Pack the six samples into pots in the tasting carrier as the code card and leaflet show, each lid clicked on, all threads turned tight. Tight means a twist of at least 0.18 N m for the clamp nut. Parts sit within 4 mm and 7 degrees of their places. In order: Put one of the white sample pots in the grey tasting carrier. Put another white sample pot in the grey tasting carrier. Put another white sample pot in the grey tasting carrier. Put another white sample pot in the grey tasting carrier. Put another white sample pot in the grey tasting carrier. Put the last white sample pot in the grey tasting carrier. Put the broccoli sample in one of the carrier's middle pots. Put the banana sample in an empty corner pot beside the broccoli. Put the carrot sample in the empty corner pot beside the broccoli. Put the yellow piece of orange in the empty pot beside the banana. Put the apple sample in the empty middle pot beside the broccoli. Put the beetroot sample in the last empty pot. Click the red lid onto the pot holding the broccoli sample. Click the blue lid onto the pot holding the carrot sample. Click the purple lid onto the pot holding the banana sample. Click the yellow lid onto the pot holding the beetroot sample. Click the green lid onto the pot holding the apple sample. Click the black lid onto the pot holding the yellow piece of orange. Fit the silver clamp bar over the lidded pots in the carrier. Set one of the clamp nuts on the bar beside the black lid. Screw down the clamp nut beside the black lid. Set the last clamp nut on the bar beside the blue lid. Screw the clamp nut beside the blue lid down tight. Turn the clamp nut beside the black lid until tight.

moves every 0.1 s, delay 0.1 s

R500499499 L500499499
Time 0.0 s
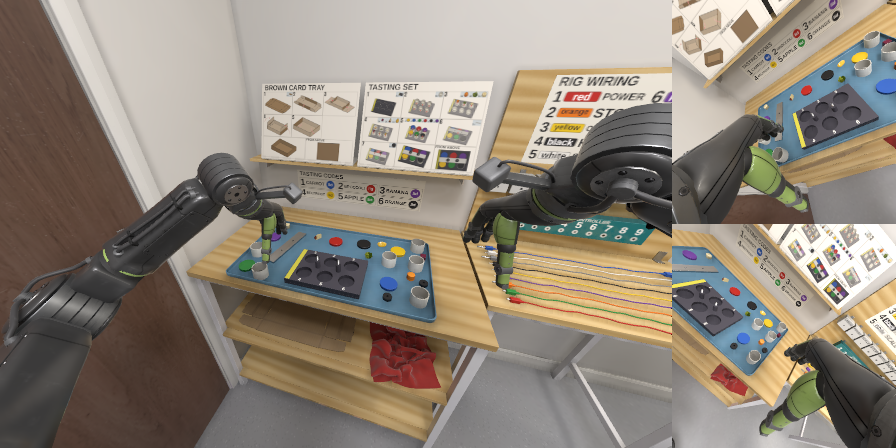C530 R562560324501600500511500599096t515488623i521606624m504606625r487607622l472604602e619543265 L460578360499600500489500401096t515512623i521394624m504394625r487393622l472396602e400568302 E506530

B502501500
B509503499
B518505497
B528507495
B536510494
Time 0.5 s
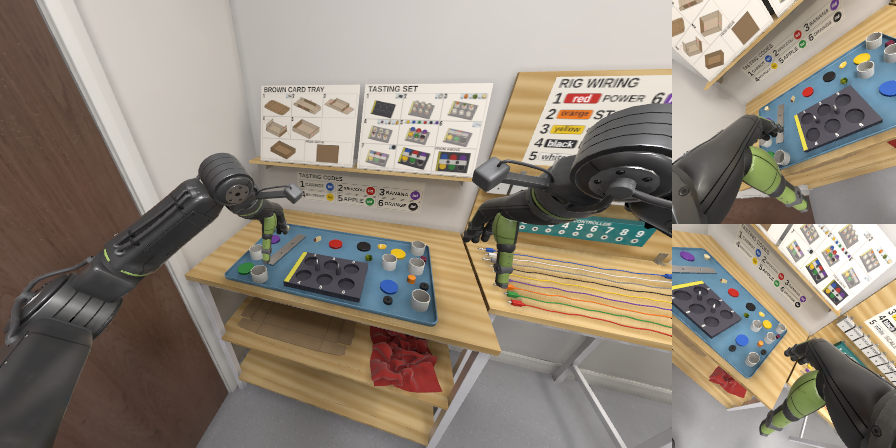C530 R562559325501600500511500599096t515488623i521606624m504606625r487607622l472604602e619543265 L460577361499600501489501401096t515512623i521394624m504394625r487393622l472396602e401568303 E506530

B543512493
B548513492
B552514492
B554515492
B555515491
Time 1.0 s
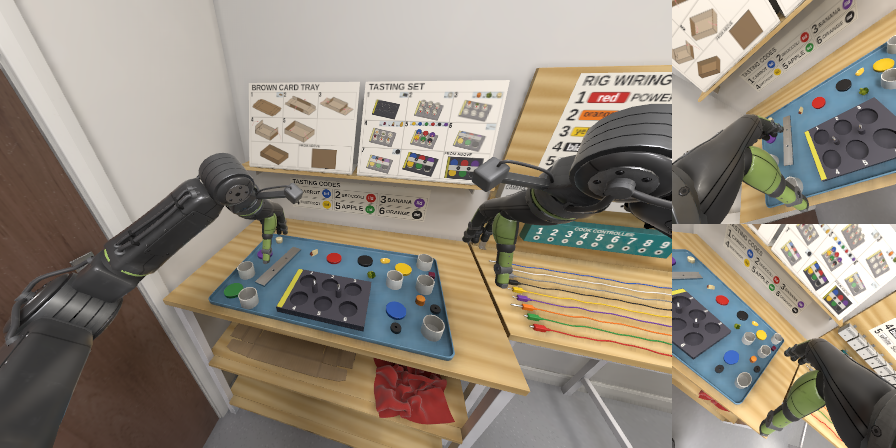C530 R562560324501600500511500599096t515488623i521606624m504606625r487607622l472604602e620543262 L460578361499600500489500401096t515512623i521394624m504394625r487393622l472396602e401568299 E506530

B555515491
B553514491
B550513492
B544512493
B538511494
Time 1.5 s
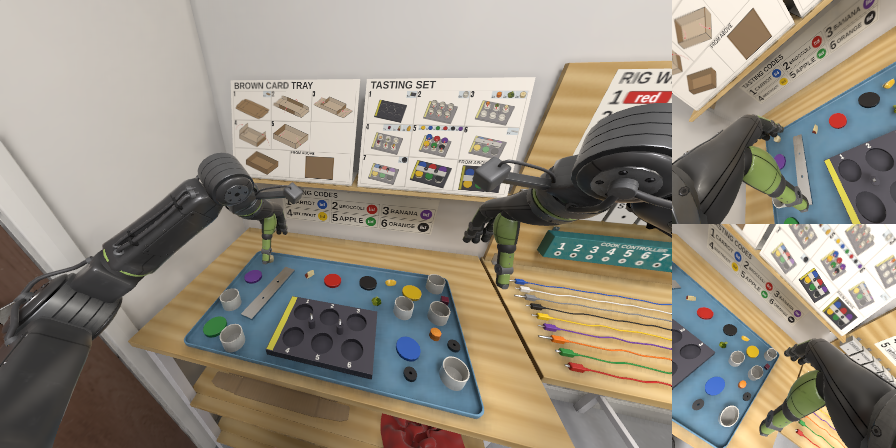C531 R562560324501600500511500599096t515488623i521606624m504606625r487607622l472604602e620543262 L460578360499600500489500401096t515512623i521394624m504394625r487393622l472396602e401568299 E506530

B530509495
B521506497
L500498497 B512503498
hold
hold
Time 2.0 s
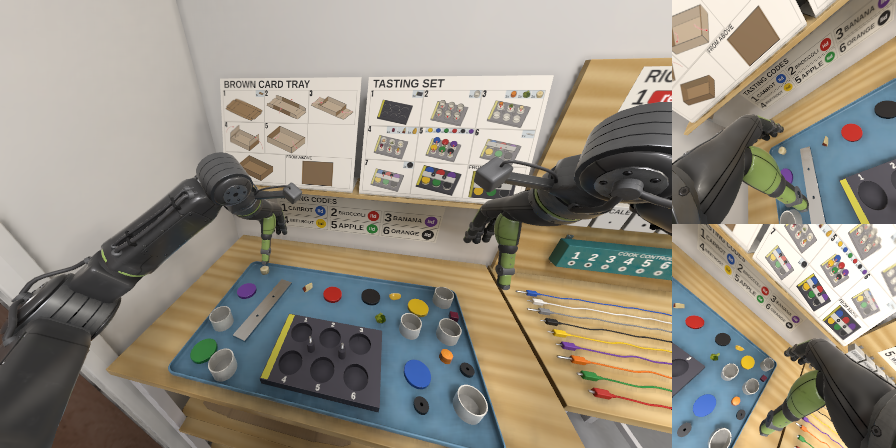C531 R562560323501600500511500599096t515488623i521606624m504606625r487607622l472604602e620543263 L460578360499600500489500401096t515512623i521394624m504394625r487393622l472396602e401567301 E506530

hold
hold
hold
hold
R499499499
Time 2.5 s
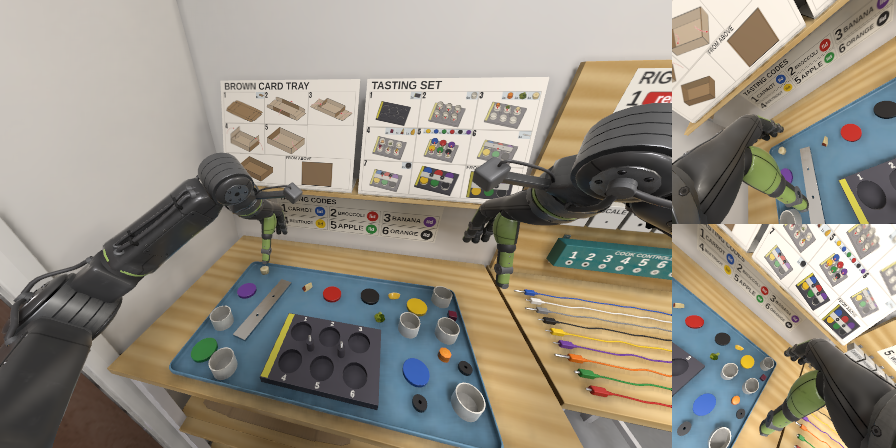C530 R562560324501600500511500599096t515488623i521606624m504606625r487607622l472604602e619543265 L460578361499600500489500401096t515512623i521394624m504394625r487393622l472396602e401568302 E506530

hold
hold
hold
E501506
E505526
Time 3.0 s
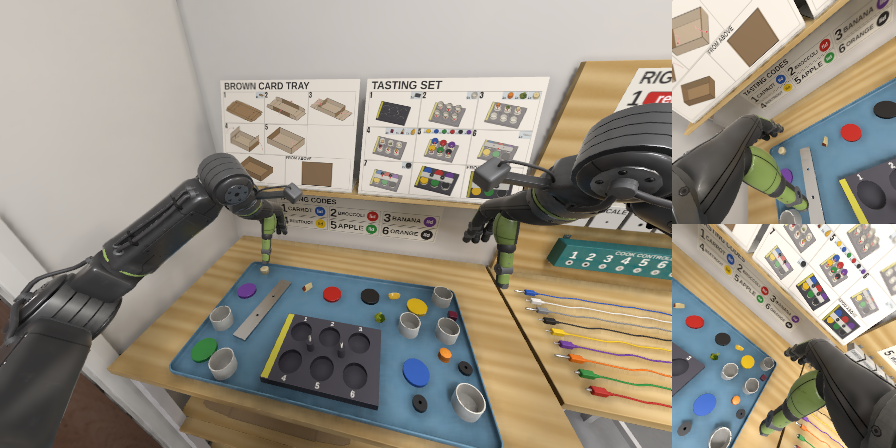C530 R562560324501600500511500599096t515488623i521606624m504606625r487607622l472604602e619543265 L460578360499600500489500401096t515512623i521394624m504394625r487393622l472396602e401568302 E506530

E510556
E515581
E516587
E513571
hold
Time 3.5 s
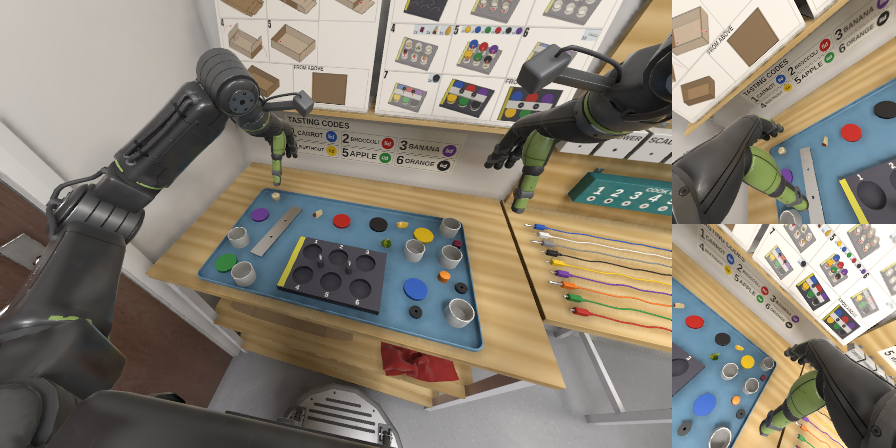C549 R567552324501600500516500599096t515488623i521606624m504606625r487607622l472604602e621536261 L468571366499600500483500401096t515512623i521394624m504394625r487393622l472396602e405560311 E510549

hold
hold
hold
hold
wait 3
R498500499500499501500
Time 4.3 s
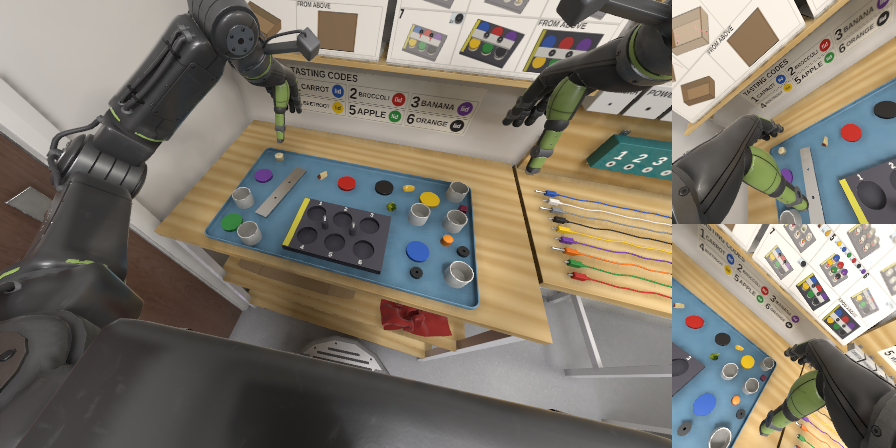C555 R569550324501600500518500598096t515488623i521606624m504606625r487607622l472604602e622534261 L470569368499600500482500402096t515512623i521394624m504394625r487393622l472396602e407558315 E511555

R496502498499498502500
R494504497497497502500
R491505496496495504500
R488506495496494506500
R486508494495493507500
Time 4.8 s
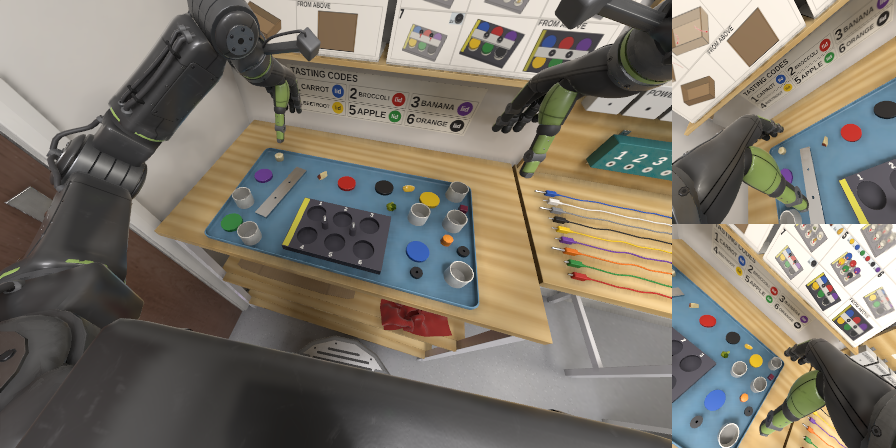C555 R566553323496600495512506599096t515488623i521606624m504606625r487607622l472604602e622535261 L470569368499600500482500402096t515512623i521394624m504394625r487393622l472396602e407558315 E511555

R483508493494491508500e500503501
R480508491493490510500e500504501
R478508490492490512500e501505500
R476507489492489514500e501506500
R474505487492488516500e501507500
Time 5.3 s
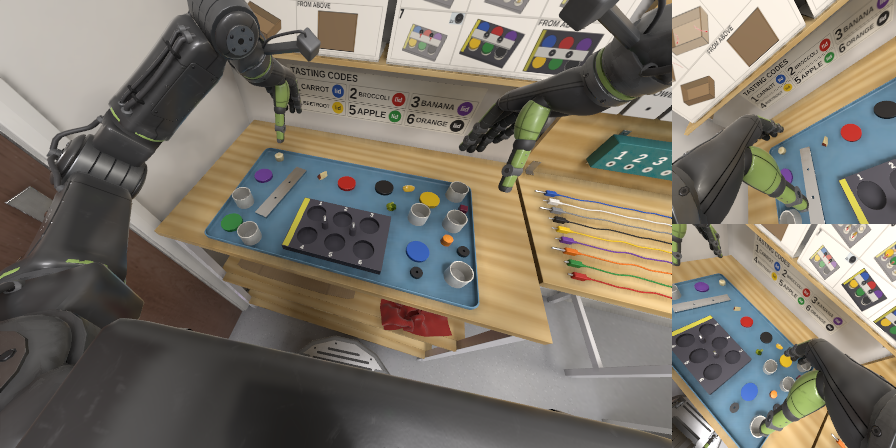C555 R555557318480596480493519598096t515488623i521606624m504606625r487607622l472604602e622537261 L470569368499600500482500402096t515512623i521394624m504394625r487393622l472396602e407558315 E511555

R473502486491488518500e501510501
R472499485491489520500e500511502
R471494486491490522500e501511501
R472490486491491524500e501511500
R474485488491492526500e501513500
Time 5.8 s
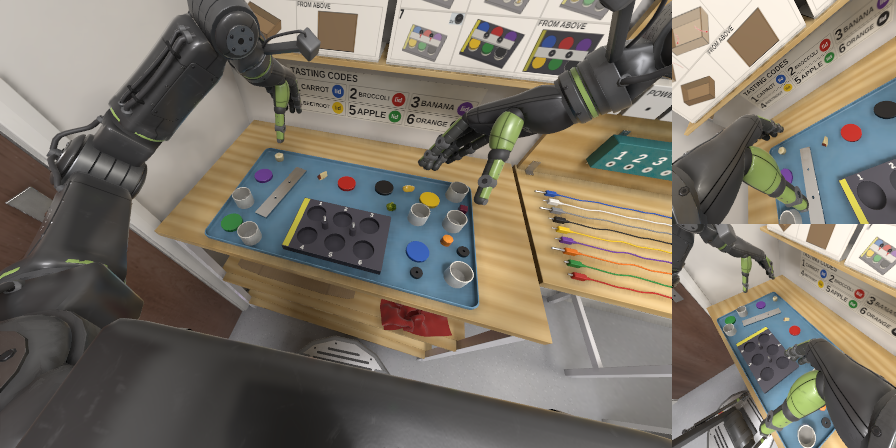C555 R539557310454579458464527589096t515488623i521606624m504606625r487607622l472604602e623542262 L470569368499600500482500402096t515512623i521394624m504394625r487393622l472396602e407558315 E511555

R476480491491494528500e502513498
R479475495491496530500e501512499
R484471499490499531500e501513499
R489467505489502532500e502514497
R495466512487506533500e502515496
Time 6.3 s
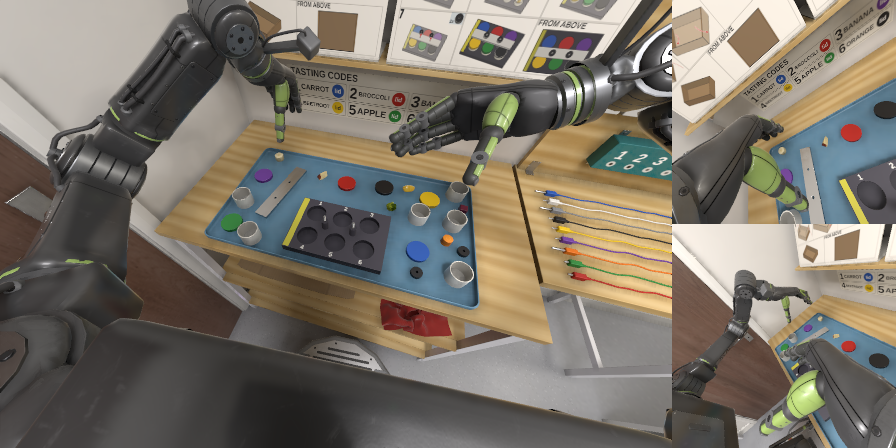C555 R527542307426537443445516582096t515488623i521606624m504606625r487607622l472604602e623548261 L470568368499600500482500402096t515512623i521394624m504394625r487393622l472396602e407558315 E511555

R502466519483509533500e501516497
R509467527477512533500e501516496
R517470536468515534500e501515495
R524477544456515536500e501517494
R528488545447511536500e501518493
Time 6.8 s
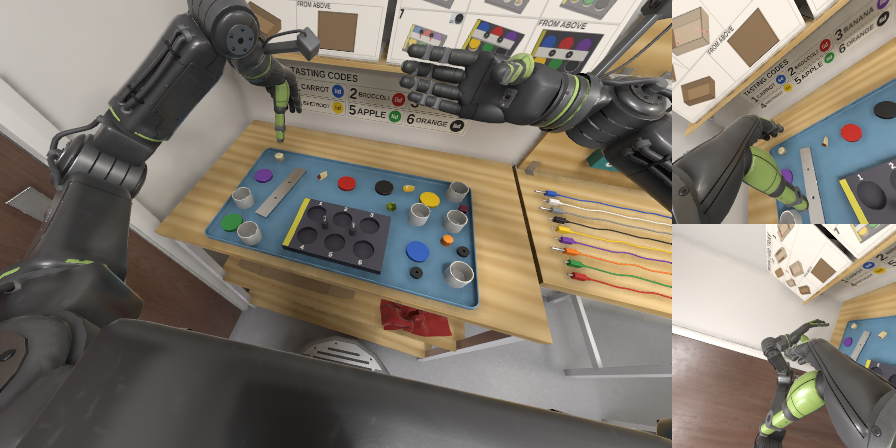C555 R530522322415464462453522585096t515488623i521606624m504606625r487607622l472604602e624555259 L470568368499600500482500402096t515512623i521394624m504394625r487393622l472396602e407558315 E511555

R525498539446505533500e501512494
R520505530450500530500e502509493
R516510523454498528500e501510494
R513513518457497527500e501509494
R512516516459496527500e501506495
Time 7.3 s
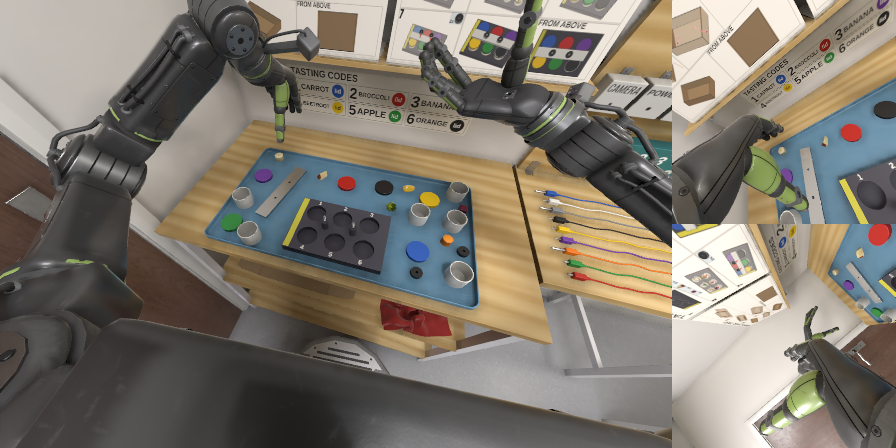C555 R543522343450418529433557547096t515488623i521606624m504606625r487607622l472604602e624562256 L470568368499600500482500402096t515512623i521394624m504394625r487393622l472396602e407558315 E511555

R510518513460496528500e501506495
R509521511461496529500e500507496
R508523508462496530500e500505496
R507525507462497530500e501505495
R506526505462498530500
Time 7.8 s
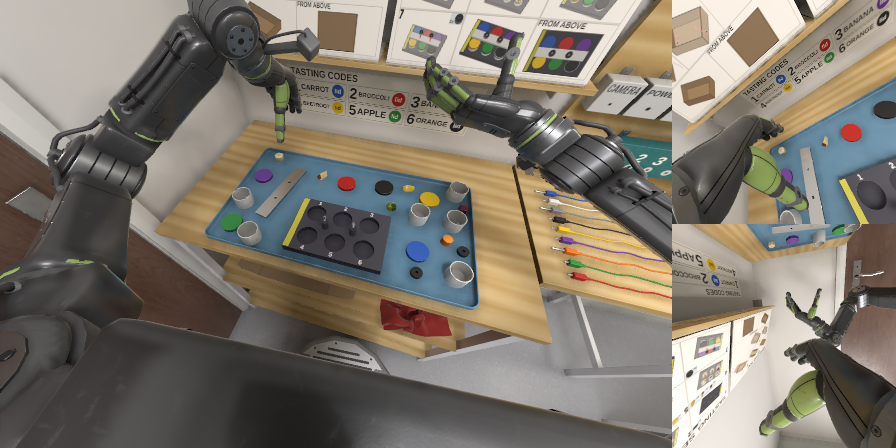C555 R550534352485444581405532504096t515488623i521606624m504606625r487607622l472604602e625566253 L470569368499600500482500402096t515512623i521394624m504394625r487393622l472396602e407558315 E511555

R508528504462500532500
R510531502461503533500e500507495
R513536502458507534500e500505496
R517539501457511533500
R519539498459513528500
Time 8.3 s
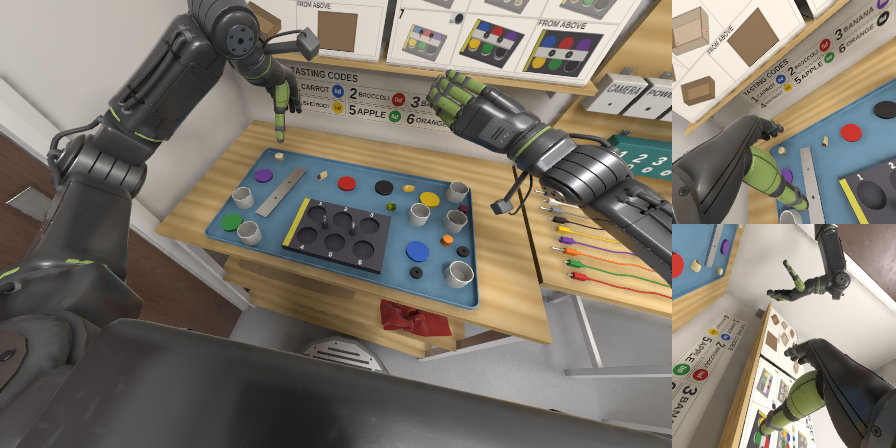C555 R557554356504513599404473508096t515488623i521606624m504606625r487607622l472604602e625568250 L470569368499600500482500402096t515512623i521394624m504394625r487393622l472396602e407558315 E511555

R520537494463513520500e499505499
R519533489467512512500e498505501
R515530484470508507500e498505501
R512525480473504503500e498503502
R508523477474501502500e498504502
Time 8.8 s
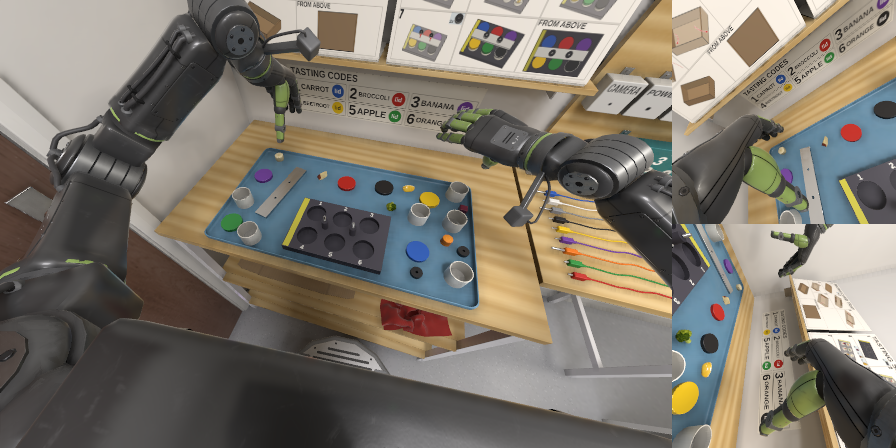C555 R567575350511571569419466548096t515488623i521606624m504606625r487607622l472604602e625570249 L470569368499600500482500402096t515512623i521394624m504394625r487393622l472396602e407558315 E511555

R506519474476499501500e498504502
R503515472478496500500e498503503
R502511470480494500500e499503501
R501507470481493501500e498503503
R500505471483492501500e498503503
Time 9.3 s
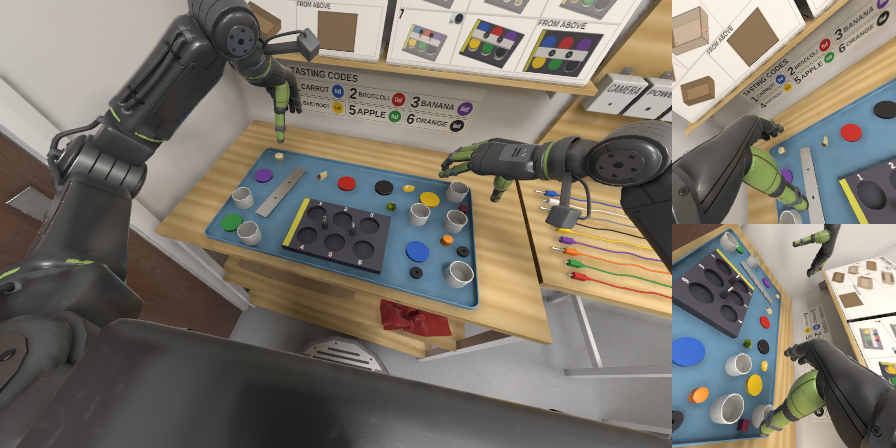C555 R569586335508593535416487552096t515488623i521606624m504606625r487607622l472604602e624572249 L470569368499600500482500402096t515512623i521394624m504394625r487393622l472396602e407558315 E511555

R499502472485491501500e499502502
R500500473487491501500e499502501
R500499475488491501500e499502502
R500498477490491501500e498502503
R500496480492492501500e498502503
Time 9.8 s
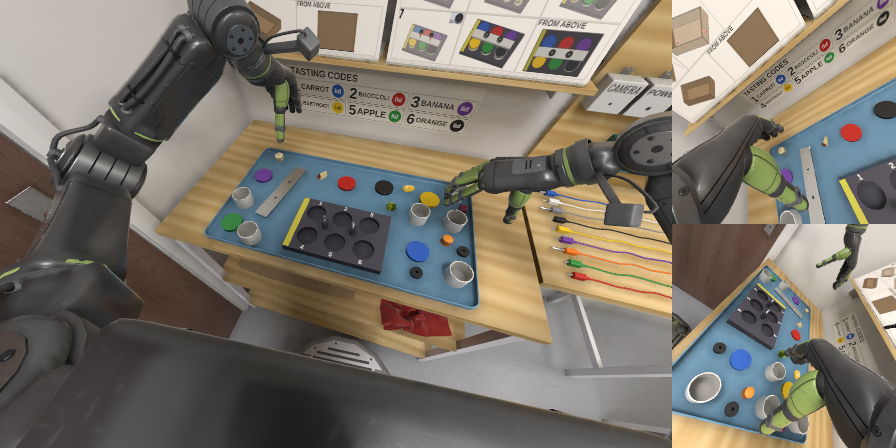C555 R569587321503599513409497541096t515488623i521606624m504606625r487607622l472604602e624573249 L470568368499600500482500402096t515512623i521394624m504394625r487393622l472396602e407558315 E511555

R500497483493494501500e499501502
R500497486494495501500e499501502
R501497489496495501500e498501503
R500497492497496500500
R500499495
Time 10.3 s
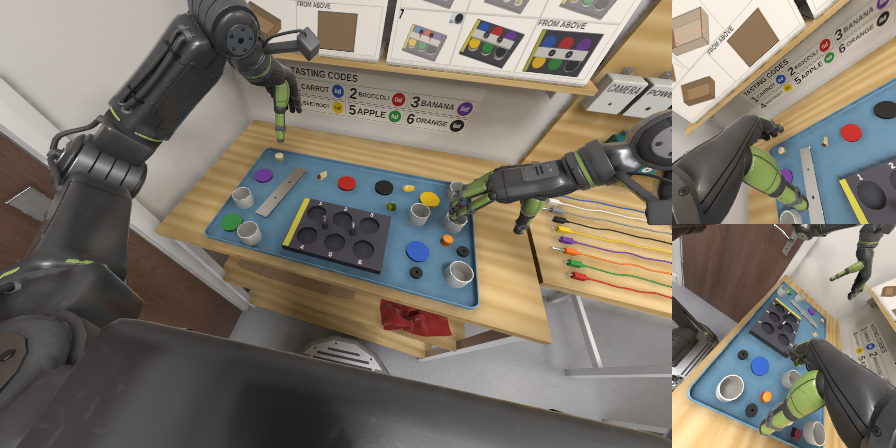C555 R570586312500600501404500529096t515488623i521606624m504606625r487607622l472604602e623574249 L470568368499600500482500402096t515512623i521394624m504394625r487393622l472396602e407558315 E511555

R499499498499500500500
R499499499
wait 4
R499498498
hold
hold
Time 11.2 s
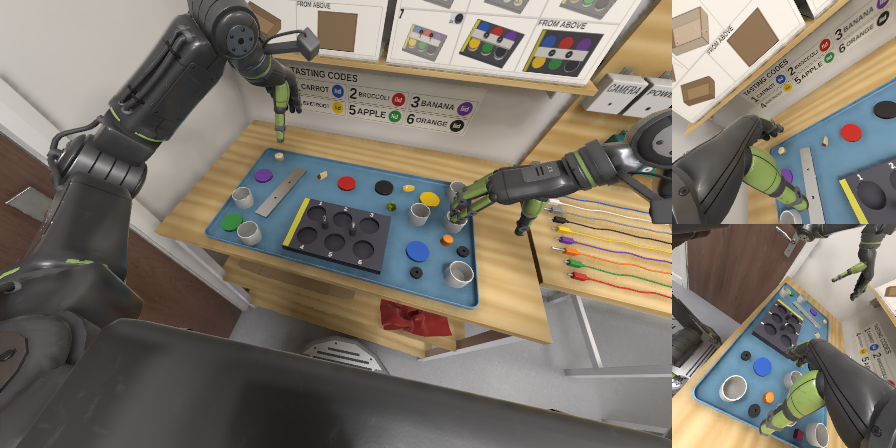C555 R570586311500600500404500529096t515488623i521606624m504606625r487607622l472604602e623574250 L470569368499600500482500402096t515512623i521394624m504394625r487393622l472396602e407558315 E511555

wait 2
Ri501500500r500494501l500499501
Ri502500500m501500500r500467498l502482507
Rm502500500r502439474l505451500
Ri502500500r502447453l507439474
Rr504473453l505459452
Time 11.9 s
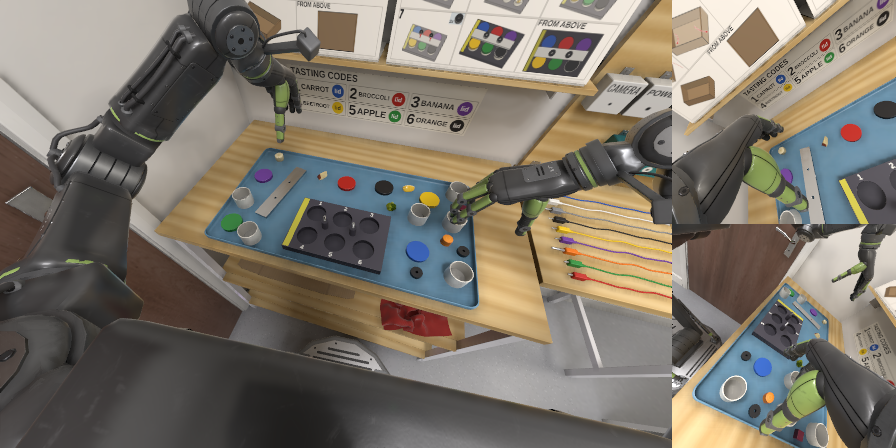C555 R570586311500600500404500529096t515488623i523606624m505606625r487553606l474565607e623574250 L470569368499600500482500402096t515512623i521394624m504394625r487393622l472396602e407558315 E511555

Rr501494475l503486463
Rr500499493l500500482
Rr500500498
Rr500500498l500501497
Rr500500498 Li501500500r500507501l500501500
Rr500500498 Li502500500m501500500r500533498l502518507
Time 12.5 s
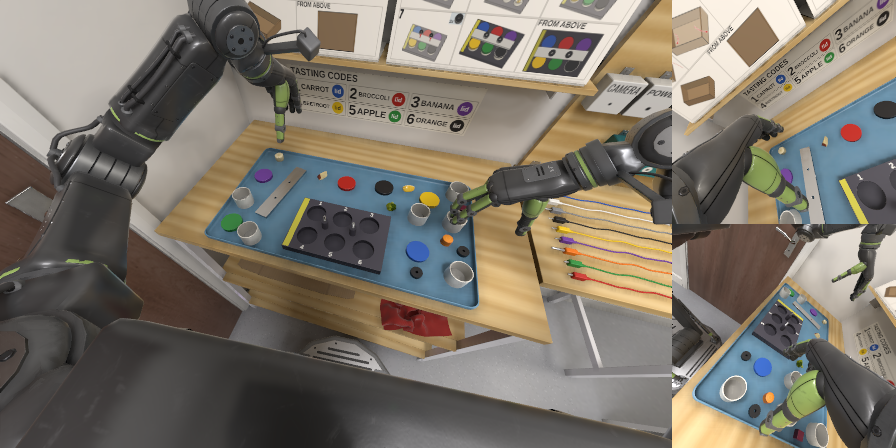C555 R570586311500600500404500529096t515488623i524605624m506606625r490540569l478538560e623574250 L470569368499600500482500402096t515512623i521394624m504394625r487393622l472396602e407558315 E511555

Rr500500498l501500500 Lm502500500r502561474l505549500
Rr500500498 Lr502553453l507561474
Li501500500r504527453l505541452
Ll503514463
Lr500501492l500500483
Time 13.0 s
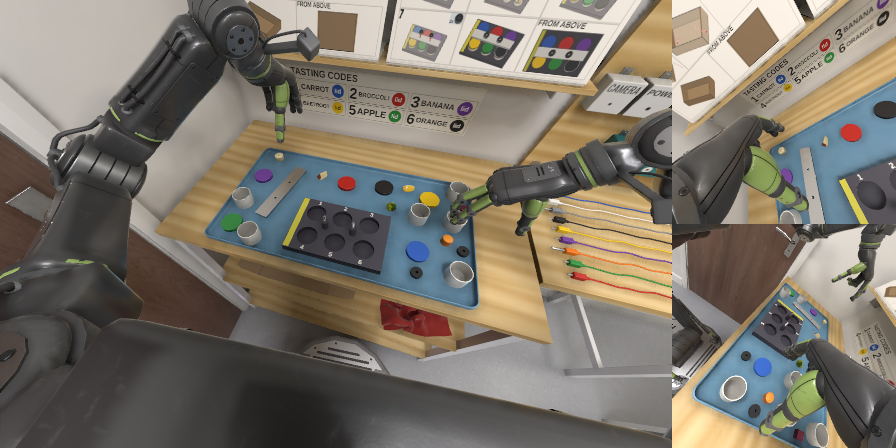C555 R570586311500600500404500529096t515488623i524605624m506606625r490540567l479539560e623574250 L470569368499600500482500402096t515512623i523395624m506394625r490459578l478462578e407558315 E511555

Lr500500495
R499502497500498500500 L504500498500502500500l500499497
R499508491500493500500 L514502494500505500500r500500498
R499515486500488500500t500510501i500486501m500489500 L523505491500510500500t500490501i500514501m500511500r500500499
R500522484500485500500t500512501i500485501m500488500 L527509490500515500500t500488501i500515501m500512500
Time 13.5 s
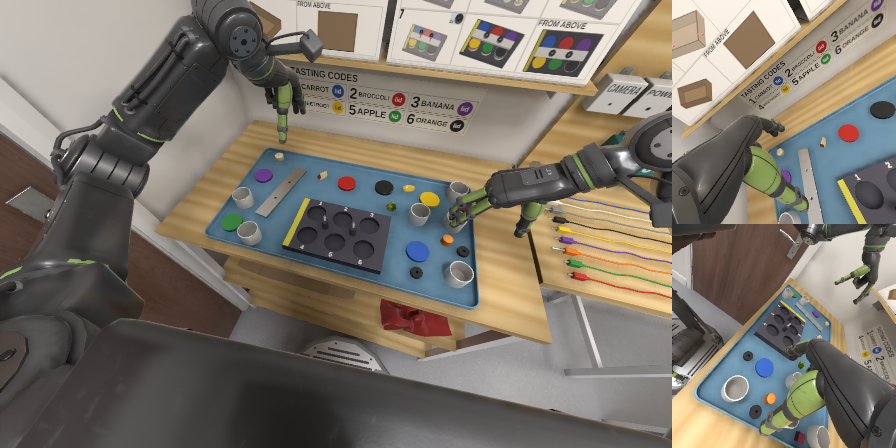C555 R569587309500600500403500524096t515488623i524605624m506606625r490540567l479539560e624574249 L473569367499600500478500402096t515512623i524395624m506394625r490460566l478461560e408559315 E511555

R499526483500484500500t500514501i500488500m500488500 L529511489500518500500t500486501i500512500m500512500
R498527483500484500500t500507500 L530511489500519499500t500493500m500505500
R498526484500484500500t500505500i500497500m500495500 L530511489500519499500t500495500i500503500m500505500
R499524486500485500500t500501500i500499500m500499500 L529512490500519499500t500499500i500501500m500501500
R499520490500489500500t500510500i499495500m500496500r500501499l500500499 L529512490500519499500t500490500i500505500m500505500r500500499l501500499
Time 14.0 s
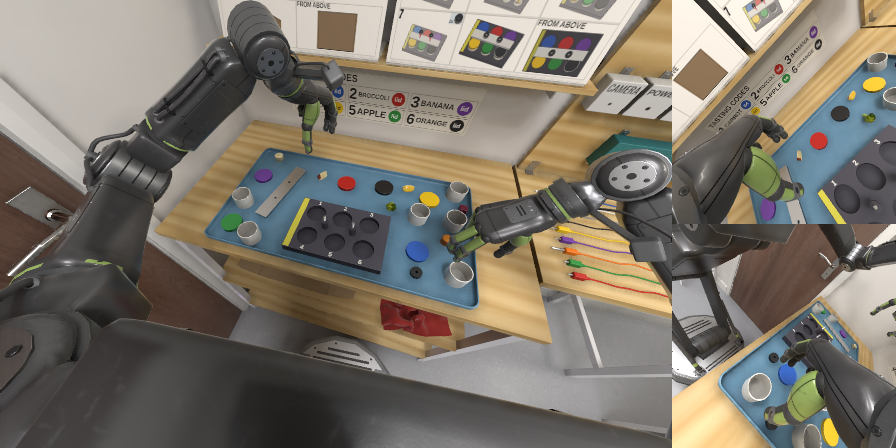C555 R569601301500600500400500495071t515504624i524589625m506591625r490540567l479539560e623579244 L489575362499600500449500414071t515496624i524411625m506409625r490460566l478461560e414563318 E511555

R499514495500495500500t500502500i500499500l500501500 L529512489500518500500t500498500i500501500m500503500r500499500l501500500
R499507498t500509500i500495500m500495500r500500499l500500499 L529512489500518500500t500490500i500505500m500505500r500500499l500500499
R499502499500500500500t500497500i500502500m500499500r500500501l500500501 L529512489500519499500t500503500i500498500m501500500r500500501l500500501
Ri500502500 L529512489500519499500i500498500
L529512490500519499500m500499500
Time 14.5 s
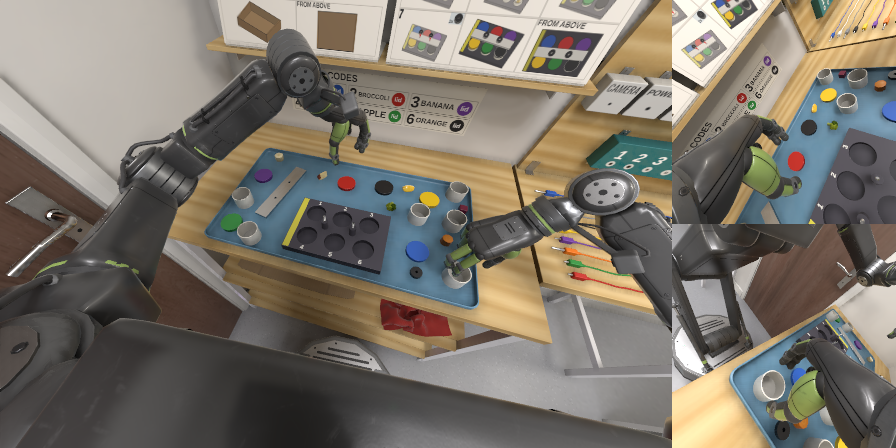C555 R569608299500600500401500485059t515511625i524585625m506586625r490540566l479539559e623581242 L505582357499600500422500437059t515489625i524415625m506414625r490460565l479461559e422567320 E511555

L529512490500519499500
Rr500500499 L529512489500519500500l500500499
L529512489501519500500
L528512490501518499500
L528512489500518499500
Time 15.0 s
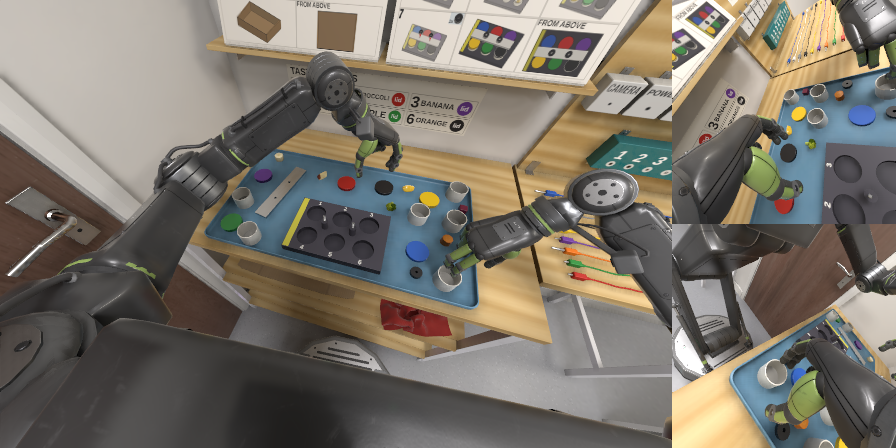C555 R569608299500600500401500485066t515506625i524587625m506587625r490540566l478539560e623581242 L520589353499600500406499465066t515494625i524413625m506413625r490460566l479461560e434571321 E511555

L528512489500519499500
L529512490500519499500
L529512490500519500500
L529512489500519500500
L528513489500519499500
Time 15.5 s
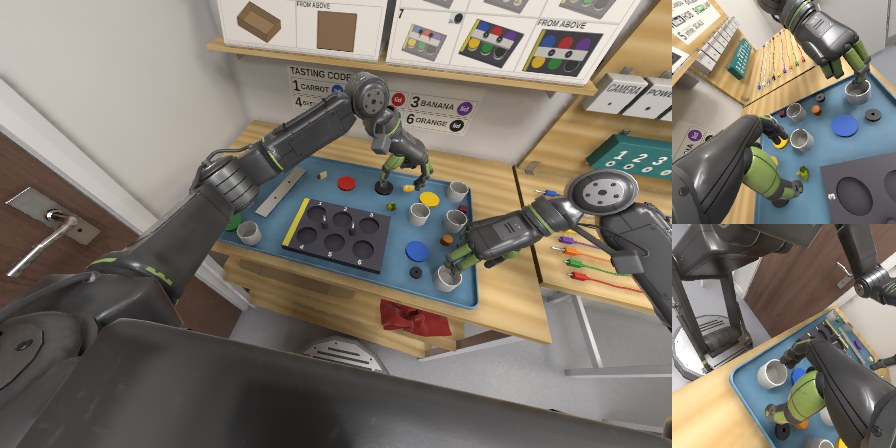C555 R569608299500600500401500485066t515506625i524587625m506587625r490540566l478539560e622581242 L538597347500600500400500503066t515494625i524413625m506413625r490460566l478461559e449572321 E511555

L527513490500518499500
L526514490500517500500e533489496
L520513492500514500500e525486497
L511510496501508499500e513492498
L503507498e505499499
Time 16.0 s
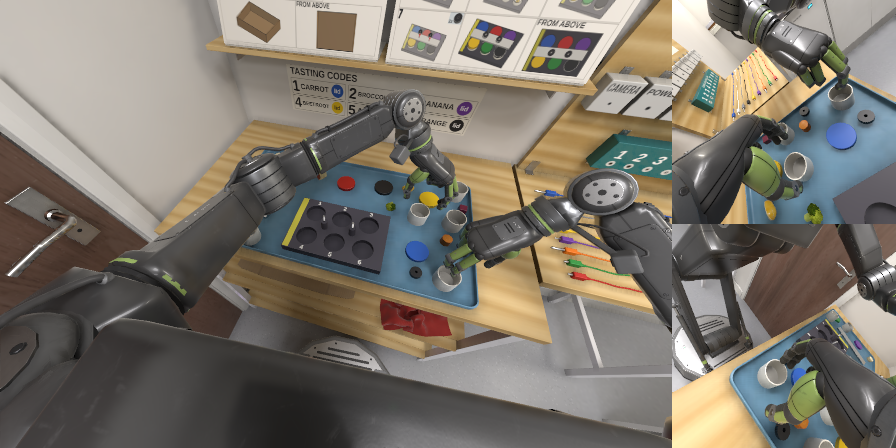C555 R569608299500600500401500485066t515506625i524587625m506587625r490540566l478539560e622581242 L552605343499600499406499535066t515494625i524413625m506413625r490460566l478461559e466569319 E511555

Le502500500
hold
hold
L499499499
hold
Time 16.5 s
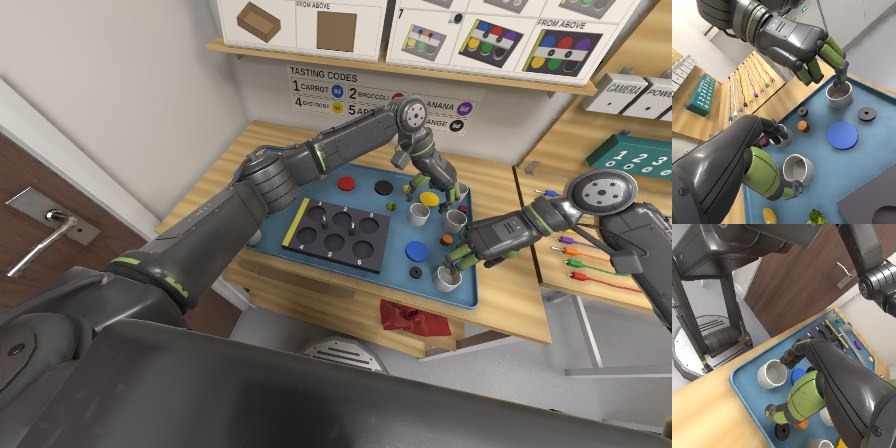C555 R568608299500600500401500485066t515506625i524587625m506587625r490540566l478539560e622581242 L553607342500600500407500537066t515494625i524413625m506413625r490460566l478461559e467568319 E511555

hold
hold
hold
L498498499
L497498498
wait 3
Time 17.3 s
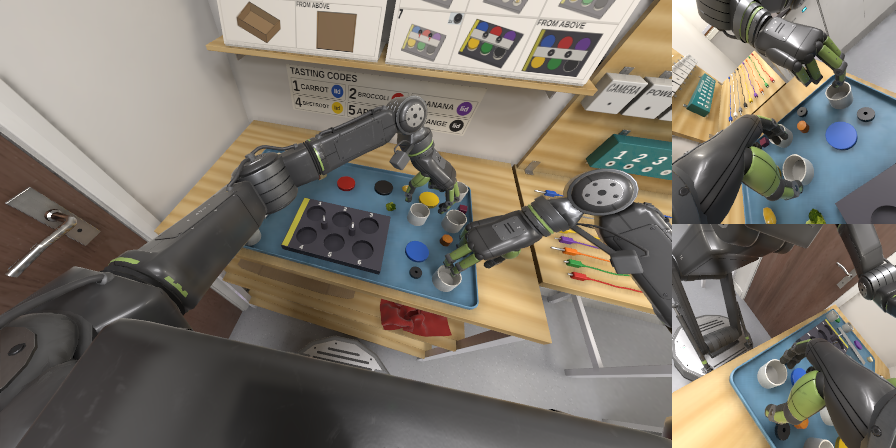C555 R569608299500600500401500485066t515506625i524587625m506587625r490540566l478539560e622581242 L553607342500600500407500537066t515494625i524413625m506413625r490460566l478461559e466569319 E511555

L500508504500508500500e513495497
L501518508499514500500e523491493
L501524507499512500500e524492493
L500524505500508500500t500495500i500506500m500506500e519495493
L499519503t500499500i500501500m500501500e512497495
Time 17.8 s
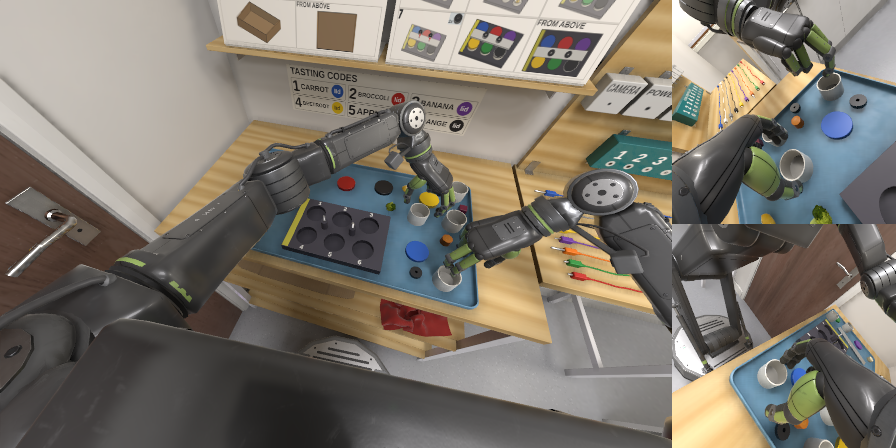C555 R569608299500600500401500485066t515506625i524587625m506587625r490540566l478539560e622581242 L553614345500600499413500549066t515494625i524413625m506413625r490460566l478461559e473566317 E511555

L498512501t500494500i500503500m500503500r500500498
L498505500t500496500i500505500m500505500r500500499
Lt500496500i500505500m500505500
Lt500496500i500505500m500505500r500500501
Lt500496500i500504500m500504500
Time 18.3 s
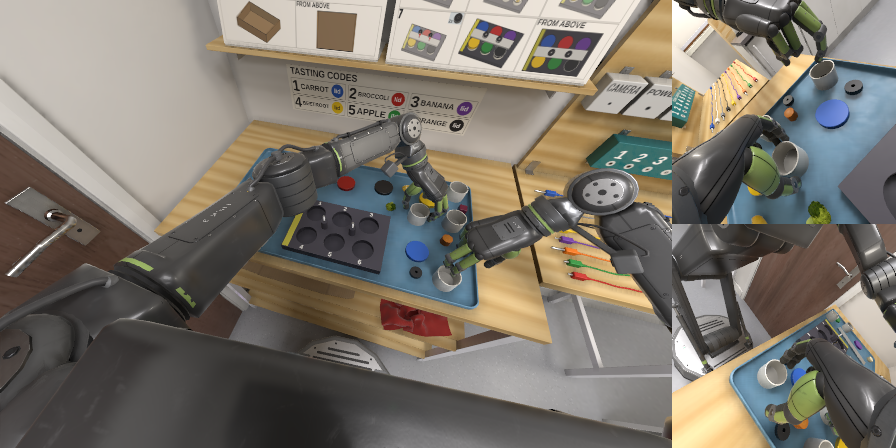C555 R568608299500600500401500485066t515506625i524587625m506587625r490540566l478539560e622581242 L553620346500600500415500552053t515488625i524420625m506420625r490460565l478461559e476566316 E511555

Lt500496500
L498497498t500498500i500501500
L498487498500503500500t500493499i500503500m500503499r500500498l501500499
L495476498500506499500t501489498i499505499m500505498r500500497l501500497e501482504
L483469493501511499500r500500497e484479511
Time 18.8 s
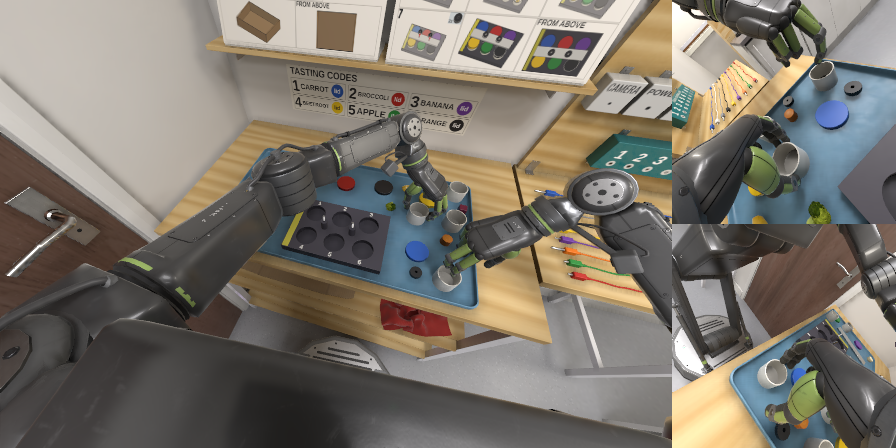C555 R568608299500600500401500485066t515506625i524587625m506587625r490540566l478539560e622581242 L553618346499600499415500553047t515485625i524423626m506423626r490460566l479461559e476565316 E511555

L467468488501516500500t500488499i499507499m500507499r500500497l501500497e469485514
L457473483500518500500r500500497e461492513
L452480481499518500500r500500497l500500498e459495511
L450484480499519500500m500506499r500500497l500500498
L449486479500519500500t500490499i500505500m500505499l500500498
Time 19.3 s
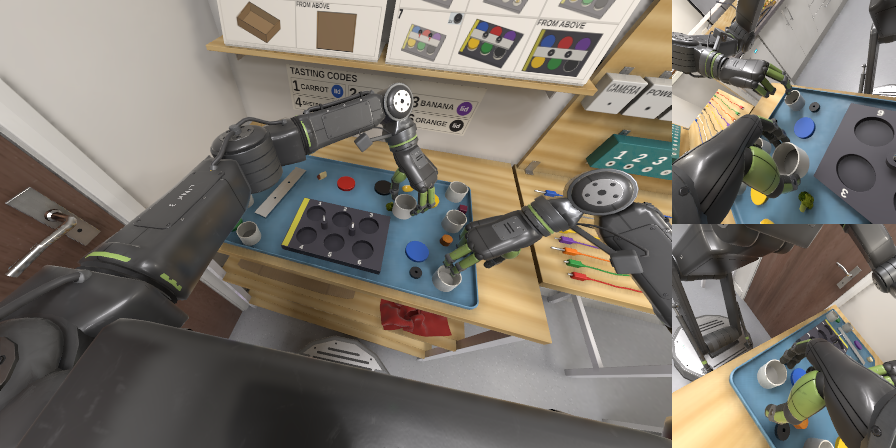C555 R568608299500600500401500485066t515506625i524587625m506587625r490540566l478539560e622581242 L537604339500600500433500574046t515484625i523424625m506424625r490460561l479461555e459558323 E511555

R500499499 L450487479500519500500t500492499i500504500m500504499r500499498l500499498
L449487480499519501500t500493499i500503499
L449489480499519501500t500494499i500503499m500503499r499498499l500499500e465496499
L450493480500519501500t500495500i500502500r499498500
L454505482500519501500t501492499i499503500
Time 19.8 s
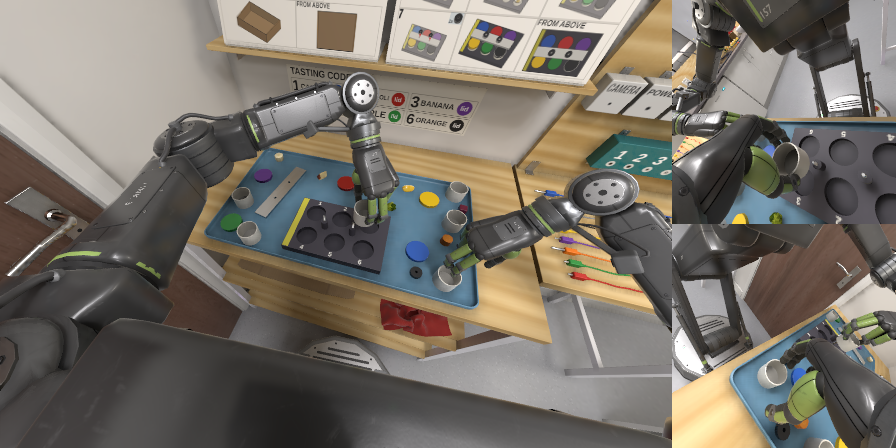C555 R569608299500600500401500485066t515506625i524587625m506587625r490540566l478539560e622581242 L511598329500600500463500593046t515485624i524424625m506424625r490459558l479460552e438557324 E511555

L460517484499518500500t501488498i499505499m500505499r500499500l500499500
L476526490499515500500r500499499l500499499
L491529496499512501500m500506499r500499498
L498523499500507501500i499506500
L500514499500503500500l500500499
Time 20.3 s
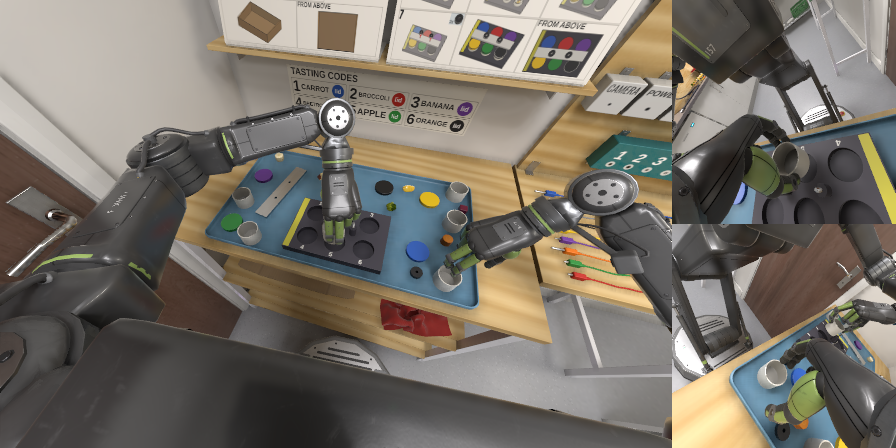C555 R569608299500600500401500485066t515506625i524587625m506587625r490540566l478539560e623581242 L495607322500600500492500600046t515484624i524424625m506423625r490457557l478459552e429563322 E511555

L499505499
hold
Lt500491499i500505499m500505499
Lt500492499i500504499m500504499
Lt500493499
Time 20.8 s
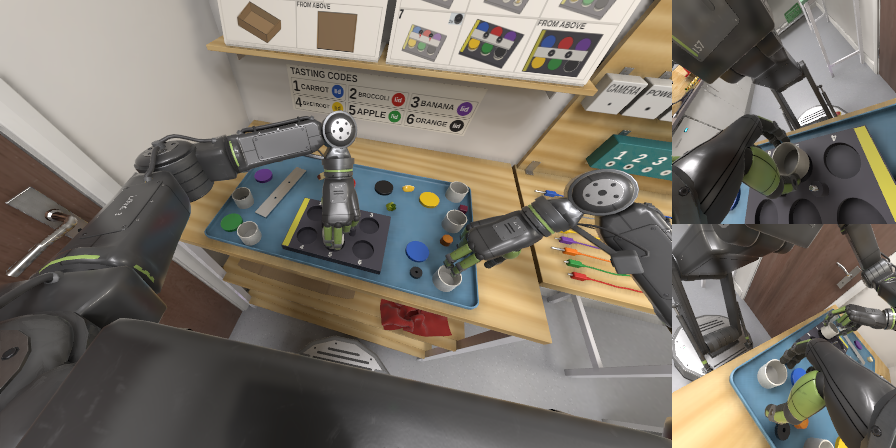C555 R569608299500600500401500485066t515506625i524587625m506587625r490540566l478539560e623581242 L495611322500600500494500600046t515484624i524424626m506423625r490457556l478459551e429565322 E511555

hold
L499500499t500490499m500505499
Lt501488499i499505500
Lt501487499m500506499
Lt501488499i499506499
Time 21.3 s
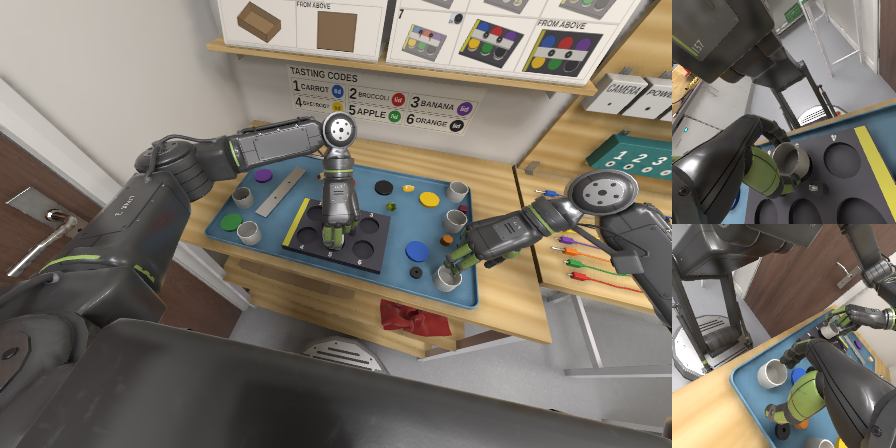C555 R569608299500600500401500485066t515506625i524587625m506587625r490540566l478539560e623581242 L495611322500600500494500600046t515484624i524424626m506423625r490457556l478459551e429565322 E511555

R495497499500497500500 L500500500t500491499i499505499m500505499
R487495498500493500500 L501501500499500500500t500493499i500504499m500504499
R481497498500489500500 L501504500t500494499i500503499m500503499r500500501l501500501
R480502497500488500500 L500507500r500501501
R484506497500491500500 L499507500t500491499i499504500m500504499r500501501
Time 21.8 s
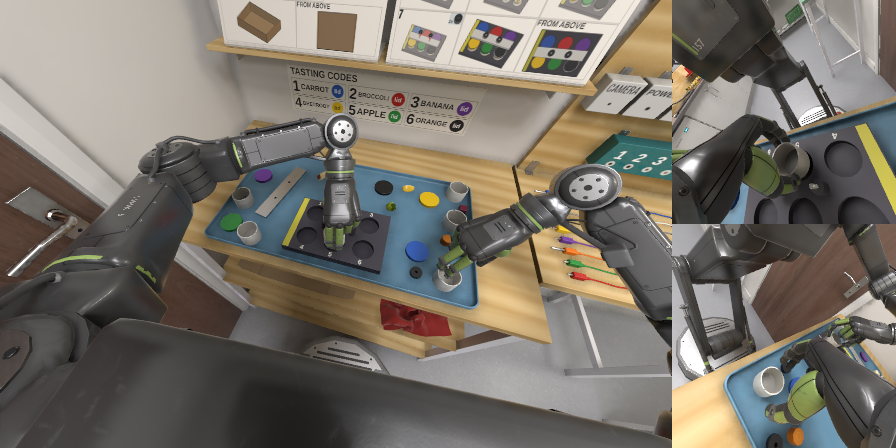C555 R564608298500600500403500474066t515506625i524587625m506587625r490540566l478539560e621583246 L496613322500600499494501600046t515485624i524424625m506424625r490457557l478459551e430565322 E511555

R492507498 L499504499t500488499i499505500m500505499
R498510499500499500500 L499503499m500506499r500499499e501498501
R500514499 L499505499i499506499l500500499
R499516499 L499505499t501490499
R499516499 Lt500491499i499505499m501504499r500500499
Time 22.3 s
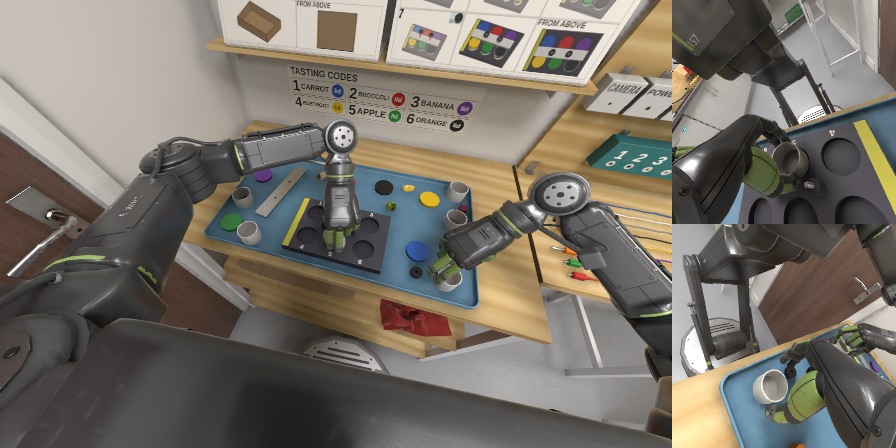C555 R561613298500600500405500468066t515506625i524587625m506587625r490540566l478539560e618586248 L496615323500600499494501600045t515485624i524424625m506424625r490457557l478459551e430566322 E511555

R499514499t500511500i500489500m501489500 L500502499t500492499i500503500
R499509499t500504500i500498500m500498500l500500499 Lm500503500
R500504499t500502500i500497500m500497500 Lt499490499i499504500
Rt500503500i500495500m500495500
Ri500495500m500495500l501500500 Lm500504499
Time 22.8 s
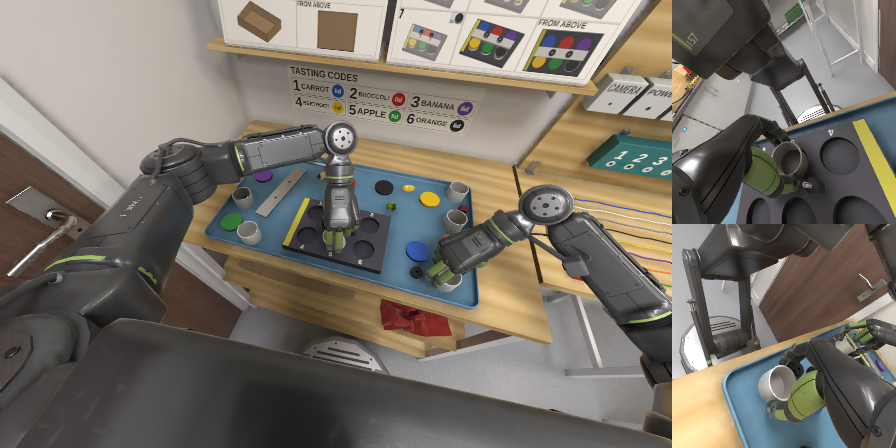C555 R561619298500600500405500468055t515511625i524582626m506582626r490540566l478539559e618588247 L496616323500600499494501600046t516485625i524424626m506424625r490457556l478459551e430566322 E511555

Ri500496500m500496500 Lt499492499m500503499
Rt500501500 Li499504499
Rt500505499i500497499m500497499r500500499l500500499 Lt499493499r500500501l500500501
Rt500510498i500495499m500495498r500500497l500500497 Lt499492499
Rt501511498i499495499 Lt499488499i499505500m500504500
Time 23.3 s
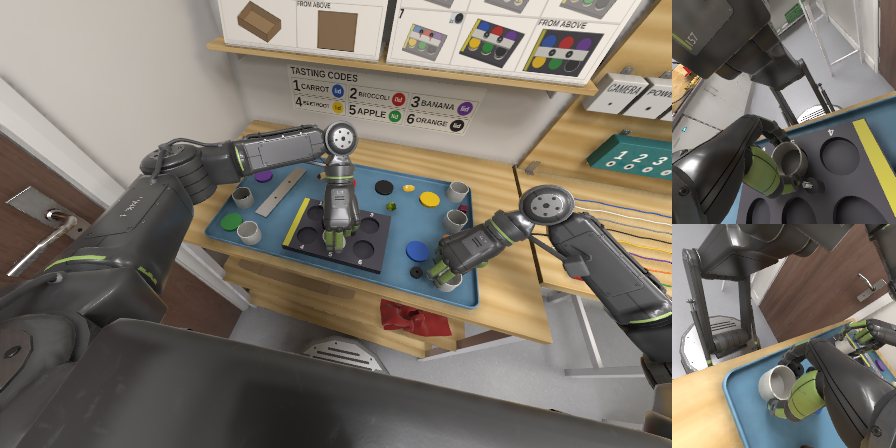C555 R561619298500600500405500468047t515515624i524577625m506577625r490540565l479539559e618588246 L496616323500600499494501600046t516485624i524424625m506424625r490457557l478459551e430566322 E511555

Rt501512499i499494500m500494499r500500497l501500497 Lt500487498m500504499r500500499
Rr500500497 L500497499m500505499l501500499
Rl501501498 L500489499t499489499i499505499m500504499
Rt500511499r500500497l500500498 L500483499t499491499
Rt500509499i500495499m500495499l500500498 L499483499t500492499i499505499m500504499
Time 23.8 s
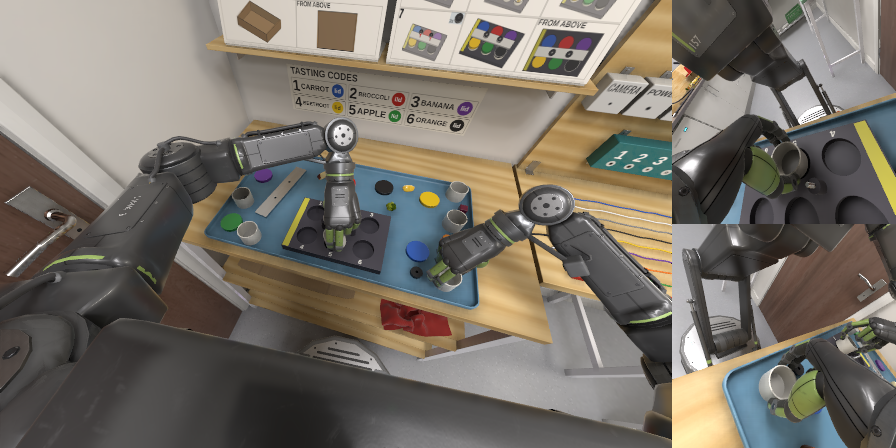C555 R561619298500600500405500468046t515516624i524576626m506576625r490540561l479540555e618588246 L496613322500600499494501600046t515484624i524424626m506424625r490457556l478459551e430566322 E511555

Rt500507499i500496499m500496499r500501497l500500498 L499489499i500504499
Rt500506499m500497499 L499498499l500500501
Rl500501499 L499503499t501490499i499505499
Rt501509499m500496499r499502500 L499503499t501488499m500505499
Rt501512498i499495499m500495499r499502499l500501499 Li499506500
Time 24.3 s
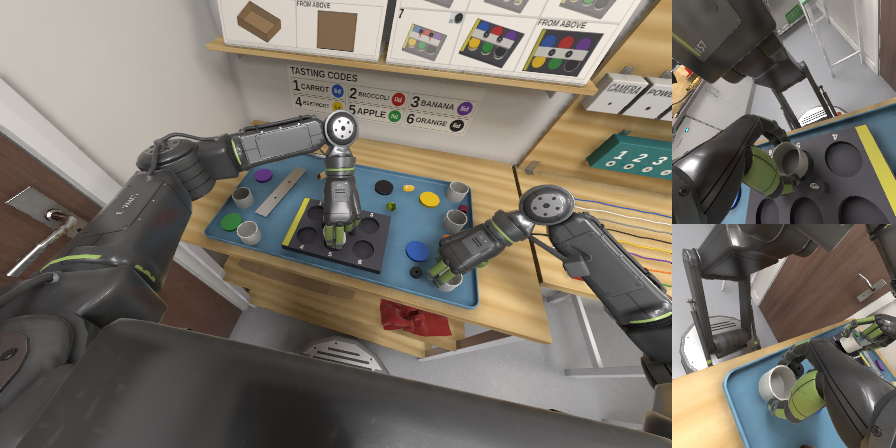C555 R561619298500600500405500468046t515515624i524576625m506576625r490541557l479541552e618588246 L496611322500600499494501600046t515485624i524424625m506424625r490457556l478459551e430564322 E511555

Ll500500499
Rt501512499i499494500m500494499r500501499
Lt501491499i499505499
Lt501493499i499504499m501504499
Rt501510499m500495499r500500499l500501500 Lt501494499i499503499m501503499r500500501l501500501
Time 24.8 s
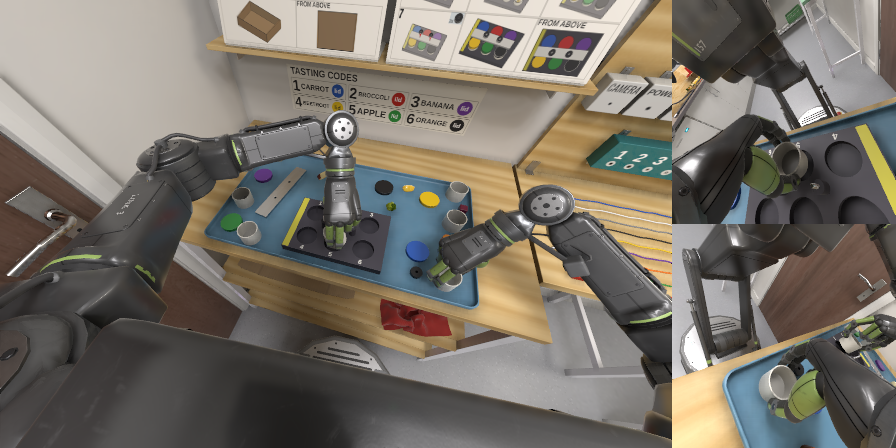C555 R561619298500600500405500468046t515515624i524576626m506576625r490543556l478541551e618588246 L496611322500600499494501600046t515484625i524424626m506424625r490457556l478459551e430564322 E511555

Rt501508499i500496499m500496499 Ll501500502
Rt500505499i500497499m500497499r500500501l500500501 L499498499500500502500t500489499i499505500m500504500
Rt500504500m500498500r500499502l501499502 L500497499501500506500t500487498i499506499m500505499l500499500
Rt500507500r500499503 L501496499502500508500m500506499r499500499l500500499
Rt501512499i499495499m500495499r500499501 L501496499503500509500t501489499l500500499e513488504
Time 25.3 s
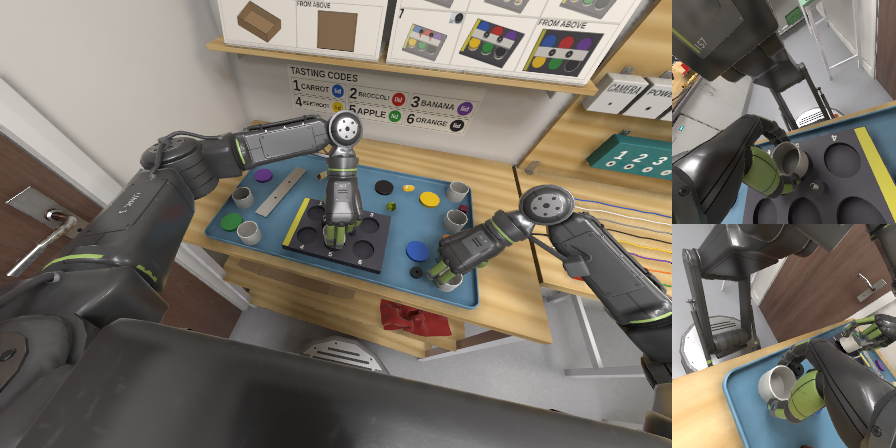C555 R561619298500600500405500468047t515514624i524576625m506576625r490542558l478541552e618588246 L496610322494600499494500600046t515484624i524424625m506423626r490457557l478458552e432564323 E511555

Rt501513498r500500499l500500499 L500498499502500508500t501490499e512485504
Rt501511499r500501498 L500502499501500504500
Rt500509499 L499505500i500505500m500505499
Ri499495500r500501499l500501499 L499504499e500499500
Rt500508499m500496499 L499501499t501490499
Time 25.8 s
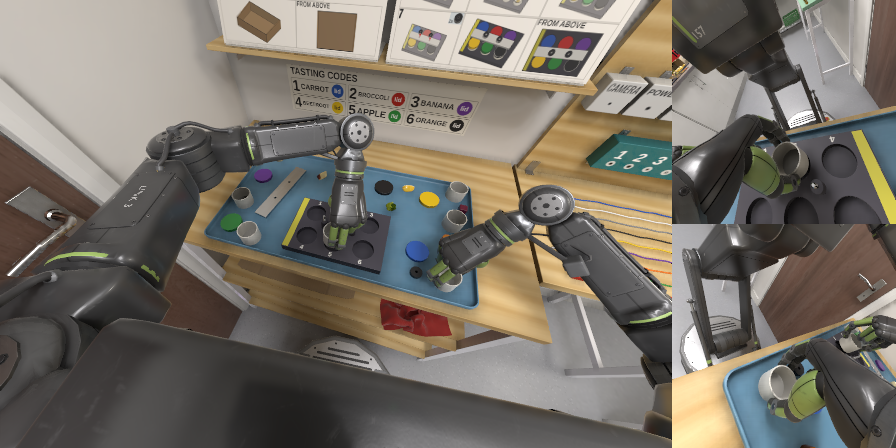C555 R561619298500600500405500468046t515515624i524576625m506576625r490543557l478541552e618588246 L496611323485599502494497600046t515485624i524424625m506424626r489457556l478458551e436560324 E511555

Lt500491499m500504499
Rt500507499i500496499 Lt500492499i499504499
Rm500497499l501499501 Lt500493499m500503499
Rt500507499r500499501 Lr500500501l501500501
Rt500510499i499496500m500496499 Lt501491499m500504499
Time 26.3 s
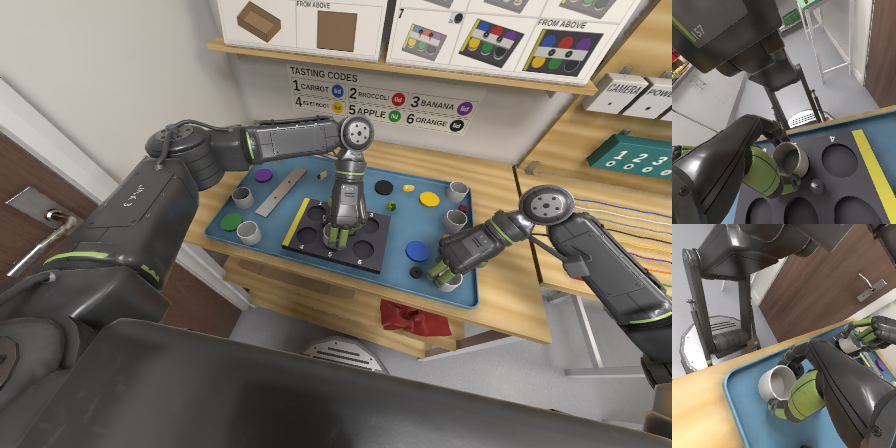C555 R561619298500600500405500468046t515515624i524576625m506576625r490543557l478541552e618588246 L496612323486599502494497600046t515485624i524424625m506424625r489457556l478458551e436559324 E511555

Rt501513499i499494500m500495499 Lt501488499i499505500m500505499
Rm500494499r500501499l500501499 L499499499500500499500t501487499i499506500r500500499l500500499
Rt501511499i499494499m500495499 L498499499500500497500i499506499
Rt500508499i499495499m500496499 L498501499500500496500t501490499r500499499
Rt500506499i499496499m500497499 L498505499t500492499i499505499m500504499
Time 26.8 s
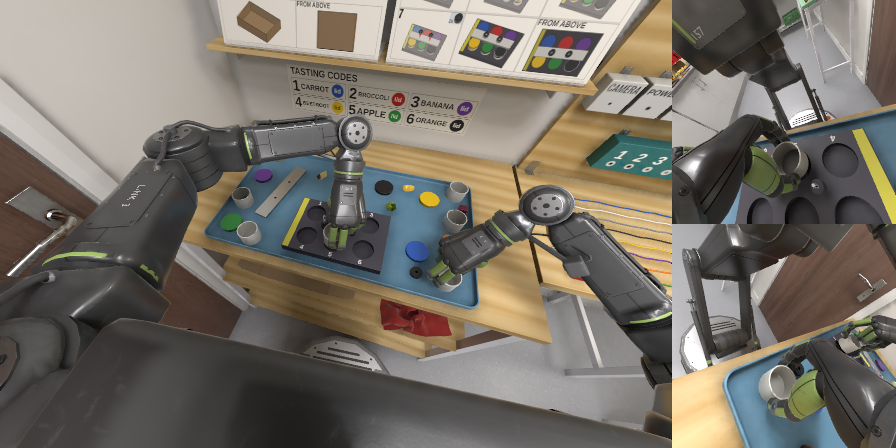C555 R561619298500600500405500468046t515515625i524576626m506576625r490543557l478542551e618588246 L496612322488599502494498600046t515484625i524424625m506423625r490458556l478459551e435559324 E511555

Rt500505499i500497499r500499501l501499501 L499506499t500493499i499504500
Rr500499502l501499502 L499505499r500500501l501500501
Rt501510499i500496499m500496499 L499504499t500492499r500501501
Rt501513499i499494500m500495499r499500500l500501500 L499505499t500491499
Rr499501498 L499505500
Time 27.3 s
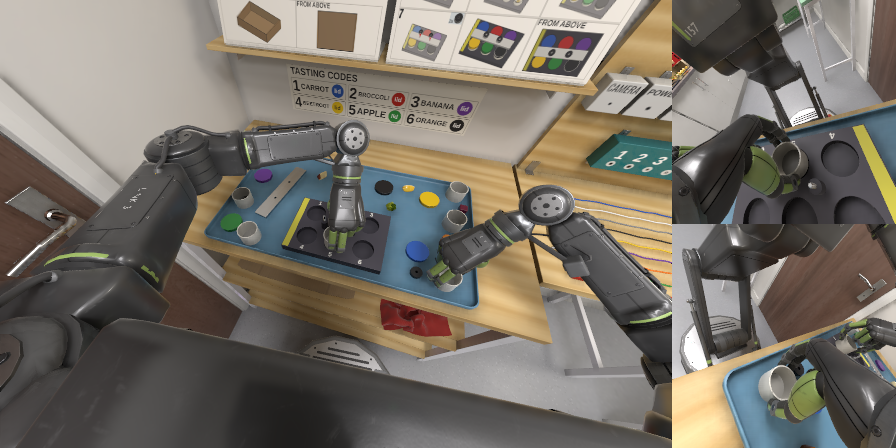C555 R561619298500600500405500468046t515515624i524576625m506576625r490542558l479541553e618588246 L496615322489599502494498600046t515485624i523423626m506424625r490457557l478459552e434561323 E511555

Rl500500499 L499503500t500492499
Rt500510499l500500499 L499501499
Rt500508499i499496499m500496499r500500499
Rt500506499m500497499
Rt500505500i500497500m500498500r500499501l501499501
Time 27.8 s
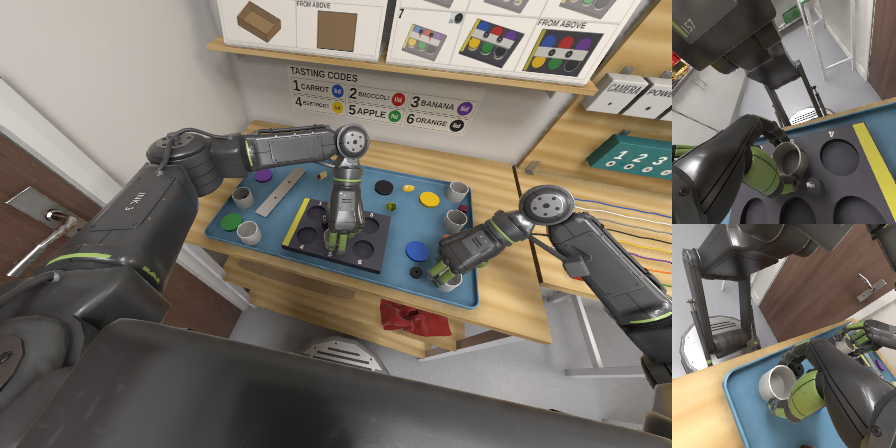C555 R561619298500600500405500468046t515515624i524576625m506576625r490543556l478542551e618588246 L496616322489599502494498600046t515485624i523423626m506424625r490458557l479459552e434562323 E511555

Rt500507500i500497500m500497500r500499502l501499502
Rt501511499i499495499m500495499r500500501
Rt501509499i499495499m500495499r500501499l500501500
Rt500507499i499496499m501497499 Lt500494499i500503499m500503499
Rt500506499r500499500 L499503499t500498500i500501500m500501500
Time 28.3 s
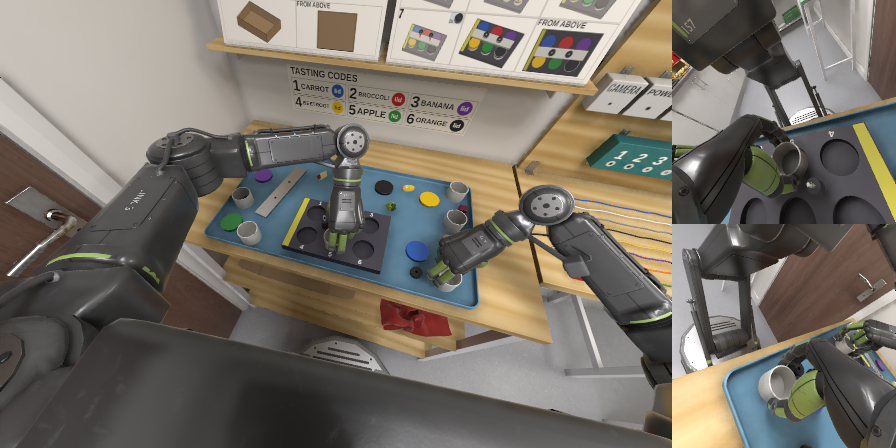C555 R561619298500600500405500468046t515515625i524576625m506576625r490543557l478541553e618588246 L496616322489599502494498600046t515485624i524423626m506424625r490458557l479459552e434562323 E511555

Ri500497499r500499501l501499501 L499505499t500501500i500498500m500499500
Rt500509499 L499504499t500503500i500496500m500496500
R498497500t501512499i499495500m500495499r500501500l500500499 Lt500505500i500494500m500494500
R496488501t501513499i499494500r500501498 Lt500506500i500493500m500493500r500500502l500502502
R490480503 L499496499t500505500i500494500m500494500r500503504l501502503
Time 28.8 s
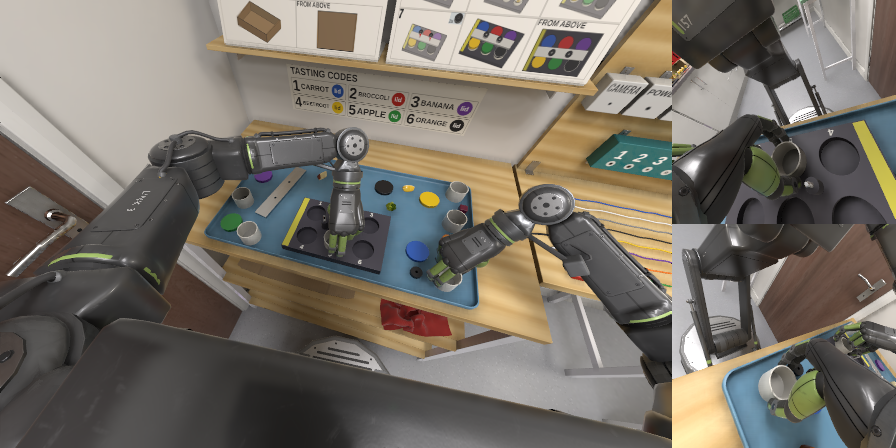C555 R561618298500600500405500468046t515515624i524576625m507576625r490542558l478541552e618588247 L496618322489599502494498600056t515489624i524418626m506418626r490458557l479459552e435563323 E511555

R475479509t501511499 L498483500500498499500t500504500i500496500m500495500r500502506l500501506
R461482514t501508499i499495499m500496499 L496470500500495499500t500502500r500500504
R453487518t500506499i499496499m500497499 L487461501500493498500r500499503l500500503e482480500
R450491519t500504499i499497499r500500501l501500501 L476460502500491498500r500500502
R450493518i500498500m500498500r500499502l501499502 L462472505500490498500r500500502l501500501
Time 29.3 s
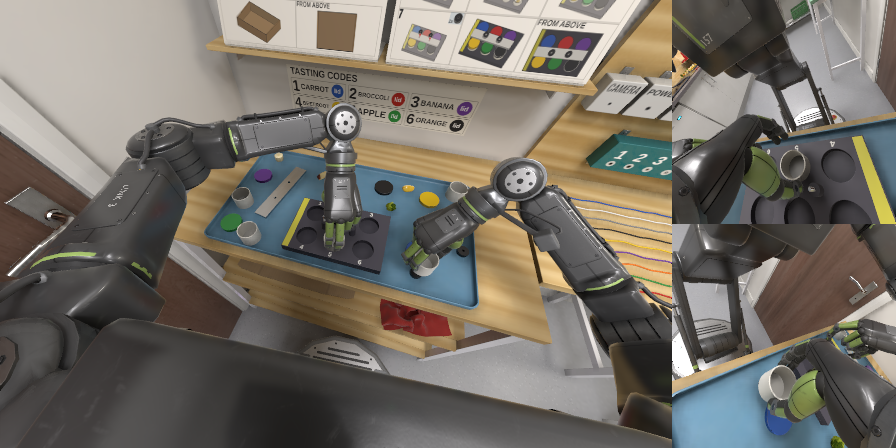C555 R544610305500600499405500468046t515515624i524576625m506576625r490543557l478541552e610590261 L493605323491600501486498599066t515494624i524413626m506412626r490459564l478461558e430558323 E511555

R451494517t501510499i500496500m500496500 L451488506499490498500r500500502
R452496517t501513499i499494500m500495499r499500500l501500500 L446499506499490497500l500500501e449498480
R456497516i499494499m500494498r500501498l500501499 L446505506500490498500
R464499513t501511499l500501498 L447508507500490498500
R473501510t500508499i499495499m500496499 L449510507500490498500
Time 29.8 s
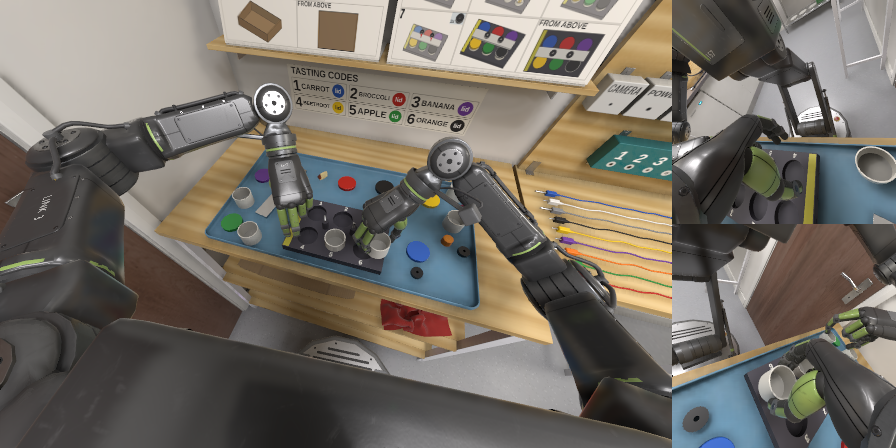C555 R520608314500600499405500468045t515515624i524576625m506575625r490542557l478541552e593591279 L467602326496600500468499595066t515494624i524413626m506412626r490459566l478461560e405555314 E511555

R485504505t500507499i499496499 L451511506500491498500
R495506501501500500500m500497500r500500501l500500501 L454511505501491499500
Ri500497500 L462510504501492499500
Rt501511499i500495500m500496499 L472510503500494499500e485497485
Rm500495499r500500499 L484509502500497500500e494498494
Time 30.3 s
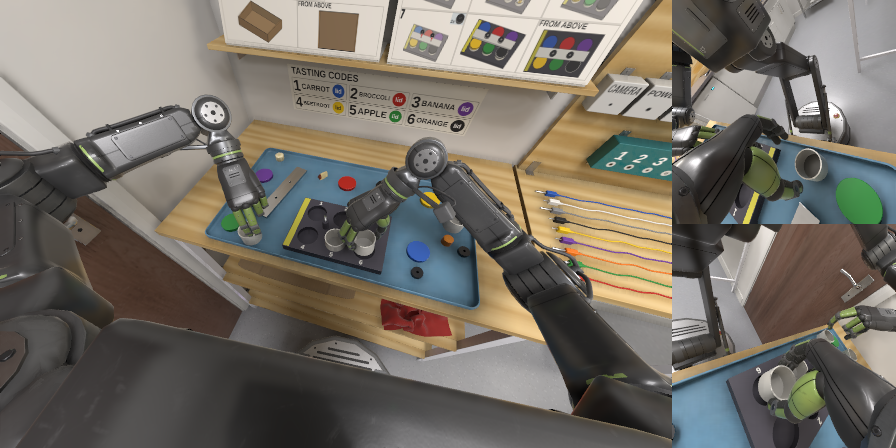C555 R514610317500600500405500468046t515515624i524576625m506576626r490543557l478542552e587592283 L444607329500600500454500589066t515494624i524413626m506412626r490459566l478461560e387557299 E511555

Rl500500499 L494507501
Rt500508499i499495499m500496499 L500504499
Rt500506499i499496499l501500500
Rt500505499i499497499m500497499r500500501l501499501
Rt500505500r500499502l501499502
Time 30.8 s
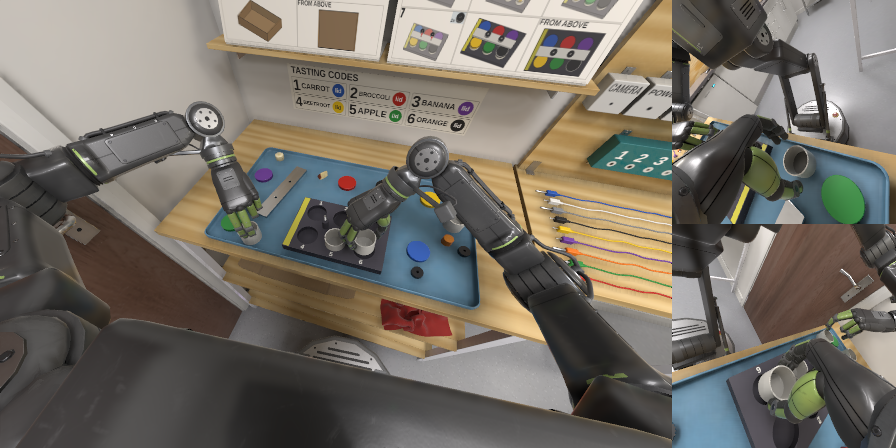C555 R514610317500600500405500468046t515514624i524576625m506575625r490542557l478541552e587592283 L440611330500600500451500587066t515494624i524413626m506412626r490459566l478461560e385556297 E511555

Rt501510499i499496500m500496499
Rt501513499i499495500m500495499r499500500l500501500
Rt501514499i499494500r499501498l500501499
Rt501512499l500501498
Rt500510499i499494499r500501498
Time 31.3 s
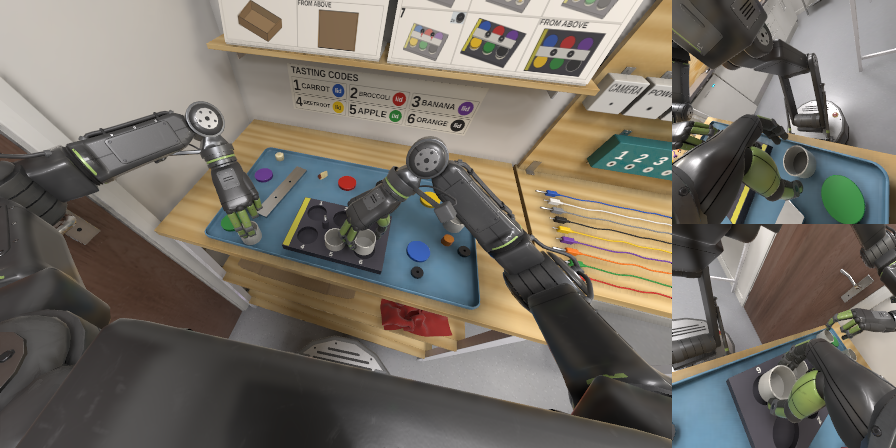C555 R514610317500600500405500468046t515515624i524576626m506576626r490542558l478541553e587592283 L440611330500600500451500587066t515494624i524413626m506412626r490459566l478461560e385556297 E511555

Rt500507499i500496499m500496499r500500499
R501499499t500505499m500497499r500500501l501499501 L502499499
R502499499t500504500i500498500m500498500r500499503l501499502 L503498499
Rt500505500r500499503l501499503
Rt500509499i499496499m500496499
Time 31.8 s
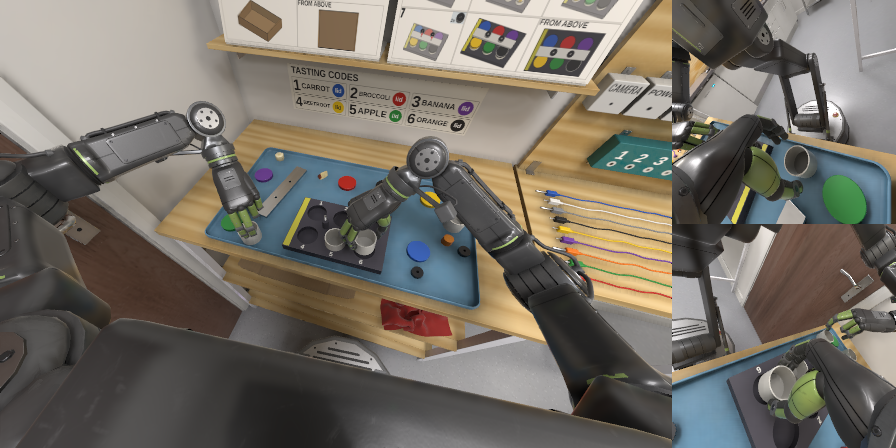C555 R514610317500600500405500468047t515514625i524576626m506576626r490542558l479541553e587592283 L440611330500600500451500587066t515494624i524413626m506412626r490459566l478461560e386556298 E511555

Rr500501500l501500500
Rt500507499m500496499l500500499
R501500498r500500499 L500503498
R502501497500500501500t501510499r500500499 L500511498500501500500
R503503497t501512499i499495500m500495499r500500498l500501499 L500516497
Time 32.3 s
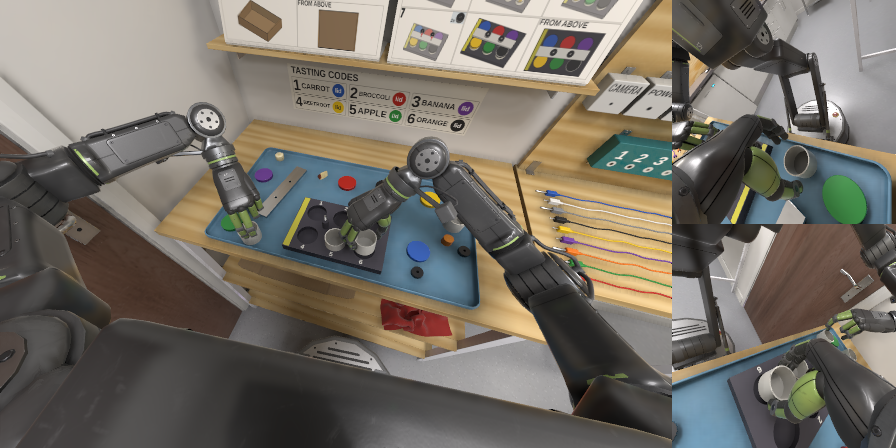C555 R514610316500600500405500468046t515514624i524576625m506575626r490542559l478540553e587592283 L440612330500600500451500587066t515494624i524413626m506412626r490459566l478461560e386556298 E511555

R502506498r500501498l500501498 L500517497
R501507499t500510499 L500514498t500489500i500510500m500511500
R501505499t500508499m500496499 L500509499t500496500i500501500m500502500r500500499
R501503499t500506499i500496499 L501504499t500498500i500501500m500503500r500501500
R501505498t500505499i500497499m501497499r500499501l501500501 L501501499t500497500i500505500m500505500
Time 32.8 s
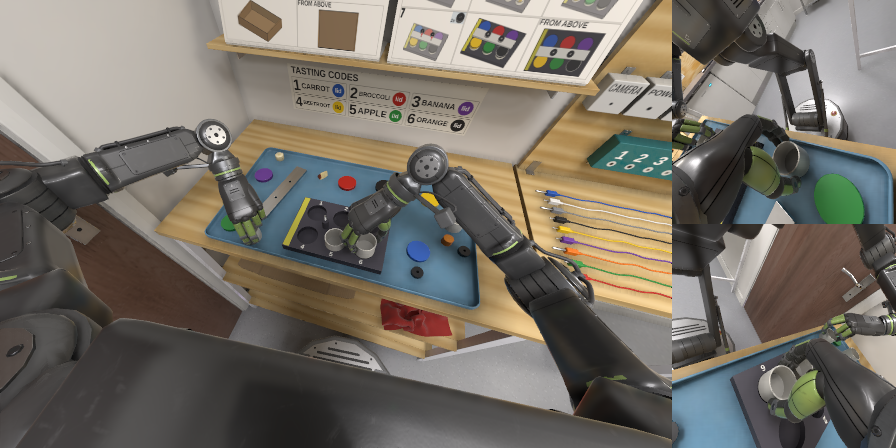C555 R515613316499600500405499468046t515515624i523576626m506576626r490543557l478541551e588593281 L440619330500600500452500588056t515488624i524417626m506417626r490459566l478461560e386559298 E511555

R501506498t500505500r500499502l501499502 Li500504500m500505500
Rt500508499m500497499r500499503l501499503 Lt500496500i500505500m500505500
Rt501513499i499495500m500495499r500500501l500500501 Lt500499500i500501500m500501500
Rt501514499i499494500r500501498l500501499 Lt500495499i500504499m500503499r500499499l501500499
Rm500494499 Lt500490499i499505499m500505499r500500497l501500497
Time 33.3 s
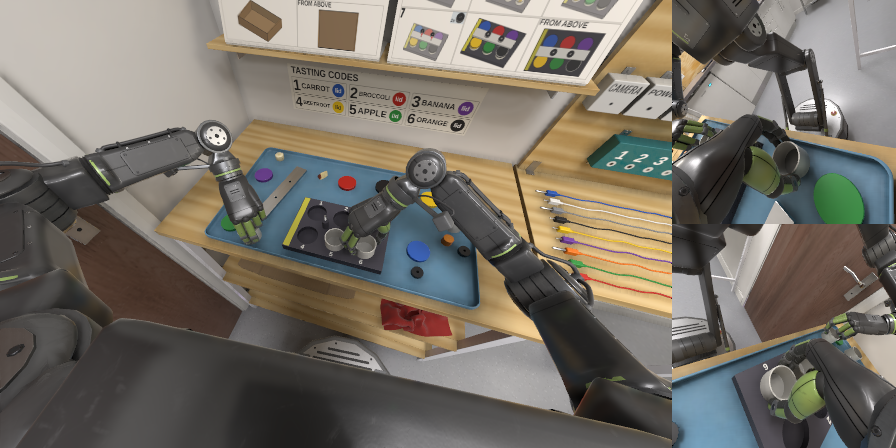C555 R515615316499600500405499468046t515515624i524576625m506575625r490542559l479540554e588594280 L440620330500600500452500588048t515486625i524422626m506422626r490460566l478461560e386559298 E511555

Rt501510499i499494499m500495499l500501498 Lt501489498i499505499m500506498
Rt501507499i499495499m500496499 Lt501488499i499506500m500507499r500500497l501500497
Rt500506499i499496499 Lr500500497
Rt500505499i500497499m500497499r500499501l501499502 Lr500500497l500500498
R500497499t500505500i500498500m500498500r500499503 Lt500489499i500506499r500500497l500500498
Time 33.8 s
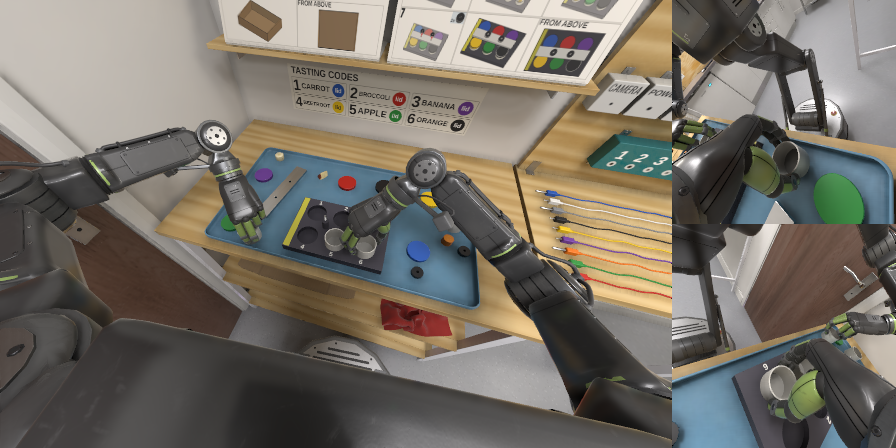C555 R515615316499600500405499468046t515514624i524576625m506575625r490543557l478542551e588594280 L440620330500600500452500588045t515484624i524423626m506424626r490460562l479460556e386559298 E511555

R500490499t501509499i499497499m500497499 Lt500492499i500504499m500504499r500500497l500500498
R501483499t501513499i499494500m500495499r499500500 Lt500494499i500503499m500503499r500499498l500499498
R501483499i499494499r499501498l500500499 Lt500495499i500502499m500502499
R501488499t501511499r500501497l500501498 Lt500496500i500502500r499498500l500499500
R500496499t500509499i499495499 Lt501491499i499504500m500504499
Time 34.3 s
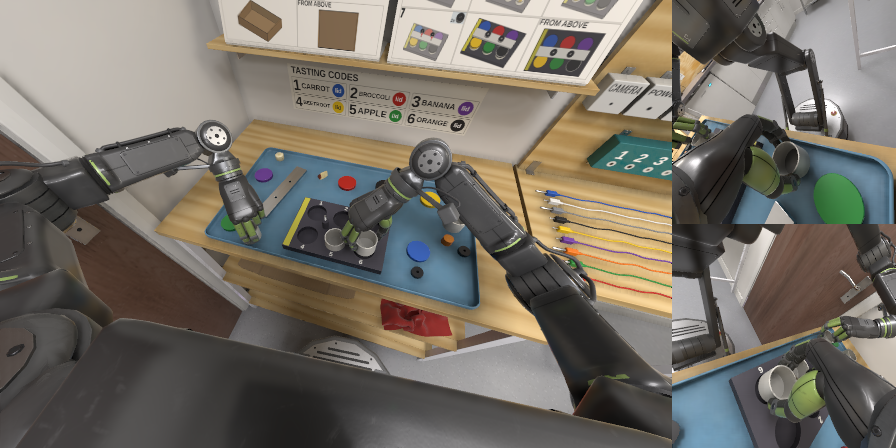C555 R515609316499600500405499468046t515515625i524576625m506576625r490542558l478541553e587592282 L440620330500600500452500588046t515485624i524423625m506424625r490460558l479460553e386559298 E511555

R500502499t500507499i499496500m500496499 Lt501488499i499505500m500506499r500498499l500499500
R501503499t500506499r500500501l500499501 Lt501487498i499506499r500499498l500499499
Rm500497499 Lr500499498l500500498
Ri500497499r500499502 Lt501489499
Rl501500501 Lt500491499i499505500r500499499l500500499
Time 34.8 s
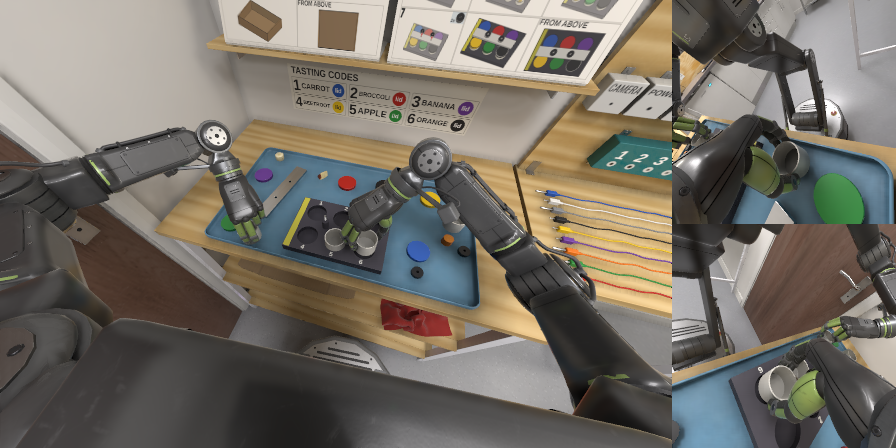C555 R515610316499600500405499468046t515514624i523576626m506575625r490542558l478541552e587592282 L440620330500600500452500588045t515484624i524423625m506424625r490457557l478459552e386559298 E511555

Rt500509499i500496499m500496499 Lt500492499m500505499
Rt501512499i499494500m500495499r500501499l500500499 Li500504500m500504499
Rt501513499m500494499r500501498l500501499 Lt500493499r500501501l501500501
Ri499494499l500501498 Lt500494499i500503499m501503499
Rt500511499r499501498 Lt500495499r500501502l501501502
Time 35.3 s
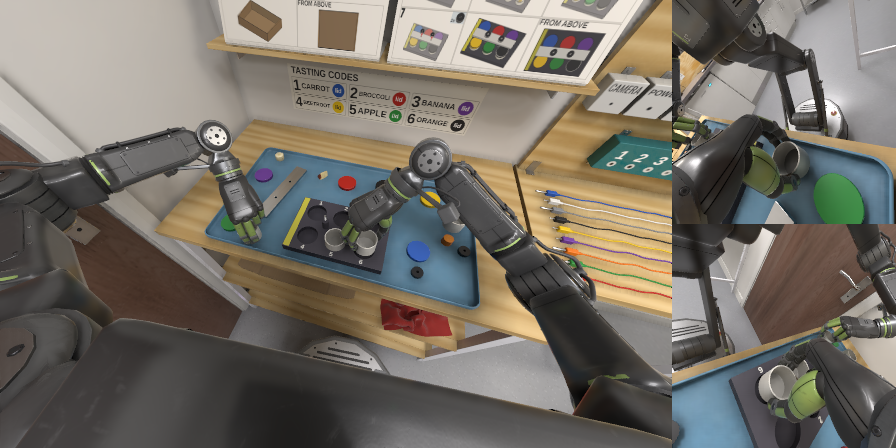C555 R515610316499600500405499468046t515515624i524576626m506576625r490542558l478541552e587592282 L440620330500600500452500588046t515485624i524424626m506424625r490457557l478458552e386559298 E511555

Rt500507499i499496499m500496499 Lt500493500
R500500499501500500500t500505499i500497499m500497499r500500501l500499501 Lt501489499i499504500m500505499
R500502499i500498500m500498500r500499502l501499502 Lt501487499i499505500m500506499r500500499l500499499
R501505499501500501500t500508499i500497500m500497499r500499503l501499503 Lt501487498i499506499r500499498
R501507499t501512499i499495500m500495499r500500501l501500501 Lt501489499m500505499
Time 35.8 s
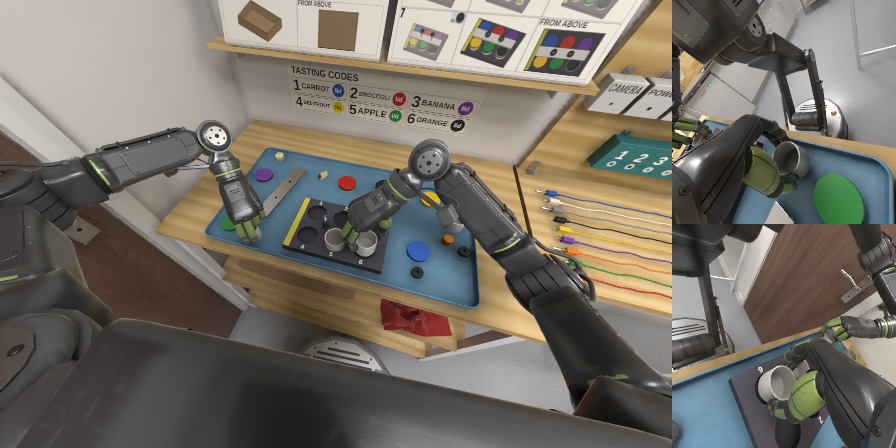C555 R514611316499600501405500468047t515514624i524576625m506576626r490542558l479541553e587592282 L440620330500600500452500588045t515484624i524424626m506424625r490458558l479459552e386559298 E511555

R501506499t501513499i499494499r500500499l500501499 Lt501491499i499504499l500500499
R501504499t501511499r500501498 Lt501492499m500504499
R501504499t500509499i499495499r500501498l500501498 Lt501493499
R501506498t500507499m500496499l500500499 Lt500492499l500500501
R501505498i499496499 Lt500490499
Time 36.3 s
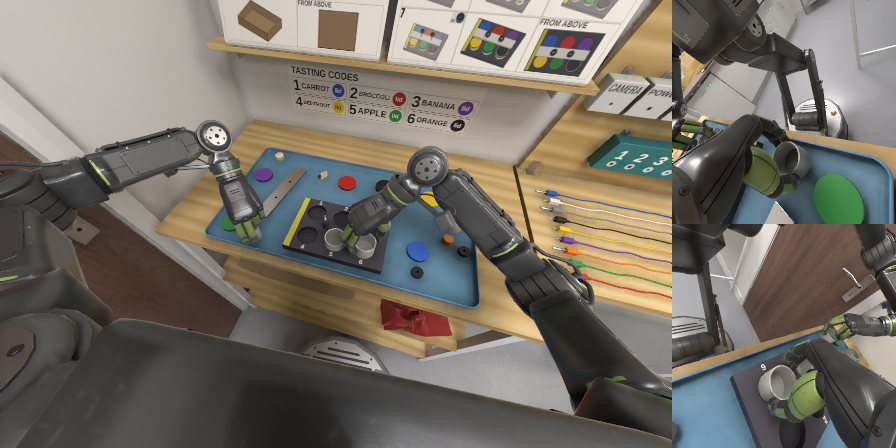C555 R514614316499600501405499468046t515515624i524576625m506576625r490543557l478542552e588594280 L440620330500600500452500588046t516485624i524424625m506424625r490457557l478459551e386559298 E511555

Rt500507499r500499501l500499501 Lt500488499i500505500m500505499
Rt501510499 Ll501500499
Rt501512499i500495500m500495499
Rt501513499i500494500m500494499r500501499l501501499 Lt501491499l500500499
Lt501493499i499504499m500504499
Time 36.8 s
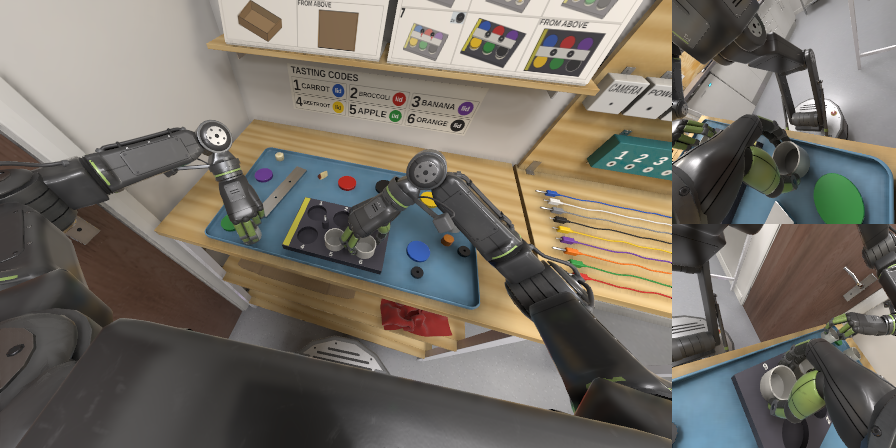C555 R514615316499600501405499468046t515515624i524576625m506576625r490542558l478541552e588595280 L440620330500600500452500588045t515484625i524423626m506424625r490457557l479459551e386559298 E511555

Rt500510499i499494499m501495499r500501498l500501499 Lt501495499i499503499m500503499r500500501l500500501
Rt500508499i499496499m501496499 Lt500496500i499502500m500502500r500501502l501501502
Rt500505499i499497499m500497499r499500500 L502498499t500492499i499503500m500503500r500501503l501501503
R501502499t500502500i500499500m500499500r500500501 L508494498t500488498i499505499m500505499r500501501l501500501
R501505499t500499500i500501500m499501500 L517488498500498500500i500506499m500506498r499500499l500499499
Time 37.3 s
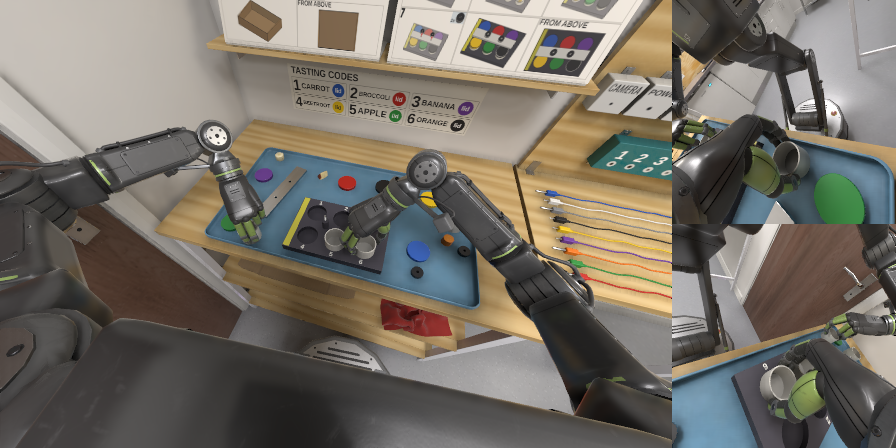C555 R514615316499600501405499468046t515514624i524576625m506576625r490543556l478542551e588595280 L440619330500600500452500588046t515485624i524423626m506423626r490458559l479460554e386559298 E511555

R501505499t500498500i500503500m500503500 L530484498500496500500t501490499r499499498
Rt500496500i500505500m500505500 L541482497500495500500i499505500m500505499r500499498l500499498
Rt500493500i500508500m500509500r500498503l501498503 L547481497501494500500r500499498e518495518
R501497499t500497500i500505500m500505500r500499503l500499503 L548481496501494500500t500490499
R500486499500504500500t500496500i500506500m500506500r500497504l500499503 L547483496500494500500t500492499i500504499m500504499
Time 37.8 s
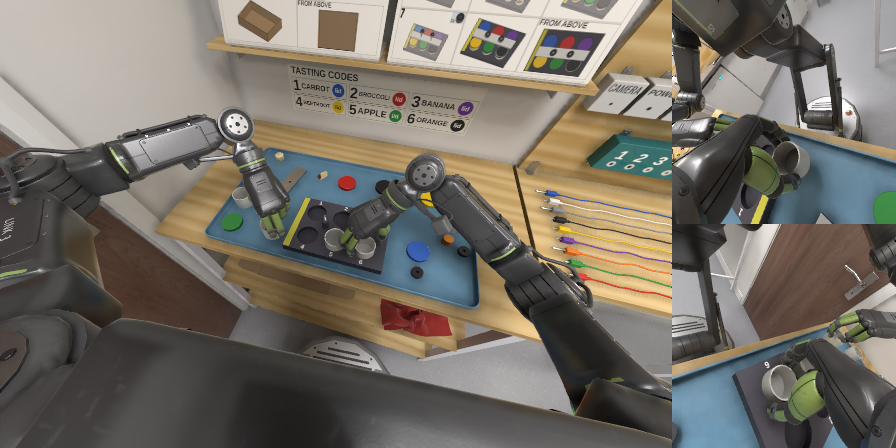C555 R515617316499600501405499468060t515508624i524583625m506583626r490542559l478541553e588595279 L459611329499600500445500583046t516484624i524423626m506424625r490457556l478458551e392558304 E511555

R501474499500508500500t500498500r500497504 L545487497500494499500t500493499
R511469502500513499500r500498504l501498504 L536495497500495499500t500494499i500503499m500503499r500501501l500501501
R522471506500517499500r500500502 L526504497500496500500t500493499i499503500r500501502
R531479509500519500500r500500502l501499503 L514508498t500489499i499504500m500505499r500500501
R536488511500520500500r500501502l500500502 L505508499t501487499i499506500m500506499
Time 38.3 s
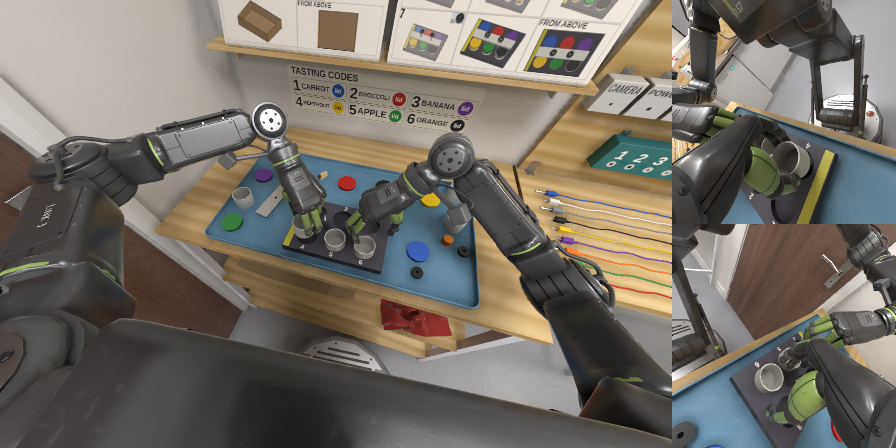C555 R520604318500600501401500490066t515506624i524588625m506587626r490539564l479539558e592591279 L478609328500600500438500578046t515485624i524423625m506424625r490458558l478459552e403559312 E511555

R539495511500519500500 L500505499r500499499l501499499
R540498512500519500500 Lt501489499
R540500512500519500500 L500499499t500492499i499505499m500505499r500500499
R540501511500519499500 Lt500494499i500503499m500504499
R540502512500519499500 Lt500495499m500503499r500501501l500501502
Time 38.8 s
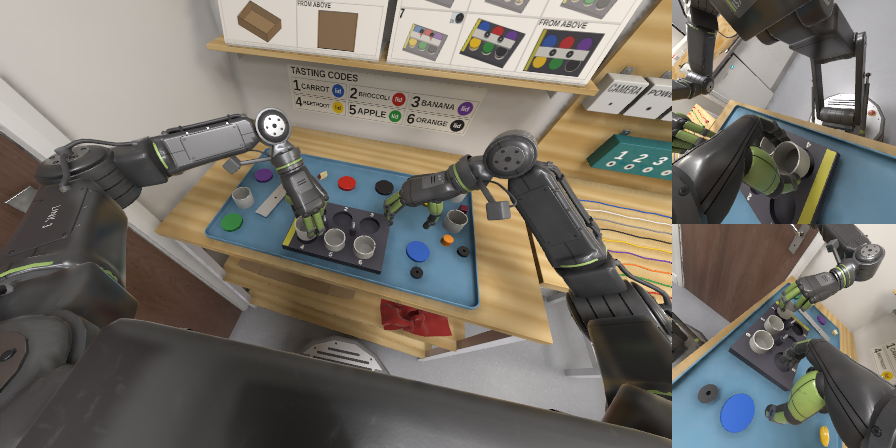C555 R541603325499600501403499525066t515506624i524588625m506587626r490540566l479539559e605589270 L479611328500600500438500578046t515484625i524424626m506424625r490457557l479458551e403560312 E511555

R540503512500519499500 Lt500495500i500502500m500502500r500501502
R539504512500519500500 Lt500491499i499503500m500504499r500501502l500501502
R539504511500519500500 Lt501487499i499505500m500506499
R539504511500519499500 Lt501488498i499506499r500499499l500500499
R539505511500519499500 Lt501490499i499505499m500505499r500499498l500499498
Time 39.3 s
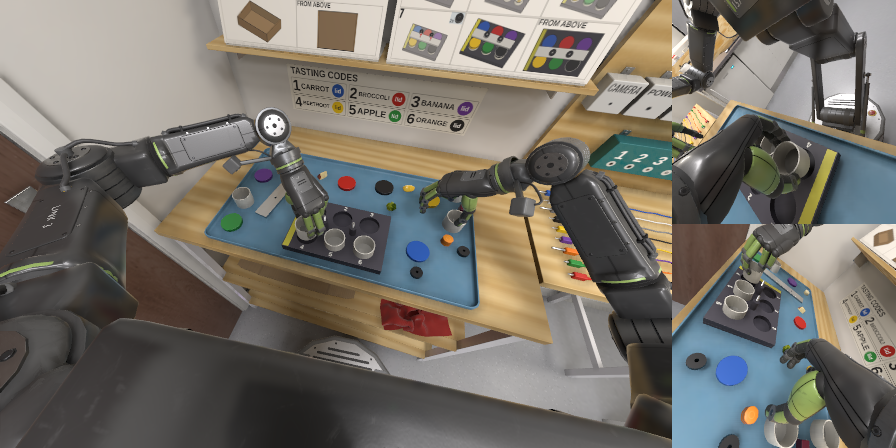C555 R562605332500600501418500558066t515506624i524588625m506587626r490540566l479539559e613587259 L479611328500600500438500578045t515484625i524423626m506424626r490458559l478459553e403560312 E511555

R536506511500518499500 Lt500493499i500504499m500504499
R531506509500516499500 Lt500494499l501500500
R520507506501510500500 Li500503500m500503499r500500501l501501501
R509508502501504500500 Lt500492499i499503500m500504499
R502505500500501499500 Lt501489499i499505500m500505499
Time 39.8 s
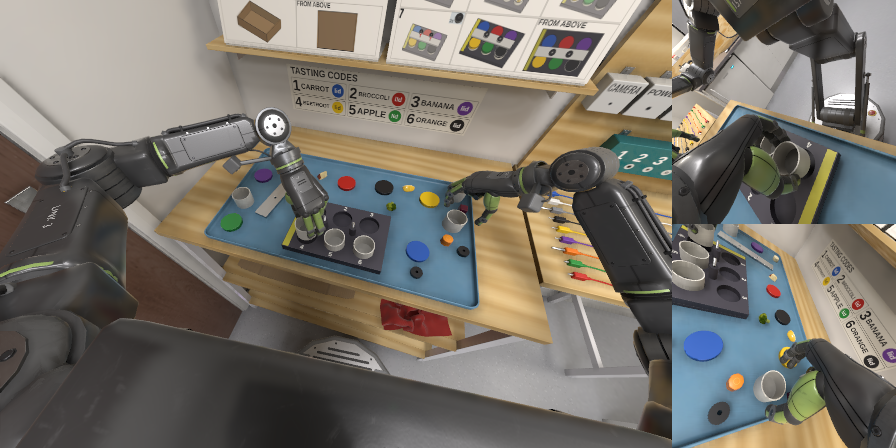C555 R578609337500600501436499577066t515506624i524588625m506587626r490540566l479539559e617586253 L479611328500600500438500578046t515485624i524423625m506424625r490458558l479459552e403560312 E511555

R500501499 Lt501489499r499500499l500499499
hold
Lt500491499r500499498
Lt500493499i499504499m500504499r500499499
Lt500494499i499503499m500503499r500500501l500500501
Lt500495500r500501502l501501502
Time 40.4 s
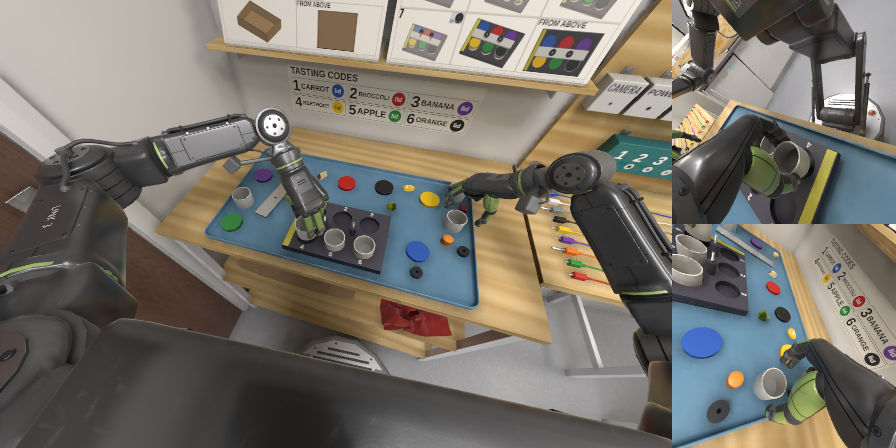C555 R578610337501600500437500577066t515506624i524588625m506587626r490540566l479539559e617586253 L479611328500600500438500578046t515484624i524423626m506424625r490457556l478458551e403560312 E511555

Lt500492499m500504499
Lt501487498i500506499m500505499
Lm500506499r500499498l500499499
R499499499 L499499499
R498499499 L498500499l500499498
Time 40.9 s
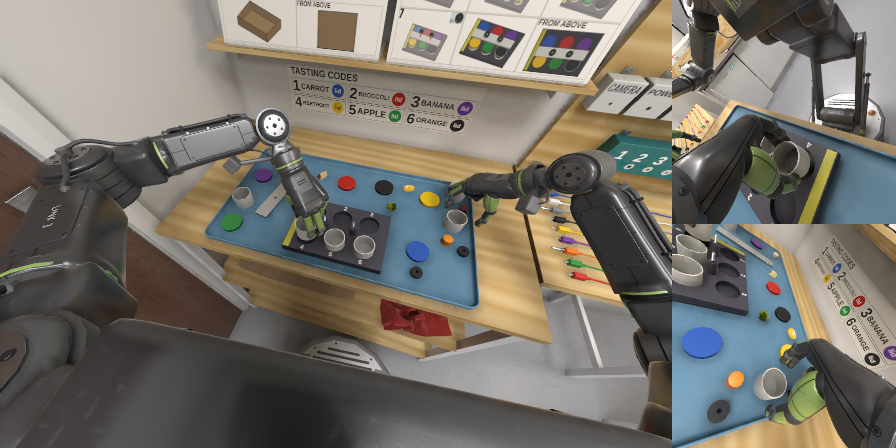C555 R578610337501600500437500577066t515506624i524588625m506587626r490540566l479539559e617586253 L479611328500600500438500578045t515484624i524424625m506424625r490458558l479459553e403560312 E511555

Lt500489499
Lt500490499i499505500m500505499r500500499
hold
Lt500491499i499504500
R499502500500501500500 Lt500492499m500504499
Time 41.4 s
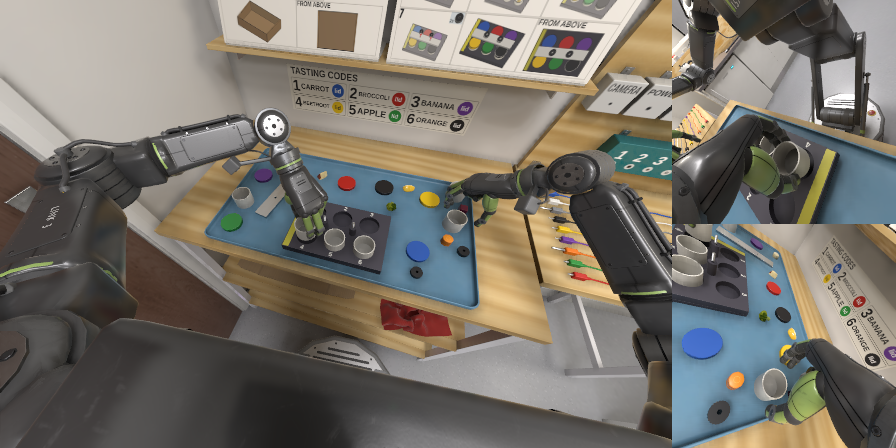C555 R578610337501600500437500577066t515506624i524588625m506587626r490540566l479539559e617586253 L478611328500600500438500578045t515484624i524424626m506424625r490457556l478458551e403560312 E511555

R498509503 L499500498501500499500t500493499i499503499m500503499r500500501l500500501
R498514504499501500500 L499503498502500498500t500494499l500501501
R498515502 L499506499r500501502l501501502
R499513500t500510500i500489500m500489500 L499506499t501489499i500505500m500505499
R500509499t500503500i500498500m500498499 L500505499t501487499i500506500m500506499r500500499l501500500
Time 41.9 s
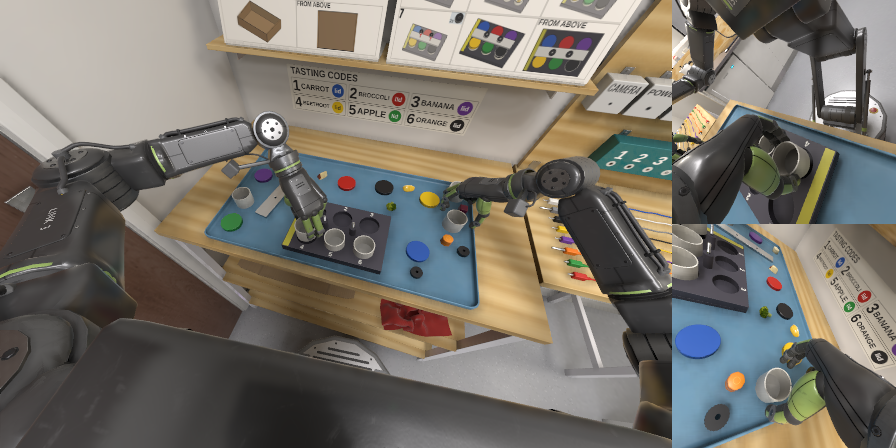C555 R577615339501600499438501578066t515506624i524588625m506587626r490540566l479539559e615588253 L478613328501600502438500578046t515485624i524423625m506424625r490458557l478459552e402561311 E511555

R500504499t500502500i500498500m500497500 L500504499l500499499
R499501499t500503500i500495500m500495500 L500506499
Ri500495500m500495500 L499506499t500491499i499505499m500505499r499499499l500499499e500499500
Rt500504500i500495500m500495500 Lt500493499i499504499m500504499
Rt500504500 Lt499495500i499503500m500503500r500500501l500501501
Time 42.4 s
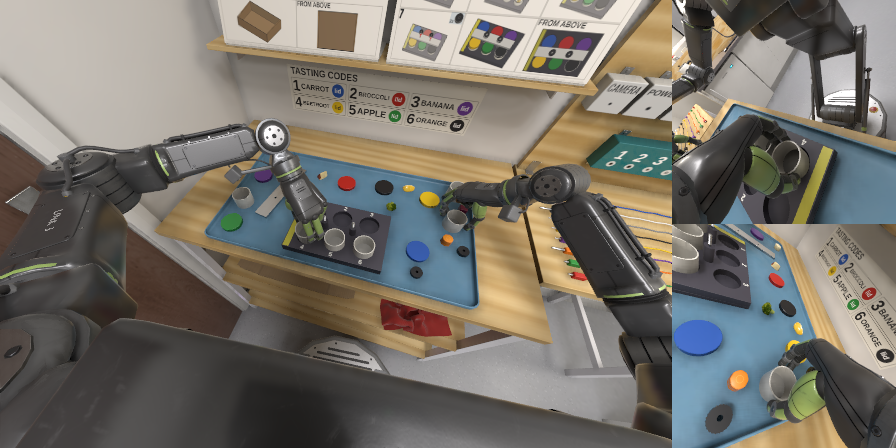C555 R577618339501600499438501578050t515513625i524578626m506578626r490540566l479539559e615589253 L478616328501600501438500578045t516484624i525423626m506424625r490457557l478458551e402562311 E511555

Ri499498500 Lr500501502
Rt501508499i499496499m500496499r500500498l500501498 Lt500491499i499505499m500504499l501501502
Rt501511498i499495499m500494498r500500497l501500497 Lt500492499i499505499l501500500
Rl501501497 Lt500494499i499504499
Rt500512498i500494499m500493498r500500497l501501498 Lt499493499i499505500
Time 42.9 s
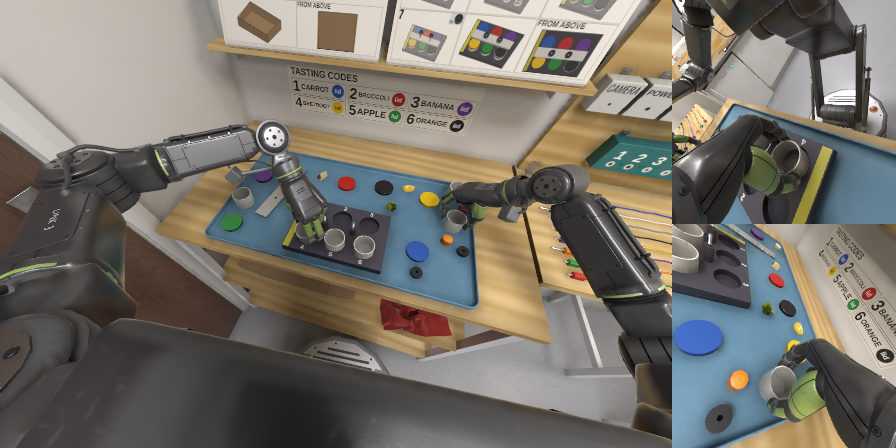C555 R577618339501600499438501578046t515515624i523576625m506577625r490540564l479539557e615589253 L478616328501600502438500578046t516484625i524423625m506424625r490458558l479459553e402562311 E511555

Rr500500497l500500498 Lt500490498i499506499m500505499r500500499
Rm500493499r500500497l500500498 L500498499t500488498i499507499m500506499r500499498
Rr500500497l500500498 L500490499l500499499
L499483499
Rr500501497l500501498 L499482499t500489499
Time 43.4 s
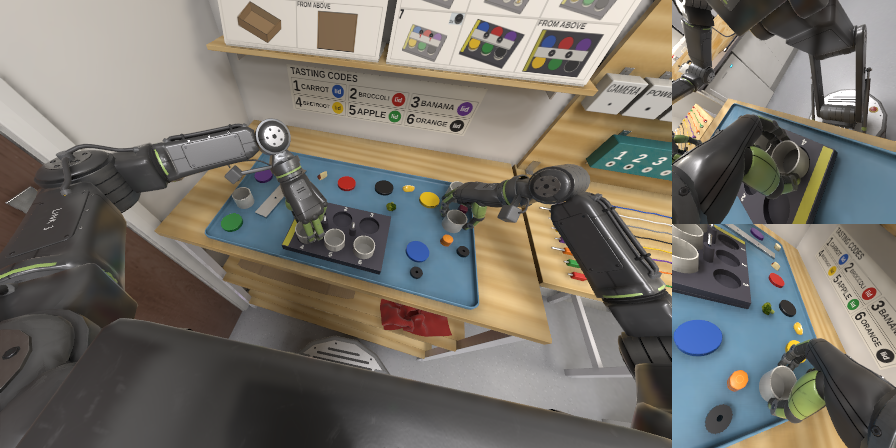C555 R577618339501600499438501578045t515516624i524575625m506577625r491540560l479540554e615589252 L478615328501600502438500578045t515484624i524423625m506424625r490457557l478459552e402561311 E511555

L500488499
R500499499 L500497499
Rt500511499r499501499l500501499 L500503499t500491499i499505500m501504500r500500499
Li499504500
Lt500492499
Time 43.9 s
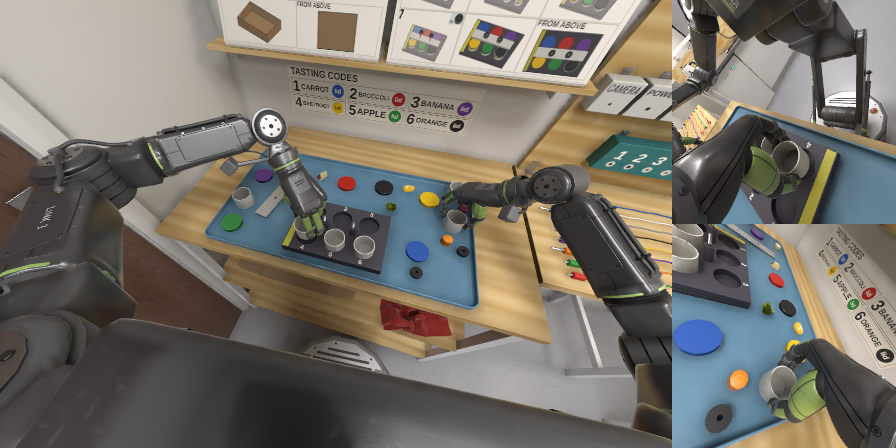C555 R577618339501600499438501578045t515516624i524575625m506576625r490541557l478541552e615589252 L478611328501600502438500578046t515484624i524423626m506424625r490457556l478458551e402560312 E511555

Rt500510499i499495500m500494499r500502499 L499499499t500494499i500503499m500503499r500500501l500501501
Ri499496500 Lt500496499r500501502
Rt501509499m500495499 Lt500496500r500501503l501501502
Rt501508500i500497500 Lt501492500i499503500r500501503l501501502
Rt500507500m500496499r500500501 Lt501487499i499505500m500505499r500500501
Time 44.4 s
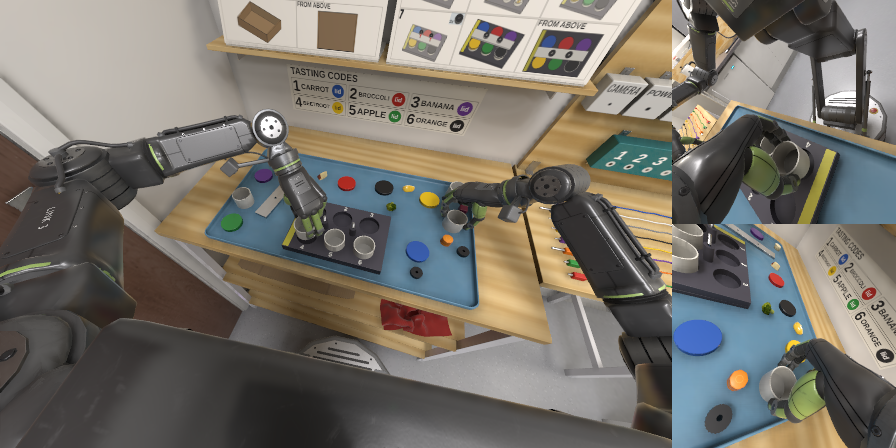C555 R577618339501600499438501578046t515515624i524575625m506576626r490543556l478542551e615589252 L478611328501600502438500578046t515485624i524424625m506424626r490458558l478459552e402560311 E511555

Rt500506500l500499501 Lt501487498r500499498l500499499
Rt500505499i500498499m500497499r500499502 L500499499499500500500t501490498m500505499l500499498
Rt500504499i500499499r500499503l501499502 L500497499495500500500t500492499i499504499m500504499r500499498
Rr500499503l501499503 L501496500493500501500t500494499m500503499
Rt500508499i499498500m500496499 L501501500495500501500t500495500i499503500r500500501l500500501
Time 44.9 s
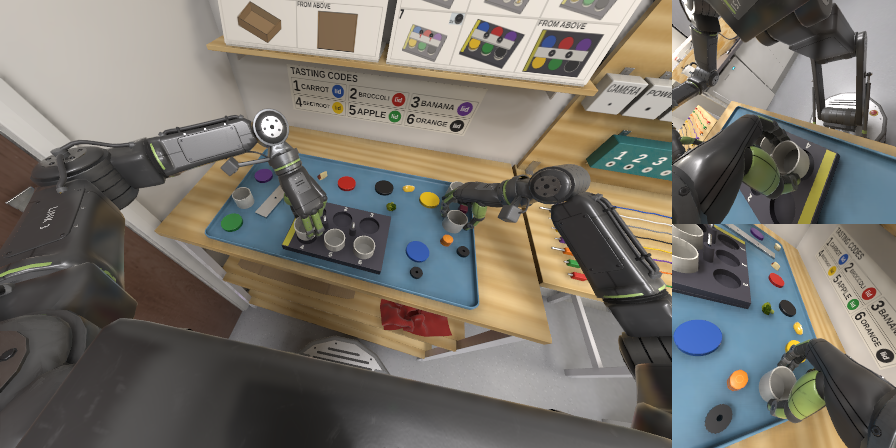C555 R577618339501600499438501578047t515514624i524575625m506576625r490542558l478541552e615589252 L478611328501600498438502578046t515484624i524423626m506424626r490457557l478459552e402561312 E511555

Rt501513499i499495500m500494499r499500500l500501500 L500505499t501492499i499504499m500504499r500501501
Rr500501498l500501498 Lt501488499i499506499m500505499
Rm500493498r500501497 L499500499r500500499l501500499
Rt500510499m500494499l500501498 Lt501487498m500505499r500499498
Rt500508499i500496500m500495499r500500498 Lt500489498
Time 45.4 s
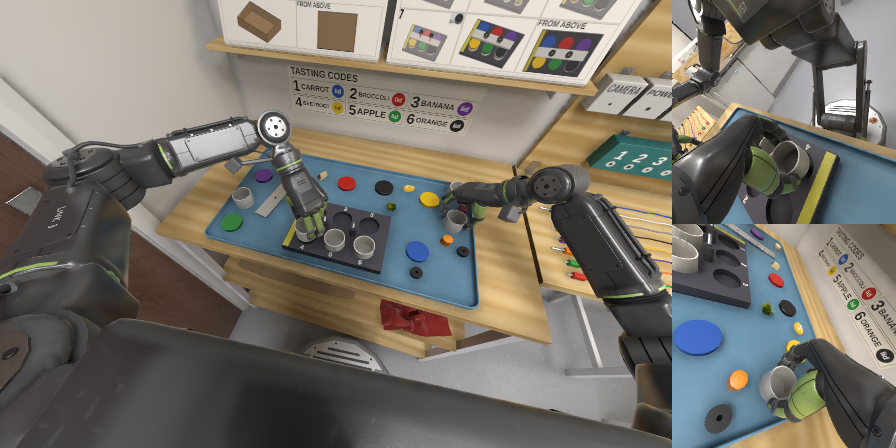C555 R577618339501600499438501578046t515515624i524575625m506576625r490543558l478541553e615589252 L478612328500600494438505578045t515484624i524424625m506424625r490458558l478459553e404562313 E511555

Rt500507499i500497499 Lt500490499l500499499
Rt500505500m500496499r500500501l501499500 Lt500491499i500505500
Ri499498500l501499501 Lm500504499
Rt500507499r500499502l501499502
Rt500512499i499496500m500494499l500500501 Lt501492499i499504499
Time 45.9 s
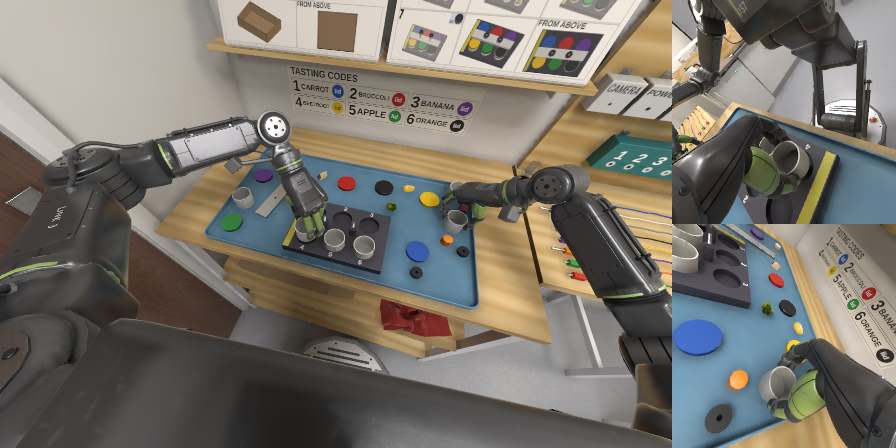C555 R577618339501600499438501578047t515514625i524575625m506576625r490543558l479541552e615589252 L478612328500600494438505578046t515484624i524424626m506424625r490457556l478458551e404562313 E511555

Rt500511499m500495499r500500499l500501499 L500500499t501493499m501503499l500501501
Rt500509499 L499502500i499503500m501503500r500500501
Rt500506499i500497499m500496499 L499505500t500491499i499504500
Rt500505499i500498499l500499501 L499507499t500488498i499506499m500505499
Rm500497499r500500502 L500505499t500489499i499506499r499500499
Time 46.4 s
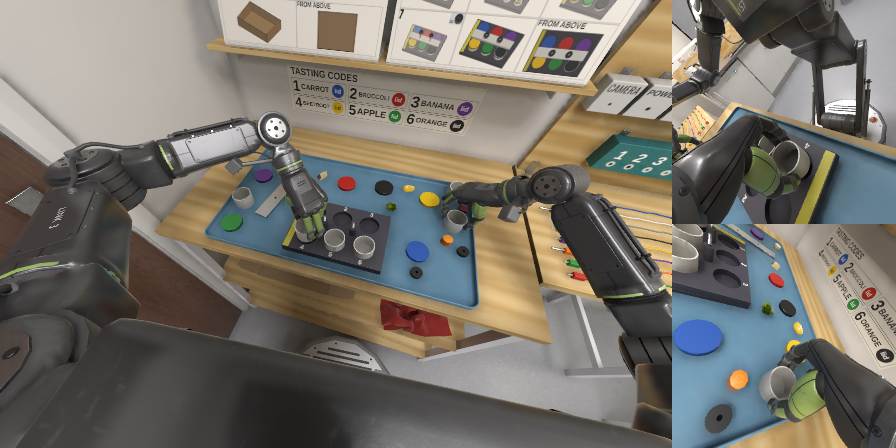C555 R577618339501600499438501578046t515515624i524575626m506576626r490542557l478542552e615589252 L478613328500600494438505578046t515484624i524423626m506424626r490457557l478459552e404562313 E511555

Rt501508499i500497500m500496499l501499502 L500503499t501491499i499505499m500505499l500499499
Rt501512499i499495500m500494499r499500500l501500500 L500505499m500504499
Rt501513499r499500498l500501499 L499506499
Rm500493498r500501498l500501498 L499504499i499504500
Rt500510499m500494498r500501498
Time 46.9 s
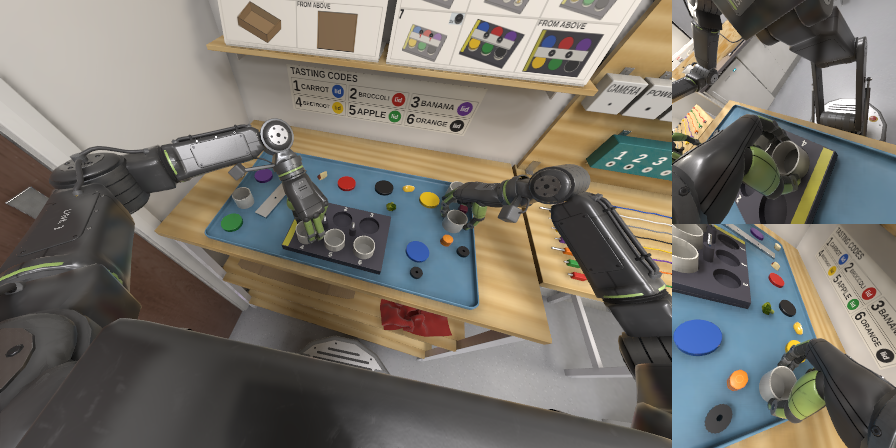C555 R577618339501600499438501578046t515515624i524575626m506576626r490542558l478541553e615589252 L478617328500600494438505578046t515484624i524424625m506424625r489457556l478458551e404564312 E511555

Rt500507499i500496499m500495498
Rt500506499i500497499m500496499r500499500
Ri500498500r500499501l500500501 Lt500492499
Rt501509499i500497500r500499502 Ll501501500
Rt501513499i499495500m500494499r500500501 Ll501501501
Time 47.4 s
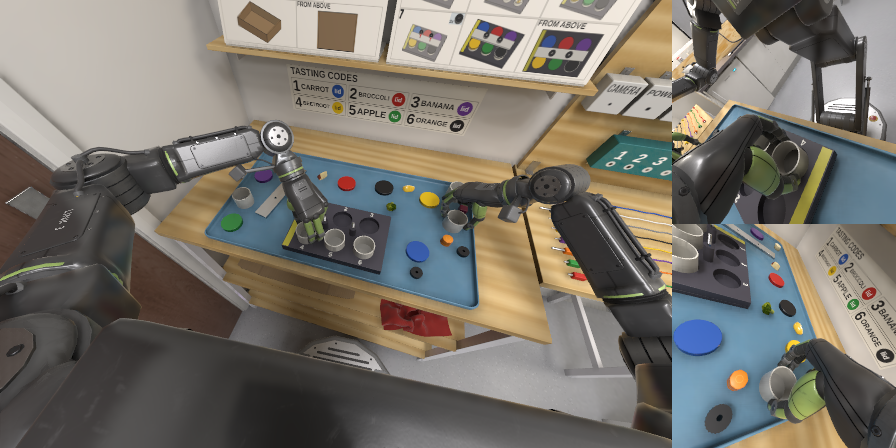C555 R577618339501600499438501578046t515514624i524575625m506576625r490542557l478541552e615589252 L478617328500600494438505578046t515484624i524423626m506424625r489457556l478458551e404564312 E511555

Ri499495499r500501499l501500500 Lm500503499r500500501
R499498499t500511499l500500499 Lt500494500i500503500
R493492499500502500500t500508499i500496499m500495499 L500502499t500498500i500501500m500501500
R485484500501504500500t500507499i500497500 L500505499t500501500i500499500m500499500r500500499l500500499
R470482500501506500500t500506499m500496499r500500501l501500501 L500504499t500503500i500497500m500497500
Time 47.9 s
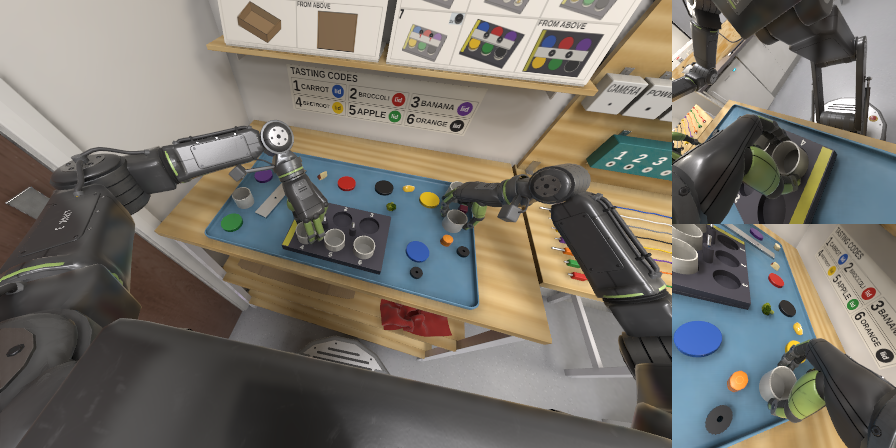C555 R576617339501600499439501579046t515515624i524575625m506576625r490543557l478541552e615589253 L478618328500600494438505578047t515485624i524423626m506424625r490457557l478459552e404564312 E511555

R455483500500509499500 L499501499t500504500i500495500m500495500
R447485501500512499500r500499501 Lt500507500i500493500m500492500r500500502l500500503
R445485501500512500500t501508499 L499498500500499500500t500503500i500496500m500495500r500502506l501501503
R445486500500512500500m500495499 L498487500500496500500t500504500i500495500m500495500l501503504e496490500
R445487500500512500500 L495474502501492500500r500500502l501501504e490485497
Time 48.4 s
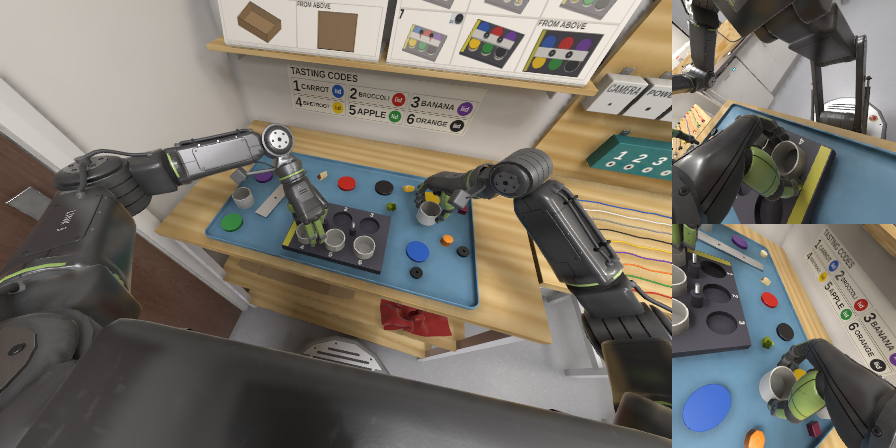C555 R554609339501600499453501588046t515515624i524575626m506576625r490542558l478541552e607592263 L478619328500600494437505578060t515491624i524416626m506416625r490458559l478459554e405565312 E511555

R445488500500512500500 L483472510501487500500r500500502l500500504
R445488500500512500500r500501499 L470479518501484501500r500500502
R445489500500512499500 L463488524501482501500
R445491500501512499500 L461493525502481500500r500500502l501500501
R446494500501511500500e459489529 L461497525502481500500r500500502
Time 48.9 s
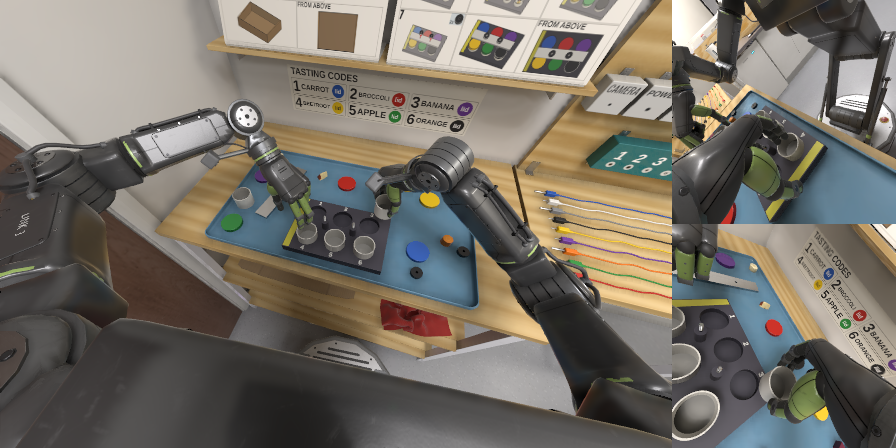C555 R525604340501600499474501596046t515515624i524575626m506576625r490543558l479541552e586594281 L467608335501600496420503561066t515494624i524413626m506413625r490459564l478461558e395559306 E511555

R450498499500511500500e468478528 L462498526501481501500e483494485
R464508499500510500500e479481520 L463499526501481501500e486494487
R479516500501508500500e489491509 L462499526502481501500e488496488
R492517499e496499502 L462501525502482501500e490498489
R498512499 L463501525501482501500
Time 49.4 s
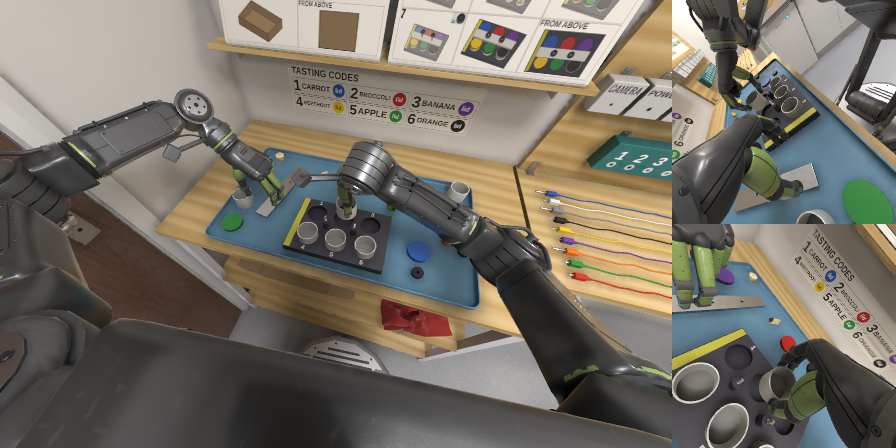C555 R503606340501600499492501600046t515515624i524575626m506576625r490543557l479541552e572587292 L446608349501600498404502529066t515494624i524413626m506413625r490459565l479461559e386556297 E511555

R501507499500501501500 L467502522501483502500
R501502499 L472503518501486502500
L483506511501492501500
Rt500507500i499497499m500496499r500499501 L493507505501497500500
L499504501501499500500
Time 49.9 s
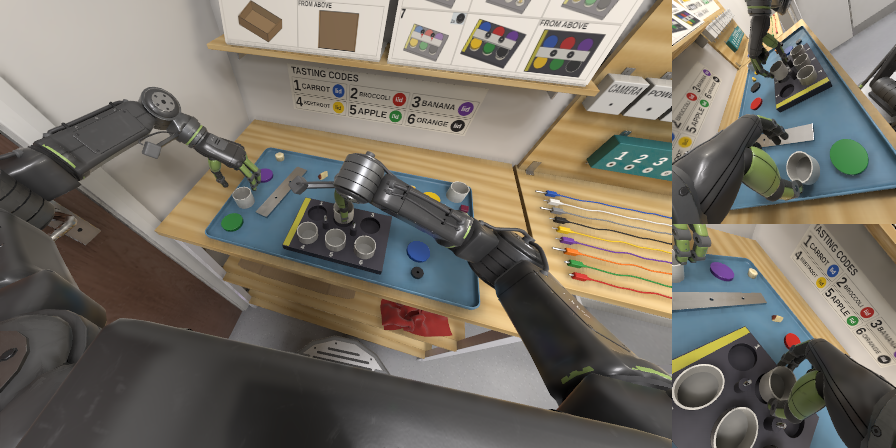C555 R502610340500600499494501600046t515515624i524575626m506576625r490543557l479541552e572588292 L430610360500600500400500503066t515494624i524413626m506413625r490459565l479461559e383556294 E511555

hold
Rt500510499i499496500m500495499r500500499
Rt500511499m500494499r500501498l500500499
hold
Rt500509499i500496499m500495499
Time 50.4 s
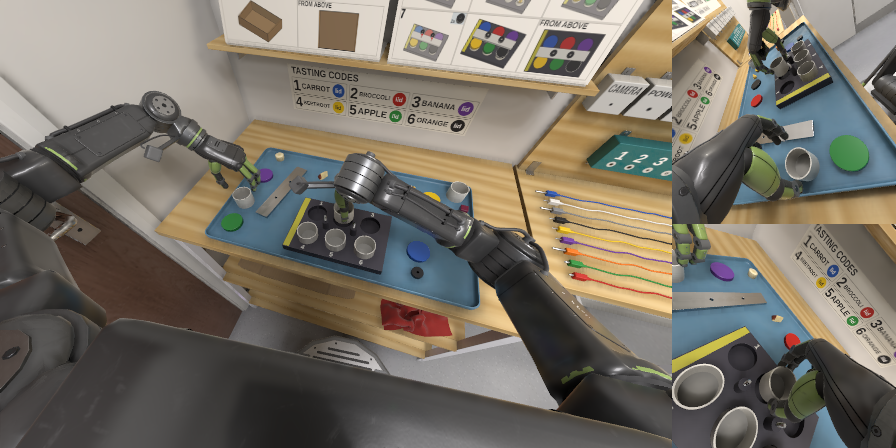C555 R502610340500600499494501600046t515515625i524575626m506576625r490542557l478541552e572588292 L429611361500600501400500502066t515494624i524413626m506413625r490459565l479461559e383556294 E511555

Rt500507499i500497499
Rt500506499m501496499r499500501l500500501
Ri500498500
Rt500509499i499497500r500499502
Rt500512499i499495500m500494499r501500500 L502498498
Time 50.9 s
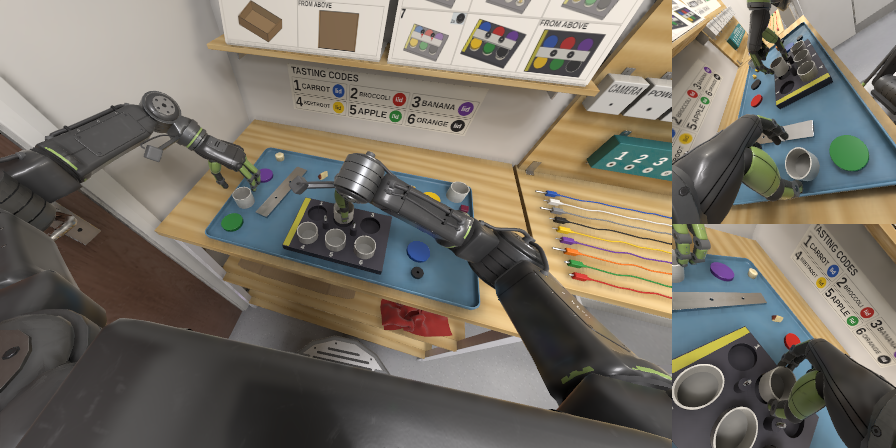C555 R502610340500600499494501600046t515514624i524575625m506576625r490543557l478541552e572588292 L429611361500600501400500502066t515494624i524413626m506413625r490459565l479461559e383556294 E511555

R502499498i499495499r500500499l501500499
Rt501510499r500501498 L502498499
R502499499t501507499i500497499m500495498
Rt501506500i500498500m500496499r499500500
Rr500499501l500500501
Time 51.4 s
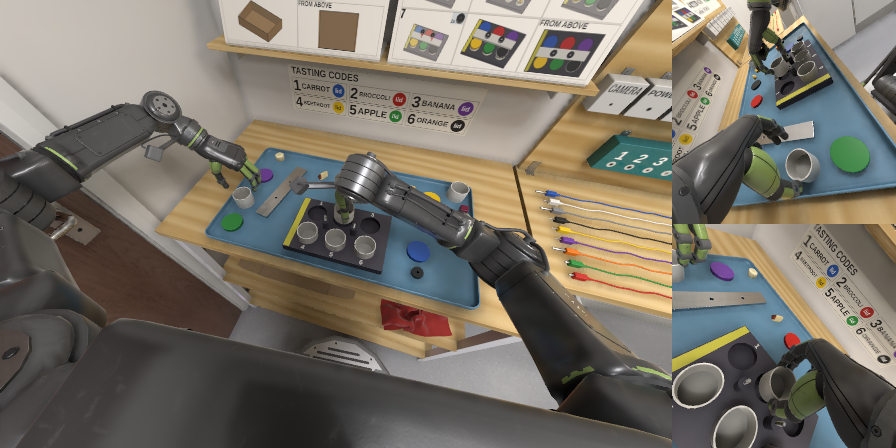C555 R502610340500600499494501600046t515515624i524575625m506576625r490543557l479541552e572588292 L430611361500600501400500502066t515494624i524413626m506413625r490459565l479461559e383556294 E511555

Rt501511499i499496500m500495499 L500502498
R500500499500500501500t500510499 L497510497499501500500
R500503499t500508499m500495499r500501499 L496515497
R500506499t500506499i500497499m500496499r500501500 L498516498
R501506498t500505499i500498499m500497499r500500501 L500513498t500489500i500509500m500511500
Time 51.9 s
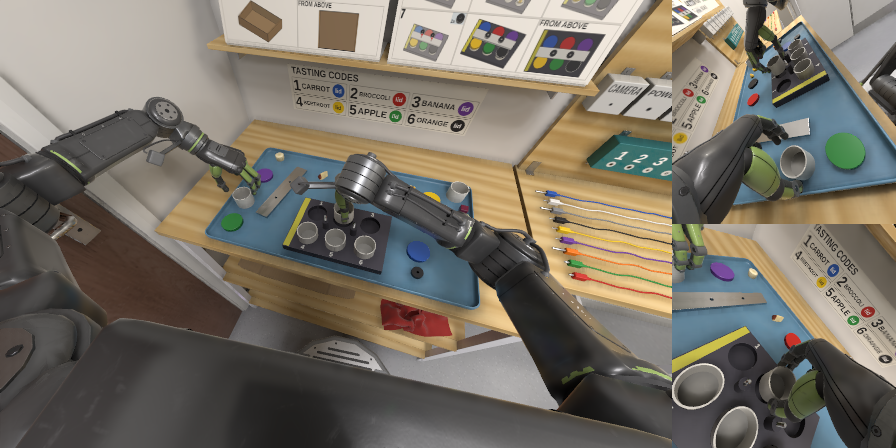C555 R502610340500600499494501600046t515515625i524575626m506576625r490542557l478541552e572588291 L428615360500600500400500503066t515494624i524413626m506413625r490459565l479461559e383558294 E511555

R501504498i500499500r500499502l501499502 L501509498i500510500
R500504498t501509499i499497500m500496499 L501504499t500496500i500509500m500505500
R500506499t501513499i499495500m500494499r499500500l501500500 L501501499m500502500
R501505499i499494499m500493499r499501498l500501498 Lt500497499i499501499m500503499
R502503499501500500500 Lt500492499i499502499m500505499r500500498l500500498
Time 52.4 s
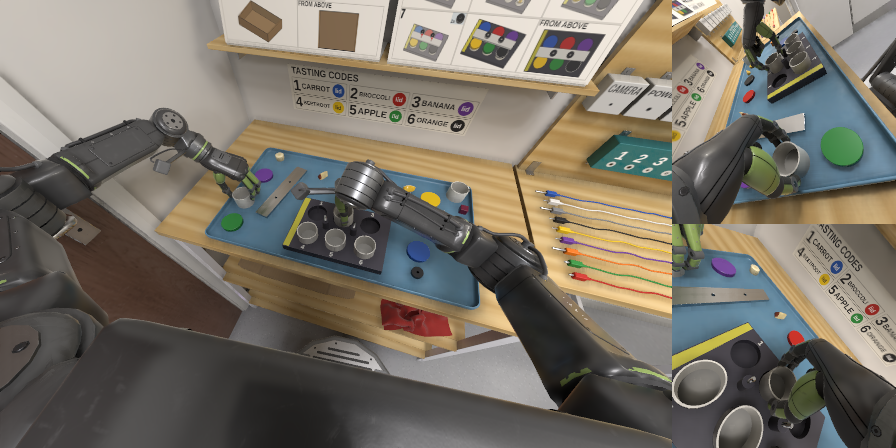C555 R502614340499600499494501600046t515515624i524575626m506576625r490542559l479541554e572590290 L428620360500600500400500503049t515487625i524423626m506422626r490459565l479461559e384559295 E511555

Rt499509499i499495499m500494499r500501498l500501498 Lt501488499i499504499m500505499r500500497
R502501499t498508499i499496499m500495499l500500499 Lt500490499r500500497l501500497
Rt498507499m500496499 Lt500489499i500507499m500507498r500500497
Rr500500501l500499501 Lm500508498r500500497l501499498
Rt498509499 Ll500500498
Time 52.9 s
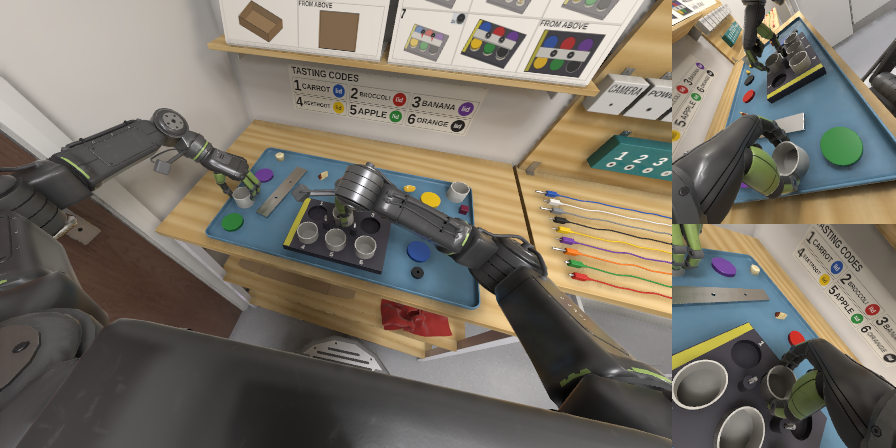C555 R502614340499600500494500600046t516515624i524575625m506576625r490543557l478542551e573590290 L428620360500600500400500503046t515484624i524424625m506423625r490459562l479461556e384560295 E511555

Rt498512498i500495499m500494499l501500500 Lm500507499r500499497l500500498
Rt498513498i500494499r500500499
R502496498 Li499505500m500506499r500499497l500499498
R502488499t499512499l500501499
R501483499 Lt500490499i499504500r500499498l500499498
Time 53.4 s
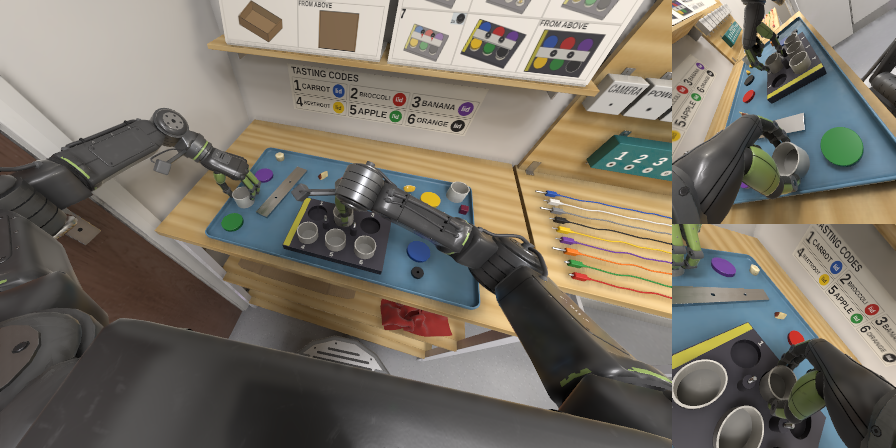C555 R502614340500600500494500600045t514515624i525575625m506576625r490543557l478541552e573590290 L428620360500600500400500503046t515485624i524424625m506424625r490458558l478460553e384559295 E511555

R500483499t501511499i499495500 Lt500491499i500503499m500505499
R500490498t501509499i499496500m500494499r500501499 Lt500493499m500504499l500499499
R501498499t501508499m500495499 Lr500499500
R501502499t501506499i499497499m500496499r500500501l500499501 Lt500492499m500505499r500500501l501500501
R501502499t500505500i499498500r500499502l501499502 Lt501488499i499504500m500506499
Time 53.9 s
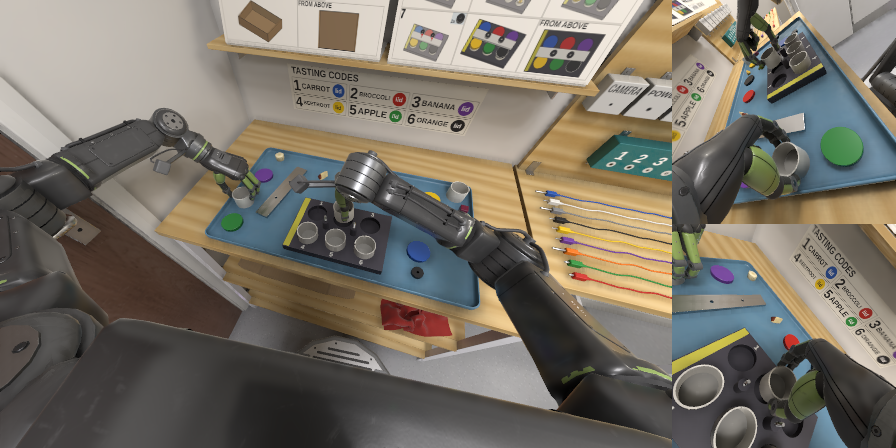C555 R502609340500600500494500600046t515515624i524575626m506576625r490543556l478542551e572588291 L428620360500600500400500503046t515486624i524424625m506424625r490457556l478458551e384559295 E511555

Rm500497500r500498503l501499502 Li499505500r499500500
Rt501510499i499496499m500496499r500499502 Lt501488499l500500499
Rt501511499m500495499r500500499 Lt500489499r500499499
Rt501508499i500497499l500500499 Lt500492499i500503499m500505498
Lt500493500m500504499
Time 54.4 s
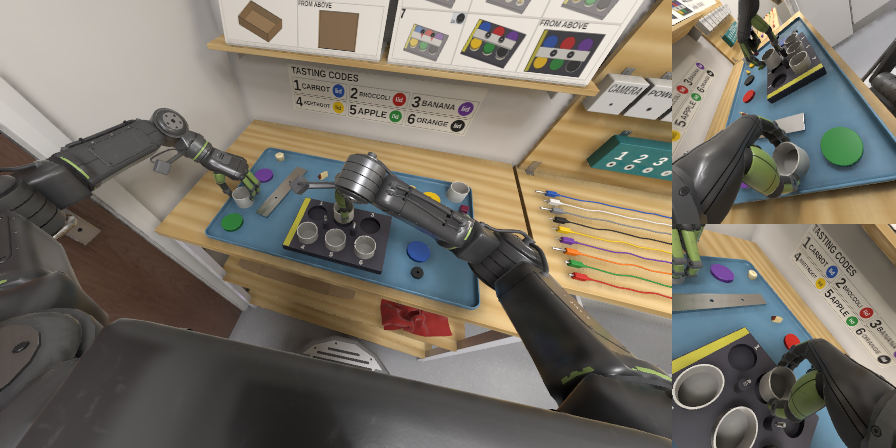C555 R502609340500600500494500600046t515515624i524575625m506576625r490542558l479541553e572588291 L428620360500600500400500503046t515485624i524424626m506424626r490457556l478459551e384559294 E511555

Rt500509499i500496500 Lt500494499i500502499r500500501l500500501
Rt500510499r500501499l500501499 Lt500492499i500503500m500505499r500501501
R501500499500500501500 Lt501489499i500505500m500506499
R501502499501500503500t501509499 Lt501488499r500500499
R502504499501500504500t501508499 Ll500500499
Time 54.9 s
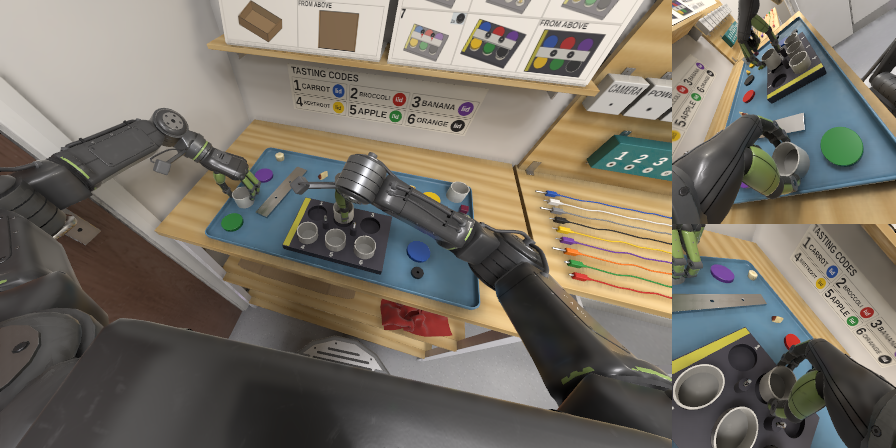C555 R502610340498600500494500600046t515515624i525575626m506576625r490543557l478542551e572589291 L428620360500600500400500503046t515485624i524424625m506424625r490458557l478459552e384559294 E511555

R501506499t500507499i499497499m500496499l501500501 Lt500490499i499504500
R501506499500500502500r500499501l501499501 Lt500493499i499503500m500505499
R500505499500500501500 Lt500494499i499502499m500504499l501500500
R501504499t501510499i499496500m500495499 Lt500496499i500501499m500503499r500500501l501500502
R501505499t501513499i499495500m500494499 Lt500495500i500502500m500504499r500501503l501501502
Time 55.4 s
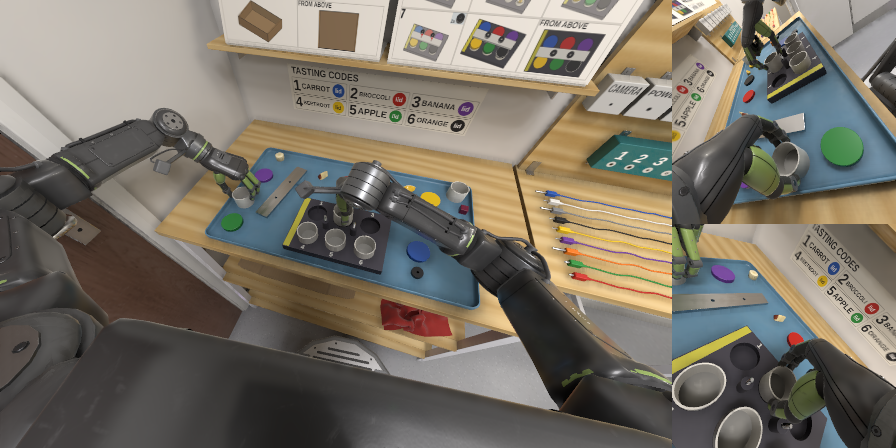C555 R502613340495600500494499600046t515514624i524575625m506576625r490542558l479541552e574591289 L428620360500600500400500503046t515485624i524424625m506424625r490457556l478459551e384559295 E511555

R501506499r499501499l500501499 Lt501491499i500504500m500505499
Rt501511499 Lt501488499i499505500m500507499r499500500
Rt500508499i500496499m500495499 Lr499499498l500499499
Rt500506499i500497499m500496499 Lm500506499
Rt500505500r500499501l500499501 Lt500491499i500503499m500505498r500499498l500499499
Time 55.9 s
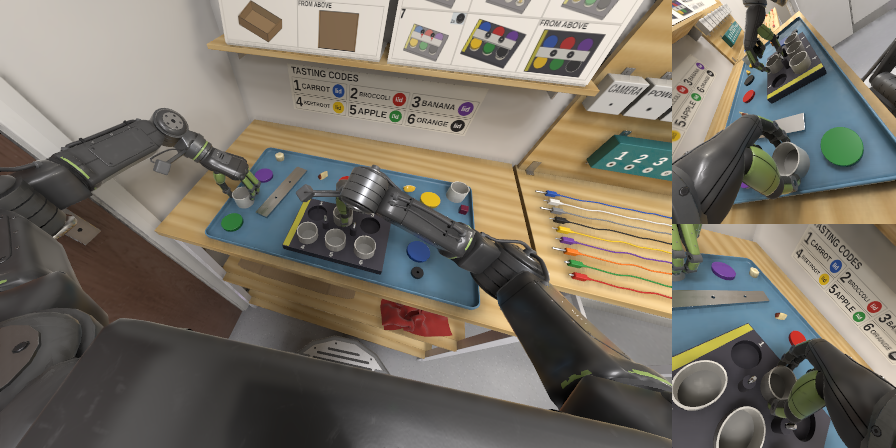C555 R502615340495600500494499600046t515515624i524575625m506576626r490543557l478542551e574592288 L428620360500600500400500503046t515485624i524424626m506424626r490458557l478459552e384559295 E511555

Rr500499502l501499502 Lt500493499i500502499m500504498
Rt500509499i499497500m500495499 Lt500494500m500504499r500500501
Rt501512499i499496500r500501500l501500500 Lt500492499i500503500l501501501
Rt501511499r500501498l500501499 Lt501488499i500505500m500506499
R501500498t500506499i500497499m500497499r500500499 Lt501487498m500507498r500500499l500500499
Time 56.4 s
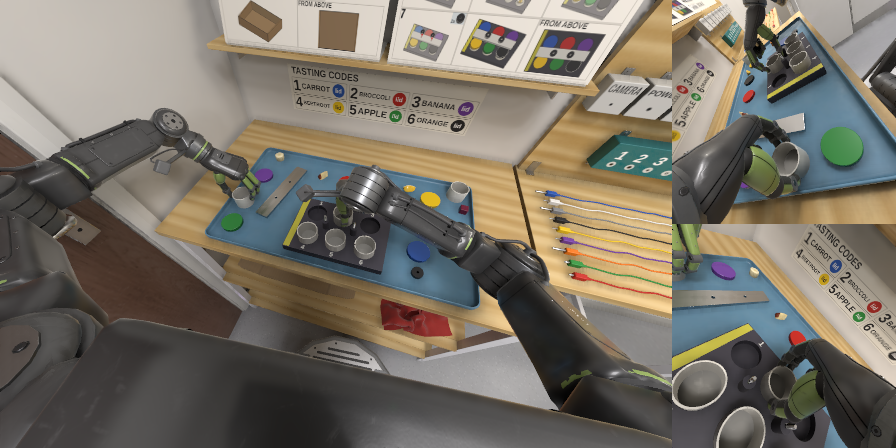C555 R502615340495600500494499600046t515515625i524575625m506576625r490542558l479541553e574592288 L428620360500600500400500503046t515485624i524424625m506424625r490457558l478459552e384559295 E511555

R501503498t500501500i500499500m500499500r500499500l500500501
R501505499t500498500i500502500m500501500r500499501 L503496498t500490499m499506499
R501504499t500496500i500504500m500504500 L509490496500497500500t500492499i499503499
Rt500494500i500508500m500508500r500500501 L519484494500493500500t500493499m500505499
Rt500494500i500507500m500508500r500498503l500500502 L535484490500489501500l501500501e496492496
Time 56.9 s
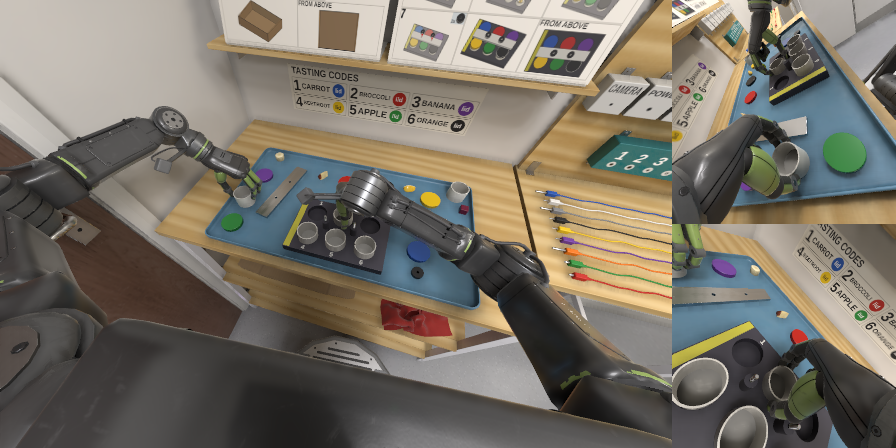C555 R502617340495600500494499600052t515512625i524579625m506579626r490542559l478541553e574593287 L431618359500600500400500499046t515485624i524424625m506424625r490457557l478459551e383559294 E511555

R501494499t500495500i500507500m500507500r500498503 L547486486500485501500t500491499r500500501e497490498
R501482499500499500500t500498500r500498503l501498503e500489508 L553488485500484500500t500488499i500505500m500507499
R503469500500497500500r500500502l501498503 L553490485500484500500t500487499r500500499
R511460503500495500500i499501500r500500502l501499503 L553491485500483500500m500507498l500500499
R523461506500494500500r500500502 L553492485500483500500t500490499i499504499m500506498r500499499
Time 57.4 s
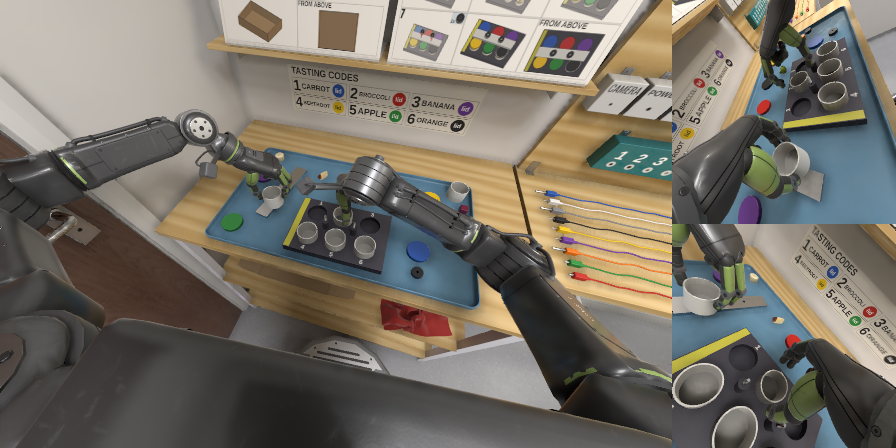C555 R503608340495600500491499600066t515506625i524587625m506587626r490539563l479539557e575589290 L456612353499600500404499473046t515485624i524425626m506424626r490458557l479459552e383555294 E511555

R537471509500493500500r500500502l500500502 L553493485500483500500t500493499i499503499m500505498
R548484512500493499500 L550494486500484500500t500494499i500502500m500504499r500500501l500500501
R552494513500493499500r500501501 L542496488500486499500i500502500r500501502l501500502
R552499513500493500500r500501501 L532499490500490499500t501490499i500504500m500505499
R551503513500493500500 L518503494500494500500t501488499m500506499r500500499l501500500
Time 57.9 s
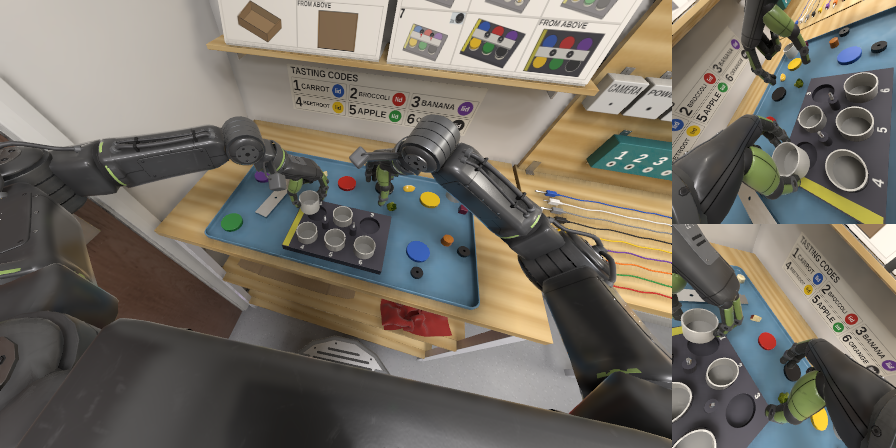C555 R524598346496600500479499598066t515506625i523587625m506588626r490540565l478539560e589582287 L481609347500600499415499448046t515486624i524424625m506424625r490458558l479459552e391555303 E511555

R551505513500494500500 L507506497l500500499
R551506513500494500500e527493480 Lt500490499
R551506513500493499500 Lt500493499i499503499m500505498
R552505513500493499500 Lt500494500i499502500m500504499
R551507512500493500500 Lt500495499r500500501l500500501
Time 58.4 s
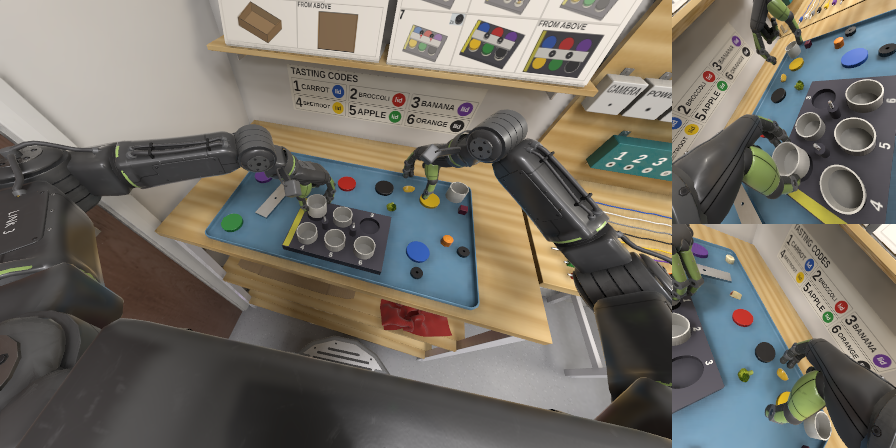C555 R552601354498600499466500594066t515506625i523587625m506588626r490540566l478539560e605580276 L484612346499600499417499445046t515485624i524424625m506424625r490458557l478459552e394556306 E511555

R551507512501494500500 Lt501491499i500503499m500505499r500501502
R550507512501494499500 Li500504499r500500501
R549507512500493499500 Lt501490499m499506499r500500499
R544507511500493500500 Lt500488499i499505500m499507499r500499498l501500499
R537507509500495500500 L500499499t500487499
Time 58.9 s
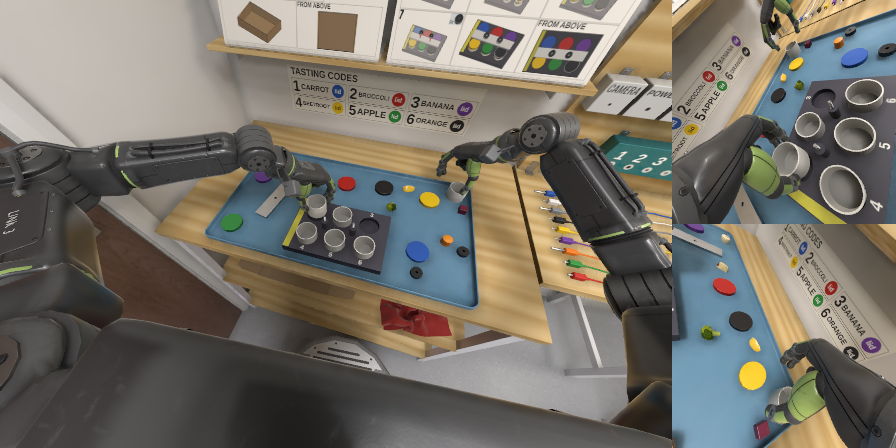C555 R578606362498600499455500589066t515506625i523587625m506588626r490540566l478539560e610577271 L484612346499600499417499445046t516485624i524425625m506424625r490458558l478459553e393556306 E511555

R527507506501496499500 Lt500488498l500499499
R514508503 Lt500491499i500504499m500506498
R505507500 Lt500493499i500502499m501505498
Lt500495500m501504499r499500501l501501501
R500500499 Lt500494499r500501502l501501502
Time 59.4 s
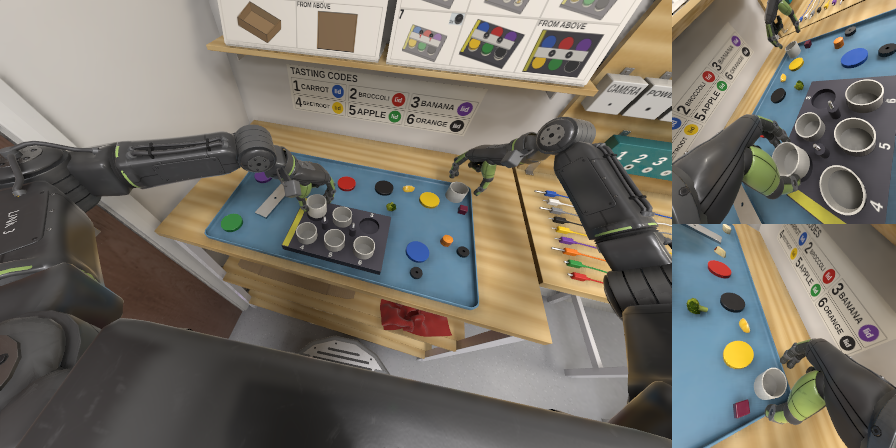C555 R589610364499600500451500587066t515506625i523587625m506588626r490540566l478539560e610577272 L484612346499600499417499445046t515485624i524424625m506424625r490457556l478458551e393556306 E511555

Lt500489499i499504500m500506499
Lt500486498i499505499m500507498r500500499l500500499
hold
Lt501488499i500505500
Lr500499499l500499499
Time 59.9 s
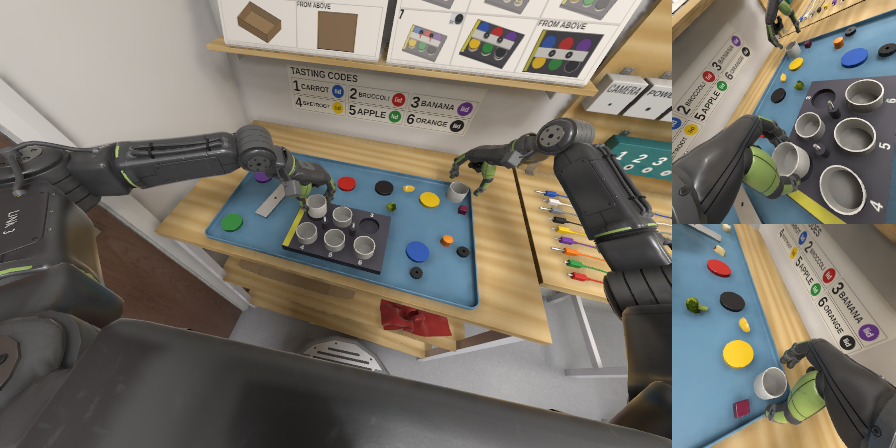C555 R589610365499600500451500587066t515506625i523587625m506588626r490540566l478539560e610577271 L484612346499600499417499445045t515485624i524425625m506424625r490458557l478459552e393556306 E511555

hold
Lt500490499i499503500m499506499
Lt500493499i499502499m499504499
R499498499 L499499499t500494499r500501501l501501501
R498498499 Lt500495499i500501499m500503499r500501502l501501502
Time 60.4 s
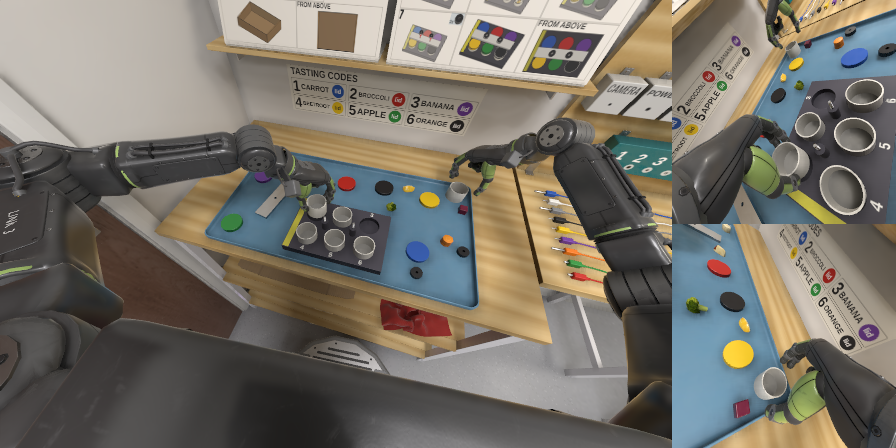C555 R589610365499600500451500587066t515506625i523587625m506588626r490540566l478539560e610577271 L484612346499600499417499445046t515485624i524424625m505424625r490457556l478458551e393556306 E511555

Lt500492499i500503500m500504499r500501503l501501503
L499499499t500487499i500505500m500506499r500500501l500500501
Lm500507499r499499499l500500499
R500499499 Lr499499498l500499498
R499504501499501500500 L499500499501500499500t500490499r500499498
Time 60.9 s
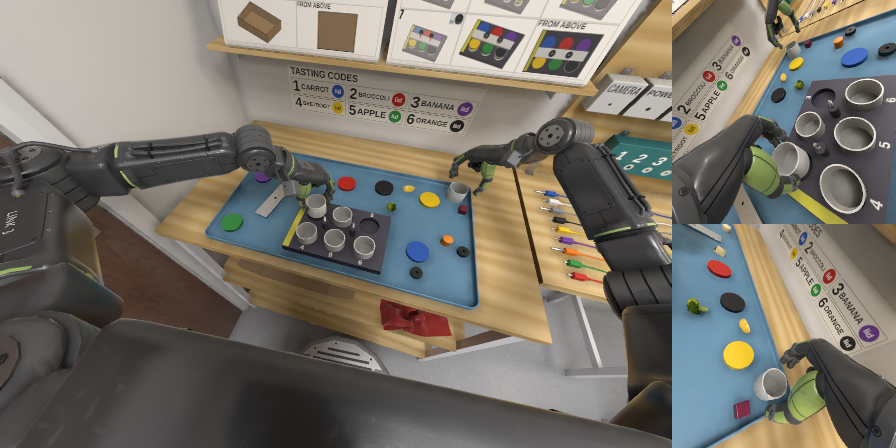C555 R588610365499600500451500587066t515506625i523587625m506588626r490540566l478539560e610577272 L484612346499600499417499445046t515485624i524424626m505424626r490457558l478459552e393556306 E511555

R498511504499501499500 L498501499503500499500t500493499i500503499m500505498
R497515503499501498500 L498503499t500494500i500502500m501504499
R499516501t500502500i500498500m500498500 L499506499t500495500r500501502l500501501
R500512500t500507500i500493500m500492500 L499506499t500492499m500504499l501501502
R500507499t500504500i500498500m500498500r500500499l500500499 L500504499t500492499
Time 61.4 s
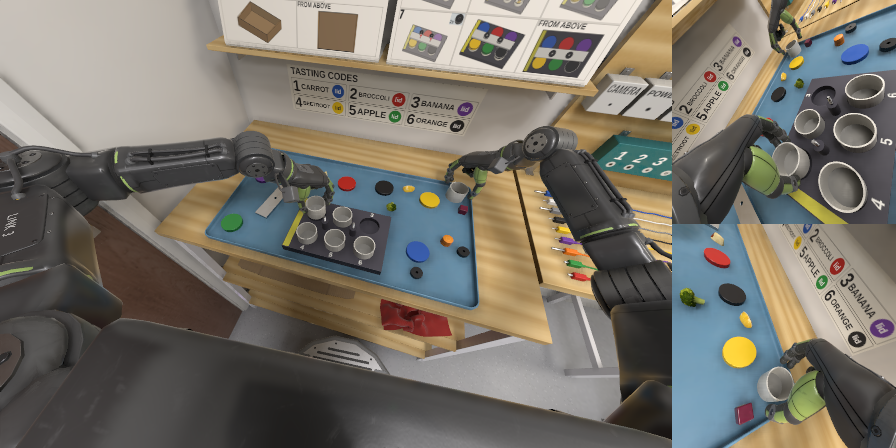C555 R588617366501600498452502588064t515507625i523586625m506586626r490540566l478539560e608579273 L483614346500600502417501445047t515486625i524424626m506424625r490458558l478459552e393557305 E511555

R500503498t500504500i500495500m500495500r500500501l501500500 L500504499t500494499
Rt500504500i500495500m500495500r500500501 L500506499m500504499r500500501l500500501
L500505499r500501501
Rt500504500i500496500m500496500 Lt500492499
R499499500t500500499i500499500m500499500 Lt500490499i499503499m500505499r500500499
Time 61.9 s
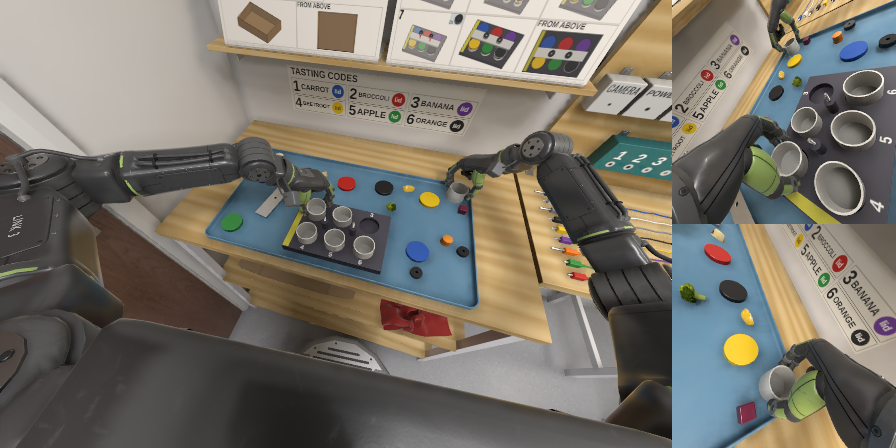C555 R588618366501600498452502588049t515514625i523578625m506578626r490540567l479539560e608580273 L483616346500600502416501445046t516486624i524424626m506424625r490458560l478459554e393559305 E511555

Rt500505499i500498499m500497499r500500499l500500499 L498501500t499489499i499504499r500499498l500500499
Rt500509499i500496499m500496498r500500497l500500497 Ll500499498
Rt501511499i500495499m500495498 L499501500t499488499m500506499r500499498
Ri500496500m500495499r500500497l501500497 Lt499487498i499505499l500499498
Rt501511499i499494500m500494499r500500497 Lr499499498
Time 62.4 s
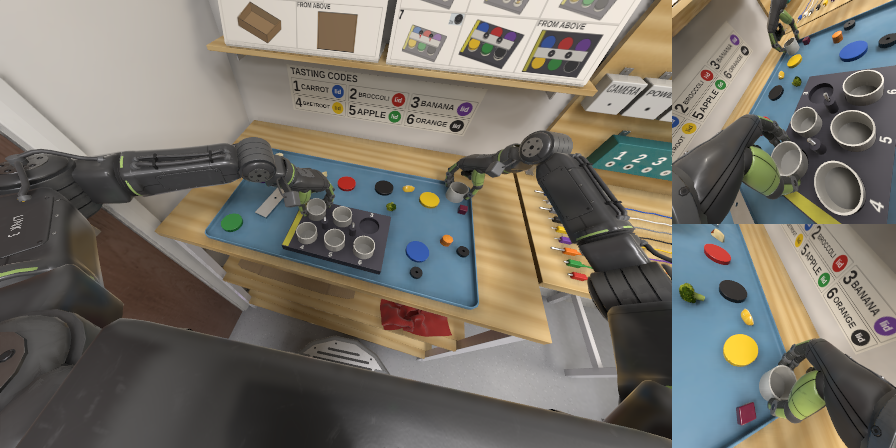C555 R588618366501600498452502588047t515515624i524577625m506577625r490540564l479539557e608580273 L483616346500600502416501445046t516486624i524425625m506425625r490457557l478458552e393559305 E511555

Rr500500497l501500498
Rm500493499r500500497l500500498 L499496500t499488499
L499488500
Rt501512499m500494499r500501497l500500498 L499483500
L499483499
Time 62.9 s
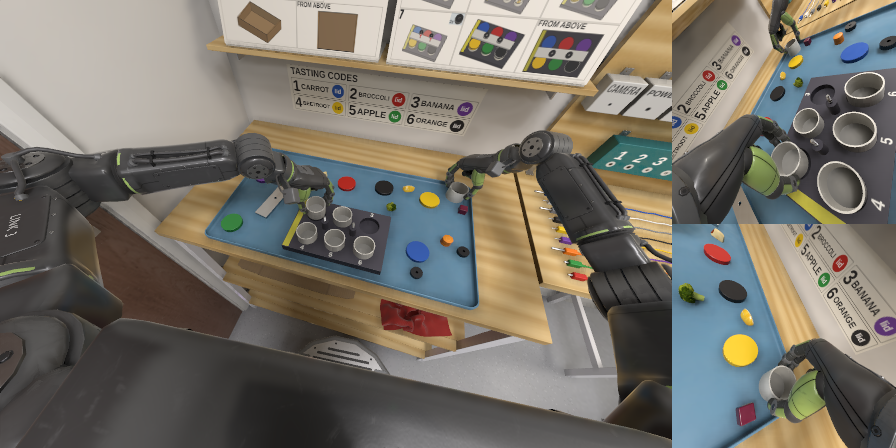C555 R588618366501600498452502588046t515515624i523576625m507576625r490540560l479539554e608580273 L483615346500600502417501445046t515485624i524425625m506424625r489457556l478458551e393558305 E511555

Lt501489499i500504500
Rt500510499i500495499m500495499r499501498l500501499 L500499498t501490499i500503500m500506499
Rt500509499i500496499 L500503499m500505499
Rm500496499r500501499l500501499 Lt500492499
Rr500502499l500501499 L500500499t500493499i499503500r500501501l501501501
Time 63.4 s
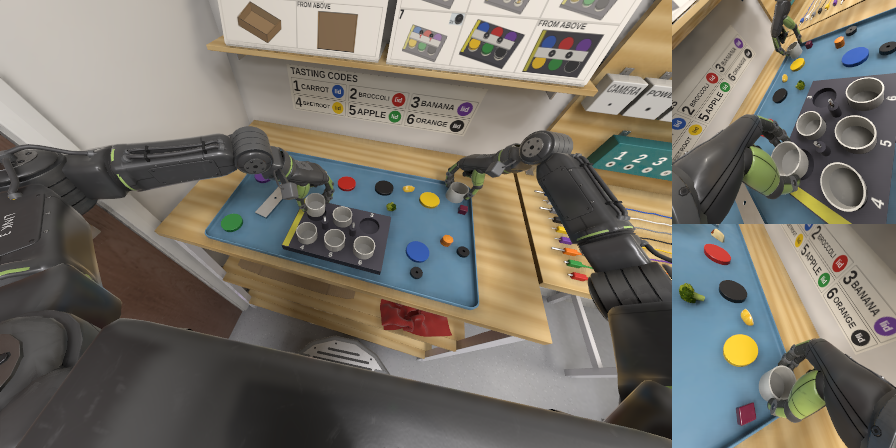C555 R588618366501600498452502588046t515515624i524576625m507576625r490541557l478540552e608580273 L483611346500600502417501445046t515485624i524425625m506424625r489457556l478458551e392557305 E511555

Rt501510499m500495499 Lm500504499r500501502l501501502
Rt501511499i500495500 Li499502499r500501502
Rm499494499l500501500
Lt501492499i500503499m500505499
Rt500510499i499495499 Lt501488499i500505500m500507499
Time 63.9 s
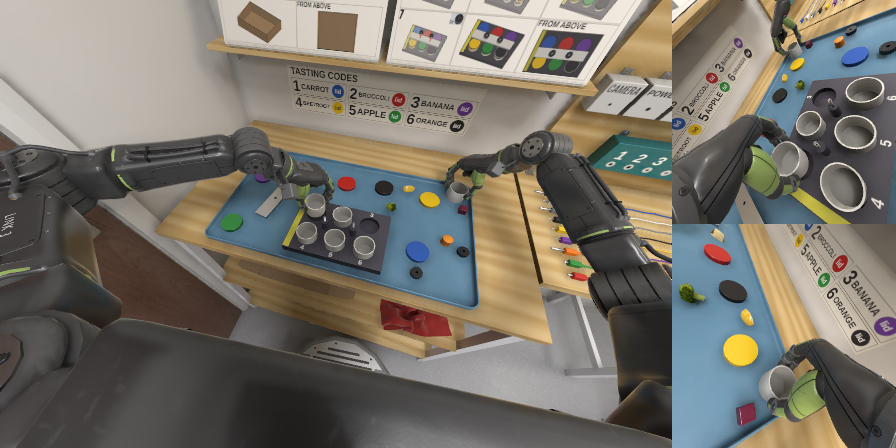C555 R588618366501600498452502588046t515515625i524576625m506577625r490543556l478542551e608580273 L483612346500600502417501445046t515486624i524424625m506424625r490458558l478459553e392557305 E511555

Rt500509499i499496499m500495499 Lt501487499r500499499l500500499
Rt500508499m500496499 Lm500507498r500499498
Rt501507499i500497500 Lt501489499l500499498
Rt501509499i500496500 L500498499499500499500t500493499i499503499m500505498l500500499
Rt501511499i500495500m500495499 L500497500496500498500t500494499i499502499m500504499r500500501l501500501
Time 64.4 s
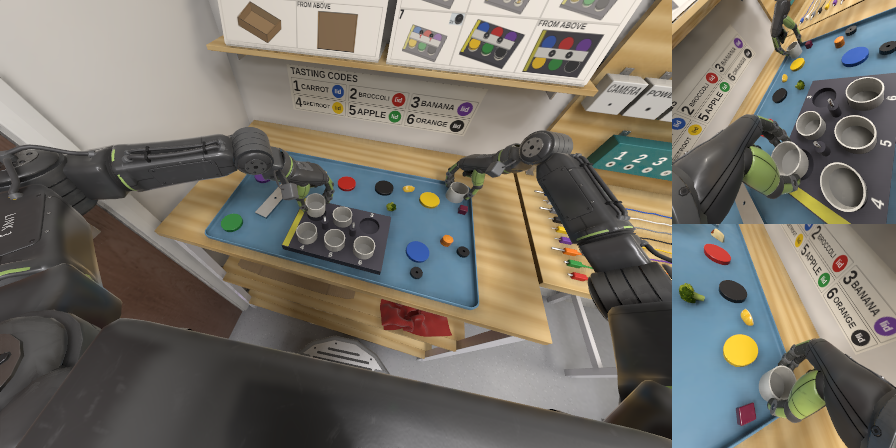C555 R588618366501600498452502588047t515515624i524576625m506577625r490543556l478542551e608580273 L483612346500600501416501445046t515485624i524425626m506424625r490457556l478458551e392557305 E511555

Ri499495499 L499496501493500497500t500495500i499501500r500501502l501501502
L499496501492500496500t500492499i499503500r500501503l501501502e502496502
Rt500509499 L499498500494500497500t500487499i499505500m500507499r500500501
Ri500496500 L499502499r500499499l500499499
Rt500510499 L500505499i500505499r500499498
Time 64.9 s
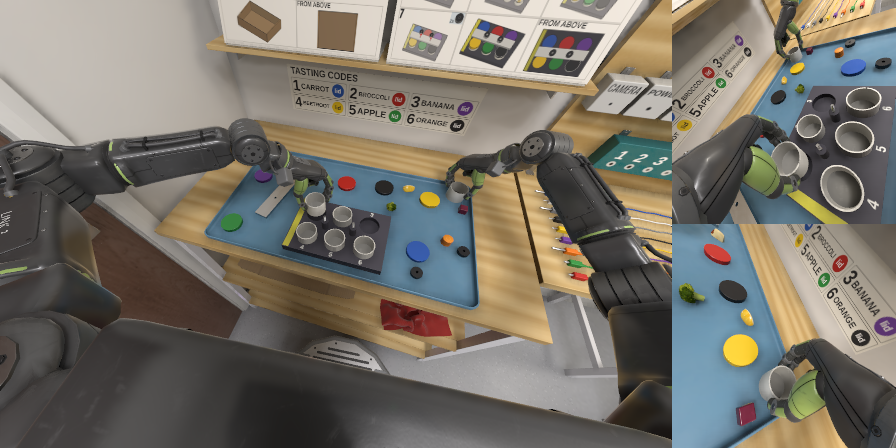C555 R588618366501600498452502588046t515515625i523576625m506576625r490543556l478542551e608580273 L483610346506599491417500445046t515485624i524424626m506424626r490458559l478460553e392555305 E511555

Lt500491499i500504499m500506498r500499498l500499498
Lt500493499i500502500m500505499r500500499
Rt500508499m500496499 Lt500494499m500504499r500501501l501501501
Lt500494499m500503499r500501502l501501502
Rt500507499i499497499r500500501 Lr500501502l501501502
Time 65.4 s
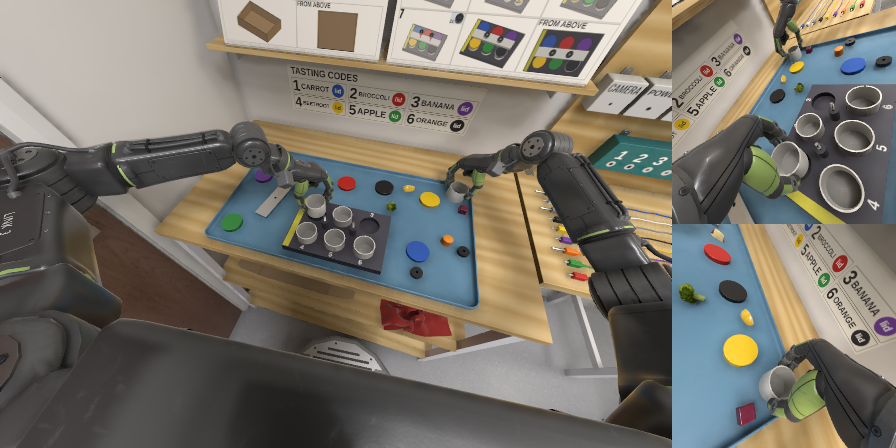C555 R588618366501600498452502588046t515515624i524576626m506577626r490543556l478542551e608580273 L483612346506599491417500445046t515486624i524424626m506424626r490458558l478459552e392556305 E511555

Rl501499501 Lm500504499r500500502l500500502
Rt500508499 Lt500492499i499503499m500505499r500500501l500500501
Rt500511499i500495500m500495499 Lt500491499i499504499m500506499r500500499l500500499
Rt500512499m500494499r500500499 L500499499500500499500
Rt501513498i500494499l500501499 L499500499499500498500t500489499i500505500r500499498l500499498
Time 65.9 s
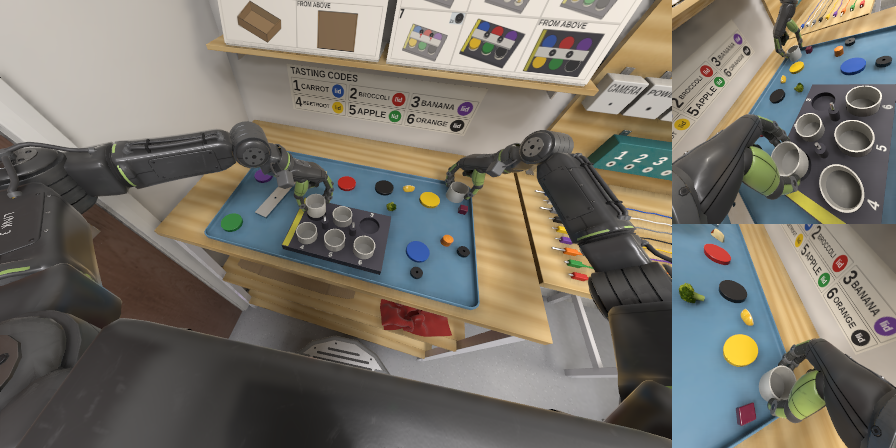C555 R588618366501600498452502588046t515515624i523576625m506577625r490543557l478541552e608580273 L483612346506599491417500445046t515485624i524424625m506424625r490458559l478460553e392556305 E511555

Rt501512499 L499502499498500498500r500499498
Rt501510499i499495499 L499505499m500506498l500499499
Rt501509499m500495499 L500506499500500499500t501491499i499503499
Rt501509499i499496500 L500505499t501493500m500505499
Ri500496500 L500504499t500494499i500501499m500504499r500500501l501501501
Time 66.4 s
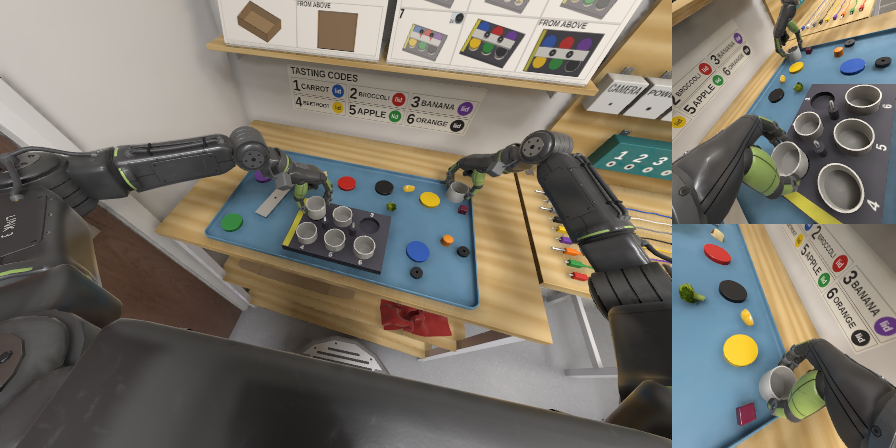C555 R588618366501600498452502588046t515515624i523576625m506576626r490543556l478542551e608580273 L483614346508599489417501445046t515485624i524425626m506424625r490457557l478458552e392557304 E511555

Rt500509499 L500505499t500492499i500502500r500501502
L500505499t500489499i500504500m500506499r500500501
Rt500508499l500499501 L500503498t501487499i499505500r499500499l500499499
Rt500507499m500496499r500500501 Lr499499498
Ri499497499l501499501 Lt501489499i499504499
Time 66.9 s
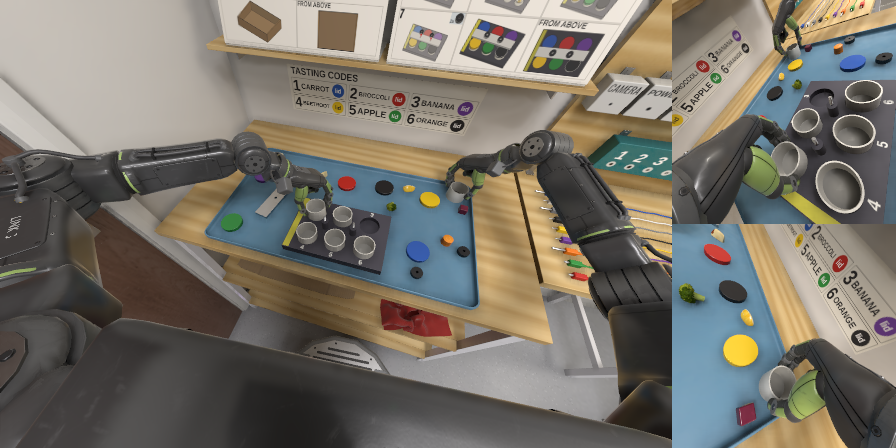C555 R588618366501600498452502588046t515515624i524576626m506576626r490543556l478541551e608580273 L483617346508599489417501445046t515485624i524425626m506424625r490458558l478459552e392559304 E511555

Lt501492499i500503499m500505499
Rt500510499i500496499m500495499 Lt501494499i500502499m500504499
Rt501513499i500494500m500494499 Li500502500r500501501l501501501
Rr500500499l500501499 Lt500492499i499503500m500505499r500501502l501501502
L500499499t500488499i499505500m500507499r500500501l501500501
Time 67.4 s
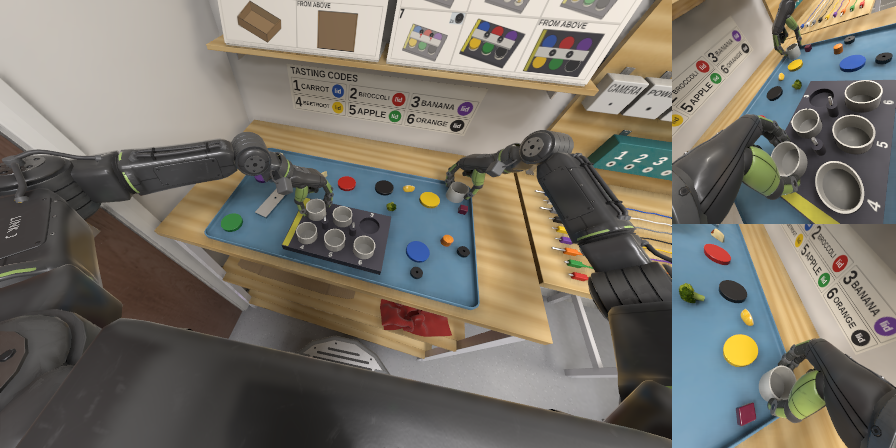C555 R588618366501600498452502588046t515515624i524576625m506576626r490543557l479541552e608580273 L483617346508599489417501445046t515486624i524424625m506424625r490458557l478459552e392559304 E511555

R499494498t500509499i499495499m500495499 L500501499t500493499i500503499m500504499
R496485497t500507499i499496499m500496499 L500504499t500499500i501500500m500501500r500500499l500500499
R487479493501499500500t500505499i499497499r500500501l500499501 L500505499t500502500i500497500m500498500r500500499
R471481487501497500500m500497499r500499502l501499502 Lt500504500i500495500m500496500
R459486481500497500500t501509499m500496499e503500496 Lt500507500i500492500m500491500r500500501l500500501
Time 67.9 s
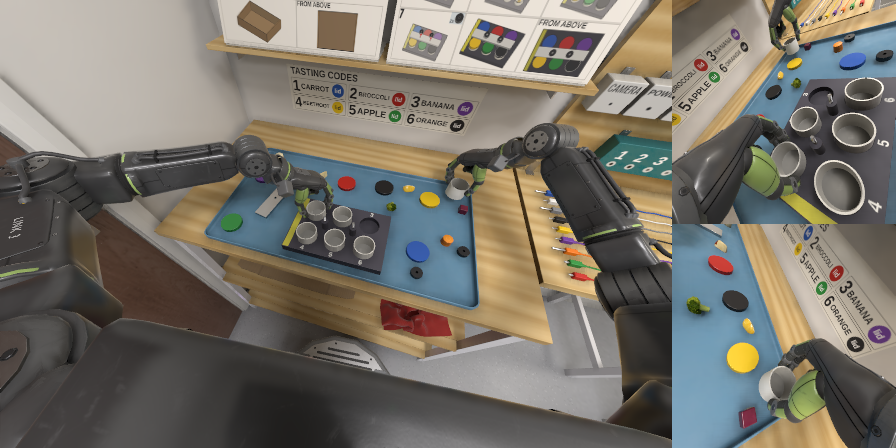C555 R584612364501600499451501587047t515514624i523576625m506576626r490543557l478541552e609579272 L483619346508599489417501445049t515487624i524423626m506423626r490458557l478459552e392559304 E511555

R453490478499497500500t501513499i500495500m500495499 Lt500505500i500493500l500500503
R452492477500496500500t501514499m500494499r499501499l500501499 L499495499500498500500t500502500r500503504l500501503
R451495477500496500500i500494499r499501498 L499485500500495500500t500499500m501499500r500503504l501503504
R452495478500497500500t501510499 L498478503501490501500r500502504l501502503
R452496478500497501500t501508499i499496499m500495499l500500499 L495479509501485501500l501501503
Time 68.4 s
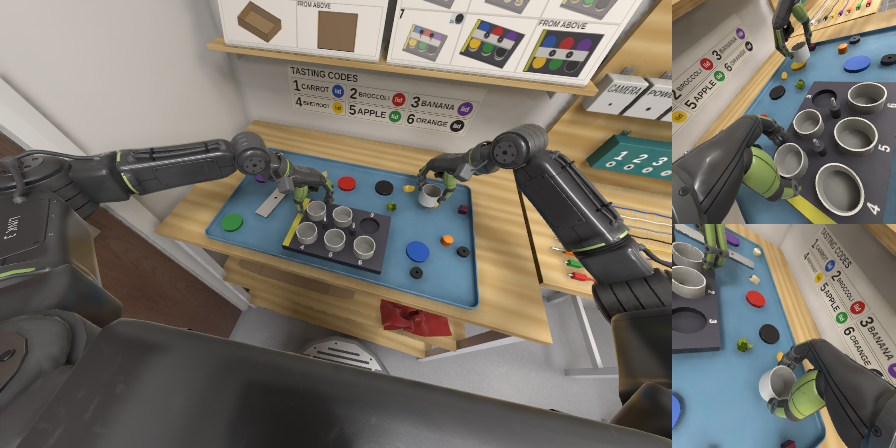C555 R561609354501600499446501584046t515516625i524576626m506577626r490543557l478542552e609581271 L483616346509599489419501442062t515492624i524415626m506415626r490460561l478461556e392558304 E511555

R452496477500496501500t501506499i499497500m500496499 L491484515501483501500t500494500i500510500m500505500r500499504l500499503
R452497477500496500500t500506499m500497499r500500501l501499501 L489490519501482501500r500499503
R453497478499497500500t500508499m500496499r500499502 L488494521501482501500t500495500i499505500m500505500
R454498479499497500500t500510499i500495499m500495499r500500501 L488496522501482501500t500496500i499502500m500506500
R458498480500497500500t500511499r500500499l500501500 L488497522501482502500t500496500i500501500
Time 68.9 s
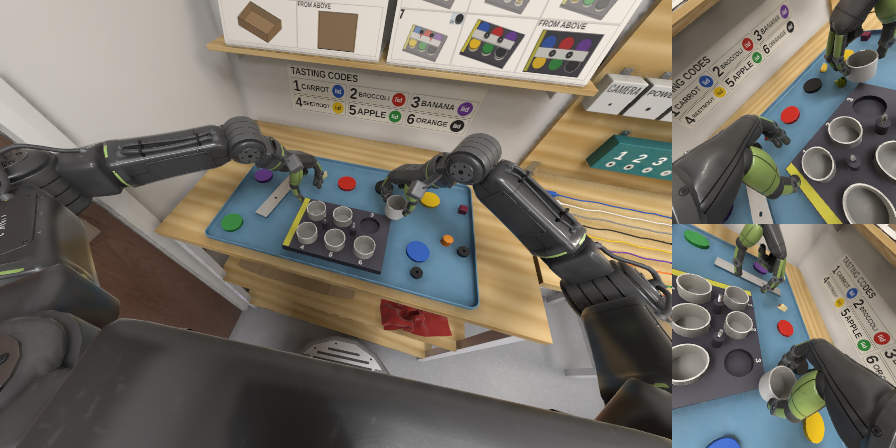C555 R533607341501600499441502581047t515515624i523576626m506576626r490542558l479541552e603585275 L478609356510599494443501418049t515486624i524423626m506420626r490460566l478461560e391556304 E511555

R466500483500497500500r500501498l500501499 L488497522501482502500t500499500i500502499m500501499
R476502488t501511499 L488498521502482501500t500494499i500504499m500503499r500500499l501500498e507497506
R488506493500499501500t501510499l500500499 L488499521501482501500t500499500i500501500m500502500r500499500l501500500
R496506496 L488499522501482502500t500496500i500502500m500504500r500500499l500500499
Rt501509499i499496500 L489499522501482502500t500501500i500498500m500499500r500500501l500500501
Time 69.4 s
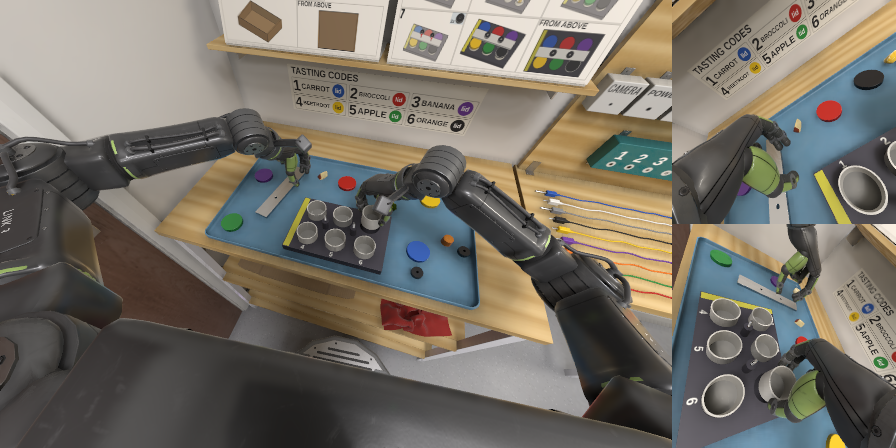C555 R520609334501600499438502578046t515515624i524576625m506576626r490543556l478542551e595588280 L471608368509600498473501404040t515481624i524427625m506426625r490460566l479461559e394555306 E511555

L489500521501482502500t500501500i500498500
L489501521500482502500
Rt500508499 L488501522500482502500
Rm500496499 L488500522500482501500
Rt500507499i500497499r500500501l501500501 L488500521500482501500
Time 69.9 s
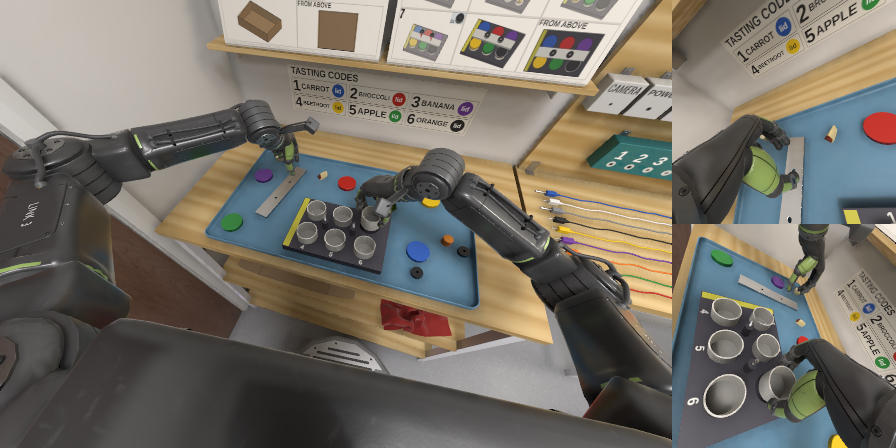C555 R519610334500600499438501578046t515515624i523576626m506576626r490543556l478542551e595588279 L464609381506600501507500400041t515481624i524425625m506425625r490460566l479461560e399556310 E511555

L489501521500482502500
Rt501509499 L489501521500482502500
Rt501512499i499495500m500494499 L489501522500482502500e520498511
Rt501513498m500494498r500500499 L489501522500482502500
Ri499494499l500500499 L489500522500482502500
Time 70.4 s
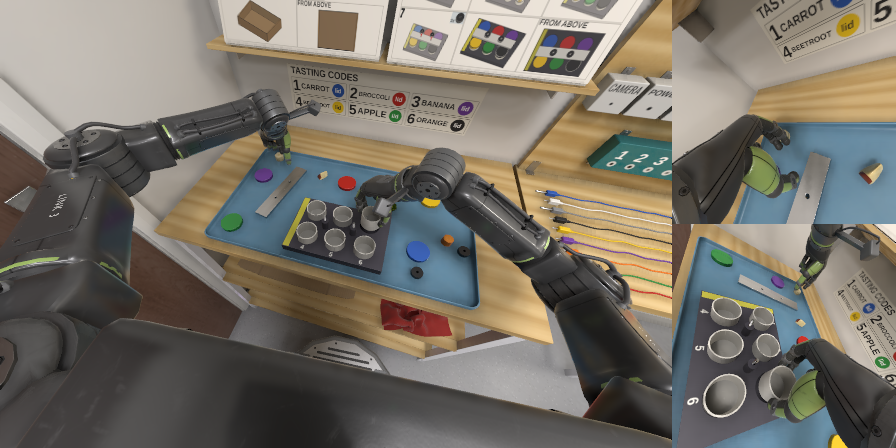C555 R519609334500600499438501578046t515515624i523576625m506576626r490543557l478541552e595588279 L457610393503600502539500408042t515481624i524425625m506425625r490460566l479461560e408556315 E511555

Rt501511499 L488501522500482501500
Rt500510499i500495499m500494499 L488502522500482501500
L488504521499482502500
Rt501512499 L489504521499482502500
L492505516500485501500
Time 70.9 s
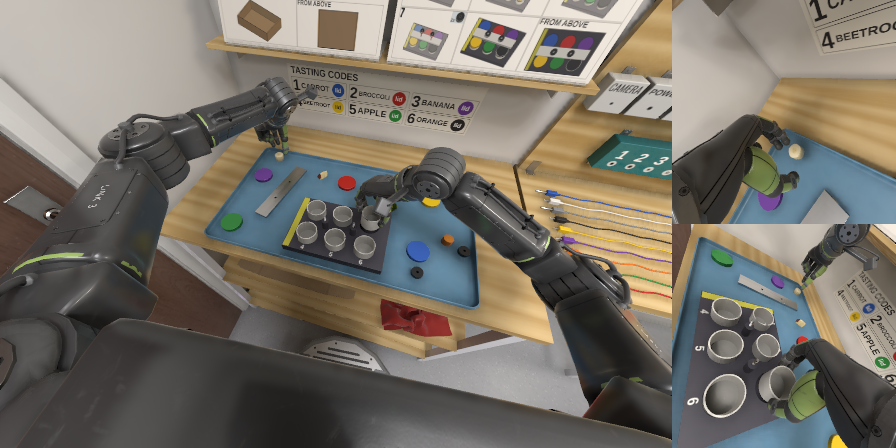C555 R519609334500600499438501578046t515515624i524576625m507576625r490543556l478541551e595588279 L450612405500600500568500426042t515481624i524425625m506425625r490460566l479461560e423557321 E511555

L496506508
Rt501510499m500495499 L498505502501498501500
Rt501509499i499496500 L499502499
Rt500508499
Rm500496499 L500499499500500500500
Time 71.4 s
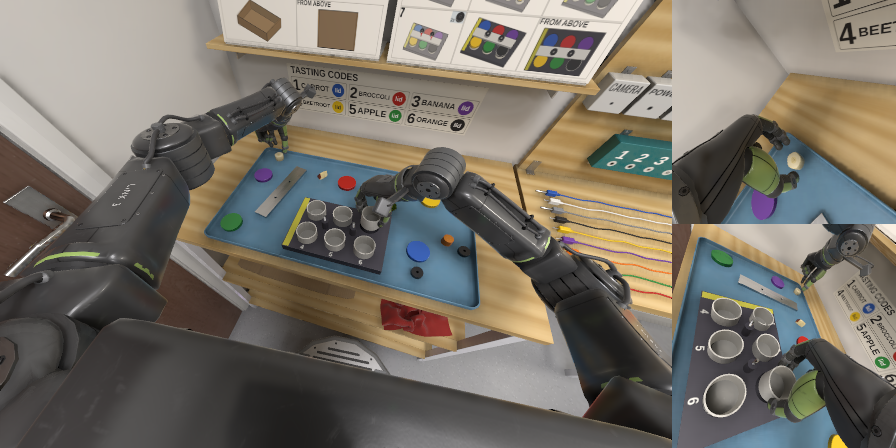C555 R519609334500600499438501578046t516515624i524576625m507576626r490543556l478541551e595588279 L448614409499600501575501434042t515481624i524425625m506424625r490460566l479461560e432558323 E511555

Rt500507499l500500501
Ri500497499r500500501
Rl501500501
Rt501510499i499496499m500495499
Rt501513499i499495500m500494499
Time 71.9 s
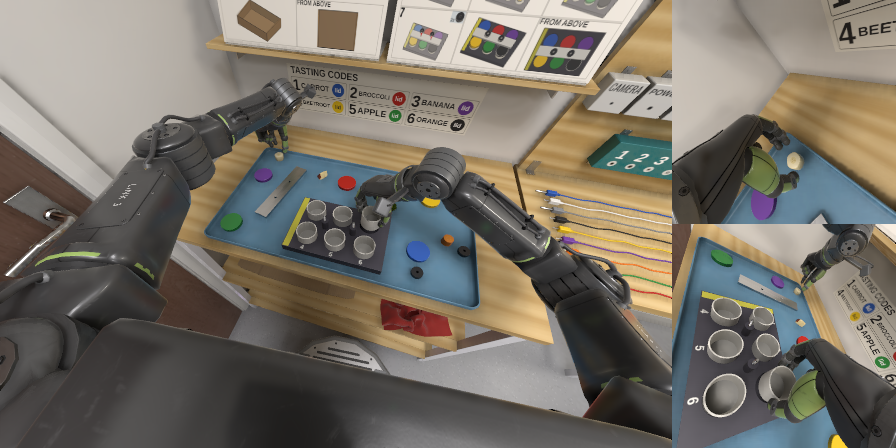C555 R519609334500600499438501578047t515515624i524576625m507576625r490543557l478541552e595588279 L448615409499600501575501434042t515481624i524425625m506424625r490460566l479461560e433558323 E511555

Ri499494500r500500499l500500499
hold
R501499499t500510499i500495499 L500497498
Rt500508499i500496499m500495499
Rt500506499i500497499m500496499
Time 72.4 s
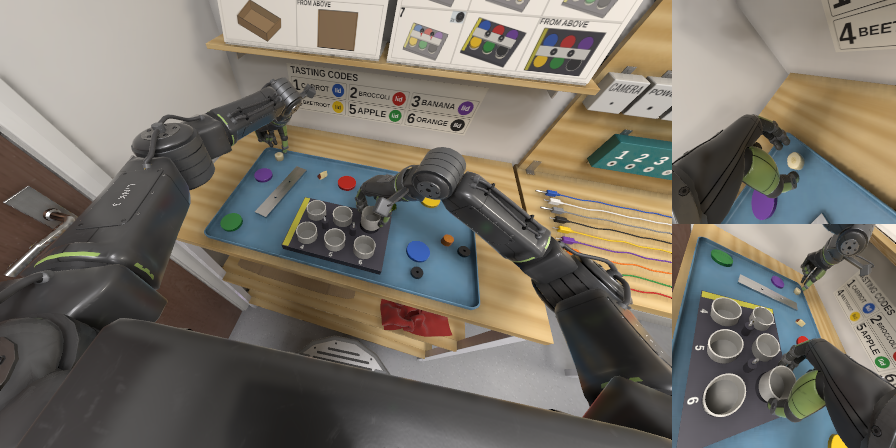C555 R520609334500600499438501578046t515515625i524576625m507576626r490543557l478541551e595588279 L448614409499600501575501434042t515481624i524425625m506424625r490460566l479461560e432558323 E511555

Rt500505499m500497499r500500501l501500502
Rt500507499m500496499r500499502l501499502
Rt501511499i499496500m500495499
R500502499t501514499i499495500m500494499r500500499l500500499
R500505500500500499500i499494499m500494498e500499499
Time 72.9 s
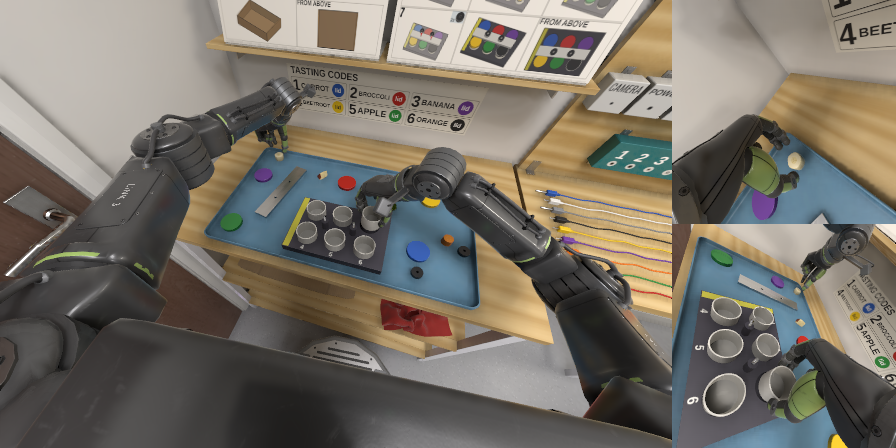C555 R520609334500600499438501578046t515515624i523576625m507576626r490542558l479540553e595588279 L448614409499600501575501434042t515481624i524425625m506424625r490460566l479461560e432558323 E511555

R500505499t500511498e500499499
R499503499t500509499i500495500m500494499r500501499l500501499e500501499
Rt500508499i500496500m500496499e500501500
Rt501510499m500495499
Rt501508499
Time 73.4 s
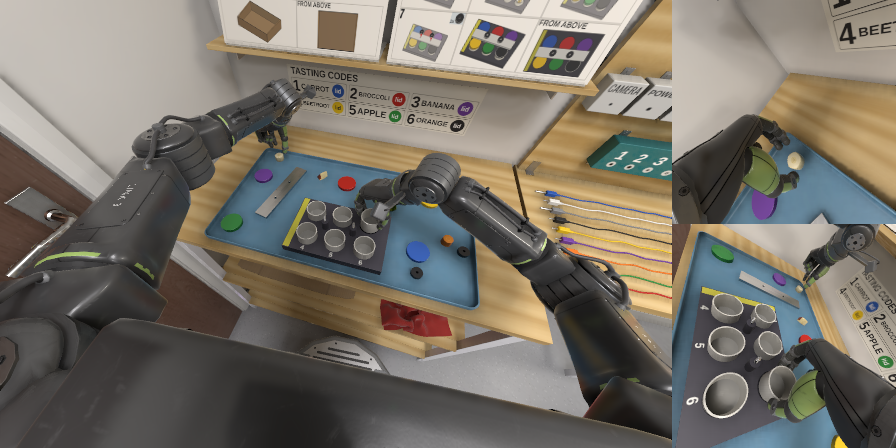C555 R519612334501600498438502578046t515515624i524576626m507576625r490543556l478542551e595589278 L448615409499600501575501434042t515481624i524425625m506424625r490460566l479461560e432558323 E511555

Ri499497499m500496499l501500501
R501499499t500507499r500500501l501499501
Rr500499501
Rt500511499i500495500m500495499
R500499499t501513499m500494499r499500499
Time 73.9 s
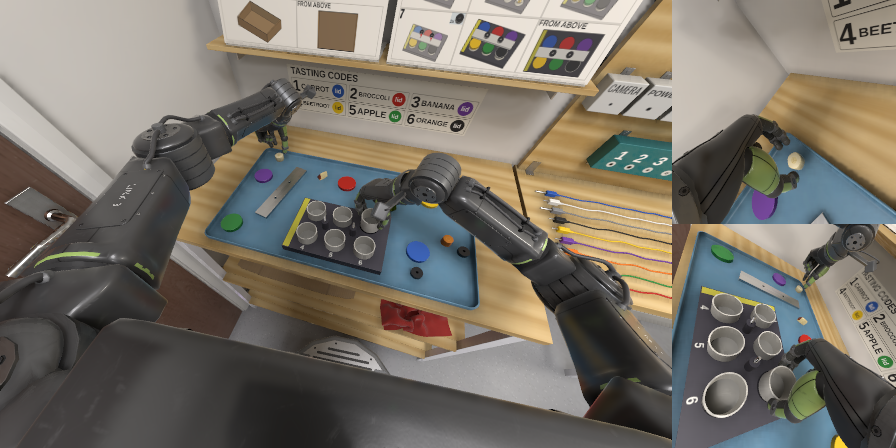C555 R519612334501600498438502578047t515515624i523576625m507576625r490543557l479541552e595589278 L448615409499600501575501434042t515481624i524425625m506424625r490460566l479461560e432558323 E511555

Ri499494499l500501499
R500499499501500501500t501511499
Rt500508499i499496499m499495499r500501499
R500499499500500501500t500507499i500497500
R500500499m500496499r500500501l500499501
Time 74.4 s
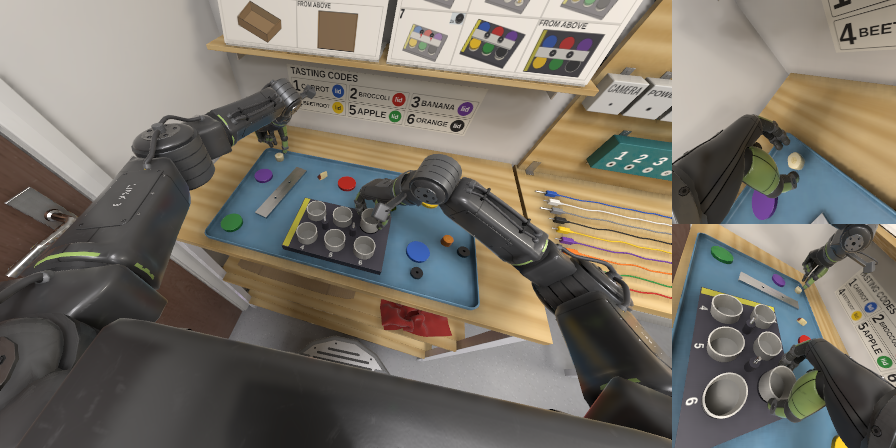C555 R519612334500600499438501578046t515515625i523576625m506576626r490543556l478542551e596589278 L448615409499600501575501434042t515481624i524425625m506424625r490460566l479461560e432558323 E511555

R500501499t500508499
R501502499t500509499
R501504499i499496499
R500506499t501508499
R500504499
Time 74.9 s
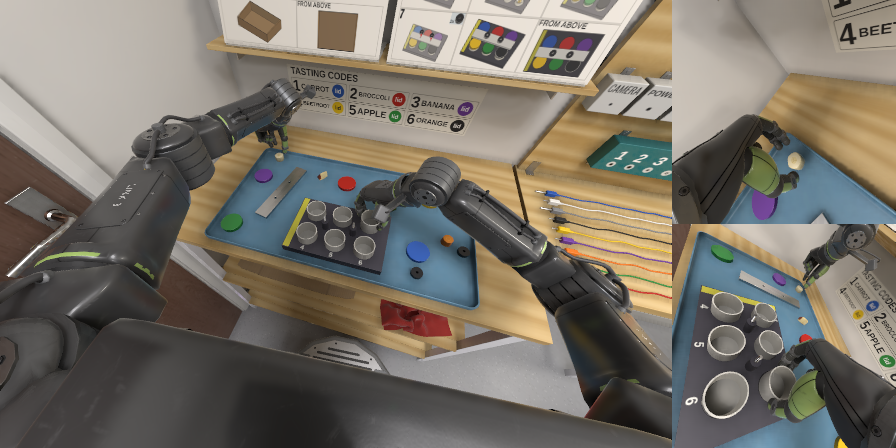C555 R519614334500600499438501578046t515515624i523576625m507577626r490543557l478541552e596590277 L448615409499600501575501434042t515481624i524425625m506424625r490460566l479461560e432558323 E511555

Rt501510499m500495499
Rt501512499i500495500m500494499r500500499l501501499
Rt500513498i500494499m500493498
hold
Rt500510499i499495499m500494498
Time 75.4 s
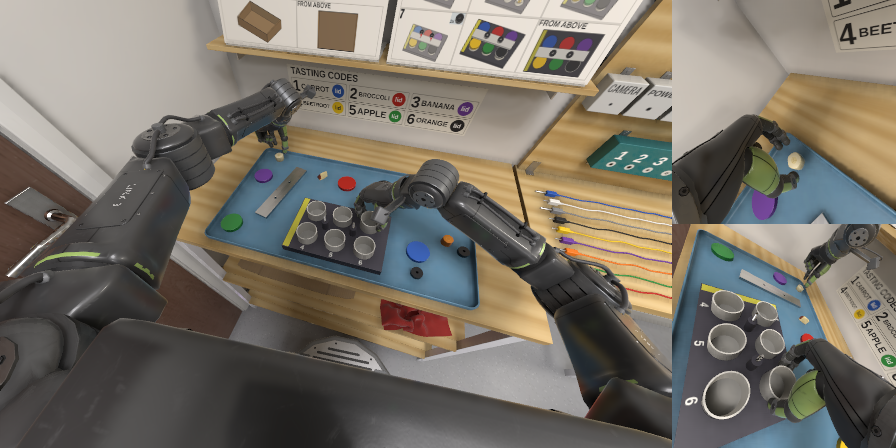C555 R519615334500600499438501578046t515515624i524576625m507576626r490543557l478542551e596590277 L448615409499600501575501434042t515481624i524425625m506424625r490460566l479461560e432558323 E511555

Rt501509499m500495499
Ri499496500
R500500499t501508499i500497500m500496499
R500503499t500503500i500499500m500498500
R500505499t500499500i500501500m500501500
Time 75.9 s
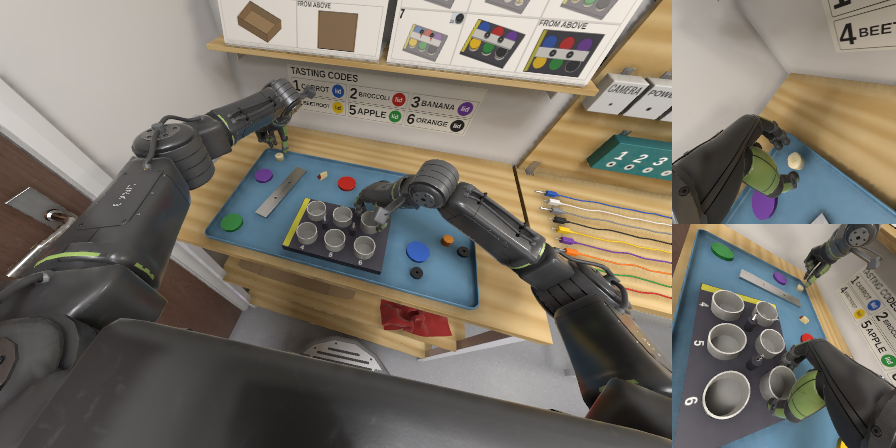C555 R519615334500600499438501578047t516515624i524576625m507576625r490543557l478542551e596590277 L448615409499600501575501434042t515481624i524425625m506424625r490460566l479461560e432558323 E511555

R501504499t500497500i500503500m500503500
Rt500495500i500505500m500505500
Rt500494500i500507500m500508500r500499504l500499503
R500498499t500497500m500506500
R500489499500496500500m500503500l501497504
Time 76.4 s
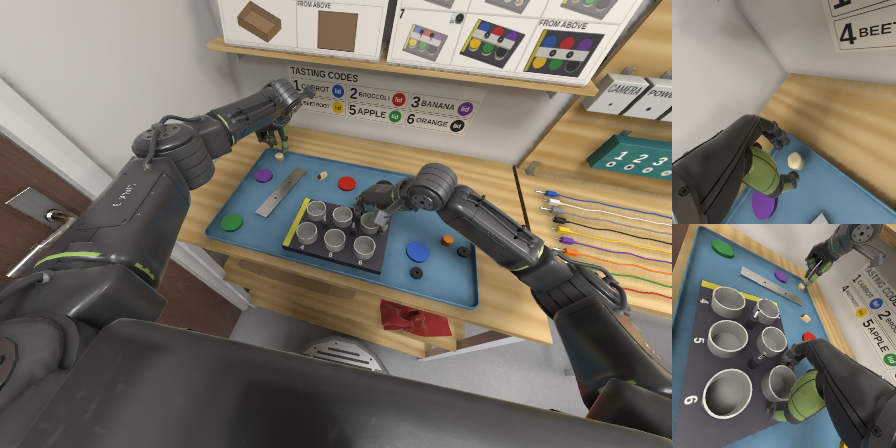C555 R519617334500600499438501578060t515509624i524583626m507584626r490542559l478541553e596591276 L448615409499600501575501434042t515481624i524425625m506424625r490460566l479461560e432558323 E511555

R500478500500491500500t500506500i500495500m500495500r500499507l501498506
R506473505500487501500i500495500r500499506
R513475510500485501500t500505500i500495500m500495500
R520483516501484500500t500504500i500496500m500495500
R523492520501483500500t500504500
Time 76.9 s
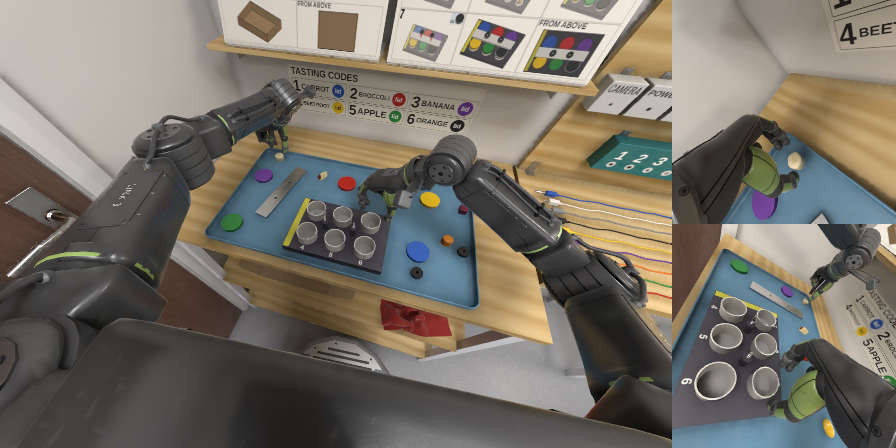C555 R523606338500600499423500564050t516514624i524579626m507579626r490541566l479539559e598585279 L448615409499600501575501434042t515481624i524425625m506424625r490460566l479461560e432558323 E511555

R524498521500483501500r500500499
R524501521500484501500i500499500r500499500
R522504518500485500500
R518506515500487500500
R511507508501492500500
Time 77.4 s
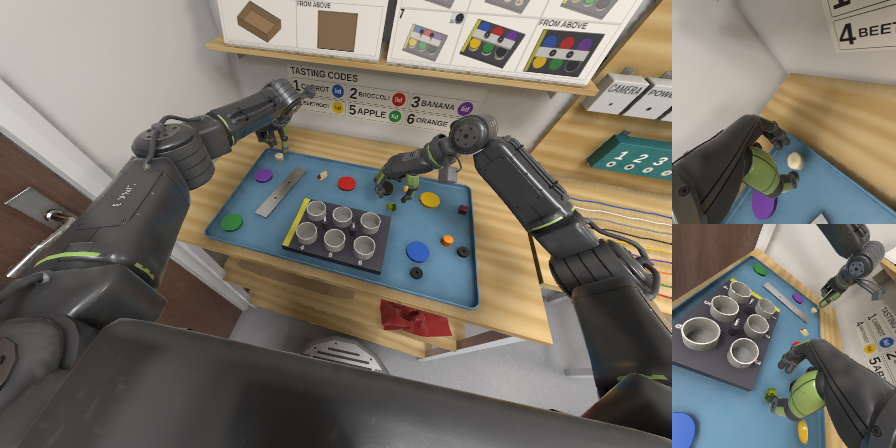C555 R535607349500600499408500539044t516518624i524576626m507576626r490540566l479539560e598580282 L448615409499600501575501434042t515481624i524425625m506424625r490460566l479461560e432558323 E511555

R504507502501497500500r500501500
R501504499
R500501499
hold
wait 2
R501509500499495499500
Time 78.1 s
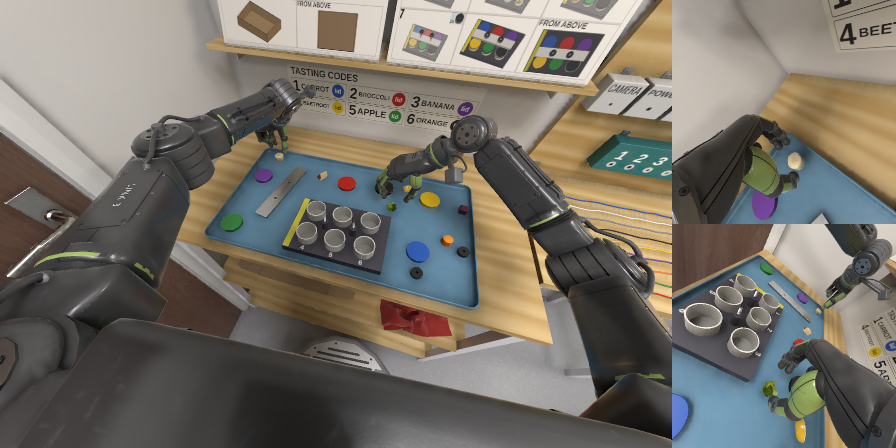C555 R537610351500600500406500535043t516518624i524576626m507576626r490540566l479539560e597580282 L448615409499600501575501434042t515481624i524425625m506424625r490460566l479461560e432558323 E511555

R501519502499491499500
R500524502499493499500
R500522500t499506500i500494500m500493500
R500516499t500512500i500488500m500487500
R500509498t500512500i500487500m500488500
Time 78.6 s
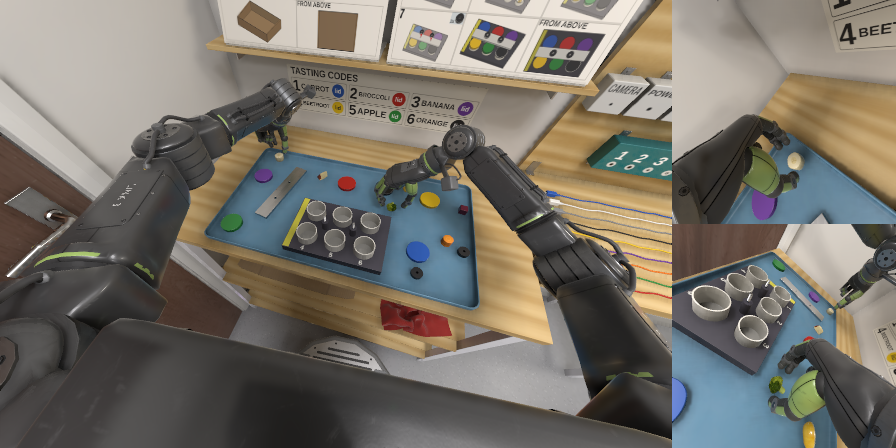C555 R537619352501600498404502526040t515519625i524574626m507574626r490540566l479539560e594583283 L448615409499600501575501434042t515481624i524425625m506424625r490460566l479461560e432558323 E511555

R500503498t500502499i500498499m499498499
Rt500506498i500498499m499497498r500500498l500500499
Rt501510497i499497499m500495498r500500497l500500497
Rt501510498i499495499r500500497l501500497 L501499499
Rm500494498r500500497l501501497
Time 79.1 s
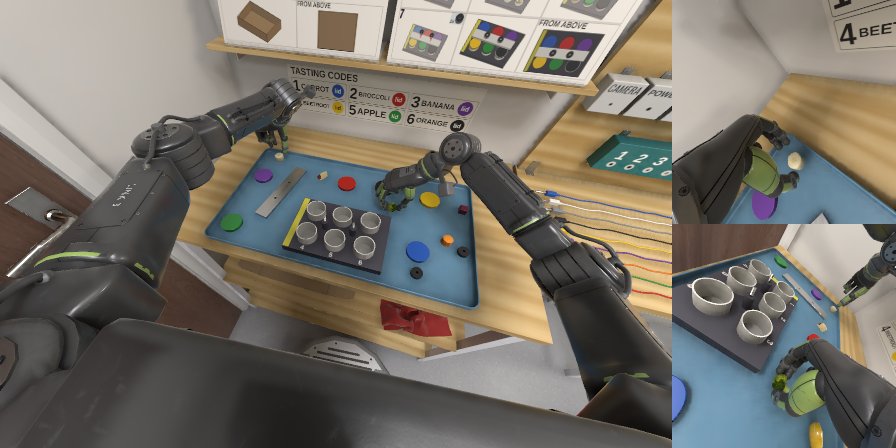C555 R537621352501600499404502526021t515529624i523564625m506565625r490540564l479539558e594584283 L448615409499600501575501434042t515481624i524425625m506424625r490460566l479461560e432558323 E511555

R500497499t500505499i500498500m500496499r500500497l501501497
R500488499500503500500r500500497
R497476498500506500500r500500497l500500498
R485469494501512500500t500506499i500497499m500495498r500501497l500500498
R470469489501516500500
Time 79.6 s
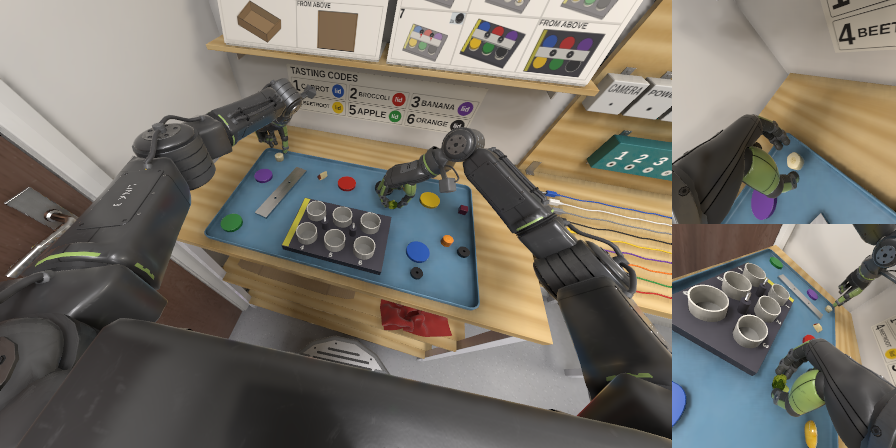C555 R537618352501600498404502529020t515529624i524564625m507565625r490540560l479540554e594583283 L448615409499600501575501434042t515481624i524425625m506424625r490460566l479461560e432558323 E511555

R458474486500518500500
R452481484500519500500t500509498i499497499m499495499r499501498l500501499
R451486483500519500500t500510497i499496499m499494498
R453489483500517500500t500511497r500501499l500501499
R460493485500515500500m500493498r500501499l500501499
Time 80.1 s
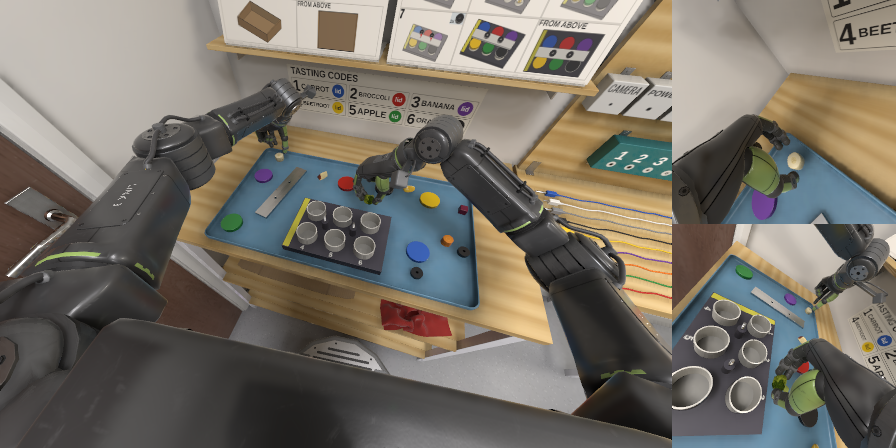C555 R516605344501600499419501559020t515529624i523563625m506564625r490542557l479541552e590582287 L448615409499600501575501434042t515481624i524425625m506424625r490460566l479461560e433558323 E511555

R469497488500512500500
R482502492500507500500e489501505
R493505496t500508498m500494498
R499504498500501500500t500506499i500497499m500495498
hold
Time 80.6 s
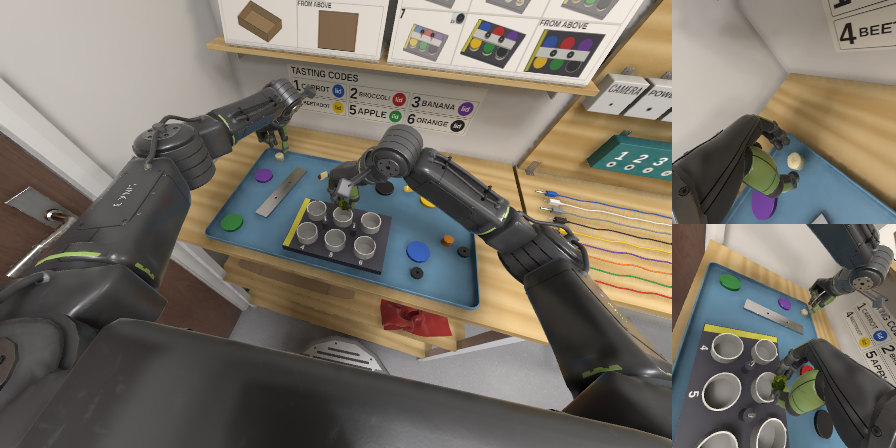C555 R502605339501600498431502572019t515529624i523563625m506564626r490543556l478542551e582583290 L448615409499600501575501434042t515481624i524425625m506424625r490460566l479461560e433558323 E511555

hold
R501499499t501508498
hold
hold
R499508498 L497507498
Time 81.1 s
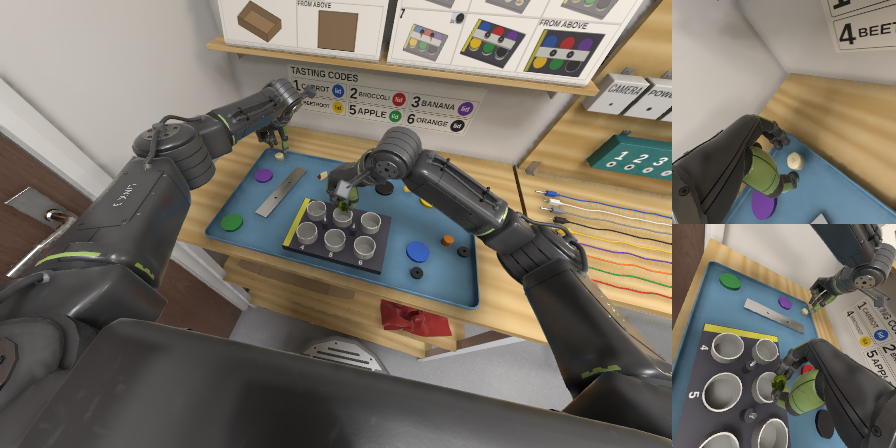C555 R501605339501600498431502573019t515529624i524562625m506564626r490543556l478542551e582583290 L448615409499600501575501434042t515481624i524425625m506424625r490460566l479461560e433558323 E511555

R497516497 L495515498499500501500
R498516497 L495518498
R500510498t500506499i499498500m500497499 L499516498t500495500i500505500m500505500
R501505498t500502500i500499500m500499500 L500511498t500489500i500511500m500511500
Rt500499500i500501500m500501500 L501507498t500489500i500511500m500511500
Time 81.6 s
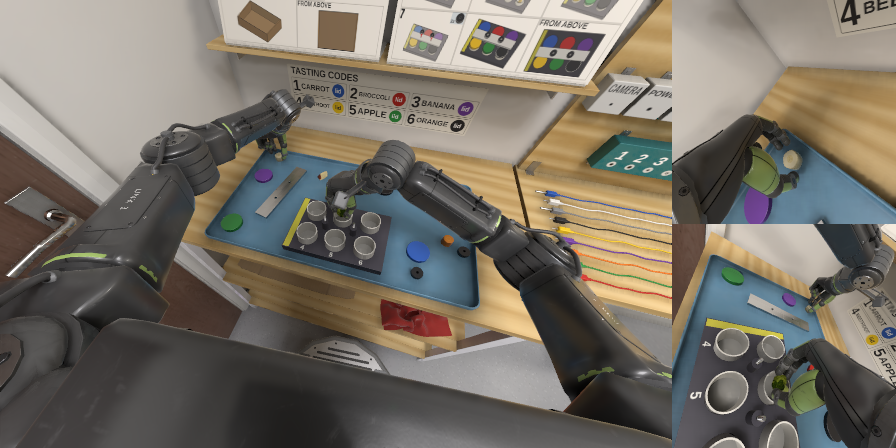C555 R501611339501600498431502573020t515529624i524562625m506564626r490543556l478542551e582586289 L446622409498600500575501434039t515480624i524426625m506426625r490460566l479461560e434562323 E511555

Rt500497500i500503500m500503500 Lt500499500i500499500m500501500
Rt500495500i500505500m500505500 Lt501497499i500500499m500500499r500500498l500500498
Rt500493500i500508500m500508500r500500503l500498504 Lt501492498i499503499m500502499r500500497
R502497499t500495500i500507500m500506500r500499504l500499503 L501498498t501490498i499506499m500505499r500500497l501500497
R510491497500502500500r500498507l501498506 L505491493500501500500r500500497
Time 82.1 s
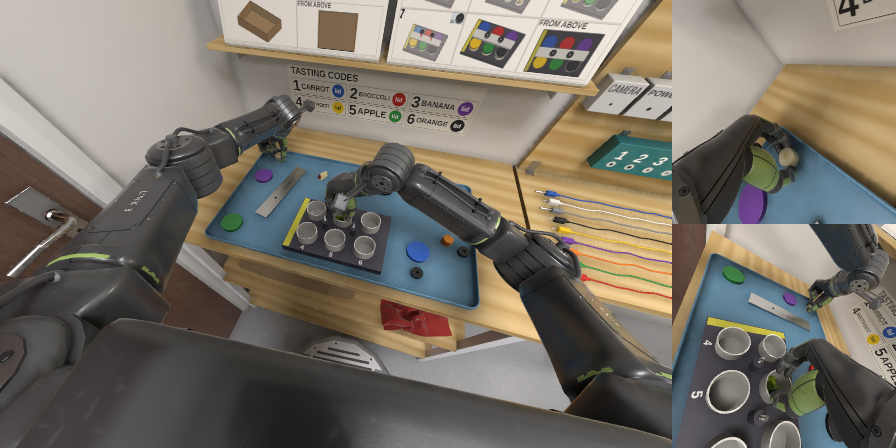C555 R500612339500600498431502573031t515523625i524568625m506570626r490542557l478541552e582586289 L446624409498600500575501434025t515472624i524432625m506433625r490460565l478461558e434563323 E511555

R521484494500504500500r500499504l501499504 L511484487501503500500i500506499m500505499r500500497l501499497
R536482490501506501500r500501503l500500503 L522481476501507500500t500491498r500500497e479491498
R548486487501508500500m500499499r500500502l500500502 L532484465500510501500r500500497l500500498e480492497
R554489486500510500500r500500502 L537486460500512501500t501490498i499506499m499505498r500499497l500500498e483493497
R555490487500510500500 L538488460500512500500
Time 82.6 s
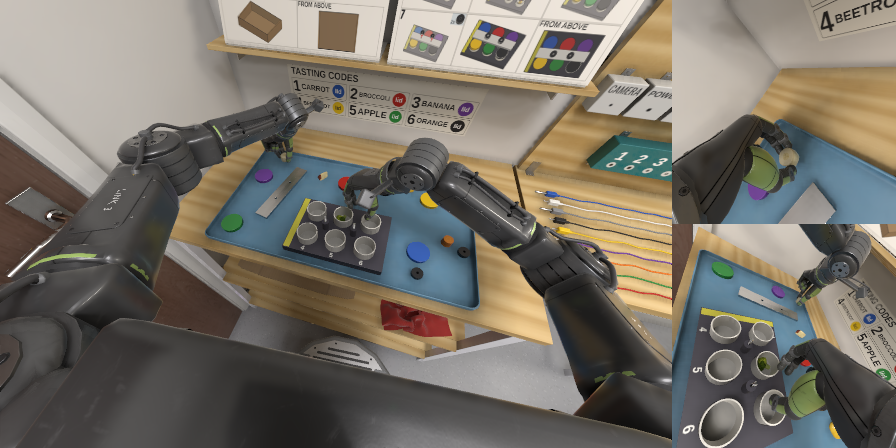C555 R515606335500600499438501578037t515520624i524572625m506573626r490541564l478539558e593585283 L455618400498600501569502427022t515471624i524434625m507434625r490460560l479460555e425560321 E511555

R554490487500510500500r500499501l501500501 L538489460499512500500r500499498l500499498
R553491486499510500500r500499501 L538490460499512500500
R554491487499510500500 L537491460499512500500
R554492487500510500500 L537491460499512500500r499499499l500499499e506497502
R554491486500509499500 L538491460499512500500e509496503
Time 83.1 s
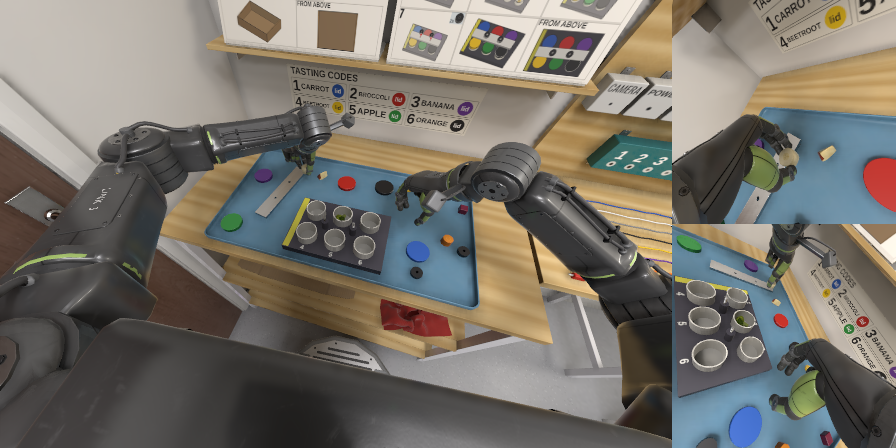C555 R543601329499600499454501589037t515520624i524572625m506572625r490540566l479539560e613580266 L475613379498600501551502414022t515471624i524434625m506435625r490459557l478459552e421558321 E511555

R554492486500509499500 L538490460499512500500e513496504
R552493487500510500500 L537491460499512500500r500499499e515499504
R550494487500509500500 L537491461500512500500e520497505
R542496488500508500500e515478464 L537492461500512500500
R533498491500506500500 L536492461499512500500
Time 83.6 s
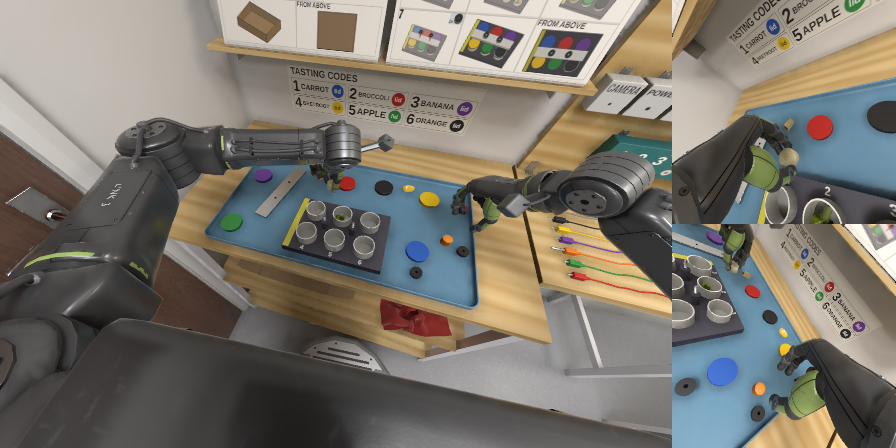C555 R572597322499600500470500595037t515520624i524572625m506572625r490540566l479539560e626571243 L496608359498600501530502405022t515471624i524434625m506435625r490458556l478458551e428556323 E511555

R520501495500504499500 L536491462499512499500
R508505497 L534494463500511499500
R501504499 L528496468500509500500
L522498475500507500500
L513502485500505500500
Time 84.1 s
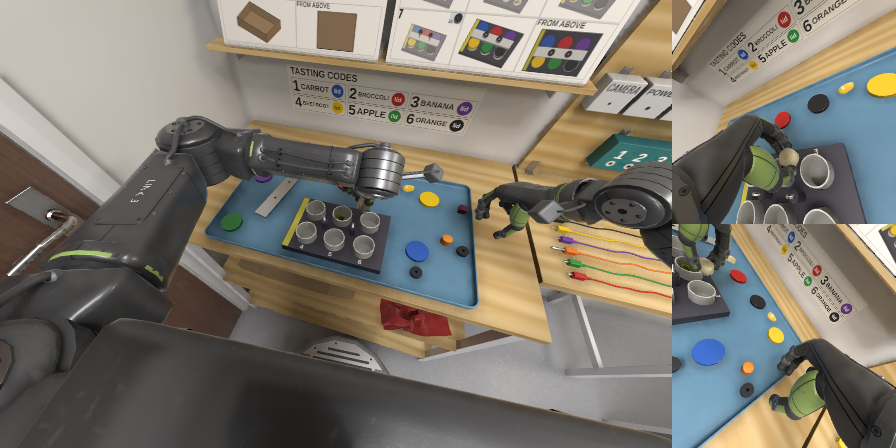C555 R582599320500600499476500597037t515520624i524572625m506572625r490540566l479539560e629565234 L515605339498600502510502401022t515471624i524434625m506435625r490457556l478458551e442557325 E511555

L505505493
L500504497
L499501499499500499500
R499499499
hold
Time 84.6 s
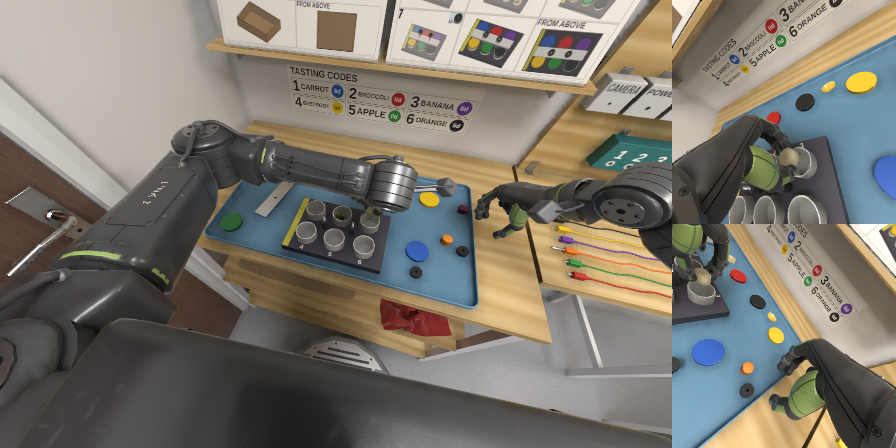C555 R582599320500600500476500597037t515520624i524572625m506572625r490540566l479539560e629566235 L519607335499600501506501400022t515471624i524434625m506435625r490457556l478458551e446558325 E511555

hold
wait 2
Lt500490497m500504499
R497498499 L497499500
hold
R498499500
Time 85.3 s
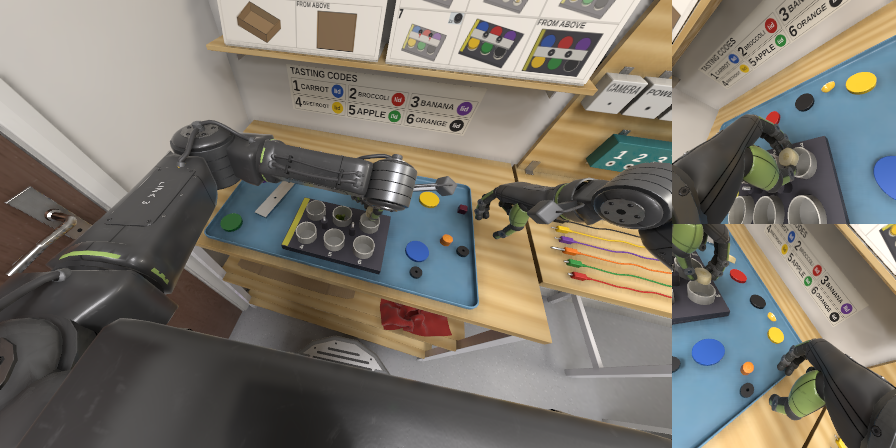C555 R581599320500600499476500597037t515520624i524572625m506572625r490540566l479539560e629566235 L518607335499600501506501400022t514471624i524434625m506435625r490457556l478458551e445558325 E511555

hold
hold
L500505498
L501510496
L501509497
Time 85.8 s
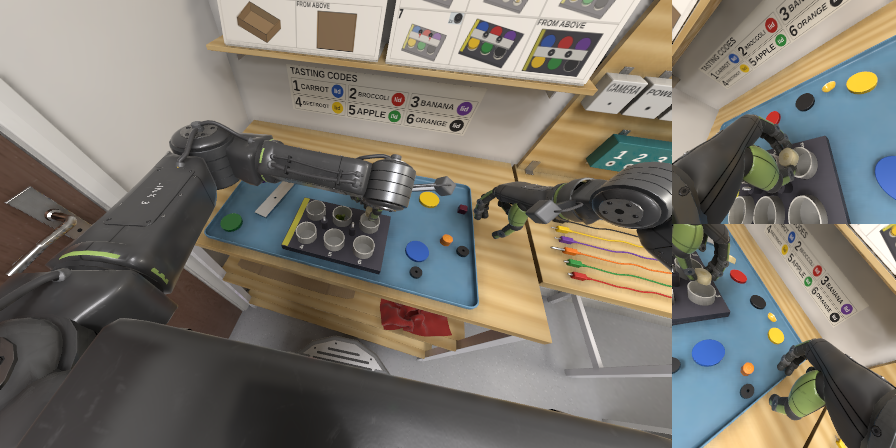C555 R581599320500600500476500597037t515520624i524572625m506572625r490540566l479539560e629566235 L518608335499600501506501400022t514471624i524434625m506434625r490457556l478458551e445559325 E511555

L500505499t501493499i499505499m500504499
L499502499t500498500i500502500m500501500
Lt500501500i500499500m500499500
Lt500503500i500496500m500496500
Lt500504500i500495500m500495500
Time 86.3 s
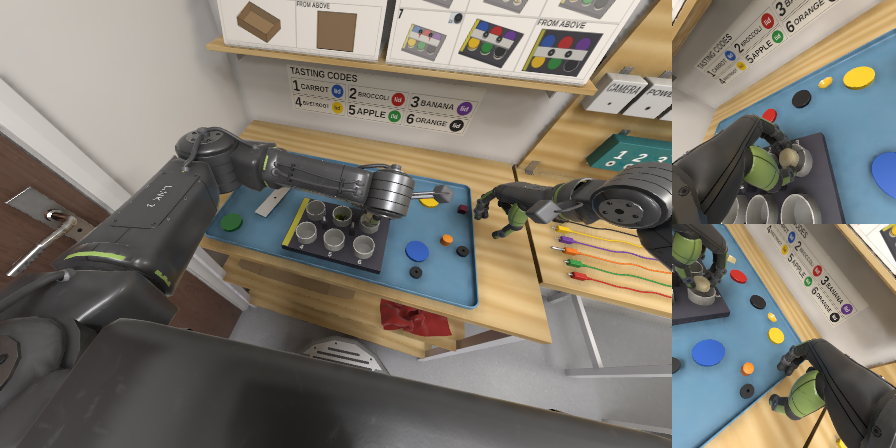C555 R581599320500600500476500597037t515520624i524572625m506572625r490540566l479539560e629566235 L519611335499600501506501400024t514473624i524433626m506434625r490457556l478458551e446561324 E511555

Lt501506500i500494500m500494500r500500503l501502502
Li500496500r500501504l500501503
Lr500502507l501502506
Lr500501504
Lr500499503l500500503
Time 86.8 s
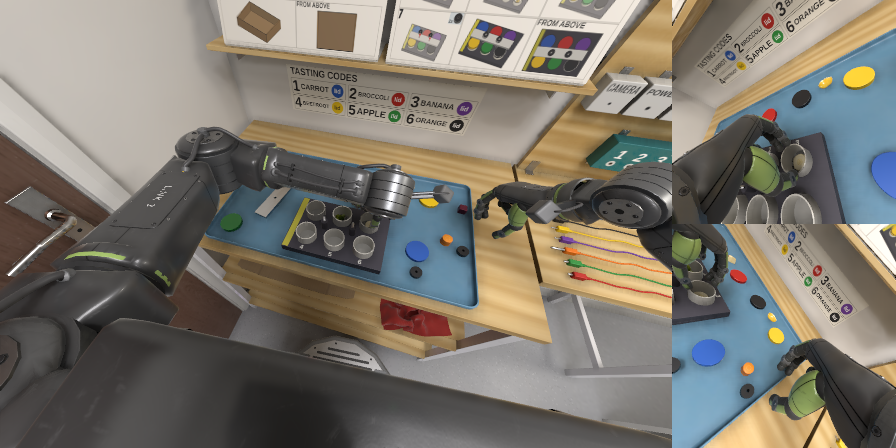C555 R581599320500600500476500597037t515520624i524572625m506572625r490540566l479539560e629566235 L519611335499600501506501400037t515479624i524427626m506427625r490459561l478460555e446561324 E511555

R498499499t500499500i500501500m500501500 Lr500500502l500500502
R491503501 Lr500501503
R483508504 L498498501
R477516506 L490495509500498500500l500500501e493493501
R475521506 L481490518500496500500
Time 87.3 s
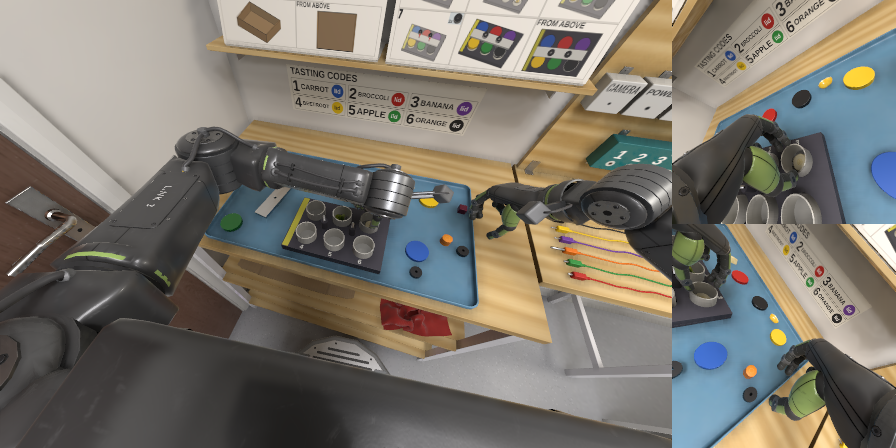C555 R578601321500600500476500597039t515520624i524573625m506573625r490540566l479539560e628568238 L519611335499600501506501400038t515479624i524426626m506427625r490460566l478461559e445560324 E511555

R479522505499501499500 L471488528500494500500
R485518503 L465488534500492500500
R492513501 L462489537500490500500
R497508499 L463489537501490500500e473490497
R499504499 L463489538501491500500
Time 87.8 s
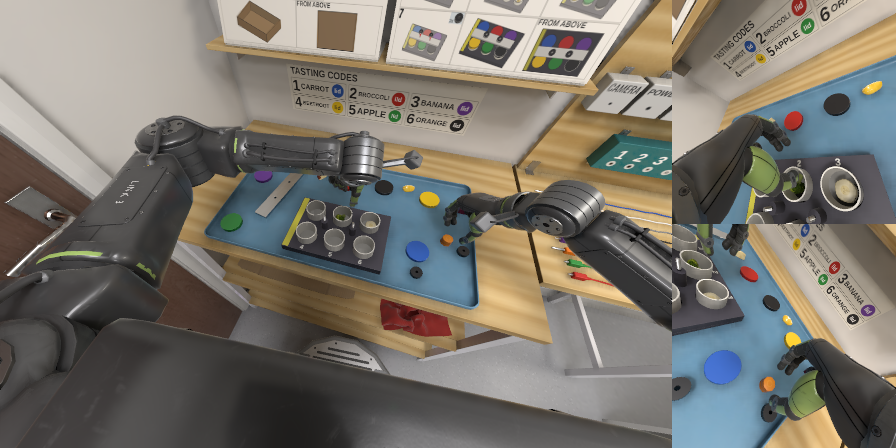C555 R570611324500600498477502597039t515520624i524573625m506573625r490540566l479539560e624576244 L504606350499600500518501402038t515479624i524426626m506427625r490460566l478461560e433556324 E511555

L463489537500491500500
L462489538500490499500
L462490538500490499500
L462490538500491500500e486491496
L463490537501491500500
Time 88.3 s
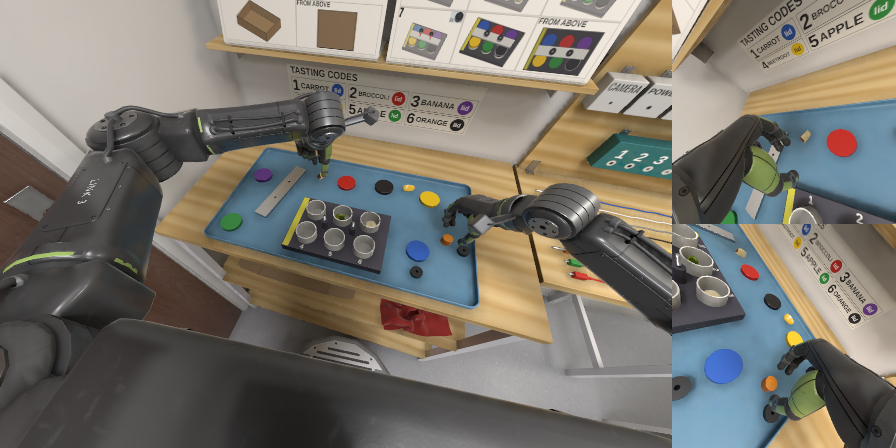C555 R569612324500600499477502597039t515520624i524573625m506573625r490540566l479539560e624576243 L484600371499600500535500406038t515479624i524426626m506427625r490460566l478461560e421552321 E511555

L463491536501491500500
L465492534501491500500
L470494530501492500500
L477497523500494500500
L486502513500497500500
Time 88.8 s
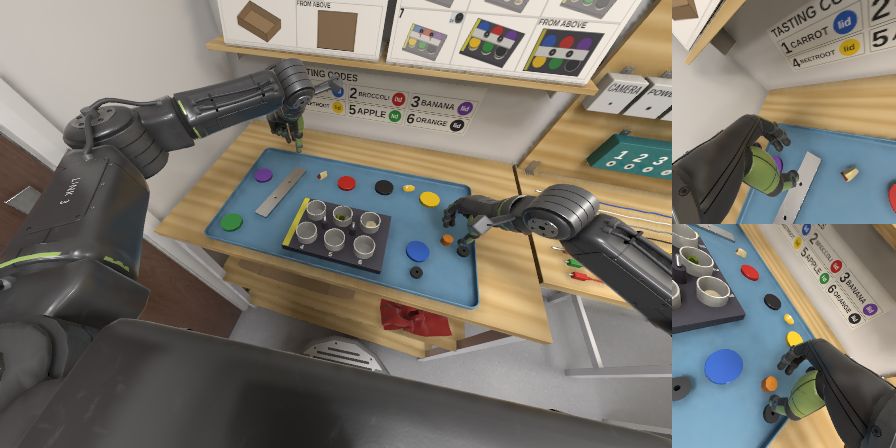C555 R569612324500600499477502597039t515520624i524573625m506573625r490540566l479539560e624577243 L465596390499600500550501413038t515479624i524426626m506427625r490460566l478461560e417550320 E511555

L494505505
L498504500
hold
hold
L499499499
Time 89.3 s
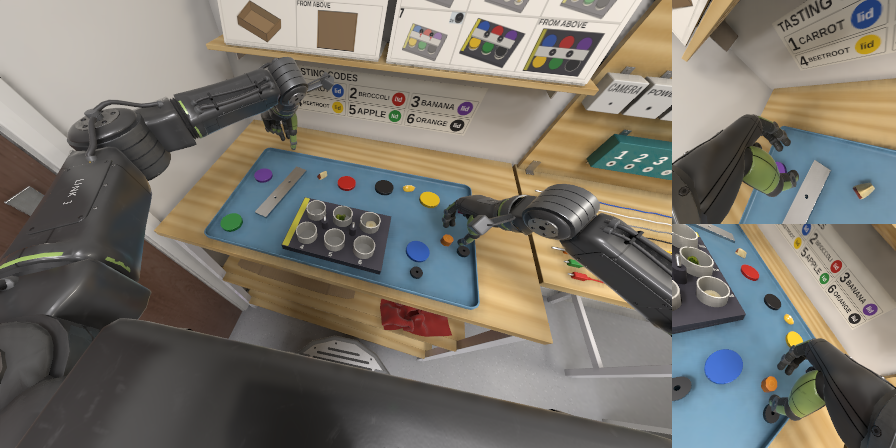C555 R569612323500600499477501597039t515520624i524573625m506573625r490540566l479539560e624577243 L462598394499600500552501415038t515479624i524426626m506427625r490460566l478461560e418551320 E511555

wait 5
L500499499
hold
hold
L500499499
hold
R499500499
R499507500
R498515501
R499518501
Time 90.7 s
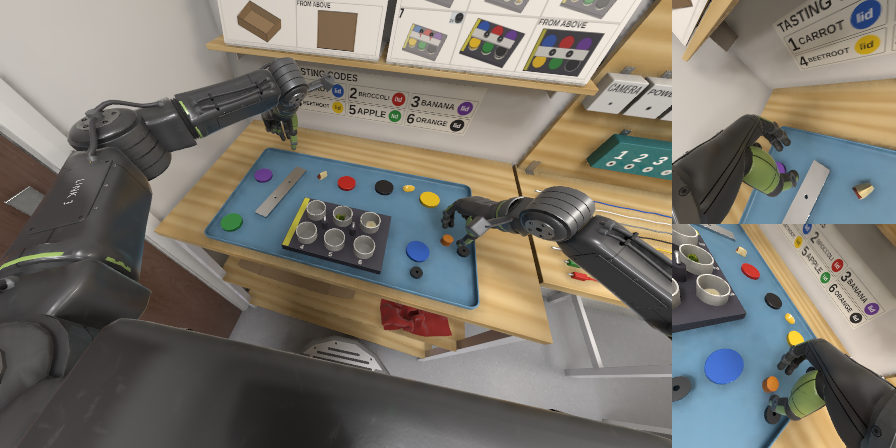C555 R569614324500600499477501597039t515520624i524573625m506573625r490540566l479539560e624577243 L462598394499600500552501415038t515479624i524426626m506427625r490460566l478461560e418551320 E511555

R499517500t500507500i500495500m500495500
R499512499t500513500i500489500m500489500
R499507499t500512500i500489500m500489500
R500502499t500503499i499499500m500499500
Rt501506498i499500499m500499499r500500498l500500498
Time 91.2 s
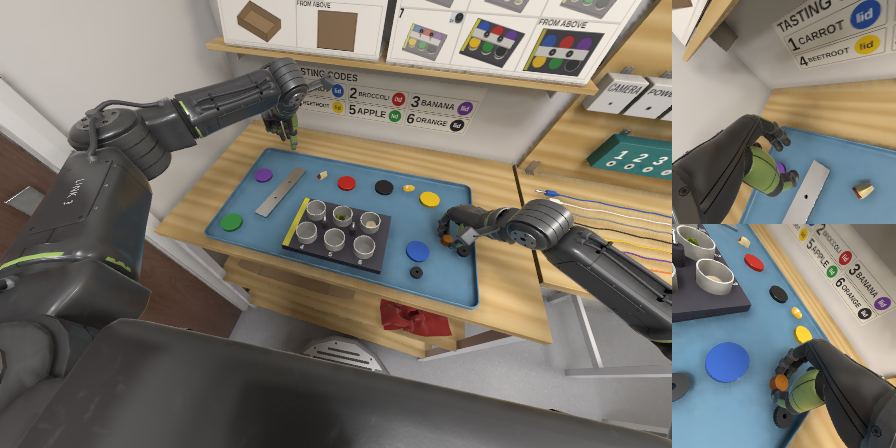C555 R569621324500600499477501597020t515529625i524564625m506564625r490540566l479539560e623580242 L462598394499600500552501415038t515479624i524426626m506427625r490460566l478461560e418551320 E511555

Rt501511497i499497499m500497498r500500497
R500498500r500500497l501500497
R499488500i500495499m500495499r500500497
R495476500i499494498m500494498r500500497l501500498
R479471504r500500497l500500498
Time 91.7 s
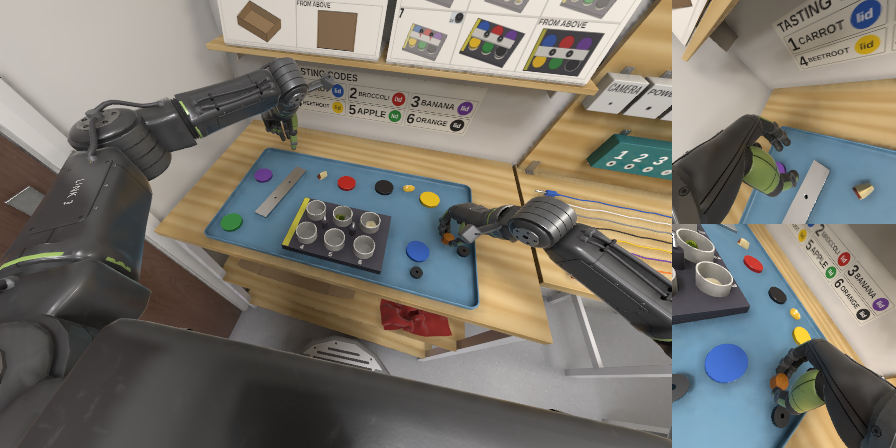C555 R569618324500600499477501597019t515531624i524565625m507565625r490540562l479539556e623580243 L462598394499600500552501415038t515479624i524426626m506427625r490460566l478461560e418551320 E511555

R461474509t500510497i499495499r500500497l500500498
R450480512 L499499499
R447485512r500501498l500501498
R446489512
R446492512
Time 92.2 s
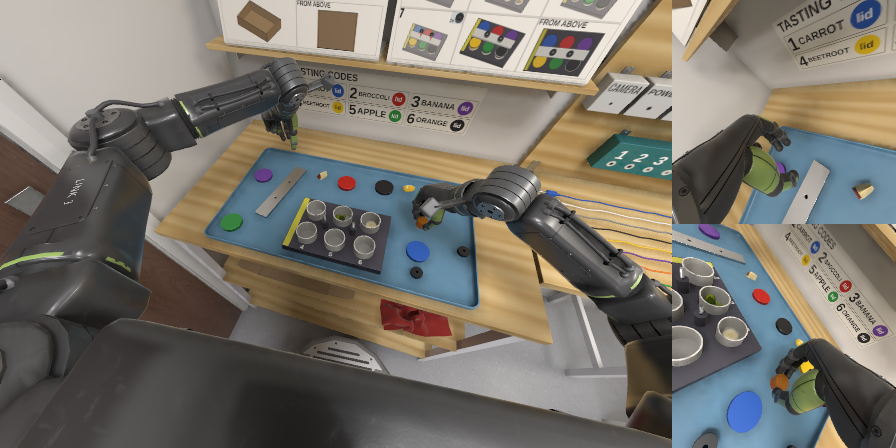C555 R547608329500600498477502597019t515531624i523564625m507565625r490541558l479540553e613584261 L462598393499600500552501415038t515479624i524426626m506427625r490460566l478461560e418551320 E511555

R446493511r499501498l500501499e460503541
R446493511
R446493512
R446495512r500502499l500501499
R447494512
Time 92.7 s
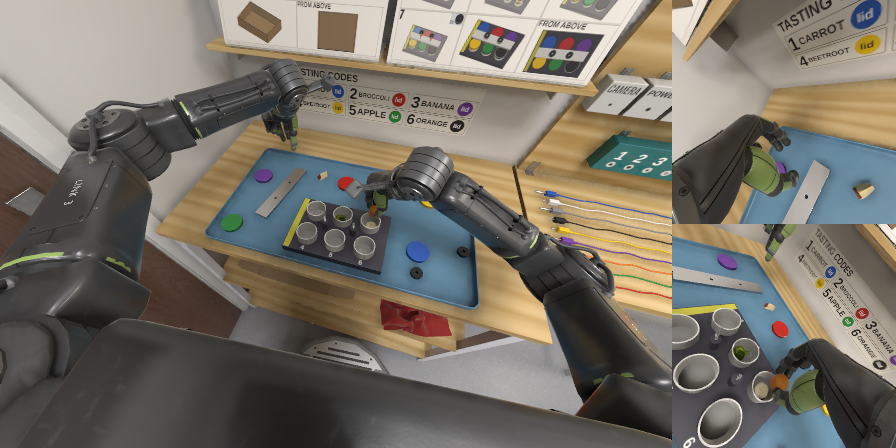C555 R518605336500600498477502597019t515531624i523564625m507565625r490542556l478541552e591587283 L462599393499600500552501415038t515479624i524426626m506427625r490460566l478461560e418551320 E511555

R447494511
R448495511
R451497510
R459498509e464491512
R468500507e475487510
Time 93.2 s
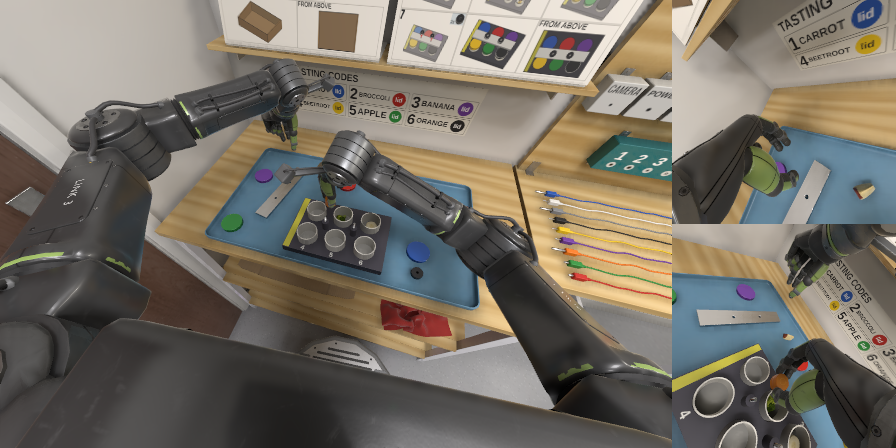C555 R491604343501600498477502597019t515531624i523564625m507565625r490543556l478542551e565584295 L462599393499600500552501415038t515479624i524426626m506427625r490460566l478461560e418551320 E511555

R481503503e487488507
R493505501e498494503
Re501498501
R501500499
hold
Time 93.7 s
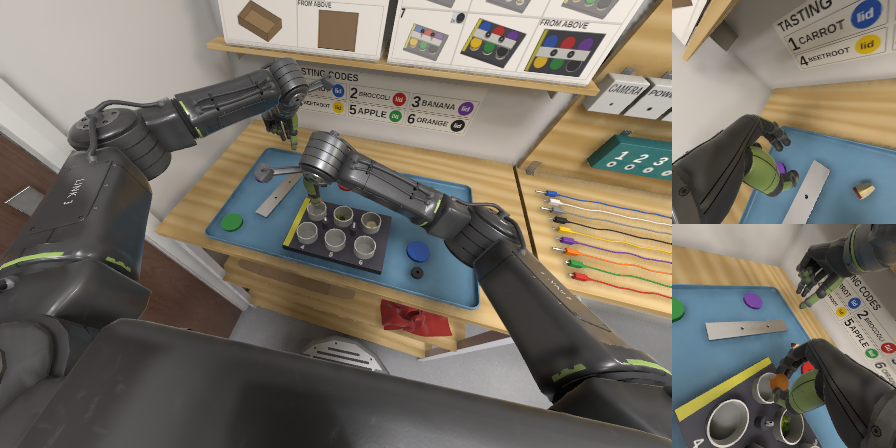C555 R483605345500600498477502597019t515531624i523564625m507565625r490543556l478542551e559579298 L462598393499600500552501415038t515479624i524426626m506427625r490460566l478461560e418551320 E511555

hold
hold
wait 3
R502499499
R503499498
hold
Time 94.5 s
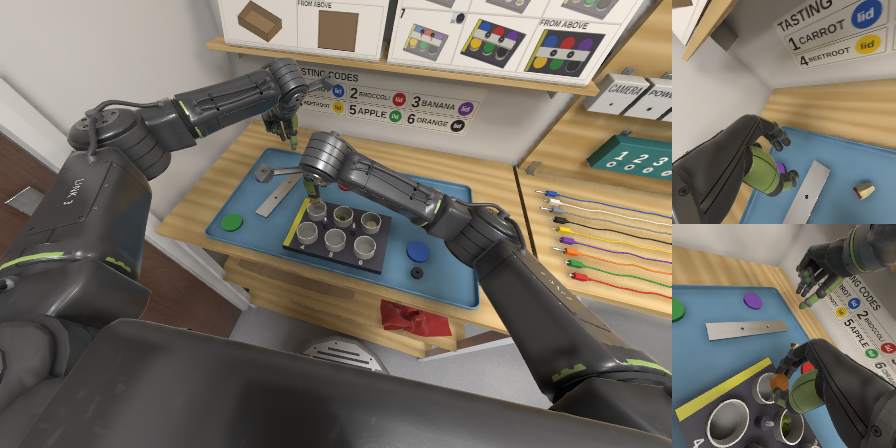C555 R484605345500600498477502597019t515531624i523564625m507565625r490543556l478542551e559579298 L462598393499600500552501415038t515479624i524426626m506427625r490460566l478461560e418551320 E511555

hold
hold
R502508499
R502516498
R502516498
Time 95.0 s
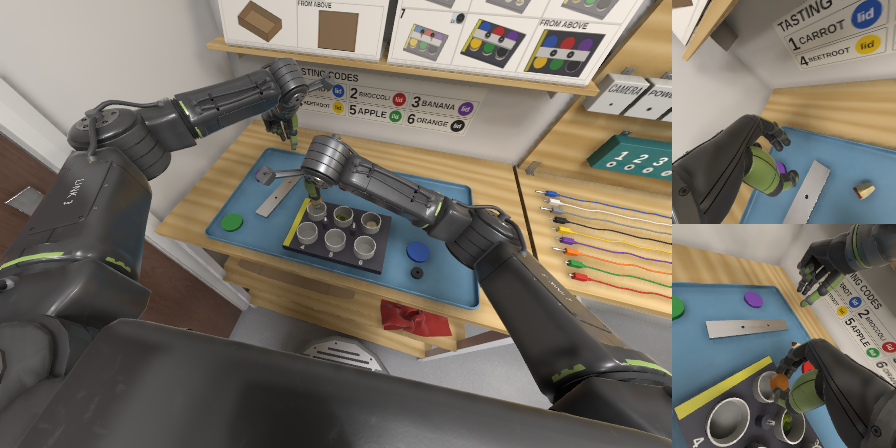C555 R484608344500600498477502597019t515531624i523564625m507565625r490543556l478542551e560580298 L462598393499600500552501415038t515479624i524426626m506427625r490460566l478461560e418551320 E511555

R501510498t501507498i500496499m499496499
Rt500502500i500499500m500498500
Rt500499500i500501500m500501500
R501499499t500497500i500503500m500503500
Rt500496500i500505500m500505500
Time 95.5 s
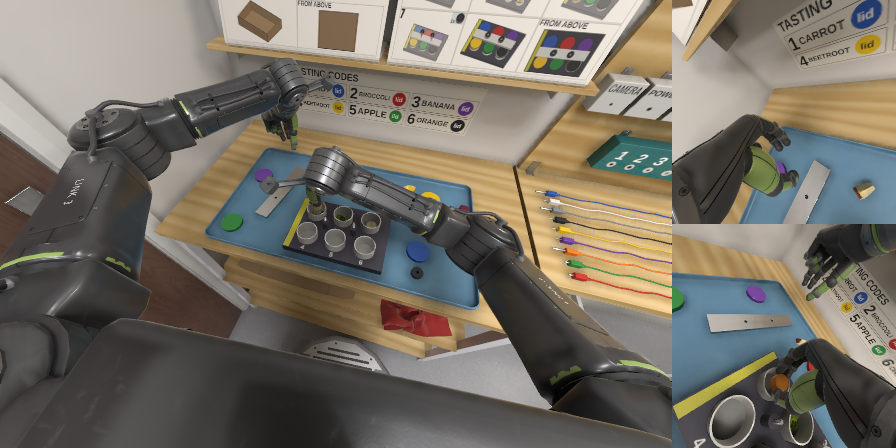C555 R484612344500600498477502597022t515529624i524565625m506566625r490543556l478542551e560583296 L462598393499600500552501415038t515479624i524426626m506427625r490460566l478461560e418551320 E511555

Rt500494500i500506500m500506500r500498504l501498502
Ri500504500m500503500r500499504l500499503
Rr500498507l501498505
Rr500499504l500499503
Rr500500503
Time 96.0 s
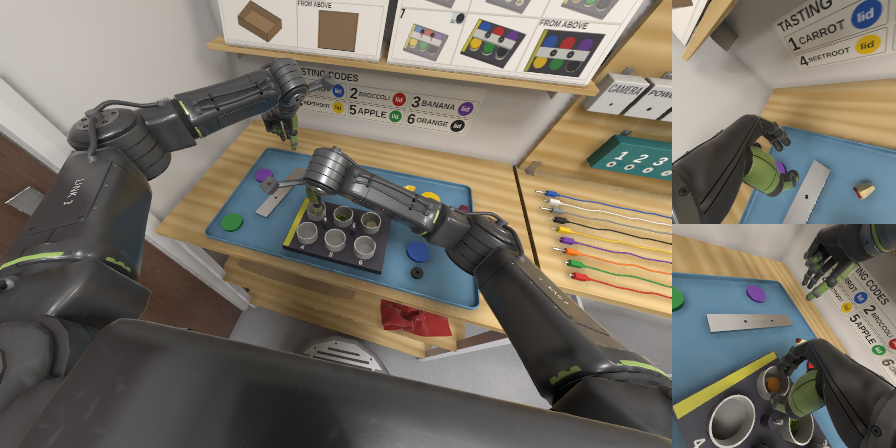C555 R484612344500600498477502597033t514523624i524571625m506571625r490541562l479540555e560583296 L462598393499600500552501415038t515479624i524426626m506427625r490460566l478461560e418551320 E511555

Rr500500502l500500502
Rr500500502
R503497500r500500502
R511492503500501500500r500500502l500500502
R522487507500502500500
R537488512500504500500l501500501
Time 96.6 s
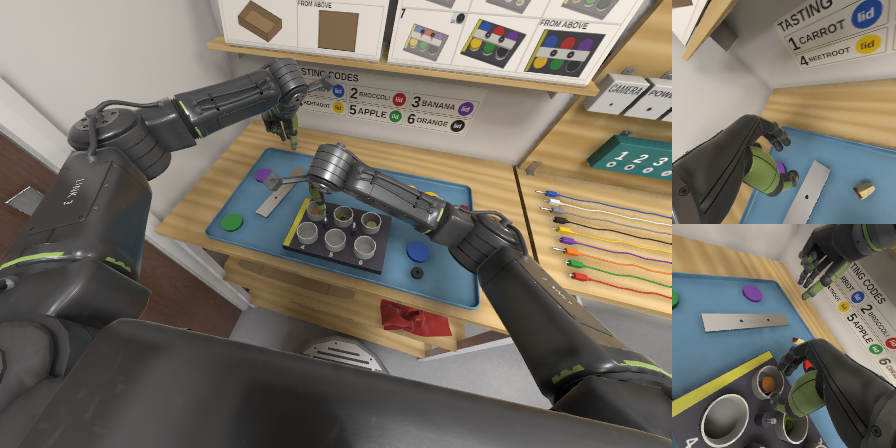C555 R487610345500600498478502598034t514523624i524571625m506571625r490541566l478539559e562583296 L462598393499600500552501415038t515479624i524426626m506427625r490460566l478461560e419551320 E511555

R549492516501506500500 L503499498
R554495518501507500500e536496492 L514501495
R555497518500506501500e535495491 L527504490t500497500i500504500m500503500
R554498518500506501500e532496490 L539510487t500496499i500503499m500502499
R554499518500506500500e528496490 L544516485501500501500t500497500i500503500m500503500
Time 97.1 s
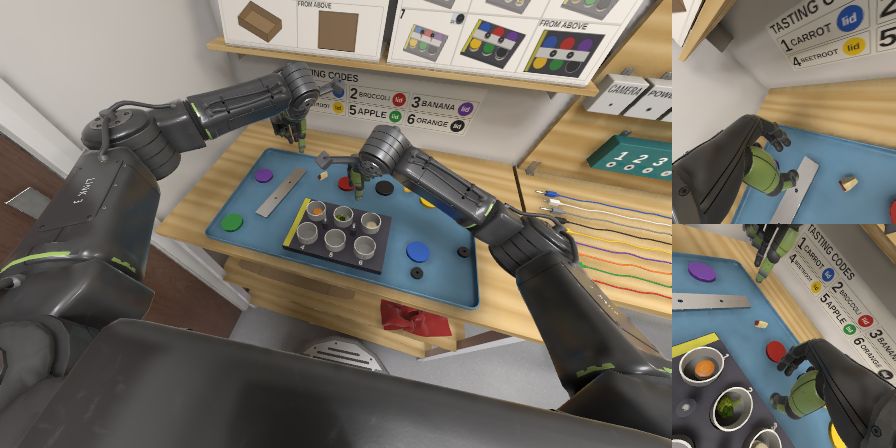C555 R513607355499600499488501599034t514523624i524571625m506571625r490541566l479539559e578581293 L470600391499600500552501415035t515478624i524429626m506428625r490460566l478461560e422552321 E511555

R554499518500506500500 L540518486t500497500i500502500m500502500
R554499518500507500500 L531516489t500500501i500501500m500501500
R552500518501507500500 L518514493t500497500i500502500m500502500
R550500517501506500500 L507510496t500501500i500499500m501500500e508503501
R543501514500505500500 L501505499i500499500m500499500
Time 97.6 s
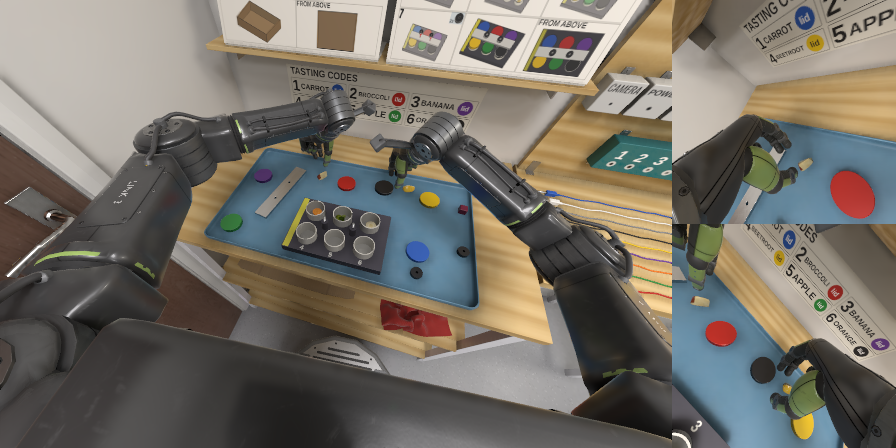C555 R541607365499600499500501600034t514523624i524571625m506571625r490541566l479539559e591579287 L485609386498600501552502415028t515474624i524431625m506431625r490460566l478461560e434556323 E511555

R533503511500504499500 Lm500499500
R520505506
R509506502
R502504500
hold
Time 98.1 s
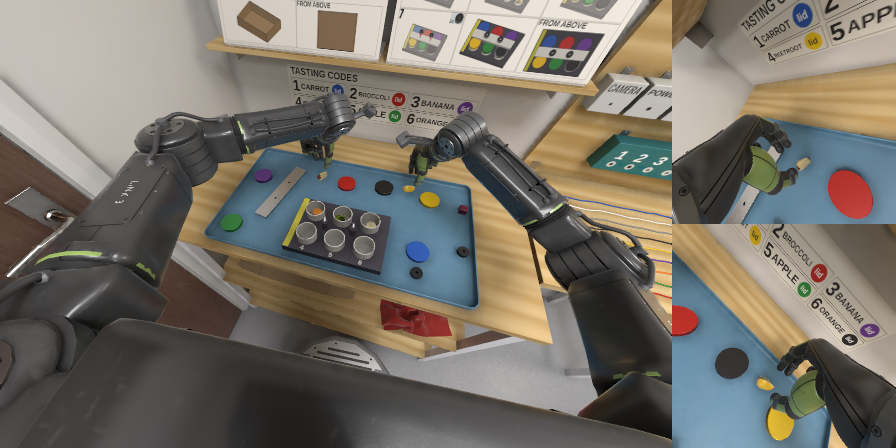C555 R554610370499600499505501600034t514523624i524571625m506571625r490541566l479539559e596578284 L486610386498600501552502415031t515476624i524430625m506430625r490460566l478461560e434556324 E511555

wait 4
R499499499
R498499499
R498499499
hold
hold
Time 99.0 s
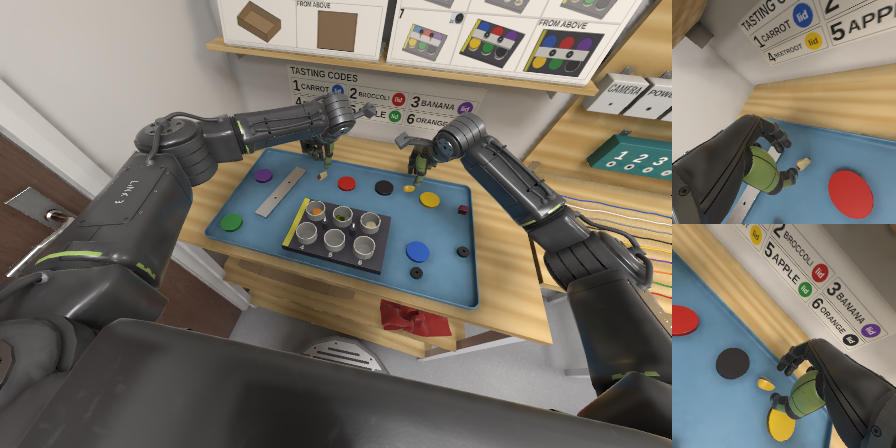C555 R554610370499600499505501600034t514523624i524571625m506571625r490541566l479539559e596578284 L486610386498600501552502415031t515476624i524430625m506430625r490460566l478461560e434556324 E511555

R497510501
R496522503
R496528502499501499500
R498526501t501506500i500495500m500494500
R499520500500500500500t501512500i500488500m500488500 L500499498
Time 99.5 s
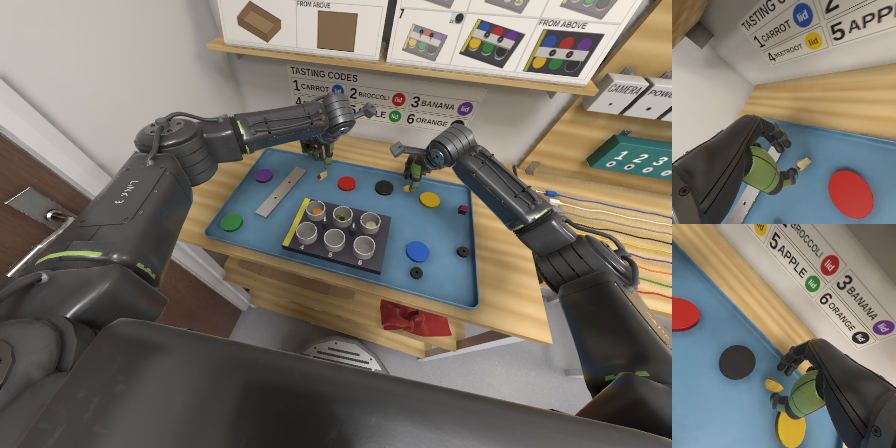C555 R552618371500600499506501600034t514523624i524571625m506571625r490541566l479539559e594582284 L486610386498600501552502415031t515476624i524430625m506430625r490460566l478461560e434556324 E511555

R500511499t500511500i500488500m500488500e500502499
R500504499t500502499i500499499m500499499
Rt500506498i499499499m500499498r500500498l500500499
Rt501510497i499497499m500497498r500500497l500500497
Ri499496499r500500497
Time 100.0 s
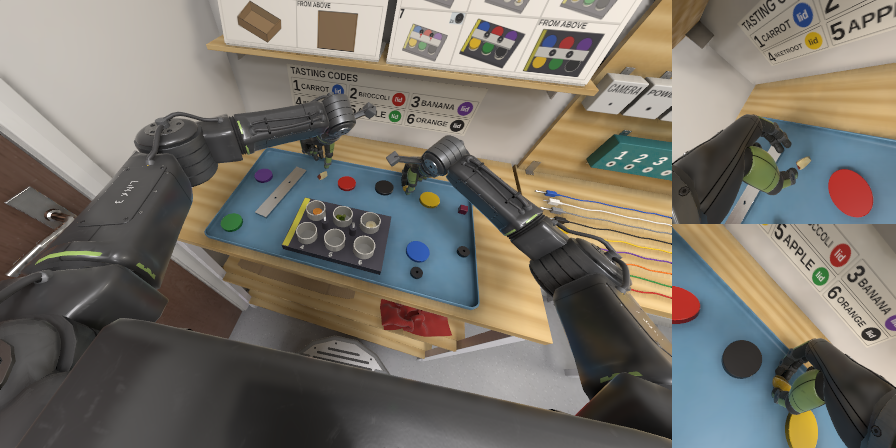C555 R552623372500600499505501600017t515531624i524563625m506563625r490541566l479539559e593583284 L486610386498600501552502415031t515476624i524430625m506430625r490460566l478461560e434556324 E511555

Rm500495499r500500497l501500498
R501502497t501509498i499495499r500500497l501501498
R500498496r500500497l501501498
R498492494r500500497l500500498
R492487486m499495498r500500497l500500498
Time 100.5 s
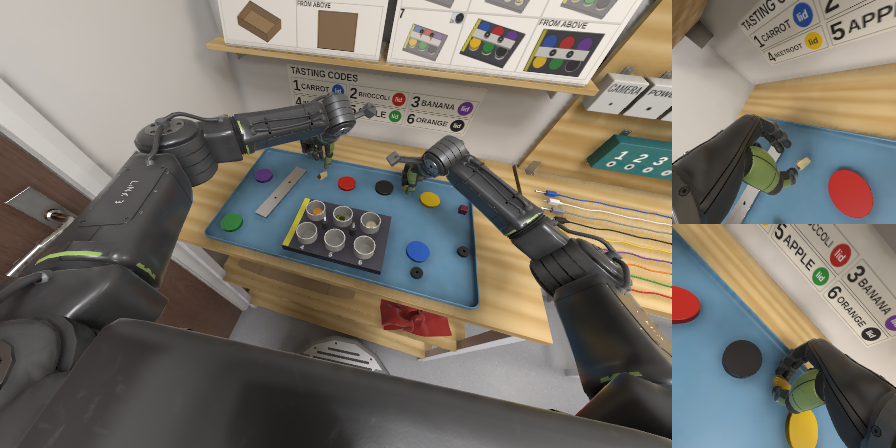C555 R552623372500600499505501600014t515533624i523562625m507562625r490541561l479540555e593583284 L486610386499600501552502415031t515476624i524430625m506430625r490460566l478461560e434556324 E511555

R485483477500501500500t500510497i500494499m499494498l500500498
R478483468r500501498l500501498
R474483462500501500500
R471484459500501500500
R471484458500502500500t501511497m500495498r499501499l500501499
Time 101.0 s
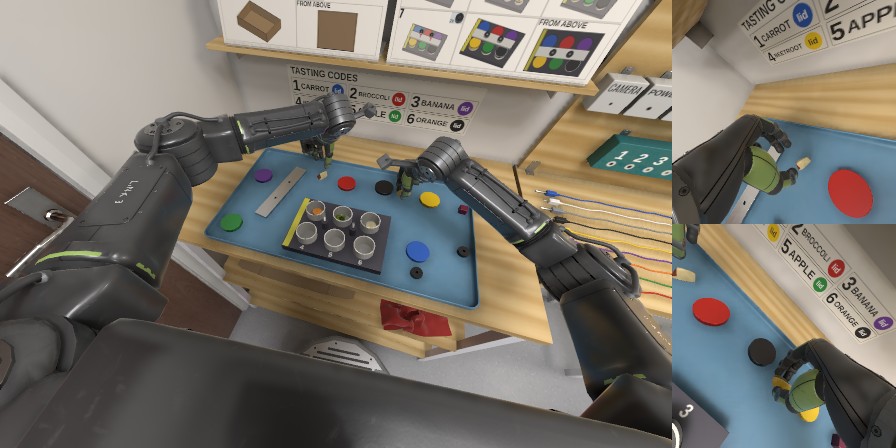C555 R543616358500600499507501600014t515533624i524561626m506561625r490541557l479541552e596584281 L486610386498600501552502415031t515476624i524430625m506430625r490460566l478461560e434556324 E511555

R470485458e494501503
R470485458499501500500e491500506
R470485457499501500500e487502508
R470486457499502500500
R470487458e481499513
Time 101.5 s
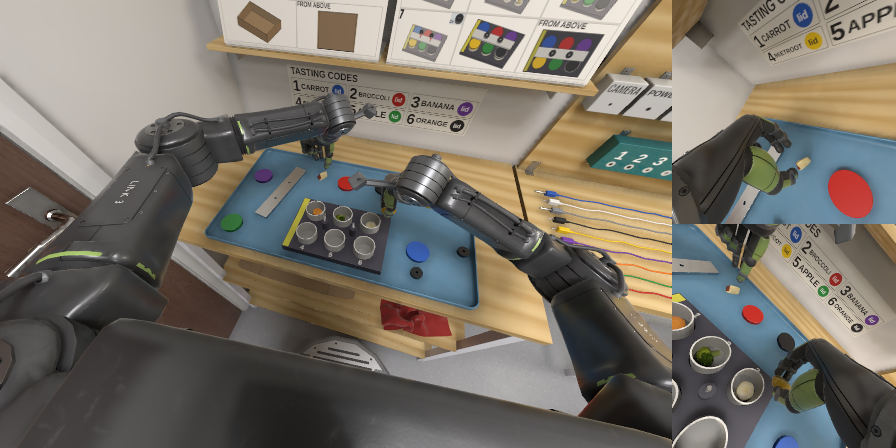C555 R528608336499600499509501600014t515533624i524561626m506561625r490542556l478542551e592586283 L486610386498600501552502415031t515476624i524430625m506430625r490460566l478461560e434557324 E511555

R472488461500501499500e485485518
R476491466e488476520
R481494473e490478517
R489500484e494485510
R495504493e499492504
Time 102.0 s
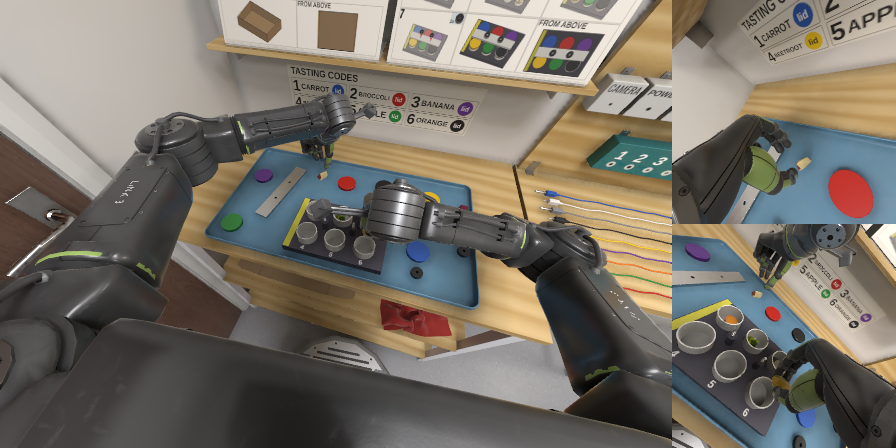C555 R515604317500600500511500599014t515533624i524561626m506561625r490542556l478542551e585579291 L486610386499600501552502415031t515476624i524430625m506430625r490460566l478461560e434556324 E511555

R499503497e501497501
hold
hold
hold
hold
hold
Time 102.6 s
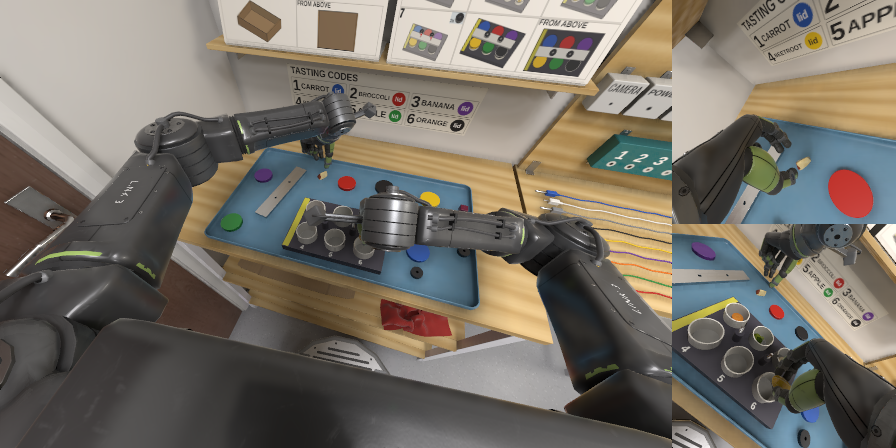C555 R514605315500600499511501599014t515533624i524561626m506561625r490542556l478542551e585577292 L486610386499600501552502415031t515476624i524430625m506430625r490460566l478461560e434556324 E511555

hold
hold
R501500499
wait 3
R499508499e503496500 L499511501500501500500
R499517499e505495499 L498524502500502500500
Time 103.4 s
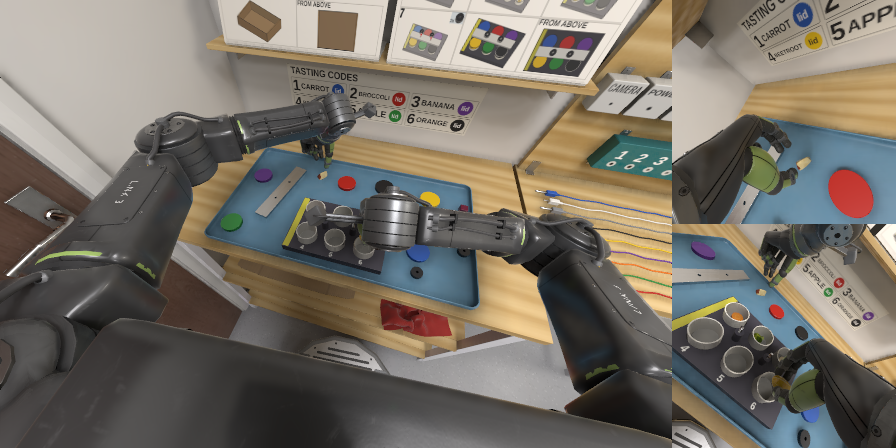C555 R514606316500600499511501599014t515533624i524561626m506561625r490542556l478542551e585577292 L486610386499600501552502415031t515476624i524430625m506430625r490460566l478461560e434556324 E511555

R500517500e505499498 L498531501500502500500
R500511499t500508498i499496499m500497499r500501499e503503498 L499529500t500496500i500505500m500505500
R501505498t500503500i500499500m500499500r500501500e501503498 L499522499
Rt500499500i500501500m500501500r500499500e501500499 L500513499t500496500i500505500m500505500
Rt500497500i500503500m500503500r500499500 L500505499t500496500i500505500m500505500
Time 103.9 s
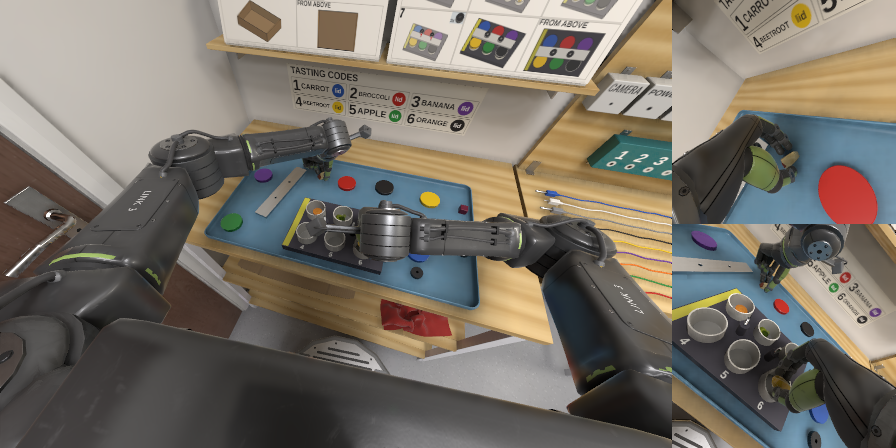C555 R514612315500600498511501599015t515532625i524562626m506562625r490543556l478542551e586577291 L485625387498600501550502413023t515473624i524435625m506435625r490460566l478461560e435563323 E511555

Rt500495500i500505500m500505500 Li500505500m500505500
Rt500494500i500507500m500506500r500499504l500498504 Lt501496500i500505500m500505500
R501498501500501500500i500505500l500499503 Lt501496500i500505500m500505500
R509493505t500495500i500505500m500505500r500499507l501498505 Lt501495500i500504500m500504500
R520488509t500497500m500503500l500500503 Lt501494500i500503500
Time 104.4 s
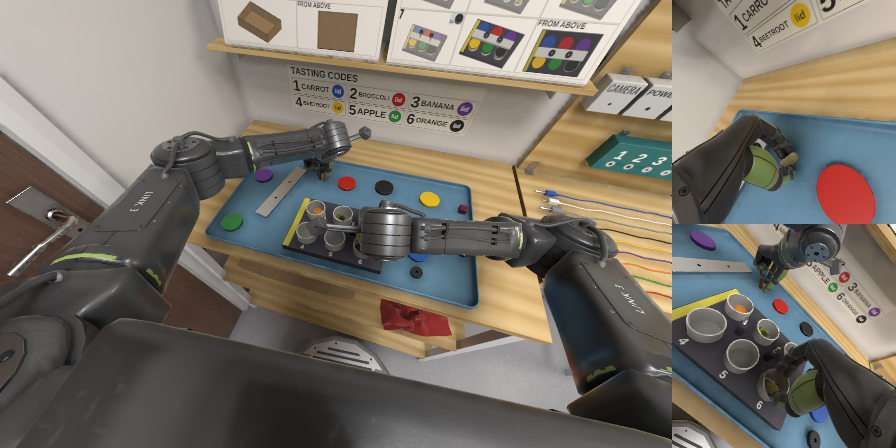C555 R515612316500600499512501599029t515525625i524569626m506569625r490541560l478541554e587577292 L485625387499600501550501413013t514471625i524442626m506442625r490460566l478461560e435564323 E511555

R534489514500501501500r500500504l500500503 Lt501493500
R545494519500502501500r500500502l500500502 L499502499500500501500t501497500
R550498521500502500500r500500502 L499499495t501493498i499503499m500503499
R551500522500502500500l500500501e538488470 L500495490500501501500t502489497i499505498m500505498r500500497l501500498
R550500521500502500500 L501488480501505500500t501488496i499507497m500506497
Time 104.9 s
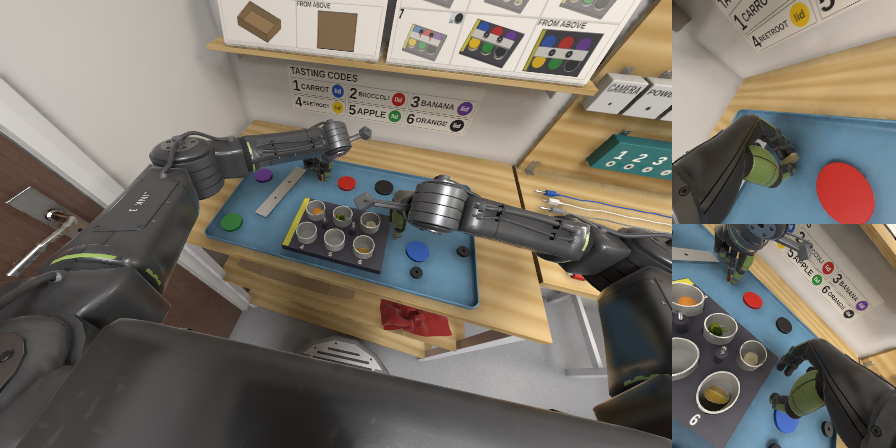C555 R535609325499600498514502599034t515522625i524572626m506571625r490540566l478540558e603572282 L485625386498600501550501413009t515468625i524444626m506443625r490460566l478461559e435564323 E511555

R550499520501502500500l501500501 L503481469501508500500t501490497i499506498r500500497l501499497
R549500520501502500500 L505478459500510500500t501492498i499504499m499505498r500500497
R550500520500502500500 L507476454500512500500t501490497l501500498e482488498
R550501521500502500500l500499501 L507475452500514500500t501489497i499505498r500500497l500500498
R550501521501502500500 L506475451499514500500m500506497l500500498
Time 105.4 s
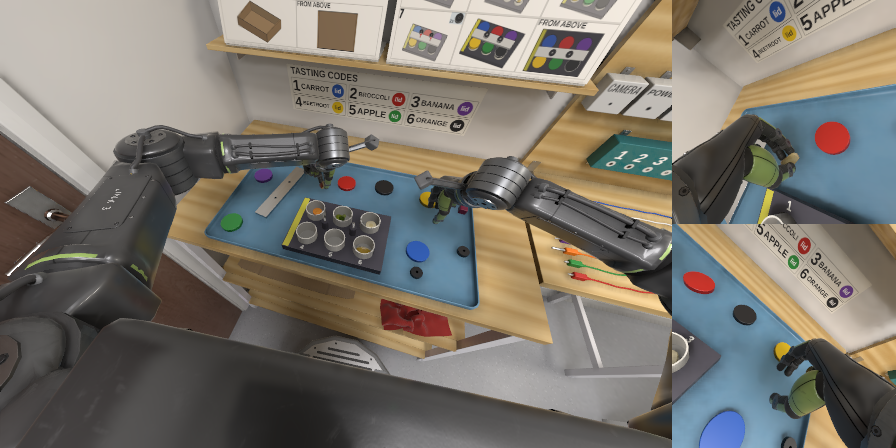C555 R562609337499600498518502598034t515522625i524572626m506571625r490540566l479540559e617567267 L488614367499600502534503406008t515467625i524444626m506444625r490460561l479460555e425560322 E511555

R548502520501502500500e509492486 L506476450499514501500i499506498r500499497l500500498
R546502519500502500500 L507476449499513501500r500499497l500499498
R539503517500502500500 L507477449499513500500l500499498
R530504513 L507478449499514500500e499488501
R517505507 L507481449499514500500i499505498r500499499l500499499
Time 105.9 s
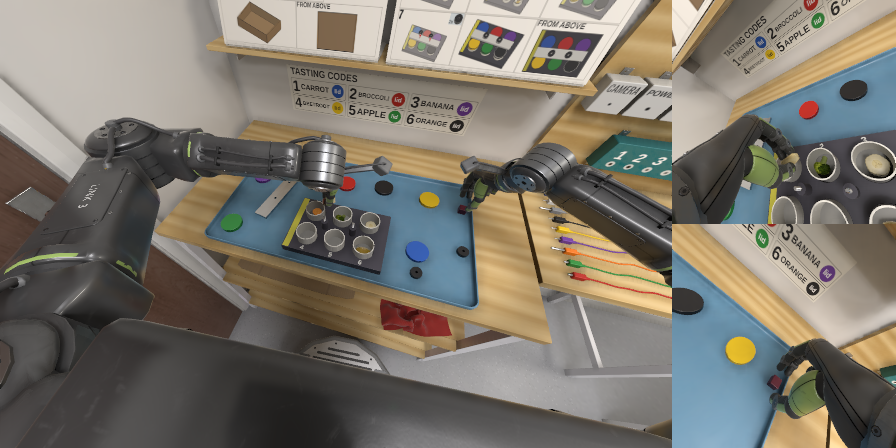C555 R586611348498600498521502598034t515522625i524572626m506571625r490540566l479539560e622564260 L493603341499600502509502400008t514467625i524445625m507444625r490459557l478459552e419555321 E511555

R507506502 L507487451500513500500e508487503
R501503500 L505499463500511500500e509488502
Re499500501 L503512477499509501500r499499499l500500499e504497501
L501516489t501490497i499504499m499505498
L500511495499502500500t501492498i499503499m499504498
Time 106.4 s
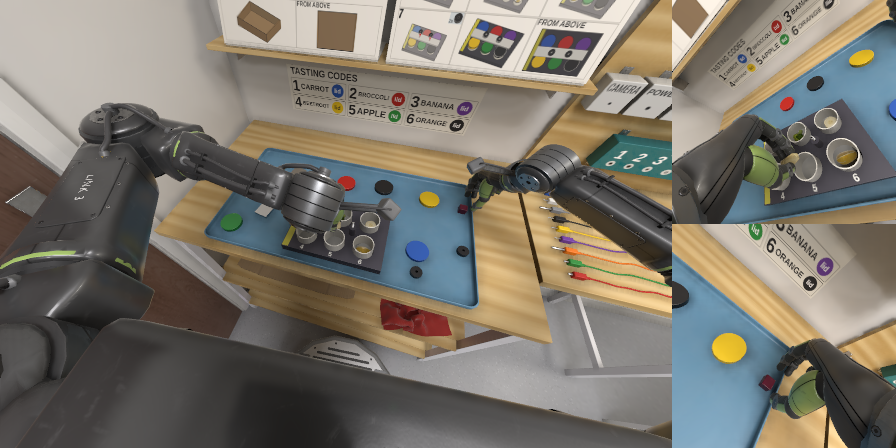C555 R589613350499600499521502598034t515522625i524572626m506571625r490540566l479539560e622565259 L496602322499600502489502401008t514467625i524445625m507444625r490458556l478458551e422550322 E511555

L499506498
hold
Ll501500501
R499499499
hold
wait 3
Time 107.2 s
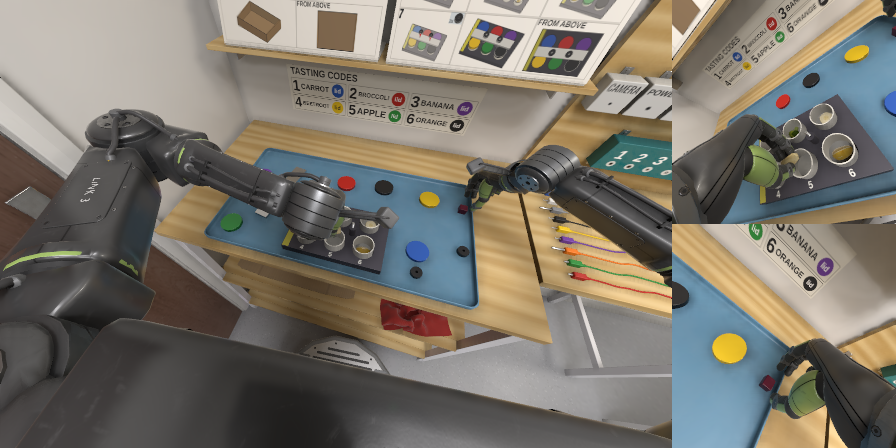C555 R589613350499600499521501598034t515522625i524572626m506571625r490540566l479539560e622565259 L496605322499600502489501401008t514467625i524445625m506444625r490457556l478458551e422552322 E511555

hold
R498498499
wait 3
L499506501
L499514502
L499517502
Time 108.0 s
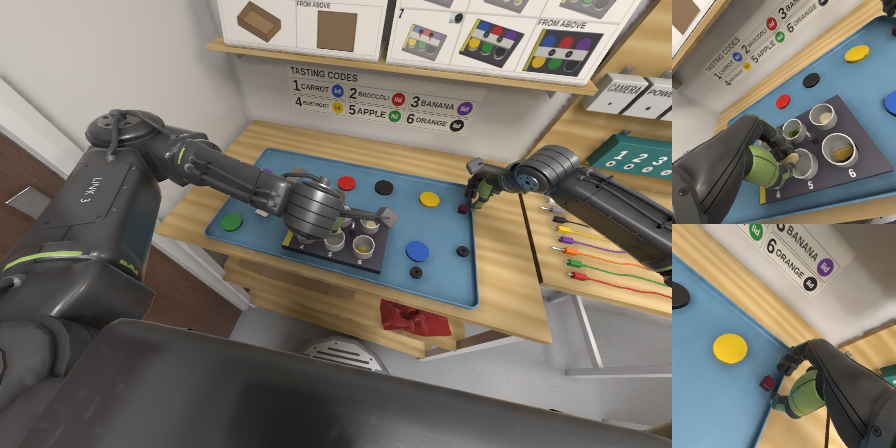C555 R589613350499600499521501598034t515522625i524572626m506571625r490540566l479539560e622565259 L496606322499600502489501401008t514467625i524445625m506444625r490457556l478458551e422552322 E511555

R498500500 L499516501
R496506501500501499500 L499511500
R495513502 L498507500t501494498i499503499m500503498
R496516502500501499500 Lt500498500i500501500m500501500
R498515501t500507500i500492500m500494500 L499500499t500501500i500499500m500499500
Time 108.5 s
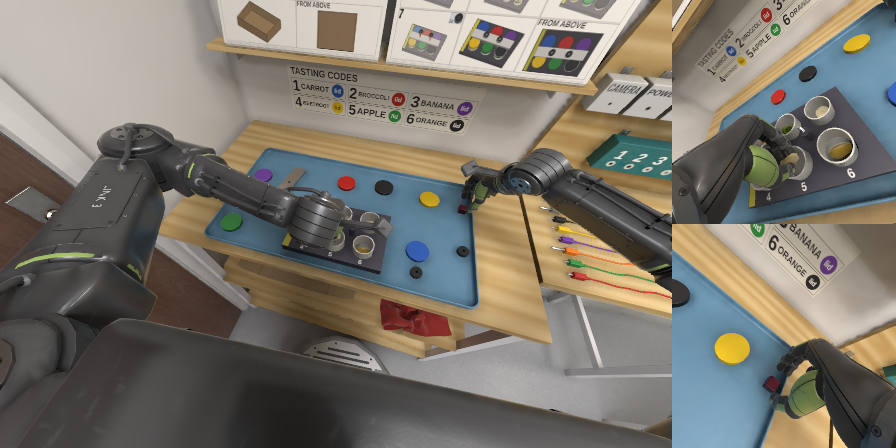C555 R588616351499600499522502598034t515522625i524572626m506571625r490540566l479539560e621566260 L496613323499600502489501401008t514468625i524445625m506444625r490457556l478458551e421557321 E511555

R498511499t500513500i500487500m500488500 Lt500503500i500497500m500497500
R499506499t500507500i500493500m500494500 Lt500505500i500495500m500495500
R499502499t501506499i499497499m500498499r500500499l500500499 Lt501506500i500491500m500491500r500500503l501502502
Rt501509497i499496498m500498498r500500497l501500497 Lt501502500m500493500r500501504l500501503
Rt501511496i499495498m500496498 Lr500502507l501502506
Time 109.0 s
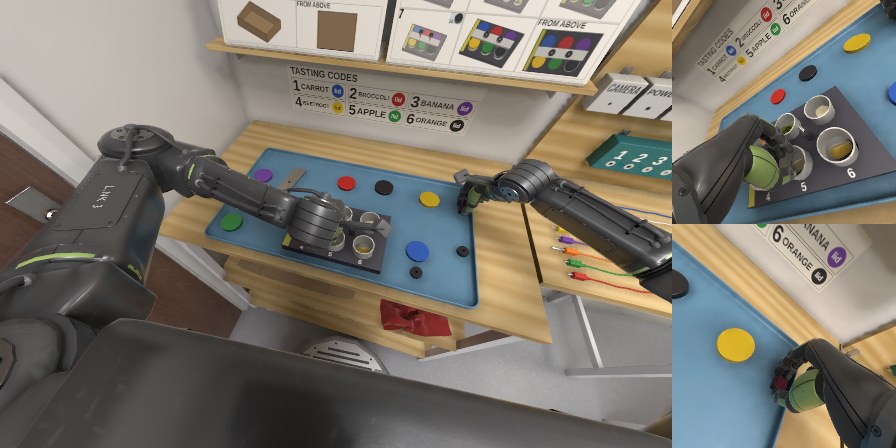C555 R588621351500600499523501597018t515530625i524563626m506563625r490540566l478539560e620569261 L496613323499600502489502401020t514473625i524439626m506438625r490458557l478459552e421557321 E511555

R498499499i499494498r500500497l501501497 L499497500m500499500r500501504l500501504
R489495497500499500500t501511497i499493498m499495499r500500497 L499486501500503499500t500499500r500499503l500500503
R478490495500498500500r500500497l500500498 L497474505500506499500r500500502l500500502e489480497
R464486492501496500500r500500497l500500498 L493472522500509500500r500500502
R453484490500493500500e493497514 L490476538500512500500
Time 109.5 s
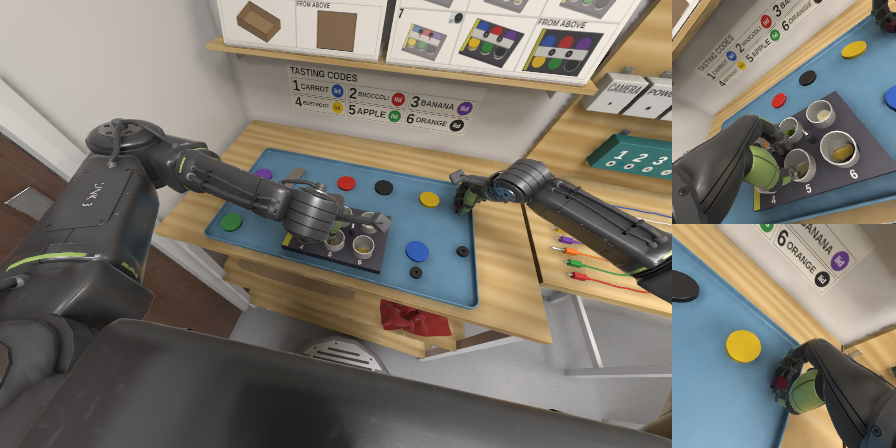C555 R583620350499600499521501598016t514531624i524563625m506563625r490540561l479540555e620569261 L495608324499600502484501401024t515473625i524434626m506434625r490459564l478460558e418553321 E511555

R447485489500491500500t502511497r500501497l500501498e490498518 L488483548500513500500r500501501l501500501
R446485489500491500500e487500520 L488488551500513499500
R446486488500491500500e485500522 L488492552500514499500r500501501
R447486488500491500500r500501498l500501498 L488494552500514499500
R447487488500491500500 L488496552500513499500
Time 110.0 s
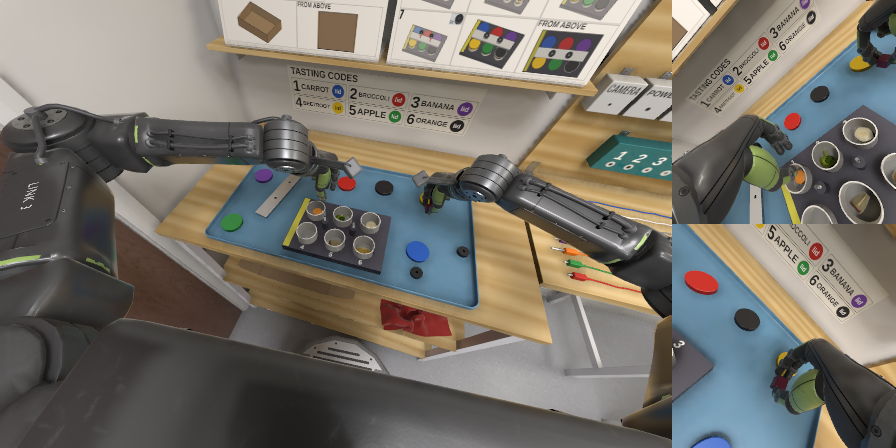C555 R560614345500600499508501600016t515531624i524563625m506562625r490541558l479541553e615568271 L491600346500600501464501407023t515473625i524434626m506434625r490460565l479461559e405547314 E511555

R447486489500492500500 L489496552500513499500
R447486488500492500500t501511497r499502499 L489497551500513500500
R447486488499491500500 L490498548500513500500
R447486488499491501500e468496527 L492500540500511499500e513502507
R448486488500491501500e466493526 L493502531501509499500e512502507
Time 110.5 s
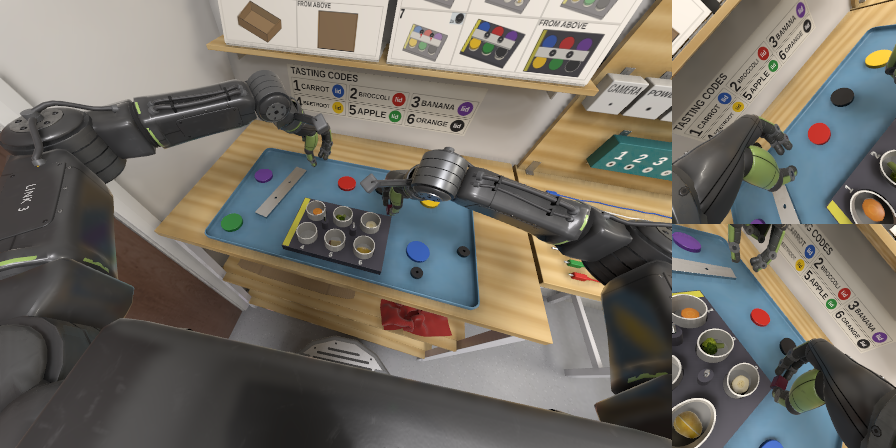C555 R529606338501600499490501600016t515531624i524563625m506562625r490543556l478542551e601569284 L484598376500600500440500420023t515473625i524434626m506434625r490460566l479461560e406548315 E511555

R448487487500491500500 L496504518501505500500
R448487487500491500500 L499506506
R447488487500491501500 L500504500
R447490487500492501500 L500501499
R449493487500492501500
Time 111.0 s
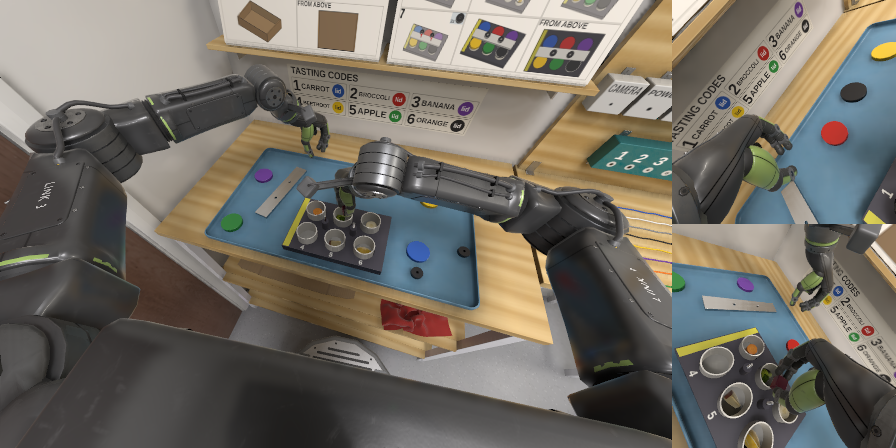C555 R500600331500600499474501597016t515531624i524563625m506562625r490543556l478542551e581566297 L482600385501600500434501425023t515473625i524434626m506434625r490460566l479461560e409549316 E511555

R452498488501492500500e461496511
R465508491501493500500
R480516494500494501500
R493517497
R499512498
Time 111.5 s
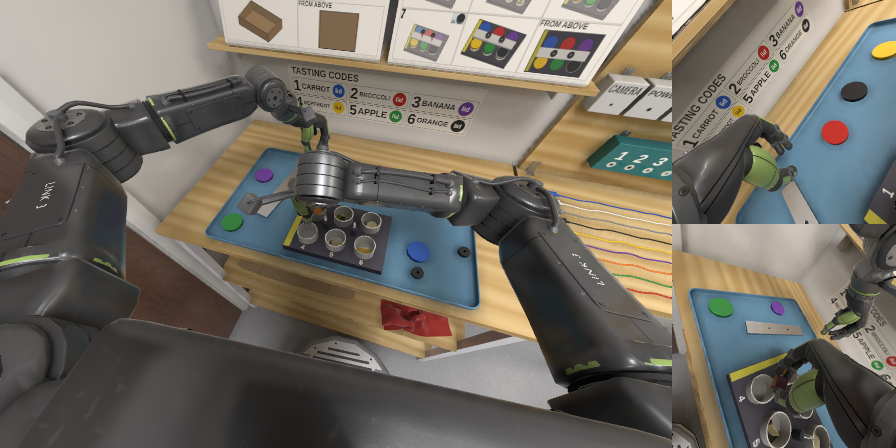C555 R479602327501600499461501592016t515531624i524563625m506562625r490543556l478542551e565567302 L482601386501600500434501425023t515473625i524434626m506434625r490460566l479461560e410549316 E511555

R501506499
hold
hold
hold
hold
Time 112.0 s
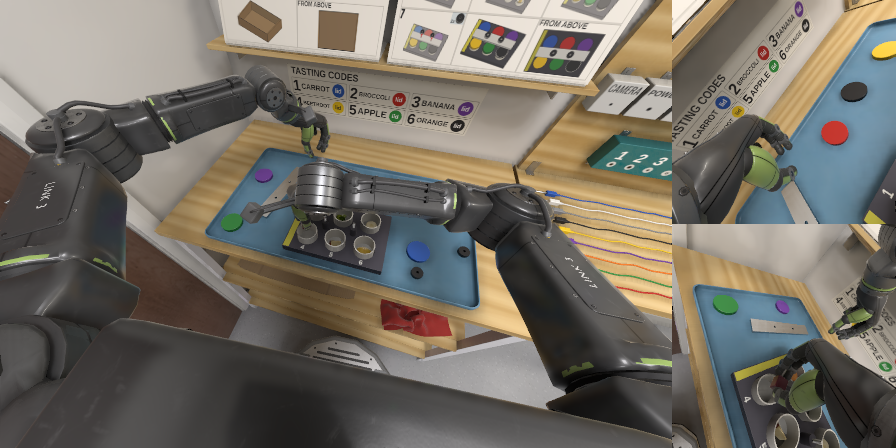C555 R478606326500600499461501592016t515531624i524563625m506562625r490543556l478542551e564569301 L482601386501600500434501425023t515473625i524434626m506434625r490460566l479461560e410549316 E511555

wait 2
R502499499 L502498499
hold
R502499498
L501499498
hold
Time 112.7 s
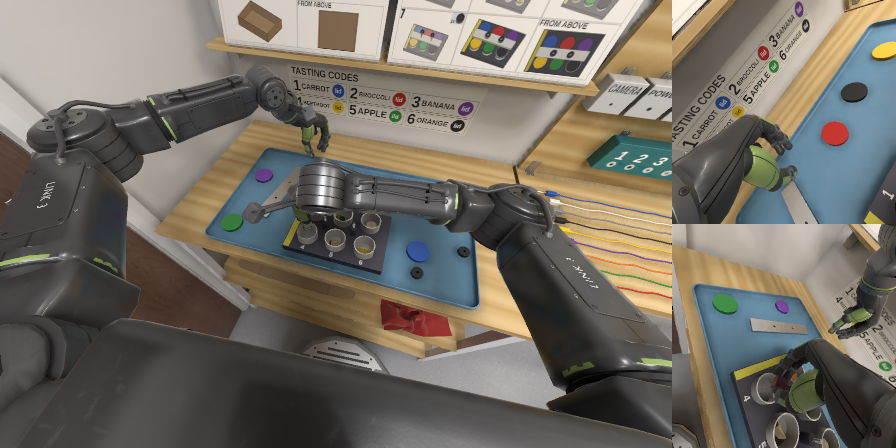C555 R479606326500600499461501592016t515531624i524563625m506562625r490543556l478542551e565569301 L482601386501600500434501425023t515473625i524434626m506434625r490460566l479461560e410549317 E511555

hold
R501506497
R501514496
R501515496
R501510498501500499500t501509498i499495499m500496498
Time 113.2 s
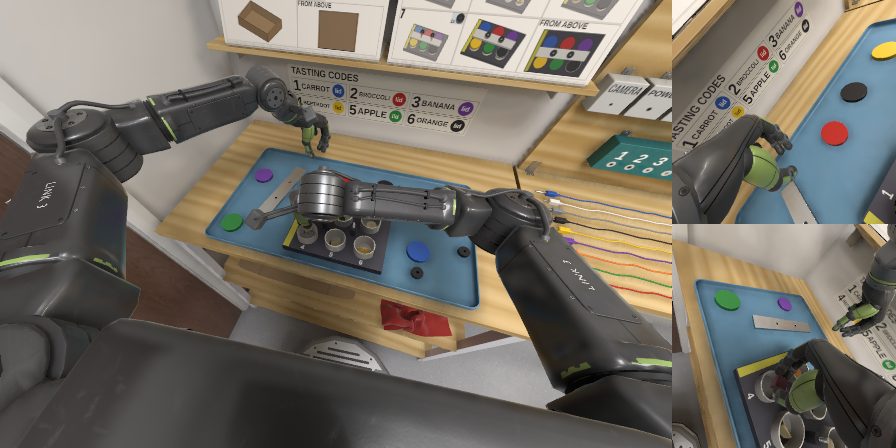C555 R479610325500600498461501592016t515531624i524563625m506562625r490543556l478542551e565571300 L482601385501600500434501425023t515473625i524434626m506434625r490460566l479461560e410549317 E511555

Rt500503499i500498499m500499499
R500501499t500499500i500501500m500501500
Rt500497500i500503500m500503500
Rt500496500i500505500m500505500
Rt500495500i500505500m500505500r500499502l500499501
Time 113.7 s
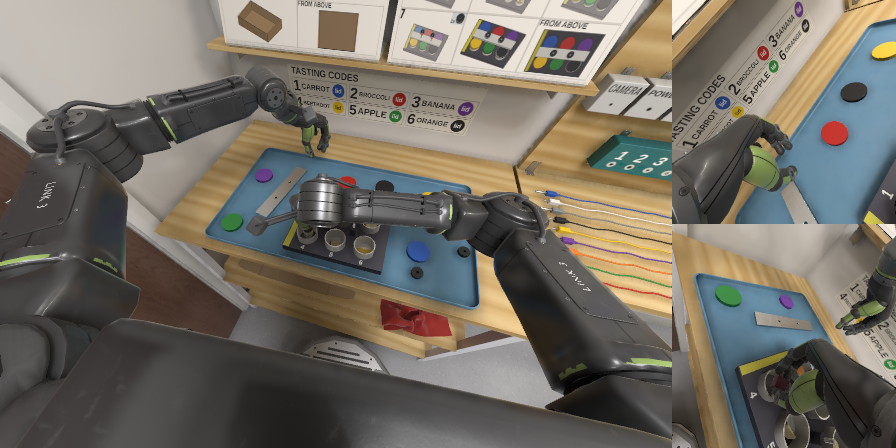C555 R479612325501600499461501592021t514529624i524565625m506565625r490543556l478542551e565573300 L482601385501600500434501425023t515473625i524434626m506434625r490460566l479461560e410549317 E511555

Rt501496500r500498506l501498505
Rr500499504l500499504
Rr501497504l500499503
Rr500498504l500500502
hold
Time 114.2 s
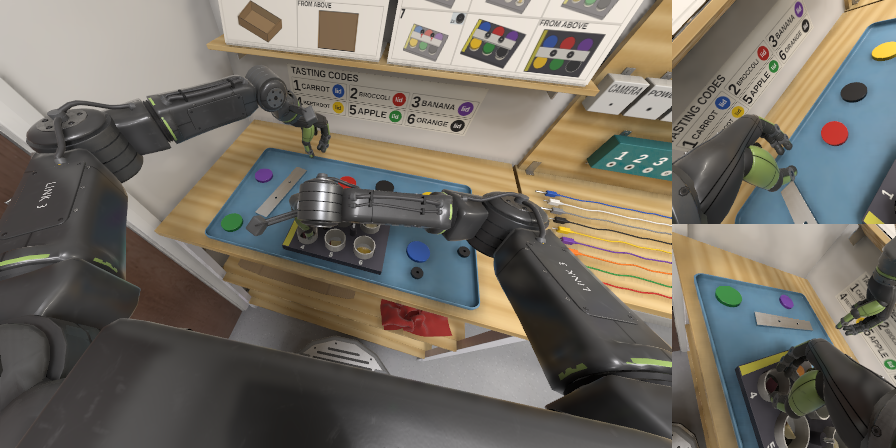C555 R479612325501600499461501592030t515524624i524569625m506569625r490540562l478540555e565573300 L482601385501600500434501425023t515473625i524434626m506434625r490460566l479461560e410549317 E511555

Rr500500502l501500502
R501497499t500495500i499505500m500505500r500500502
R503486498500498501500t500483500i499517500m500517500r500501502l500500502
R507474498500496501500t500483500i500517500m500518500l500500502 L502499498t500504500i500496500m500496500
R524474496500493500500t500488500e526484499 L509501496t500516500i500484500m500484500
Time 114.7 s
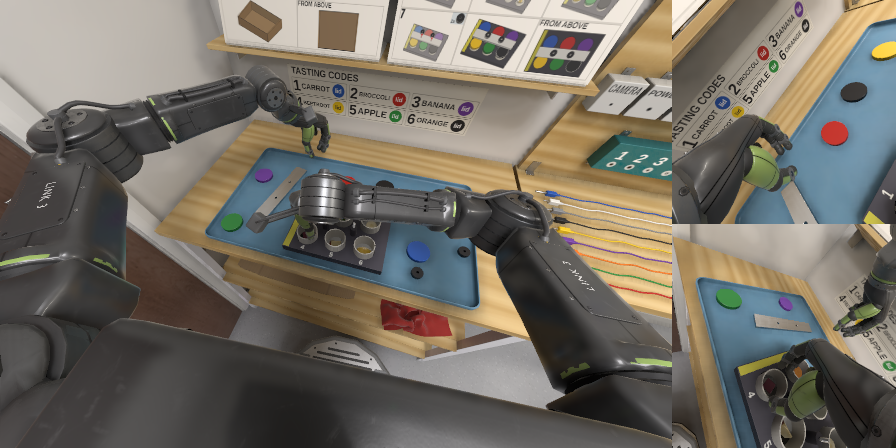C555 R479609325500600499459501591052t515514624i524581626m506580625r490540566l478539558e565572300 L482601385501600500434501425024t515473625i524434626m506434625r490460566l479461560e410549316 E511555

R542481494500491500500 L519504493t500521500i500479500m500479500
R553489492500490500500i500501500 L530511490
R555495491499490500500 L537517488
R554498491499490500500 L537521487501501501500
R554500491500490500500e554495465 L534520488
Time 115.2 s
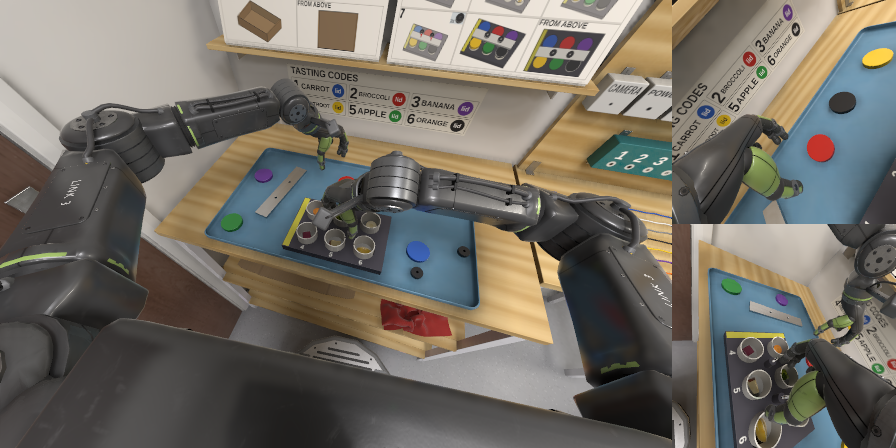C555 R503602322500600499444501583067t515506624i524588626m506588625r490540566l478539559e588567294 L495607382500600500434500425066t515494625i524413626m506412625r490460566l479461560e416551319 E511555

R554502491500489500500 L527518490501500500500
R554503491499489500500 L519515493
R553505491499490500500 L510512496
R553506491500490500500 L503509498
R551509492500490499500 L500504499
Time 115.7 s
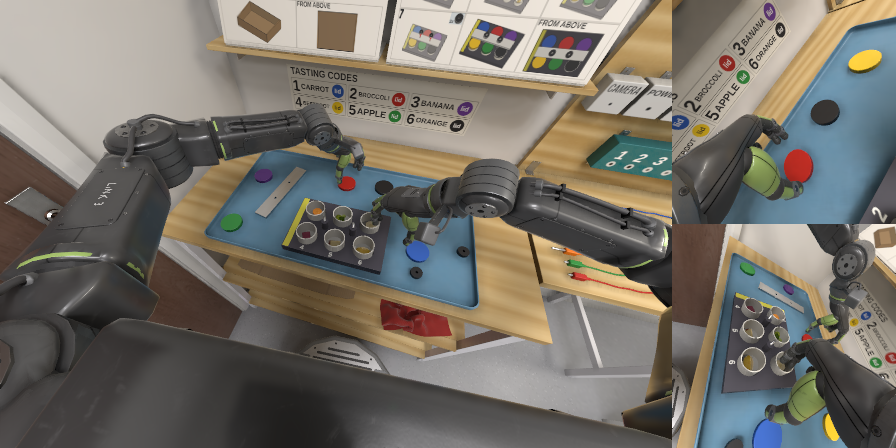C555 R528603318500600499431501572067t515506624i524588626m506588625r490540566l478539559e615565272 L506615378500600501434501425067t515495625i524413626m506412625r490460566l479461560e424556322 E511555

R547512492499490499500
R534518494499491500500 L499499499
R520523496500493500500
R508520498
R502513499
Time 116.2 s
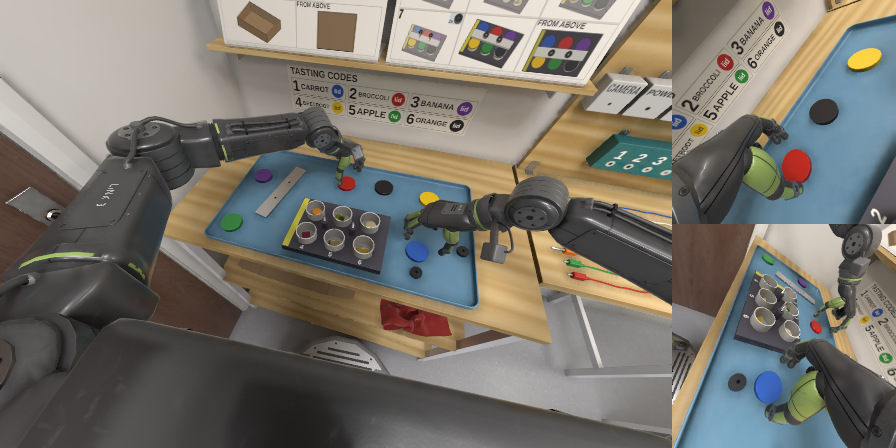C555 R550613315500600499419501559067t515506624i524588626m506588625r490540566l478539559e625564252 L506617379500600502434501425067t515495625i524413626m506412625r490460566l479461560e424557322 E511555

R499506499500499500500
R498501499
hold
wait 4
R498499500 L498499499
R497499500
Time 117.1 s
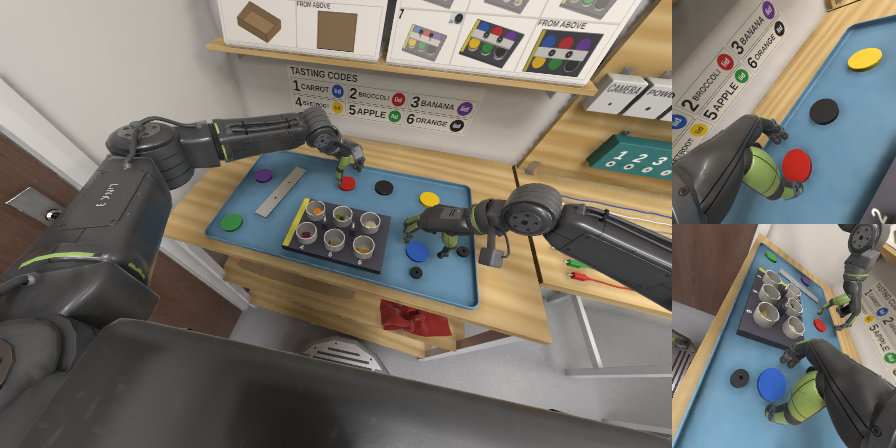C555 R550615315500600499419501558067t515506624i524588626m506588625r490540566l478539559e625565252 L506617378500600501434501425067t515495625i524413626m506412625r490460566l479461560e424557322 E511555

L498499500
hold
L499499499
L499500498
L498507500e501500500
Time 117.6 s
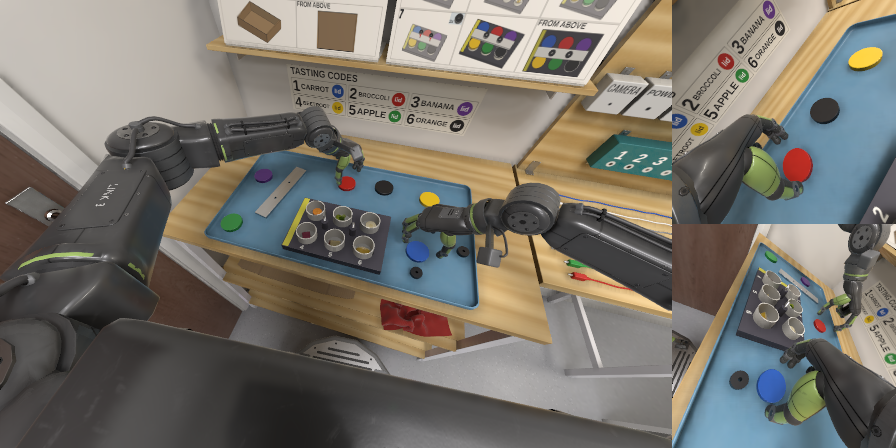C555 R549615316500600499419501558067t515506624i524588626m506588625r490540566l478539559e625565252 L505617379500600501434501425067t515495625i524413626m506412625r490460566l479461560e424557322 E511555

L496515501
L496518501
L497518500t500497500i500504500m500505500
L498513500t500491500
L499508499i500504500m500505500
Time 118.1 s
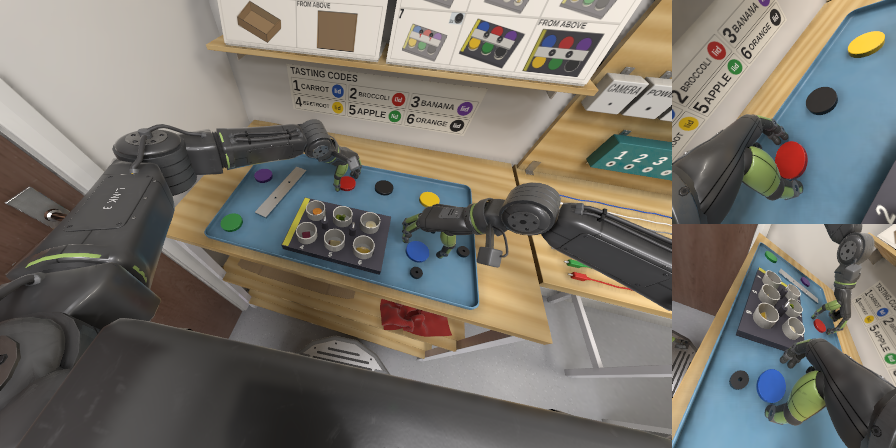C555 R549615316500600499419501558067t515506624i524588626m506588625r490540566l478539559e625565252 L504624379500600501434501425065t515494625i524414626m506413625r490460566l479461560e424560322 E511555

Lt500497500i500505500m500505500
Lt500497500i500505500
Lt501496500
L498504498t501496500
L497498492
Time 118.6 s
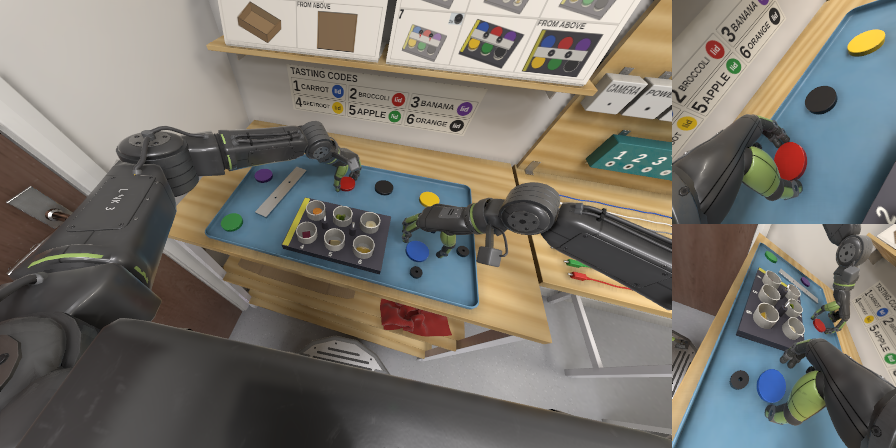C555 R549615316500600499419501558067t515506624i524588626m506588625r490540566l478539559e625566253 L504625380500600501433501425058t514493625i524420626m506420625r490460566l479461560e425560322 E511555

L497491483t501495500
L497480471t501500500
L496473461t501486499i499507499m500507499r500500499l500500499
L495471456t502471495i498515498m500514497r500500497l500500497e478483494
Re500497502 L495472455t502463491i498519496m500517495
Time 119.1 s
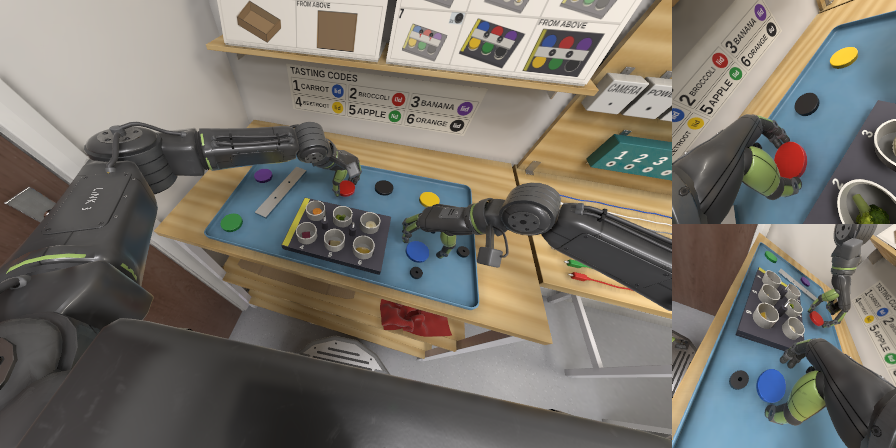C555 R549615315500600499419501558067t515506624i524588626m506588625r490540566l478539559e625565252 L503617366500600502434501425052t515488625i524422625m506422625r490460565l479461559e418557320 E511555

L495473455500500501500t501470494i499515497m500514496r500500497l501500497
L496475457t501479496i499511498m500510497r500500497
L496480462t501486498i499507499m500507498l501499498
L496486470t501490499i499505499m500504499r500500497l500499498
L498494481t501493500i499503500m500503500l500500498
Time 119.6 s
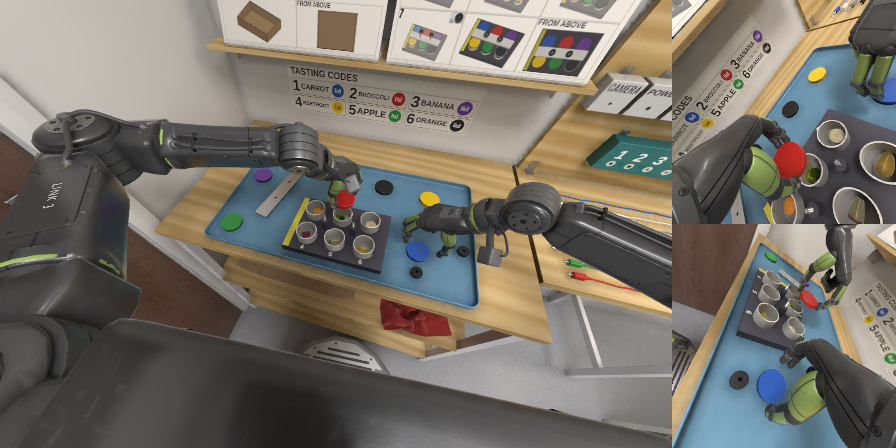C555 R549615316500600499419501558067t515506624i524588626m506588625r490540566l478539559e625564253 L501605344500600502434502425051t514488624i524422625m506422625r490460561l479460555e409550317 E511555

L499502491t501496500i499502500m500502500r500499497l500500498
Lr500499499l500499498
Lt500494500i499504500r500498499l500499499
L499499499t500490499i499505499m500504499
Lt500488499i499506499m500505499r500499499l500499499
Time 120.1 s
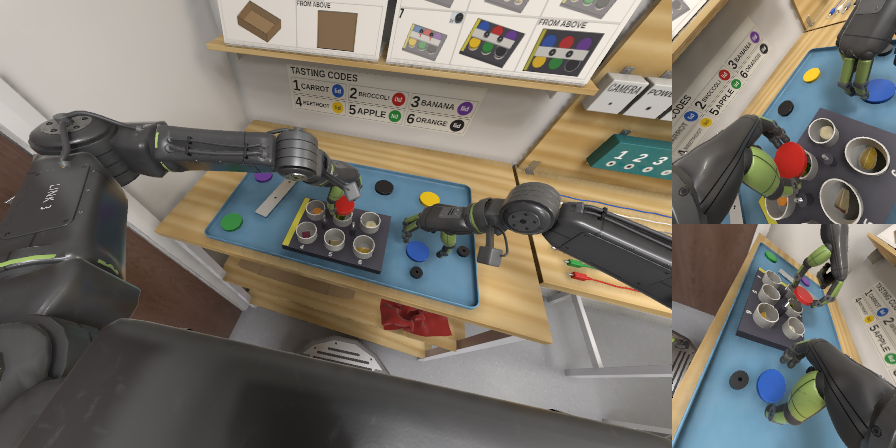C555 R549615316500600499419501558067t515506624i524588626m506588625r490540566l478539559e625564253 L501605341500600502434501425052t515489624i524422626m506422625r490459558l478459552e409551317 E511555

Lr500499499
Lt501487499i499508500m500508499
Lm500507499r499499499
Lt501488499
R500500499 L500500499t500491499i500505499m500504499
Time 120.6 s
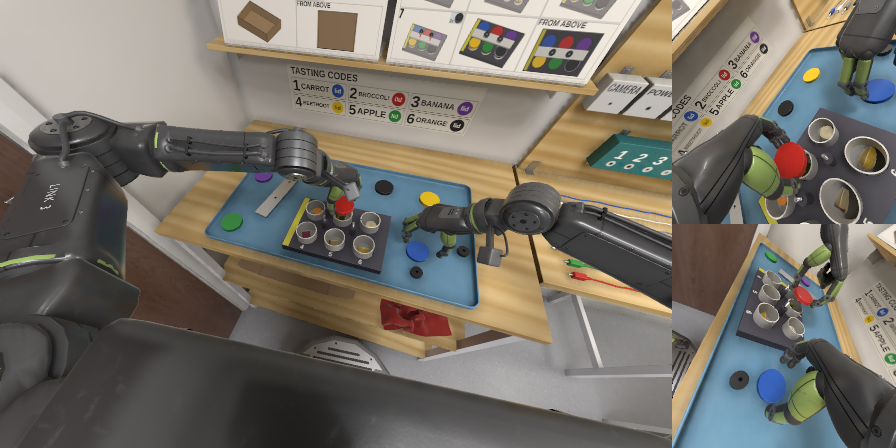C555 R549615316500600499419501558067t515506624i524588626m506588625r490540566l478539559e625564253 L501605341500600502434501425051t514489624i524422626m506422625r490457556l478458551e409551317 E511555

R499507500500501499500 L501508500501500501500t500493500i500504499
R499514502 L501517501t500494500i500503499m500503499r500500501l501501501
R499518502500501500500 L501518501501500501500r500501502l501501502
R499517501t500505500i500496500m500495500 L500514500t501491499i499504499
R499512499 L499510499t501487499i499506500m500505499
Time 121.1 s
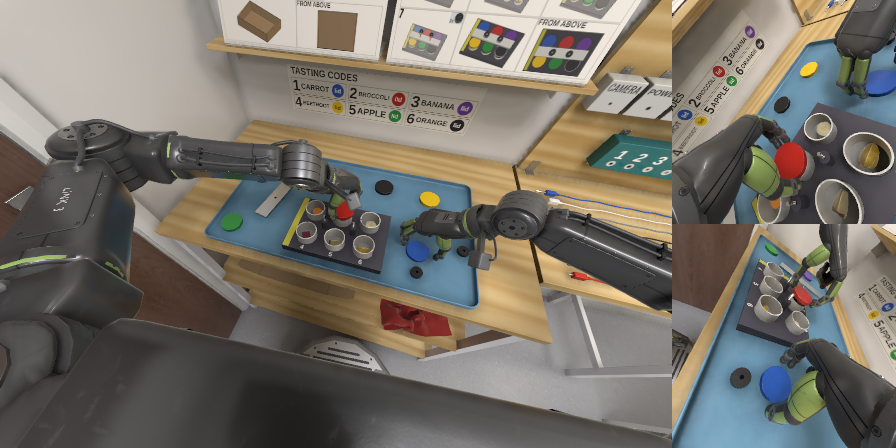C555 R549621316501600499420501560067t515506624i524587626m506588625r490540566l478539559e624567253 L502612341498600503433501425052t514490624i524423625m506422625r490458558l479459553e410554317 E511555

R499507499t500505500i500496500m500495500 L499508499t501485499i499507500m500506499r500499499l500500499
Rt500505500i500495500m500495500 L499504499t501486499r500499498l500499498
Ri500495500 L500501499t501488499i499506499
Rt500508500i500495500m500496500r500500499 Lt500491499i499505499m501505499
Rt501524496i499487499m500489498r500500497l501500498 Lt500493499i499504499m501504499
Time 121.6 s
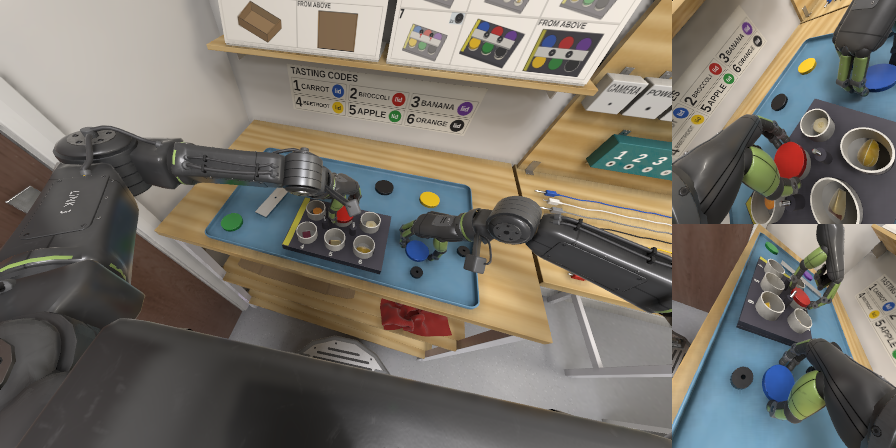C555 R549623317500600500420500560055t515512624i524583625m506582625r490540566l478539559e624568253 L502615342498600503433501425051t514489624i524422626m506422625r490457557l478458551e410556317 E511555

Rt503539489i498479497m500482495 Lt500494500m500503500r500500501l501501501
Rm500481495r500500497l501500497 Lt501493500l501501502
Rt502532491m500481496r500500497 Lt501490500m500504499
Rt501525494i499484498m500484497r500500497l500500498 Lt501488500i499505500m500505499l500499500
Rt500518497i499488499m500488498r500500497l500500498 Lr500500499l500499499
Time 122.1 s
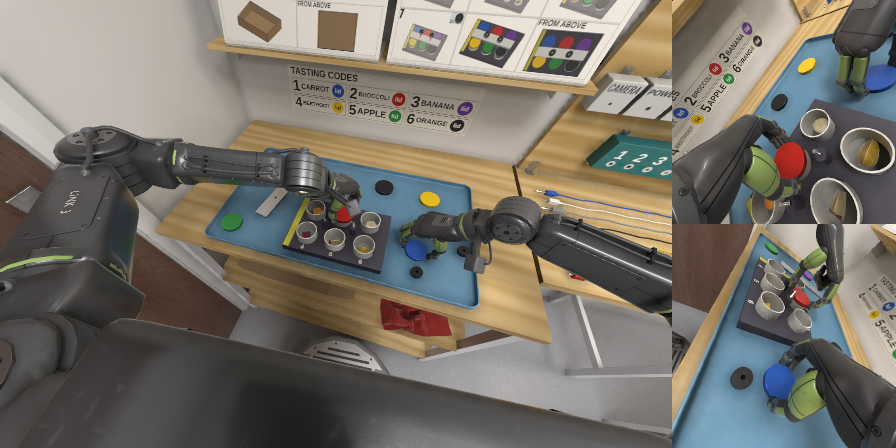C555 R549623317499600500420500560050t516517624i524581625m506582625r490540562l479540556e624568253 L502615342498600503433501425052t514489624i524422625m506422625r490457558l479459553e411556317 E511555

Rt500512498i499491499m500491499r500500497l500501498 Lt501489499
Rt499508499i499493499m500493499r500501497l500501498 Lt501490499r500499498l500500499
Rt499506500i499494500m500494500l500501498
Rt500506500i500495500m500495500l500501498 Lt500491499m500504499
Rt501510499i500494500m500493499r500501499 Lt500492499i500505499r500501500
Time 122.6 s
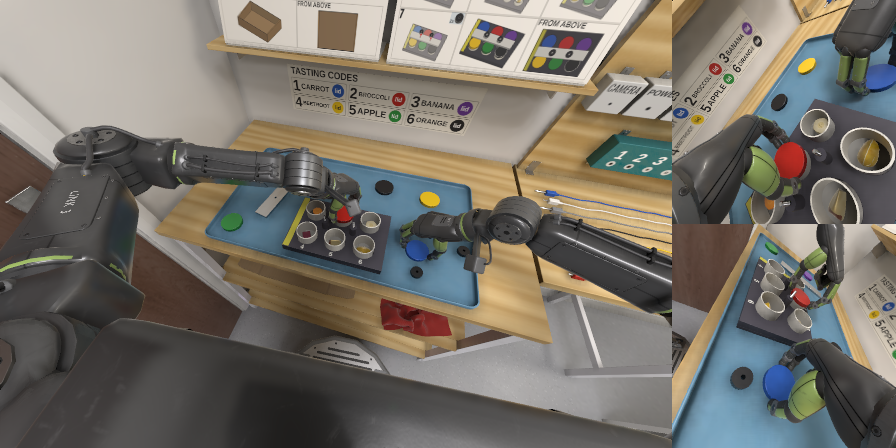C555 R549623317500600500420500560052t515514625i524581625m506581625r490541558l478541553e624568253 L502615342498600503433501425052t514489624i524422626m506422625r490457556l478458551e411556317 E511555

Rt501516497i499492499m500491498 Li500504499r500501501l501500501
Rt502519497i499490499m500489498r500501499 Lt500493500l501501501
Rt501517497r499501499 L500500499t500496500i499502500m500502500
Rt501516498m500490499 Lt500499500i500500501m500501500r500499499l500500499
Rt501515498i499491499m500491499r500501499 L500500499t500502500i500498500m500498500
Rt501514498i499492499m500492499l500500499 Lt500504500i500496500m500496500
Rt501513498 L499496499499500500500t500505500i500492500m500492500r500501502l500500501
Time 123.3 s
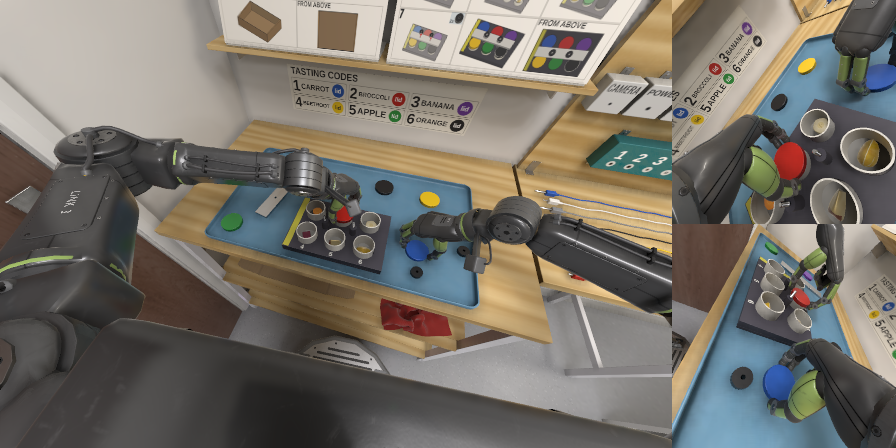C555 R549623317500600500420500560051t515515624i524581625m506581625r490542556l478541552e624568253 L502615342498600503433501425054t514491624i524422626m506422626r490457556l478459551e411556317 E511555

Rt501512499i499493500 L498487497497500501500t501502500r500502503l501502503e500488501
Rm500493499 L494484493495500503500t501499500i500497500r500503504l501502505
L489488488491500506500r500501506l500501503
L486496486490500506500
Rt500514498i499492499m500492499 L488505487494500503500t500499500r500500504l500500502
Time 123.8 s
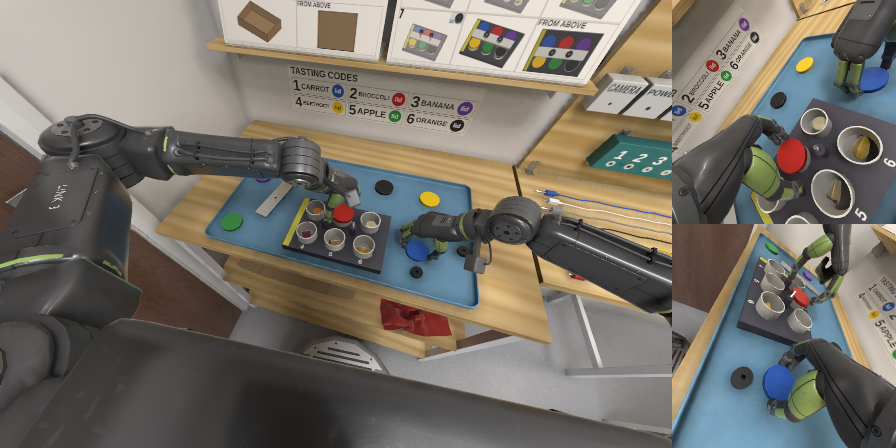C555 R549623317500600500420500560052t515514625i524581625m506581625r490543556l478541551e624568253 L499611339494600495434492426064t515493624i524414626m506414625r490460561l479461555e410551317 E511555

L492511490
L495512494r500500502
L496513496m501502500l500500502
hold
L497512496i499502500m501503501
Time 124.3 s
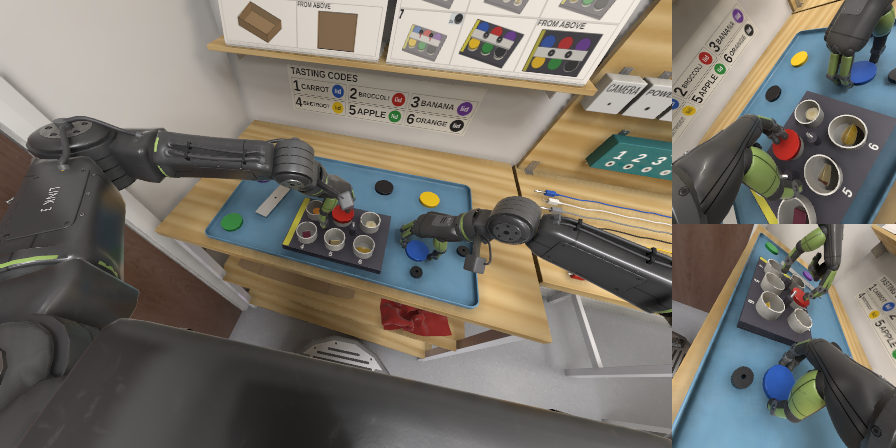C555 R549624317500600500420500560051t515514625i524581625m506581625r490543556l478541551e624568254 L496612336493599492434490426065t515493624i524413625m506412625r490460566l478461558e407552316 E511555

Ll501500501
Li499503500m500503501
hold
Lm501503501
Rt500513498i500493500m501493499
Lm501504501
R501498498 L496507496m501504502
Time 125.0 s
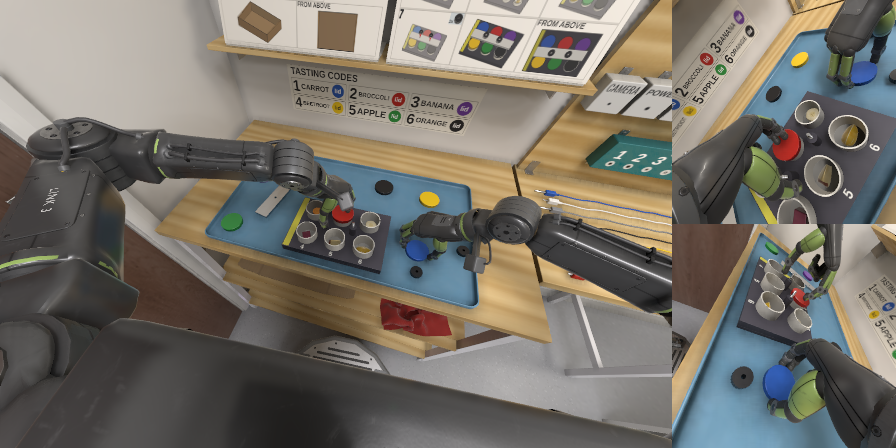C555 R549623317500600500420500560051t515514624i524580625m506581625r490543556l478541551e624568254 L496612336494600493434490426064t515493624i524414625m506413625r490459566l479461559e407552316 E511555

R500486498 L496497496i499503501
R494472502 L493490499t500502500i499501501m501502502
R481462507500501499500 L488485506498502501500i500498500
R468463512500502500500t502512499i499494499 L480487517500505500500i501497499m500497499e483490491
R457470516500502500500t502511499 L470494527501508499500m499497499e477494486
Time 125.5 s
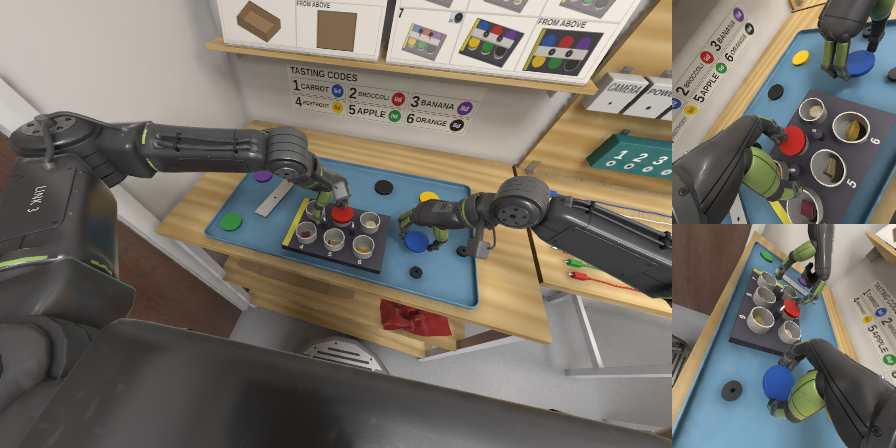C555 R544612319501600499420501560051t515514624i524580626m507581625r490543556l478541551e623566257 L492608337491599490432487428064t515494624i523414626m507415627r490459566l479461559e405550315 E511555

R451479520500502500500 L463499534502509498500e475499483
R449485521500502500500t501512499 L460503536502510498500i500499500
R449488520 L461504535502510498500
R449489520501502500500e459496541 L462503535502510498500
R450491520501502500500e458494537 L463503535502511498500
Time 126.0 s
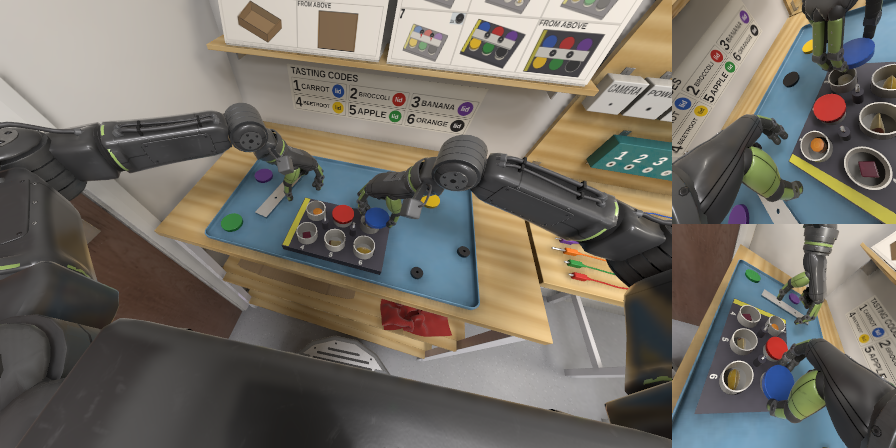C555 R519603329501600499422501563052t516514625i524580625m507580625r490543556l478541551e607565280 L473609355493600495421491440067t515494624i524412625m506413626r490459566l479461559e393550306 E511555

R450492520501502500500 L463504535502511497500
R450494519 L463505535502510497500
R451494519501502500500 L462504535502510498500
R457498517 L464505534502511498500
R466504513 L466505533502511498500
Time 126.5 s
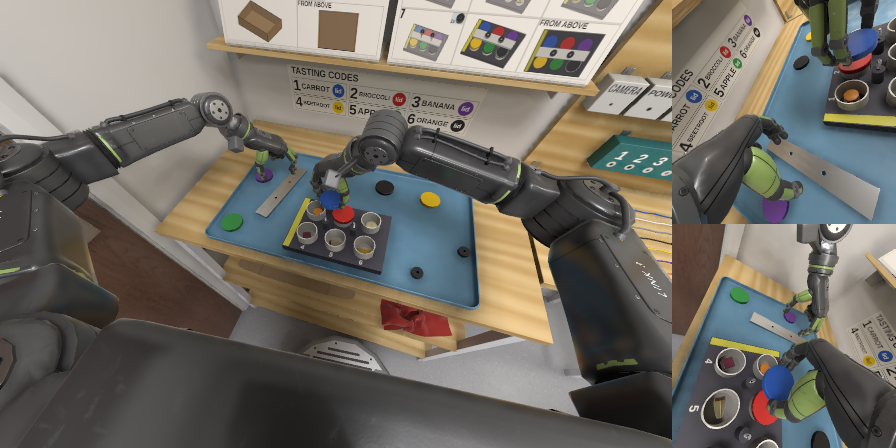C555 R492600340502600499425502566052t516514625i524580625m507580625r490543556l478541551e583563297 L452611375497600498411496455067t515494624i524412625m506413626r490459566l479461559e392554304 E511555

R479508509501501501500 L469506530501509498500
R492510503 L475506525501507498500
R500508500 L482506517501505499500
R501504498 L491506508
L497505501501501501500e506500504
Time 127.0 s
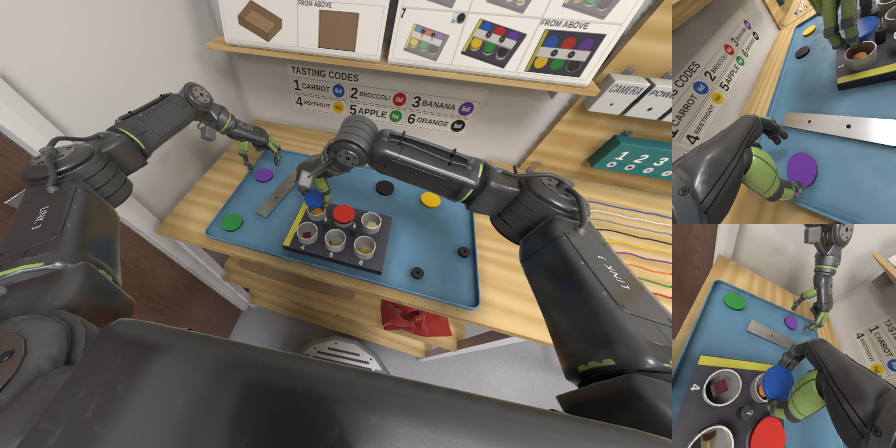C555 R484604344501600499425501566052t516514625i524580625m507580625r490543556l478541551e573565300 L438615388501600499405500468067t515494624i524412625m506413626r490459566l479461559e401559310 E511555

L500503499
hold
hold
hold
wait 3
R503498498 L501497498
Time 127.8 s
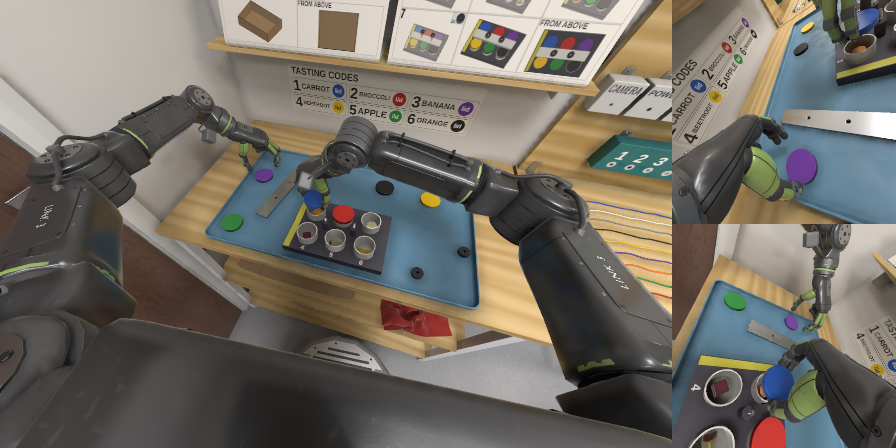C555 R484604344501600499425501566052t516514625i524580625m507580625r490543556l478541551e572565300 L438617389500600500405500468067t515494624i524412625m506413626r490459566l479461559e403559311 E511555

hold
L501498498
hold
hold
R500509499501500500500 L498507496501500500500
R499518499502500500500 L496515494
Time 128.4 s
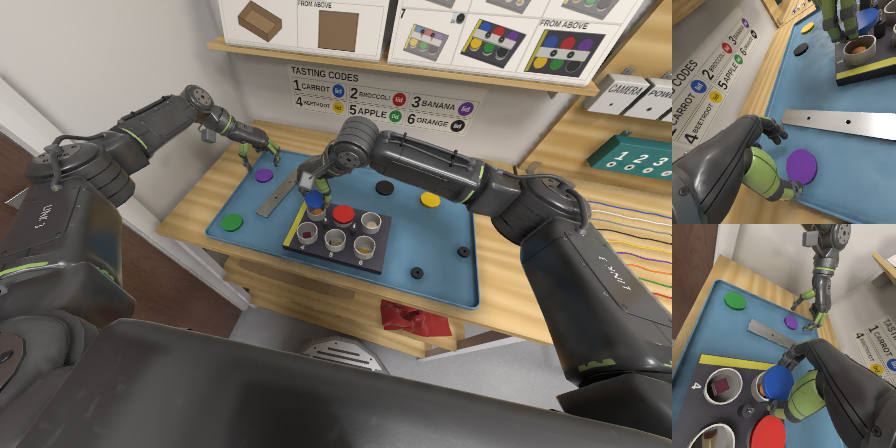C555 R484604344501600500425501566052t516514625i524580625m507580625r490543556l478541551e573565300 L438617389500600500405500468067t515494624i524412625m506413626r490459566l479461559e402559311 E511555

R499518499502500500500 L496518495501500500500
R500512499 L499516497t500494500i500506500m500505499
R501509499 L500512498
R502508499e499501500 L501507498t500495500i500506500m500505500
R501505498 L501504498t500495500i500504500m500505500
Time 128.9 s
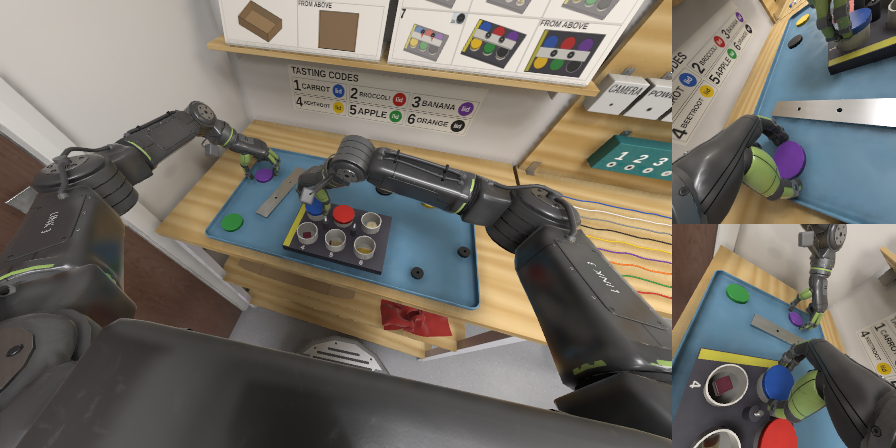C555 R484612344501600502425500566052t516514625i524580625m507580625r490543556l478541551e573570299 L436625387500600501405500468060t515491624i524417625m506416625r490459566l479461559e402563310 E511555

hold
hold
Lt500499500m501500500
Lt501483499i499507500m500507499r500500499l500500499
Lt502467494i499515498m500514497r500500497l500500497
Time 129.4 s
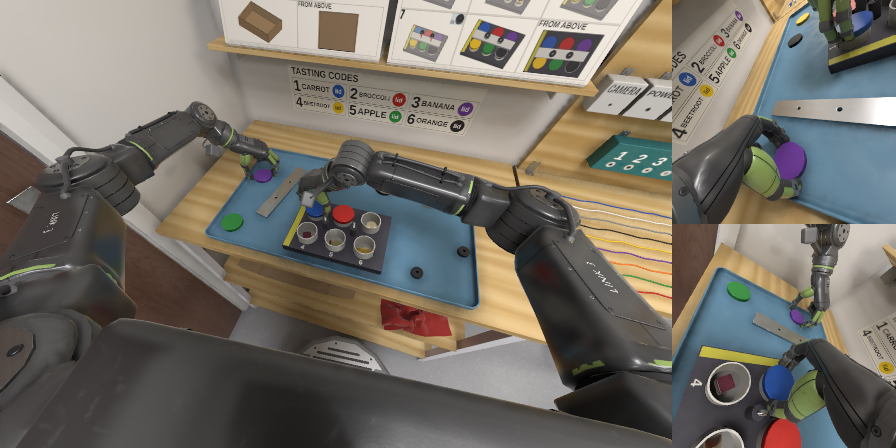C555 R484614344501600502425499566052t516514625i524580625m507580625r490543556l478541551e573570299 L436625388499600501405500468055t515491624i524421625m506421625r490459566l479461559e402563311 E511555

Lt503458490i498519497m499518495
Lt502465492i499515497m499514496r500500497l501500497
Rt501510499i499496500m499495499 Lt502472495i499514498m500512497r500500497
Rt500503500i500499500m500498500 Lt501481498i499509499m500508499r500500497l501499498
R501500500t500499500i500501500m500501500 Lt500486499i499506499m501505499r500500497l500500498
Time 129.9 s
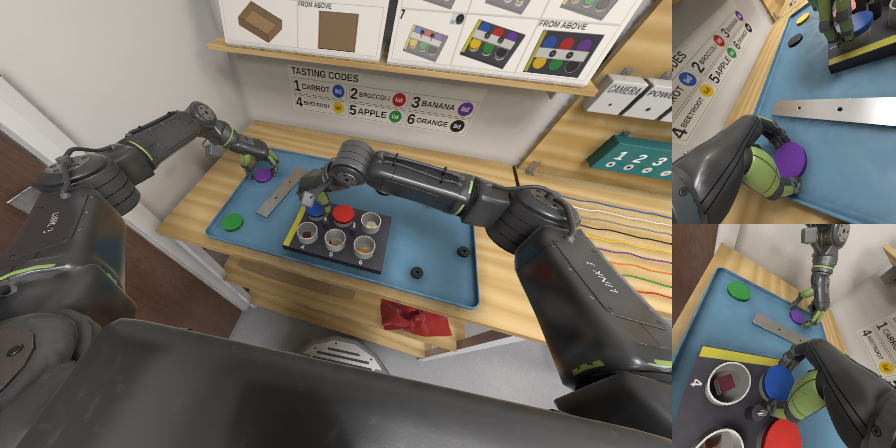C555 R484614344501600502425499566052t516513625i524580625m506580625r490543556l478541551e573570299 L436625388499600501405500468050t515488624i524423625m506423625r490460562l479461555e402563311 E511555

Rt500497500i500503500m501503500 Lt500489499i499505499m500504499r500500497l500500498
R501498499t500495500i500505500m500505500 Lt500491500i499504500m500503500l500500498
R502491497498500498500t500495500m500505500r500498504l501499503 Lt500493500i500503500m500502500r499499499l500499499
R504483496496500497500t499497500m500502500r500499504l500499503 Lr499498500l500499500
R509484492493500494500r500498507l501498506 Lt500491499i500504499m500503499
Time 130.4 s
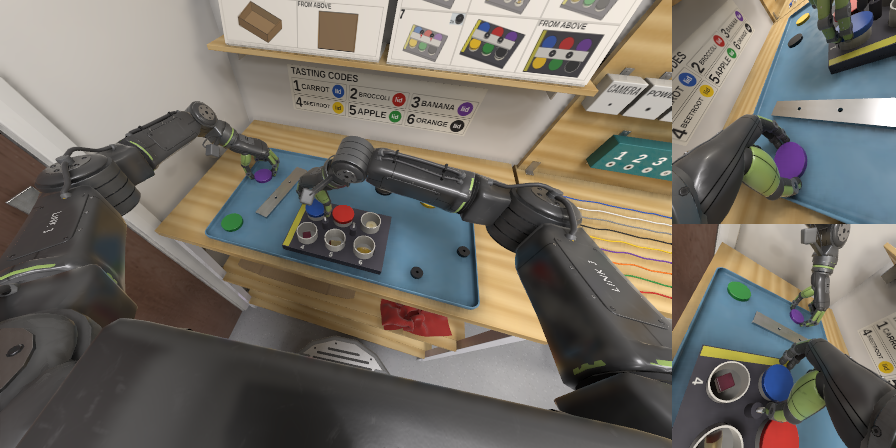C555 R484612344503600500425502566063t516508625i524585625m506586625r490541558l478541552e572569300 L436625388499600501405500468052t515490624i524422625m506423625r490459558l479460552e402563311 E511555

R513492488491500492500l500499503 Lt500488499i499505499m500504499r500499499
R513501488493500494500r500500504 Lt500487499i499506499m500505499l500499499
R511509490t500501500r500500502l500500502 Lt500485499i499507500m500506499r500499498
R508511493r500500502 Lt500486499
R504512496i499500500r500500502 Ll500500499
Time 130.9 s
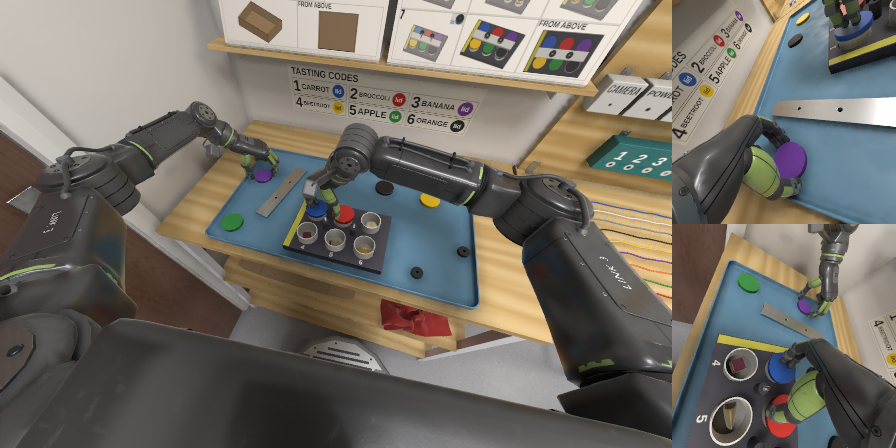C555 R490610339511599490426514566064t515507625i524586625m507586625r490540564l478539557e574565300 L436625388499600501405500468052t515489624i524422625m506423625r490458557l478458552e402563311 E511555

R503512497l501500502 Lt500488499i500506499m500505499
Rm500499501 Lt501489499i500505499m500504499
Ri500498501 Lt501490499
Rm500498501 Lt501491500i499504500
Lm500503500l501500501
Lt501490500
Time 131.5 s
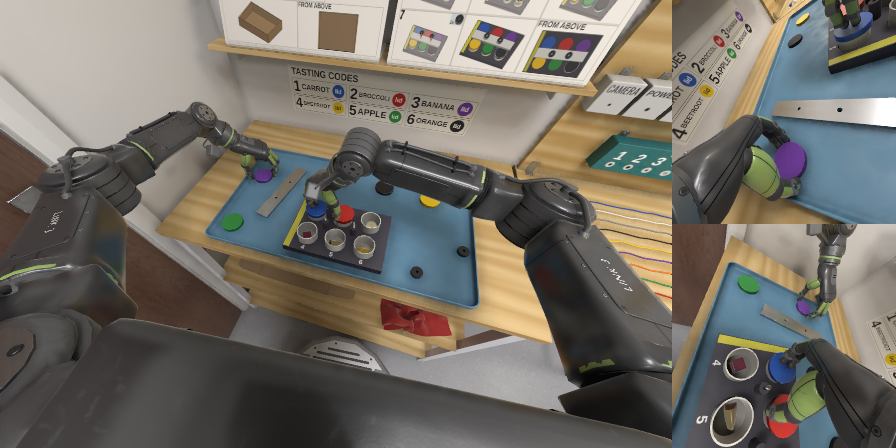C555 R490611339508599492426512566064t515508625i524587625m506587625r490540566l479539560e575566300 L436625388499600501405500468052t515489624i524422625m506423625r490457556l478458551e402563311 E511555

Li499505499m500504499
hold
R504509497 L501502498
R504501497i499498500m500498501 L503494497500502500500t501488499
R505491498t500498500i499500500m500500501 L507484494500504500500t502486499i500506500m500505499
R512485500 L521477485501508499500l500500499
R521483503500500500500i500502500m500502500 L535476475501512499500e493490498
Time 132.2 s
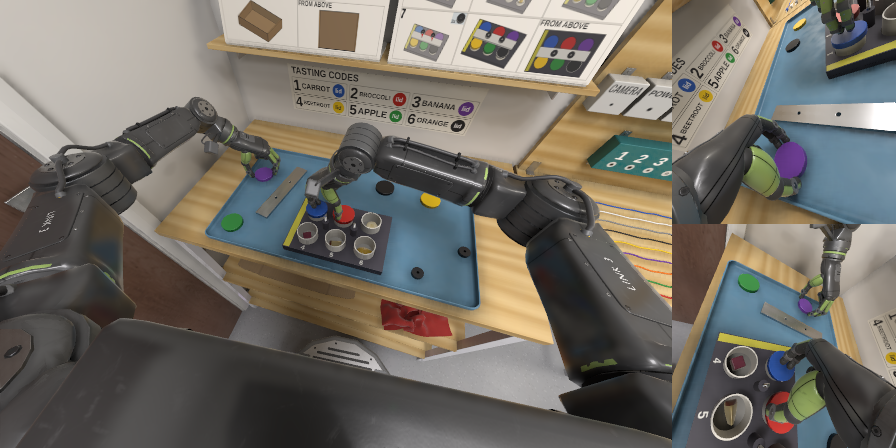C555 R491608338511599490426514566064t515507625i523586626m506586626r490540566l479539560e575565299 L439622386499600501404500472051t515489624i524422625m506423625r490457557l479458552e402562310 E511555

R536491507501500501500i501502500 L543481470500514500500t501488499e498491500
R548498510502500502500m500501499 L545485470500514500500t500490499i499505499m500504499e503493504
R553502512 L545488471500514500500t500491499
R553503513501500502500 L544489471500515500500i499504499l500500501
R551504513502500502500e532500480 L544490471500515500500i499505500r500500501
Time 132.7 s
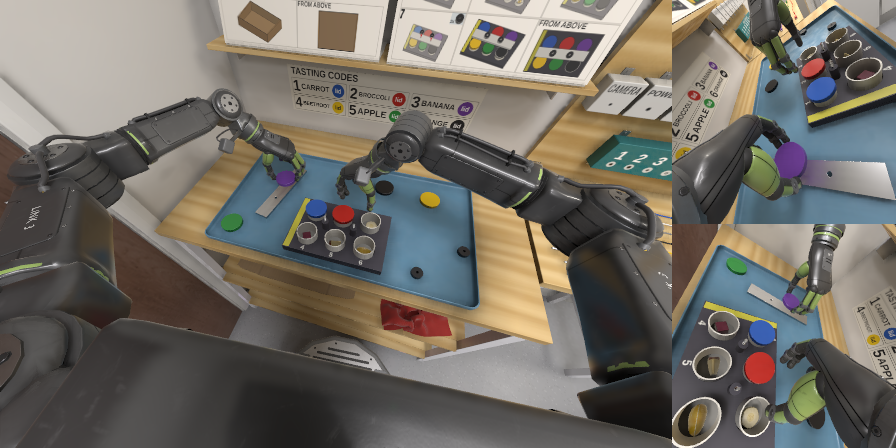C555 R510606343509599492426512566067t515506625i524588626m506587625r490540566l479539560e590564294 L459614373500600502400500495052t515489624i524422625m506422625r490457556l478458551e399558310 E511555

R552505512502500502500 L544490470500515500500t501489499
R552504511502500502500 L544490470500515500500i500506499m500505499r500500499
R552505511501500502500 L545489470499514500500e522498513
R552506512501500502500 L545489471499514500500m500504499l500500499e524496513
R552506512502500502500 L544490471500515500500t500490500e526495513
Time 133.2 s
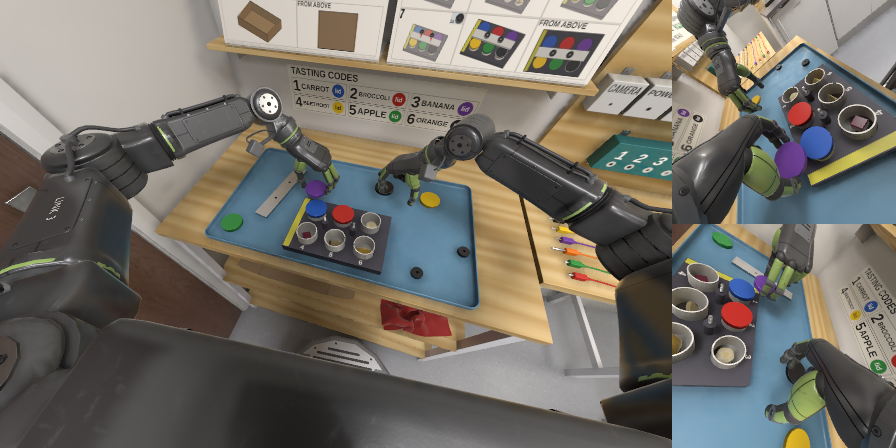C555 R540609351504600495425506566067t515506625i524588626m506588625r490540566l479539560e605565283 L486609357500600502403500525052t515489624i524422625m506422625r490457556l478458552e407557315 E511555

R550506511502500502500 L544491471500515499500
R547506510 L544491471500514499500
R539506509502500501500 L543492471500514500500t501487499m500505499
R530507506 L540493473500514500500t501486498i499507499m500506499l501500500
R517507503501500501500 L534495476500511499500t501485498e532499508
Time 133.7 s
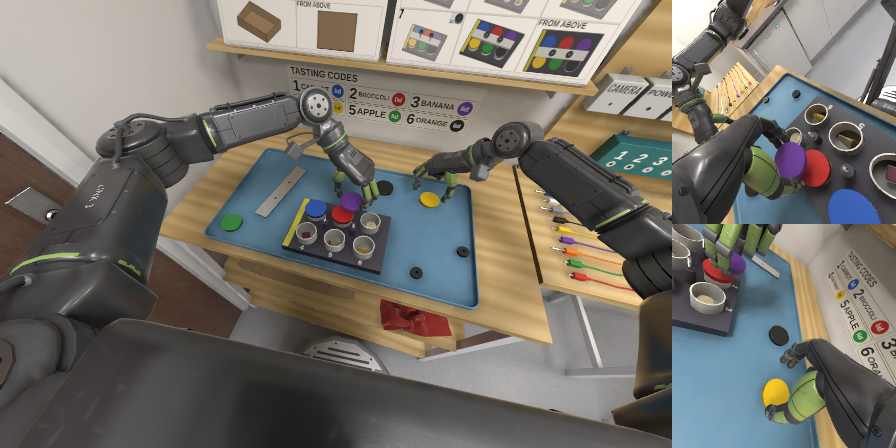C555 R564613358501600499425502566067t515506625i524588626m506588625r490540566l479539560e611567275 L509604342500600501414500550051t515489625i524422625m506423625r490457556l478458551e422556321 E511555

R506507501 L526498481500508499500t501486499e527498506
L515502489500505500500t501488499i499506500
R498500499 L505505495t501489499m500505499
L500504498t500490499
L499501499500500499500t500491499i499505499m500504499
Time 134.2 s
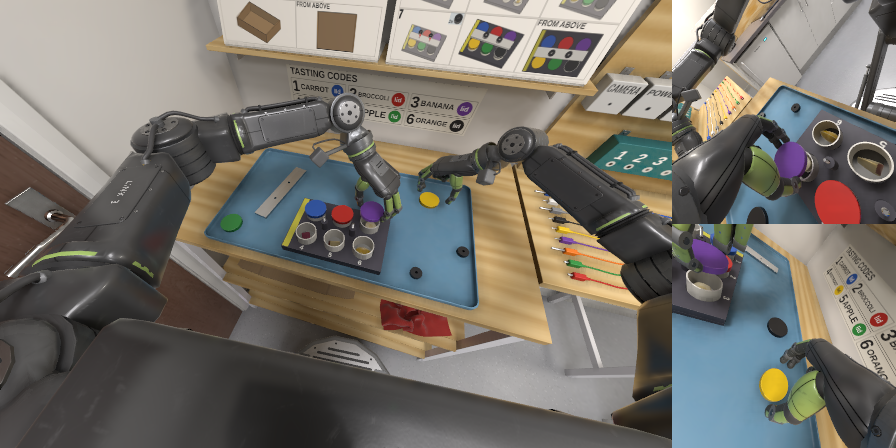C555 R567615358500600499425501566067t515506625i524588626m506588625r490540566l479539560e611568274 L519606335501600501420500559052t515489624i524422626m506422625r490457556l478458551e433556324 E511555

Lr500500501l500500501
hold
Lt501489500i500505500
Lt501488499i500506499m500505499
Lr500500499
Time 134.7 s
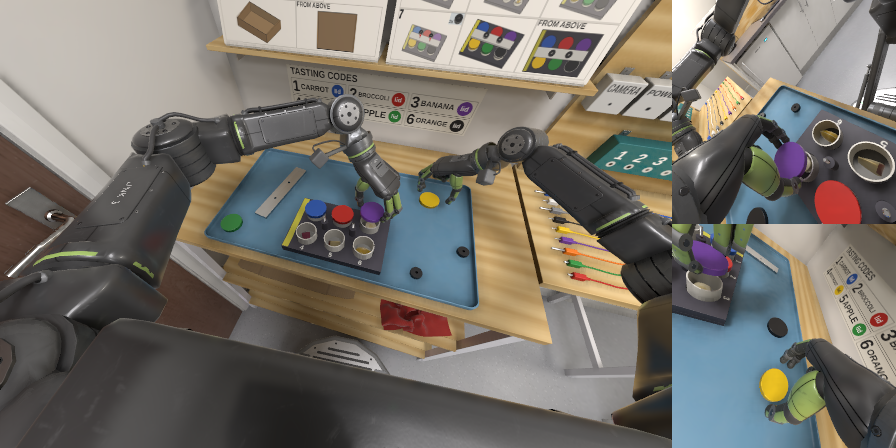C555 R567615358500600499425501566067t515506625i524588626m506588625r490540566l479539560e611568274 L519606335501600501420500559052t515489624i524422625m506422625r490457557l478458552e433556324 E511555

Ll501500499
Li499506500
hold
L498499499
R498499500 L497500500t500490499
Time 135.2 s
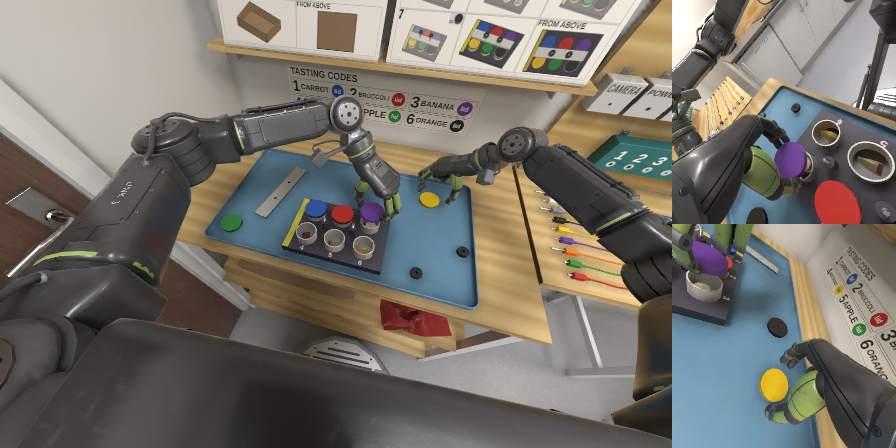C555 R567615358500600499425501566067t515506625i524588626m506588625r490540566l479539560e611568274 L519606335501600501420500559051t515489624i524422626m506422625r490457556l478458551e433557324 E511555

Lm500504499
R498499499 Lt500491499i500505499
Lt500491500r500500501l500500501
hold
R499502500 L500503499499500501500t501489500
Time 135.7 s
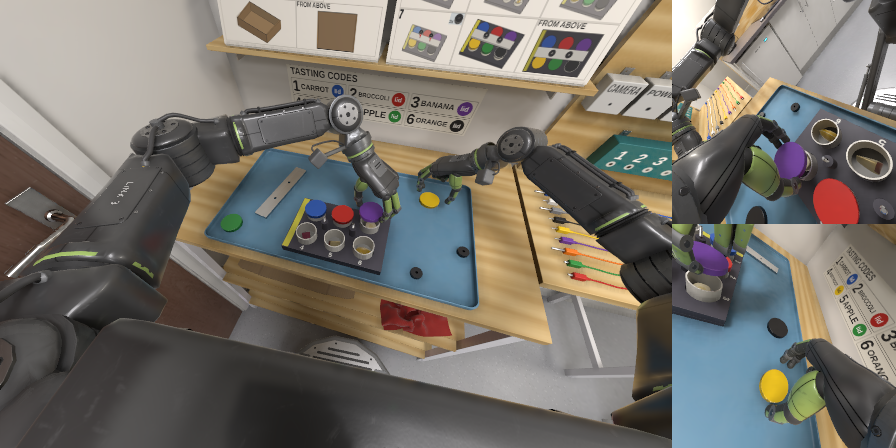C555 R567615359500600499425501566067t515506625i524588626m506588625r490540566l479539560e611569274 L519606336501600501420500559052t515489624i524422625m506423625r490457557l478458551e432557323 E511555

R499509504 L501512499498500501500t501486499i499506499m500505499
R499515506 L501517500498500501500t501485498i499507499m500506499r499500499
R498518504 L500515500l500500499
R499515501t500504500i500496500m500495500 L500511499t501486499r500499499
R499509499 L499509499t501488499i499506500
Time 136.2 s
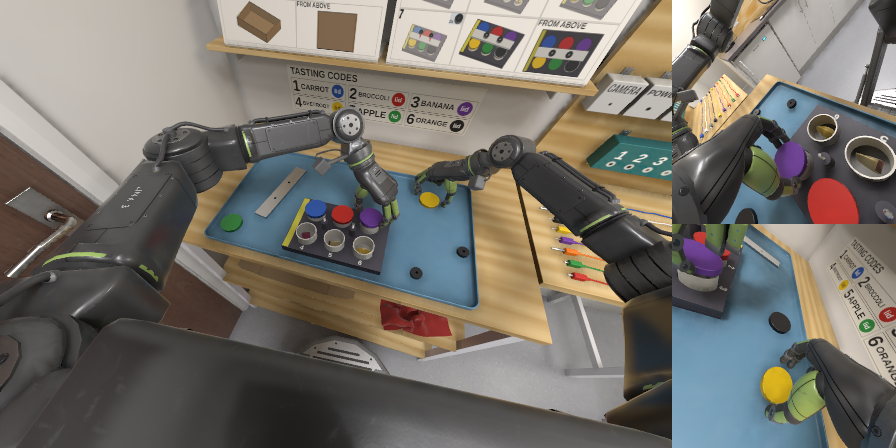C555 R567622361500600499425501566066t515506625i524588626m506587625r490540566l479539560e609571275 L519613335500600499420501559051t515488624i524422625m506422625r490458556l478458551e434560323 E511555

R499504498t500504500i500495500m500495500 L499506499t501489499m500505499
Rt500504500i500495500m500495501 Lt501490499
R500503498t500504500i500495500 Lt501491499i499505499m500504499
Rt500504500m500496500 Lr500500501l501500501
Rt501513499i499494500m500493499r500500499l500500499 Lt501491500r500501501
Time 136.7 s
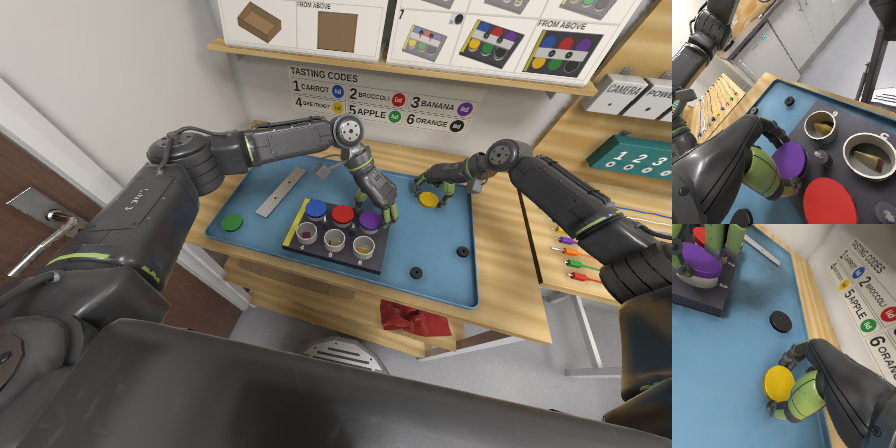C555 R566623361500600500425500566054t515512625i524581625m506582625r490540566l479539560e609573276 L520615336500600499420500559052t515489624i523422625m506423625r490457556l478458551e435562323 E511555

Rt502529494i499487498m500485497r500500497l500500497 Lt501489499i500506499
Rt503540488i498480496m499480494 Lt501487499m500505499
Rt502533491i498482497m499482495r500500497l501500497 Lt501486499i500507499r500499499l500500499
Rt501528493i499484497m500483496r500500497 Lt500487499
Rt500519497i499488499m501487498l501501498 Lt500493500i499504500m500503500
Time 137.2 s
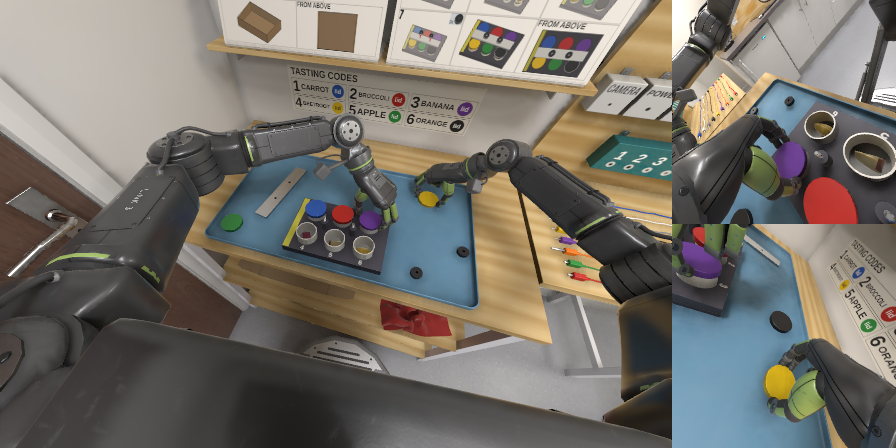C555 R566624361500600500425500566050t516516624i524580625m505581625r490540563l479539556e609573276 L520615336500600499420500559051t515489624i524422625m506423625r490457556l478458551e435562323 E511555

Rt500511498i499492499m501491499r500500497l500500498 L499500499t500499500i499500500m500501500r500501501l500500501
Rt500508499i499494500m500493500l500500498 Lt500502500i500498500m500498500
Rt500507499i499496500m500494500r500500497l500500498 L499500499t500504500i500496500m500496500
Rt500506500m500495500r499501498 L499496500500500501500t500505500i500493500m500493500r500501502l500500501
Rt500507500l500501499 L497488501502500502500t500502500m500494500r500501504l501502503
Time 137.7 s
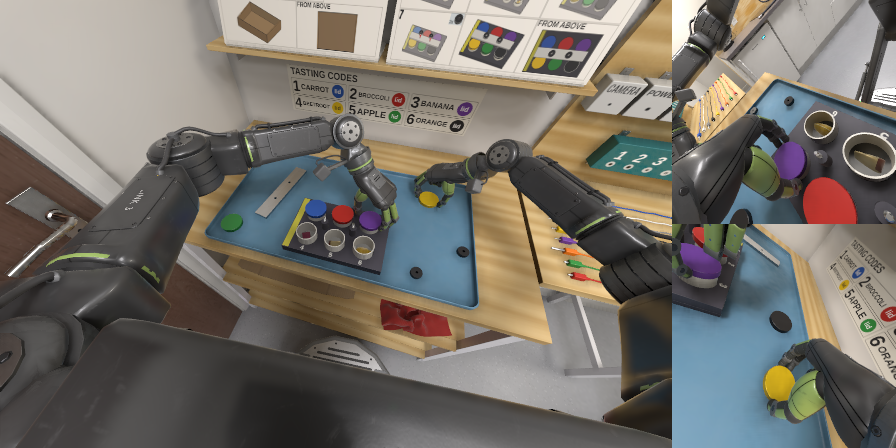C555 R566623361500600500425500566052t515513624i524579625m506581625r491540558l479540553e609573276 L519615336500600499420500559058t515492624i524419625m506419625r490458557l478458552e435562323 E511555

Rt500511499i499495499m500493499r500502499 L493484504505500505500i500497500l500501502e501483503
Rt501515498i499493499m500492499l500501499 L487488509508500508500t500498500l501502503e500478503
Rt501516498m500491499r500501499l500501499 L484496511508500508500r500500502l501502503
Rt501515498r499501499 L485505509504500505500t500499500l501502503
Rt501514498m500492499 L490511506r500500502l500500502
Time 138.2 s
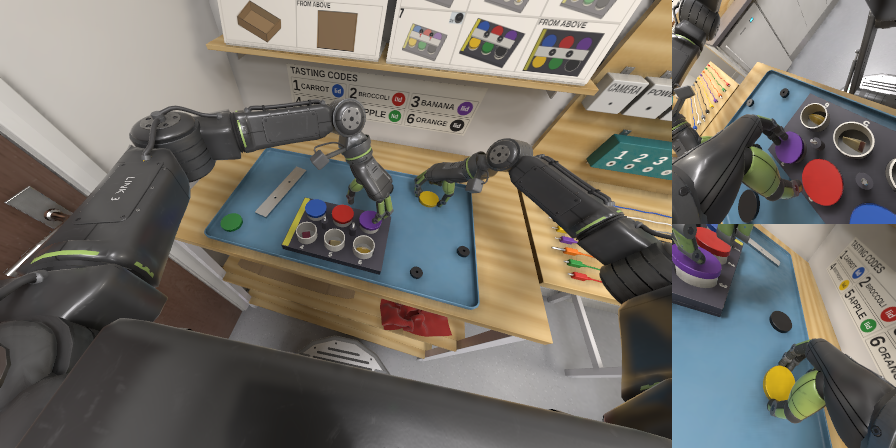C555 R566623361500600500425500566051t515514624i524579625m506580625r490542557l478541551e609572276 L514611340489599509420486559063t515492624i524414625m506414625r490459562l479462557e434554324 E511555

L495511503r499500502
Rt501512499i500494500 L496513502l500500501
Rm500493499r500500499 Lr500500502l500500501
Rt500511499i500495500 Li500502501m500501501l500500501
Lr500501501l500499501
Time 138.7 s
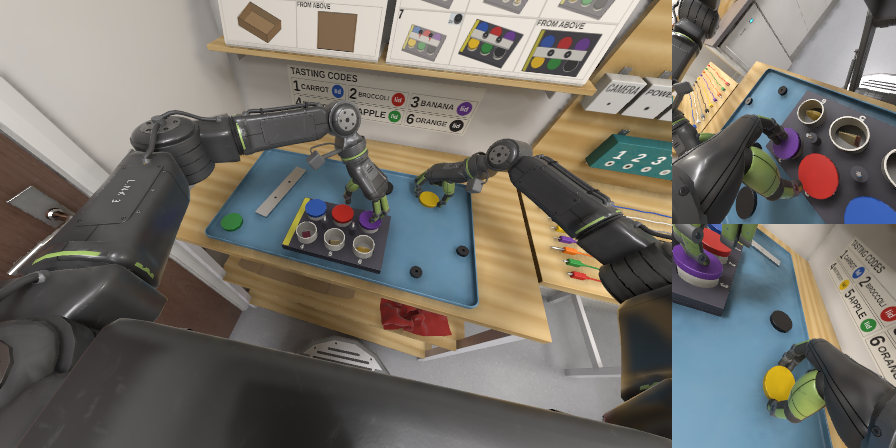C555 R567623362500600500425500566051t515513624i524579625m506580625r490543556l478542551e608573277 L513612342491599508420488559064t515492624i524413625m506413625r490459565l478462559e433556325 E511555

Rt500511499 Lr500501501
hold
Rt501510499
Lm499502501
Li499503501
L496507501
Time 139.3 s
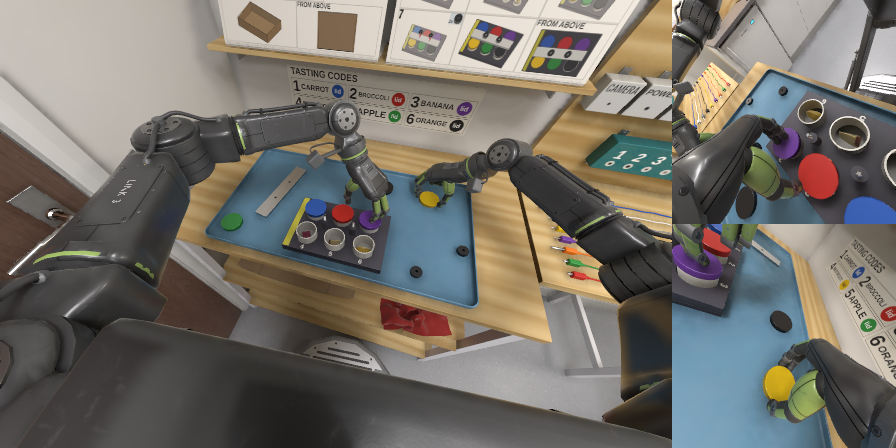C555 R567623362500600500425500566051t515513624i524579625m506580625r490543556l478542551e608573277 L513612342491599507420489559064t515492624i524413625m507414625r490460566l478461559e433556325 E511555

L496497501m499502501
L492489501i500503500
L486482501502501501500
R499498497t500511499i499497500m500495500 L474482501501502500500i500499499m501499500
R496488496m500496500e502491501 L460486501500502499500e468493493
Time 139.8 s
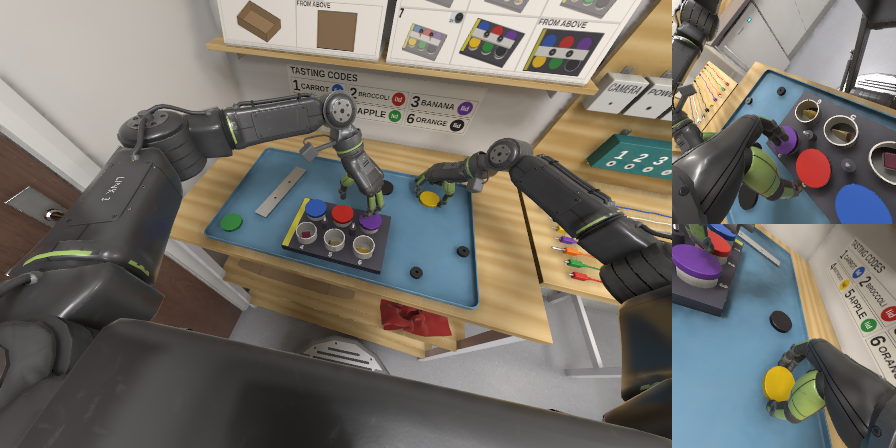C555 R566623361500600500425500566051t515512624i524578625m506579625r490543556l478542551e608572276 L508607342489599509421486560061t515492624i523416626m506416626r490460566l478461559e431553324 E511555

R486479494t500510499 L450491502499503499500i500498500e461496489
R470476489m500495499 L446493503498504499500e462499487
R457479483500500499500 L446495503498504499500e465500486
R452482481 L447495503499503499500e466501484
R452484481 L448494503499503499500e467499482
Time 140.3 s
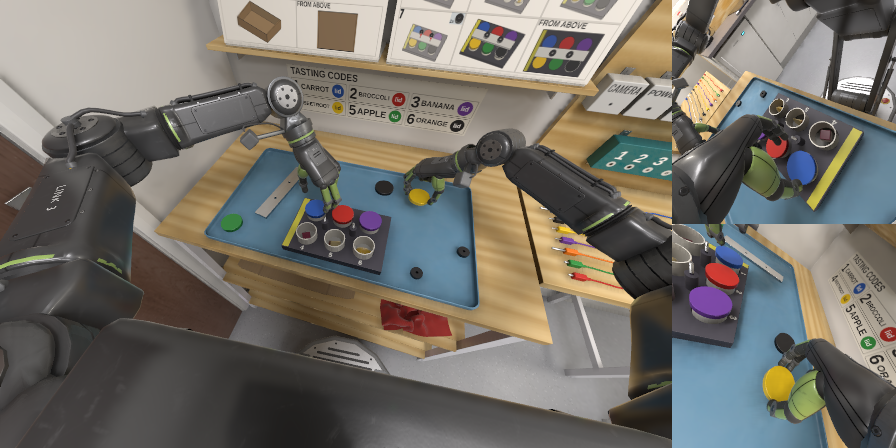C555 R553614355501600499425501566052t515513624i524579626m506580626r490543556l478542551e610568276 L482603343492599508424489564063t515492624i523414626m507414626r490460566l478461559e411552317 E511555

R451487481 L447496503498504499500e472500483
R451488481 L448496504498504499500e475500483
R451487481 L448495504499503499500e477497484
R451489480 L448496503499503499500e478498482
R451488480 L448495503498504499500e482500484
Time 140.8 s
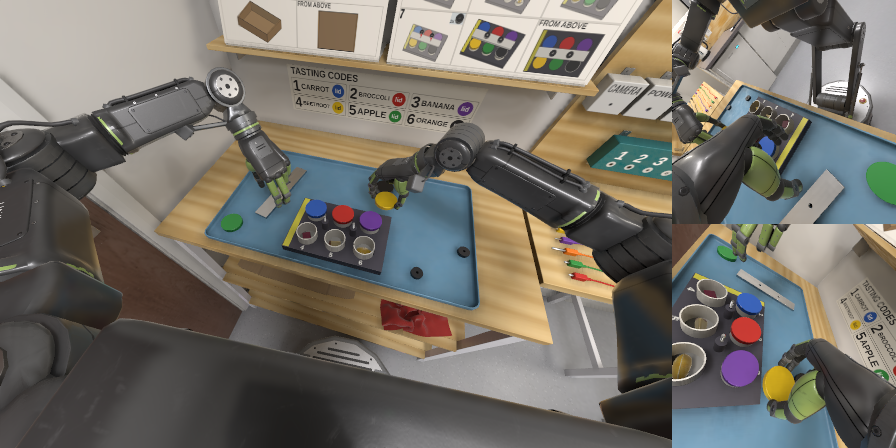C555 R527607345501600499425502566052t515513624i524579626m506580626r490543556l478542551e605565282 L454601345495600506428492569063t515492624i523414626m507414626r490460566l478461559e395550307 E511555

R451486482501500501500 L449494504498504499500e486497487
R452491480 L449497503498503500500
R452488480 L449495503499503500500
R452489480 L449496503499503499500
R452491480 L450496503499504499500
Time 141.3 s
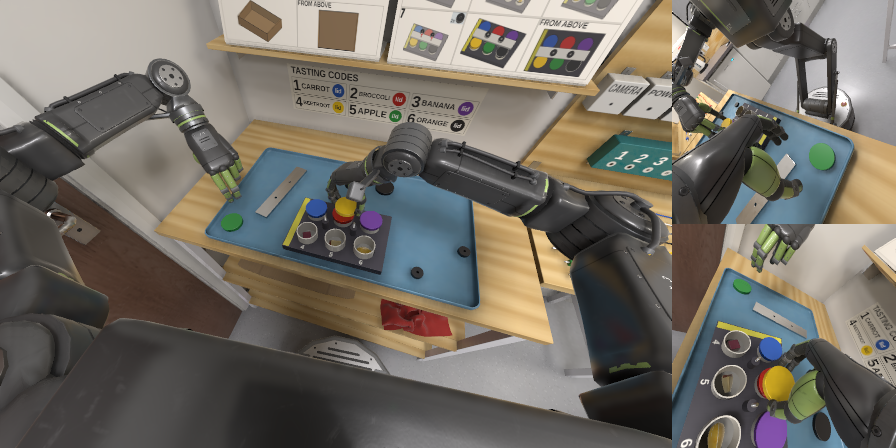C555 R501602335501600499425501566052t515513624i524579626m506580626r490543556l478542551e592565293 L426599347498600503433496574063t515492624i523414626m507414626r490460566l478461559e387550299 E511555

R453492481 L451497503499504500500
R459496483 L456498503499503500500e500496501
R469502486 L465500502499502500500
R480508490 L476502501499502500500
R492510494 L488505500
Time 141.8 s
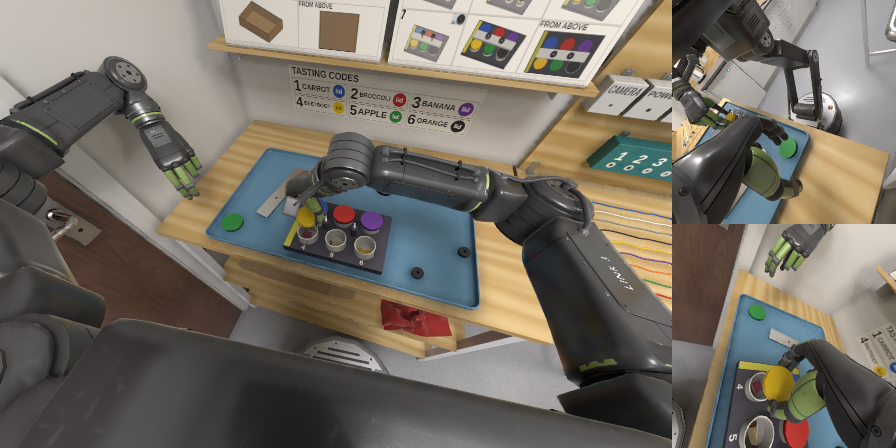C555 R480601327501600499425502566052t515513624i524579626m506580626r490543556l478542551e574565300 L402599349500600501437499577063t515492624i523414626m507414626r490460566l478461559e385550297 E511555

R499507498 L497504500
L501502499
R501500499
hold
hold
hold
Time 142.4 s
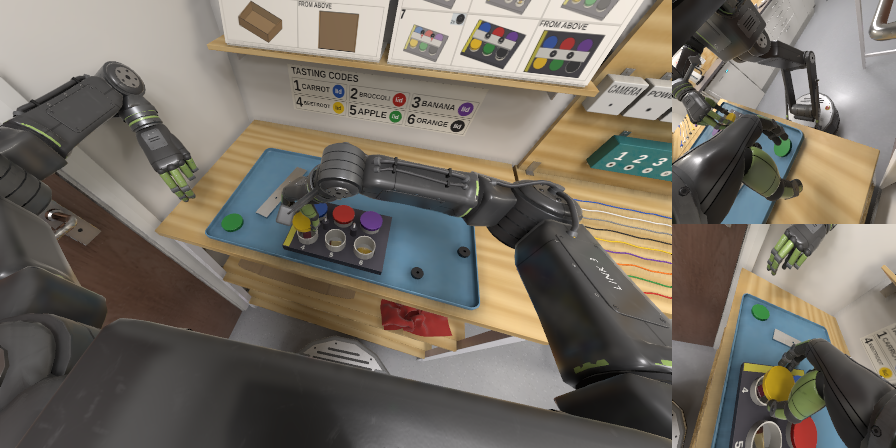C555 R478604326501600499425501566052t515513624i524579626m506580626r490543556l478542551e572567300 L400601349500600501437499578063t515492624i523414626m507414626r490460566l478461559e385550298 E511555

hold
hold
R503499499501501500500 L503498499
hold
R502499498500500500500
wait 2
R501510497501500501500
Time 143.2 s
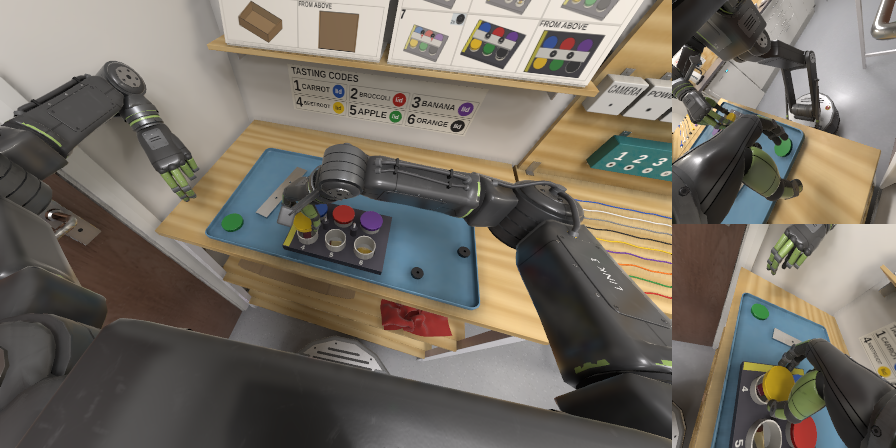C555 R479604326501600499425501566052t515513624i524579626m506580626r490543556l478542551e572567300 L401601349500600501437499578063t515492624i523414626m507414626r490460566l478461559e385550298 E511555

R502519496502500501500
R502519497502500501500
R502513498
R501509499
R501508499
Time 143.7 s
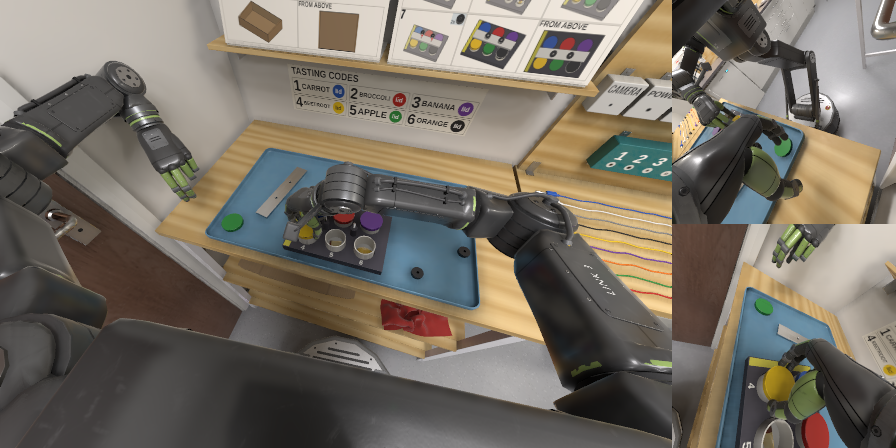C555 R479611325499600501425499566052t515513624i524579626m506580626r490543556l478542551e574572298 L401601349500600501437499578063t515492624i523414626m507414626r490460566l478461559e385550298 E511555

hold
hold
Rt501510499m500494499
R500499499
hold
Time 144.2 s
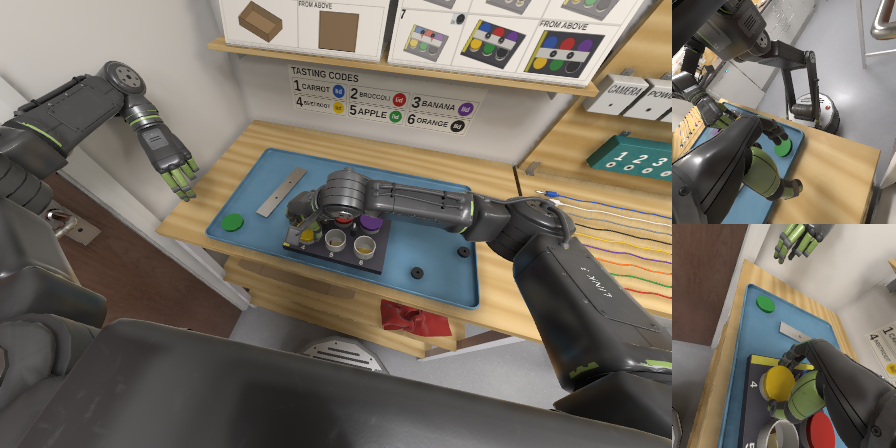C555 R479614325499600501425499566051t515513624i524579626m506580625r490543556l478542551e574573298 L401601349500600501437499578063t515492624i523414626m507414626r490460566l478461559e386550298 E511555

hold
hold
R501500499t500505500i500498500m500497500
Rt499500500i500499500m500499500
Rt500498500i500502500m500502500
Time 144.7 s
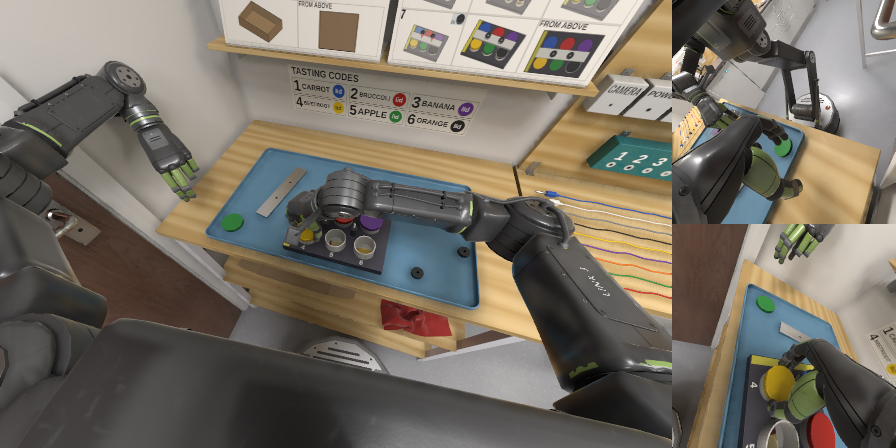C555 R479614325499600501425499566052t516513624i524579626m506580626r490543556l478542551e574573298 L401601349500600501437499578063t515492624i523414626m507414626r490460566l478461559e386550298 E511555

R502498498t500496500i500504500m500504500
R503490497499500499500t500495500i500507500m500506500r500499502l500499501e499489504
R504483496496500497500t500497500i500505500m500504500r500497503l501497503e497483506
R509485492492500493500r500498506l501498505
R513492488490500491500r500499504l500499503
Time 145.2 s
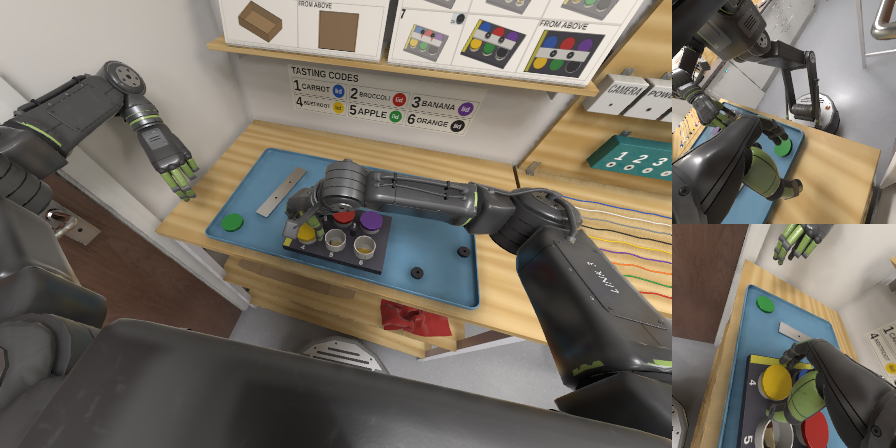C555 R480610324503600497425504566064t515508624i524586626m506586626r490540559l479539553e573570299 L401601349500600501437499578063t515492624i523414626m507414626r490460566l478461559e385551298 E511555

R514501488493500494500l500500502 L501499498
R512508489r500500502l500500502
R508510492
R505512495i499499500m500498500r500500502l501500502
R504513497i499497500m500496500r500500502l501500502
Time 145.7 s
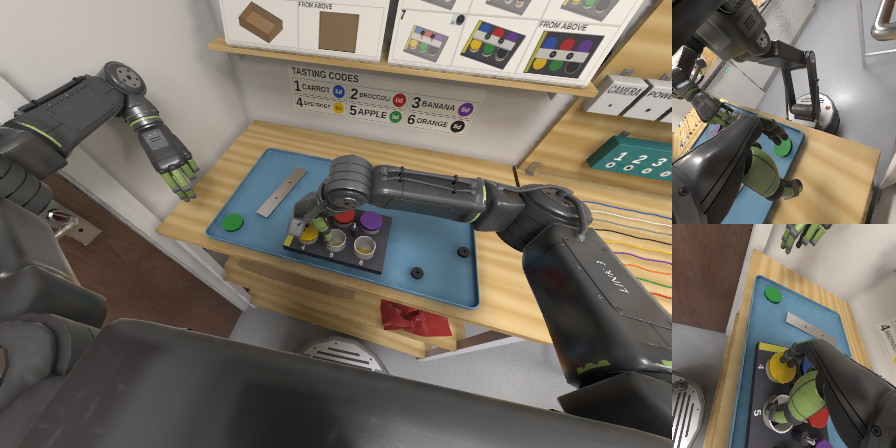C555 R485611320509599491426512566066t515507624i524588626m506589625r490540563l478539557e575568299 L401601349500600501437499578063t515492624i523414626m507414626r490460566l478461559e385551298 E511555

Rr500500502
Ri500497500m500495501r500500502l500500501
Ri500496500
hold
Rm500495501
R505510496i499496500
hold
R505508496m501495502 L503499499t500502500i500498500m500498500
R505500496m501494502 L510501496
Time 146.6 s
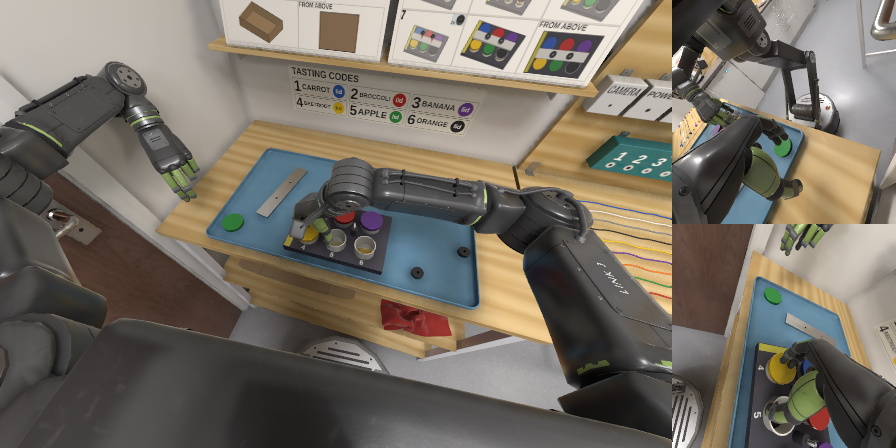C555 R485611320507599492425511566065t515507624i524587625m506587625r490540566l479539559e576569299 L401601349500600501437499578063t515492624i523414626m507414626r490460566l478461559e386551298 E511555

R505490497t500498500i500499501m500496502 L520504493
R506481501498499498500i500503501m500496501 L530511489
R509476508500497500500i500504500m500503499 L536517487
R521483520501494501500m500504499 L536520487500500499500
R532493531501492501500 L533520488
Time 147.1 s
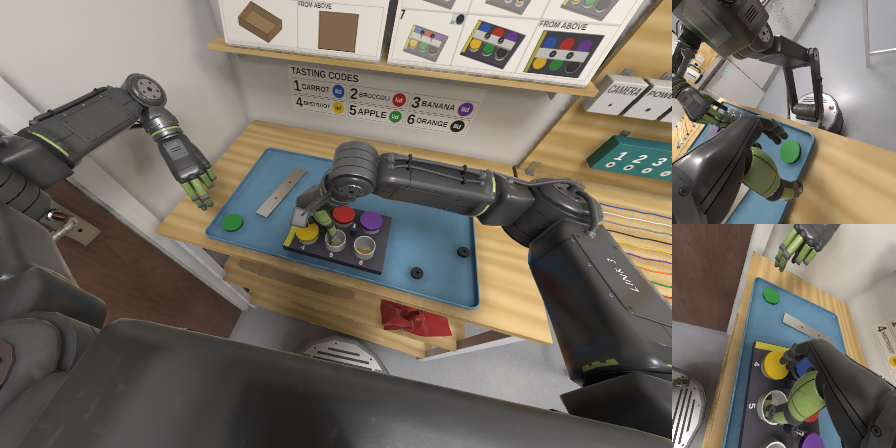C555 R488605321510599490425514564064t515506624i523586626m507584626r490540566l479539559e577564299 L412606345500600501437499578066t515494624i523412626m507413626r490460566l478461559e384553296 E511555

R537499536501492502500 L527518491e502504502
R537502536501492503500 L520515493501500499500
R537503536501491502500 L511511496
R537504535502491502500 L503508497500500499500
R537505535502491502500 L500504498
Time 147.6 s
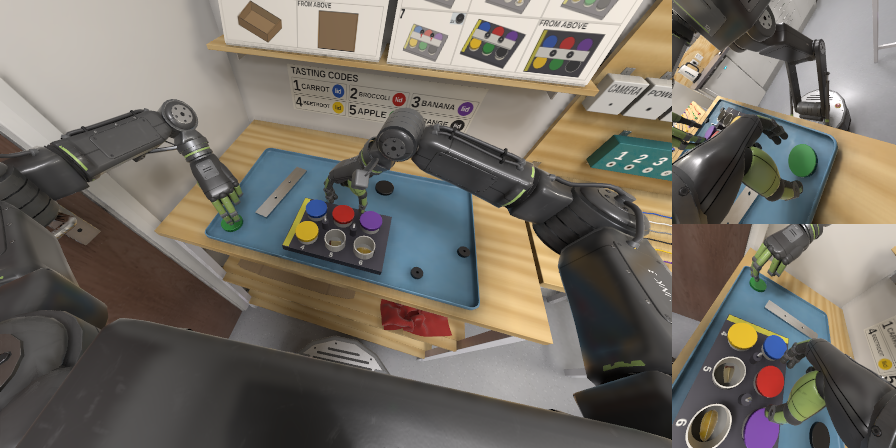C555 R506604340508599493415510552067t515506624i523588625m507587626r490540566l479539559e588564295 L424615342501600502438499578066t515494624i523412626m507413626r490460566l478461559e384555296 E511555

R537506535501491503500
R537506535501491503500
R536507535502491502500
R535508533502492502500
R532510531501492502500
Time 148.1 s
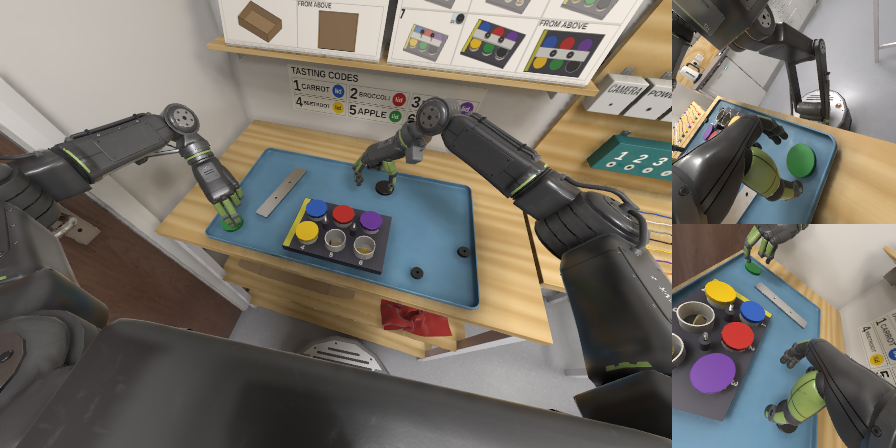C555 R525607361504600497408505538067t515506624i523588625m507587626r490540566l479539559e588567294 L424617341501600501438500578066t515494624i523412626m507413626r490460566l478461559e384556296 E511555

R525513524501493502500
R517514516501495501500
R510513507501497501500
R504509501
R501505498
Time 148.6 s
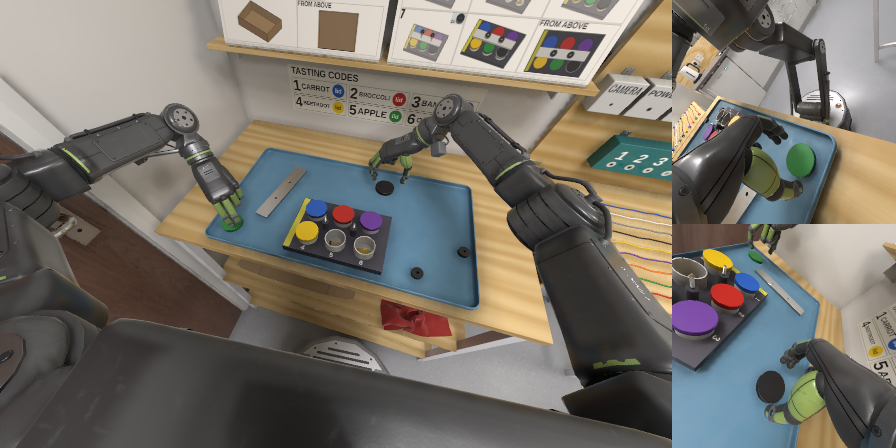C555 R536614373500600498404501528067t515506624i523588625m507587626r490540566l479539559e579567298 L424617341501600501438500578066t515494624i523412626m507413626r490460566l478461559e384556296 E511555

hold
hold
hold
hold
L500508497
L499516496
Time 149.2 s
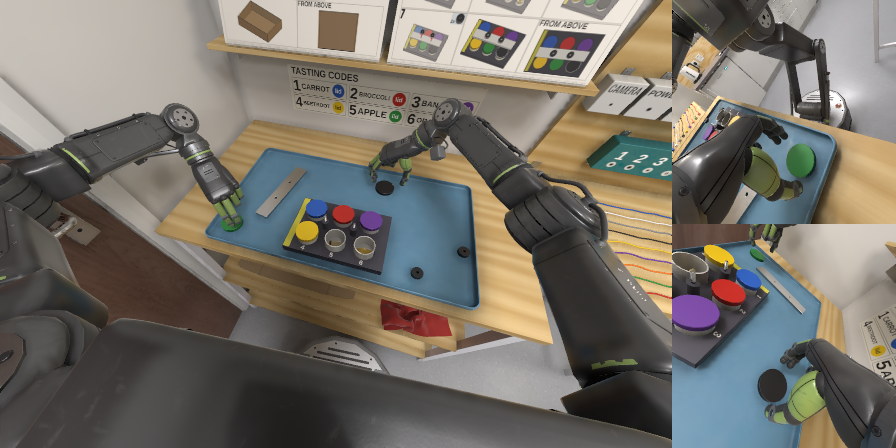C555 R536615373500600499404501528067t515506624i523588625m507587626r490540566l479539559e579568297 L424617341501600501438500578066t515494624i523412626m507413626r490460566l478461559e384556296 E511555

L499519496
L500517497t500495500i500505500m500505500
L500513498i500509500
L501507498t500495500i500504500m500505500
L501505498t500495500i500504500m500505500
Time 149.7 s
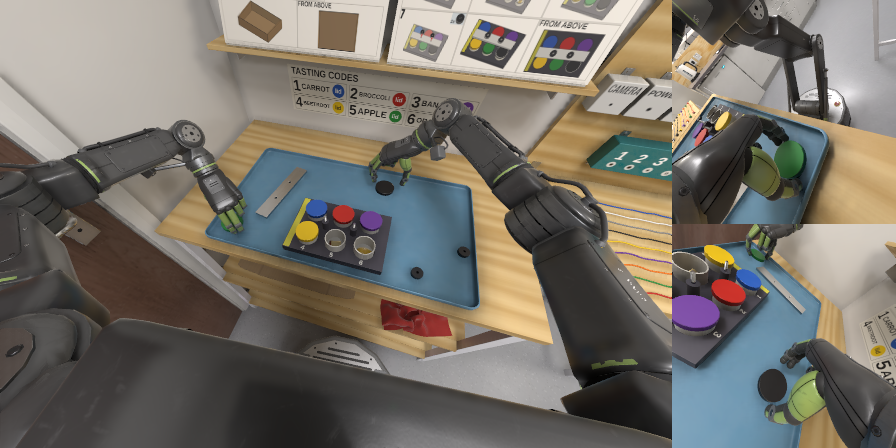C555 R536615373500600499404501528067t515506624i523588625m507587626r490540566l479539559e579568298 L424625341501600501438500578060t515492624i523418626m507416626r490460566l478461559e385559296 E511555

hold
hold
L500503499t500495500
L503494498500501500500t500499500i500500499m500501500
L508484497500503500500t501483498i499508499m499508498r500500499l501500499
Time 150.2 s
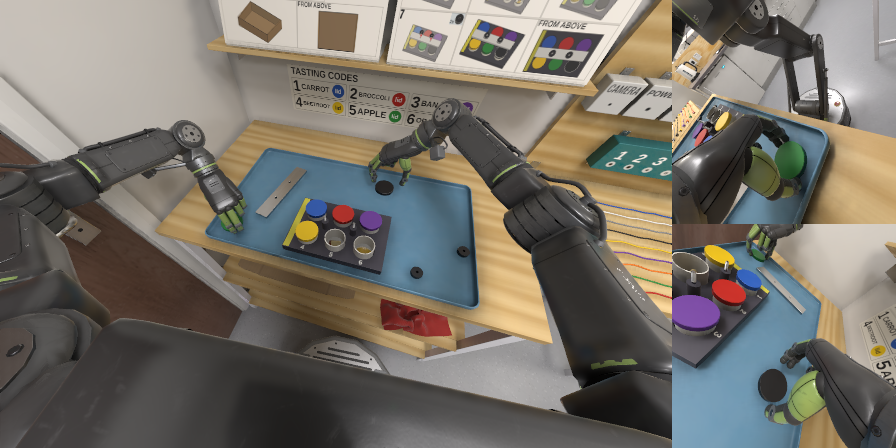C555 R536615373500600499404501528067t515506624i523588625m507587626r490540566l479539559e579568298 L424625341501600501438500578055t515490624i524419626m507420626r490460566l478461559e384559296 E511555

L524477493500506500500t502468494i499516498m499515496r500500497l501500497
L540476488501509500500t503462491i499520497m499518495e509492512
L549479486500510500500t502469493i499516497m500515496r500500497l501500497
L550482487500510501500t501475495i498514498m500513497r500500497
L550486487500510500500t501482497i498510499m501510498r500500497l501500498
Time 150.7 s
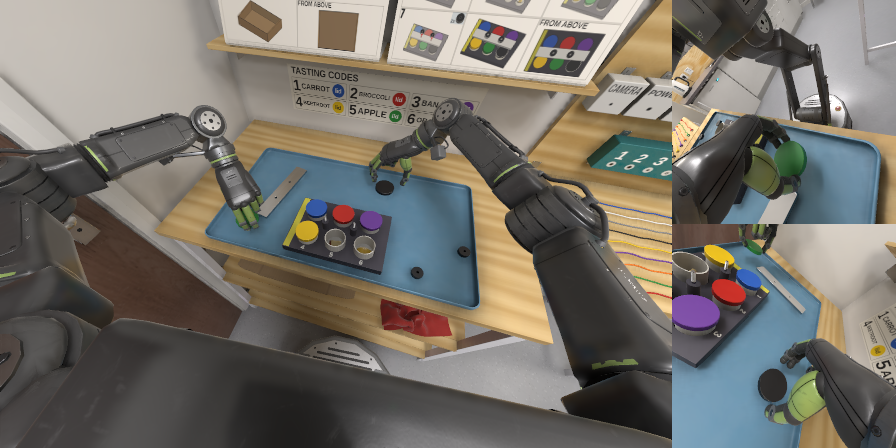C555 R536615373500600499404501528067t515506624i523588625m507587626r490540566l479539559e579568298 L439616337502600501448500585050t515486624i525421625m505422625r490460563l479461556e388556300 E511555

L550487487500510500500t500487498i498508499m501507499r500500497l500500498
L551487486500510500500t500490499i499506499m501505499l500500498e530498524
L552487486500511500500t500492500i499505500m500504500r500499497l500499498e533496524
L551487486500510499500t501494500i500504500m500503500r500499498e536499523
L551488486500510499500r499498499l500499500e537498521
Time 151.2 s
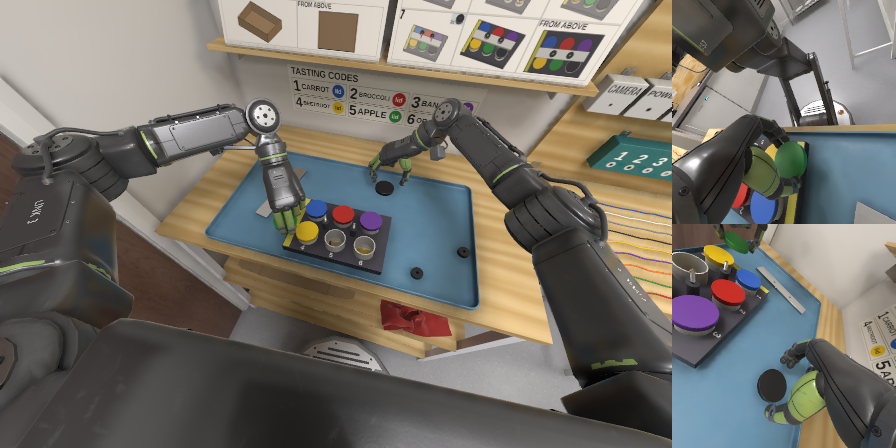C555 R536615373500600499404501528067t515506624i523588625m507587626r490540566l479539559e579568297 L469609330501600501467500594052t514488624i524421625m506422625r490460558l479460553e402555311 E511555

Re500497500 L549489486500510500500t501490499i499505499m500504499
L547490487500509500500t501488499m500505499l500499499
L541492489500508499500i499506500r500499499
L532496491500506499500
L518501494500504500500m500506499r500499498
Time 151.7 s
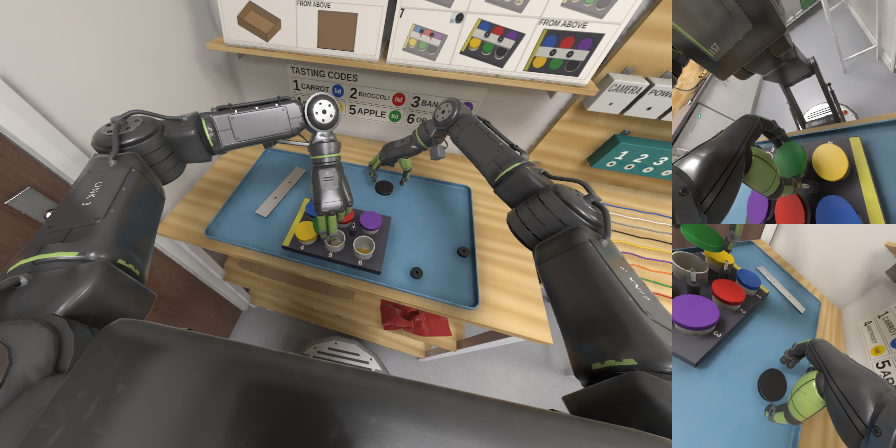C555 R536615373500600499404501528067t515506624i523588625m507587626r490540566l479539559e579567298 L491604324502600500482500598052t515488624i524421625m506422626r490458557l478459552e422554321 E511555

L507505497i499506499m500505499
L501504498
L500501499t500490499
Lm500504499
L500499499
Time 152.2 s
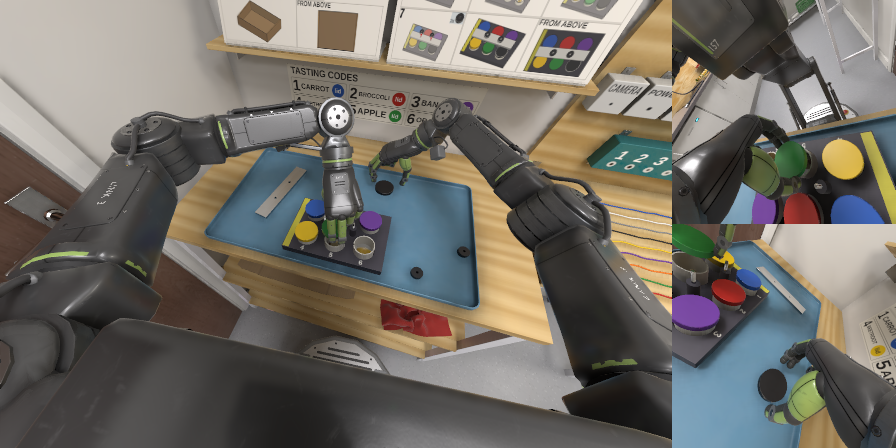C555 R536615373500600499404501528067t515506624i523588625m507587626r490540566l479539559e579567297 L496606323501600500485500599052t515488624i523421625m506422626r490457556l478459551e427555322 E511555

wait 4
L499499499
hold
L499499499
hold
hold
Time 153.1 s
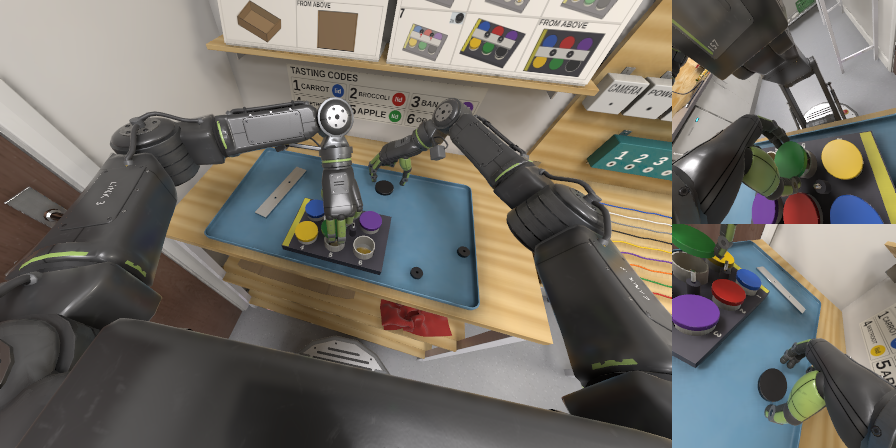C555 R536615373500600498404501528067t515506624i523588625m507587626r490540566l479539559e579567297 L496606323502600500485500599052t515488624i523421625m506422625r490457556l478459551e427555322 E511555

R499506500501500499500 L501504497500500499500
R497514501501501499500 L501509495
R497518501 L501511495500500499500
R499516500t500505500i500495500m500495500 L500511497
R500511499 L500511499
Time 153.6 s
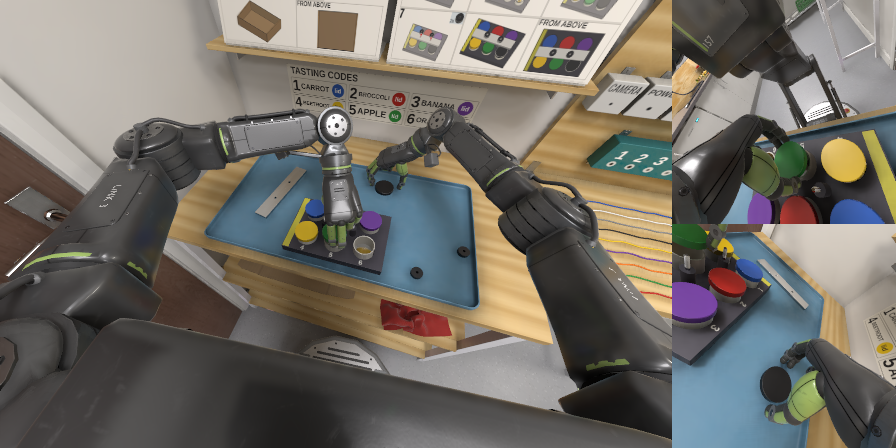C555 R535621374501600499404501529066t515506624i523587625m507587626r490540566l479539559e577569298 L497610322503600500485500599052t515488624i523421625m506422625r490457556l478459551e427558322 E511555

R499505499t500505500i500495500m500495500 L500510499
R500503498t500505500i501495500m500495500 L500509498
L500508499
Rt500508500i500496500m500496500r500500499 L501505500
Rt501524496i499489499m499488498r500500497l500501498 Lt501489499m500505499
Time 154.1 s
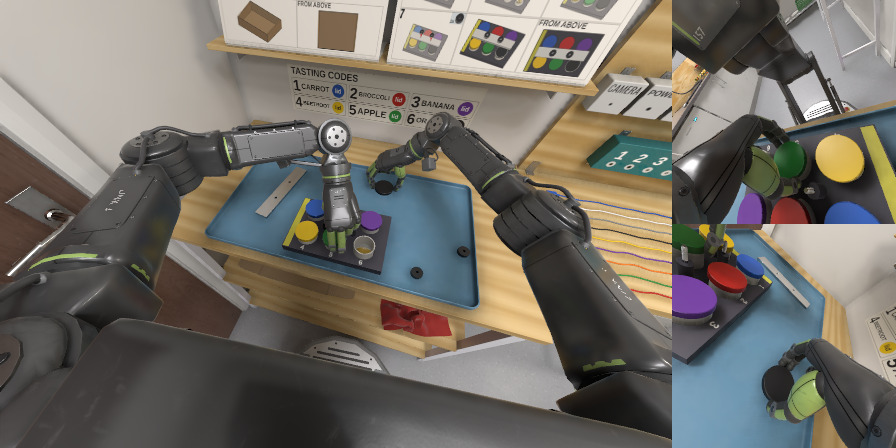C555 R535623374501600500404500528054t515512624i524580625m507582625r490540566l479539559e576570298 L496615322503600500485500599052t515488624i523421625m506422625r490457556l478459551e427561322 E511555

Rt503539490i498481497m499481495l501500497 Lt501488499
Rt503535490r500500497l501501497 Li499507499m500506499
Rt503530492i498482497m500483496r500500497l501501498
Rt502522495i498486498m500486497r500500497l501501498
Rt501516498i498489499m501490499r500500497l500500498 Lm500505499
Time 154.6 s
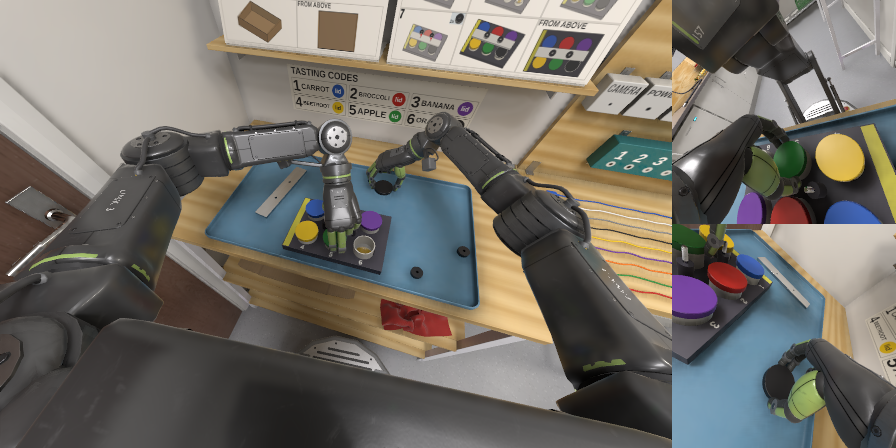C555 R535623374500600500404500529050t516516624i524580625m506581625r490540562l479540555e576570298 L497615322503600501485500599051t515488624i523421625m506422625r490457556l478459551e427561322 E511555

Rt500511499i499492499m501492499l500500498
Rt500507500i499494500m501494500r500501497l500500498 L500501499
Rt500506500i499496500m501496500l500501498 L500496499e501495501
Rt500506500r500502499l500501499 L501492500
Rt500509499i499496500 L501491500
Rt501513498i499494499m500494499r500501500 L501493499
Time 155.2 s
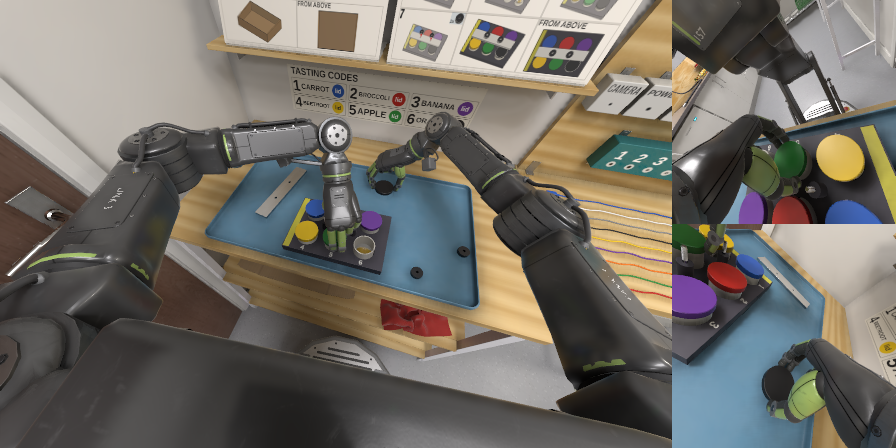C555 R535623374500600500404500529052t515512625i524579626m506580625r490541558l478541552e576570298 L497613322503600501485500599051t515488624i523421625m506422625r490457556l478459551e427559322 E511555

Rt501518498i499491499m500492499r500501499 Lt500489499i500506500
Rt501517498m500491499l500501499
Rt501516498r499501499
Rt501514498i499492499m500492499 Lt501490499
Rt501513498i499493499m500493499r500500499 Lm500504499
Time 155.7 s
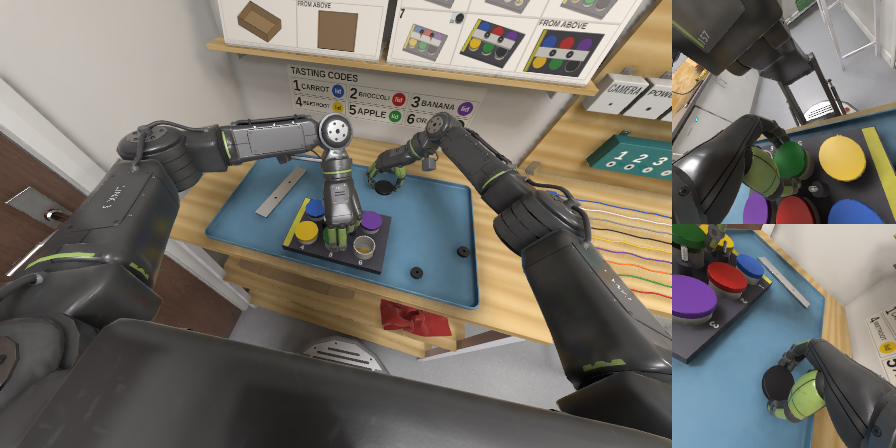C555 R535623374500600500404500528051t515513624i524579625m506580625r490543557l478542551e576570298 L497612322503600500485500599052t515488624i524421626m506422625r490457556l478459551e427559322 E511555

Rt501511498i499494499m500494499r500500499 Lt501491499i499505499
Rt501511499
Lr500500501
Rt501514499i499493500m500493500 Lt501489500
Rt501515498m500493499 L500500500499500501500t501488499r500499500
Ri499492499 L501500500498500502500i499506499m500505499
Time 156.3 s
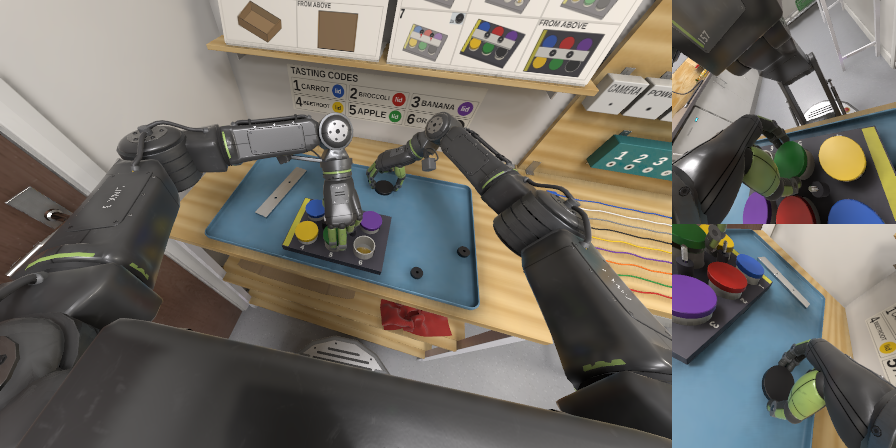C555 R535623374500600500404500528051t515513624i524579625m506580625r490543556l478542551e576570298 L497612322503600500485500599052t515488624i524421625m506422625r490457557l478459551e427559322 E511555

Rt501514498 L501501500t501488499
Rt501512499i499493499 L500501499499500501500i499507500
Rm500494499 L500502499499500501500r500500499
L501503499
L501502499
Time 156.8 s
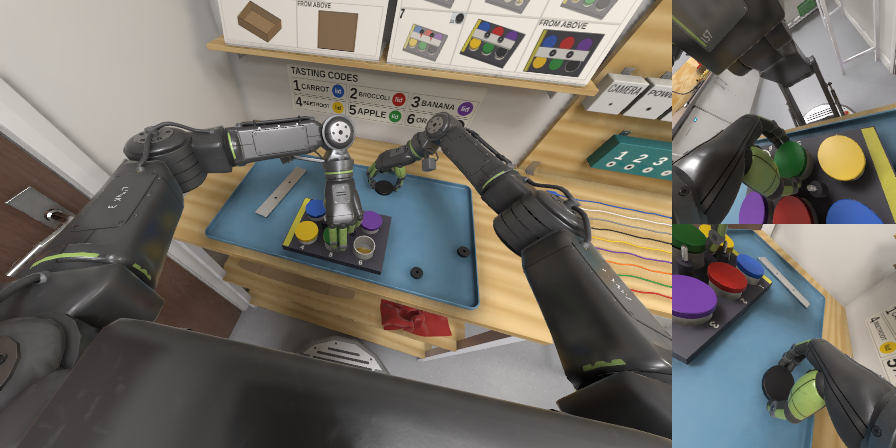C555 R535623374500600500404500528052t515513624i524579625m506580625r490543556l478542551e576570298 L497613322501600498485503599052t515488624i523421626m506422625r490457556l478459551e429559322 E511555

Rt501513499 L500501499
L500503499t500489499i500506499
Rm500493499 L500505499
L500504499t500490499m500504499
hold
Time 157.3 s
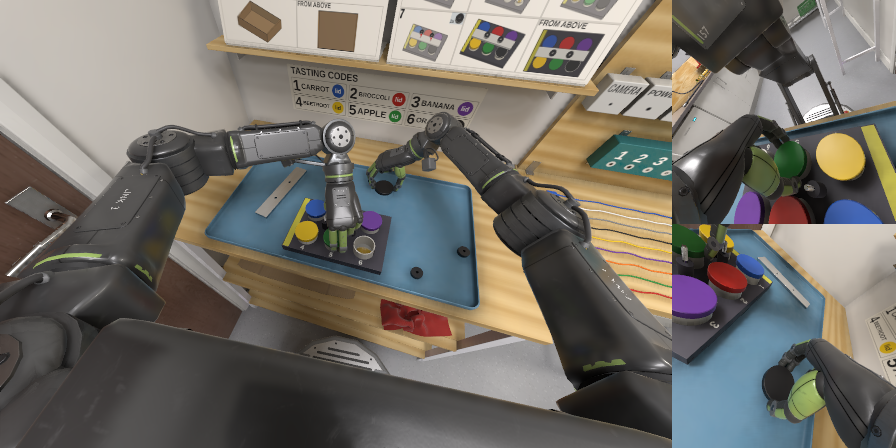C555 R535623374500600500404500528052t516513624i524579625m506580625r490543556l478542551e576570298 L497615322500600497485503599052t515488624i524421625m506422625r490457556l478459551e429561322 E511555

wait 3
Lt501495500i499503500m500502500
L500500500t501500500i500500501m500501500
Lt500502500i500498500m500498500
L501498499t500504500i500496500m500496500
L500491501503500500500t500505500i500494499m500493500r500501502l500501502
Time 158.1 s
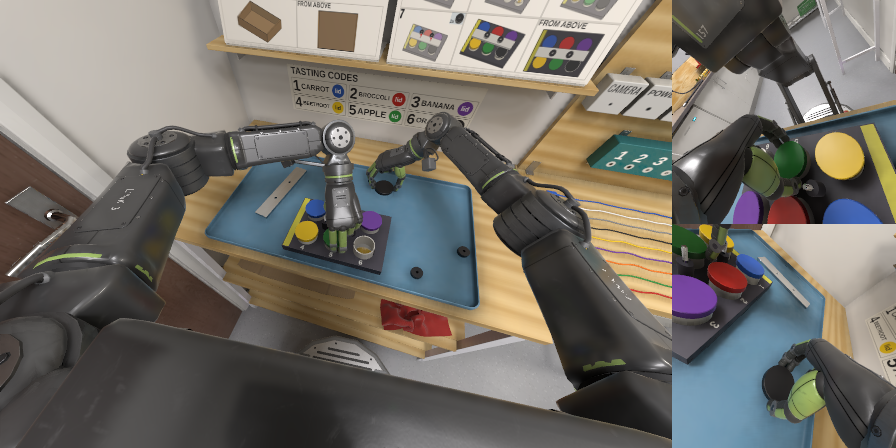C555 R535623374500600500404500528052t516513624i524579625m506580625r490543556l478542551e576570298 L497616322500600497485503599054t515490624i524420626m506421625r490457556l478459551e429561322 E511555

L499484504506500500500t500503500r500500504l500501504
L498485510511500501500t500501500i500498500m500497500r500501504l500501503
L498493515514500502500t500499500l501501505
L498502516510500501500r500503504e501492501
L498509514r500502504l501501504e503498501
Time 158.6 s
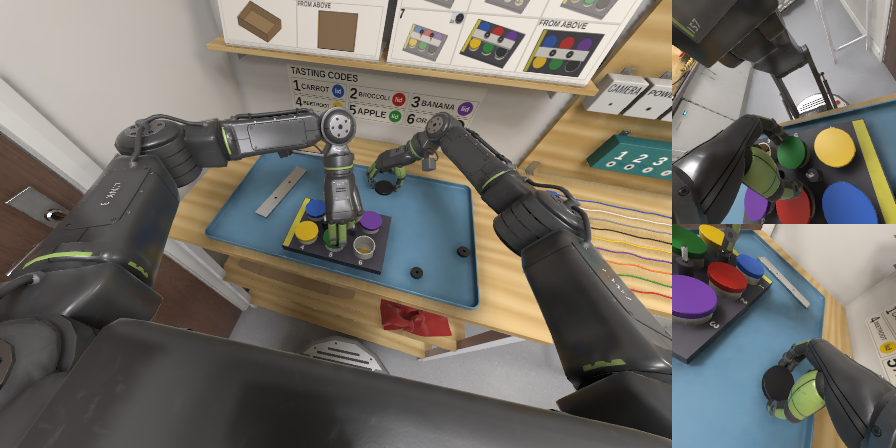C555 R535623374500600500404500528052t516513624i524579625m506580625r490543556l478542551e576570298 L496611327499599512485488598064t515493624i524414625m506414625r490458560l478460556e428556323 E511555

L499510509r500501504l500500502e502503500
L499513504l500500501
L499513503i499506500r500500502
Rt500514498i499493499m501494499
Li499507501m500502501
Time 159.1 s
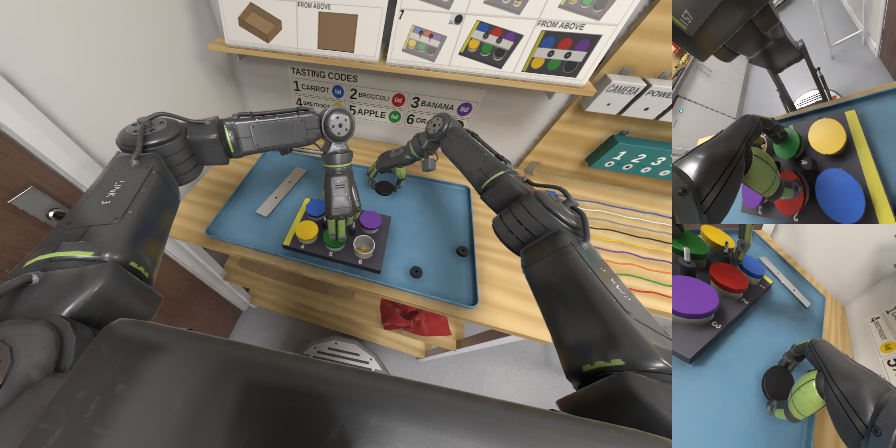C555 R535623375501600500404501529051t516513625i524579625m506580625r490543556l478542551e575570299 L496612331499599512486488598066t515492624i524410625m506413625r490460565l479461559e429556324 E511555

Li499509501m500503501
hold
Li498510501
L499512503504499501500i498511501
Li498512501m499503501
R501500499 L498510503i498512501
R500491497500498499500 L498502503i498513500m499503501
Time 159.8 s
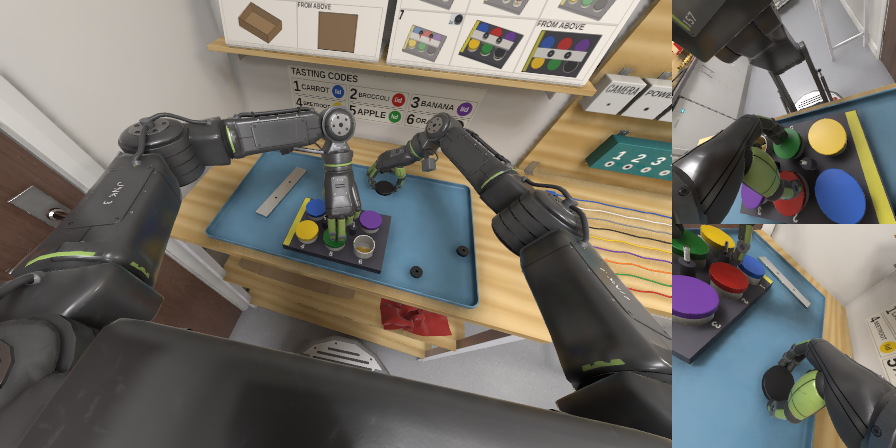C555 R535623375501600500404501529051t515513624i524579625m506580625r490543556l478542551e575570299 L496612331499599511486489598065t515492624i524411625m506414625r490460566l479461559e429556324 E511555

R498481492500495499500 L498492504m500503501
R492473478500490500500 L497482504503496500500i499510500
R486472462500486500500 L494475504501492500500i501495500m501500500
R484474452500485500500e527499488 L486480510500487500500i501492500m500498499
R483478450500485501500e523499489 L479488519499484499500i501492500
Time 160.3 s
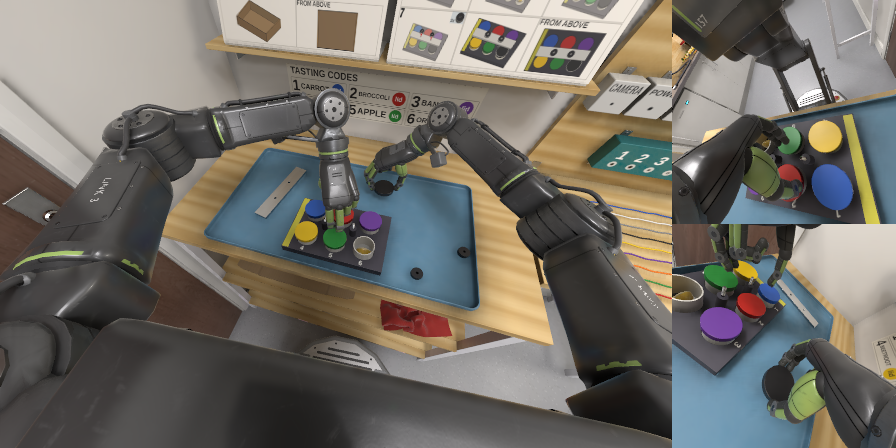C555 R531613362502600500401502513051t515513624i524579625m507580625r490543556l478542551e583569295 L493605333498599513478487597059t515492624i523420625m506416626r490460566l479461559e426553322 E511555

R483481450499484501500e518498491 L475494525498482499500
R482483450499484500500 L474497526497482499500
R482483450499484500500 L474499525498483499500
R482483450499484501500 L474500524498483499500e486500495
R483485450499484501500 L475499524498483499500e488499495
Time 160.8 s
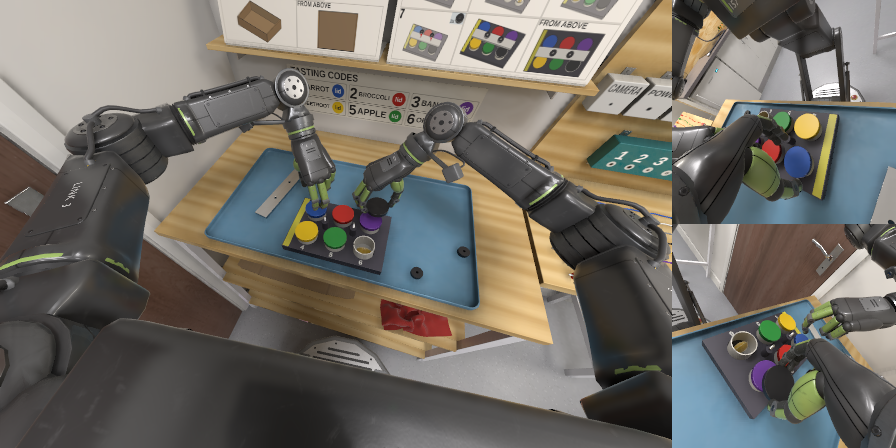C555 R522604335502600501401502484051t515513624i524579625m507580625r490543556l478542551e594569289 L480603347496600508447491585063t515492624i523415626m506414625r490460566l479461559e416552319 E511555

R484489452499485500500 L475499525498483499500e490501495
R486496460499487500500 L475501525499482499500e491502496
R489503471499490500500 L475501525499482498500e491501496
R495508484499494500500 L475502525499483498500
R499509494 L476502524499483498500
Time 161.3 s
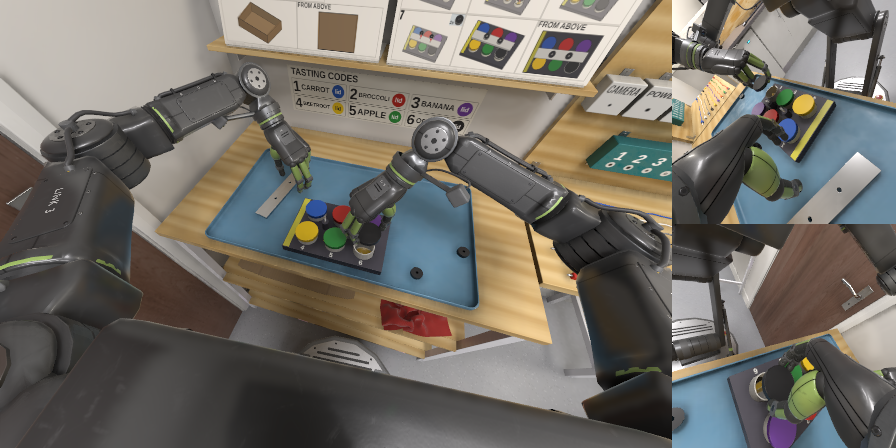C555 R515602315502600501408502461051t515513624i524579625m507580625r490543556l478542551e596570288 L466604361498600503422496563063t515492624i523414626m506414625r490460566l479461559e410552317 E511555

L478502522499484499500
R501501499t501513499i498493500m500494500 L481504518499487499500
L489506510500492499500
L496507503
L500503500
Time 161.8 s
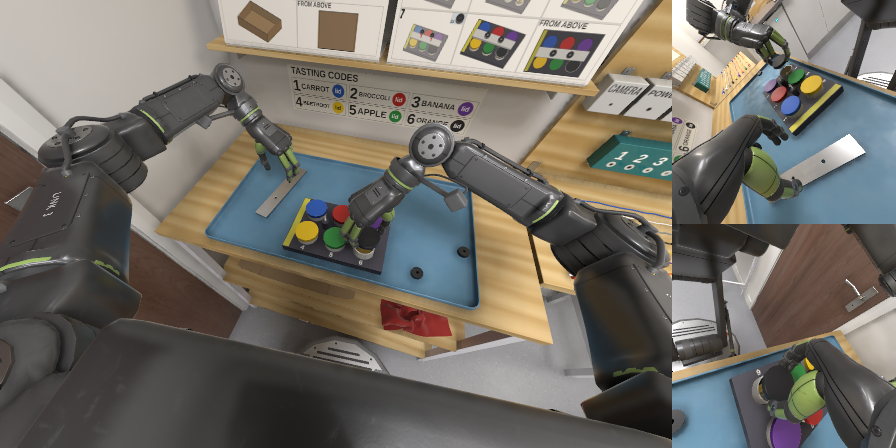C555 R515604315502600500408502461052t515513624i523579626m506580626r490543556l478542551e596571288 L456607370500600501410499544063t515492624i523414626m506414625r490460566l479461559e408554315 E511555

Rt501511499i499494499 L501500499
Rm501495499
Rt501510499
Ri499495500
hold
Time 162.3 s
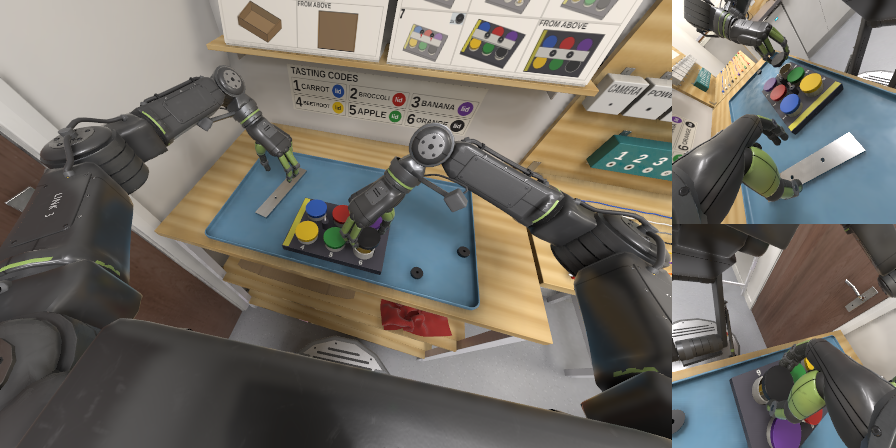C555 R515604315502600500408502461052t516513624i523579625m507580626r490543556l478542551e596571288 L456607370499600501410499544063t515492624i523414626m506414625r490460566l479461559e408555316 E511555

Rt500512499m500495499
hold
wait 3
L502499498
hold
hold
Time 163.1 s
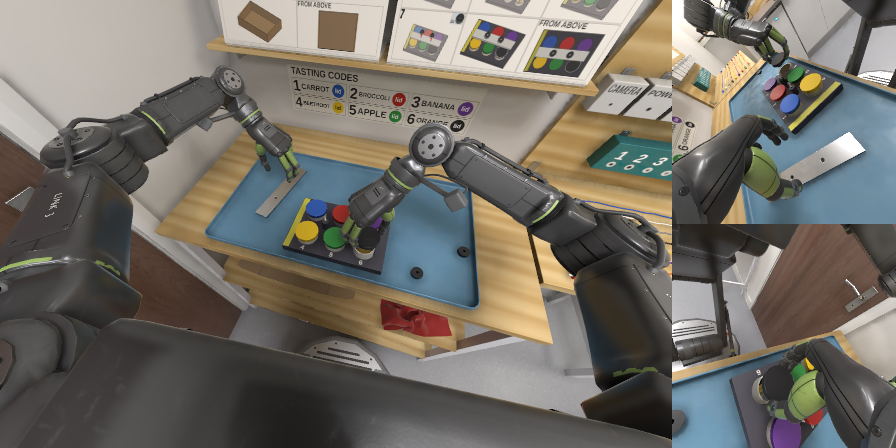C555 R515604315502600500408502461052t515513624i523580626m507580626r490543556l478542551e596571288 L456607370499600501410499544063t515492624i523414626m506414625r490460566l479461559e408555316 E511555

hold
Li500499500m500501500
Lt500505501i498494501m499511498
Lt500512500i495487500m499533480
Lt501516499i494484498m500538461
Lt500514498i494487497m501526459
hold
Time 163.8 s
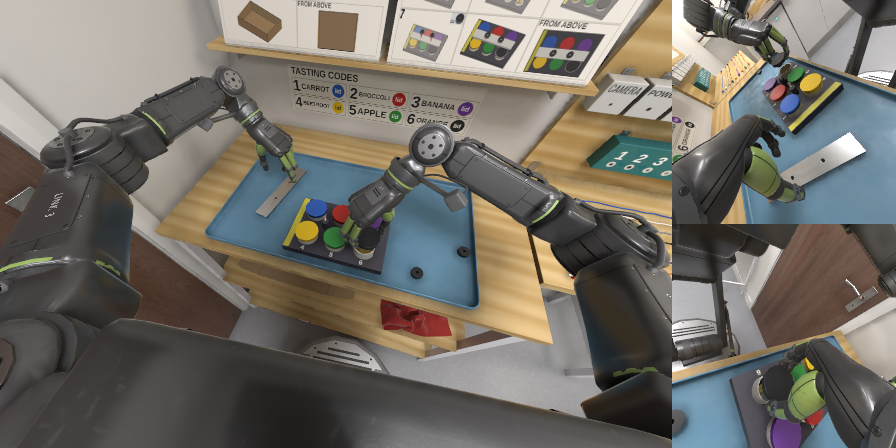C555 R515604315502600500408502461052t515513624i523580626m507580626r490543556l478542551e596571288 L456607370499600501410499544064t515504625i519401625m505448603r490460566l479461559e408555315 E511555

hold
Lm500500495
Lm500499496
R500500499
R500506500501500502500 Lm500500499
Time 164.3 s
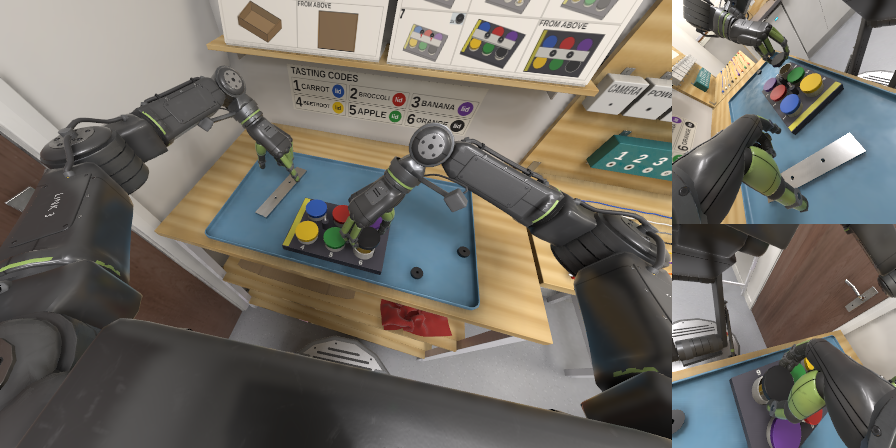C555 R515604315502600500408502461052t515513624i523580626m507580626r490543556l478542551e596571288 L456607370499600501410499544072t515512623i515394623m506456575r490460566l479461559e408555316 E511555

R500515501501500503500
R501517500501500503500
R501514499
R500511499
R500509499 L500498499
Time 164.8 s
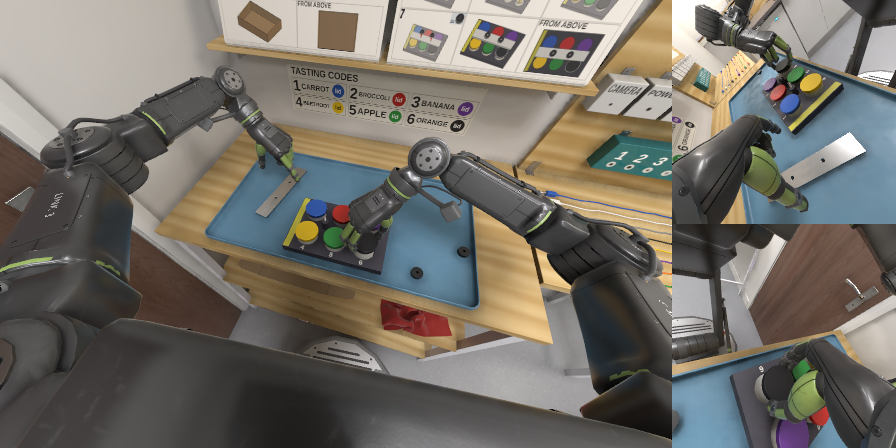C555 R515611316498600501408499460052t515513624i523580626m507580626r490543556l478542551e596575286 L456607370499600501410499544072t515512623i515394623m506456574r490460566l479461559e408555316 E511555

R500505499
R501501499t500510499i500494499
hold
hold
hold
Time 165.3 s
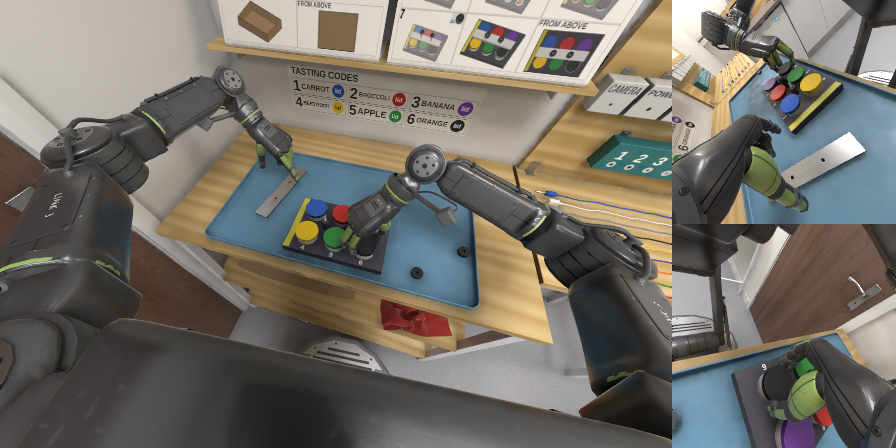C555 R514613316498600502408499460052t515513624i523579625m507580626r490543556l478542551e596577285 L456607370499600501410499544072t515512623i515394623m506456574r490460566l479461559e408555316 E511555

R501500499t500509499i500496500
Rt500504500i500498500m500498500
Rt500499500i500501500m500501500
R501498499500500499500t500497500i499503500m500503500
R502491500500500498500t500495500i499505500m500505500
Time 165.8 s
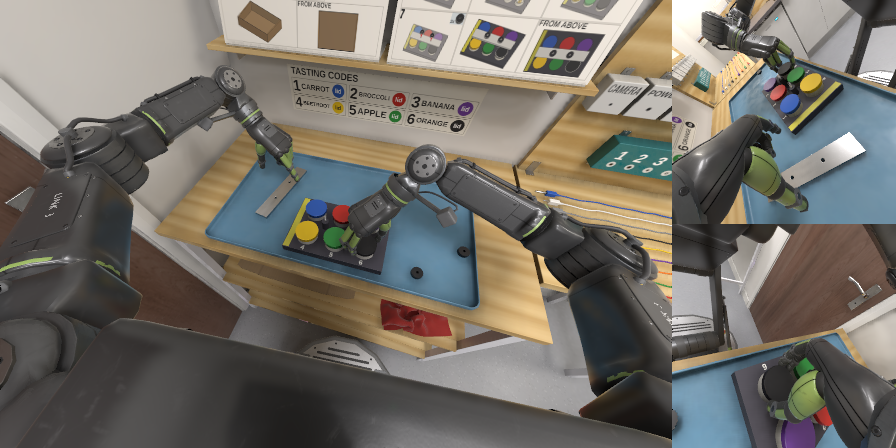C555 R515614316498600502408499460054t515512624i524580626m507581626r490543556l478542551e596577285 L456607370499600501410499544072t515512623i515394623m506456574r490460566l479461559e408555316 E511555

R505484501501500496500t500495500i500505500m500505500r500499502l501498502
R511485503503500491500t500498500r500498506l500499503
R516492505504500488500m500501500r500499505l501498505
R517502506503500491500l500499504
R514509505r500500502
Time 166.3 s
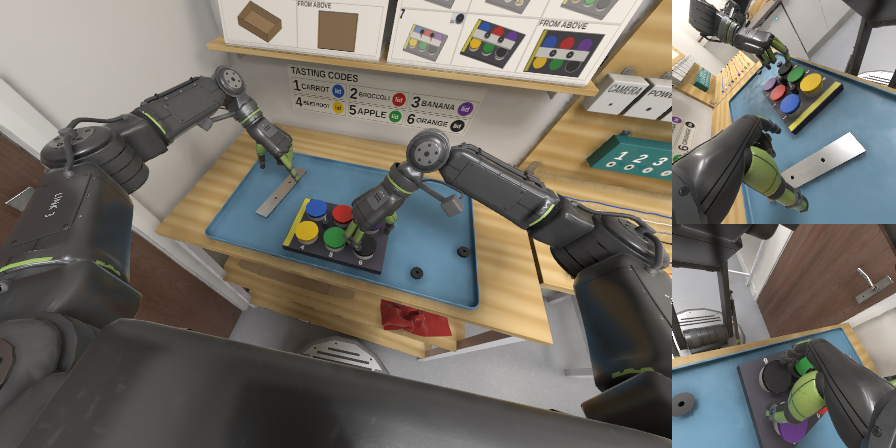C555 R519609318510599505409512461064t515507624i524586626m507586626r490541561l478540554e596571288 L456607370499600501410499544072t515512623i515394623m506456574r490460566l479461559e408555316 E511555

R509511502r500500502l500500502
R505512500m499499500r500500502
Rm499498500r500500502l501500502
Ri500499500r500500502
R505510500i500499500m499498501
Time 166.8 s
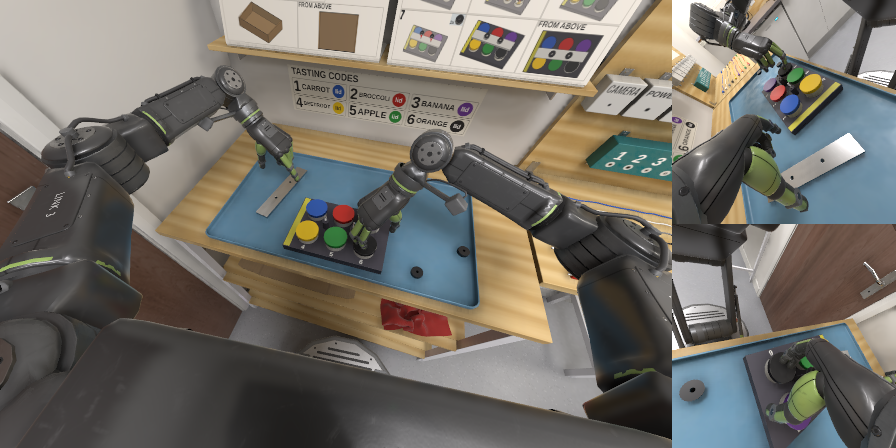C555 R522611320511599506409512461064t515508624i524587625m507587625r490541564l478540558e597572287 L456607371499600501410499544072t515512623i515394623m506456574r490460566l479461559e409555316 E511555

Rr500499501
Ri500498501m499497501
hold
hold
R504500500m499496501 L501502499t501485502i500516501
R506490500i500497500e501489503 L500506500t501484500i500519497
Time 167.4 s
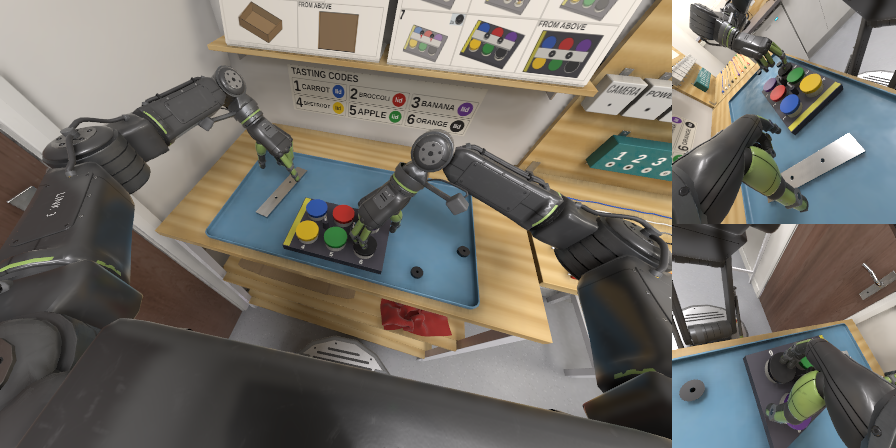C555 R522611320511599505409512460064t515508624i524587625m506587625r490540566l479540559e597572287 L456607371499600501410499544071t515511623i515395624m506456574r490460566l479461559e409555316 E511555

R512485499501497498500i500497500 L500510500t500486497i500516493
R521484497500493500500t500506500i500496500m500494500 L500511499t500491492i500510487
R535491495499488502500t500511500i500495500 L499511499500500499500t500490485i500504492
R548498495499485503500i500495500m501494500 L499512500t500493489i500504493
R554503495498484504500t500504500i500495500m501496500 L500512500t499496499i500504499m500500499r500500499
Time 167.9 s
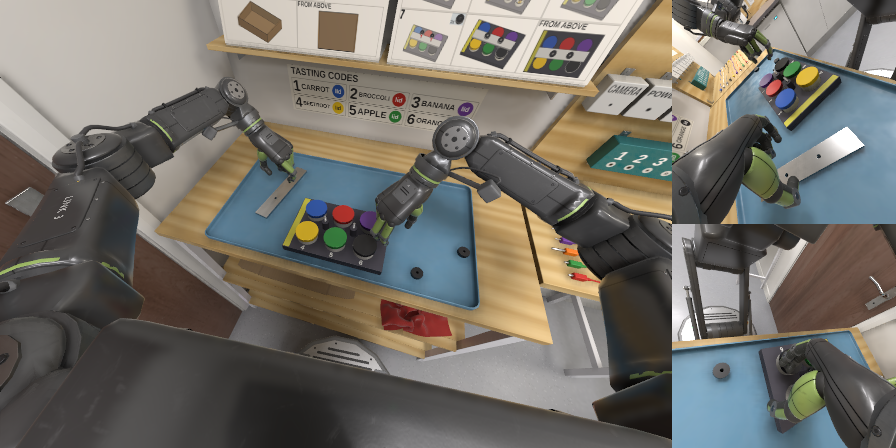C555 R534606319510599506415512449049t515515625i524580626m506579626r490540566l479540559e602568284 L455614371500600501410500544035t516487613i515419612m506456574r490460566l479461559e409558316 E511555

R554504496497483503500t500499500i500499500m500499500 L500512500500501500500t500499498i500501498m501500500r500499500
R553505496497483503500t500505499i500496499m500496499 L499511500t500496498i500503500m500500499r500500499
R553506496497484503500t500502500i500497500m500499500e513496487 L499509500t500491496i501507499m500500497r500500497l500500498
R551507496497484502500t501508499i500495500m500495499r500500499e513490488 L499507500t501488497i502512498l501500497
R548507496497484501500t500499500i500499500m500501500r500500501e510482493 L500505499t501492498i501508498m500500497r500500497e504500503
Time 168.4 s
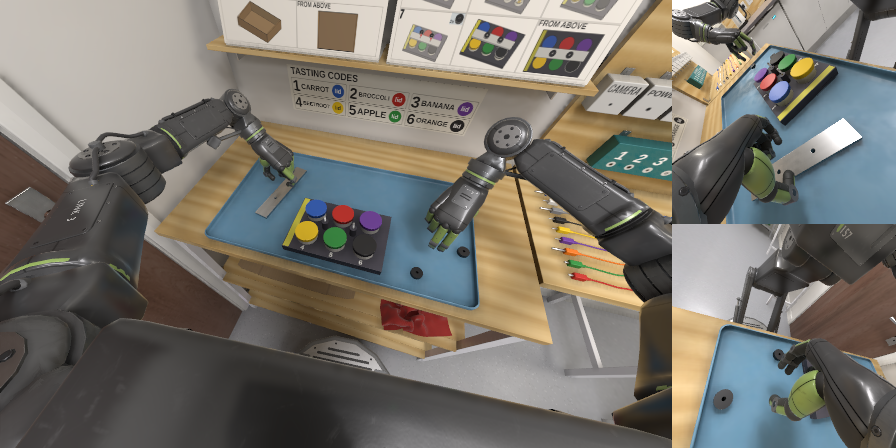C555 R560608317503600504431505428040t515520624i524575625m506574625r490540566l479540559e612568274 L455620371500600500411500545026t515482609i516424610m506456573r490460565l479461559e411561316 E511555

R540507497498487501500r500500501e508480496 L500504499t500508500i499492500m500500503r500500502l500500502
R531507498498490501500e505484497 L499504499r500500502l500500502
R518508499499494500500i500501500e501493500 L499509499500500499500i499491500
R507507499e499499502 L500514499r500500502l500500501
R501504499 L500518499
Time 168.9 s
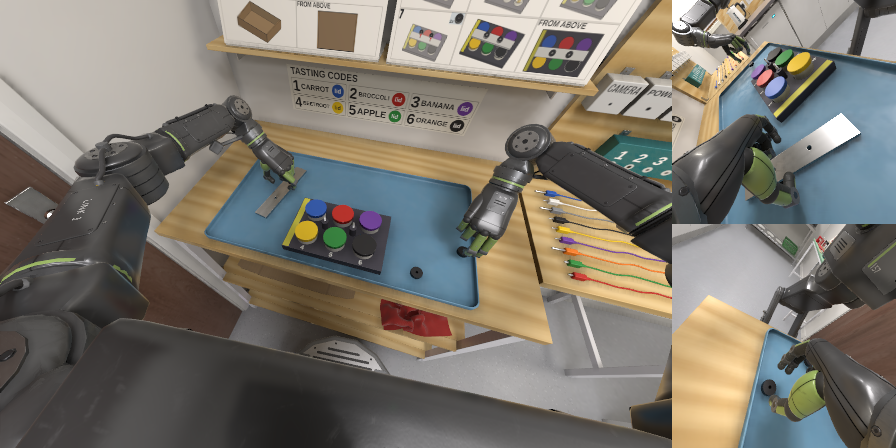C555 R579613316500600501448501414041t515519624i524574625m507575625r490540566l479540559e616560271 L454624372501600500411501545031t516485608i516421609m506456574r490460565l479461559e412562317 E511555

L500517498t501497498i501505498
L500512498t501496498i501505499
L500507499
Lt500495500i500505500
hold
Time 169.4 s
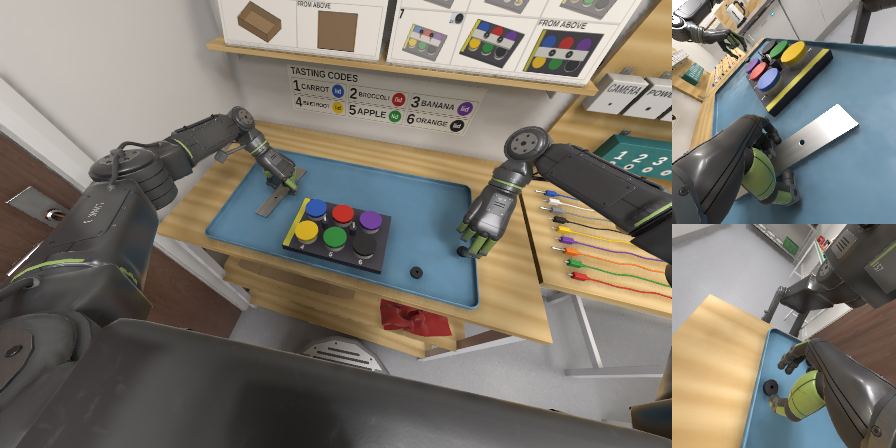C555 R579614316500600501448501414041t515519624i524575625m507575625r490540566l479540559e616560272 L455630372501600501411500545026t516482606i517425607m506456574r490460566l479461560e414565317 E511555

hold
Lt500499500
L499502498t500494499i501506498m500500497r500500498l500500498
L499499498t501489498i502511497r500500497l501500497
L499494498t501488498i502511496m500500497
L500489498t501488497i502513496m500500497r500500497l501499497
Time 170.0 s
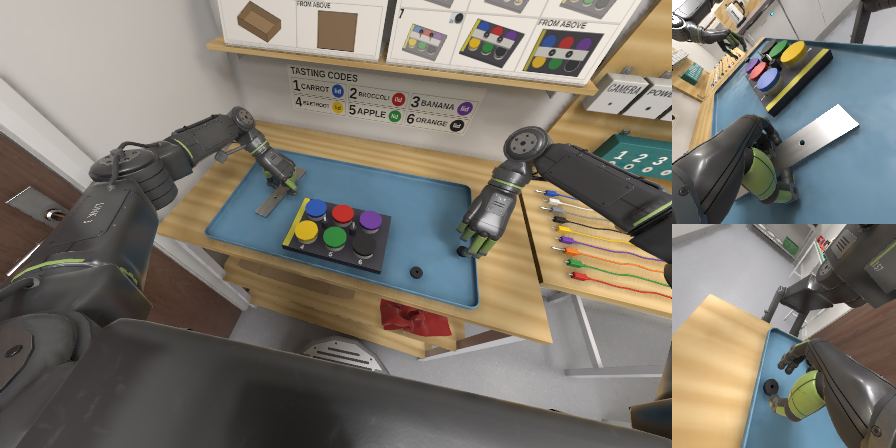C555 R579614316500600501448501414041t515519624i524575625m507575625r490540566l479540559e616560272 L454630372501600501411500545022t516479606i517429607m506456572r490460565l479461558e414565317 E511555

L500483499t502486496m500500497r500500497
L500479499t502487496i502512496m500500497r500500497l500500498
L500479498500498500500t501488497i502511496m500500497r500500497l500500498
L500483498500496500500t500489497i501510496m500500497l500500498
L500489499t500490497m500500497r499499497l500499498
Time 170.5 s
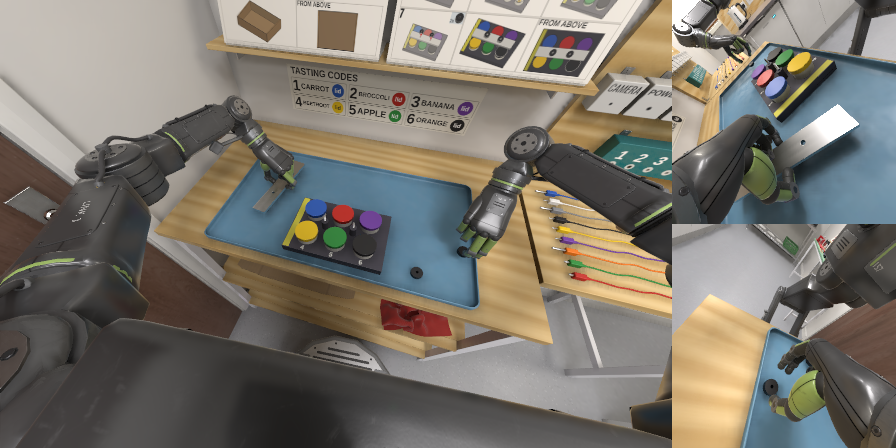C555 R579614316500600501448501414041t515519624i524575625m507575625r490540566l479540559e616560271 L455622371501600501410501544021t517479607i517429608m506456567r491460560l479460554e411562316 E511555

Lt500491497i501509497m500500497l500499498
L500498499t500492497i501508497
Lm500499498r500499499l500499499
hold
Lr500498499
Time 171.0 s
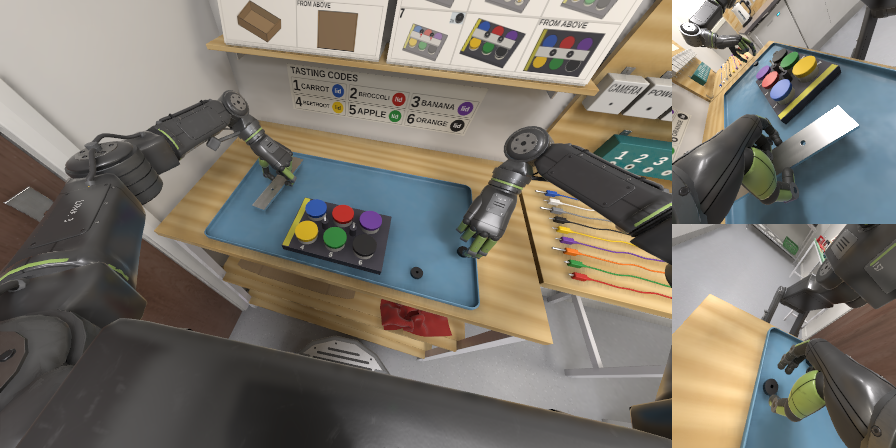C555 R579614316500600501448501414041t515519624i524575625m507575625r490540566l479540559e616560271 L455620371501600500409501542022t516479607i517429608m506456563r490459557l478459551e410561316 E511555

hold
R499499499
hold
hold
hold
L502489496500492501500e490492496
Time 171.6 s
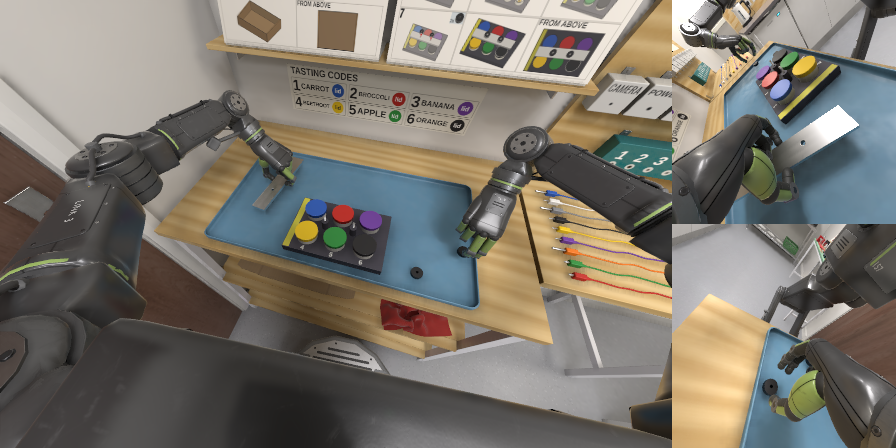C555 R579614316500600501448501414041t515519624i524575625m507575625r490540566l479540559e616560271 L455620371501600500409501542022t516479607i517429608m506455563r490457556l478458551e410561316 E511555

L505481494500484501500
L509480490500481500500
L514485487500481500500
L517488486500481500500
L518490485500481500500
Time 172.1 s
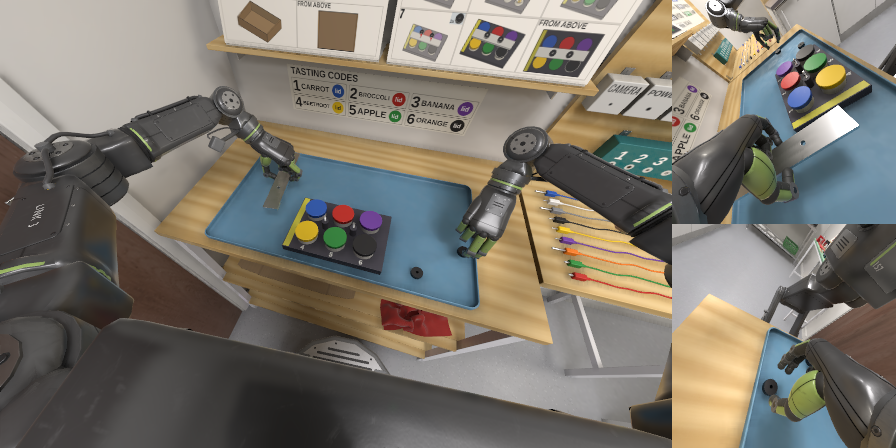C555 R579614316500600501448501414041t515519624i524575625m507575625r490540566l479540559e616560272 L460613367500600501401500514022t516479607i517429608m506455563r490457556l478458551e401557311 E511555

L518492485500481500500
L519493485500481500500e489492492
L519494484500481499500e491489494
L518494484500481499500e493490495
R500499498 L518495484500481500500
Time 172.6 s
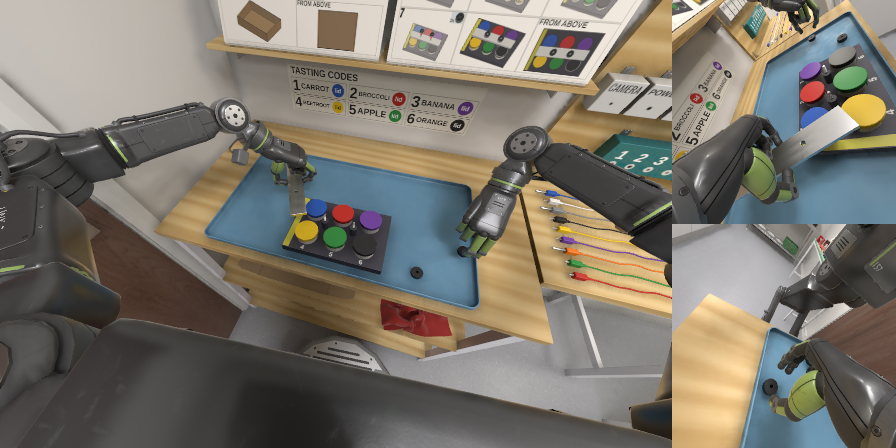C555 R579613316500600501448501414041t515519624i524575625m507575625r490540566l479540559e616560272 L470610360500600501402500479022t516479607i517429608m506455563r490457556l478458551e393552306 E511555

L519494485500481500500
L519496484500481500500
L519496485500480500500
L519496485500480500500
L519496485500481500500
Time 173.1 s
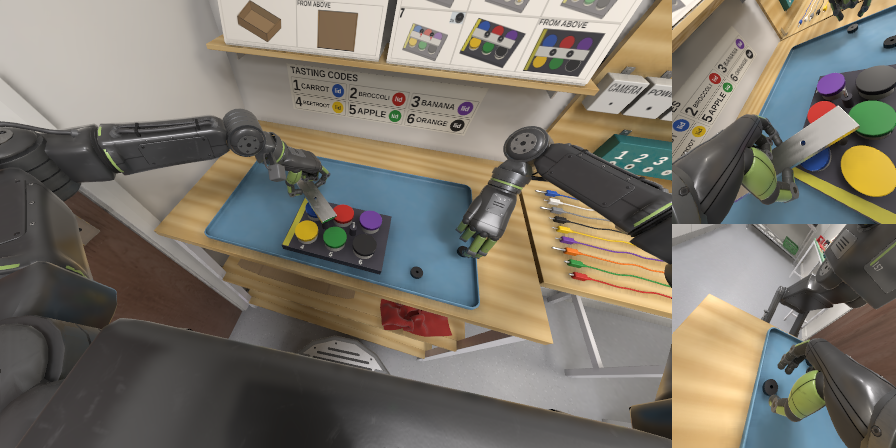C555 R579614316500600501448501414041t515519624i524575625m507575625r490540566l479540559e616560272 L480608352500600501416500447022t516479607i517429608m506455563r490457556l478458551e392549305 E511555

L518497484500481500500
L518497485500480500500
L519496485500480500500
L519496485500481500500
L519497484500481500500
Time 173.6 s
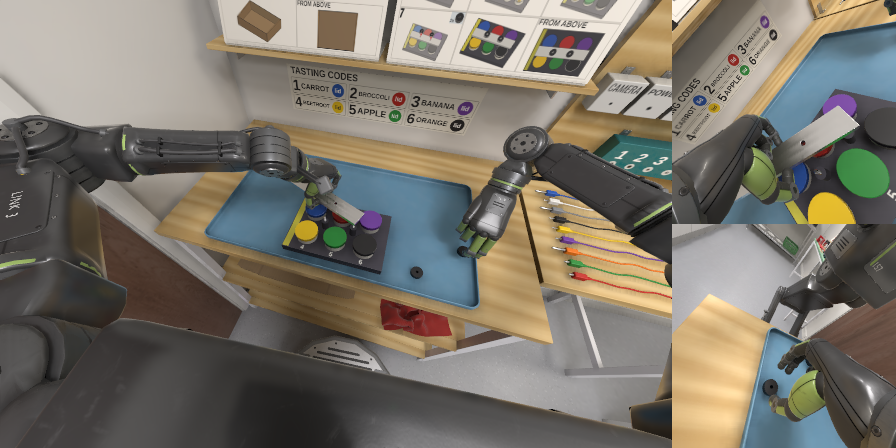C555 R579614316500600501448501414041t515519624i524575625m507575625r490540566l479540559e616560272 L490607345500600501439500421022t516479607i517429608m506455563r490457556l478458551e399549311 E511555

L519498484500481500500
L519499485500481500500
L517500486500482500500
L511503489500488500500
L505505494500494500500
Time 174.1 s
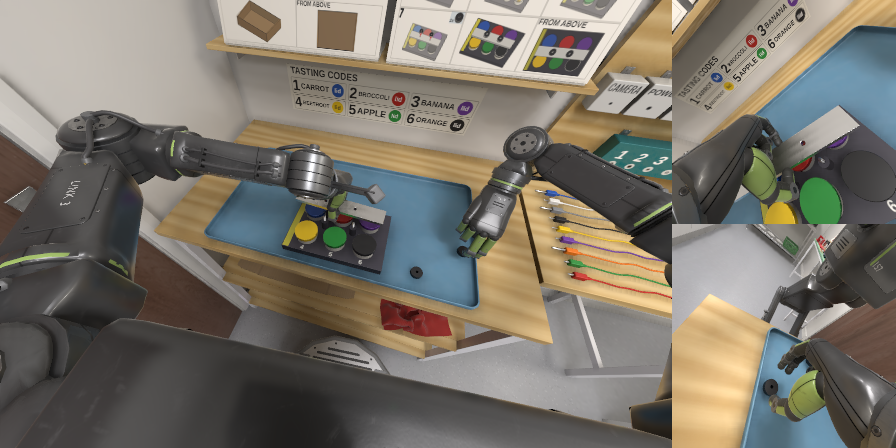C555 R579614316500600501448501414041t515519624i524575625m507575625r490540566l479540559e616560272 L499607338499600501467500406022t516479607i517429608m506455563r490457556l478458551e414551319 E511555

L501504497
hold
hold
hold
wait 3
L498499500
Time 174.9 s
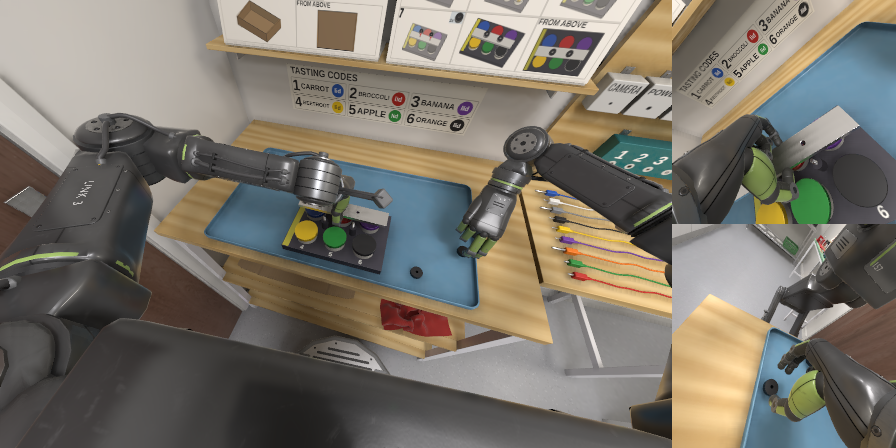C555 R579614316500600501448501414041t515519624i524575625m507575625r490540566l479540559e616560272 L501609336499600500472500404022t516479607i517429608m506455563r490457556l478458551e418553320 E511555

hold
hold
hold
R488494499500501500500t500488500i500512500m500512500 L491493502
R475490499t500487500i500513500m500513500 L482488505e481491493
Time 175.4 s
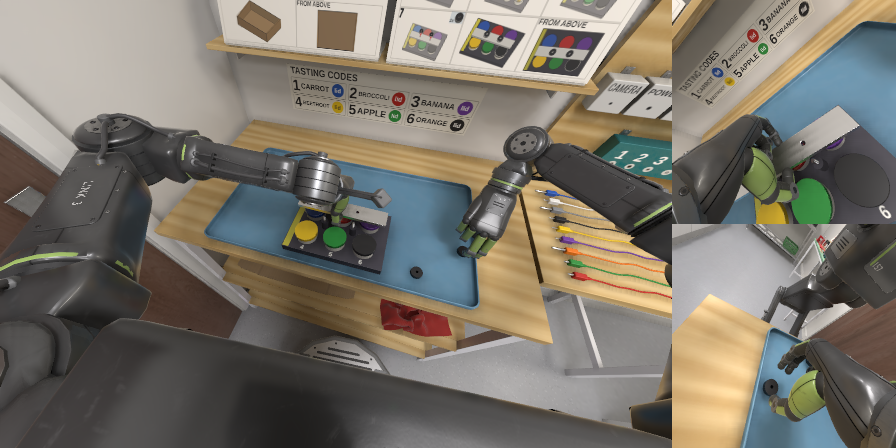C555 R578614316500600501448501415042t515519624i524575625m507575625r490540566l479540559e616560272 L500609337499600500472500404022t516479607i517429608m506455563r490457556l478458551e417553320 E511555

R462488500500502500500 L473490507e475489489
R454488500500504500500 L468495508
R450488499500504500500 L466498509
R449488499500504500500 L467498509
R450489499501504500500e481498520 L470498508
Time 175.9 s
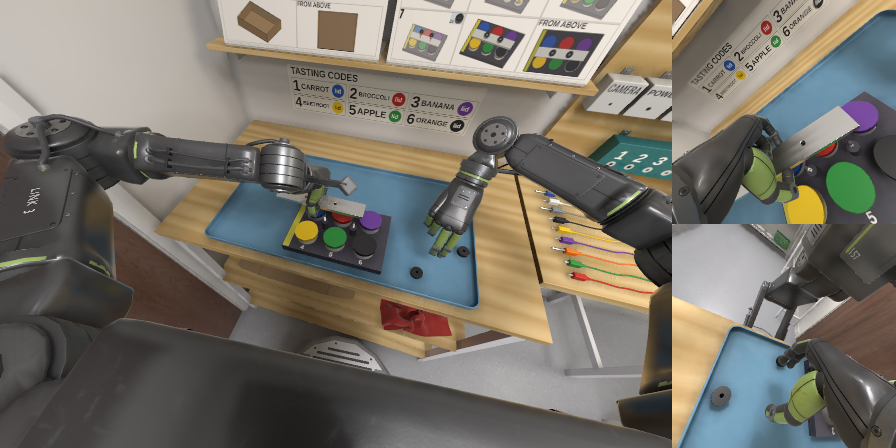C555 R556608316501600500444501417066t515506624i524587625m507588625r490540566l479540559e611560278 L485606341499600500472500404022t516479607i517429608m506455563r490457556l478458551e404550313 E511555

R450490499501505500500e480495520 L473498507
R451490499500505500500 L480498505
R451490499500504500500 L488499503
R453491499500504501500 L495499501
R456493499500504501500
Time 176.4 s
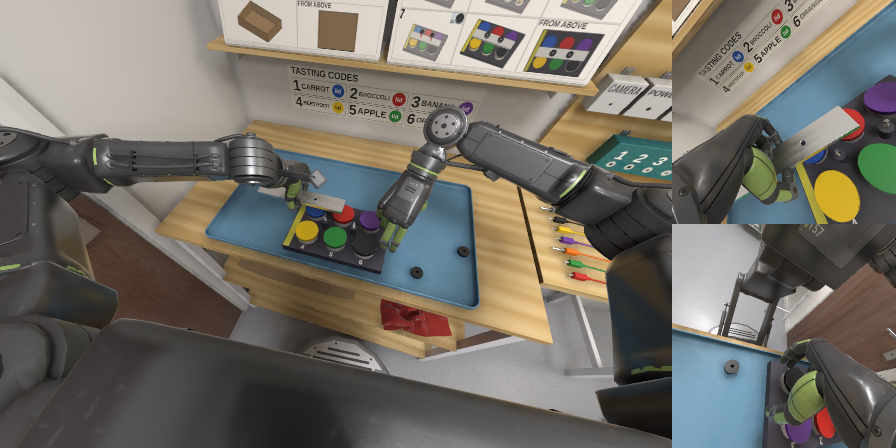C555 R530603316502600500437501422066t515506624i524587625m507588625r490540566l479540559e599559289 L474606344500600500472500404022t516479607i517429608m506455563r490457556l478458551e393550306 E511555

R463495499500503500500 L501498499
R472498498501502500500e483497510
R484502498
R495505498
R500504499
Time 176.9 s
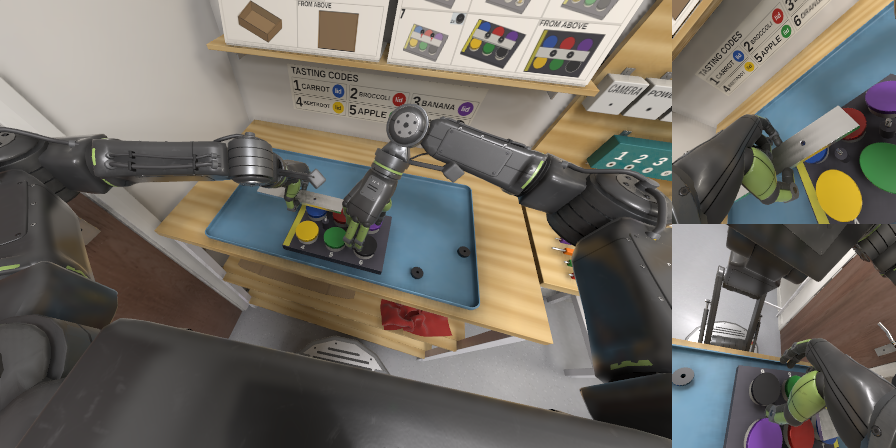C555 R515602316502600501434502425067t515506624i524587625m507588625r490540566l479540559e589559295 L474606344500600500472500404022t516479607i517429608m506455563r490457556l478458551e393550305 E511555

hold
hold
hold
Li501507498
hold
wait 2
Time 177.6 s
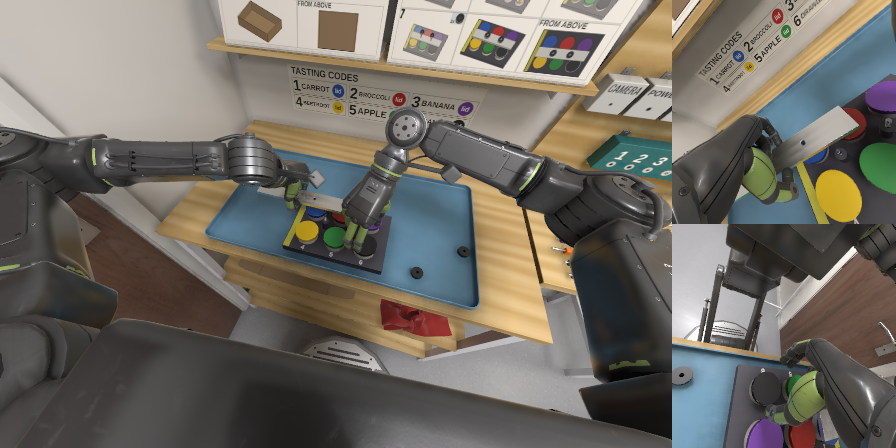C555 R514603316501600501434501425067t515506624i524587625m507588625r490540566l479540559e588559295 L474606344500600500472500404022t516479607i517429608m506455563r490457556l478458551e393550305 E511555

hold
R502499499 L502498498t500493498
hold
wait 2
R501508499 L501498499
R502517499500500501500
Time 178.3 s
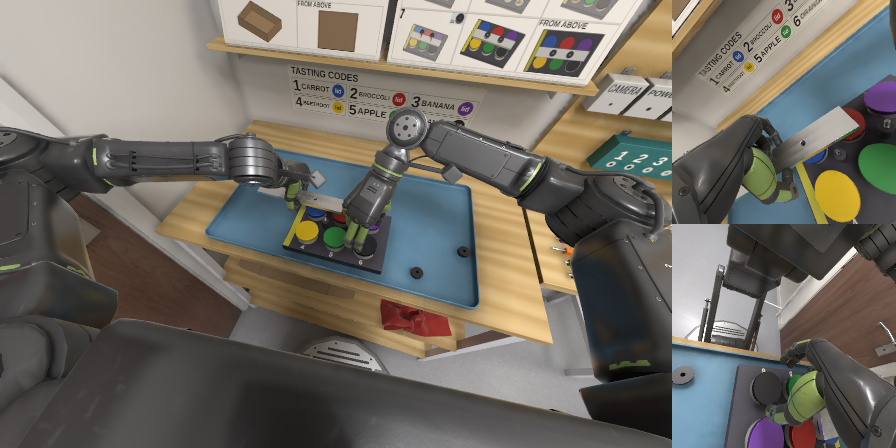C555 R515603316501600501434501425067t515506624i524587625m507588625r490540566l479540559e589559295 L475606344500600500472500404022t516479607i517429608m506455563r490457556l478458551e393550305 E511555

R503521499
R503520499t500507500i500494500m500495500
R501516499
R501510499t500506500i500494500m500495500
R501504499500500500500t500504500i500496500m500495500
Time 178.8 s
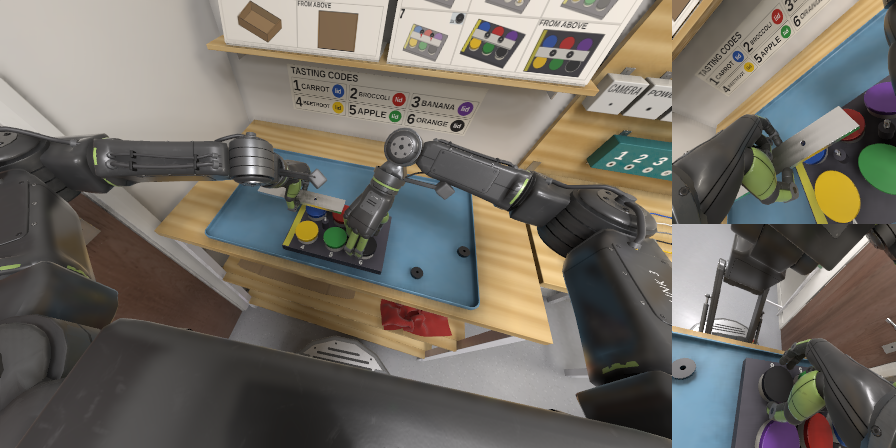C555 R515613316500600500434501425057t515511624i524583625m507584625r490540566l479540559e589565294 L475606344500600500472500404022t516479607i517429608m506455563r490457556l478458551e393550305 E511555

R501500499t500505500m500497500r500500499
Rt501514499i499494500m500494499r500500497l500500498
Rt502522497i499490499m500490498
Rt501522496i499489499r500500497l501500497
Rt501523496i499487499m499488498r500500497
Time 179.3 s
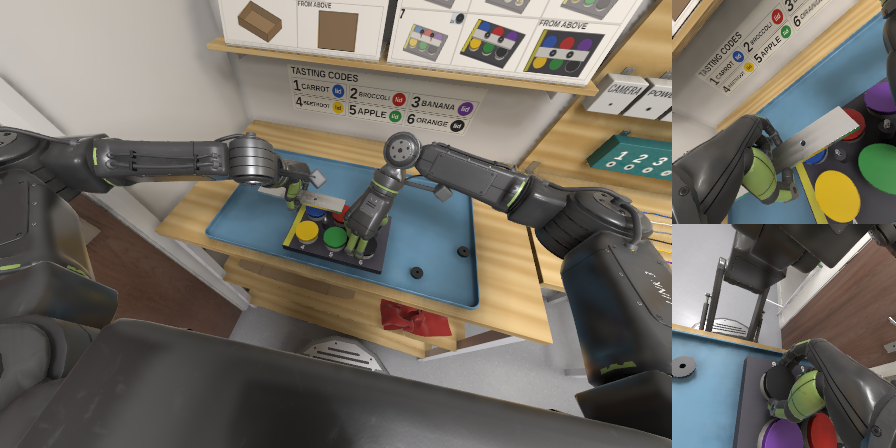C555 R515615316501600500434501425051t515515624i524580625m507582625r490540564l479540557e589566294 L475606344500600500472500404022t516479607i517429608m506455563r490457556l478458551e393550305 E511555

Rt501520497i499489499m499489498r500500497l501501498
Rt501517497i499490499m500491498r500500497l500500498
R500496499t501514498i499492499m500493499r500500497l500500498
R500493499t500511499i500494499m500494499l500500498
R501492499t500509499i500495499m500495499r500501497l500501498
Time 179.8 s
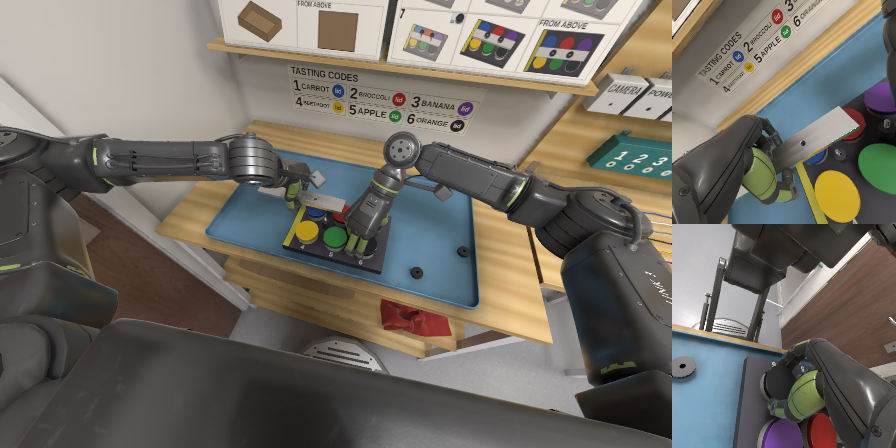C555 R515614316501600500434500425051t515515624i524580626m506581625r490540560l479540554e589566294 L475606344500600500472500404022t516479607i517429608m506455563r490457556l478458551e393550305 E511555

R501493499t500508499l500501498
Rt500510499
Rt500512499r500501499l500501499
Rt501514498i499494500m500494499
Rr499502499
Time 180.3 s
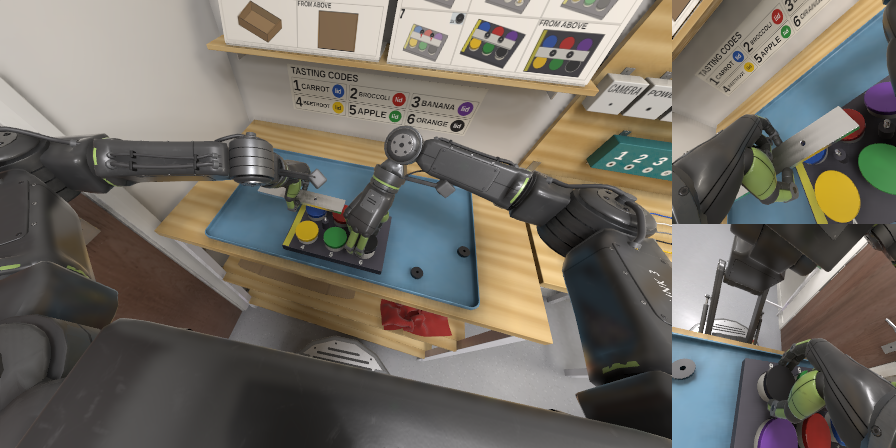C555 R515612316501600500434501425052t515514624i524580625m506581625r490541557l478541551e589565294 L475606344500600500472500404022t516479607i517429608m506455563r490457556l478458551e393550305 E511555

hold
Rt500512499
hold
hold
R501502499
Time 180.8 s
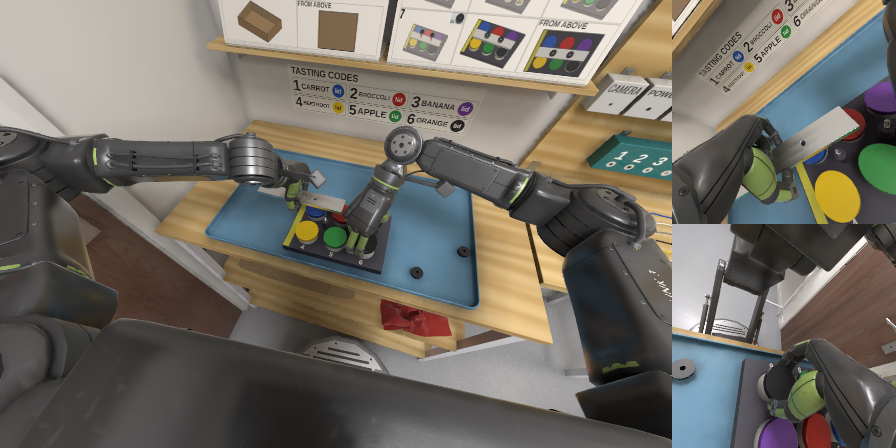C555 R515612316501600500434501425051t515514625i524580626m506581625r490543556l478542551e589565294 L475606344500600500472500404022t516479607i517429608m506455563r490457556l478458551e393550305 E511555

R501504499t500511498m500494499
R501505498
R501504499t500508499i500496499m500496499e500499500
R501503499t500503500i500499500m500499500
Rt500499500i500501500m500501500
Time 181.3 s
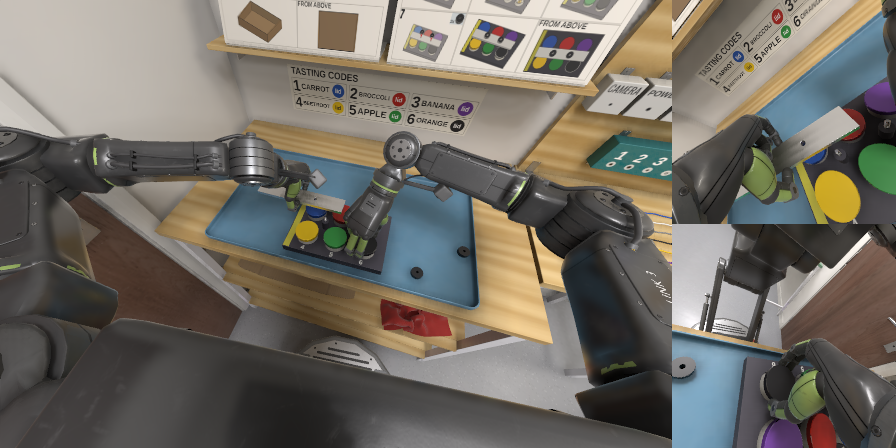C555 R515614316501600500434500425052t515514624i524580625m506582625r490543556l478542551e589565294 L475606344500600500472500404022t516479607i517429608m506455563r490457556l478458551e393550305 E511555

Rt500497500i500503500m500503500
Rt500495500i500505500m500505500
Rt500494500i500505500m500505500r500500503l501498502
R501498499t500497500i500503500m500501500r500499504l500499503
R501489500501500499500r500498507l501498506
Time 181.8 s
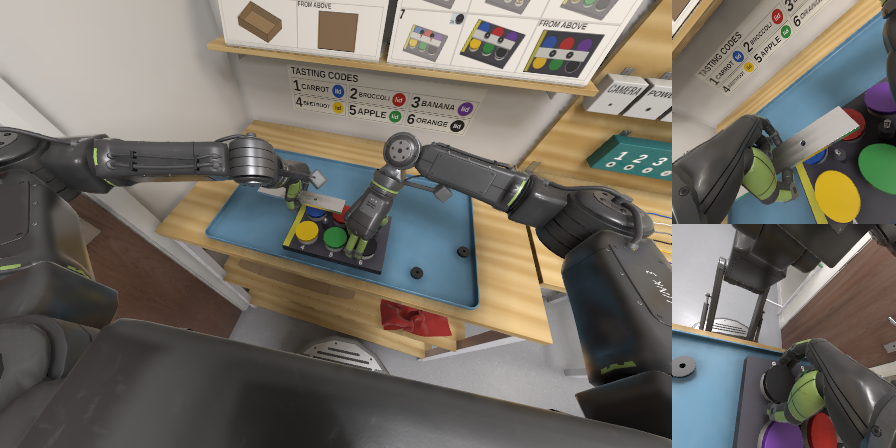C555 R515615316501600500434501425064t515508624i524586625m506587625r490542558l478541552e589565294 L475606344500600500472500404022t516479607i517429608m506455563r490457556l478458551e393550305 E511555

R503481502503500497500r500499504
R508483507507500494500r500501503l500500502
R514491513509500492500r500500502l500500502
R514503513506500494500r500500502
R510511509
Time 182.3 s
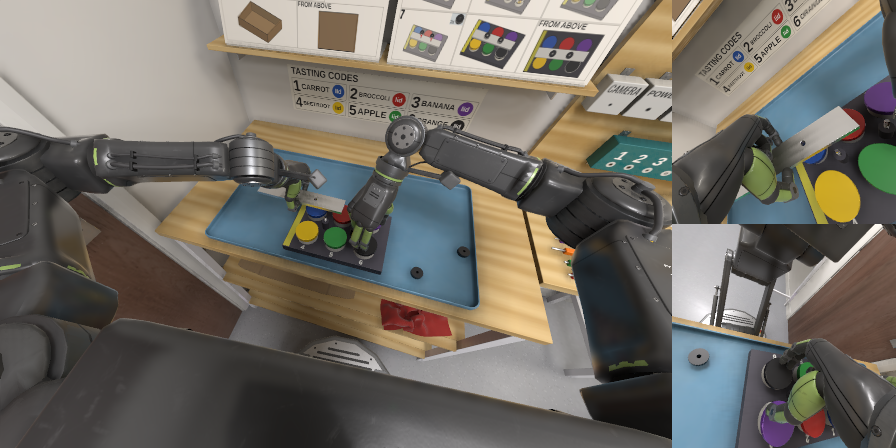C555 R520609321509599510434514426063t515508624i524586625m506586625r490541564l478539558e589560295 L475606344500600500472500404022t516479607i517429608m506455563r490457556l478458551e393550306 E511555

R506514504r500499501l500500501
R503514501i499499500r500499501
R503514501
R503514501i499499501
hold
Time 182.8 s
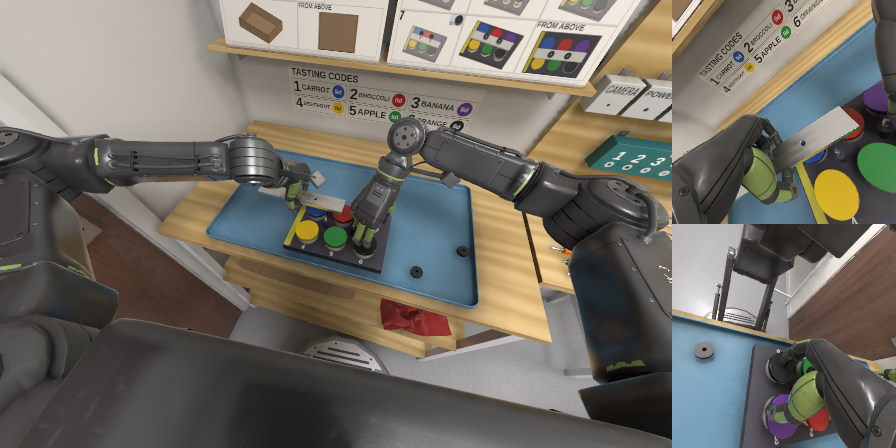C555 R521611323508599509435512425063t515508624i524586625m507586624r490540566l478539559e589561296 L475606345500600501472501404022t516479607i517429608m506455563r490457556l478458551e393550307 E511555

Ri499499501
Rm499501502
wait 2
R503508501i499499501
R503502501
R503496501e501492501
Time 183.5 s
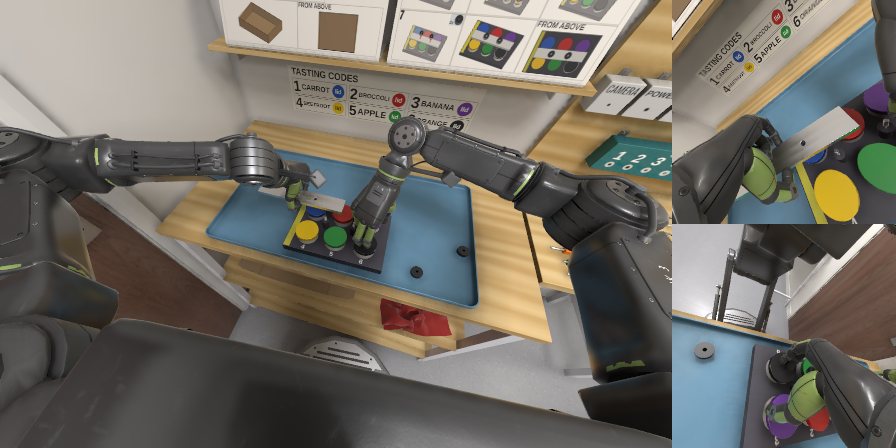C555 R521611323508599508435512425063t515508624i524586626m506586625r490540566l478539559e589561296 L475606345500600501472500404022t516479607i517429608m506455563r490457556l478458551e393550306 E511555

R501490500m500500501e501490501
R496487494500500501500e500494501
R491486487497500504500i501501499m501499499e499498501
R489487485495501505500
R490488487494501505500
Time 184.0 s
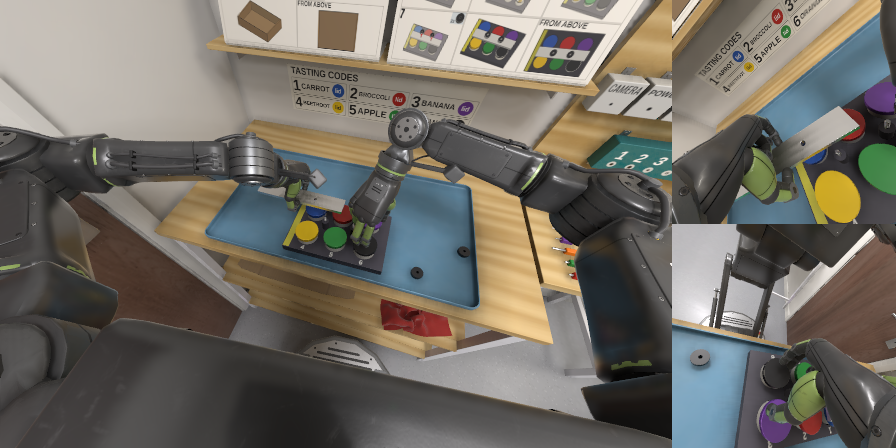C555 R519606320506600506434509425063t515508624i524585625m506586626r490540566l478539559e589558295 L475606344500600500472500404022t516479607i517429608m506455563r490457556l478458551e393550305 E511555

R493492491495500504500
R496495494497500503500
R498497496
hold
hold
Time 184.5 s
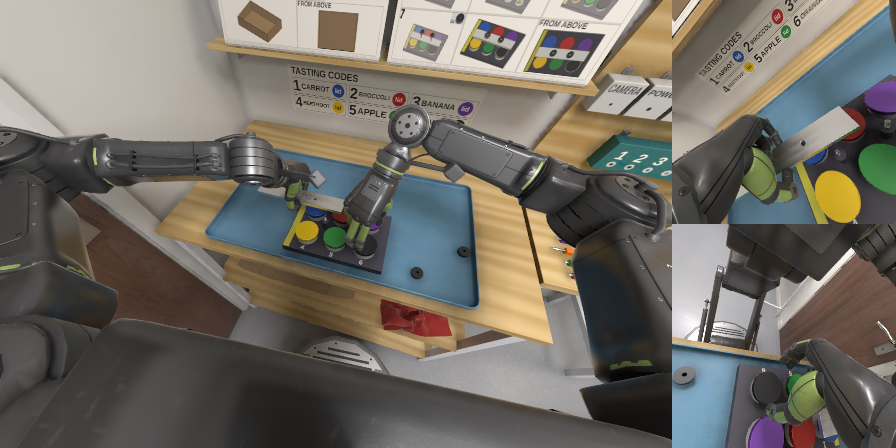C555 R515603316501600500433501425063t515508624i524586625m507586625r490540566l478539559e589559295 L475606344500600500472500404022t516479607i517429608m506455563r490457556l478458551e393550305 E511555

hold
hold
R512499499500499500500 L512499495
R525498499500498500500t500507500i500493500m500494500 L523498492
R539501499500497500500t500503500i500498500m500499500 L531498490
R548504498500497500500t501510499i499495500m500495499r500500499l501500499e527498483 L532498489e529499519
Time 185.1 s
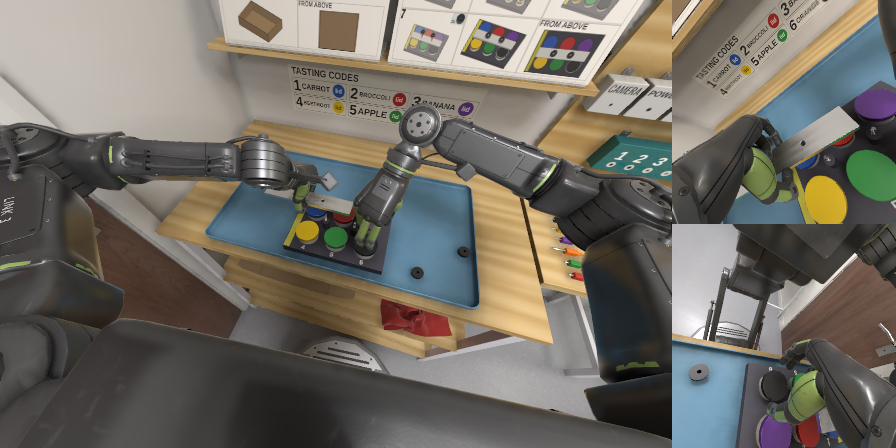C555 R522602316501600500435501424056t515511624i524582625m507583625r490540566l478539559e592559293 L481606343500600501472500404022t516479607i517429608m506455563r490457556l478458551e397550309 E511555

R551506498500496500500t500504500i500495500m500495500r500500501l501500500 L532499489e531497519
R551505499500496500500t500504500r500500501 L531498489
R550506499500496500500t500503500i500495500m500496500l500500501 L529499490
R549506499500496500500t500505500i500498500e519497482 L527500491
R549507499500496499500t501514498i499494499m499494498r500500497l500500498 L518503493t501494498i501507498
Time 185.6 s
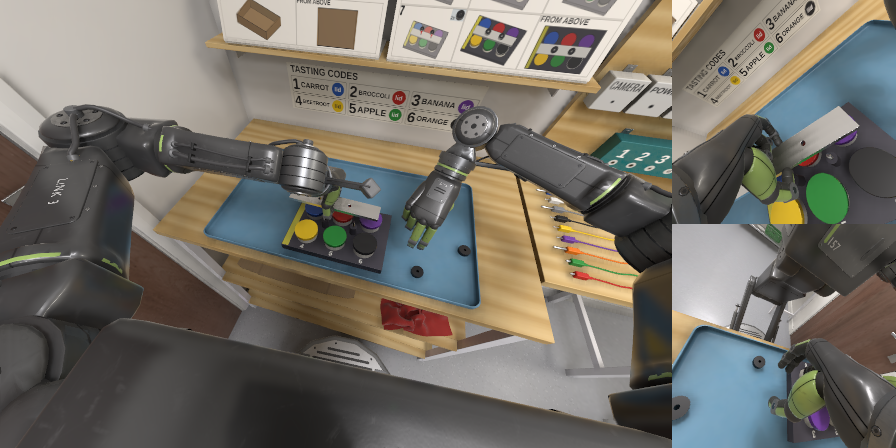C555 R549605316500600501440501420043t515518624i524576625m507577625r490540566l479539559e606559283 L497605338499600500472500404022t516479607i517429608m506455563r490457556l478458551e412549318 E511555

R549507499500496499500t500502500i500498500m500498500r500500499l501500500 L509504496
R547508498499496499500t500496501i500500501m500500501r500500501l500500501 L502504498
R543507498500496500500
R535507499500497500500i500501500
R527507499500498499500
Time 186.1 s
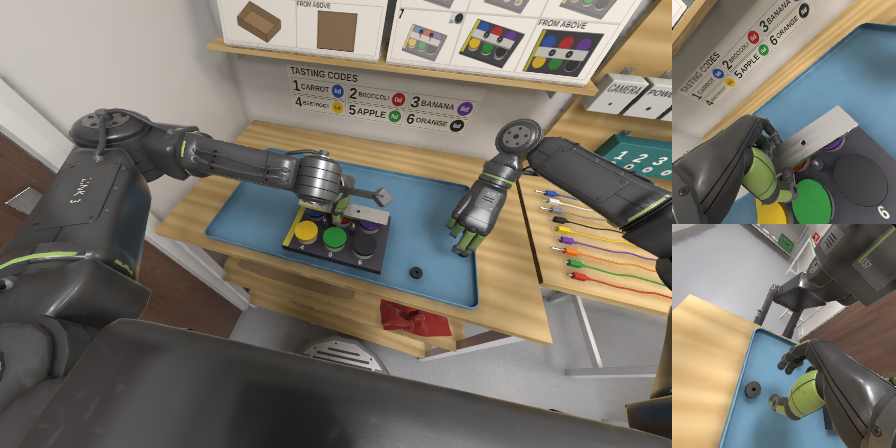C555 R574611316500600501446501416040t515520625i524574626m506575625r490540566l478539560e614560274 L501608336499600500472500404022t517479607i517429608m506455563r490457556l478458551e418551320 E511555

R515507499
R505507499
R500504500
hold
hold
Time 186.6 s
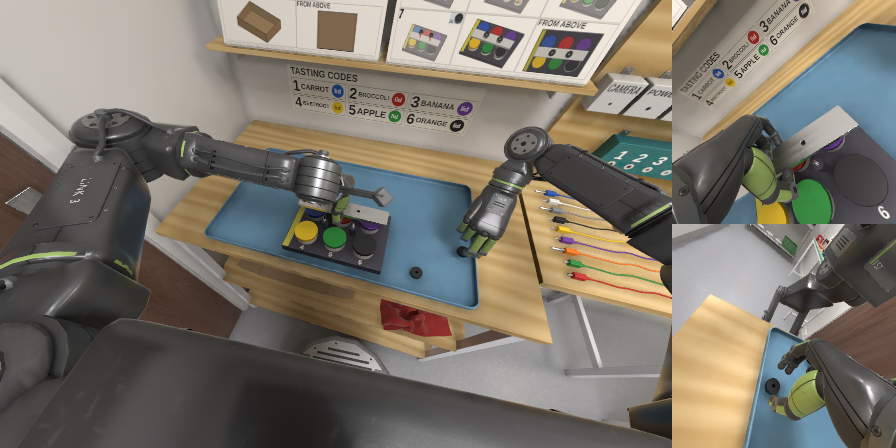C555 R579614317501600501447501415041t515519625i524575625m506575625r490540566l478539560e615561272 L501608337499600500472500404022t517479607i517429608m506455563r490457556l478458551e418551320 E511555

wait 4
R498499499 L498499499
R497499499
hold
hold
hold
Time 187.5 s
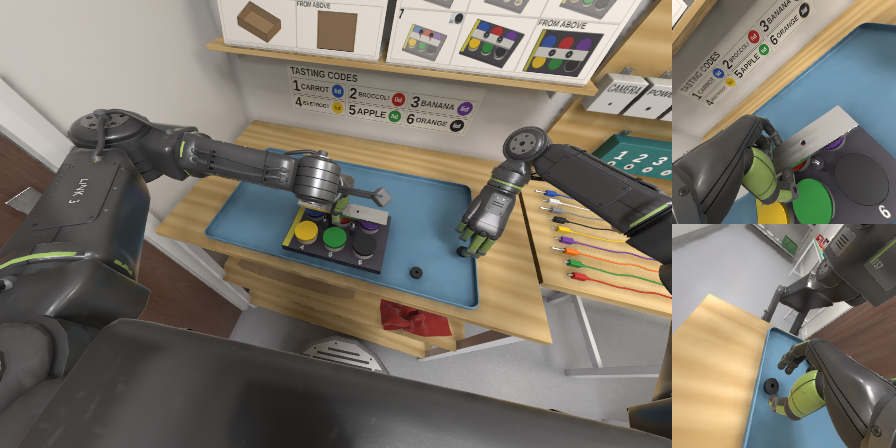C555 R579614317501600501447501415041t515519625i524575625m506575625r490540566l478539560e615561272 L500608337499600500472500404022t517479607i517429608m506455563r490457556l478458551e418551320 E511555

L495499492499501498500
L492500485499501497500
R499498499 L492502487
L495504493
L498504496
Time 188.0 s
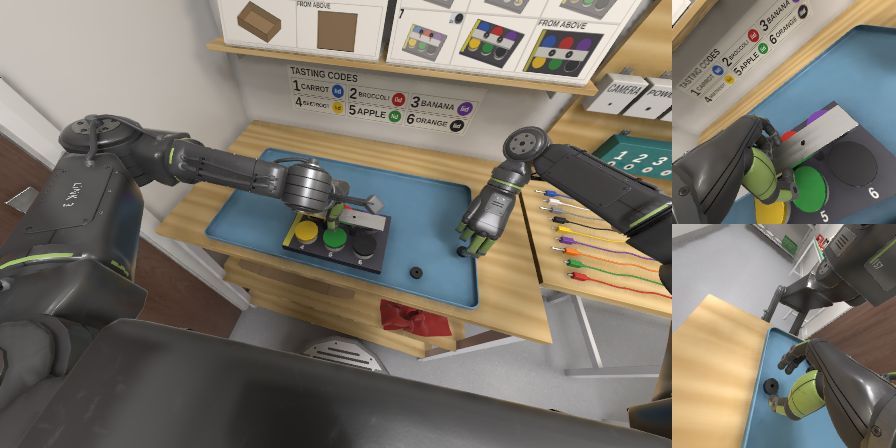C555 R579614317501600501447501415041t515519625i524575625m506575625r490540566l478539560e615561272 L498609332502600500471500404022t517479607i517429608m506455563r490457556l478458551e414553319 E511555

hold
hold
hold
hold
L500499499
L500501499
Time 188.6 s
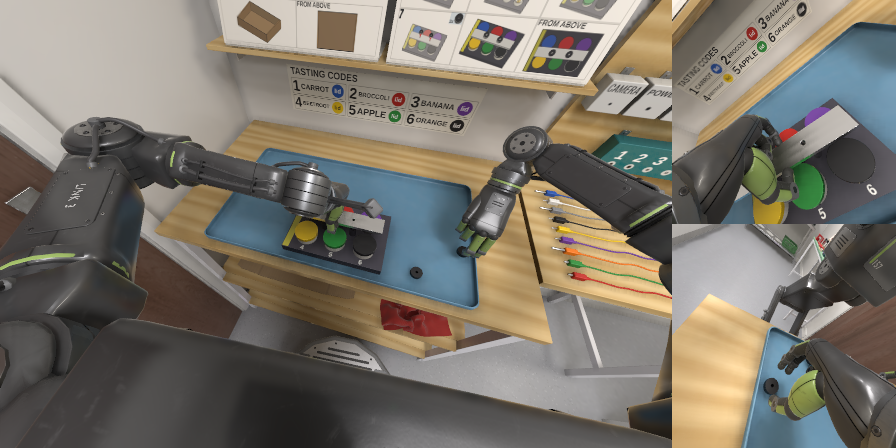C555 R579614317501600501447501415041t515519625i524575625m506575625r490540566l478539560e615561272 L498610332502600499471500404022t517479607i517429608m506455563r490457556l478458551e414553319 E511555

L500504499
L500505499
hold
hold
hold
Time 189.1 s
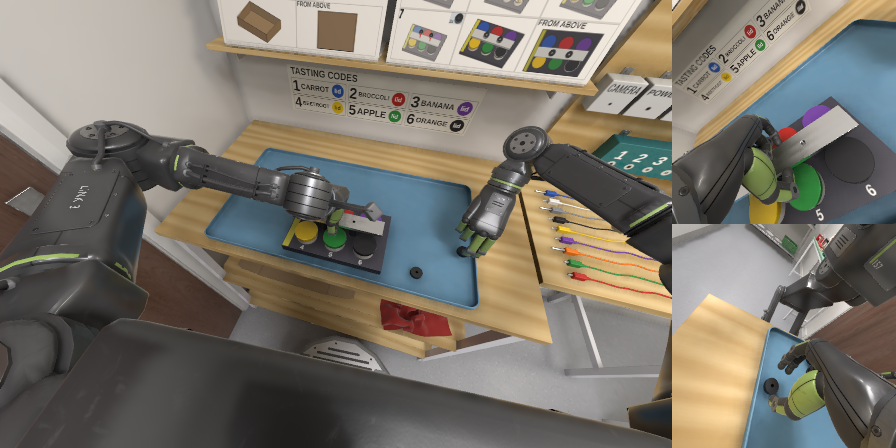C555 R579614317501600501447501415041t515519625i524575625m506575625r490540566l478539560e615561272 L498613332502600499471500404022t517479607i517429608m506455563r490457556l478458551e415555319 E511555

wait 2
L499503499
L499507499
L499509499
L499507499
L500504499
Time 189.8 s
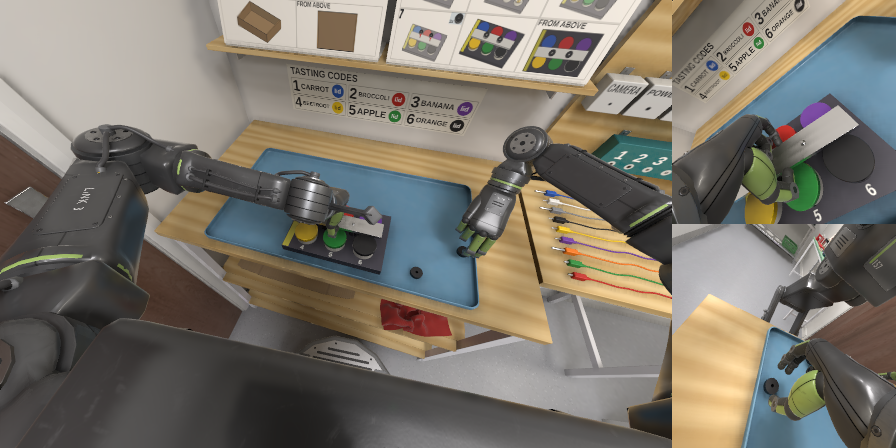C555 R579614317501600501447501415041t515519625i524575625m506575625r490540566l478539560e615561272 L498615332502600499471500404022t517479607i517429608m506455563r490457556l478458551e415557319 E511555

hold
hold
hold
hold
R498508499e498500503 L499499500t500497499i501503499
R497516499 Lt501500500i500501500
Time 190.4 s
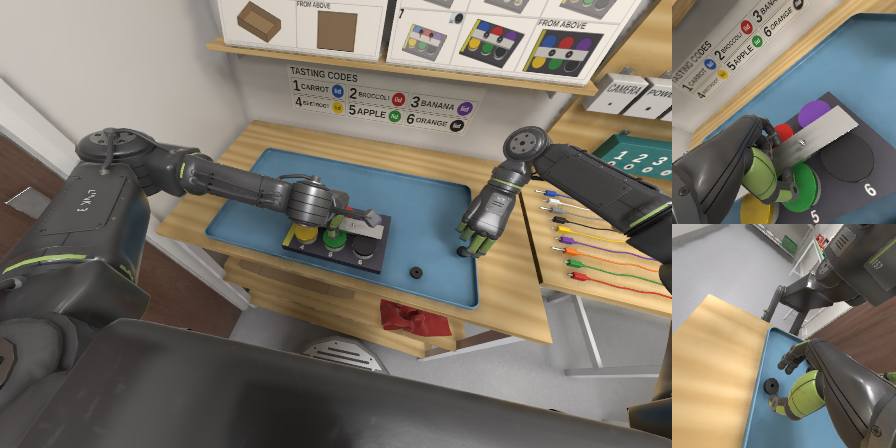C555 R579614317501600501447501415041t515519625i524575625m506575625r490540566l478539560e615561272 L498617332502600499471500404022t517479607i517429608m506455563r490457556l478458551e415558319 E511555

R497519499 Lt500502500i500498500
R498517499t500506500i500495500m500495500 Lt498504500i499496500
R499513499 Lt497506500i499494499m500501503r500501502l500501501
R500507499t500506500i500495500m500495500 L498497499t499504500m500501507r500501504l500502504
R499503499t500504500i500495500m500495500 L494487501500501500500t501501500m500502507l500501503
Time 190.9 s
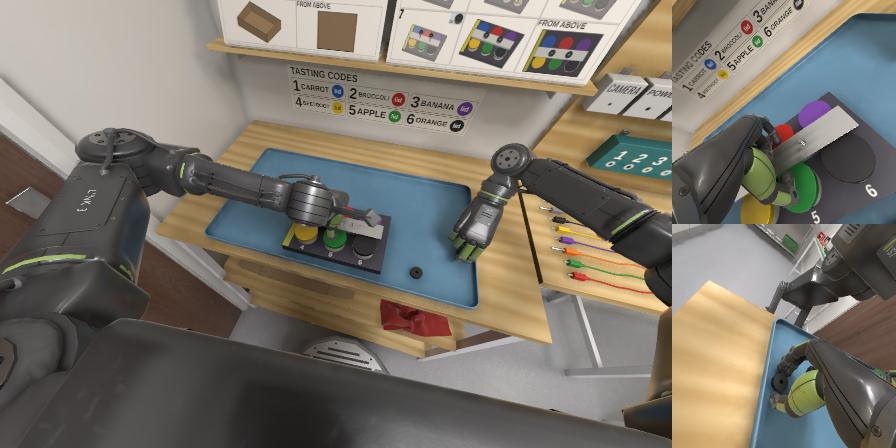C555 R578623317501600501447501415031t515524625i524570625m506570625r490540566l478539560e614564272 L498617332502600500471500404030t515484607i516423608m506456564r490458557l478459552e415558319 E511555

Rt500505499i500498500m500497499r500500499l501500499 L488477504500503500500m500500506r500501506l501501505
Rt501518495i499492498m500491497r500500497l501500498 L475476511500505500500m500500505
Rt502529490i498486496m499486495l501500497 L462479518500507500500i500501500r500501505l501501504e454482476
Rt501519494i499491497m499489496r500500497 L454483522500508500500r500500502l500500502e451484469
R497497499t500511497i500495499m500492498r500500497l501500497 L453485522500509500500r500500501
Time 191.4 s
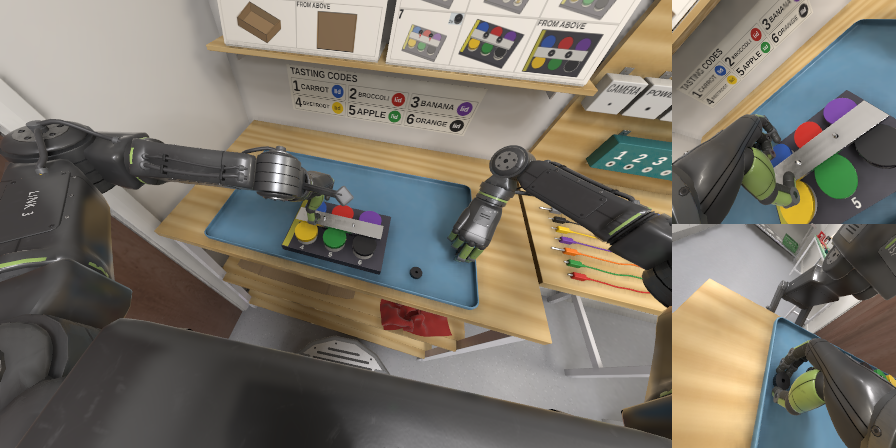C555 R578624317501600501447501415019t516532624i523565625m506566625r490540564l479539557e614565272 L486607338502600499463500407030t516484607i516422608m506457574r490460565l479461559e402551313 E511555

R489493501500499500500t500505499i500498500m500496499r500500497 L453487522500509501500l500500501
R479487503500498500500t499503499i500499500m500498499r500500497l500500498 L454487522500508501500
R465483506500498500500t499501499i499500500m500498499r500500497l500500498 L454488522501508500500
R453481508500497500500t499501500r500501498l500501498e480495524 L453489523501509500500
R447480508500496500500i500501500m500499500r500502499l500501499e476494526 L453489522500509501500
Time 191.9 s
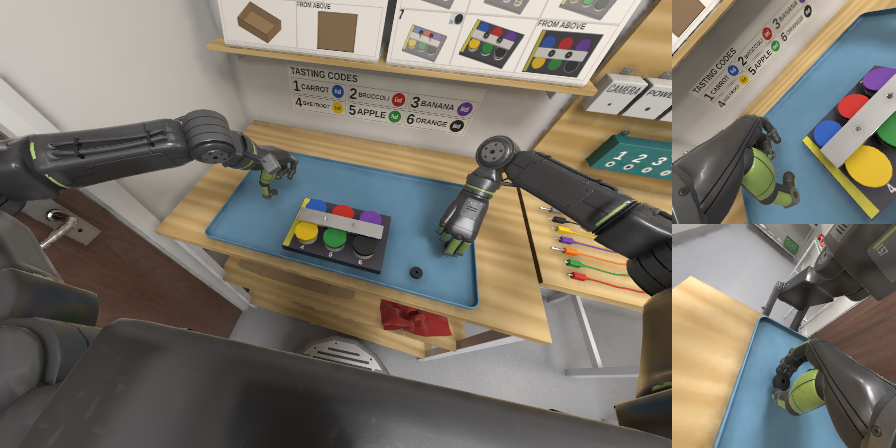C555 R567619319501600501450501414022t515529624i523565625m506566625r490540559l479540554e611564277 L461600350501600500449500414030t516484607i516422608m506457574r490460566l479461560e382547294 E511555

R447480508500496500500t500503500i500499500m500497500r500501501l500501501e472495527 L454489522500508501500
R448480508500496500500e469494527 L456490521501508500500
R448480508500496500500i500498500l500500501 L458491520501508500500
R447480507501496501500i500499500r500500501l500499501 L465493517500507501500
R447481507501496501500t500502499m500498499r500500502 L473497513500506501500
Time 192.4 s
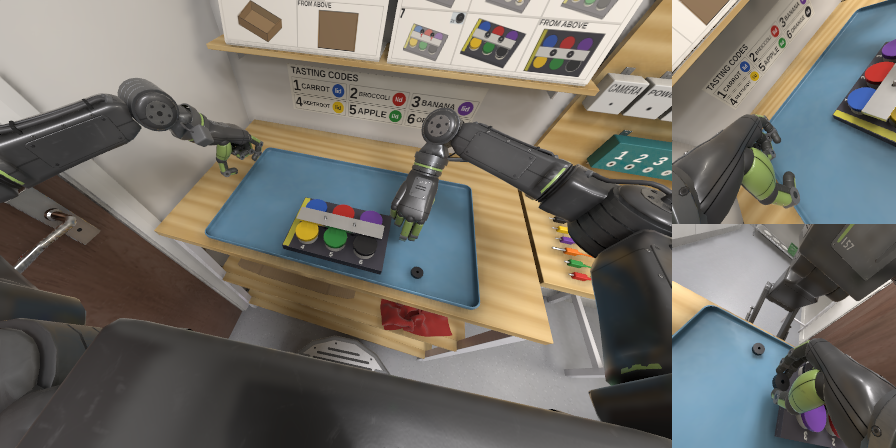C555 R538608323502600500457501410022t515529625i523565625m506566626r490541560l478541554e596560291 L437595362501600500437501422030t516484607i516422608m506457574r490460566l479461560e376547284 E511555

R449482507500497500500l501499502 L485501507
R451483507500497500500t500501500r500500502e457489518 L494504502
R458486506501497501500i500501500l500500502e460489515 L499503500
R467491504501497501500m500499500r500499502e467493510
R480498502l500500501
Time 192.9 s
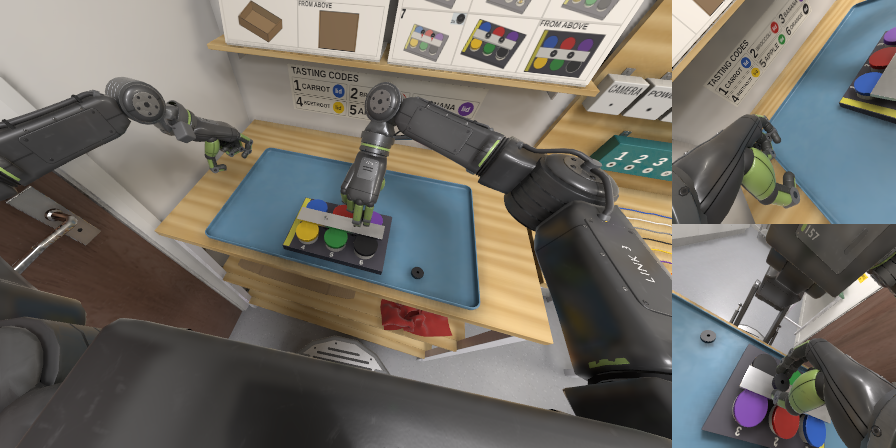C555 R513600327501600501462501407023t515528625i523565625m506566625r490541563l479539557e574556301 L431597365500600500434500425030t516484607i516422608m506457574r490460566l479461560e376548283 E511555

R491504500 L502499498
Ri500499500
Rl500500501
hold
hold
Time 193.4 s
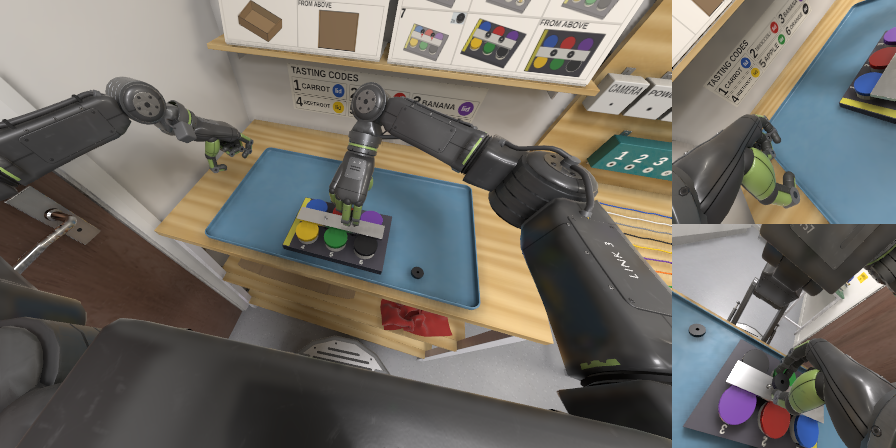C555 R509601328501600501463501407023t515528625i523565625m506566626r490540564l478539558e568556303 L431597365500600500434500425030t516484607i516422608m506457574r490460566l479461560e376547284 E511555

Rr500500501
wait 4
R502500498 L502498498
R503500498 L503498498
hold
hold
hold
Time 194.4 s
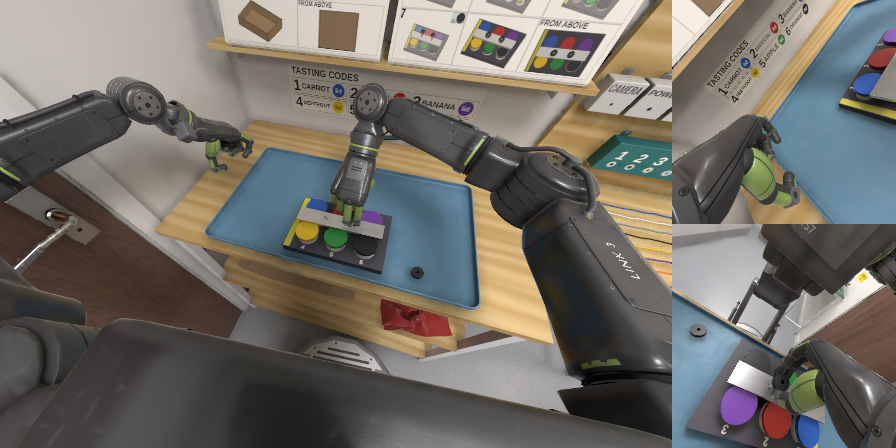C555 R509601328501600501463501407023t515528625i523565625m506566626r490540565l478539558e569556303 L431597365500600500434500425030t516484607i516422608m506457574r490460566l479461560e376547284 E511555

R500505499499500500500
R500511500
R501512500
R501509499
R501506498
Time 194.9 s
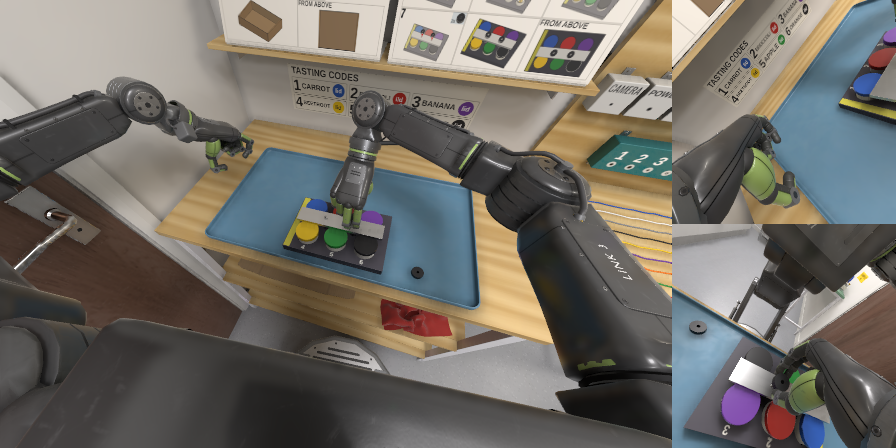C555 R509604328501600500463500407023t515528625i523565625m506566626r490540565l478539558e568559303 L431597365500600500434500425030t516484607i516422608m506457574r490460566l479461560e376547284 E511555

R501504498
hold
hold
hold
hold
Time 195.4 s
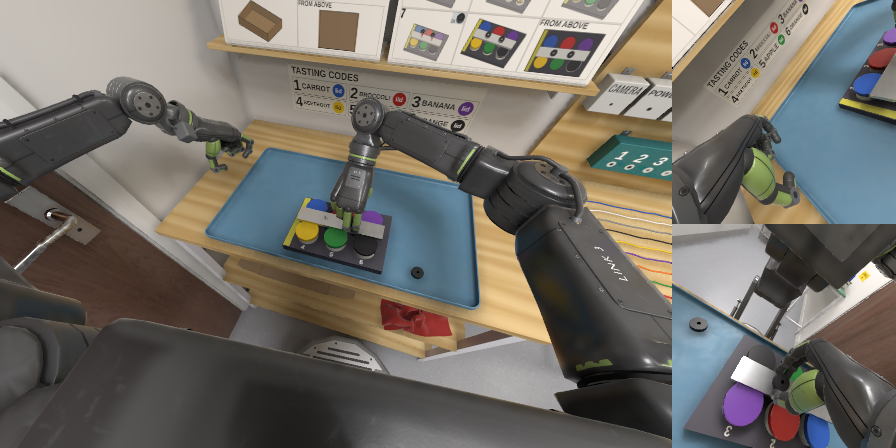C555 R509607328501600500463500407022t515528625i523565625m506566626r490540565l478539558e568560302 L431597365500600500434500425030t516484607i516422608m506457574r490460566l479461560e376547284 E511555

hold
Rt500505499i500498500m500497499
Rt501509498i500496499m500495498r500501498l501500498
Rt501512496i500495498m500493497r500500497
Rt500510497m500494498l501501497
Rt500507498i499497499r500500497
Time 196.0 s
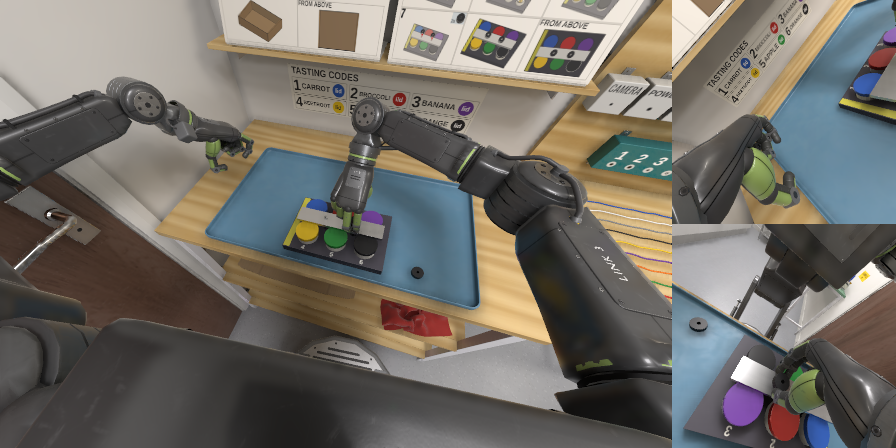C555 R509607328501600500463500407020t516530624i524564625m506565625r490541563l479539557e568560302 L431597365500600500434500425030t516484607i516422608m506457574r490460566l479461560e376547284 E511555

Rt500510498i499496500m500493498l500500498
R501499499500512500500t501513496i499495499m500492497r500500497l500500498
R501499499500534500500l500500498e529504492
R502500499501550499500t500512497m500493498r499501497l500501498 L501498499
R502499500501556500500t500510498i499496499l500501498
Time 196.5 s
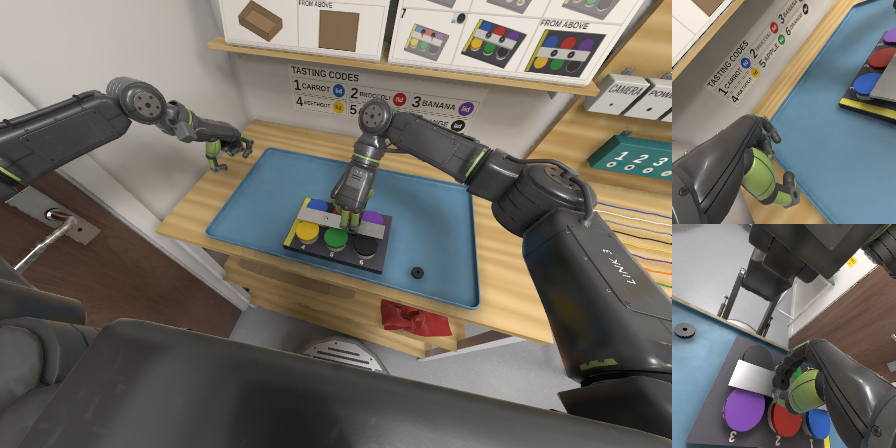C555 R509607328501600500443500418019t516530624i524564625m506565625r491540559l479540553e574561301 L431597365500600500434500425030t516484607i516422608m506457574r490460566l479461560e376547284 E511555

R501499500501555500500e546500479
R501499500501554500500i499495499r500501499l500501499
R501499501501551500500t499507498i500496499m499494497
R501499501501546501500t498505499i500497500m499495498r500502499
R501499501501542501500t498503499i500498499r500501501l500499501
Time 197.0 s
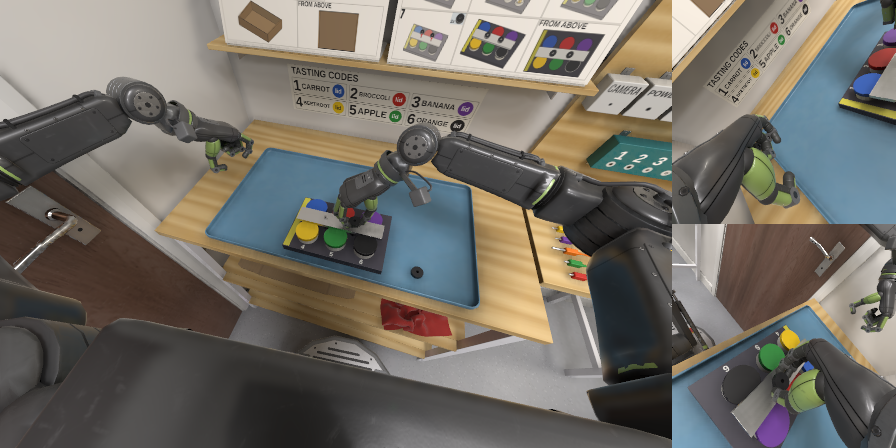C555 R509608328502600499400502502020t517531624i524565625m506566626r490542557l478542551e596560291 L431597365500600500434500425030t516484607i516422608m506457574r490460566l479461560e376547284 E511555

R502499501501540500500m500496499r500500502l501499502
R502499501501540499500t497503499m500497499r500499503l501499503
R502498501502541499500t497505499m500496499r500499503l501499503
R501498501502544500500t498509498i499496500m500494498r500499501l500500501
R501498501501548500500t498511497i499495499r500500498l500501498
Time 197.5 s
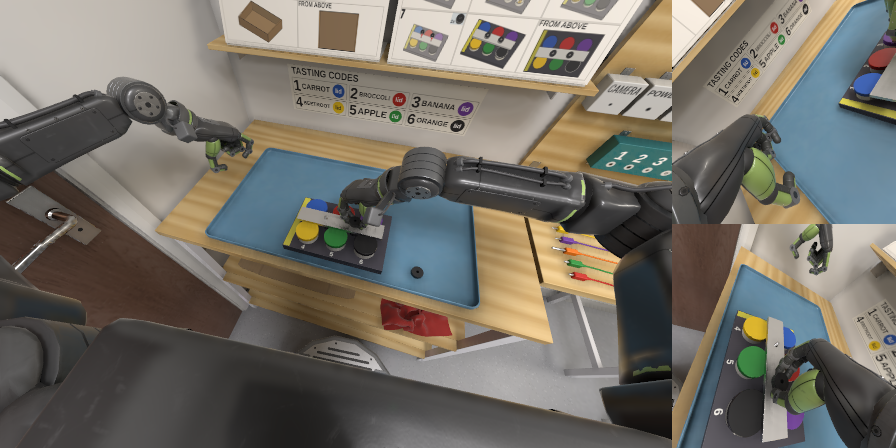C555 R509608328500600498428502570021t516529625i524565625m506565626r490542560l479540554e600557289 L431597365500600500434500425030t516484607i516422608m506457574r490460566l479461560e376547284 E511555

R501499500501552500500
R500499500501555500500t498508498i499497499m500497499r500501498
R500498500501543500500t500504499i500499500m500499499r500501500
R500498500501521499500t501500500i500501500m500501500r500500501l500500501
R501499499500506499500t502499500i500503500m500502500
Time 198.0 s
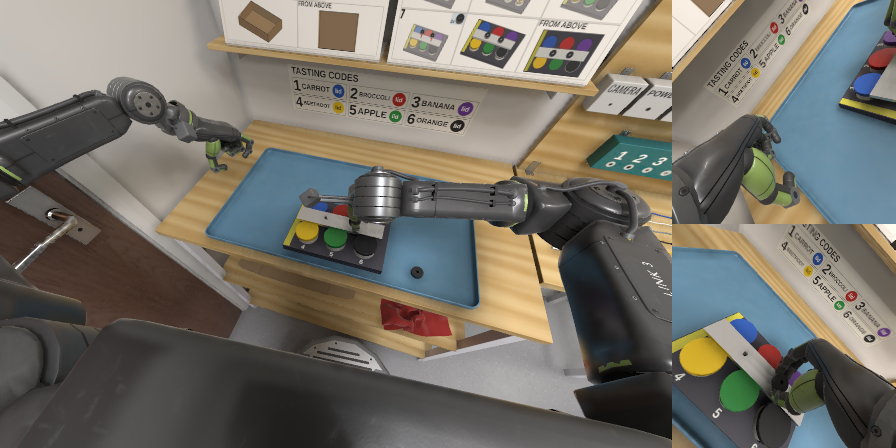C555 R509608328498600500509501600021t514528625i524563625m506564625r490542558l478541552e585562297 L431597365500600500434500425030t516484607i516422608m506457574r490460566l479461560e376547284 E511555

Rt501498500i500505500m500504500r500499501
Rt501495499i500507500m500506500r500500502l500500502
Rt500495499m500505500r500498503
Rt499497499r500498504l501498503
Rt499500500r500498503l501498503
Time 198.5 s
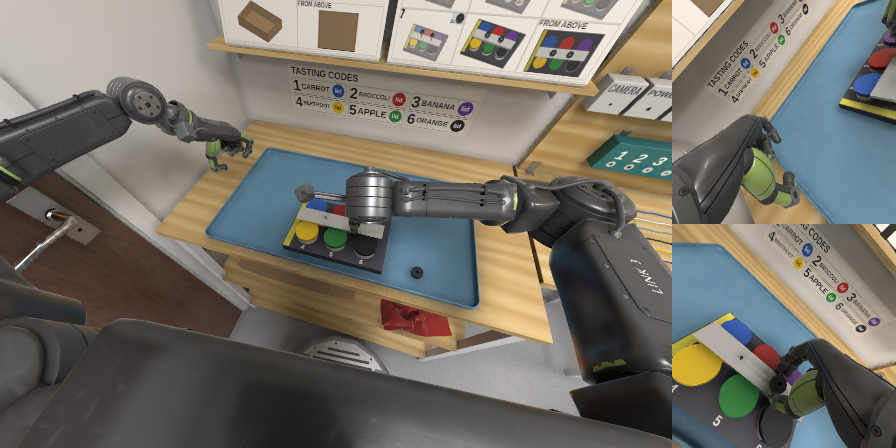C555 R509607328499600500514500599034t516522624i524571625m506570625r490541561l478541555e583562298 L431597365500600500434500425030t516484607i516422608m506457574r490460566l479461560e376547284 E511555

Rr500500502l501499503
Rr500500502l500500502
Rl500500502
Rr500500502
Rr500501501
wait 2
R502499499500477500500
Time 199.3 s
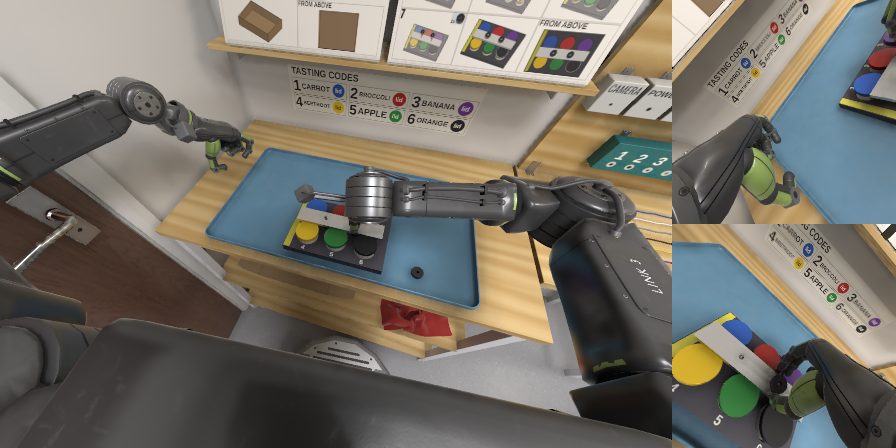C555 R509608328499600500514501599035t515522624i524572625m506571625r490540566l479539560e583562298 L431597365500600500434500425030t516484607i516422608m506457574r490460566l479461560e376547284 E511555

R502499499500454500500e537490483
R503499499500446500500
R503499498500446501500e532483482
R501499499500452501500e521473489
R500498500500460501500e510464496
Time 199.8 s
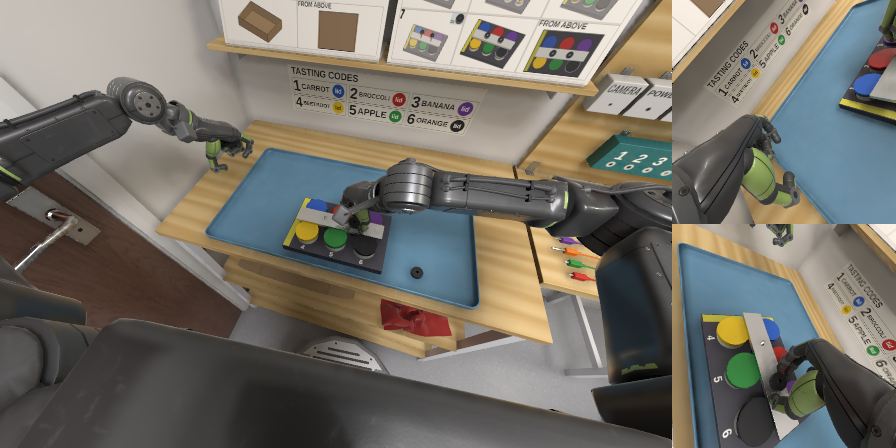C555 R509608328501600498445502584035t515522624i524572625m506571625r490540566l479539560e597557290 L431597365500600500434500425030t516484607i516422608m506457574r490460566l479461560e375547284 E511555

R500498500500464501500e502468499 Le501499501
R502497500500465501500
R502498499500465501500
R501499499499465501500
R500499499499461501500
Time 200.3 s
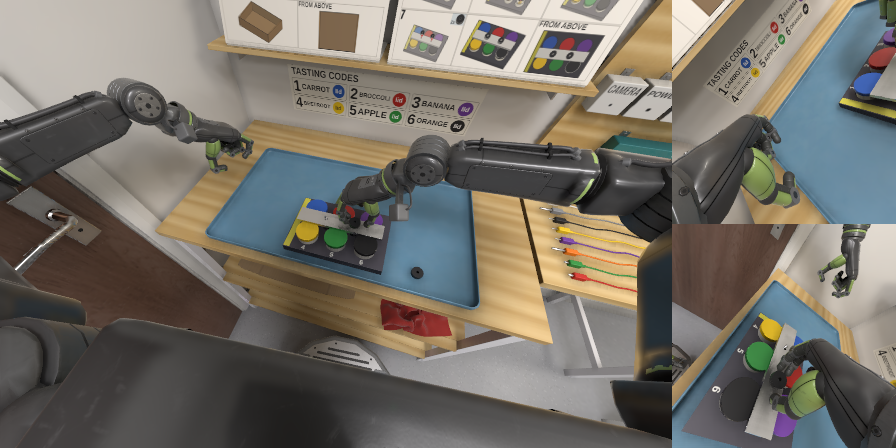C555 R510608328501600499405501530035t515522624i524572625m506571625r490540566l479539560e600548290 L431597365500600500434500425030t516484607i516422608m506457574r490460566l479461560e376547284 E511555

R500499499500456501500
R500499498500451501500
R499499498500448500500e458509521
R499499499500445500500
R499498499500444500500e446497520
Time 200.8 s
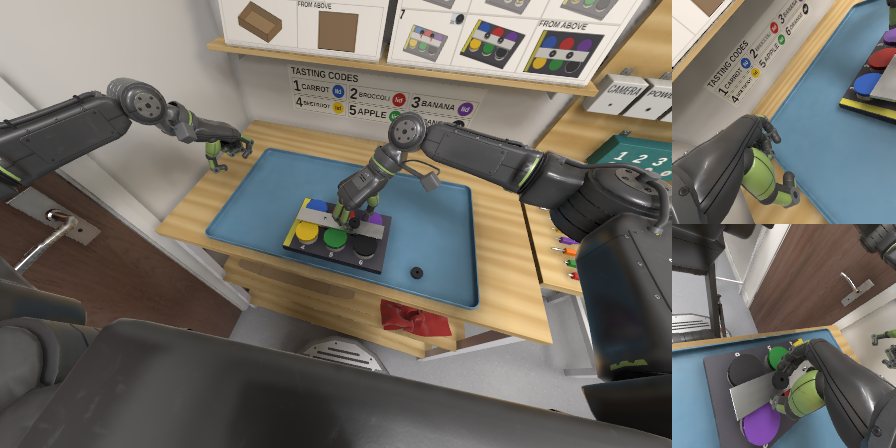C555 R509608328501600500413501450035t515522624i524572625m506571625r490540566l479539560e586557297 L431597365500600500434500425030t516484607i516422608m506457574r490460566l479461560e375547284 E511555

R500499498499451500500
R501498499500471499500
hold
hold
hold
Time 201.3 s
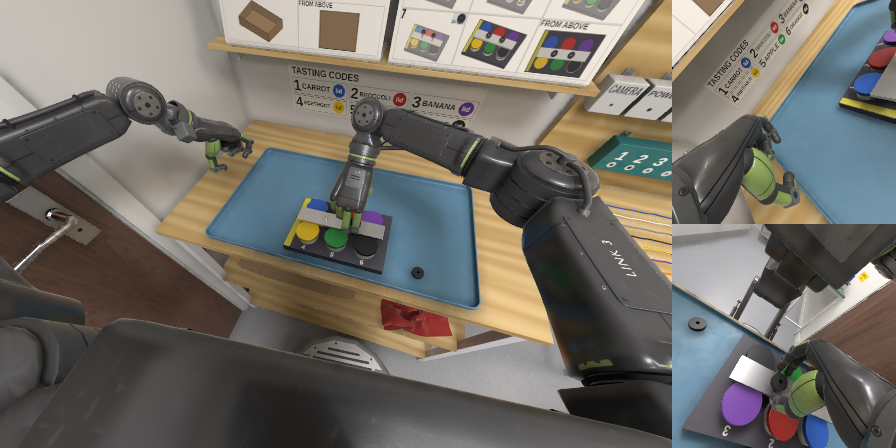C555 R509607328501600500463500407035t515522624i524572625m506571625r490540566l479539560e569556303 L431597365500600500434500425030t516484607i516422608m506457574r490460566l479461560e376547284 E511555

R500499499500500500500
hold
hold
hold
R501500498t500505500i500496500m500495500
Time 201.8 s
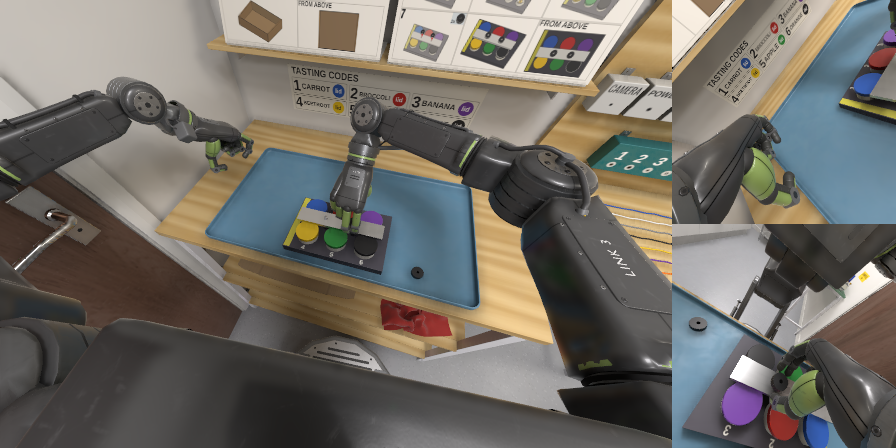C555 R509607328501600500463500407035t515522624i524572625m506571625r490540566l479539560e568556303 L431597365500600500434500425030t516484607i516422608m506457574r490460566l479461560e376547284 E511555

hold
Rt500505500i500496500m500495500
Rt500503500m500498500
Rt501515495i499493498m500493497r500500498l500500498
R501499499501503500500t502520493i498491497m500490496r500500497
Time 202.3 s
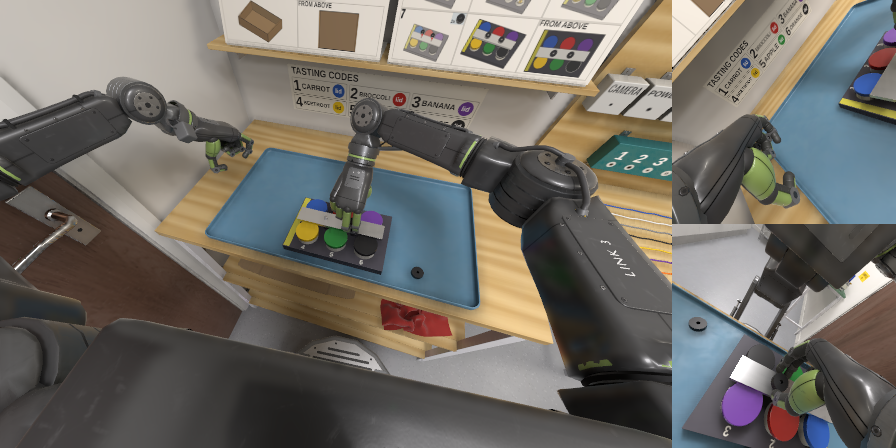C555 R509608328501600500463500407023t515528624i524567625m506566625r490540566l479539560e568556303 L431597365500600500434500425030t516484607i516422608m506457574r490460566l479461560e376547284 E511555

R501499499501520500500t501510497i499496499m500495498l501500497
R501499498501539500500t501511497i499495499m500494498r500500497e535501491
R502499498500547500500t501513497i499494499m499493498r500500497l501501498
R502499498500549500500t501514496l500500498
R501500499501549500500t502515495i499493498m500492497r500500497l500500498e539494483
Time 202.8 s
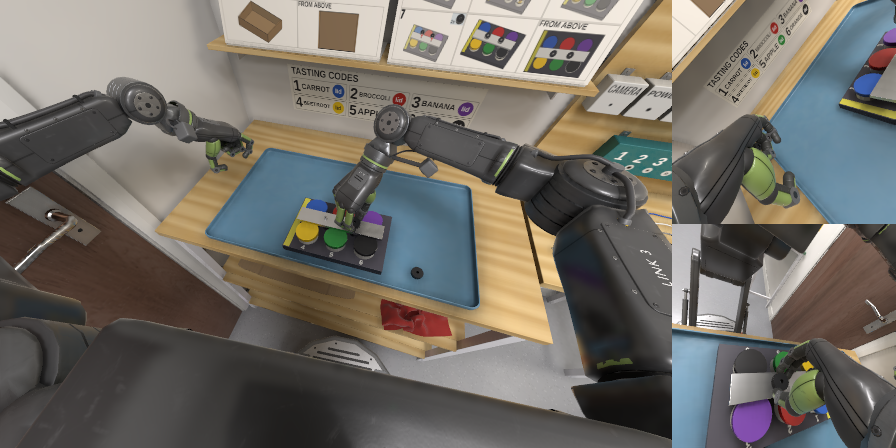C555 R509608328501600499420501441020t514530624i523566625m506565625r491540561l479540556e581556299 L431597365500600500434500425030t516484607i516422608m506457574r490460566l479461560e376547284 E511555

R501500499501548500500t503516495i499491498m500491497l500500498
R501499499501545500500t502514496i499492498m500492497r500501497l500501498
R501499499501542500500t502512497i499493499m500493498l500501498e520474488 Le501500502
R501499499501539501500t502510498i499494499m500494499r499501498l500501498
R501499499501535501500t502509498i499496499m500495499r499501499
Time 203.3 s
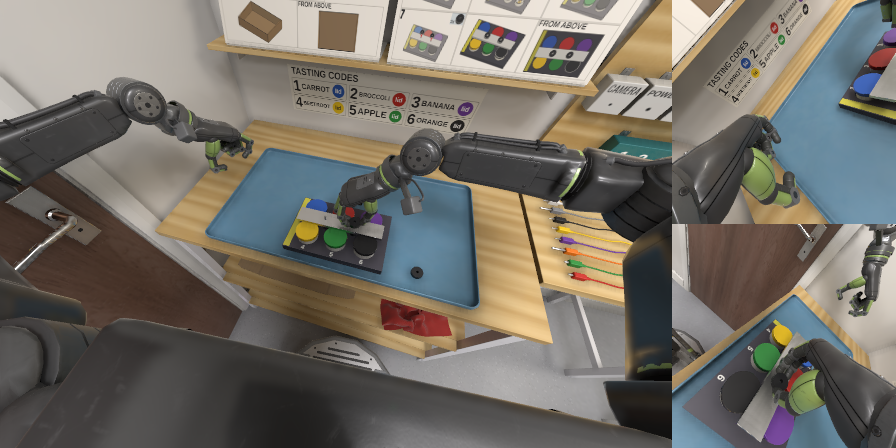C555 R509608328501600499401501513020t515530624i524565625m506564625r491541558l479541553e597549291 L431597365500600500434500425030t516484607i516422608m506457574r490460566l479461560e375547284 E511555

R501500498500533500500t501506499i500497499m500497499l500501499e502494498
R500500498500535500500t500504499i500498499r500502500e502519500
R500500499500540500500t500503499m500498499r500501501l500500501e498536502 Le500500502
R500500499500544500500t501502499i500499500m500499499r500500502l501499502
R500499499500547500500r500499503l501499503
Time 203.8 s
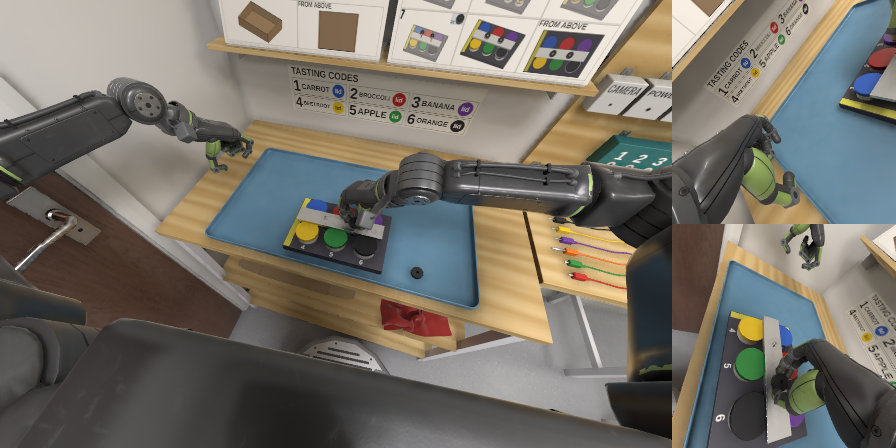C555 R509608327500600499435501576021t514529624i524565625m506565625r490543557l478541552e599551290 L431597365500600500434500425030t516484607i516422608m506457574r490460566l479461560e375547284 E511555

R499499498501549500500t502504499m500497499r500499503
R498499498501549500500t503509498i499496499m500495499r500500501
R498498498500543499500t502507499i499497499m500497499r500500499l500500499e461503519
R499498499500525499500t501501500i500499500m500500499l500500499
R499498499500509499500t500498500i500502500m500502500
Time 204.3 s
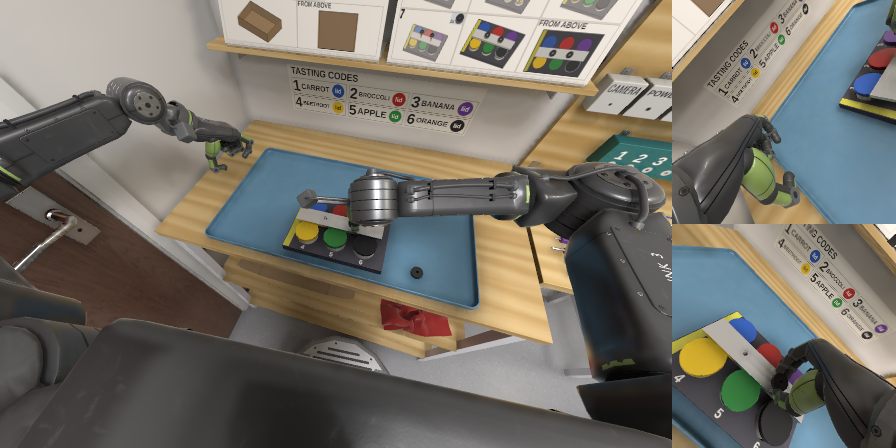C555 R508608327499600500511501599021t513529624i524565625m506565625r490542559l479541554e584556298 L431597365500600500434500425030t516484607i516422608m506457574r490460566l479461560e375547284 E511555

Rt501496500i501505500m500504500
Rt501496500i500505500m500505500
Ri500504500m500503500
Rt501498500m500502500r500500502l500499502
Rm500501500l501498503
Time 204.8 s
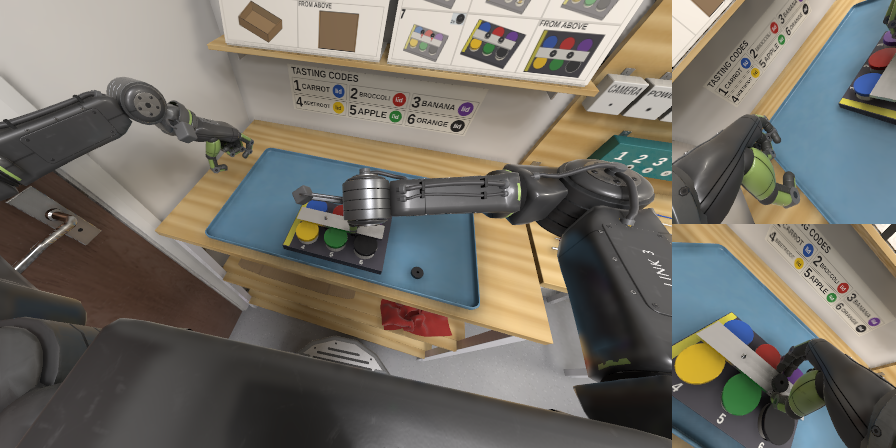C555 R508608327499600500514501599032t514524624i524570625m507570625r490542559l479540553e582556299 L431597365500600500434500425030t516484607i516422608m506457574r490460566l479461560e376547284 E511555

R501500498500494500500m500501500l501498503
R501500499500476500500r500500502l501499503e520493492
R502500499500459500500t500499500l500500502
R504499499500452500500r500500502
R503499499500451501500r500500502l500500501
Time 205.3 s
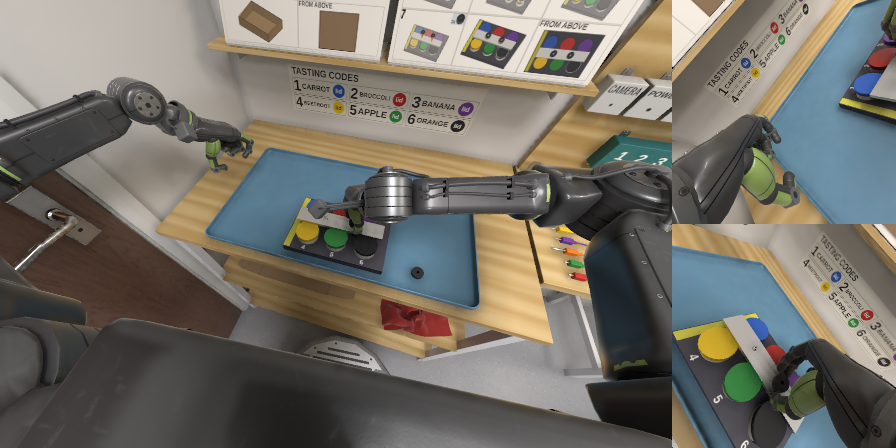C555 R508608327500600499482501598033t515523624i524571625m507571625r490541562l479538558e590554296 L431597365500600500434500425030t516484607i516422608m506457574r490460566l479461560e376547284 E511555

R502499500500454501500l500500501e523486486
R501499500500457501500r500500502 Le501498500
R501498500500460501500r500499501l500501501
R501498500500463501500r500499501
R502499500499464501500r500499501
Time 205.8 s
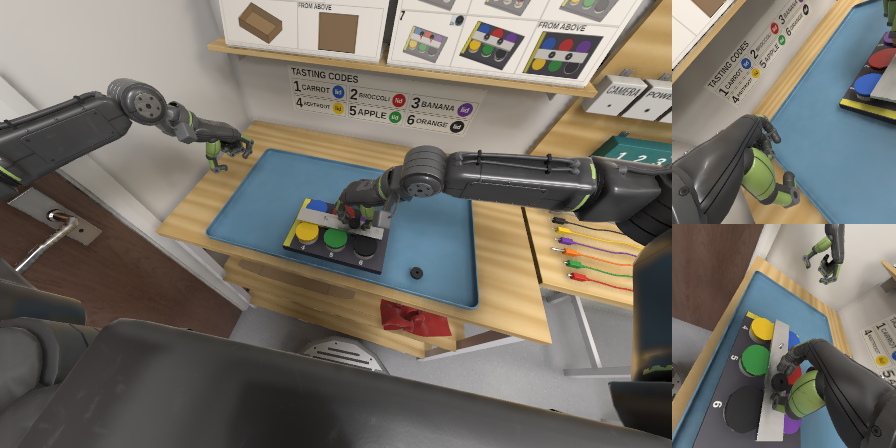C555 R509609327501600499412501548034t515522624i524571625m507571625r490541565l479539559e600549289 L431597365500600500434500425030t516484607i516422608m506457574r490460566l479461560e376547284 E511555

R501498500499463501500
R501499499500462501500e486514509
R500499498500459500500
R500499499500455500500
R500499499500452501500
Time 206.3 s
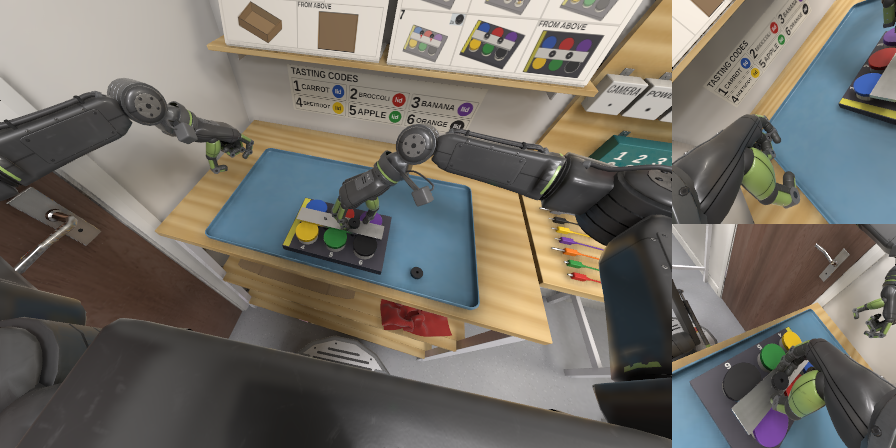C555 R509608328501600499402501479034t515522624i524571625m507571625r490540566l479539560e594554293 L431597365500600500434500425030t516484607i516422608m506457574r490460566l479461560e375547284 E511555

R500499499500451501500e457504520
R500499499500450500500
R500499499500451499500
R500498499500462499500
R501498499500481499500
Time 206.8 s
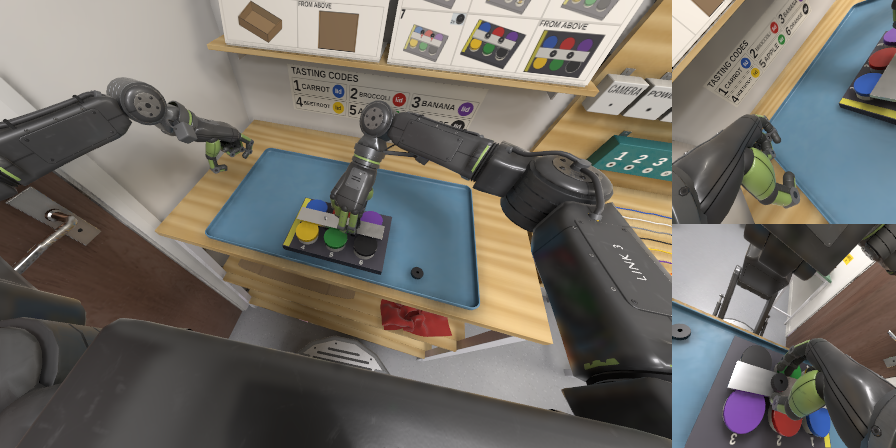C555 R509608328500600500454500411034t515522624i524571625m507571625r490540566l479539560e573557302 L431597365500600500434500425030t516484607i516422608m506457574r490460566l479461560e376547284 E511555

hold
hold
hold
hold
hold
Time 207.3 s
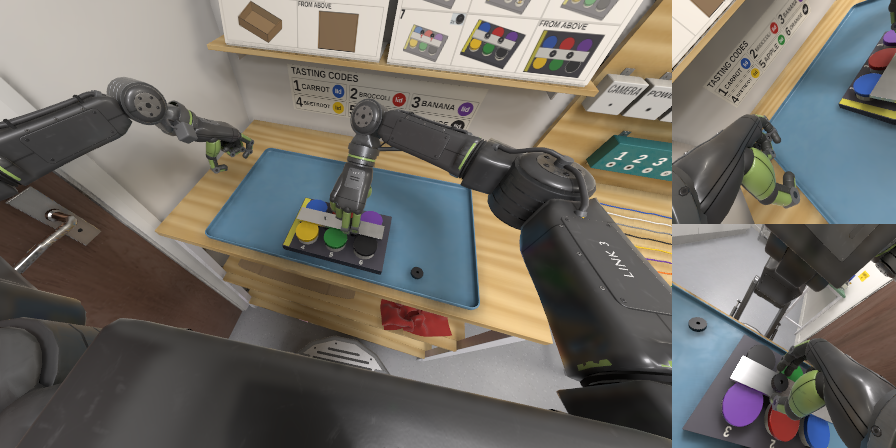C555 R509608328501600500463500407034t515522624i524571625m507571625r490540566l479539560e568557303 L431597365500600500434500425030t516484607i516422608m506457574r490460566l479461560e376547284 E511555

hold
Rt500504500i500496500m500496500
R501500499
Rt500504500i500496500m500496500
Rt500501500i500499500m500500501
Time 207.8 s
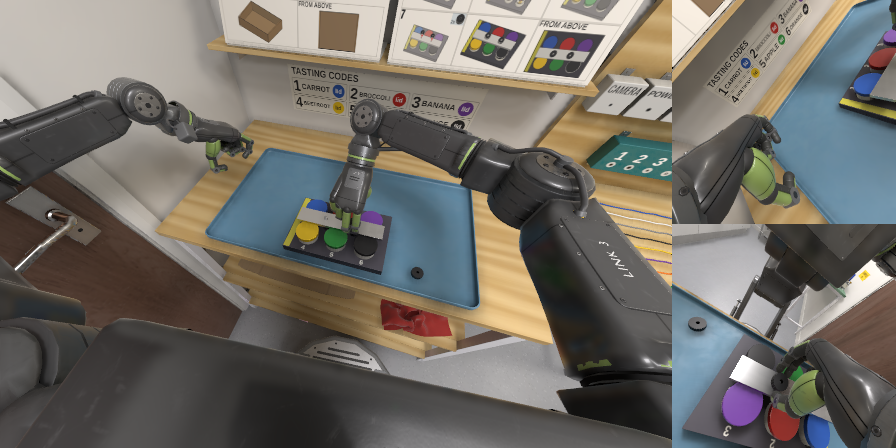C555 R509608328501600500463500407027t515526624i524567625m507568625r490540566l479539560e568557303 L431597365500600500434500425030t516484607i516422608m506457574r490460566l479461560e376547284 E511555

R501499499t501509498i499496499m500496499r500500499l500500499
Rt502523493i498489497m499488496r500500497l500500497
Rt504533486i498483494m499482492l501500497
Rt503526490i498486496m499486494r500500497
Rt502523491i498488496r500500497l501501498
Rt502520493i498490497m500489496r500500497l501501498
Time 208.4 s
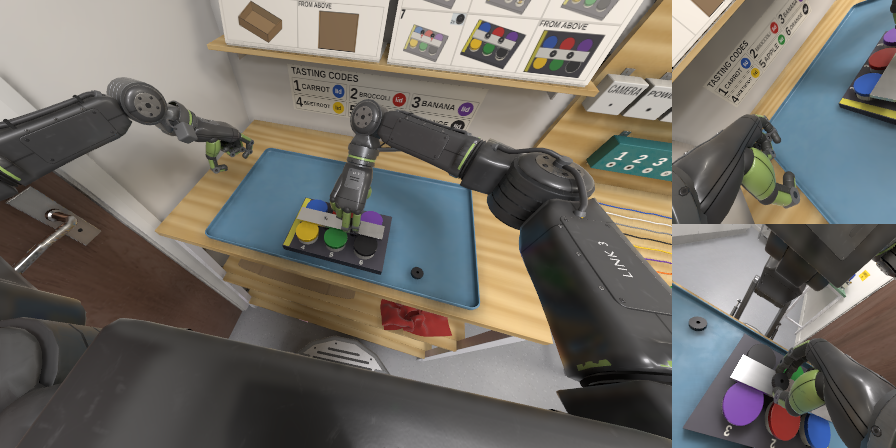C555 R509608328501600500463500407018t515531623i524564624m506565625r490540563l479539557e568557303 L431597365500600500434500425030t516484607i516422608m506457574r490460566l479461560e376547284 E511555

Rt501515496i499492498m500491497r500500497l500500498
Rt500510497i499495499m500494498r500500497l500500498
R501499499500503500500t500506498i500496499m500495498l500500498
R501499499501520500500t500504499i500497500m500496499r500501498l500501498e518499496
R502500499501538500500t500503500i500498500m500497499
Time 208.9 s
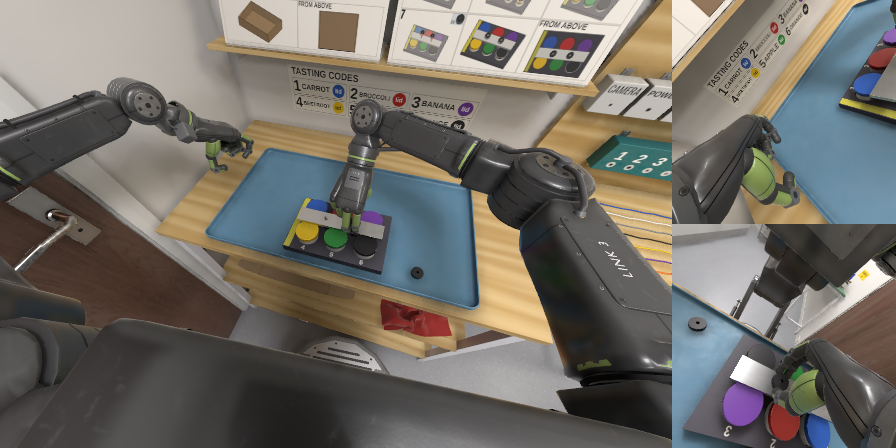C555 R509608328501600500461500408020t515530623i524565625m506566625r491540558l479540553e568557303 L431597365500600500434500425030t516484607i516422608m506457574r490460566l479461560e376547284 E511555

R502500499501547500500t500505499i499497499m500496499r499502499l500501499e545500485
R502500499501549500500
R502500499500549500500t500503499i499498499m500497499
R502500499500549501500m500496499e536490482
R502500499501546501500t501506499i499497500
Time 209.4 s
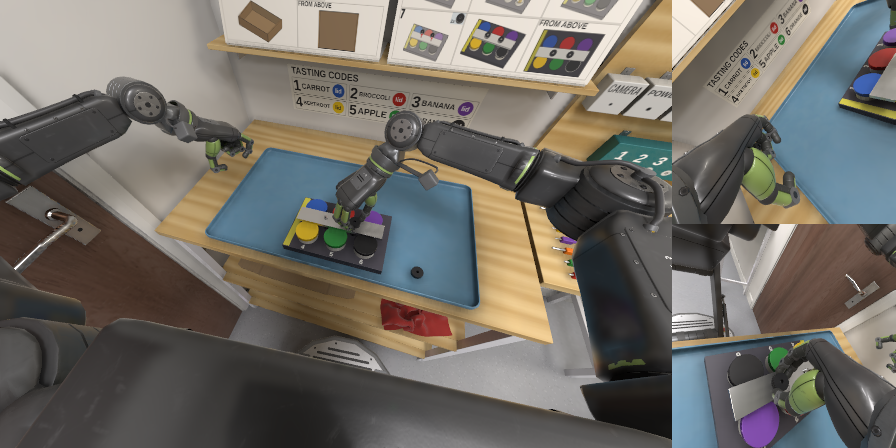C555 R509608328502600499407501464021t514530624i524565625m507566625r490542557l478541552e589556296 L431597365500600500434500425030t516484607i516422608m506457574r490460566l479461560e376547284 E511555

R502500499501542500500t501509498i499495499m499494498r500501500e521475488
R501500500501539500500t501510498m499493498r500501499
R501500500501536500500t501508498m500494498
R501499499501535500500t500506498i499497499m500496498e504495497
R501500499500536500500t500504499m500497499e503516499
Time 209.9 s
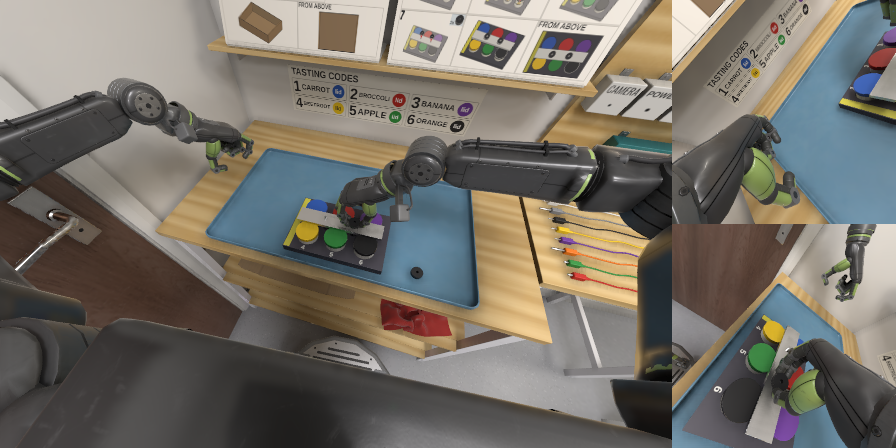C555 R509608328500600499408501538020t515530624i524565625m506565625r490543556l478541552e599544290 L431597365500600500434500425030t516484607i516422608m506457574r490460566l479461560e376547284 E511555

R501500499500539500500t500503499i500498499m500497499
R501499499501542500500t500505499r500500501
R500499499501546500500t500508498i499496499m500495498
R499499499501548500500t500510497i499495499m499494498r500500499
R499499499501549500500t501511497e461505521
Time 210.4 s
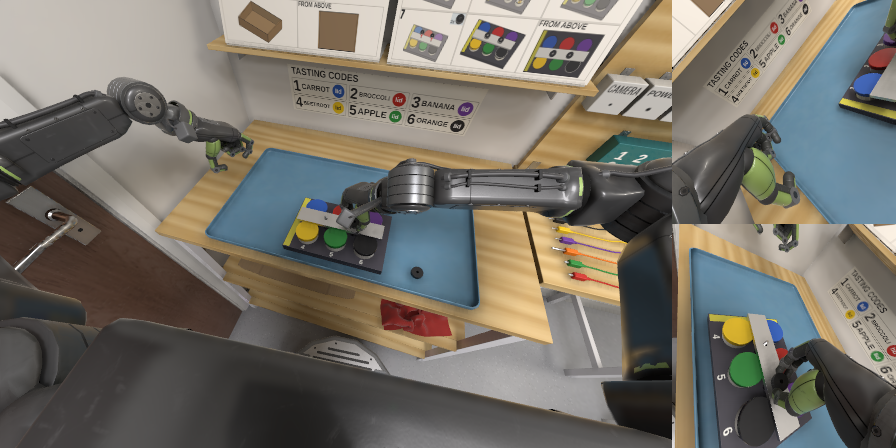C555 R509608327500600499457501590021t515529624i524565625m507566625r490543557l478541552e595551293 L431597365500600500434500425030t516484607i516422608m506457574r490460566l479461560e376547284 E511555

R499498499501543500500t501507499i500497500m500496499r500500499 Le501497500
R500498499500525500500t501502500i500500499m501499500r500500501
R500498499500509500500t501498500i500502500m501502500
Rt501497500i500505500m500504500
Rt501496500i500505501m500504500
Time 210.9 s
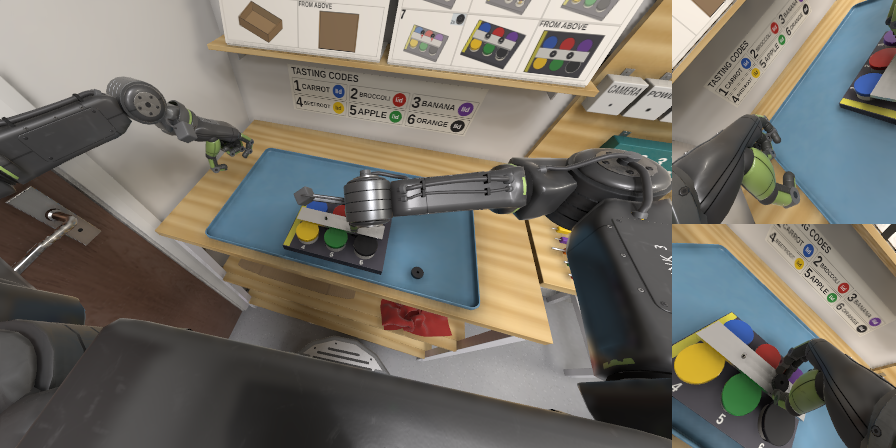C555 R509608327499600500514500599023t514528624i524565624m507567626r490542557l478541551e582552299 L431597365500600500434500425030t516484607i516422608m506457574r490460566l479461560e376546284 E511555

Ri500503500
Rt500497500i500502500m500502500r500499504l500499501
Ri500502500l500498506
R501500499500494500500t500498500
R502500499499476500500r500500502l500499503
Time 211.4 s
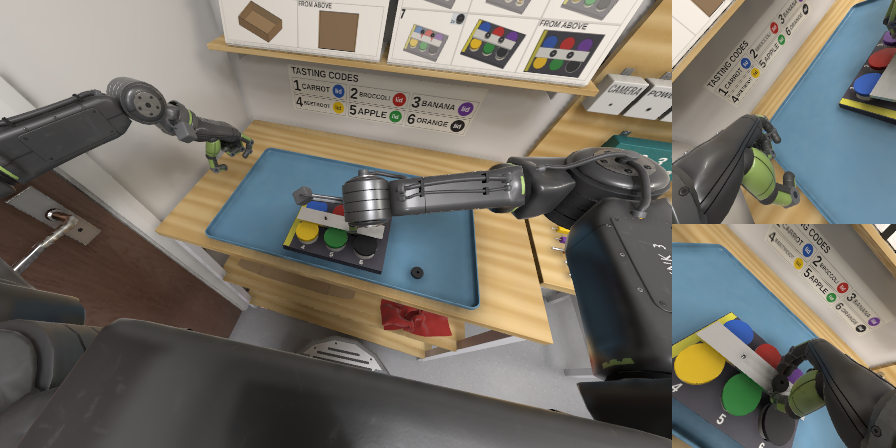C555 R508608327499600500514500599032t515524624i524570625m507571626r490542560l478540554e582552299 L431597365500600500434500425030t516484607i516422608m506457574r490460566l479461560e376546284 E511555

R503499499499459500500r500500502l501500502
R503499499500452500500r500500502
R503499499500452500500r500500502l501500502
R502499500500456501500r500500502e522489487
R501499500500459501500l500500501e512483491 Le500499500
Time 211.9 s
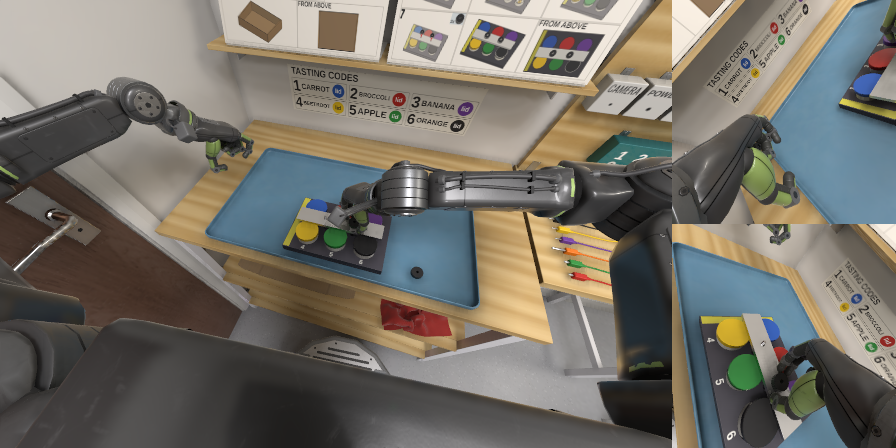C555 R509608327501600498449502586034t515522624i524571625m507571626r490541564l479539558e596550292 L431597365500600500434500425030t516484607i516422608m506457574r490460566l479461560e375546284 E511555

R501499500500462501500r500499501
R502499500500465501500r500499501
R502498500500466501500
R501499499500465501500e494511505
R501499499499463501500
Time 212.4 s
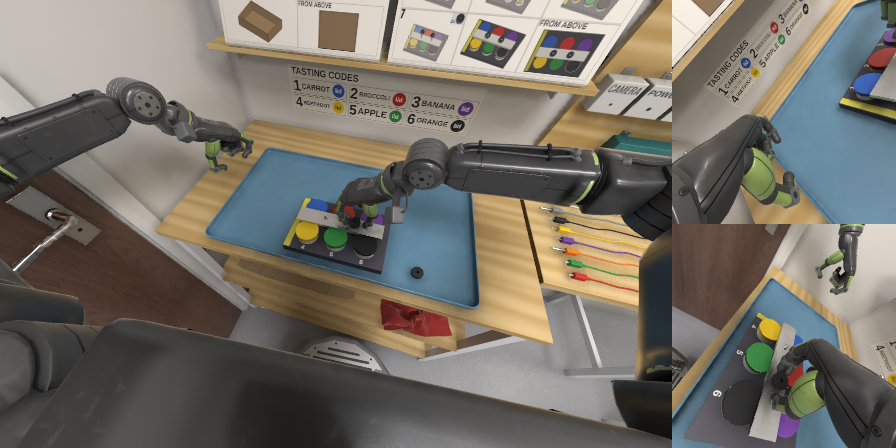C555 R509608327501600499408501540034t515522624i524571625m507571626r490541565l479539559e599547290 L431597365500600500434500425030t516484607i516422608m506457574r490460566l479461560e376546284 E511555

R500499499499461501500
R500500499500457500500
R500499499500453500500e466510518
R500499499500451500500
R500499499500451501500
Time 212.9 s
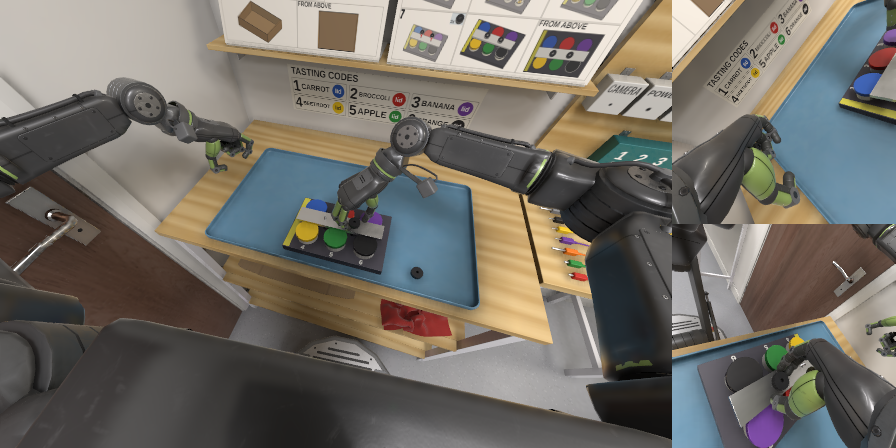C555 R509608328501600499408501461034t515522624i524571625m507571626r490540566l479539559e588555296 L431597365500600500434500425030t516484607i516422608m506457574r490460566l479461560e375546284 E511555

R500499499500451500500e453499516
R501499499500455500500
R501498499500472499500
hold
hold
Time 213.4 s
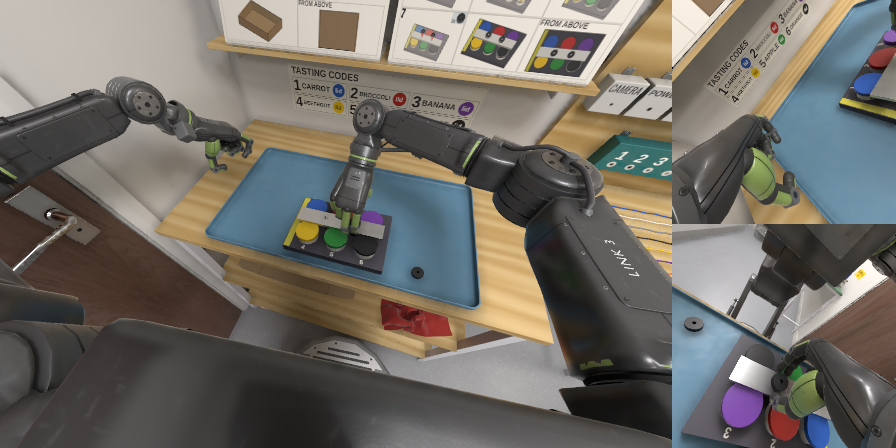C555 R509608328500600499462499407034t515522624i524571625m507571626r490540566l479539559e569555303 L431597365500600500434500425030t516484607i516422608m506457574r490460566l479461560e376546283 E511555

hold
hold
hold
R500499499
hold
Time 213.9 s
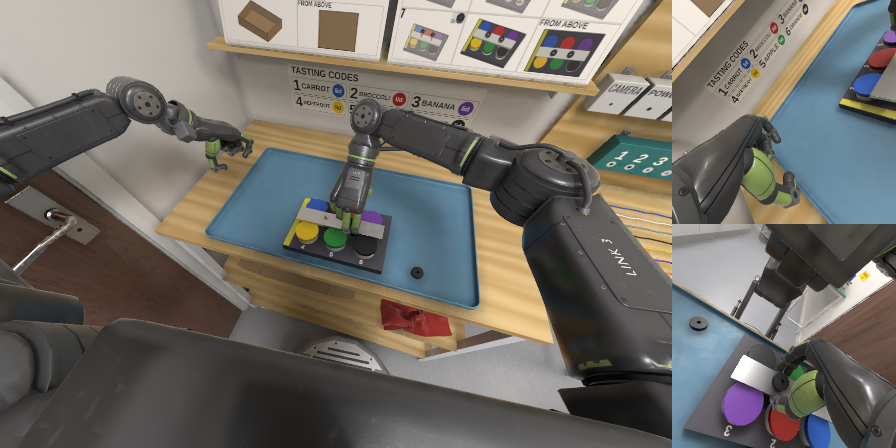C555 R509608328501600500463500407034t515522624i524571625m507571626r490540566l479539559e568555303 L431597365500600500434500425030t516484607i516422608m506457574r490460566l479461560e376546284 E511555

Rt500504500i500496500m500494499
hold
R500499498t500504500i500496500m500495500
Rt500499500i500501500m499500500
Rt501509498i499496499m499496498r500500499l500500499
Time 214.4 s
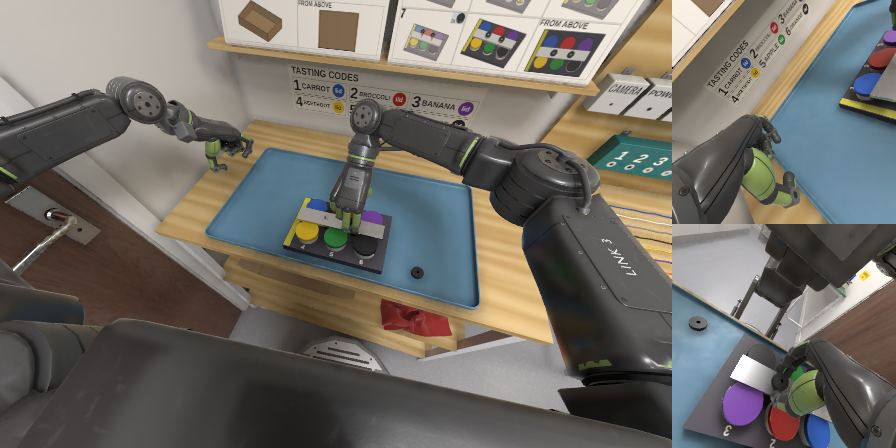C555 R509608328501600500463500407026t515526624i524567625m507566625r490540566l479539559e568555303 L431597365500600500434500425030t516484607i516422608m506457574r490460566l479461560e376546284 E511555

Rt502524493i498488497m499488496r500500497l500500497
Rt504534486i498482494m499483493l501500497
Rt503526490i498486496m500488495r500500497
Rt503523491r500500497l501501498
Rt502519494i499490497m500491497l501500498
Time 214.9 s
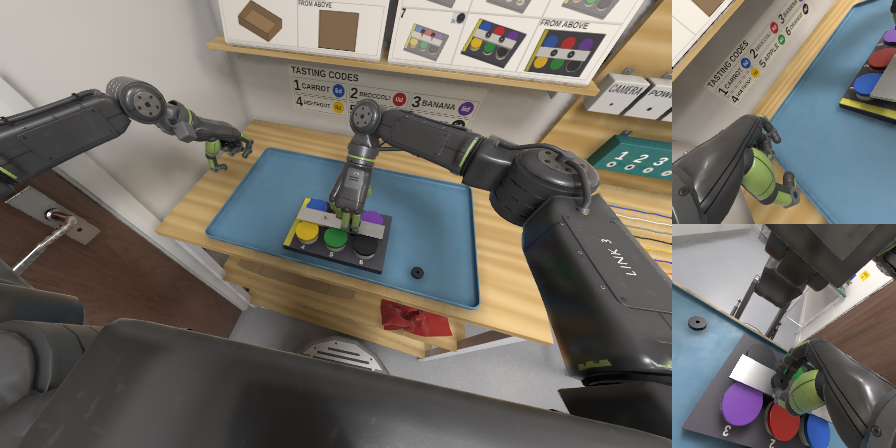C555 R509608328501600500463500407018t515531623i524565625m505563624r490540562l479539557e568555303 L431597365500600500434500425030t516484607i516422608m506457574r490460566l479461560e376546284 E511555

Rt502514496i499492498m500493498r500500497l500500498
Rt501510498i500494499m500496499l500500498
R501499499500504500500t501507498i499496499m500497499r500501497l500500498
R502500499501522500500t501505498i500497499m500498499l500501498
R502500499501540500500t501503499i499498499m500499499e537502490
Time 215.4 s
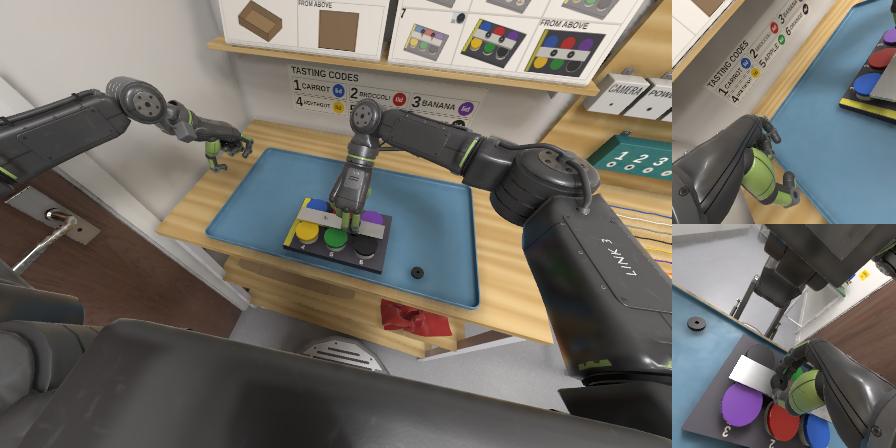C555 R509608328501600500463500407020t515529624i524565625m506563625r490540559l479540553e568555303 L431597365500600500434500425030t516484607i516422608m506457574r490460566l479461560e376546284 E511555

R503500498501548500500t501502500i500499500m500499500r499501500l500501500
R502500498500549500500t501506499i499497499m500498499r499501501l500500501e542496484
R502500499500550500500t502511498i499494499m500495499
R502500499501549500500t503511497m500494498r500501499l500501500
R501500498501545501500t503510498l500501499e528481485
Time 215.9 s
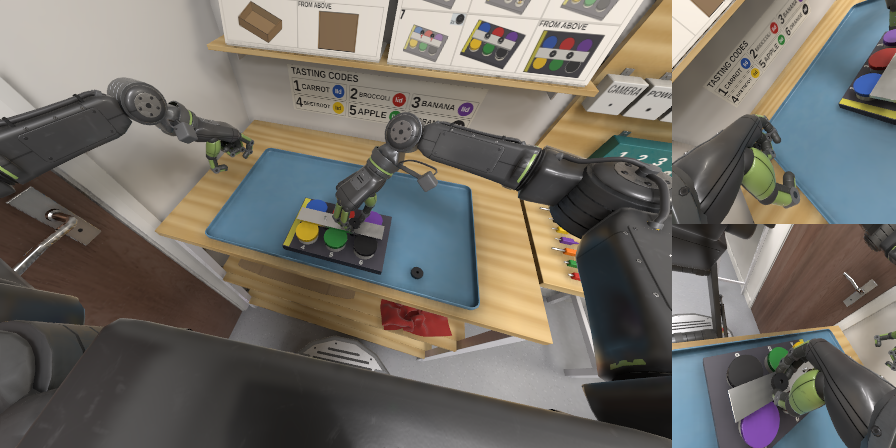C555 R509608328502600499406501466020t514529624i524565625m506564625r490542558l478540553e589554296 L431597365500600500434500425030t516484607i516422608m506457574r490460566l479461560e376546284 E511555

R501500498501541501500t502507499i499495499m500496499e518470489
R501500498501537500500t502505499i500497499m500497499l500500499
R501499499501534500500t502503499i500498499m500498499l501500500
R501500498500532500500t502502499m500498499r500500501l501499501e501487498
R500500497500533500500t501501500i499499500m500499500r500499503l501499502e501507500
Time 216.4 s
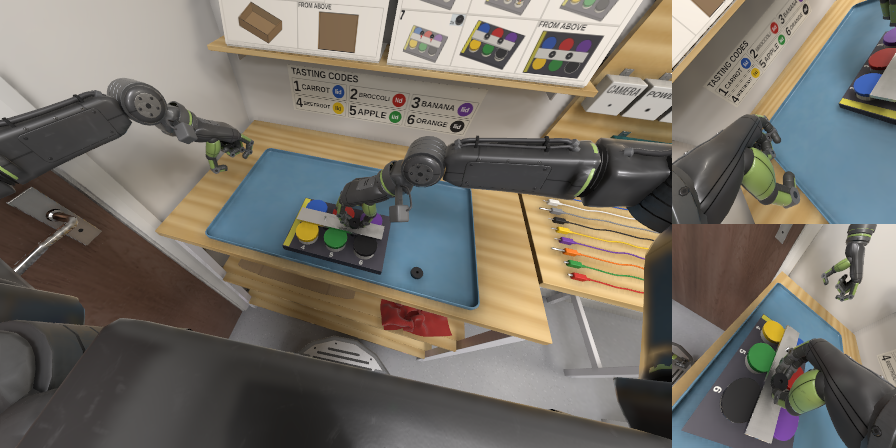C555 R509609328501600499408501538021t515529624i524565625m506564625r490543557l478541552e598541290 L431597365500600500434500425030t516484607i516422608m506457574r490460566l479461560e376546284 E511555

R500500498500537500500t501503500i499498500m500498500r500499503l500499503e501532502
R500499498501541501500t502508498i499496499m500496499r500500501l500500501
R500499499501545500500i500497499r500501498l500501499
R499499499501548500500t502505499i500498500m500496499
R498499499501549500500t501503499i500499500m500497499r500500499
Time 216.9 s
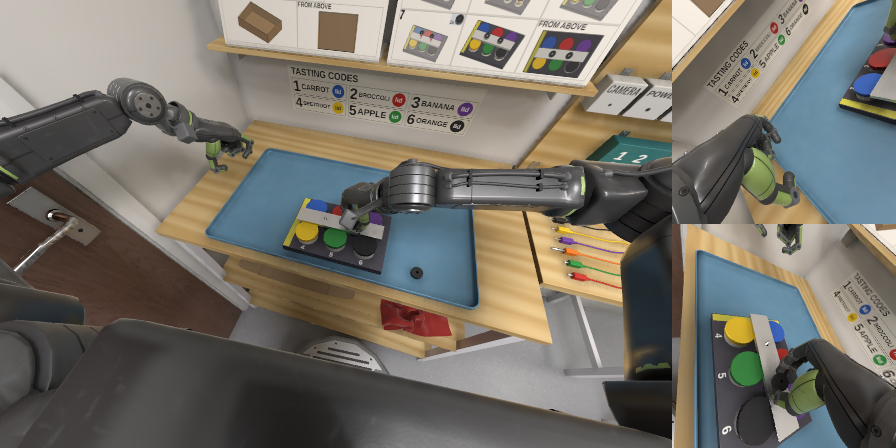C555 R509609327499600499446501584021t515529624i523565625m506565625r490542559l478540554e595550292 L431597365500600500434500425030t516484607i516422608m506457574r490460566l479461560e375546284 E511555

R498499498500546500500m500498499
R499498498500529499500t500501500m500499500
R501499498500511499500t500499500i500502500m500500499
Rt500496500i500504500m500502499
Rt500495500i500506500m500504499
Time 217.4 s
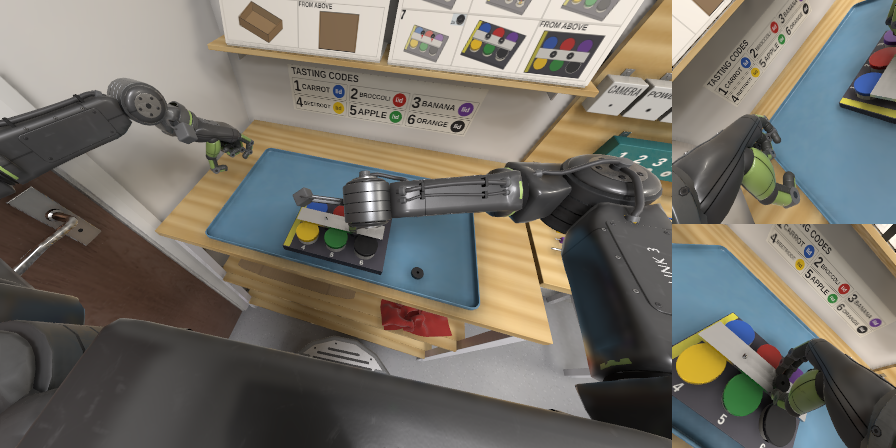C555 R508609327499600500514500599023t515528624i524564625m507566626r490542558l478541553e582554299 L431597365500600500434500425030t516484607i516422608m506457574r490460566l479461560e376546284 E511555

Rm500503500
Rm500503500r500500501l500499501
R500499499i500501500r500499504l501498503
R500499499500497500500t500499500i500501500r500499505l500499502e502495500
R501499499500480500500r500499505l500500502
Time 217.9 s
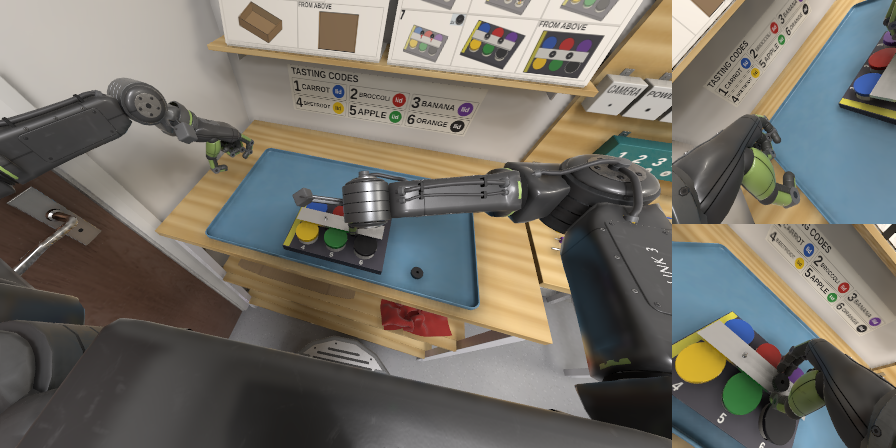C555 R508609327499600500514500599033t515523624i524570625m507571625r490542560l478540554e582554299 L431597365500600500434500425030t516484607i516422608m506457574r490460566l479461560e376546284 E511555

R502499499500462500500r500499503l500500502
R504499499500453500500r500500502
R503499499500451500500r500500502l500500502e531491482
R502499500500454501500 Le500501500
R501499500499458501500l500500502e514483491 Le500502499
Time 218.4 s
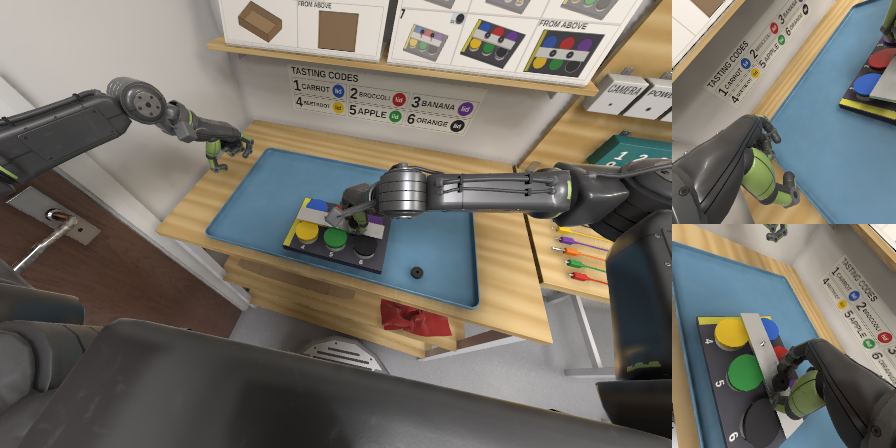C555 R508609327501600499452501588034t515523624i524571625m507571625r490541565l478540557e595551292 L431597365500600500434500425030t516484607i516422608m506457574r490460566l479461560e375546284 E511555

R501499500499461501500
R501497501500463501500
R502498500500464501500l501499501
R501499499500464501500e495511505
R501499499500463501500
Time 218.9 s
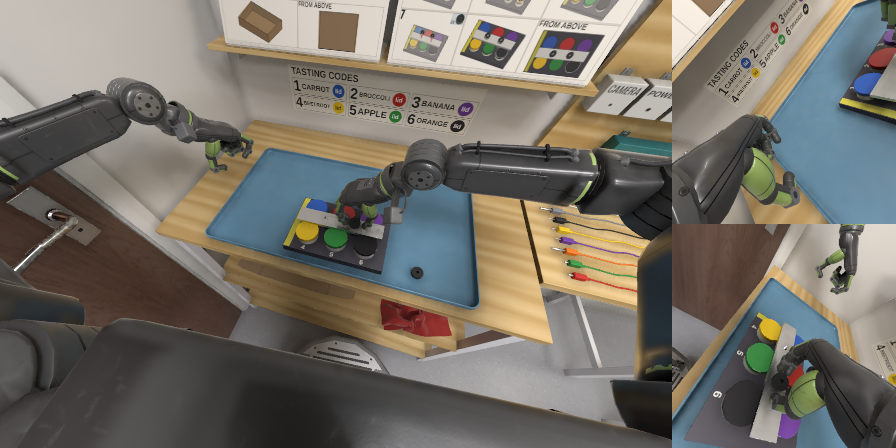C555 R509609327501600499406501534034t515523624i524571625m507571625r490540566l478539560e599547290 L431597365500600500434500425030t516484607i516422608m506457574r490460566l479461560e376546284 E511555

R500499499500461501500
R500499499499457501500
R500499499499453500500e467511517
R500499499500451500500
R500499499500450500500
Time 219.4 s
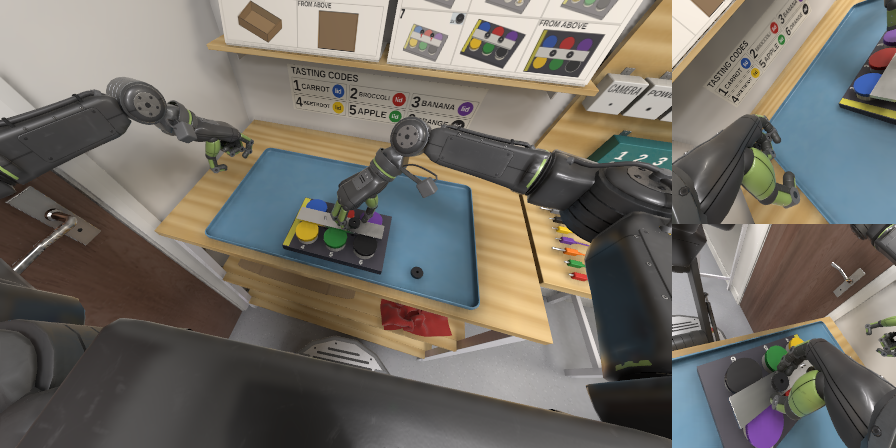C555 R509608328501600499408500461034t515523624i524571625m507571625r490540566l479539560e588555296 L431597365500600500434500425030t516484607i516422608m506457574r490460566l479461560e375546284 E511555

R500499499500451500500e453498516
R500499499500456500500
R501499499500473500500
hold
hold
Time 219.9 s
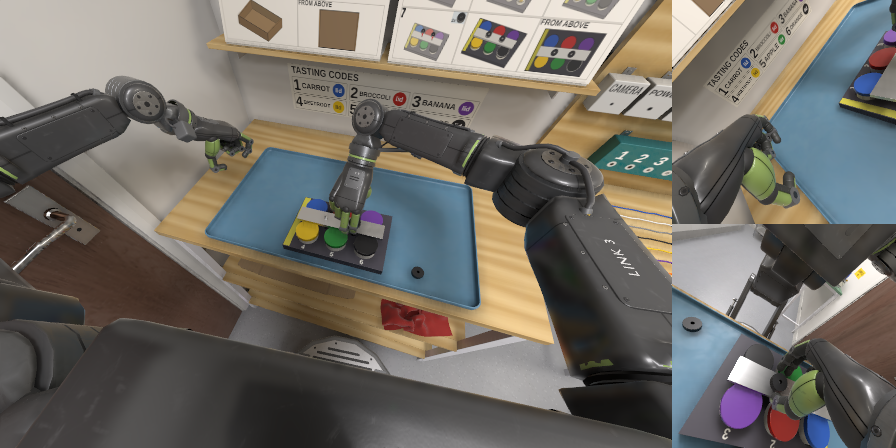C555 R509608328500600499462499407034t515523624i524571625m507571625r490540566l479539560e569555303 L431596365500600500434500425030t516484607i516422608m506457574r490460566l479461560e376546283 E511555

R502499499501500499500
hold
hold
hold
hold
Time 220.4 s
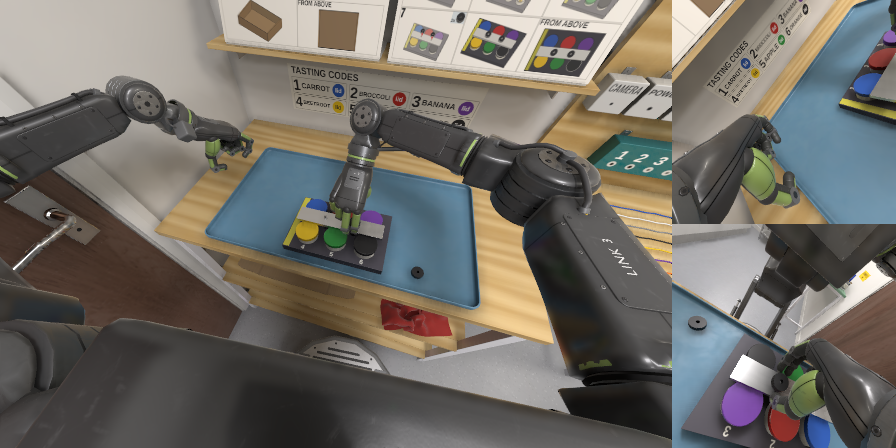C555 R509608328501600500463500407034t515523624i524571625m507571625r490540566l479539560e568555303 L431596365500600500434500425030t516484607i516422608m506457574r490460566l479461560e376546284 E511555

Rt500504500i500496500m500496500
hold
Rt500504500i500496500m500496500
Rt500499500i500501500m499500500
Rt501510498i499495499m499495499r500500499l500501499
Rt500501500i500499500m500500501r499500500
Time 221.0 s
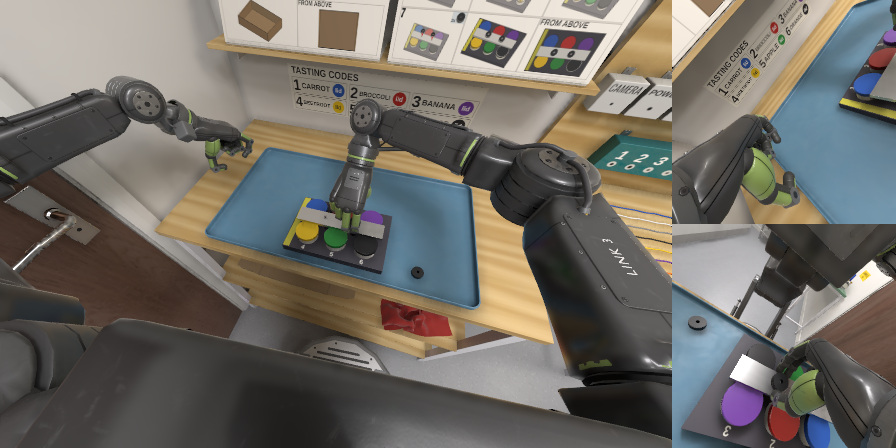C555 R509608328501600500463500407026t515526624i524567625m506567625r490540566l479539560e568555303 L431596365500600500434500425030t516484607i516422608m506457574r490460566l479461560e376546284 E511555

Rt501514496i499493498m500493497r500500498l500500498
Rt502526490i499487496m500488495r500500497l500500497
Rt503528488i498485495m500487494
Rt503526490m500488496r500500497l501501497
Rt503524491i498486496m499489496r500500497
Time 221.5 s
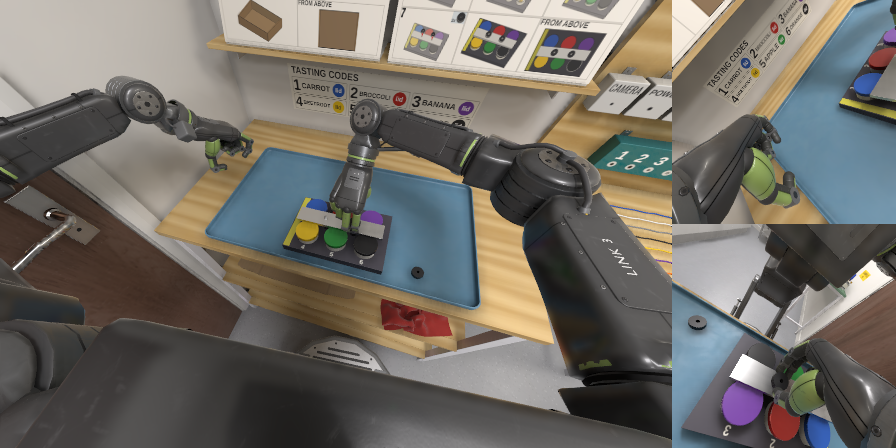C555 R509608328501600500463500407019t515531623i524565625m506564624r490540563l479539557e568555303 L431596365500600500434500425030t516484607i516422608m506457574r490460566l479461560e376546283 E511555

Rt502521493i499488497m499491497l501501498
R501498498500504500500t502516495i499491498m500494498r500500497l500500498
R501499498500522500500t502511497i499494499m500497499l500500498
R502499498501540500500t501507498i499496499m500498499r500501497l500500498e536500491
R502499498501548500500t501505499i499497499m500499500l500501498
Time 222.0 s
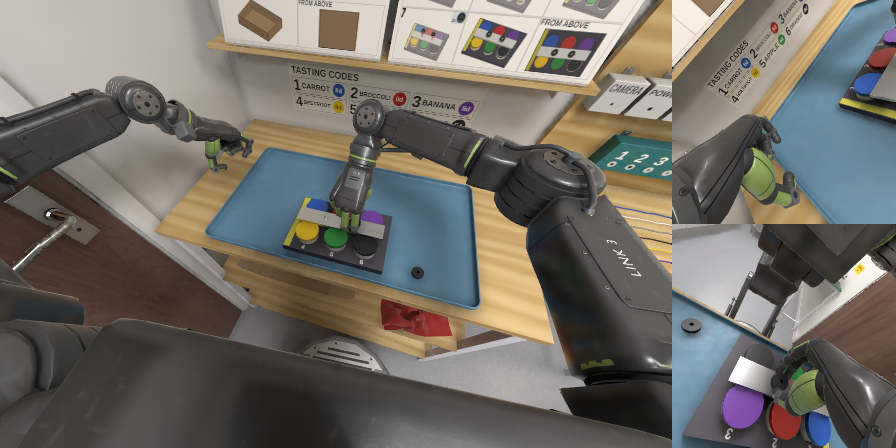C555 R509608328501600500451501413019t515530624i524565625m506564625r490540559l479540553e572555302 L431597365500600500434500425030t516484607i516422608m506457574r490460566l479461560e376546283 E511555

R502500498501549500500t502503499i500498499m501500500l500501499
R502500499500549500500t503503500r499501500l500500501e538495483
R501500499500548500500t503504499m500499499
R501500498501545500500t503509498i499495499m499496499e527482485
R501499498502541501500t503511497m499495498r500501499l500501499e519471488
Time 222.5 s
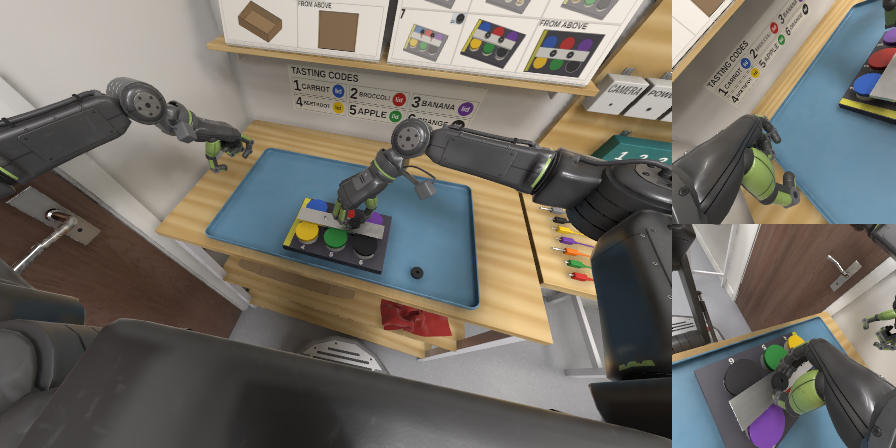C555 R509608328502600499401501483021t515529624i524565625m507565625r490542557l478541552e593553294 L431597365500600500434500425030t516484607i516422608m506457574r490460566l479461560e376546284 E511555

R501499498501537501500t503513496i499493498m500494498
R500499498501534500500m500495498
R500499498500533500500t503512497i499492498r500501499e503493498
R500500498500534500500e503517500
R500499498501539500500t504512497i499493499m500495499e500536502 Le500498501
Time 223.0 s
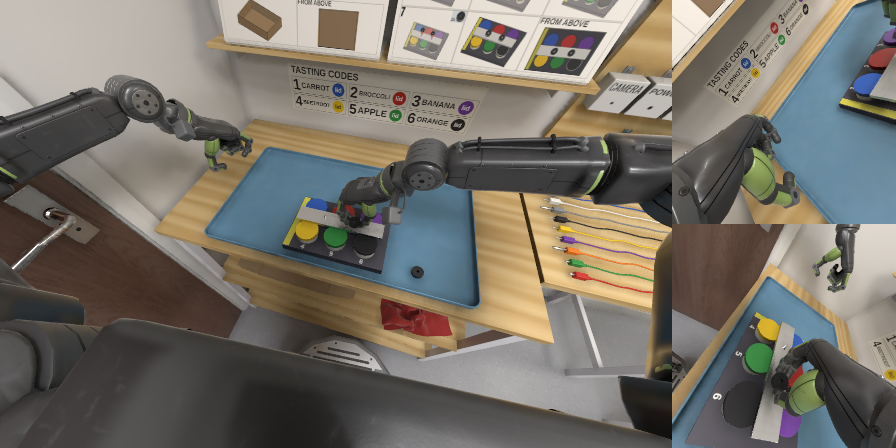C555 R509608327500600499413501549020t514530623i524565625m506564625r490543557l478542551e599541290 L431596365500600500434500425030t516484607i516422608m506457574r490460566l479461560e376546284 E511555

R499499498501543500500t504511498i499494499m500496499
R499499498501547500500t504509498
R498499498501548499500t504506498i499495498m500497499l500500499
R498499499501549499500t504504499i499497499m500499500
R498499499501543500500t502503500i499498500l501500500e460500519
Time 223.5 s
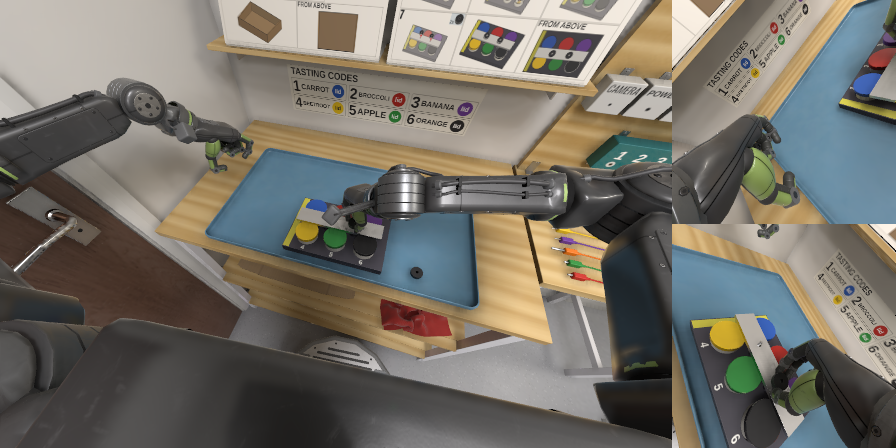C555 R508609327499600499474501596020t515530624i524565625m506565625r490543556l478542551e592553294 L431597365500600500434500425030t516484607i516422608m506457574r490460566l479461560e375546284 E511555

R498498498500526500500t501502500i500500501m500499500l500500501
R499498498500509499500t500500499i501502500m500501500
Rt499497500i501504500m500503500
R501499499t499494500i500506500m500505499r500499501
Rm500505499r500498503l501498503
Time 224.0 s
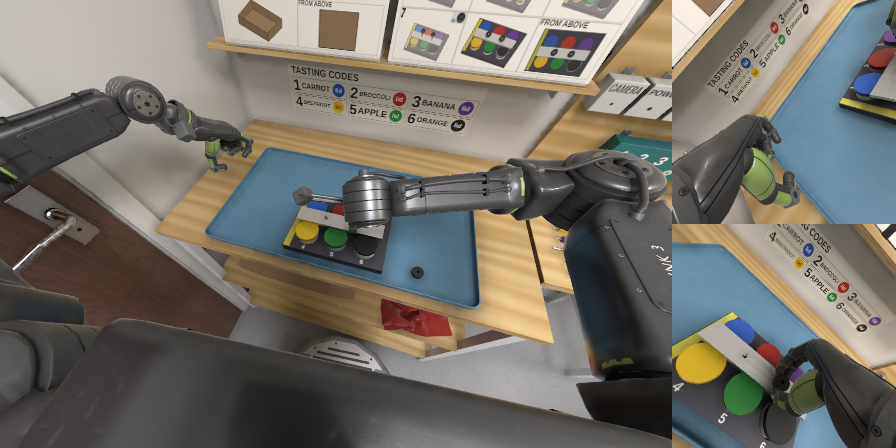C555 R508608327499600500514500599024t515528624i524567626m506568626r490543556l477542551e582553299 L431596365500600500434500425030t516484607i516422608m506457574r490460566l479461560e376546284 E511555

Rm500503500r500497504l502497504
Rt500498500r500499506l501499504
R501499499500494500500m500499500r500499505l500500503
R502500499500476500500m500499500r500500504l500500504
R503500499500459500500l501499503
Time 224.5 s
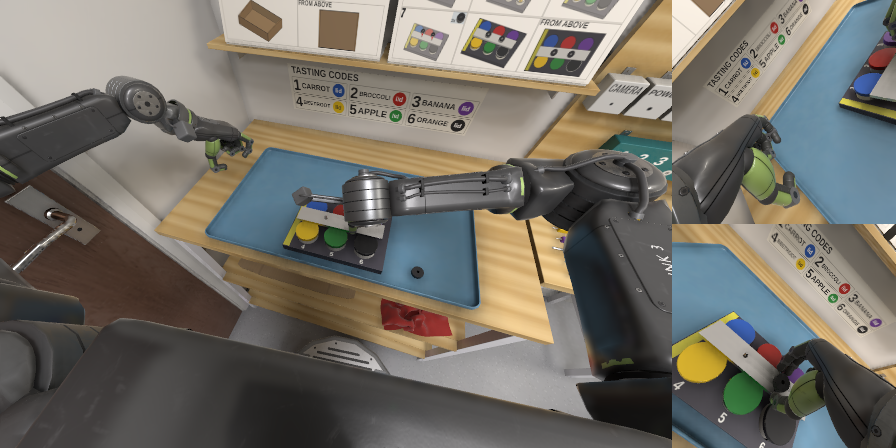C555 R508608327499600499511501599034t515523624i524571626m506572625r490540563l478540556e583553299 L431596365500600500434500425030t516484607i516422608m506457574r490460566l479461560e376546284 E511555

R504499499500452500500r500500502l500500502e535493481
R503499499500452500500l500500501e529489483
R502499500500455501500
R501499500499458501500e512485492 Le501501501
R501498500500461501500
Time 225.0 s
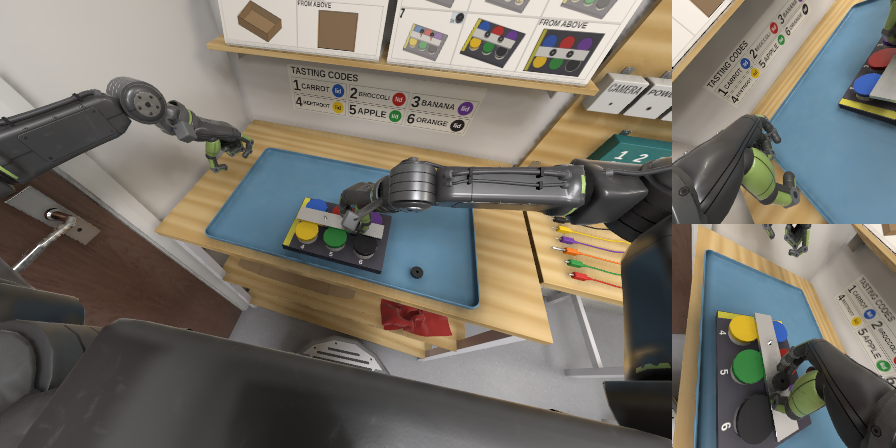C555 R508608327501600499436501577034t515522624i524571626m506571625r490540566l478539560e598549291 L431597365500600500434500425030t516484607i516422608m506457574r490460566l479461560e375546284 E511555

R501498501500464501500
R502499500500465501500
R501498499500464501500e494512505
R501499499500462501500
R500499499499460500500
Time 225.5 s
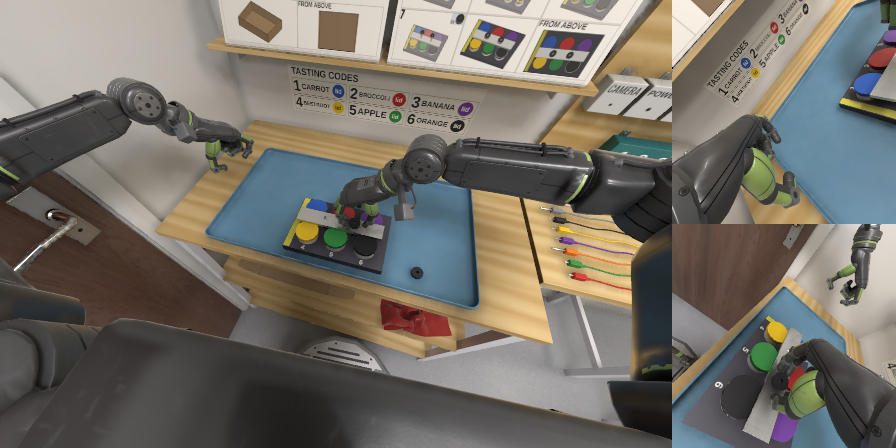C555 R509608327501600499402501519034t515522624i524571626m506571625r490540566l478539560e598548291 L431597365500600500434500425030t516484607i516422608m506457574r490460566l479461560e375547284 E511555

R500499499499456500500e473515515
R500499499500453501500
R500499499500451501500
R500500499500450500500e454502518
R500499499500451500500
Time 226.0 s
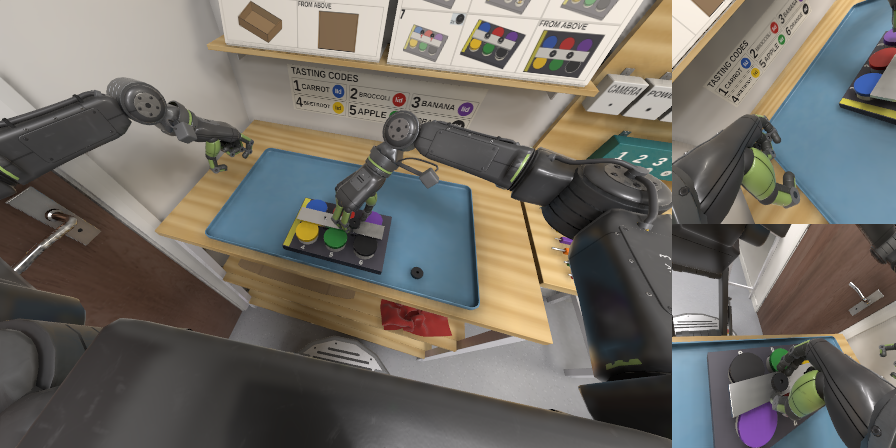C555 R509608328500600500419500442034t515522624i524571626m506571625r490540566l478539560e583556298 L431597365500600500434500425030t516484607i516422608m506457574r490460566l479461560e375547284 E511555

R500498499500459500500
R501499499500477499500
hold
R502500499501499499500
hold
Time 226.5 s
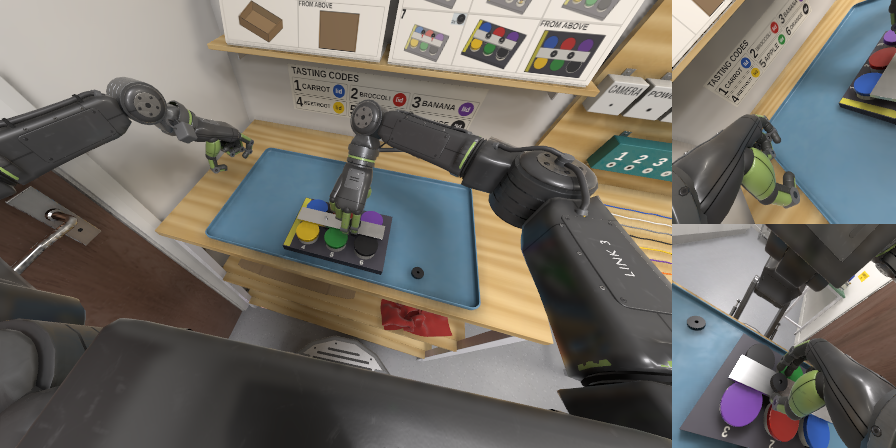C555 R509608328501600500463500407034t515522624i524571626m506571625r490540566l478539560e568556303 L431597365500600500434500425030t516484607i516422608m506457574r490460566l479461560e376547284 E511555

hold
hold
hold
Rt500503500i500495499m500496500
Rt500504500i500494499m500495500
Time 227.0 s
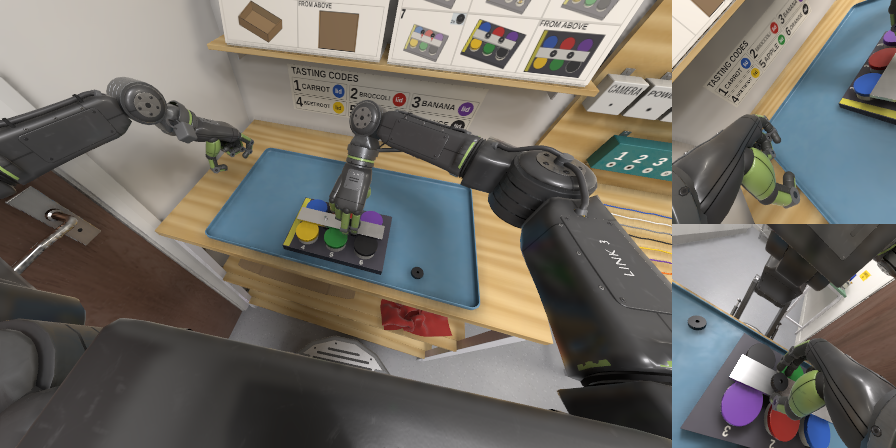C555 R509609328501600500463500407034t515522624i524571626m506571625r490540566l478539560e568556303 L431597365500600500434500425030t516484607i516422608m506457574r490460566l479461560e376547284 E511555

Ri500495500m500495500
R502499498t500503500
Rt501505499i499498499m500497499
R501499499t502517495i499492497m500492496r500500497l501500498
Rt502520494i499491497m500490496
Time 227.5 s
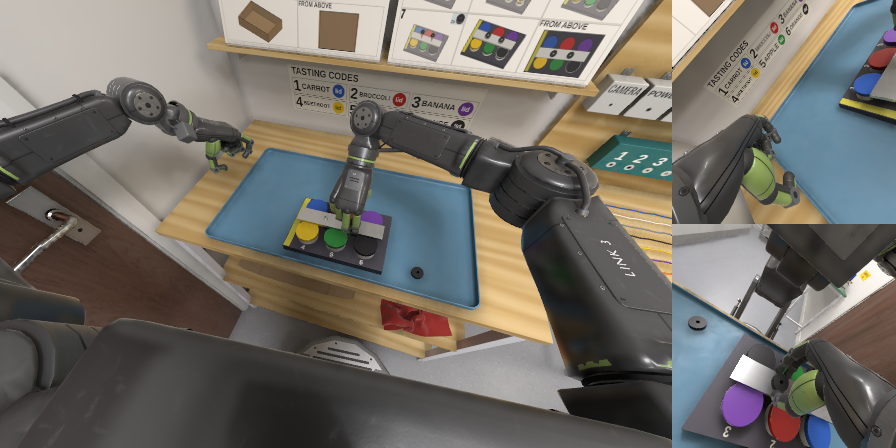C555 R509609328501600500463501407023t515527624i524565625m506566625r490540566l478539560e568556303 L431597365500600500434500425030t516484607i516422608m506457574r490460566l479461560e376547284 E511555

Rt502522493i499490497m500489496r500500497l501500497
Ri498490497m499488496r500500497
Ri498489497l501500497
R501498498500501500500t501518494i498491497m500490496r500500497
R501499499500516500500t501514496i499493499m500492497l500500498e513499497
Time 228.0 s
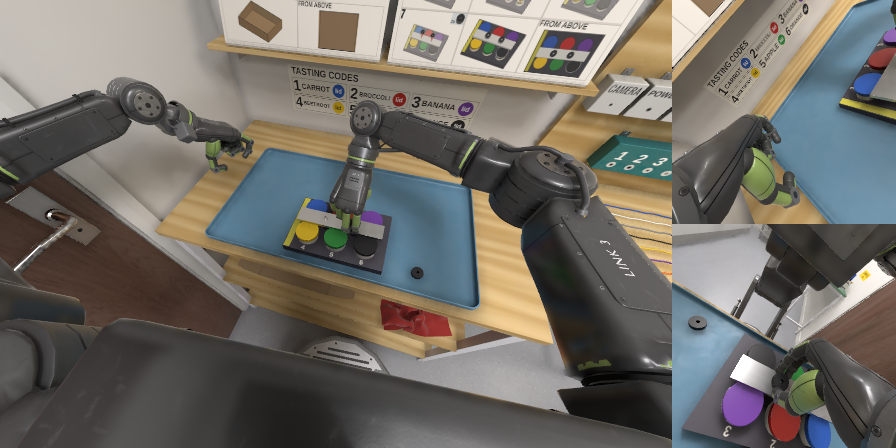C555 R509609328501600500463500407019t515530624i524564624m505564625r490540561l479539556e568556303 L431597365500600500434500425030t516484607i516422608m506457574r490460566l479461560e376547284 E511555

R501499499501536500500t500510497i499495499m500494498r500501497l500500498
R502499499501547500500t500507499i499497500m500496499l500500498e543500487
R502500499500549500500t500504499i499498499m500497499r500501498l500501498
R502500499500549500500t500503499i500499499m500497499r500501499e541494482
R502500499501549500500t501501500i500499500m500497499l500502500
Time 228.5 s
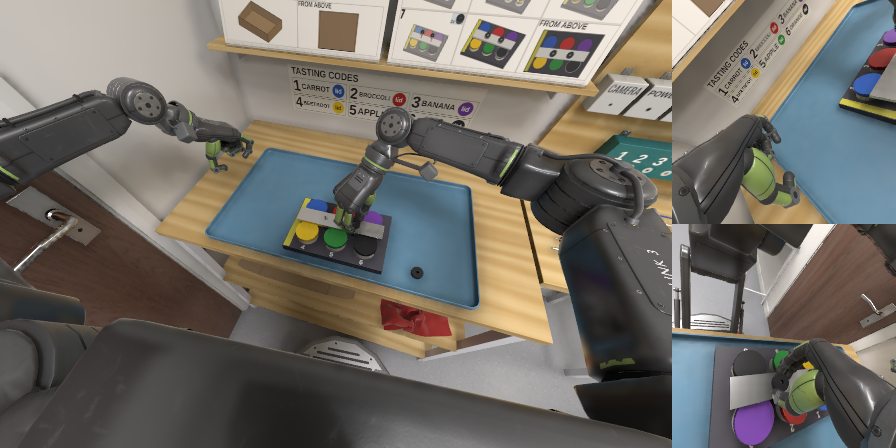C555 R509608328502600499416501445021t514529624i523564625m506565625r490541558l479540552e584555298 L431597365500600500434500425030t516484607i516422608m506457574r490460566l479461560e375547284 E511555

R502500499501546500500r499501502l500501502
R502499499501542500500t501506498i499497499m500495498l500500501e520475488 Le501500501
R502499499501539500500t501506499r500501500
R501499499501535500500t501504499i500498499m500496499l500500499
R501499499501532500500t501506499i500496500m500495499e503485497
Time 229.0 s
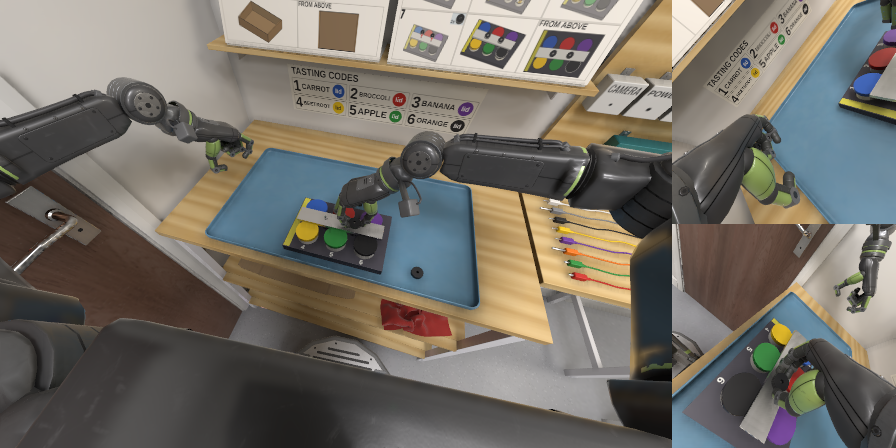C555 R509609327501600498403501524021t515529624i524565625m506565625r490542559l478541553e598545291 L431597365500600500434500425030t516484607i516422608m506457574r490460566l479461560e376546284 E511555

R501500498501533500500t501508498i499496499m500494498r500500499l500501499e502507499
R501500498501538500500t501506498i499497499m500495498r500500498e501531501
R501499499501542500500t501504499i499498499m500496498e494535505 Le499504501
R500499499500546500500t501503500m500497499r499500500
R499499499500548500500t501505499i499496499m500494498
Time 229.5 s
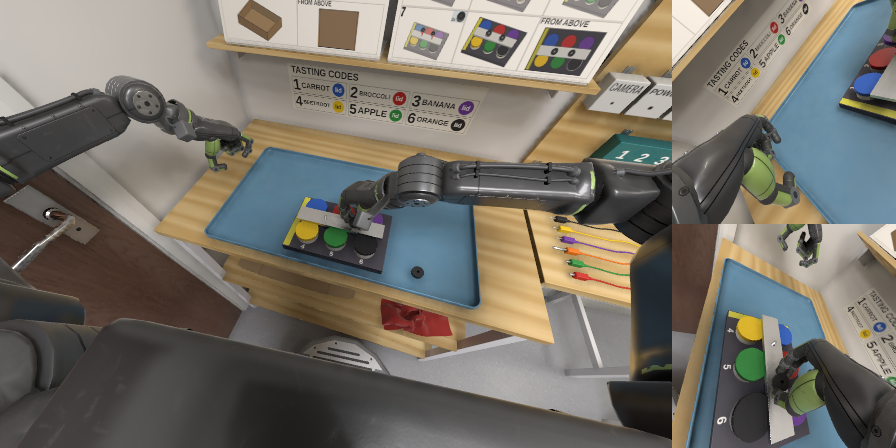C555 R509608327500600499438501578021t515529624i524565625m506566625r490543557l478542552e598550290 L431596365500600500434500425030t516484607i516422608m506457574r490460566l479461560e375547284 E511555

R499499498501550499500t501509498i499495499m500493498
R499499498501547499500t501507498i500497499m500495498e457499521
R499498498500531499500t501502500i500499500m500498500
R500498498500512499500t501498500i500501500m500501500
Rt501497500i500504500m500503500
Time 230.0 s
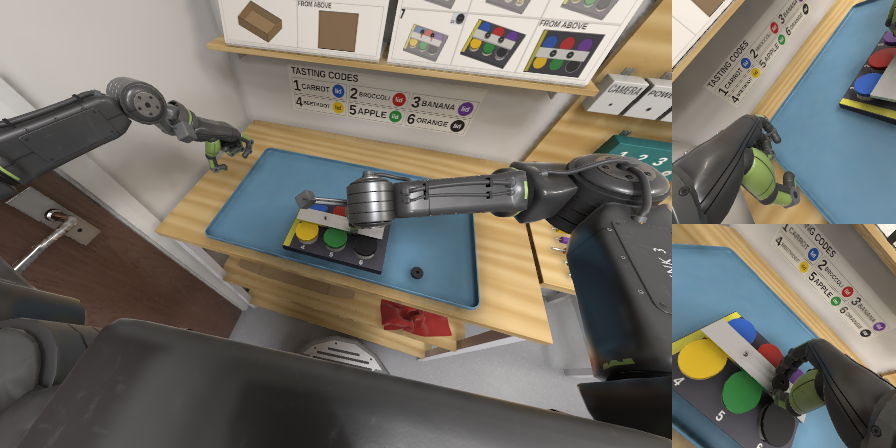C555 R508609327499600500512500599021t513529624i524564625m506566625r489542557l478542552e583554299 L431597365500600500434500425030t516484607i516422608m506457574r490460566l479461560e376547284 E511555

Rt501495500i500506500m500505499
hold
Rt500497500i500502500m500502500r500499501l500499501
Ri500501500r500500503l501498503
R501499499500498500500t500499500r500500504l500500503
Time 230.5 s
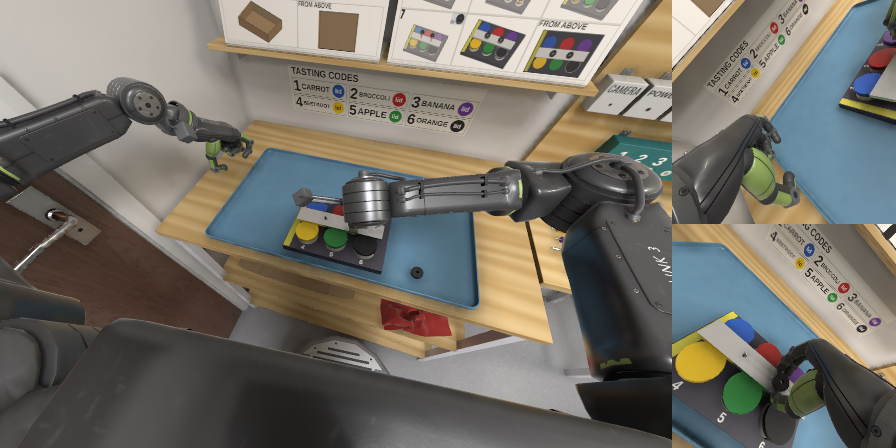C555 R508609327499600500514500599032t515524624i524570625m506571625r489542557l478541552e582554299 L431597365500600500434500425030t516484607i516422608m506457574r490460566l479461560e376547284 E511555

R501499499500480500500i500501500r500499503l501499504
R502500499500458500500r500500502l501499504e535493484
R504500499500447500500r500500502
R504499499499446501500r500500502e534484481
R503499499499452501500r500500502l500500502e521482486 Le501501501
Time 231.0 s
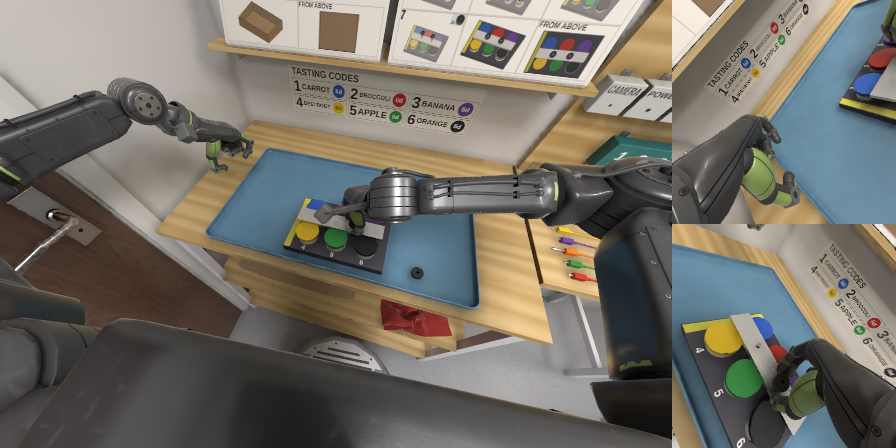C555 R509609327501600499464501593033t514523624i524571625m506571625r490542562l479539558e593552294 L431597365500600500434500425030t516484607i516422608m506457574r490460566l479461560e376547284 E511555

R501498500500460501500r500500502
R500498500500464501500
R501498500500465501500r500499501
R502498500500465501500
R502499500500465501500r500499501e492512506
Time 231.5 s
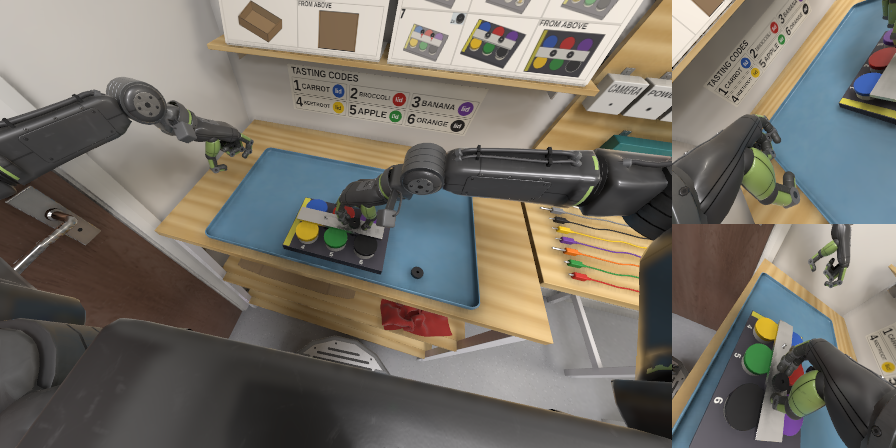C555 R509609327501600499413502549033t514523624i524571625m506571625r490541565l478539560e599546290 L431597365500600500434500425030t516484607i516422608m506457574r490460566l479461560e376547284 E511555

R501500499499462501500
R500499499500457501500
R500499498500453501500e472515516
R500499499500449500500
R500499500500446500500
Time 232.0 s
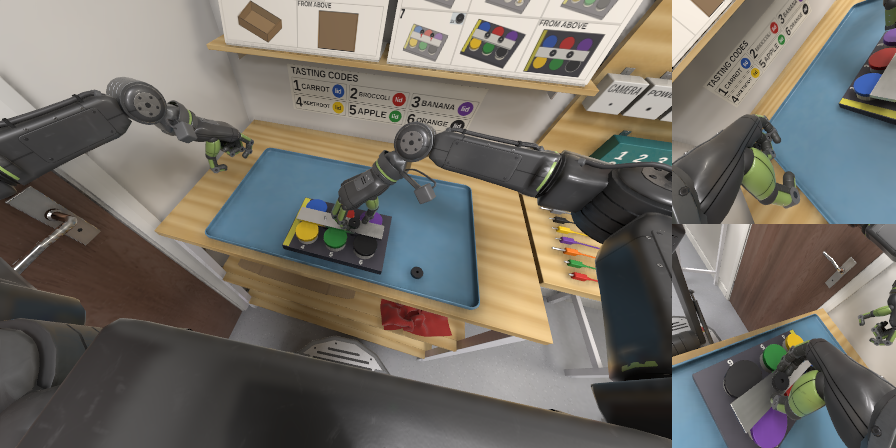C555 R509609328501600499404500471033t514523624i524571625m506571625r490540566l478539560e591554295 L431597365500600500434500425030t516484607i516422608m506457574r490460566l479461560e375547284 E511555

R499499499500444500500e446502520
R500499499500447500500
R500498499500467499500
R501499499500488499500
hold
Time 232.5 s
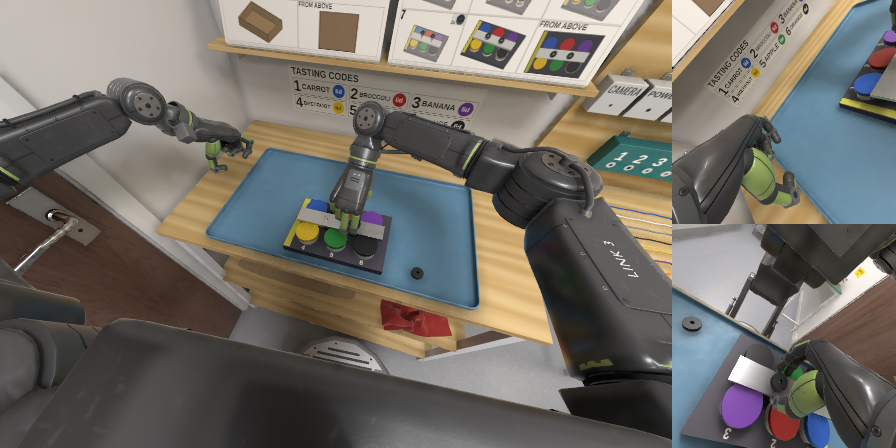C555 R509609328500600500462500408033t514523624i524571625m506571625r490540566l478539560e569556303 L431597365500600500434500425030t516484607i516422608m506457574r490460566l479461560e376547283 E511555

hold
hold
hold
hold
R501499498
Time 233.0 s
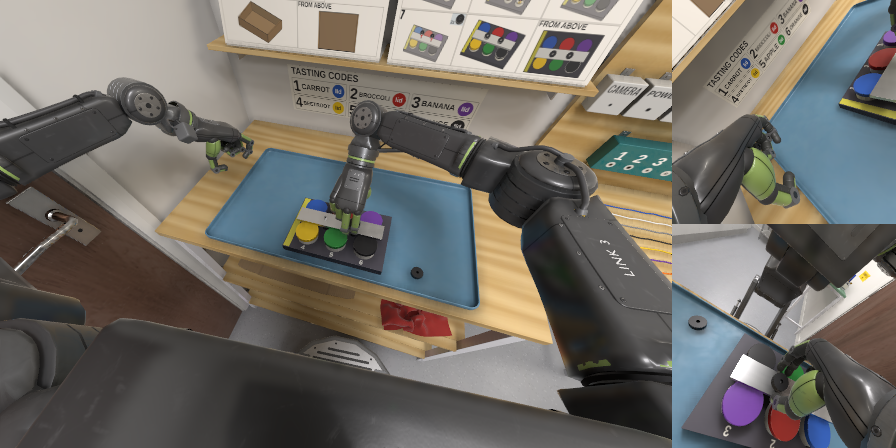C555 R509609328501600500463500407033t514523624i524571625m506571625r490540566l478539560e568556303 L431597365500600500434500425030t516484607i516422608m506457574r490460566l479461560e376547284 E511555

Rt501504500i500496500m500495500
hold
Rt500504500i500496500m500495500
Rt500502500i500499500m500498499
Rt501515496i499493498m500492497r500500498l501500498
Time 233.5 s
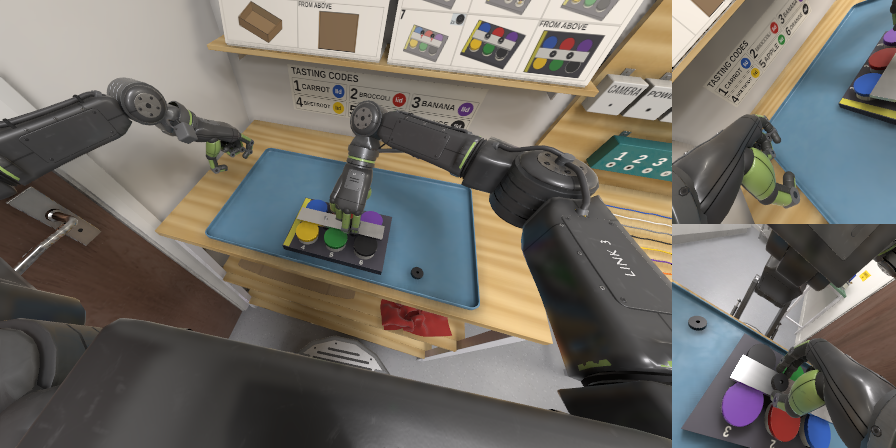C555 R509609328501600500463500407025t515526624i524567625m506566625r490540566l478539560e568556303 L431597365500600500434500425030t516484607i516422608m506457574r490460566l479461560e376547284 E511555

Rt503527490i498487496m499487494r500500497
Rl501500497
R501499498t503523492m500489496r500500497
Rt503521493i499490497r500500497l501500497
Rt502518494i499491498m500491497
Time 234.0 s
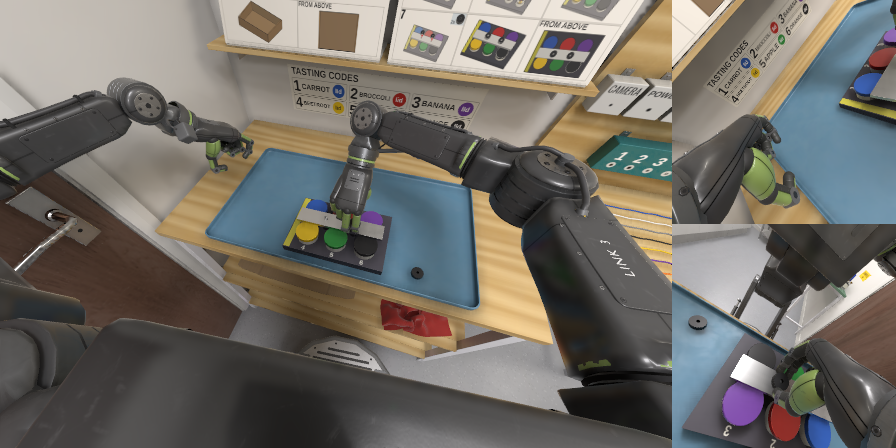C555 R509609328501600500463500407019t515530623i523565624m506563624r490540563l479539557e568556303 L431597365500600500434500425030t516484607i516422608m506457574r490460566l479461560e376547283 E511555

R501499498500511500500t502516495i499493498m500493497r500501497l500500498
R502499498500530500500t501513496i499495499m500495498l500500498e526501494
R502500498501544500500t501509498i499497499m500496499r500501497l500501498
R503500498501548500500t501506499i500498500m500498500l500501498e544497485
R502500498501549500500t502505499i500498500r500501498l500501498
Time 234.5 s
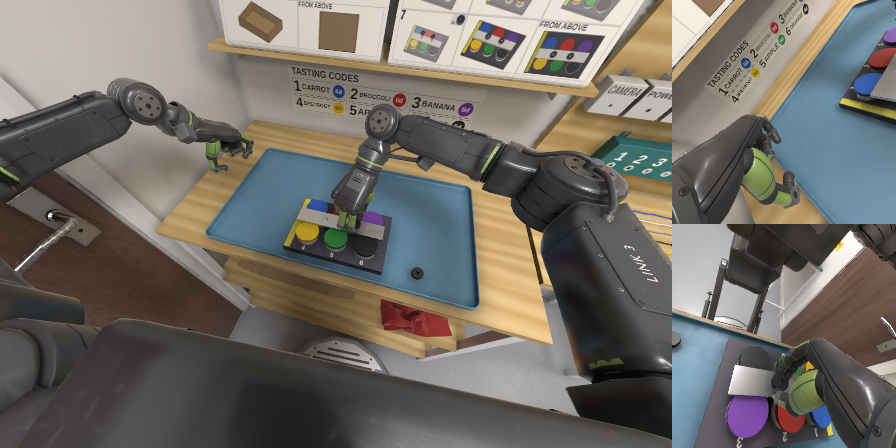C555 R509609328501600500432501427020t514529624i523565625m506564625r490541558l479540553e579556300 L431597365500600500434500425030t516484607i516422608m506457574r490460566l479461560e376547283 E511555

R502500499500550500500m500497499
R502500499500548500500i500499500r500502499l500501499e532486483
R501500499501543500500t502504499r500501500l500501500e523477487
R501500499501540500500e515470490
R501499499501537500500t502506499i499497499m500496499
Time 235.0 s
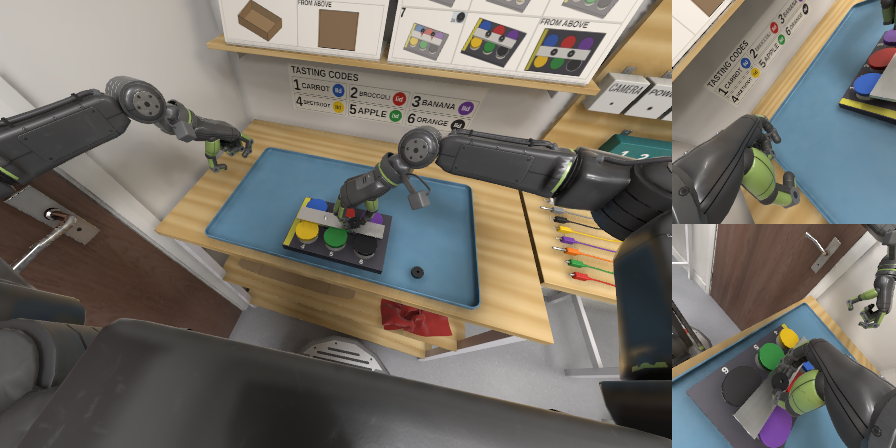C555 R509608328501600499400501505021t514529624i524566625m506565625r490543556l478541551e596549292 L431596365500600500434500425030t516484607i516422608m506457574r490460566l479461560e375547284 E511555

R501499498501533500500t502507499i499496499e504480496
R501500498501532500500t502508498m500495498e504502498
R500500498500536500500t502507498r500500499e503527500 Le500497500
R500500498500541500500t502506499m500496499l500500499e497537503 Le500499500
R500499498501545500500t502505499i500497499
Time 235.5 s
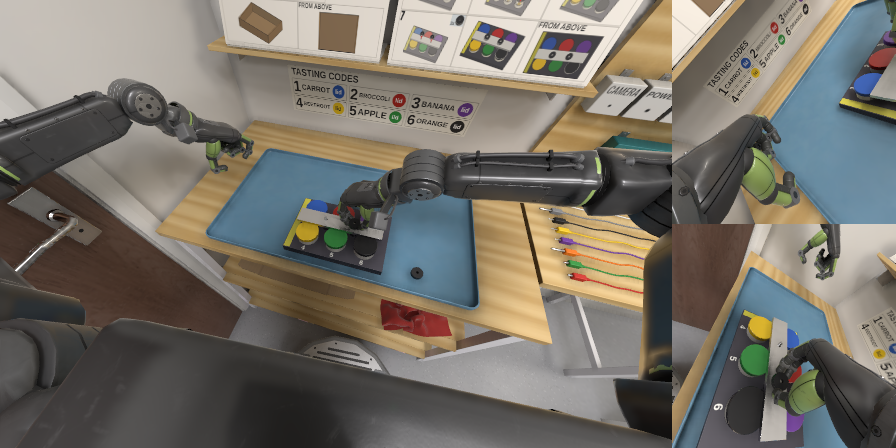C555 R509609327500600498423501564021t515529624i524565625m506565625r490543556l478542552e599546290 L431597365500600500434500425030t516484607i516422608m506457574r490460566l479461560e376547284 E511555

R499499498501548500500t502506499
R498499498501549500500t502505499m499495498
R498499498501549500500t502504499m499496498e459504521
R499499498501537499500t501502500i500499500m500498500
R499498498500517499500t501500500i500501500m501500500
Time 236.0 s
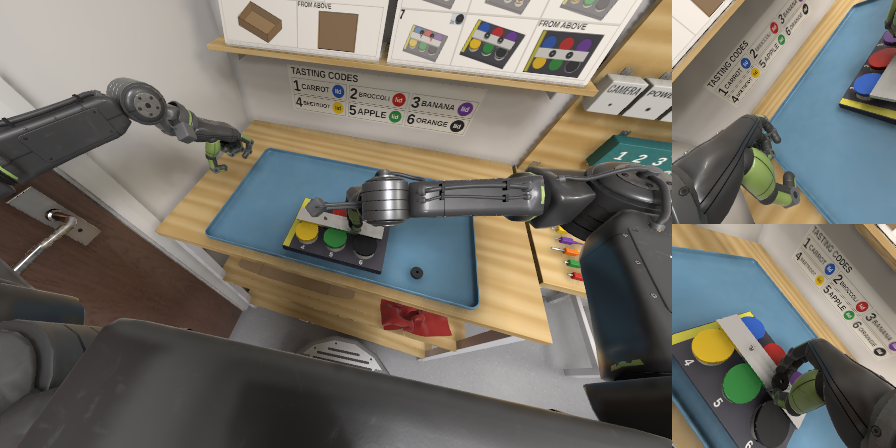C555 R508609327498600499499501600021t515529624i524565625m506565625r490542556l478542551e586555297 L431597365500600500434500425030t516484607i516422608m506457574r490460566l479461560e375546284 E511555

Rt500498500i500503500m501502500
Rt500496500i500505500m500504500
Rt500496500m500504500
hold
Rt500498500m500502500r500498502l500499501
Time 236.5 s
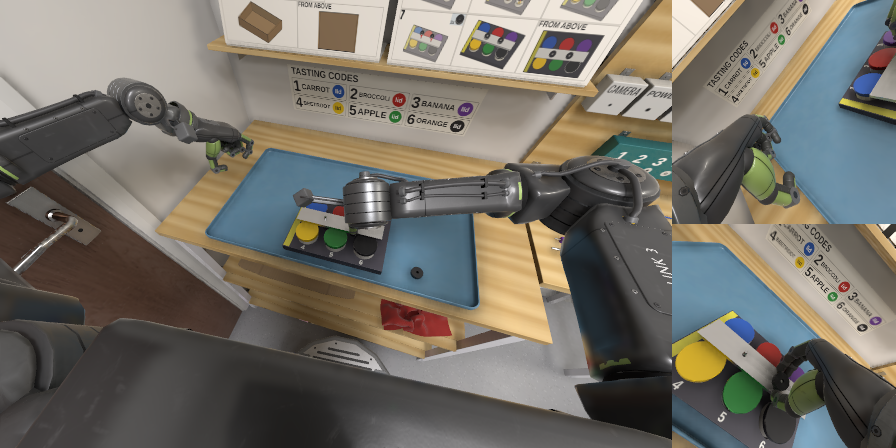C555 R508609327499600499514501599030t515525624i524570625m506569626r490542556l478542551e582555299 L431597365500600500434500425030t516484607i516422608m506457574r490460566l479461560e376546284 E511555

Ri500501500r500498506l501498505
R502499500500488500500r500499505l501499504e511495496
R502500500500468500500t500499500r500500503l501499502
R503500499500455500500r500500502l501499504e535490483
R503499499500451500500r500500502
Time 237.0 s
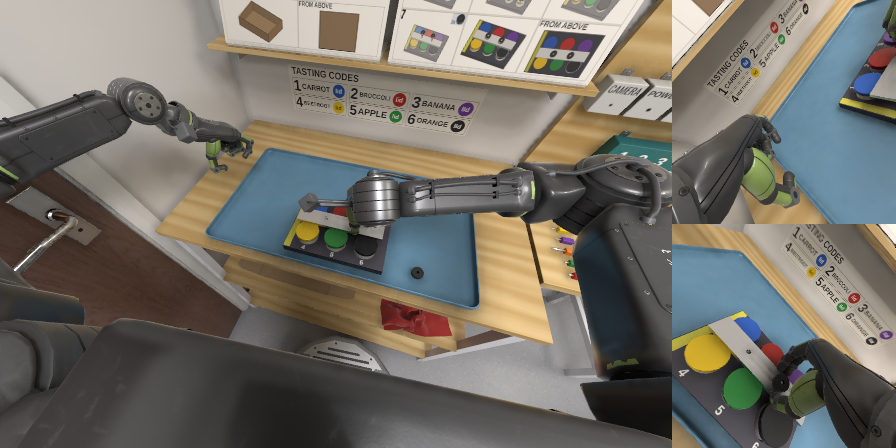C555 R509609327500600499493501600033t515523624i524571625m506571626r490541561l478540555e588553297 L431597365500600500434500425030t516484607i516422608m506457574r490460566l479461560e376546284 E511555

R502498499500453501500r500500502l500500503
R502498499500457501500r500500502e518486488 Le500500501
R502499500500460501500r500500502l500500501
R501499501500463501500r500500502
R501500500500465501500
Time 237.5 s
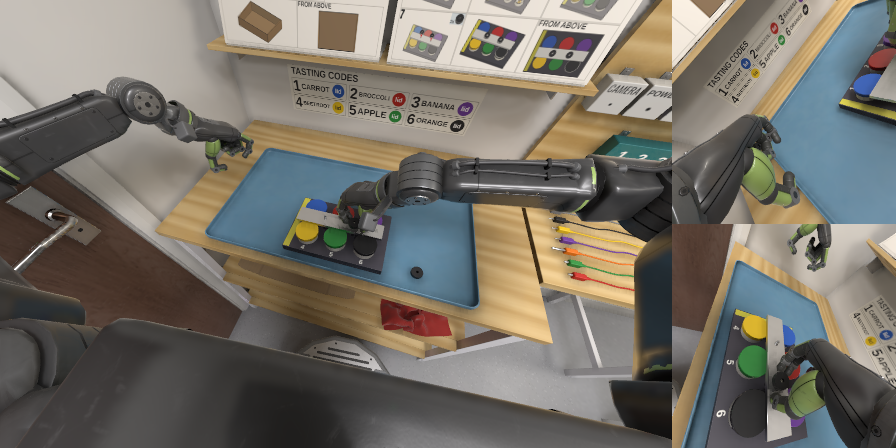C555 R509609327501600499422501562034t515523624i524571625m506571626r490541564l479539559e599547290 L431597365500600500434500425030t516484607i516422608m506457574r490460566l479461560e375547284 E511555

R501498499500465501500e496507504
R501499499499464501500
R501499499499463500500
R501500499500459500500e480516512
R500499499500454501500
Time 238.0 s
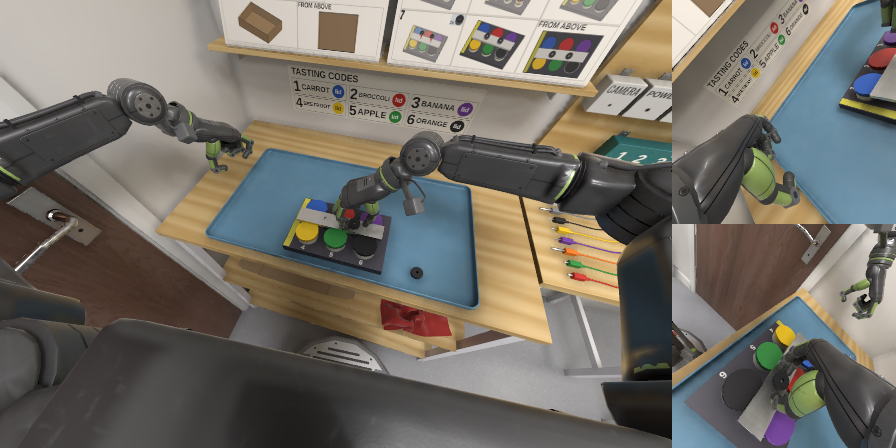C555 R509609328501600499400501502034t515523624i524571625m506571626r490541566l479539559e596552292 L431597365500600500434500425030t516484607i516422608m506457574r490460566l479461560e375547284 E511555

R500499499500451501500
R500499499500451500500e457505519
R500499499500451500500
R500498499500451500500
R500499499500463499500e462496510
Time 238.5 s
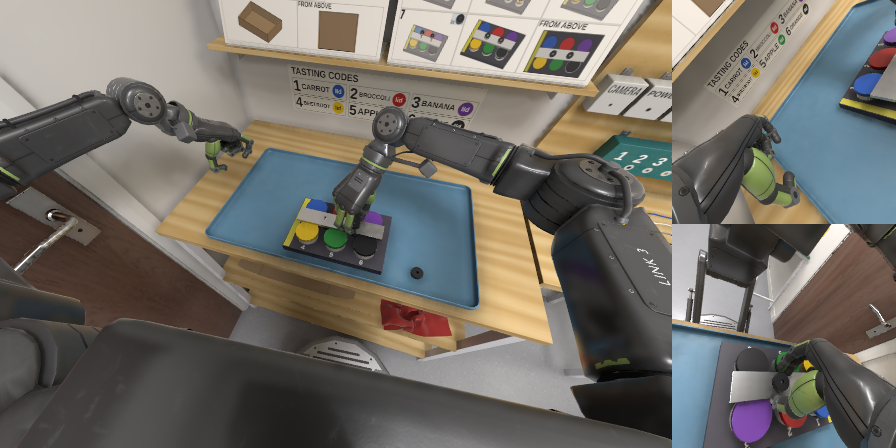C555 R509609328500600500435500424034t515523624i524571625m506571626r490541566l479539559e577556300 L431597365500600500434500425030t516484607i516422608m506457574r490460566l479461560e376547284 E511555

R501499499500483499500
R502499499
hold
hold
hold
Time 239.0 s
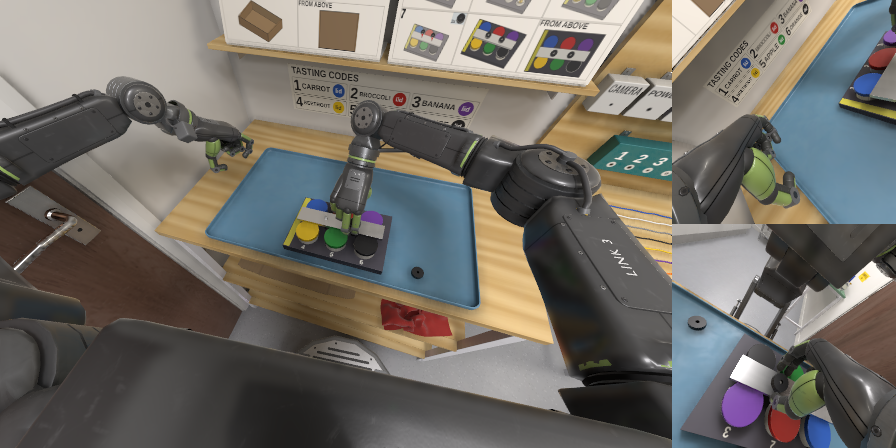C555 R509609328500600500463500407034t515523624i524571625m506571626r490541566l479539559e568555303 L431597365500600500434500425030t516484607i516422608m506457574r490460566l479461560e376547284 E511555

hold
hold
Rt500504500i500496500m500494499
hold
Rt500504500i500495500m500495500
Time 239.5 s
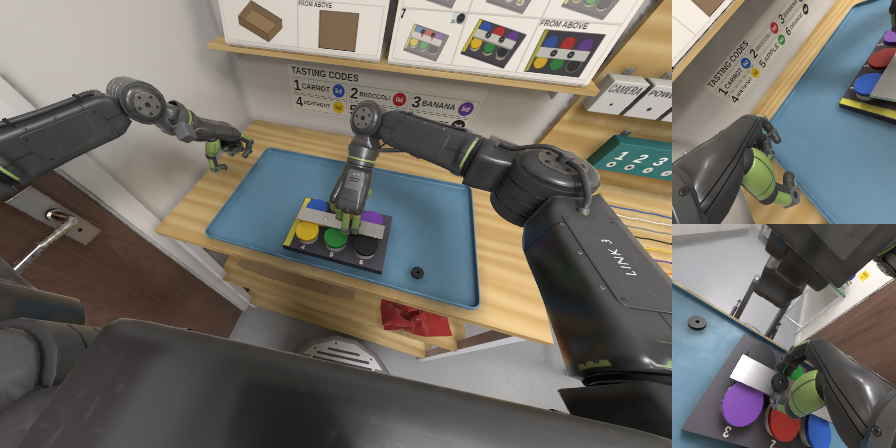C555 R509609328501600500463500407032t515524624i524570625m506570625r490541566l479539559e568555303 L431597365500600500434500425030t516484607i516422608m506457574r490460566l479461560e376547284 E511555

R501499499t500503500i499498500m500499500
Rt502516495i499493498m499493497r500500498l500501499
Rt503525491i498489496m499488495r500500497l501500497
Rt502521493i499490497l501500497
Rt501517495i499492498m500490497r500500497l501500497
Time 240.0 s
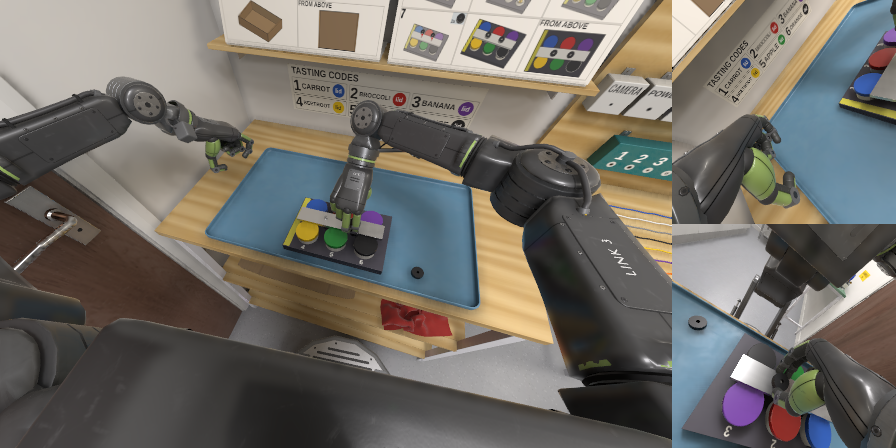C555 R509609328501600500463500407019t515531623i524564624m506565625r490541564l479539558e568555303 L431597365500600500434500425030t516484607i516422608m506457574r490460566l479461560e376547284 E511555

Rt501513497i499494499m500492498r500500497
Rt501512497i499495499l500500498
R501499499501504500500t500509497i499497499m500495498r499500497l500500498
R501499499501522500500t500506498i500498499m500496498l500501498
R501500499501540500500t500503499i500499500m500497499r500501498l500501498e535502491
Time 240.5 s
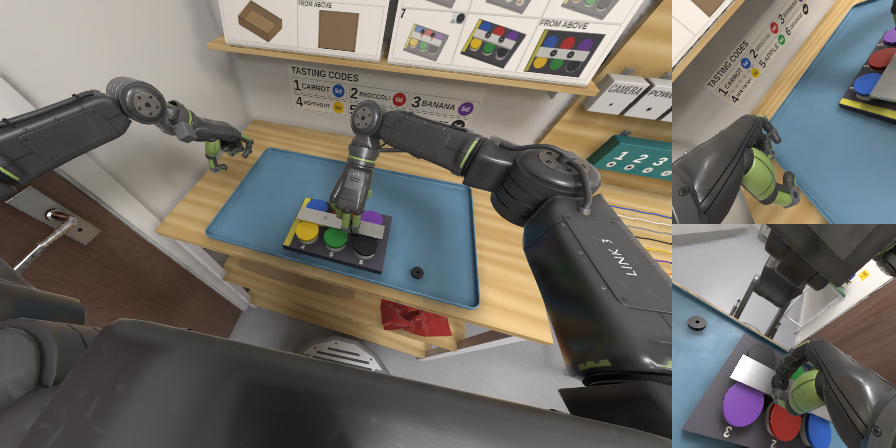C555 R509609328501600500461500408020t515530624i524564625m506565625r490540560l479539554e569555303 L431597365500600500434500425030t516484607i516422608m506457574r490460566l479461560e376547284 E511555

R502500499500548500500l500501499
R502499499500549500500t500508498i499497499m500495498r500501499l500501499
R502500499501549500500t500510498i499495499m500493498r499501499e540493482
R502500499501548500500t501511498l500501499
R502500499501545500500t501511497m500493498r500501499e527482485
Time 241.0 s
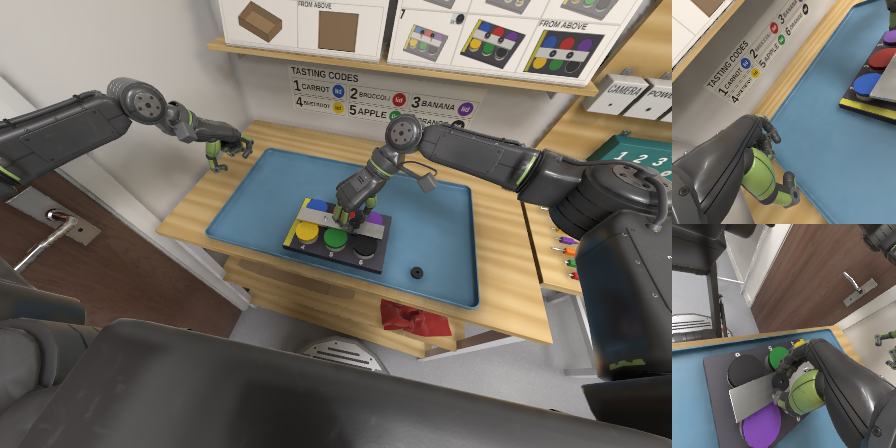C555 R509609328502600499406501466020t515530624i524565625m506565625r490542557l478541552e590555295 L431597365500600500434500425030t516484607i516422608m506457574r490460566l479461560e376547284 E511555

R501500499501541500500t501509498m500494498r500501499e517471489 Le500499500
R501500499501537500500t501506498i499497499m500495498r500501499
R501499499501534501500t500503499i499499500m500497499
R501500499500533500500t500502499r500500501l501500501e504491497
R501500499500534500500t500501500i500501500r500499502l501499502e504517499
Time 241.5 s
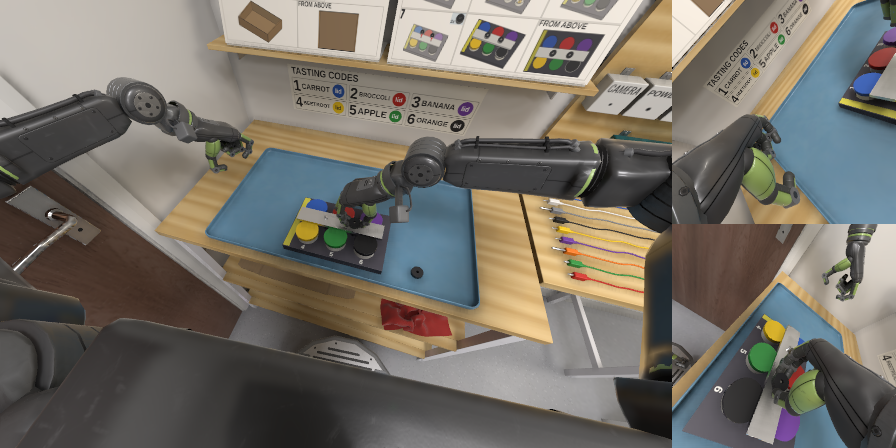C555 R509609327500600499408501538021t515529624i523565625m506566625r490543556l478542551e598541290 L431597365500600500434500425030t516484607i516422608m506457574r490460566l479461560e376546284 E511555

R501500499500538500500t500503499i500499499r500499502e501536501 Le501497501
R501499499501542500500t501506499i500498499m500496499r500500501e493534505
R500499498501546500500t501509498i499496499m500494498r500501499l500500499 Le499505500
R499498499501548500500t501512497i499493499m499492497
R499499499500549500500r500501498l500501499e461504521
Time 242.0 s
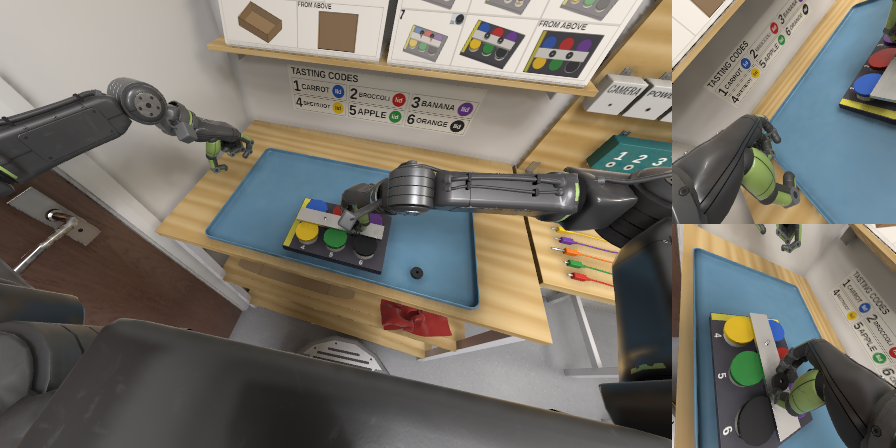C555 R509609327499600499455501589021t515530624i524566625m507566625r490542558l479541553e596553292 L431597365500600500434500425030t516484607i516422608m506457574r490460566l479461560e375546284 E511555

R499498499500545500500t501508498i499496499m500495498r500500499e459496520
R499498498501528499500t501502500i500500499m501499500r500500501l500500501
Rt501499500i500503500m501502500l500499501
Rt502497500i500504500m500503500
Rt501496500i500505500m500504500
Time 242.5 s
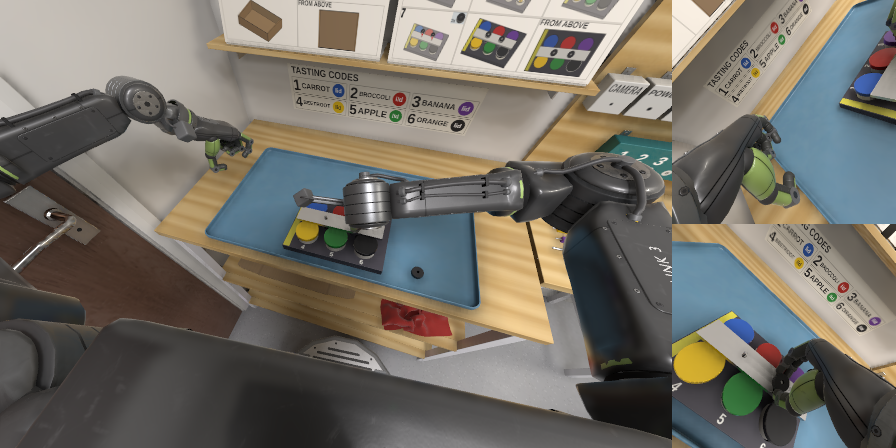C555 R508609327499600500514500599023t513529624i524566625m507567626r490543558l478541553e582554299 L431597365500600500434500425030t516484607i516422608m506457574r490460566l479461560e376547284 E511555

Ri500503500
Rt500497500m500502500r500499501l501500501
R501499499i500501500r500498503l500500502
R501499499499495500500t501498500r500499503
R502499499499478500500l501498503
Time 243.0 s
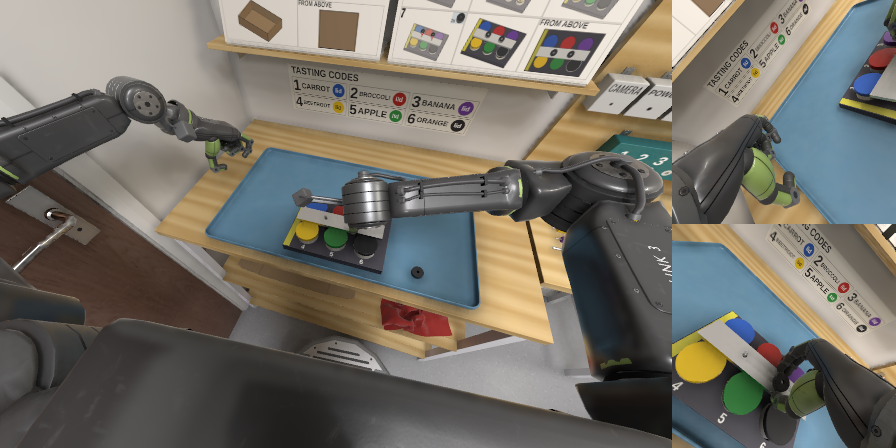C555 R508609327499600500514500599032t514524624i524570625m507571626r490541559l478541554e582553299 L431597365500600500434500425030t516484607i516422608m506457574r490460566l479461560e376547284 E511555

R502499499500461500500r500500502l501498503
R503500500500452500500r500500502l501499504e537493481
R503499499500451501500r500500502
R503499500500455501500r500500502e523486486
R502500499500459500500r500500502l500500501e512482492 Le501501501
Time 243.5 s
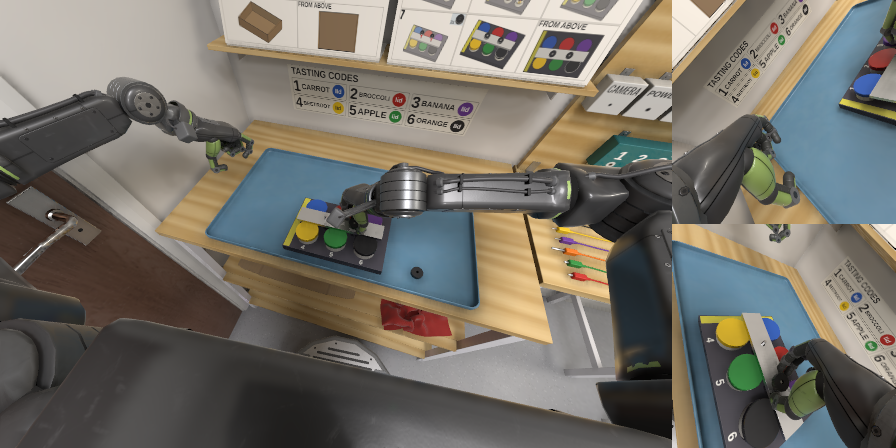C555 R508609327500600499450501587033t515523624i524571625m507571626r490541563l479539559e596551292 L431597365500600500434500425030t516484607i516422608m506457574r490460566l479461560e375547284 E511555

R501498500500461501500
R501498500500464501500r500499501
R501499500500466501500r500499501
R501499500499464501500e494525504
R501499499499461501500e489536506
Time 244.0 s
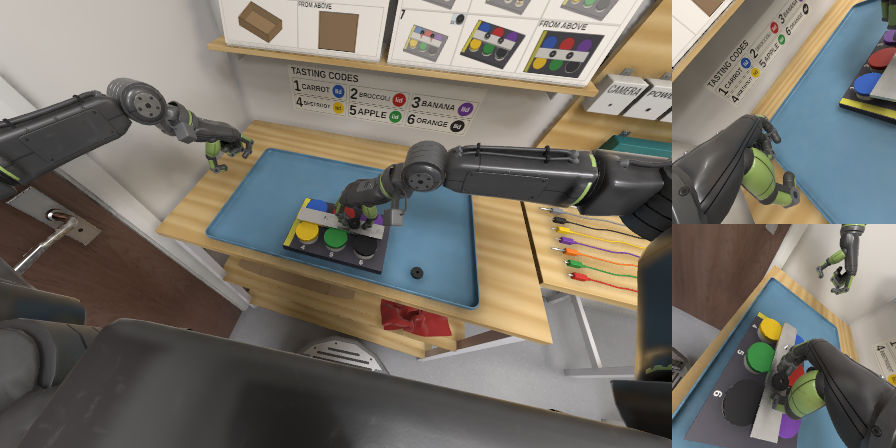C555 R509609327501600499406501534033t515523624i524571625m507571625r490540566l479539560e599547290 L431597365500600500434500425030t516484607i516422608m506457574r490460566l479461560e376547284 E511555

R501500498499458501500
R501499499500454500500
R500499500500451500500
R499499499500451501500
R500499499500451500500e454496519
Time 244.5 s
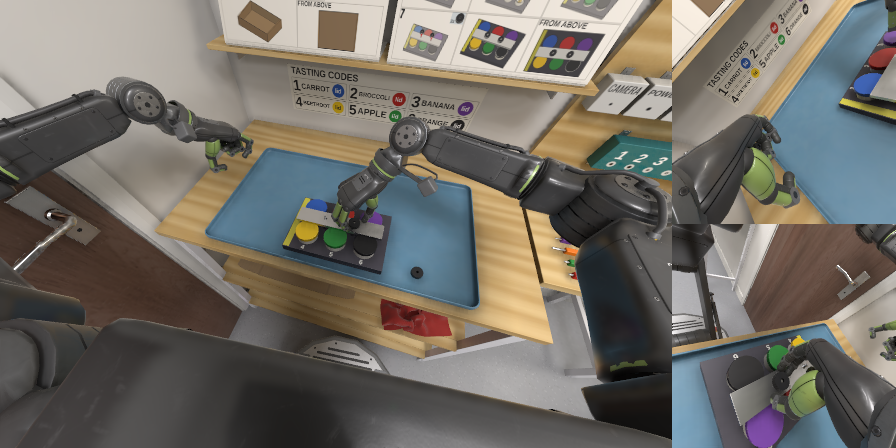C555 R509609328501600499410501457033t515523624i524571625m507571625r490540566l479539560e587559296 L431597365500600500434500425030t516484607i516422608m506457574r490460566l479461560e375547284 E511555

R500499499500451500500e452490517
R500498499500459500500
R501499499500477499500
hold
R502499499501499499500
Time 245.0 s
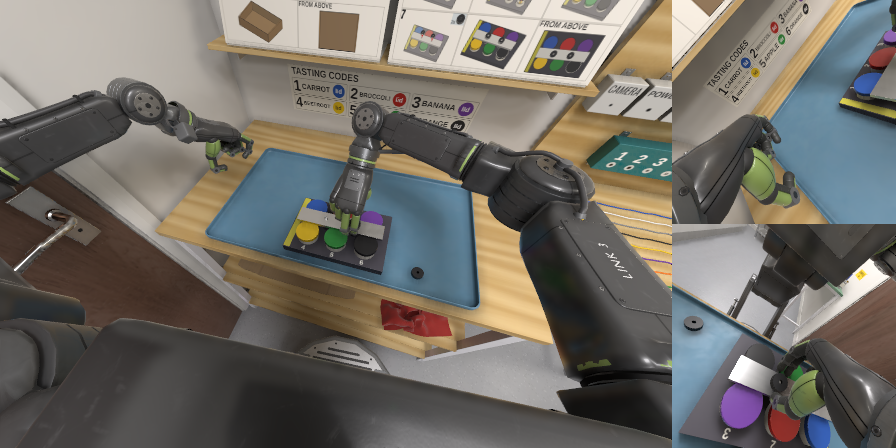C555 R509609328500600499463499407033t515523624i524571625m507571625r490540566l479539560e569558303 L431597365500600500434500425030t516484607i516422608m506457574r490460566l479461560e376547283 E511555

hold
R501499499
hold
hold
hold
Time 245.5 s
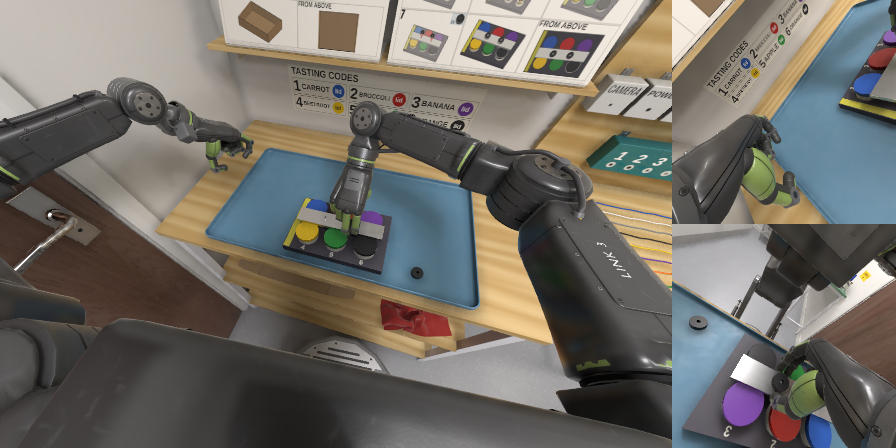C555 R509609328501600500464500407033t515523624i524571625m507571625r490540566l479539560e568557303 L431597365500600500434500425030t516484607i516422608m506457574r490460566l479461560e376547284 E511555

Rt500504501i500496501m500495500
hold
Rt500504500i500495500m500495500
Rt500508498i500495499m500496499
Rt500502500i500498500m500499500
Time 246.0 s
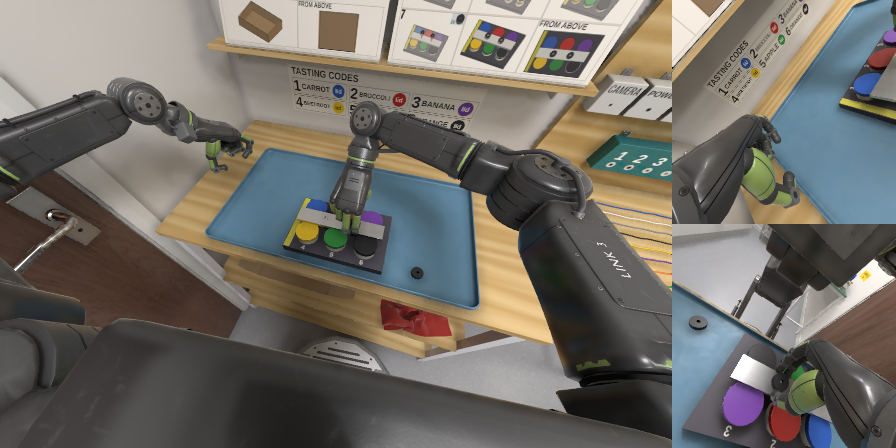C555 R509609328501600500463500407023t515528624i524566625m507566626r490540566l479539560e568557303 L431597365500600500434500425030t516484607i516422608m506457574r490460566l479461560e376547284 E511555

hold
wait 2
R501499499500508500500i500499499
R501500499501526500500m499499499e524501494
R502500499501542500500t500502499
R503499498500548500500e544501485
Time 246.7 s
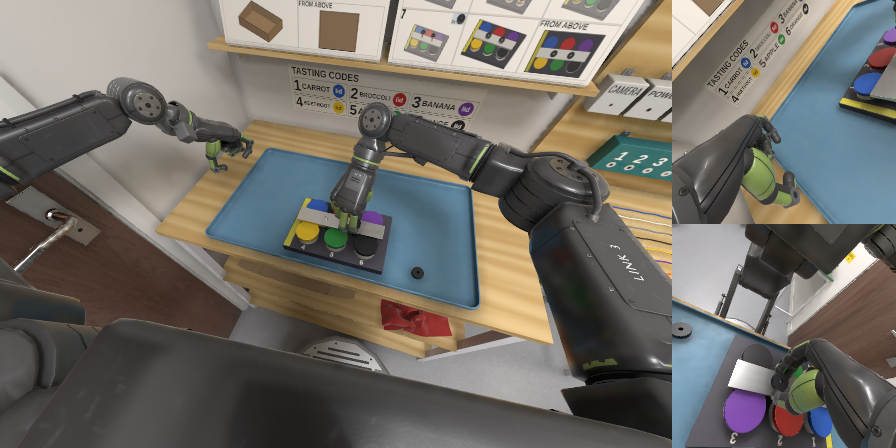C555 R509609328502600500441501419023t515527625i524566625m506566625r490540566l479539560e573557302 L431597365500600500434500425030t516484607i516422608m506457574r490460566l479461560e376547284 E511555

R502499498500549501500m500499500
R501499499501550500500m501498500e539495482
R501499500501548500500t501501500
R501499499501544501500i499498500m500497499e526480486
R501499499501541501500m500497499
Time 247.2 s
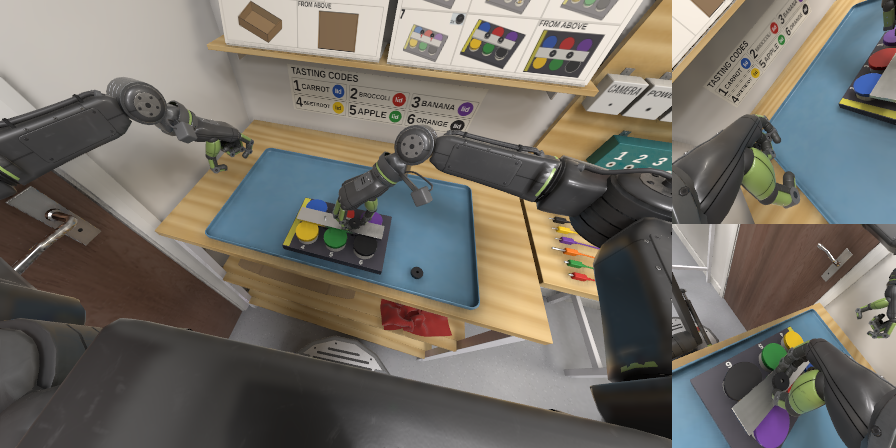C555 R509609328501600499400501494023t515529624i524566625m507567626r490540566l479539560e594556293 L431597365500600500434500425030t516484607i516422608m506457574r490460566l479461560e375547284 E511555

R501498499501538500500e511471493
R501499499501536500500m500496499e506483496
R501499499501535500500e504506498
R501499499501537500500e500518500 Le500500501
R501499499501540500500
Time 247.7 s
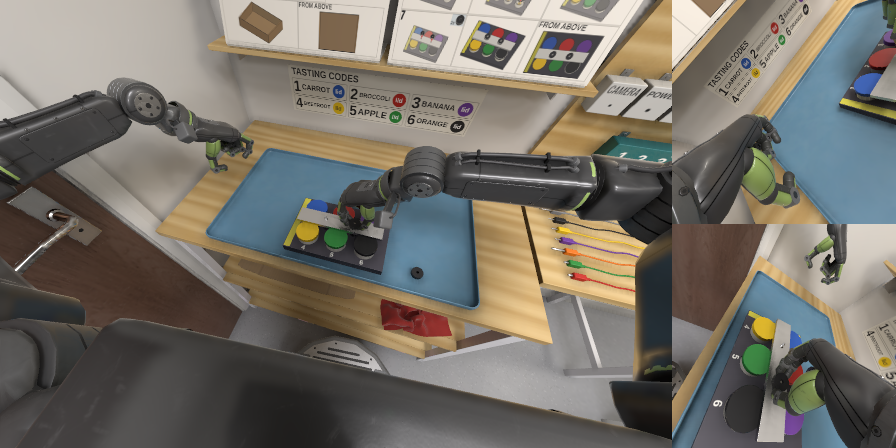C555 R509609327500600499419501558022t515528624i524565625m507566626r490540566l479539560e600547290 L431597365500600500434500425030t516484607i516422608m506457574r490460566l479461560e376546284 E511555

R500498499501543500500t500501500
R499499498501546500500m499496498
R499498498501549500500
R499498498500550500500e461509520
R499499498500538500500t500495500i500505500m500504499
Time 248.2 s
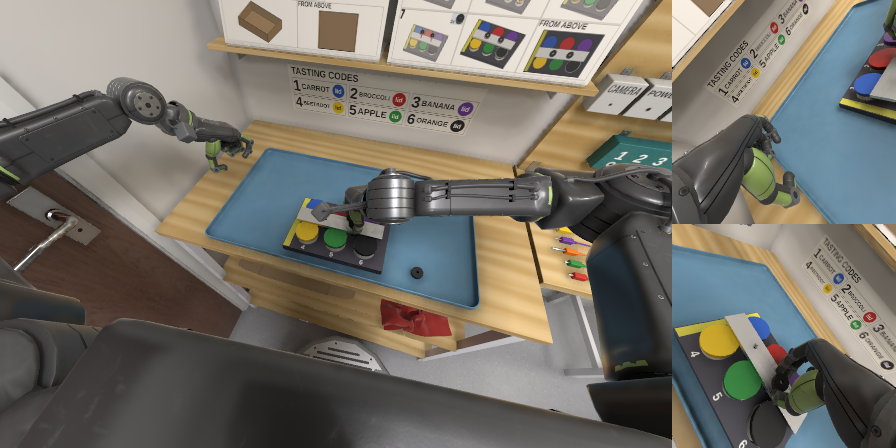C555 R508609327500600499479501598022t515528625i524565626m506565625r490540566l479539560e591555295 L431597365500600500434500425030t516484607i516422608m506457574r490460566l479461560e376547284 E511555

R499499498501519500500t501494500i500507500m500506500
Rm500506500
Ri500502500
Rm500501501
hold
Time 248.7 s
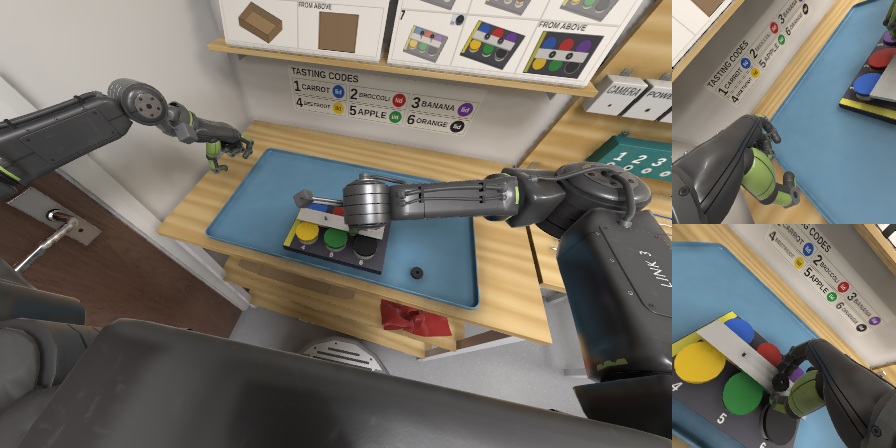C555 R508609327499600500514500599035t515522625i523572626m506571625r490540566l479539560e582557299 L431597365500600500434500425030t516484607i516422608m506457574r490460566l479461560e376547284 E511555

R500499499499489500500
R501499499499470500500e524491490
R503499500500456500500
R504499499500451500500
R503499499500452500500e529490483
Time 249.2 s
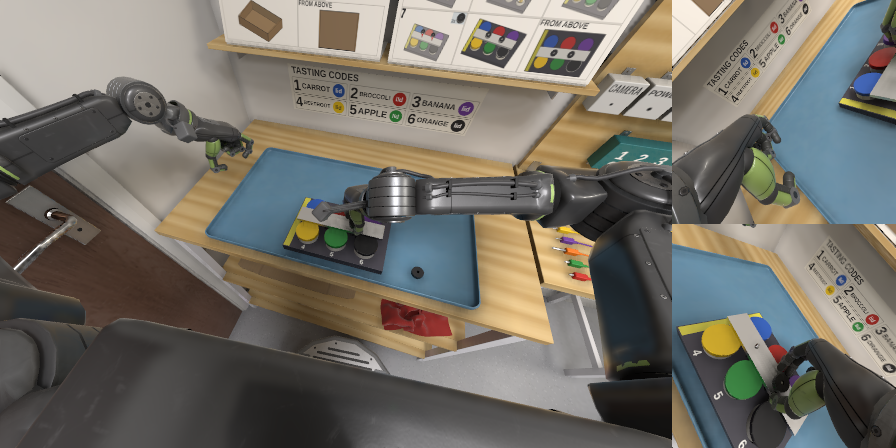C555 R509609327500600499468501595035t515522625i523572625m506571626r490540566l479539560e591554295 L431597365500600500434500425030t516484607i516422608m506457574r490460566l479461560e376547284 E511555

R502500499500456501500e519485488
R501499500499460501500
R501499500499462501500
R501499500500464501500
R502499500500465501500e496505503
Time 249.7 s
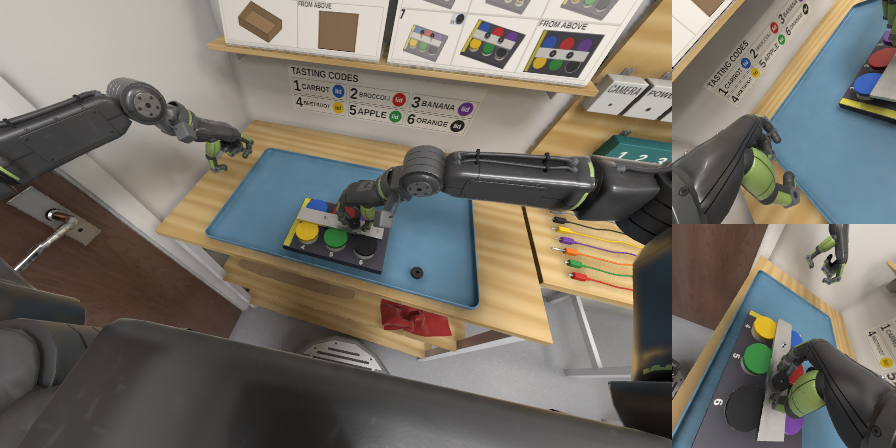C555 R509609327501600499411502546035t515522625i523572625m506571625r490540566l479539560e600548290 L431597365500600500434500425030t516484607i516422608m506457574r490460566l479461560e376547284 E511555

R501499499500464501500
R500499499500462501500
R500499499499459501500e478516513
R500499499499454500500
R500499499500451500500
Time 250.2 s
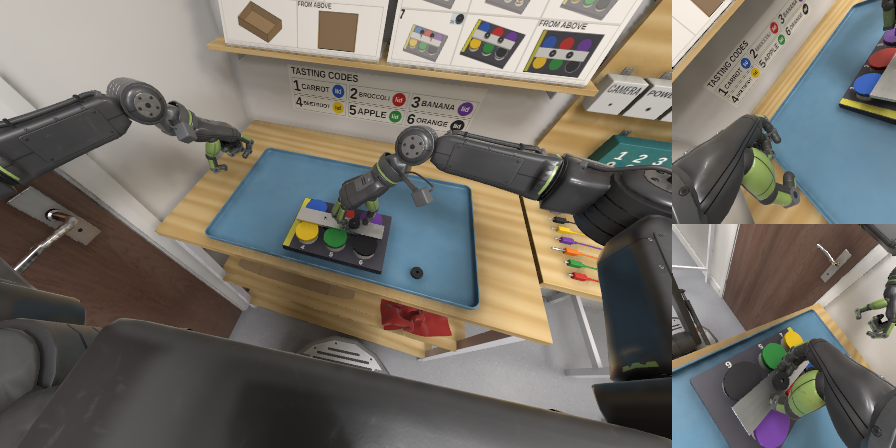C555 R509609328501600499403501478035t515522625i523572625m506571626r490540566l479539560e594554293 L431597365500600500434500425030t516484607i516422608m506457574r490460566l479461560e375547284 E511555

R500499499500451501500e457505519
R500499499500451500500
R500498499500451500500
R501498499500463500500
R501499499500483499500
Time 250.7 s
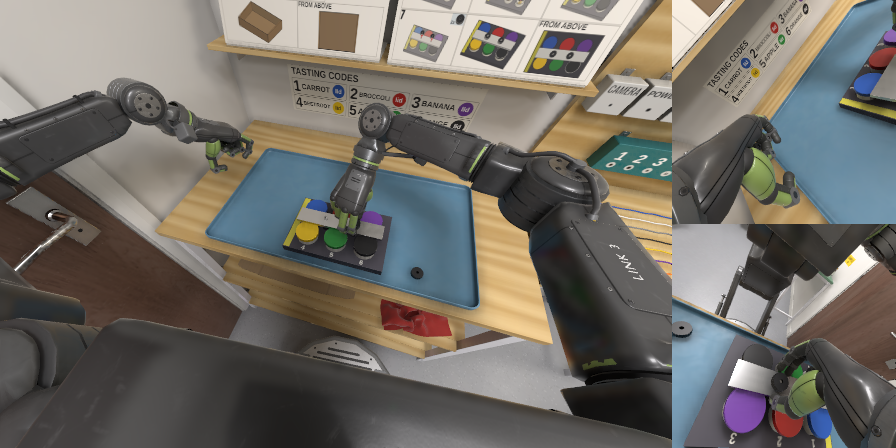C555 R509609328500600499456499410035t515522625i523572625m506571626r490540566l479539560e572557302 L431597365500600500434500425030t516484607i516422608m506457574r490460566l479461560e376547284 E511555

R502500499501496499500
Re498496501
hold
hold
hold
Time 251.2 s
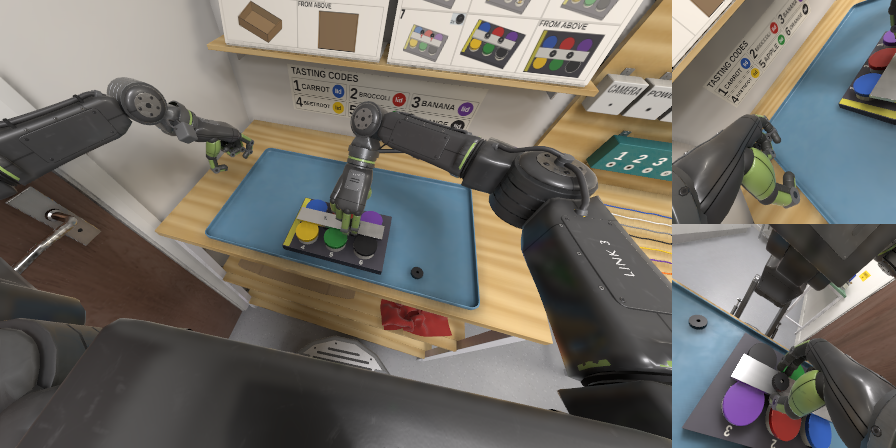C555 R509609328501600500463500407035t515522625i523572625m506571626r490540566l479539560e568556303 L431597365500600500434500425030t516484607i516422608m506457574r490460566l479461560e376547284 E511555

hold
R501498498t500506500i500495500m500495500
R500498498
Rt500505500i500495500m500495500
Rt500510498i500495499m500495498r500500499l500500499
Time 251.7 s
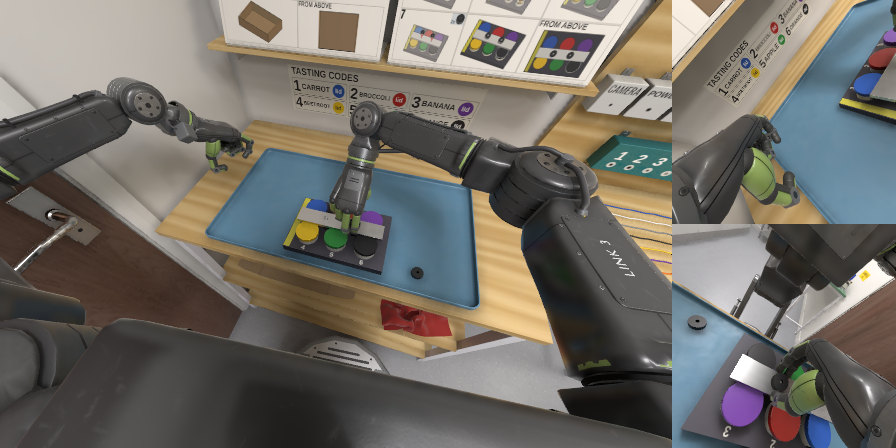C555 R509609328501600500463500407025t515527625i523567626m506567626r490540566l479539560e568556303 L431597365500600500434500425030t516484607i516422608m506457574r490460566l479461560e376547284 E511555

Rt500501500i500499500m500499500r500500501l500501500
R501499498500503500500t500506498i500497499m500497499r500500499l500500499
R501499498500520500500t501511497i499494498m500495498r500500497l501500497
R502500498501538500500l501500497e535503491
R503500498501547500500t501509498i499495499m500497499r500500497
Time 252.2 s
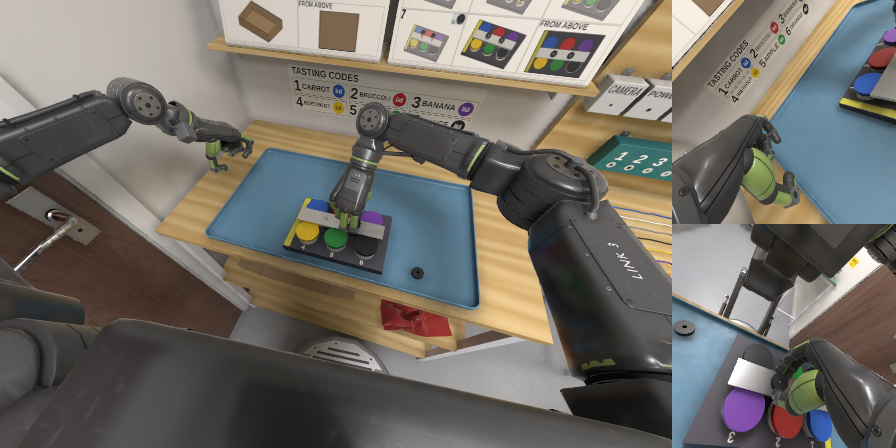C555 R509609328501600500445501416020t515529624i524565625m506564624r490540564l479539557e572556302 L431597365500600500434500425030t516484607i516422608m506457574r490460566l479461560e376547283 E511555

R502499498500549500500i499496499r500500497l500500498e542499484
R502499498500549500500t503508498l500500498
R502500499501548500500t504507498i499497499r500500497l500501498e536488482
R501500498501545500500t504505499i500497500m500498500l500501498
R501499498501542500500i500497500r500501498e519473489 Le501500501
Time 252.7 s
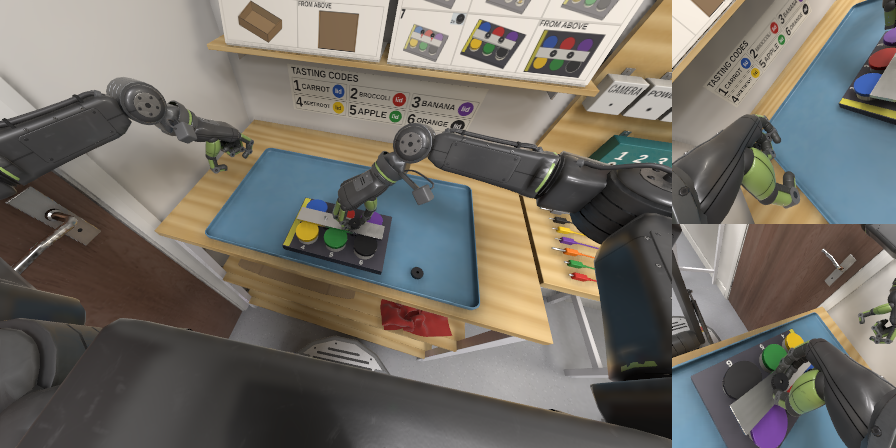C555 R509609328501600499401501490021t514529624i524565625m506564625r490540560l479540554e593554294 L431597365500600500434500425030t516484607i516422608m506457574r490460566l479461560e375547284 E511555

R501499498501539500500l500501499
R501500498501535500500t503505499r499502499
R501500498500533500500t502503499i499498499m500498499r499501500l500500501e502493498
R501500498500535500500t502502500m500499500r500500502e503520499
R500500498501539500500t502501500r500500503l501499502e499538501 Le500500501
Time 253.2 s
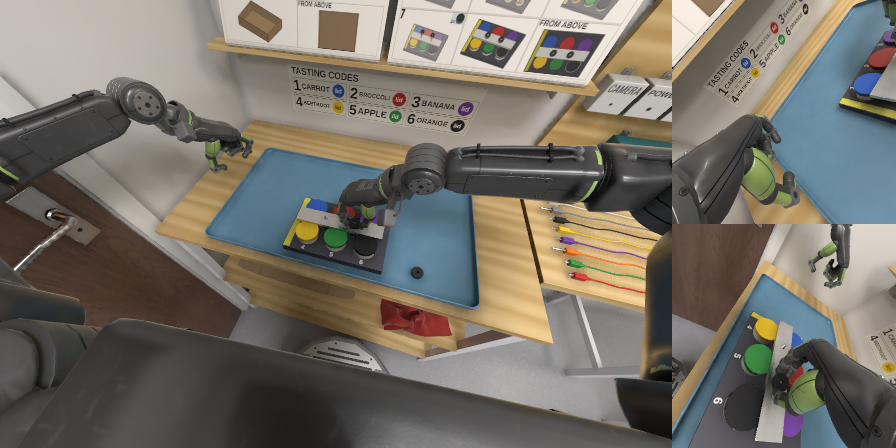C555 R509609327500600498416501554021t515529624i524565625m506565625r490542558l478541553e599543290 L431597365500600500434500425030t516484607i516422608m506457574r490460566l479461560e376547284 E511555

R500500499501543500500t502504500m500497499l501499502
R500500499501547499500t502505499
R500499499501549499500t500504499r500500499l500500499
R499499499501549499500t500501500i500499500m500497499r500500499l500500499
R500498499501543499500m500498499e461504518
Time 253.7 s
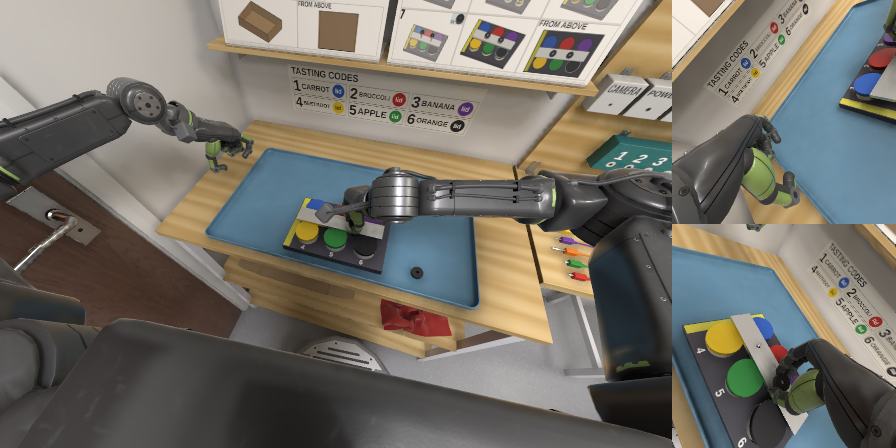C555 R508609327498600499483501598021t516530624i523565625m506566626r490541560l479540555e592556294 L431597365500600500434500425030t516484607i516422608m506457574r490460566l479461560e376547284 E511555

R501498499501525499500i500501500m500499500r500500501l500500501
R501499498500509499500t500499500i500502500m500501500
R502500498500502499500t500496500i500504500m500503500
Rt500494500i500506500m500504499
R501499499m500503499r500500502l500500502
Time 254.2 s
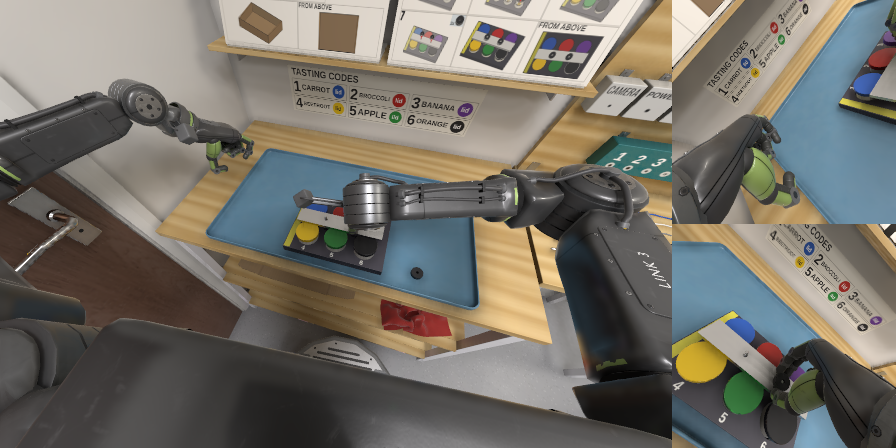C555 R508610327499600500514501599027t516527624i524567625m506570626r490541561l478540555e582558299 L431598365500600500434500425030t516484607i516422608m506457574r490460566l479461560e376547284 E511555

Rt499497500r500499503l501499503
Rt499498500r500499503
R501499499500493500500r500500502l500500502
R501499499500474500500m500499500r500500502e520491492
R502499499500457500500l500500501
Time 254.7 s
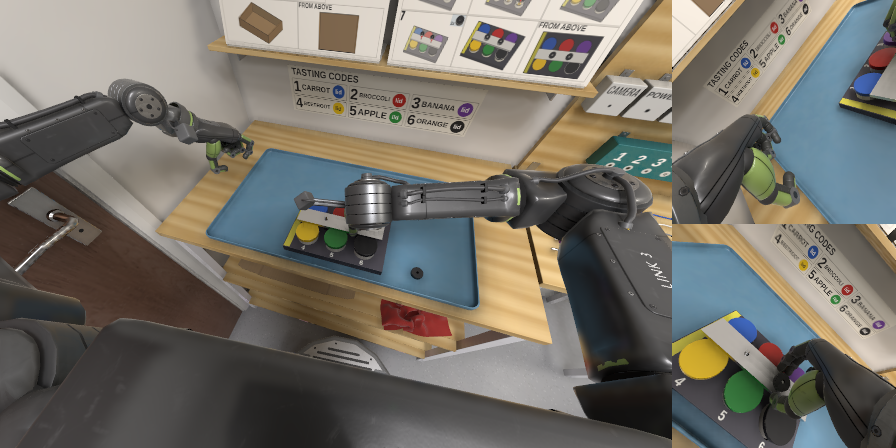C555 R508610327499600499505501600034t515522624i524571625m506572625r490541565l478539559e583558298 L431598365500600500434500425030t516484607i516422608m506457574r490460566l479461560e376547284 E511555

R503499499500450500500
R503499499500449500500e531489482
R503499500500454501500e521482487
R502498501499459501500
R501498500500462501500
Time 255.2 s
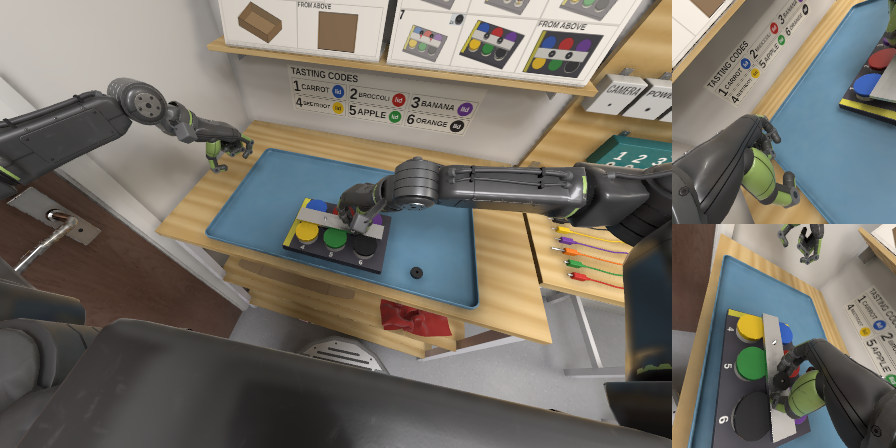C555 R509610327501600499428502569034t515522624i524571625m506571625r490540566l478539559e598550290 L431597365500600500434500425030t516484607i516422608m506457574r490460566l479461560e375547284 E511555

R500498500500463501500
R501499500500464501500
R501499500500461501500e492531504
R501500499499456501500
R501499498499462501500
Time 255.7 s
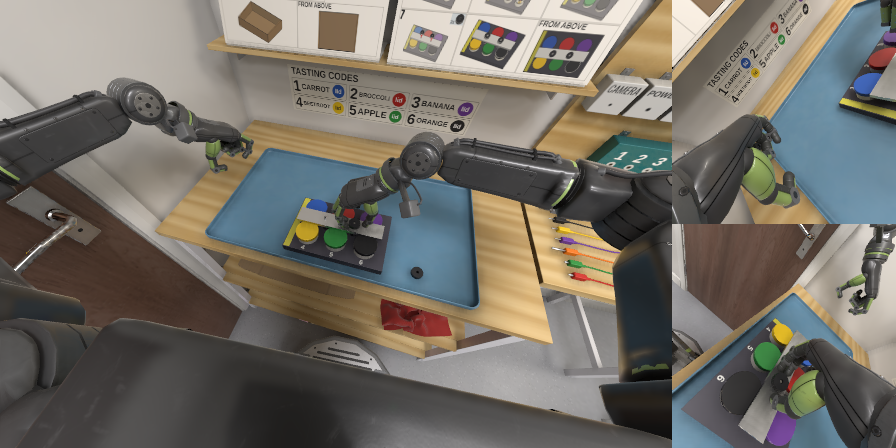C555 R509609328501600499400501506034t515522624i524571625m506571625r490540566l478539559e598553291 L431597365500600500434500425030t516484607i516422608m506457574r490460566l479461560e375547284 E511555

R500498498500479501500
hold
hold
hold
hold
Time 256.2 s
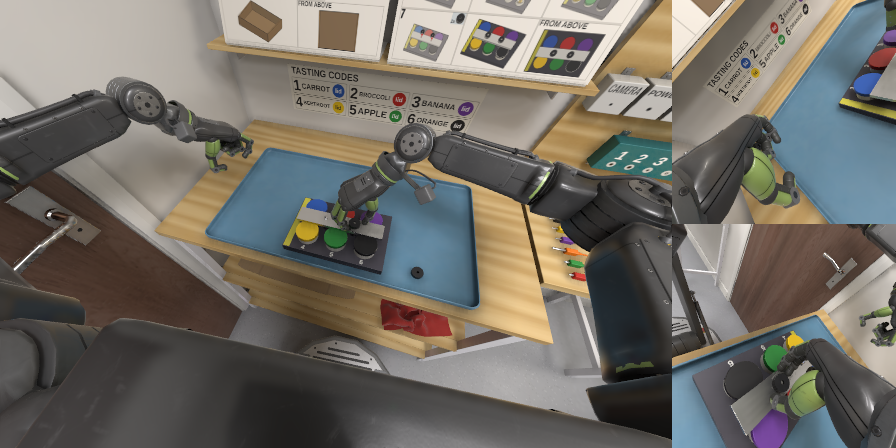C555 R509609327500600499402500479034t515522624i524571625m506571625r490540566l478539559e593559293 L431597365500600500434500425030t516484607i516422608m506457574r490460566l479461560e375547284 E511555

hold
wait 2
R501499500t500505500i500496500m500495500
R500499501
Rt500505500i500496500m500495500
Rt500503500i500496500m500497500
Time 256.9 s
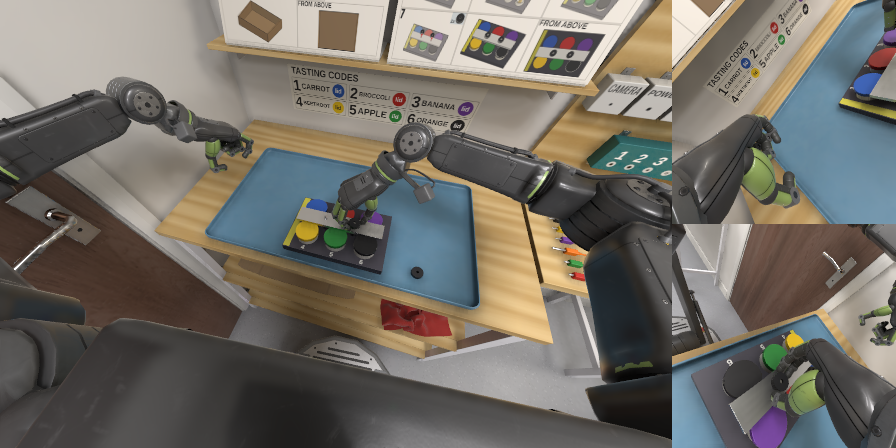C555 R509609328500600499402500479026t515526624i524568625m506567625r490540566l478539559e593559293 L431597365500600500434500425030t516484607i516422608m506457574r490460566l479461560e375547284 E511555

Rt500505499i500499500m500498499
R501499498500503500500t501515495i499495498m500494497r500500498l501500498
R501499498500518499500t502523492i499491497m500491496r500500497
R501498499501534499500m500491496r500500497l501500497
R500498498501539500500t503524491i499489497m499489496r500500497
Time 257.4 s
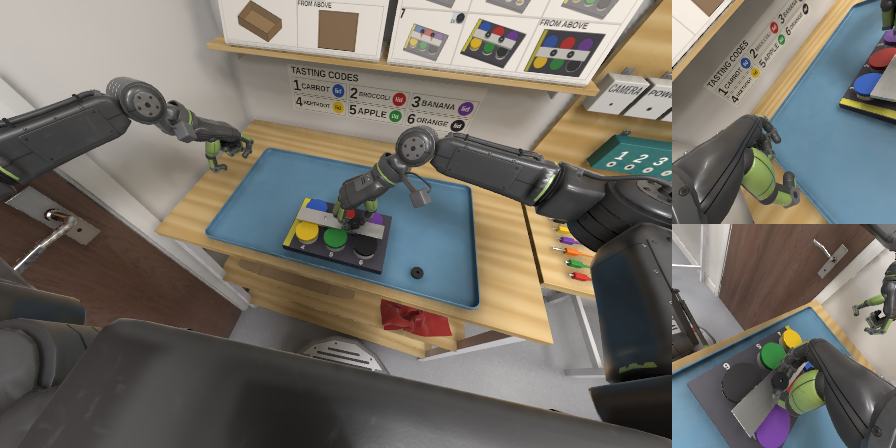C555 R509609328501600499400501497019t515530624i524565624m506564624r490540564l479539558e594558292 L431597365500600500434500425030t516484607i516422608m506457574r490460566l479461560e375547283 E511555

R500498498501539501500i498489497r500500497l501500498
R499498498500538501500i498488497m500488496r500500497l500500498e507499495
R499498498500539500500t504522492i498489497m500490496r500500497l500500498e501517497
R499498499501531500500t504519494i499492498m500492497l500500498
R499498499501516501500t504516495i499494498m500494497r500501497l500501498
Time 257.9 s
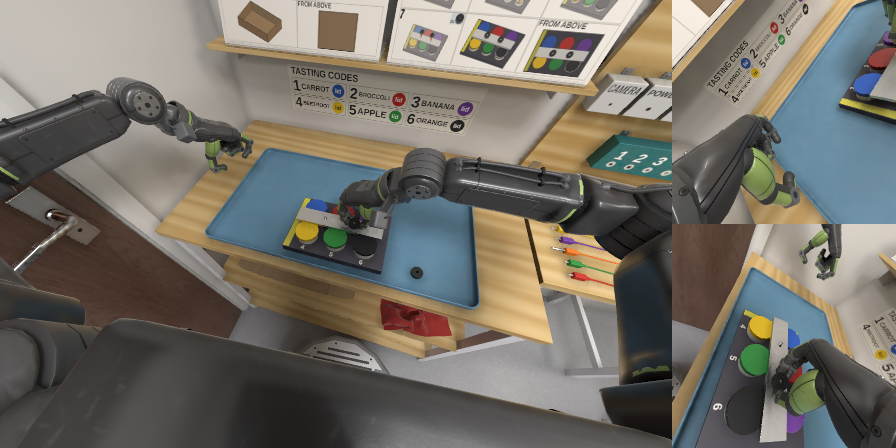C555 R509609327500600499422501562019t514530624i523564625m506563624r490540559l479539554e600557288 L431597365500600500434500425030t516484607i516422608m506457574r490460566l479461560e375547284 E511555

Rt503513497i499496499m500495499
Rt502511497i500497499m500497499l500501499
Rt502510498r499501499l500501499
Rt503509498i500498500m500498499
R500498499t503508498r500501499l500501499
Ri499499500m500499499r500502499
Rt502507498r500501500
Rt501504500i500499500m500499500
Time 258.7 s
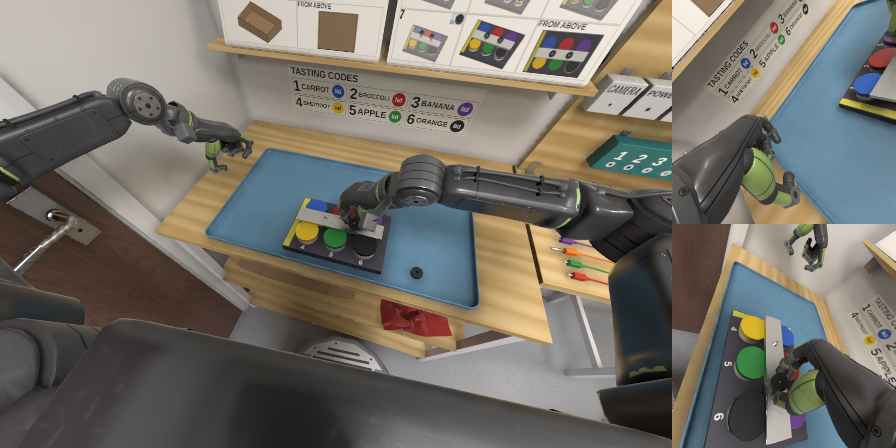C555 R508609327499600500427500568022t515528624i523565625m506563625r490543556l478542551e600559288 L431597365500600500434500425030t516484607i516422608m506457574r490460566l479461560e375547284 E511555

Rt500501500i501500500m500499500r500499500
R500499499499500499500t500498500i500502500m500502500r500499500
Rt500497500i500505500m500504500
Rt501493499i500507500m500509500r500499502l500499502
Rr500497503l501497503
Rt500497500i500503500r500499506l501498505
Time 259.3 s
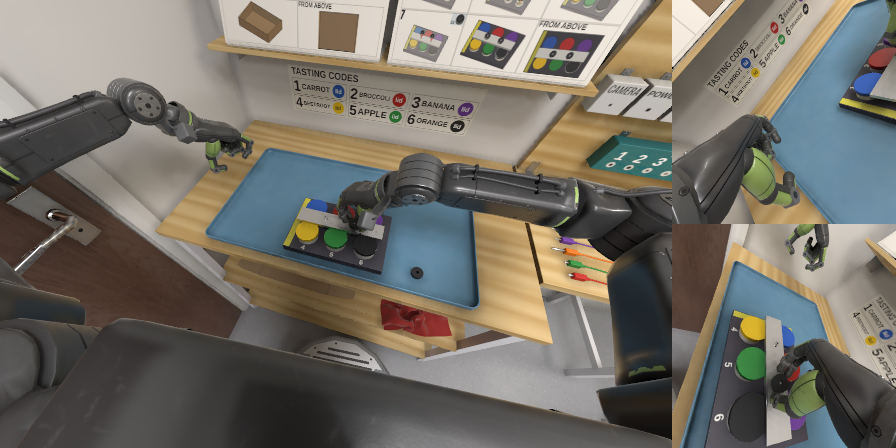C555 R508609328500600499427501568034t515522624i524571625m506570625r490541557l478541552e600559289 L431597365500600500434500425030t516484607i516422608m506457574r490460566l479461560e376547284 E511555

hold
Rr500500503l500500502
Rt500501500r500500502l500500502
Rr500500502
Rr500500502l500500502
Rr500500502
Rl500500502
hold
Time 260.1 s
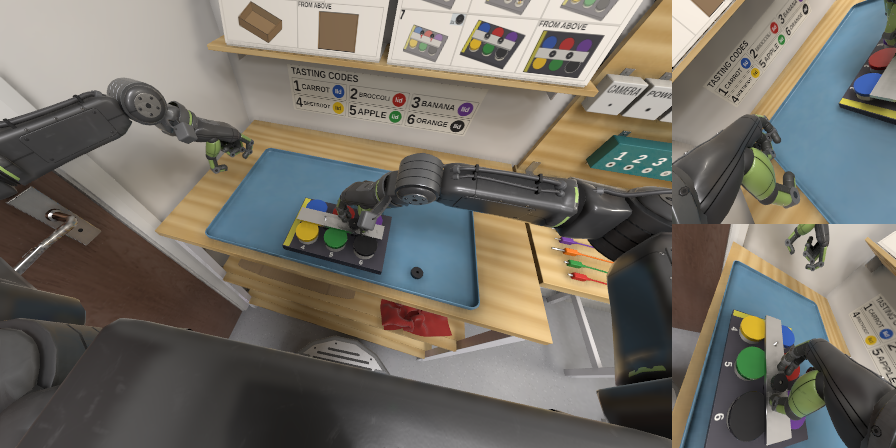C555 R508609328500600499427501568037t515520624i524572625m506573625r490540565l478539559e600559289 L431597365500600500434500425030t516484607i516422608m506457574r490460566l479461560e375547284 E511555

R501499498t500505500i500495500m500496500
hold
R501498498t500505500i500495500m500496500
R501498498t500504500i500496500m500496500
Rt500504500i500497500m500496500
Rt500505499m500498500l501500499
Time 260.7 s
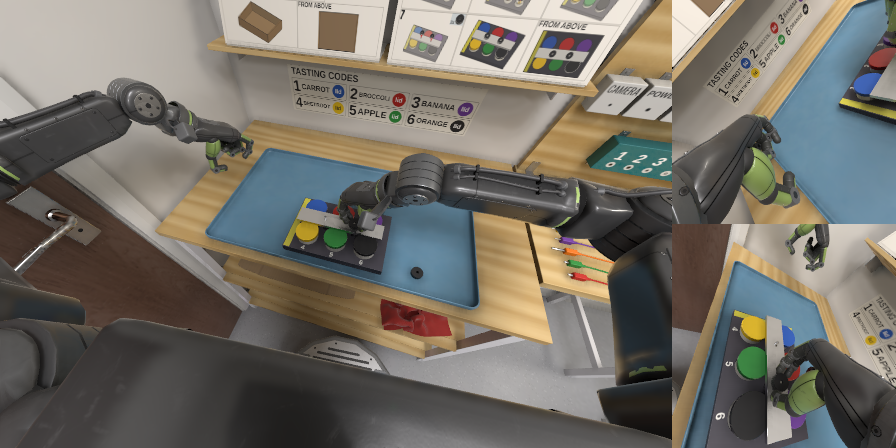C555 R509609327500600499427501568026t515526624i524566625m506568625r490540566l478539560e600559289 L431597365500600500434500425030t516484607i516422608m506457574r490460566l479461560e375547284 E511555

R501499499501510500500t502519494i499491497m500492497r500501498l501500498
R500499498501527500500t503530488i498485495m500487494r500500497l501500497
R499499498501539500500t503527489r500500497
R499498499500543500500t503524491r500500497l501500497
R499498499500543500500t504522492i498488496m499488495r500500497
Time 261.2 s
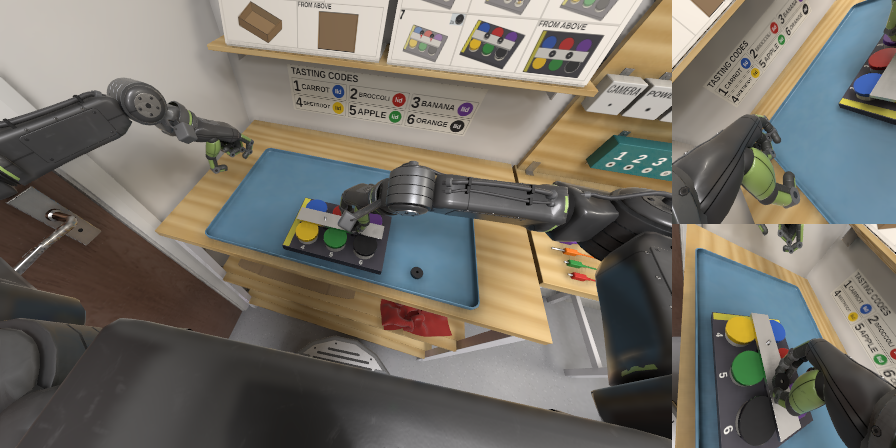C555 R508609327500600499453501588019t514531623i524564625m507565624r490540563l479539557e596561291 L431597365500600500434500425030t516484607i516422608m506457574r490460566l479461560e375547284 E511555

R499498499501543500500t503519494i498490497m499491497r500500497l500500498
R499498498501534499500t503515496i499492498m499493498r500500497l500500498
R500498498500517499500t503512496i499494498m500494498l500500498
Rt504510497i499495498m500495498r499501498l500501498
R500498498500500500500t504507498i499496499m500496498
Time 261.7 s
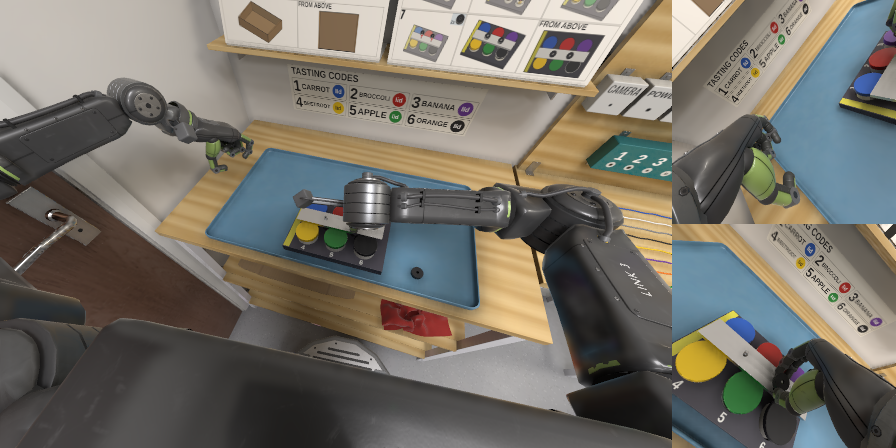C555 R508609327499600500514500599019t514531624i524563625m506566625r491540559l479539553e582566297 L431597365500600500434500425030t516484607i516422608m506457574r490460566l479461560e376547284 E511555

Rt503504500i499497500m500496499l500501499
Rt502507499i499495499m500494498r500501499l500501499
Rt502511497i499493498m500492497
Rt501510497r500501499l500501499
Rt501508498i499494498m500494498r500501499
Rt500504499i499497499m500497499
Rt500500501i500501500m499500500r500499501l500499500
Rt500498500i500502500m500502500r500499501
Rt500496500i500504500m500504500
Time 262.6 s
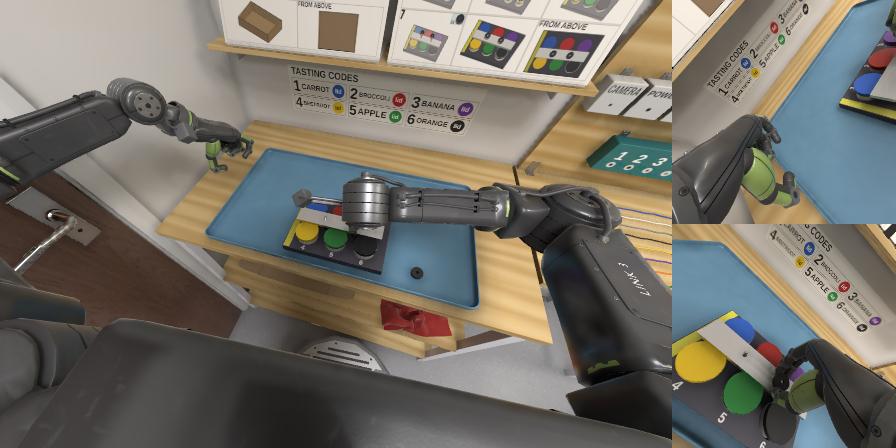C555 R508609327499600500514500599021t516530624i524565625m506567625r490542556l478541551e582566297 L431597365500600500434500425030t516484607i516422608m506457574r490460566l479461560e376547284 E511555

R501499499t500492500i500508500m501507500r500500502l501500501
Rm500507500r500498503l501499503
Rt500495500i500504500m500502500r500499505
Rl500499505
Rm500498500
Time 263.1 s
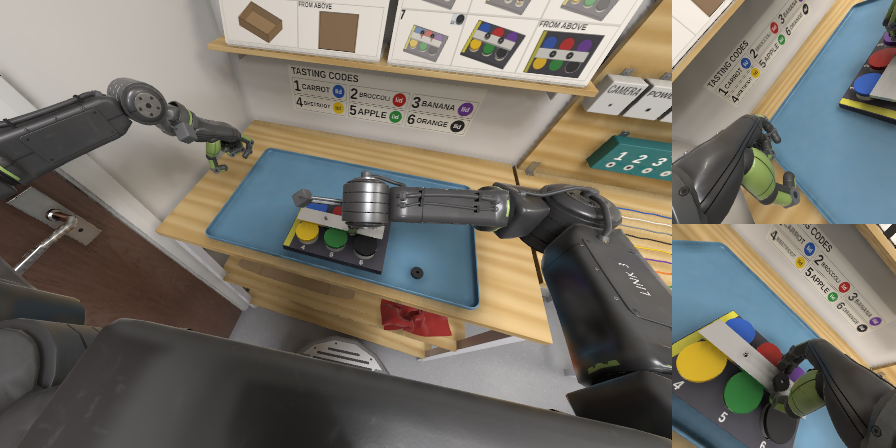C555 R508609327499600500514501599037t515522624i524573625m506575625r490540560l479540554e582566297 L431597365500600500434500425030t516484607i516422608m506457574r490460566l479461560e376547284 E511555

Rr500500502l500500504
R501499499500490500500r500500502e509494498
R502499499500473500500r500500502
R503499499500462500500r500500502l501500501
R503499499500458501500
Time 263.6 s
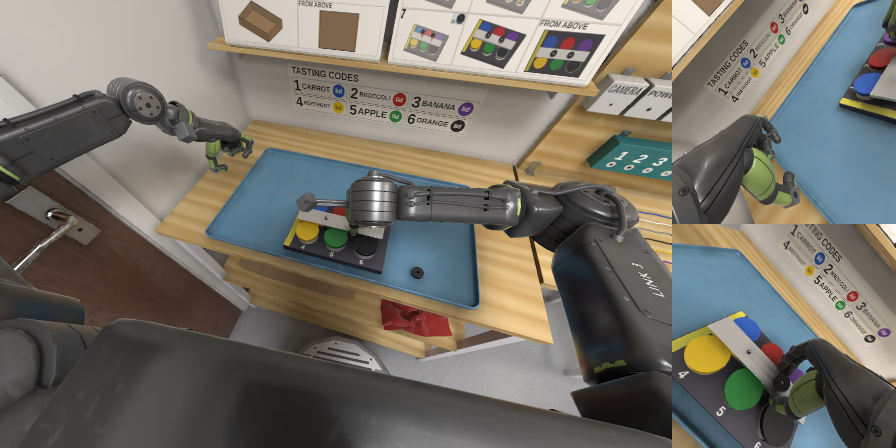C555 R508609327500600499496501600037t515521624i524573625m506573625r490540564l478539559e587564296 L431597365500600500434500425030t516484607i516422608m506457574r490460566l479461560e376547284 E511555

R502499499500456501500e529490484
R502499500500456500500
R501499500500466501500
R500498500500483502500
hold
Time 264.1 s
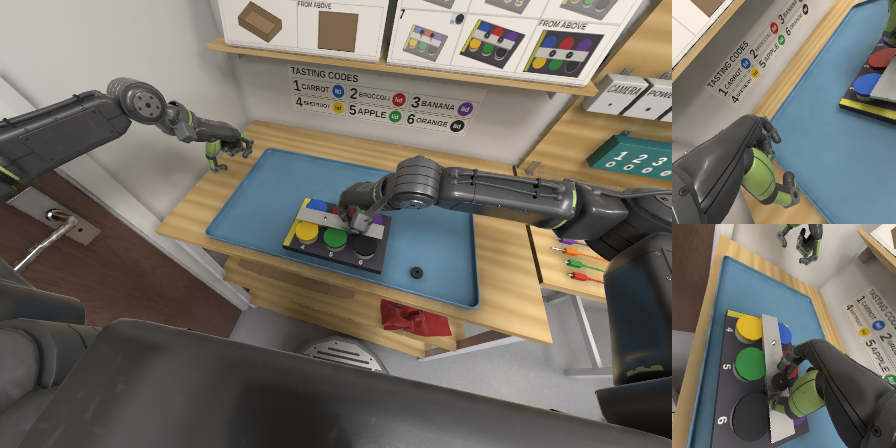C555 R508609327500600499430501571037t515521624i524573625m506573625r490540566l479539560e599559289 L431597365500600500434500425030t516484607i516422608m506457574r490460566l479461560e375547284 E511555

R501499499
hold
hold
hold
R502499499t500505500i500495500m500495500
hold
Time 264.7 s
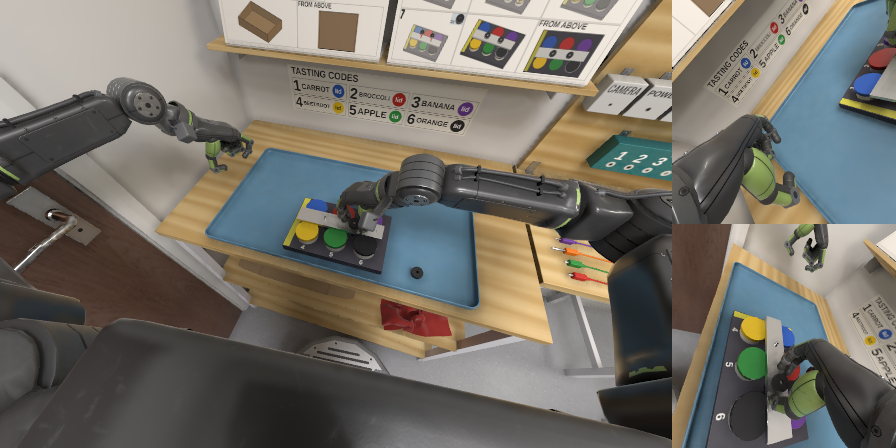C555 R508609327499600499427500568037t515521624i524573625m506573625r490540566l479539560e600559288 L431597365500600500434500425030t516484607i516422608m506457574r490460566l479461560e375547284 E511555

R501500498i500495500m500495500
R501500498500500499500t499504500i500495500m500495500
Rt500503499i500498499m500498499
R501498499500503500500t501516496i499492498m500492497r500501499l500500498
R501499499500518500500t502522492i498489496m499489495r500500497
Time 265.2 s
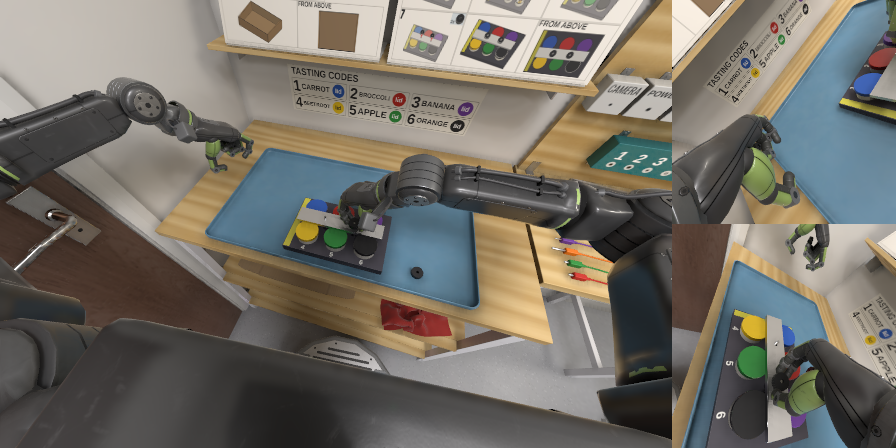C555 R509609327500600499427501569023t515528624i524566625m506566625r490540565l479539560e600559288 L431597365500600500434500425030t516484607i516422608m506457574r490460566l479461560e376547284 E511555

R500498498501534500500t503526490i498487496m499487495l501500497
R499498498501542500500r500500497
R499498499501543500500t503526489i498486495m500486494r500500497l501500498e471506517
R499498499501543500500t503525490i498487496r500500497l500500498
R499497499500540500500t502521492i498489497m500488495r500500497l500500498
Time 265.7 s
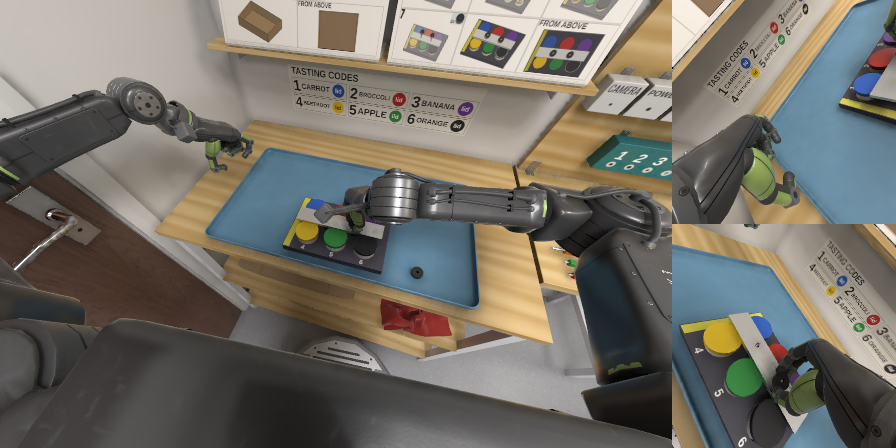C555 R508609327499600499483501599019t515531623i524565625m506566625r490540561l479539556e592563293 L431597365500600500434500425030t516484607i516422608m506457574r490460566l479461560e375547284 E511555

R500497499500526500500t502518494i498491498m499489496r500500497l500500498
Rt502516495i499492498m499491497l500501498
Rt502512496i499495498m500493497r500501498l500501498
Rt502506498i499497499m500495498
Rt502505499i499497499r499501499l500501499
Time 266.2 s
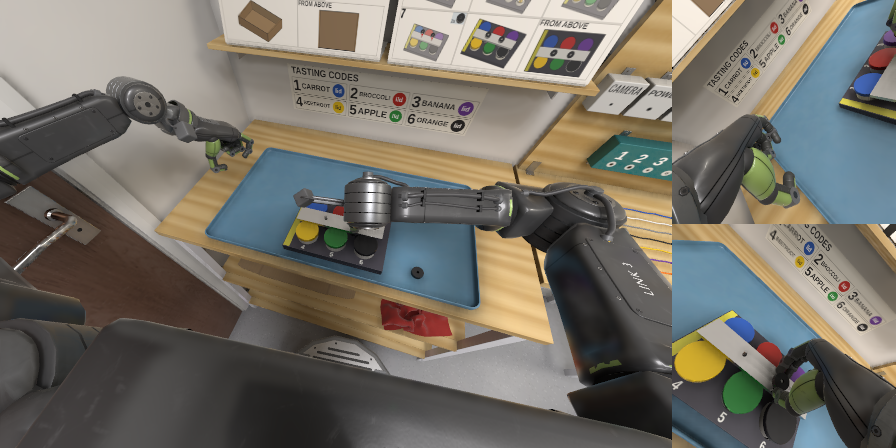C555 R508609327499600500514500599020t514531623i524565625m506566625r491540558l479540552e582565297 L431597365500600500434500425030t516484607i516422608m506457574r490460566l479461560e376547284 E511555

Rt502507498r499501499l500501499
Rt502512497i499494499m500493498r499502499
Rt502513496i499494498m500493497l500501499
Rt502514496i499493498m500492497
Ri499492498m500490497
Rt501514496m500491497r500501500
R500497498
Rt501513497i499493498
Rt501511497i499494498m499492497
hold
Rm500493497
Rt500506499i500497500m500496499
Rt501500500i500499500m501500500
Rt500498500i500502500m500502500
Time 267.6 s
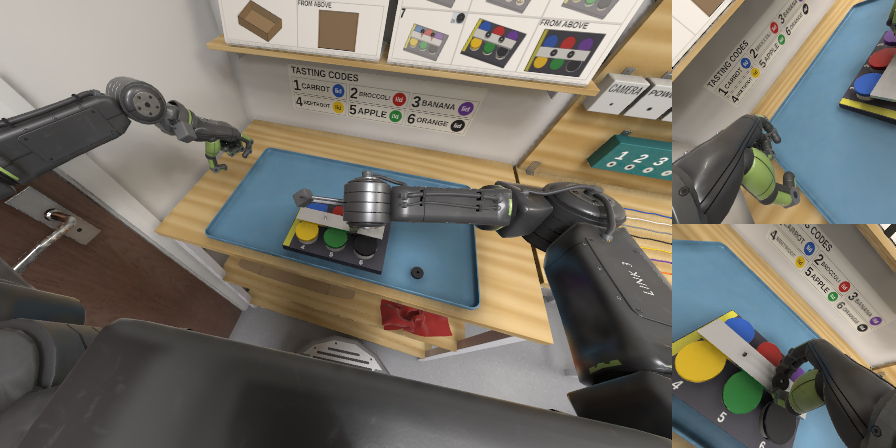C555 R508609327499600500514501599020t515530624i524565625m506566626r490543556l478542551e582565297 L431597365500600500434500425030t516484607i516422608m506457574r490460566l479461560e375547283 E511555

Rt500496500i500504500m500504500
Rt500492500i500507500m500506499r500499502l500499501
Rm500505499r500500504l501497503
Rr500499504l500499504
Rm500501500r500497504l500499503
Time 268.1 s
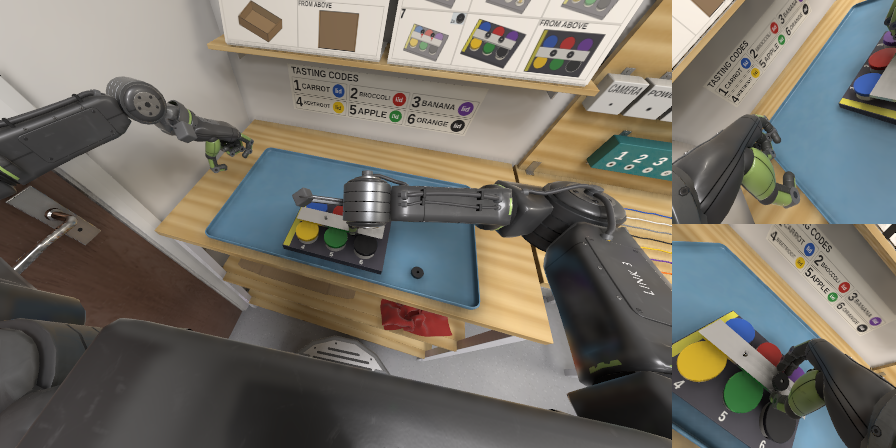C555 R508608327499600500514501599035t515523624i524572626m506573625r490542558l478541552e582565298 L431597365500600500434500425030t516484607i516422608m506457574r490460566l479461560e376547284 E511555

Rm500499500r500497504l501499505
Rm500499500r500499505
R501499499500491500500l501500504
R502499499500474500500e523492491
R503499500500461500500
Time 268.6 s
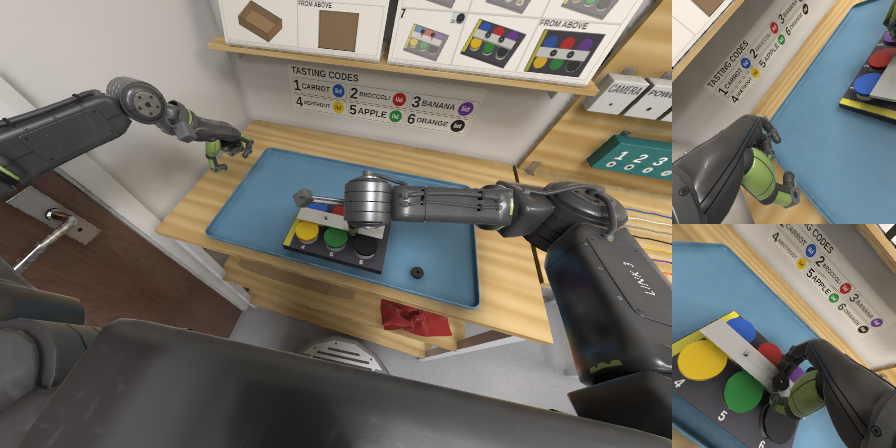C555 R508608327499600499509501600037t515521624i524573626m506573625r490540565l479539559e583565297 L431597365500600500434500425030t516484607i516422608m506457574r490460566l479461560e376547284 E511555

R503499499500457500500
R502500499500456500500
R502499500500456501500e522489487
R501499500500466501500
R501498500500484501500
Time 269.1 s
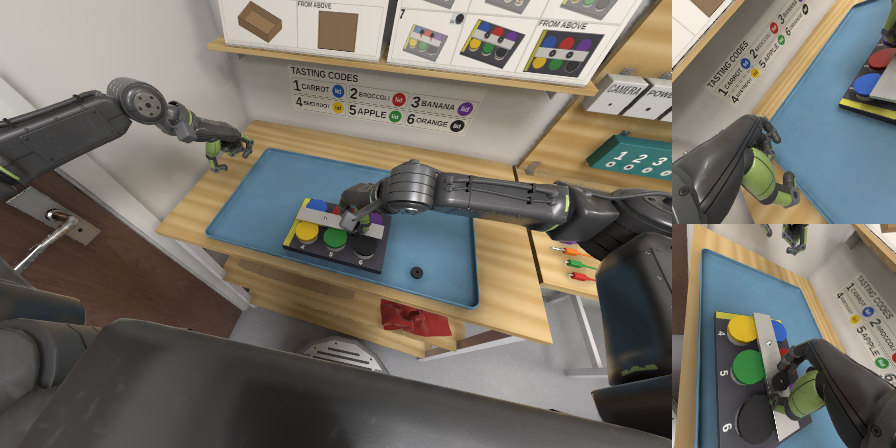C555 R509609327501600499437501578037t515521624i524573626m506573625r490540566l479539560e598560290 L431597365500600500434500425030t516484607i516422608m506457574r490460566l479461560e375547284 E511555

R501499499500496501500
R501498499
hold
hold
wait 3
R501501499
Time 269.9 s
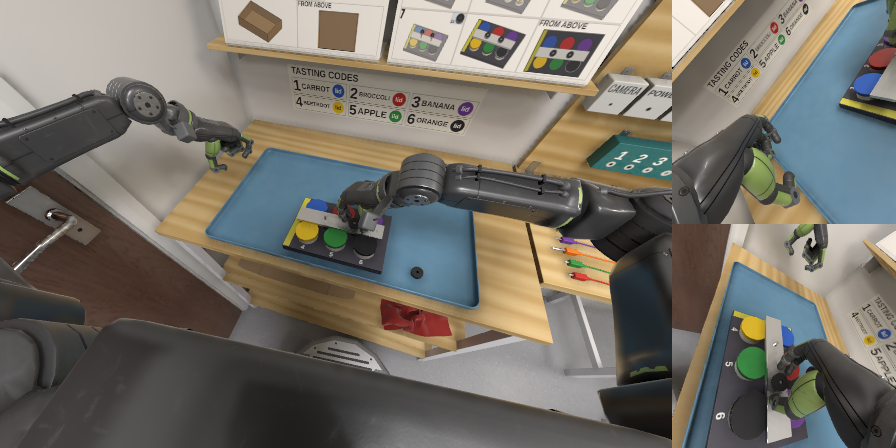C555 R509608327500600499427500568037t515521624i524573626m506573625r490540566l479539560e600559288 L431597365500600500434500425030t516484607i516422608m506457574r490460566l479461560e375547284 E511555

hold
hold
hold
Rt500504500i500494500m500496500
R501499498
Rt500504500i500494499m500496500
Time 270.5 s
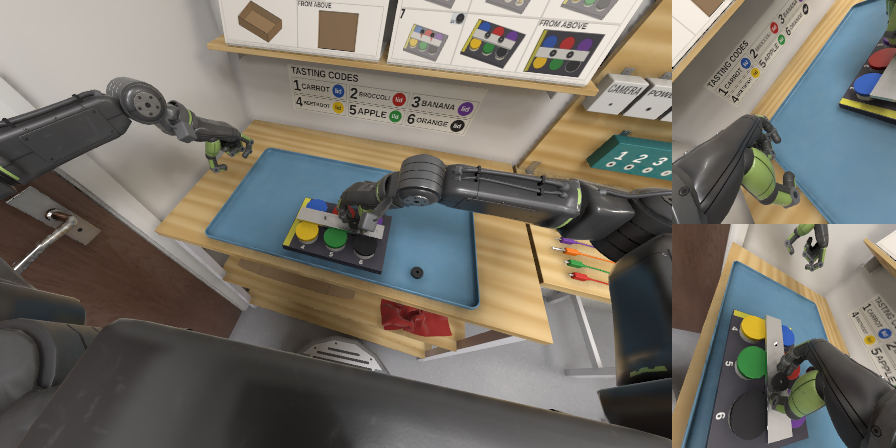C555 R509609327500600499427500568032t515523624i524570626m506571625r490540566l479539560e600559288 L431597365500600500434500425030t516484607i516422608m506457574r490460566l479461560e375547284 E511555

R500499498t500503500i500496499m500496500
Rt500503500i500497500m500496500
Rt500503500i500501500m500497500
Ri499499500
Rt501513496i499493498m500494497r500500498l500500498
Rt501516495i499491498m500492497r500500497
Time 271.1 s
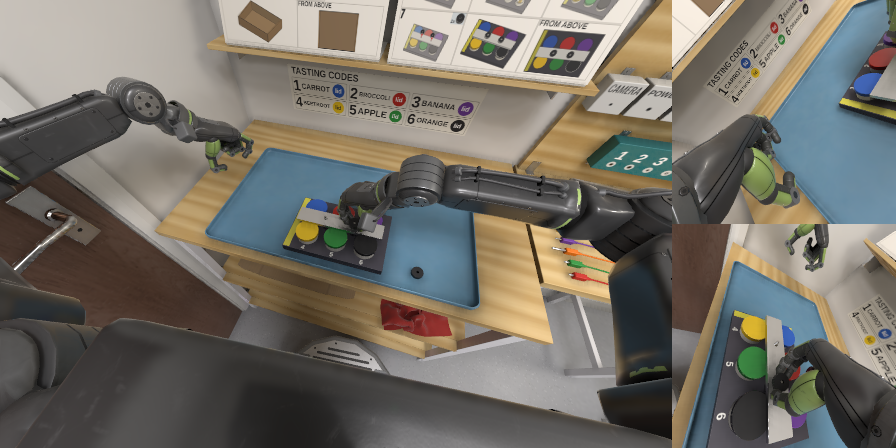C555 R509609327500600499427500568023t515528624i524566625m506566625r490540566l479539560e600559288 L431597365500600500434500425030t516484607i516422608m506457574r490460566l479461560e376547284 E511555

Rt501513496i499494498m500493497r500500497l501500497
Rt501514496i499493498m500492497r500500497
Rt501516495i498492498m500491497r500500497l501501498
Rr500500497l500500498
Rt501517495i499490498m499490497r500500497l500500498
R501499499500509500500l500500498
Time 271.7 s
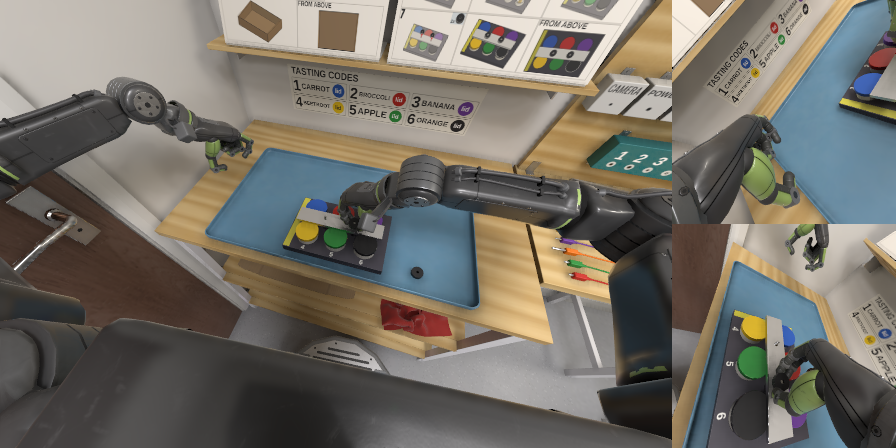C555 R509609327500600499427500569020t516530624i523565625m507565625r490540561l479540555e600559288 L431597365500600500434500425030t516484607i516422608m506457574r490460566l479461560e375547284 E511555

R501499498500526500500t501516496i499491498m500491497r500501497l500501498
R500499498500539500500t501513496i499493498m500493497l500501498
R500499498500543500500t502511497i499494498m500494498l500501498
R500499498500544499500t502509498i499495499r500501499e468506518
R500499498500544499500t502508498m500494498l500501499
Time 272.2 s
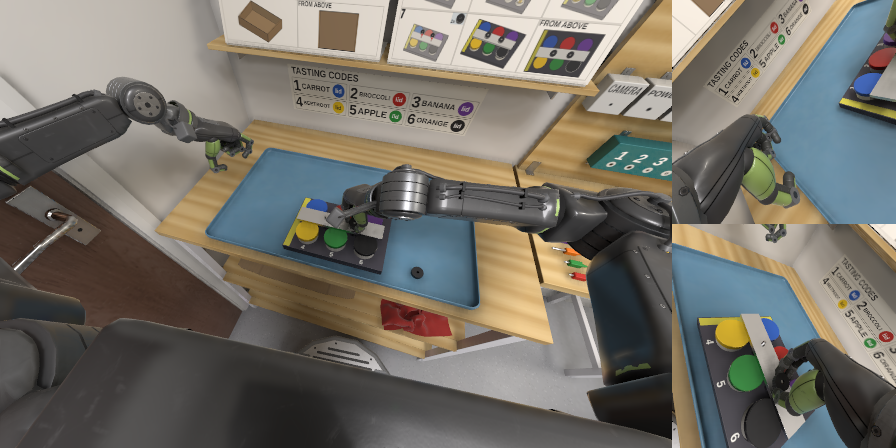C555 R508609327499600499467501595020t514530624i524564625m506566625r490541557l478541552e594562292 L431597365500600500434500425030t516484607i516422608m506457574r490460566l479461560e376547284 E511555

R500498498501534499500t502507498i499496498m500494498r500502499
R500499497501517499500t502506498i499496498m500495498
R501499497t502504499i499497499m500495498
Rt502506499i499496499m499492497
Rt502512497i498493498m499489496r499500501
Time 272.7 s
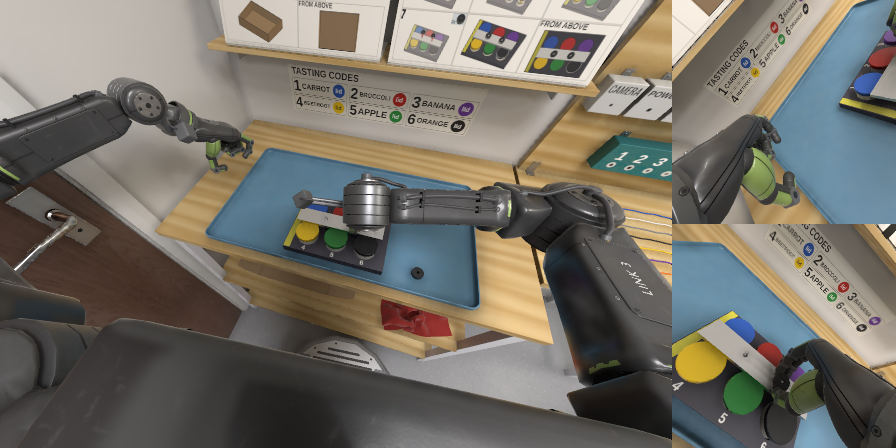C555 R508609327499600500514500599020t515530623i524564625m507567626r490543556l478542551e582565297 L431597365500600500434500425030t516484607i516422608m506457574r490460566l479461560e376547283 E511555

Rt501515495i498491497m499488495r499500500
Rt501513496
Rt501511497i499492498m500490496
hold
Lt500500501i500499502m500500501
Rt500511497 Lt501504508i500493510m499499512
Lt501513515i502483516m498486535
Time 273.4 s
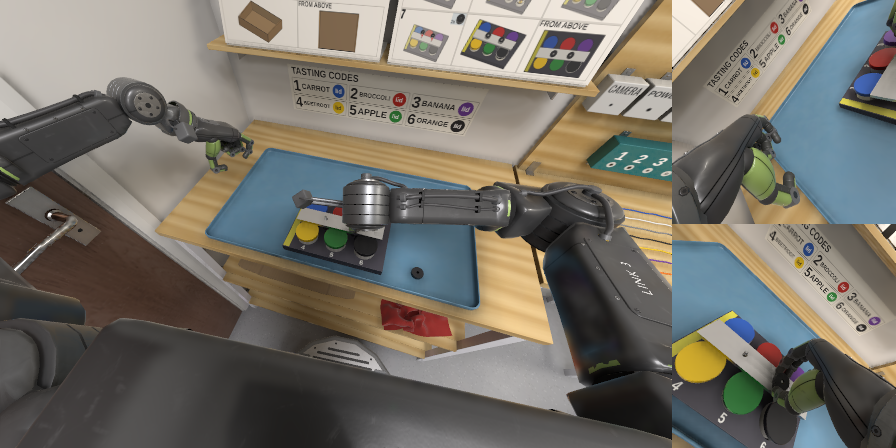C555 R508609327499600500514500599019t516531624i524564625m507566625r490543556l478542551e582565297 L431597365500600500434500425030t516484608i516421610m506457575r490460566l479461560e376547283 E511555

Lt498522514i506477513m499463546
Lt499522507i507483505m501443535
Lt499513501i506493500m502454515
Lt500506499i503498499m502473501
hold
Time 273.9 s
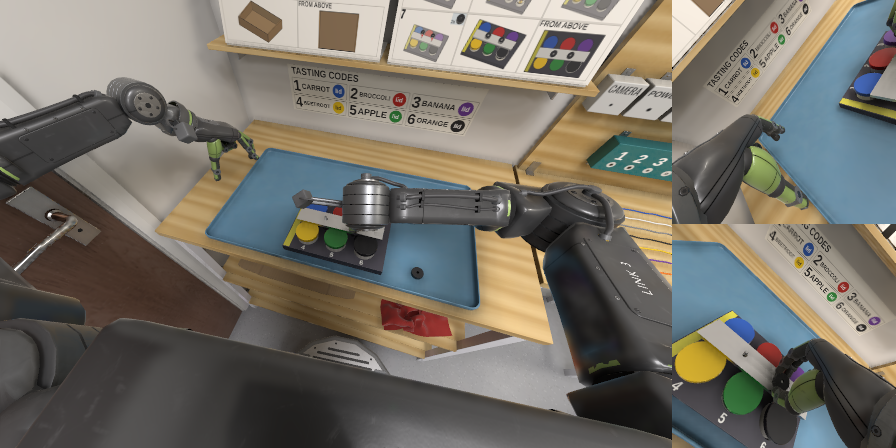C555 R508609327499600500514500599019t516531624i524564625m507566625r490543556l478542551e582565297 L431597365500600500434500425095t516510624i523397625m506403626r490460566l479461560e376547283 E511555

hold
Rt500507498i499496499m499494498 Lm500499500
Rt500501500i500499500m500499500
Rt500498500i500502500m500502500
R501499498t500496500i500504500m500503500
Rt500492500i500507500m500506499r500499501l500499501
Rt499492500i500507499m500506499r500498504
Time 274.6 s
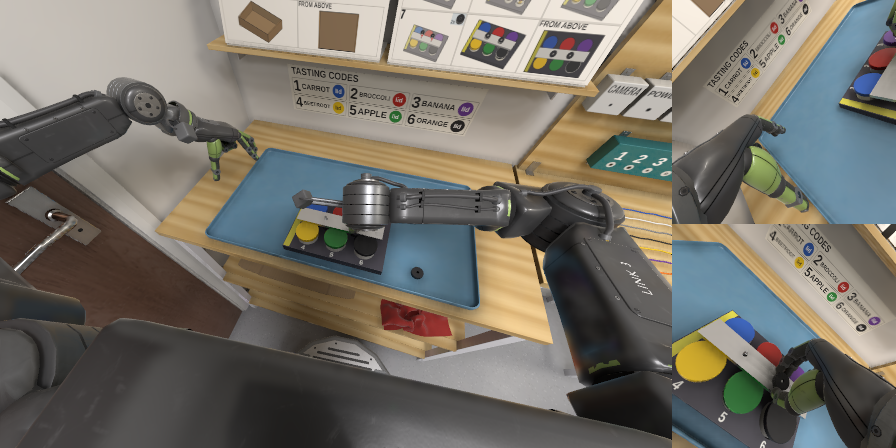C555 R508609327499600500514500599024t516529624i524567625m506569626r490543556l478542551e582565297 L431597365500600500434500425096t515512623i524398626m507394625r490460566l479461560e376547284 E511555

Ri500504500m500503500l501498505
Rr500499507l501499503
Rm500499500l501498503
Rr500500504l501499503
Rt500499501
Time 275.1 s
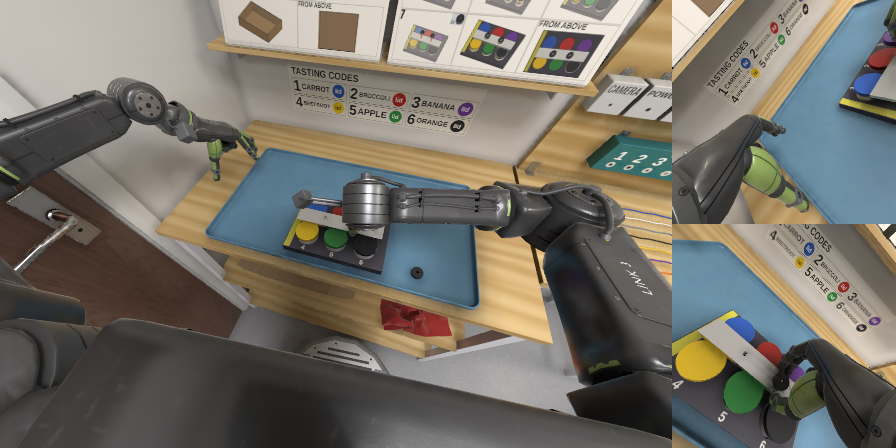C555 R508609327500600500514500599037t515521624i524573625m506574625r490540563l478539555e582565298 L431597365500600500434500425096t515512623i524398626m507394625r490460566l479461560e376547284 E511555

Rr500500502
R503494499l500500502
R509483498
R520476498e519485495
R537477498e533483487
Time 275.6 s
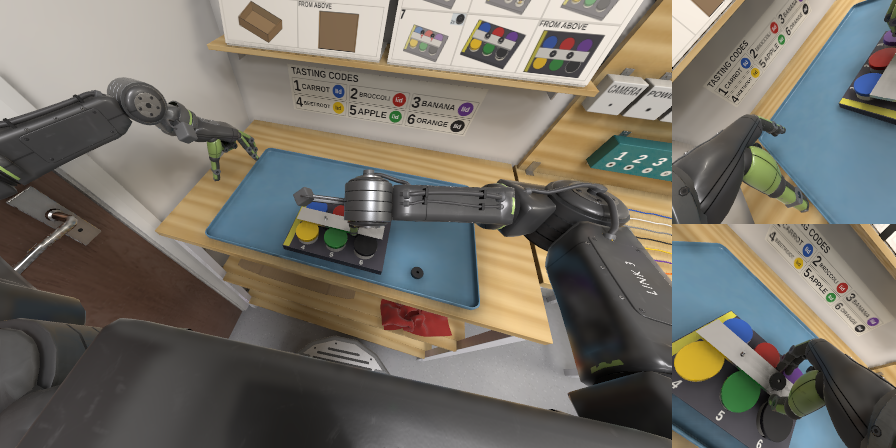C555 R510606326500600500514500599038t515520625i524573625m506573625r490540566l479538559e583564297 L431597365500600500434500425096t515512623i524398626m507394625r490460566l479461560e376547284 E511555

R550481497e545487477
R556486496e548492469
R556488497e547492464
R556490497e545493459
R555491497e541492456
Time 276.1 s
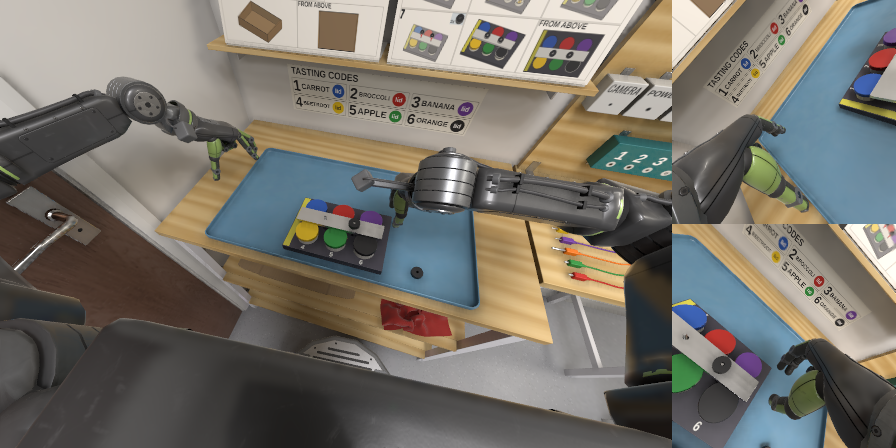C555 R534597326499600500514500599038t515520625i524573625m506573625r490540566l479539559e606557284 L431597365500600500434500425096t515512623i524398626m507394625r490460566l479461560e375547284 E511555

R555493496
R551493496
R543496497
R532500498
R518504499
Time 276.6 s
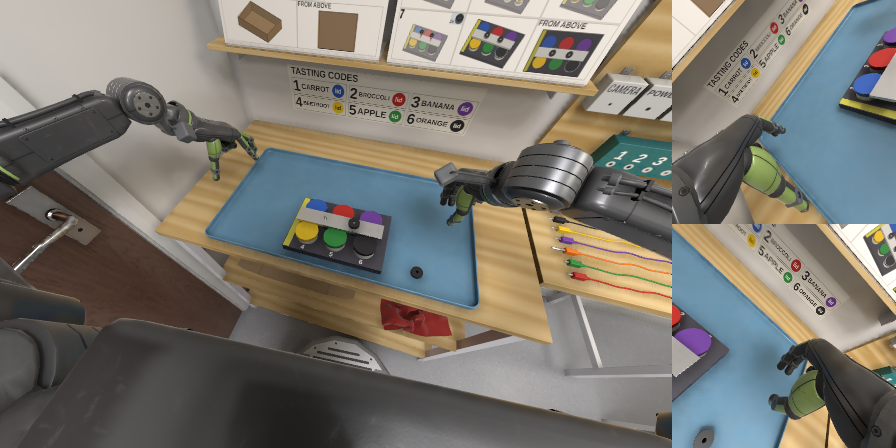C555 R561594325499600500514500599038t515520625i524573625m506573625r490540566l479539559e624554261 L431597365500600500434500425096t515512623i524398626m507394625r490460566l479461560e375547284 E511555

R507506499
hold
R501500499
hold
hold
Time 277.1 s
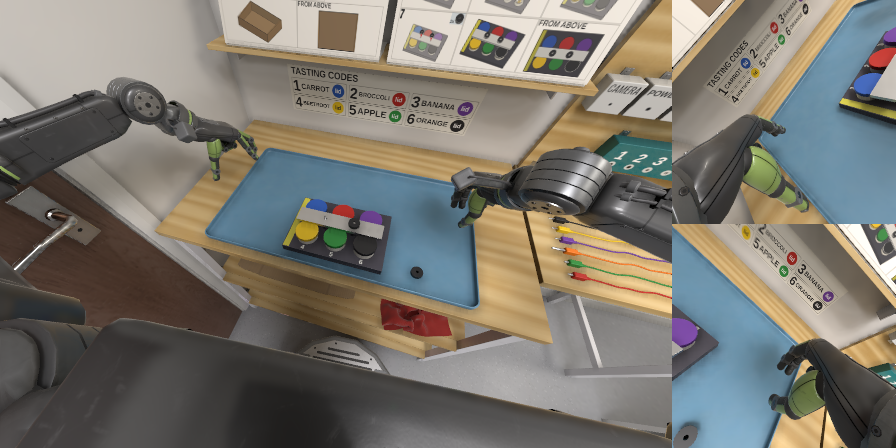C555 R566596325500600500514500599038t515520625i524573625m506573625r490540566l479539559e626555256 L431597365500600500434500425096t515512623i524398626m507394625r490460566l479461560e375547284 E511555

hold
hold
hold
R499499499
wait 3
R513495495500496501500 L512498492
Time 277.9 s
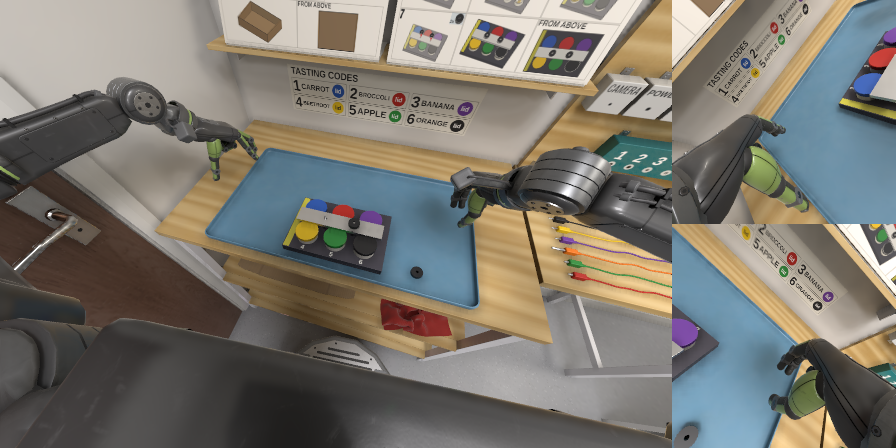C555 R565596325500600500514500599038t515520625i524573625m506573625r490540566l479539559e626555256 L431597365500600500434500425096t515512623i524398626m507394625r490460566l479461560e375547284 E511555

R527492491500491501500 L526497485t500495501i500503500m500506500
R540492487500487500500 L538498478501499500500t500488501i500510500m500512500
R546495485500484500500 L546501474500498500500t500486501m500512500
R543498486500486500500 L549504473500498500500t500487500i500505498m500512500
R534501489500489500500 L549505474500498500500t500488500i500507499m500512500e513495519
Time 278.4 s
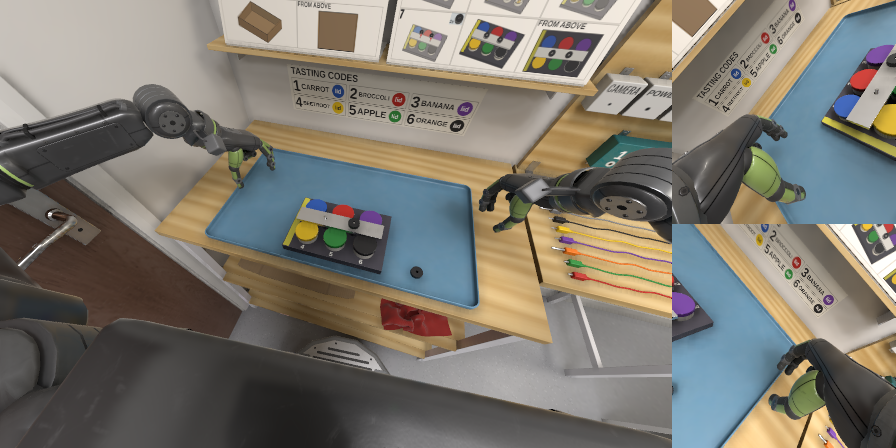C555 R580593320499600500496500600038t515520625i524573625m506573625r490540566l479539559e631552238 L446597357500600500435500424080t515501624i523408626m507405625r490460566l479461560e376547286 E511555

R519505494500493500500 L547506474500497500500t500487500i500511500m500512500e515497522
R507507497500497500500 L547505474500497500500t500488500i500512500m500512500e518500525
R500505499 L547505473500498500500t500499500i501500500m500501500e522501528
L547504473500498500500t500490499i500504500m500505499r500500499l500500499e528500531
L548505472500498500500t500498500i500505500m500504500r500500501l501500500e533501533
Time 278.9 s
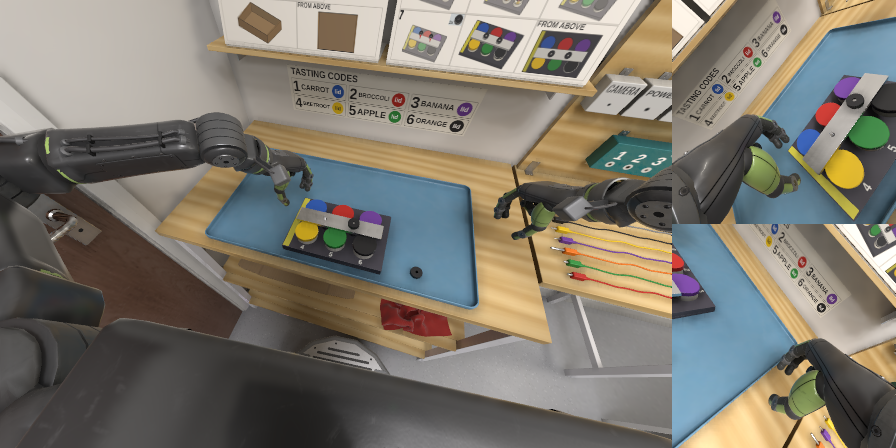C555 R589596318499600500485500599038t515520625i524573625m506573625r490540566l479539559e632551228 L472600344499600501438500422049t515484624i524420626m507421625r490460566l479461560e385546299 E511555

R500500498 L548505472500497500500t500497500i500505500r500500501l501500500e539502534
L548504473t500492499i500505499m500504499r499500500e544502533
L547504473500498500500t501477495i499511498m499510497r500500497l500500498e550504531
L547504473500498499500t500502500i500501500m500500501r500500501l499500500e554506528
L547504473500498499500r500500501l500500501e558505524
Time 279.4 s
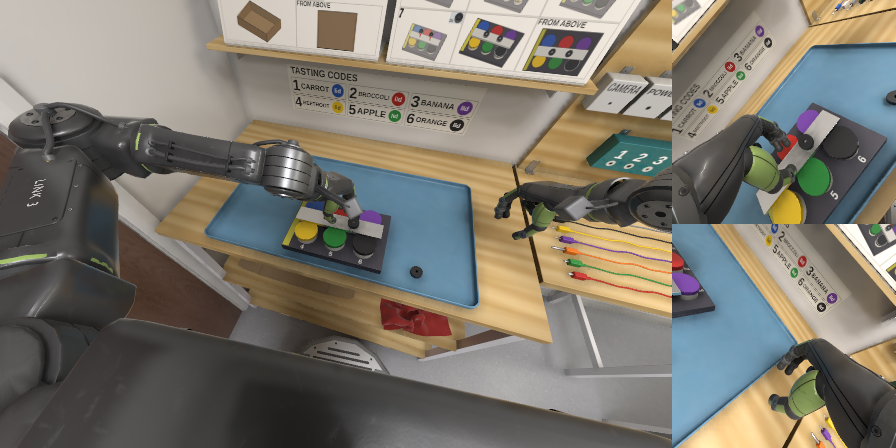C555 R589595318499600500485500599038t515520625i524573625m506573625r490540566l479539559e631551227 L500603328499600500441500419021t516467622i523431624m506431623r490460564l479461558e407547316 E511555

L547505474500498500500l500500501e561505519
L547506473500497500500i500498500m500498500e563506514
L547505473
L546506473500498500500
L545507474500498500500
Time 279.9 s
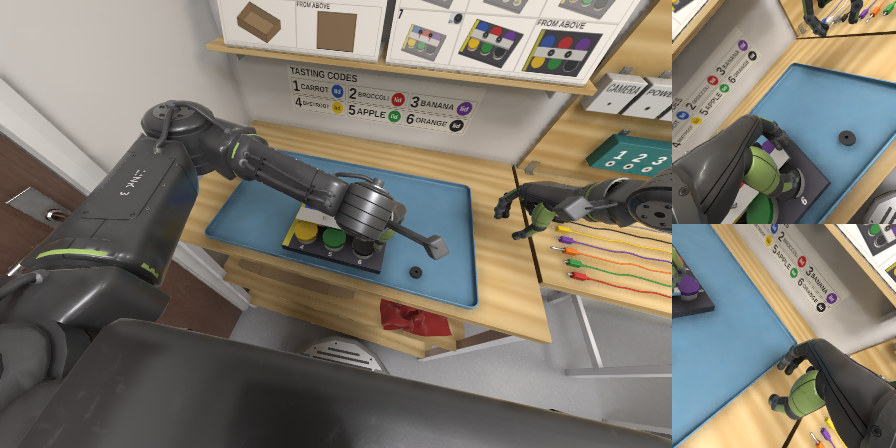C555 R589596318499600500485500599038t515520625i524573625m506573625r490540566l479539559e631551227 L524606316499600500445500417040t515481624i524425625m506425625r490460566l478461560e440550325 E511555

L543509475501498499500
L534512480501498499500e544510491
L524514485e531514491
L512512492e514519494
L502511497e504519496
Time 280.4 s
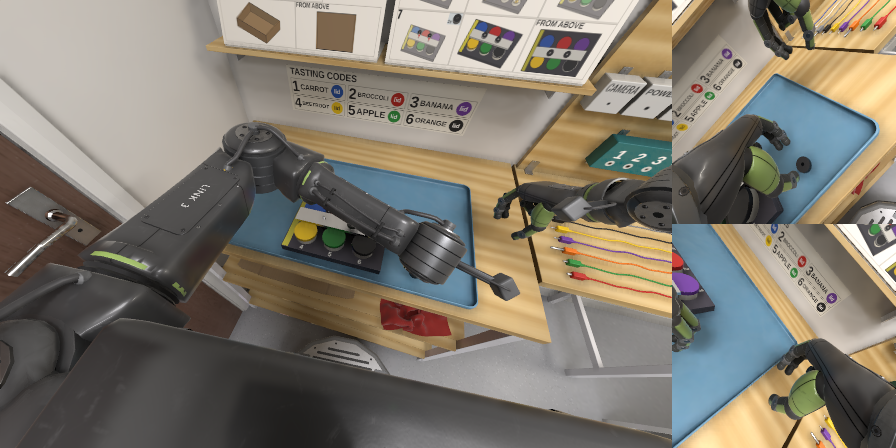C555 R589596318499600500485500599038t515520625i524573625m506573625r490540566l479539559e631551228 L545613304499600501448500415041t515481624i524425625m506425625r490460566l478461560e465557322 E511555

hold
L498501500
hold
hold
hold
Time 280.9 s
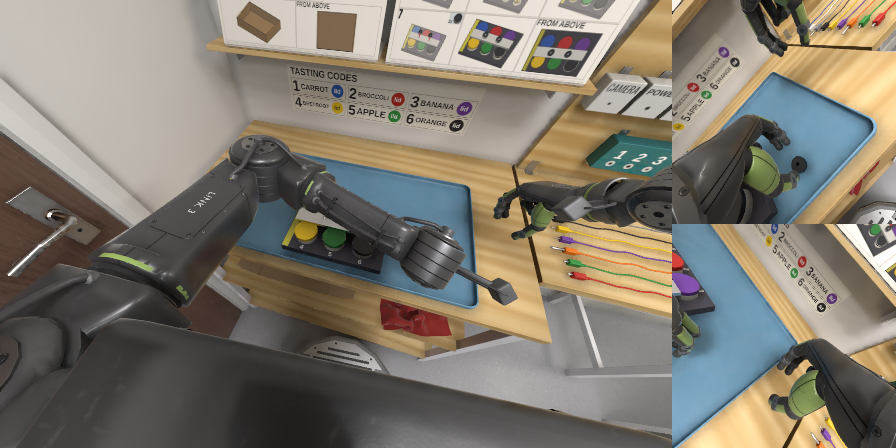C555 R589596318499600500485500599038t515520625i524573625m506573625r490540566l479539559e631551228 L545615304499600501447500415041t515481624i524425625m506425625r490460566l478461560e466562321 E511555

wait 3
R498498500 L498499499
R497498500 L497500500
hold
L498499499
hold
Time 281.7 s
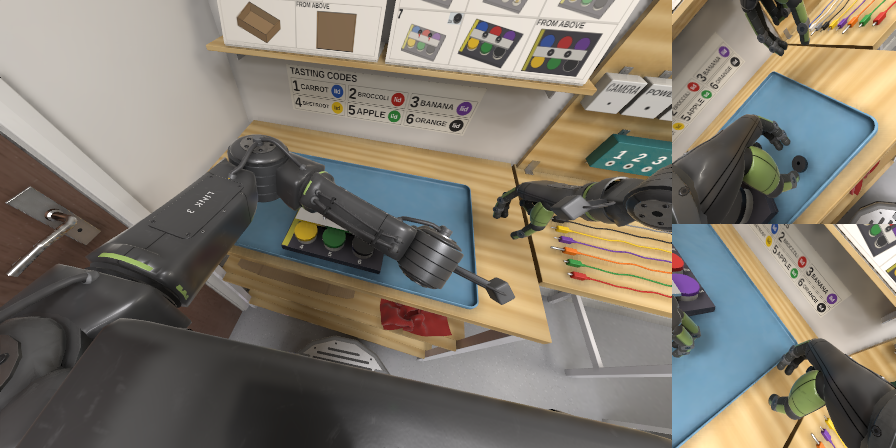C555 R589596318499600500485500599038t515520625i524573625m506573625r490540566l479539559e631551228 L545616305500600501448501415041t515481624i524425625m506425625r490460566l478461560e465562321 E511555

hold
L499507498e500514497
L499516497e499525495
L498519497e499522495
L498517498t500495500i500504500m500505500
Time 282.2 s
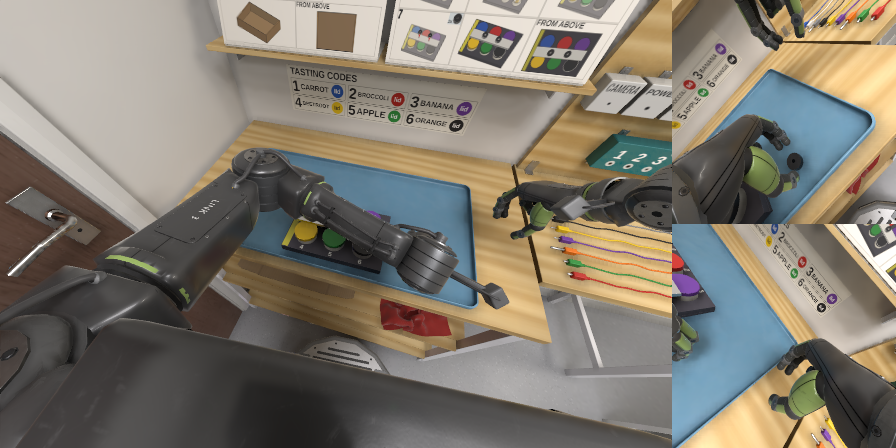C555 R589596318499600500485500599038t515520625i524573625m506573625r490540566l479539559e631551228 L545620304499600501447500415041t515481624i524425625m506425625r490460566l478461560e465567320 E511555

L499512499
L499508499i500504500m500505500
Lt500496500i500504500m500505500
L499500499i500504500m500504500
Lt500497500i500504500
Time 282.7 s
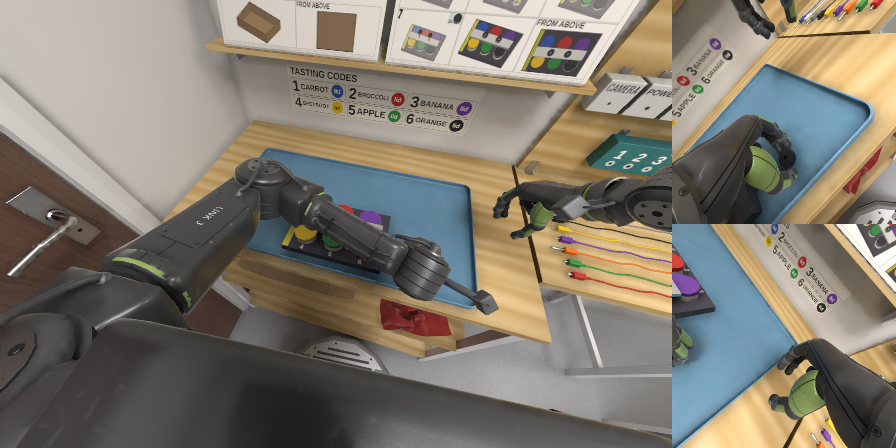C555 R589596318499600500485500599038t515520625i524573625m506573625r490540566l479539559e631551228 L545625303499600501447500415028t515475624i524431625m506432625r490460566l478461560e465571319 E511555

Lt500493499m500504499
Lt502477493i499510497m499511496r500500497l500500498
L499498500500499500500t502474491i498512496m499514495l501500497
L499488499500498500500t501485495i499508498m500510496r500500497e502501499
L498477500500497500500t500490497i499505499m500508497r500500497l501499497e502498500
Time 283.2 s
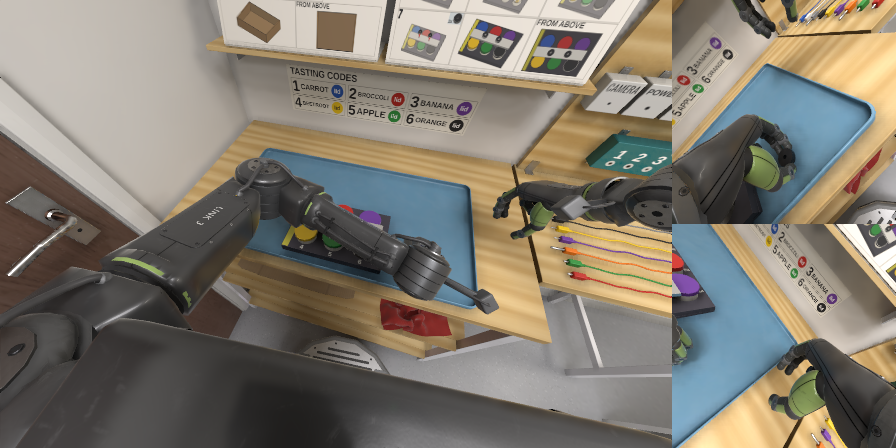C555 R589596318499600500485500599038t515520625i524573625m506573625r490540566l479539559e631551228 L545625304499600501448500414019t516469623i523436624m506435625r490460563l479461557e465571319 E511555

L490467504500494500500t499495499i500502500m500505498r500500497e496489505
L480462510500491500500t499497500i500501500m500504499r500500497l500500498
L469466516500490500500t499498500m500503499r500499497l500500498
L461474521500490500500i500499500r500499498l500499498e468485510
L456481524500489500500t499497499m500502499r500498499l500499499e462479510
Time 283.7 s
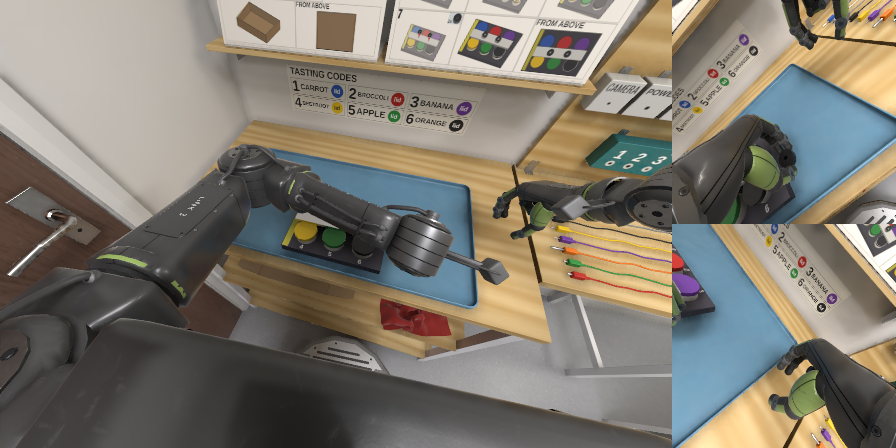C555 R588596318499600500485500599038t515520625i524573625m506573625r490540566l479539559e631551228 L535608309500600500460500408021t515472624i524436625m506435625r490459559l479460554e460566322 E511555

L455485525500489500500t499498499r500499501l500500501e460471508
L456487524500490501500t499499500r500500502l500500502e458475505
L456488524500490501500r500501503l501501502e458487500
L455489525500489500500t500496499i500501500m500503499r500500501e457493496
L454491525500489500500e456493493
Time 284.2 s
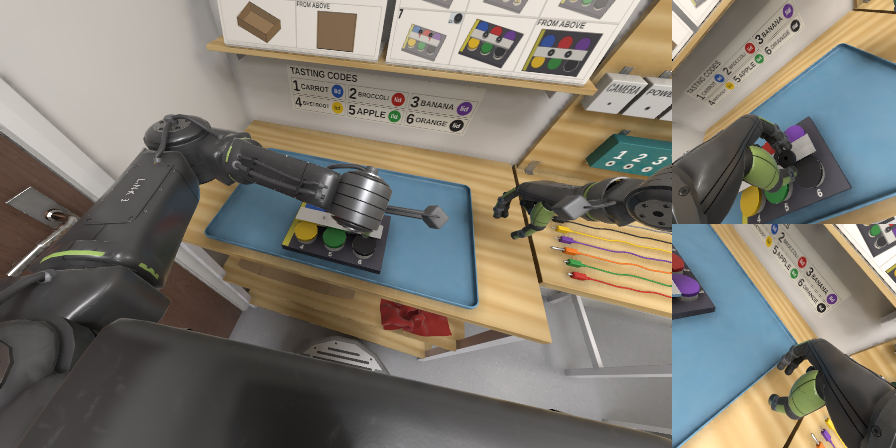C555 R589595318499600500485500599038t515520625i524573625m506573625r490540566l479539559e631551228 L512601322500600500479500402023t515473624i523435625m506435625r490459561l479460555e437556325 E511555

L456493524500490501500m500503500l500499499
L459496522500491501500t500497500l500499500
L467502518500492500500i500501500
L476507512500493500500
L487509506t500498499m500502499r500500501l500501501
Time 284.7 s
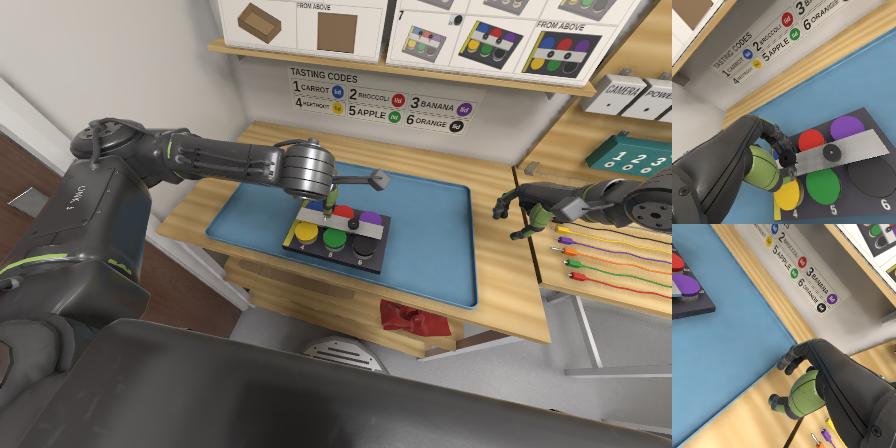C555 R589596318499600500485500599038t515520625i524573625m506573625r490540566l479539559e632551228 L492600334500600500496500400022t515472625i524435625m506435626r490459561l479459555e416554320 E511555

L496508502
L499505500t499499499i500499500r500501502
Ll501500501
L499499499501499500500
Lt500496500i500501500
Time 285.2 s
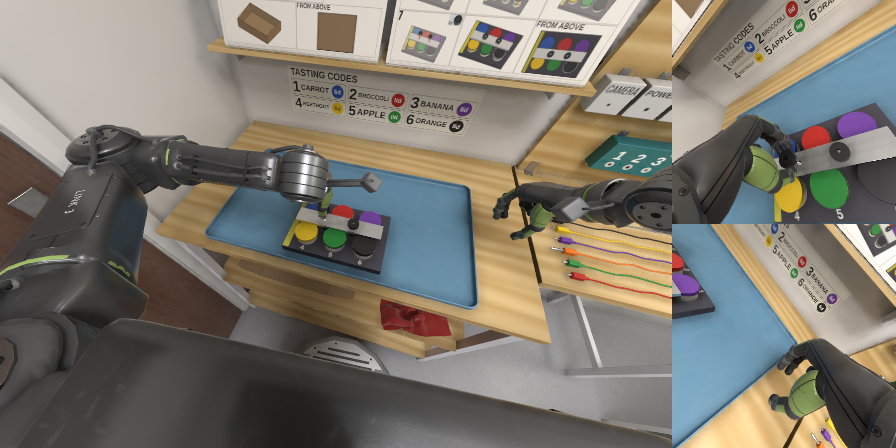C555 R589596318499600500485500599038t515520625i524573625m506573625r490540566l479539559e631551228 L489604335499600500499500400023t515473624i524435625m506436625r490460563l479460556e413556318 E511555

Lt501493499i500503500m500503499r500500499l500500499
Lm500504499r500499498l500500498
Lt500495499r500500497
Lt500497499i500501499m500503499r499499498l500499499
Lt500498500i500500499r499500500
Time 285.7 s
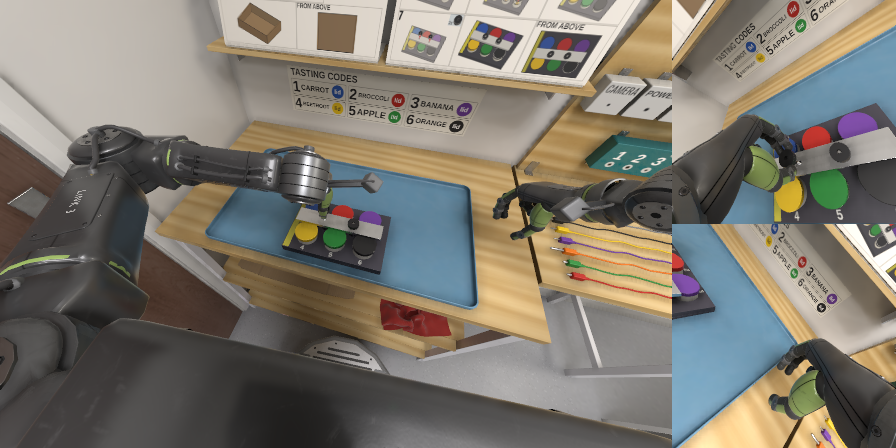C555 R589596318499600500485500599038t515520625i524573625m506573625r490540566l479539559e631551228 L489603335499600500499500400021t515472624i524436626m506436626r490459560l479460555e414557319 E511555

Li500499500r500500501l500500501e500506500
Lm500502499r500500502l501501502e501518498
Lt500498499r500500502e501523497
Lr500500502l500500502e501519497
hold
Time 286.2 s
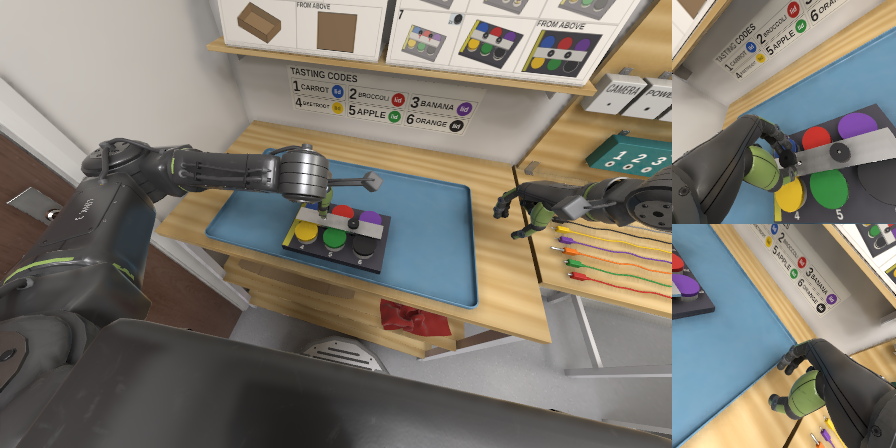C555 R589596318499600500485500599038t515520625i524573625m506573625r490540566l479539559e631551228 L489603335499600500499500400022t515473624i524435625m506436625r490459562l479460556e414562318 E511555

Lt499499500r500500501l500500501
hold
Lt500498500
hold
L499500499
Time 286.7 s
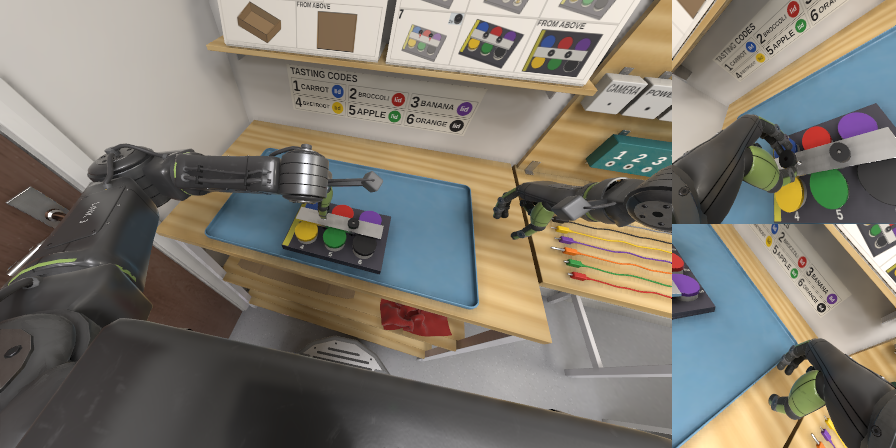C555 R589596318499600500485500599038t515520625i524573625m506573625r490540566l479539559e631551228 L489603335499600500499500400023t515473624i524435625m506436625r490459564l478460558e414564318 E511555

L499504499500500499500
L499508499499500499500
L499508499m500501500r500500501
L499507499
L499507499
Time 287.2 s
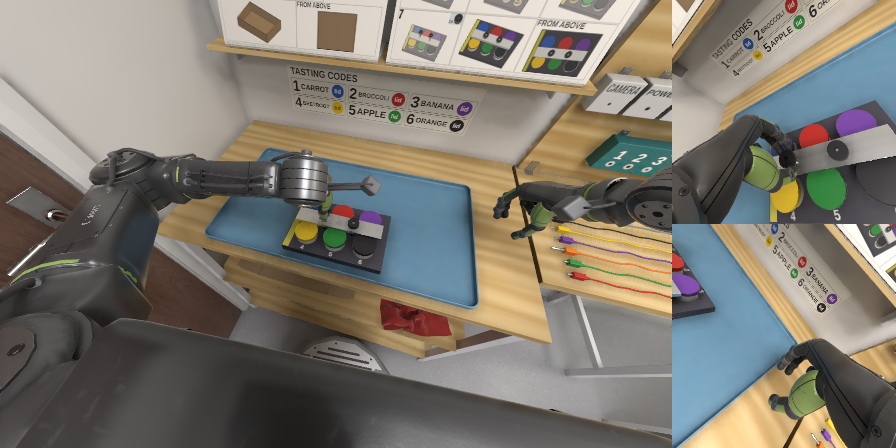C555 R589596318499600500485500599038t515520625i524573625m506573625r490540566l479539559e631551228 L490606335500600499499499400023t515473624i524435625m506435626r490459564l478460558e414566317 E511555

L499507499
L499506499l500500501
L498504499
hold
L499500500
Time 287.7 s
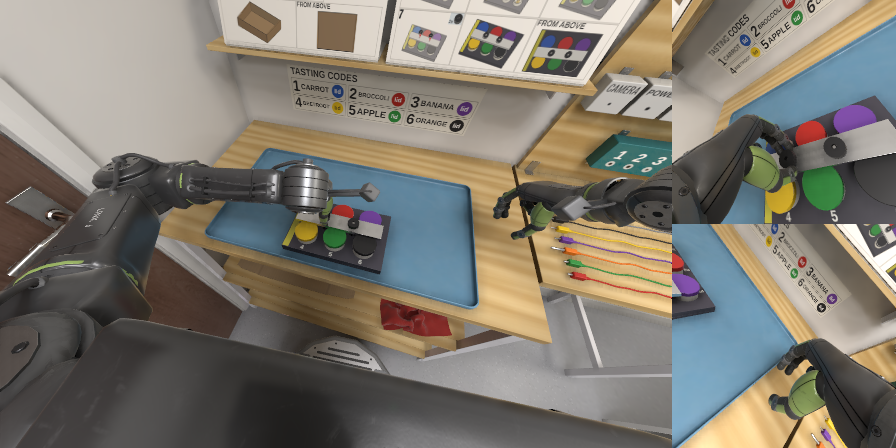C555 R589596318499600500485500599038t515520625i524573625m506573625r490540566l479539559e631551228 L490610334500600499499499400023t515473624i524435625m506435626r490459565l478460559e413568316 E511555

Lt499499500
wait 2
Lt500493498i499502499m500503499l501500500
L499499499t501487497i499505499m500506498r500500498l501500498
Lt501481495i499507498m500508497r500500497
Lt502479494i499508498m500510496l501500497
Lt501487497i500504499m500507498r500500497
Ll500500498
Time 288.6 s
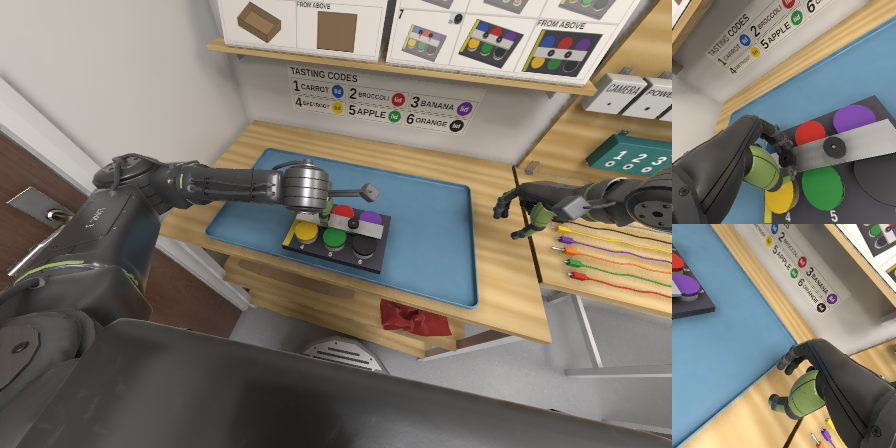C555 R589596318499600500485500599038t515520625i524573625m506573625r490540566l479539559e631551228 L490610334500600499499499400019t515471624i523437625m506436625r490459562l479460556e413568316 E511555

L499499500500511499500t500491497i500502499m499505498r500500497l500500498
L499499499500530499500t500493498i499501500m500504498l500500498
L499499499500544500500t500494498i499500500m500503499r500499498l500499498
L499499499500549500500t500491498i500501500
L499500499500549499500t499488497i500504499m500505498r500499499l500499499e468485482
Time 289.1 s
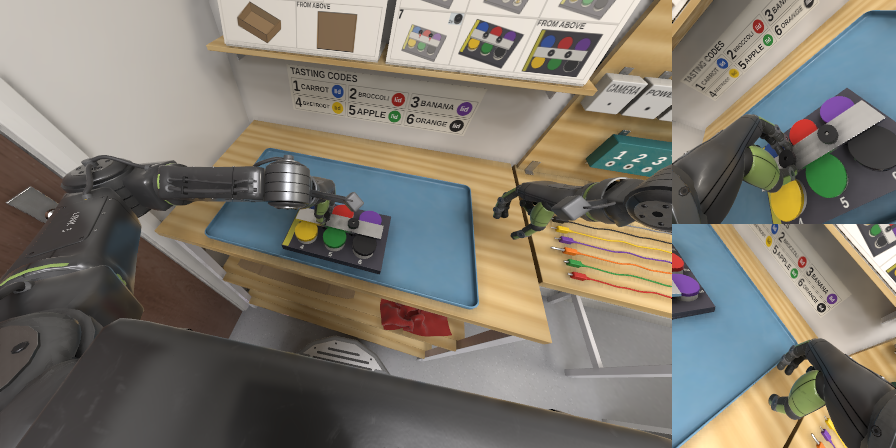C555 R589596318499600500485500599038t515520625i524573625m506573625r490540566l479539559e631551228 L490610334499600499463499407021t516472624i523437625m506437625r490459559l479460553e404566312 E511555

L499500499500546499500t499486496i499505498m500507497r499499498l500499499
L499499499500543499500e489485494
L499499499499542499500i499504499r500499499l500499499
L499499498499542499500t499485496i499506499m499508497r500499499
L499499498500543499500t499483495i499507498m499509497
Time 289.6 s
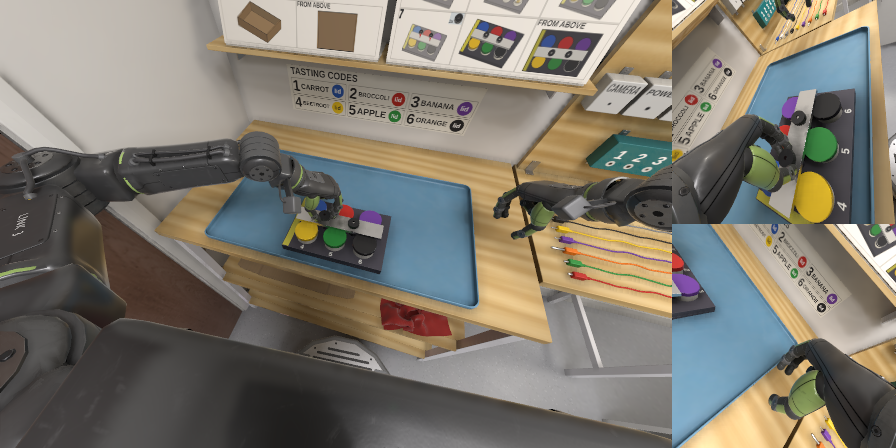C555 R589595318499600500485500599038t515520625i524573625m506573625r490540566l479539559e632551228 L489610334499600500406499465019t516471624i523437625m506436625r490458556l478458551e395558307 E511555

L499499498500544499500t499484495
L499499499499546499500t499486496i499506498m500508497
L499499499499548499500t499487496i500505498
L500498499500549499500t499488497i500504499m501507497e536502520
L500499499501550500500t499491498i500503500m501506498
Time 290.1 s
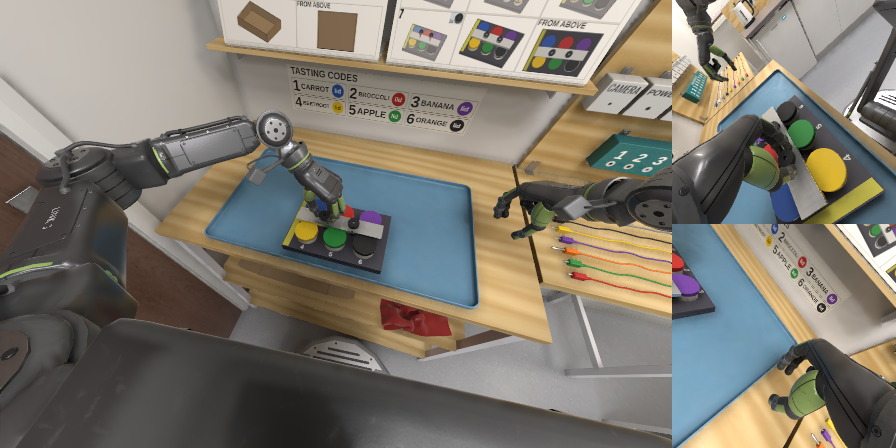C555 R589595318499600500485500599038t515520625i524573625m506573625r490540566l479539559e632551228 L489610334500600499411500545019t516471624i523437625m506436625r490457556l478458551e404562313 E511555

L499499499501550500500t499488497i499503499m500507498e541496518
L499499499500549500500t499489497m500506498e542493516
L499499499500536500500t500494499i500501500m500503499
L499499499500517500500t501500500i501500500m500499500
Lt500502500i500498500m500497500
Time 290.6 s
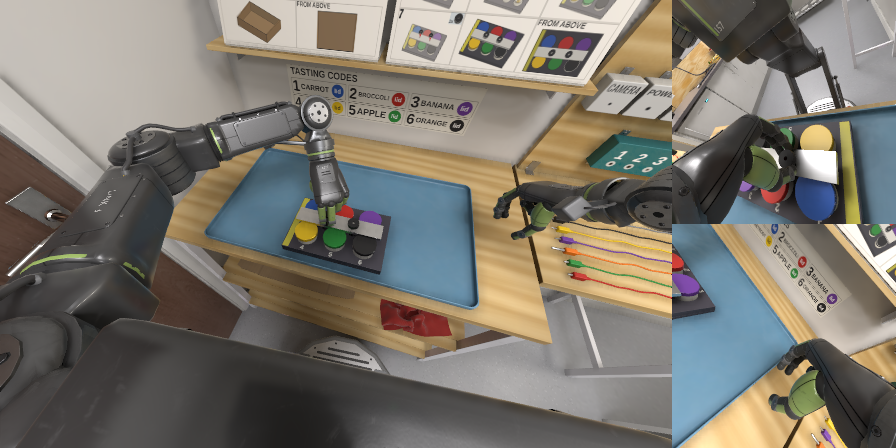C555 R589596317499600500485500599038t515520625i524573625m506573625r490540566l479539559e631551227 L489610334500600499474501597020t516472624i523437625m506436626r490457556l478458551e424560321 E511555

L499499499t499504500i500495500m500495500
Lt499505500i500493501m500493500r500501502l500501502
Lt499505500r500503504
Lt499502500i500497500r500502506l501502505
Lr500501503l501501503
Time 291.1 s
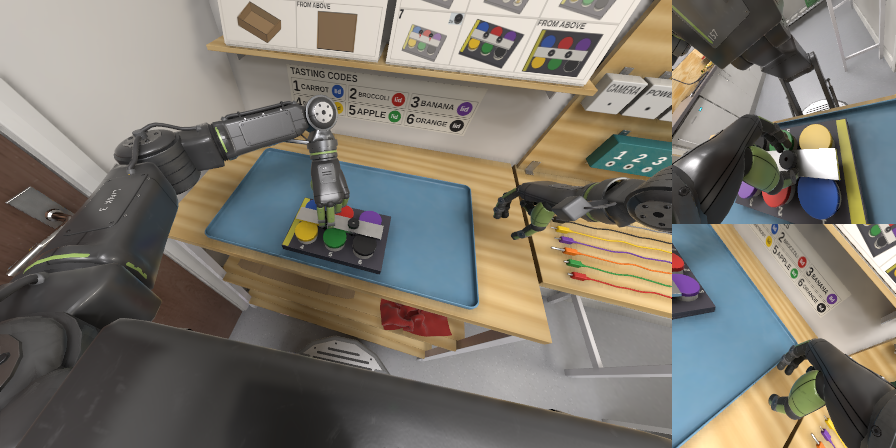C555 R589596318499600500485500599038t515520625i524573625m506573625r490540566l479539559e631551228 L489610334500600499478501598033t515478625i524430626m506429626r490459558l478459553e425560322 E511555

Lt500499500i500499500r500500502l501502503
Lr500500502l501501503
hold
Lr500500502l500500502
Lr500500502
Lr500500502l500500501
hold
Lr500500501
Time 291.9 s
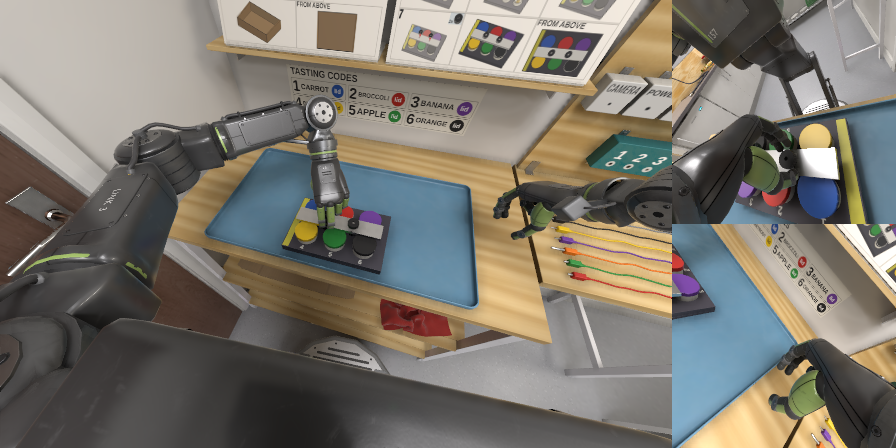C555 R589596318499600500485500599038t515520625i524573625m506573625r490540566l479539559e631551228 L489610334500600500478500598034t515478625i524429626m506428626r490460566l479461559e425560322 E511555

hold
L499499499501487500500
L498499499501468501500e473500492
L498499499500455500500
L498499499500451500500
L498499498500451500500e460498481
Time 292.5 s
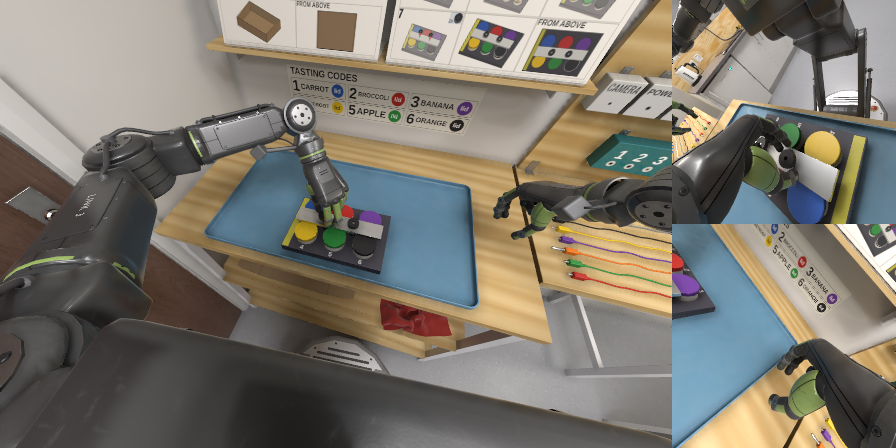C555 R589595318499600500485500599038t515520625i524573625m506573625r490540566l479539559e631551228 L489610334499600500435499576034t515478625i524429626m506428626r490460566l479461559e415560319 E511555

L499499498500451499500
L500499499500452499500
L500500499500455500500e474491484
L500499499500457500500
L499499499500459499500
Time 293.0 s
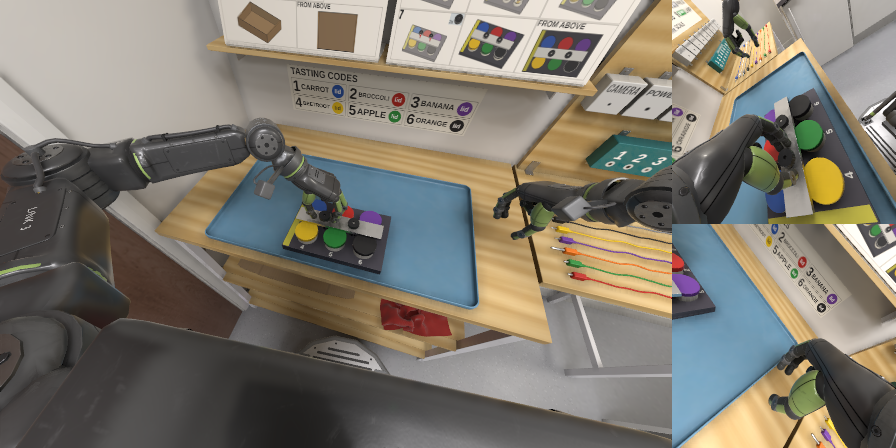C555 R589596318499600500485500599038t515520625i524573625m506573625r490540566l479539559e632551228 L489610334499600500400499499034t515478625i524429626m506428626r490460566l479461559e398558309 E511555

L499499499500460499500
L500499499500460500500e500506499
L500499500501459500500
L500499500501457500500
L500499500500454500500
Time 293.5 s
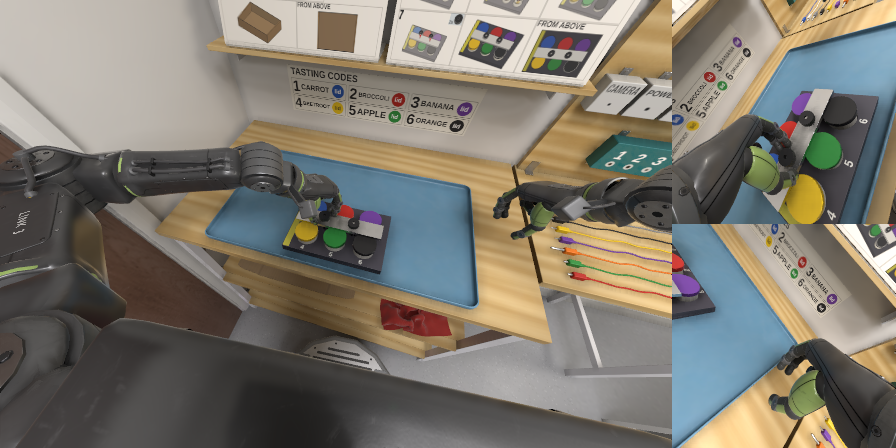C555 R589596318499600500485500599038t515520625i524573625m506573625r490540566l479539559e632551228 L489610334500600500427499432034t515478625i524429626m506428626r490460566l479461559e395558307 E511555

L500499500500451500500
L500499500500450500500e542510523
L500499500501460501500
L499499500501479501500
hold
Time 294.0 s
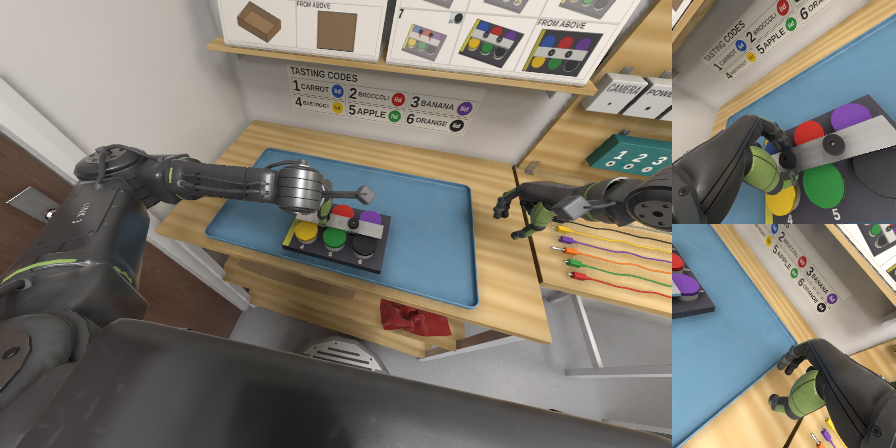C555 R589596318499600500485500599038t515520625i524573625m506573625r490540566l479539559e631551228 L490610334501600500497500400034t515478625i524429626m506428626r490460566l479461559e411563316 E511555

L498500499499499501500
hold
L499499499
hold
hold
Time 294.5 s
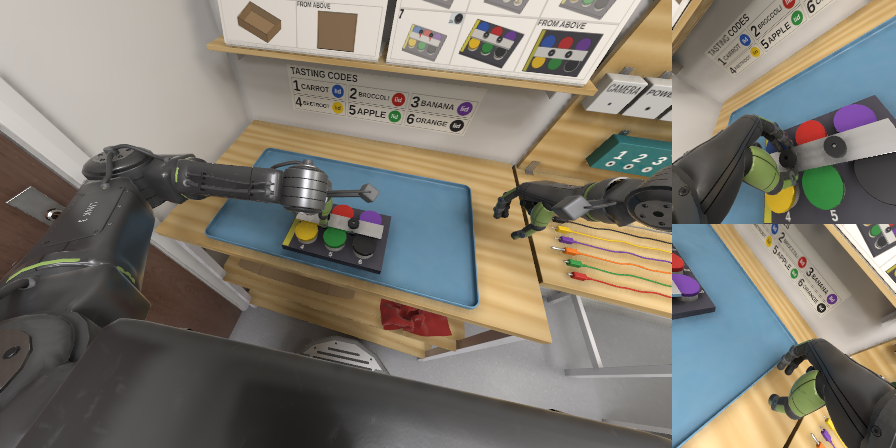C555 R589595318499600500485500599038t515520625i524573625m506573625r490540566l479539559e631551228 L489610334500600500499500400034t515478625i524429626m506428626r490460566l479461559e413564317 E511555

hold
Lt500494500i500506500m500506500
L499498499
Lt500498500i500502500m500502500
Lt501490498i499505499m500505498r500500499l500500499
Lt500498500i500501500m500502500r500500501l500500501
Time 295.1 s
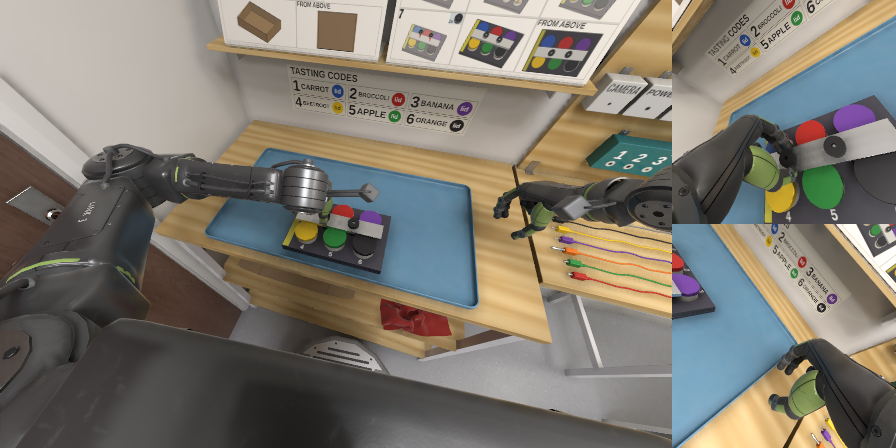C555 R589595318499600500485500599038t515520625i524573625m506573625r490540566l479539559e631551228 L489609334500600499499499400025t515473625i524434626m506433626r490460566l479461559e413564317 E511555

L499499499500504500500t500499500m500501500r500500501l500500501
L499500499500523500500
L498500499500543500500
L498499499500551499500e457486477
L498499498500551499500t500498500e465480480
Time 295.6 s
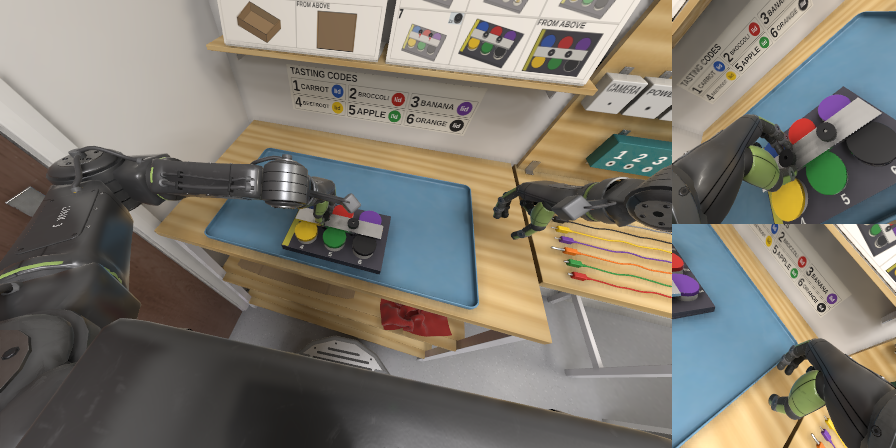C555 R589596318499600500485500599038t515520625i524573625m506573625r490540566l479539559e631551228 L489610334499600499459499409023t515472625i524434626m506434625r490460567l478461560e404562313 E511555

L499499499500547499500m500501500
L499499499500542499500t499498499
L499499499500540499500i499502499
L499499499499539499500
L499498499500539499500i499503499m500502499
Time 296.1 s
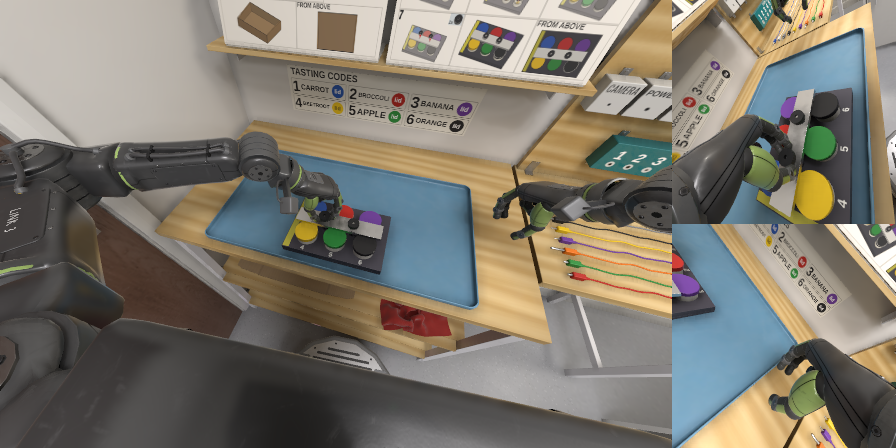C555 R589596318499600500485500599038t515520625i524573625m506573625r490540566l479539559e631551228 L489610334499600500405499467022t515471624i524433626m506434626r490460567l478461560e394555307 E511555

L500498499500540499500e513501510
L500499498500544499500
L499498499500548499500t500499500e528506518
L499499499500552499500t500499500i500502500
L500499500500555500500e544502523
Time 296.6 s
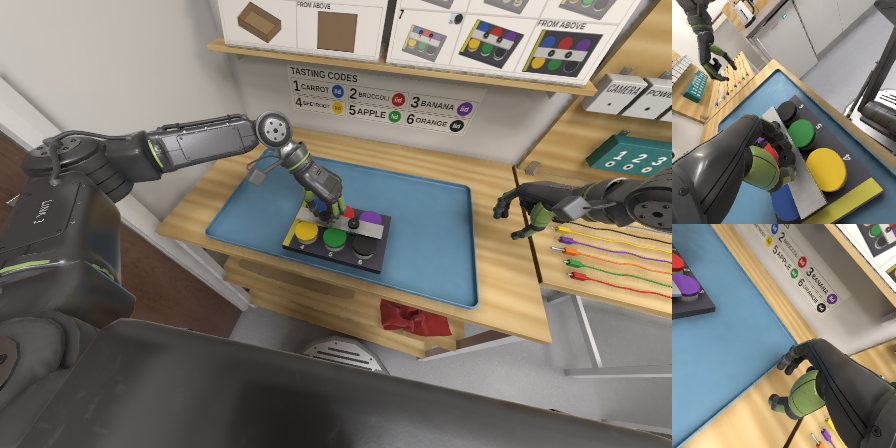C555 R589596318499600500485500599038t515520625i524573625m506573625r490540566l479539559e632551228 L489610335500600500411500545022t515472624i523435625m506434625r490460567l478461560e402557313 E511555

L500499500500557500500m500502500
L500499500500556500500t499501500i500499500m500499500
L499499499500540500500t499505500i500494500m500494500
Lt499506500i500494499m500493500
L497499499501504501500i500495500
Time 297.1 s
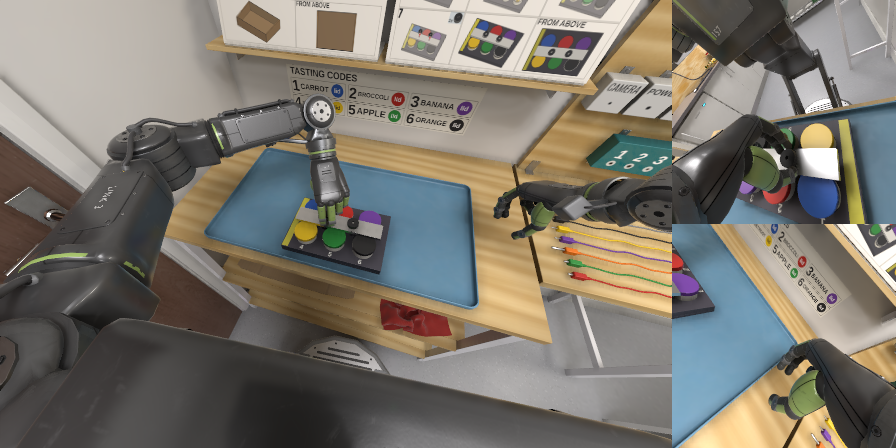C555 R589596318499600500485500599038t515520625i524573625m506573625r490540566l479539559e631551227 L489609334500600500477501597029t515475624i523431625m506431625r490460567l478461560e424558322 E511555

Lt500502500i500498500
Lt501500500
L500499500500499500500
L500499500500483500500e486498496
L499500499500461500500
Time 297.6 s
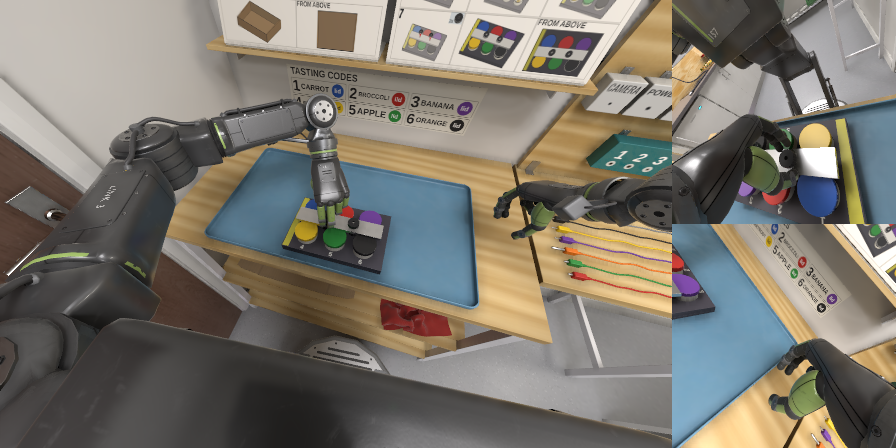C555 R589595318499600500485500599038t515520625i524573625m506573625r490540566l479539559e631551228 L490609335499600500475500597035t515478624i524428625m506428625r490460567l478461560e425558322 E511555

L497500498500448500500e454501483
L497499498500444500500
L498499498500444500500e456494478
L500499498500445500500
L500499499501450499500e470483482
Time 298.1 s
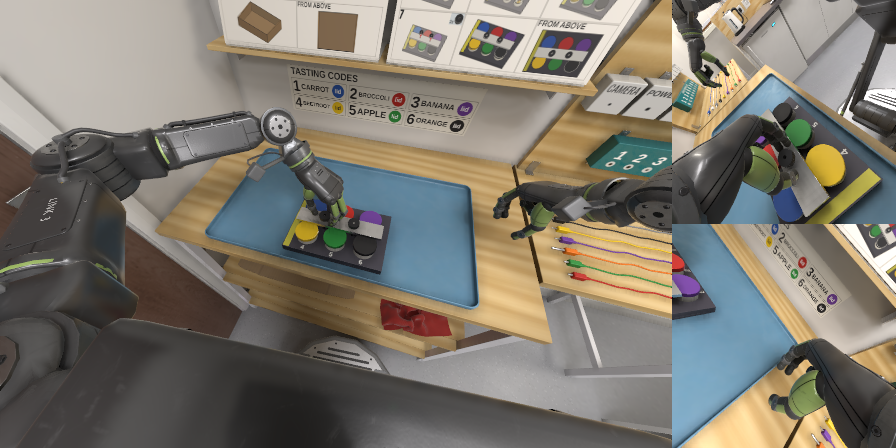C555 R589596318499600500485500599038t515520625i524573625m506573625r490540566l479539559e632551228 L489610334498600500407499536035t515478624i523428625m506428625r490460567l478461560e405557314 E511555

L500499499501456499500
L499499498500461499500
L500499498500463500500
Re499500501 L500499499500464500500e499493499
L500499500501464500500
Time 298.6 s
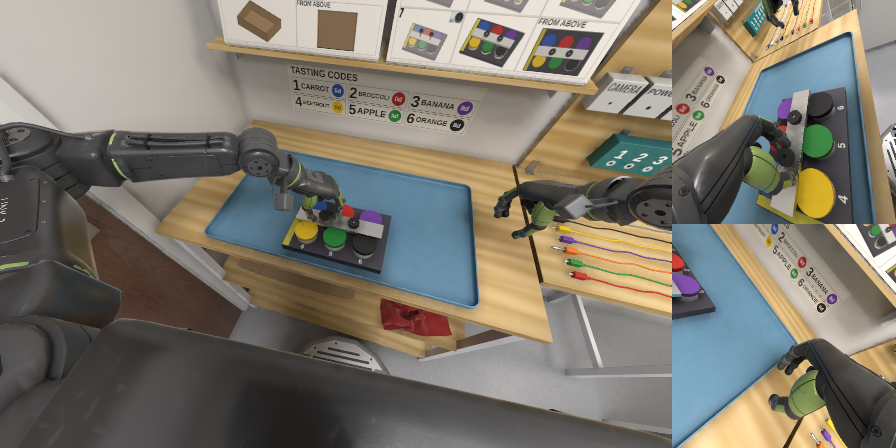C555 R589595318499600500485500599038t515520625i524573625m506573625r490540566l479539559e632551228 L489609334499600499408499461035t515478624i523428625m506428625r490460567l478461560e395550308 E511555

L500499499501462500500
L500499499500458500500
L500498500501454499500
L500499500501449500500e537509523
L500499500500449500500
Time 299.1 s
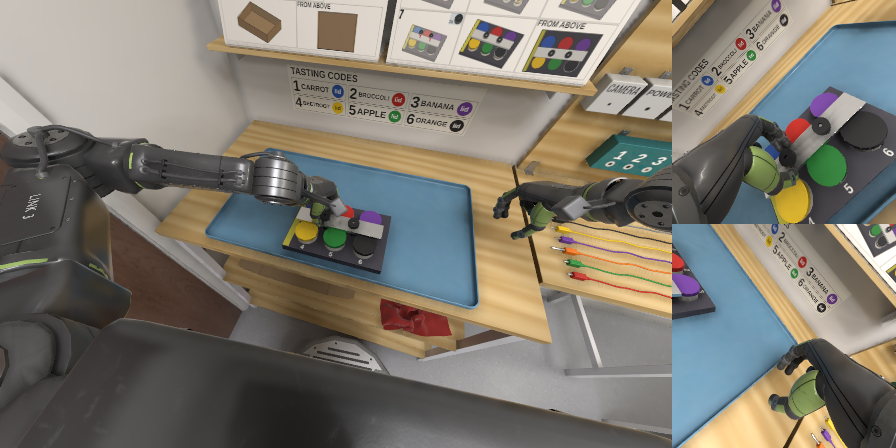C555 R589596318499600500485500599038t515520625i524573625m506573625r490540566l479539559e632551228 L489610334501600499461500408035t515478624i523428625m506428625r490460567l478461560e401553312 E511555

L500498500501467501500
L499499499500488501500
hold
hold
hold
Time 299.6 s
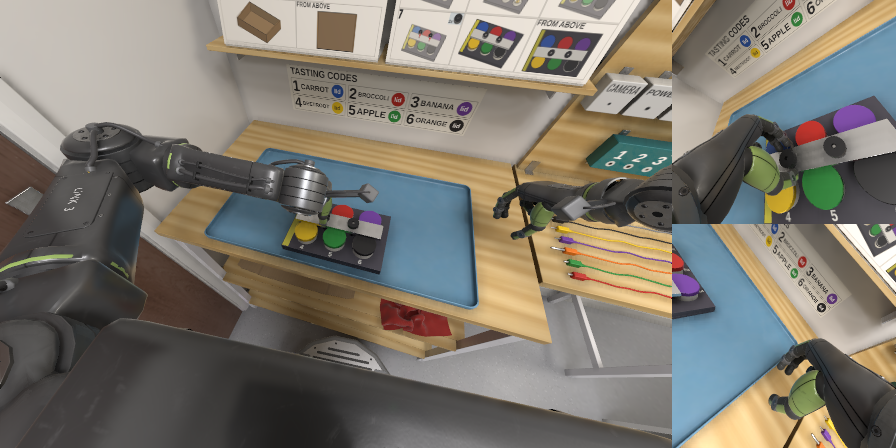C555 R589596318499600500485500599038t515520625i524573625m506573625r490540566l479539559e631551228 L489610334501600500499500400035t515478624i523428625m506428625r490460567l478461560e413555318 E511555

L500500499
hold
hold
hold
Le500508499
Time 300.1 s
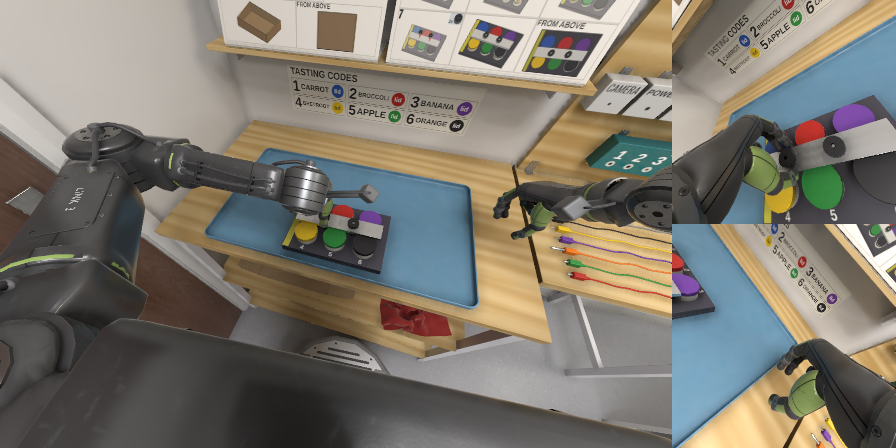C555 R589596318499600500485500599038t515520625i524573625m506573625r490540566l479539559e631551228 L490610334500600500499500400035t515478624i523428625m506428625r490460567l478461560e413555319 E511555

Re500497500 Le499521497
Le499529495
Le501530494
Le502530493
Le503526493
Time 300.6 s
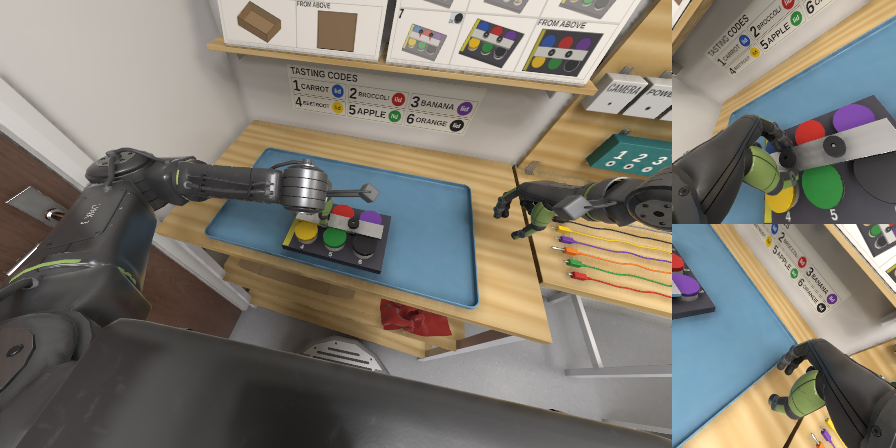C555 R589595318499600500485500599038t515520625i524573625m506573625r490540566l479539559e631550228 L490609334500600499498499400035t515478624i523428625m506428625r490460567l478461560e413565317 E511555

hold
hold
hold
Lt500495500i500505500m500505500
L498499499
Lt500495500i500505500m500505500
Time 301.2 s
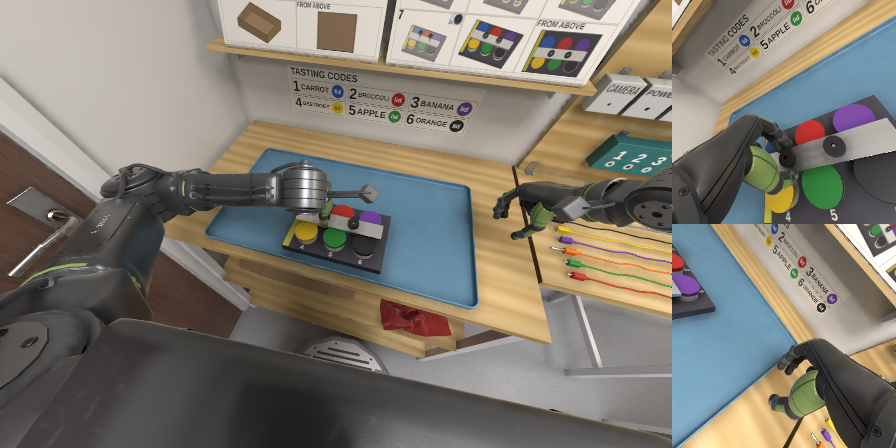C555 R589596318499600500485500599038t515520625i524573625m506573625r490540566l479539559e631550228 L490610334500600500498500400030t515475624i524431625m506431625r490460567l478461560e413572315 E511555

Lt500495499m500502499r500500499l501500499
L499499500t501484495i499507498m500507497r500500497l501499498
Lt502478493i499510497m500510496l501500497
Lr500500497l501500497
Lt502479493i499510497r500500497
Lt501480494i499508498r500500497l500500497
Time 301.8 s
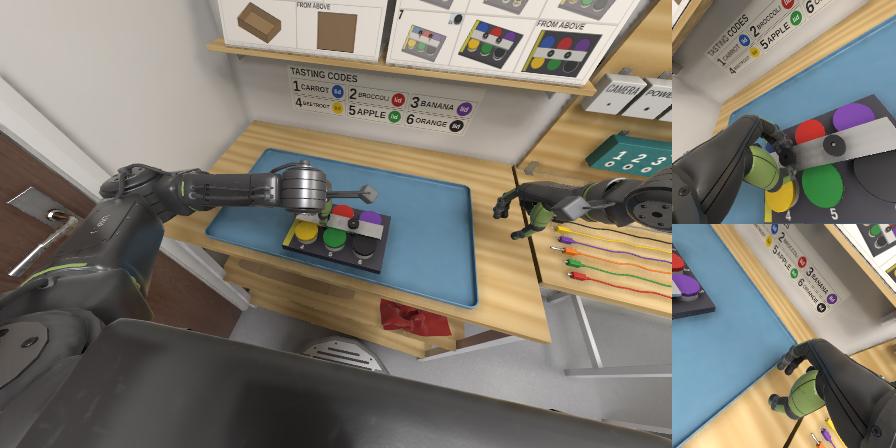C555 R589596318499600500485500599038t515520625i524573625m506573625r490540566l479539559e631550228 L489610334500600499498499400020t516471624i524436625m506436624r490460563l479461557e413572315 E511555

Lt501482494i499507498m499506498r500500497
L499498500500510500500t501485496i499506499m500505499r500500497l500500498
L499499500500529500500t501488497i499504499m500504499r500499497l500499498
L498499500500544499500t501490497i499503499m500503499l500499498
L498499499500549499500t500492498i500502499m500501499r500499498
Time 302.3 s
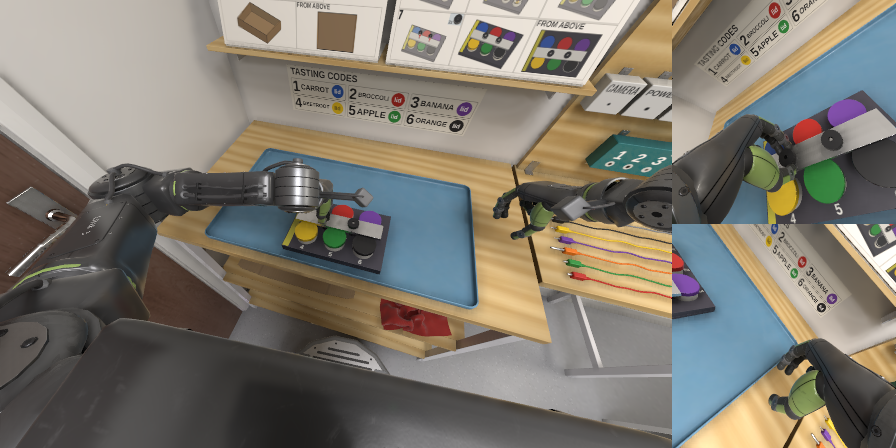C555 R589596318499600500485500599038t515520625i524573625m506573625r490540566l479539559e631550228 L489610334499600499480499402020t515471624i524436625m506436624r490460559l479460553e408571313 E511555

L499499499500550499500t500495499i500502500m500501500r500499499l500499499
L499499499500549499500t499494498i500504499e478483488
L500499499500547499500t500490497i499506498m500504499r499498499e487472497
L499499499500544499500e495474502
L499499499500542498500l500499499
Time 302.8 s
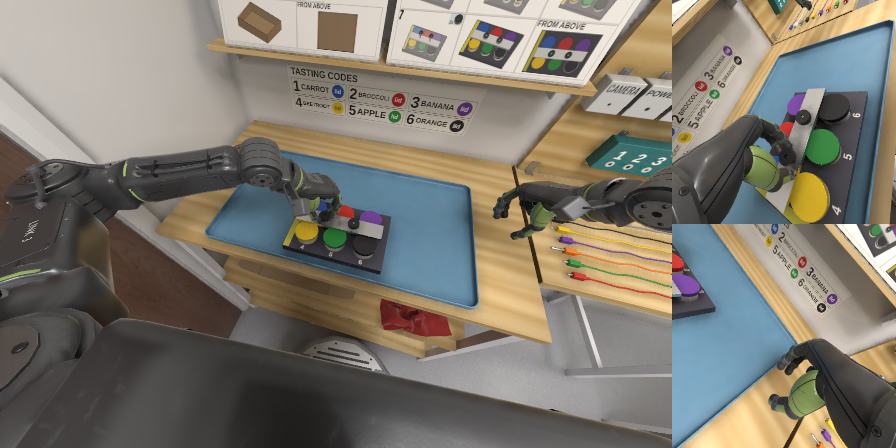C555 R589596318499600500485500599038t515520625i524573625m506573625r490540566l479539559e632550228 L489610334498600499411498454021t516470624i524435625m506435625r490458557l478459552e395561306 E511555

L499499499500543499500t500487497i499507499m500506498
L499498499500545499500t500485495i499508498m500507497
L499498499499546499500t500485496
L500499498500548499500t500488497i499507498m500506498
L500498498500549499500t501490497i499506498m500505498
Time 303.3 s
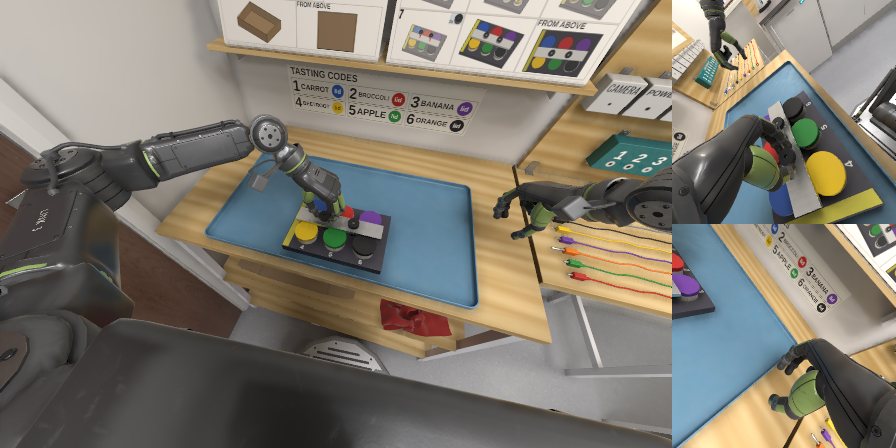C555 R589596318499600500485500599038t515520625i524573625m506573625r490540566l479539559e631550228 L489610335499600500405499532020t515470624i524434625m506435624r490457556l478458551e401561311 E511555

L499498499500549500500t501491498i499505499m500504499r500500499e541500520
L499499499500550500500t501492498i500503499m500503499
L499499499501548500500t501494498
L499498498500533500500t500497499i500502499m500501499e530496510
Lt499500500i500499500m500499500r500500501
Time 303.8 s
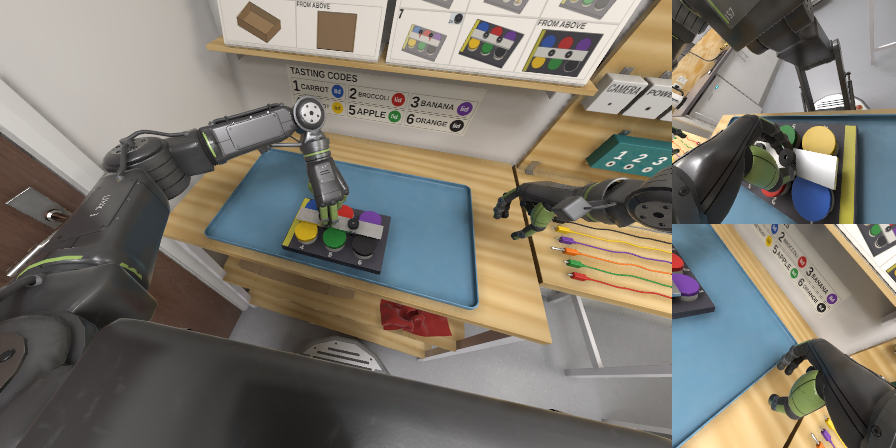C555 R589596317499600500485500599038t515520625i524573625m506573625r490540566l479539559e631550227 L489610335500600500466500594021t515471624i524435625m506435625r490457556l478458551e422562321 E511555

L498499499501503500500t499502500i500497500m500497500
Lt499504500i500495500m500495500
Lt500503500i500497500
Lt500503500i500498500r500501501l500501501
Li500499500r500502503
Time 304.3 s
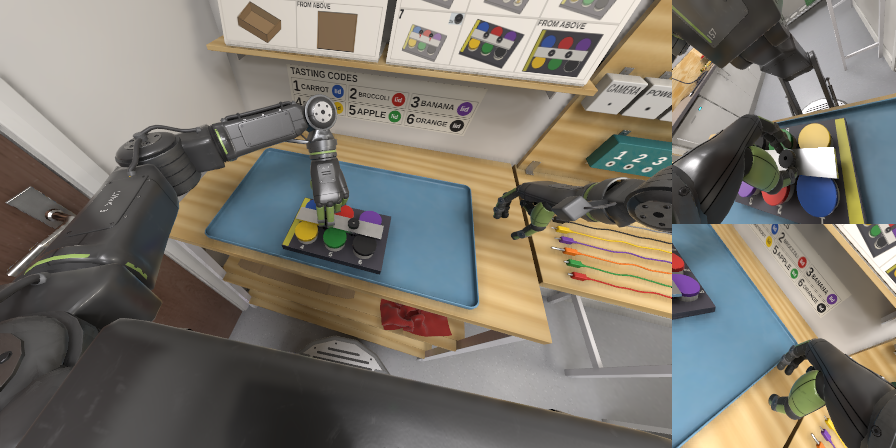C555 R589595318499600500485500599038t515520625i524573625m506573625r490540566l479539559e631550228 L489610335500600500478500598030t515475624i524431625m506431624r490457557l478458551e425561322 E511555

R499499499 L499499500500498500500m500499501r500501503l501502505
L498499499500481500500t500501500i500499501r500501507l501501503
L498499499500459500500l501501506e466502489
L498499498500447500500i500499500m500499500r500501505
L498499498500444500500r500500502l500501504
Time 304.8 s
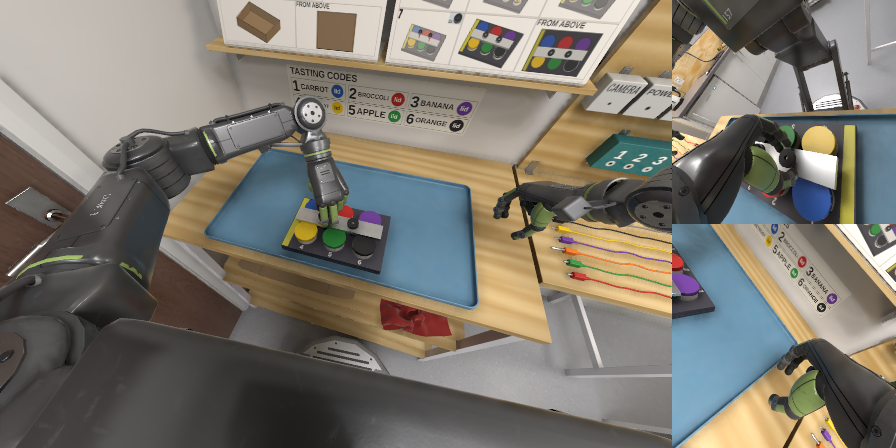C555 R589596317499600500485500599038t515520625i524573625m506573625r490540566l479539559e631550227 L489610335499600500451499587033t515477624i524429626m506429625r490459564l479460556e418561319 E511555

L499499498500444500500r500500501e457497478
L500499499500445500500
L500499499500450499500
L500498499501455499500
L499499499501457500500
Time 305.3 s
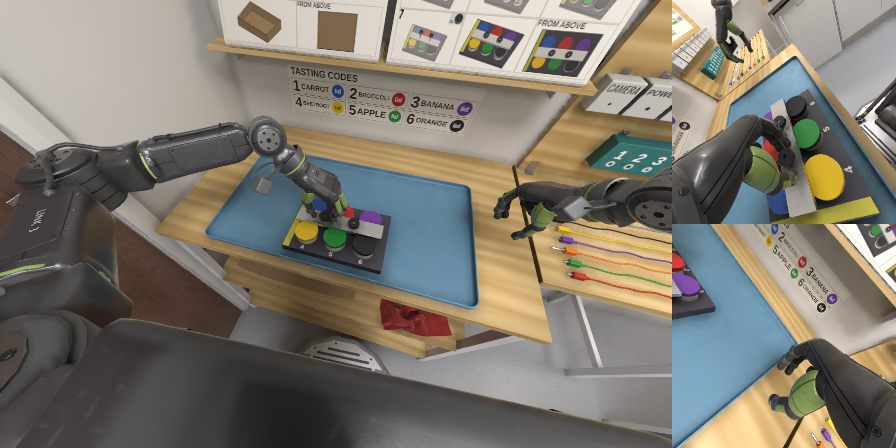C555 R589596318499600500485500599038t515520625i524573625m506573625r490540566l479539559e632550228 L489610335499600499400499507034t515477624i524428625m506428625r490460566l478461560e398560309 E511555

L499499498500459500500
L500499498500460499500
L500499499501458500500
L500499500501455500500
L500499500501452500500
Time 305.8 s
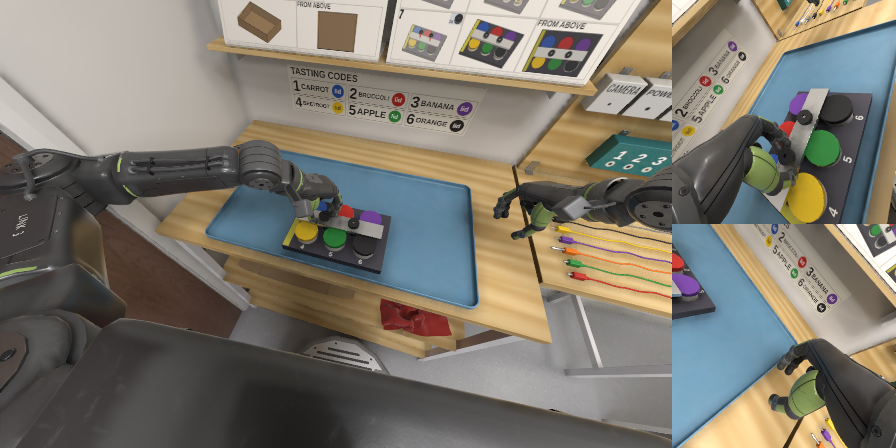C555 R589596318499600500485500599038t515520625i524573625m506573625r490540566l479539559e632550228 L489610334499600499424499436034t515477624i524428625m506428625r490460566l478461560e395559307 E511555

L500499500500448500500
L500499500500448500500
L500498500501465500500
L500499499501486501500
L498499499500497501500
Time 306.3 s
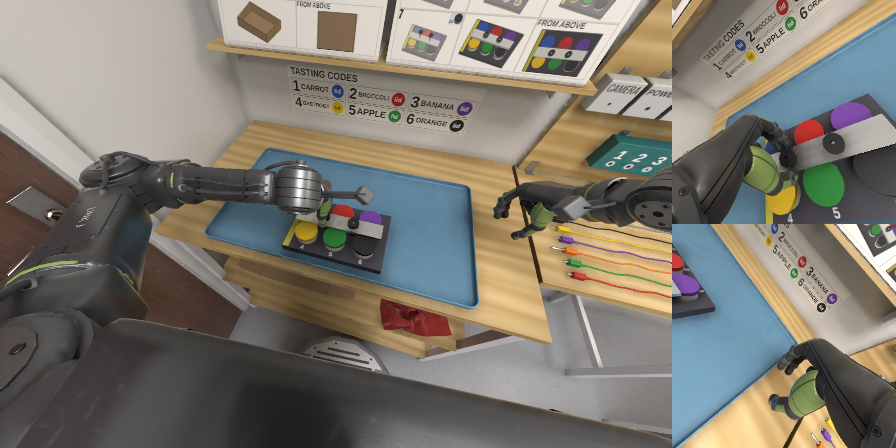C555 R589596318499600500485500599038t515520625i524573625m506573625r490540566l479539559e631550228 L489610334501600500496500400034t515477624i524428625m506428625r490460566l478461560e411567316 E511555

hold
hold
hold
L500500499
hold
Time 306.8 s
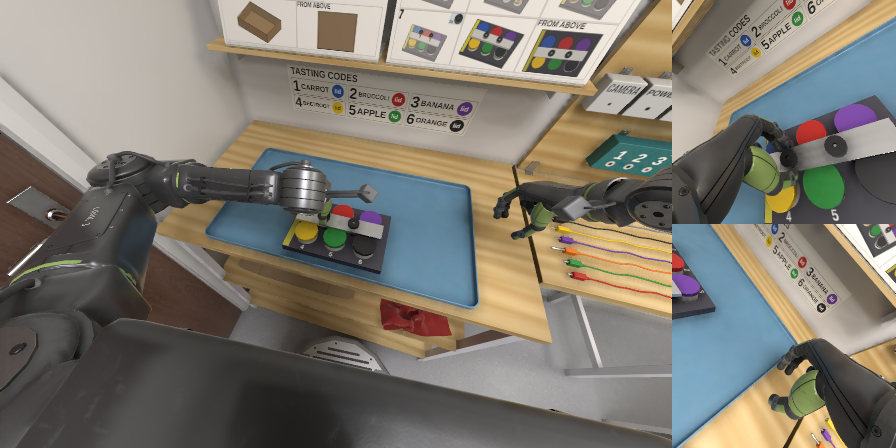C555 R589596318499600500485500599038t515520625i524573625m506573625r490540566l479539559e632550228 L489610334500600500499500400034t515477624i524428625m506428625r490460566l478461560e413567316 E511555

hold
hold
Lt500496500i500504500m500505500
hold
L500499499t500496500i500504500m500505500
Li500501500m500501500
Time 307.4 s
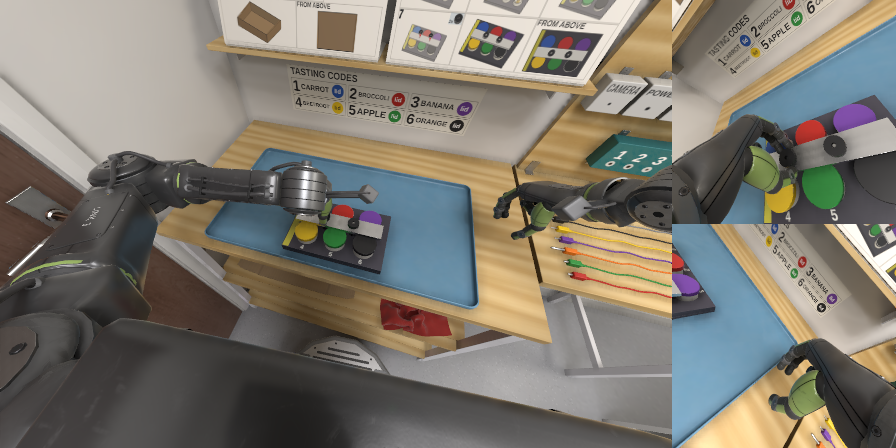C555 R589596318499600500485500599038t515520625i524573625m506573625r490540566l479539559e631550228 L489610334500600500499500400027t515474624i524432625m506433625r490460566l478461560e413567316 E511555

Lt501486496i499507498m500507497r500500498l501499498
Lt503473490i498513496m500513494r500500497
Lt503476492i498511497m500512495r500500497l501499497
Lr500500497
Lt502479493m499510496r500500497l500500498
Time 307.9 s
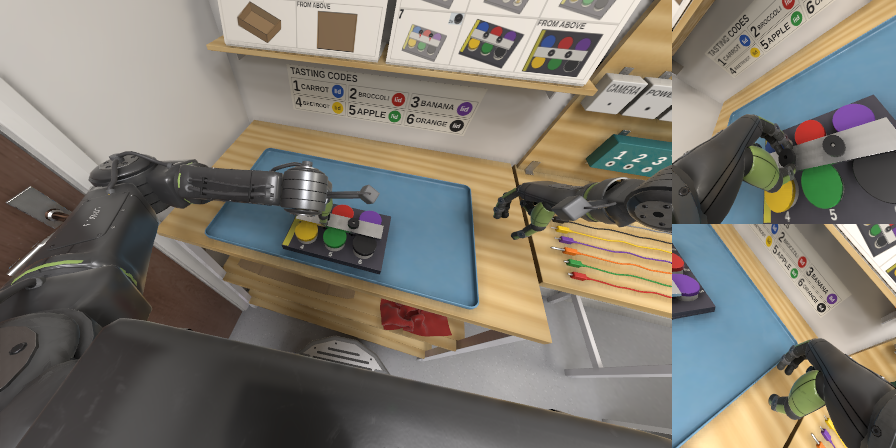C555 R589596318499600500485500599038t515520625i524573625m506573625r490540566l479539559e631550228 L490610334500600500499500400019t515469623i523435624m506435624r490460563l479460557e413567316 E511555

Lt502483494i499508498m499509497r500500497l500500498
Lt501486496i499506499m500507498r500500497l500500498
Lt501492498i500504499m500504499r500499497l500499498
L498499500500510500500t501494498i500503499m500503499r500499497l500499498e490493497
L498500500500532500500t501496499i500502499m500502499l500499498
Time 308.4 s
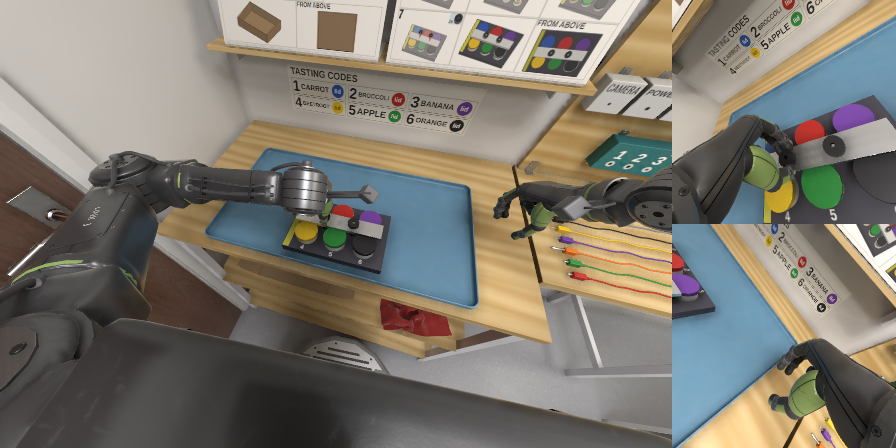C555 R589596318499600500485500599038t515520625i524573625m506573625r490540566l479539559e631550228 L490610334500600500499500400020t515470624i524435625m506435625r490459559l479460554e413567317 E511555

L498500499500549500500t500495499i500501500r500499498l500499498
L498499498500554500500t500491498i499502500m501503499
L499500498499552500500t500486496i499506499m500506498r500499500e470481483
L499500499499547499500t499486496i499508498m500508498
L499500499499543499500t499488497i499507498m500507498r499499500
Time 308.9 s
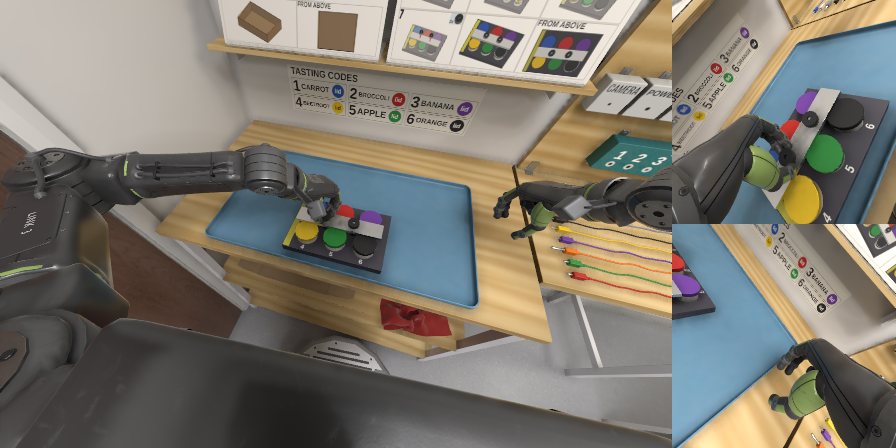C555 R589596318499600500485500599038t515520625i524573625m506573625r490540566l479539559e632550228 L489610334499600499423498437020t516469624i524435625m506435625r490458556l478458551e397560308 E511555

L499500499500541499500t499490497i499506498m500506498
L499499499500540499500t499492498i499504499m500504499
L499499499500540499500t499494498i499503499m500503499
L500499499500544499500t499495498i499503499e517500513
L500499499499547499500t499496499m501503499
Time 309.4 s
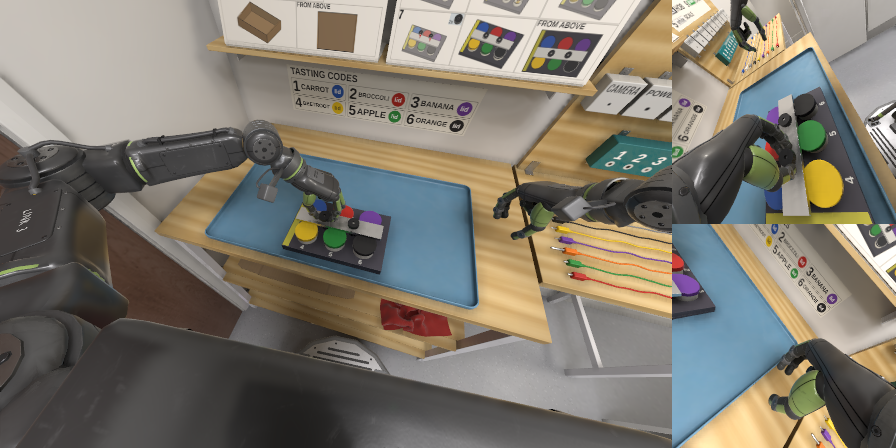C555 R589596318499600500485500599038t515520625i524573625m506573625r490540566l479539559e632550228 L489610335499600500400499507020t515470624i524435625m505435625r490457556l478458551e396558309 E511555

L500499499500550499500t499494498m501504498
L499499499500553499500t499488497i499506499m500506498
L499499499500556500500t500486496m500507498e546501521
L500499499500556500500t500485496
L500499499500546500500t500492498i500503499m500504499
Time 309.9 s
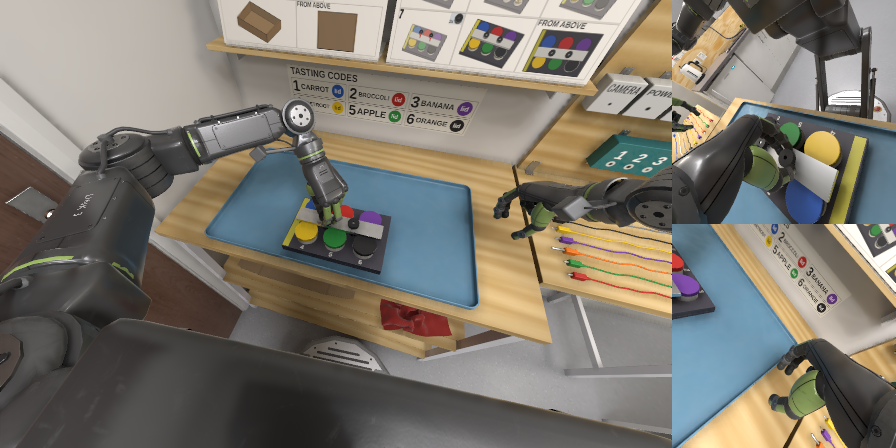C555 R589596318499600500485500599038t515520625i524573625m506573625r490540566l479539559e631550227 L489610335500600500449500586020t515470623i524435625m506435625r490457556l478458551e415560318 E511555

L499498499500524500500t500499500i500500499m500500499
L499499499501507500500t500502500i500498500m500497500
Lt499504500i500496500m500495500
L499499499i500496500
hold
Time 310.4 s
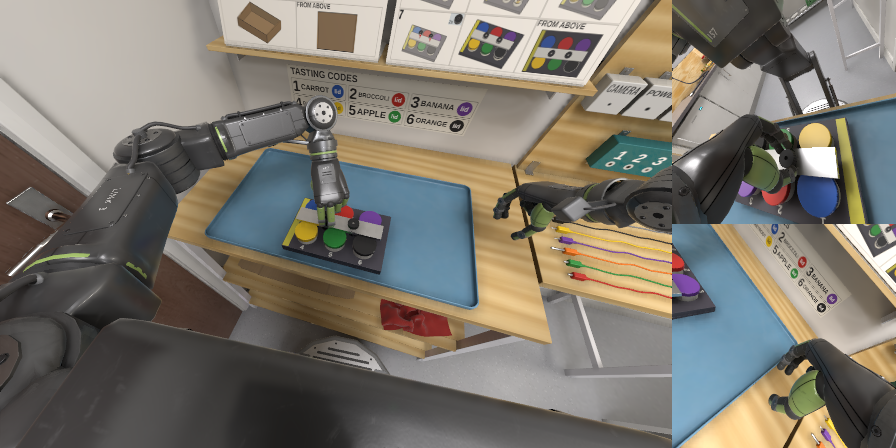C555 R589596317499600500485500599038t515520625i524573625m506573625r490540566l479539559e631550227 L489610334500600500478500598027t515474624i524432625m506431625r490457556l478458551e425559322 E511555

Lt500502500i500498500m500498500r500501504l500500502
Lt500502500l501502505
L498499499500489500500t500502500l500501503e491498498
L498499499500468500500i500499500r501502504l501502504
L498499499500451500500t500501500l501501504e457500485
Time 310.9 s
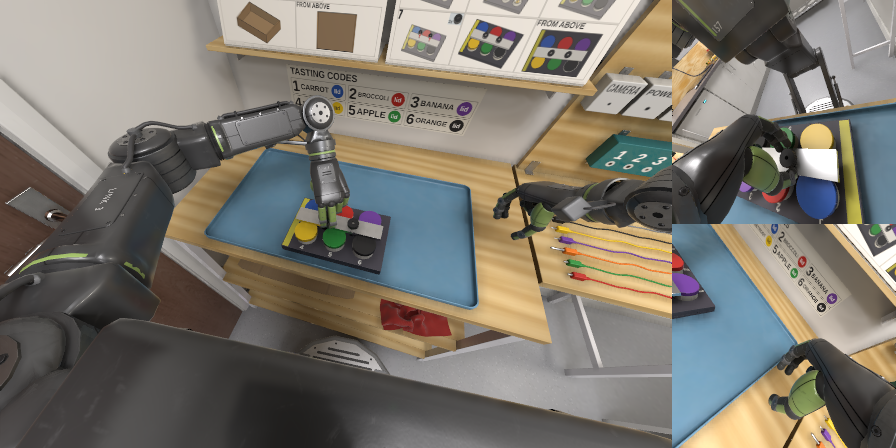C555 R589596317499600500485500599038t515520625i524573625m506573625r490540566l479539559e631550227 L489610335499600500466500594032t515476624i524430625m506429625r490458561l478460555e423559322 E511555

L498499498500445500500r500502503
L498499498500445500500r500500502
L499499498500446500500r500500502l500500501e462494479
L500499498500449500500
L500499499501454499500r500499501
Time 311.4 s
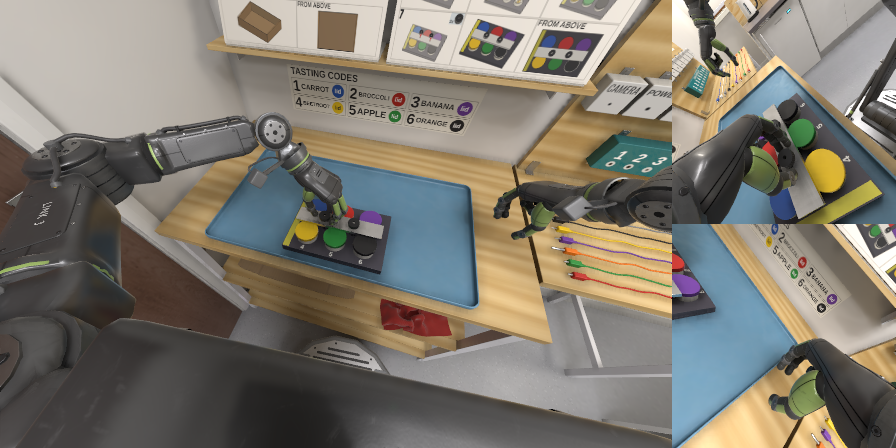C555 R589595318499600500485500599038t515520625i524573625m506573625r490540566l479539559e632550228 L489610334498600500403499524033t515477624i524429625m506429625r490460565l479461559e402558312 E511555

L499500499501459499500
L499499499500461500500
L500499499500461500500
L500499499500460500500
L500499499500457500500
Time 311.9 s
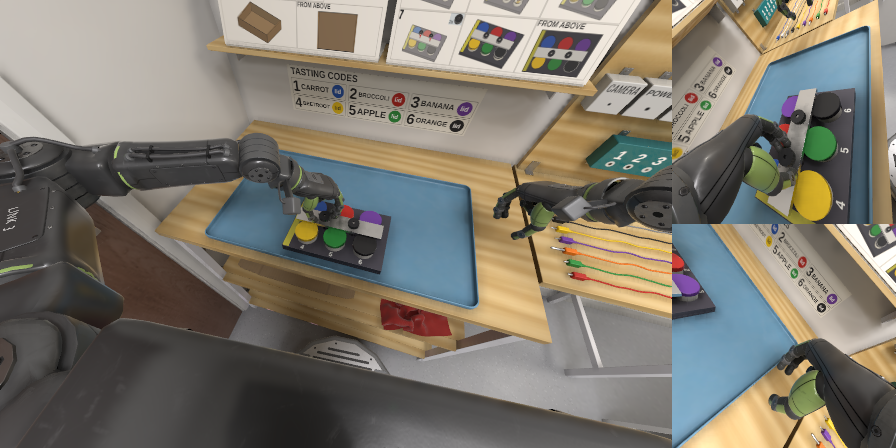C555 R589596318499600500485500599038t515520625i524573625m506573625r490540566l479539559e632550228 L489610334499600499413499451033t515477624i524429625m506429625r490460566l479461559e394555307 E511555

L500498500501454499500
L500498500501451500500
L500499500501447500500
L501499499501451500500
L500499499500471501500
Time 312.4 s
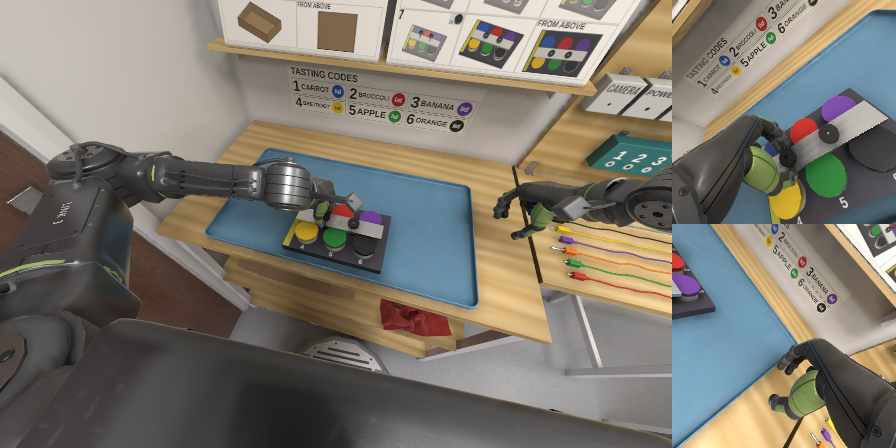C555 R589596318499600500485500599038t515520625i524573625m506573625r490540566l479539559e632550228 L489610334501600500483500401033t515477624i524429625m506429625r490460566l479461559e405561314 E511555

L499499499500490501500
hold
hold
hold
hold
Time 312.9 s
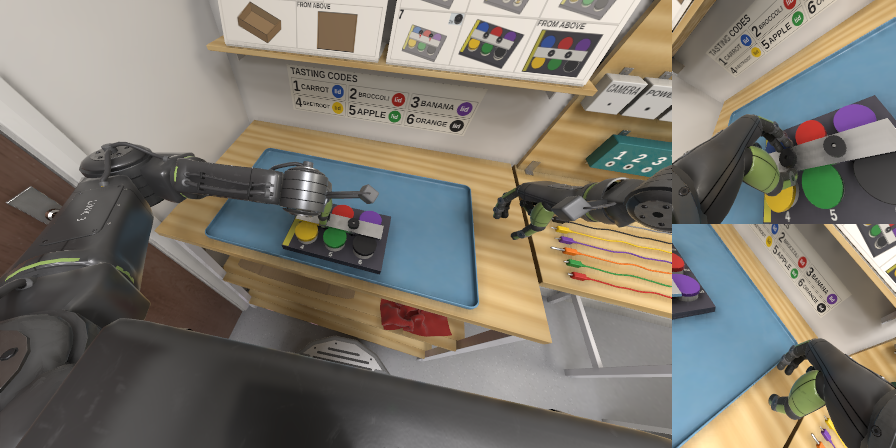C555 R589596318499600500485500599038t515520625i524573625m506573625r490540566l479539559e632550228 L489610334501600500499500400033t515477624i524429625m506429625r490460566l479461559e413563317 E511555

hold
hold
Lt500497500i500503500m500504500
hold
L499499500t500497500i500503500m500504500e500496501
Lt500497500i500503500m500503500
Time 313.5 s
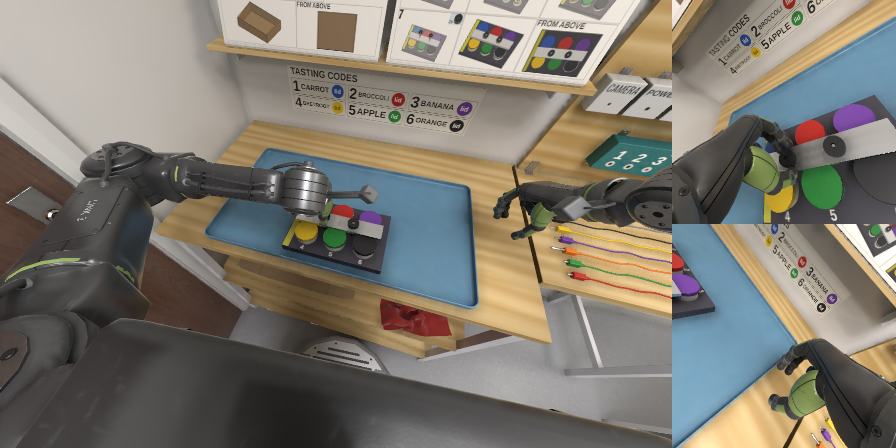C555 R589596318499600500485500599038t515520625i524573625m506573625r490540566l479539559e631550228 L489610334500600500499500400028t515475624i524431625m506432625r490460566l479461559e413563317 E511555

Lt501500500i500499500m500501500
Lt501488497i499504499m500505498r500500499l500500499
Lt503474491i498511497m500511495r500500497l500500497
Lt504468487i498516495m500515493l501500497
L499499500500500500500t503468486m499516493r500500497
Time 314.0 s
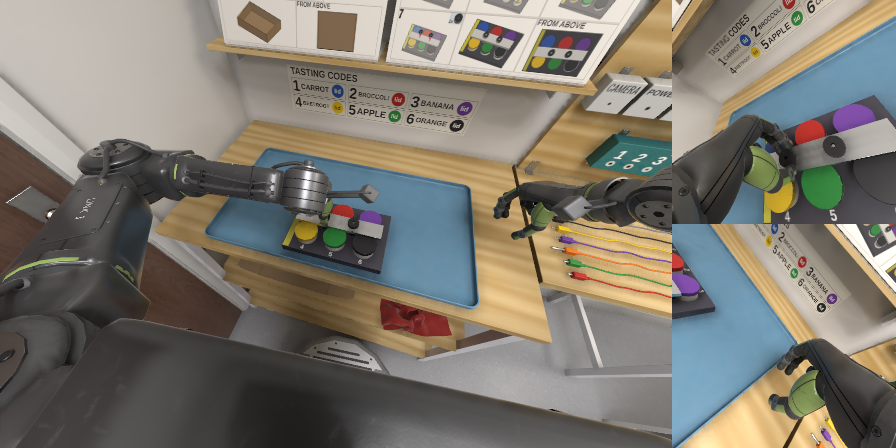C555 R589595318499600500485500599038t515520625i524573625m506573625r490540566l479539559e631550228 L490610334500600500499500400020t516470623i523436624m506435624r490460564l479461558e413562318 E511555

Lt503469487r500500497l501499498
Lt502472488i498512496m499515494l500500498
Lt501477492i499510498m501512496r499500497l500500498
L498499500500506500500t501482494i499506498m501509497l500500498
L498500500500524500500t500486496i499504499m500507498r500499497l500499498
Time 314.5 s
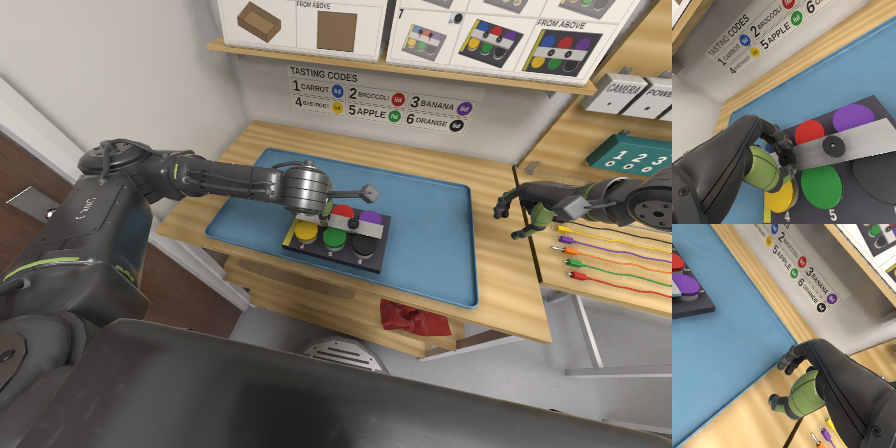C555 R589595318499600500485500599038t515520625i524573625m506573625r490540566l479539559e631550228 L490610334500600500498500400019t516470623i524437624m506436625r490460560l479460554e413562318 E511555

L499500500500541500500t499491498i499502500m500504499l500499498
L498500499500548500500t499494498i500500501m500503499r500499498l500499498e462488479
L498500499500549499500t499496499i500499500m500501499r500499499
L499500499500546499500t498497500m500501500l500499500
L499500499500543499500t498495499i500502499m500503499e486484491
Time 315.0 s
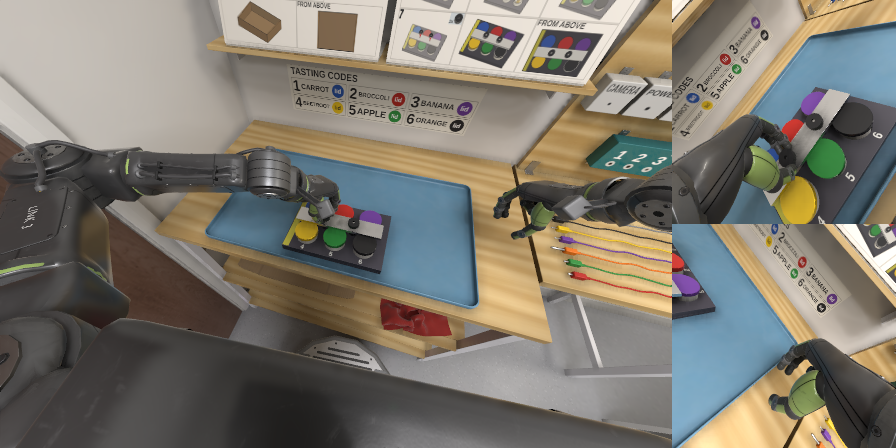C555 R589595318499600500485500599038t515520625i524573625m506573625r490540566l479539559e632550228 L489610334499600499430499428021t516471624i523435625m506435625r490458557l478459551e398557310 E511555

L499500499499541499500t499489497i500505499m500506498
L499499500499539499500t500486496i499506498m500508497r499499500
L499499500500539499500t499488497i499505499
L499499499500540499500t499488497i499505499m500508498r500499499l500500499
L500499499500541499500e517505512
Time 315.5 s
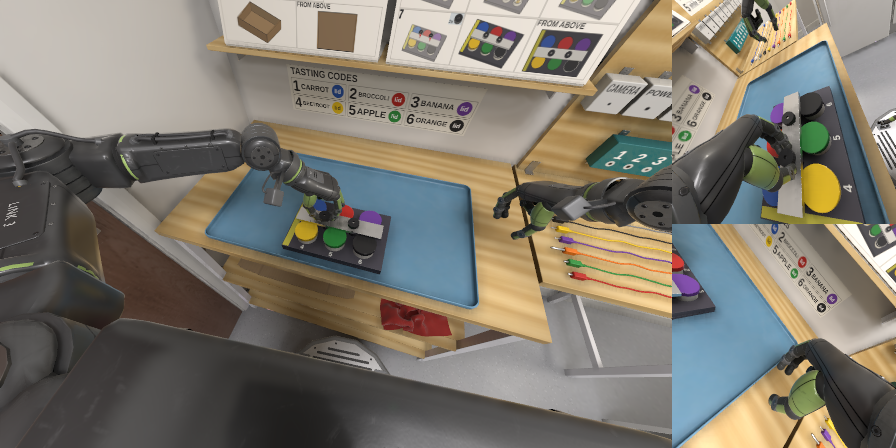C555 R589596318499600500485500599038t515520625i524573625m506573625r490540566l479539559e631550228 L489610335499600500400499493020t516470624i523435625m506435625r490457557l478458552e395553308 E511555

L500499499500544499500t499490497m500506498
L500499500500548499500t498492498i500503499m500505498
L500499500499549499500t498495499i500502500m500504499e537505520
L500499499499549500500t498497499i500501500m500503499l501500501
L500499499500550500500t498497499r500501501
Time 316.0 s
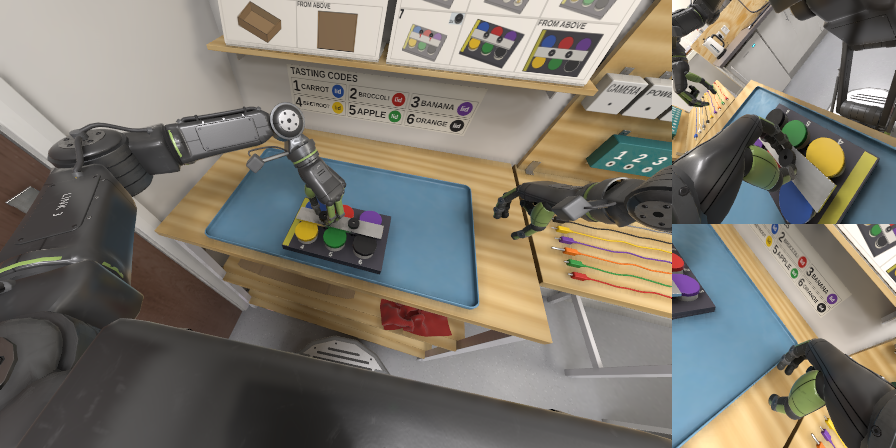C555 R589596318499600500485500599038t515520625i524573625m506573625r490540566l479539559e632550228 L489610335500600500422500563020t516471624i524435625m506435625r490457556l478458551e409556316 E511555

L500499499500548500500t498498499i500500499m500502499r500501502e543498515
L500499499500533500500t499499500i500500499m500501500r500500501
L500499499501514500500t500499500i500499500m500499500r500499499l499500499
L499499499t500502500i500497501m500497500
Lt500504500i500495501m500495500
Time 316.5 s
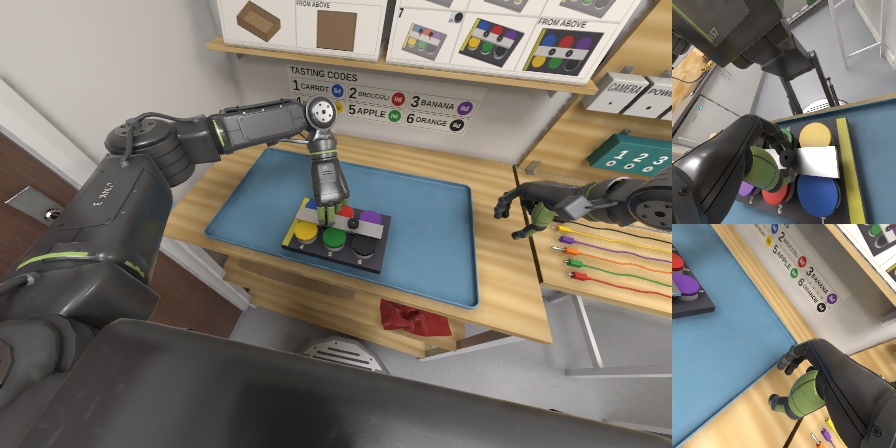C555 R589595317499600500485500599038t515520625i524573625m506573625r490540566l479539559e631550227 L489610335500600500478500597024t516473624i524434625m506435625r490457557l478458551e425556322 E511555

Lt500505500i500495500m500494500r500501502l501502502
Li500497500m500496500r500502506l501501502
Lr500501504l501501505
L499499499500499500500r500503504
L498499499500481500500r500502503
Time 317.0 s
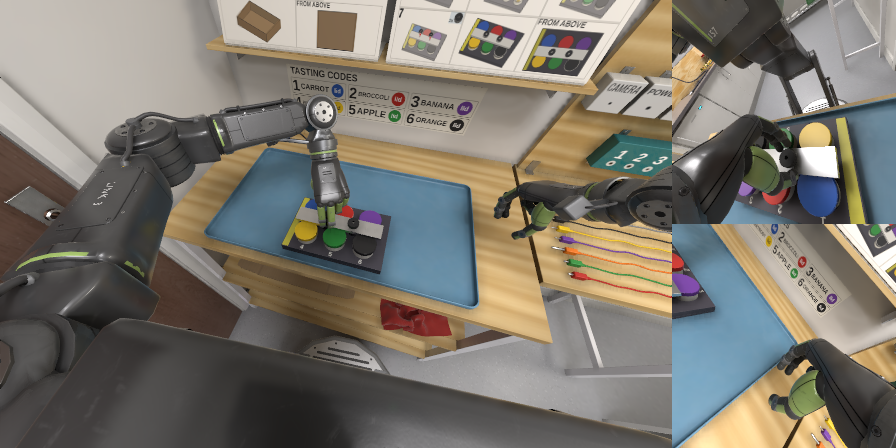C555 R589595318499600500485500599038t515520625i524573625m506573625r490540566l479539559e631550227 L489610335500600500478500597034t515478624i524429625m506428625r490459561l478460555e425556322 E511555

L498499499500459500500r500501503l500500502
L497499499500447500500e455501483
L498500498500444500500r500500502l500500502
L499500498500444500500r500500502e459494479
L499500498500446500500r500499501l501501502e464485480
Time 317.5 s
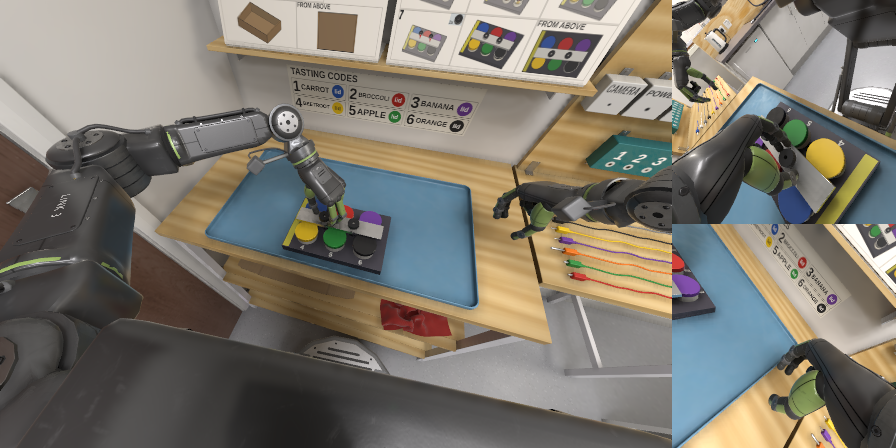C555 R589596318499600500485500599038t515520625i524573625m506573625r490540566l479539559e632550227 L489611335499600500414499552035t516478624i524429625m506428625r491461565l478460558e408557316 E511555

L500498499500451499500
L500499499500458499500
L500499499501463500500
L499499498501464500500
Re499500501 L499499498500463499500e496506497
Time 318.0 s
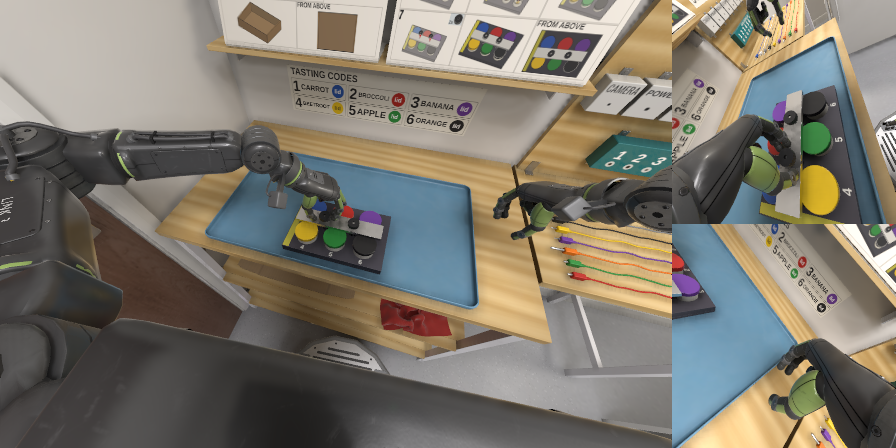C555 R589596318499600500485500599038t515520625i524573625m506573625r490540566l479539559e632550228 L489610335499600500404499474035t516478624i524429625m506428625r491460566l479461560e396550308 E511555

L500499499500462499500
L500499500500459500500
L500498500501454500500
L500499500501450500500
L500499500500447500500e542510524
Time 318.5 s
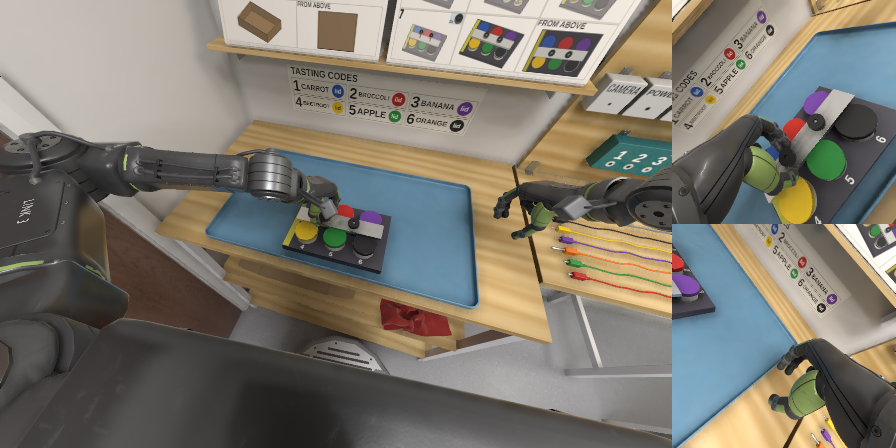C555 R589595318499600500485500599038t515520625i524573625m506573625r490540566l479539559e632550228 L489610334500600499449499414035t516478624i524429625m506428625r491460566l479461560e398554310 E511555

L500499500500453500500
L500499499501474501500
hold
L498499499500499501500
hold
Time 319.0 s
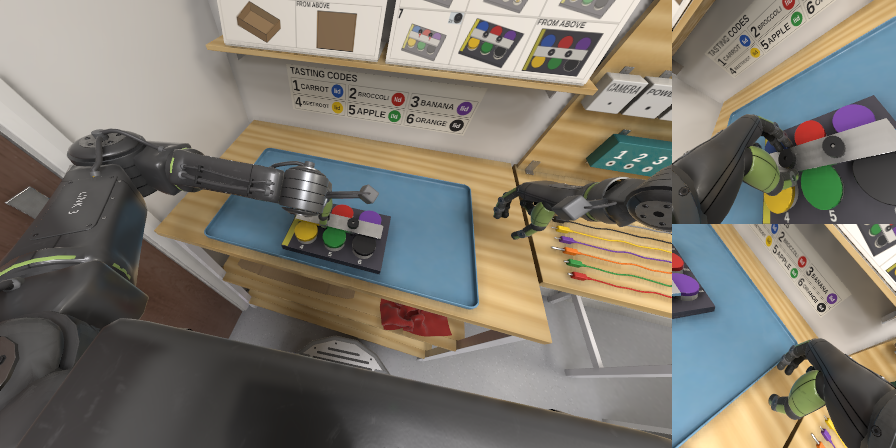C555 R589596318499600500485500599038t515520625i524573625m506573625r490540566l479539559e631550228 L489610334501600500499500400035t516478624i524429625m506428625r491460566l479461560e412558318 E511555

hold
hold
hold
hold
Le500507499
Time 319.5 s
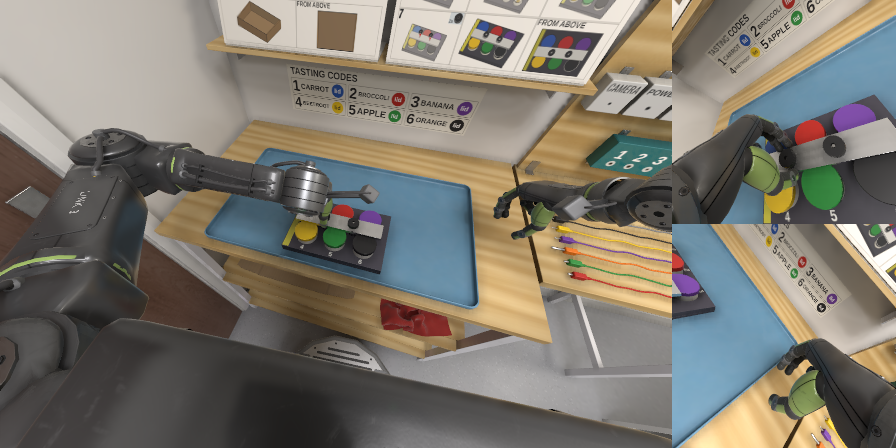C555 R589595318499600500485500599038t515520625i524573625m506573625r490540566l479539559e631550228 L489610334500600500499500400035t516478624i524429625m506428625r491460566l479461560e413558318 E511555

Le500518497
Le500526495
Le501527494
Le502527493
Le502522494
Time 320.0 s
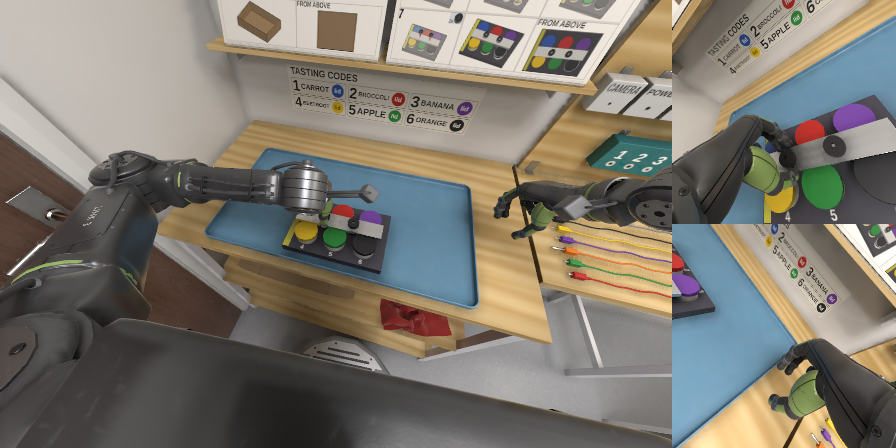C555 R589595318499600500485500599038t515520625i524573625m506573625r490540566l479539559e631550228 L489610334500600500499500400035t516478624i524429625m506428625r491460566l479461560e413567317 E511555

hold
hold
hold
Lt499495500i500505500m500505500
hold
Lt500495500i500505500m500505500
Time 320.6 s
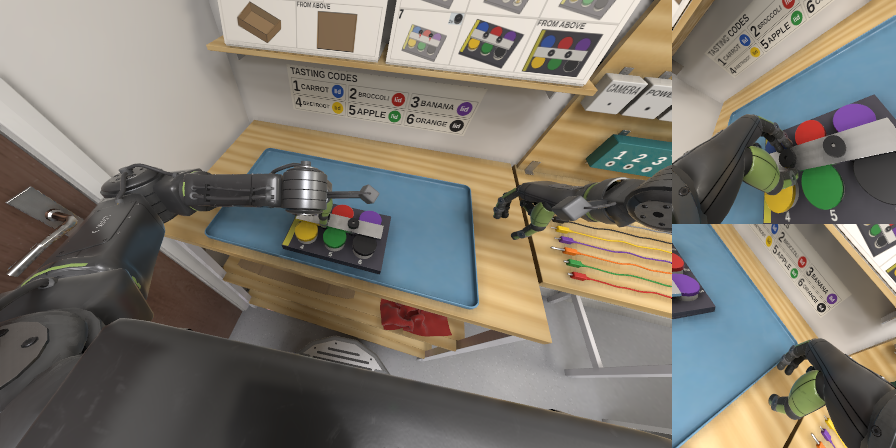C555 R589596318499600500485500599038t515520625i524573625m506573625r490540566l479539559e631550228 L489610334500600500499500400029t515476624i524432625m506431625r491460566l479461560e413572315 E511555

Lt500496499m500502499
Lt501486496i499507498m500507497r499500498l500500498
Lt502479494i499511497m500510497r499500497l500500497
Lr500500497
Lr500500497l501499497
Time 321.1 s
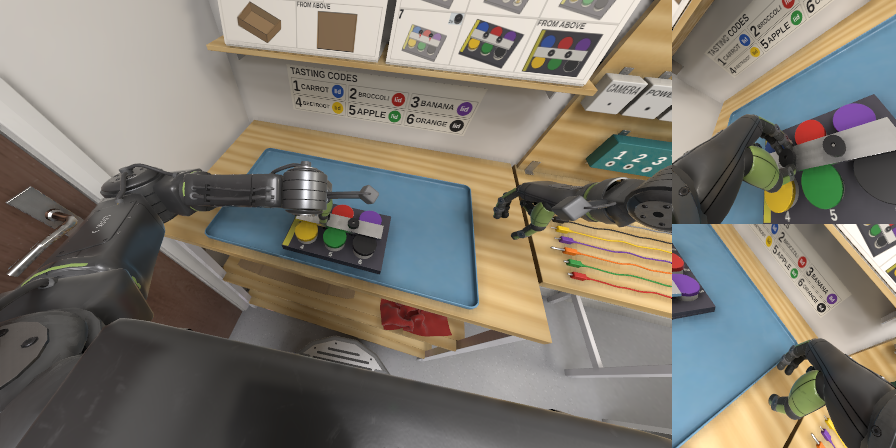C555 R589596318499600500485500599038t515520625i524573625m506573625r490540566l479539559e631550228 L489610334500600500499500400019t515470624i524436625m507436624r490460563l479461557e413572315 E511555

Lt502486496i498507498m499506498r500500497
Lt501491498i499505499m499504499r500500497l501499498
L499499500500510500500t501493498i499504499m500502499r500500497l500500498
L499499500500532500500t501495499i500503499m500501499l500500498
L498500499500549499500t501497499i500502499r500499498l500499498
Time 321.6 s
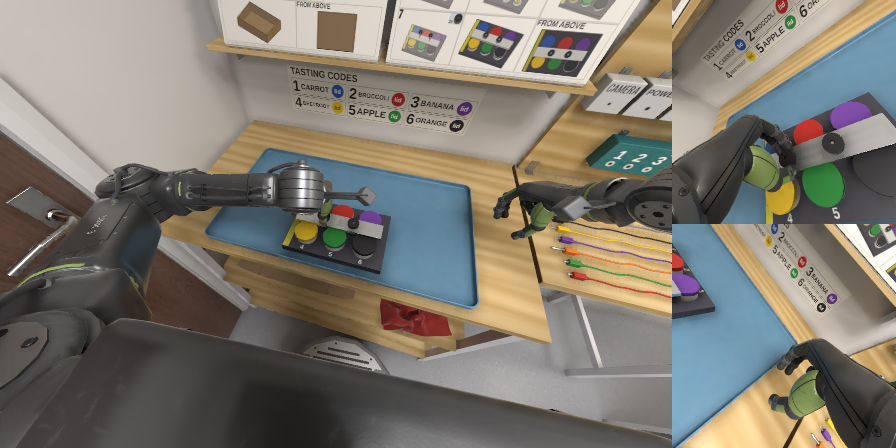C555 R589596318499600500485500599038t515520625i524573625m506573625r490540566l479539559e631550228 L489610334499600500487500401020t515471624i524435625m506436625r490460559l479460554e412572315 E511555

L498499499500554499500t500497499m500499500r500498500l500499500
L499500498499552500500r500499501l500500502e470474486
L500500498499547499500t499495499i499505499m500502500r500500502e481465494
L499499499499542499500t500491498i499507499m500505499r499500500l501500500e489470498
L499499499500540499500t501487497i498508498m500507498r499499498l500499498
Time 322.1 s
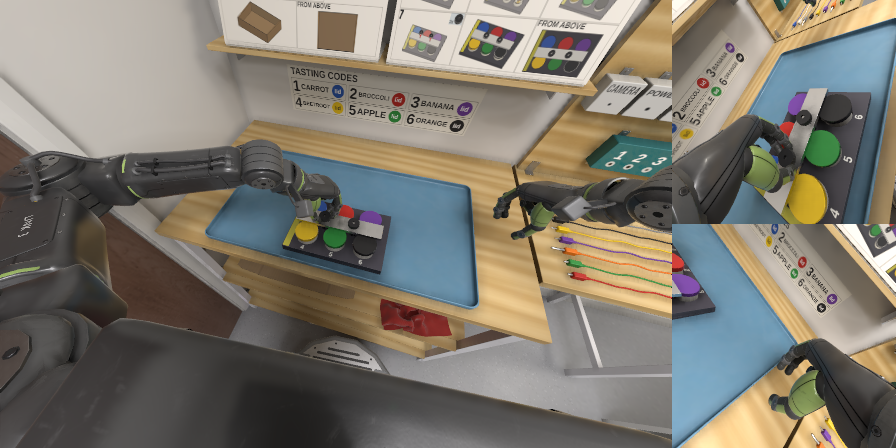C555 R589596318499600500485500599038t515520625i524573625m506573625r490540566l479539559e632550228 L489610334499600499413499450021t515471624i524435625m506435625r490459560l479460554e395560307 E511555

L499499499500540499500t501488497m500506498
L499499499500541499500t500492498i499505499m500503499r500499498l500499498e510500508
L499499499500544499500t500495499i500503499m500502499
L499499499500548499500t500497499m501501499e526505517
L499499499500552499500t500499500i500502500m501501500r500500501l501501501
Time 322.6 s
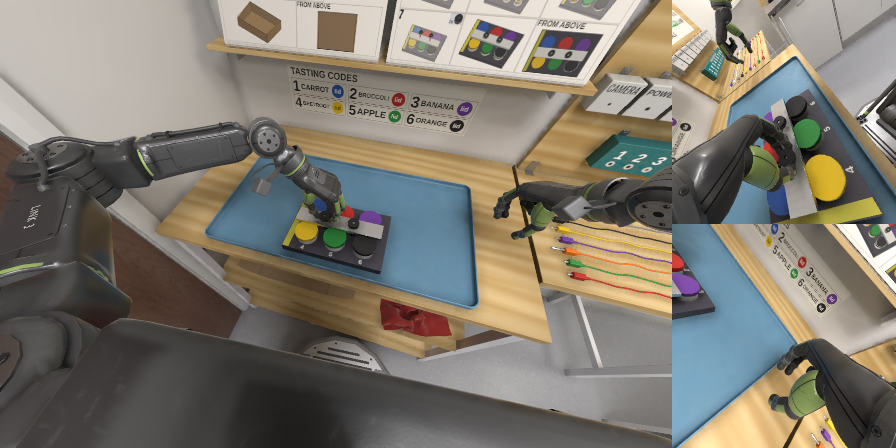C555 R589596318499600500485500599038t515520625i524573625m506573625r490540566l479539559e632550228 L489610335499600500403499524021t515471624i524435625m506435625r490458557l478458552e399557310 E511555

L499498499500555500500t500499500i499502500r500501503l501501502
L499499499500556500500t500497499i499504499m500502499l501501502e547499522
L499499499500556500500t500498499i499503499m500502499l500501502
L499498500500544500500t500499500i500501500m500501500l500501500
L499498500500522500500t500500501i500499500m500500501r500500499l500499499
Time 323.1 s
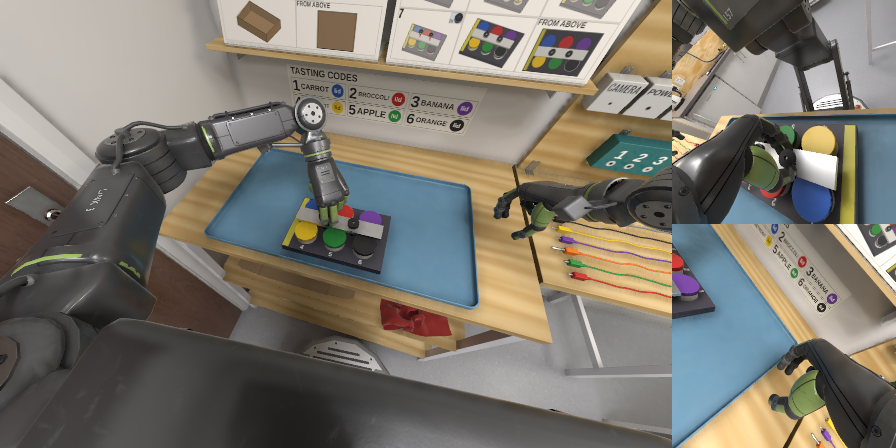C555 R589595317499600500485500599038t515520625i524573625m506573625r490540566l479539559e631550227 L489610334500600500467500595022t515472624i524435626m506435625r490459560l479460554e420558321 E511555

Lt500502500i500497500m500497500l500499499
Lt500504500i500496500m500495500
L498500499t500505500i500494500m500494500r500500501l500501501
Li500496500m500496500r500501503l500500502
Li500499500r500502503l500500503
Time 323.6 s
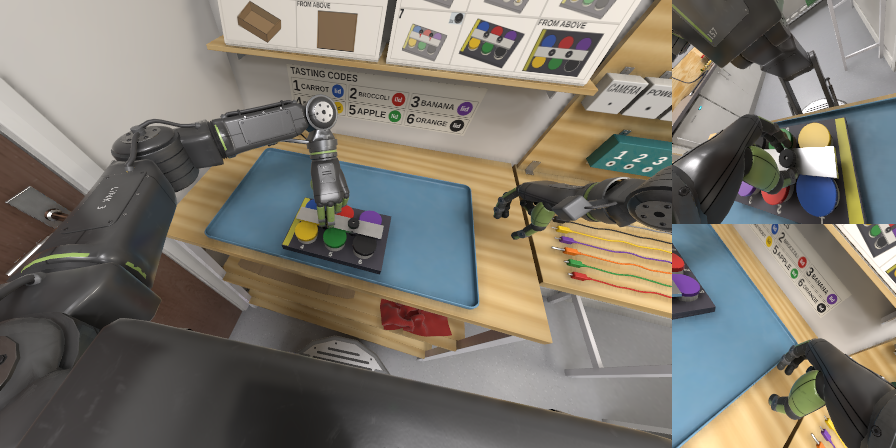C555 R589595318499600500485500599038t515520625i524573625m506573625r490540566l479539559e631550228 L489610335500600500478500598033t515476624i524429626m506429626r490459559l478460554e425558322 E511555

Lr500502503l500500503
L499499499500487500500r500500502
L499499499500465500500r500500502l500500502e471502491
L498499499500450500500r500500502
L497499498500445500500r500500502e454498481
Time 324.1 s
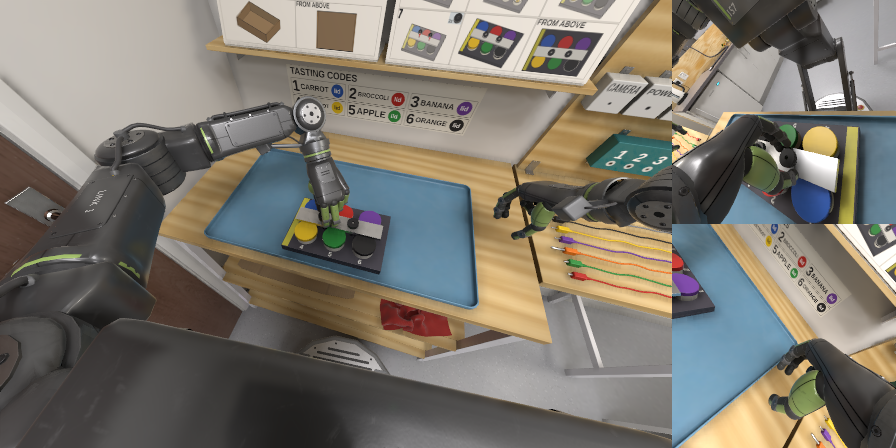C555 R589596317499600500485500599038t515520625i524573625m506573625r490540566l479539559e631550227 L489610335499600500447500585034t515478625i524429626m506428625r490461564l478459558e419559320 E511555

L498499498500445500500r500499502l501502502
L499499499501447500500
L500499499501450499500l501501501
L500499499500455499500e477489485
L500499499500459500500
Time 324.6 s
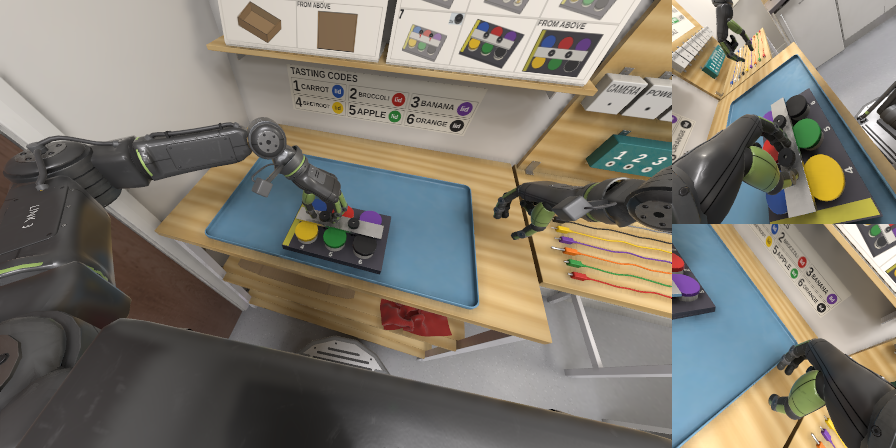C555 R589596318499600500485500599038t515520625i524573625m506573625r490540566l479539559e632550228 L489611335499600500400499505034t515478625i524429626m506428625r490460566l479461560e399557310 E511555

L500499498501461500500
L500499498501460500500e497504497
L499499499500460500500
L500499500500457499500
L500499500501453499500
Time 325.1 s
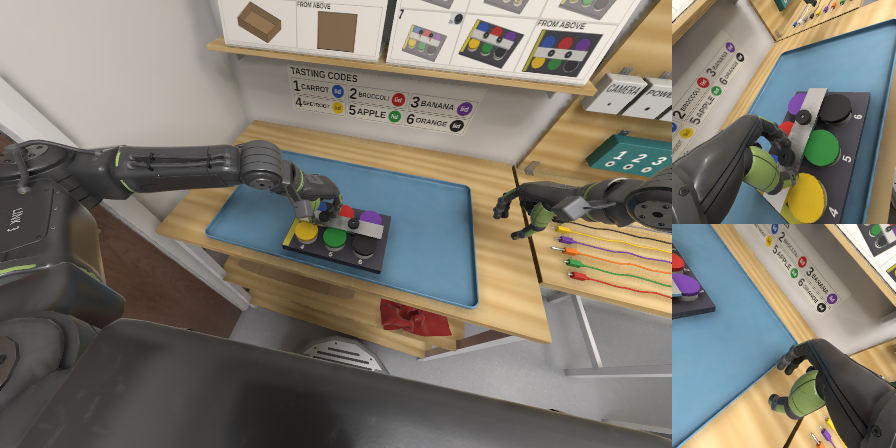C555 R589596318499600500485500599038t515520625i524573625m506573625r490540566l479539559e632550228 L489610334499600499422499437034t515478625i524429626m506428625r490460566l479461560e395556307 E511555

L500499500501450500500
L500499500500447500500e543510524
L501498500500453500500
L500498499501474501500
hold
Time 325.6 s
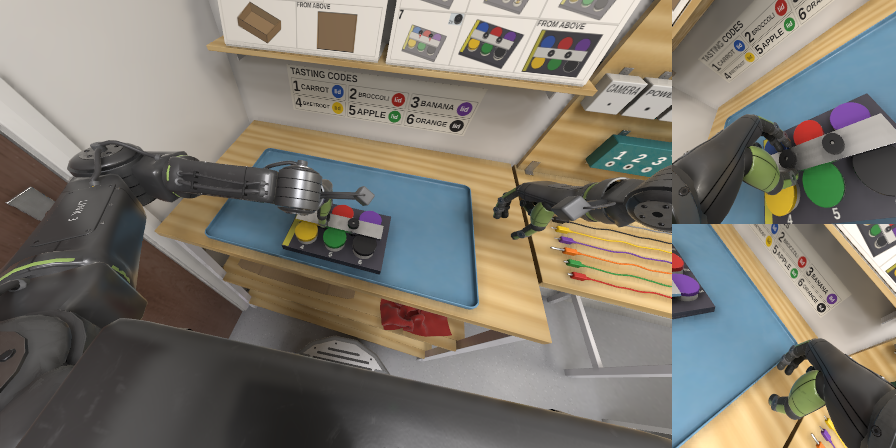C555 R589596318499600500485500599038t515520625i524573625m506573625r490540566l479539559e631550228 L490610334502600500497500400034t515478625i524429626m506428625r490460566l479461560e410562316 E511555

hold
L498500499
hold
hold
hold
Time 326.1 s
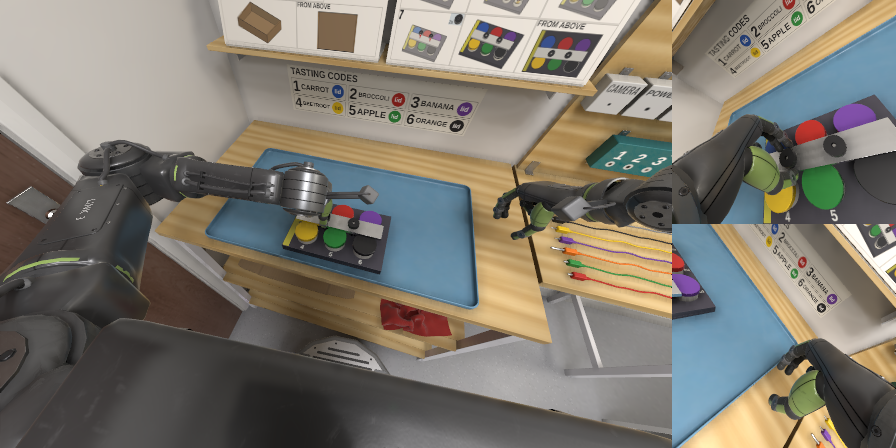C555 R589596318499600500485500599038t515520625i524573625m506573625r490540566l479539559e632550228 L489610334500600500499500400034t515478625i524429626m506428625r490460566l479461560e413562317 E511555

hold
Lt500494500i500506500m500505500
L499499499
Lm500505500
Lt500494499i500505499m500503499r500500499l500500499
Lt500499500i500501500m500502500r499500500l500500499
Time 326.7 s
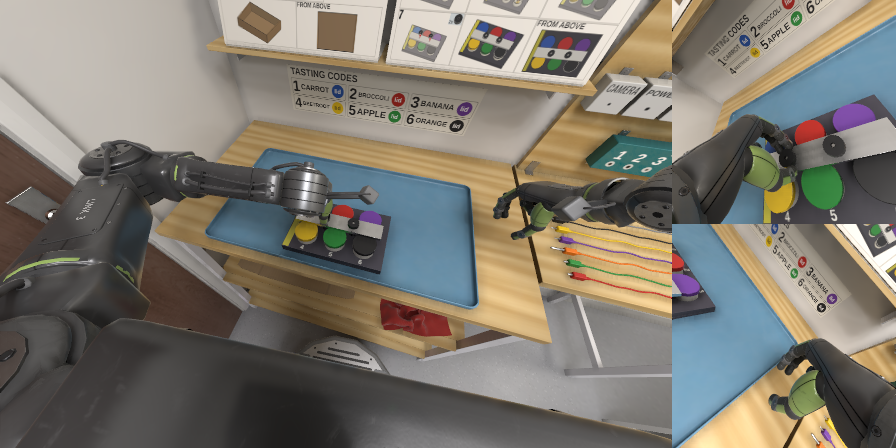C555 R589596318499600500485500599038t515520625i524573625m506573625r490540566l479539559e631550228 L490610334500600500499500400024t515473625i524434626m506433625r490460566l479461560e413562317 E511555

Lt500499500m500501500r499500500l501500500
Lr500500501l500500501
Lt500498499i500500499
L499499500500507500500
L499500500499526500500
L499500499500542500500
L498499499500548500500e460488479
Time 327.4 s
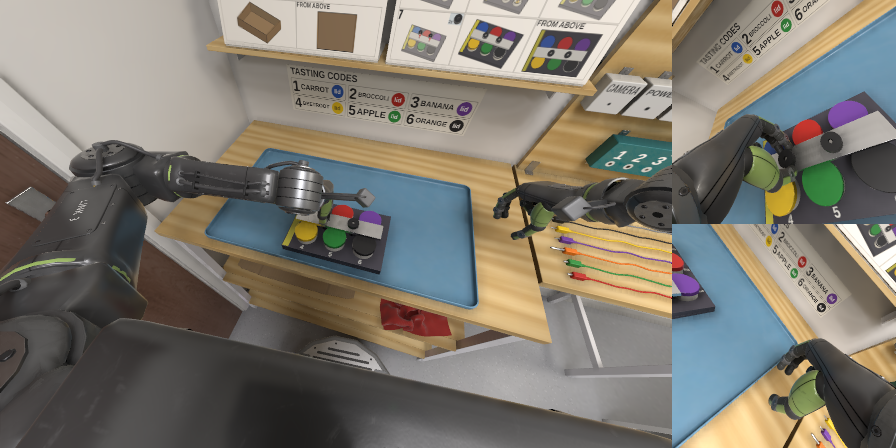C555 R589596318499600500485500599038t515520625i524573625m506573625r490540566l479539559e631550228 L490611334500600499482499402023t515473624i524435625m506434625r490460567l478461560e408561316 E511555

L498499499500548499500t499496499m500502499r500500499l500500499
L499499499500546499500t500493498i499504499m500504498r500500498l500500498e478485486
L499499499500543499500t501488497i499506499m500507498r500500497l501500497
L499498499500540499500t501485496i499507498m500508497r500500497
L500498499499539499500t500485496i499507498r500500497l501499497
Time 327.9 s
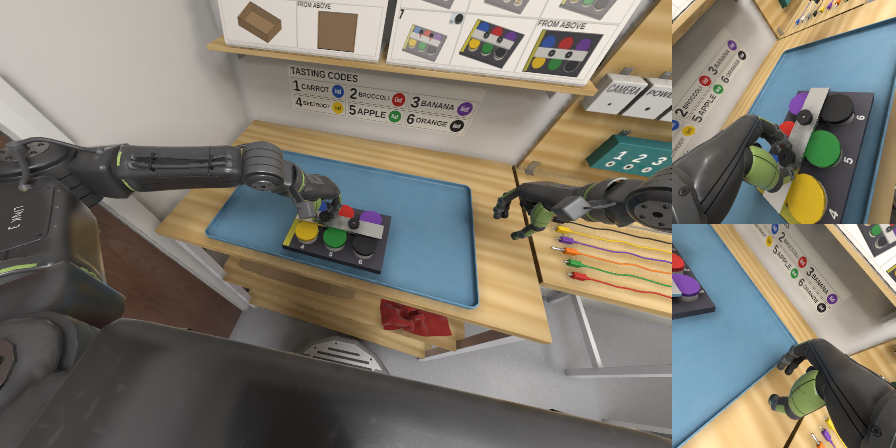C555 R589596318499600500485500599038t515520625i524573625m506573625r490540566l479539559e632550228 L489611334499600500415499448020t516471624i524435625m506435625r490460565l478461558e395555308 E511555

L500498499499539499500t500488497i499505499r500500497
L500498499500540499500t499491497i499504499m500505498r500500497l501500498e511498509
L500498499500541499500t499493498i500503499m500504499r500500497l500500498
L500498499500544499500t499495499i500502499m500503499l500500498
L500498499500548499500t499496499r500499498l500499498e531508518
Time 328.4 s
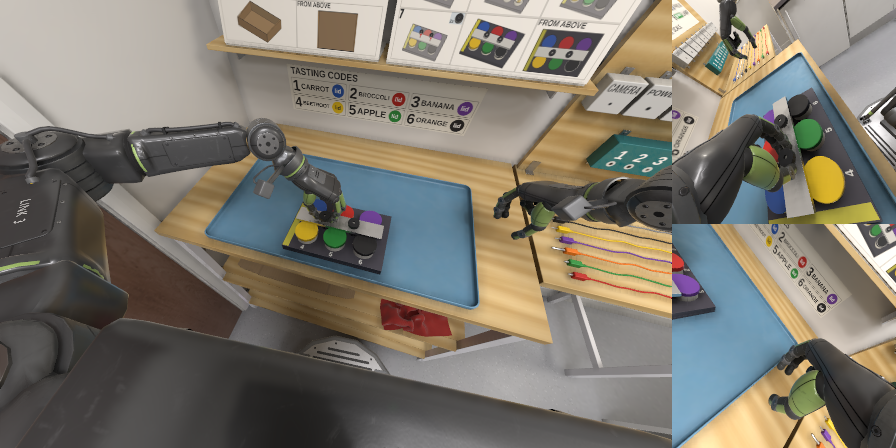C555 R589595318499600500485500599038t515520625i524573625m506573625r490540566l479539559e632550228 L489610335499600500402499517020t516471624i524435625m506435625r490460560l479460554e399554311 E511555

L500498499500549499500t499497499i500501500m500503499
L500498499500549499500t499495499r500498499
L500498499500549500500t499493499i500502500e544499518
L500498499500548500500t499494499
L500498499501532500500t500498500i500501500m500501500r500501500
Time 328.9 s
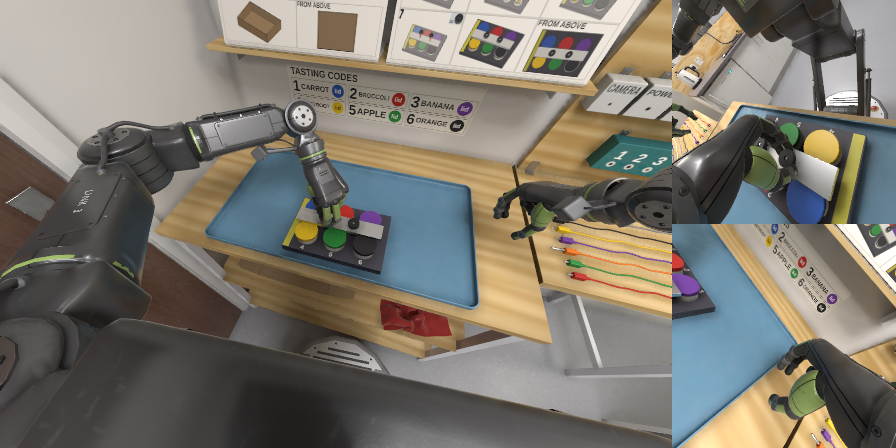C555 R589596317499600500485500599038t515520625i524573625m506573625r490540566l479539559e632550227 L490610334500600500451500587021t516472624i524436625m506436625r490458558l479459552e418557320 E511555

Lt500501500i500499500m500499500
L499499499501502501500t499503500i500496500m500496500
Lt499505499i500494500m500494500
Li500496500
Lt499502500i500498500m500497500r500500501l500500501
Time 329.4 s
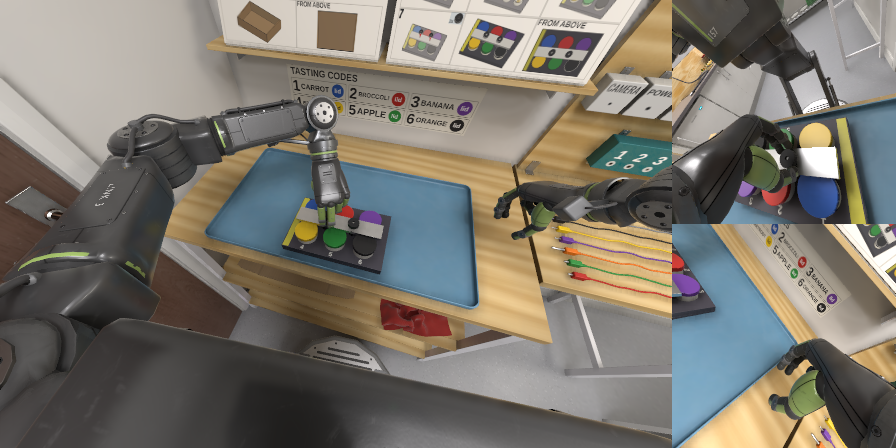C555 R589595317499600500485500599038t515520625i524573625m506573625r490540566l479539559e631550227 L490610334500600500478500598028t517475625i524432625m507432625r490459558l479459552e425556322 E511555

Li500499500r500500503l500502503
L498499500500497500500t499500500r500501503l500501505
L498499499500479500500t499500500i500499500l500501504
L498500499500458500500r500500502l500500503e463500488
L498500498500447500500r500500502
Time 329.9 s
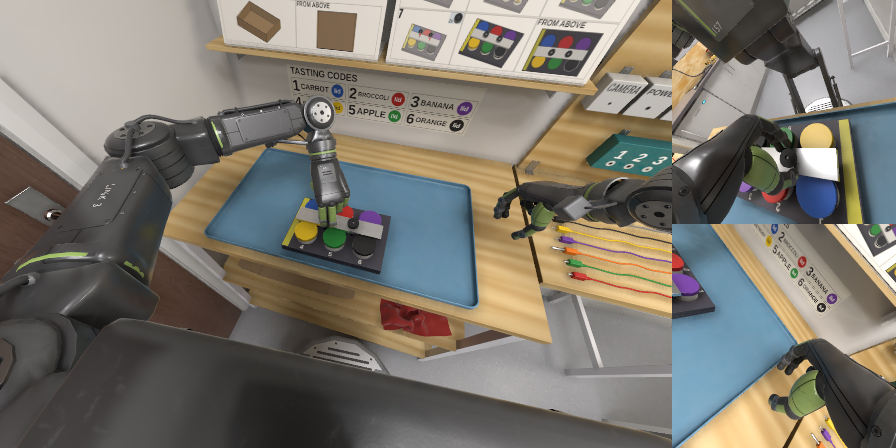C555 R589596317499600500485500599038t515520625i524573625m506573625r490540566l479539559e631550227 L489610335499600500466500594033t516477624i524429625m507429625r491460561l478461557e422557322 E511555

L498499498500444500500r500500502l501500502
L499499498500444500500r500500502e457493478
L499499499501446500500r500500502e464483480
L500499499501452500500
L500499498500459499500r499500502
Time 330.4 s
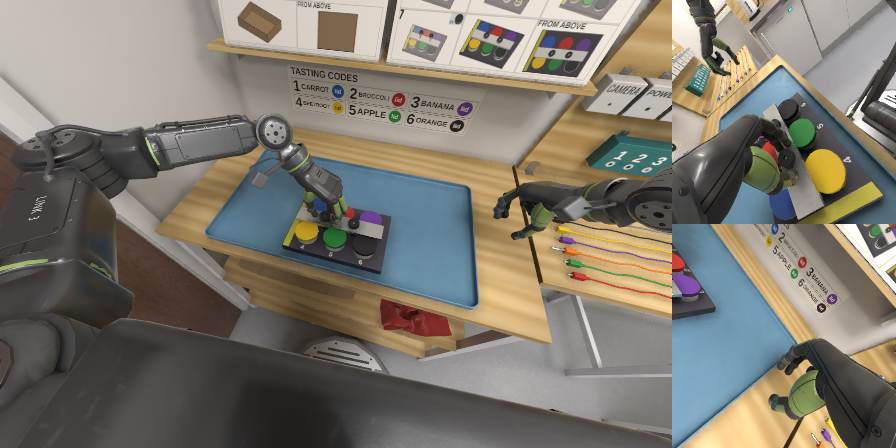C555 R589596318499600500485500599038t515520625i524573625m506573625r490540566l479539559e632550228 L489611335498600500405499532034t515478624i524429625m507429625r491460564l479461559e401553312 E511555

L499499499500463499500
Re499500501 L499500499500463500500e493498495
L500499499501463500500
L500499499501462500500
L500499499501458500500
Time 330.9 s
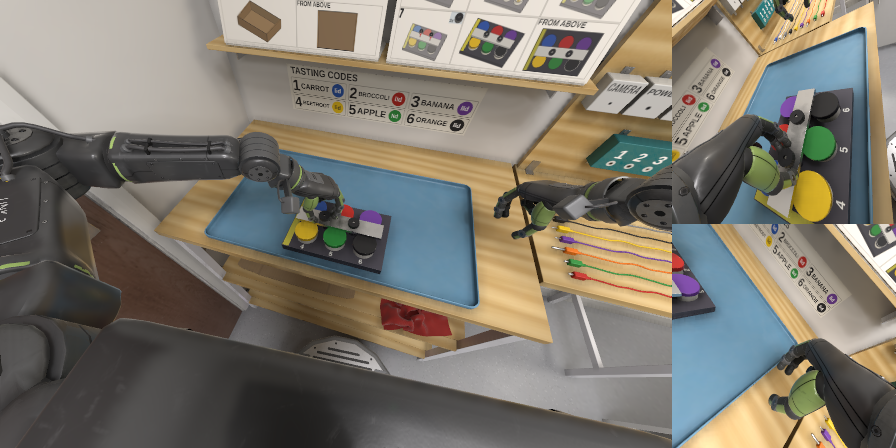C555 R589595318499600500485500599038t515520625i524573625m506573625r490540566l479539559e632550228 L489610334499600499412499453034t515478624i524429625m507429625r490460566l479461560e395550308 E511555

L500499500500454500500
L500499500500450500500
L500499500501447500500
L500498500501455500500
L500498499501476500500
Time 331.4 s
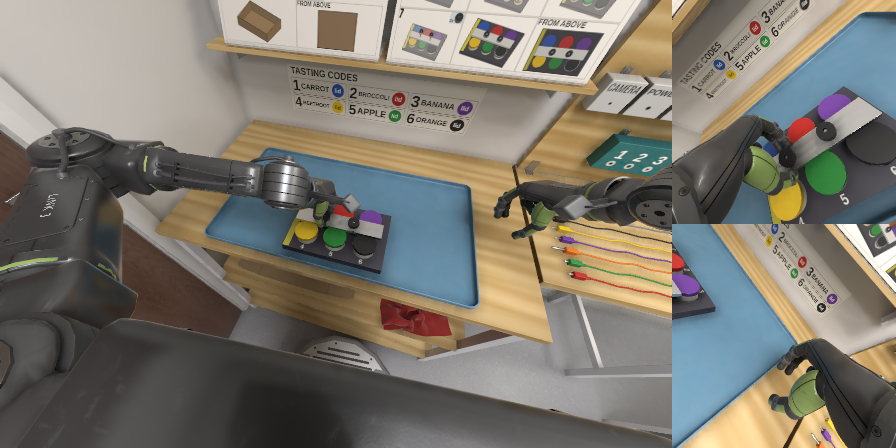C555 R589595318499600500485500599038t515520625i524573625m506573625r490540566l479539559e632550228 L490610334501600499478499402034t515478624i524429625m507429625r490460566l479461560e407556316 E511555

L499500499500493501500
L498500499
hold
hold
hold
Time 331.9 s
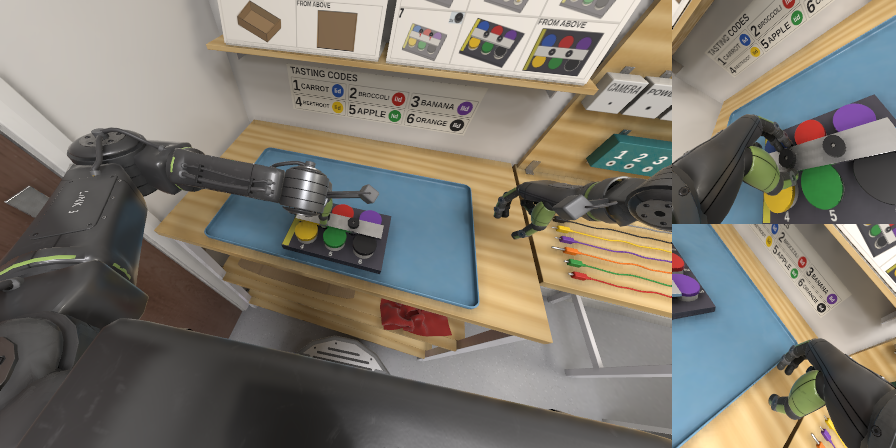C555 R589595318499600500485500599038t515520625i524573625m506573625r490540566l479539559e632550228 L490610334500600500499500400034t515478624i524429625m507429625r490460566l479461560e413557318 E511555

hold
hold
Le500510498
Le500521496
Le500525495
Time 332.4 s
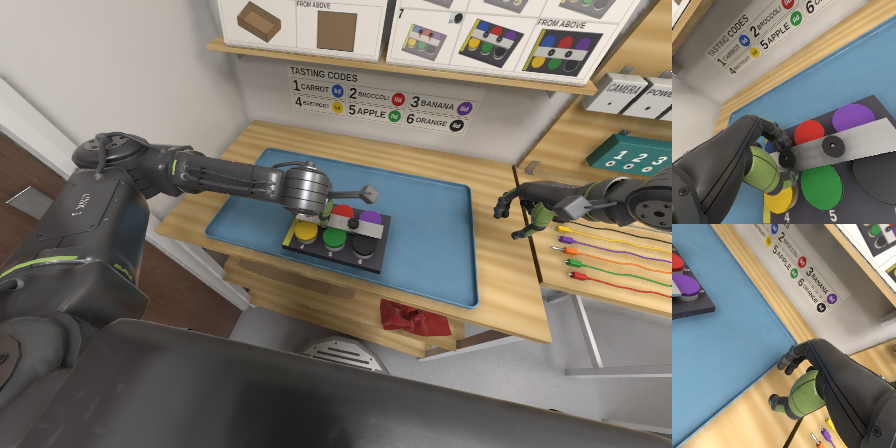C555 R589595318499600500485500599038t515520625i524573625m506573625r490540566l479539559e631550228 L490610334500600500499500400034t515478624i524429625m507429625r490460566l479461560e413559318 E511555

Le501527494
Le502527493
L499499499e502520495
Le501511497
hold
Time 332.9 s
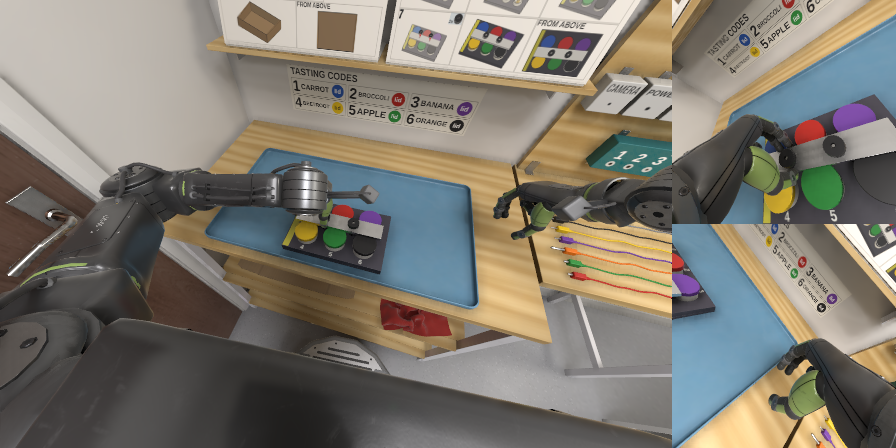C555 R589596318499600500485500599038t515520625i524573625m506573625r490540566l479539559e631550228 L490610334500600500499500400034t515478624i524429625m507429625r490460566l479461560e413572315 E511555

hold
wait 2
Lt500495500i500504500m500505500
hold
L498498500t500495500i500505500m500505500
Lt500495499i499502500r500500499
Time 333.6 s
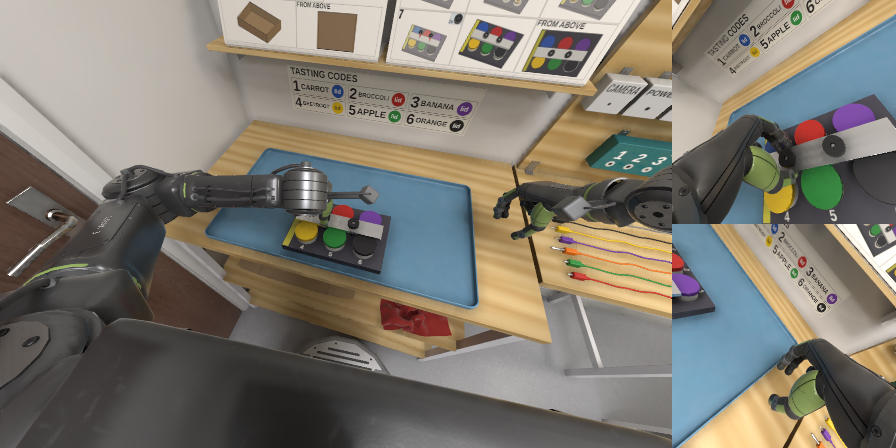C555 R589596318499600500485500599038t515520625i524573625m506573625r490540566l479539559e631550228 L490610334500600500499500400027t515474624i524432625m507433625r490460566l479461560e414573315 E511555

Lt501484495i499507498m499507497r500499498l500500498
Lt502477492i498510497m499510496r500500497
Lt501484495i499507498m500506497r500500497l501500497
L499499500t501483495i499508498m500507498r500500497
Lr500500497l501499497
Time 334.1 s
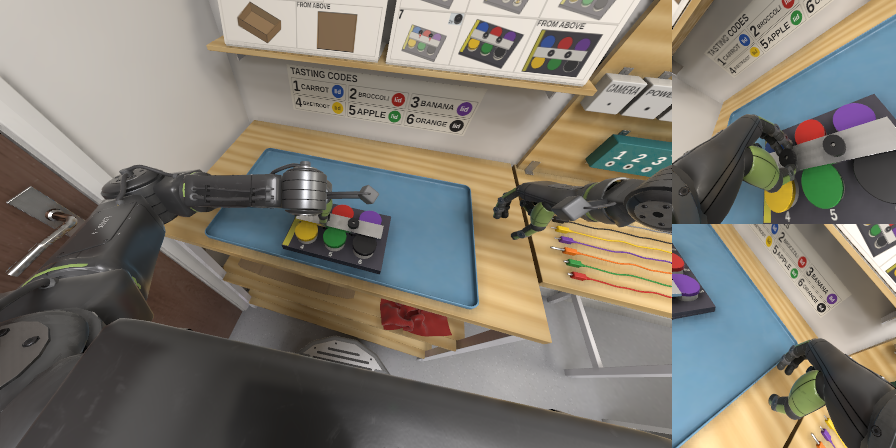C555 R589596318499600500485500599038t515520625i524573625m506573625r490540566l479539559e631550228 L489610334500600500499500400019t515470624i523435625m506437624r490460563l479461557e413573315 E511555

Lt502484495m500506498r500500497
L499499500500512500500t501487496i499505498m500504498r500500497l500500498
L499499500500534500500t501490497i499504499m500502499r500499497l500500498
L499499499500550499500t501492498i500503499l500500498e456483480
L498499499500554499500t501491498r500499498l500499498
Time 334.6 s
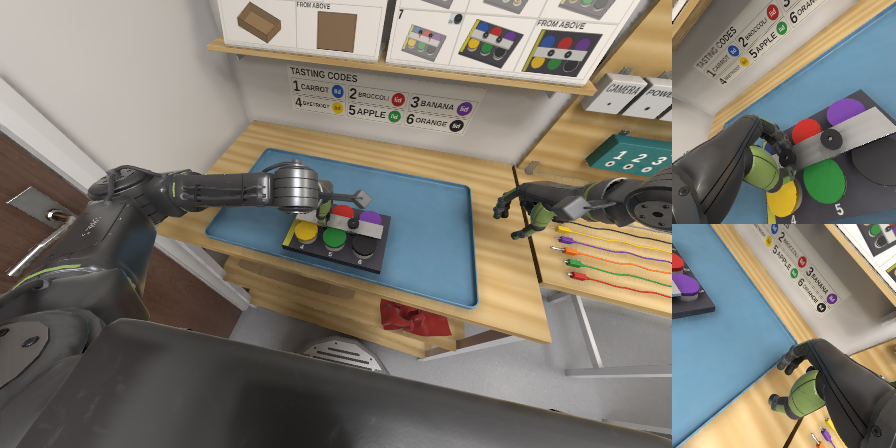C555 R589596318499600500485500599038t515520625i524573625m506573625r490540566l479539559e631550228 L489610334499600499477499403020t515471624i523436625m506437624r490460559l479460554e407571312 E511555

L499500499500552500500t500489497i499504499r500499498e470474486
L499500498499547500500i499506499m500503499r500499499l500499499e482467494
L499500498499542499500m500504499r500499499l500499499e492470499
L499500499499541499500t500489497i499507498r499498499
L499499499500540498500
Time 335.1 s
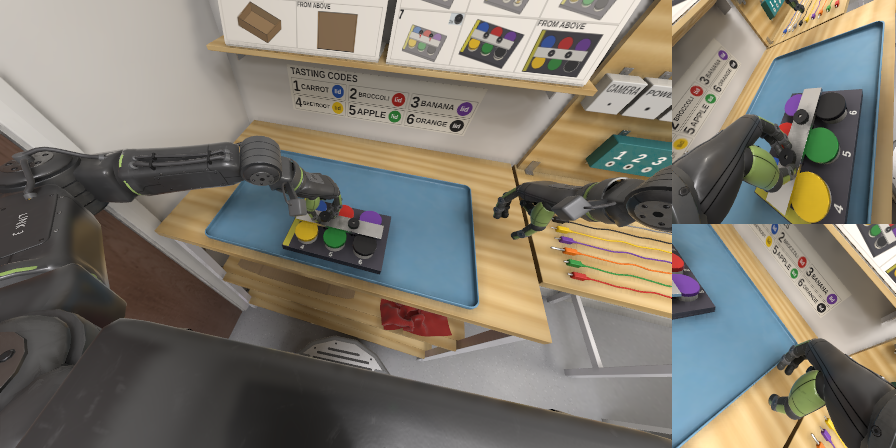C555 R589596318499600500485500599038t515520625i524573625m506573625r490540566l479539559e632550228 L489610334499600500409498458020t515470624i524435625m506436624r490458556l478459551e394557307 E511555

L499499499500541498500t501490498i499506499
L499499499500544499500e520503514
L499499499500548500500t501491498
L500499499500552500500t500493498i500505499m500503499
L500499499500555500500t500496499i500503499m500502499e542503522
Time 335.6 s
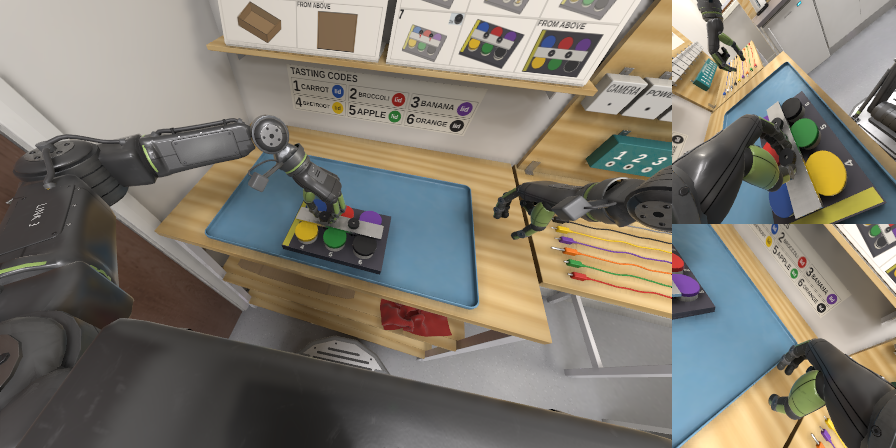C555 R589596318499600500485500599038t515520625i524573625m506573625r490540566l479539559e632550228 L489610335499600500406499534020t515470624i523434626m506435625r489457556l478458551e402558312 E511555

L499499499500556499500t500497499m500501500r500501501l501500501
L499499499500557500500t500498499i500501499
L499499499500542500500t500499500i500501500m500501500r500500501l500500501
L499499499500519500500t500499500i500500501m500500499r500499499l500500499
L498499499501505500500t500501500i500498500m500497500
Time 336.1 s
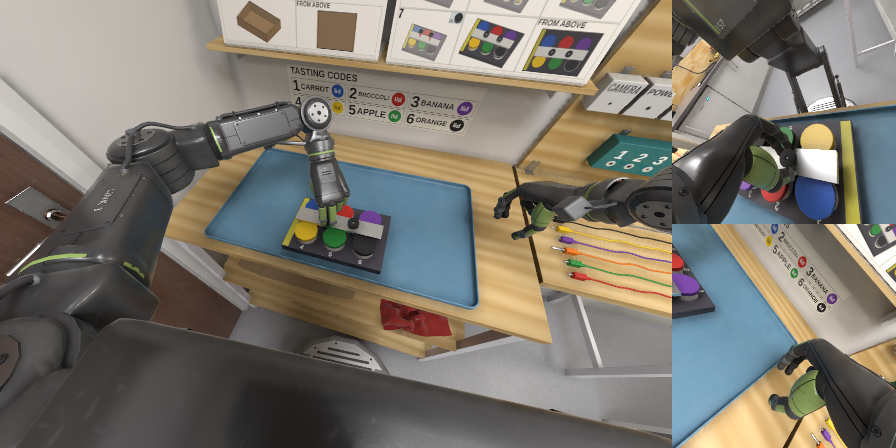C555 R589596317499600500485500599038t515520625i524573625m506573625r490540566l479539559e631550227 L489610334500600499474501596022t515472624i524434625m506436625r490458557l478458552e424559322 E511555

Lt500504500i500496500m500495500
Lt500505500i500495500m500494501r500501502l500501502
Lm500496500r500503504l500501503
Lr500502506l501503504
Lr500501503l501501505
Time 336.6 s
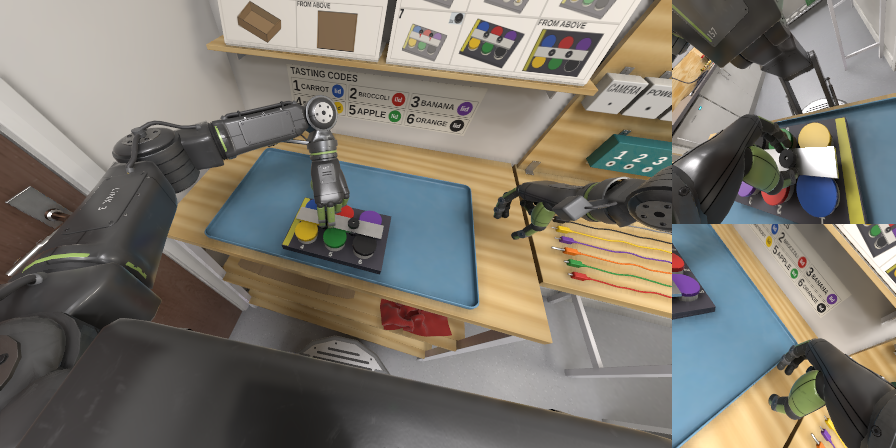C555 R589595318499600500485500599038t515520625i524573625m506573625r490540566l479539559e631550228 L489610335500600500478500598032t515477624i524429626m506429625r490459558l478459553e425559322 E511555

L498499499500485500500r500500502e488498497
L498499499500463500500r500500502l501500503
L498499499500449500500l500500502e456500484
L498499498500444500500r500500502l500500502
L498499498500445500500r500500502
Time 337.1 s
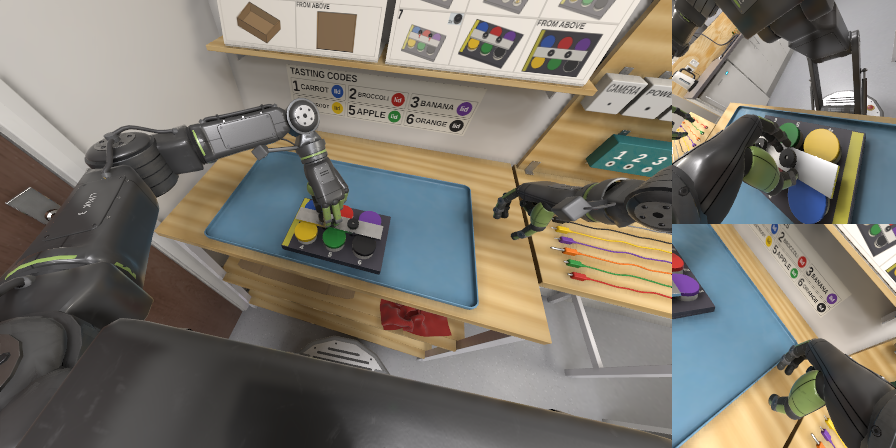C555 R589596317499600500485500599038t515520625i524573625m506573625r490540566l479539559e631550227 L489611335499600500438499578033t515477624i524429626m506429625r490460563l479461558e414559318 E511555

L499499498500447500500r500500502e462492479
L500499499500450499500r500500502
L500499499500455499500
L499500498500459500500
L499499499501461500500
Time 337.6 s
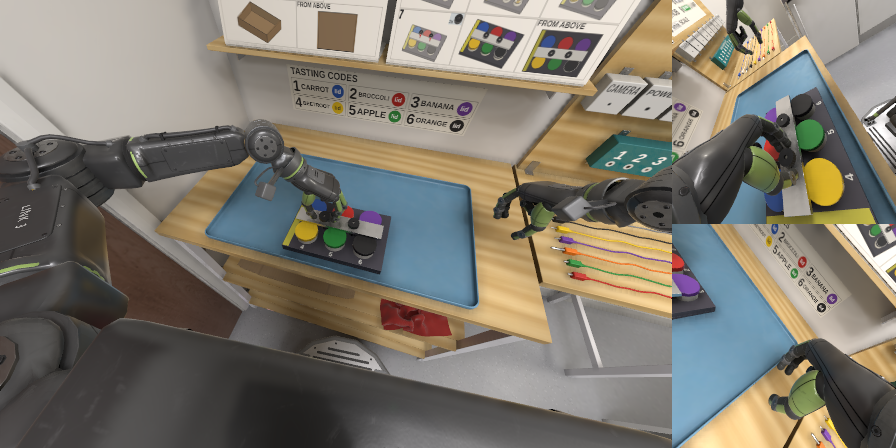C555 R589596318499600500485500599038t515520625i524573625m506573625r490540566l479539559e632550228 L489610335499600500400499503034t515477624i524429626m506429625r490460566l478461560e396555309 E511555

L500499499501461500500
L500499499500460500500
L500499499500457500500
L500499500501453499500
L500499500501450500500
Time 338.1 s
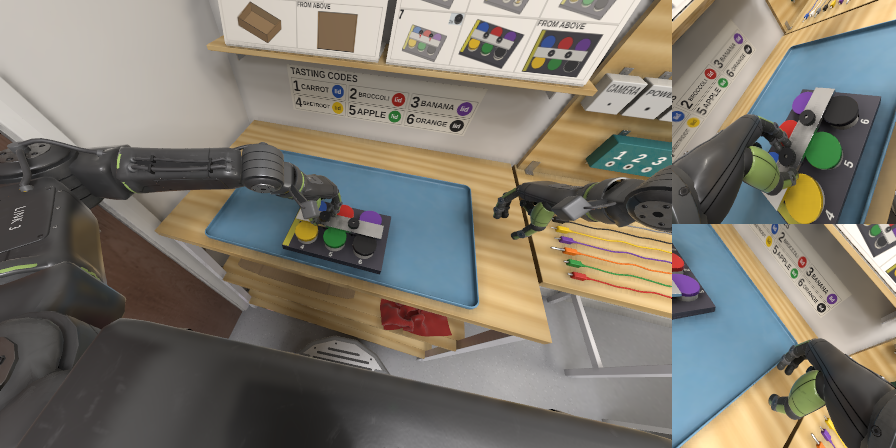C555 R589596318499600500485500599038t515520625i524573625m506573625r490540566l479539559e632550228 L489610334499600499429499430033t515477624i524429626m506429625r490460566l478461560e396556308 E511555

L500499500500447500500
L500499499500455500500
L500499499501475501500
hold
hold
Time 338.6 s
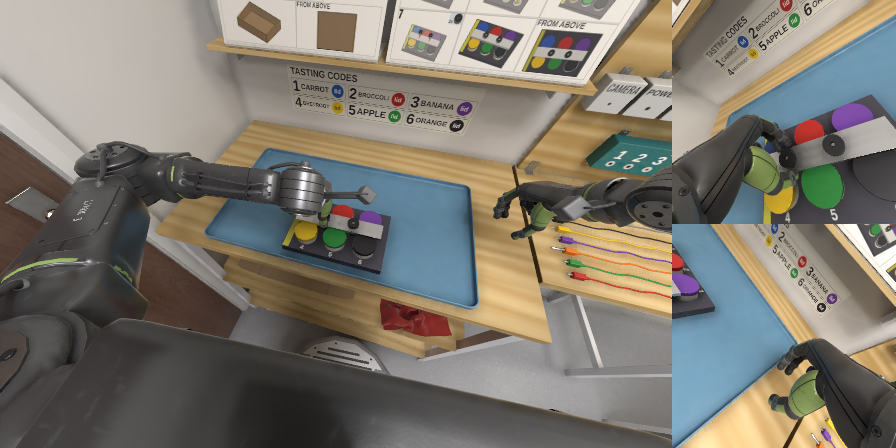C555 R589596318499600500485500599038t515520625i524573625m506573625r490540566l479539559e631550228 L489610334501600500499500400034t515477624i524429626m506429625r490460566l478461560e412563317 E511555

hold
hold
hold
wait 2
Lt500495500i500506499m500504500
L499499500
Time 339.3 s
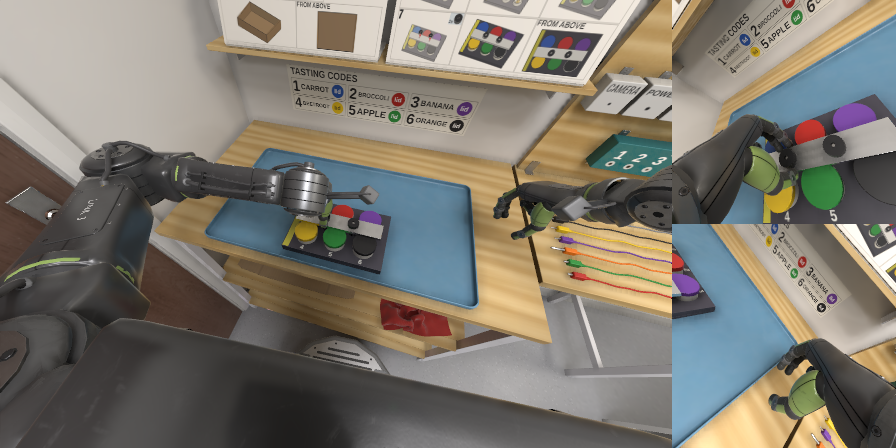C555 R589596318499600500485500599038t515520625i524573625m506573625r490540566l479539559e631550228 L489610334500600500499500400034t515477624i524429626m506429625r490460566l478461560e413563317 E511555

Li500505500m500504500
Lt500497499i500501500m500501500
Lt501485496i499506498m500506498r500500498l501500498
Lt502474491i498512496m500511496r500500497
Lt502477492i498510497m500509496r500500497l501500497
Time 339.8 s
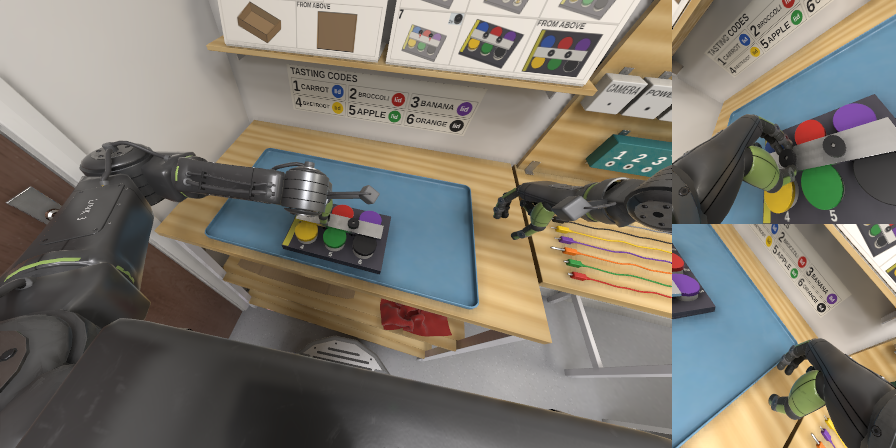C555 R589596318499600500485500599038t515520625i524573625m506573625r490540566l479539559e631550228 L489611334500600500499500400020t515471624i524436625m506435624r490460565l479461559e413563318 E511555

Lt502477491i499510497m500509496r500500497
Lt502480493i499509497m500508497r500500497l501500498
L499498500t501483495i499507498m500506498r500500497l500500498
Lt501486495i499506498m499505498r500500497l500500498
Lt501489497i499504499m499503499l500500498
L499499500500509500500t500492498i499502499m500502499r500499497l500499498
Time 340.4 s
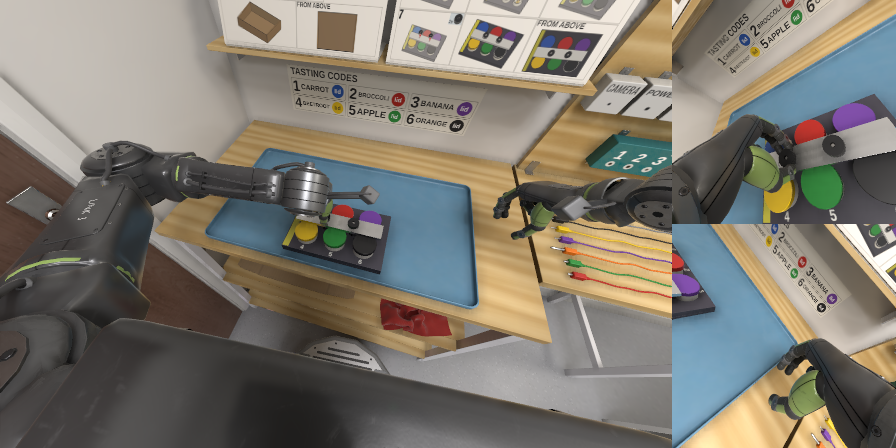C555 R589596318499600500485500599038t515520625i524573625m506573625r490540566l479539559e631550228 L490610334500600500499500400019t515470624i524436624m506435624r490460560l479460554e413563318 E511555

L499499500500528500500l500499498
L498499500500543499500l500499498e462486481
L498499499500549499500t501487496i500504499m500503499r500499499
L498499499500548499500t501483495i500506499m500505499l500499499
L498499500500545499500t500482494i499508498m500507498r500499499e480487486
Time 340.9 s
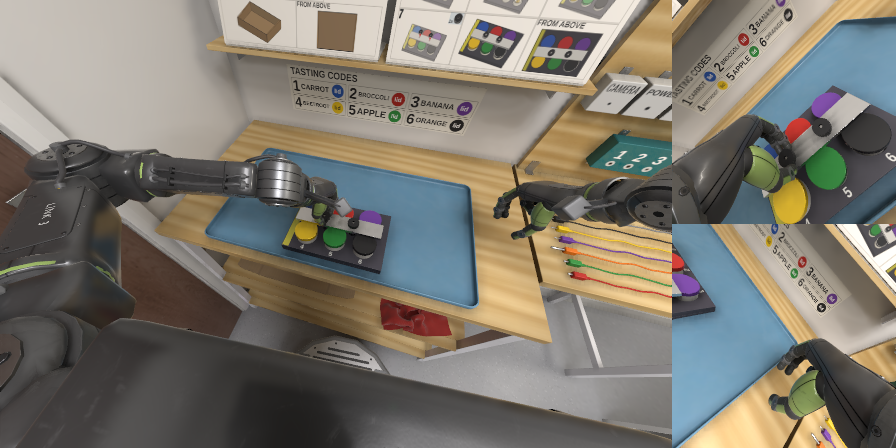C555 R589595318499600500485500599038t515520625i524573625m506573625r490540566l479539559e632550228 L490610334499600499448499414020t516471624i523436624m506435624r490459557l478459551e400558311 E511555

L499499500500543499500t500482494m500507497r499499499
L499499500500541499500i499509498m500509497r499499499
L499499500500539499500t499484495m500508497
L499499500500539499500t499485496i499507498m500507498r500499500
L499499499499540499500t499487497i499506499m499505499e513499510
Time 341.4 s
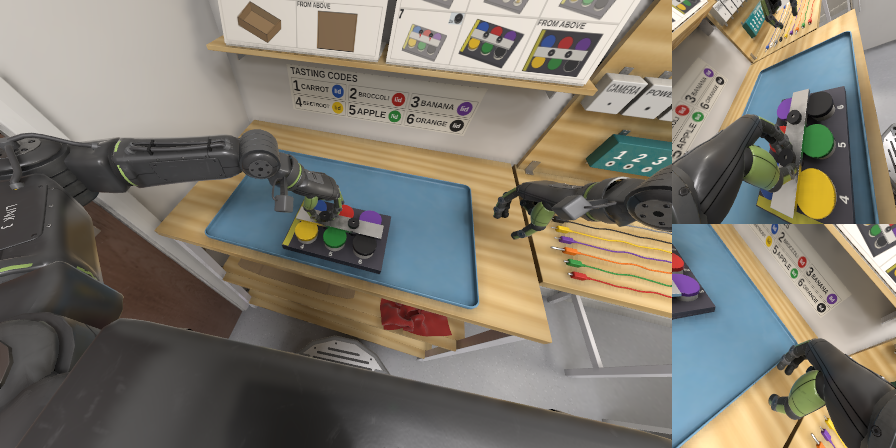C555 R589595318499600500485500599038t515520625i524573625m506573625r490540566l479539559e632550228 L489610335499600500403499475019t516470623i524436625m507435624r490458556l478458551e395553308 E511555

L499499499499542499500t498490498i499504499m499504499
L500499500500545500500t498493498i499503499m500503499
L500499500500548499500t498496499i499502499m500502499
L500499499500549499500t498498499m500501499r500500501l501500501e538505520
L500499499500550500500t498499500i500501500m500501500r500501502l501501502
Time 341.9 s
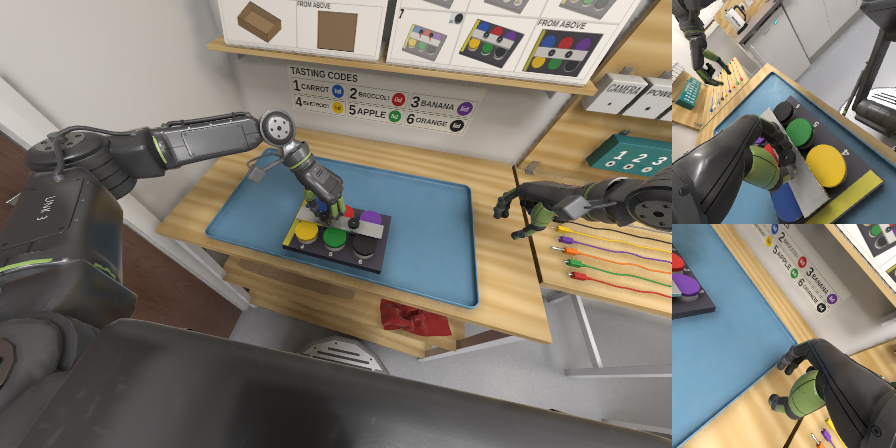C555 R589595318499600500485500599038t515520625i524573625m506573625r490540566l479539559e632550228 L489610335499600500414499551020t516470624i524435625m506434625r490457556l478458551e406556315 E511555

L500499499500550500500t498498499i500502500r500501503l501501502
L500499499499546500500t499497499r500501501e541497514
L500499499499529500500t500499500i500501500r500500499l500500499
L500499499500512500500t500501500i500499500m500499500
Lt500503500i500497500m500496500r500499499l500499499
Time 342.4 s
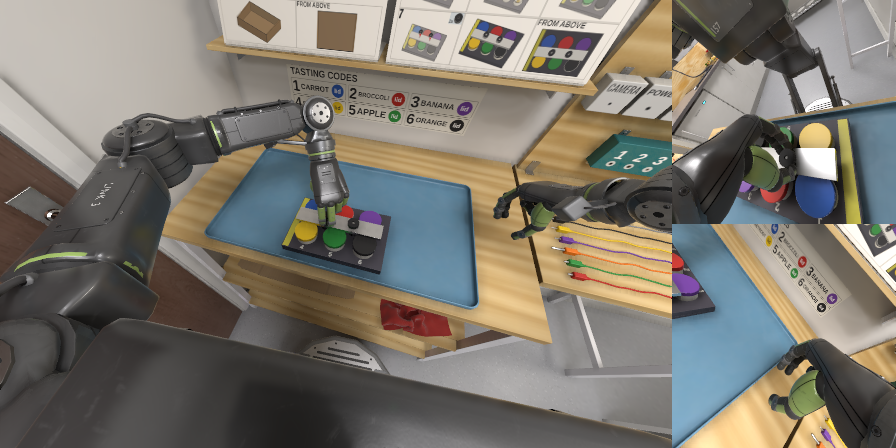C555 R589596317499600500485500599038t515520625i524573625m506573625r490540566l479539559e631550227 L489610335500600500475500597022t516471624i524435625m506434625r490458558l479459553e424556322 E511555

Lt499504500i500495500m500495500r500499499
Lm500497500
Lt499503500r500501502l500501501
Li500499500m500499500r500502504l501502505
L499499499500496500500i500499500r500501503l500501504
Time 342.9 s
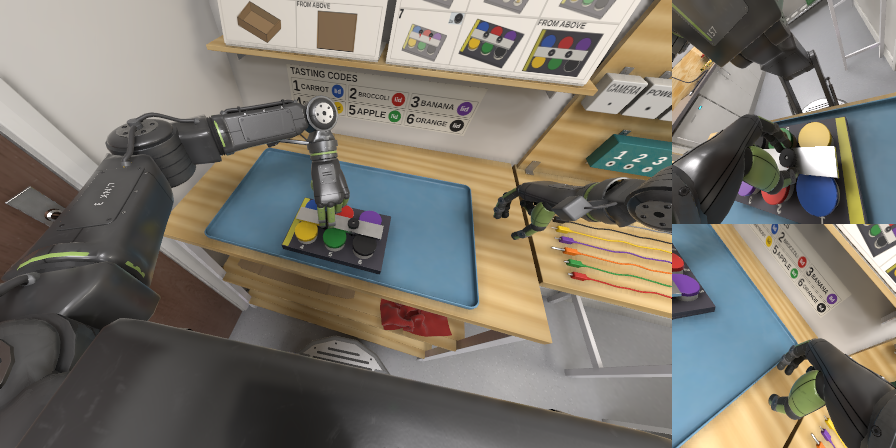C555 R589596318499600500485500599038t515520625i524573625m506573625r490540566l479539559e631550227 L489610335500600500478500597031t516476624i524430626m506430625r490458557l478459552e425556322 E511555

L498499499500477500500t500501500r500502504
L498499499500456500500r500502503l500500502
L498499498500446500500r500501503e453498482
L498499498500444500500r500500502l500500502
L499499498500444500500r500500502l500500502
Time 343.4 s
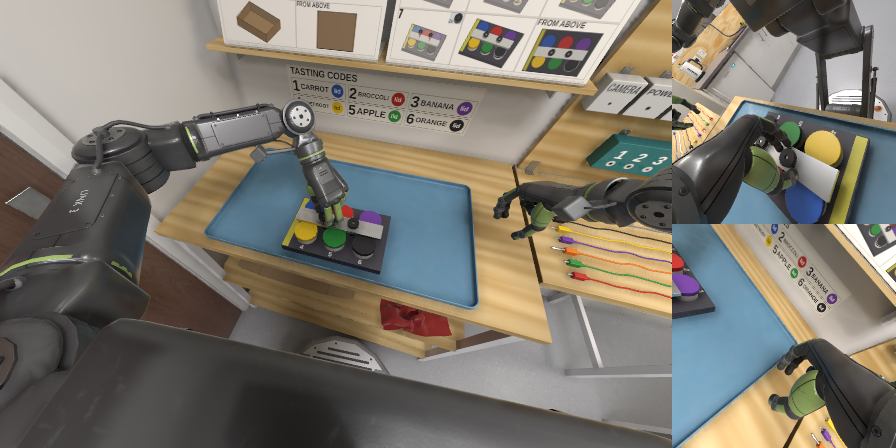C555 R589596317499600500485500599038t515520625i524573625m506573625r490540566l479539559e631550227 L489611335499600500431499573033t515477624i524429626m506429625r490461563l478460557e412556318 E511555

L499499498500446500500r500500502e465486480
L499499499500453499500r500499501l501501501
L500499499500459499500r500499501
L500499499500463500500
Re499500501 L500500498500463500500e494500495
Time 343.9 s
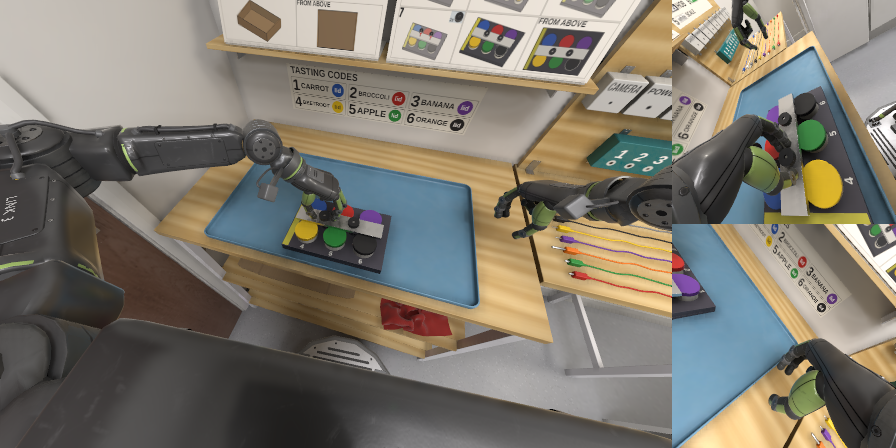C555 R589595318499600500485500599038t515520625i524573625m506573625r490540566l479539559e632550228 L489610335499600500401499490033t515477624i524429625m506429625r490460566l479461559e396550309 E511555

L500500498501463500500
L499500499501462500500
L499499500500458500500
L500499501500454500500
L500499501501450500500
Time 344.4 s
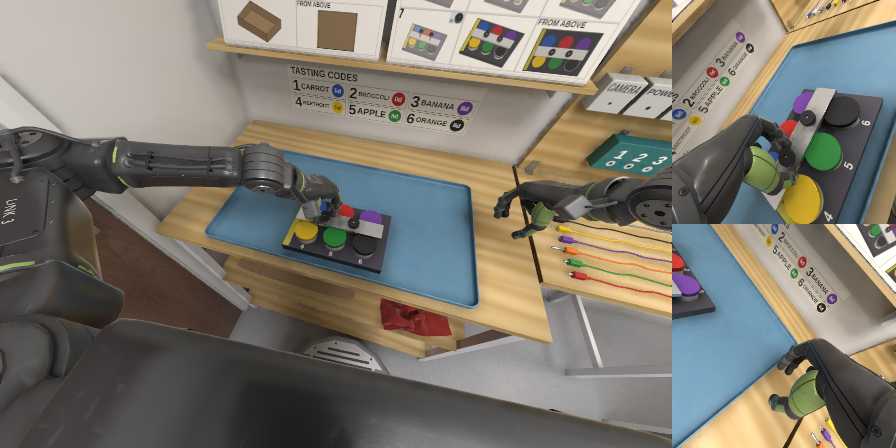C555 R589595318499600500485500599038t515520625i524573625m506573625r490540566l479539559e632550228 L489610334500600499431499428033t515477624i524429625m506429625r490460566l479461559e397552309 E511555

L500499500501446500500
L500499499501456500500
L500499499501478501500
hold
L498499499
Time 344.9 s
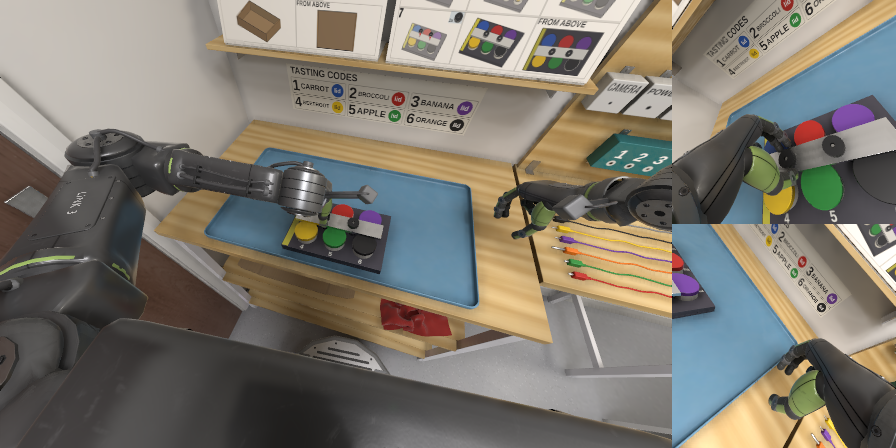C555 R589595318499600500485500599038t515520625i524573625m506573625r490540566l479539559e631550228 L489610334501600500499500400033t515477624i524429625m506429625r490460566l479461559e412558318 E511555

hold
hold
hold
hold
hold
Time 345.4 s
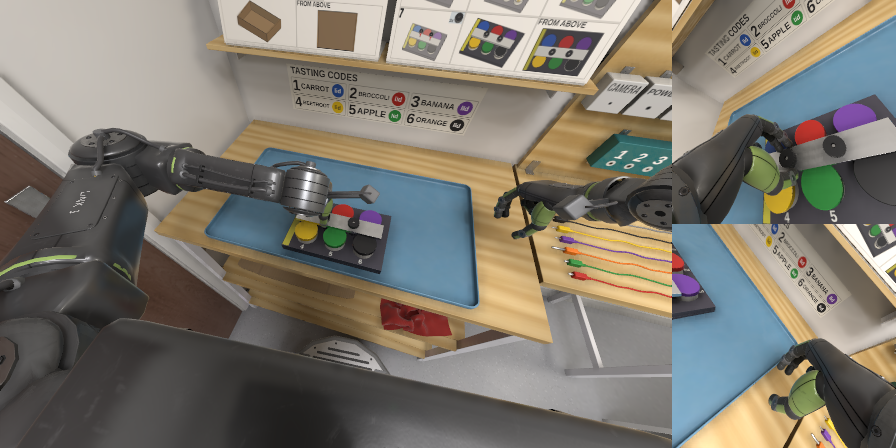C555 R589595318499600500485500599038t515520625i524573625m506573625r490540566l479539559e631550228 L490610334500600500499500400033t515477624i524429625m506429625r490460566l479461559e413557318 E511555

Le500504499
Le499515497
Le499525495
Le500528494
Le501527494
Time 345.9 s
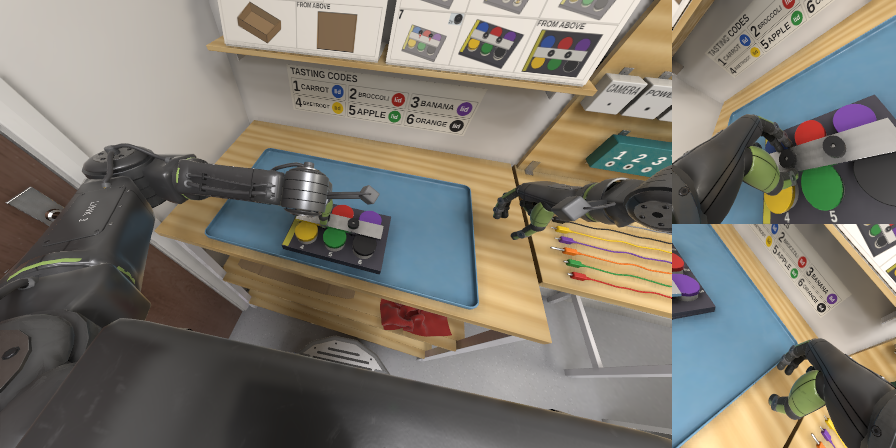C555 R589596318499600500485500599038t515520625i524573625m506573625r490540566l479539559e631550228 L489610334500600500499500400033t515477624i524429625m506429625r490460566l479461559e413564317 E511555

Le502523494
hold
hold
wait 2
Lt500495500i500505500m500505500
hold
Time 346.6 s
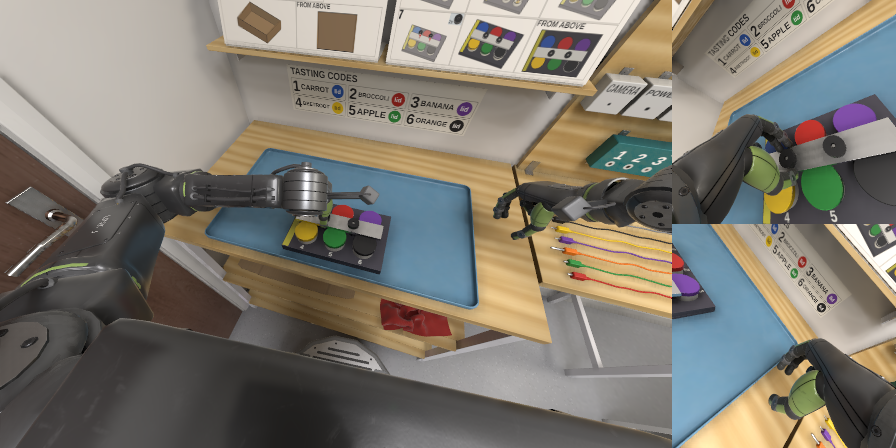C555 R589596318499600500485500599038t515520625i524573625m506573625r490540566l479539559e631550228 L489611334500600500499500400033t515477624i524429625m506429625r490460566l479461559e413572315 E511555

Li500505500m500505500
Lt500495499i499503499m500502499r500500499
Lt501485496i499507498m500506498r500500497l500500498
Lt501484496i499507498m500506498
Lt501487496m500505498r500500497l501500497
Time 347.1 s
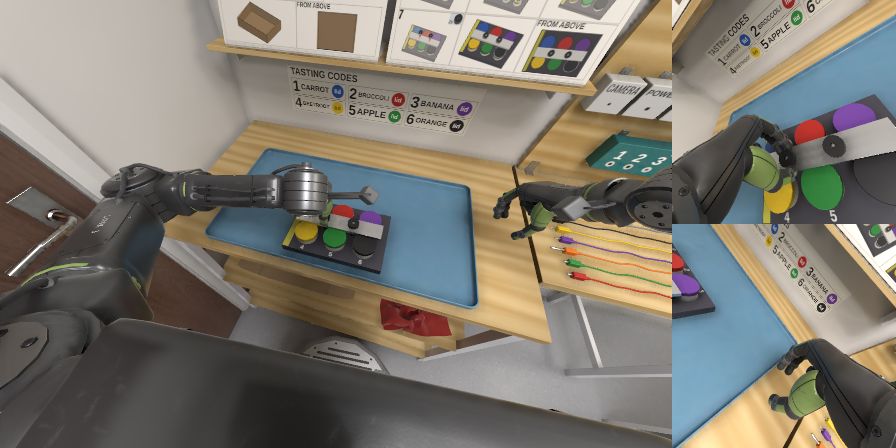C555 R589596318499600500485500599038t515520625i524573625m506573625r490540566l479539559e631550228 L490611334500600500499500400021t515472624i523435625m506435624r490460565l479461559e413572315 E511555

Lm500504498r500500497
Lt501490497i499505499m500503499r500500497l501499498
Lr500500497l500500498
L499499499499504499500r500500497l500500498
L498499499499522500500t501490498i500504499l500500498
L498499499500541500500t501491498r500499498l500499498
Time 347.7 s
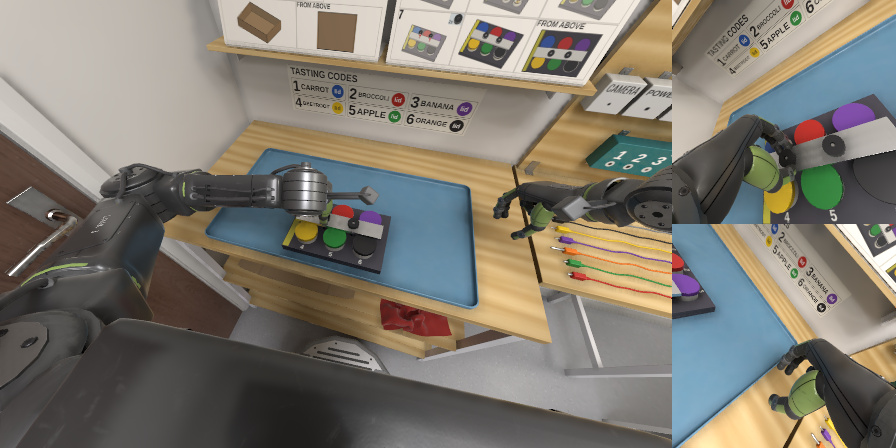C555 R589596318499600500485500599038t515520625i524573625m506573625r490540566l479539559e631550228 L489611334500600500497500400020t515471624i523435625m506436624r491460559l479461554e413572315 E511555

L498499499500549500500t501489498i500506499m500504499l500499498
L499499499500550499500r499499498
L499500499500548499500t500490498r499499499l500499499e475484486
L499500499500544499500t500494499i499504499m500503500
L499499499500529499500t500498500i500502500m500501500e492488497
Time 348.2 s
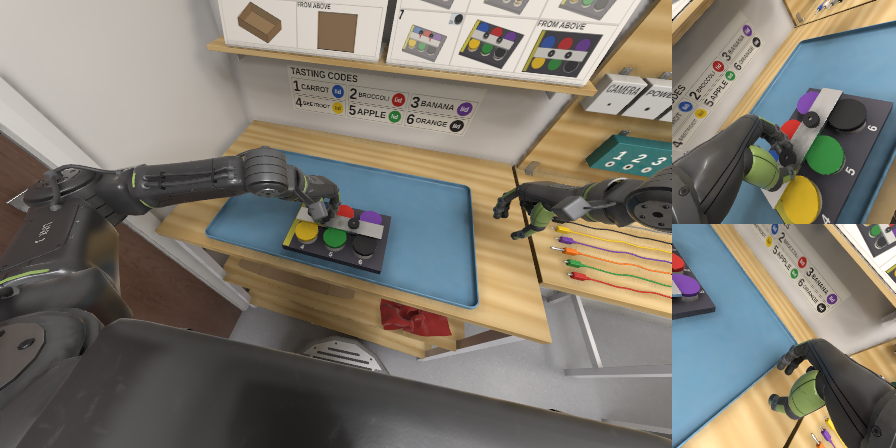C555 R589596318499600500485500599038t515520625i524573625m506573625r490540566l479539559e632550228 L489611334499600500424499435020t516471624i524435626m506436625r490459557l478459552e396565306 E511555

L499499499500512499500t500501500i500499500m500499500r501501501l500501501
Lt500502500i500497500m500497500
Lt500504500i500495500m500495500
Lt500505500i500494500m500494500r500500502l500500502
Lt499504500i500496500m500496500r499499504l500500503
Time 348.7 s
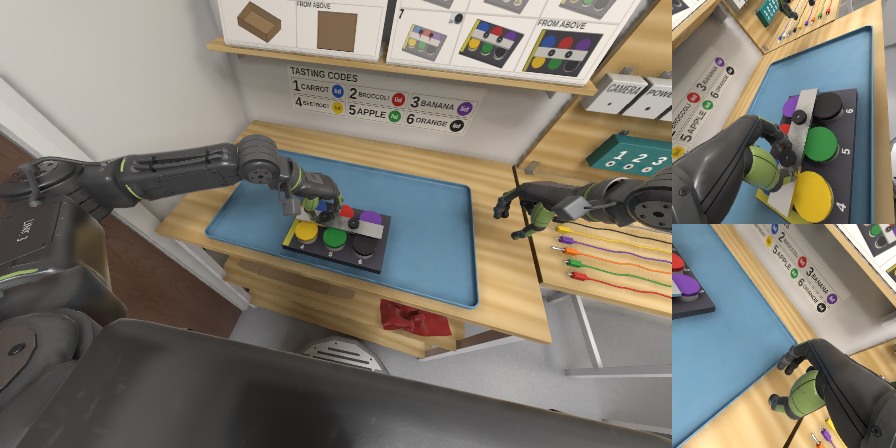C555 R589596318499600500485500599038t515520625i524573625m506573625r490540566l479539559e632550228 L489610334500600500410500456027t516474625i524432626m506433625r491460558l478460552e394562306 E511555

Lr499500504
Ll501502503
Li500501500r500500502l501502503
Lr500500502
Lr500500502l500500502
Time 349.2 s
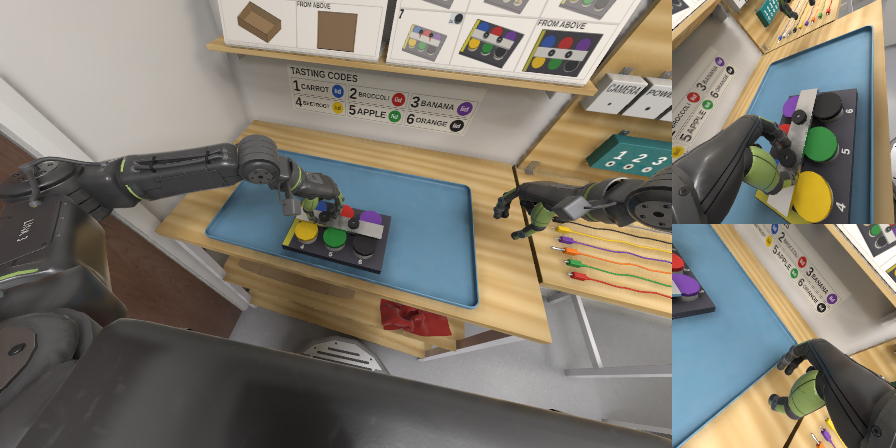C555 R589596318499600500485500599038t515520625i524573625m506573625r490540566l479539559e632550228 L489610334500600500410500456034t515478625i524428626m506429625r490460563l479462557e394562306 E511555

Lr500500502
Lr500500502
Ll500499501
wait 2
Lt500494500i500507500m500505500
hold
L500499499t500494499m500505500
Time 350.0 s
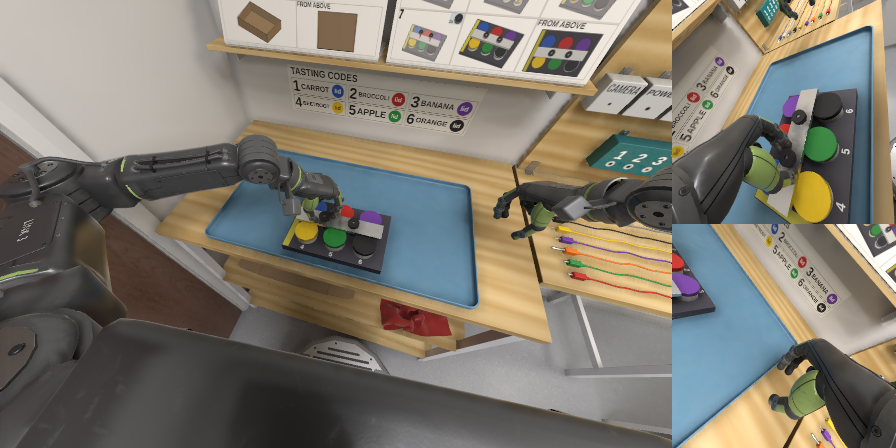C555 R589596318499600500485500599038t515520625i524573625m506573625r490540566l479539559e632550228 L489610334500600500410500456028t515475625i524433626m506431625r490460566l478461560e394562306 E511555

Lt500498499i499503499m500501500
Lt501492498i499506498m500502499r500500498l501500499
Lt501486496i499508497m500505497r500500497l501500497
Lt502482495i499510497m500507497r500500497
Lr500500497l501500497
L499498499500506500500t502481494i498511497m499507498r500500497
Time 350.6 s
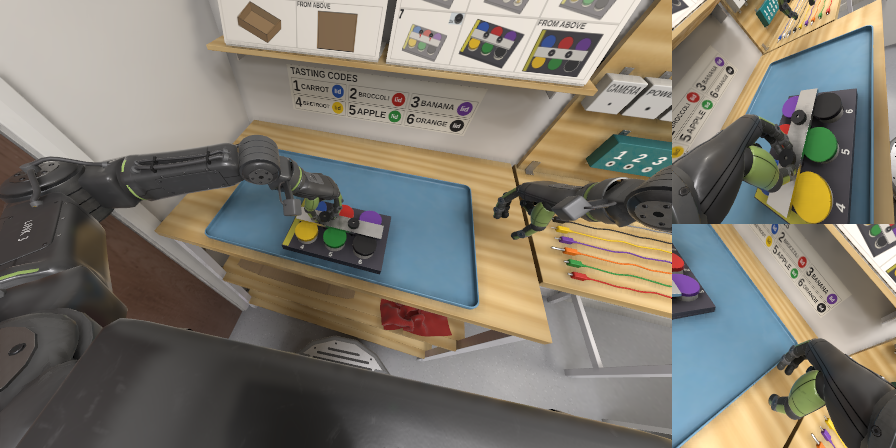C555 R589596318499600500485500599038t515520625i524573625m506573625r490540566l479539559e632550228 L489611334500600500410500456020t515471624i524436625m507435624r490460563l479461557e394562306 E511555

L499498499500522500500r500500497l500500498
L500499499500536500500t502483495r500500497l500500498
L500499500499542500500t502484495i498511497m500506498l500499498
L499498500500543499500t501484495r500499497l500499498
L499498499500544499500t500485495i498509497m501505498l500499498
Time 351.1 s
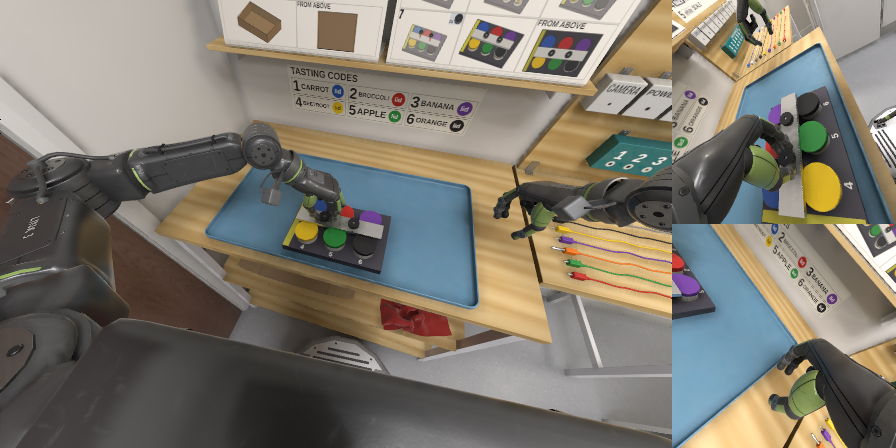C555 R589595318499600500485500599038t515520625i524573625m506573625r490540566l479539559e632550228 L489611335499600500400499499019t516470624i524436625m505436624r490460559l479460554e397562308 E511555

L500498499500539499500t499487496m501504498
L500498499500522499500t499489497i498508498m500504499r500499499l500499499
L500498499500507500500m500503499
Li499508498r499498499
Li499507498
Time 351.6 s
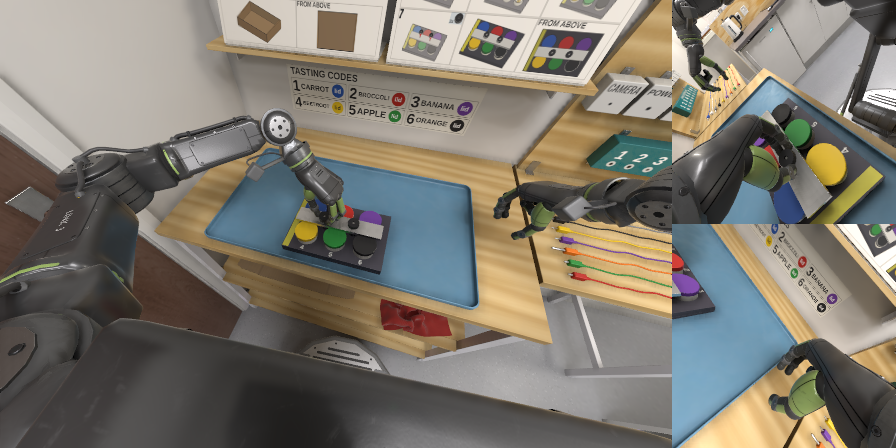C555 R589596317499600500485500599038t515520625i524573625m506573625r490540566l479539559e631550227 L489611334500600499413500549020t516471624i524436626m506436625r490458556l478459551e405564313 E511555

Lt500489497
Lt500490497i499506498m500502499
L499498499t499491498
hold
Lt500494499i499504499m500501500
Lt500499500i500501500
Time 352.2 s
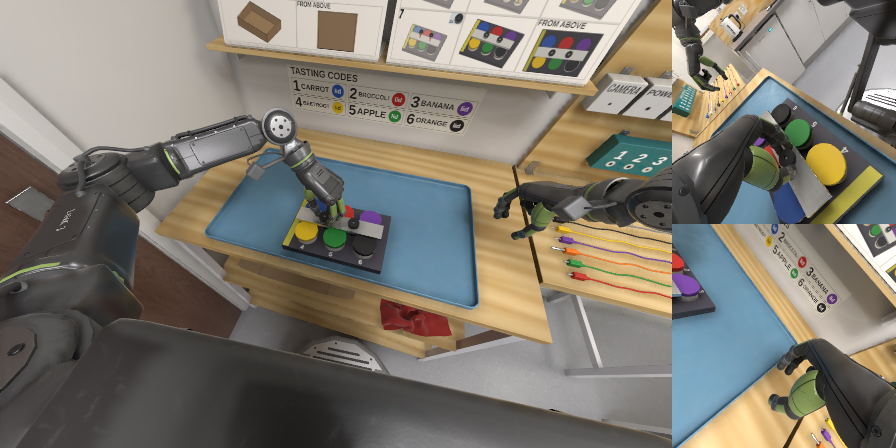C555 R589596318499600500485500599038t515520625i524573625m506573625r490540566l479539559e632550227 L489611334500600499413500549020t515471624i524436625m506435625r490457556l478459551e406564313 E511555

Lt500501500i500498500m500499500
Lt500503500i500497500m500496500
Lt500506500i500492500m500493500r500500501l500500501
Lt500507500m500493500r500502504
Lt500505500i499495500m500496500r500501503l501502505
Lt500502500r500502506l500501503
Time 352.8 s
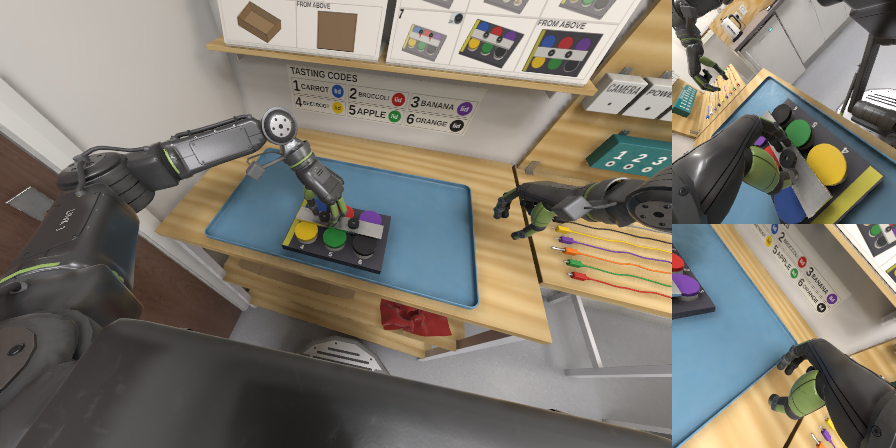C555 R589596318499600500485500599038t515520625i524573625m506573625r490540566l479539559e631550228 L489610335500600499413500549036t515478624i524428626m506428625r490459558l478459552e406564313 E511555

Ll501502504
Lr500500504l501502503
Lr500500502l501501503
Li500501500r500500502
Lr500500502
Ll500500501
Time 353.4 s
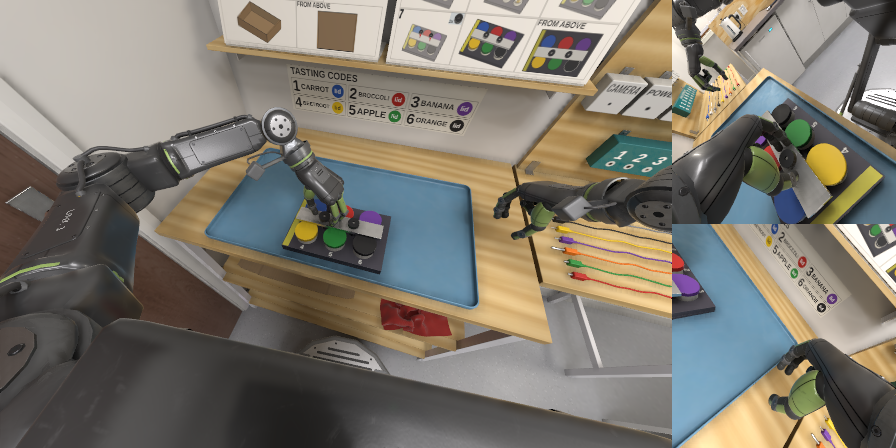C555 R589596318499600500485500599038t515520625i524573625m506573625r490540566l479539559e631550228 L489610335500600499413500549037t515479624i523427626m506427625r490460565l479461559e406564313 E511555

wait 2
Lt500495500i500506500m501504501
hold
L499499500t500495500i500507500m500505500
Lt500495500m500506500
Lt500499499i500502499m500501499
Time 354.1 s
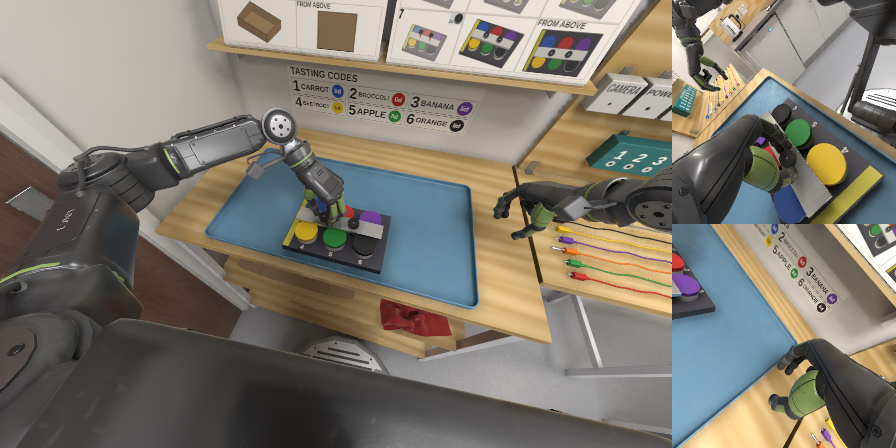C555 R589596318499600500485500599038t515520625i524573625m506573625r490540566l479539559e631550228 L489610335500600499413500549026t515474624i524434626m506432626r490460566l478461559e406564313 E511555

Lt501490497i499507498m500505498r500500499l501499499
Lt501486496i499508497m500506497r500500497l501500497
Lt501486496i499509497l501500497
Lt502480493i498512496m499509496r500500497l501500497
Lr500500497l501499497
L499499499501506500500t502480493i498513496
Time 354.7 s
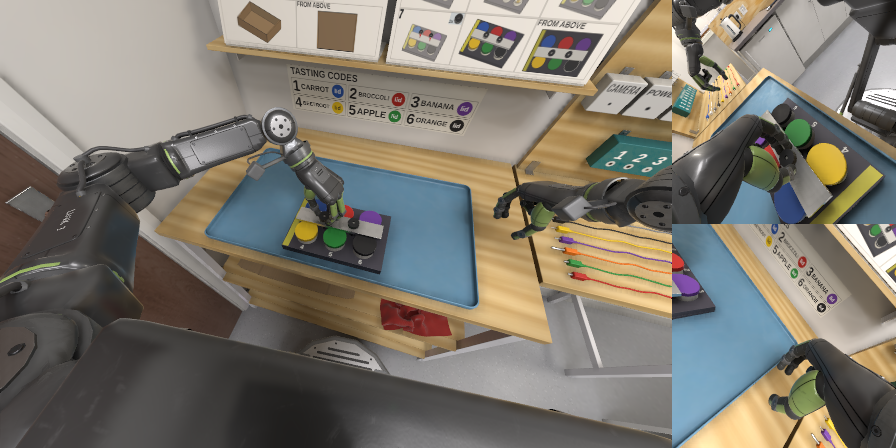C555 R589596318499600500485500599038t515520625i524573625m506573625r490540566l479539559e631550228 L489610335499600499413500549020t515470623i524435625m506436624r490460563l479461556e406564313 E511555

L499499499501523500500t502481494m500508497r500500497l500500498
L499499500500539500500t502482494l500500498e532498516
L500499500500546500500t502483495i499512497m500507498r500499497
L500498500500541500500l500499499
L499498499500524500500r500499498l500499499
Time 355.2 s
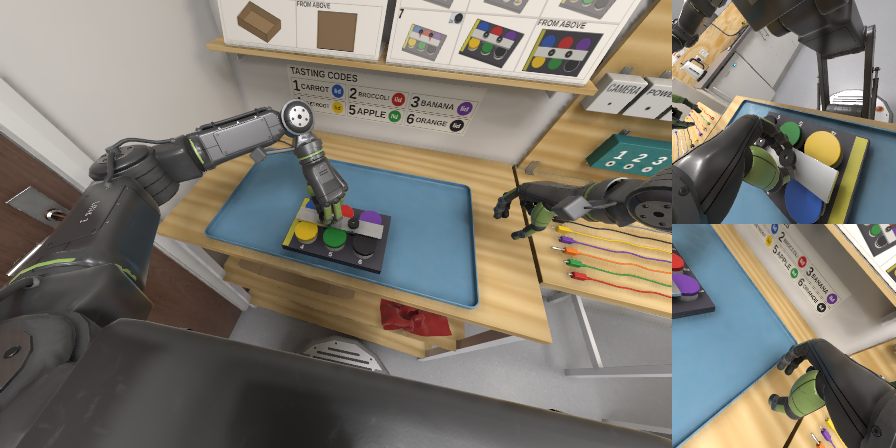C555 R589596318499600500485500599038t515520625i524573625m506573625r490540566l479539559e631550228 L489610335500600500438500579019t515470623i524435625m506436624r490460559l479460553e417564319 E511555

L499499499500508500500t500483494r500499498
Lt499485495i497511497l500499499
Lt499488496i498509497m501505498r499499499
Lt499489497i498508497m501504498r499499499
Lt499490498m501504499
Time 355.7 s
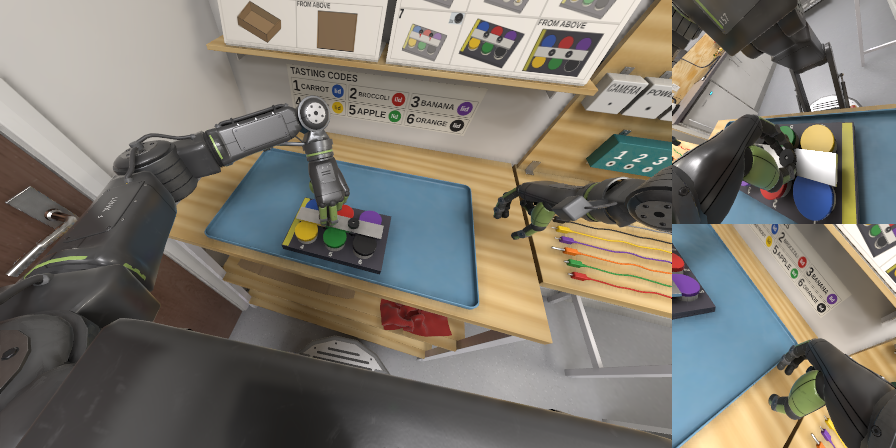C555 R589595318499600500485500599038t515520625i524573625m506573625r490540566l479539559e631550228 L489610335500600500464500593019t516470623i524436626m506436624r490458556l478459551e422564321 E511555

Lt499489497i498508498
Lt500487496r500499500
L499499500500502500500t500488496
L499499500500509500500t499489497
L499499500500514500500t499491497
hold
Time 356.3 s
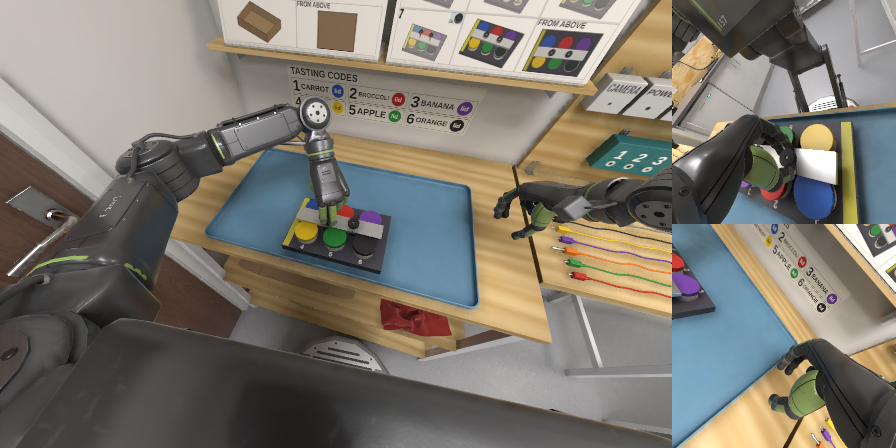C555 R589595318499600500485500599038t515520625i524573625m506573625r490540566l479539559e631550228 L489610335499600500469500595019t516470624i524436626m506435625r490457556l478459551e424564321 E511555

L499499500500503500500m500504498
Lt499490497m500505498
Lt500488497i498510497m500506498
Lt500486496i498511496
Lm500507497
Lt500487496
hold
Lt500491497i499507498m500504498
Lt500498500i500502500m500501500
Lt500501500i500498500m500498500
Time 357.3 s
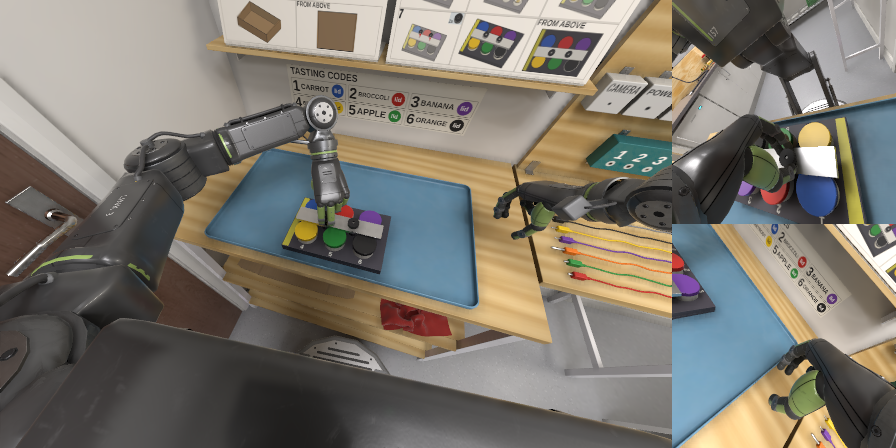C555 R589595318499600500485500599038t515520625i524573625m506573625r490540566l479539559e631550228 L489610335499600500478500597020t516470623i525435626m506435625r490457556l478459551e426564322 E511555

Lt500504500i500497500m500497500
Lt500507500i499493500m500494500r500501501l500500501
Lt500507500i499493499m500493500r500502503l500500503
Li499495500r500503504l500501503
Lt499502501i500499500m500498501r500501506l501502505
Lt499501501l500501503
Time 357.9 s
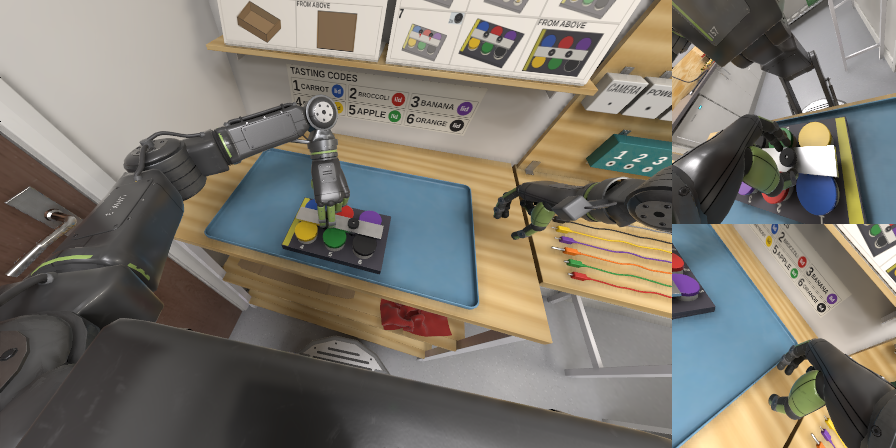C555 R589595318499600500485500599038t515520625i524573625m506573625r490540566l479539559e631550227 L489610335499600500478500597036t516478624i524427625m506427625r490459559l478459553e426564322 E511555

Lr500501503l500500503
L499499499501495499500r500500502
L499499498501478500500r500500502l501500502e481499495
L498499498500462500500r500500502
L497499499500456500500
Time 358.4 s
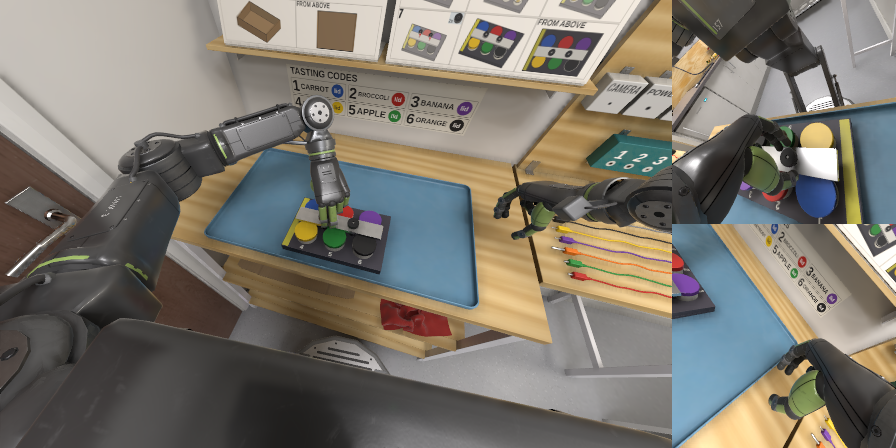C555 R589596317499600500485500599038t515520625i524573625m506573625r490540566l479539559e631550227 L489610335499600501464499593037t515479625i524427625m506427626r490460565l478460558e422563321 E511555

L498499499500455500500l500501501e461501483
L499499499500454499500
L499499499500454499500
L499499498500455500500
L499500498500455500500e474491484
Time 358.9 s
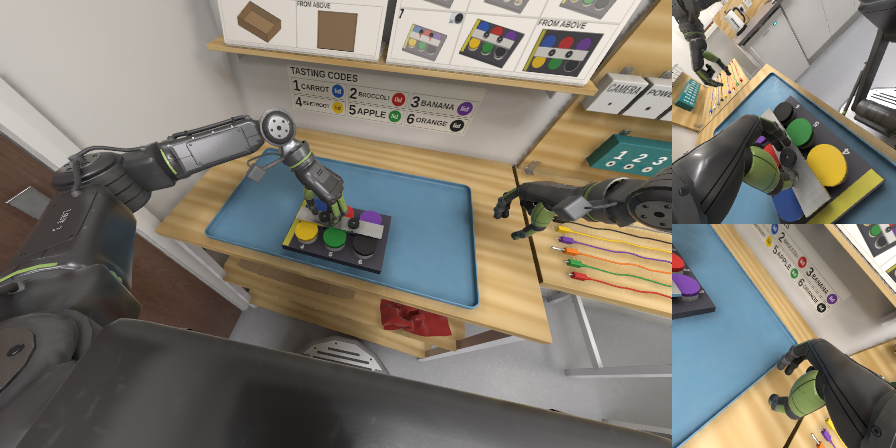C555 R589595318499600500485500599038t515520625i524573625m506573625r490540566l479539559e632550228 L489610335499600500407499536037t515479625i524427625m506427626r490460566l478461560e403564312 E511555

L500500499500456499500
L500499499500461499500
L500498499500476499500e494502495
hold
L499500500500498500500
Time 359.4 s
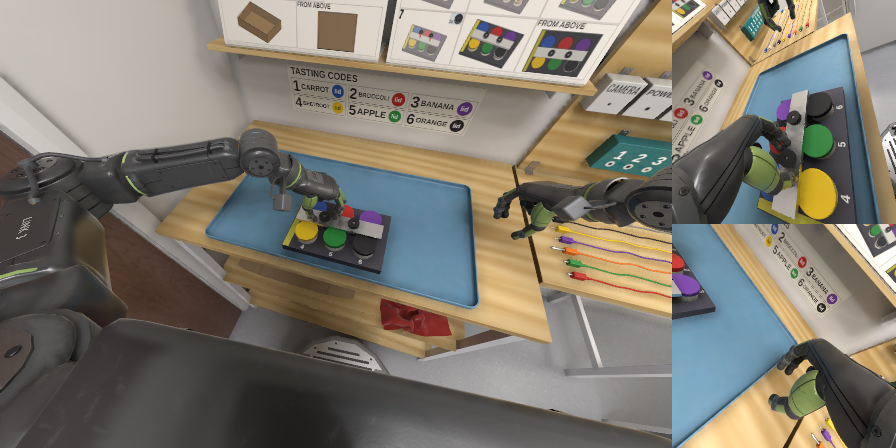C555 R589596318499600500485500599038t515520625i524573625m506573625r490540566l479539559e632550228 L489610335500600500405500469037t515479625i524427625m506427626r490460566l478461560e394561306 E511555

L499500499
hold
hold
hold
L498499499t500494500i500505500m500506500
L498499498
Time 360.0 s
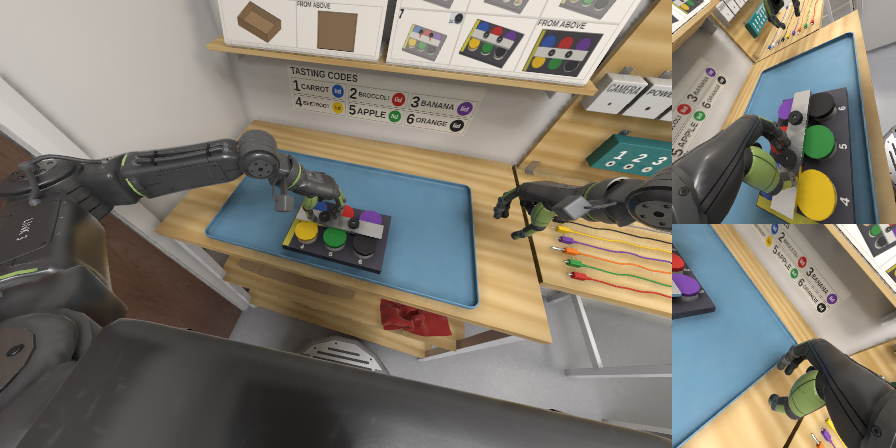C555 R589595318499600500485500599038t515520625i524573625m506573625r490540566l479539559e632550228 L489610335500600500406500467036t515479625i524427625m506427626r490460566l478461560e394562306 E511555

Lt500495500i500505500m500506500
Lm500502500
Lt501489497i499505499m500506498r500500499l501500499
L499499499500503500500t502477492i498511497m500512495r500500497l501500497
L499499499500518500500t503475491i498513496m500513494
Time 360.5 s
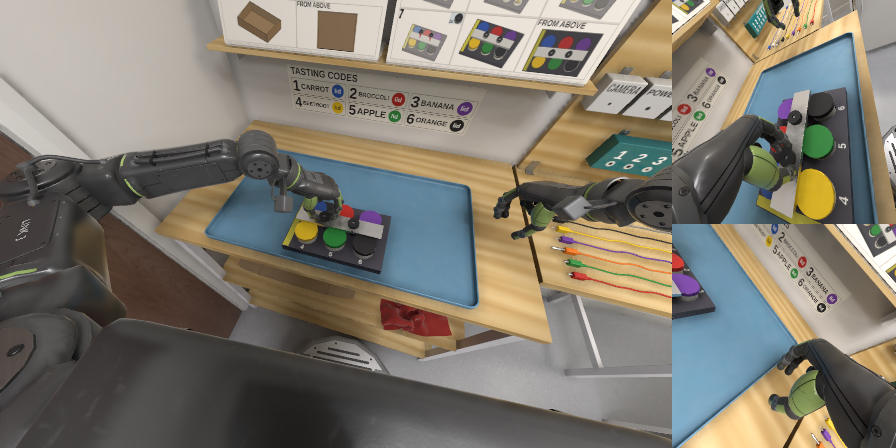C555 R589595318499600500485500599038t515520625i524573625m506573625r490540566l479539559e631550228 L489610334500600500405500468021t515470624i524434625m506434625r490460565l479461559e394562306 E511555

L499499499500534500500t502479492i499511496m500511495r500500497l501500497
L499499499500543500500i498512496m499512495r500500497
L500498499500545500500t502479492l501499498
L500498498500532499500t502478492r500500497l500500498
L500498498500514499500t501479493l500500498
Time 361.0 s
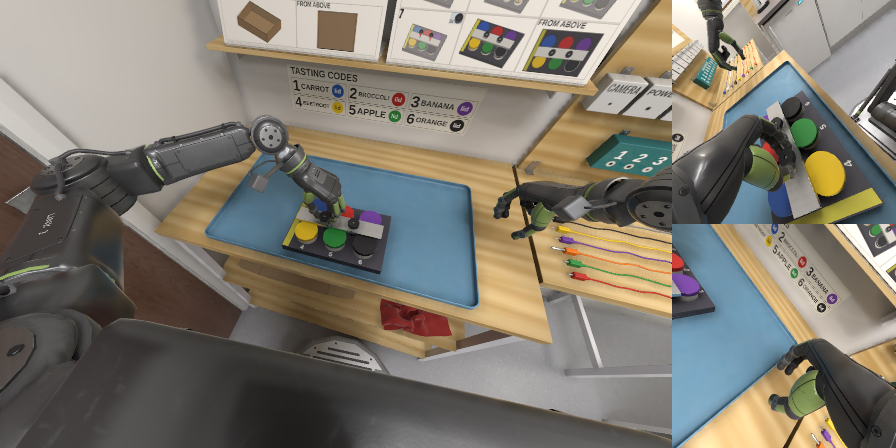C555 R589595318499600500485500599038t515520625i524573625m506573625r490540566l479539559e631550227 L489610334499600500405499531018t517469623i523435625m505436625r490460561l479460555e400563310 E511555

Lt499480493i499511497m501510496r500499497l500500498
L499498498t499481494i499510498m501509497l500499498
Lt499482494i499509498
Lt499484495i499508498m501508497r500499499l500499499
Lt499487496i499506498m501507497l500499499
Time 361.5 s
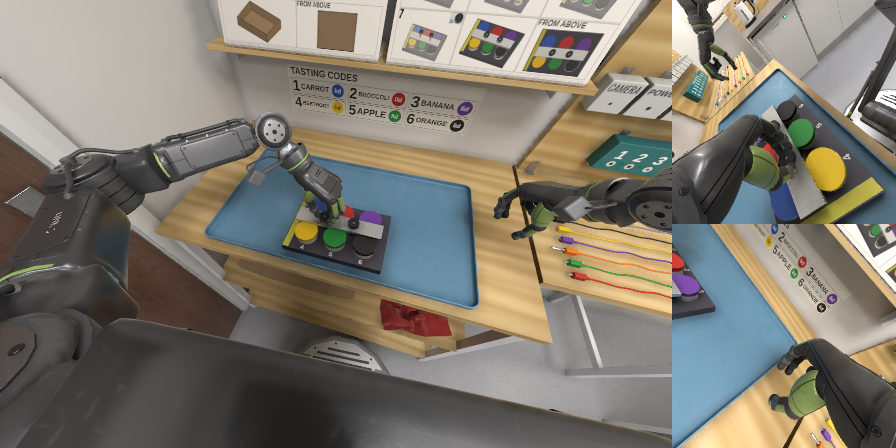C555 R589595317499600500485500599038t515520625i524573625m506573625r490540566l479539559e631550227 L489610334500600500407500536019t516469624i524436625m505435625r490459557l479460552e402564311 E511555

Lt499489497i499505499m501506498r500499499l500499499
Lt498491497i499504498m500505498r499499499
L499498498500506500500t498491498i499503499r499499499
L499498499500513500500t498492498m500504498r500498499
L499498499500511500500t499488497i499505499m500506498
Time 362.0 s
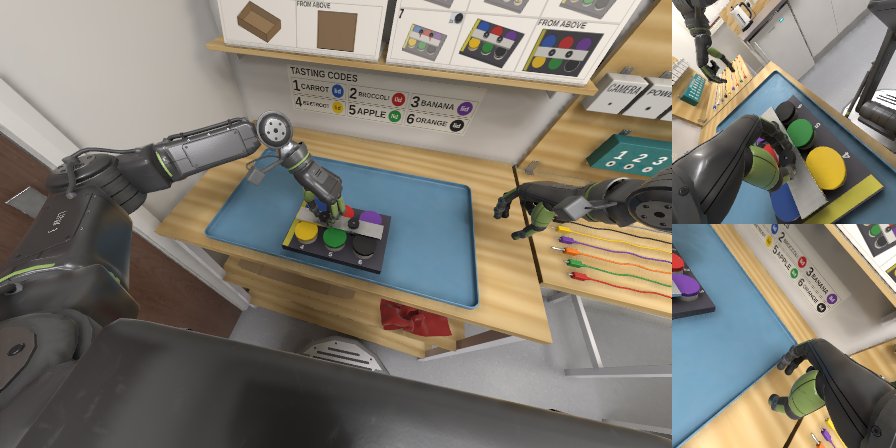C555 R589595317499600500485500599038t515520625i524573625m506573625r490540566l479539559e632550227 L489610334500600499409500542020t515470624i524435625m506435625r490458556l478459551e403564312 E511555

L499499499501505500500t500487496r500499500
Li499506498
Lt499489497
Li499505499
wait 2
L499499499500519500500
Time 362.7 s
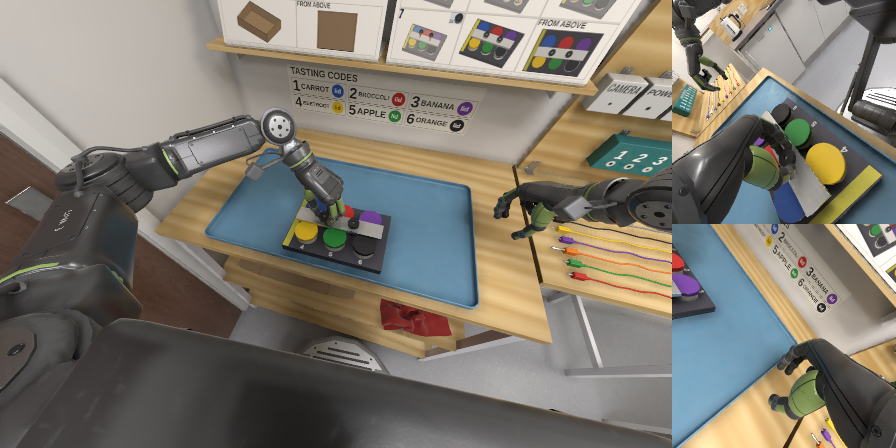C555 R589595317499600500485500599038t515520625i524573625m506573625r490540566l479539559e631550227 L489610334500600500413500548020t515470624i524435625m505435625r490457556l478459551e405564313 E511555

L499499499500538500500t498490497
L500499499500546500500m501505498e539497518
L500498499500543500500t498492498i500504499
L499498499500527500500
L499499499500510500500t495492497i500503499
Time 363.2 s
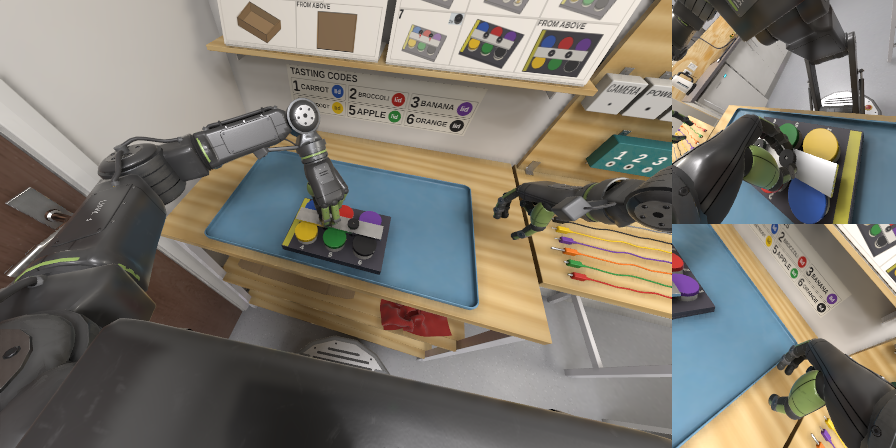C555 R589596318499600500485500599038t515520625i524573625m506573625r490540566l479539559e631550227 L489611334500600500455500589020t517470624i523436625m506435625r490457556l478459551e419564319 E511555

Li500502499
Lm500504499
Lt495489497i499502499m500505498
Lt496484495i499505499m500508497
Lt496483494i499506498
Lt495483494i499507498m500509496
L500498499500502500500t495484495i499506499m500509497
L500498499500508500500i499505499
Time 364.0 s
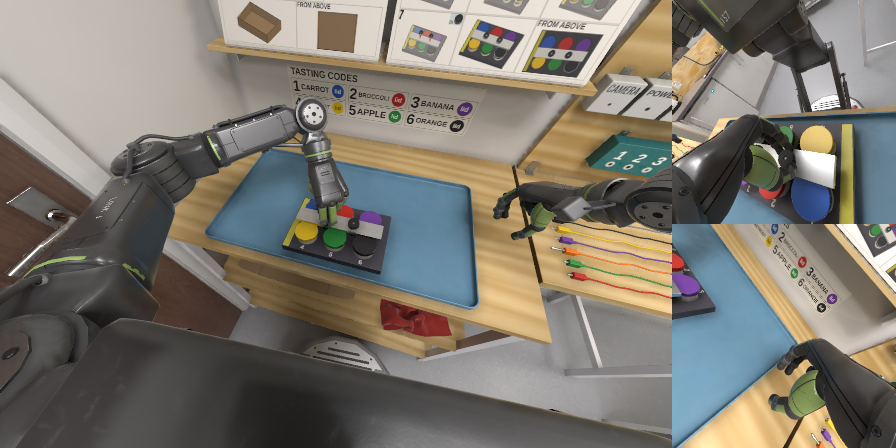C555 R589596318499600500485500599038t515520625i524573625m506573625r490540566l479539559e632550227 L489611334499600500462500593018t517469624i524437624m506435625r490457556l478459551e422564320 E511555

L500499499500513500500
L500499499500510500500t494487496i500504499m500507498
L500499499501505500500t493489497i500503499m500506498
Lt494491497i500502499m500505498
Lt494492498i500501500m500504499
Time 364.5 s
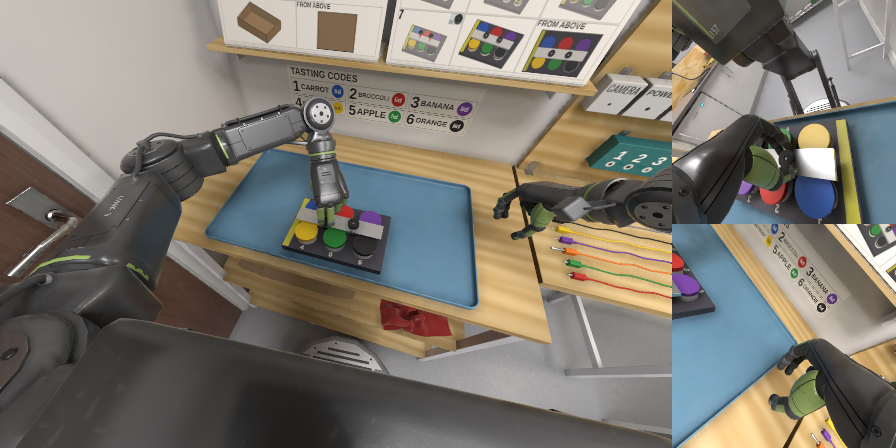C555 R589596318499600500485500599038t515520625i524573625m506573625r490540566l479539559e631550227 L489611334499600500475500597019t517470624i524437625m506436625r490457556l478459551e425564321 E511555

Lt495493498m500503499
Li500501500
Lt495494498
L500499499t495495499i500500499m501503499r500501501l501500501
Lt497497499i500500499m501502499l500500501
Lt499499500i500501500m500501500r500499500
Lt500501500i500499501m499499500r500499499l500500499
Lt500502500i500497501m499497500l500500499
Lt499504500i500495500m500495500
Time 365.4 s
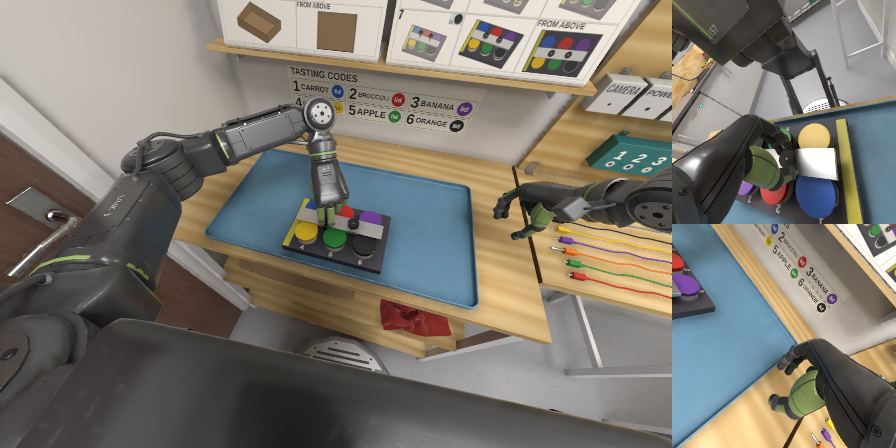C555 R589596318499600500485500599038t515520625i524573625m506573625r490540566l479539559e631550227 L489610334499600500476500597022t518472625i524435625m506434626r490457556l478459551e425564321 E511555

Lt498508500i500493500m500493500r500502504l500500501
Lr500501504l501502505
Lt498503500r500502507l501501504
Lm501499500l501501506
Lr500500503
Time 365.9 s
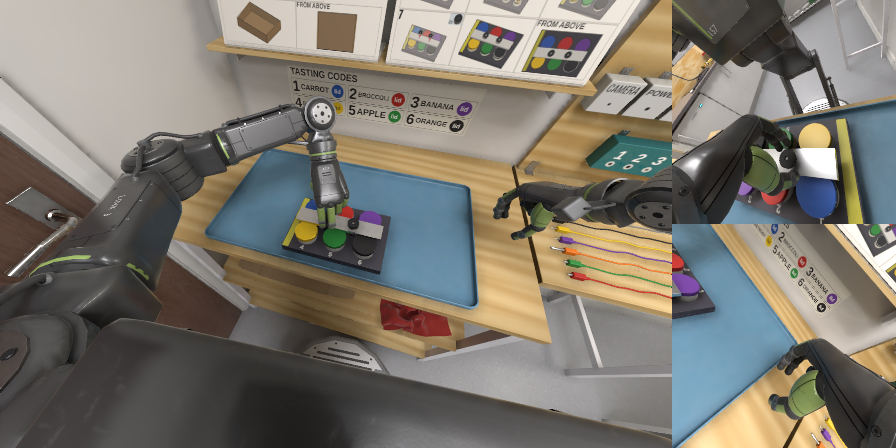C555 R589596318499600500485500599038t515520625i524573625m506573625r490540566l479539559e631550227 L489611334499600500476499597037t515480625i524428625m506427626r490459562l478460555e425564321 E511555

Lr500500502l501501503
Lr500500502l500500501
L499499499500497500500l500500501
L499499499500484500500r500501501
L498499499500471499500e474501492
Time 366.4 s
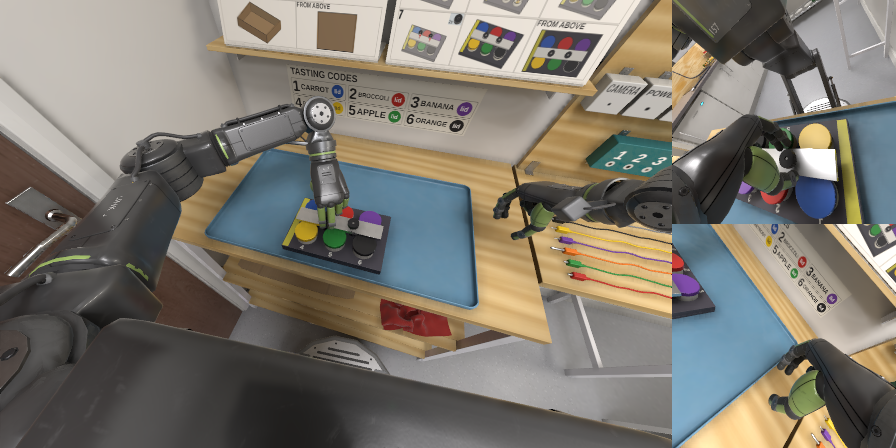C555 R589596318499600500485500599038t515520625i524573625m506573625r490540566l479539559e631550227 L489611334499600500472499596037t515479625i524428625m507427626r490459566l479461559e424564321 E511555

L498499499500464499500
L498499499500462500500
L499499499500462500500
L499499499500465500500
L499499499500478499500e482497491
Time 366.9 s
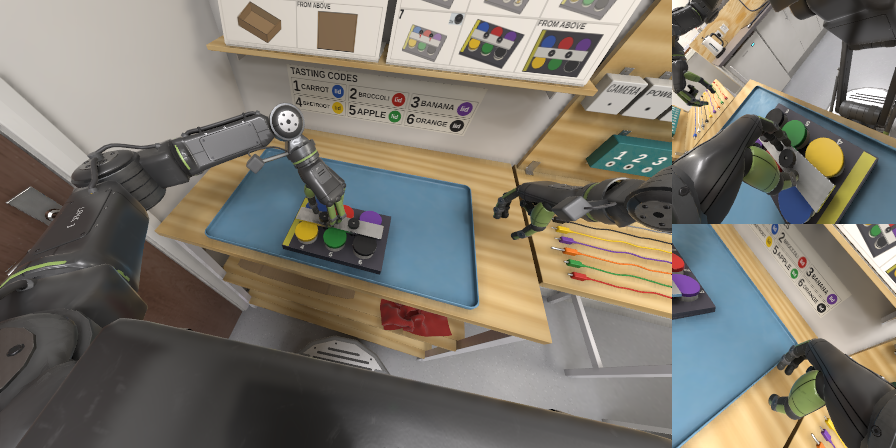C555 R589596318499600500485500599038t515520625i524573625m506573625r490540566l479539559e632550228 L489610335499600500418499558037t515479625i524428625m507427626r490460566l479461559e410565315 E511555

hold
hold
hold
hold
hold
Lt500494500i500505500m500506500
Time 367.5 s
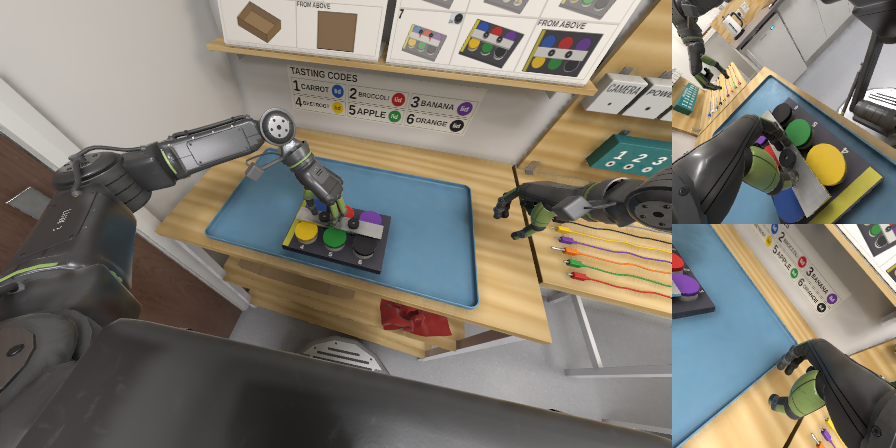C555 R589596318499600500485500599038t515520625i524573625m506573625r490540566l479539559e631550228 L489610335500600500412500547037t515479625i524428625m507427626r490460566l479461559e405564313 E511555

L500500499
Lt500494500i500505500m500506500
Lt500498500i500501500m500502500
Lt501488497i499506499m499506498r500500499l500500499
L499499499500503500500t502477492i498512496m499511495r500500497l500500497
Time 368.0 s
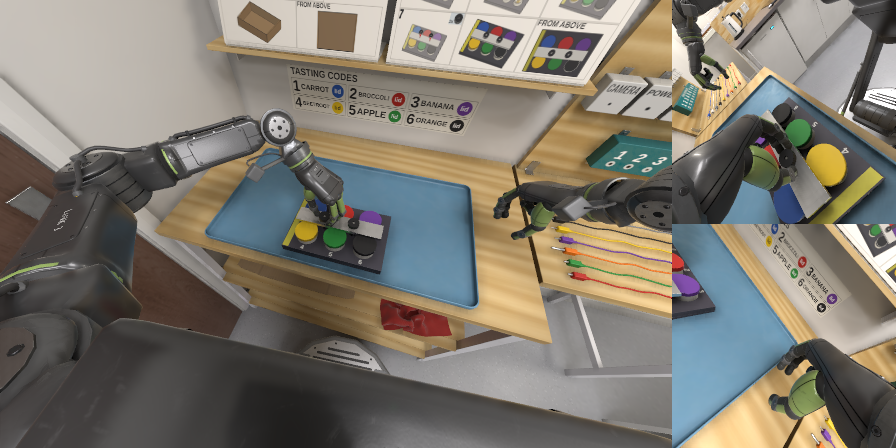C555 R589596318499600500485500599038t515520625i524573625m506573625r490540566l479539559e631550228 L489610335500600500412500547024t515473625i524433625m507434626r490460566l479461559e405564313 E511555

L499499499500517500500t502473490i498513496m499512495l501500497
L500498500500533500500t502477491r500500497
L500498500500541500500t500477492m500512496r500500497l501499498
L500498499500540500500t497478492m500510496r500500497l500500498
L499498498500526500500t495480493i499512497m501507497r500500497l500500498
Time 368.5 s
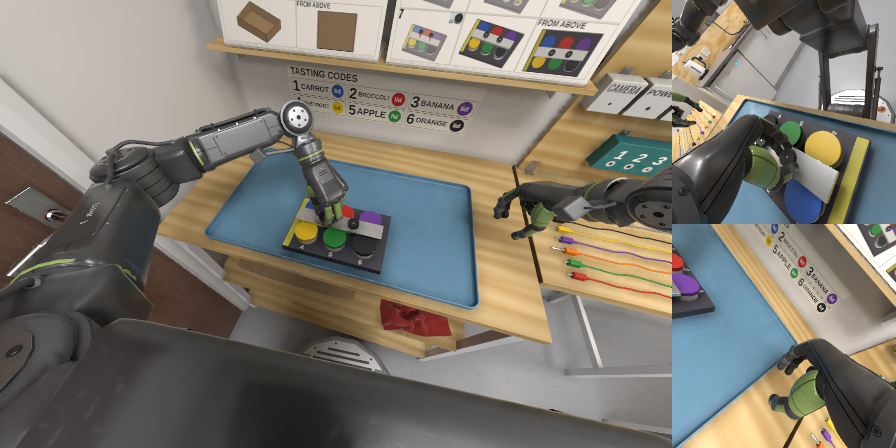C555 R589596317499600500485500599038t515520625i524573625m506573625r490540566l479539559e631550227 L489611335500600500443500582018t520470624i523434625m505438624r490460561l479460555e414565317 E511555

Lt494483494i499509497m501504498r500500497l500500498e508495504
Lt493486496i499508498m501501499l500499498
Lt492489496i500507498m501501499r500499498l500499498
Lt492490497m501501500
Ll500499499
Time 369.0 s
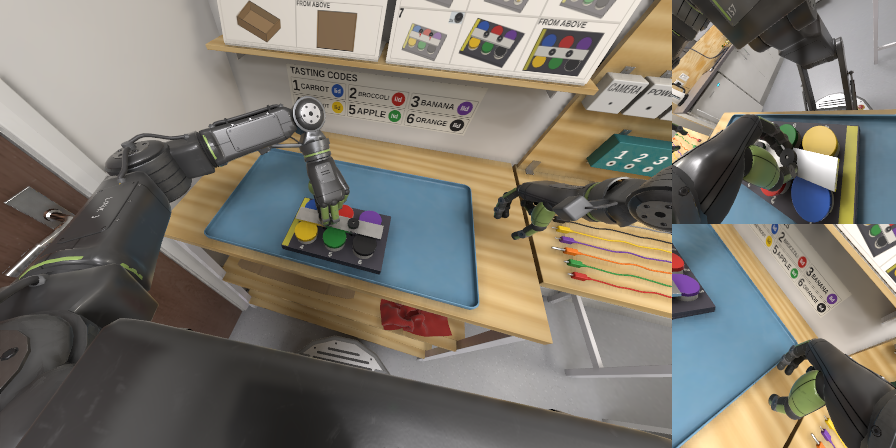C555 R589595317499600500485500599038t515520625i524573625m506573625r490540566l479539559e631550227 L489610335500600500456500590019t517470624i524435625m506437624r491460558l479459552e420563320 E511555

Lt495490497r499499499l500499499
Lt496490497i499505499
L498499498500501500500t496491498r499499499
L498499499500508500500t496492498m501502499r500498499
L498499499500513500500i499504499m501501499
L498499498500510500500t496493498
L498499499501504500500t497494498i499503499
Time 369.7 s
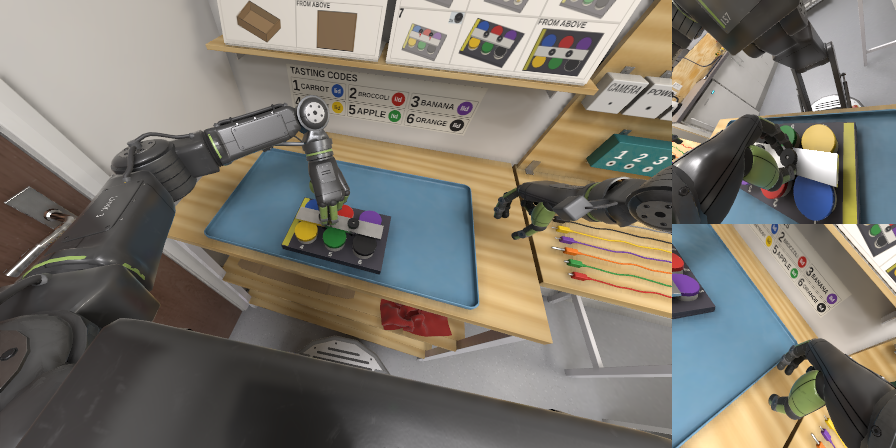C555 R589595317499600500485500599038t515520625i524573625m506573625r490540566l479539559e631550227 L490610335500600500463500593020t515471624i524435625m506436625r490458556l478458551e422563320 E511555

Lt497492498
Lt498491497i499503499m500504498
L500499499500500500500t499488497i499504499m500506498
Lt499487496i499505499
Lt499485495i499506498m499507497
hold
Lt499489497i500504499m500505498
Lt500496499i500501500m501502500
Lt500501500i500499500m501499500
L499499499t500503500i500497500m500497500
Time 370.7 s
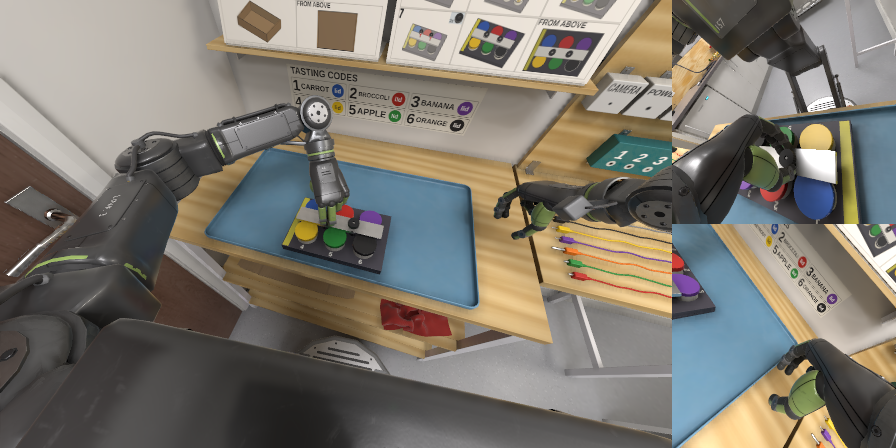C555 R589595318499600500485500599038t515520625i524573625m506573625r490540566l479539559e631550227 L489610335500600500469500595020t515471624i524436625m507435625r490457556l478458551e423563321 E511555

Lt499505500i500495500m500495500
Lt499508500i500492500m500493500r500502504l500502504
Lt500506500r500501504l500501503
Lm499497500r500502507l501502506
hold
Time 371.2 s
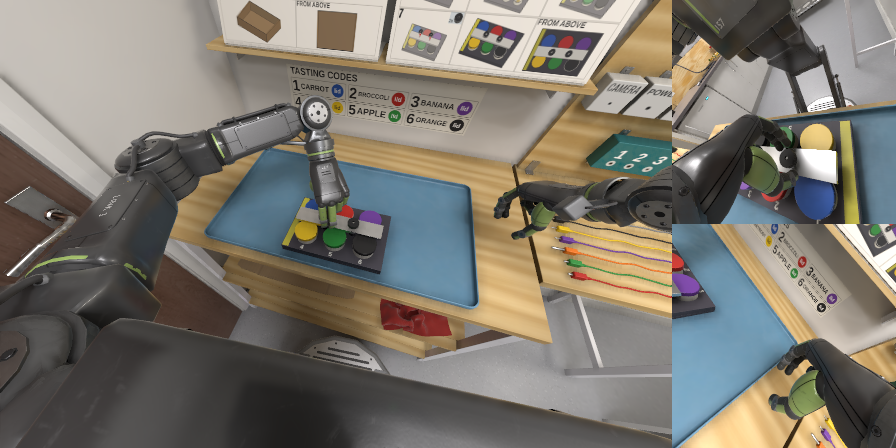C555 R589595318499600500485500599038t515520625i524573625m506573625r490540566l479539559e631550227 L489610335500600500469500595037t515479624i524427625m507427625r490459560l478460554e423563321 E511555

Lr500501505l501501504
Lr500500502l500500502
Lr500500502
Ll500500501
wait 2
L499491499500496500500
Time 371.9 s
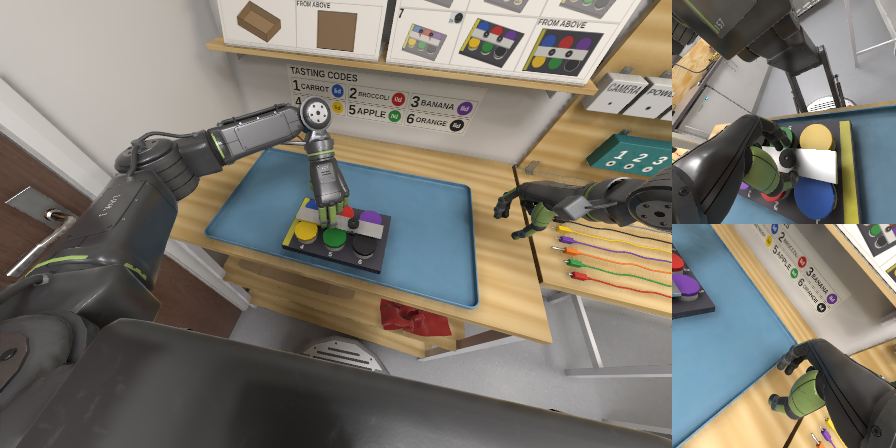C555 R589595318499600500485500599038t515520625i524573625m506573625r490540566l479539559e631550228 L489610335500600500469500595038t515480624i524427625m506426625r490460566l479461560e423563321 E511555

L500483499500492500500
L504483498500487500500
L508488496500484500500
L512493495500482500500
L514496495500482500500
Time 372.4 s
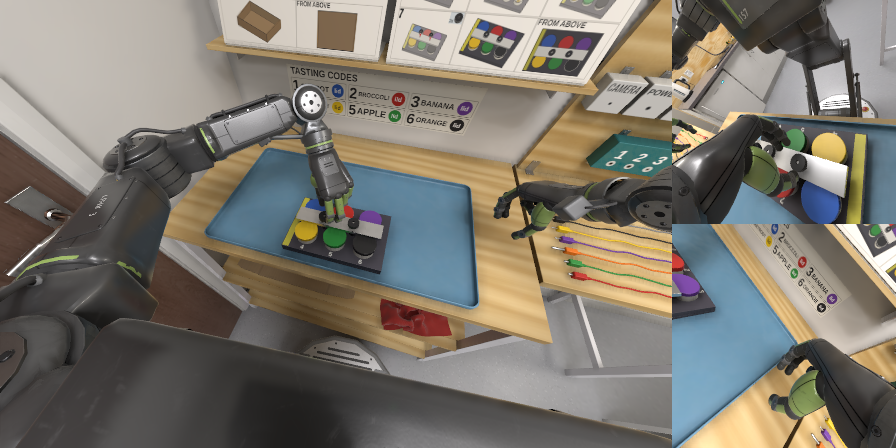C555 R589595318499600500485500599038t515520625i524573625m506573625r490540566l479539559e631550228 L492604334499600500450500587038t515480624i524427625m506426625r490460566l479461560e421561320 E511555

L514498494500482500500e496498499
L515499494500481500500
L514499494500481500500
L514499494500482500500
L514499494500482500500
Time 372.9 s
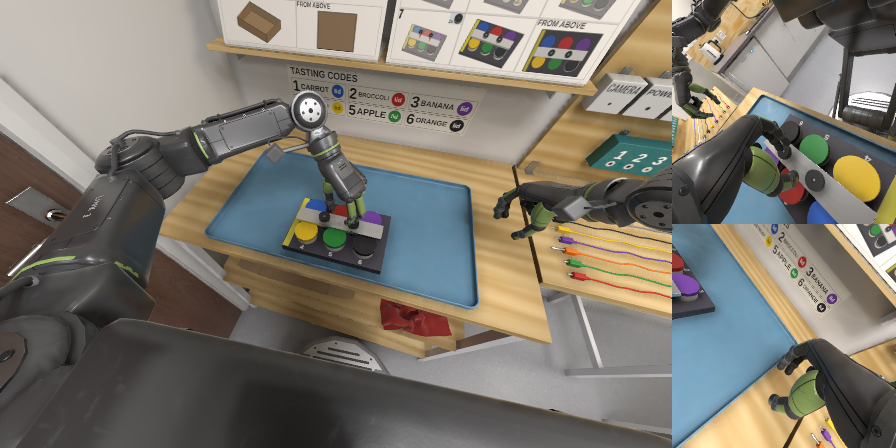C555 R589596318499600500485500599038t515520625i524573625m506573625r490540566l479539559e631550228 L501604331499600500423499564038t515480624i524427625m506426625r490460566l479461560e418561320 E511555

L514499494500483500500
L512499495500485500500
L509499497501488500500
L504499498
L501499499500498499500
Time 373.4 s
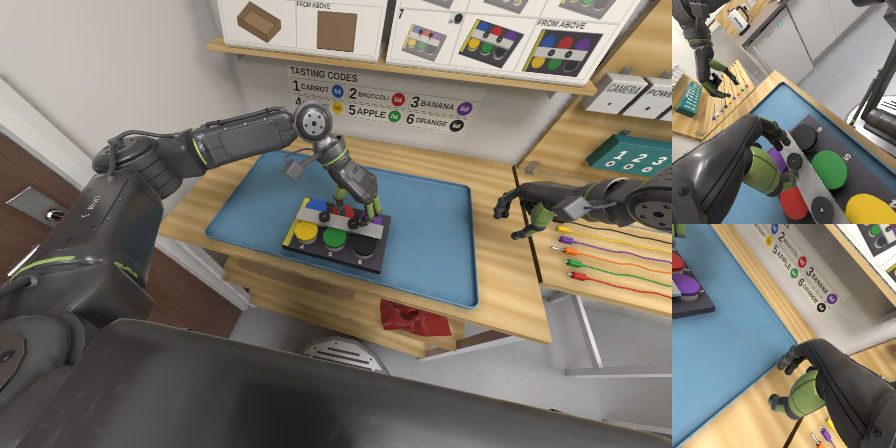C555 R589596318499600500485500599038t515520625i524573625m506573625r490540566l479539559e631550228 L507604329498600500409498542038t515480624i524427625m506426625r490460566l479461560e417561319 E511555

L499499499
hold
hold
hold
L499508500
L498516501e500505499
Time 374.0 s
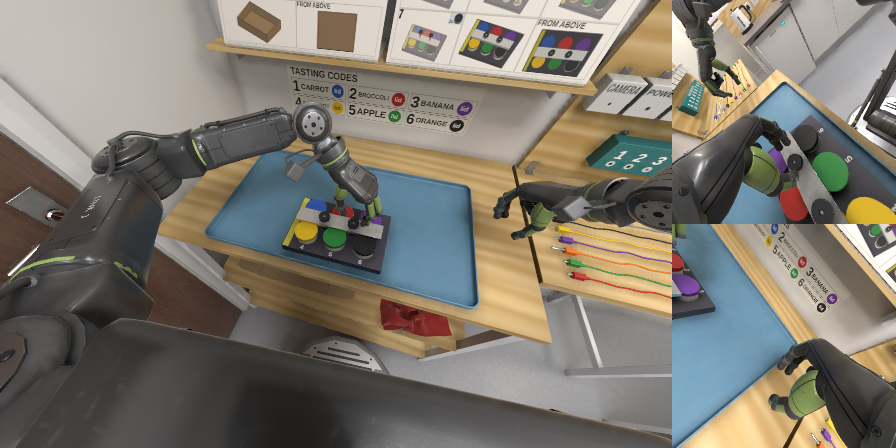C555 R589596318499600500485500599038t515520625i524573625m506573625r490540566l479539559e631550228 L507604329499600499409499541038t515480624i524427625m506426625r490460566l479461560e417561319 E511555

L498516500
L499511500
hold
L499501499
hold
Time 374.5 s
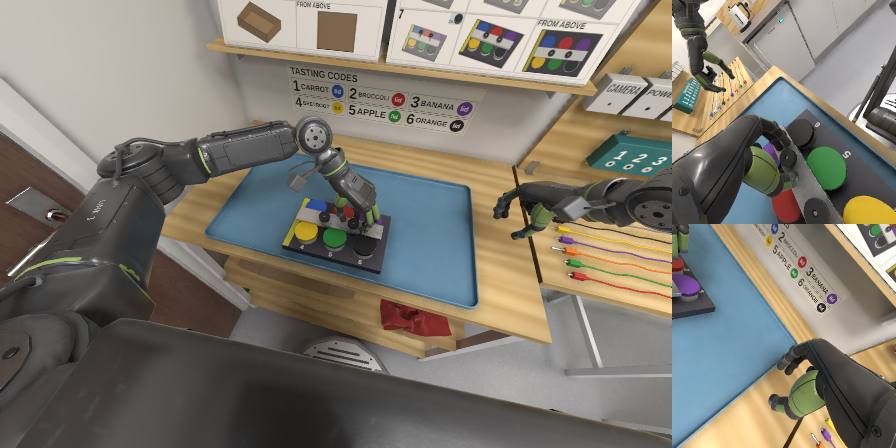C555 R589596318499600500485500599038t515520625i524573625m506573625r490540566l479539559e631550228 L507611330499600499409499541038t515480624i524427625m506426625r490460566l479461560e417564319 E511555

Lt500491500i500509500m500510500
Lt501490499i499504500m500504499r500500499l500500499
Lt500497500i500502500m500503500r499500500l501500500
Lt500498500i500504500m500503500r500500501
Li500503501r500500501
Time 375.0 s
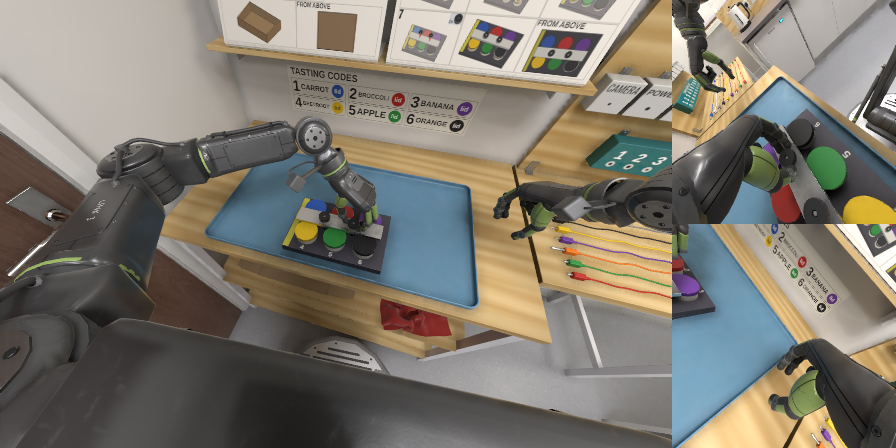C555 R589596318499600500485500599038t515520625i524573625m506573625r490540566l479539559e631550228 L507611330499600499409499541026t515473624i524431625m506432625r490460566l479461559e417564319 E511555

Lt500497500i500504500
Lt501487496i499506498m500505498r500500498l500500499
Lt503473490i498512496m500512495r500500497l500500497
Lt503469487i498514495m499514494r500500497
Lt503472489m499513494r500500497l501500497
Li498515495m500514494r500500497
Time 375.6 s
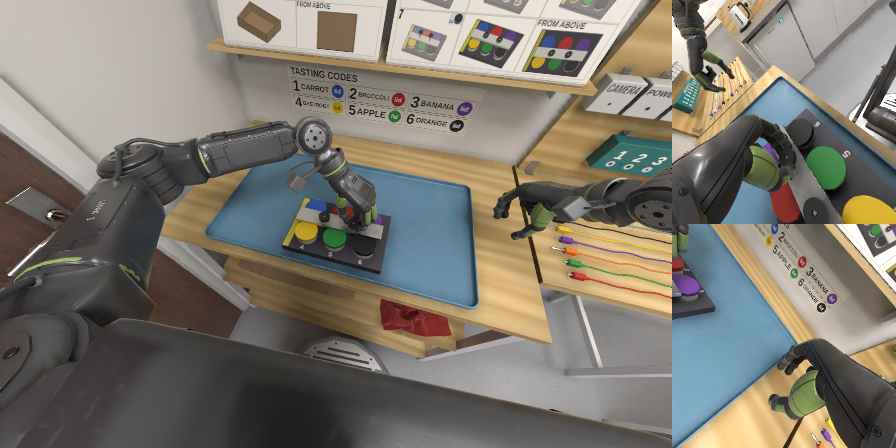C555 R589596318499600500485500599038t515520625i524573625m506573625r490540566l479539559e631550228 L507611330499600499409499541019t515469623i524435625m506436624r490460564l479461557e417564319 E511555

Lt503475491i498514496m500512496r500500497l501499498
L500498499500512500500t503478492i498512496m500510496r500500497l500500498
L499498500500533500500t502481494i498509497m500508497l500500498
L499499500500549500500t501485496i499508498m500507498r500499497l500500498
L499499499500554500500t500488497i499507498m500506498l500499498e548496511
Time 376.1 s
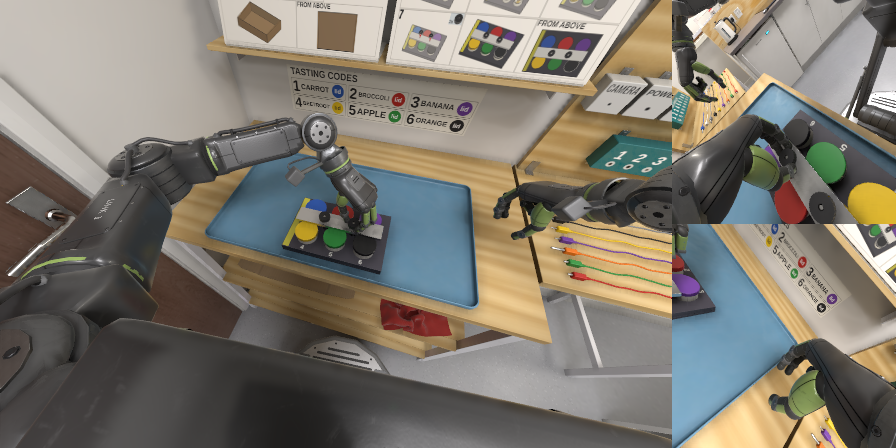C555 R589596318499600500485500599038t515520625i524573625m506573625r490540566l479539559e632550228 L507611330498600500420499560019t516469624i524435625m506436625r490460559l479461554e422565320 E511555

L499498499500542499500t499490497i499506498m500505498
L499498499500521500500t497492498i499505499m501504499r499499499l500499499
Lm501503499l500499499
Lt496491497i499506498m500504498r500499499
Lt495491497i499506498m500504498r500499499l500499499
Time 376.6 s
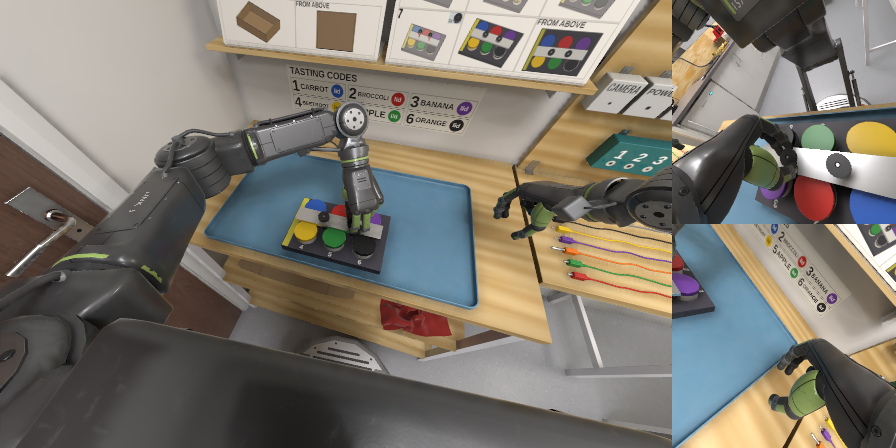C555 R589596317499600500485500599038t515520625i524573625m506573625r490540566l479539559e631550227 L507610330498600500466499594020t518470624i524434625m506436625r490459557l479459552e436563323 E511555

Lt496492498i499505499r500499499
Lt496490497i499506499m501505498r500499499
Lt496486496i499508498m501506498
Lt496487496
L498499499500505499500t496489496i499506498m500505498
L498499499500512499500t496490497
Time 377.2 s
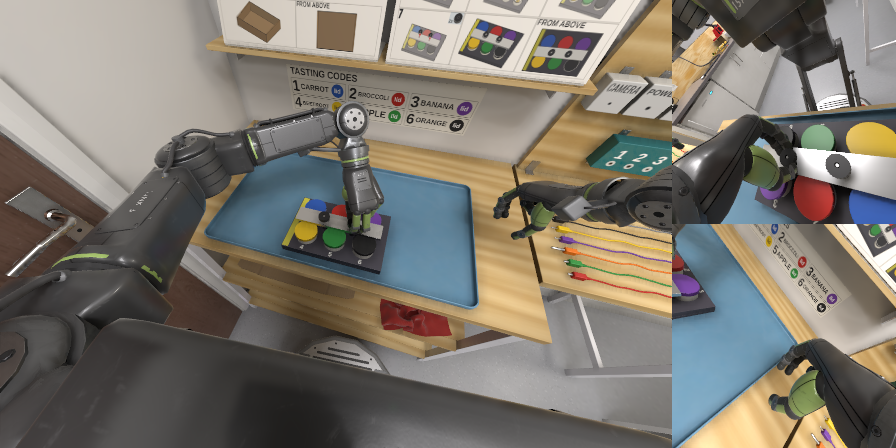C555 R589595318499600500485500599038t515520625i524573625m506573625r490540566l479539559e631550228 L507610330498600500466499594019t517470624i524435625m506436625r490457556l478458551e437563323 E511555

L499499499500513500500t496491497i499505499m500505498
Lt496489497i499506499m501506498
Lt496487496i499507498
hold
Lt495488496
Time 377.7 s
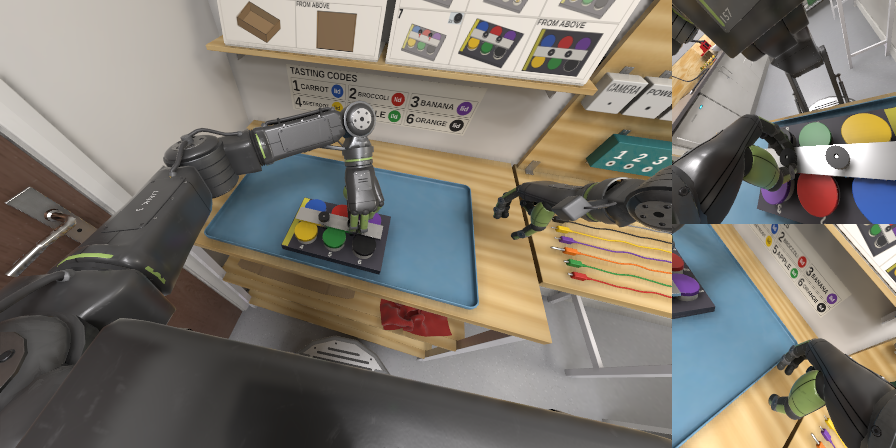C555 R589596318499600500485500599038t515520625i524573625m506573625r490540566l479539559e631550228 L507610330499600500479500598019t517470624i524435625m506436625r490457556l478458551e440563324 E511555

L498499499500501500500t495489497
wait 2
Lt498494498i500503499m500503499
Lt500499500i500499500m500500501
Lt500502500i500498500m500498500
Lt500504500i500496500m500496500
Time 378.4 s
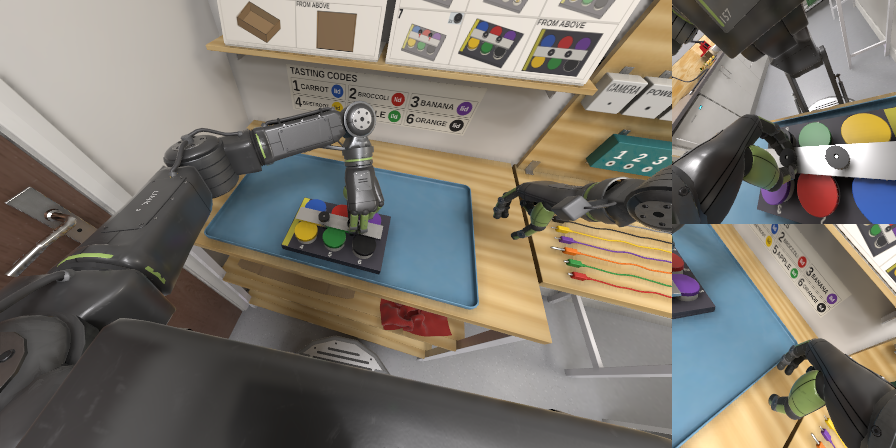C555 R589596318499600500485500599038t515520625i524573625m506573625r490540566l479539559e631550228 L507610330499600500479500598021t517470624i524434625m506435625r490457556l478458551e440563324 E511555

Lt499508500i500493500m500493499r500501502l500501501
Lt499507500i500495500m500493499r500502506l501502505
Lm500496500r500501505l500501504
Lr500501503l501502504
Lr500500502l500501504
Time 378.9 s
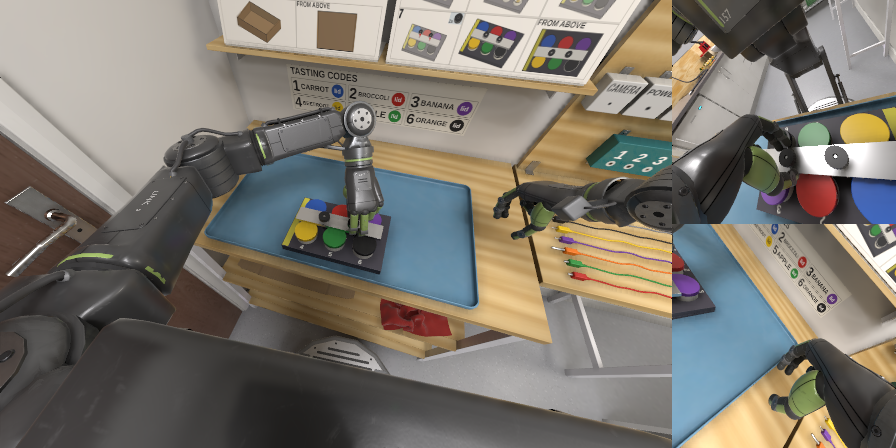C555 R589595318499600500485500599038t515520625i524573625m506573625r490540566l479539559e631550228 L507610330499600500480500598036t516479624i524428625m506427625r490459561l478460554e440563324 E511555

Lt499500500r500500502l501501504
L499498499501489500500r500500502
L499499499501470500500r500500502e472501497
L497499500500456500500r500500502
L497499499500452500500r500500502
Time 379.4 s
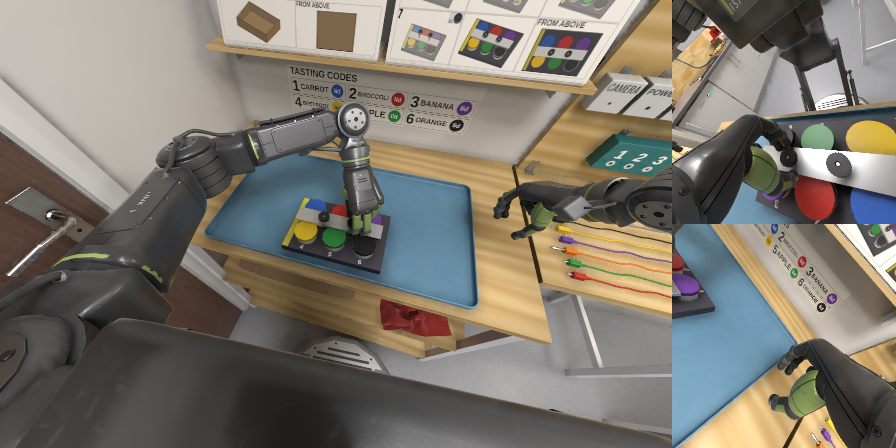C555 R589596318499600500485500599038t515520625i524573625m506573625r490540566l479539559e631550228 L507610330498600501461498592037t515479624i524428625m506427625r490459564l479461559e435563323 E511555

L498499499500451500500
L499499499500450499500e461495489
L500499498500452499500
L499499498500455499500
L499499499500456500500e482499492
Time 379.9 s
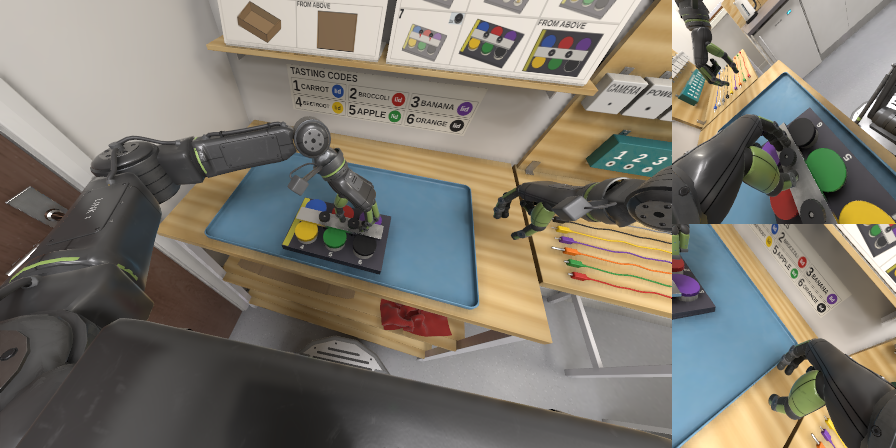C555 R589595318499600500485500599038t515520625i524573625m506573625r490540566l479539559e631550228 L507610330498600499404498527037t515479624i524428625m506427625r490459566l479461559e415562318 E511555

L499499499500456500500e490516492
L500499499500459499500e498533491
L499499500500473499500
hold
hold
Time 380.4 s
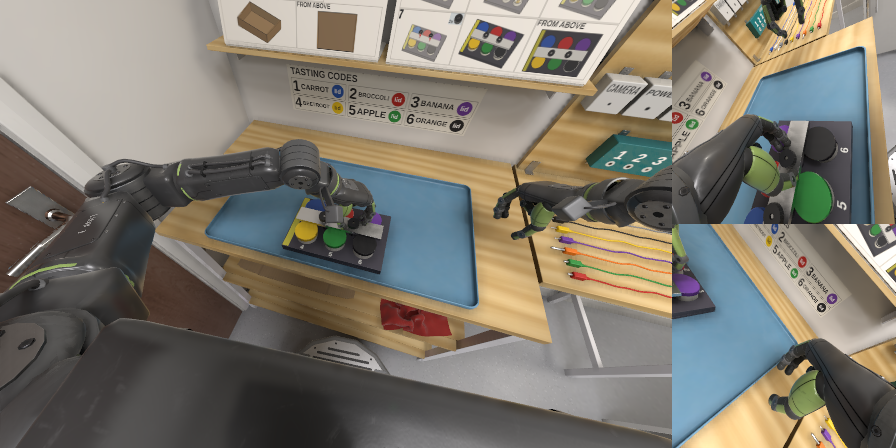C555 R589596318499600500485500599038t515520625i524573625m506573625r490540566l479539559e631550228 L507610330500600498409499458037t515479624i524428625m506427625r490459566l479461559e410570314 E511555

hold
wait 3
Lt500495500i500504500m500505500
L498500498
Lt500496500i500504500m500505500
Lt500496500i500504500m500505500
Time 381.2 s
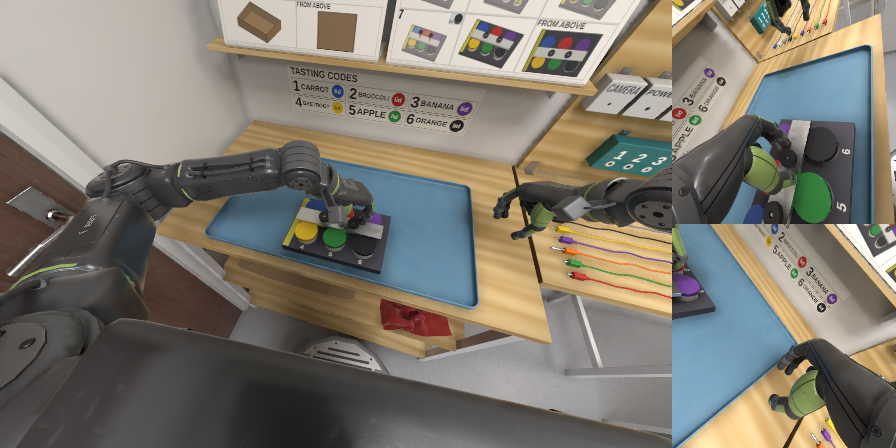C555 R589596318499600500485500599038t515520625i524573625m506573625r490540566l479539559e631550228 L507611329500600498410499457030t515475624i524431625m506430625r490459566l479461559e410570314 E511555

L499499499i500504500
L499499499500503500500t501500500i499500500m500501500
L499499499500518500500t501491498i499504499m500504498r500500499l500499499
L499499499500535500500t502480493i498510497m500509496r500500497l500500498
L499499499500544500500t502474490i498514496m500513494l501500497
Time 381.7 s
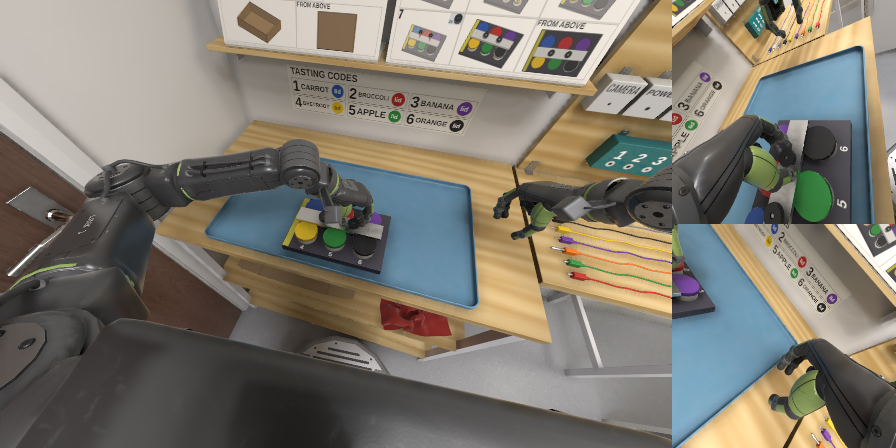C555 R589596318499600500485500599038t515520625i524573625m506573625r490540566l479539559e631550228 L507611329499600498406499467022t516471624i523433625m506435625r490459565l479461559e410570314 E511555

L499498499500547499500t500482494i499510497m500510496r500500497l501500497
L500498499500541499500t497483494r500500497
L499497498500523499500t494481493i499511496m500509496l500500498
L499497498r500500497l500500498
Lt492479492l500500498
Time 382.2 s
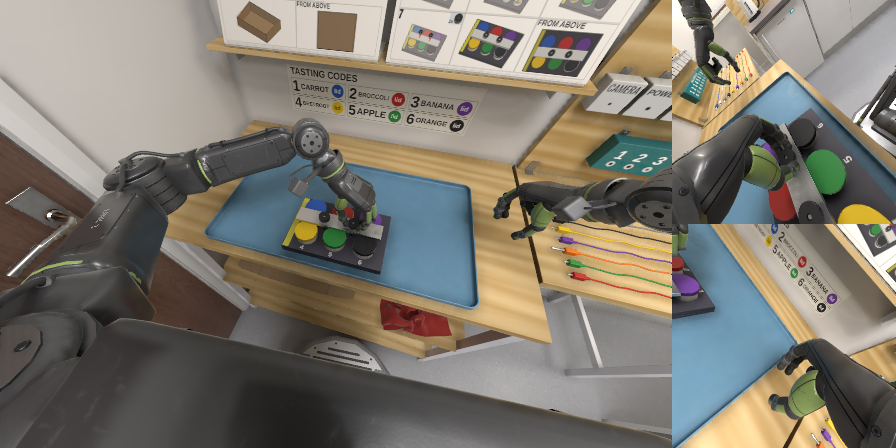C555 R589596317499600500485500599038t515520625i524573625m506573625r490540566l479539559e631550227 L507611329498600499406499534017t522468623i523435625m505437624r490460561l479461555e416569317 E511555

Lt492481493i499510497m501508497r500499497l500499498
Lt491482493i499509497
Li499509498m501508497r499499498l500499499
Lt490484494i499508498m500507497r499499499l500499499
Lt490485494i499507498
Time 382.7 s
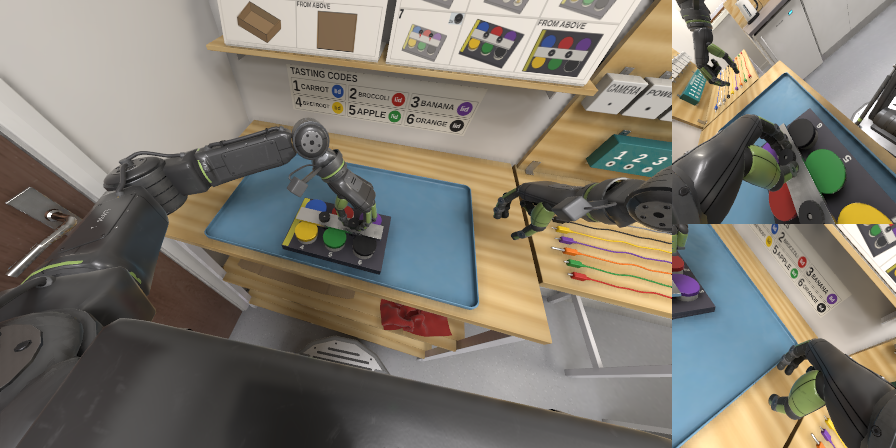C555 R589596317499600500485500599038t515520625i524573625m506573625r490540566l479539559e631550227 L507611329499600499406499534018t520469623i523435625m506437624r490459557l479460552e416569317 E511555

L499498499t490486495m501506498r500499499l500499499
Lt490487495i500506498r500499499
L499498500500507500500t490487495r500499499
L499498500500514500500t490487495i500505498
L499498500500513500500t490486495m500507497e509497504
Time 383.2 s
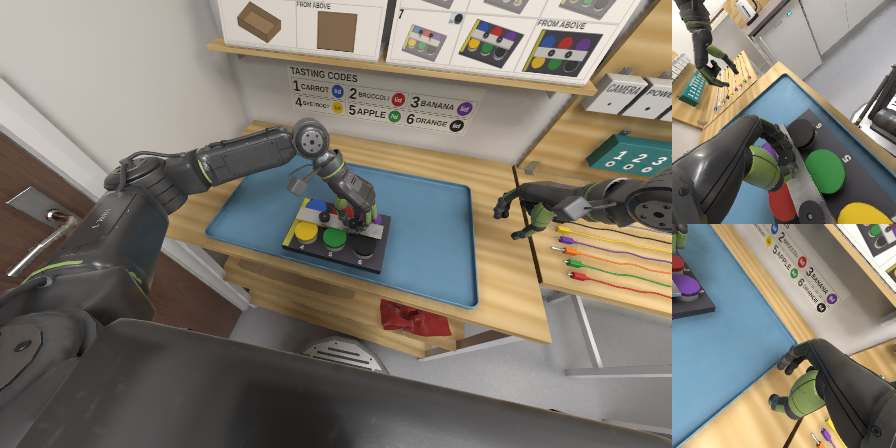C555 R589596318499600500485500599038t515520625i524573625m506573625r490540566l479539559e631550228 L507611329499600499407499537018t519469623i524436625m506436625r490457556l478458551e417569317 E511555

Lt490483494i499506499m500508497
Lt490481493i499508498m500509496
Lt490480492
Lt489482493i499507498
Lt489483493
Lt489484494i499506498m500508497
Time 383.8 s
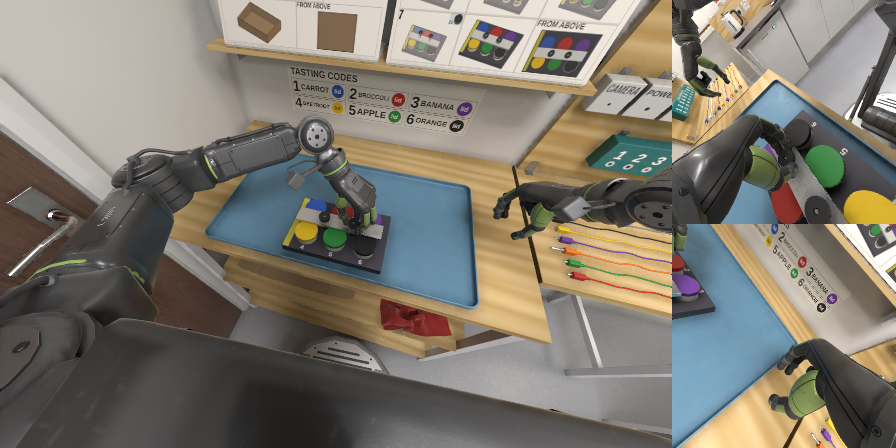C555 R589596318499600500485500599038t515520625i524573625m506573625r490540566l479539559e631550228 L507611329498600499412499547018t519469623i524436625m506436625r490457556l478458551e419569318 E511555

hold
L500498500500502499500t489485494
L500498500500515500500i499505499
L500498501501531500500
L500498501501541500500
L500498501500542499500
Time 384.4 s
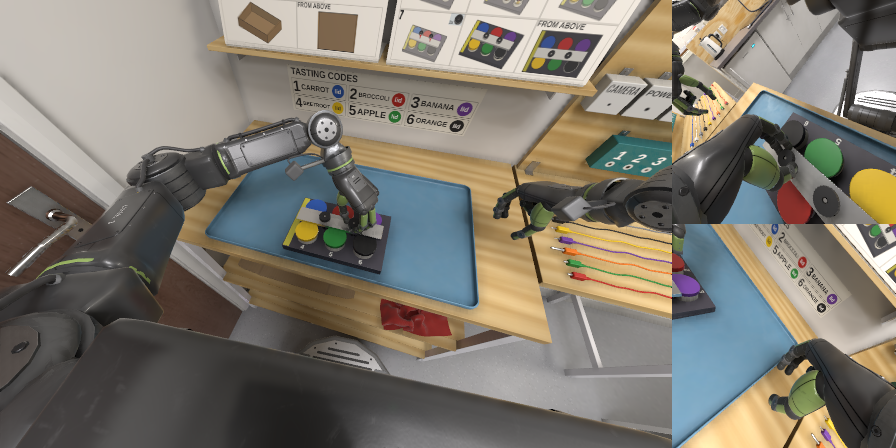C555 R589596318499600500485500599038t515520625i524573625m506573625r490540566l479539559e632550228 L507611330499600500429499570019t518469623i524436625m505435625r490457556l478458551e424569320 E511555

L499499499499530500500i499507498
Lt498486495i498509497m501507497
Lt505492498m501504498
Lt506493499m501503499
L496498498t506493499
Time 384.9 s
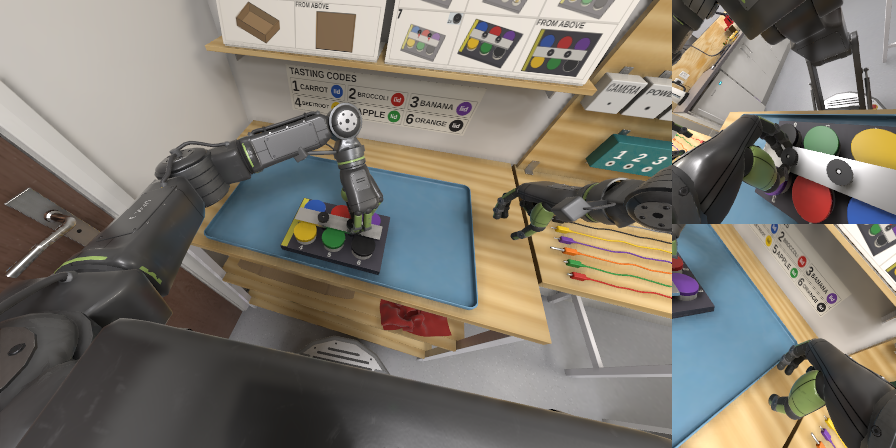C555 R588596317499600500485500599038t515520625i524573625m506573625r490540566l479539559e631550227 L507611330499600500456500590014t507466622i524434625m506439624r490457556l478458551e434568322 E511555

Lt507493499i498508498m500502499
Lt507494499i499507498
Lt507495499i499506498m500501499
L496499499500501500500t507496499m500500499
L496499499500506500500t508496499
L497499499500513501500t509494499i498507498m500501499e513494503
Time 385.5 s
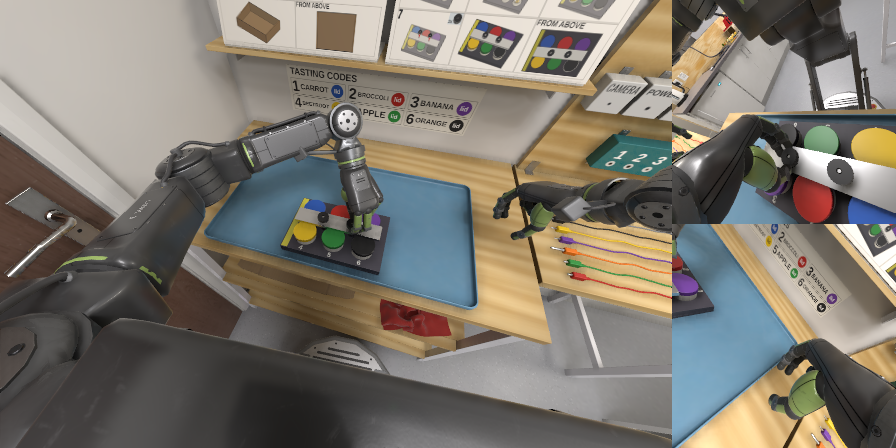C555 R589596317499600500485500599038t515520625i524573625m506573625r490540566l479539559e631550227 L507611330499600500458500591016t509467622i525434625m506438624r490457556l478458551e434568322 E511555

L497499499500512501500t509487497i498510497m500504498
Lt508482494i498513496m500507497
Lt507481494i498513496
Lt507480493i497515495m500508497
Lt508481494i497515496m500508498
Lt508483494i498514496m500507498
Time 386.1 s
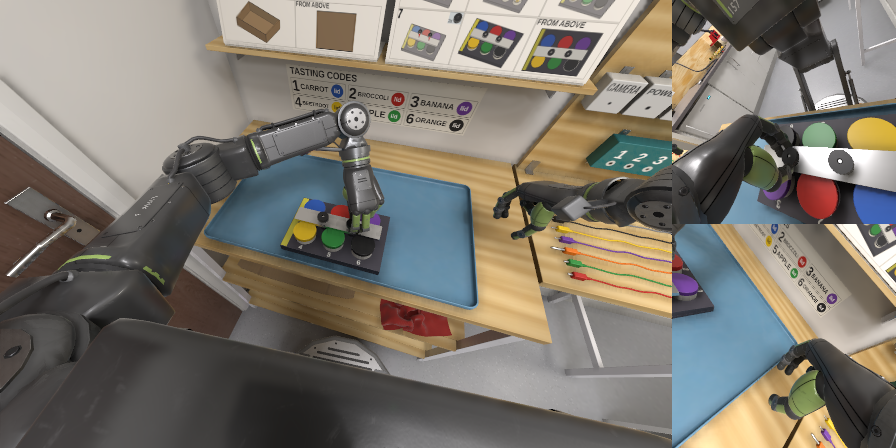C555 R588596317499600500485500599038t515520625i524573625m506573625r490540566l479539559e631550228 L508610330499600500470500595016t512468623i523434625m506439624r490457556l478458551e438566323 E511555

Lt508484495i499512497m500505498
Lt508487497i499510497m500503499
Lt507491498i498508498m500502499
Lt503496499i499503499m500501500
Lt500501500i500499500m500499500
Lt500502500i500498500m500498500
Lt500504500i500496500m500496500
Lt502514500i500488500m500486500r500501504l500501503
Li500491500m501484500
Lt502509501i500495500m501490501r500502507l501502506
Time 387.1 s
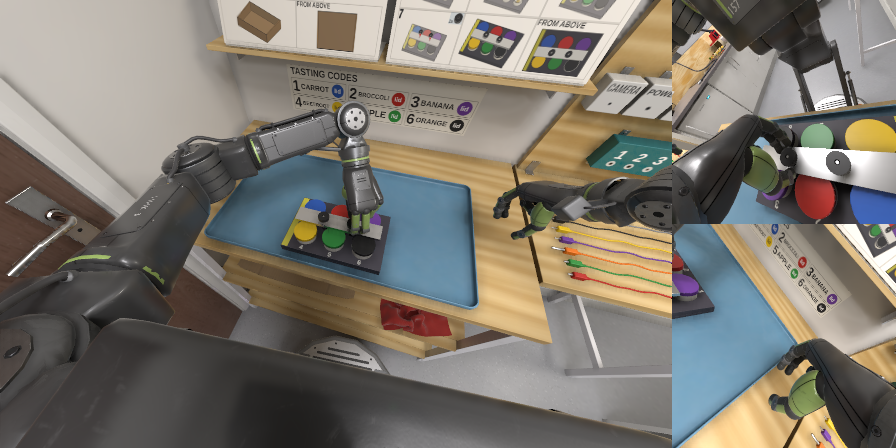C555 R589595318499600500485500599038t515520625i524573625m506573625r490540566l479539559e631550228 L507610330499600500470499595037t513478624i524425626m506428625r490458558l478459552e438566323 E511555

Lm500498501
Lt501501501m500501500r500500503l500500503
Lt501500500r500500502l500500502
Lr500500502
hold
Lr500500501l501500501
L498498499
L497488500l500500501
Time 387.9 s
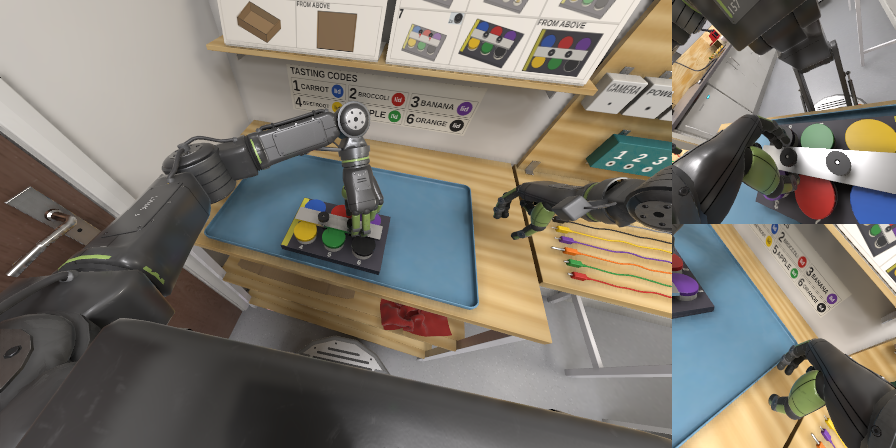C555 R589596318499600500485500599038t515520625i524573625m506573625r490540566l479539559e631550228 L507610330499600500470499595046t515484624i524422626m506422625r490459565l479461559e438566323 E511555

L496475501
L489474505501495500500
L481481509500488500500
L476488512500483500500
L475494513500482500500
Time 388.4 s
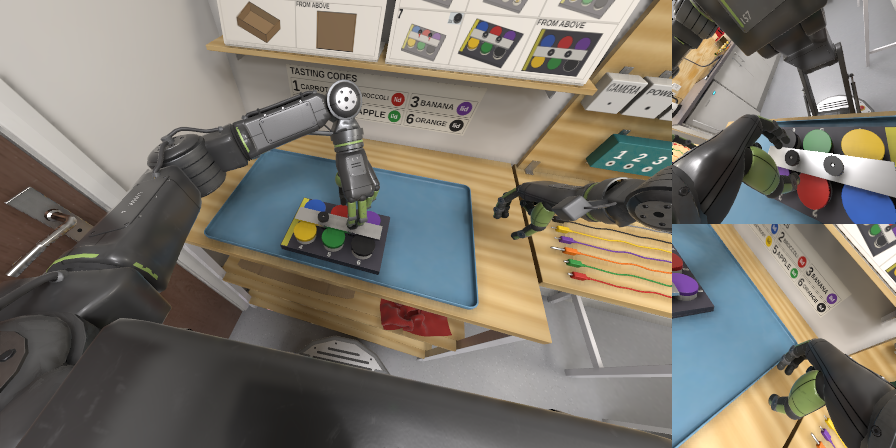C555 R589596318499600500485500599038t515520625i524573625m506573625r490540566l479539559e631550228 L503601332499600500462499593046t515484624i524422626m506422625r490459566l478461560e433563323 E511555

L475497514500482500500
L475498514500481500500e472497493
L476497513500481500500e471496491
L475497513500481500500e472497490
L475498513500482500500
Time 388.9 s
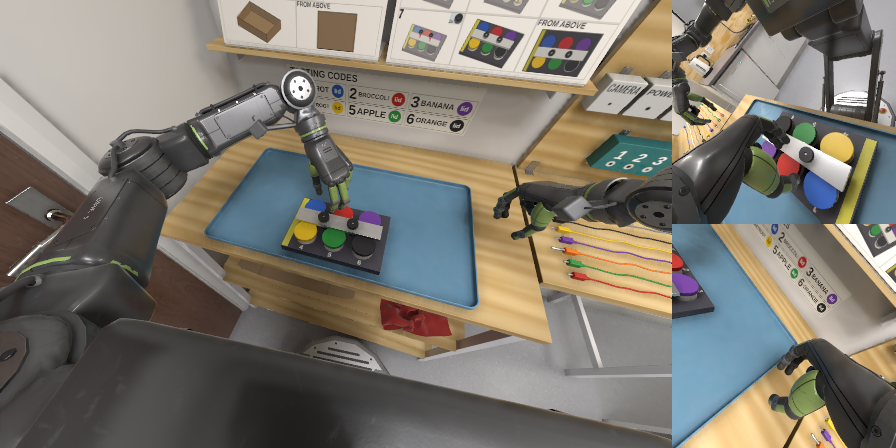C555 R589596318499600500485500599038t515520625i524573625m506573625r490540566l479539559e631550227 L490599340499600500433499574046t515484624i524422626m506422625r490459566l478461560e417562319 E511555

L475498513500482500500
L476498513500481500500
L475498513500481500500
L475498513500481500500
L476498513500482500500
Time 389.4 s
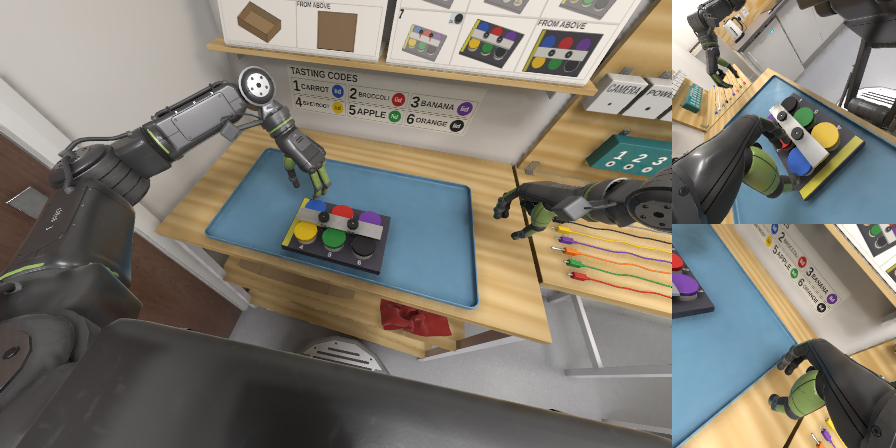C555 R589596318499600500485500599038t515520625i524573625m506573625r490540566l479539559e632550227 L477599347499600499411499546046t515484624i524422626m506422625r490459566l478461560e404561313 E511555

L476498513500482500500
L477497513500482500500
L481497510501485500500
L487498507501490500500
L493499503500495500500
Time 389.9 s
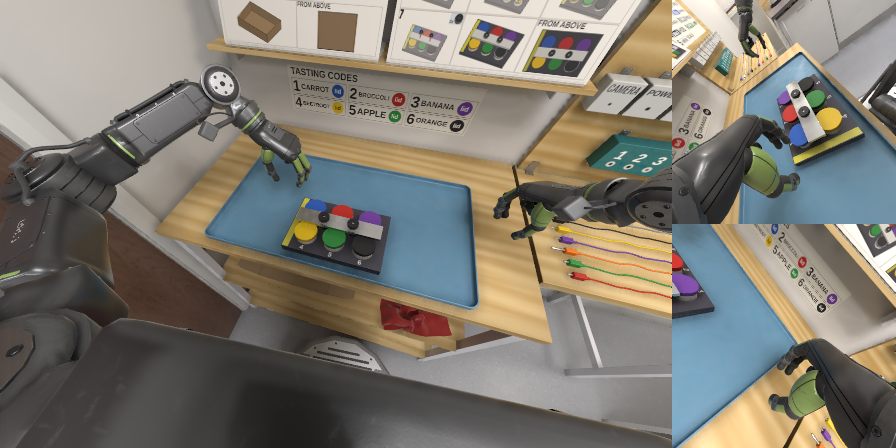C555 R589596318499600500485500599038t515520625i524573625m506573625r490540566l479539559e632550228 L466598354499600499402499518046t515484624i524422626m506422625r490459566l478461560e395560306 E511555

hold
hold
hold
hold
hold
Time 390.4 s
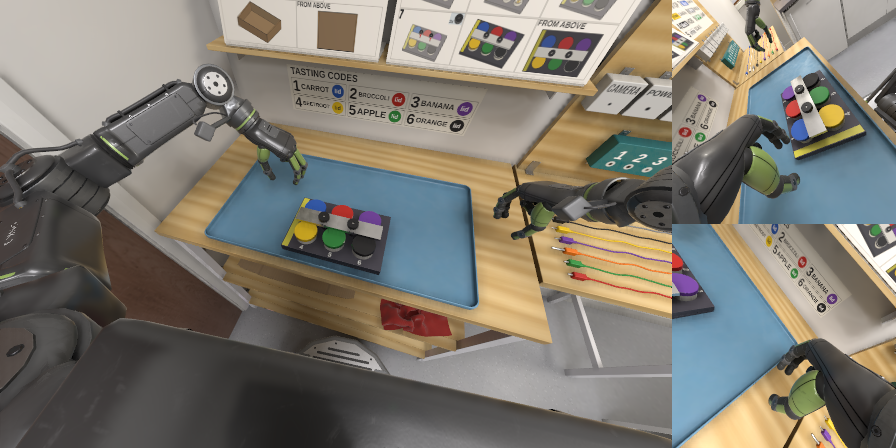C555 R589596318499600500485500599038t515520625i524573625m506573625r490540566l479539559e632550228 L464598355499600499401499511046t515484624i524422626m506422625r490459566l478461560e393560305 E511555

hold
L500499499
hold
hold
hold
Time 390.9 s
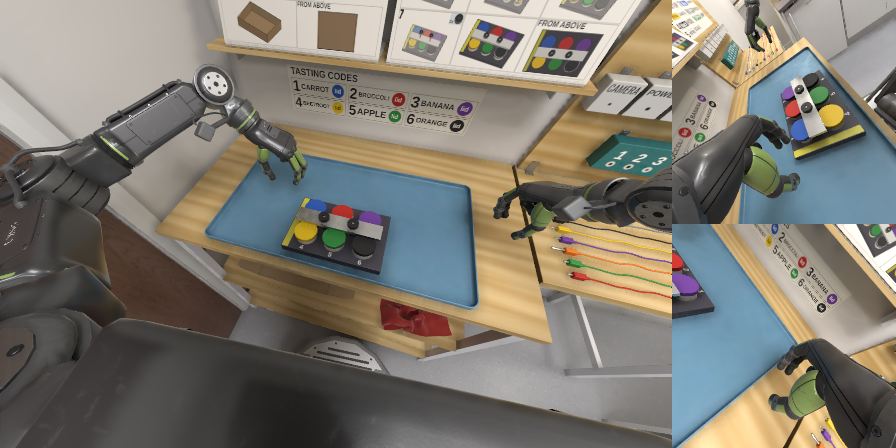C555 R589596318499600500485500599038t515520625i524573625m506573625r490540566l479539559e632550228 L464598355499600499401499511046t515484624i524422626m506422625r490459566l478461560e394560306 E511555

done
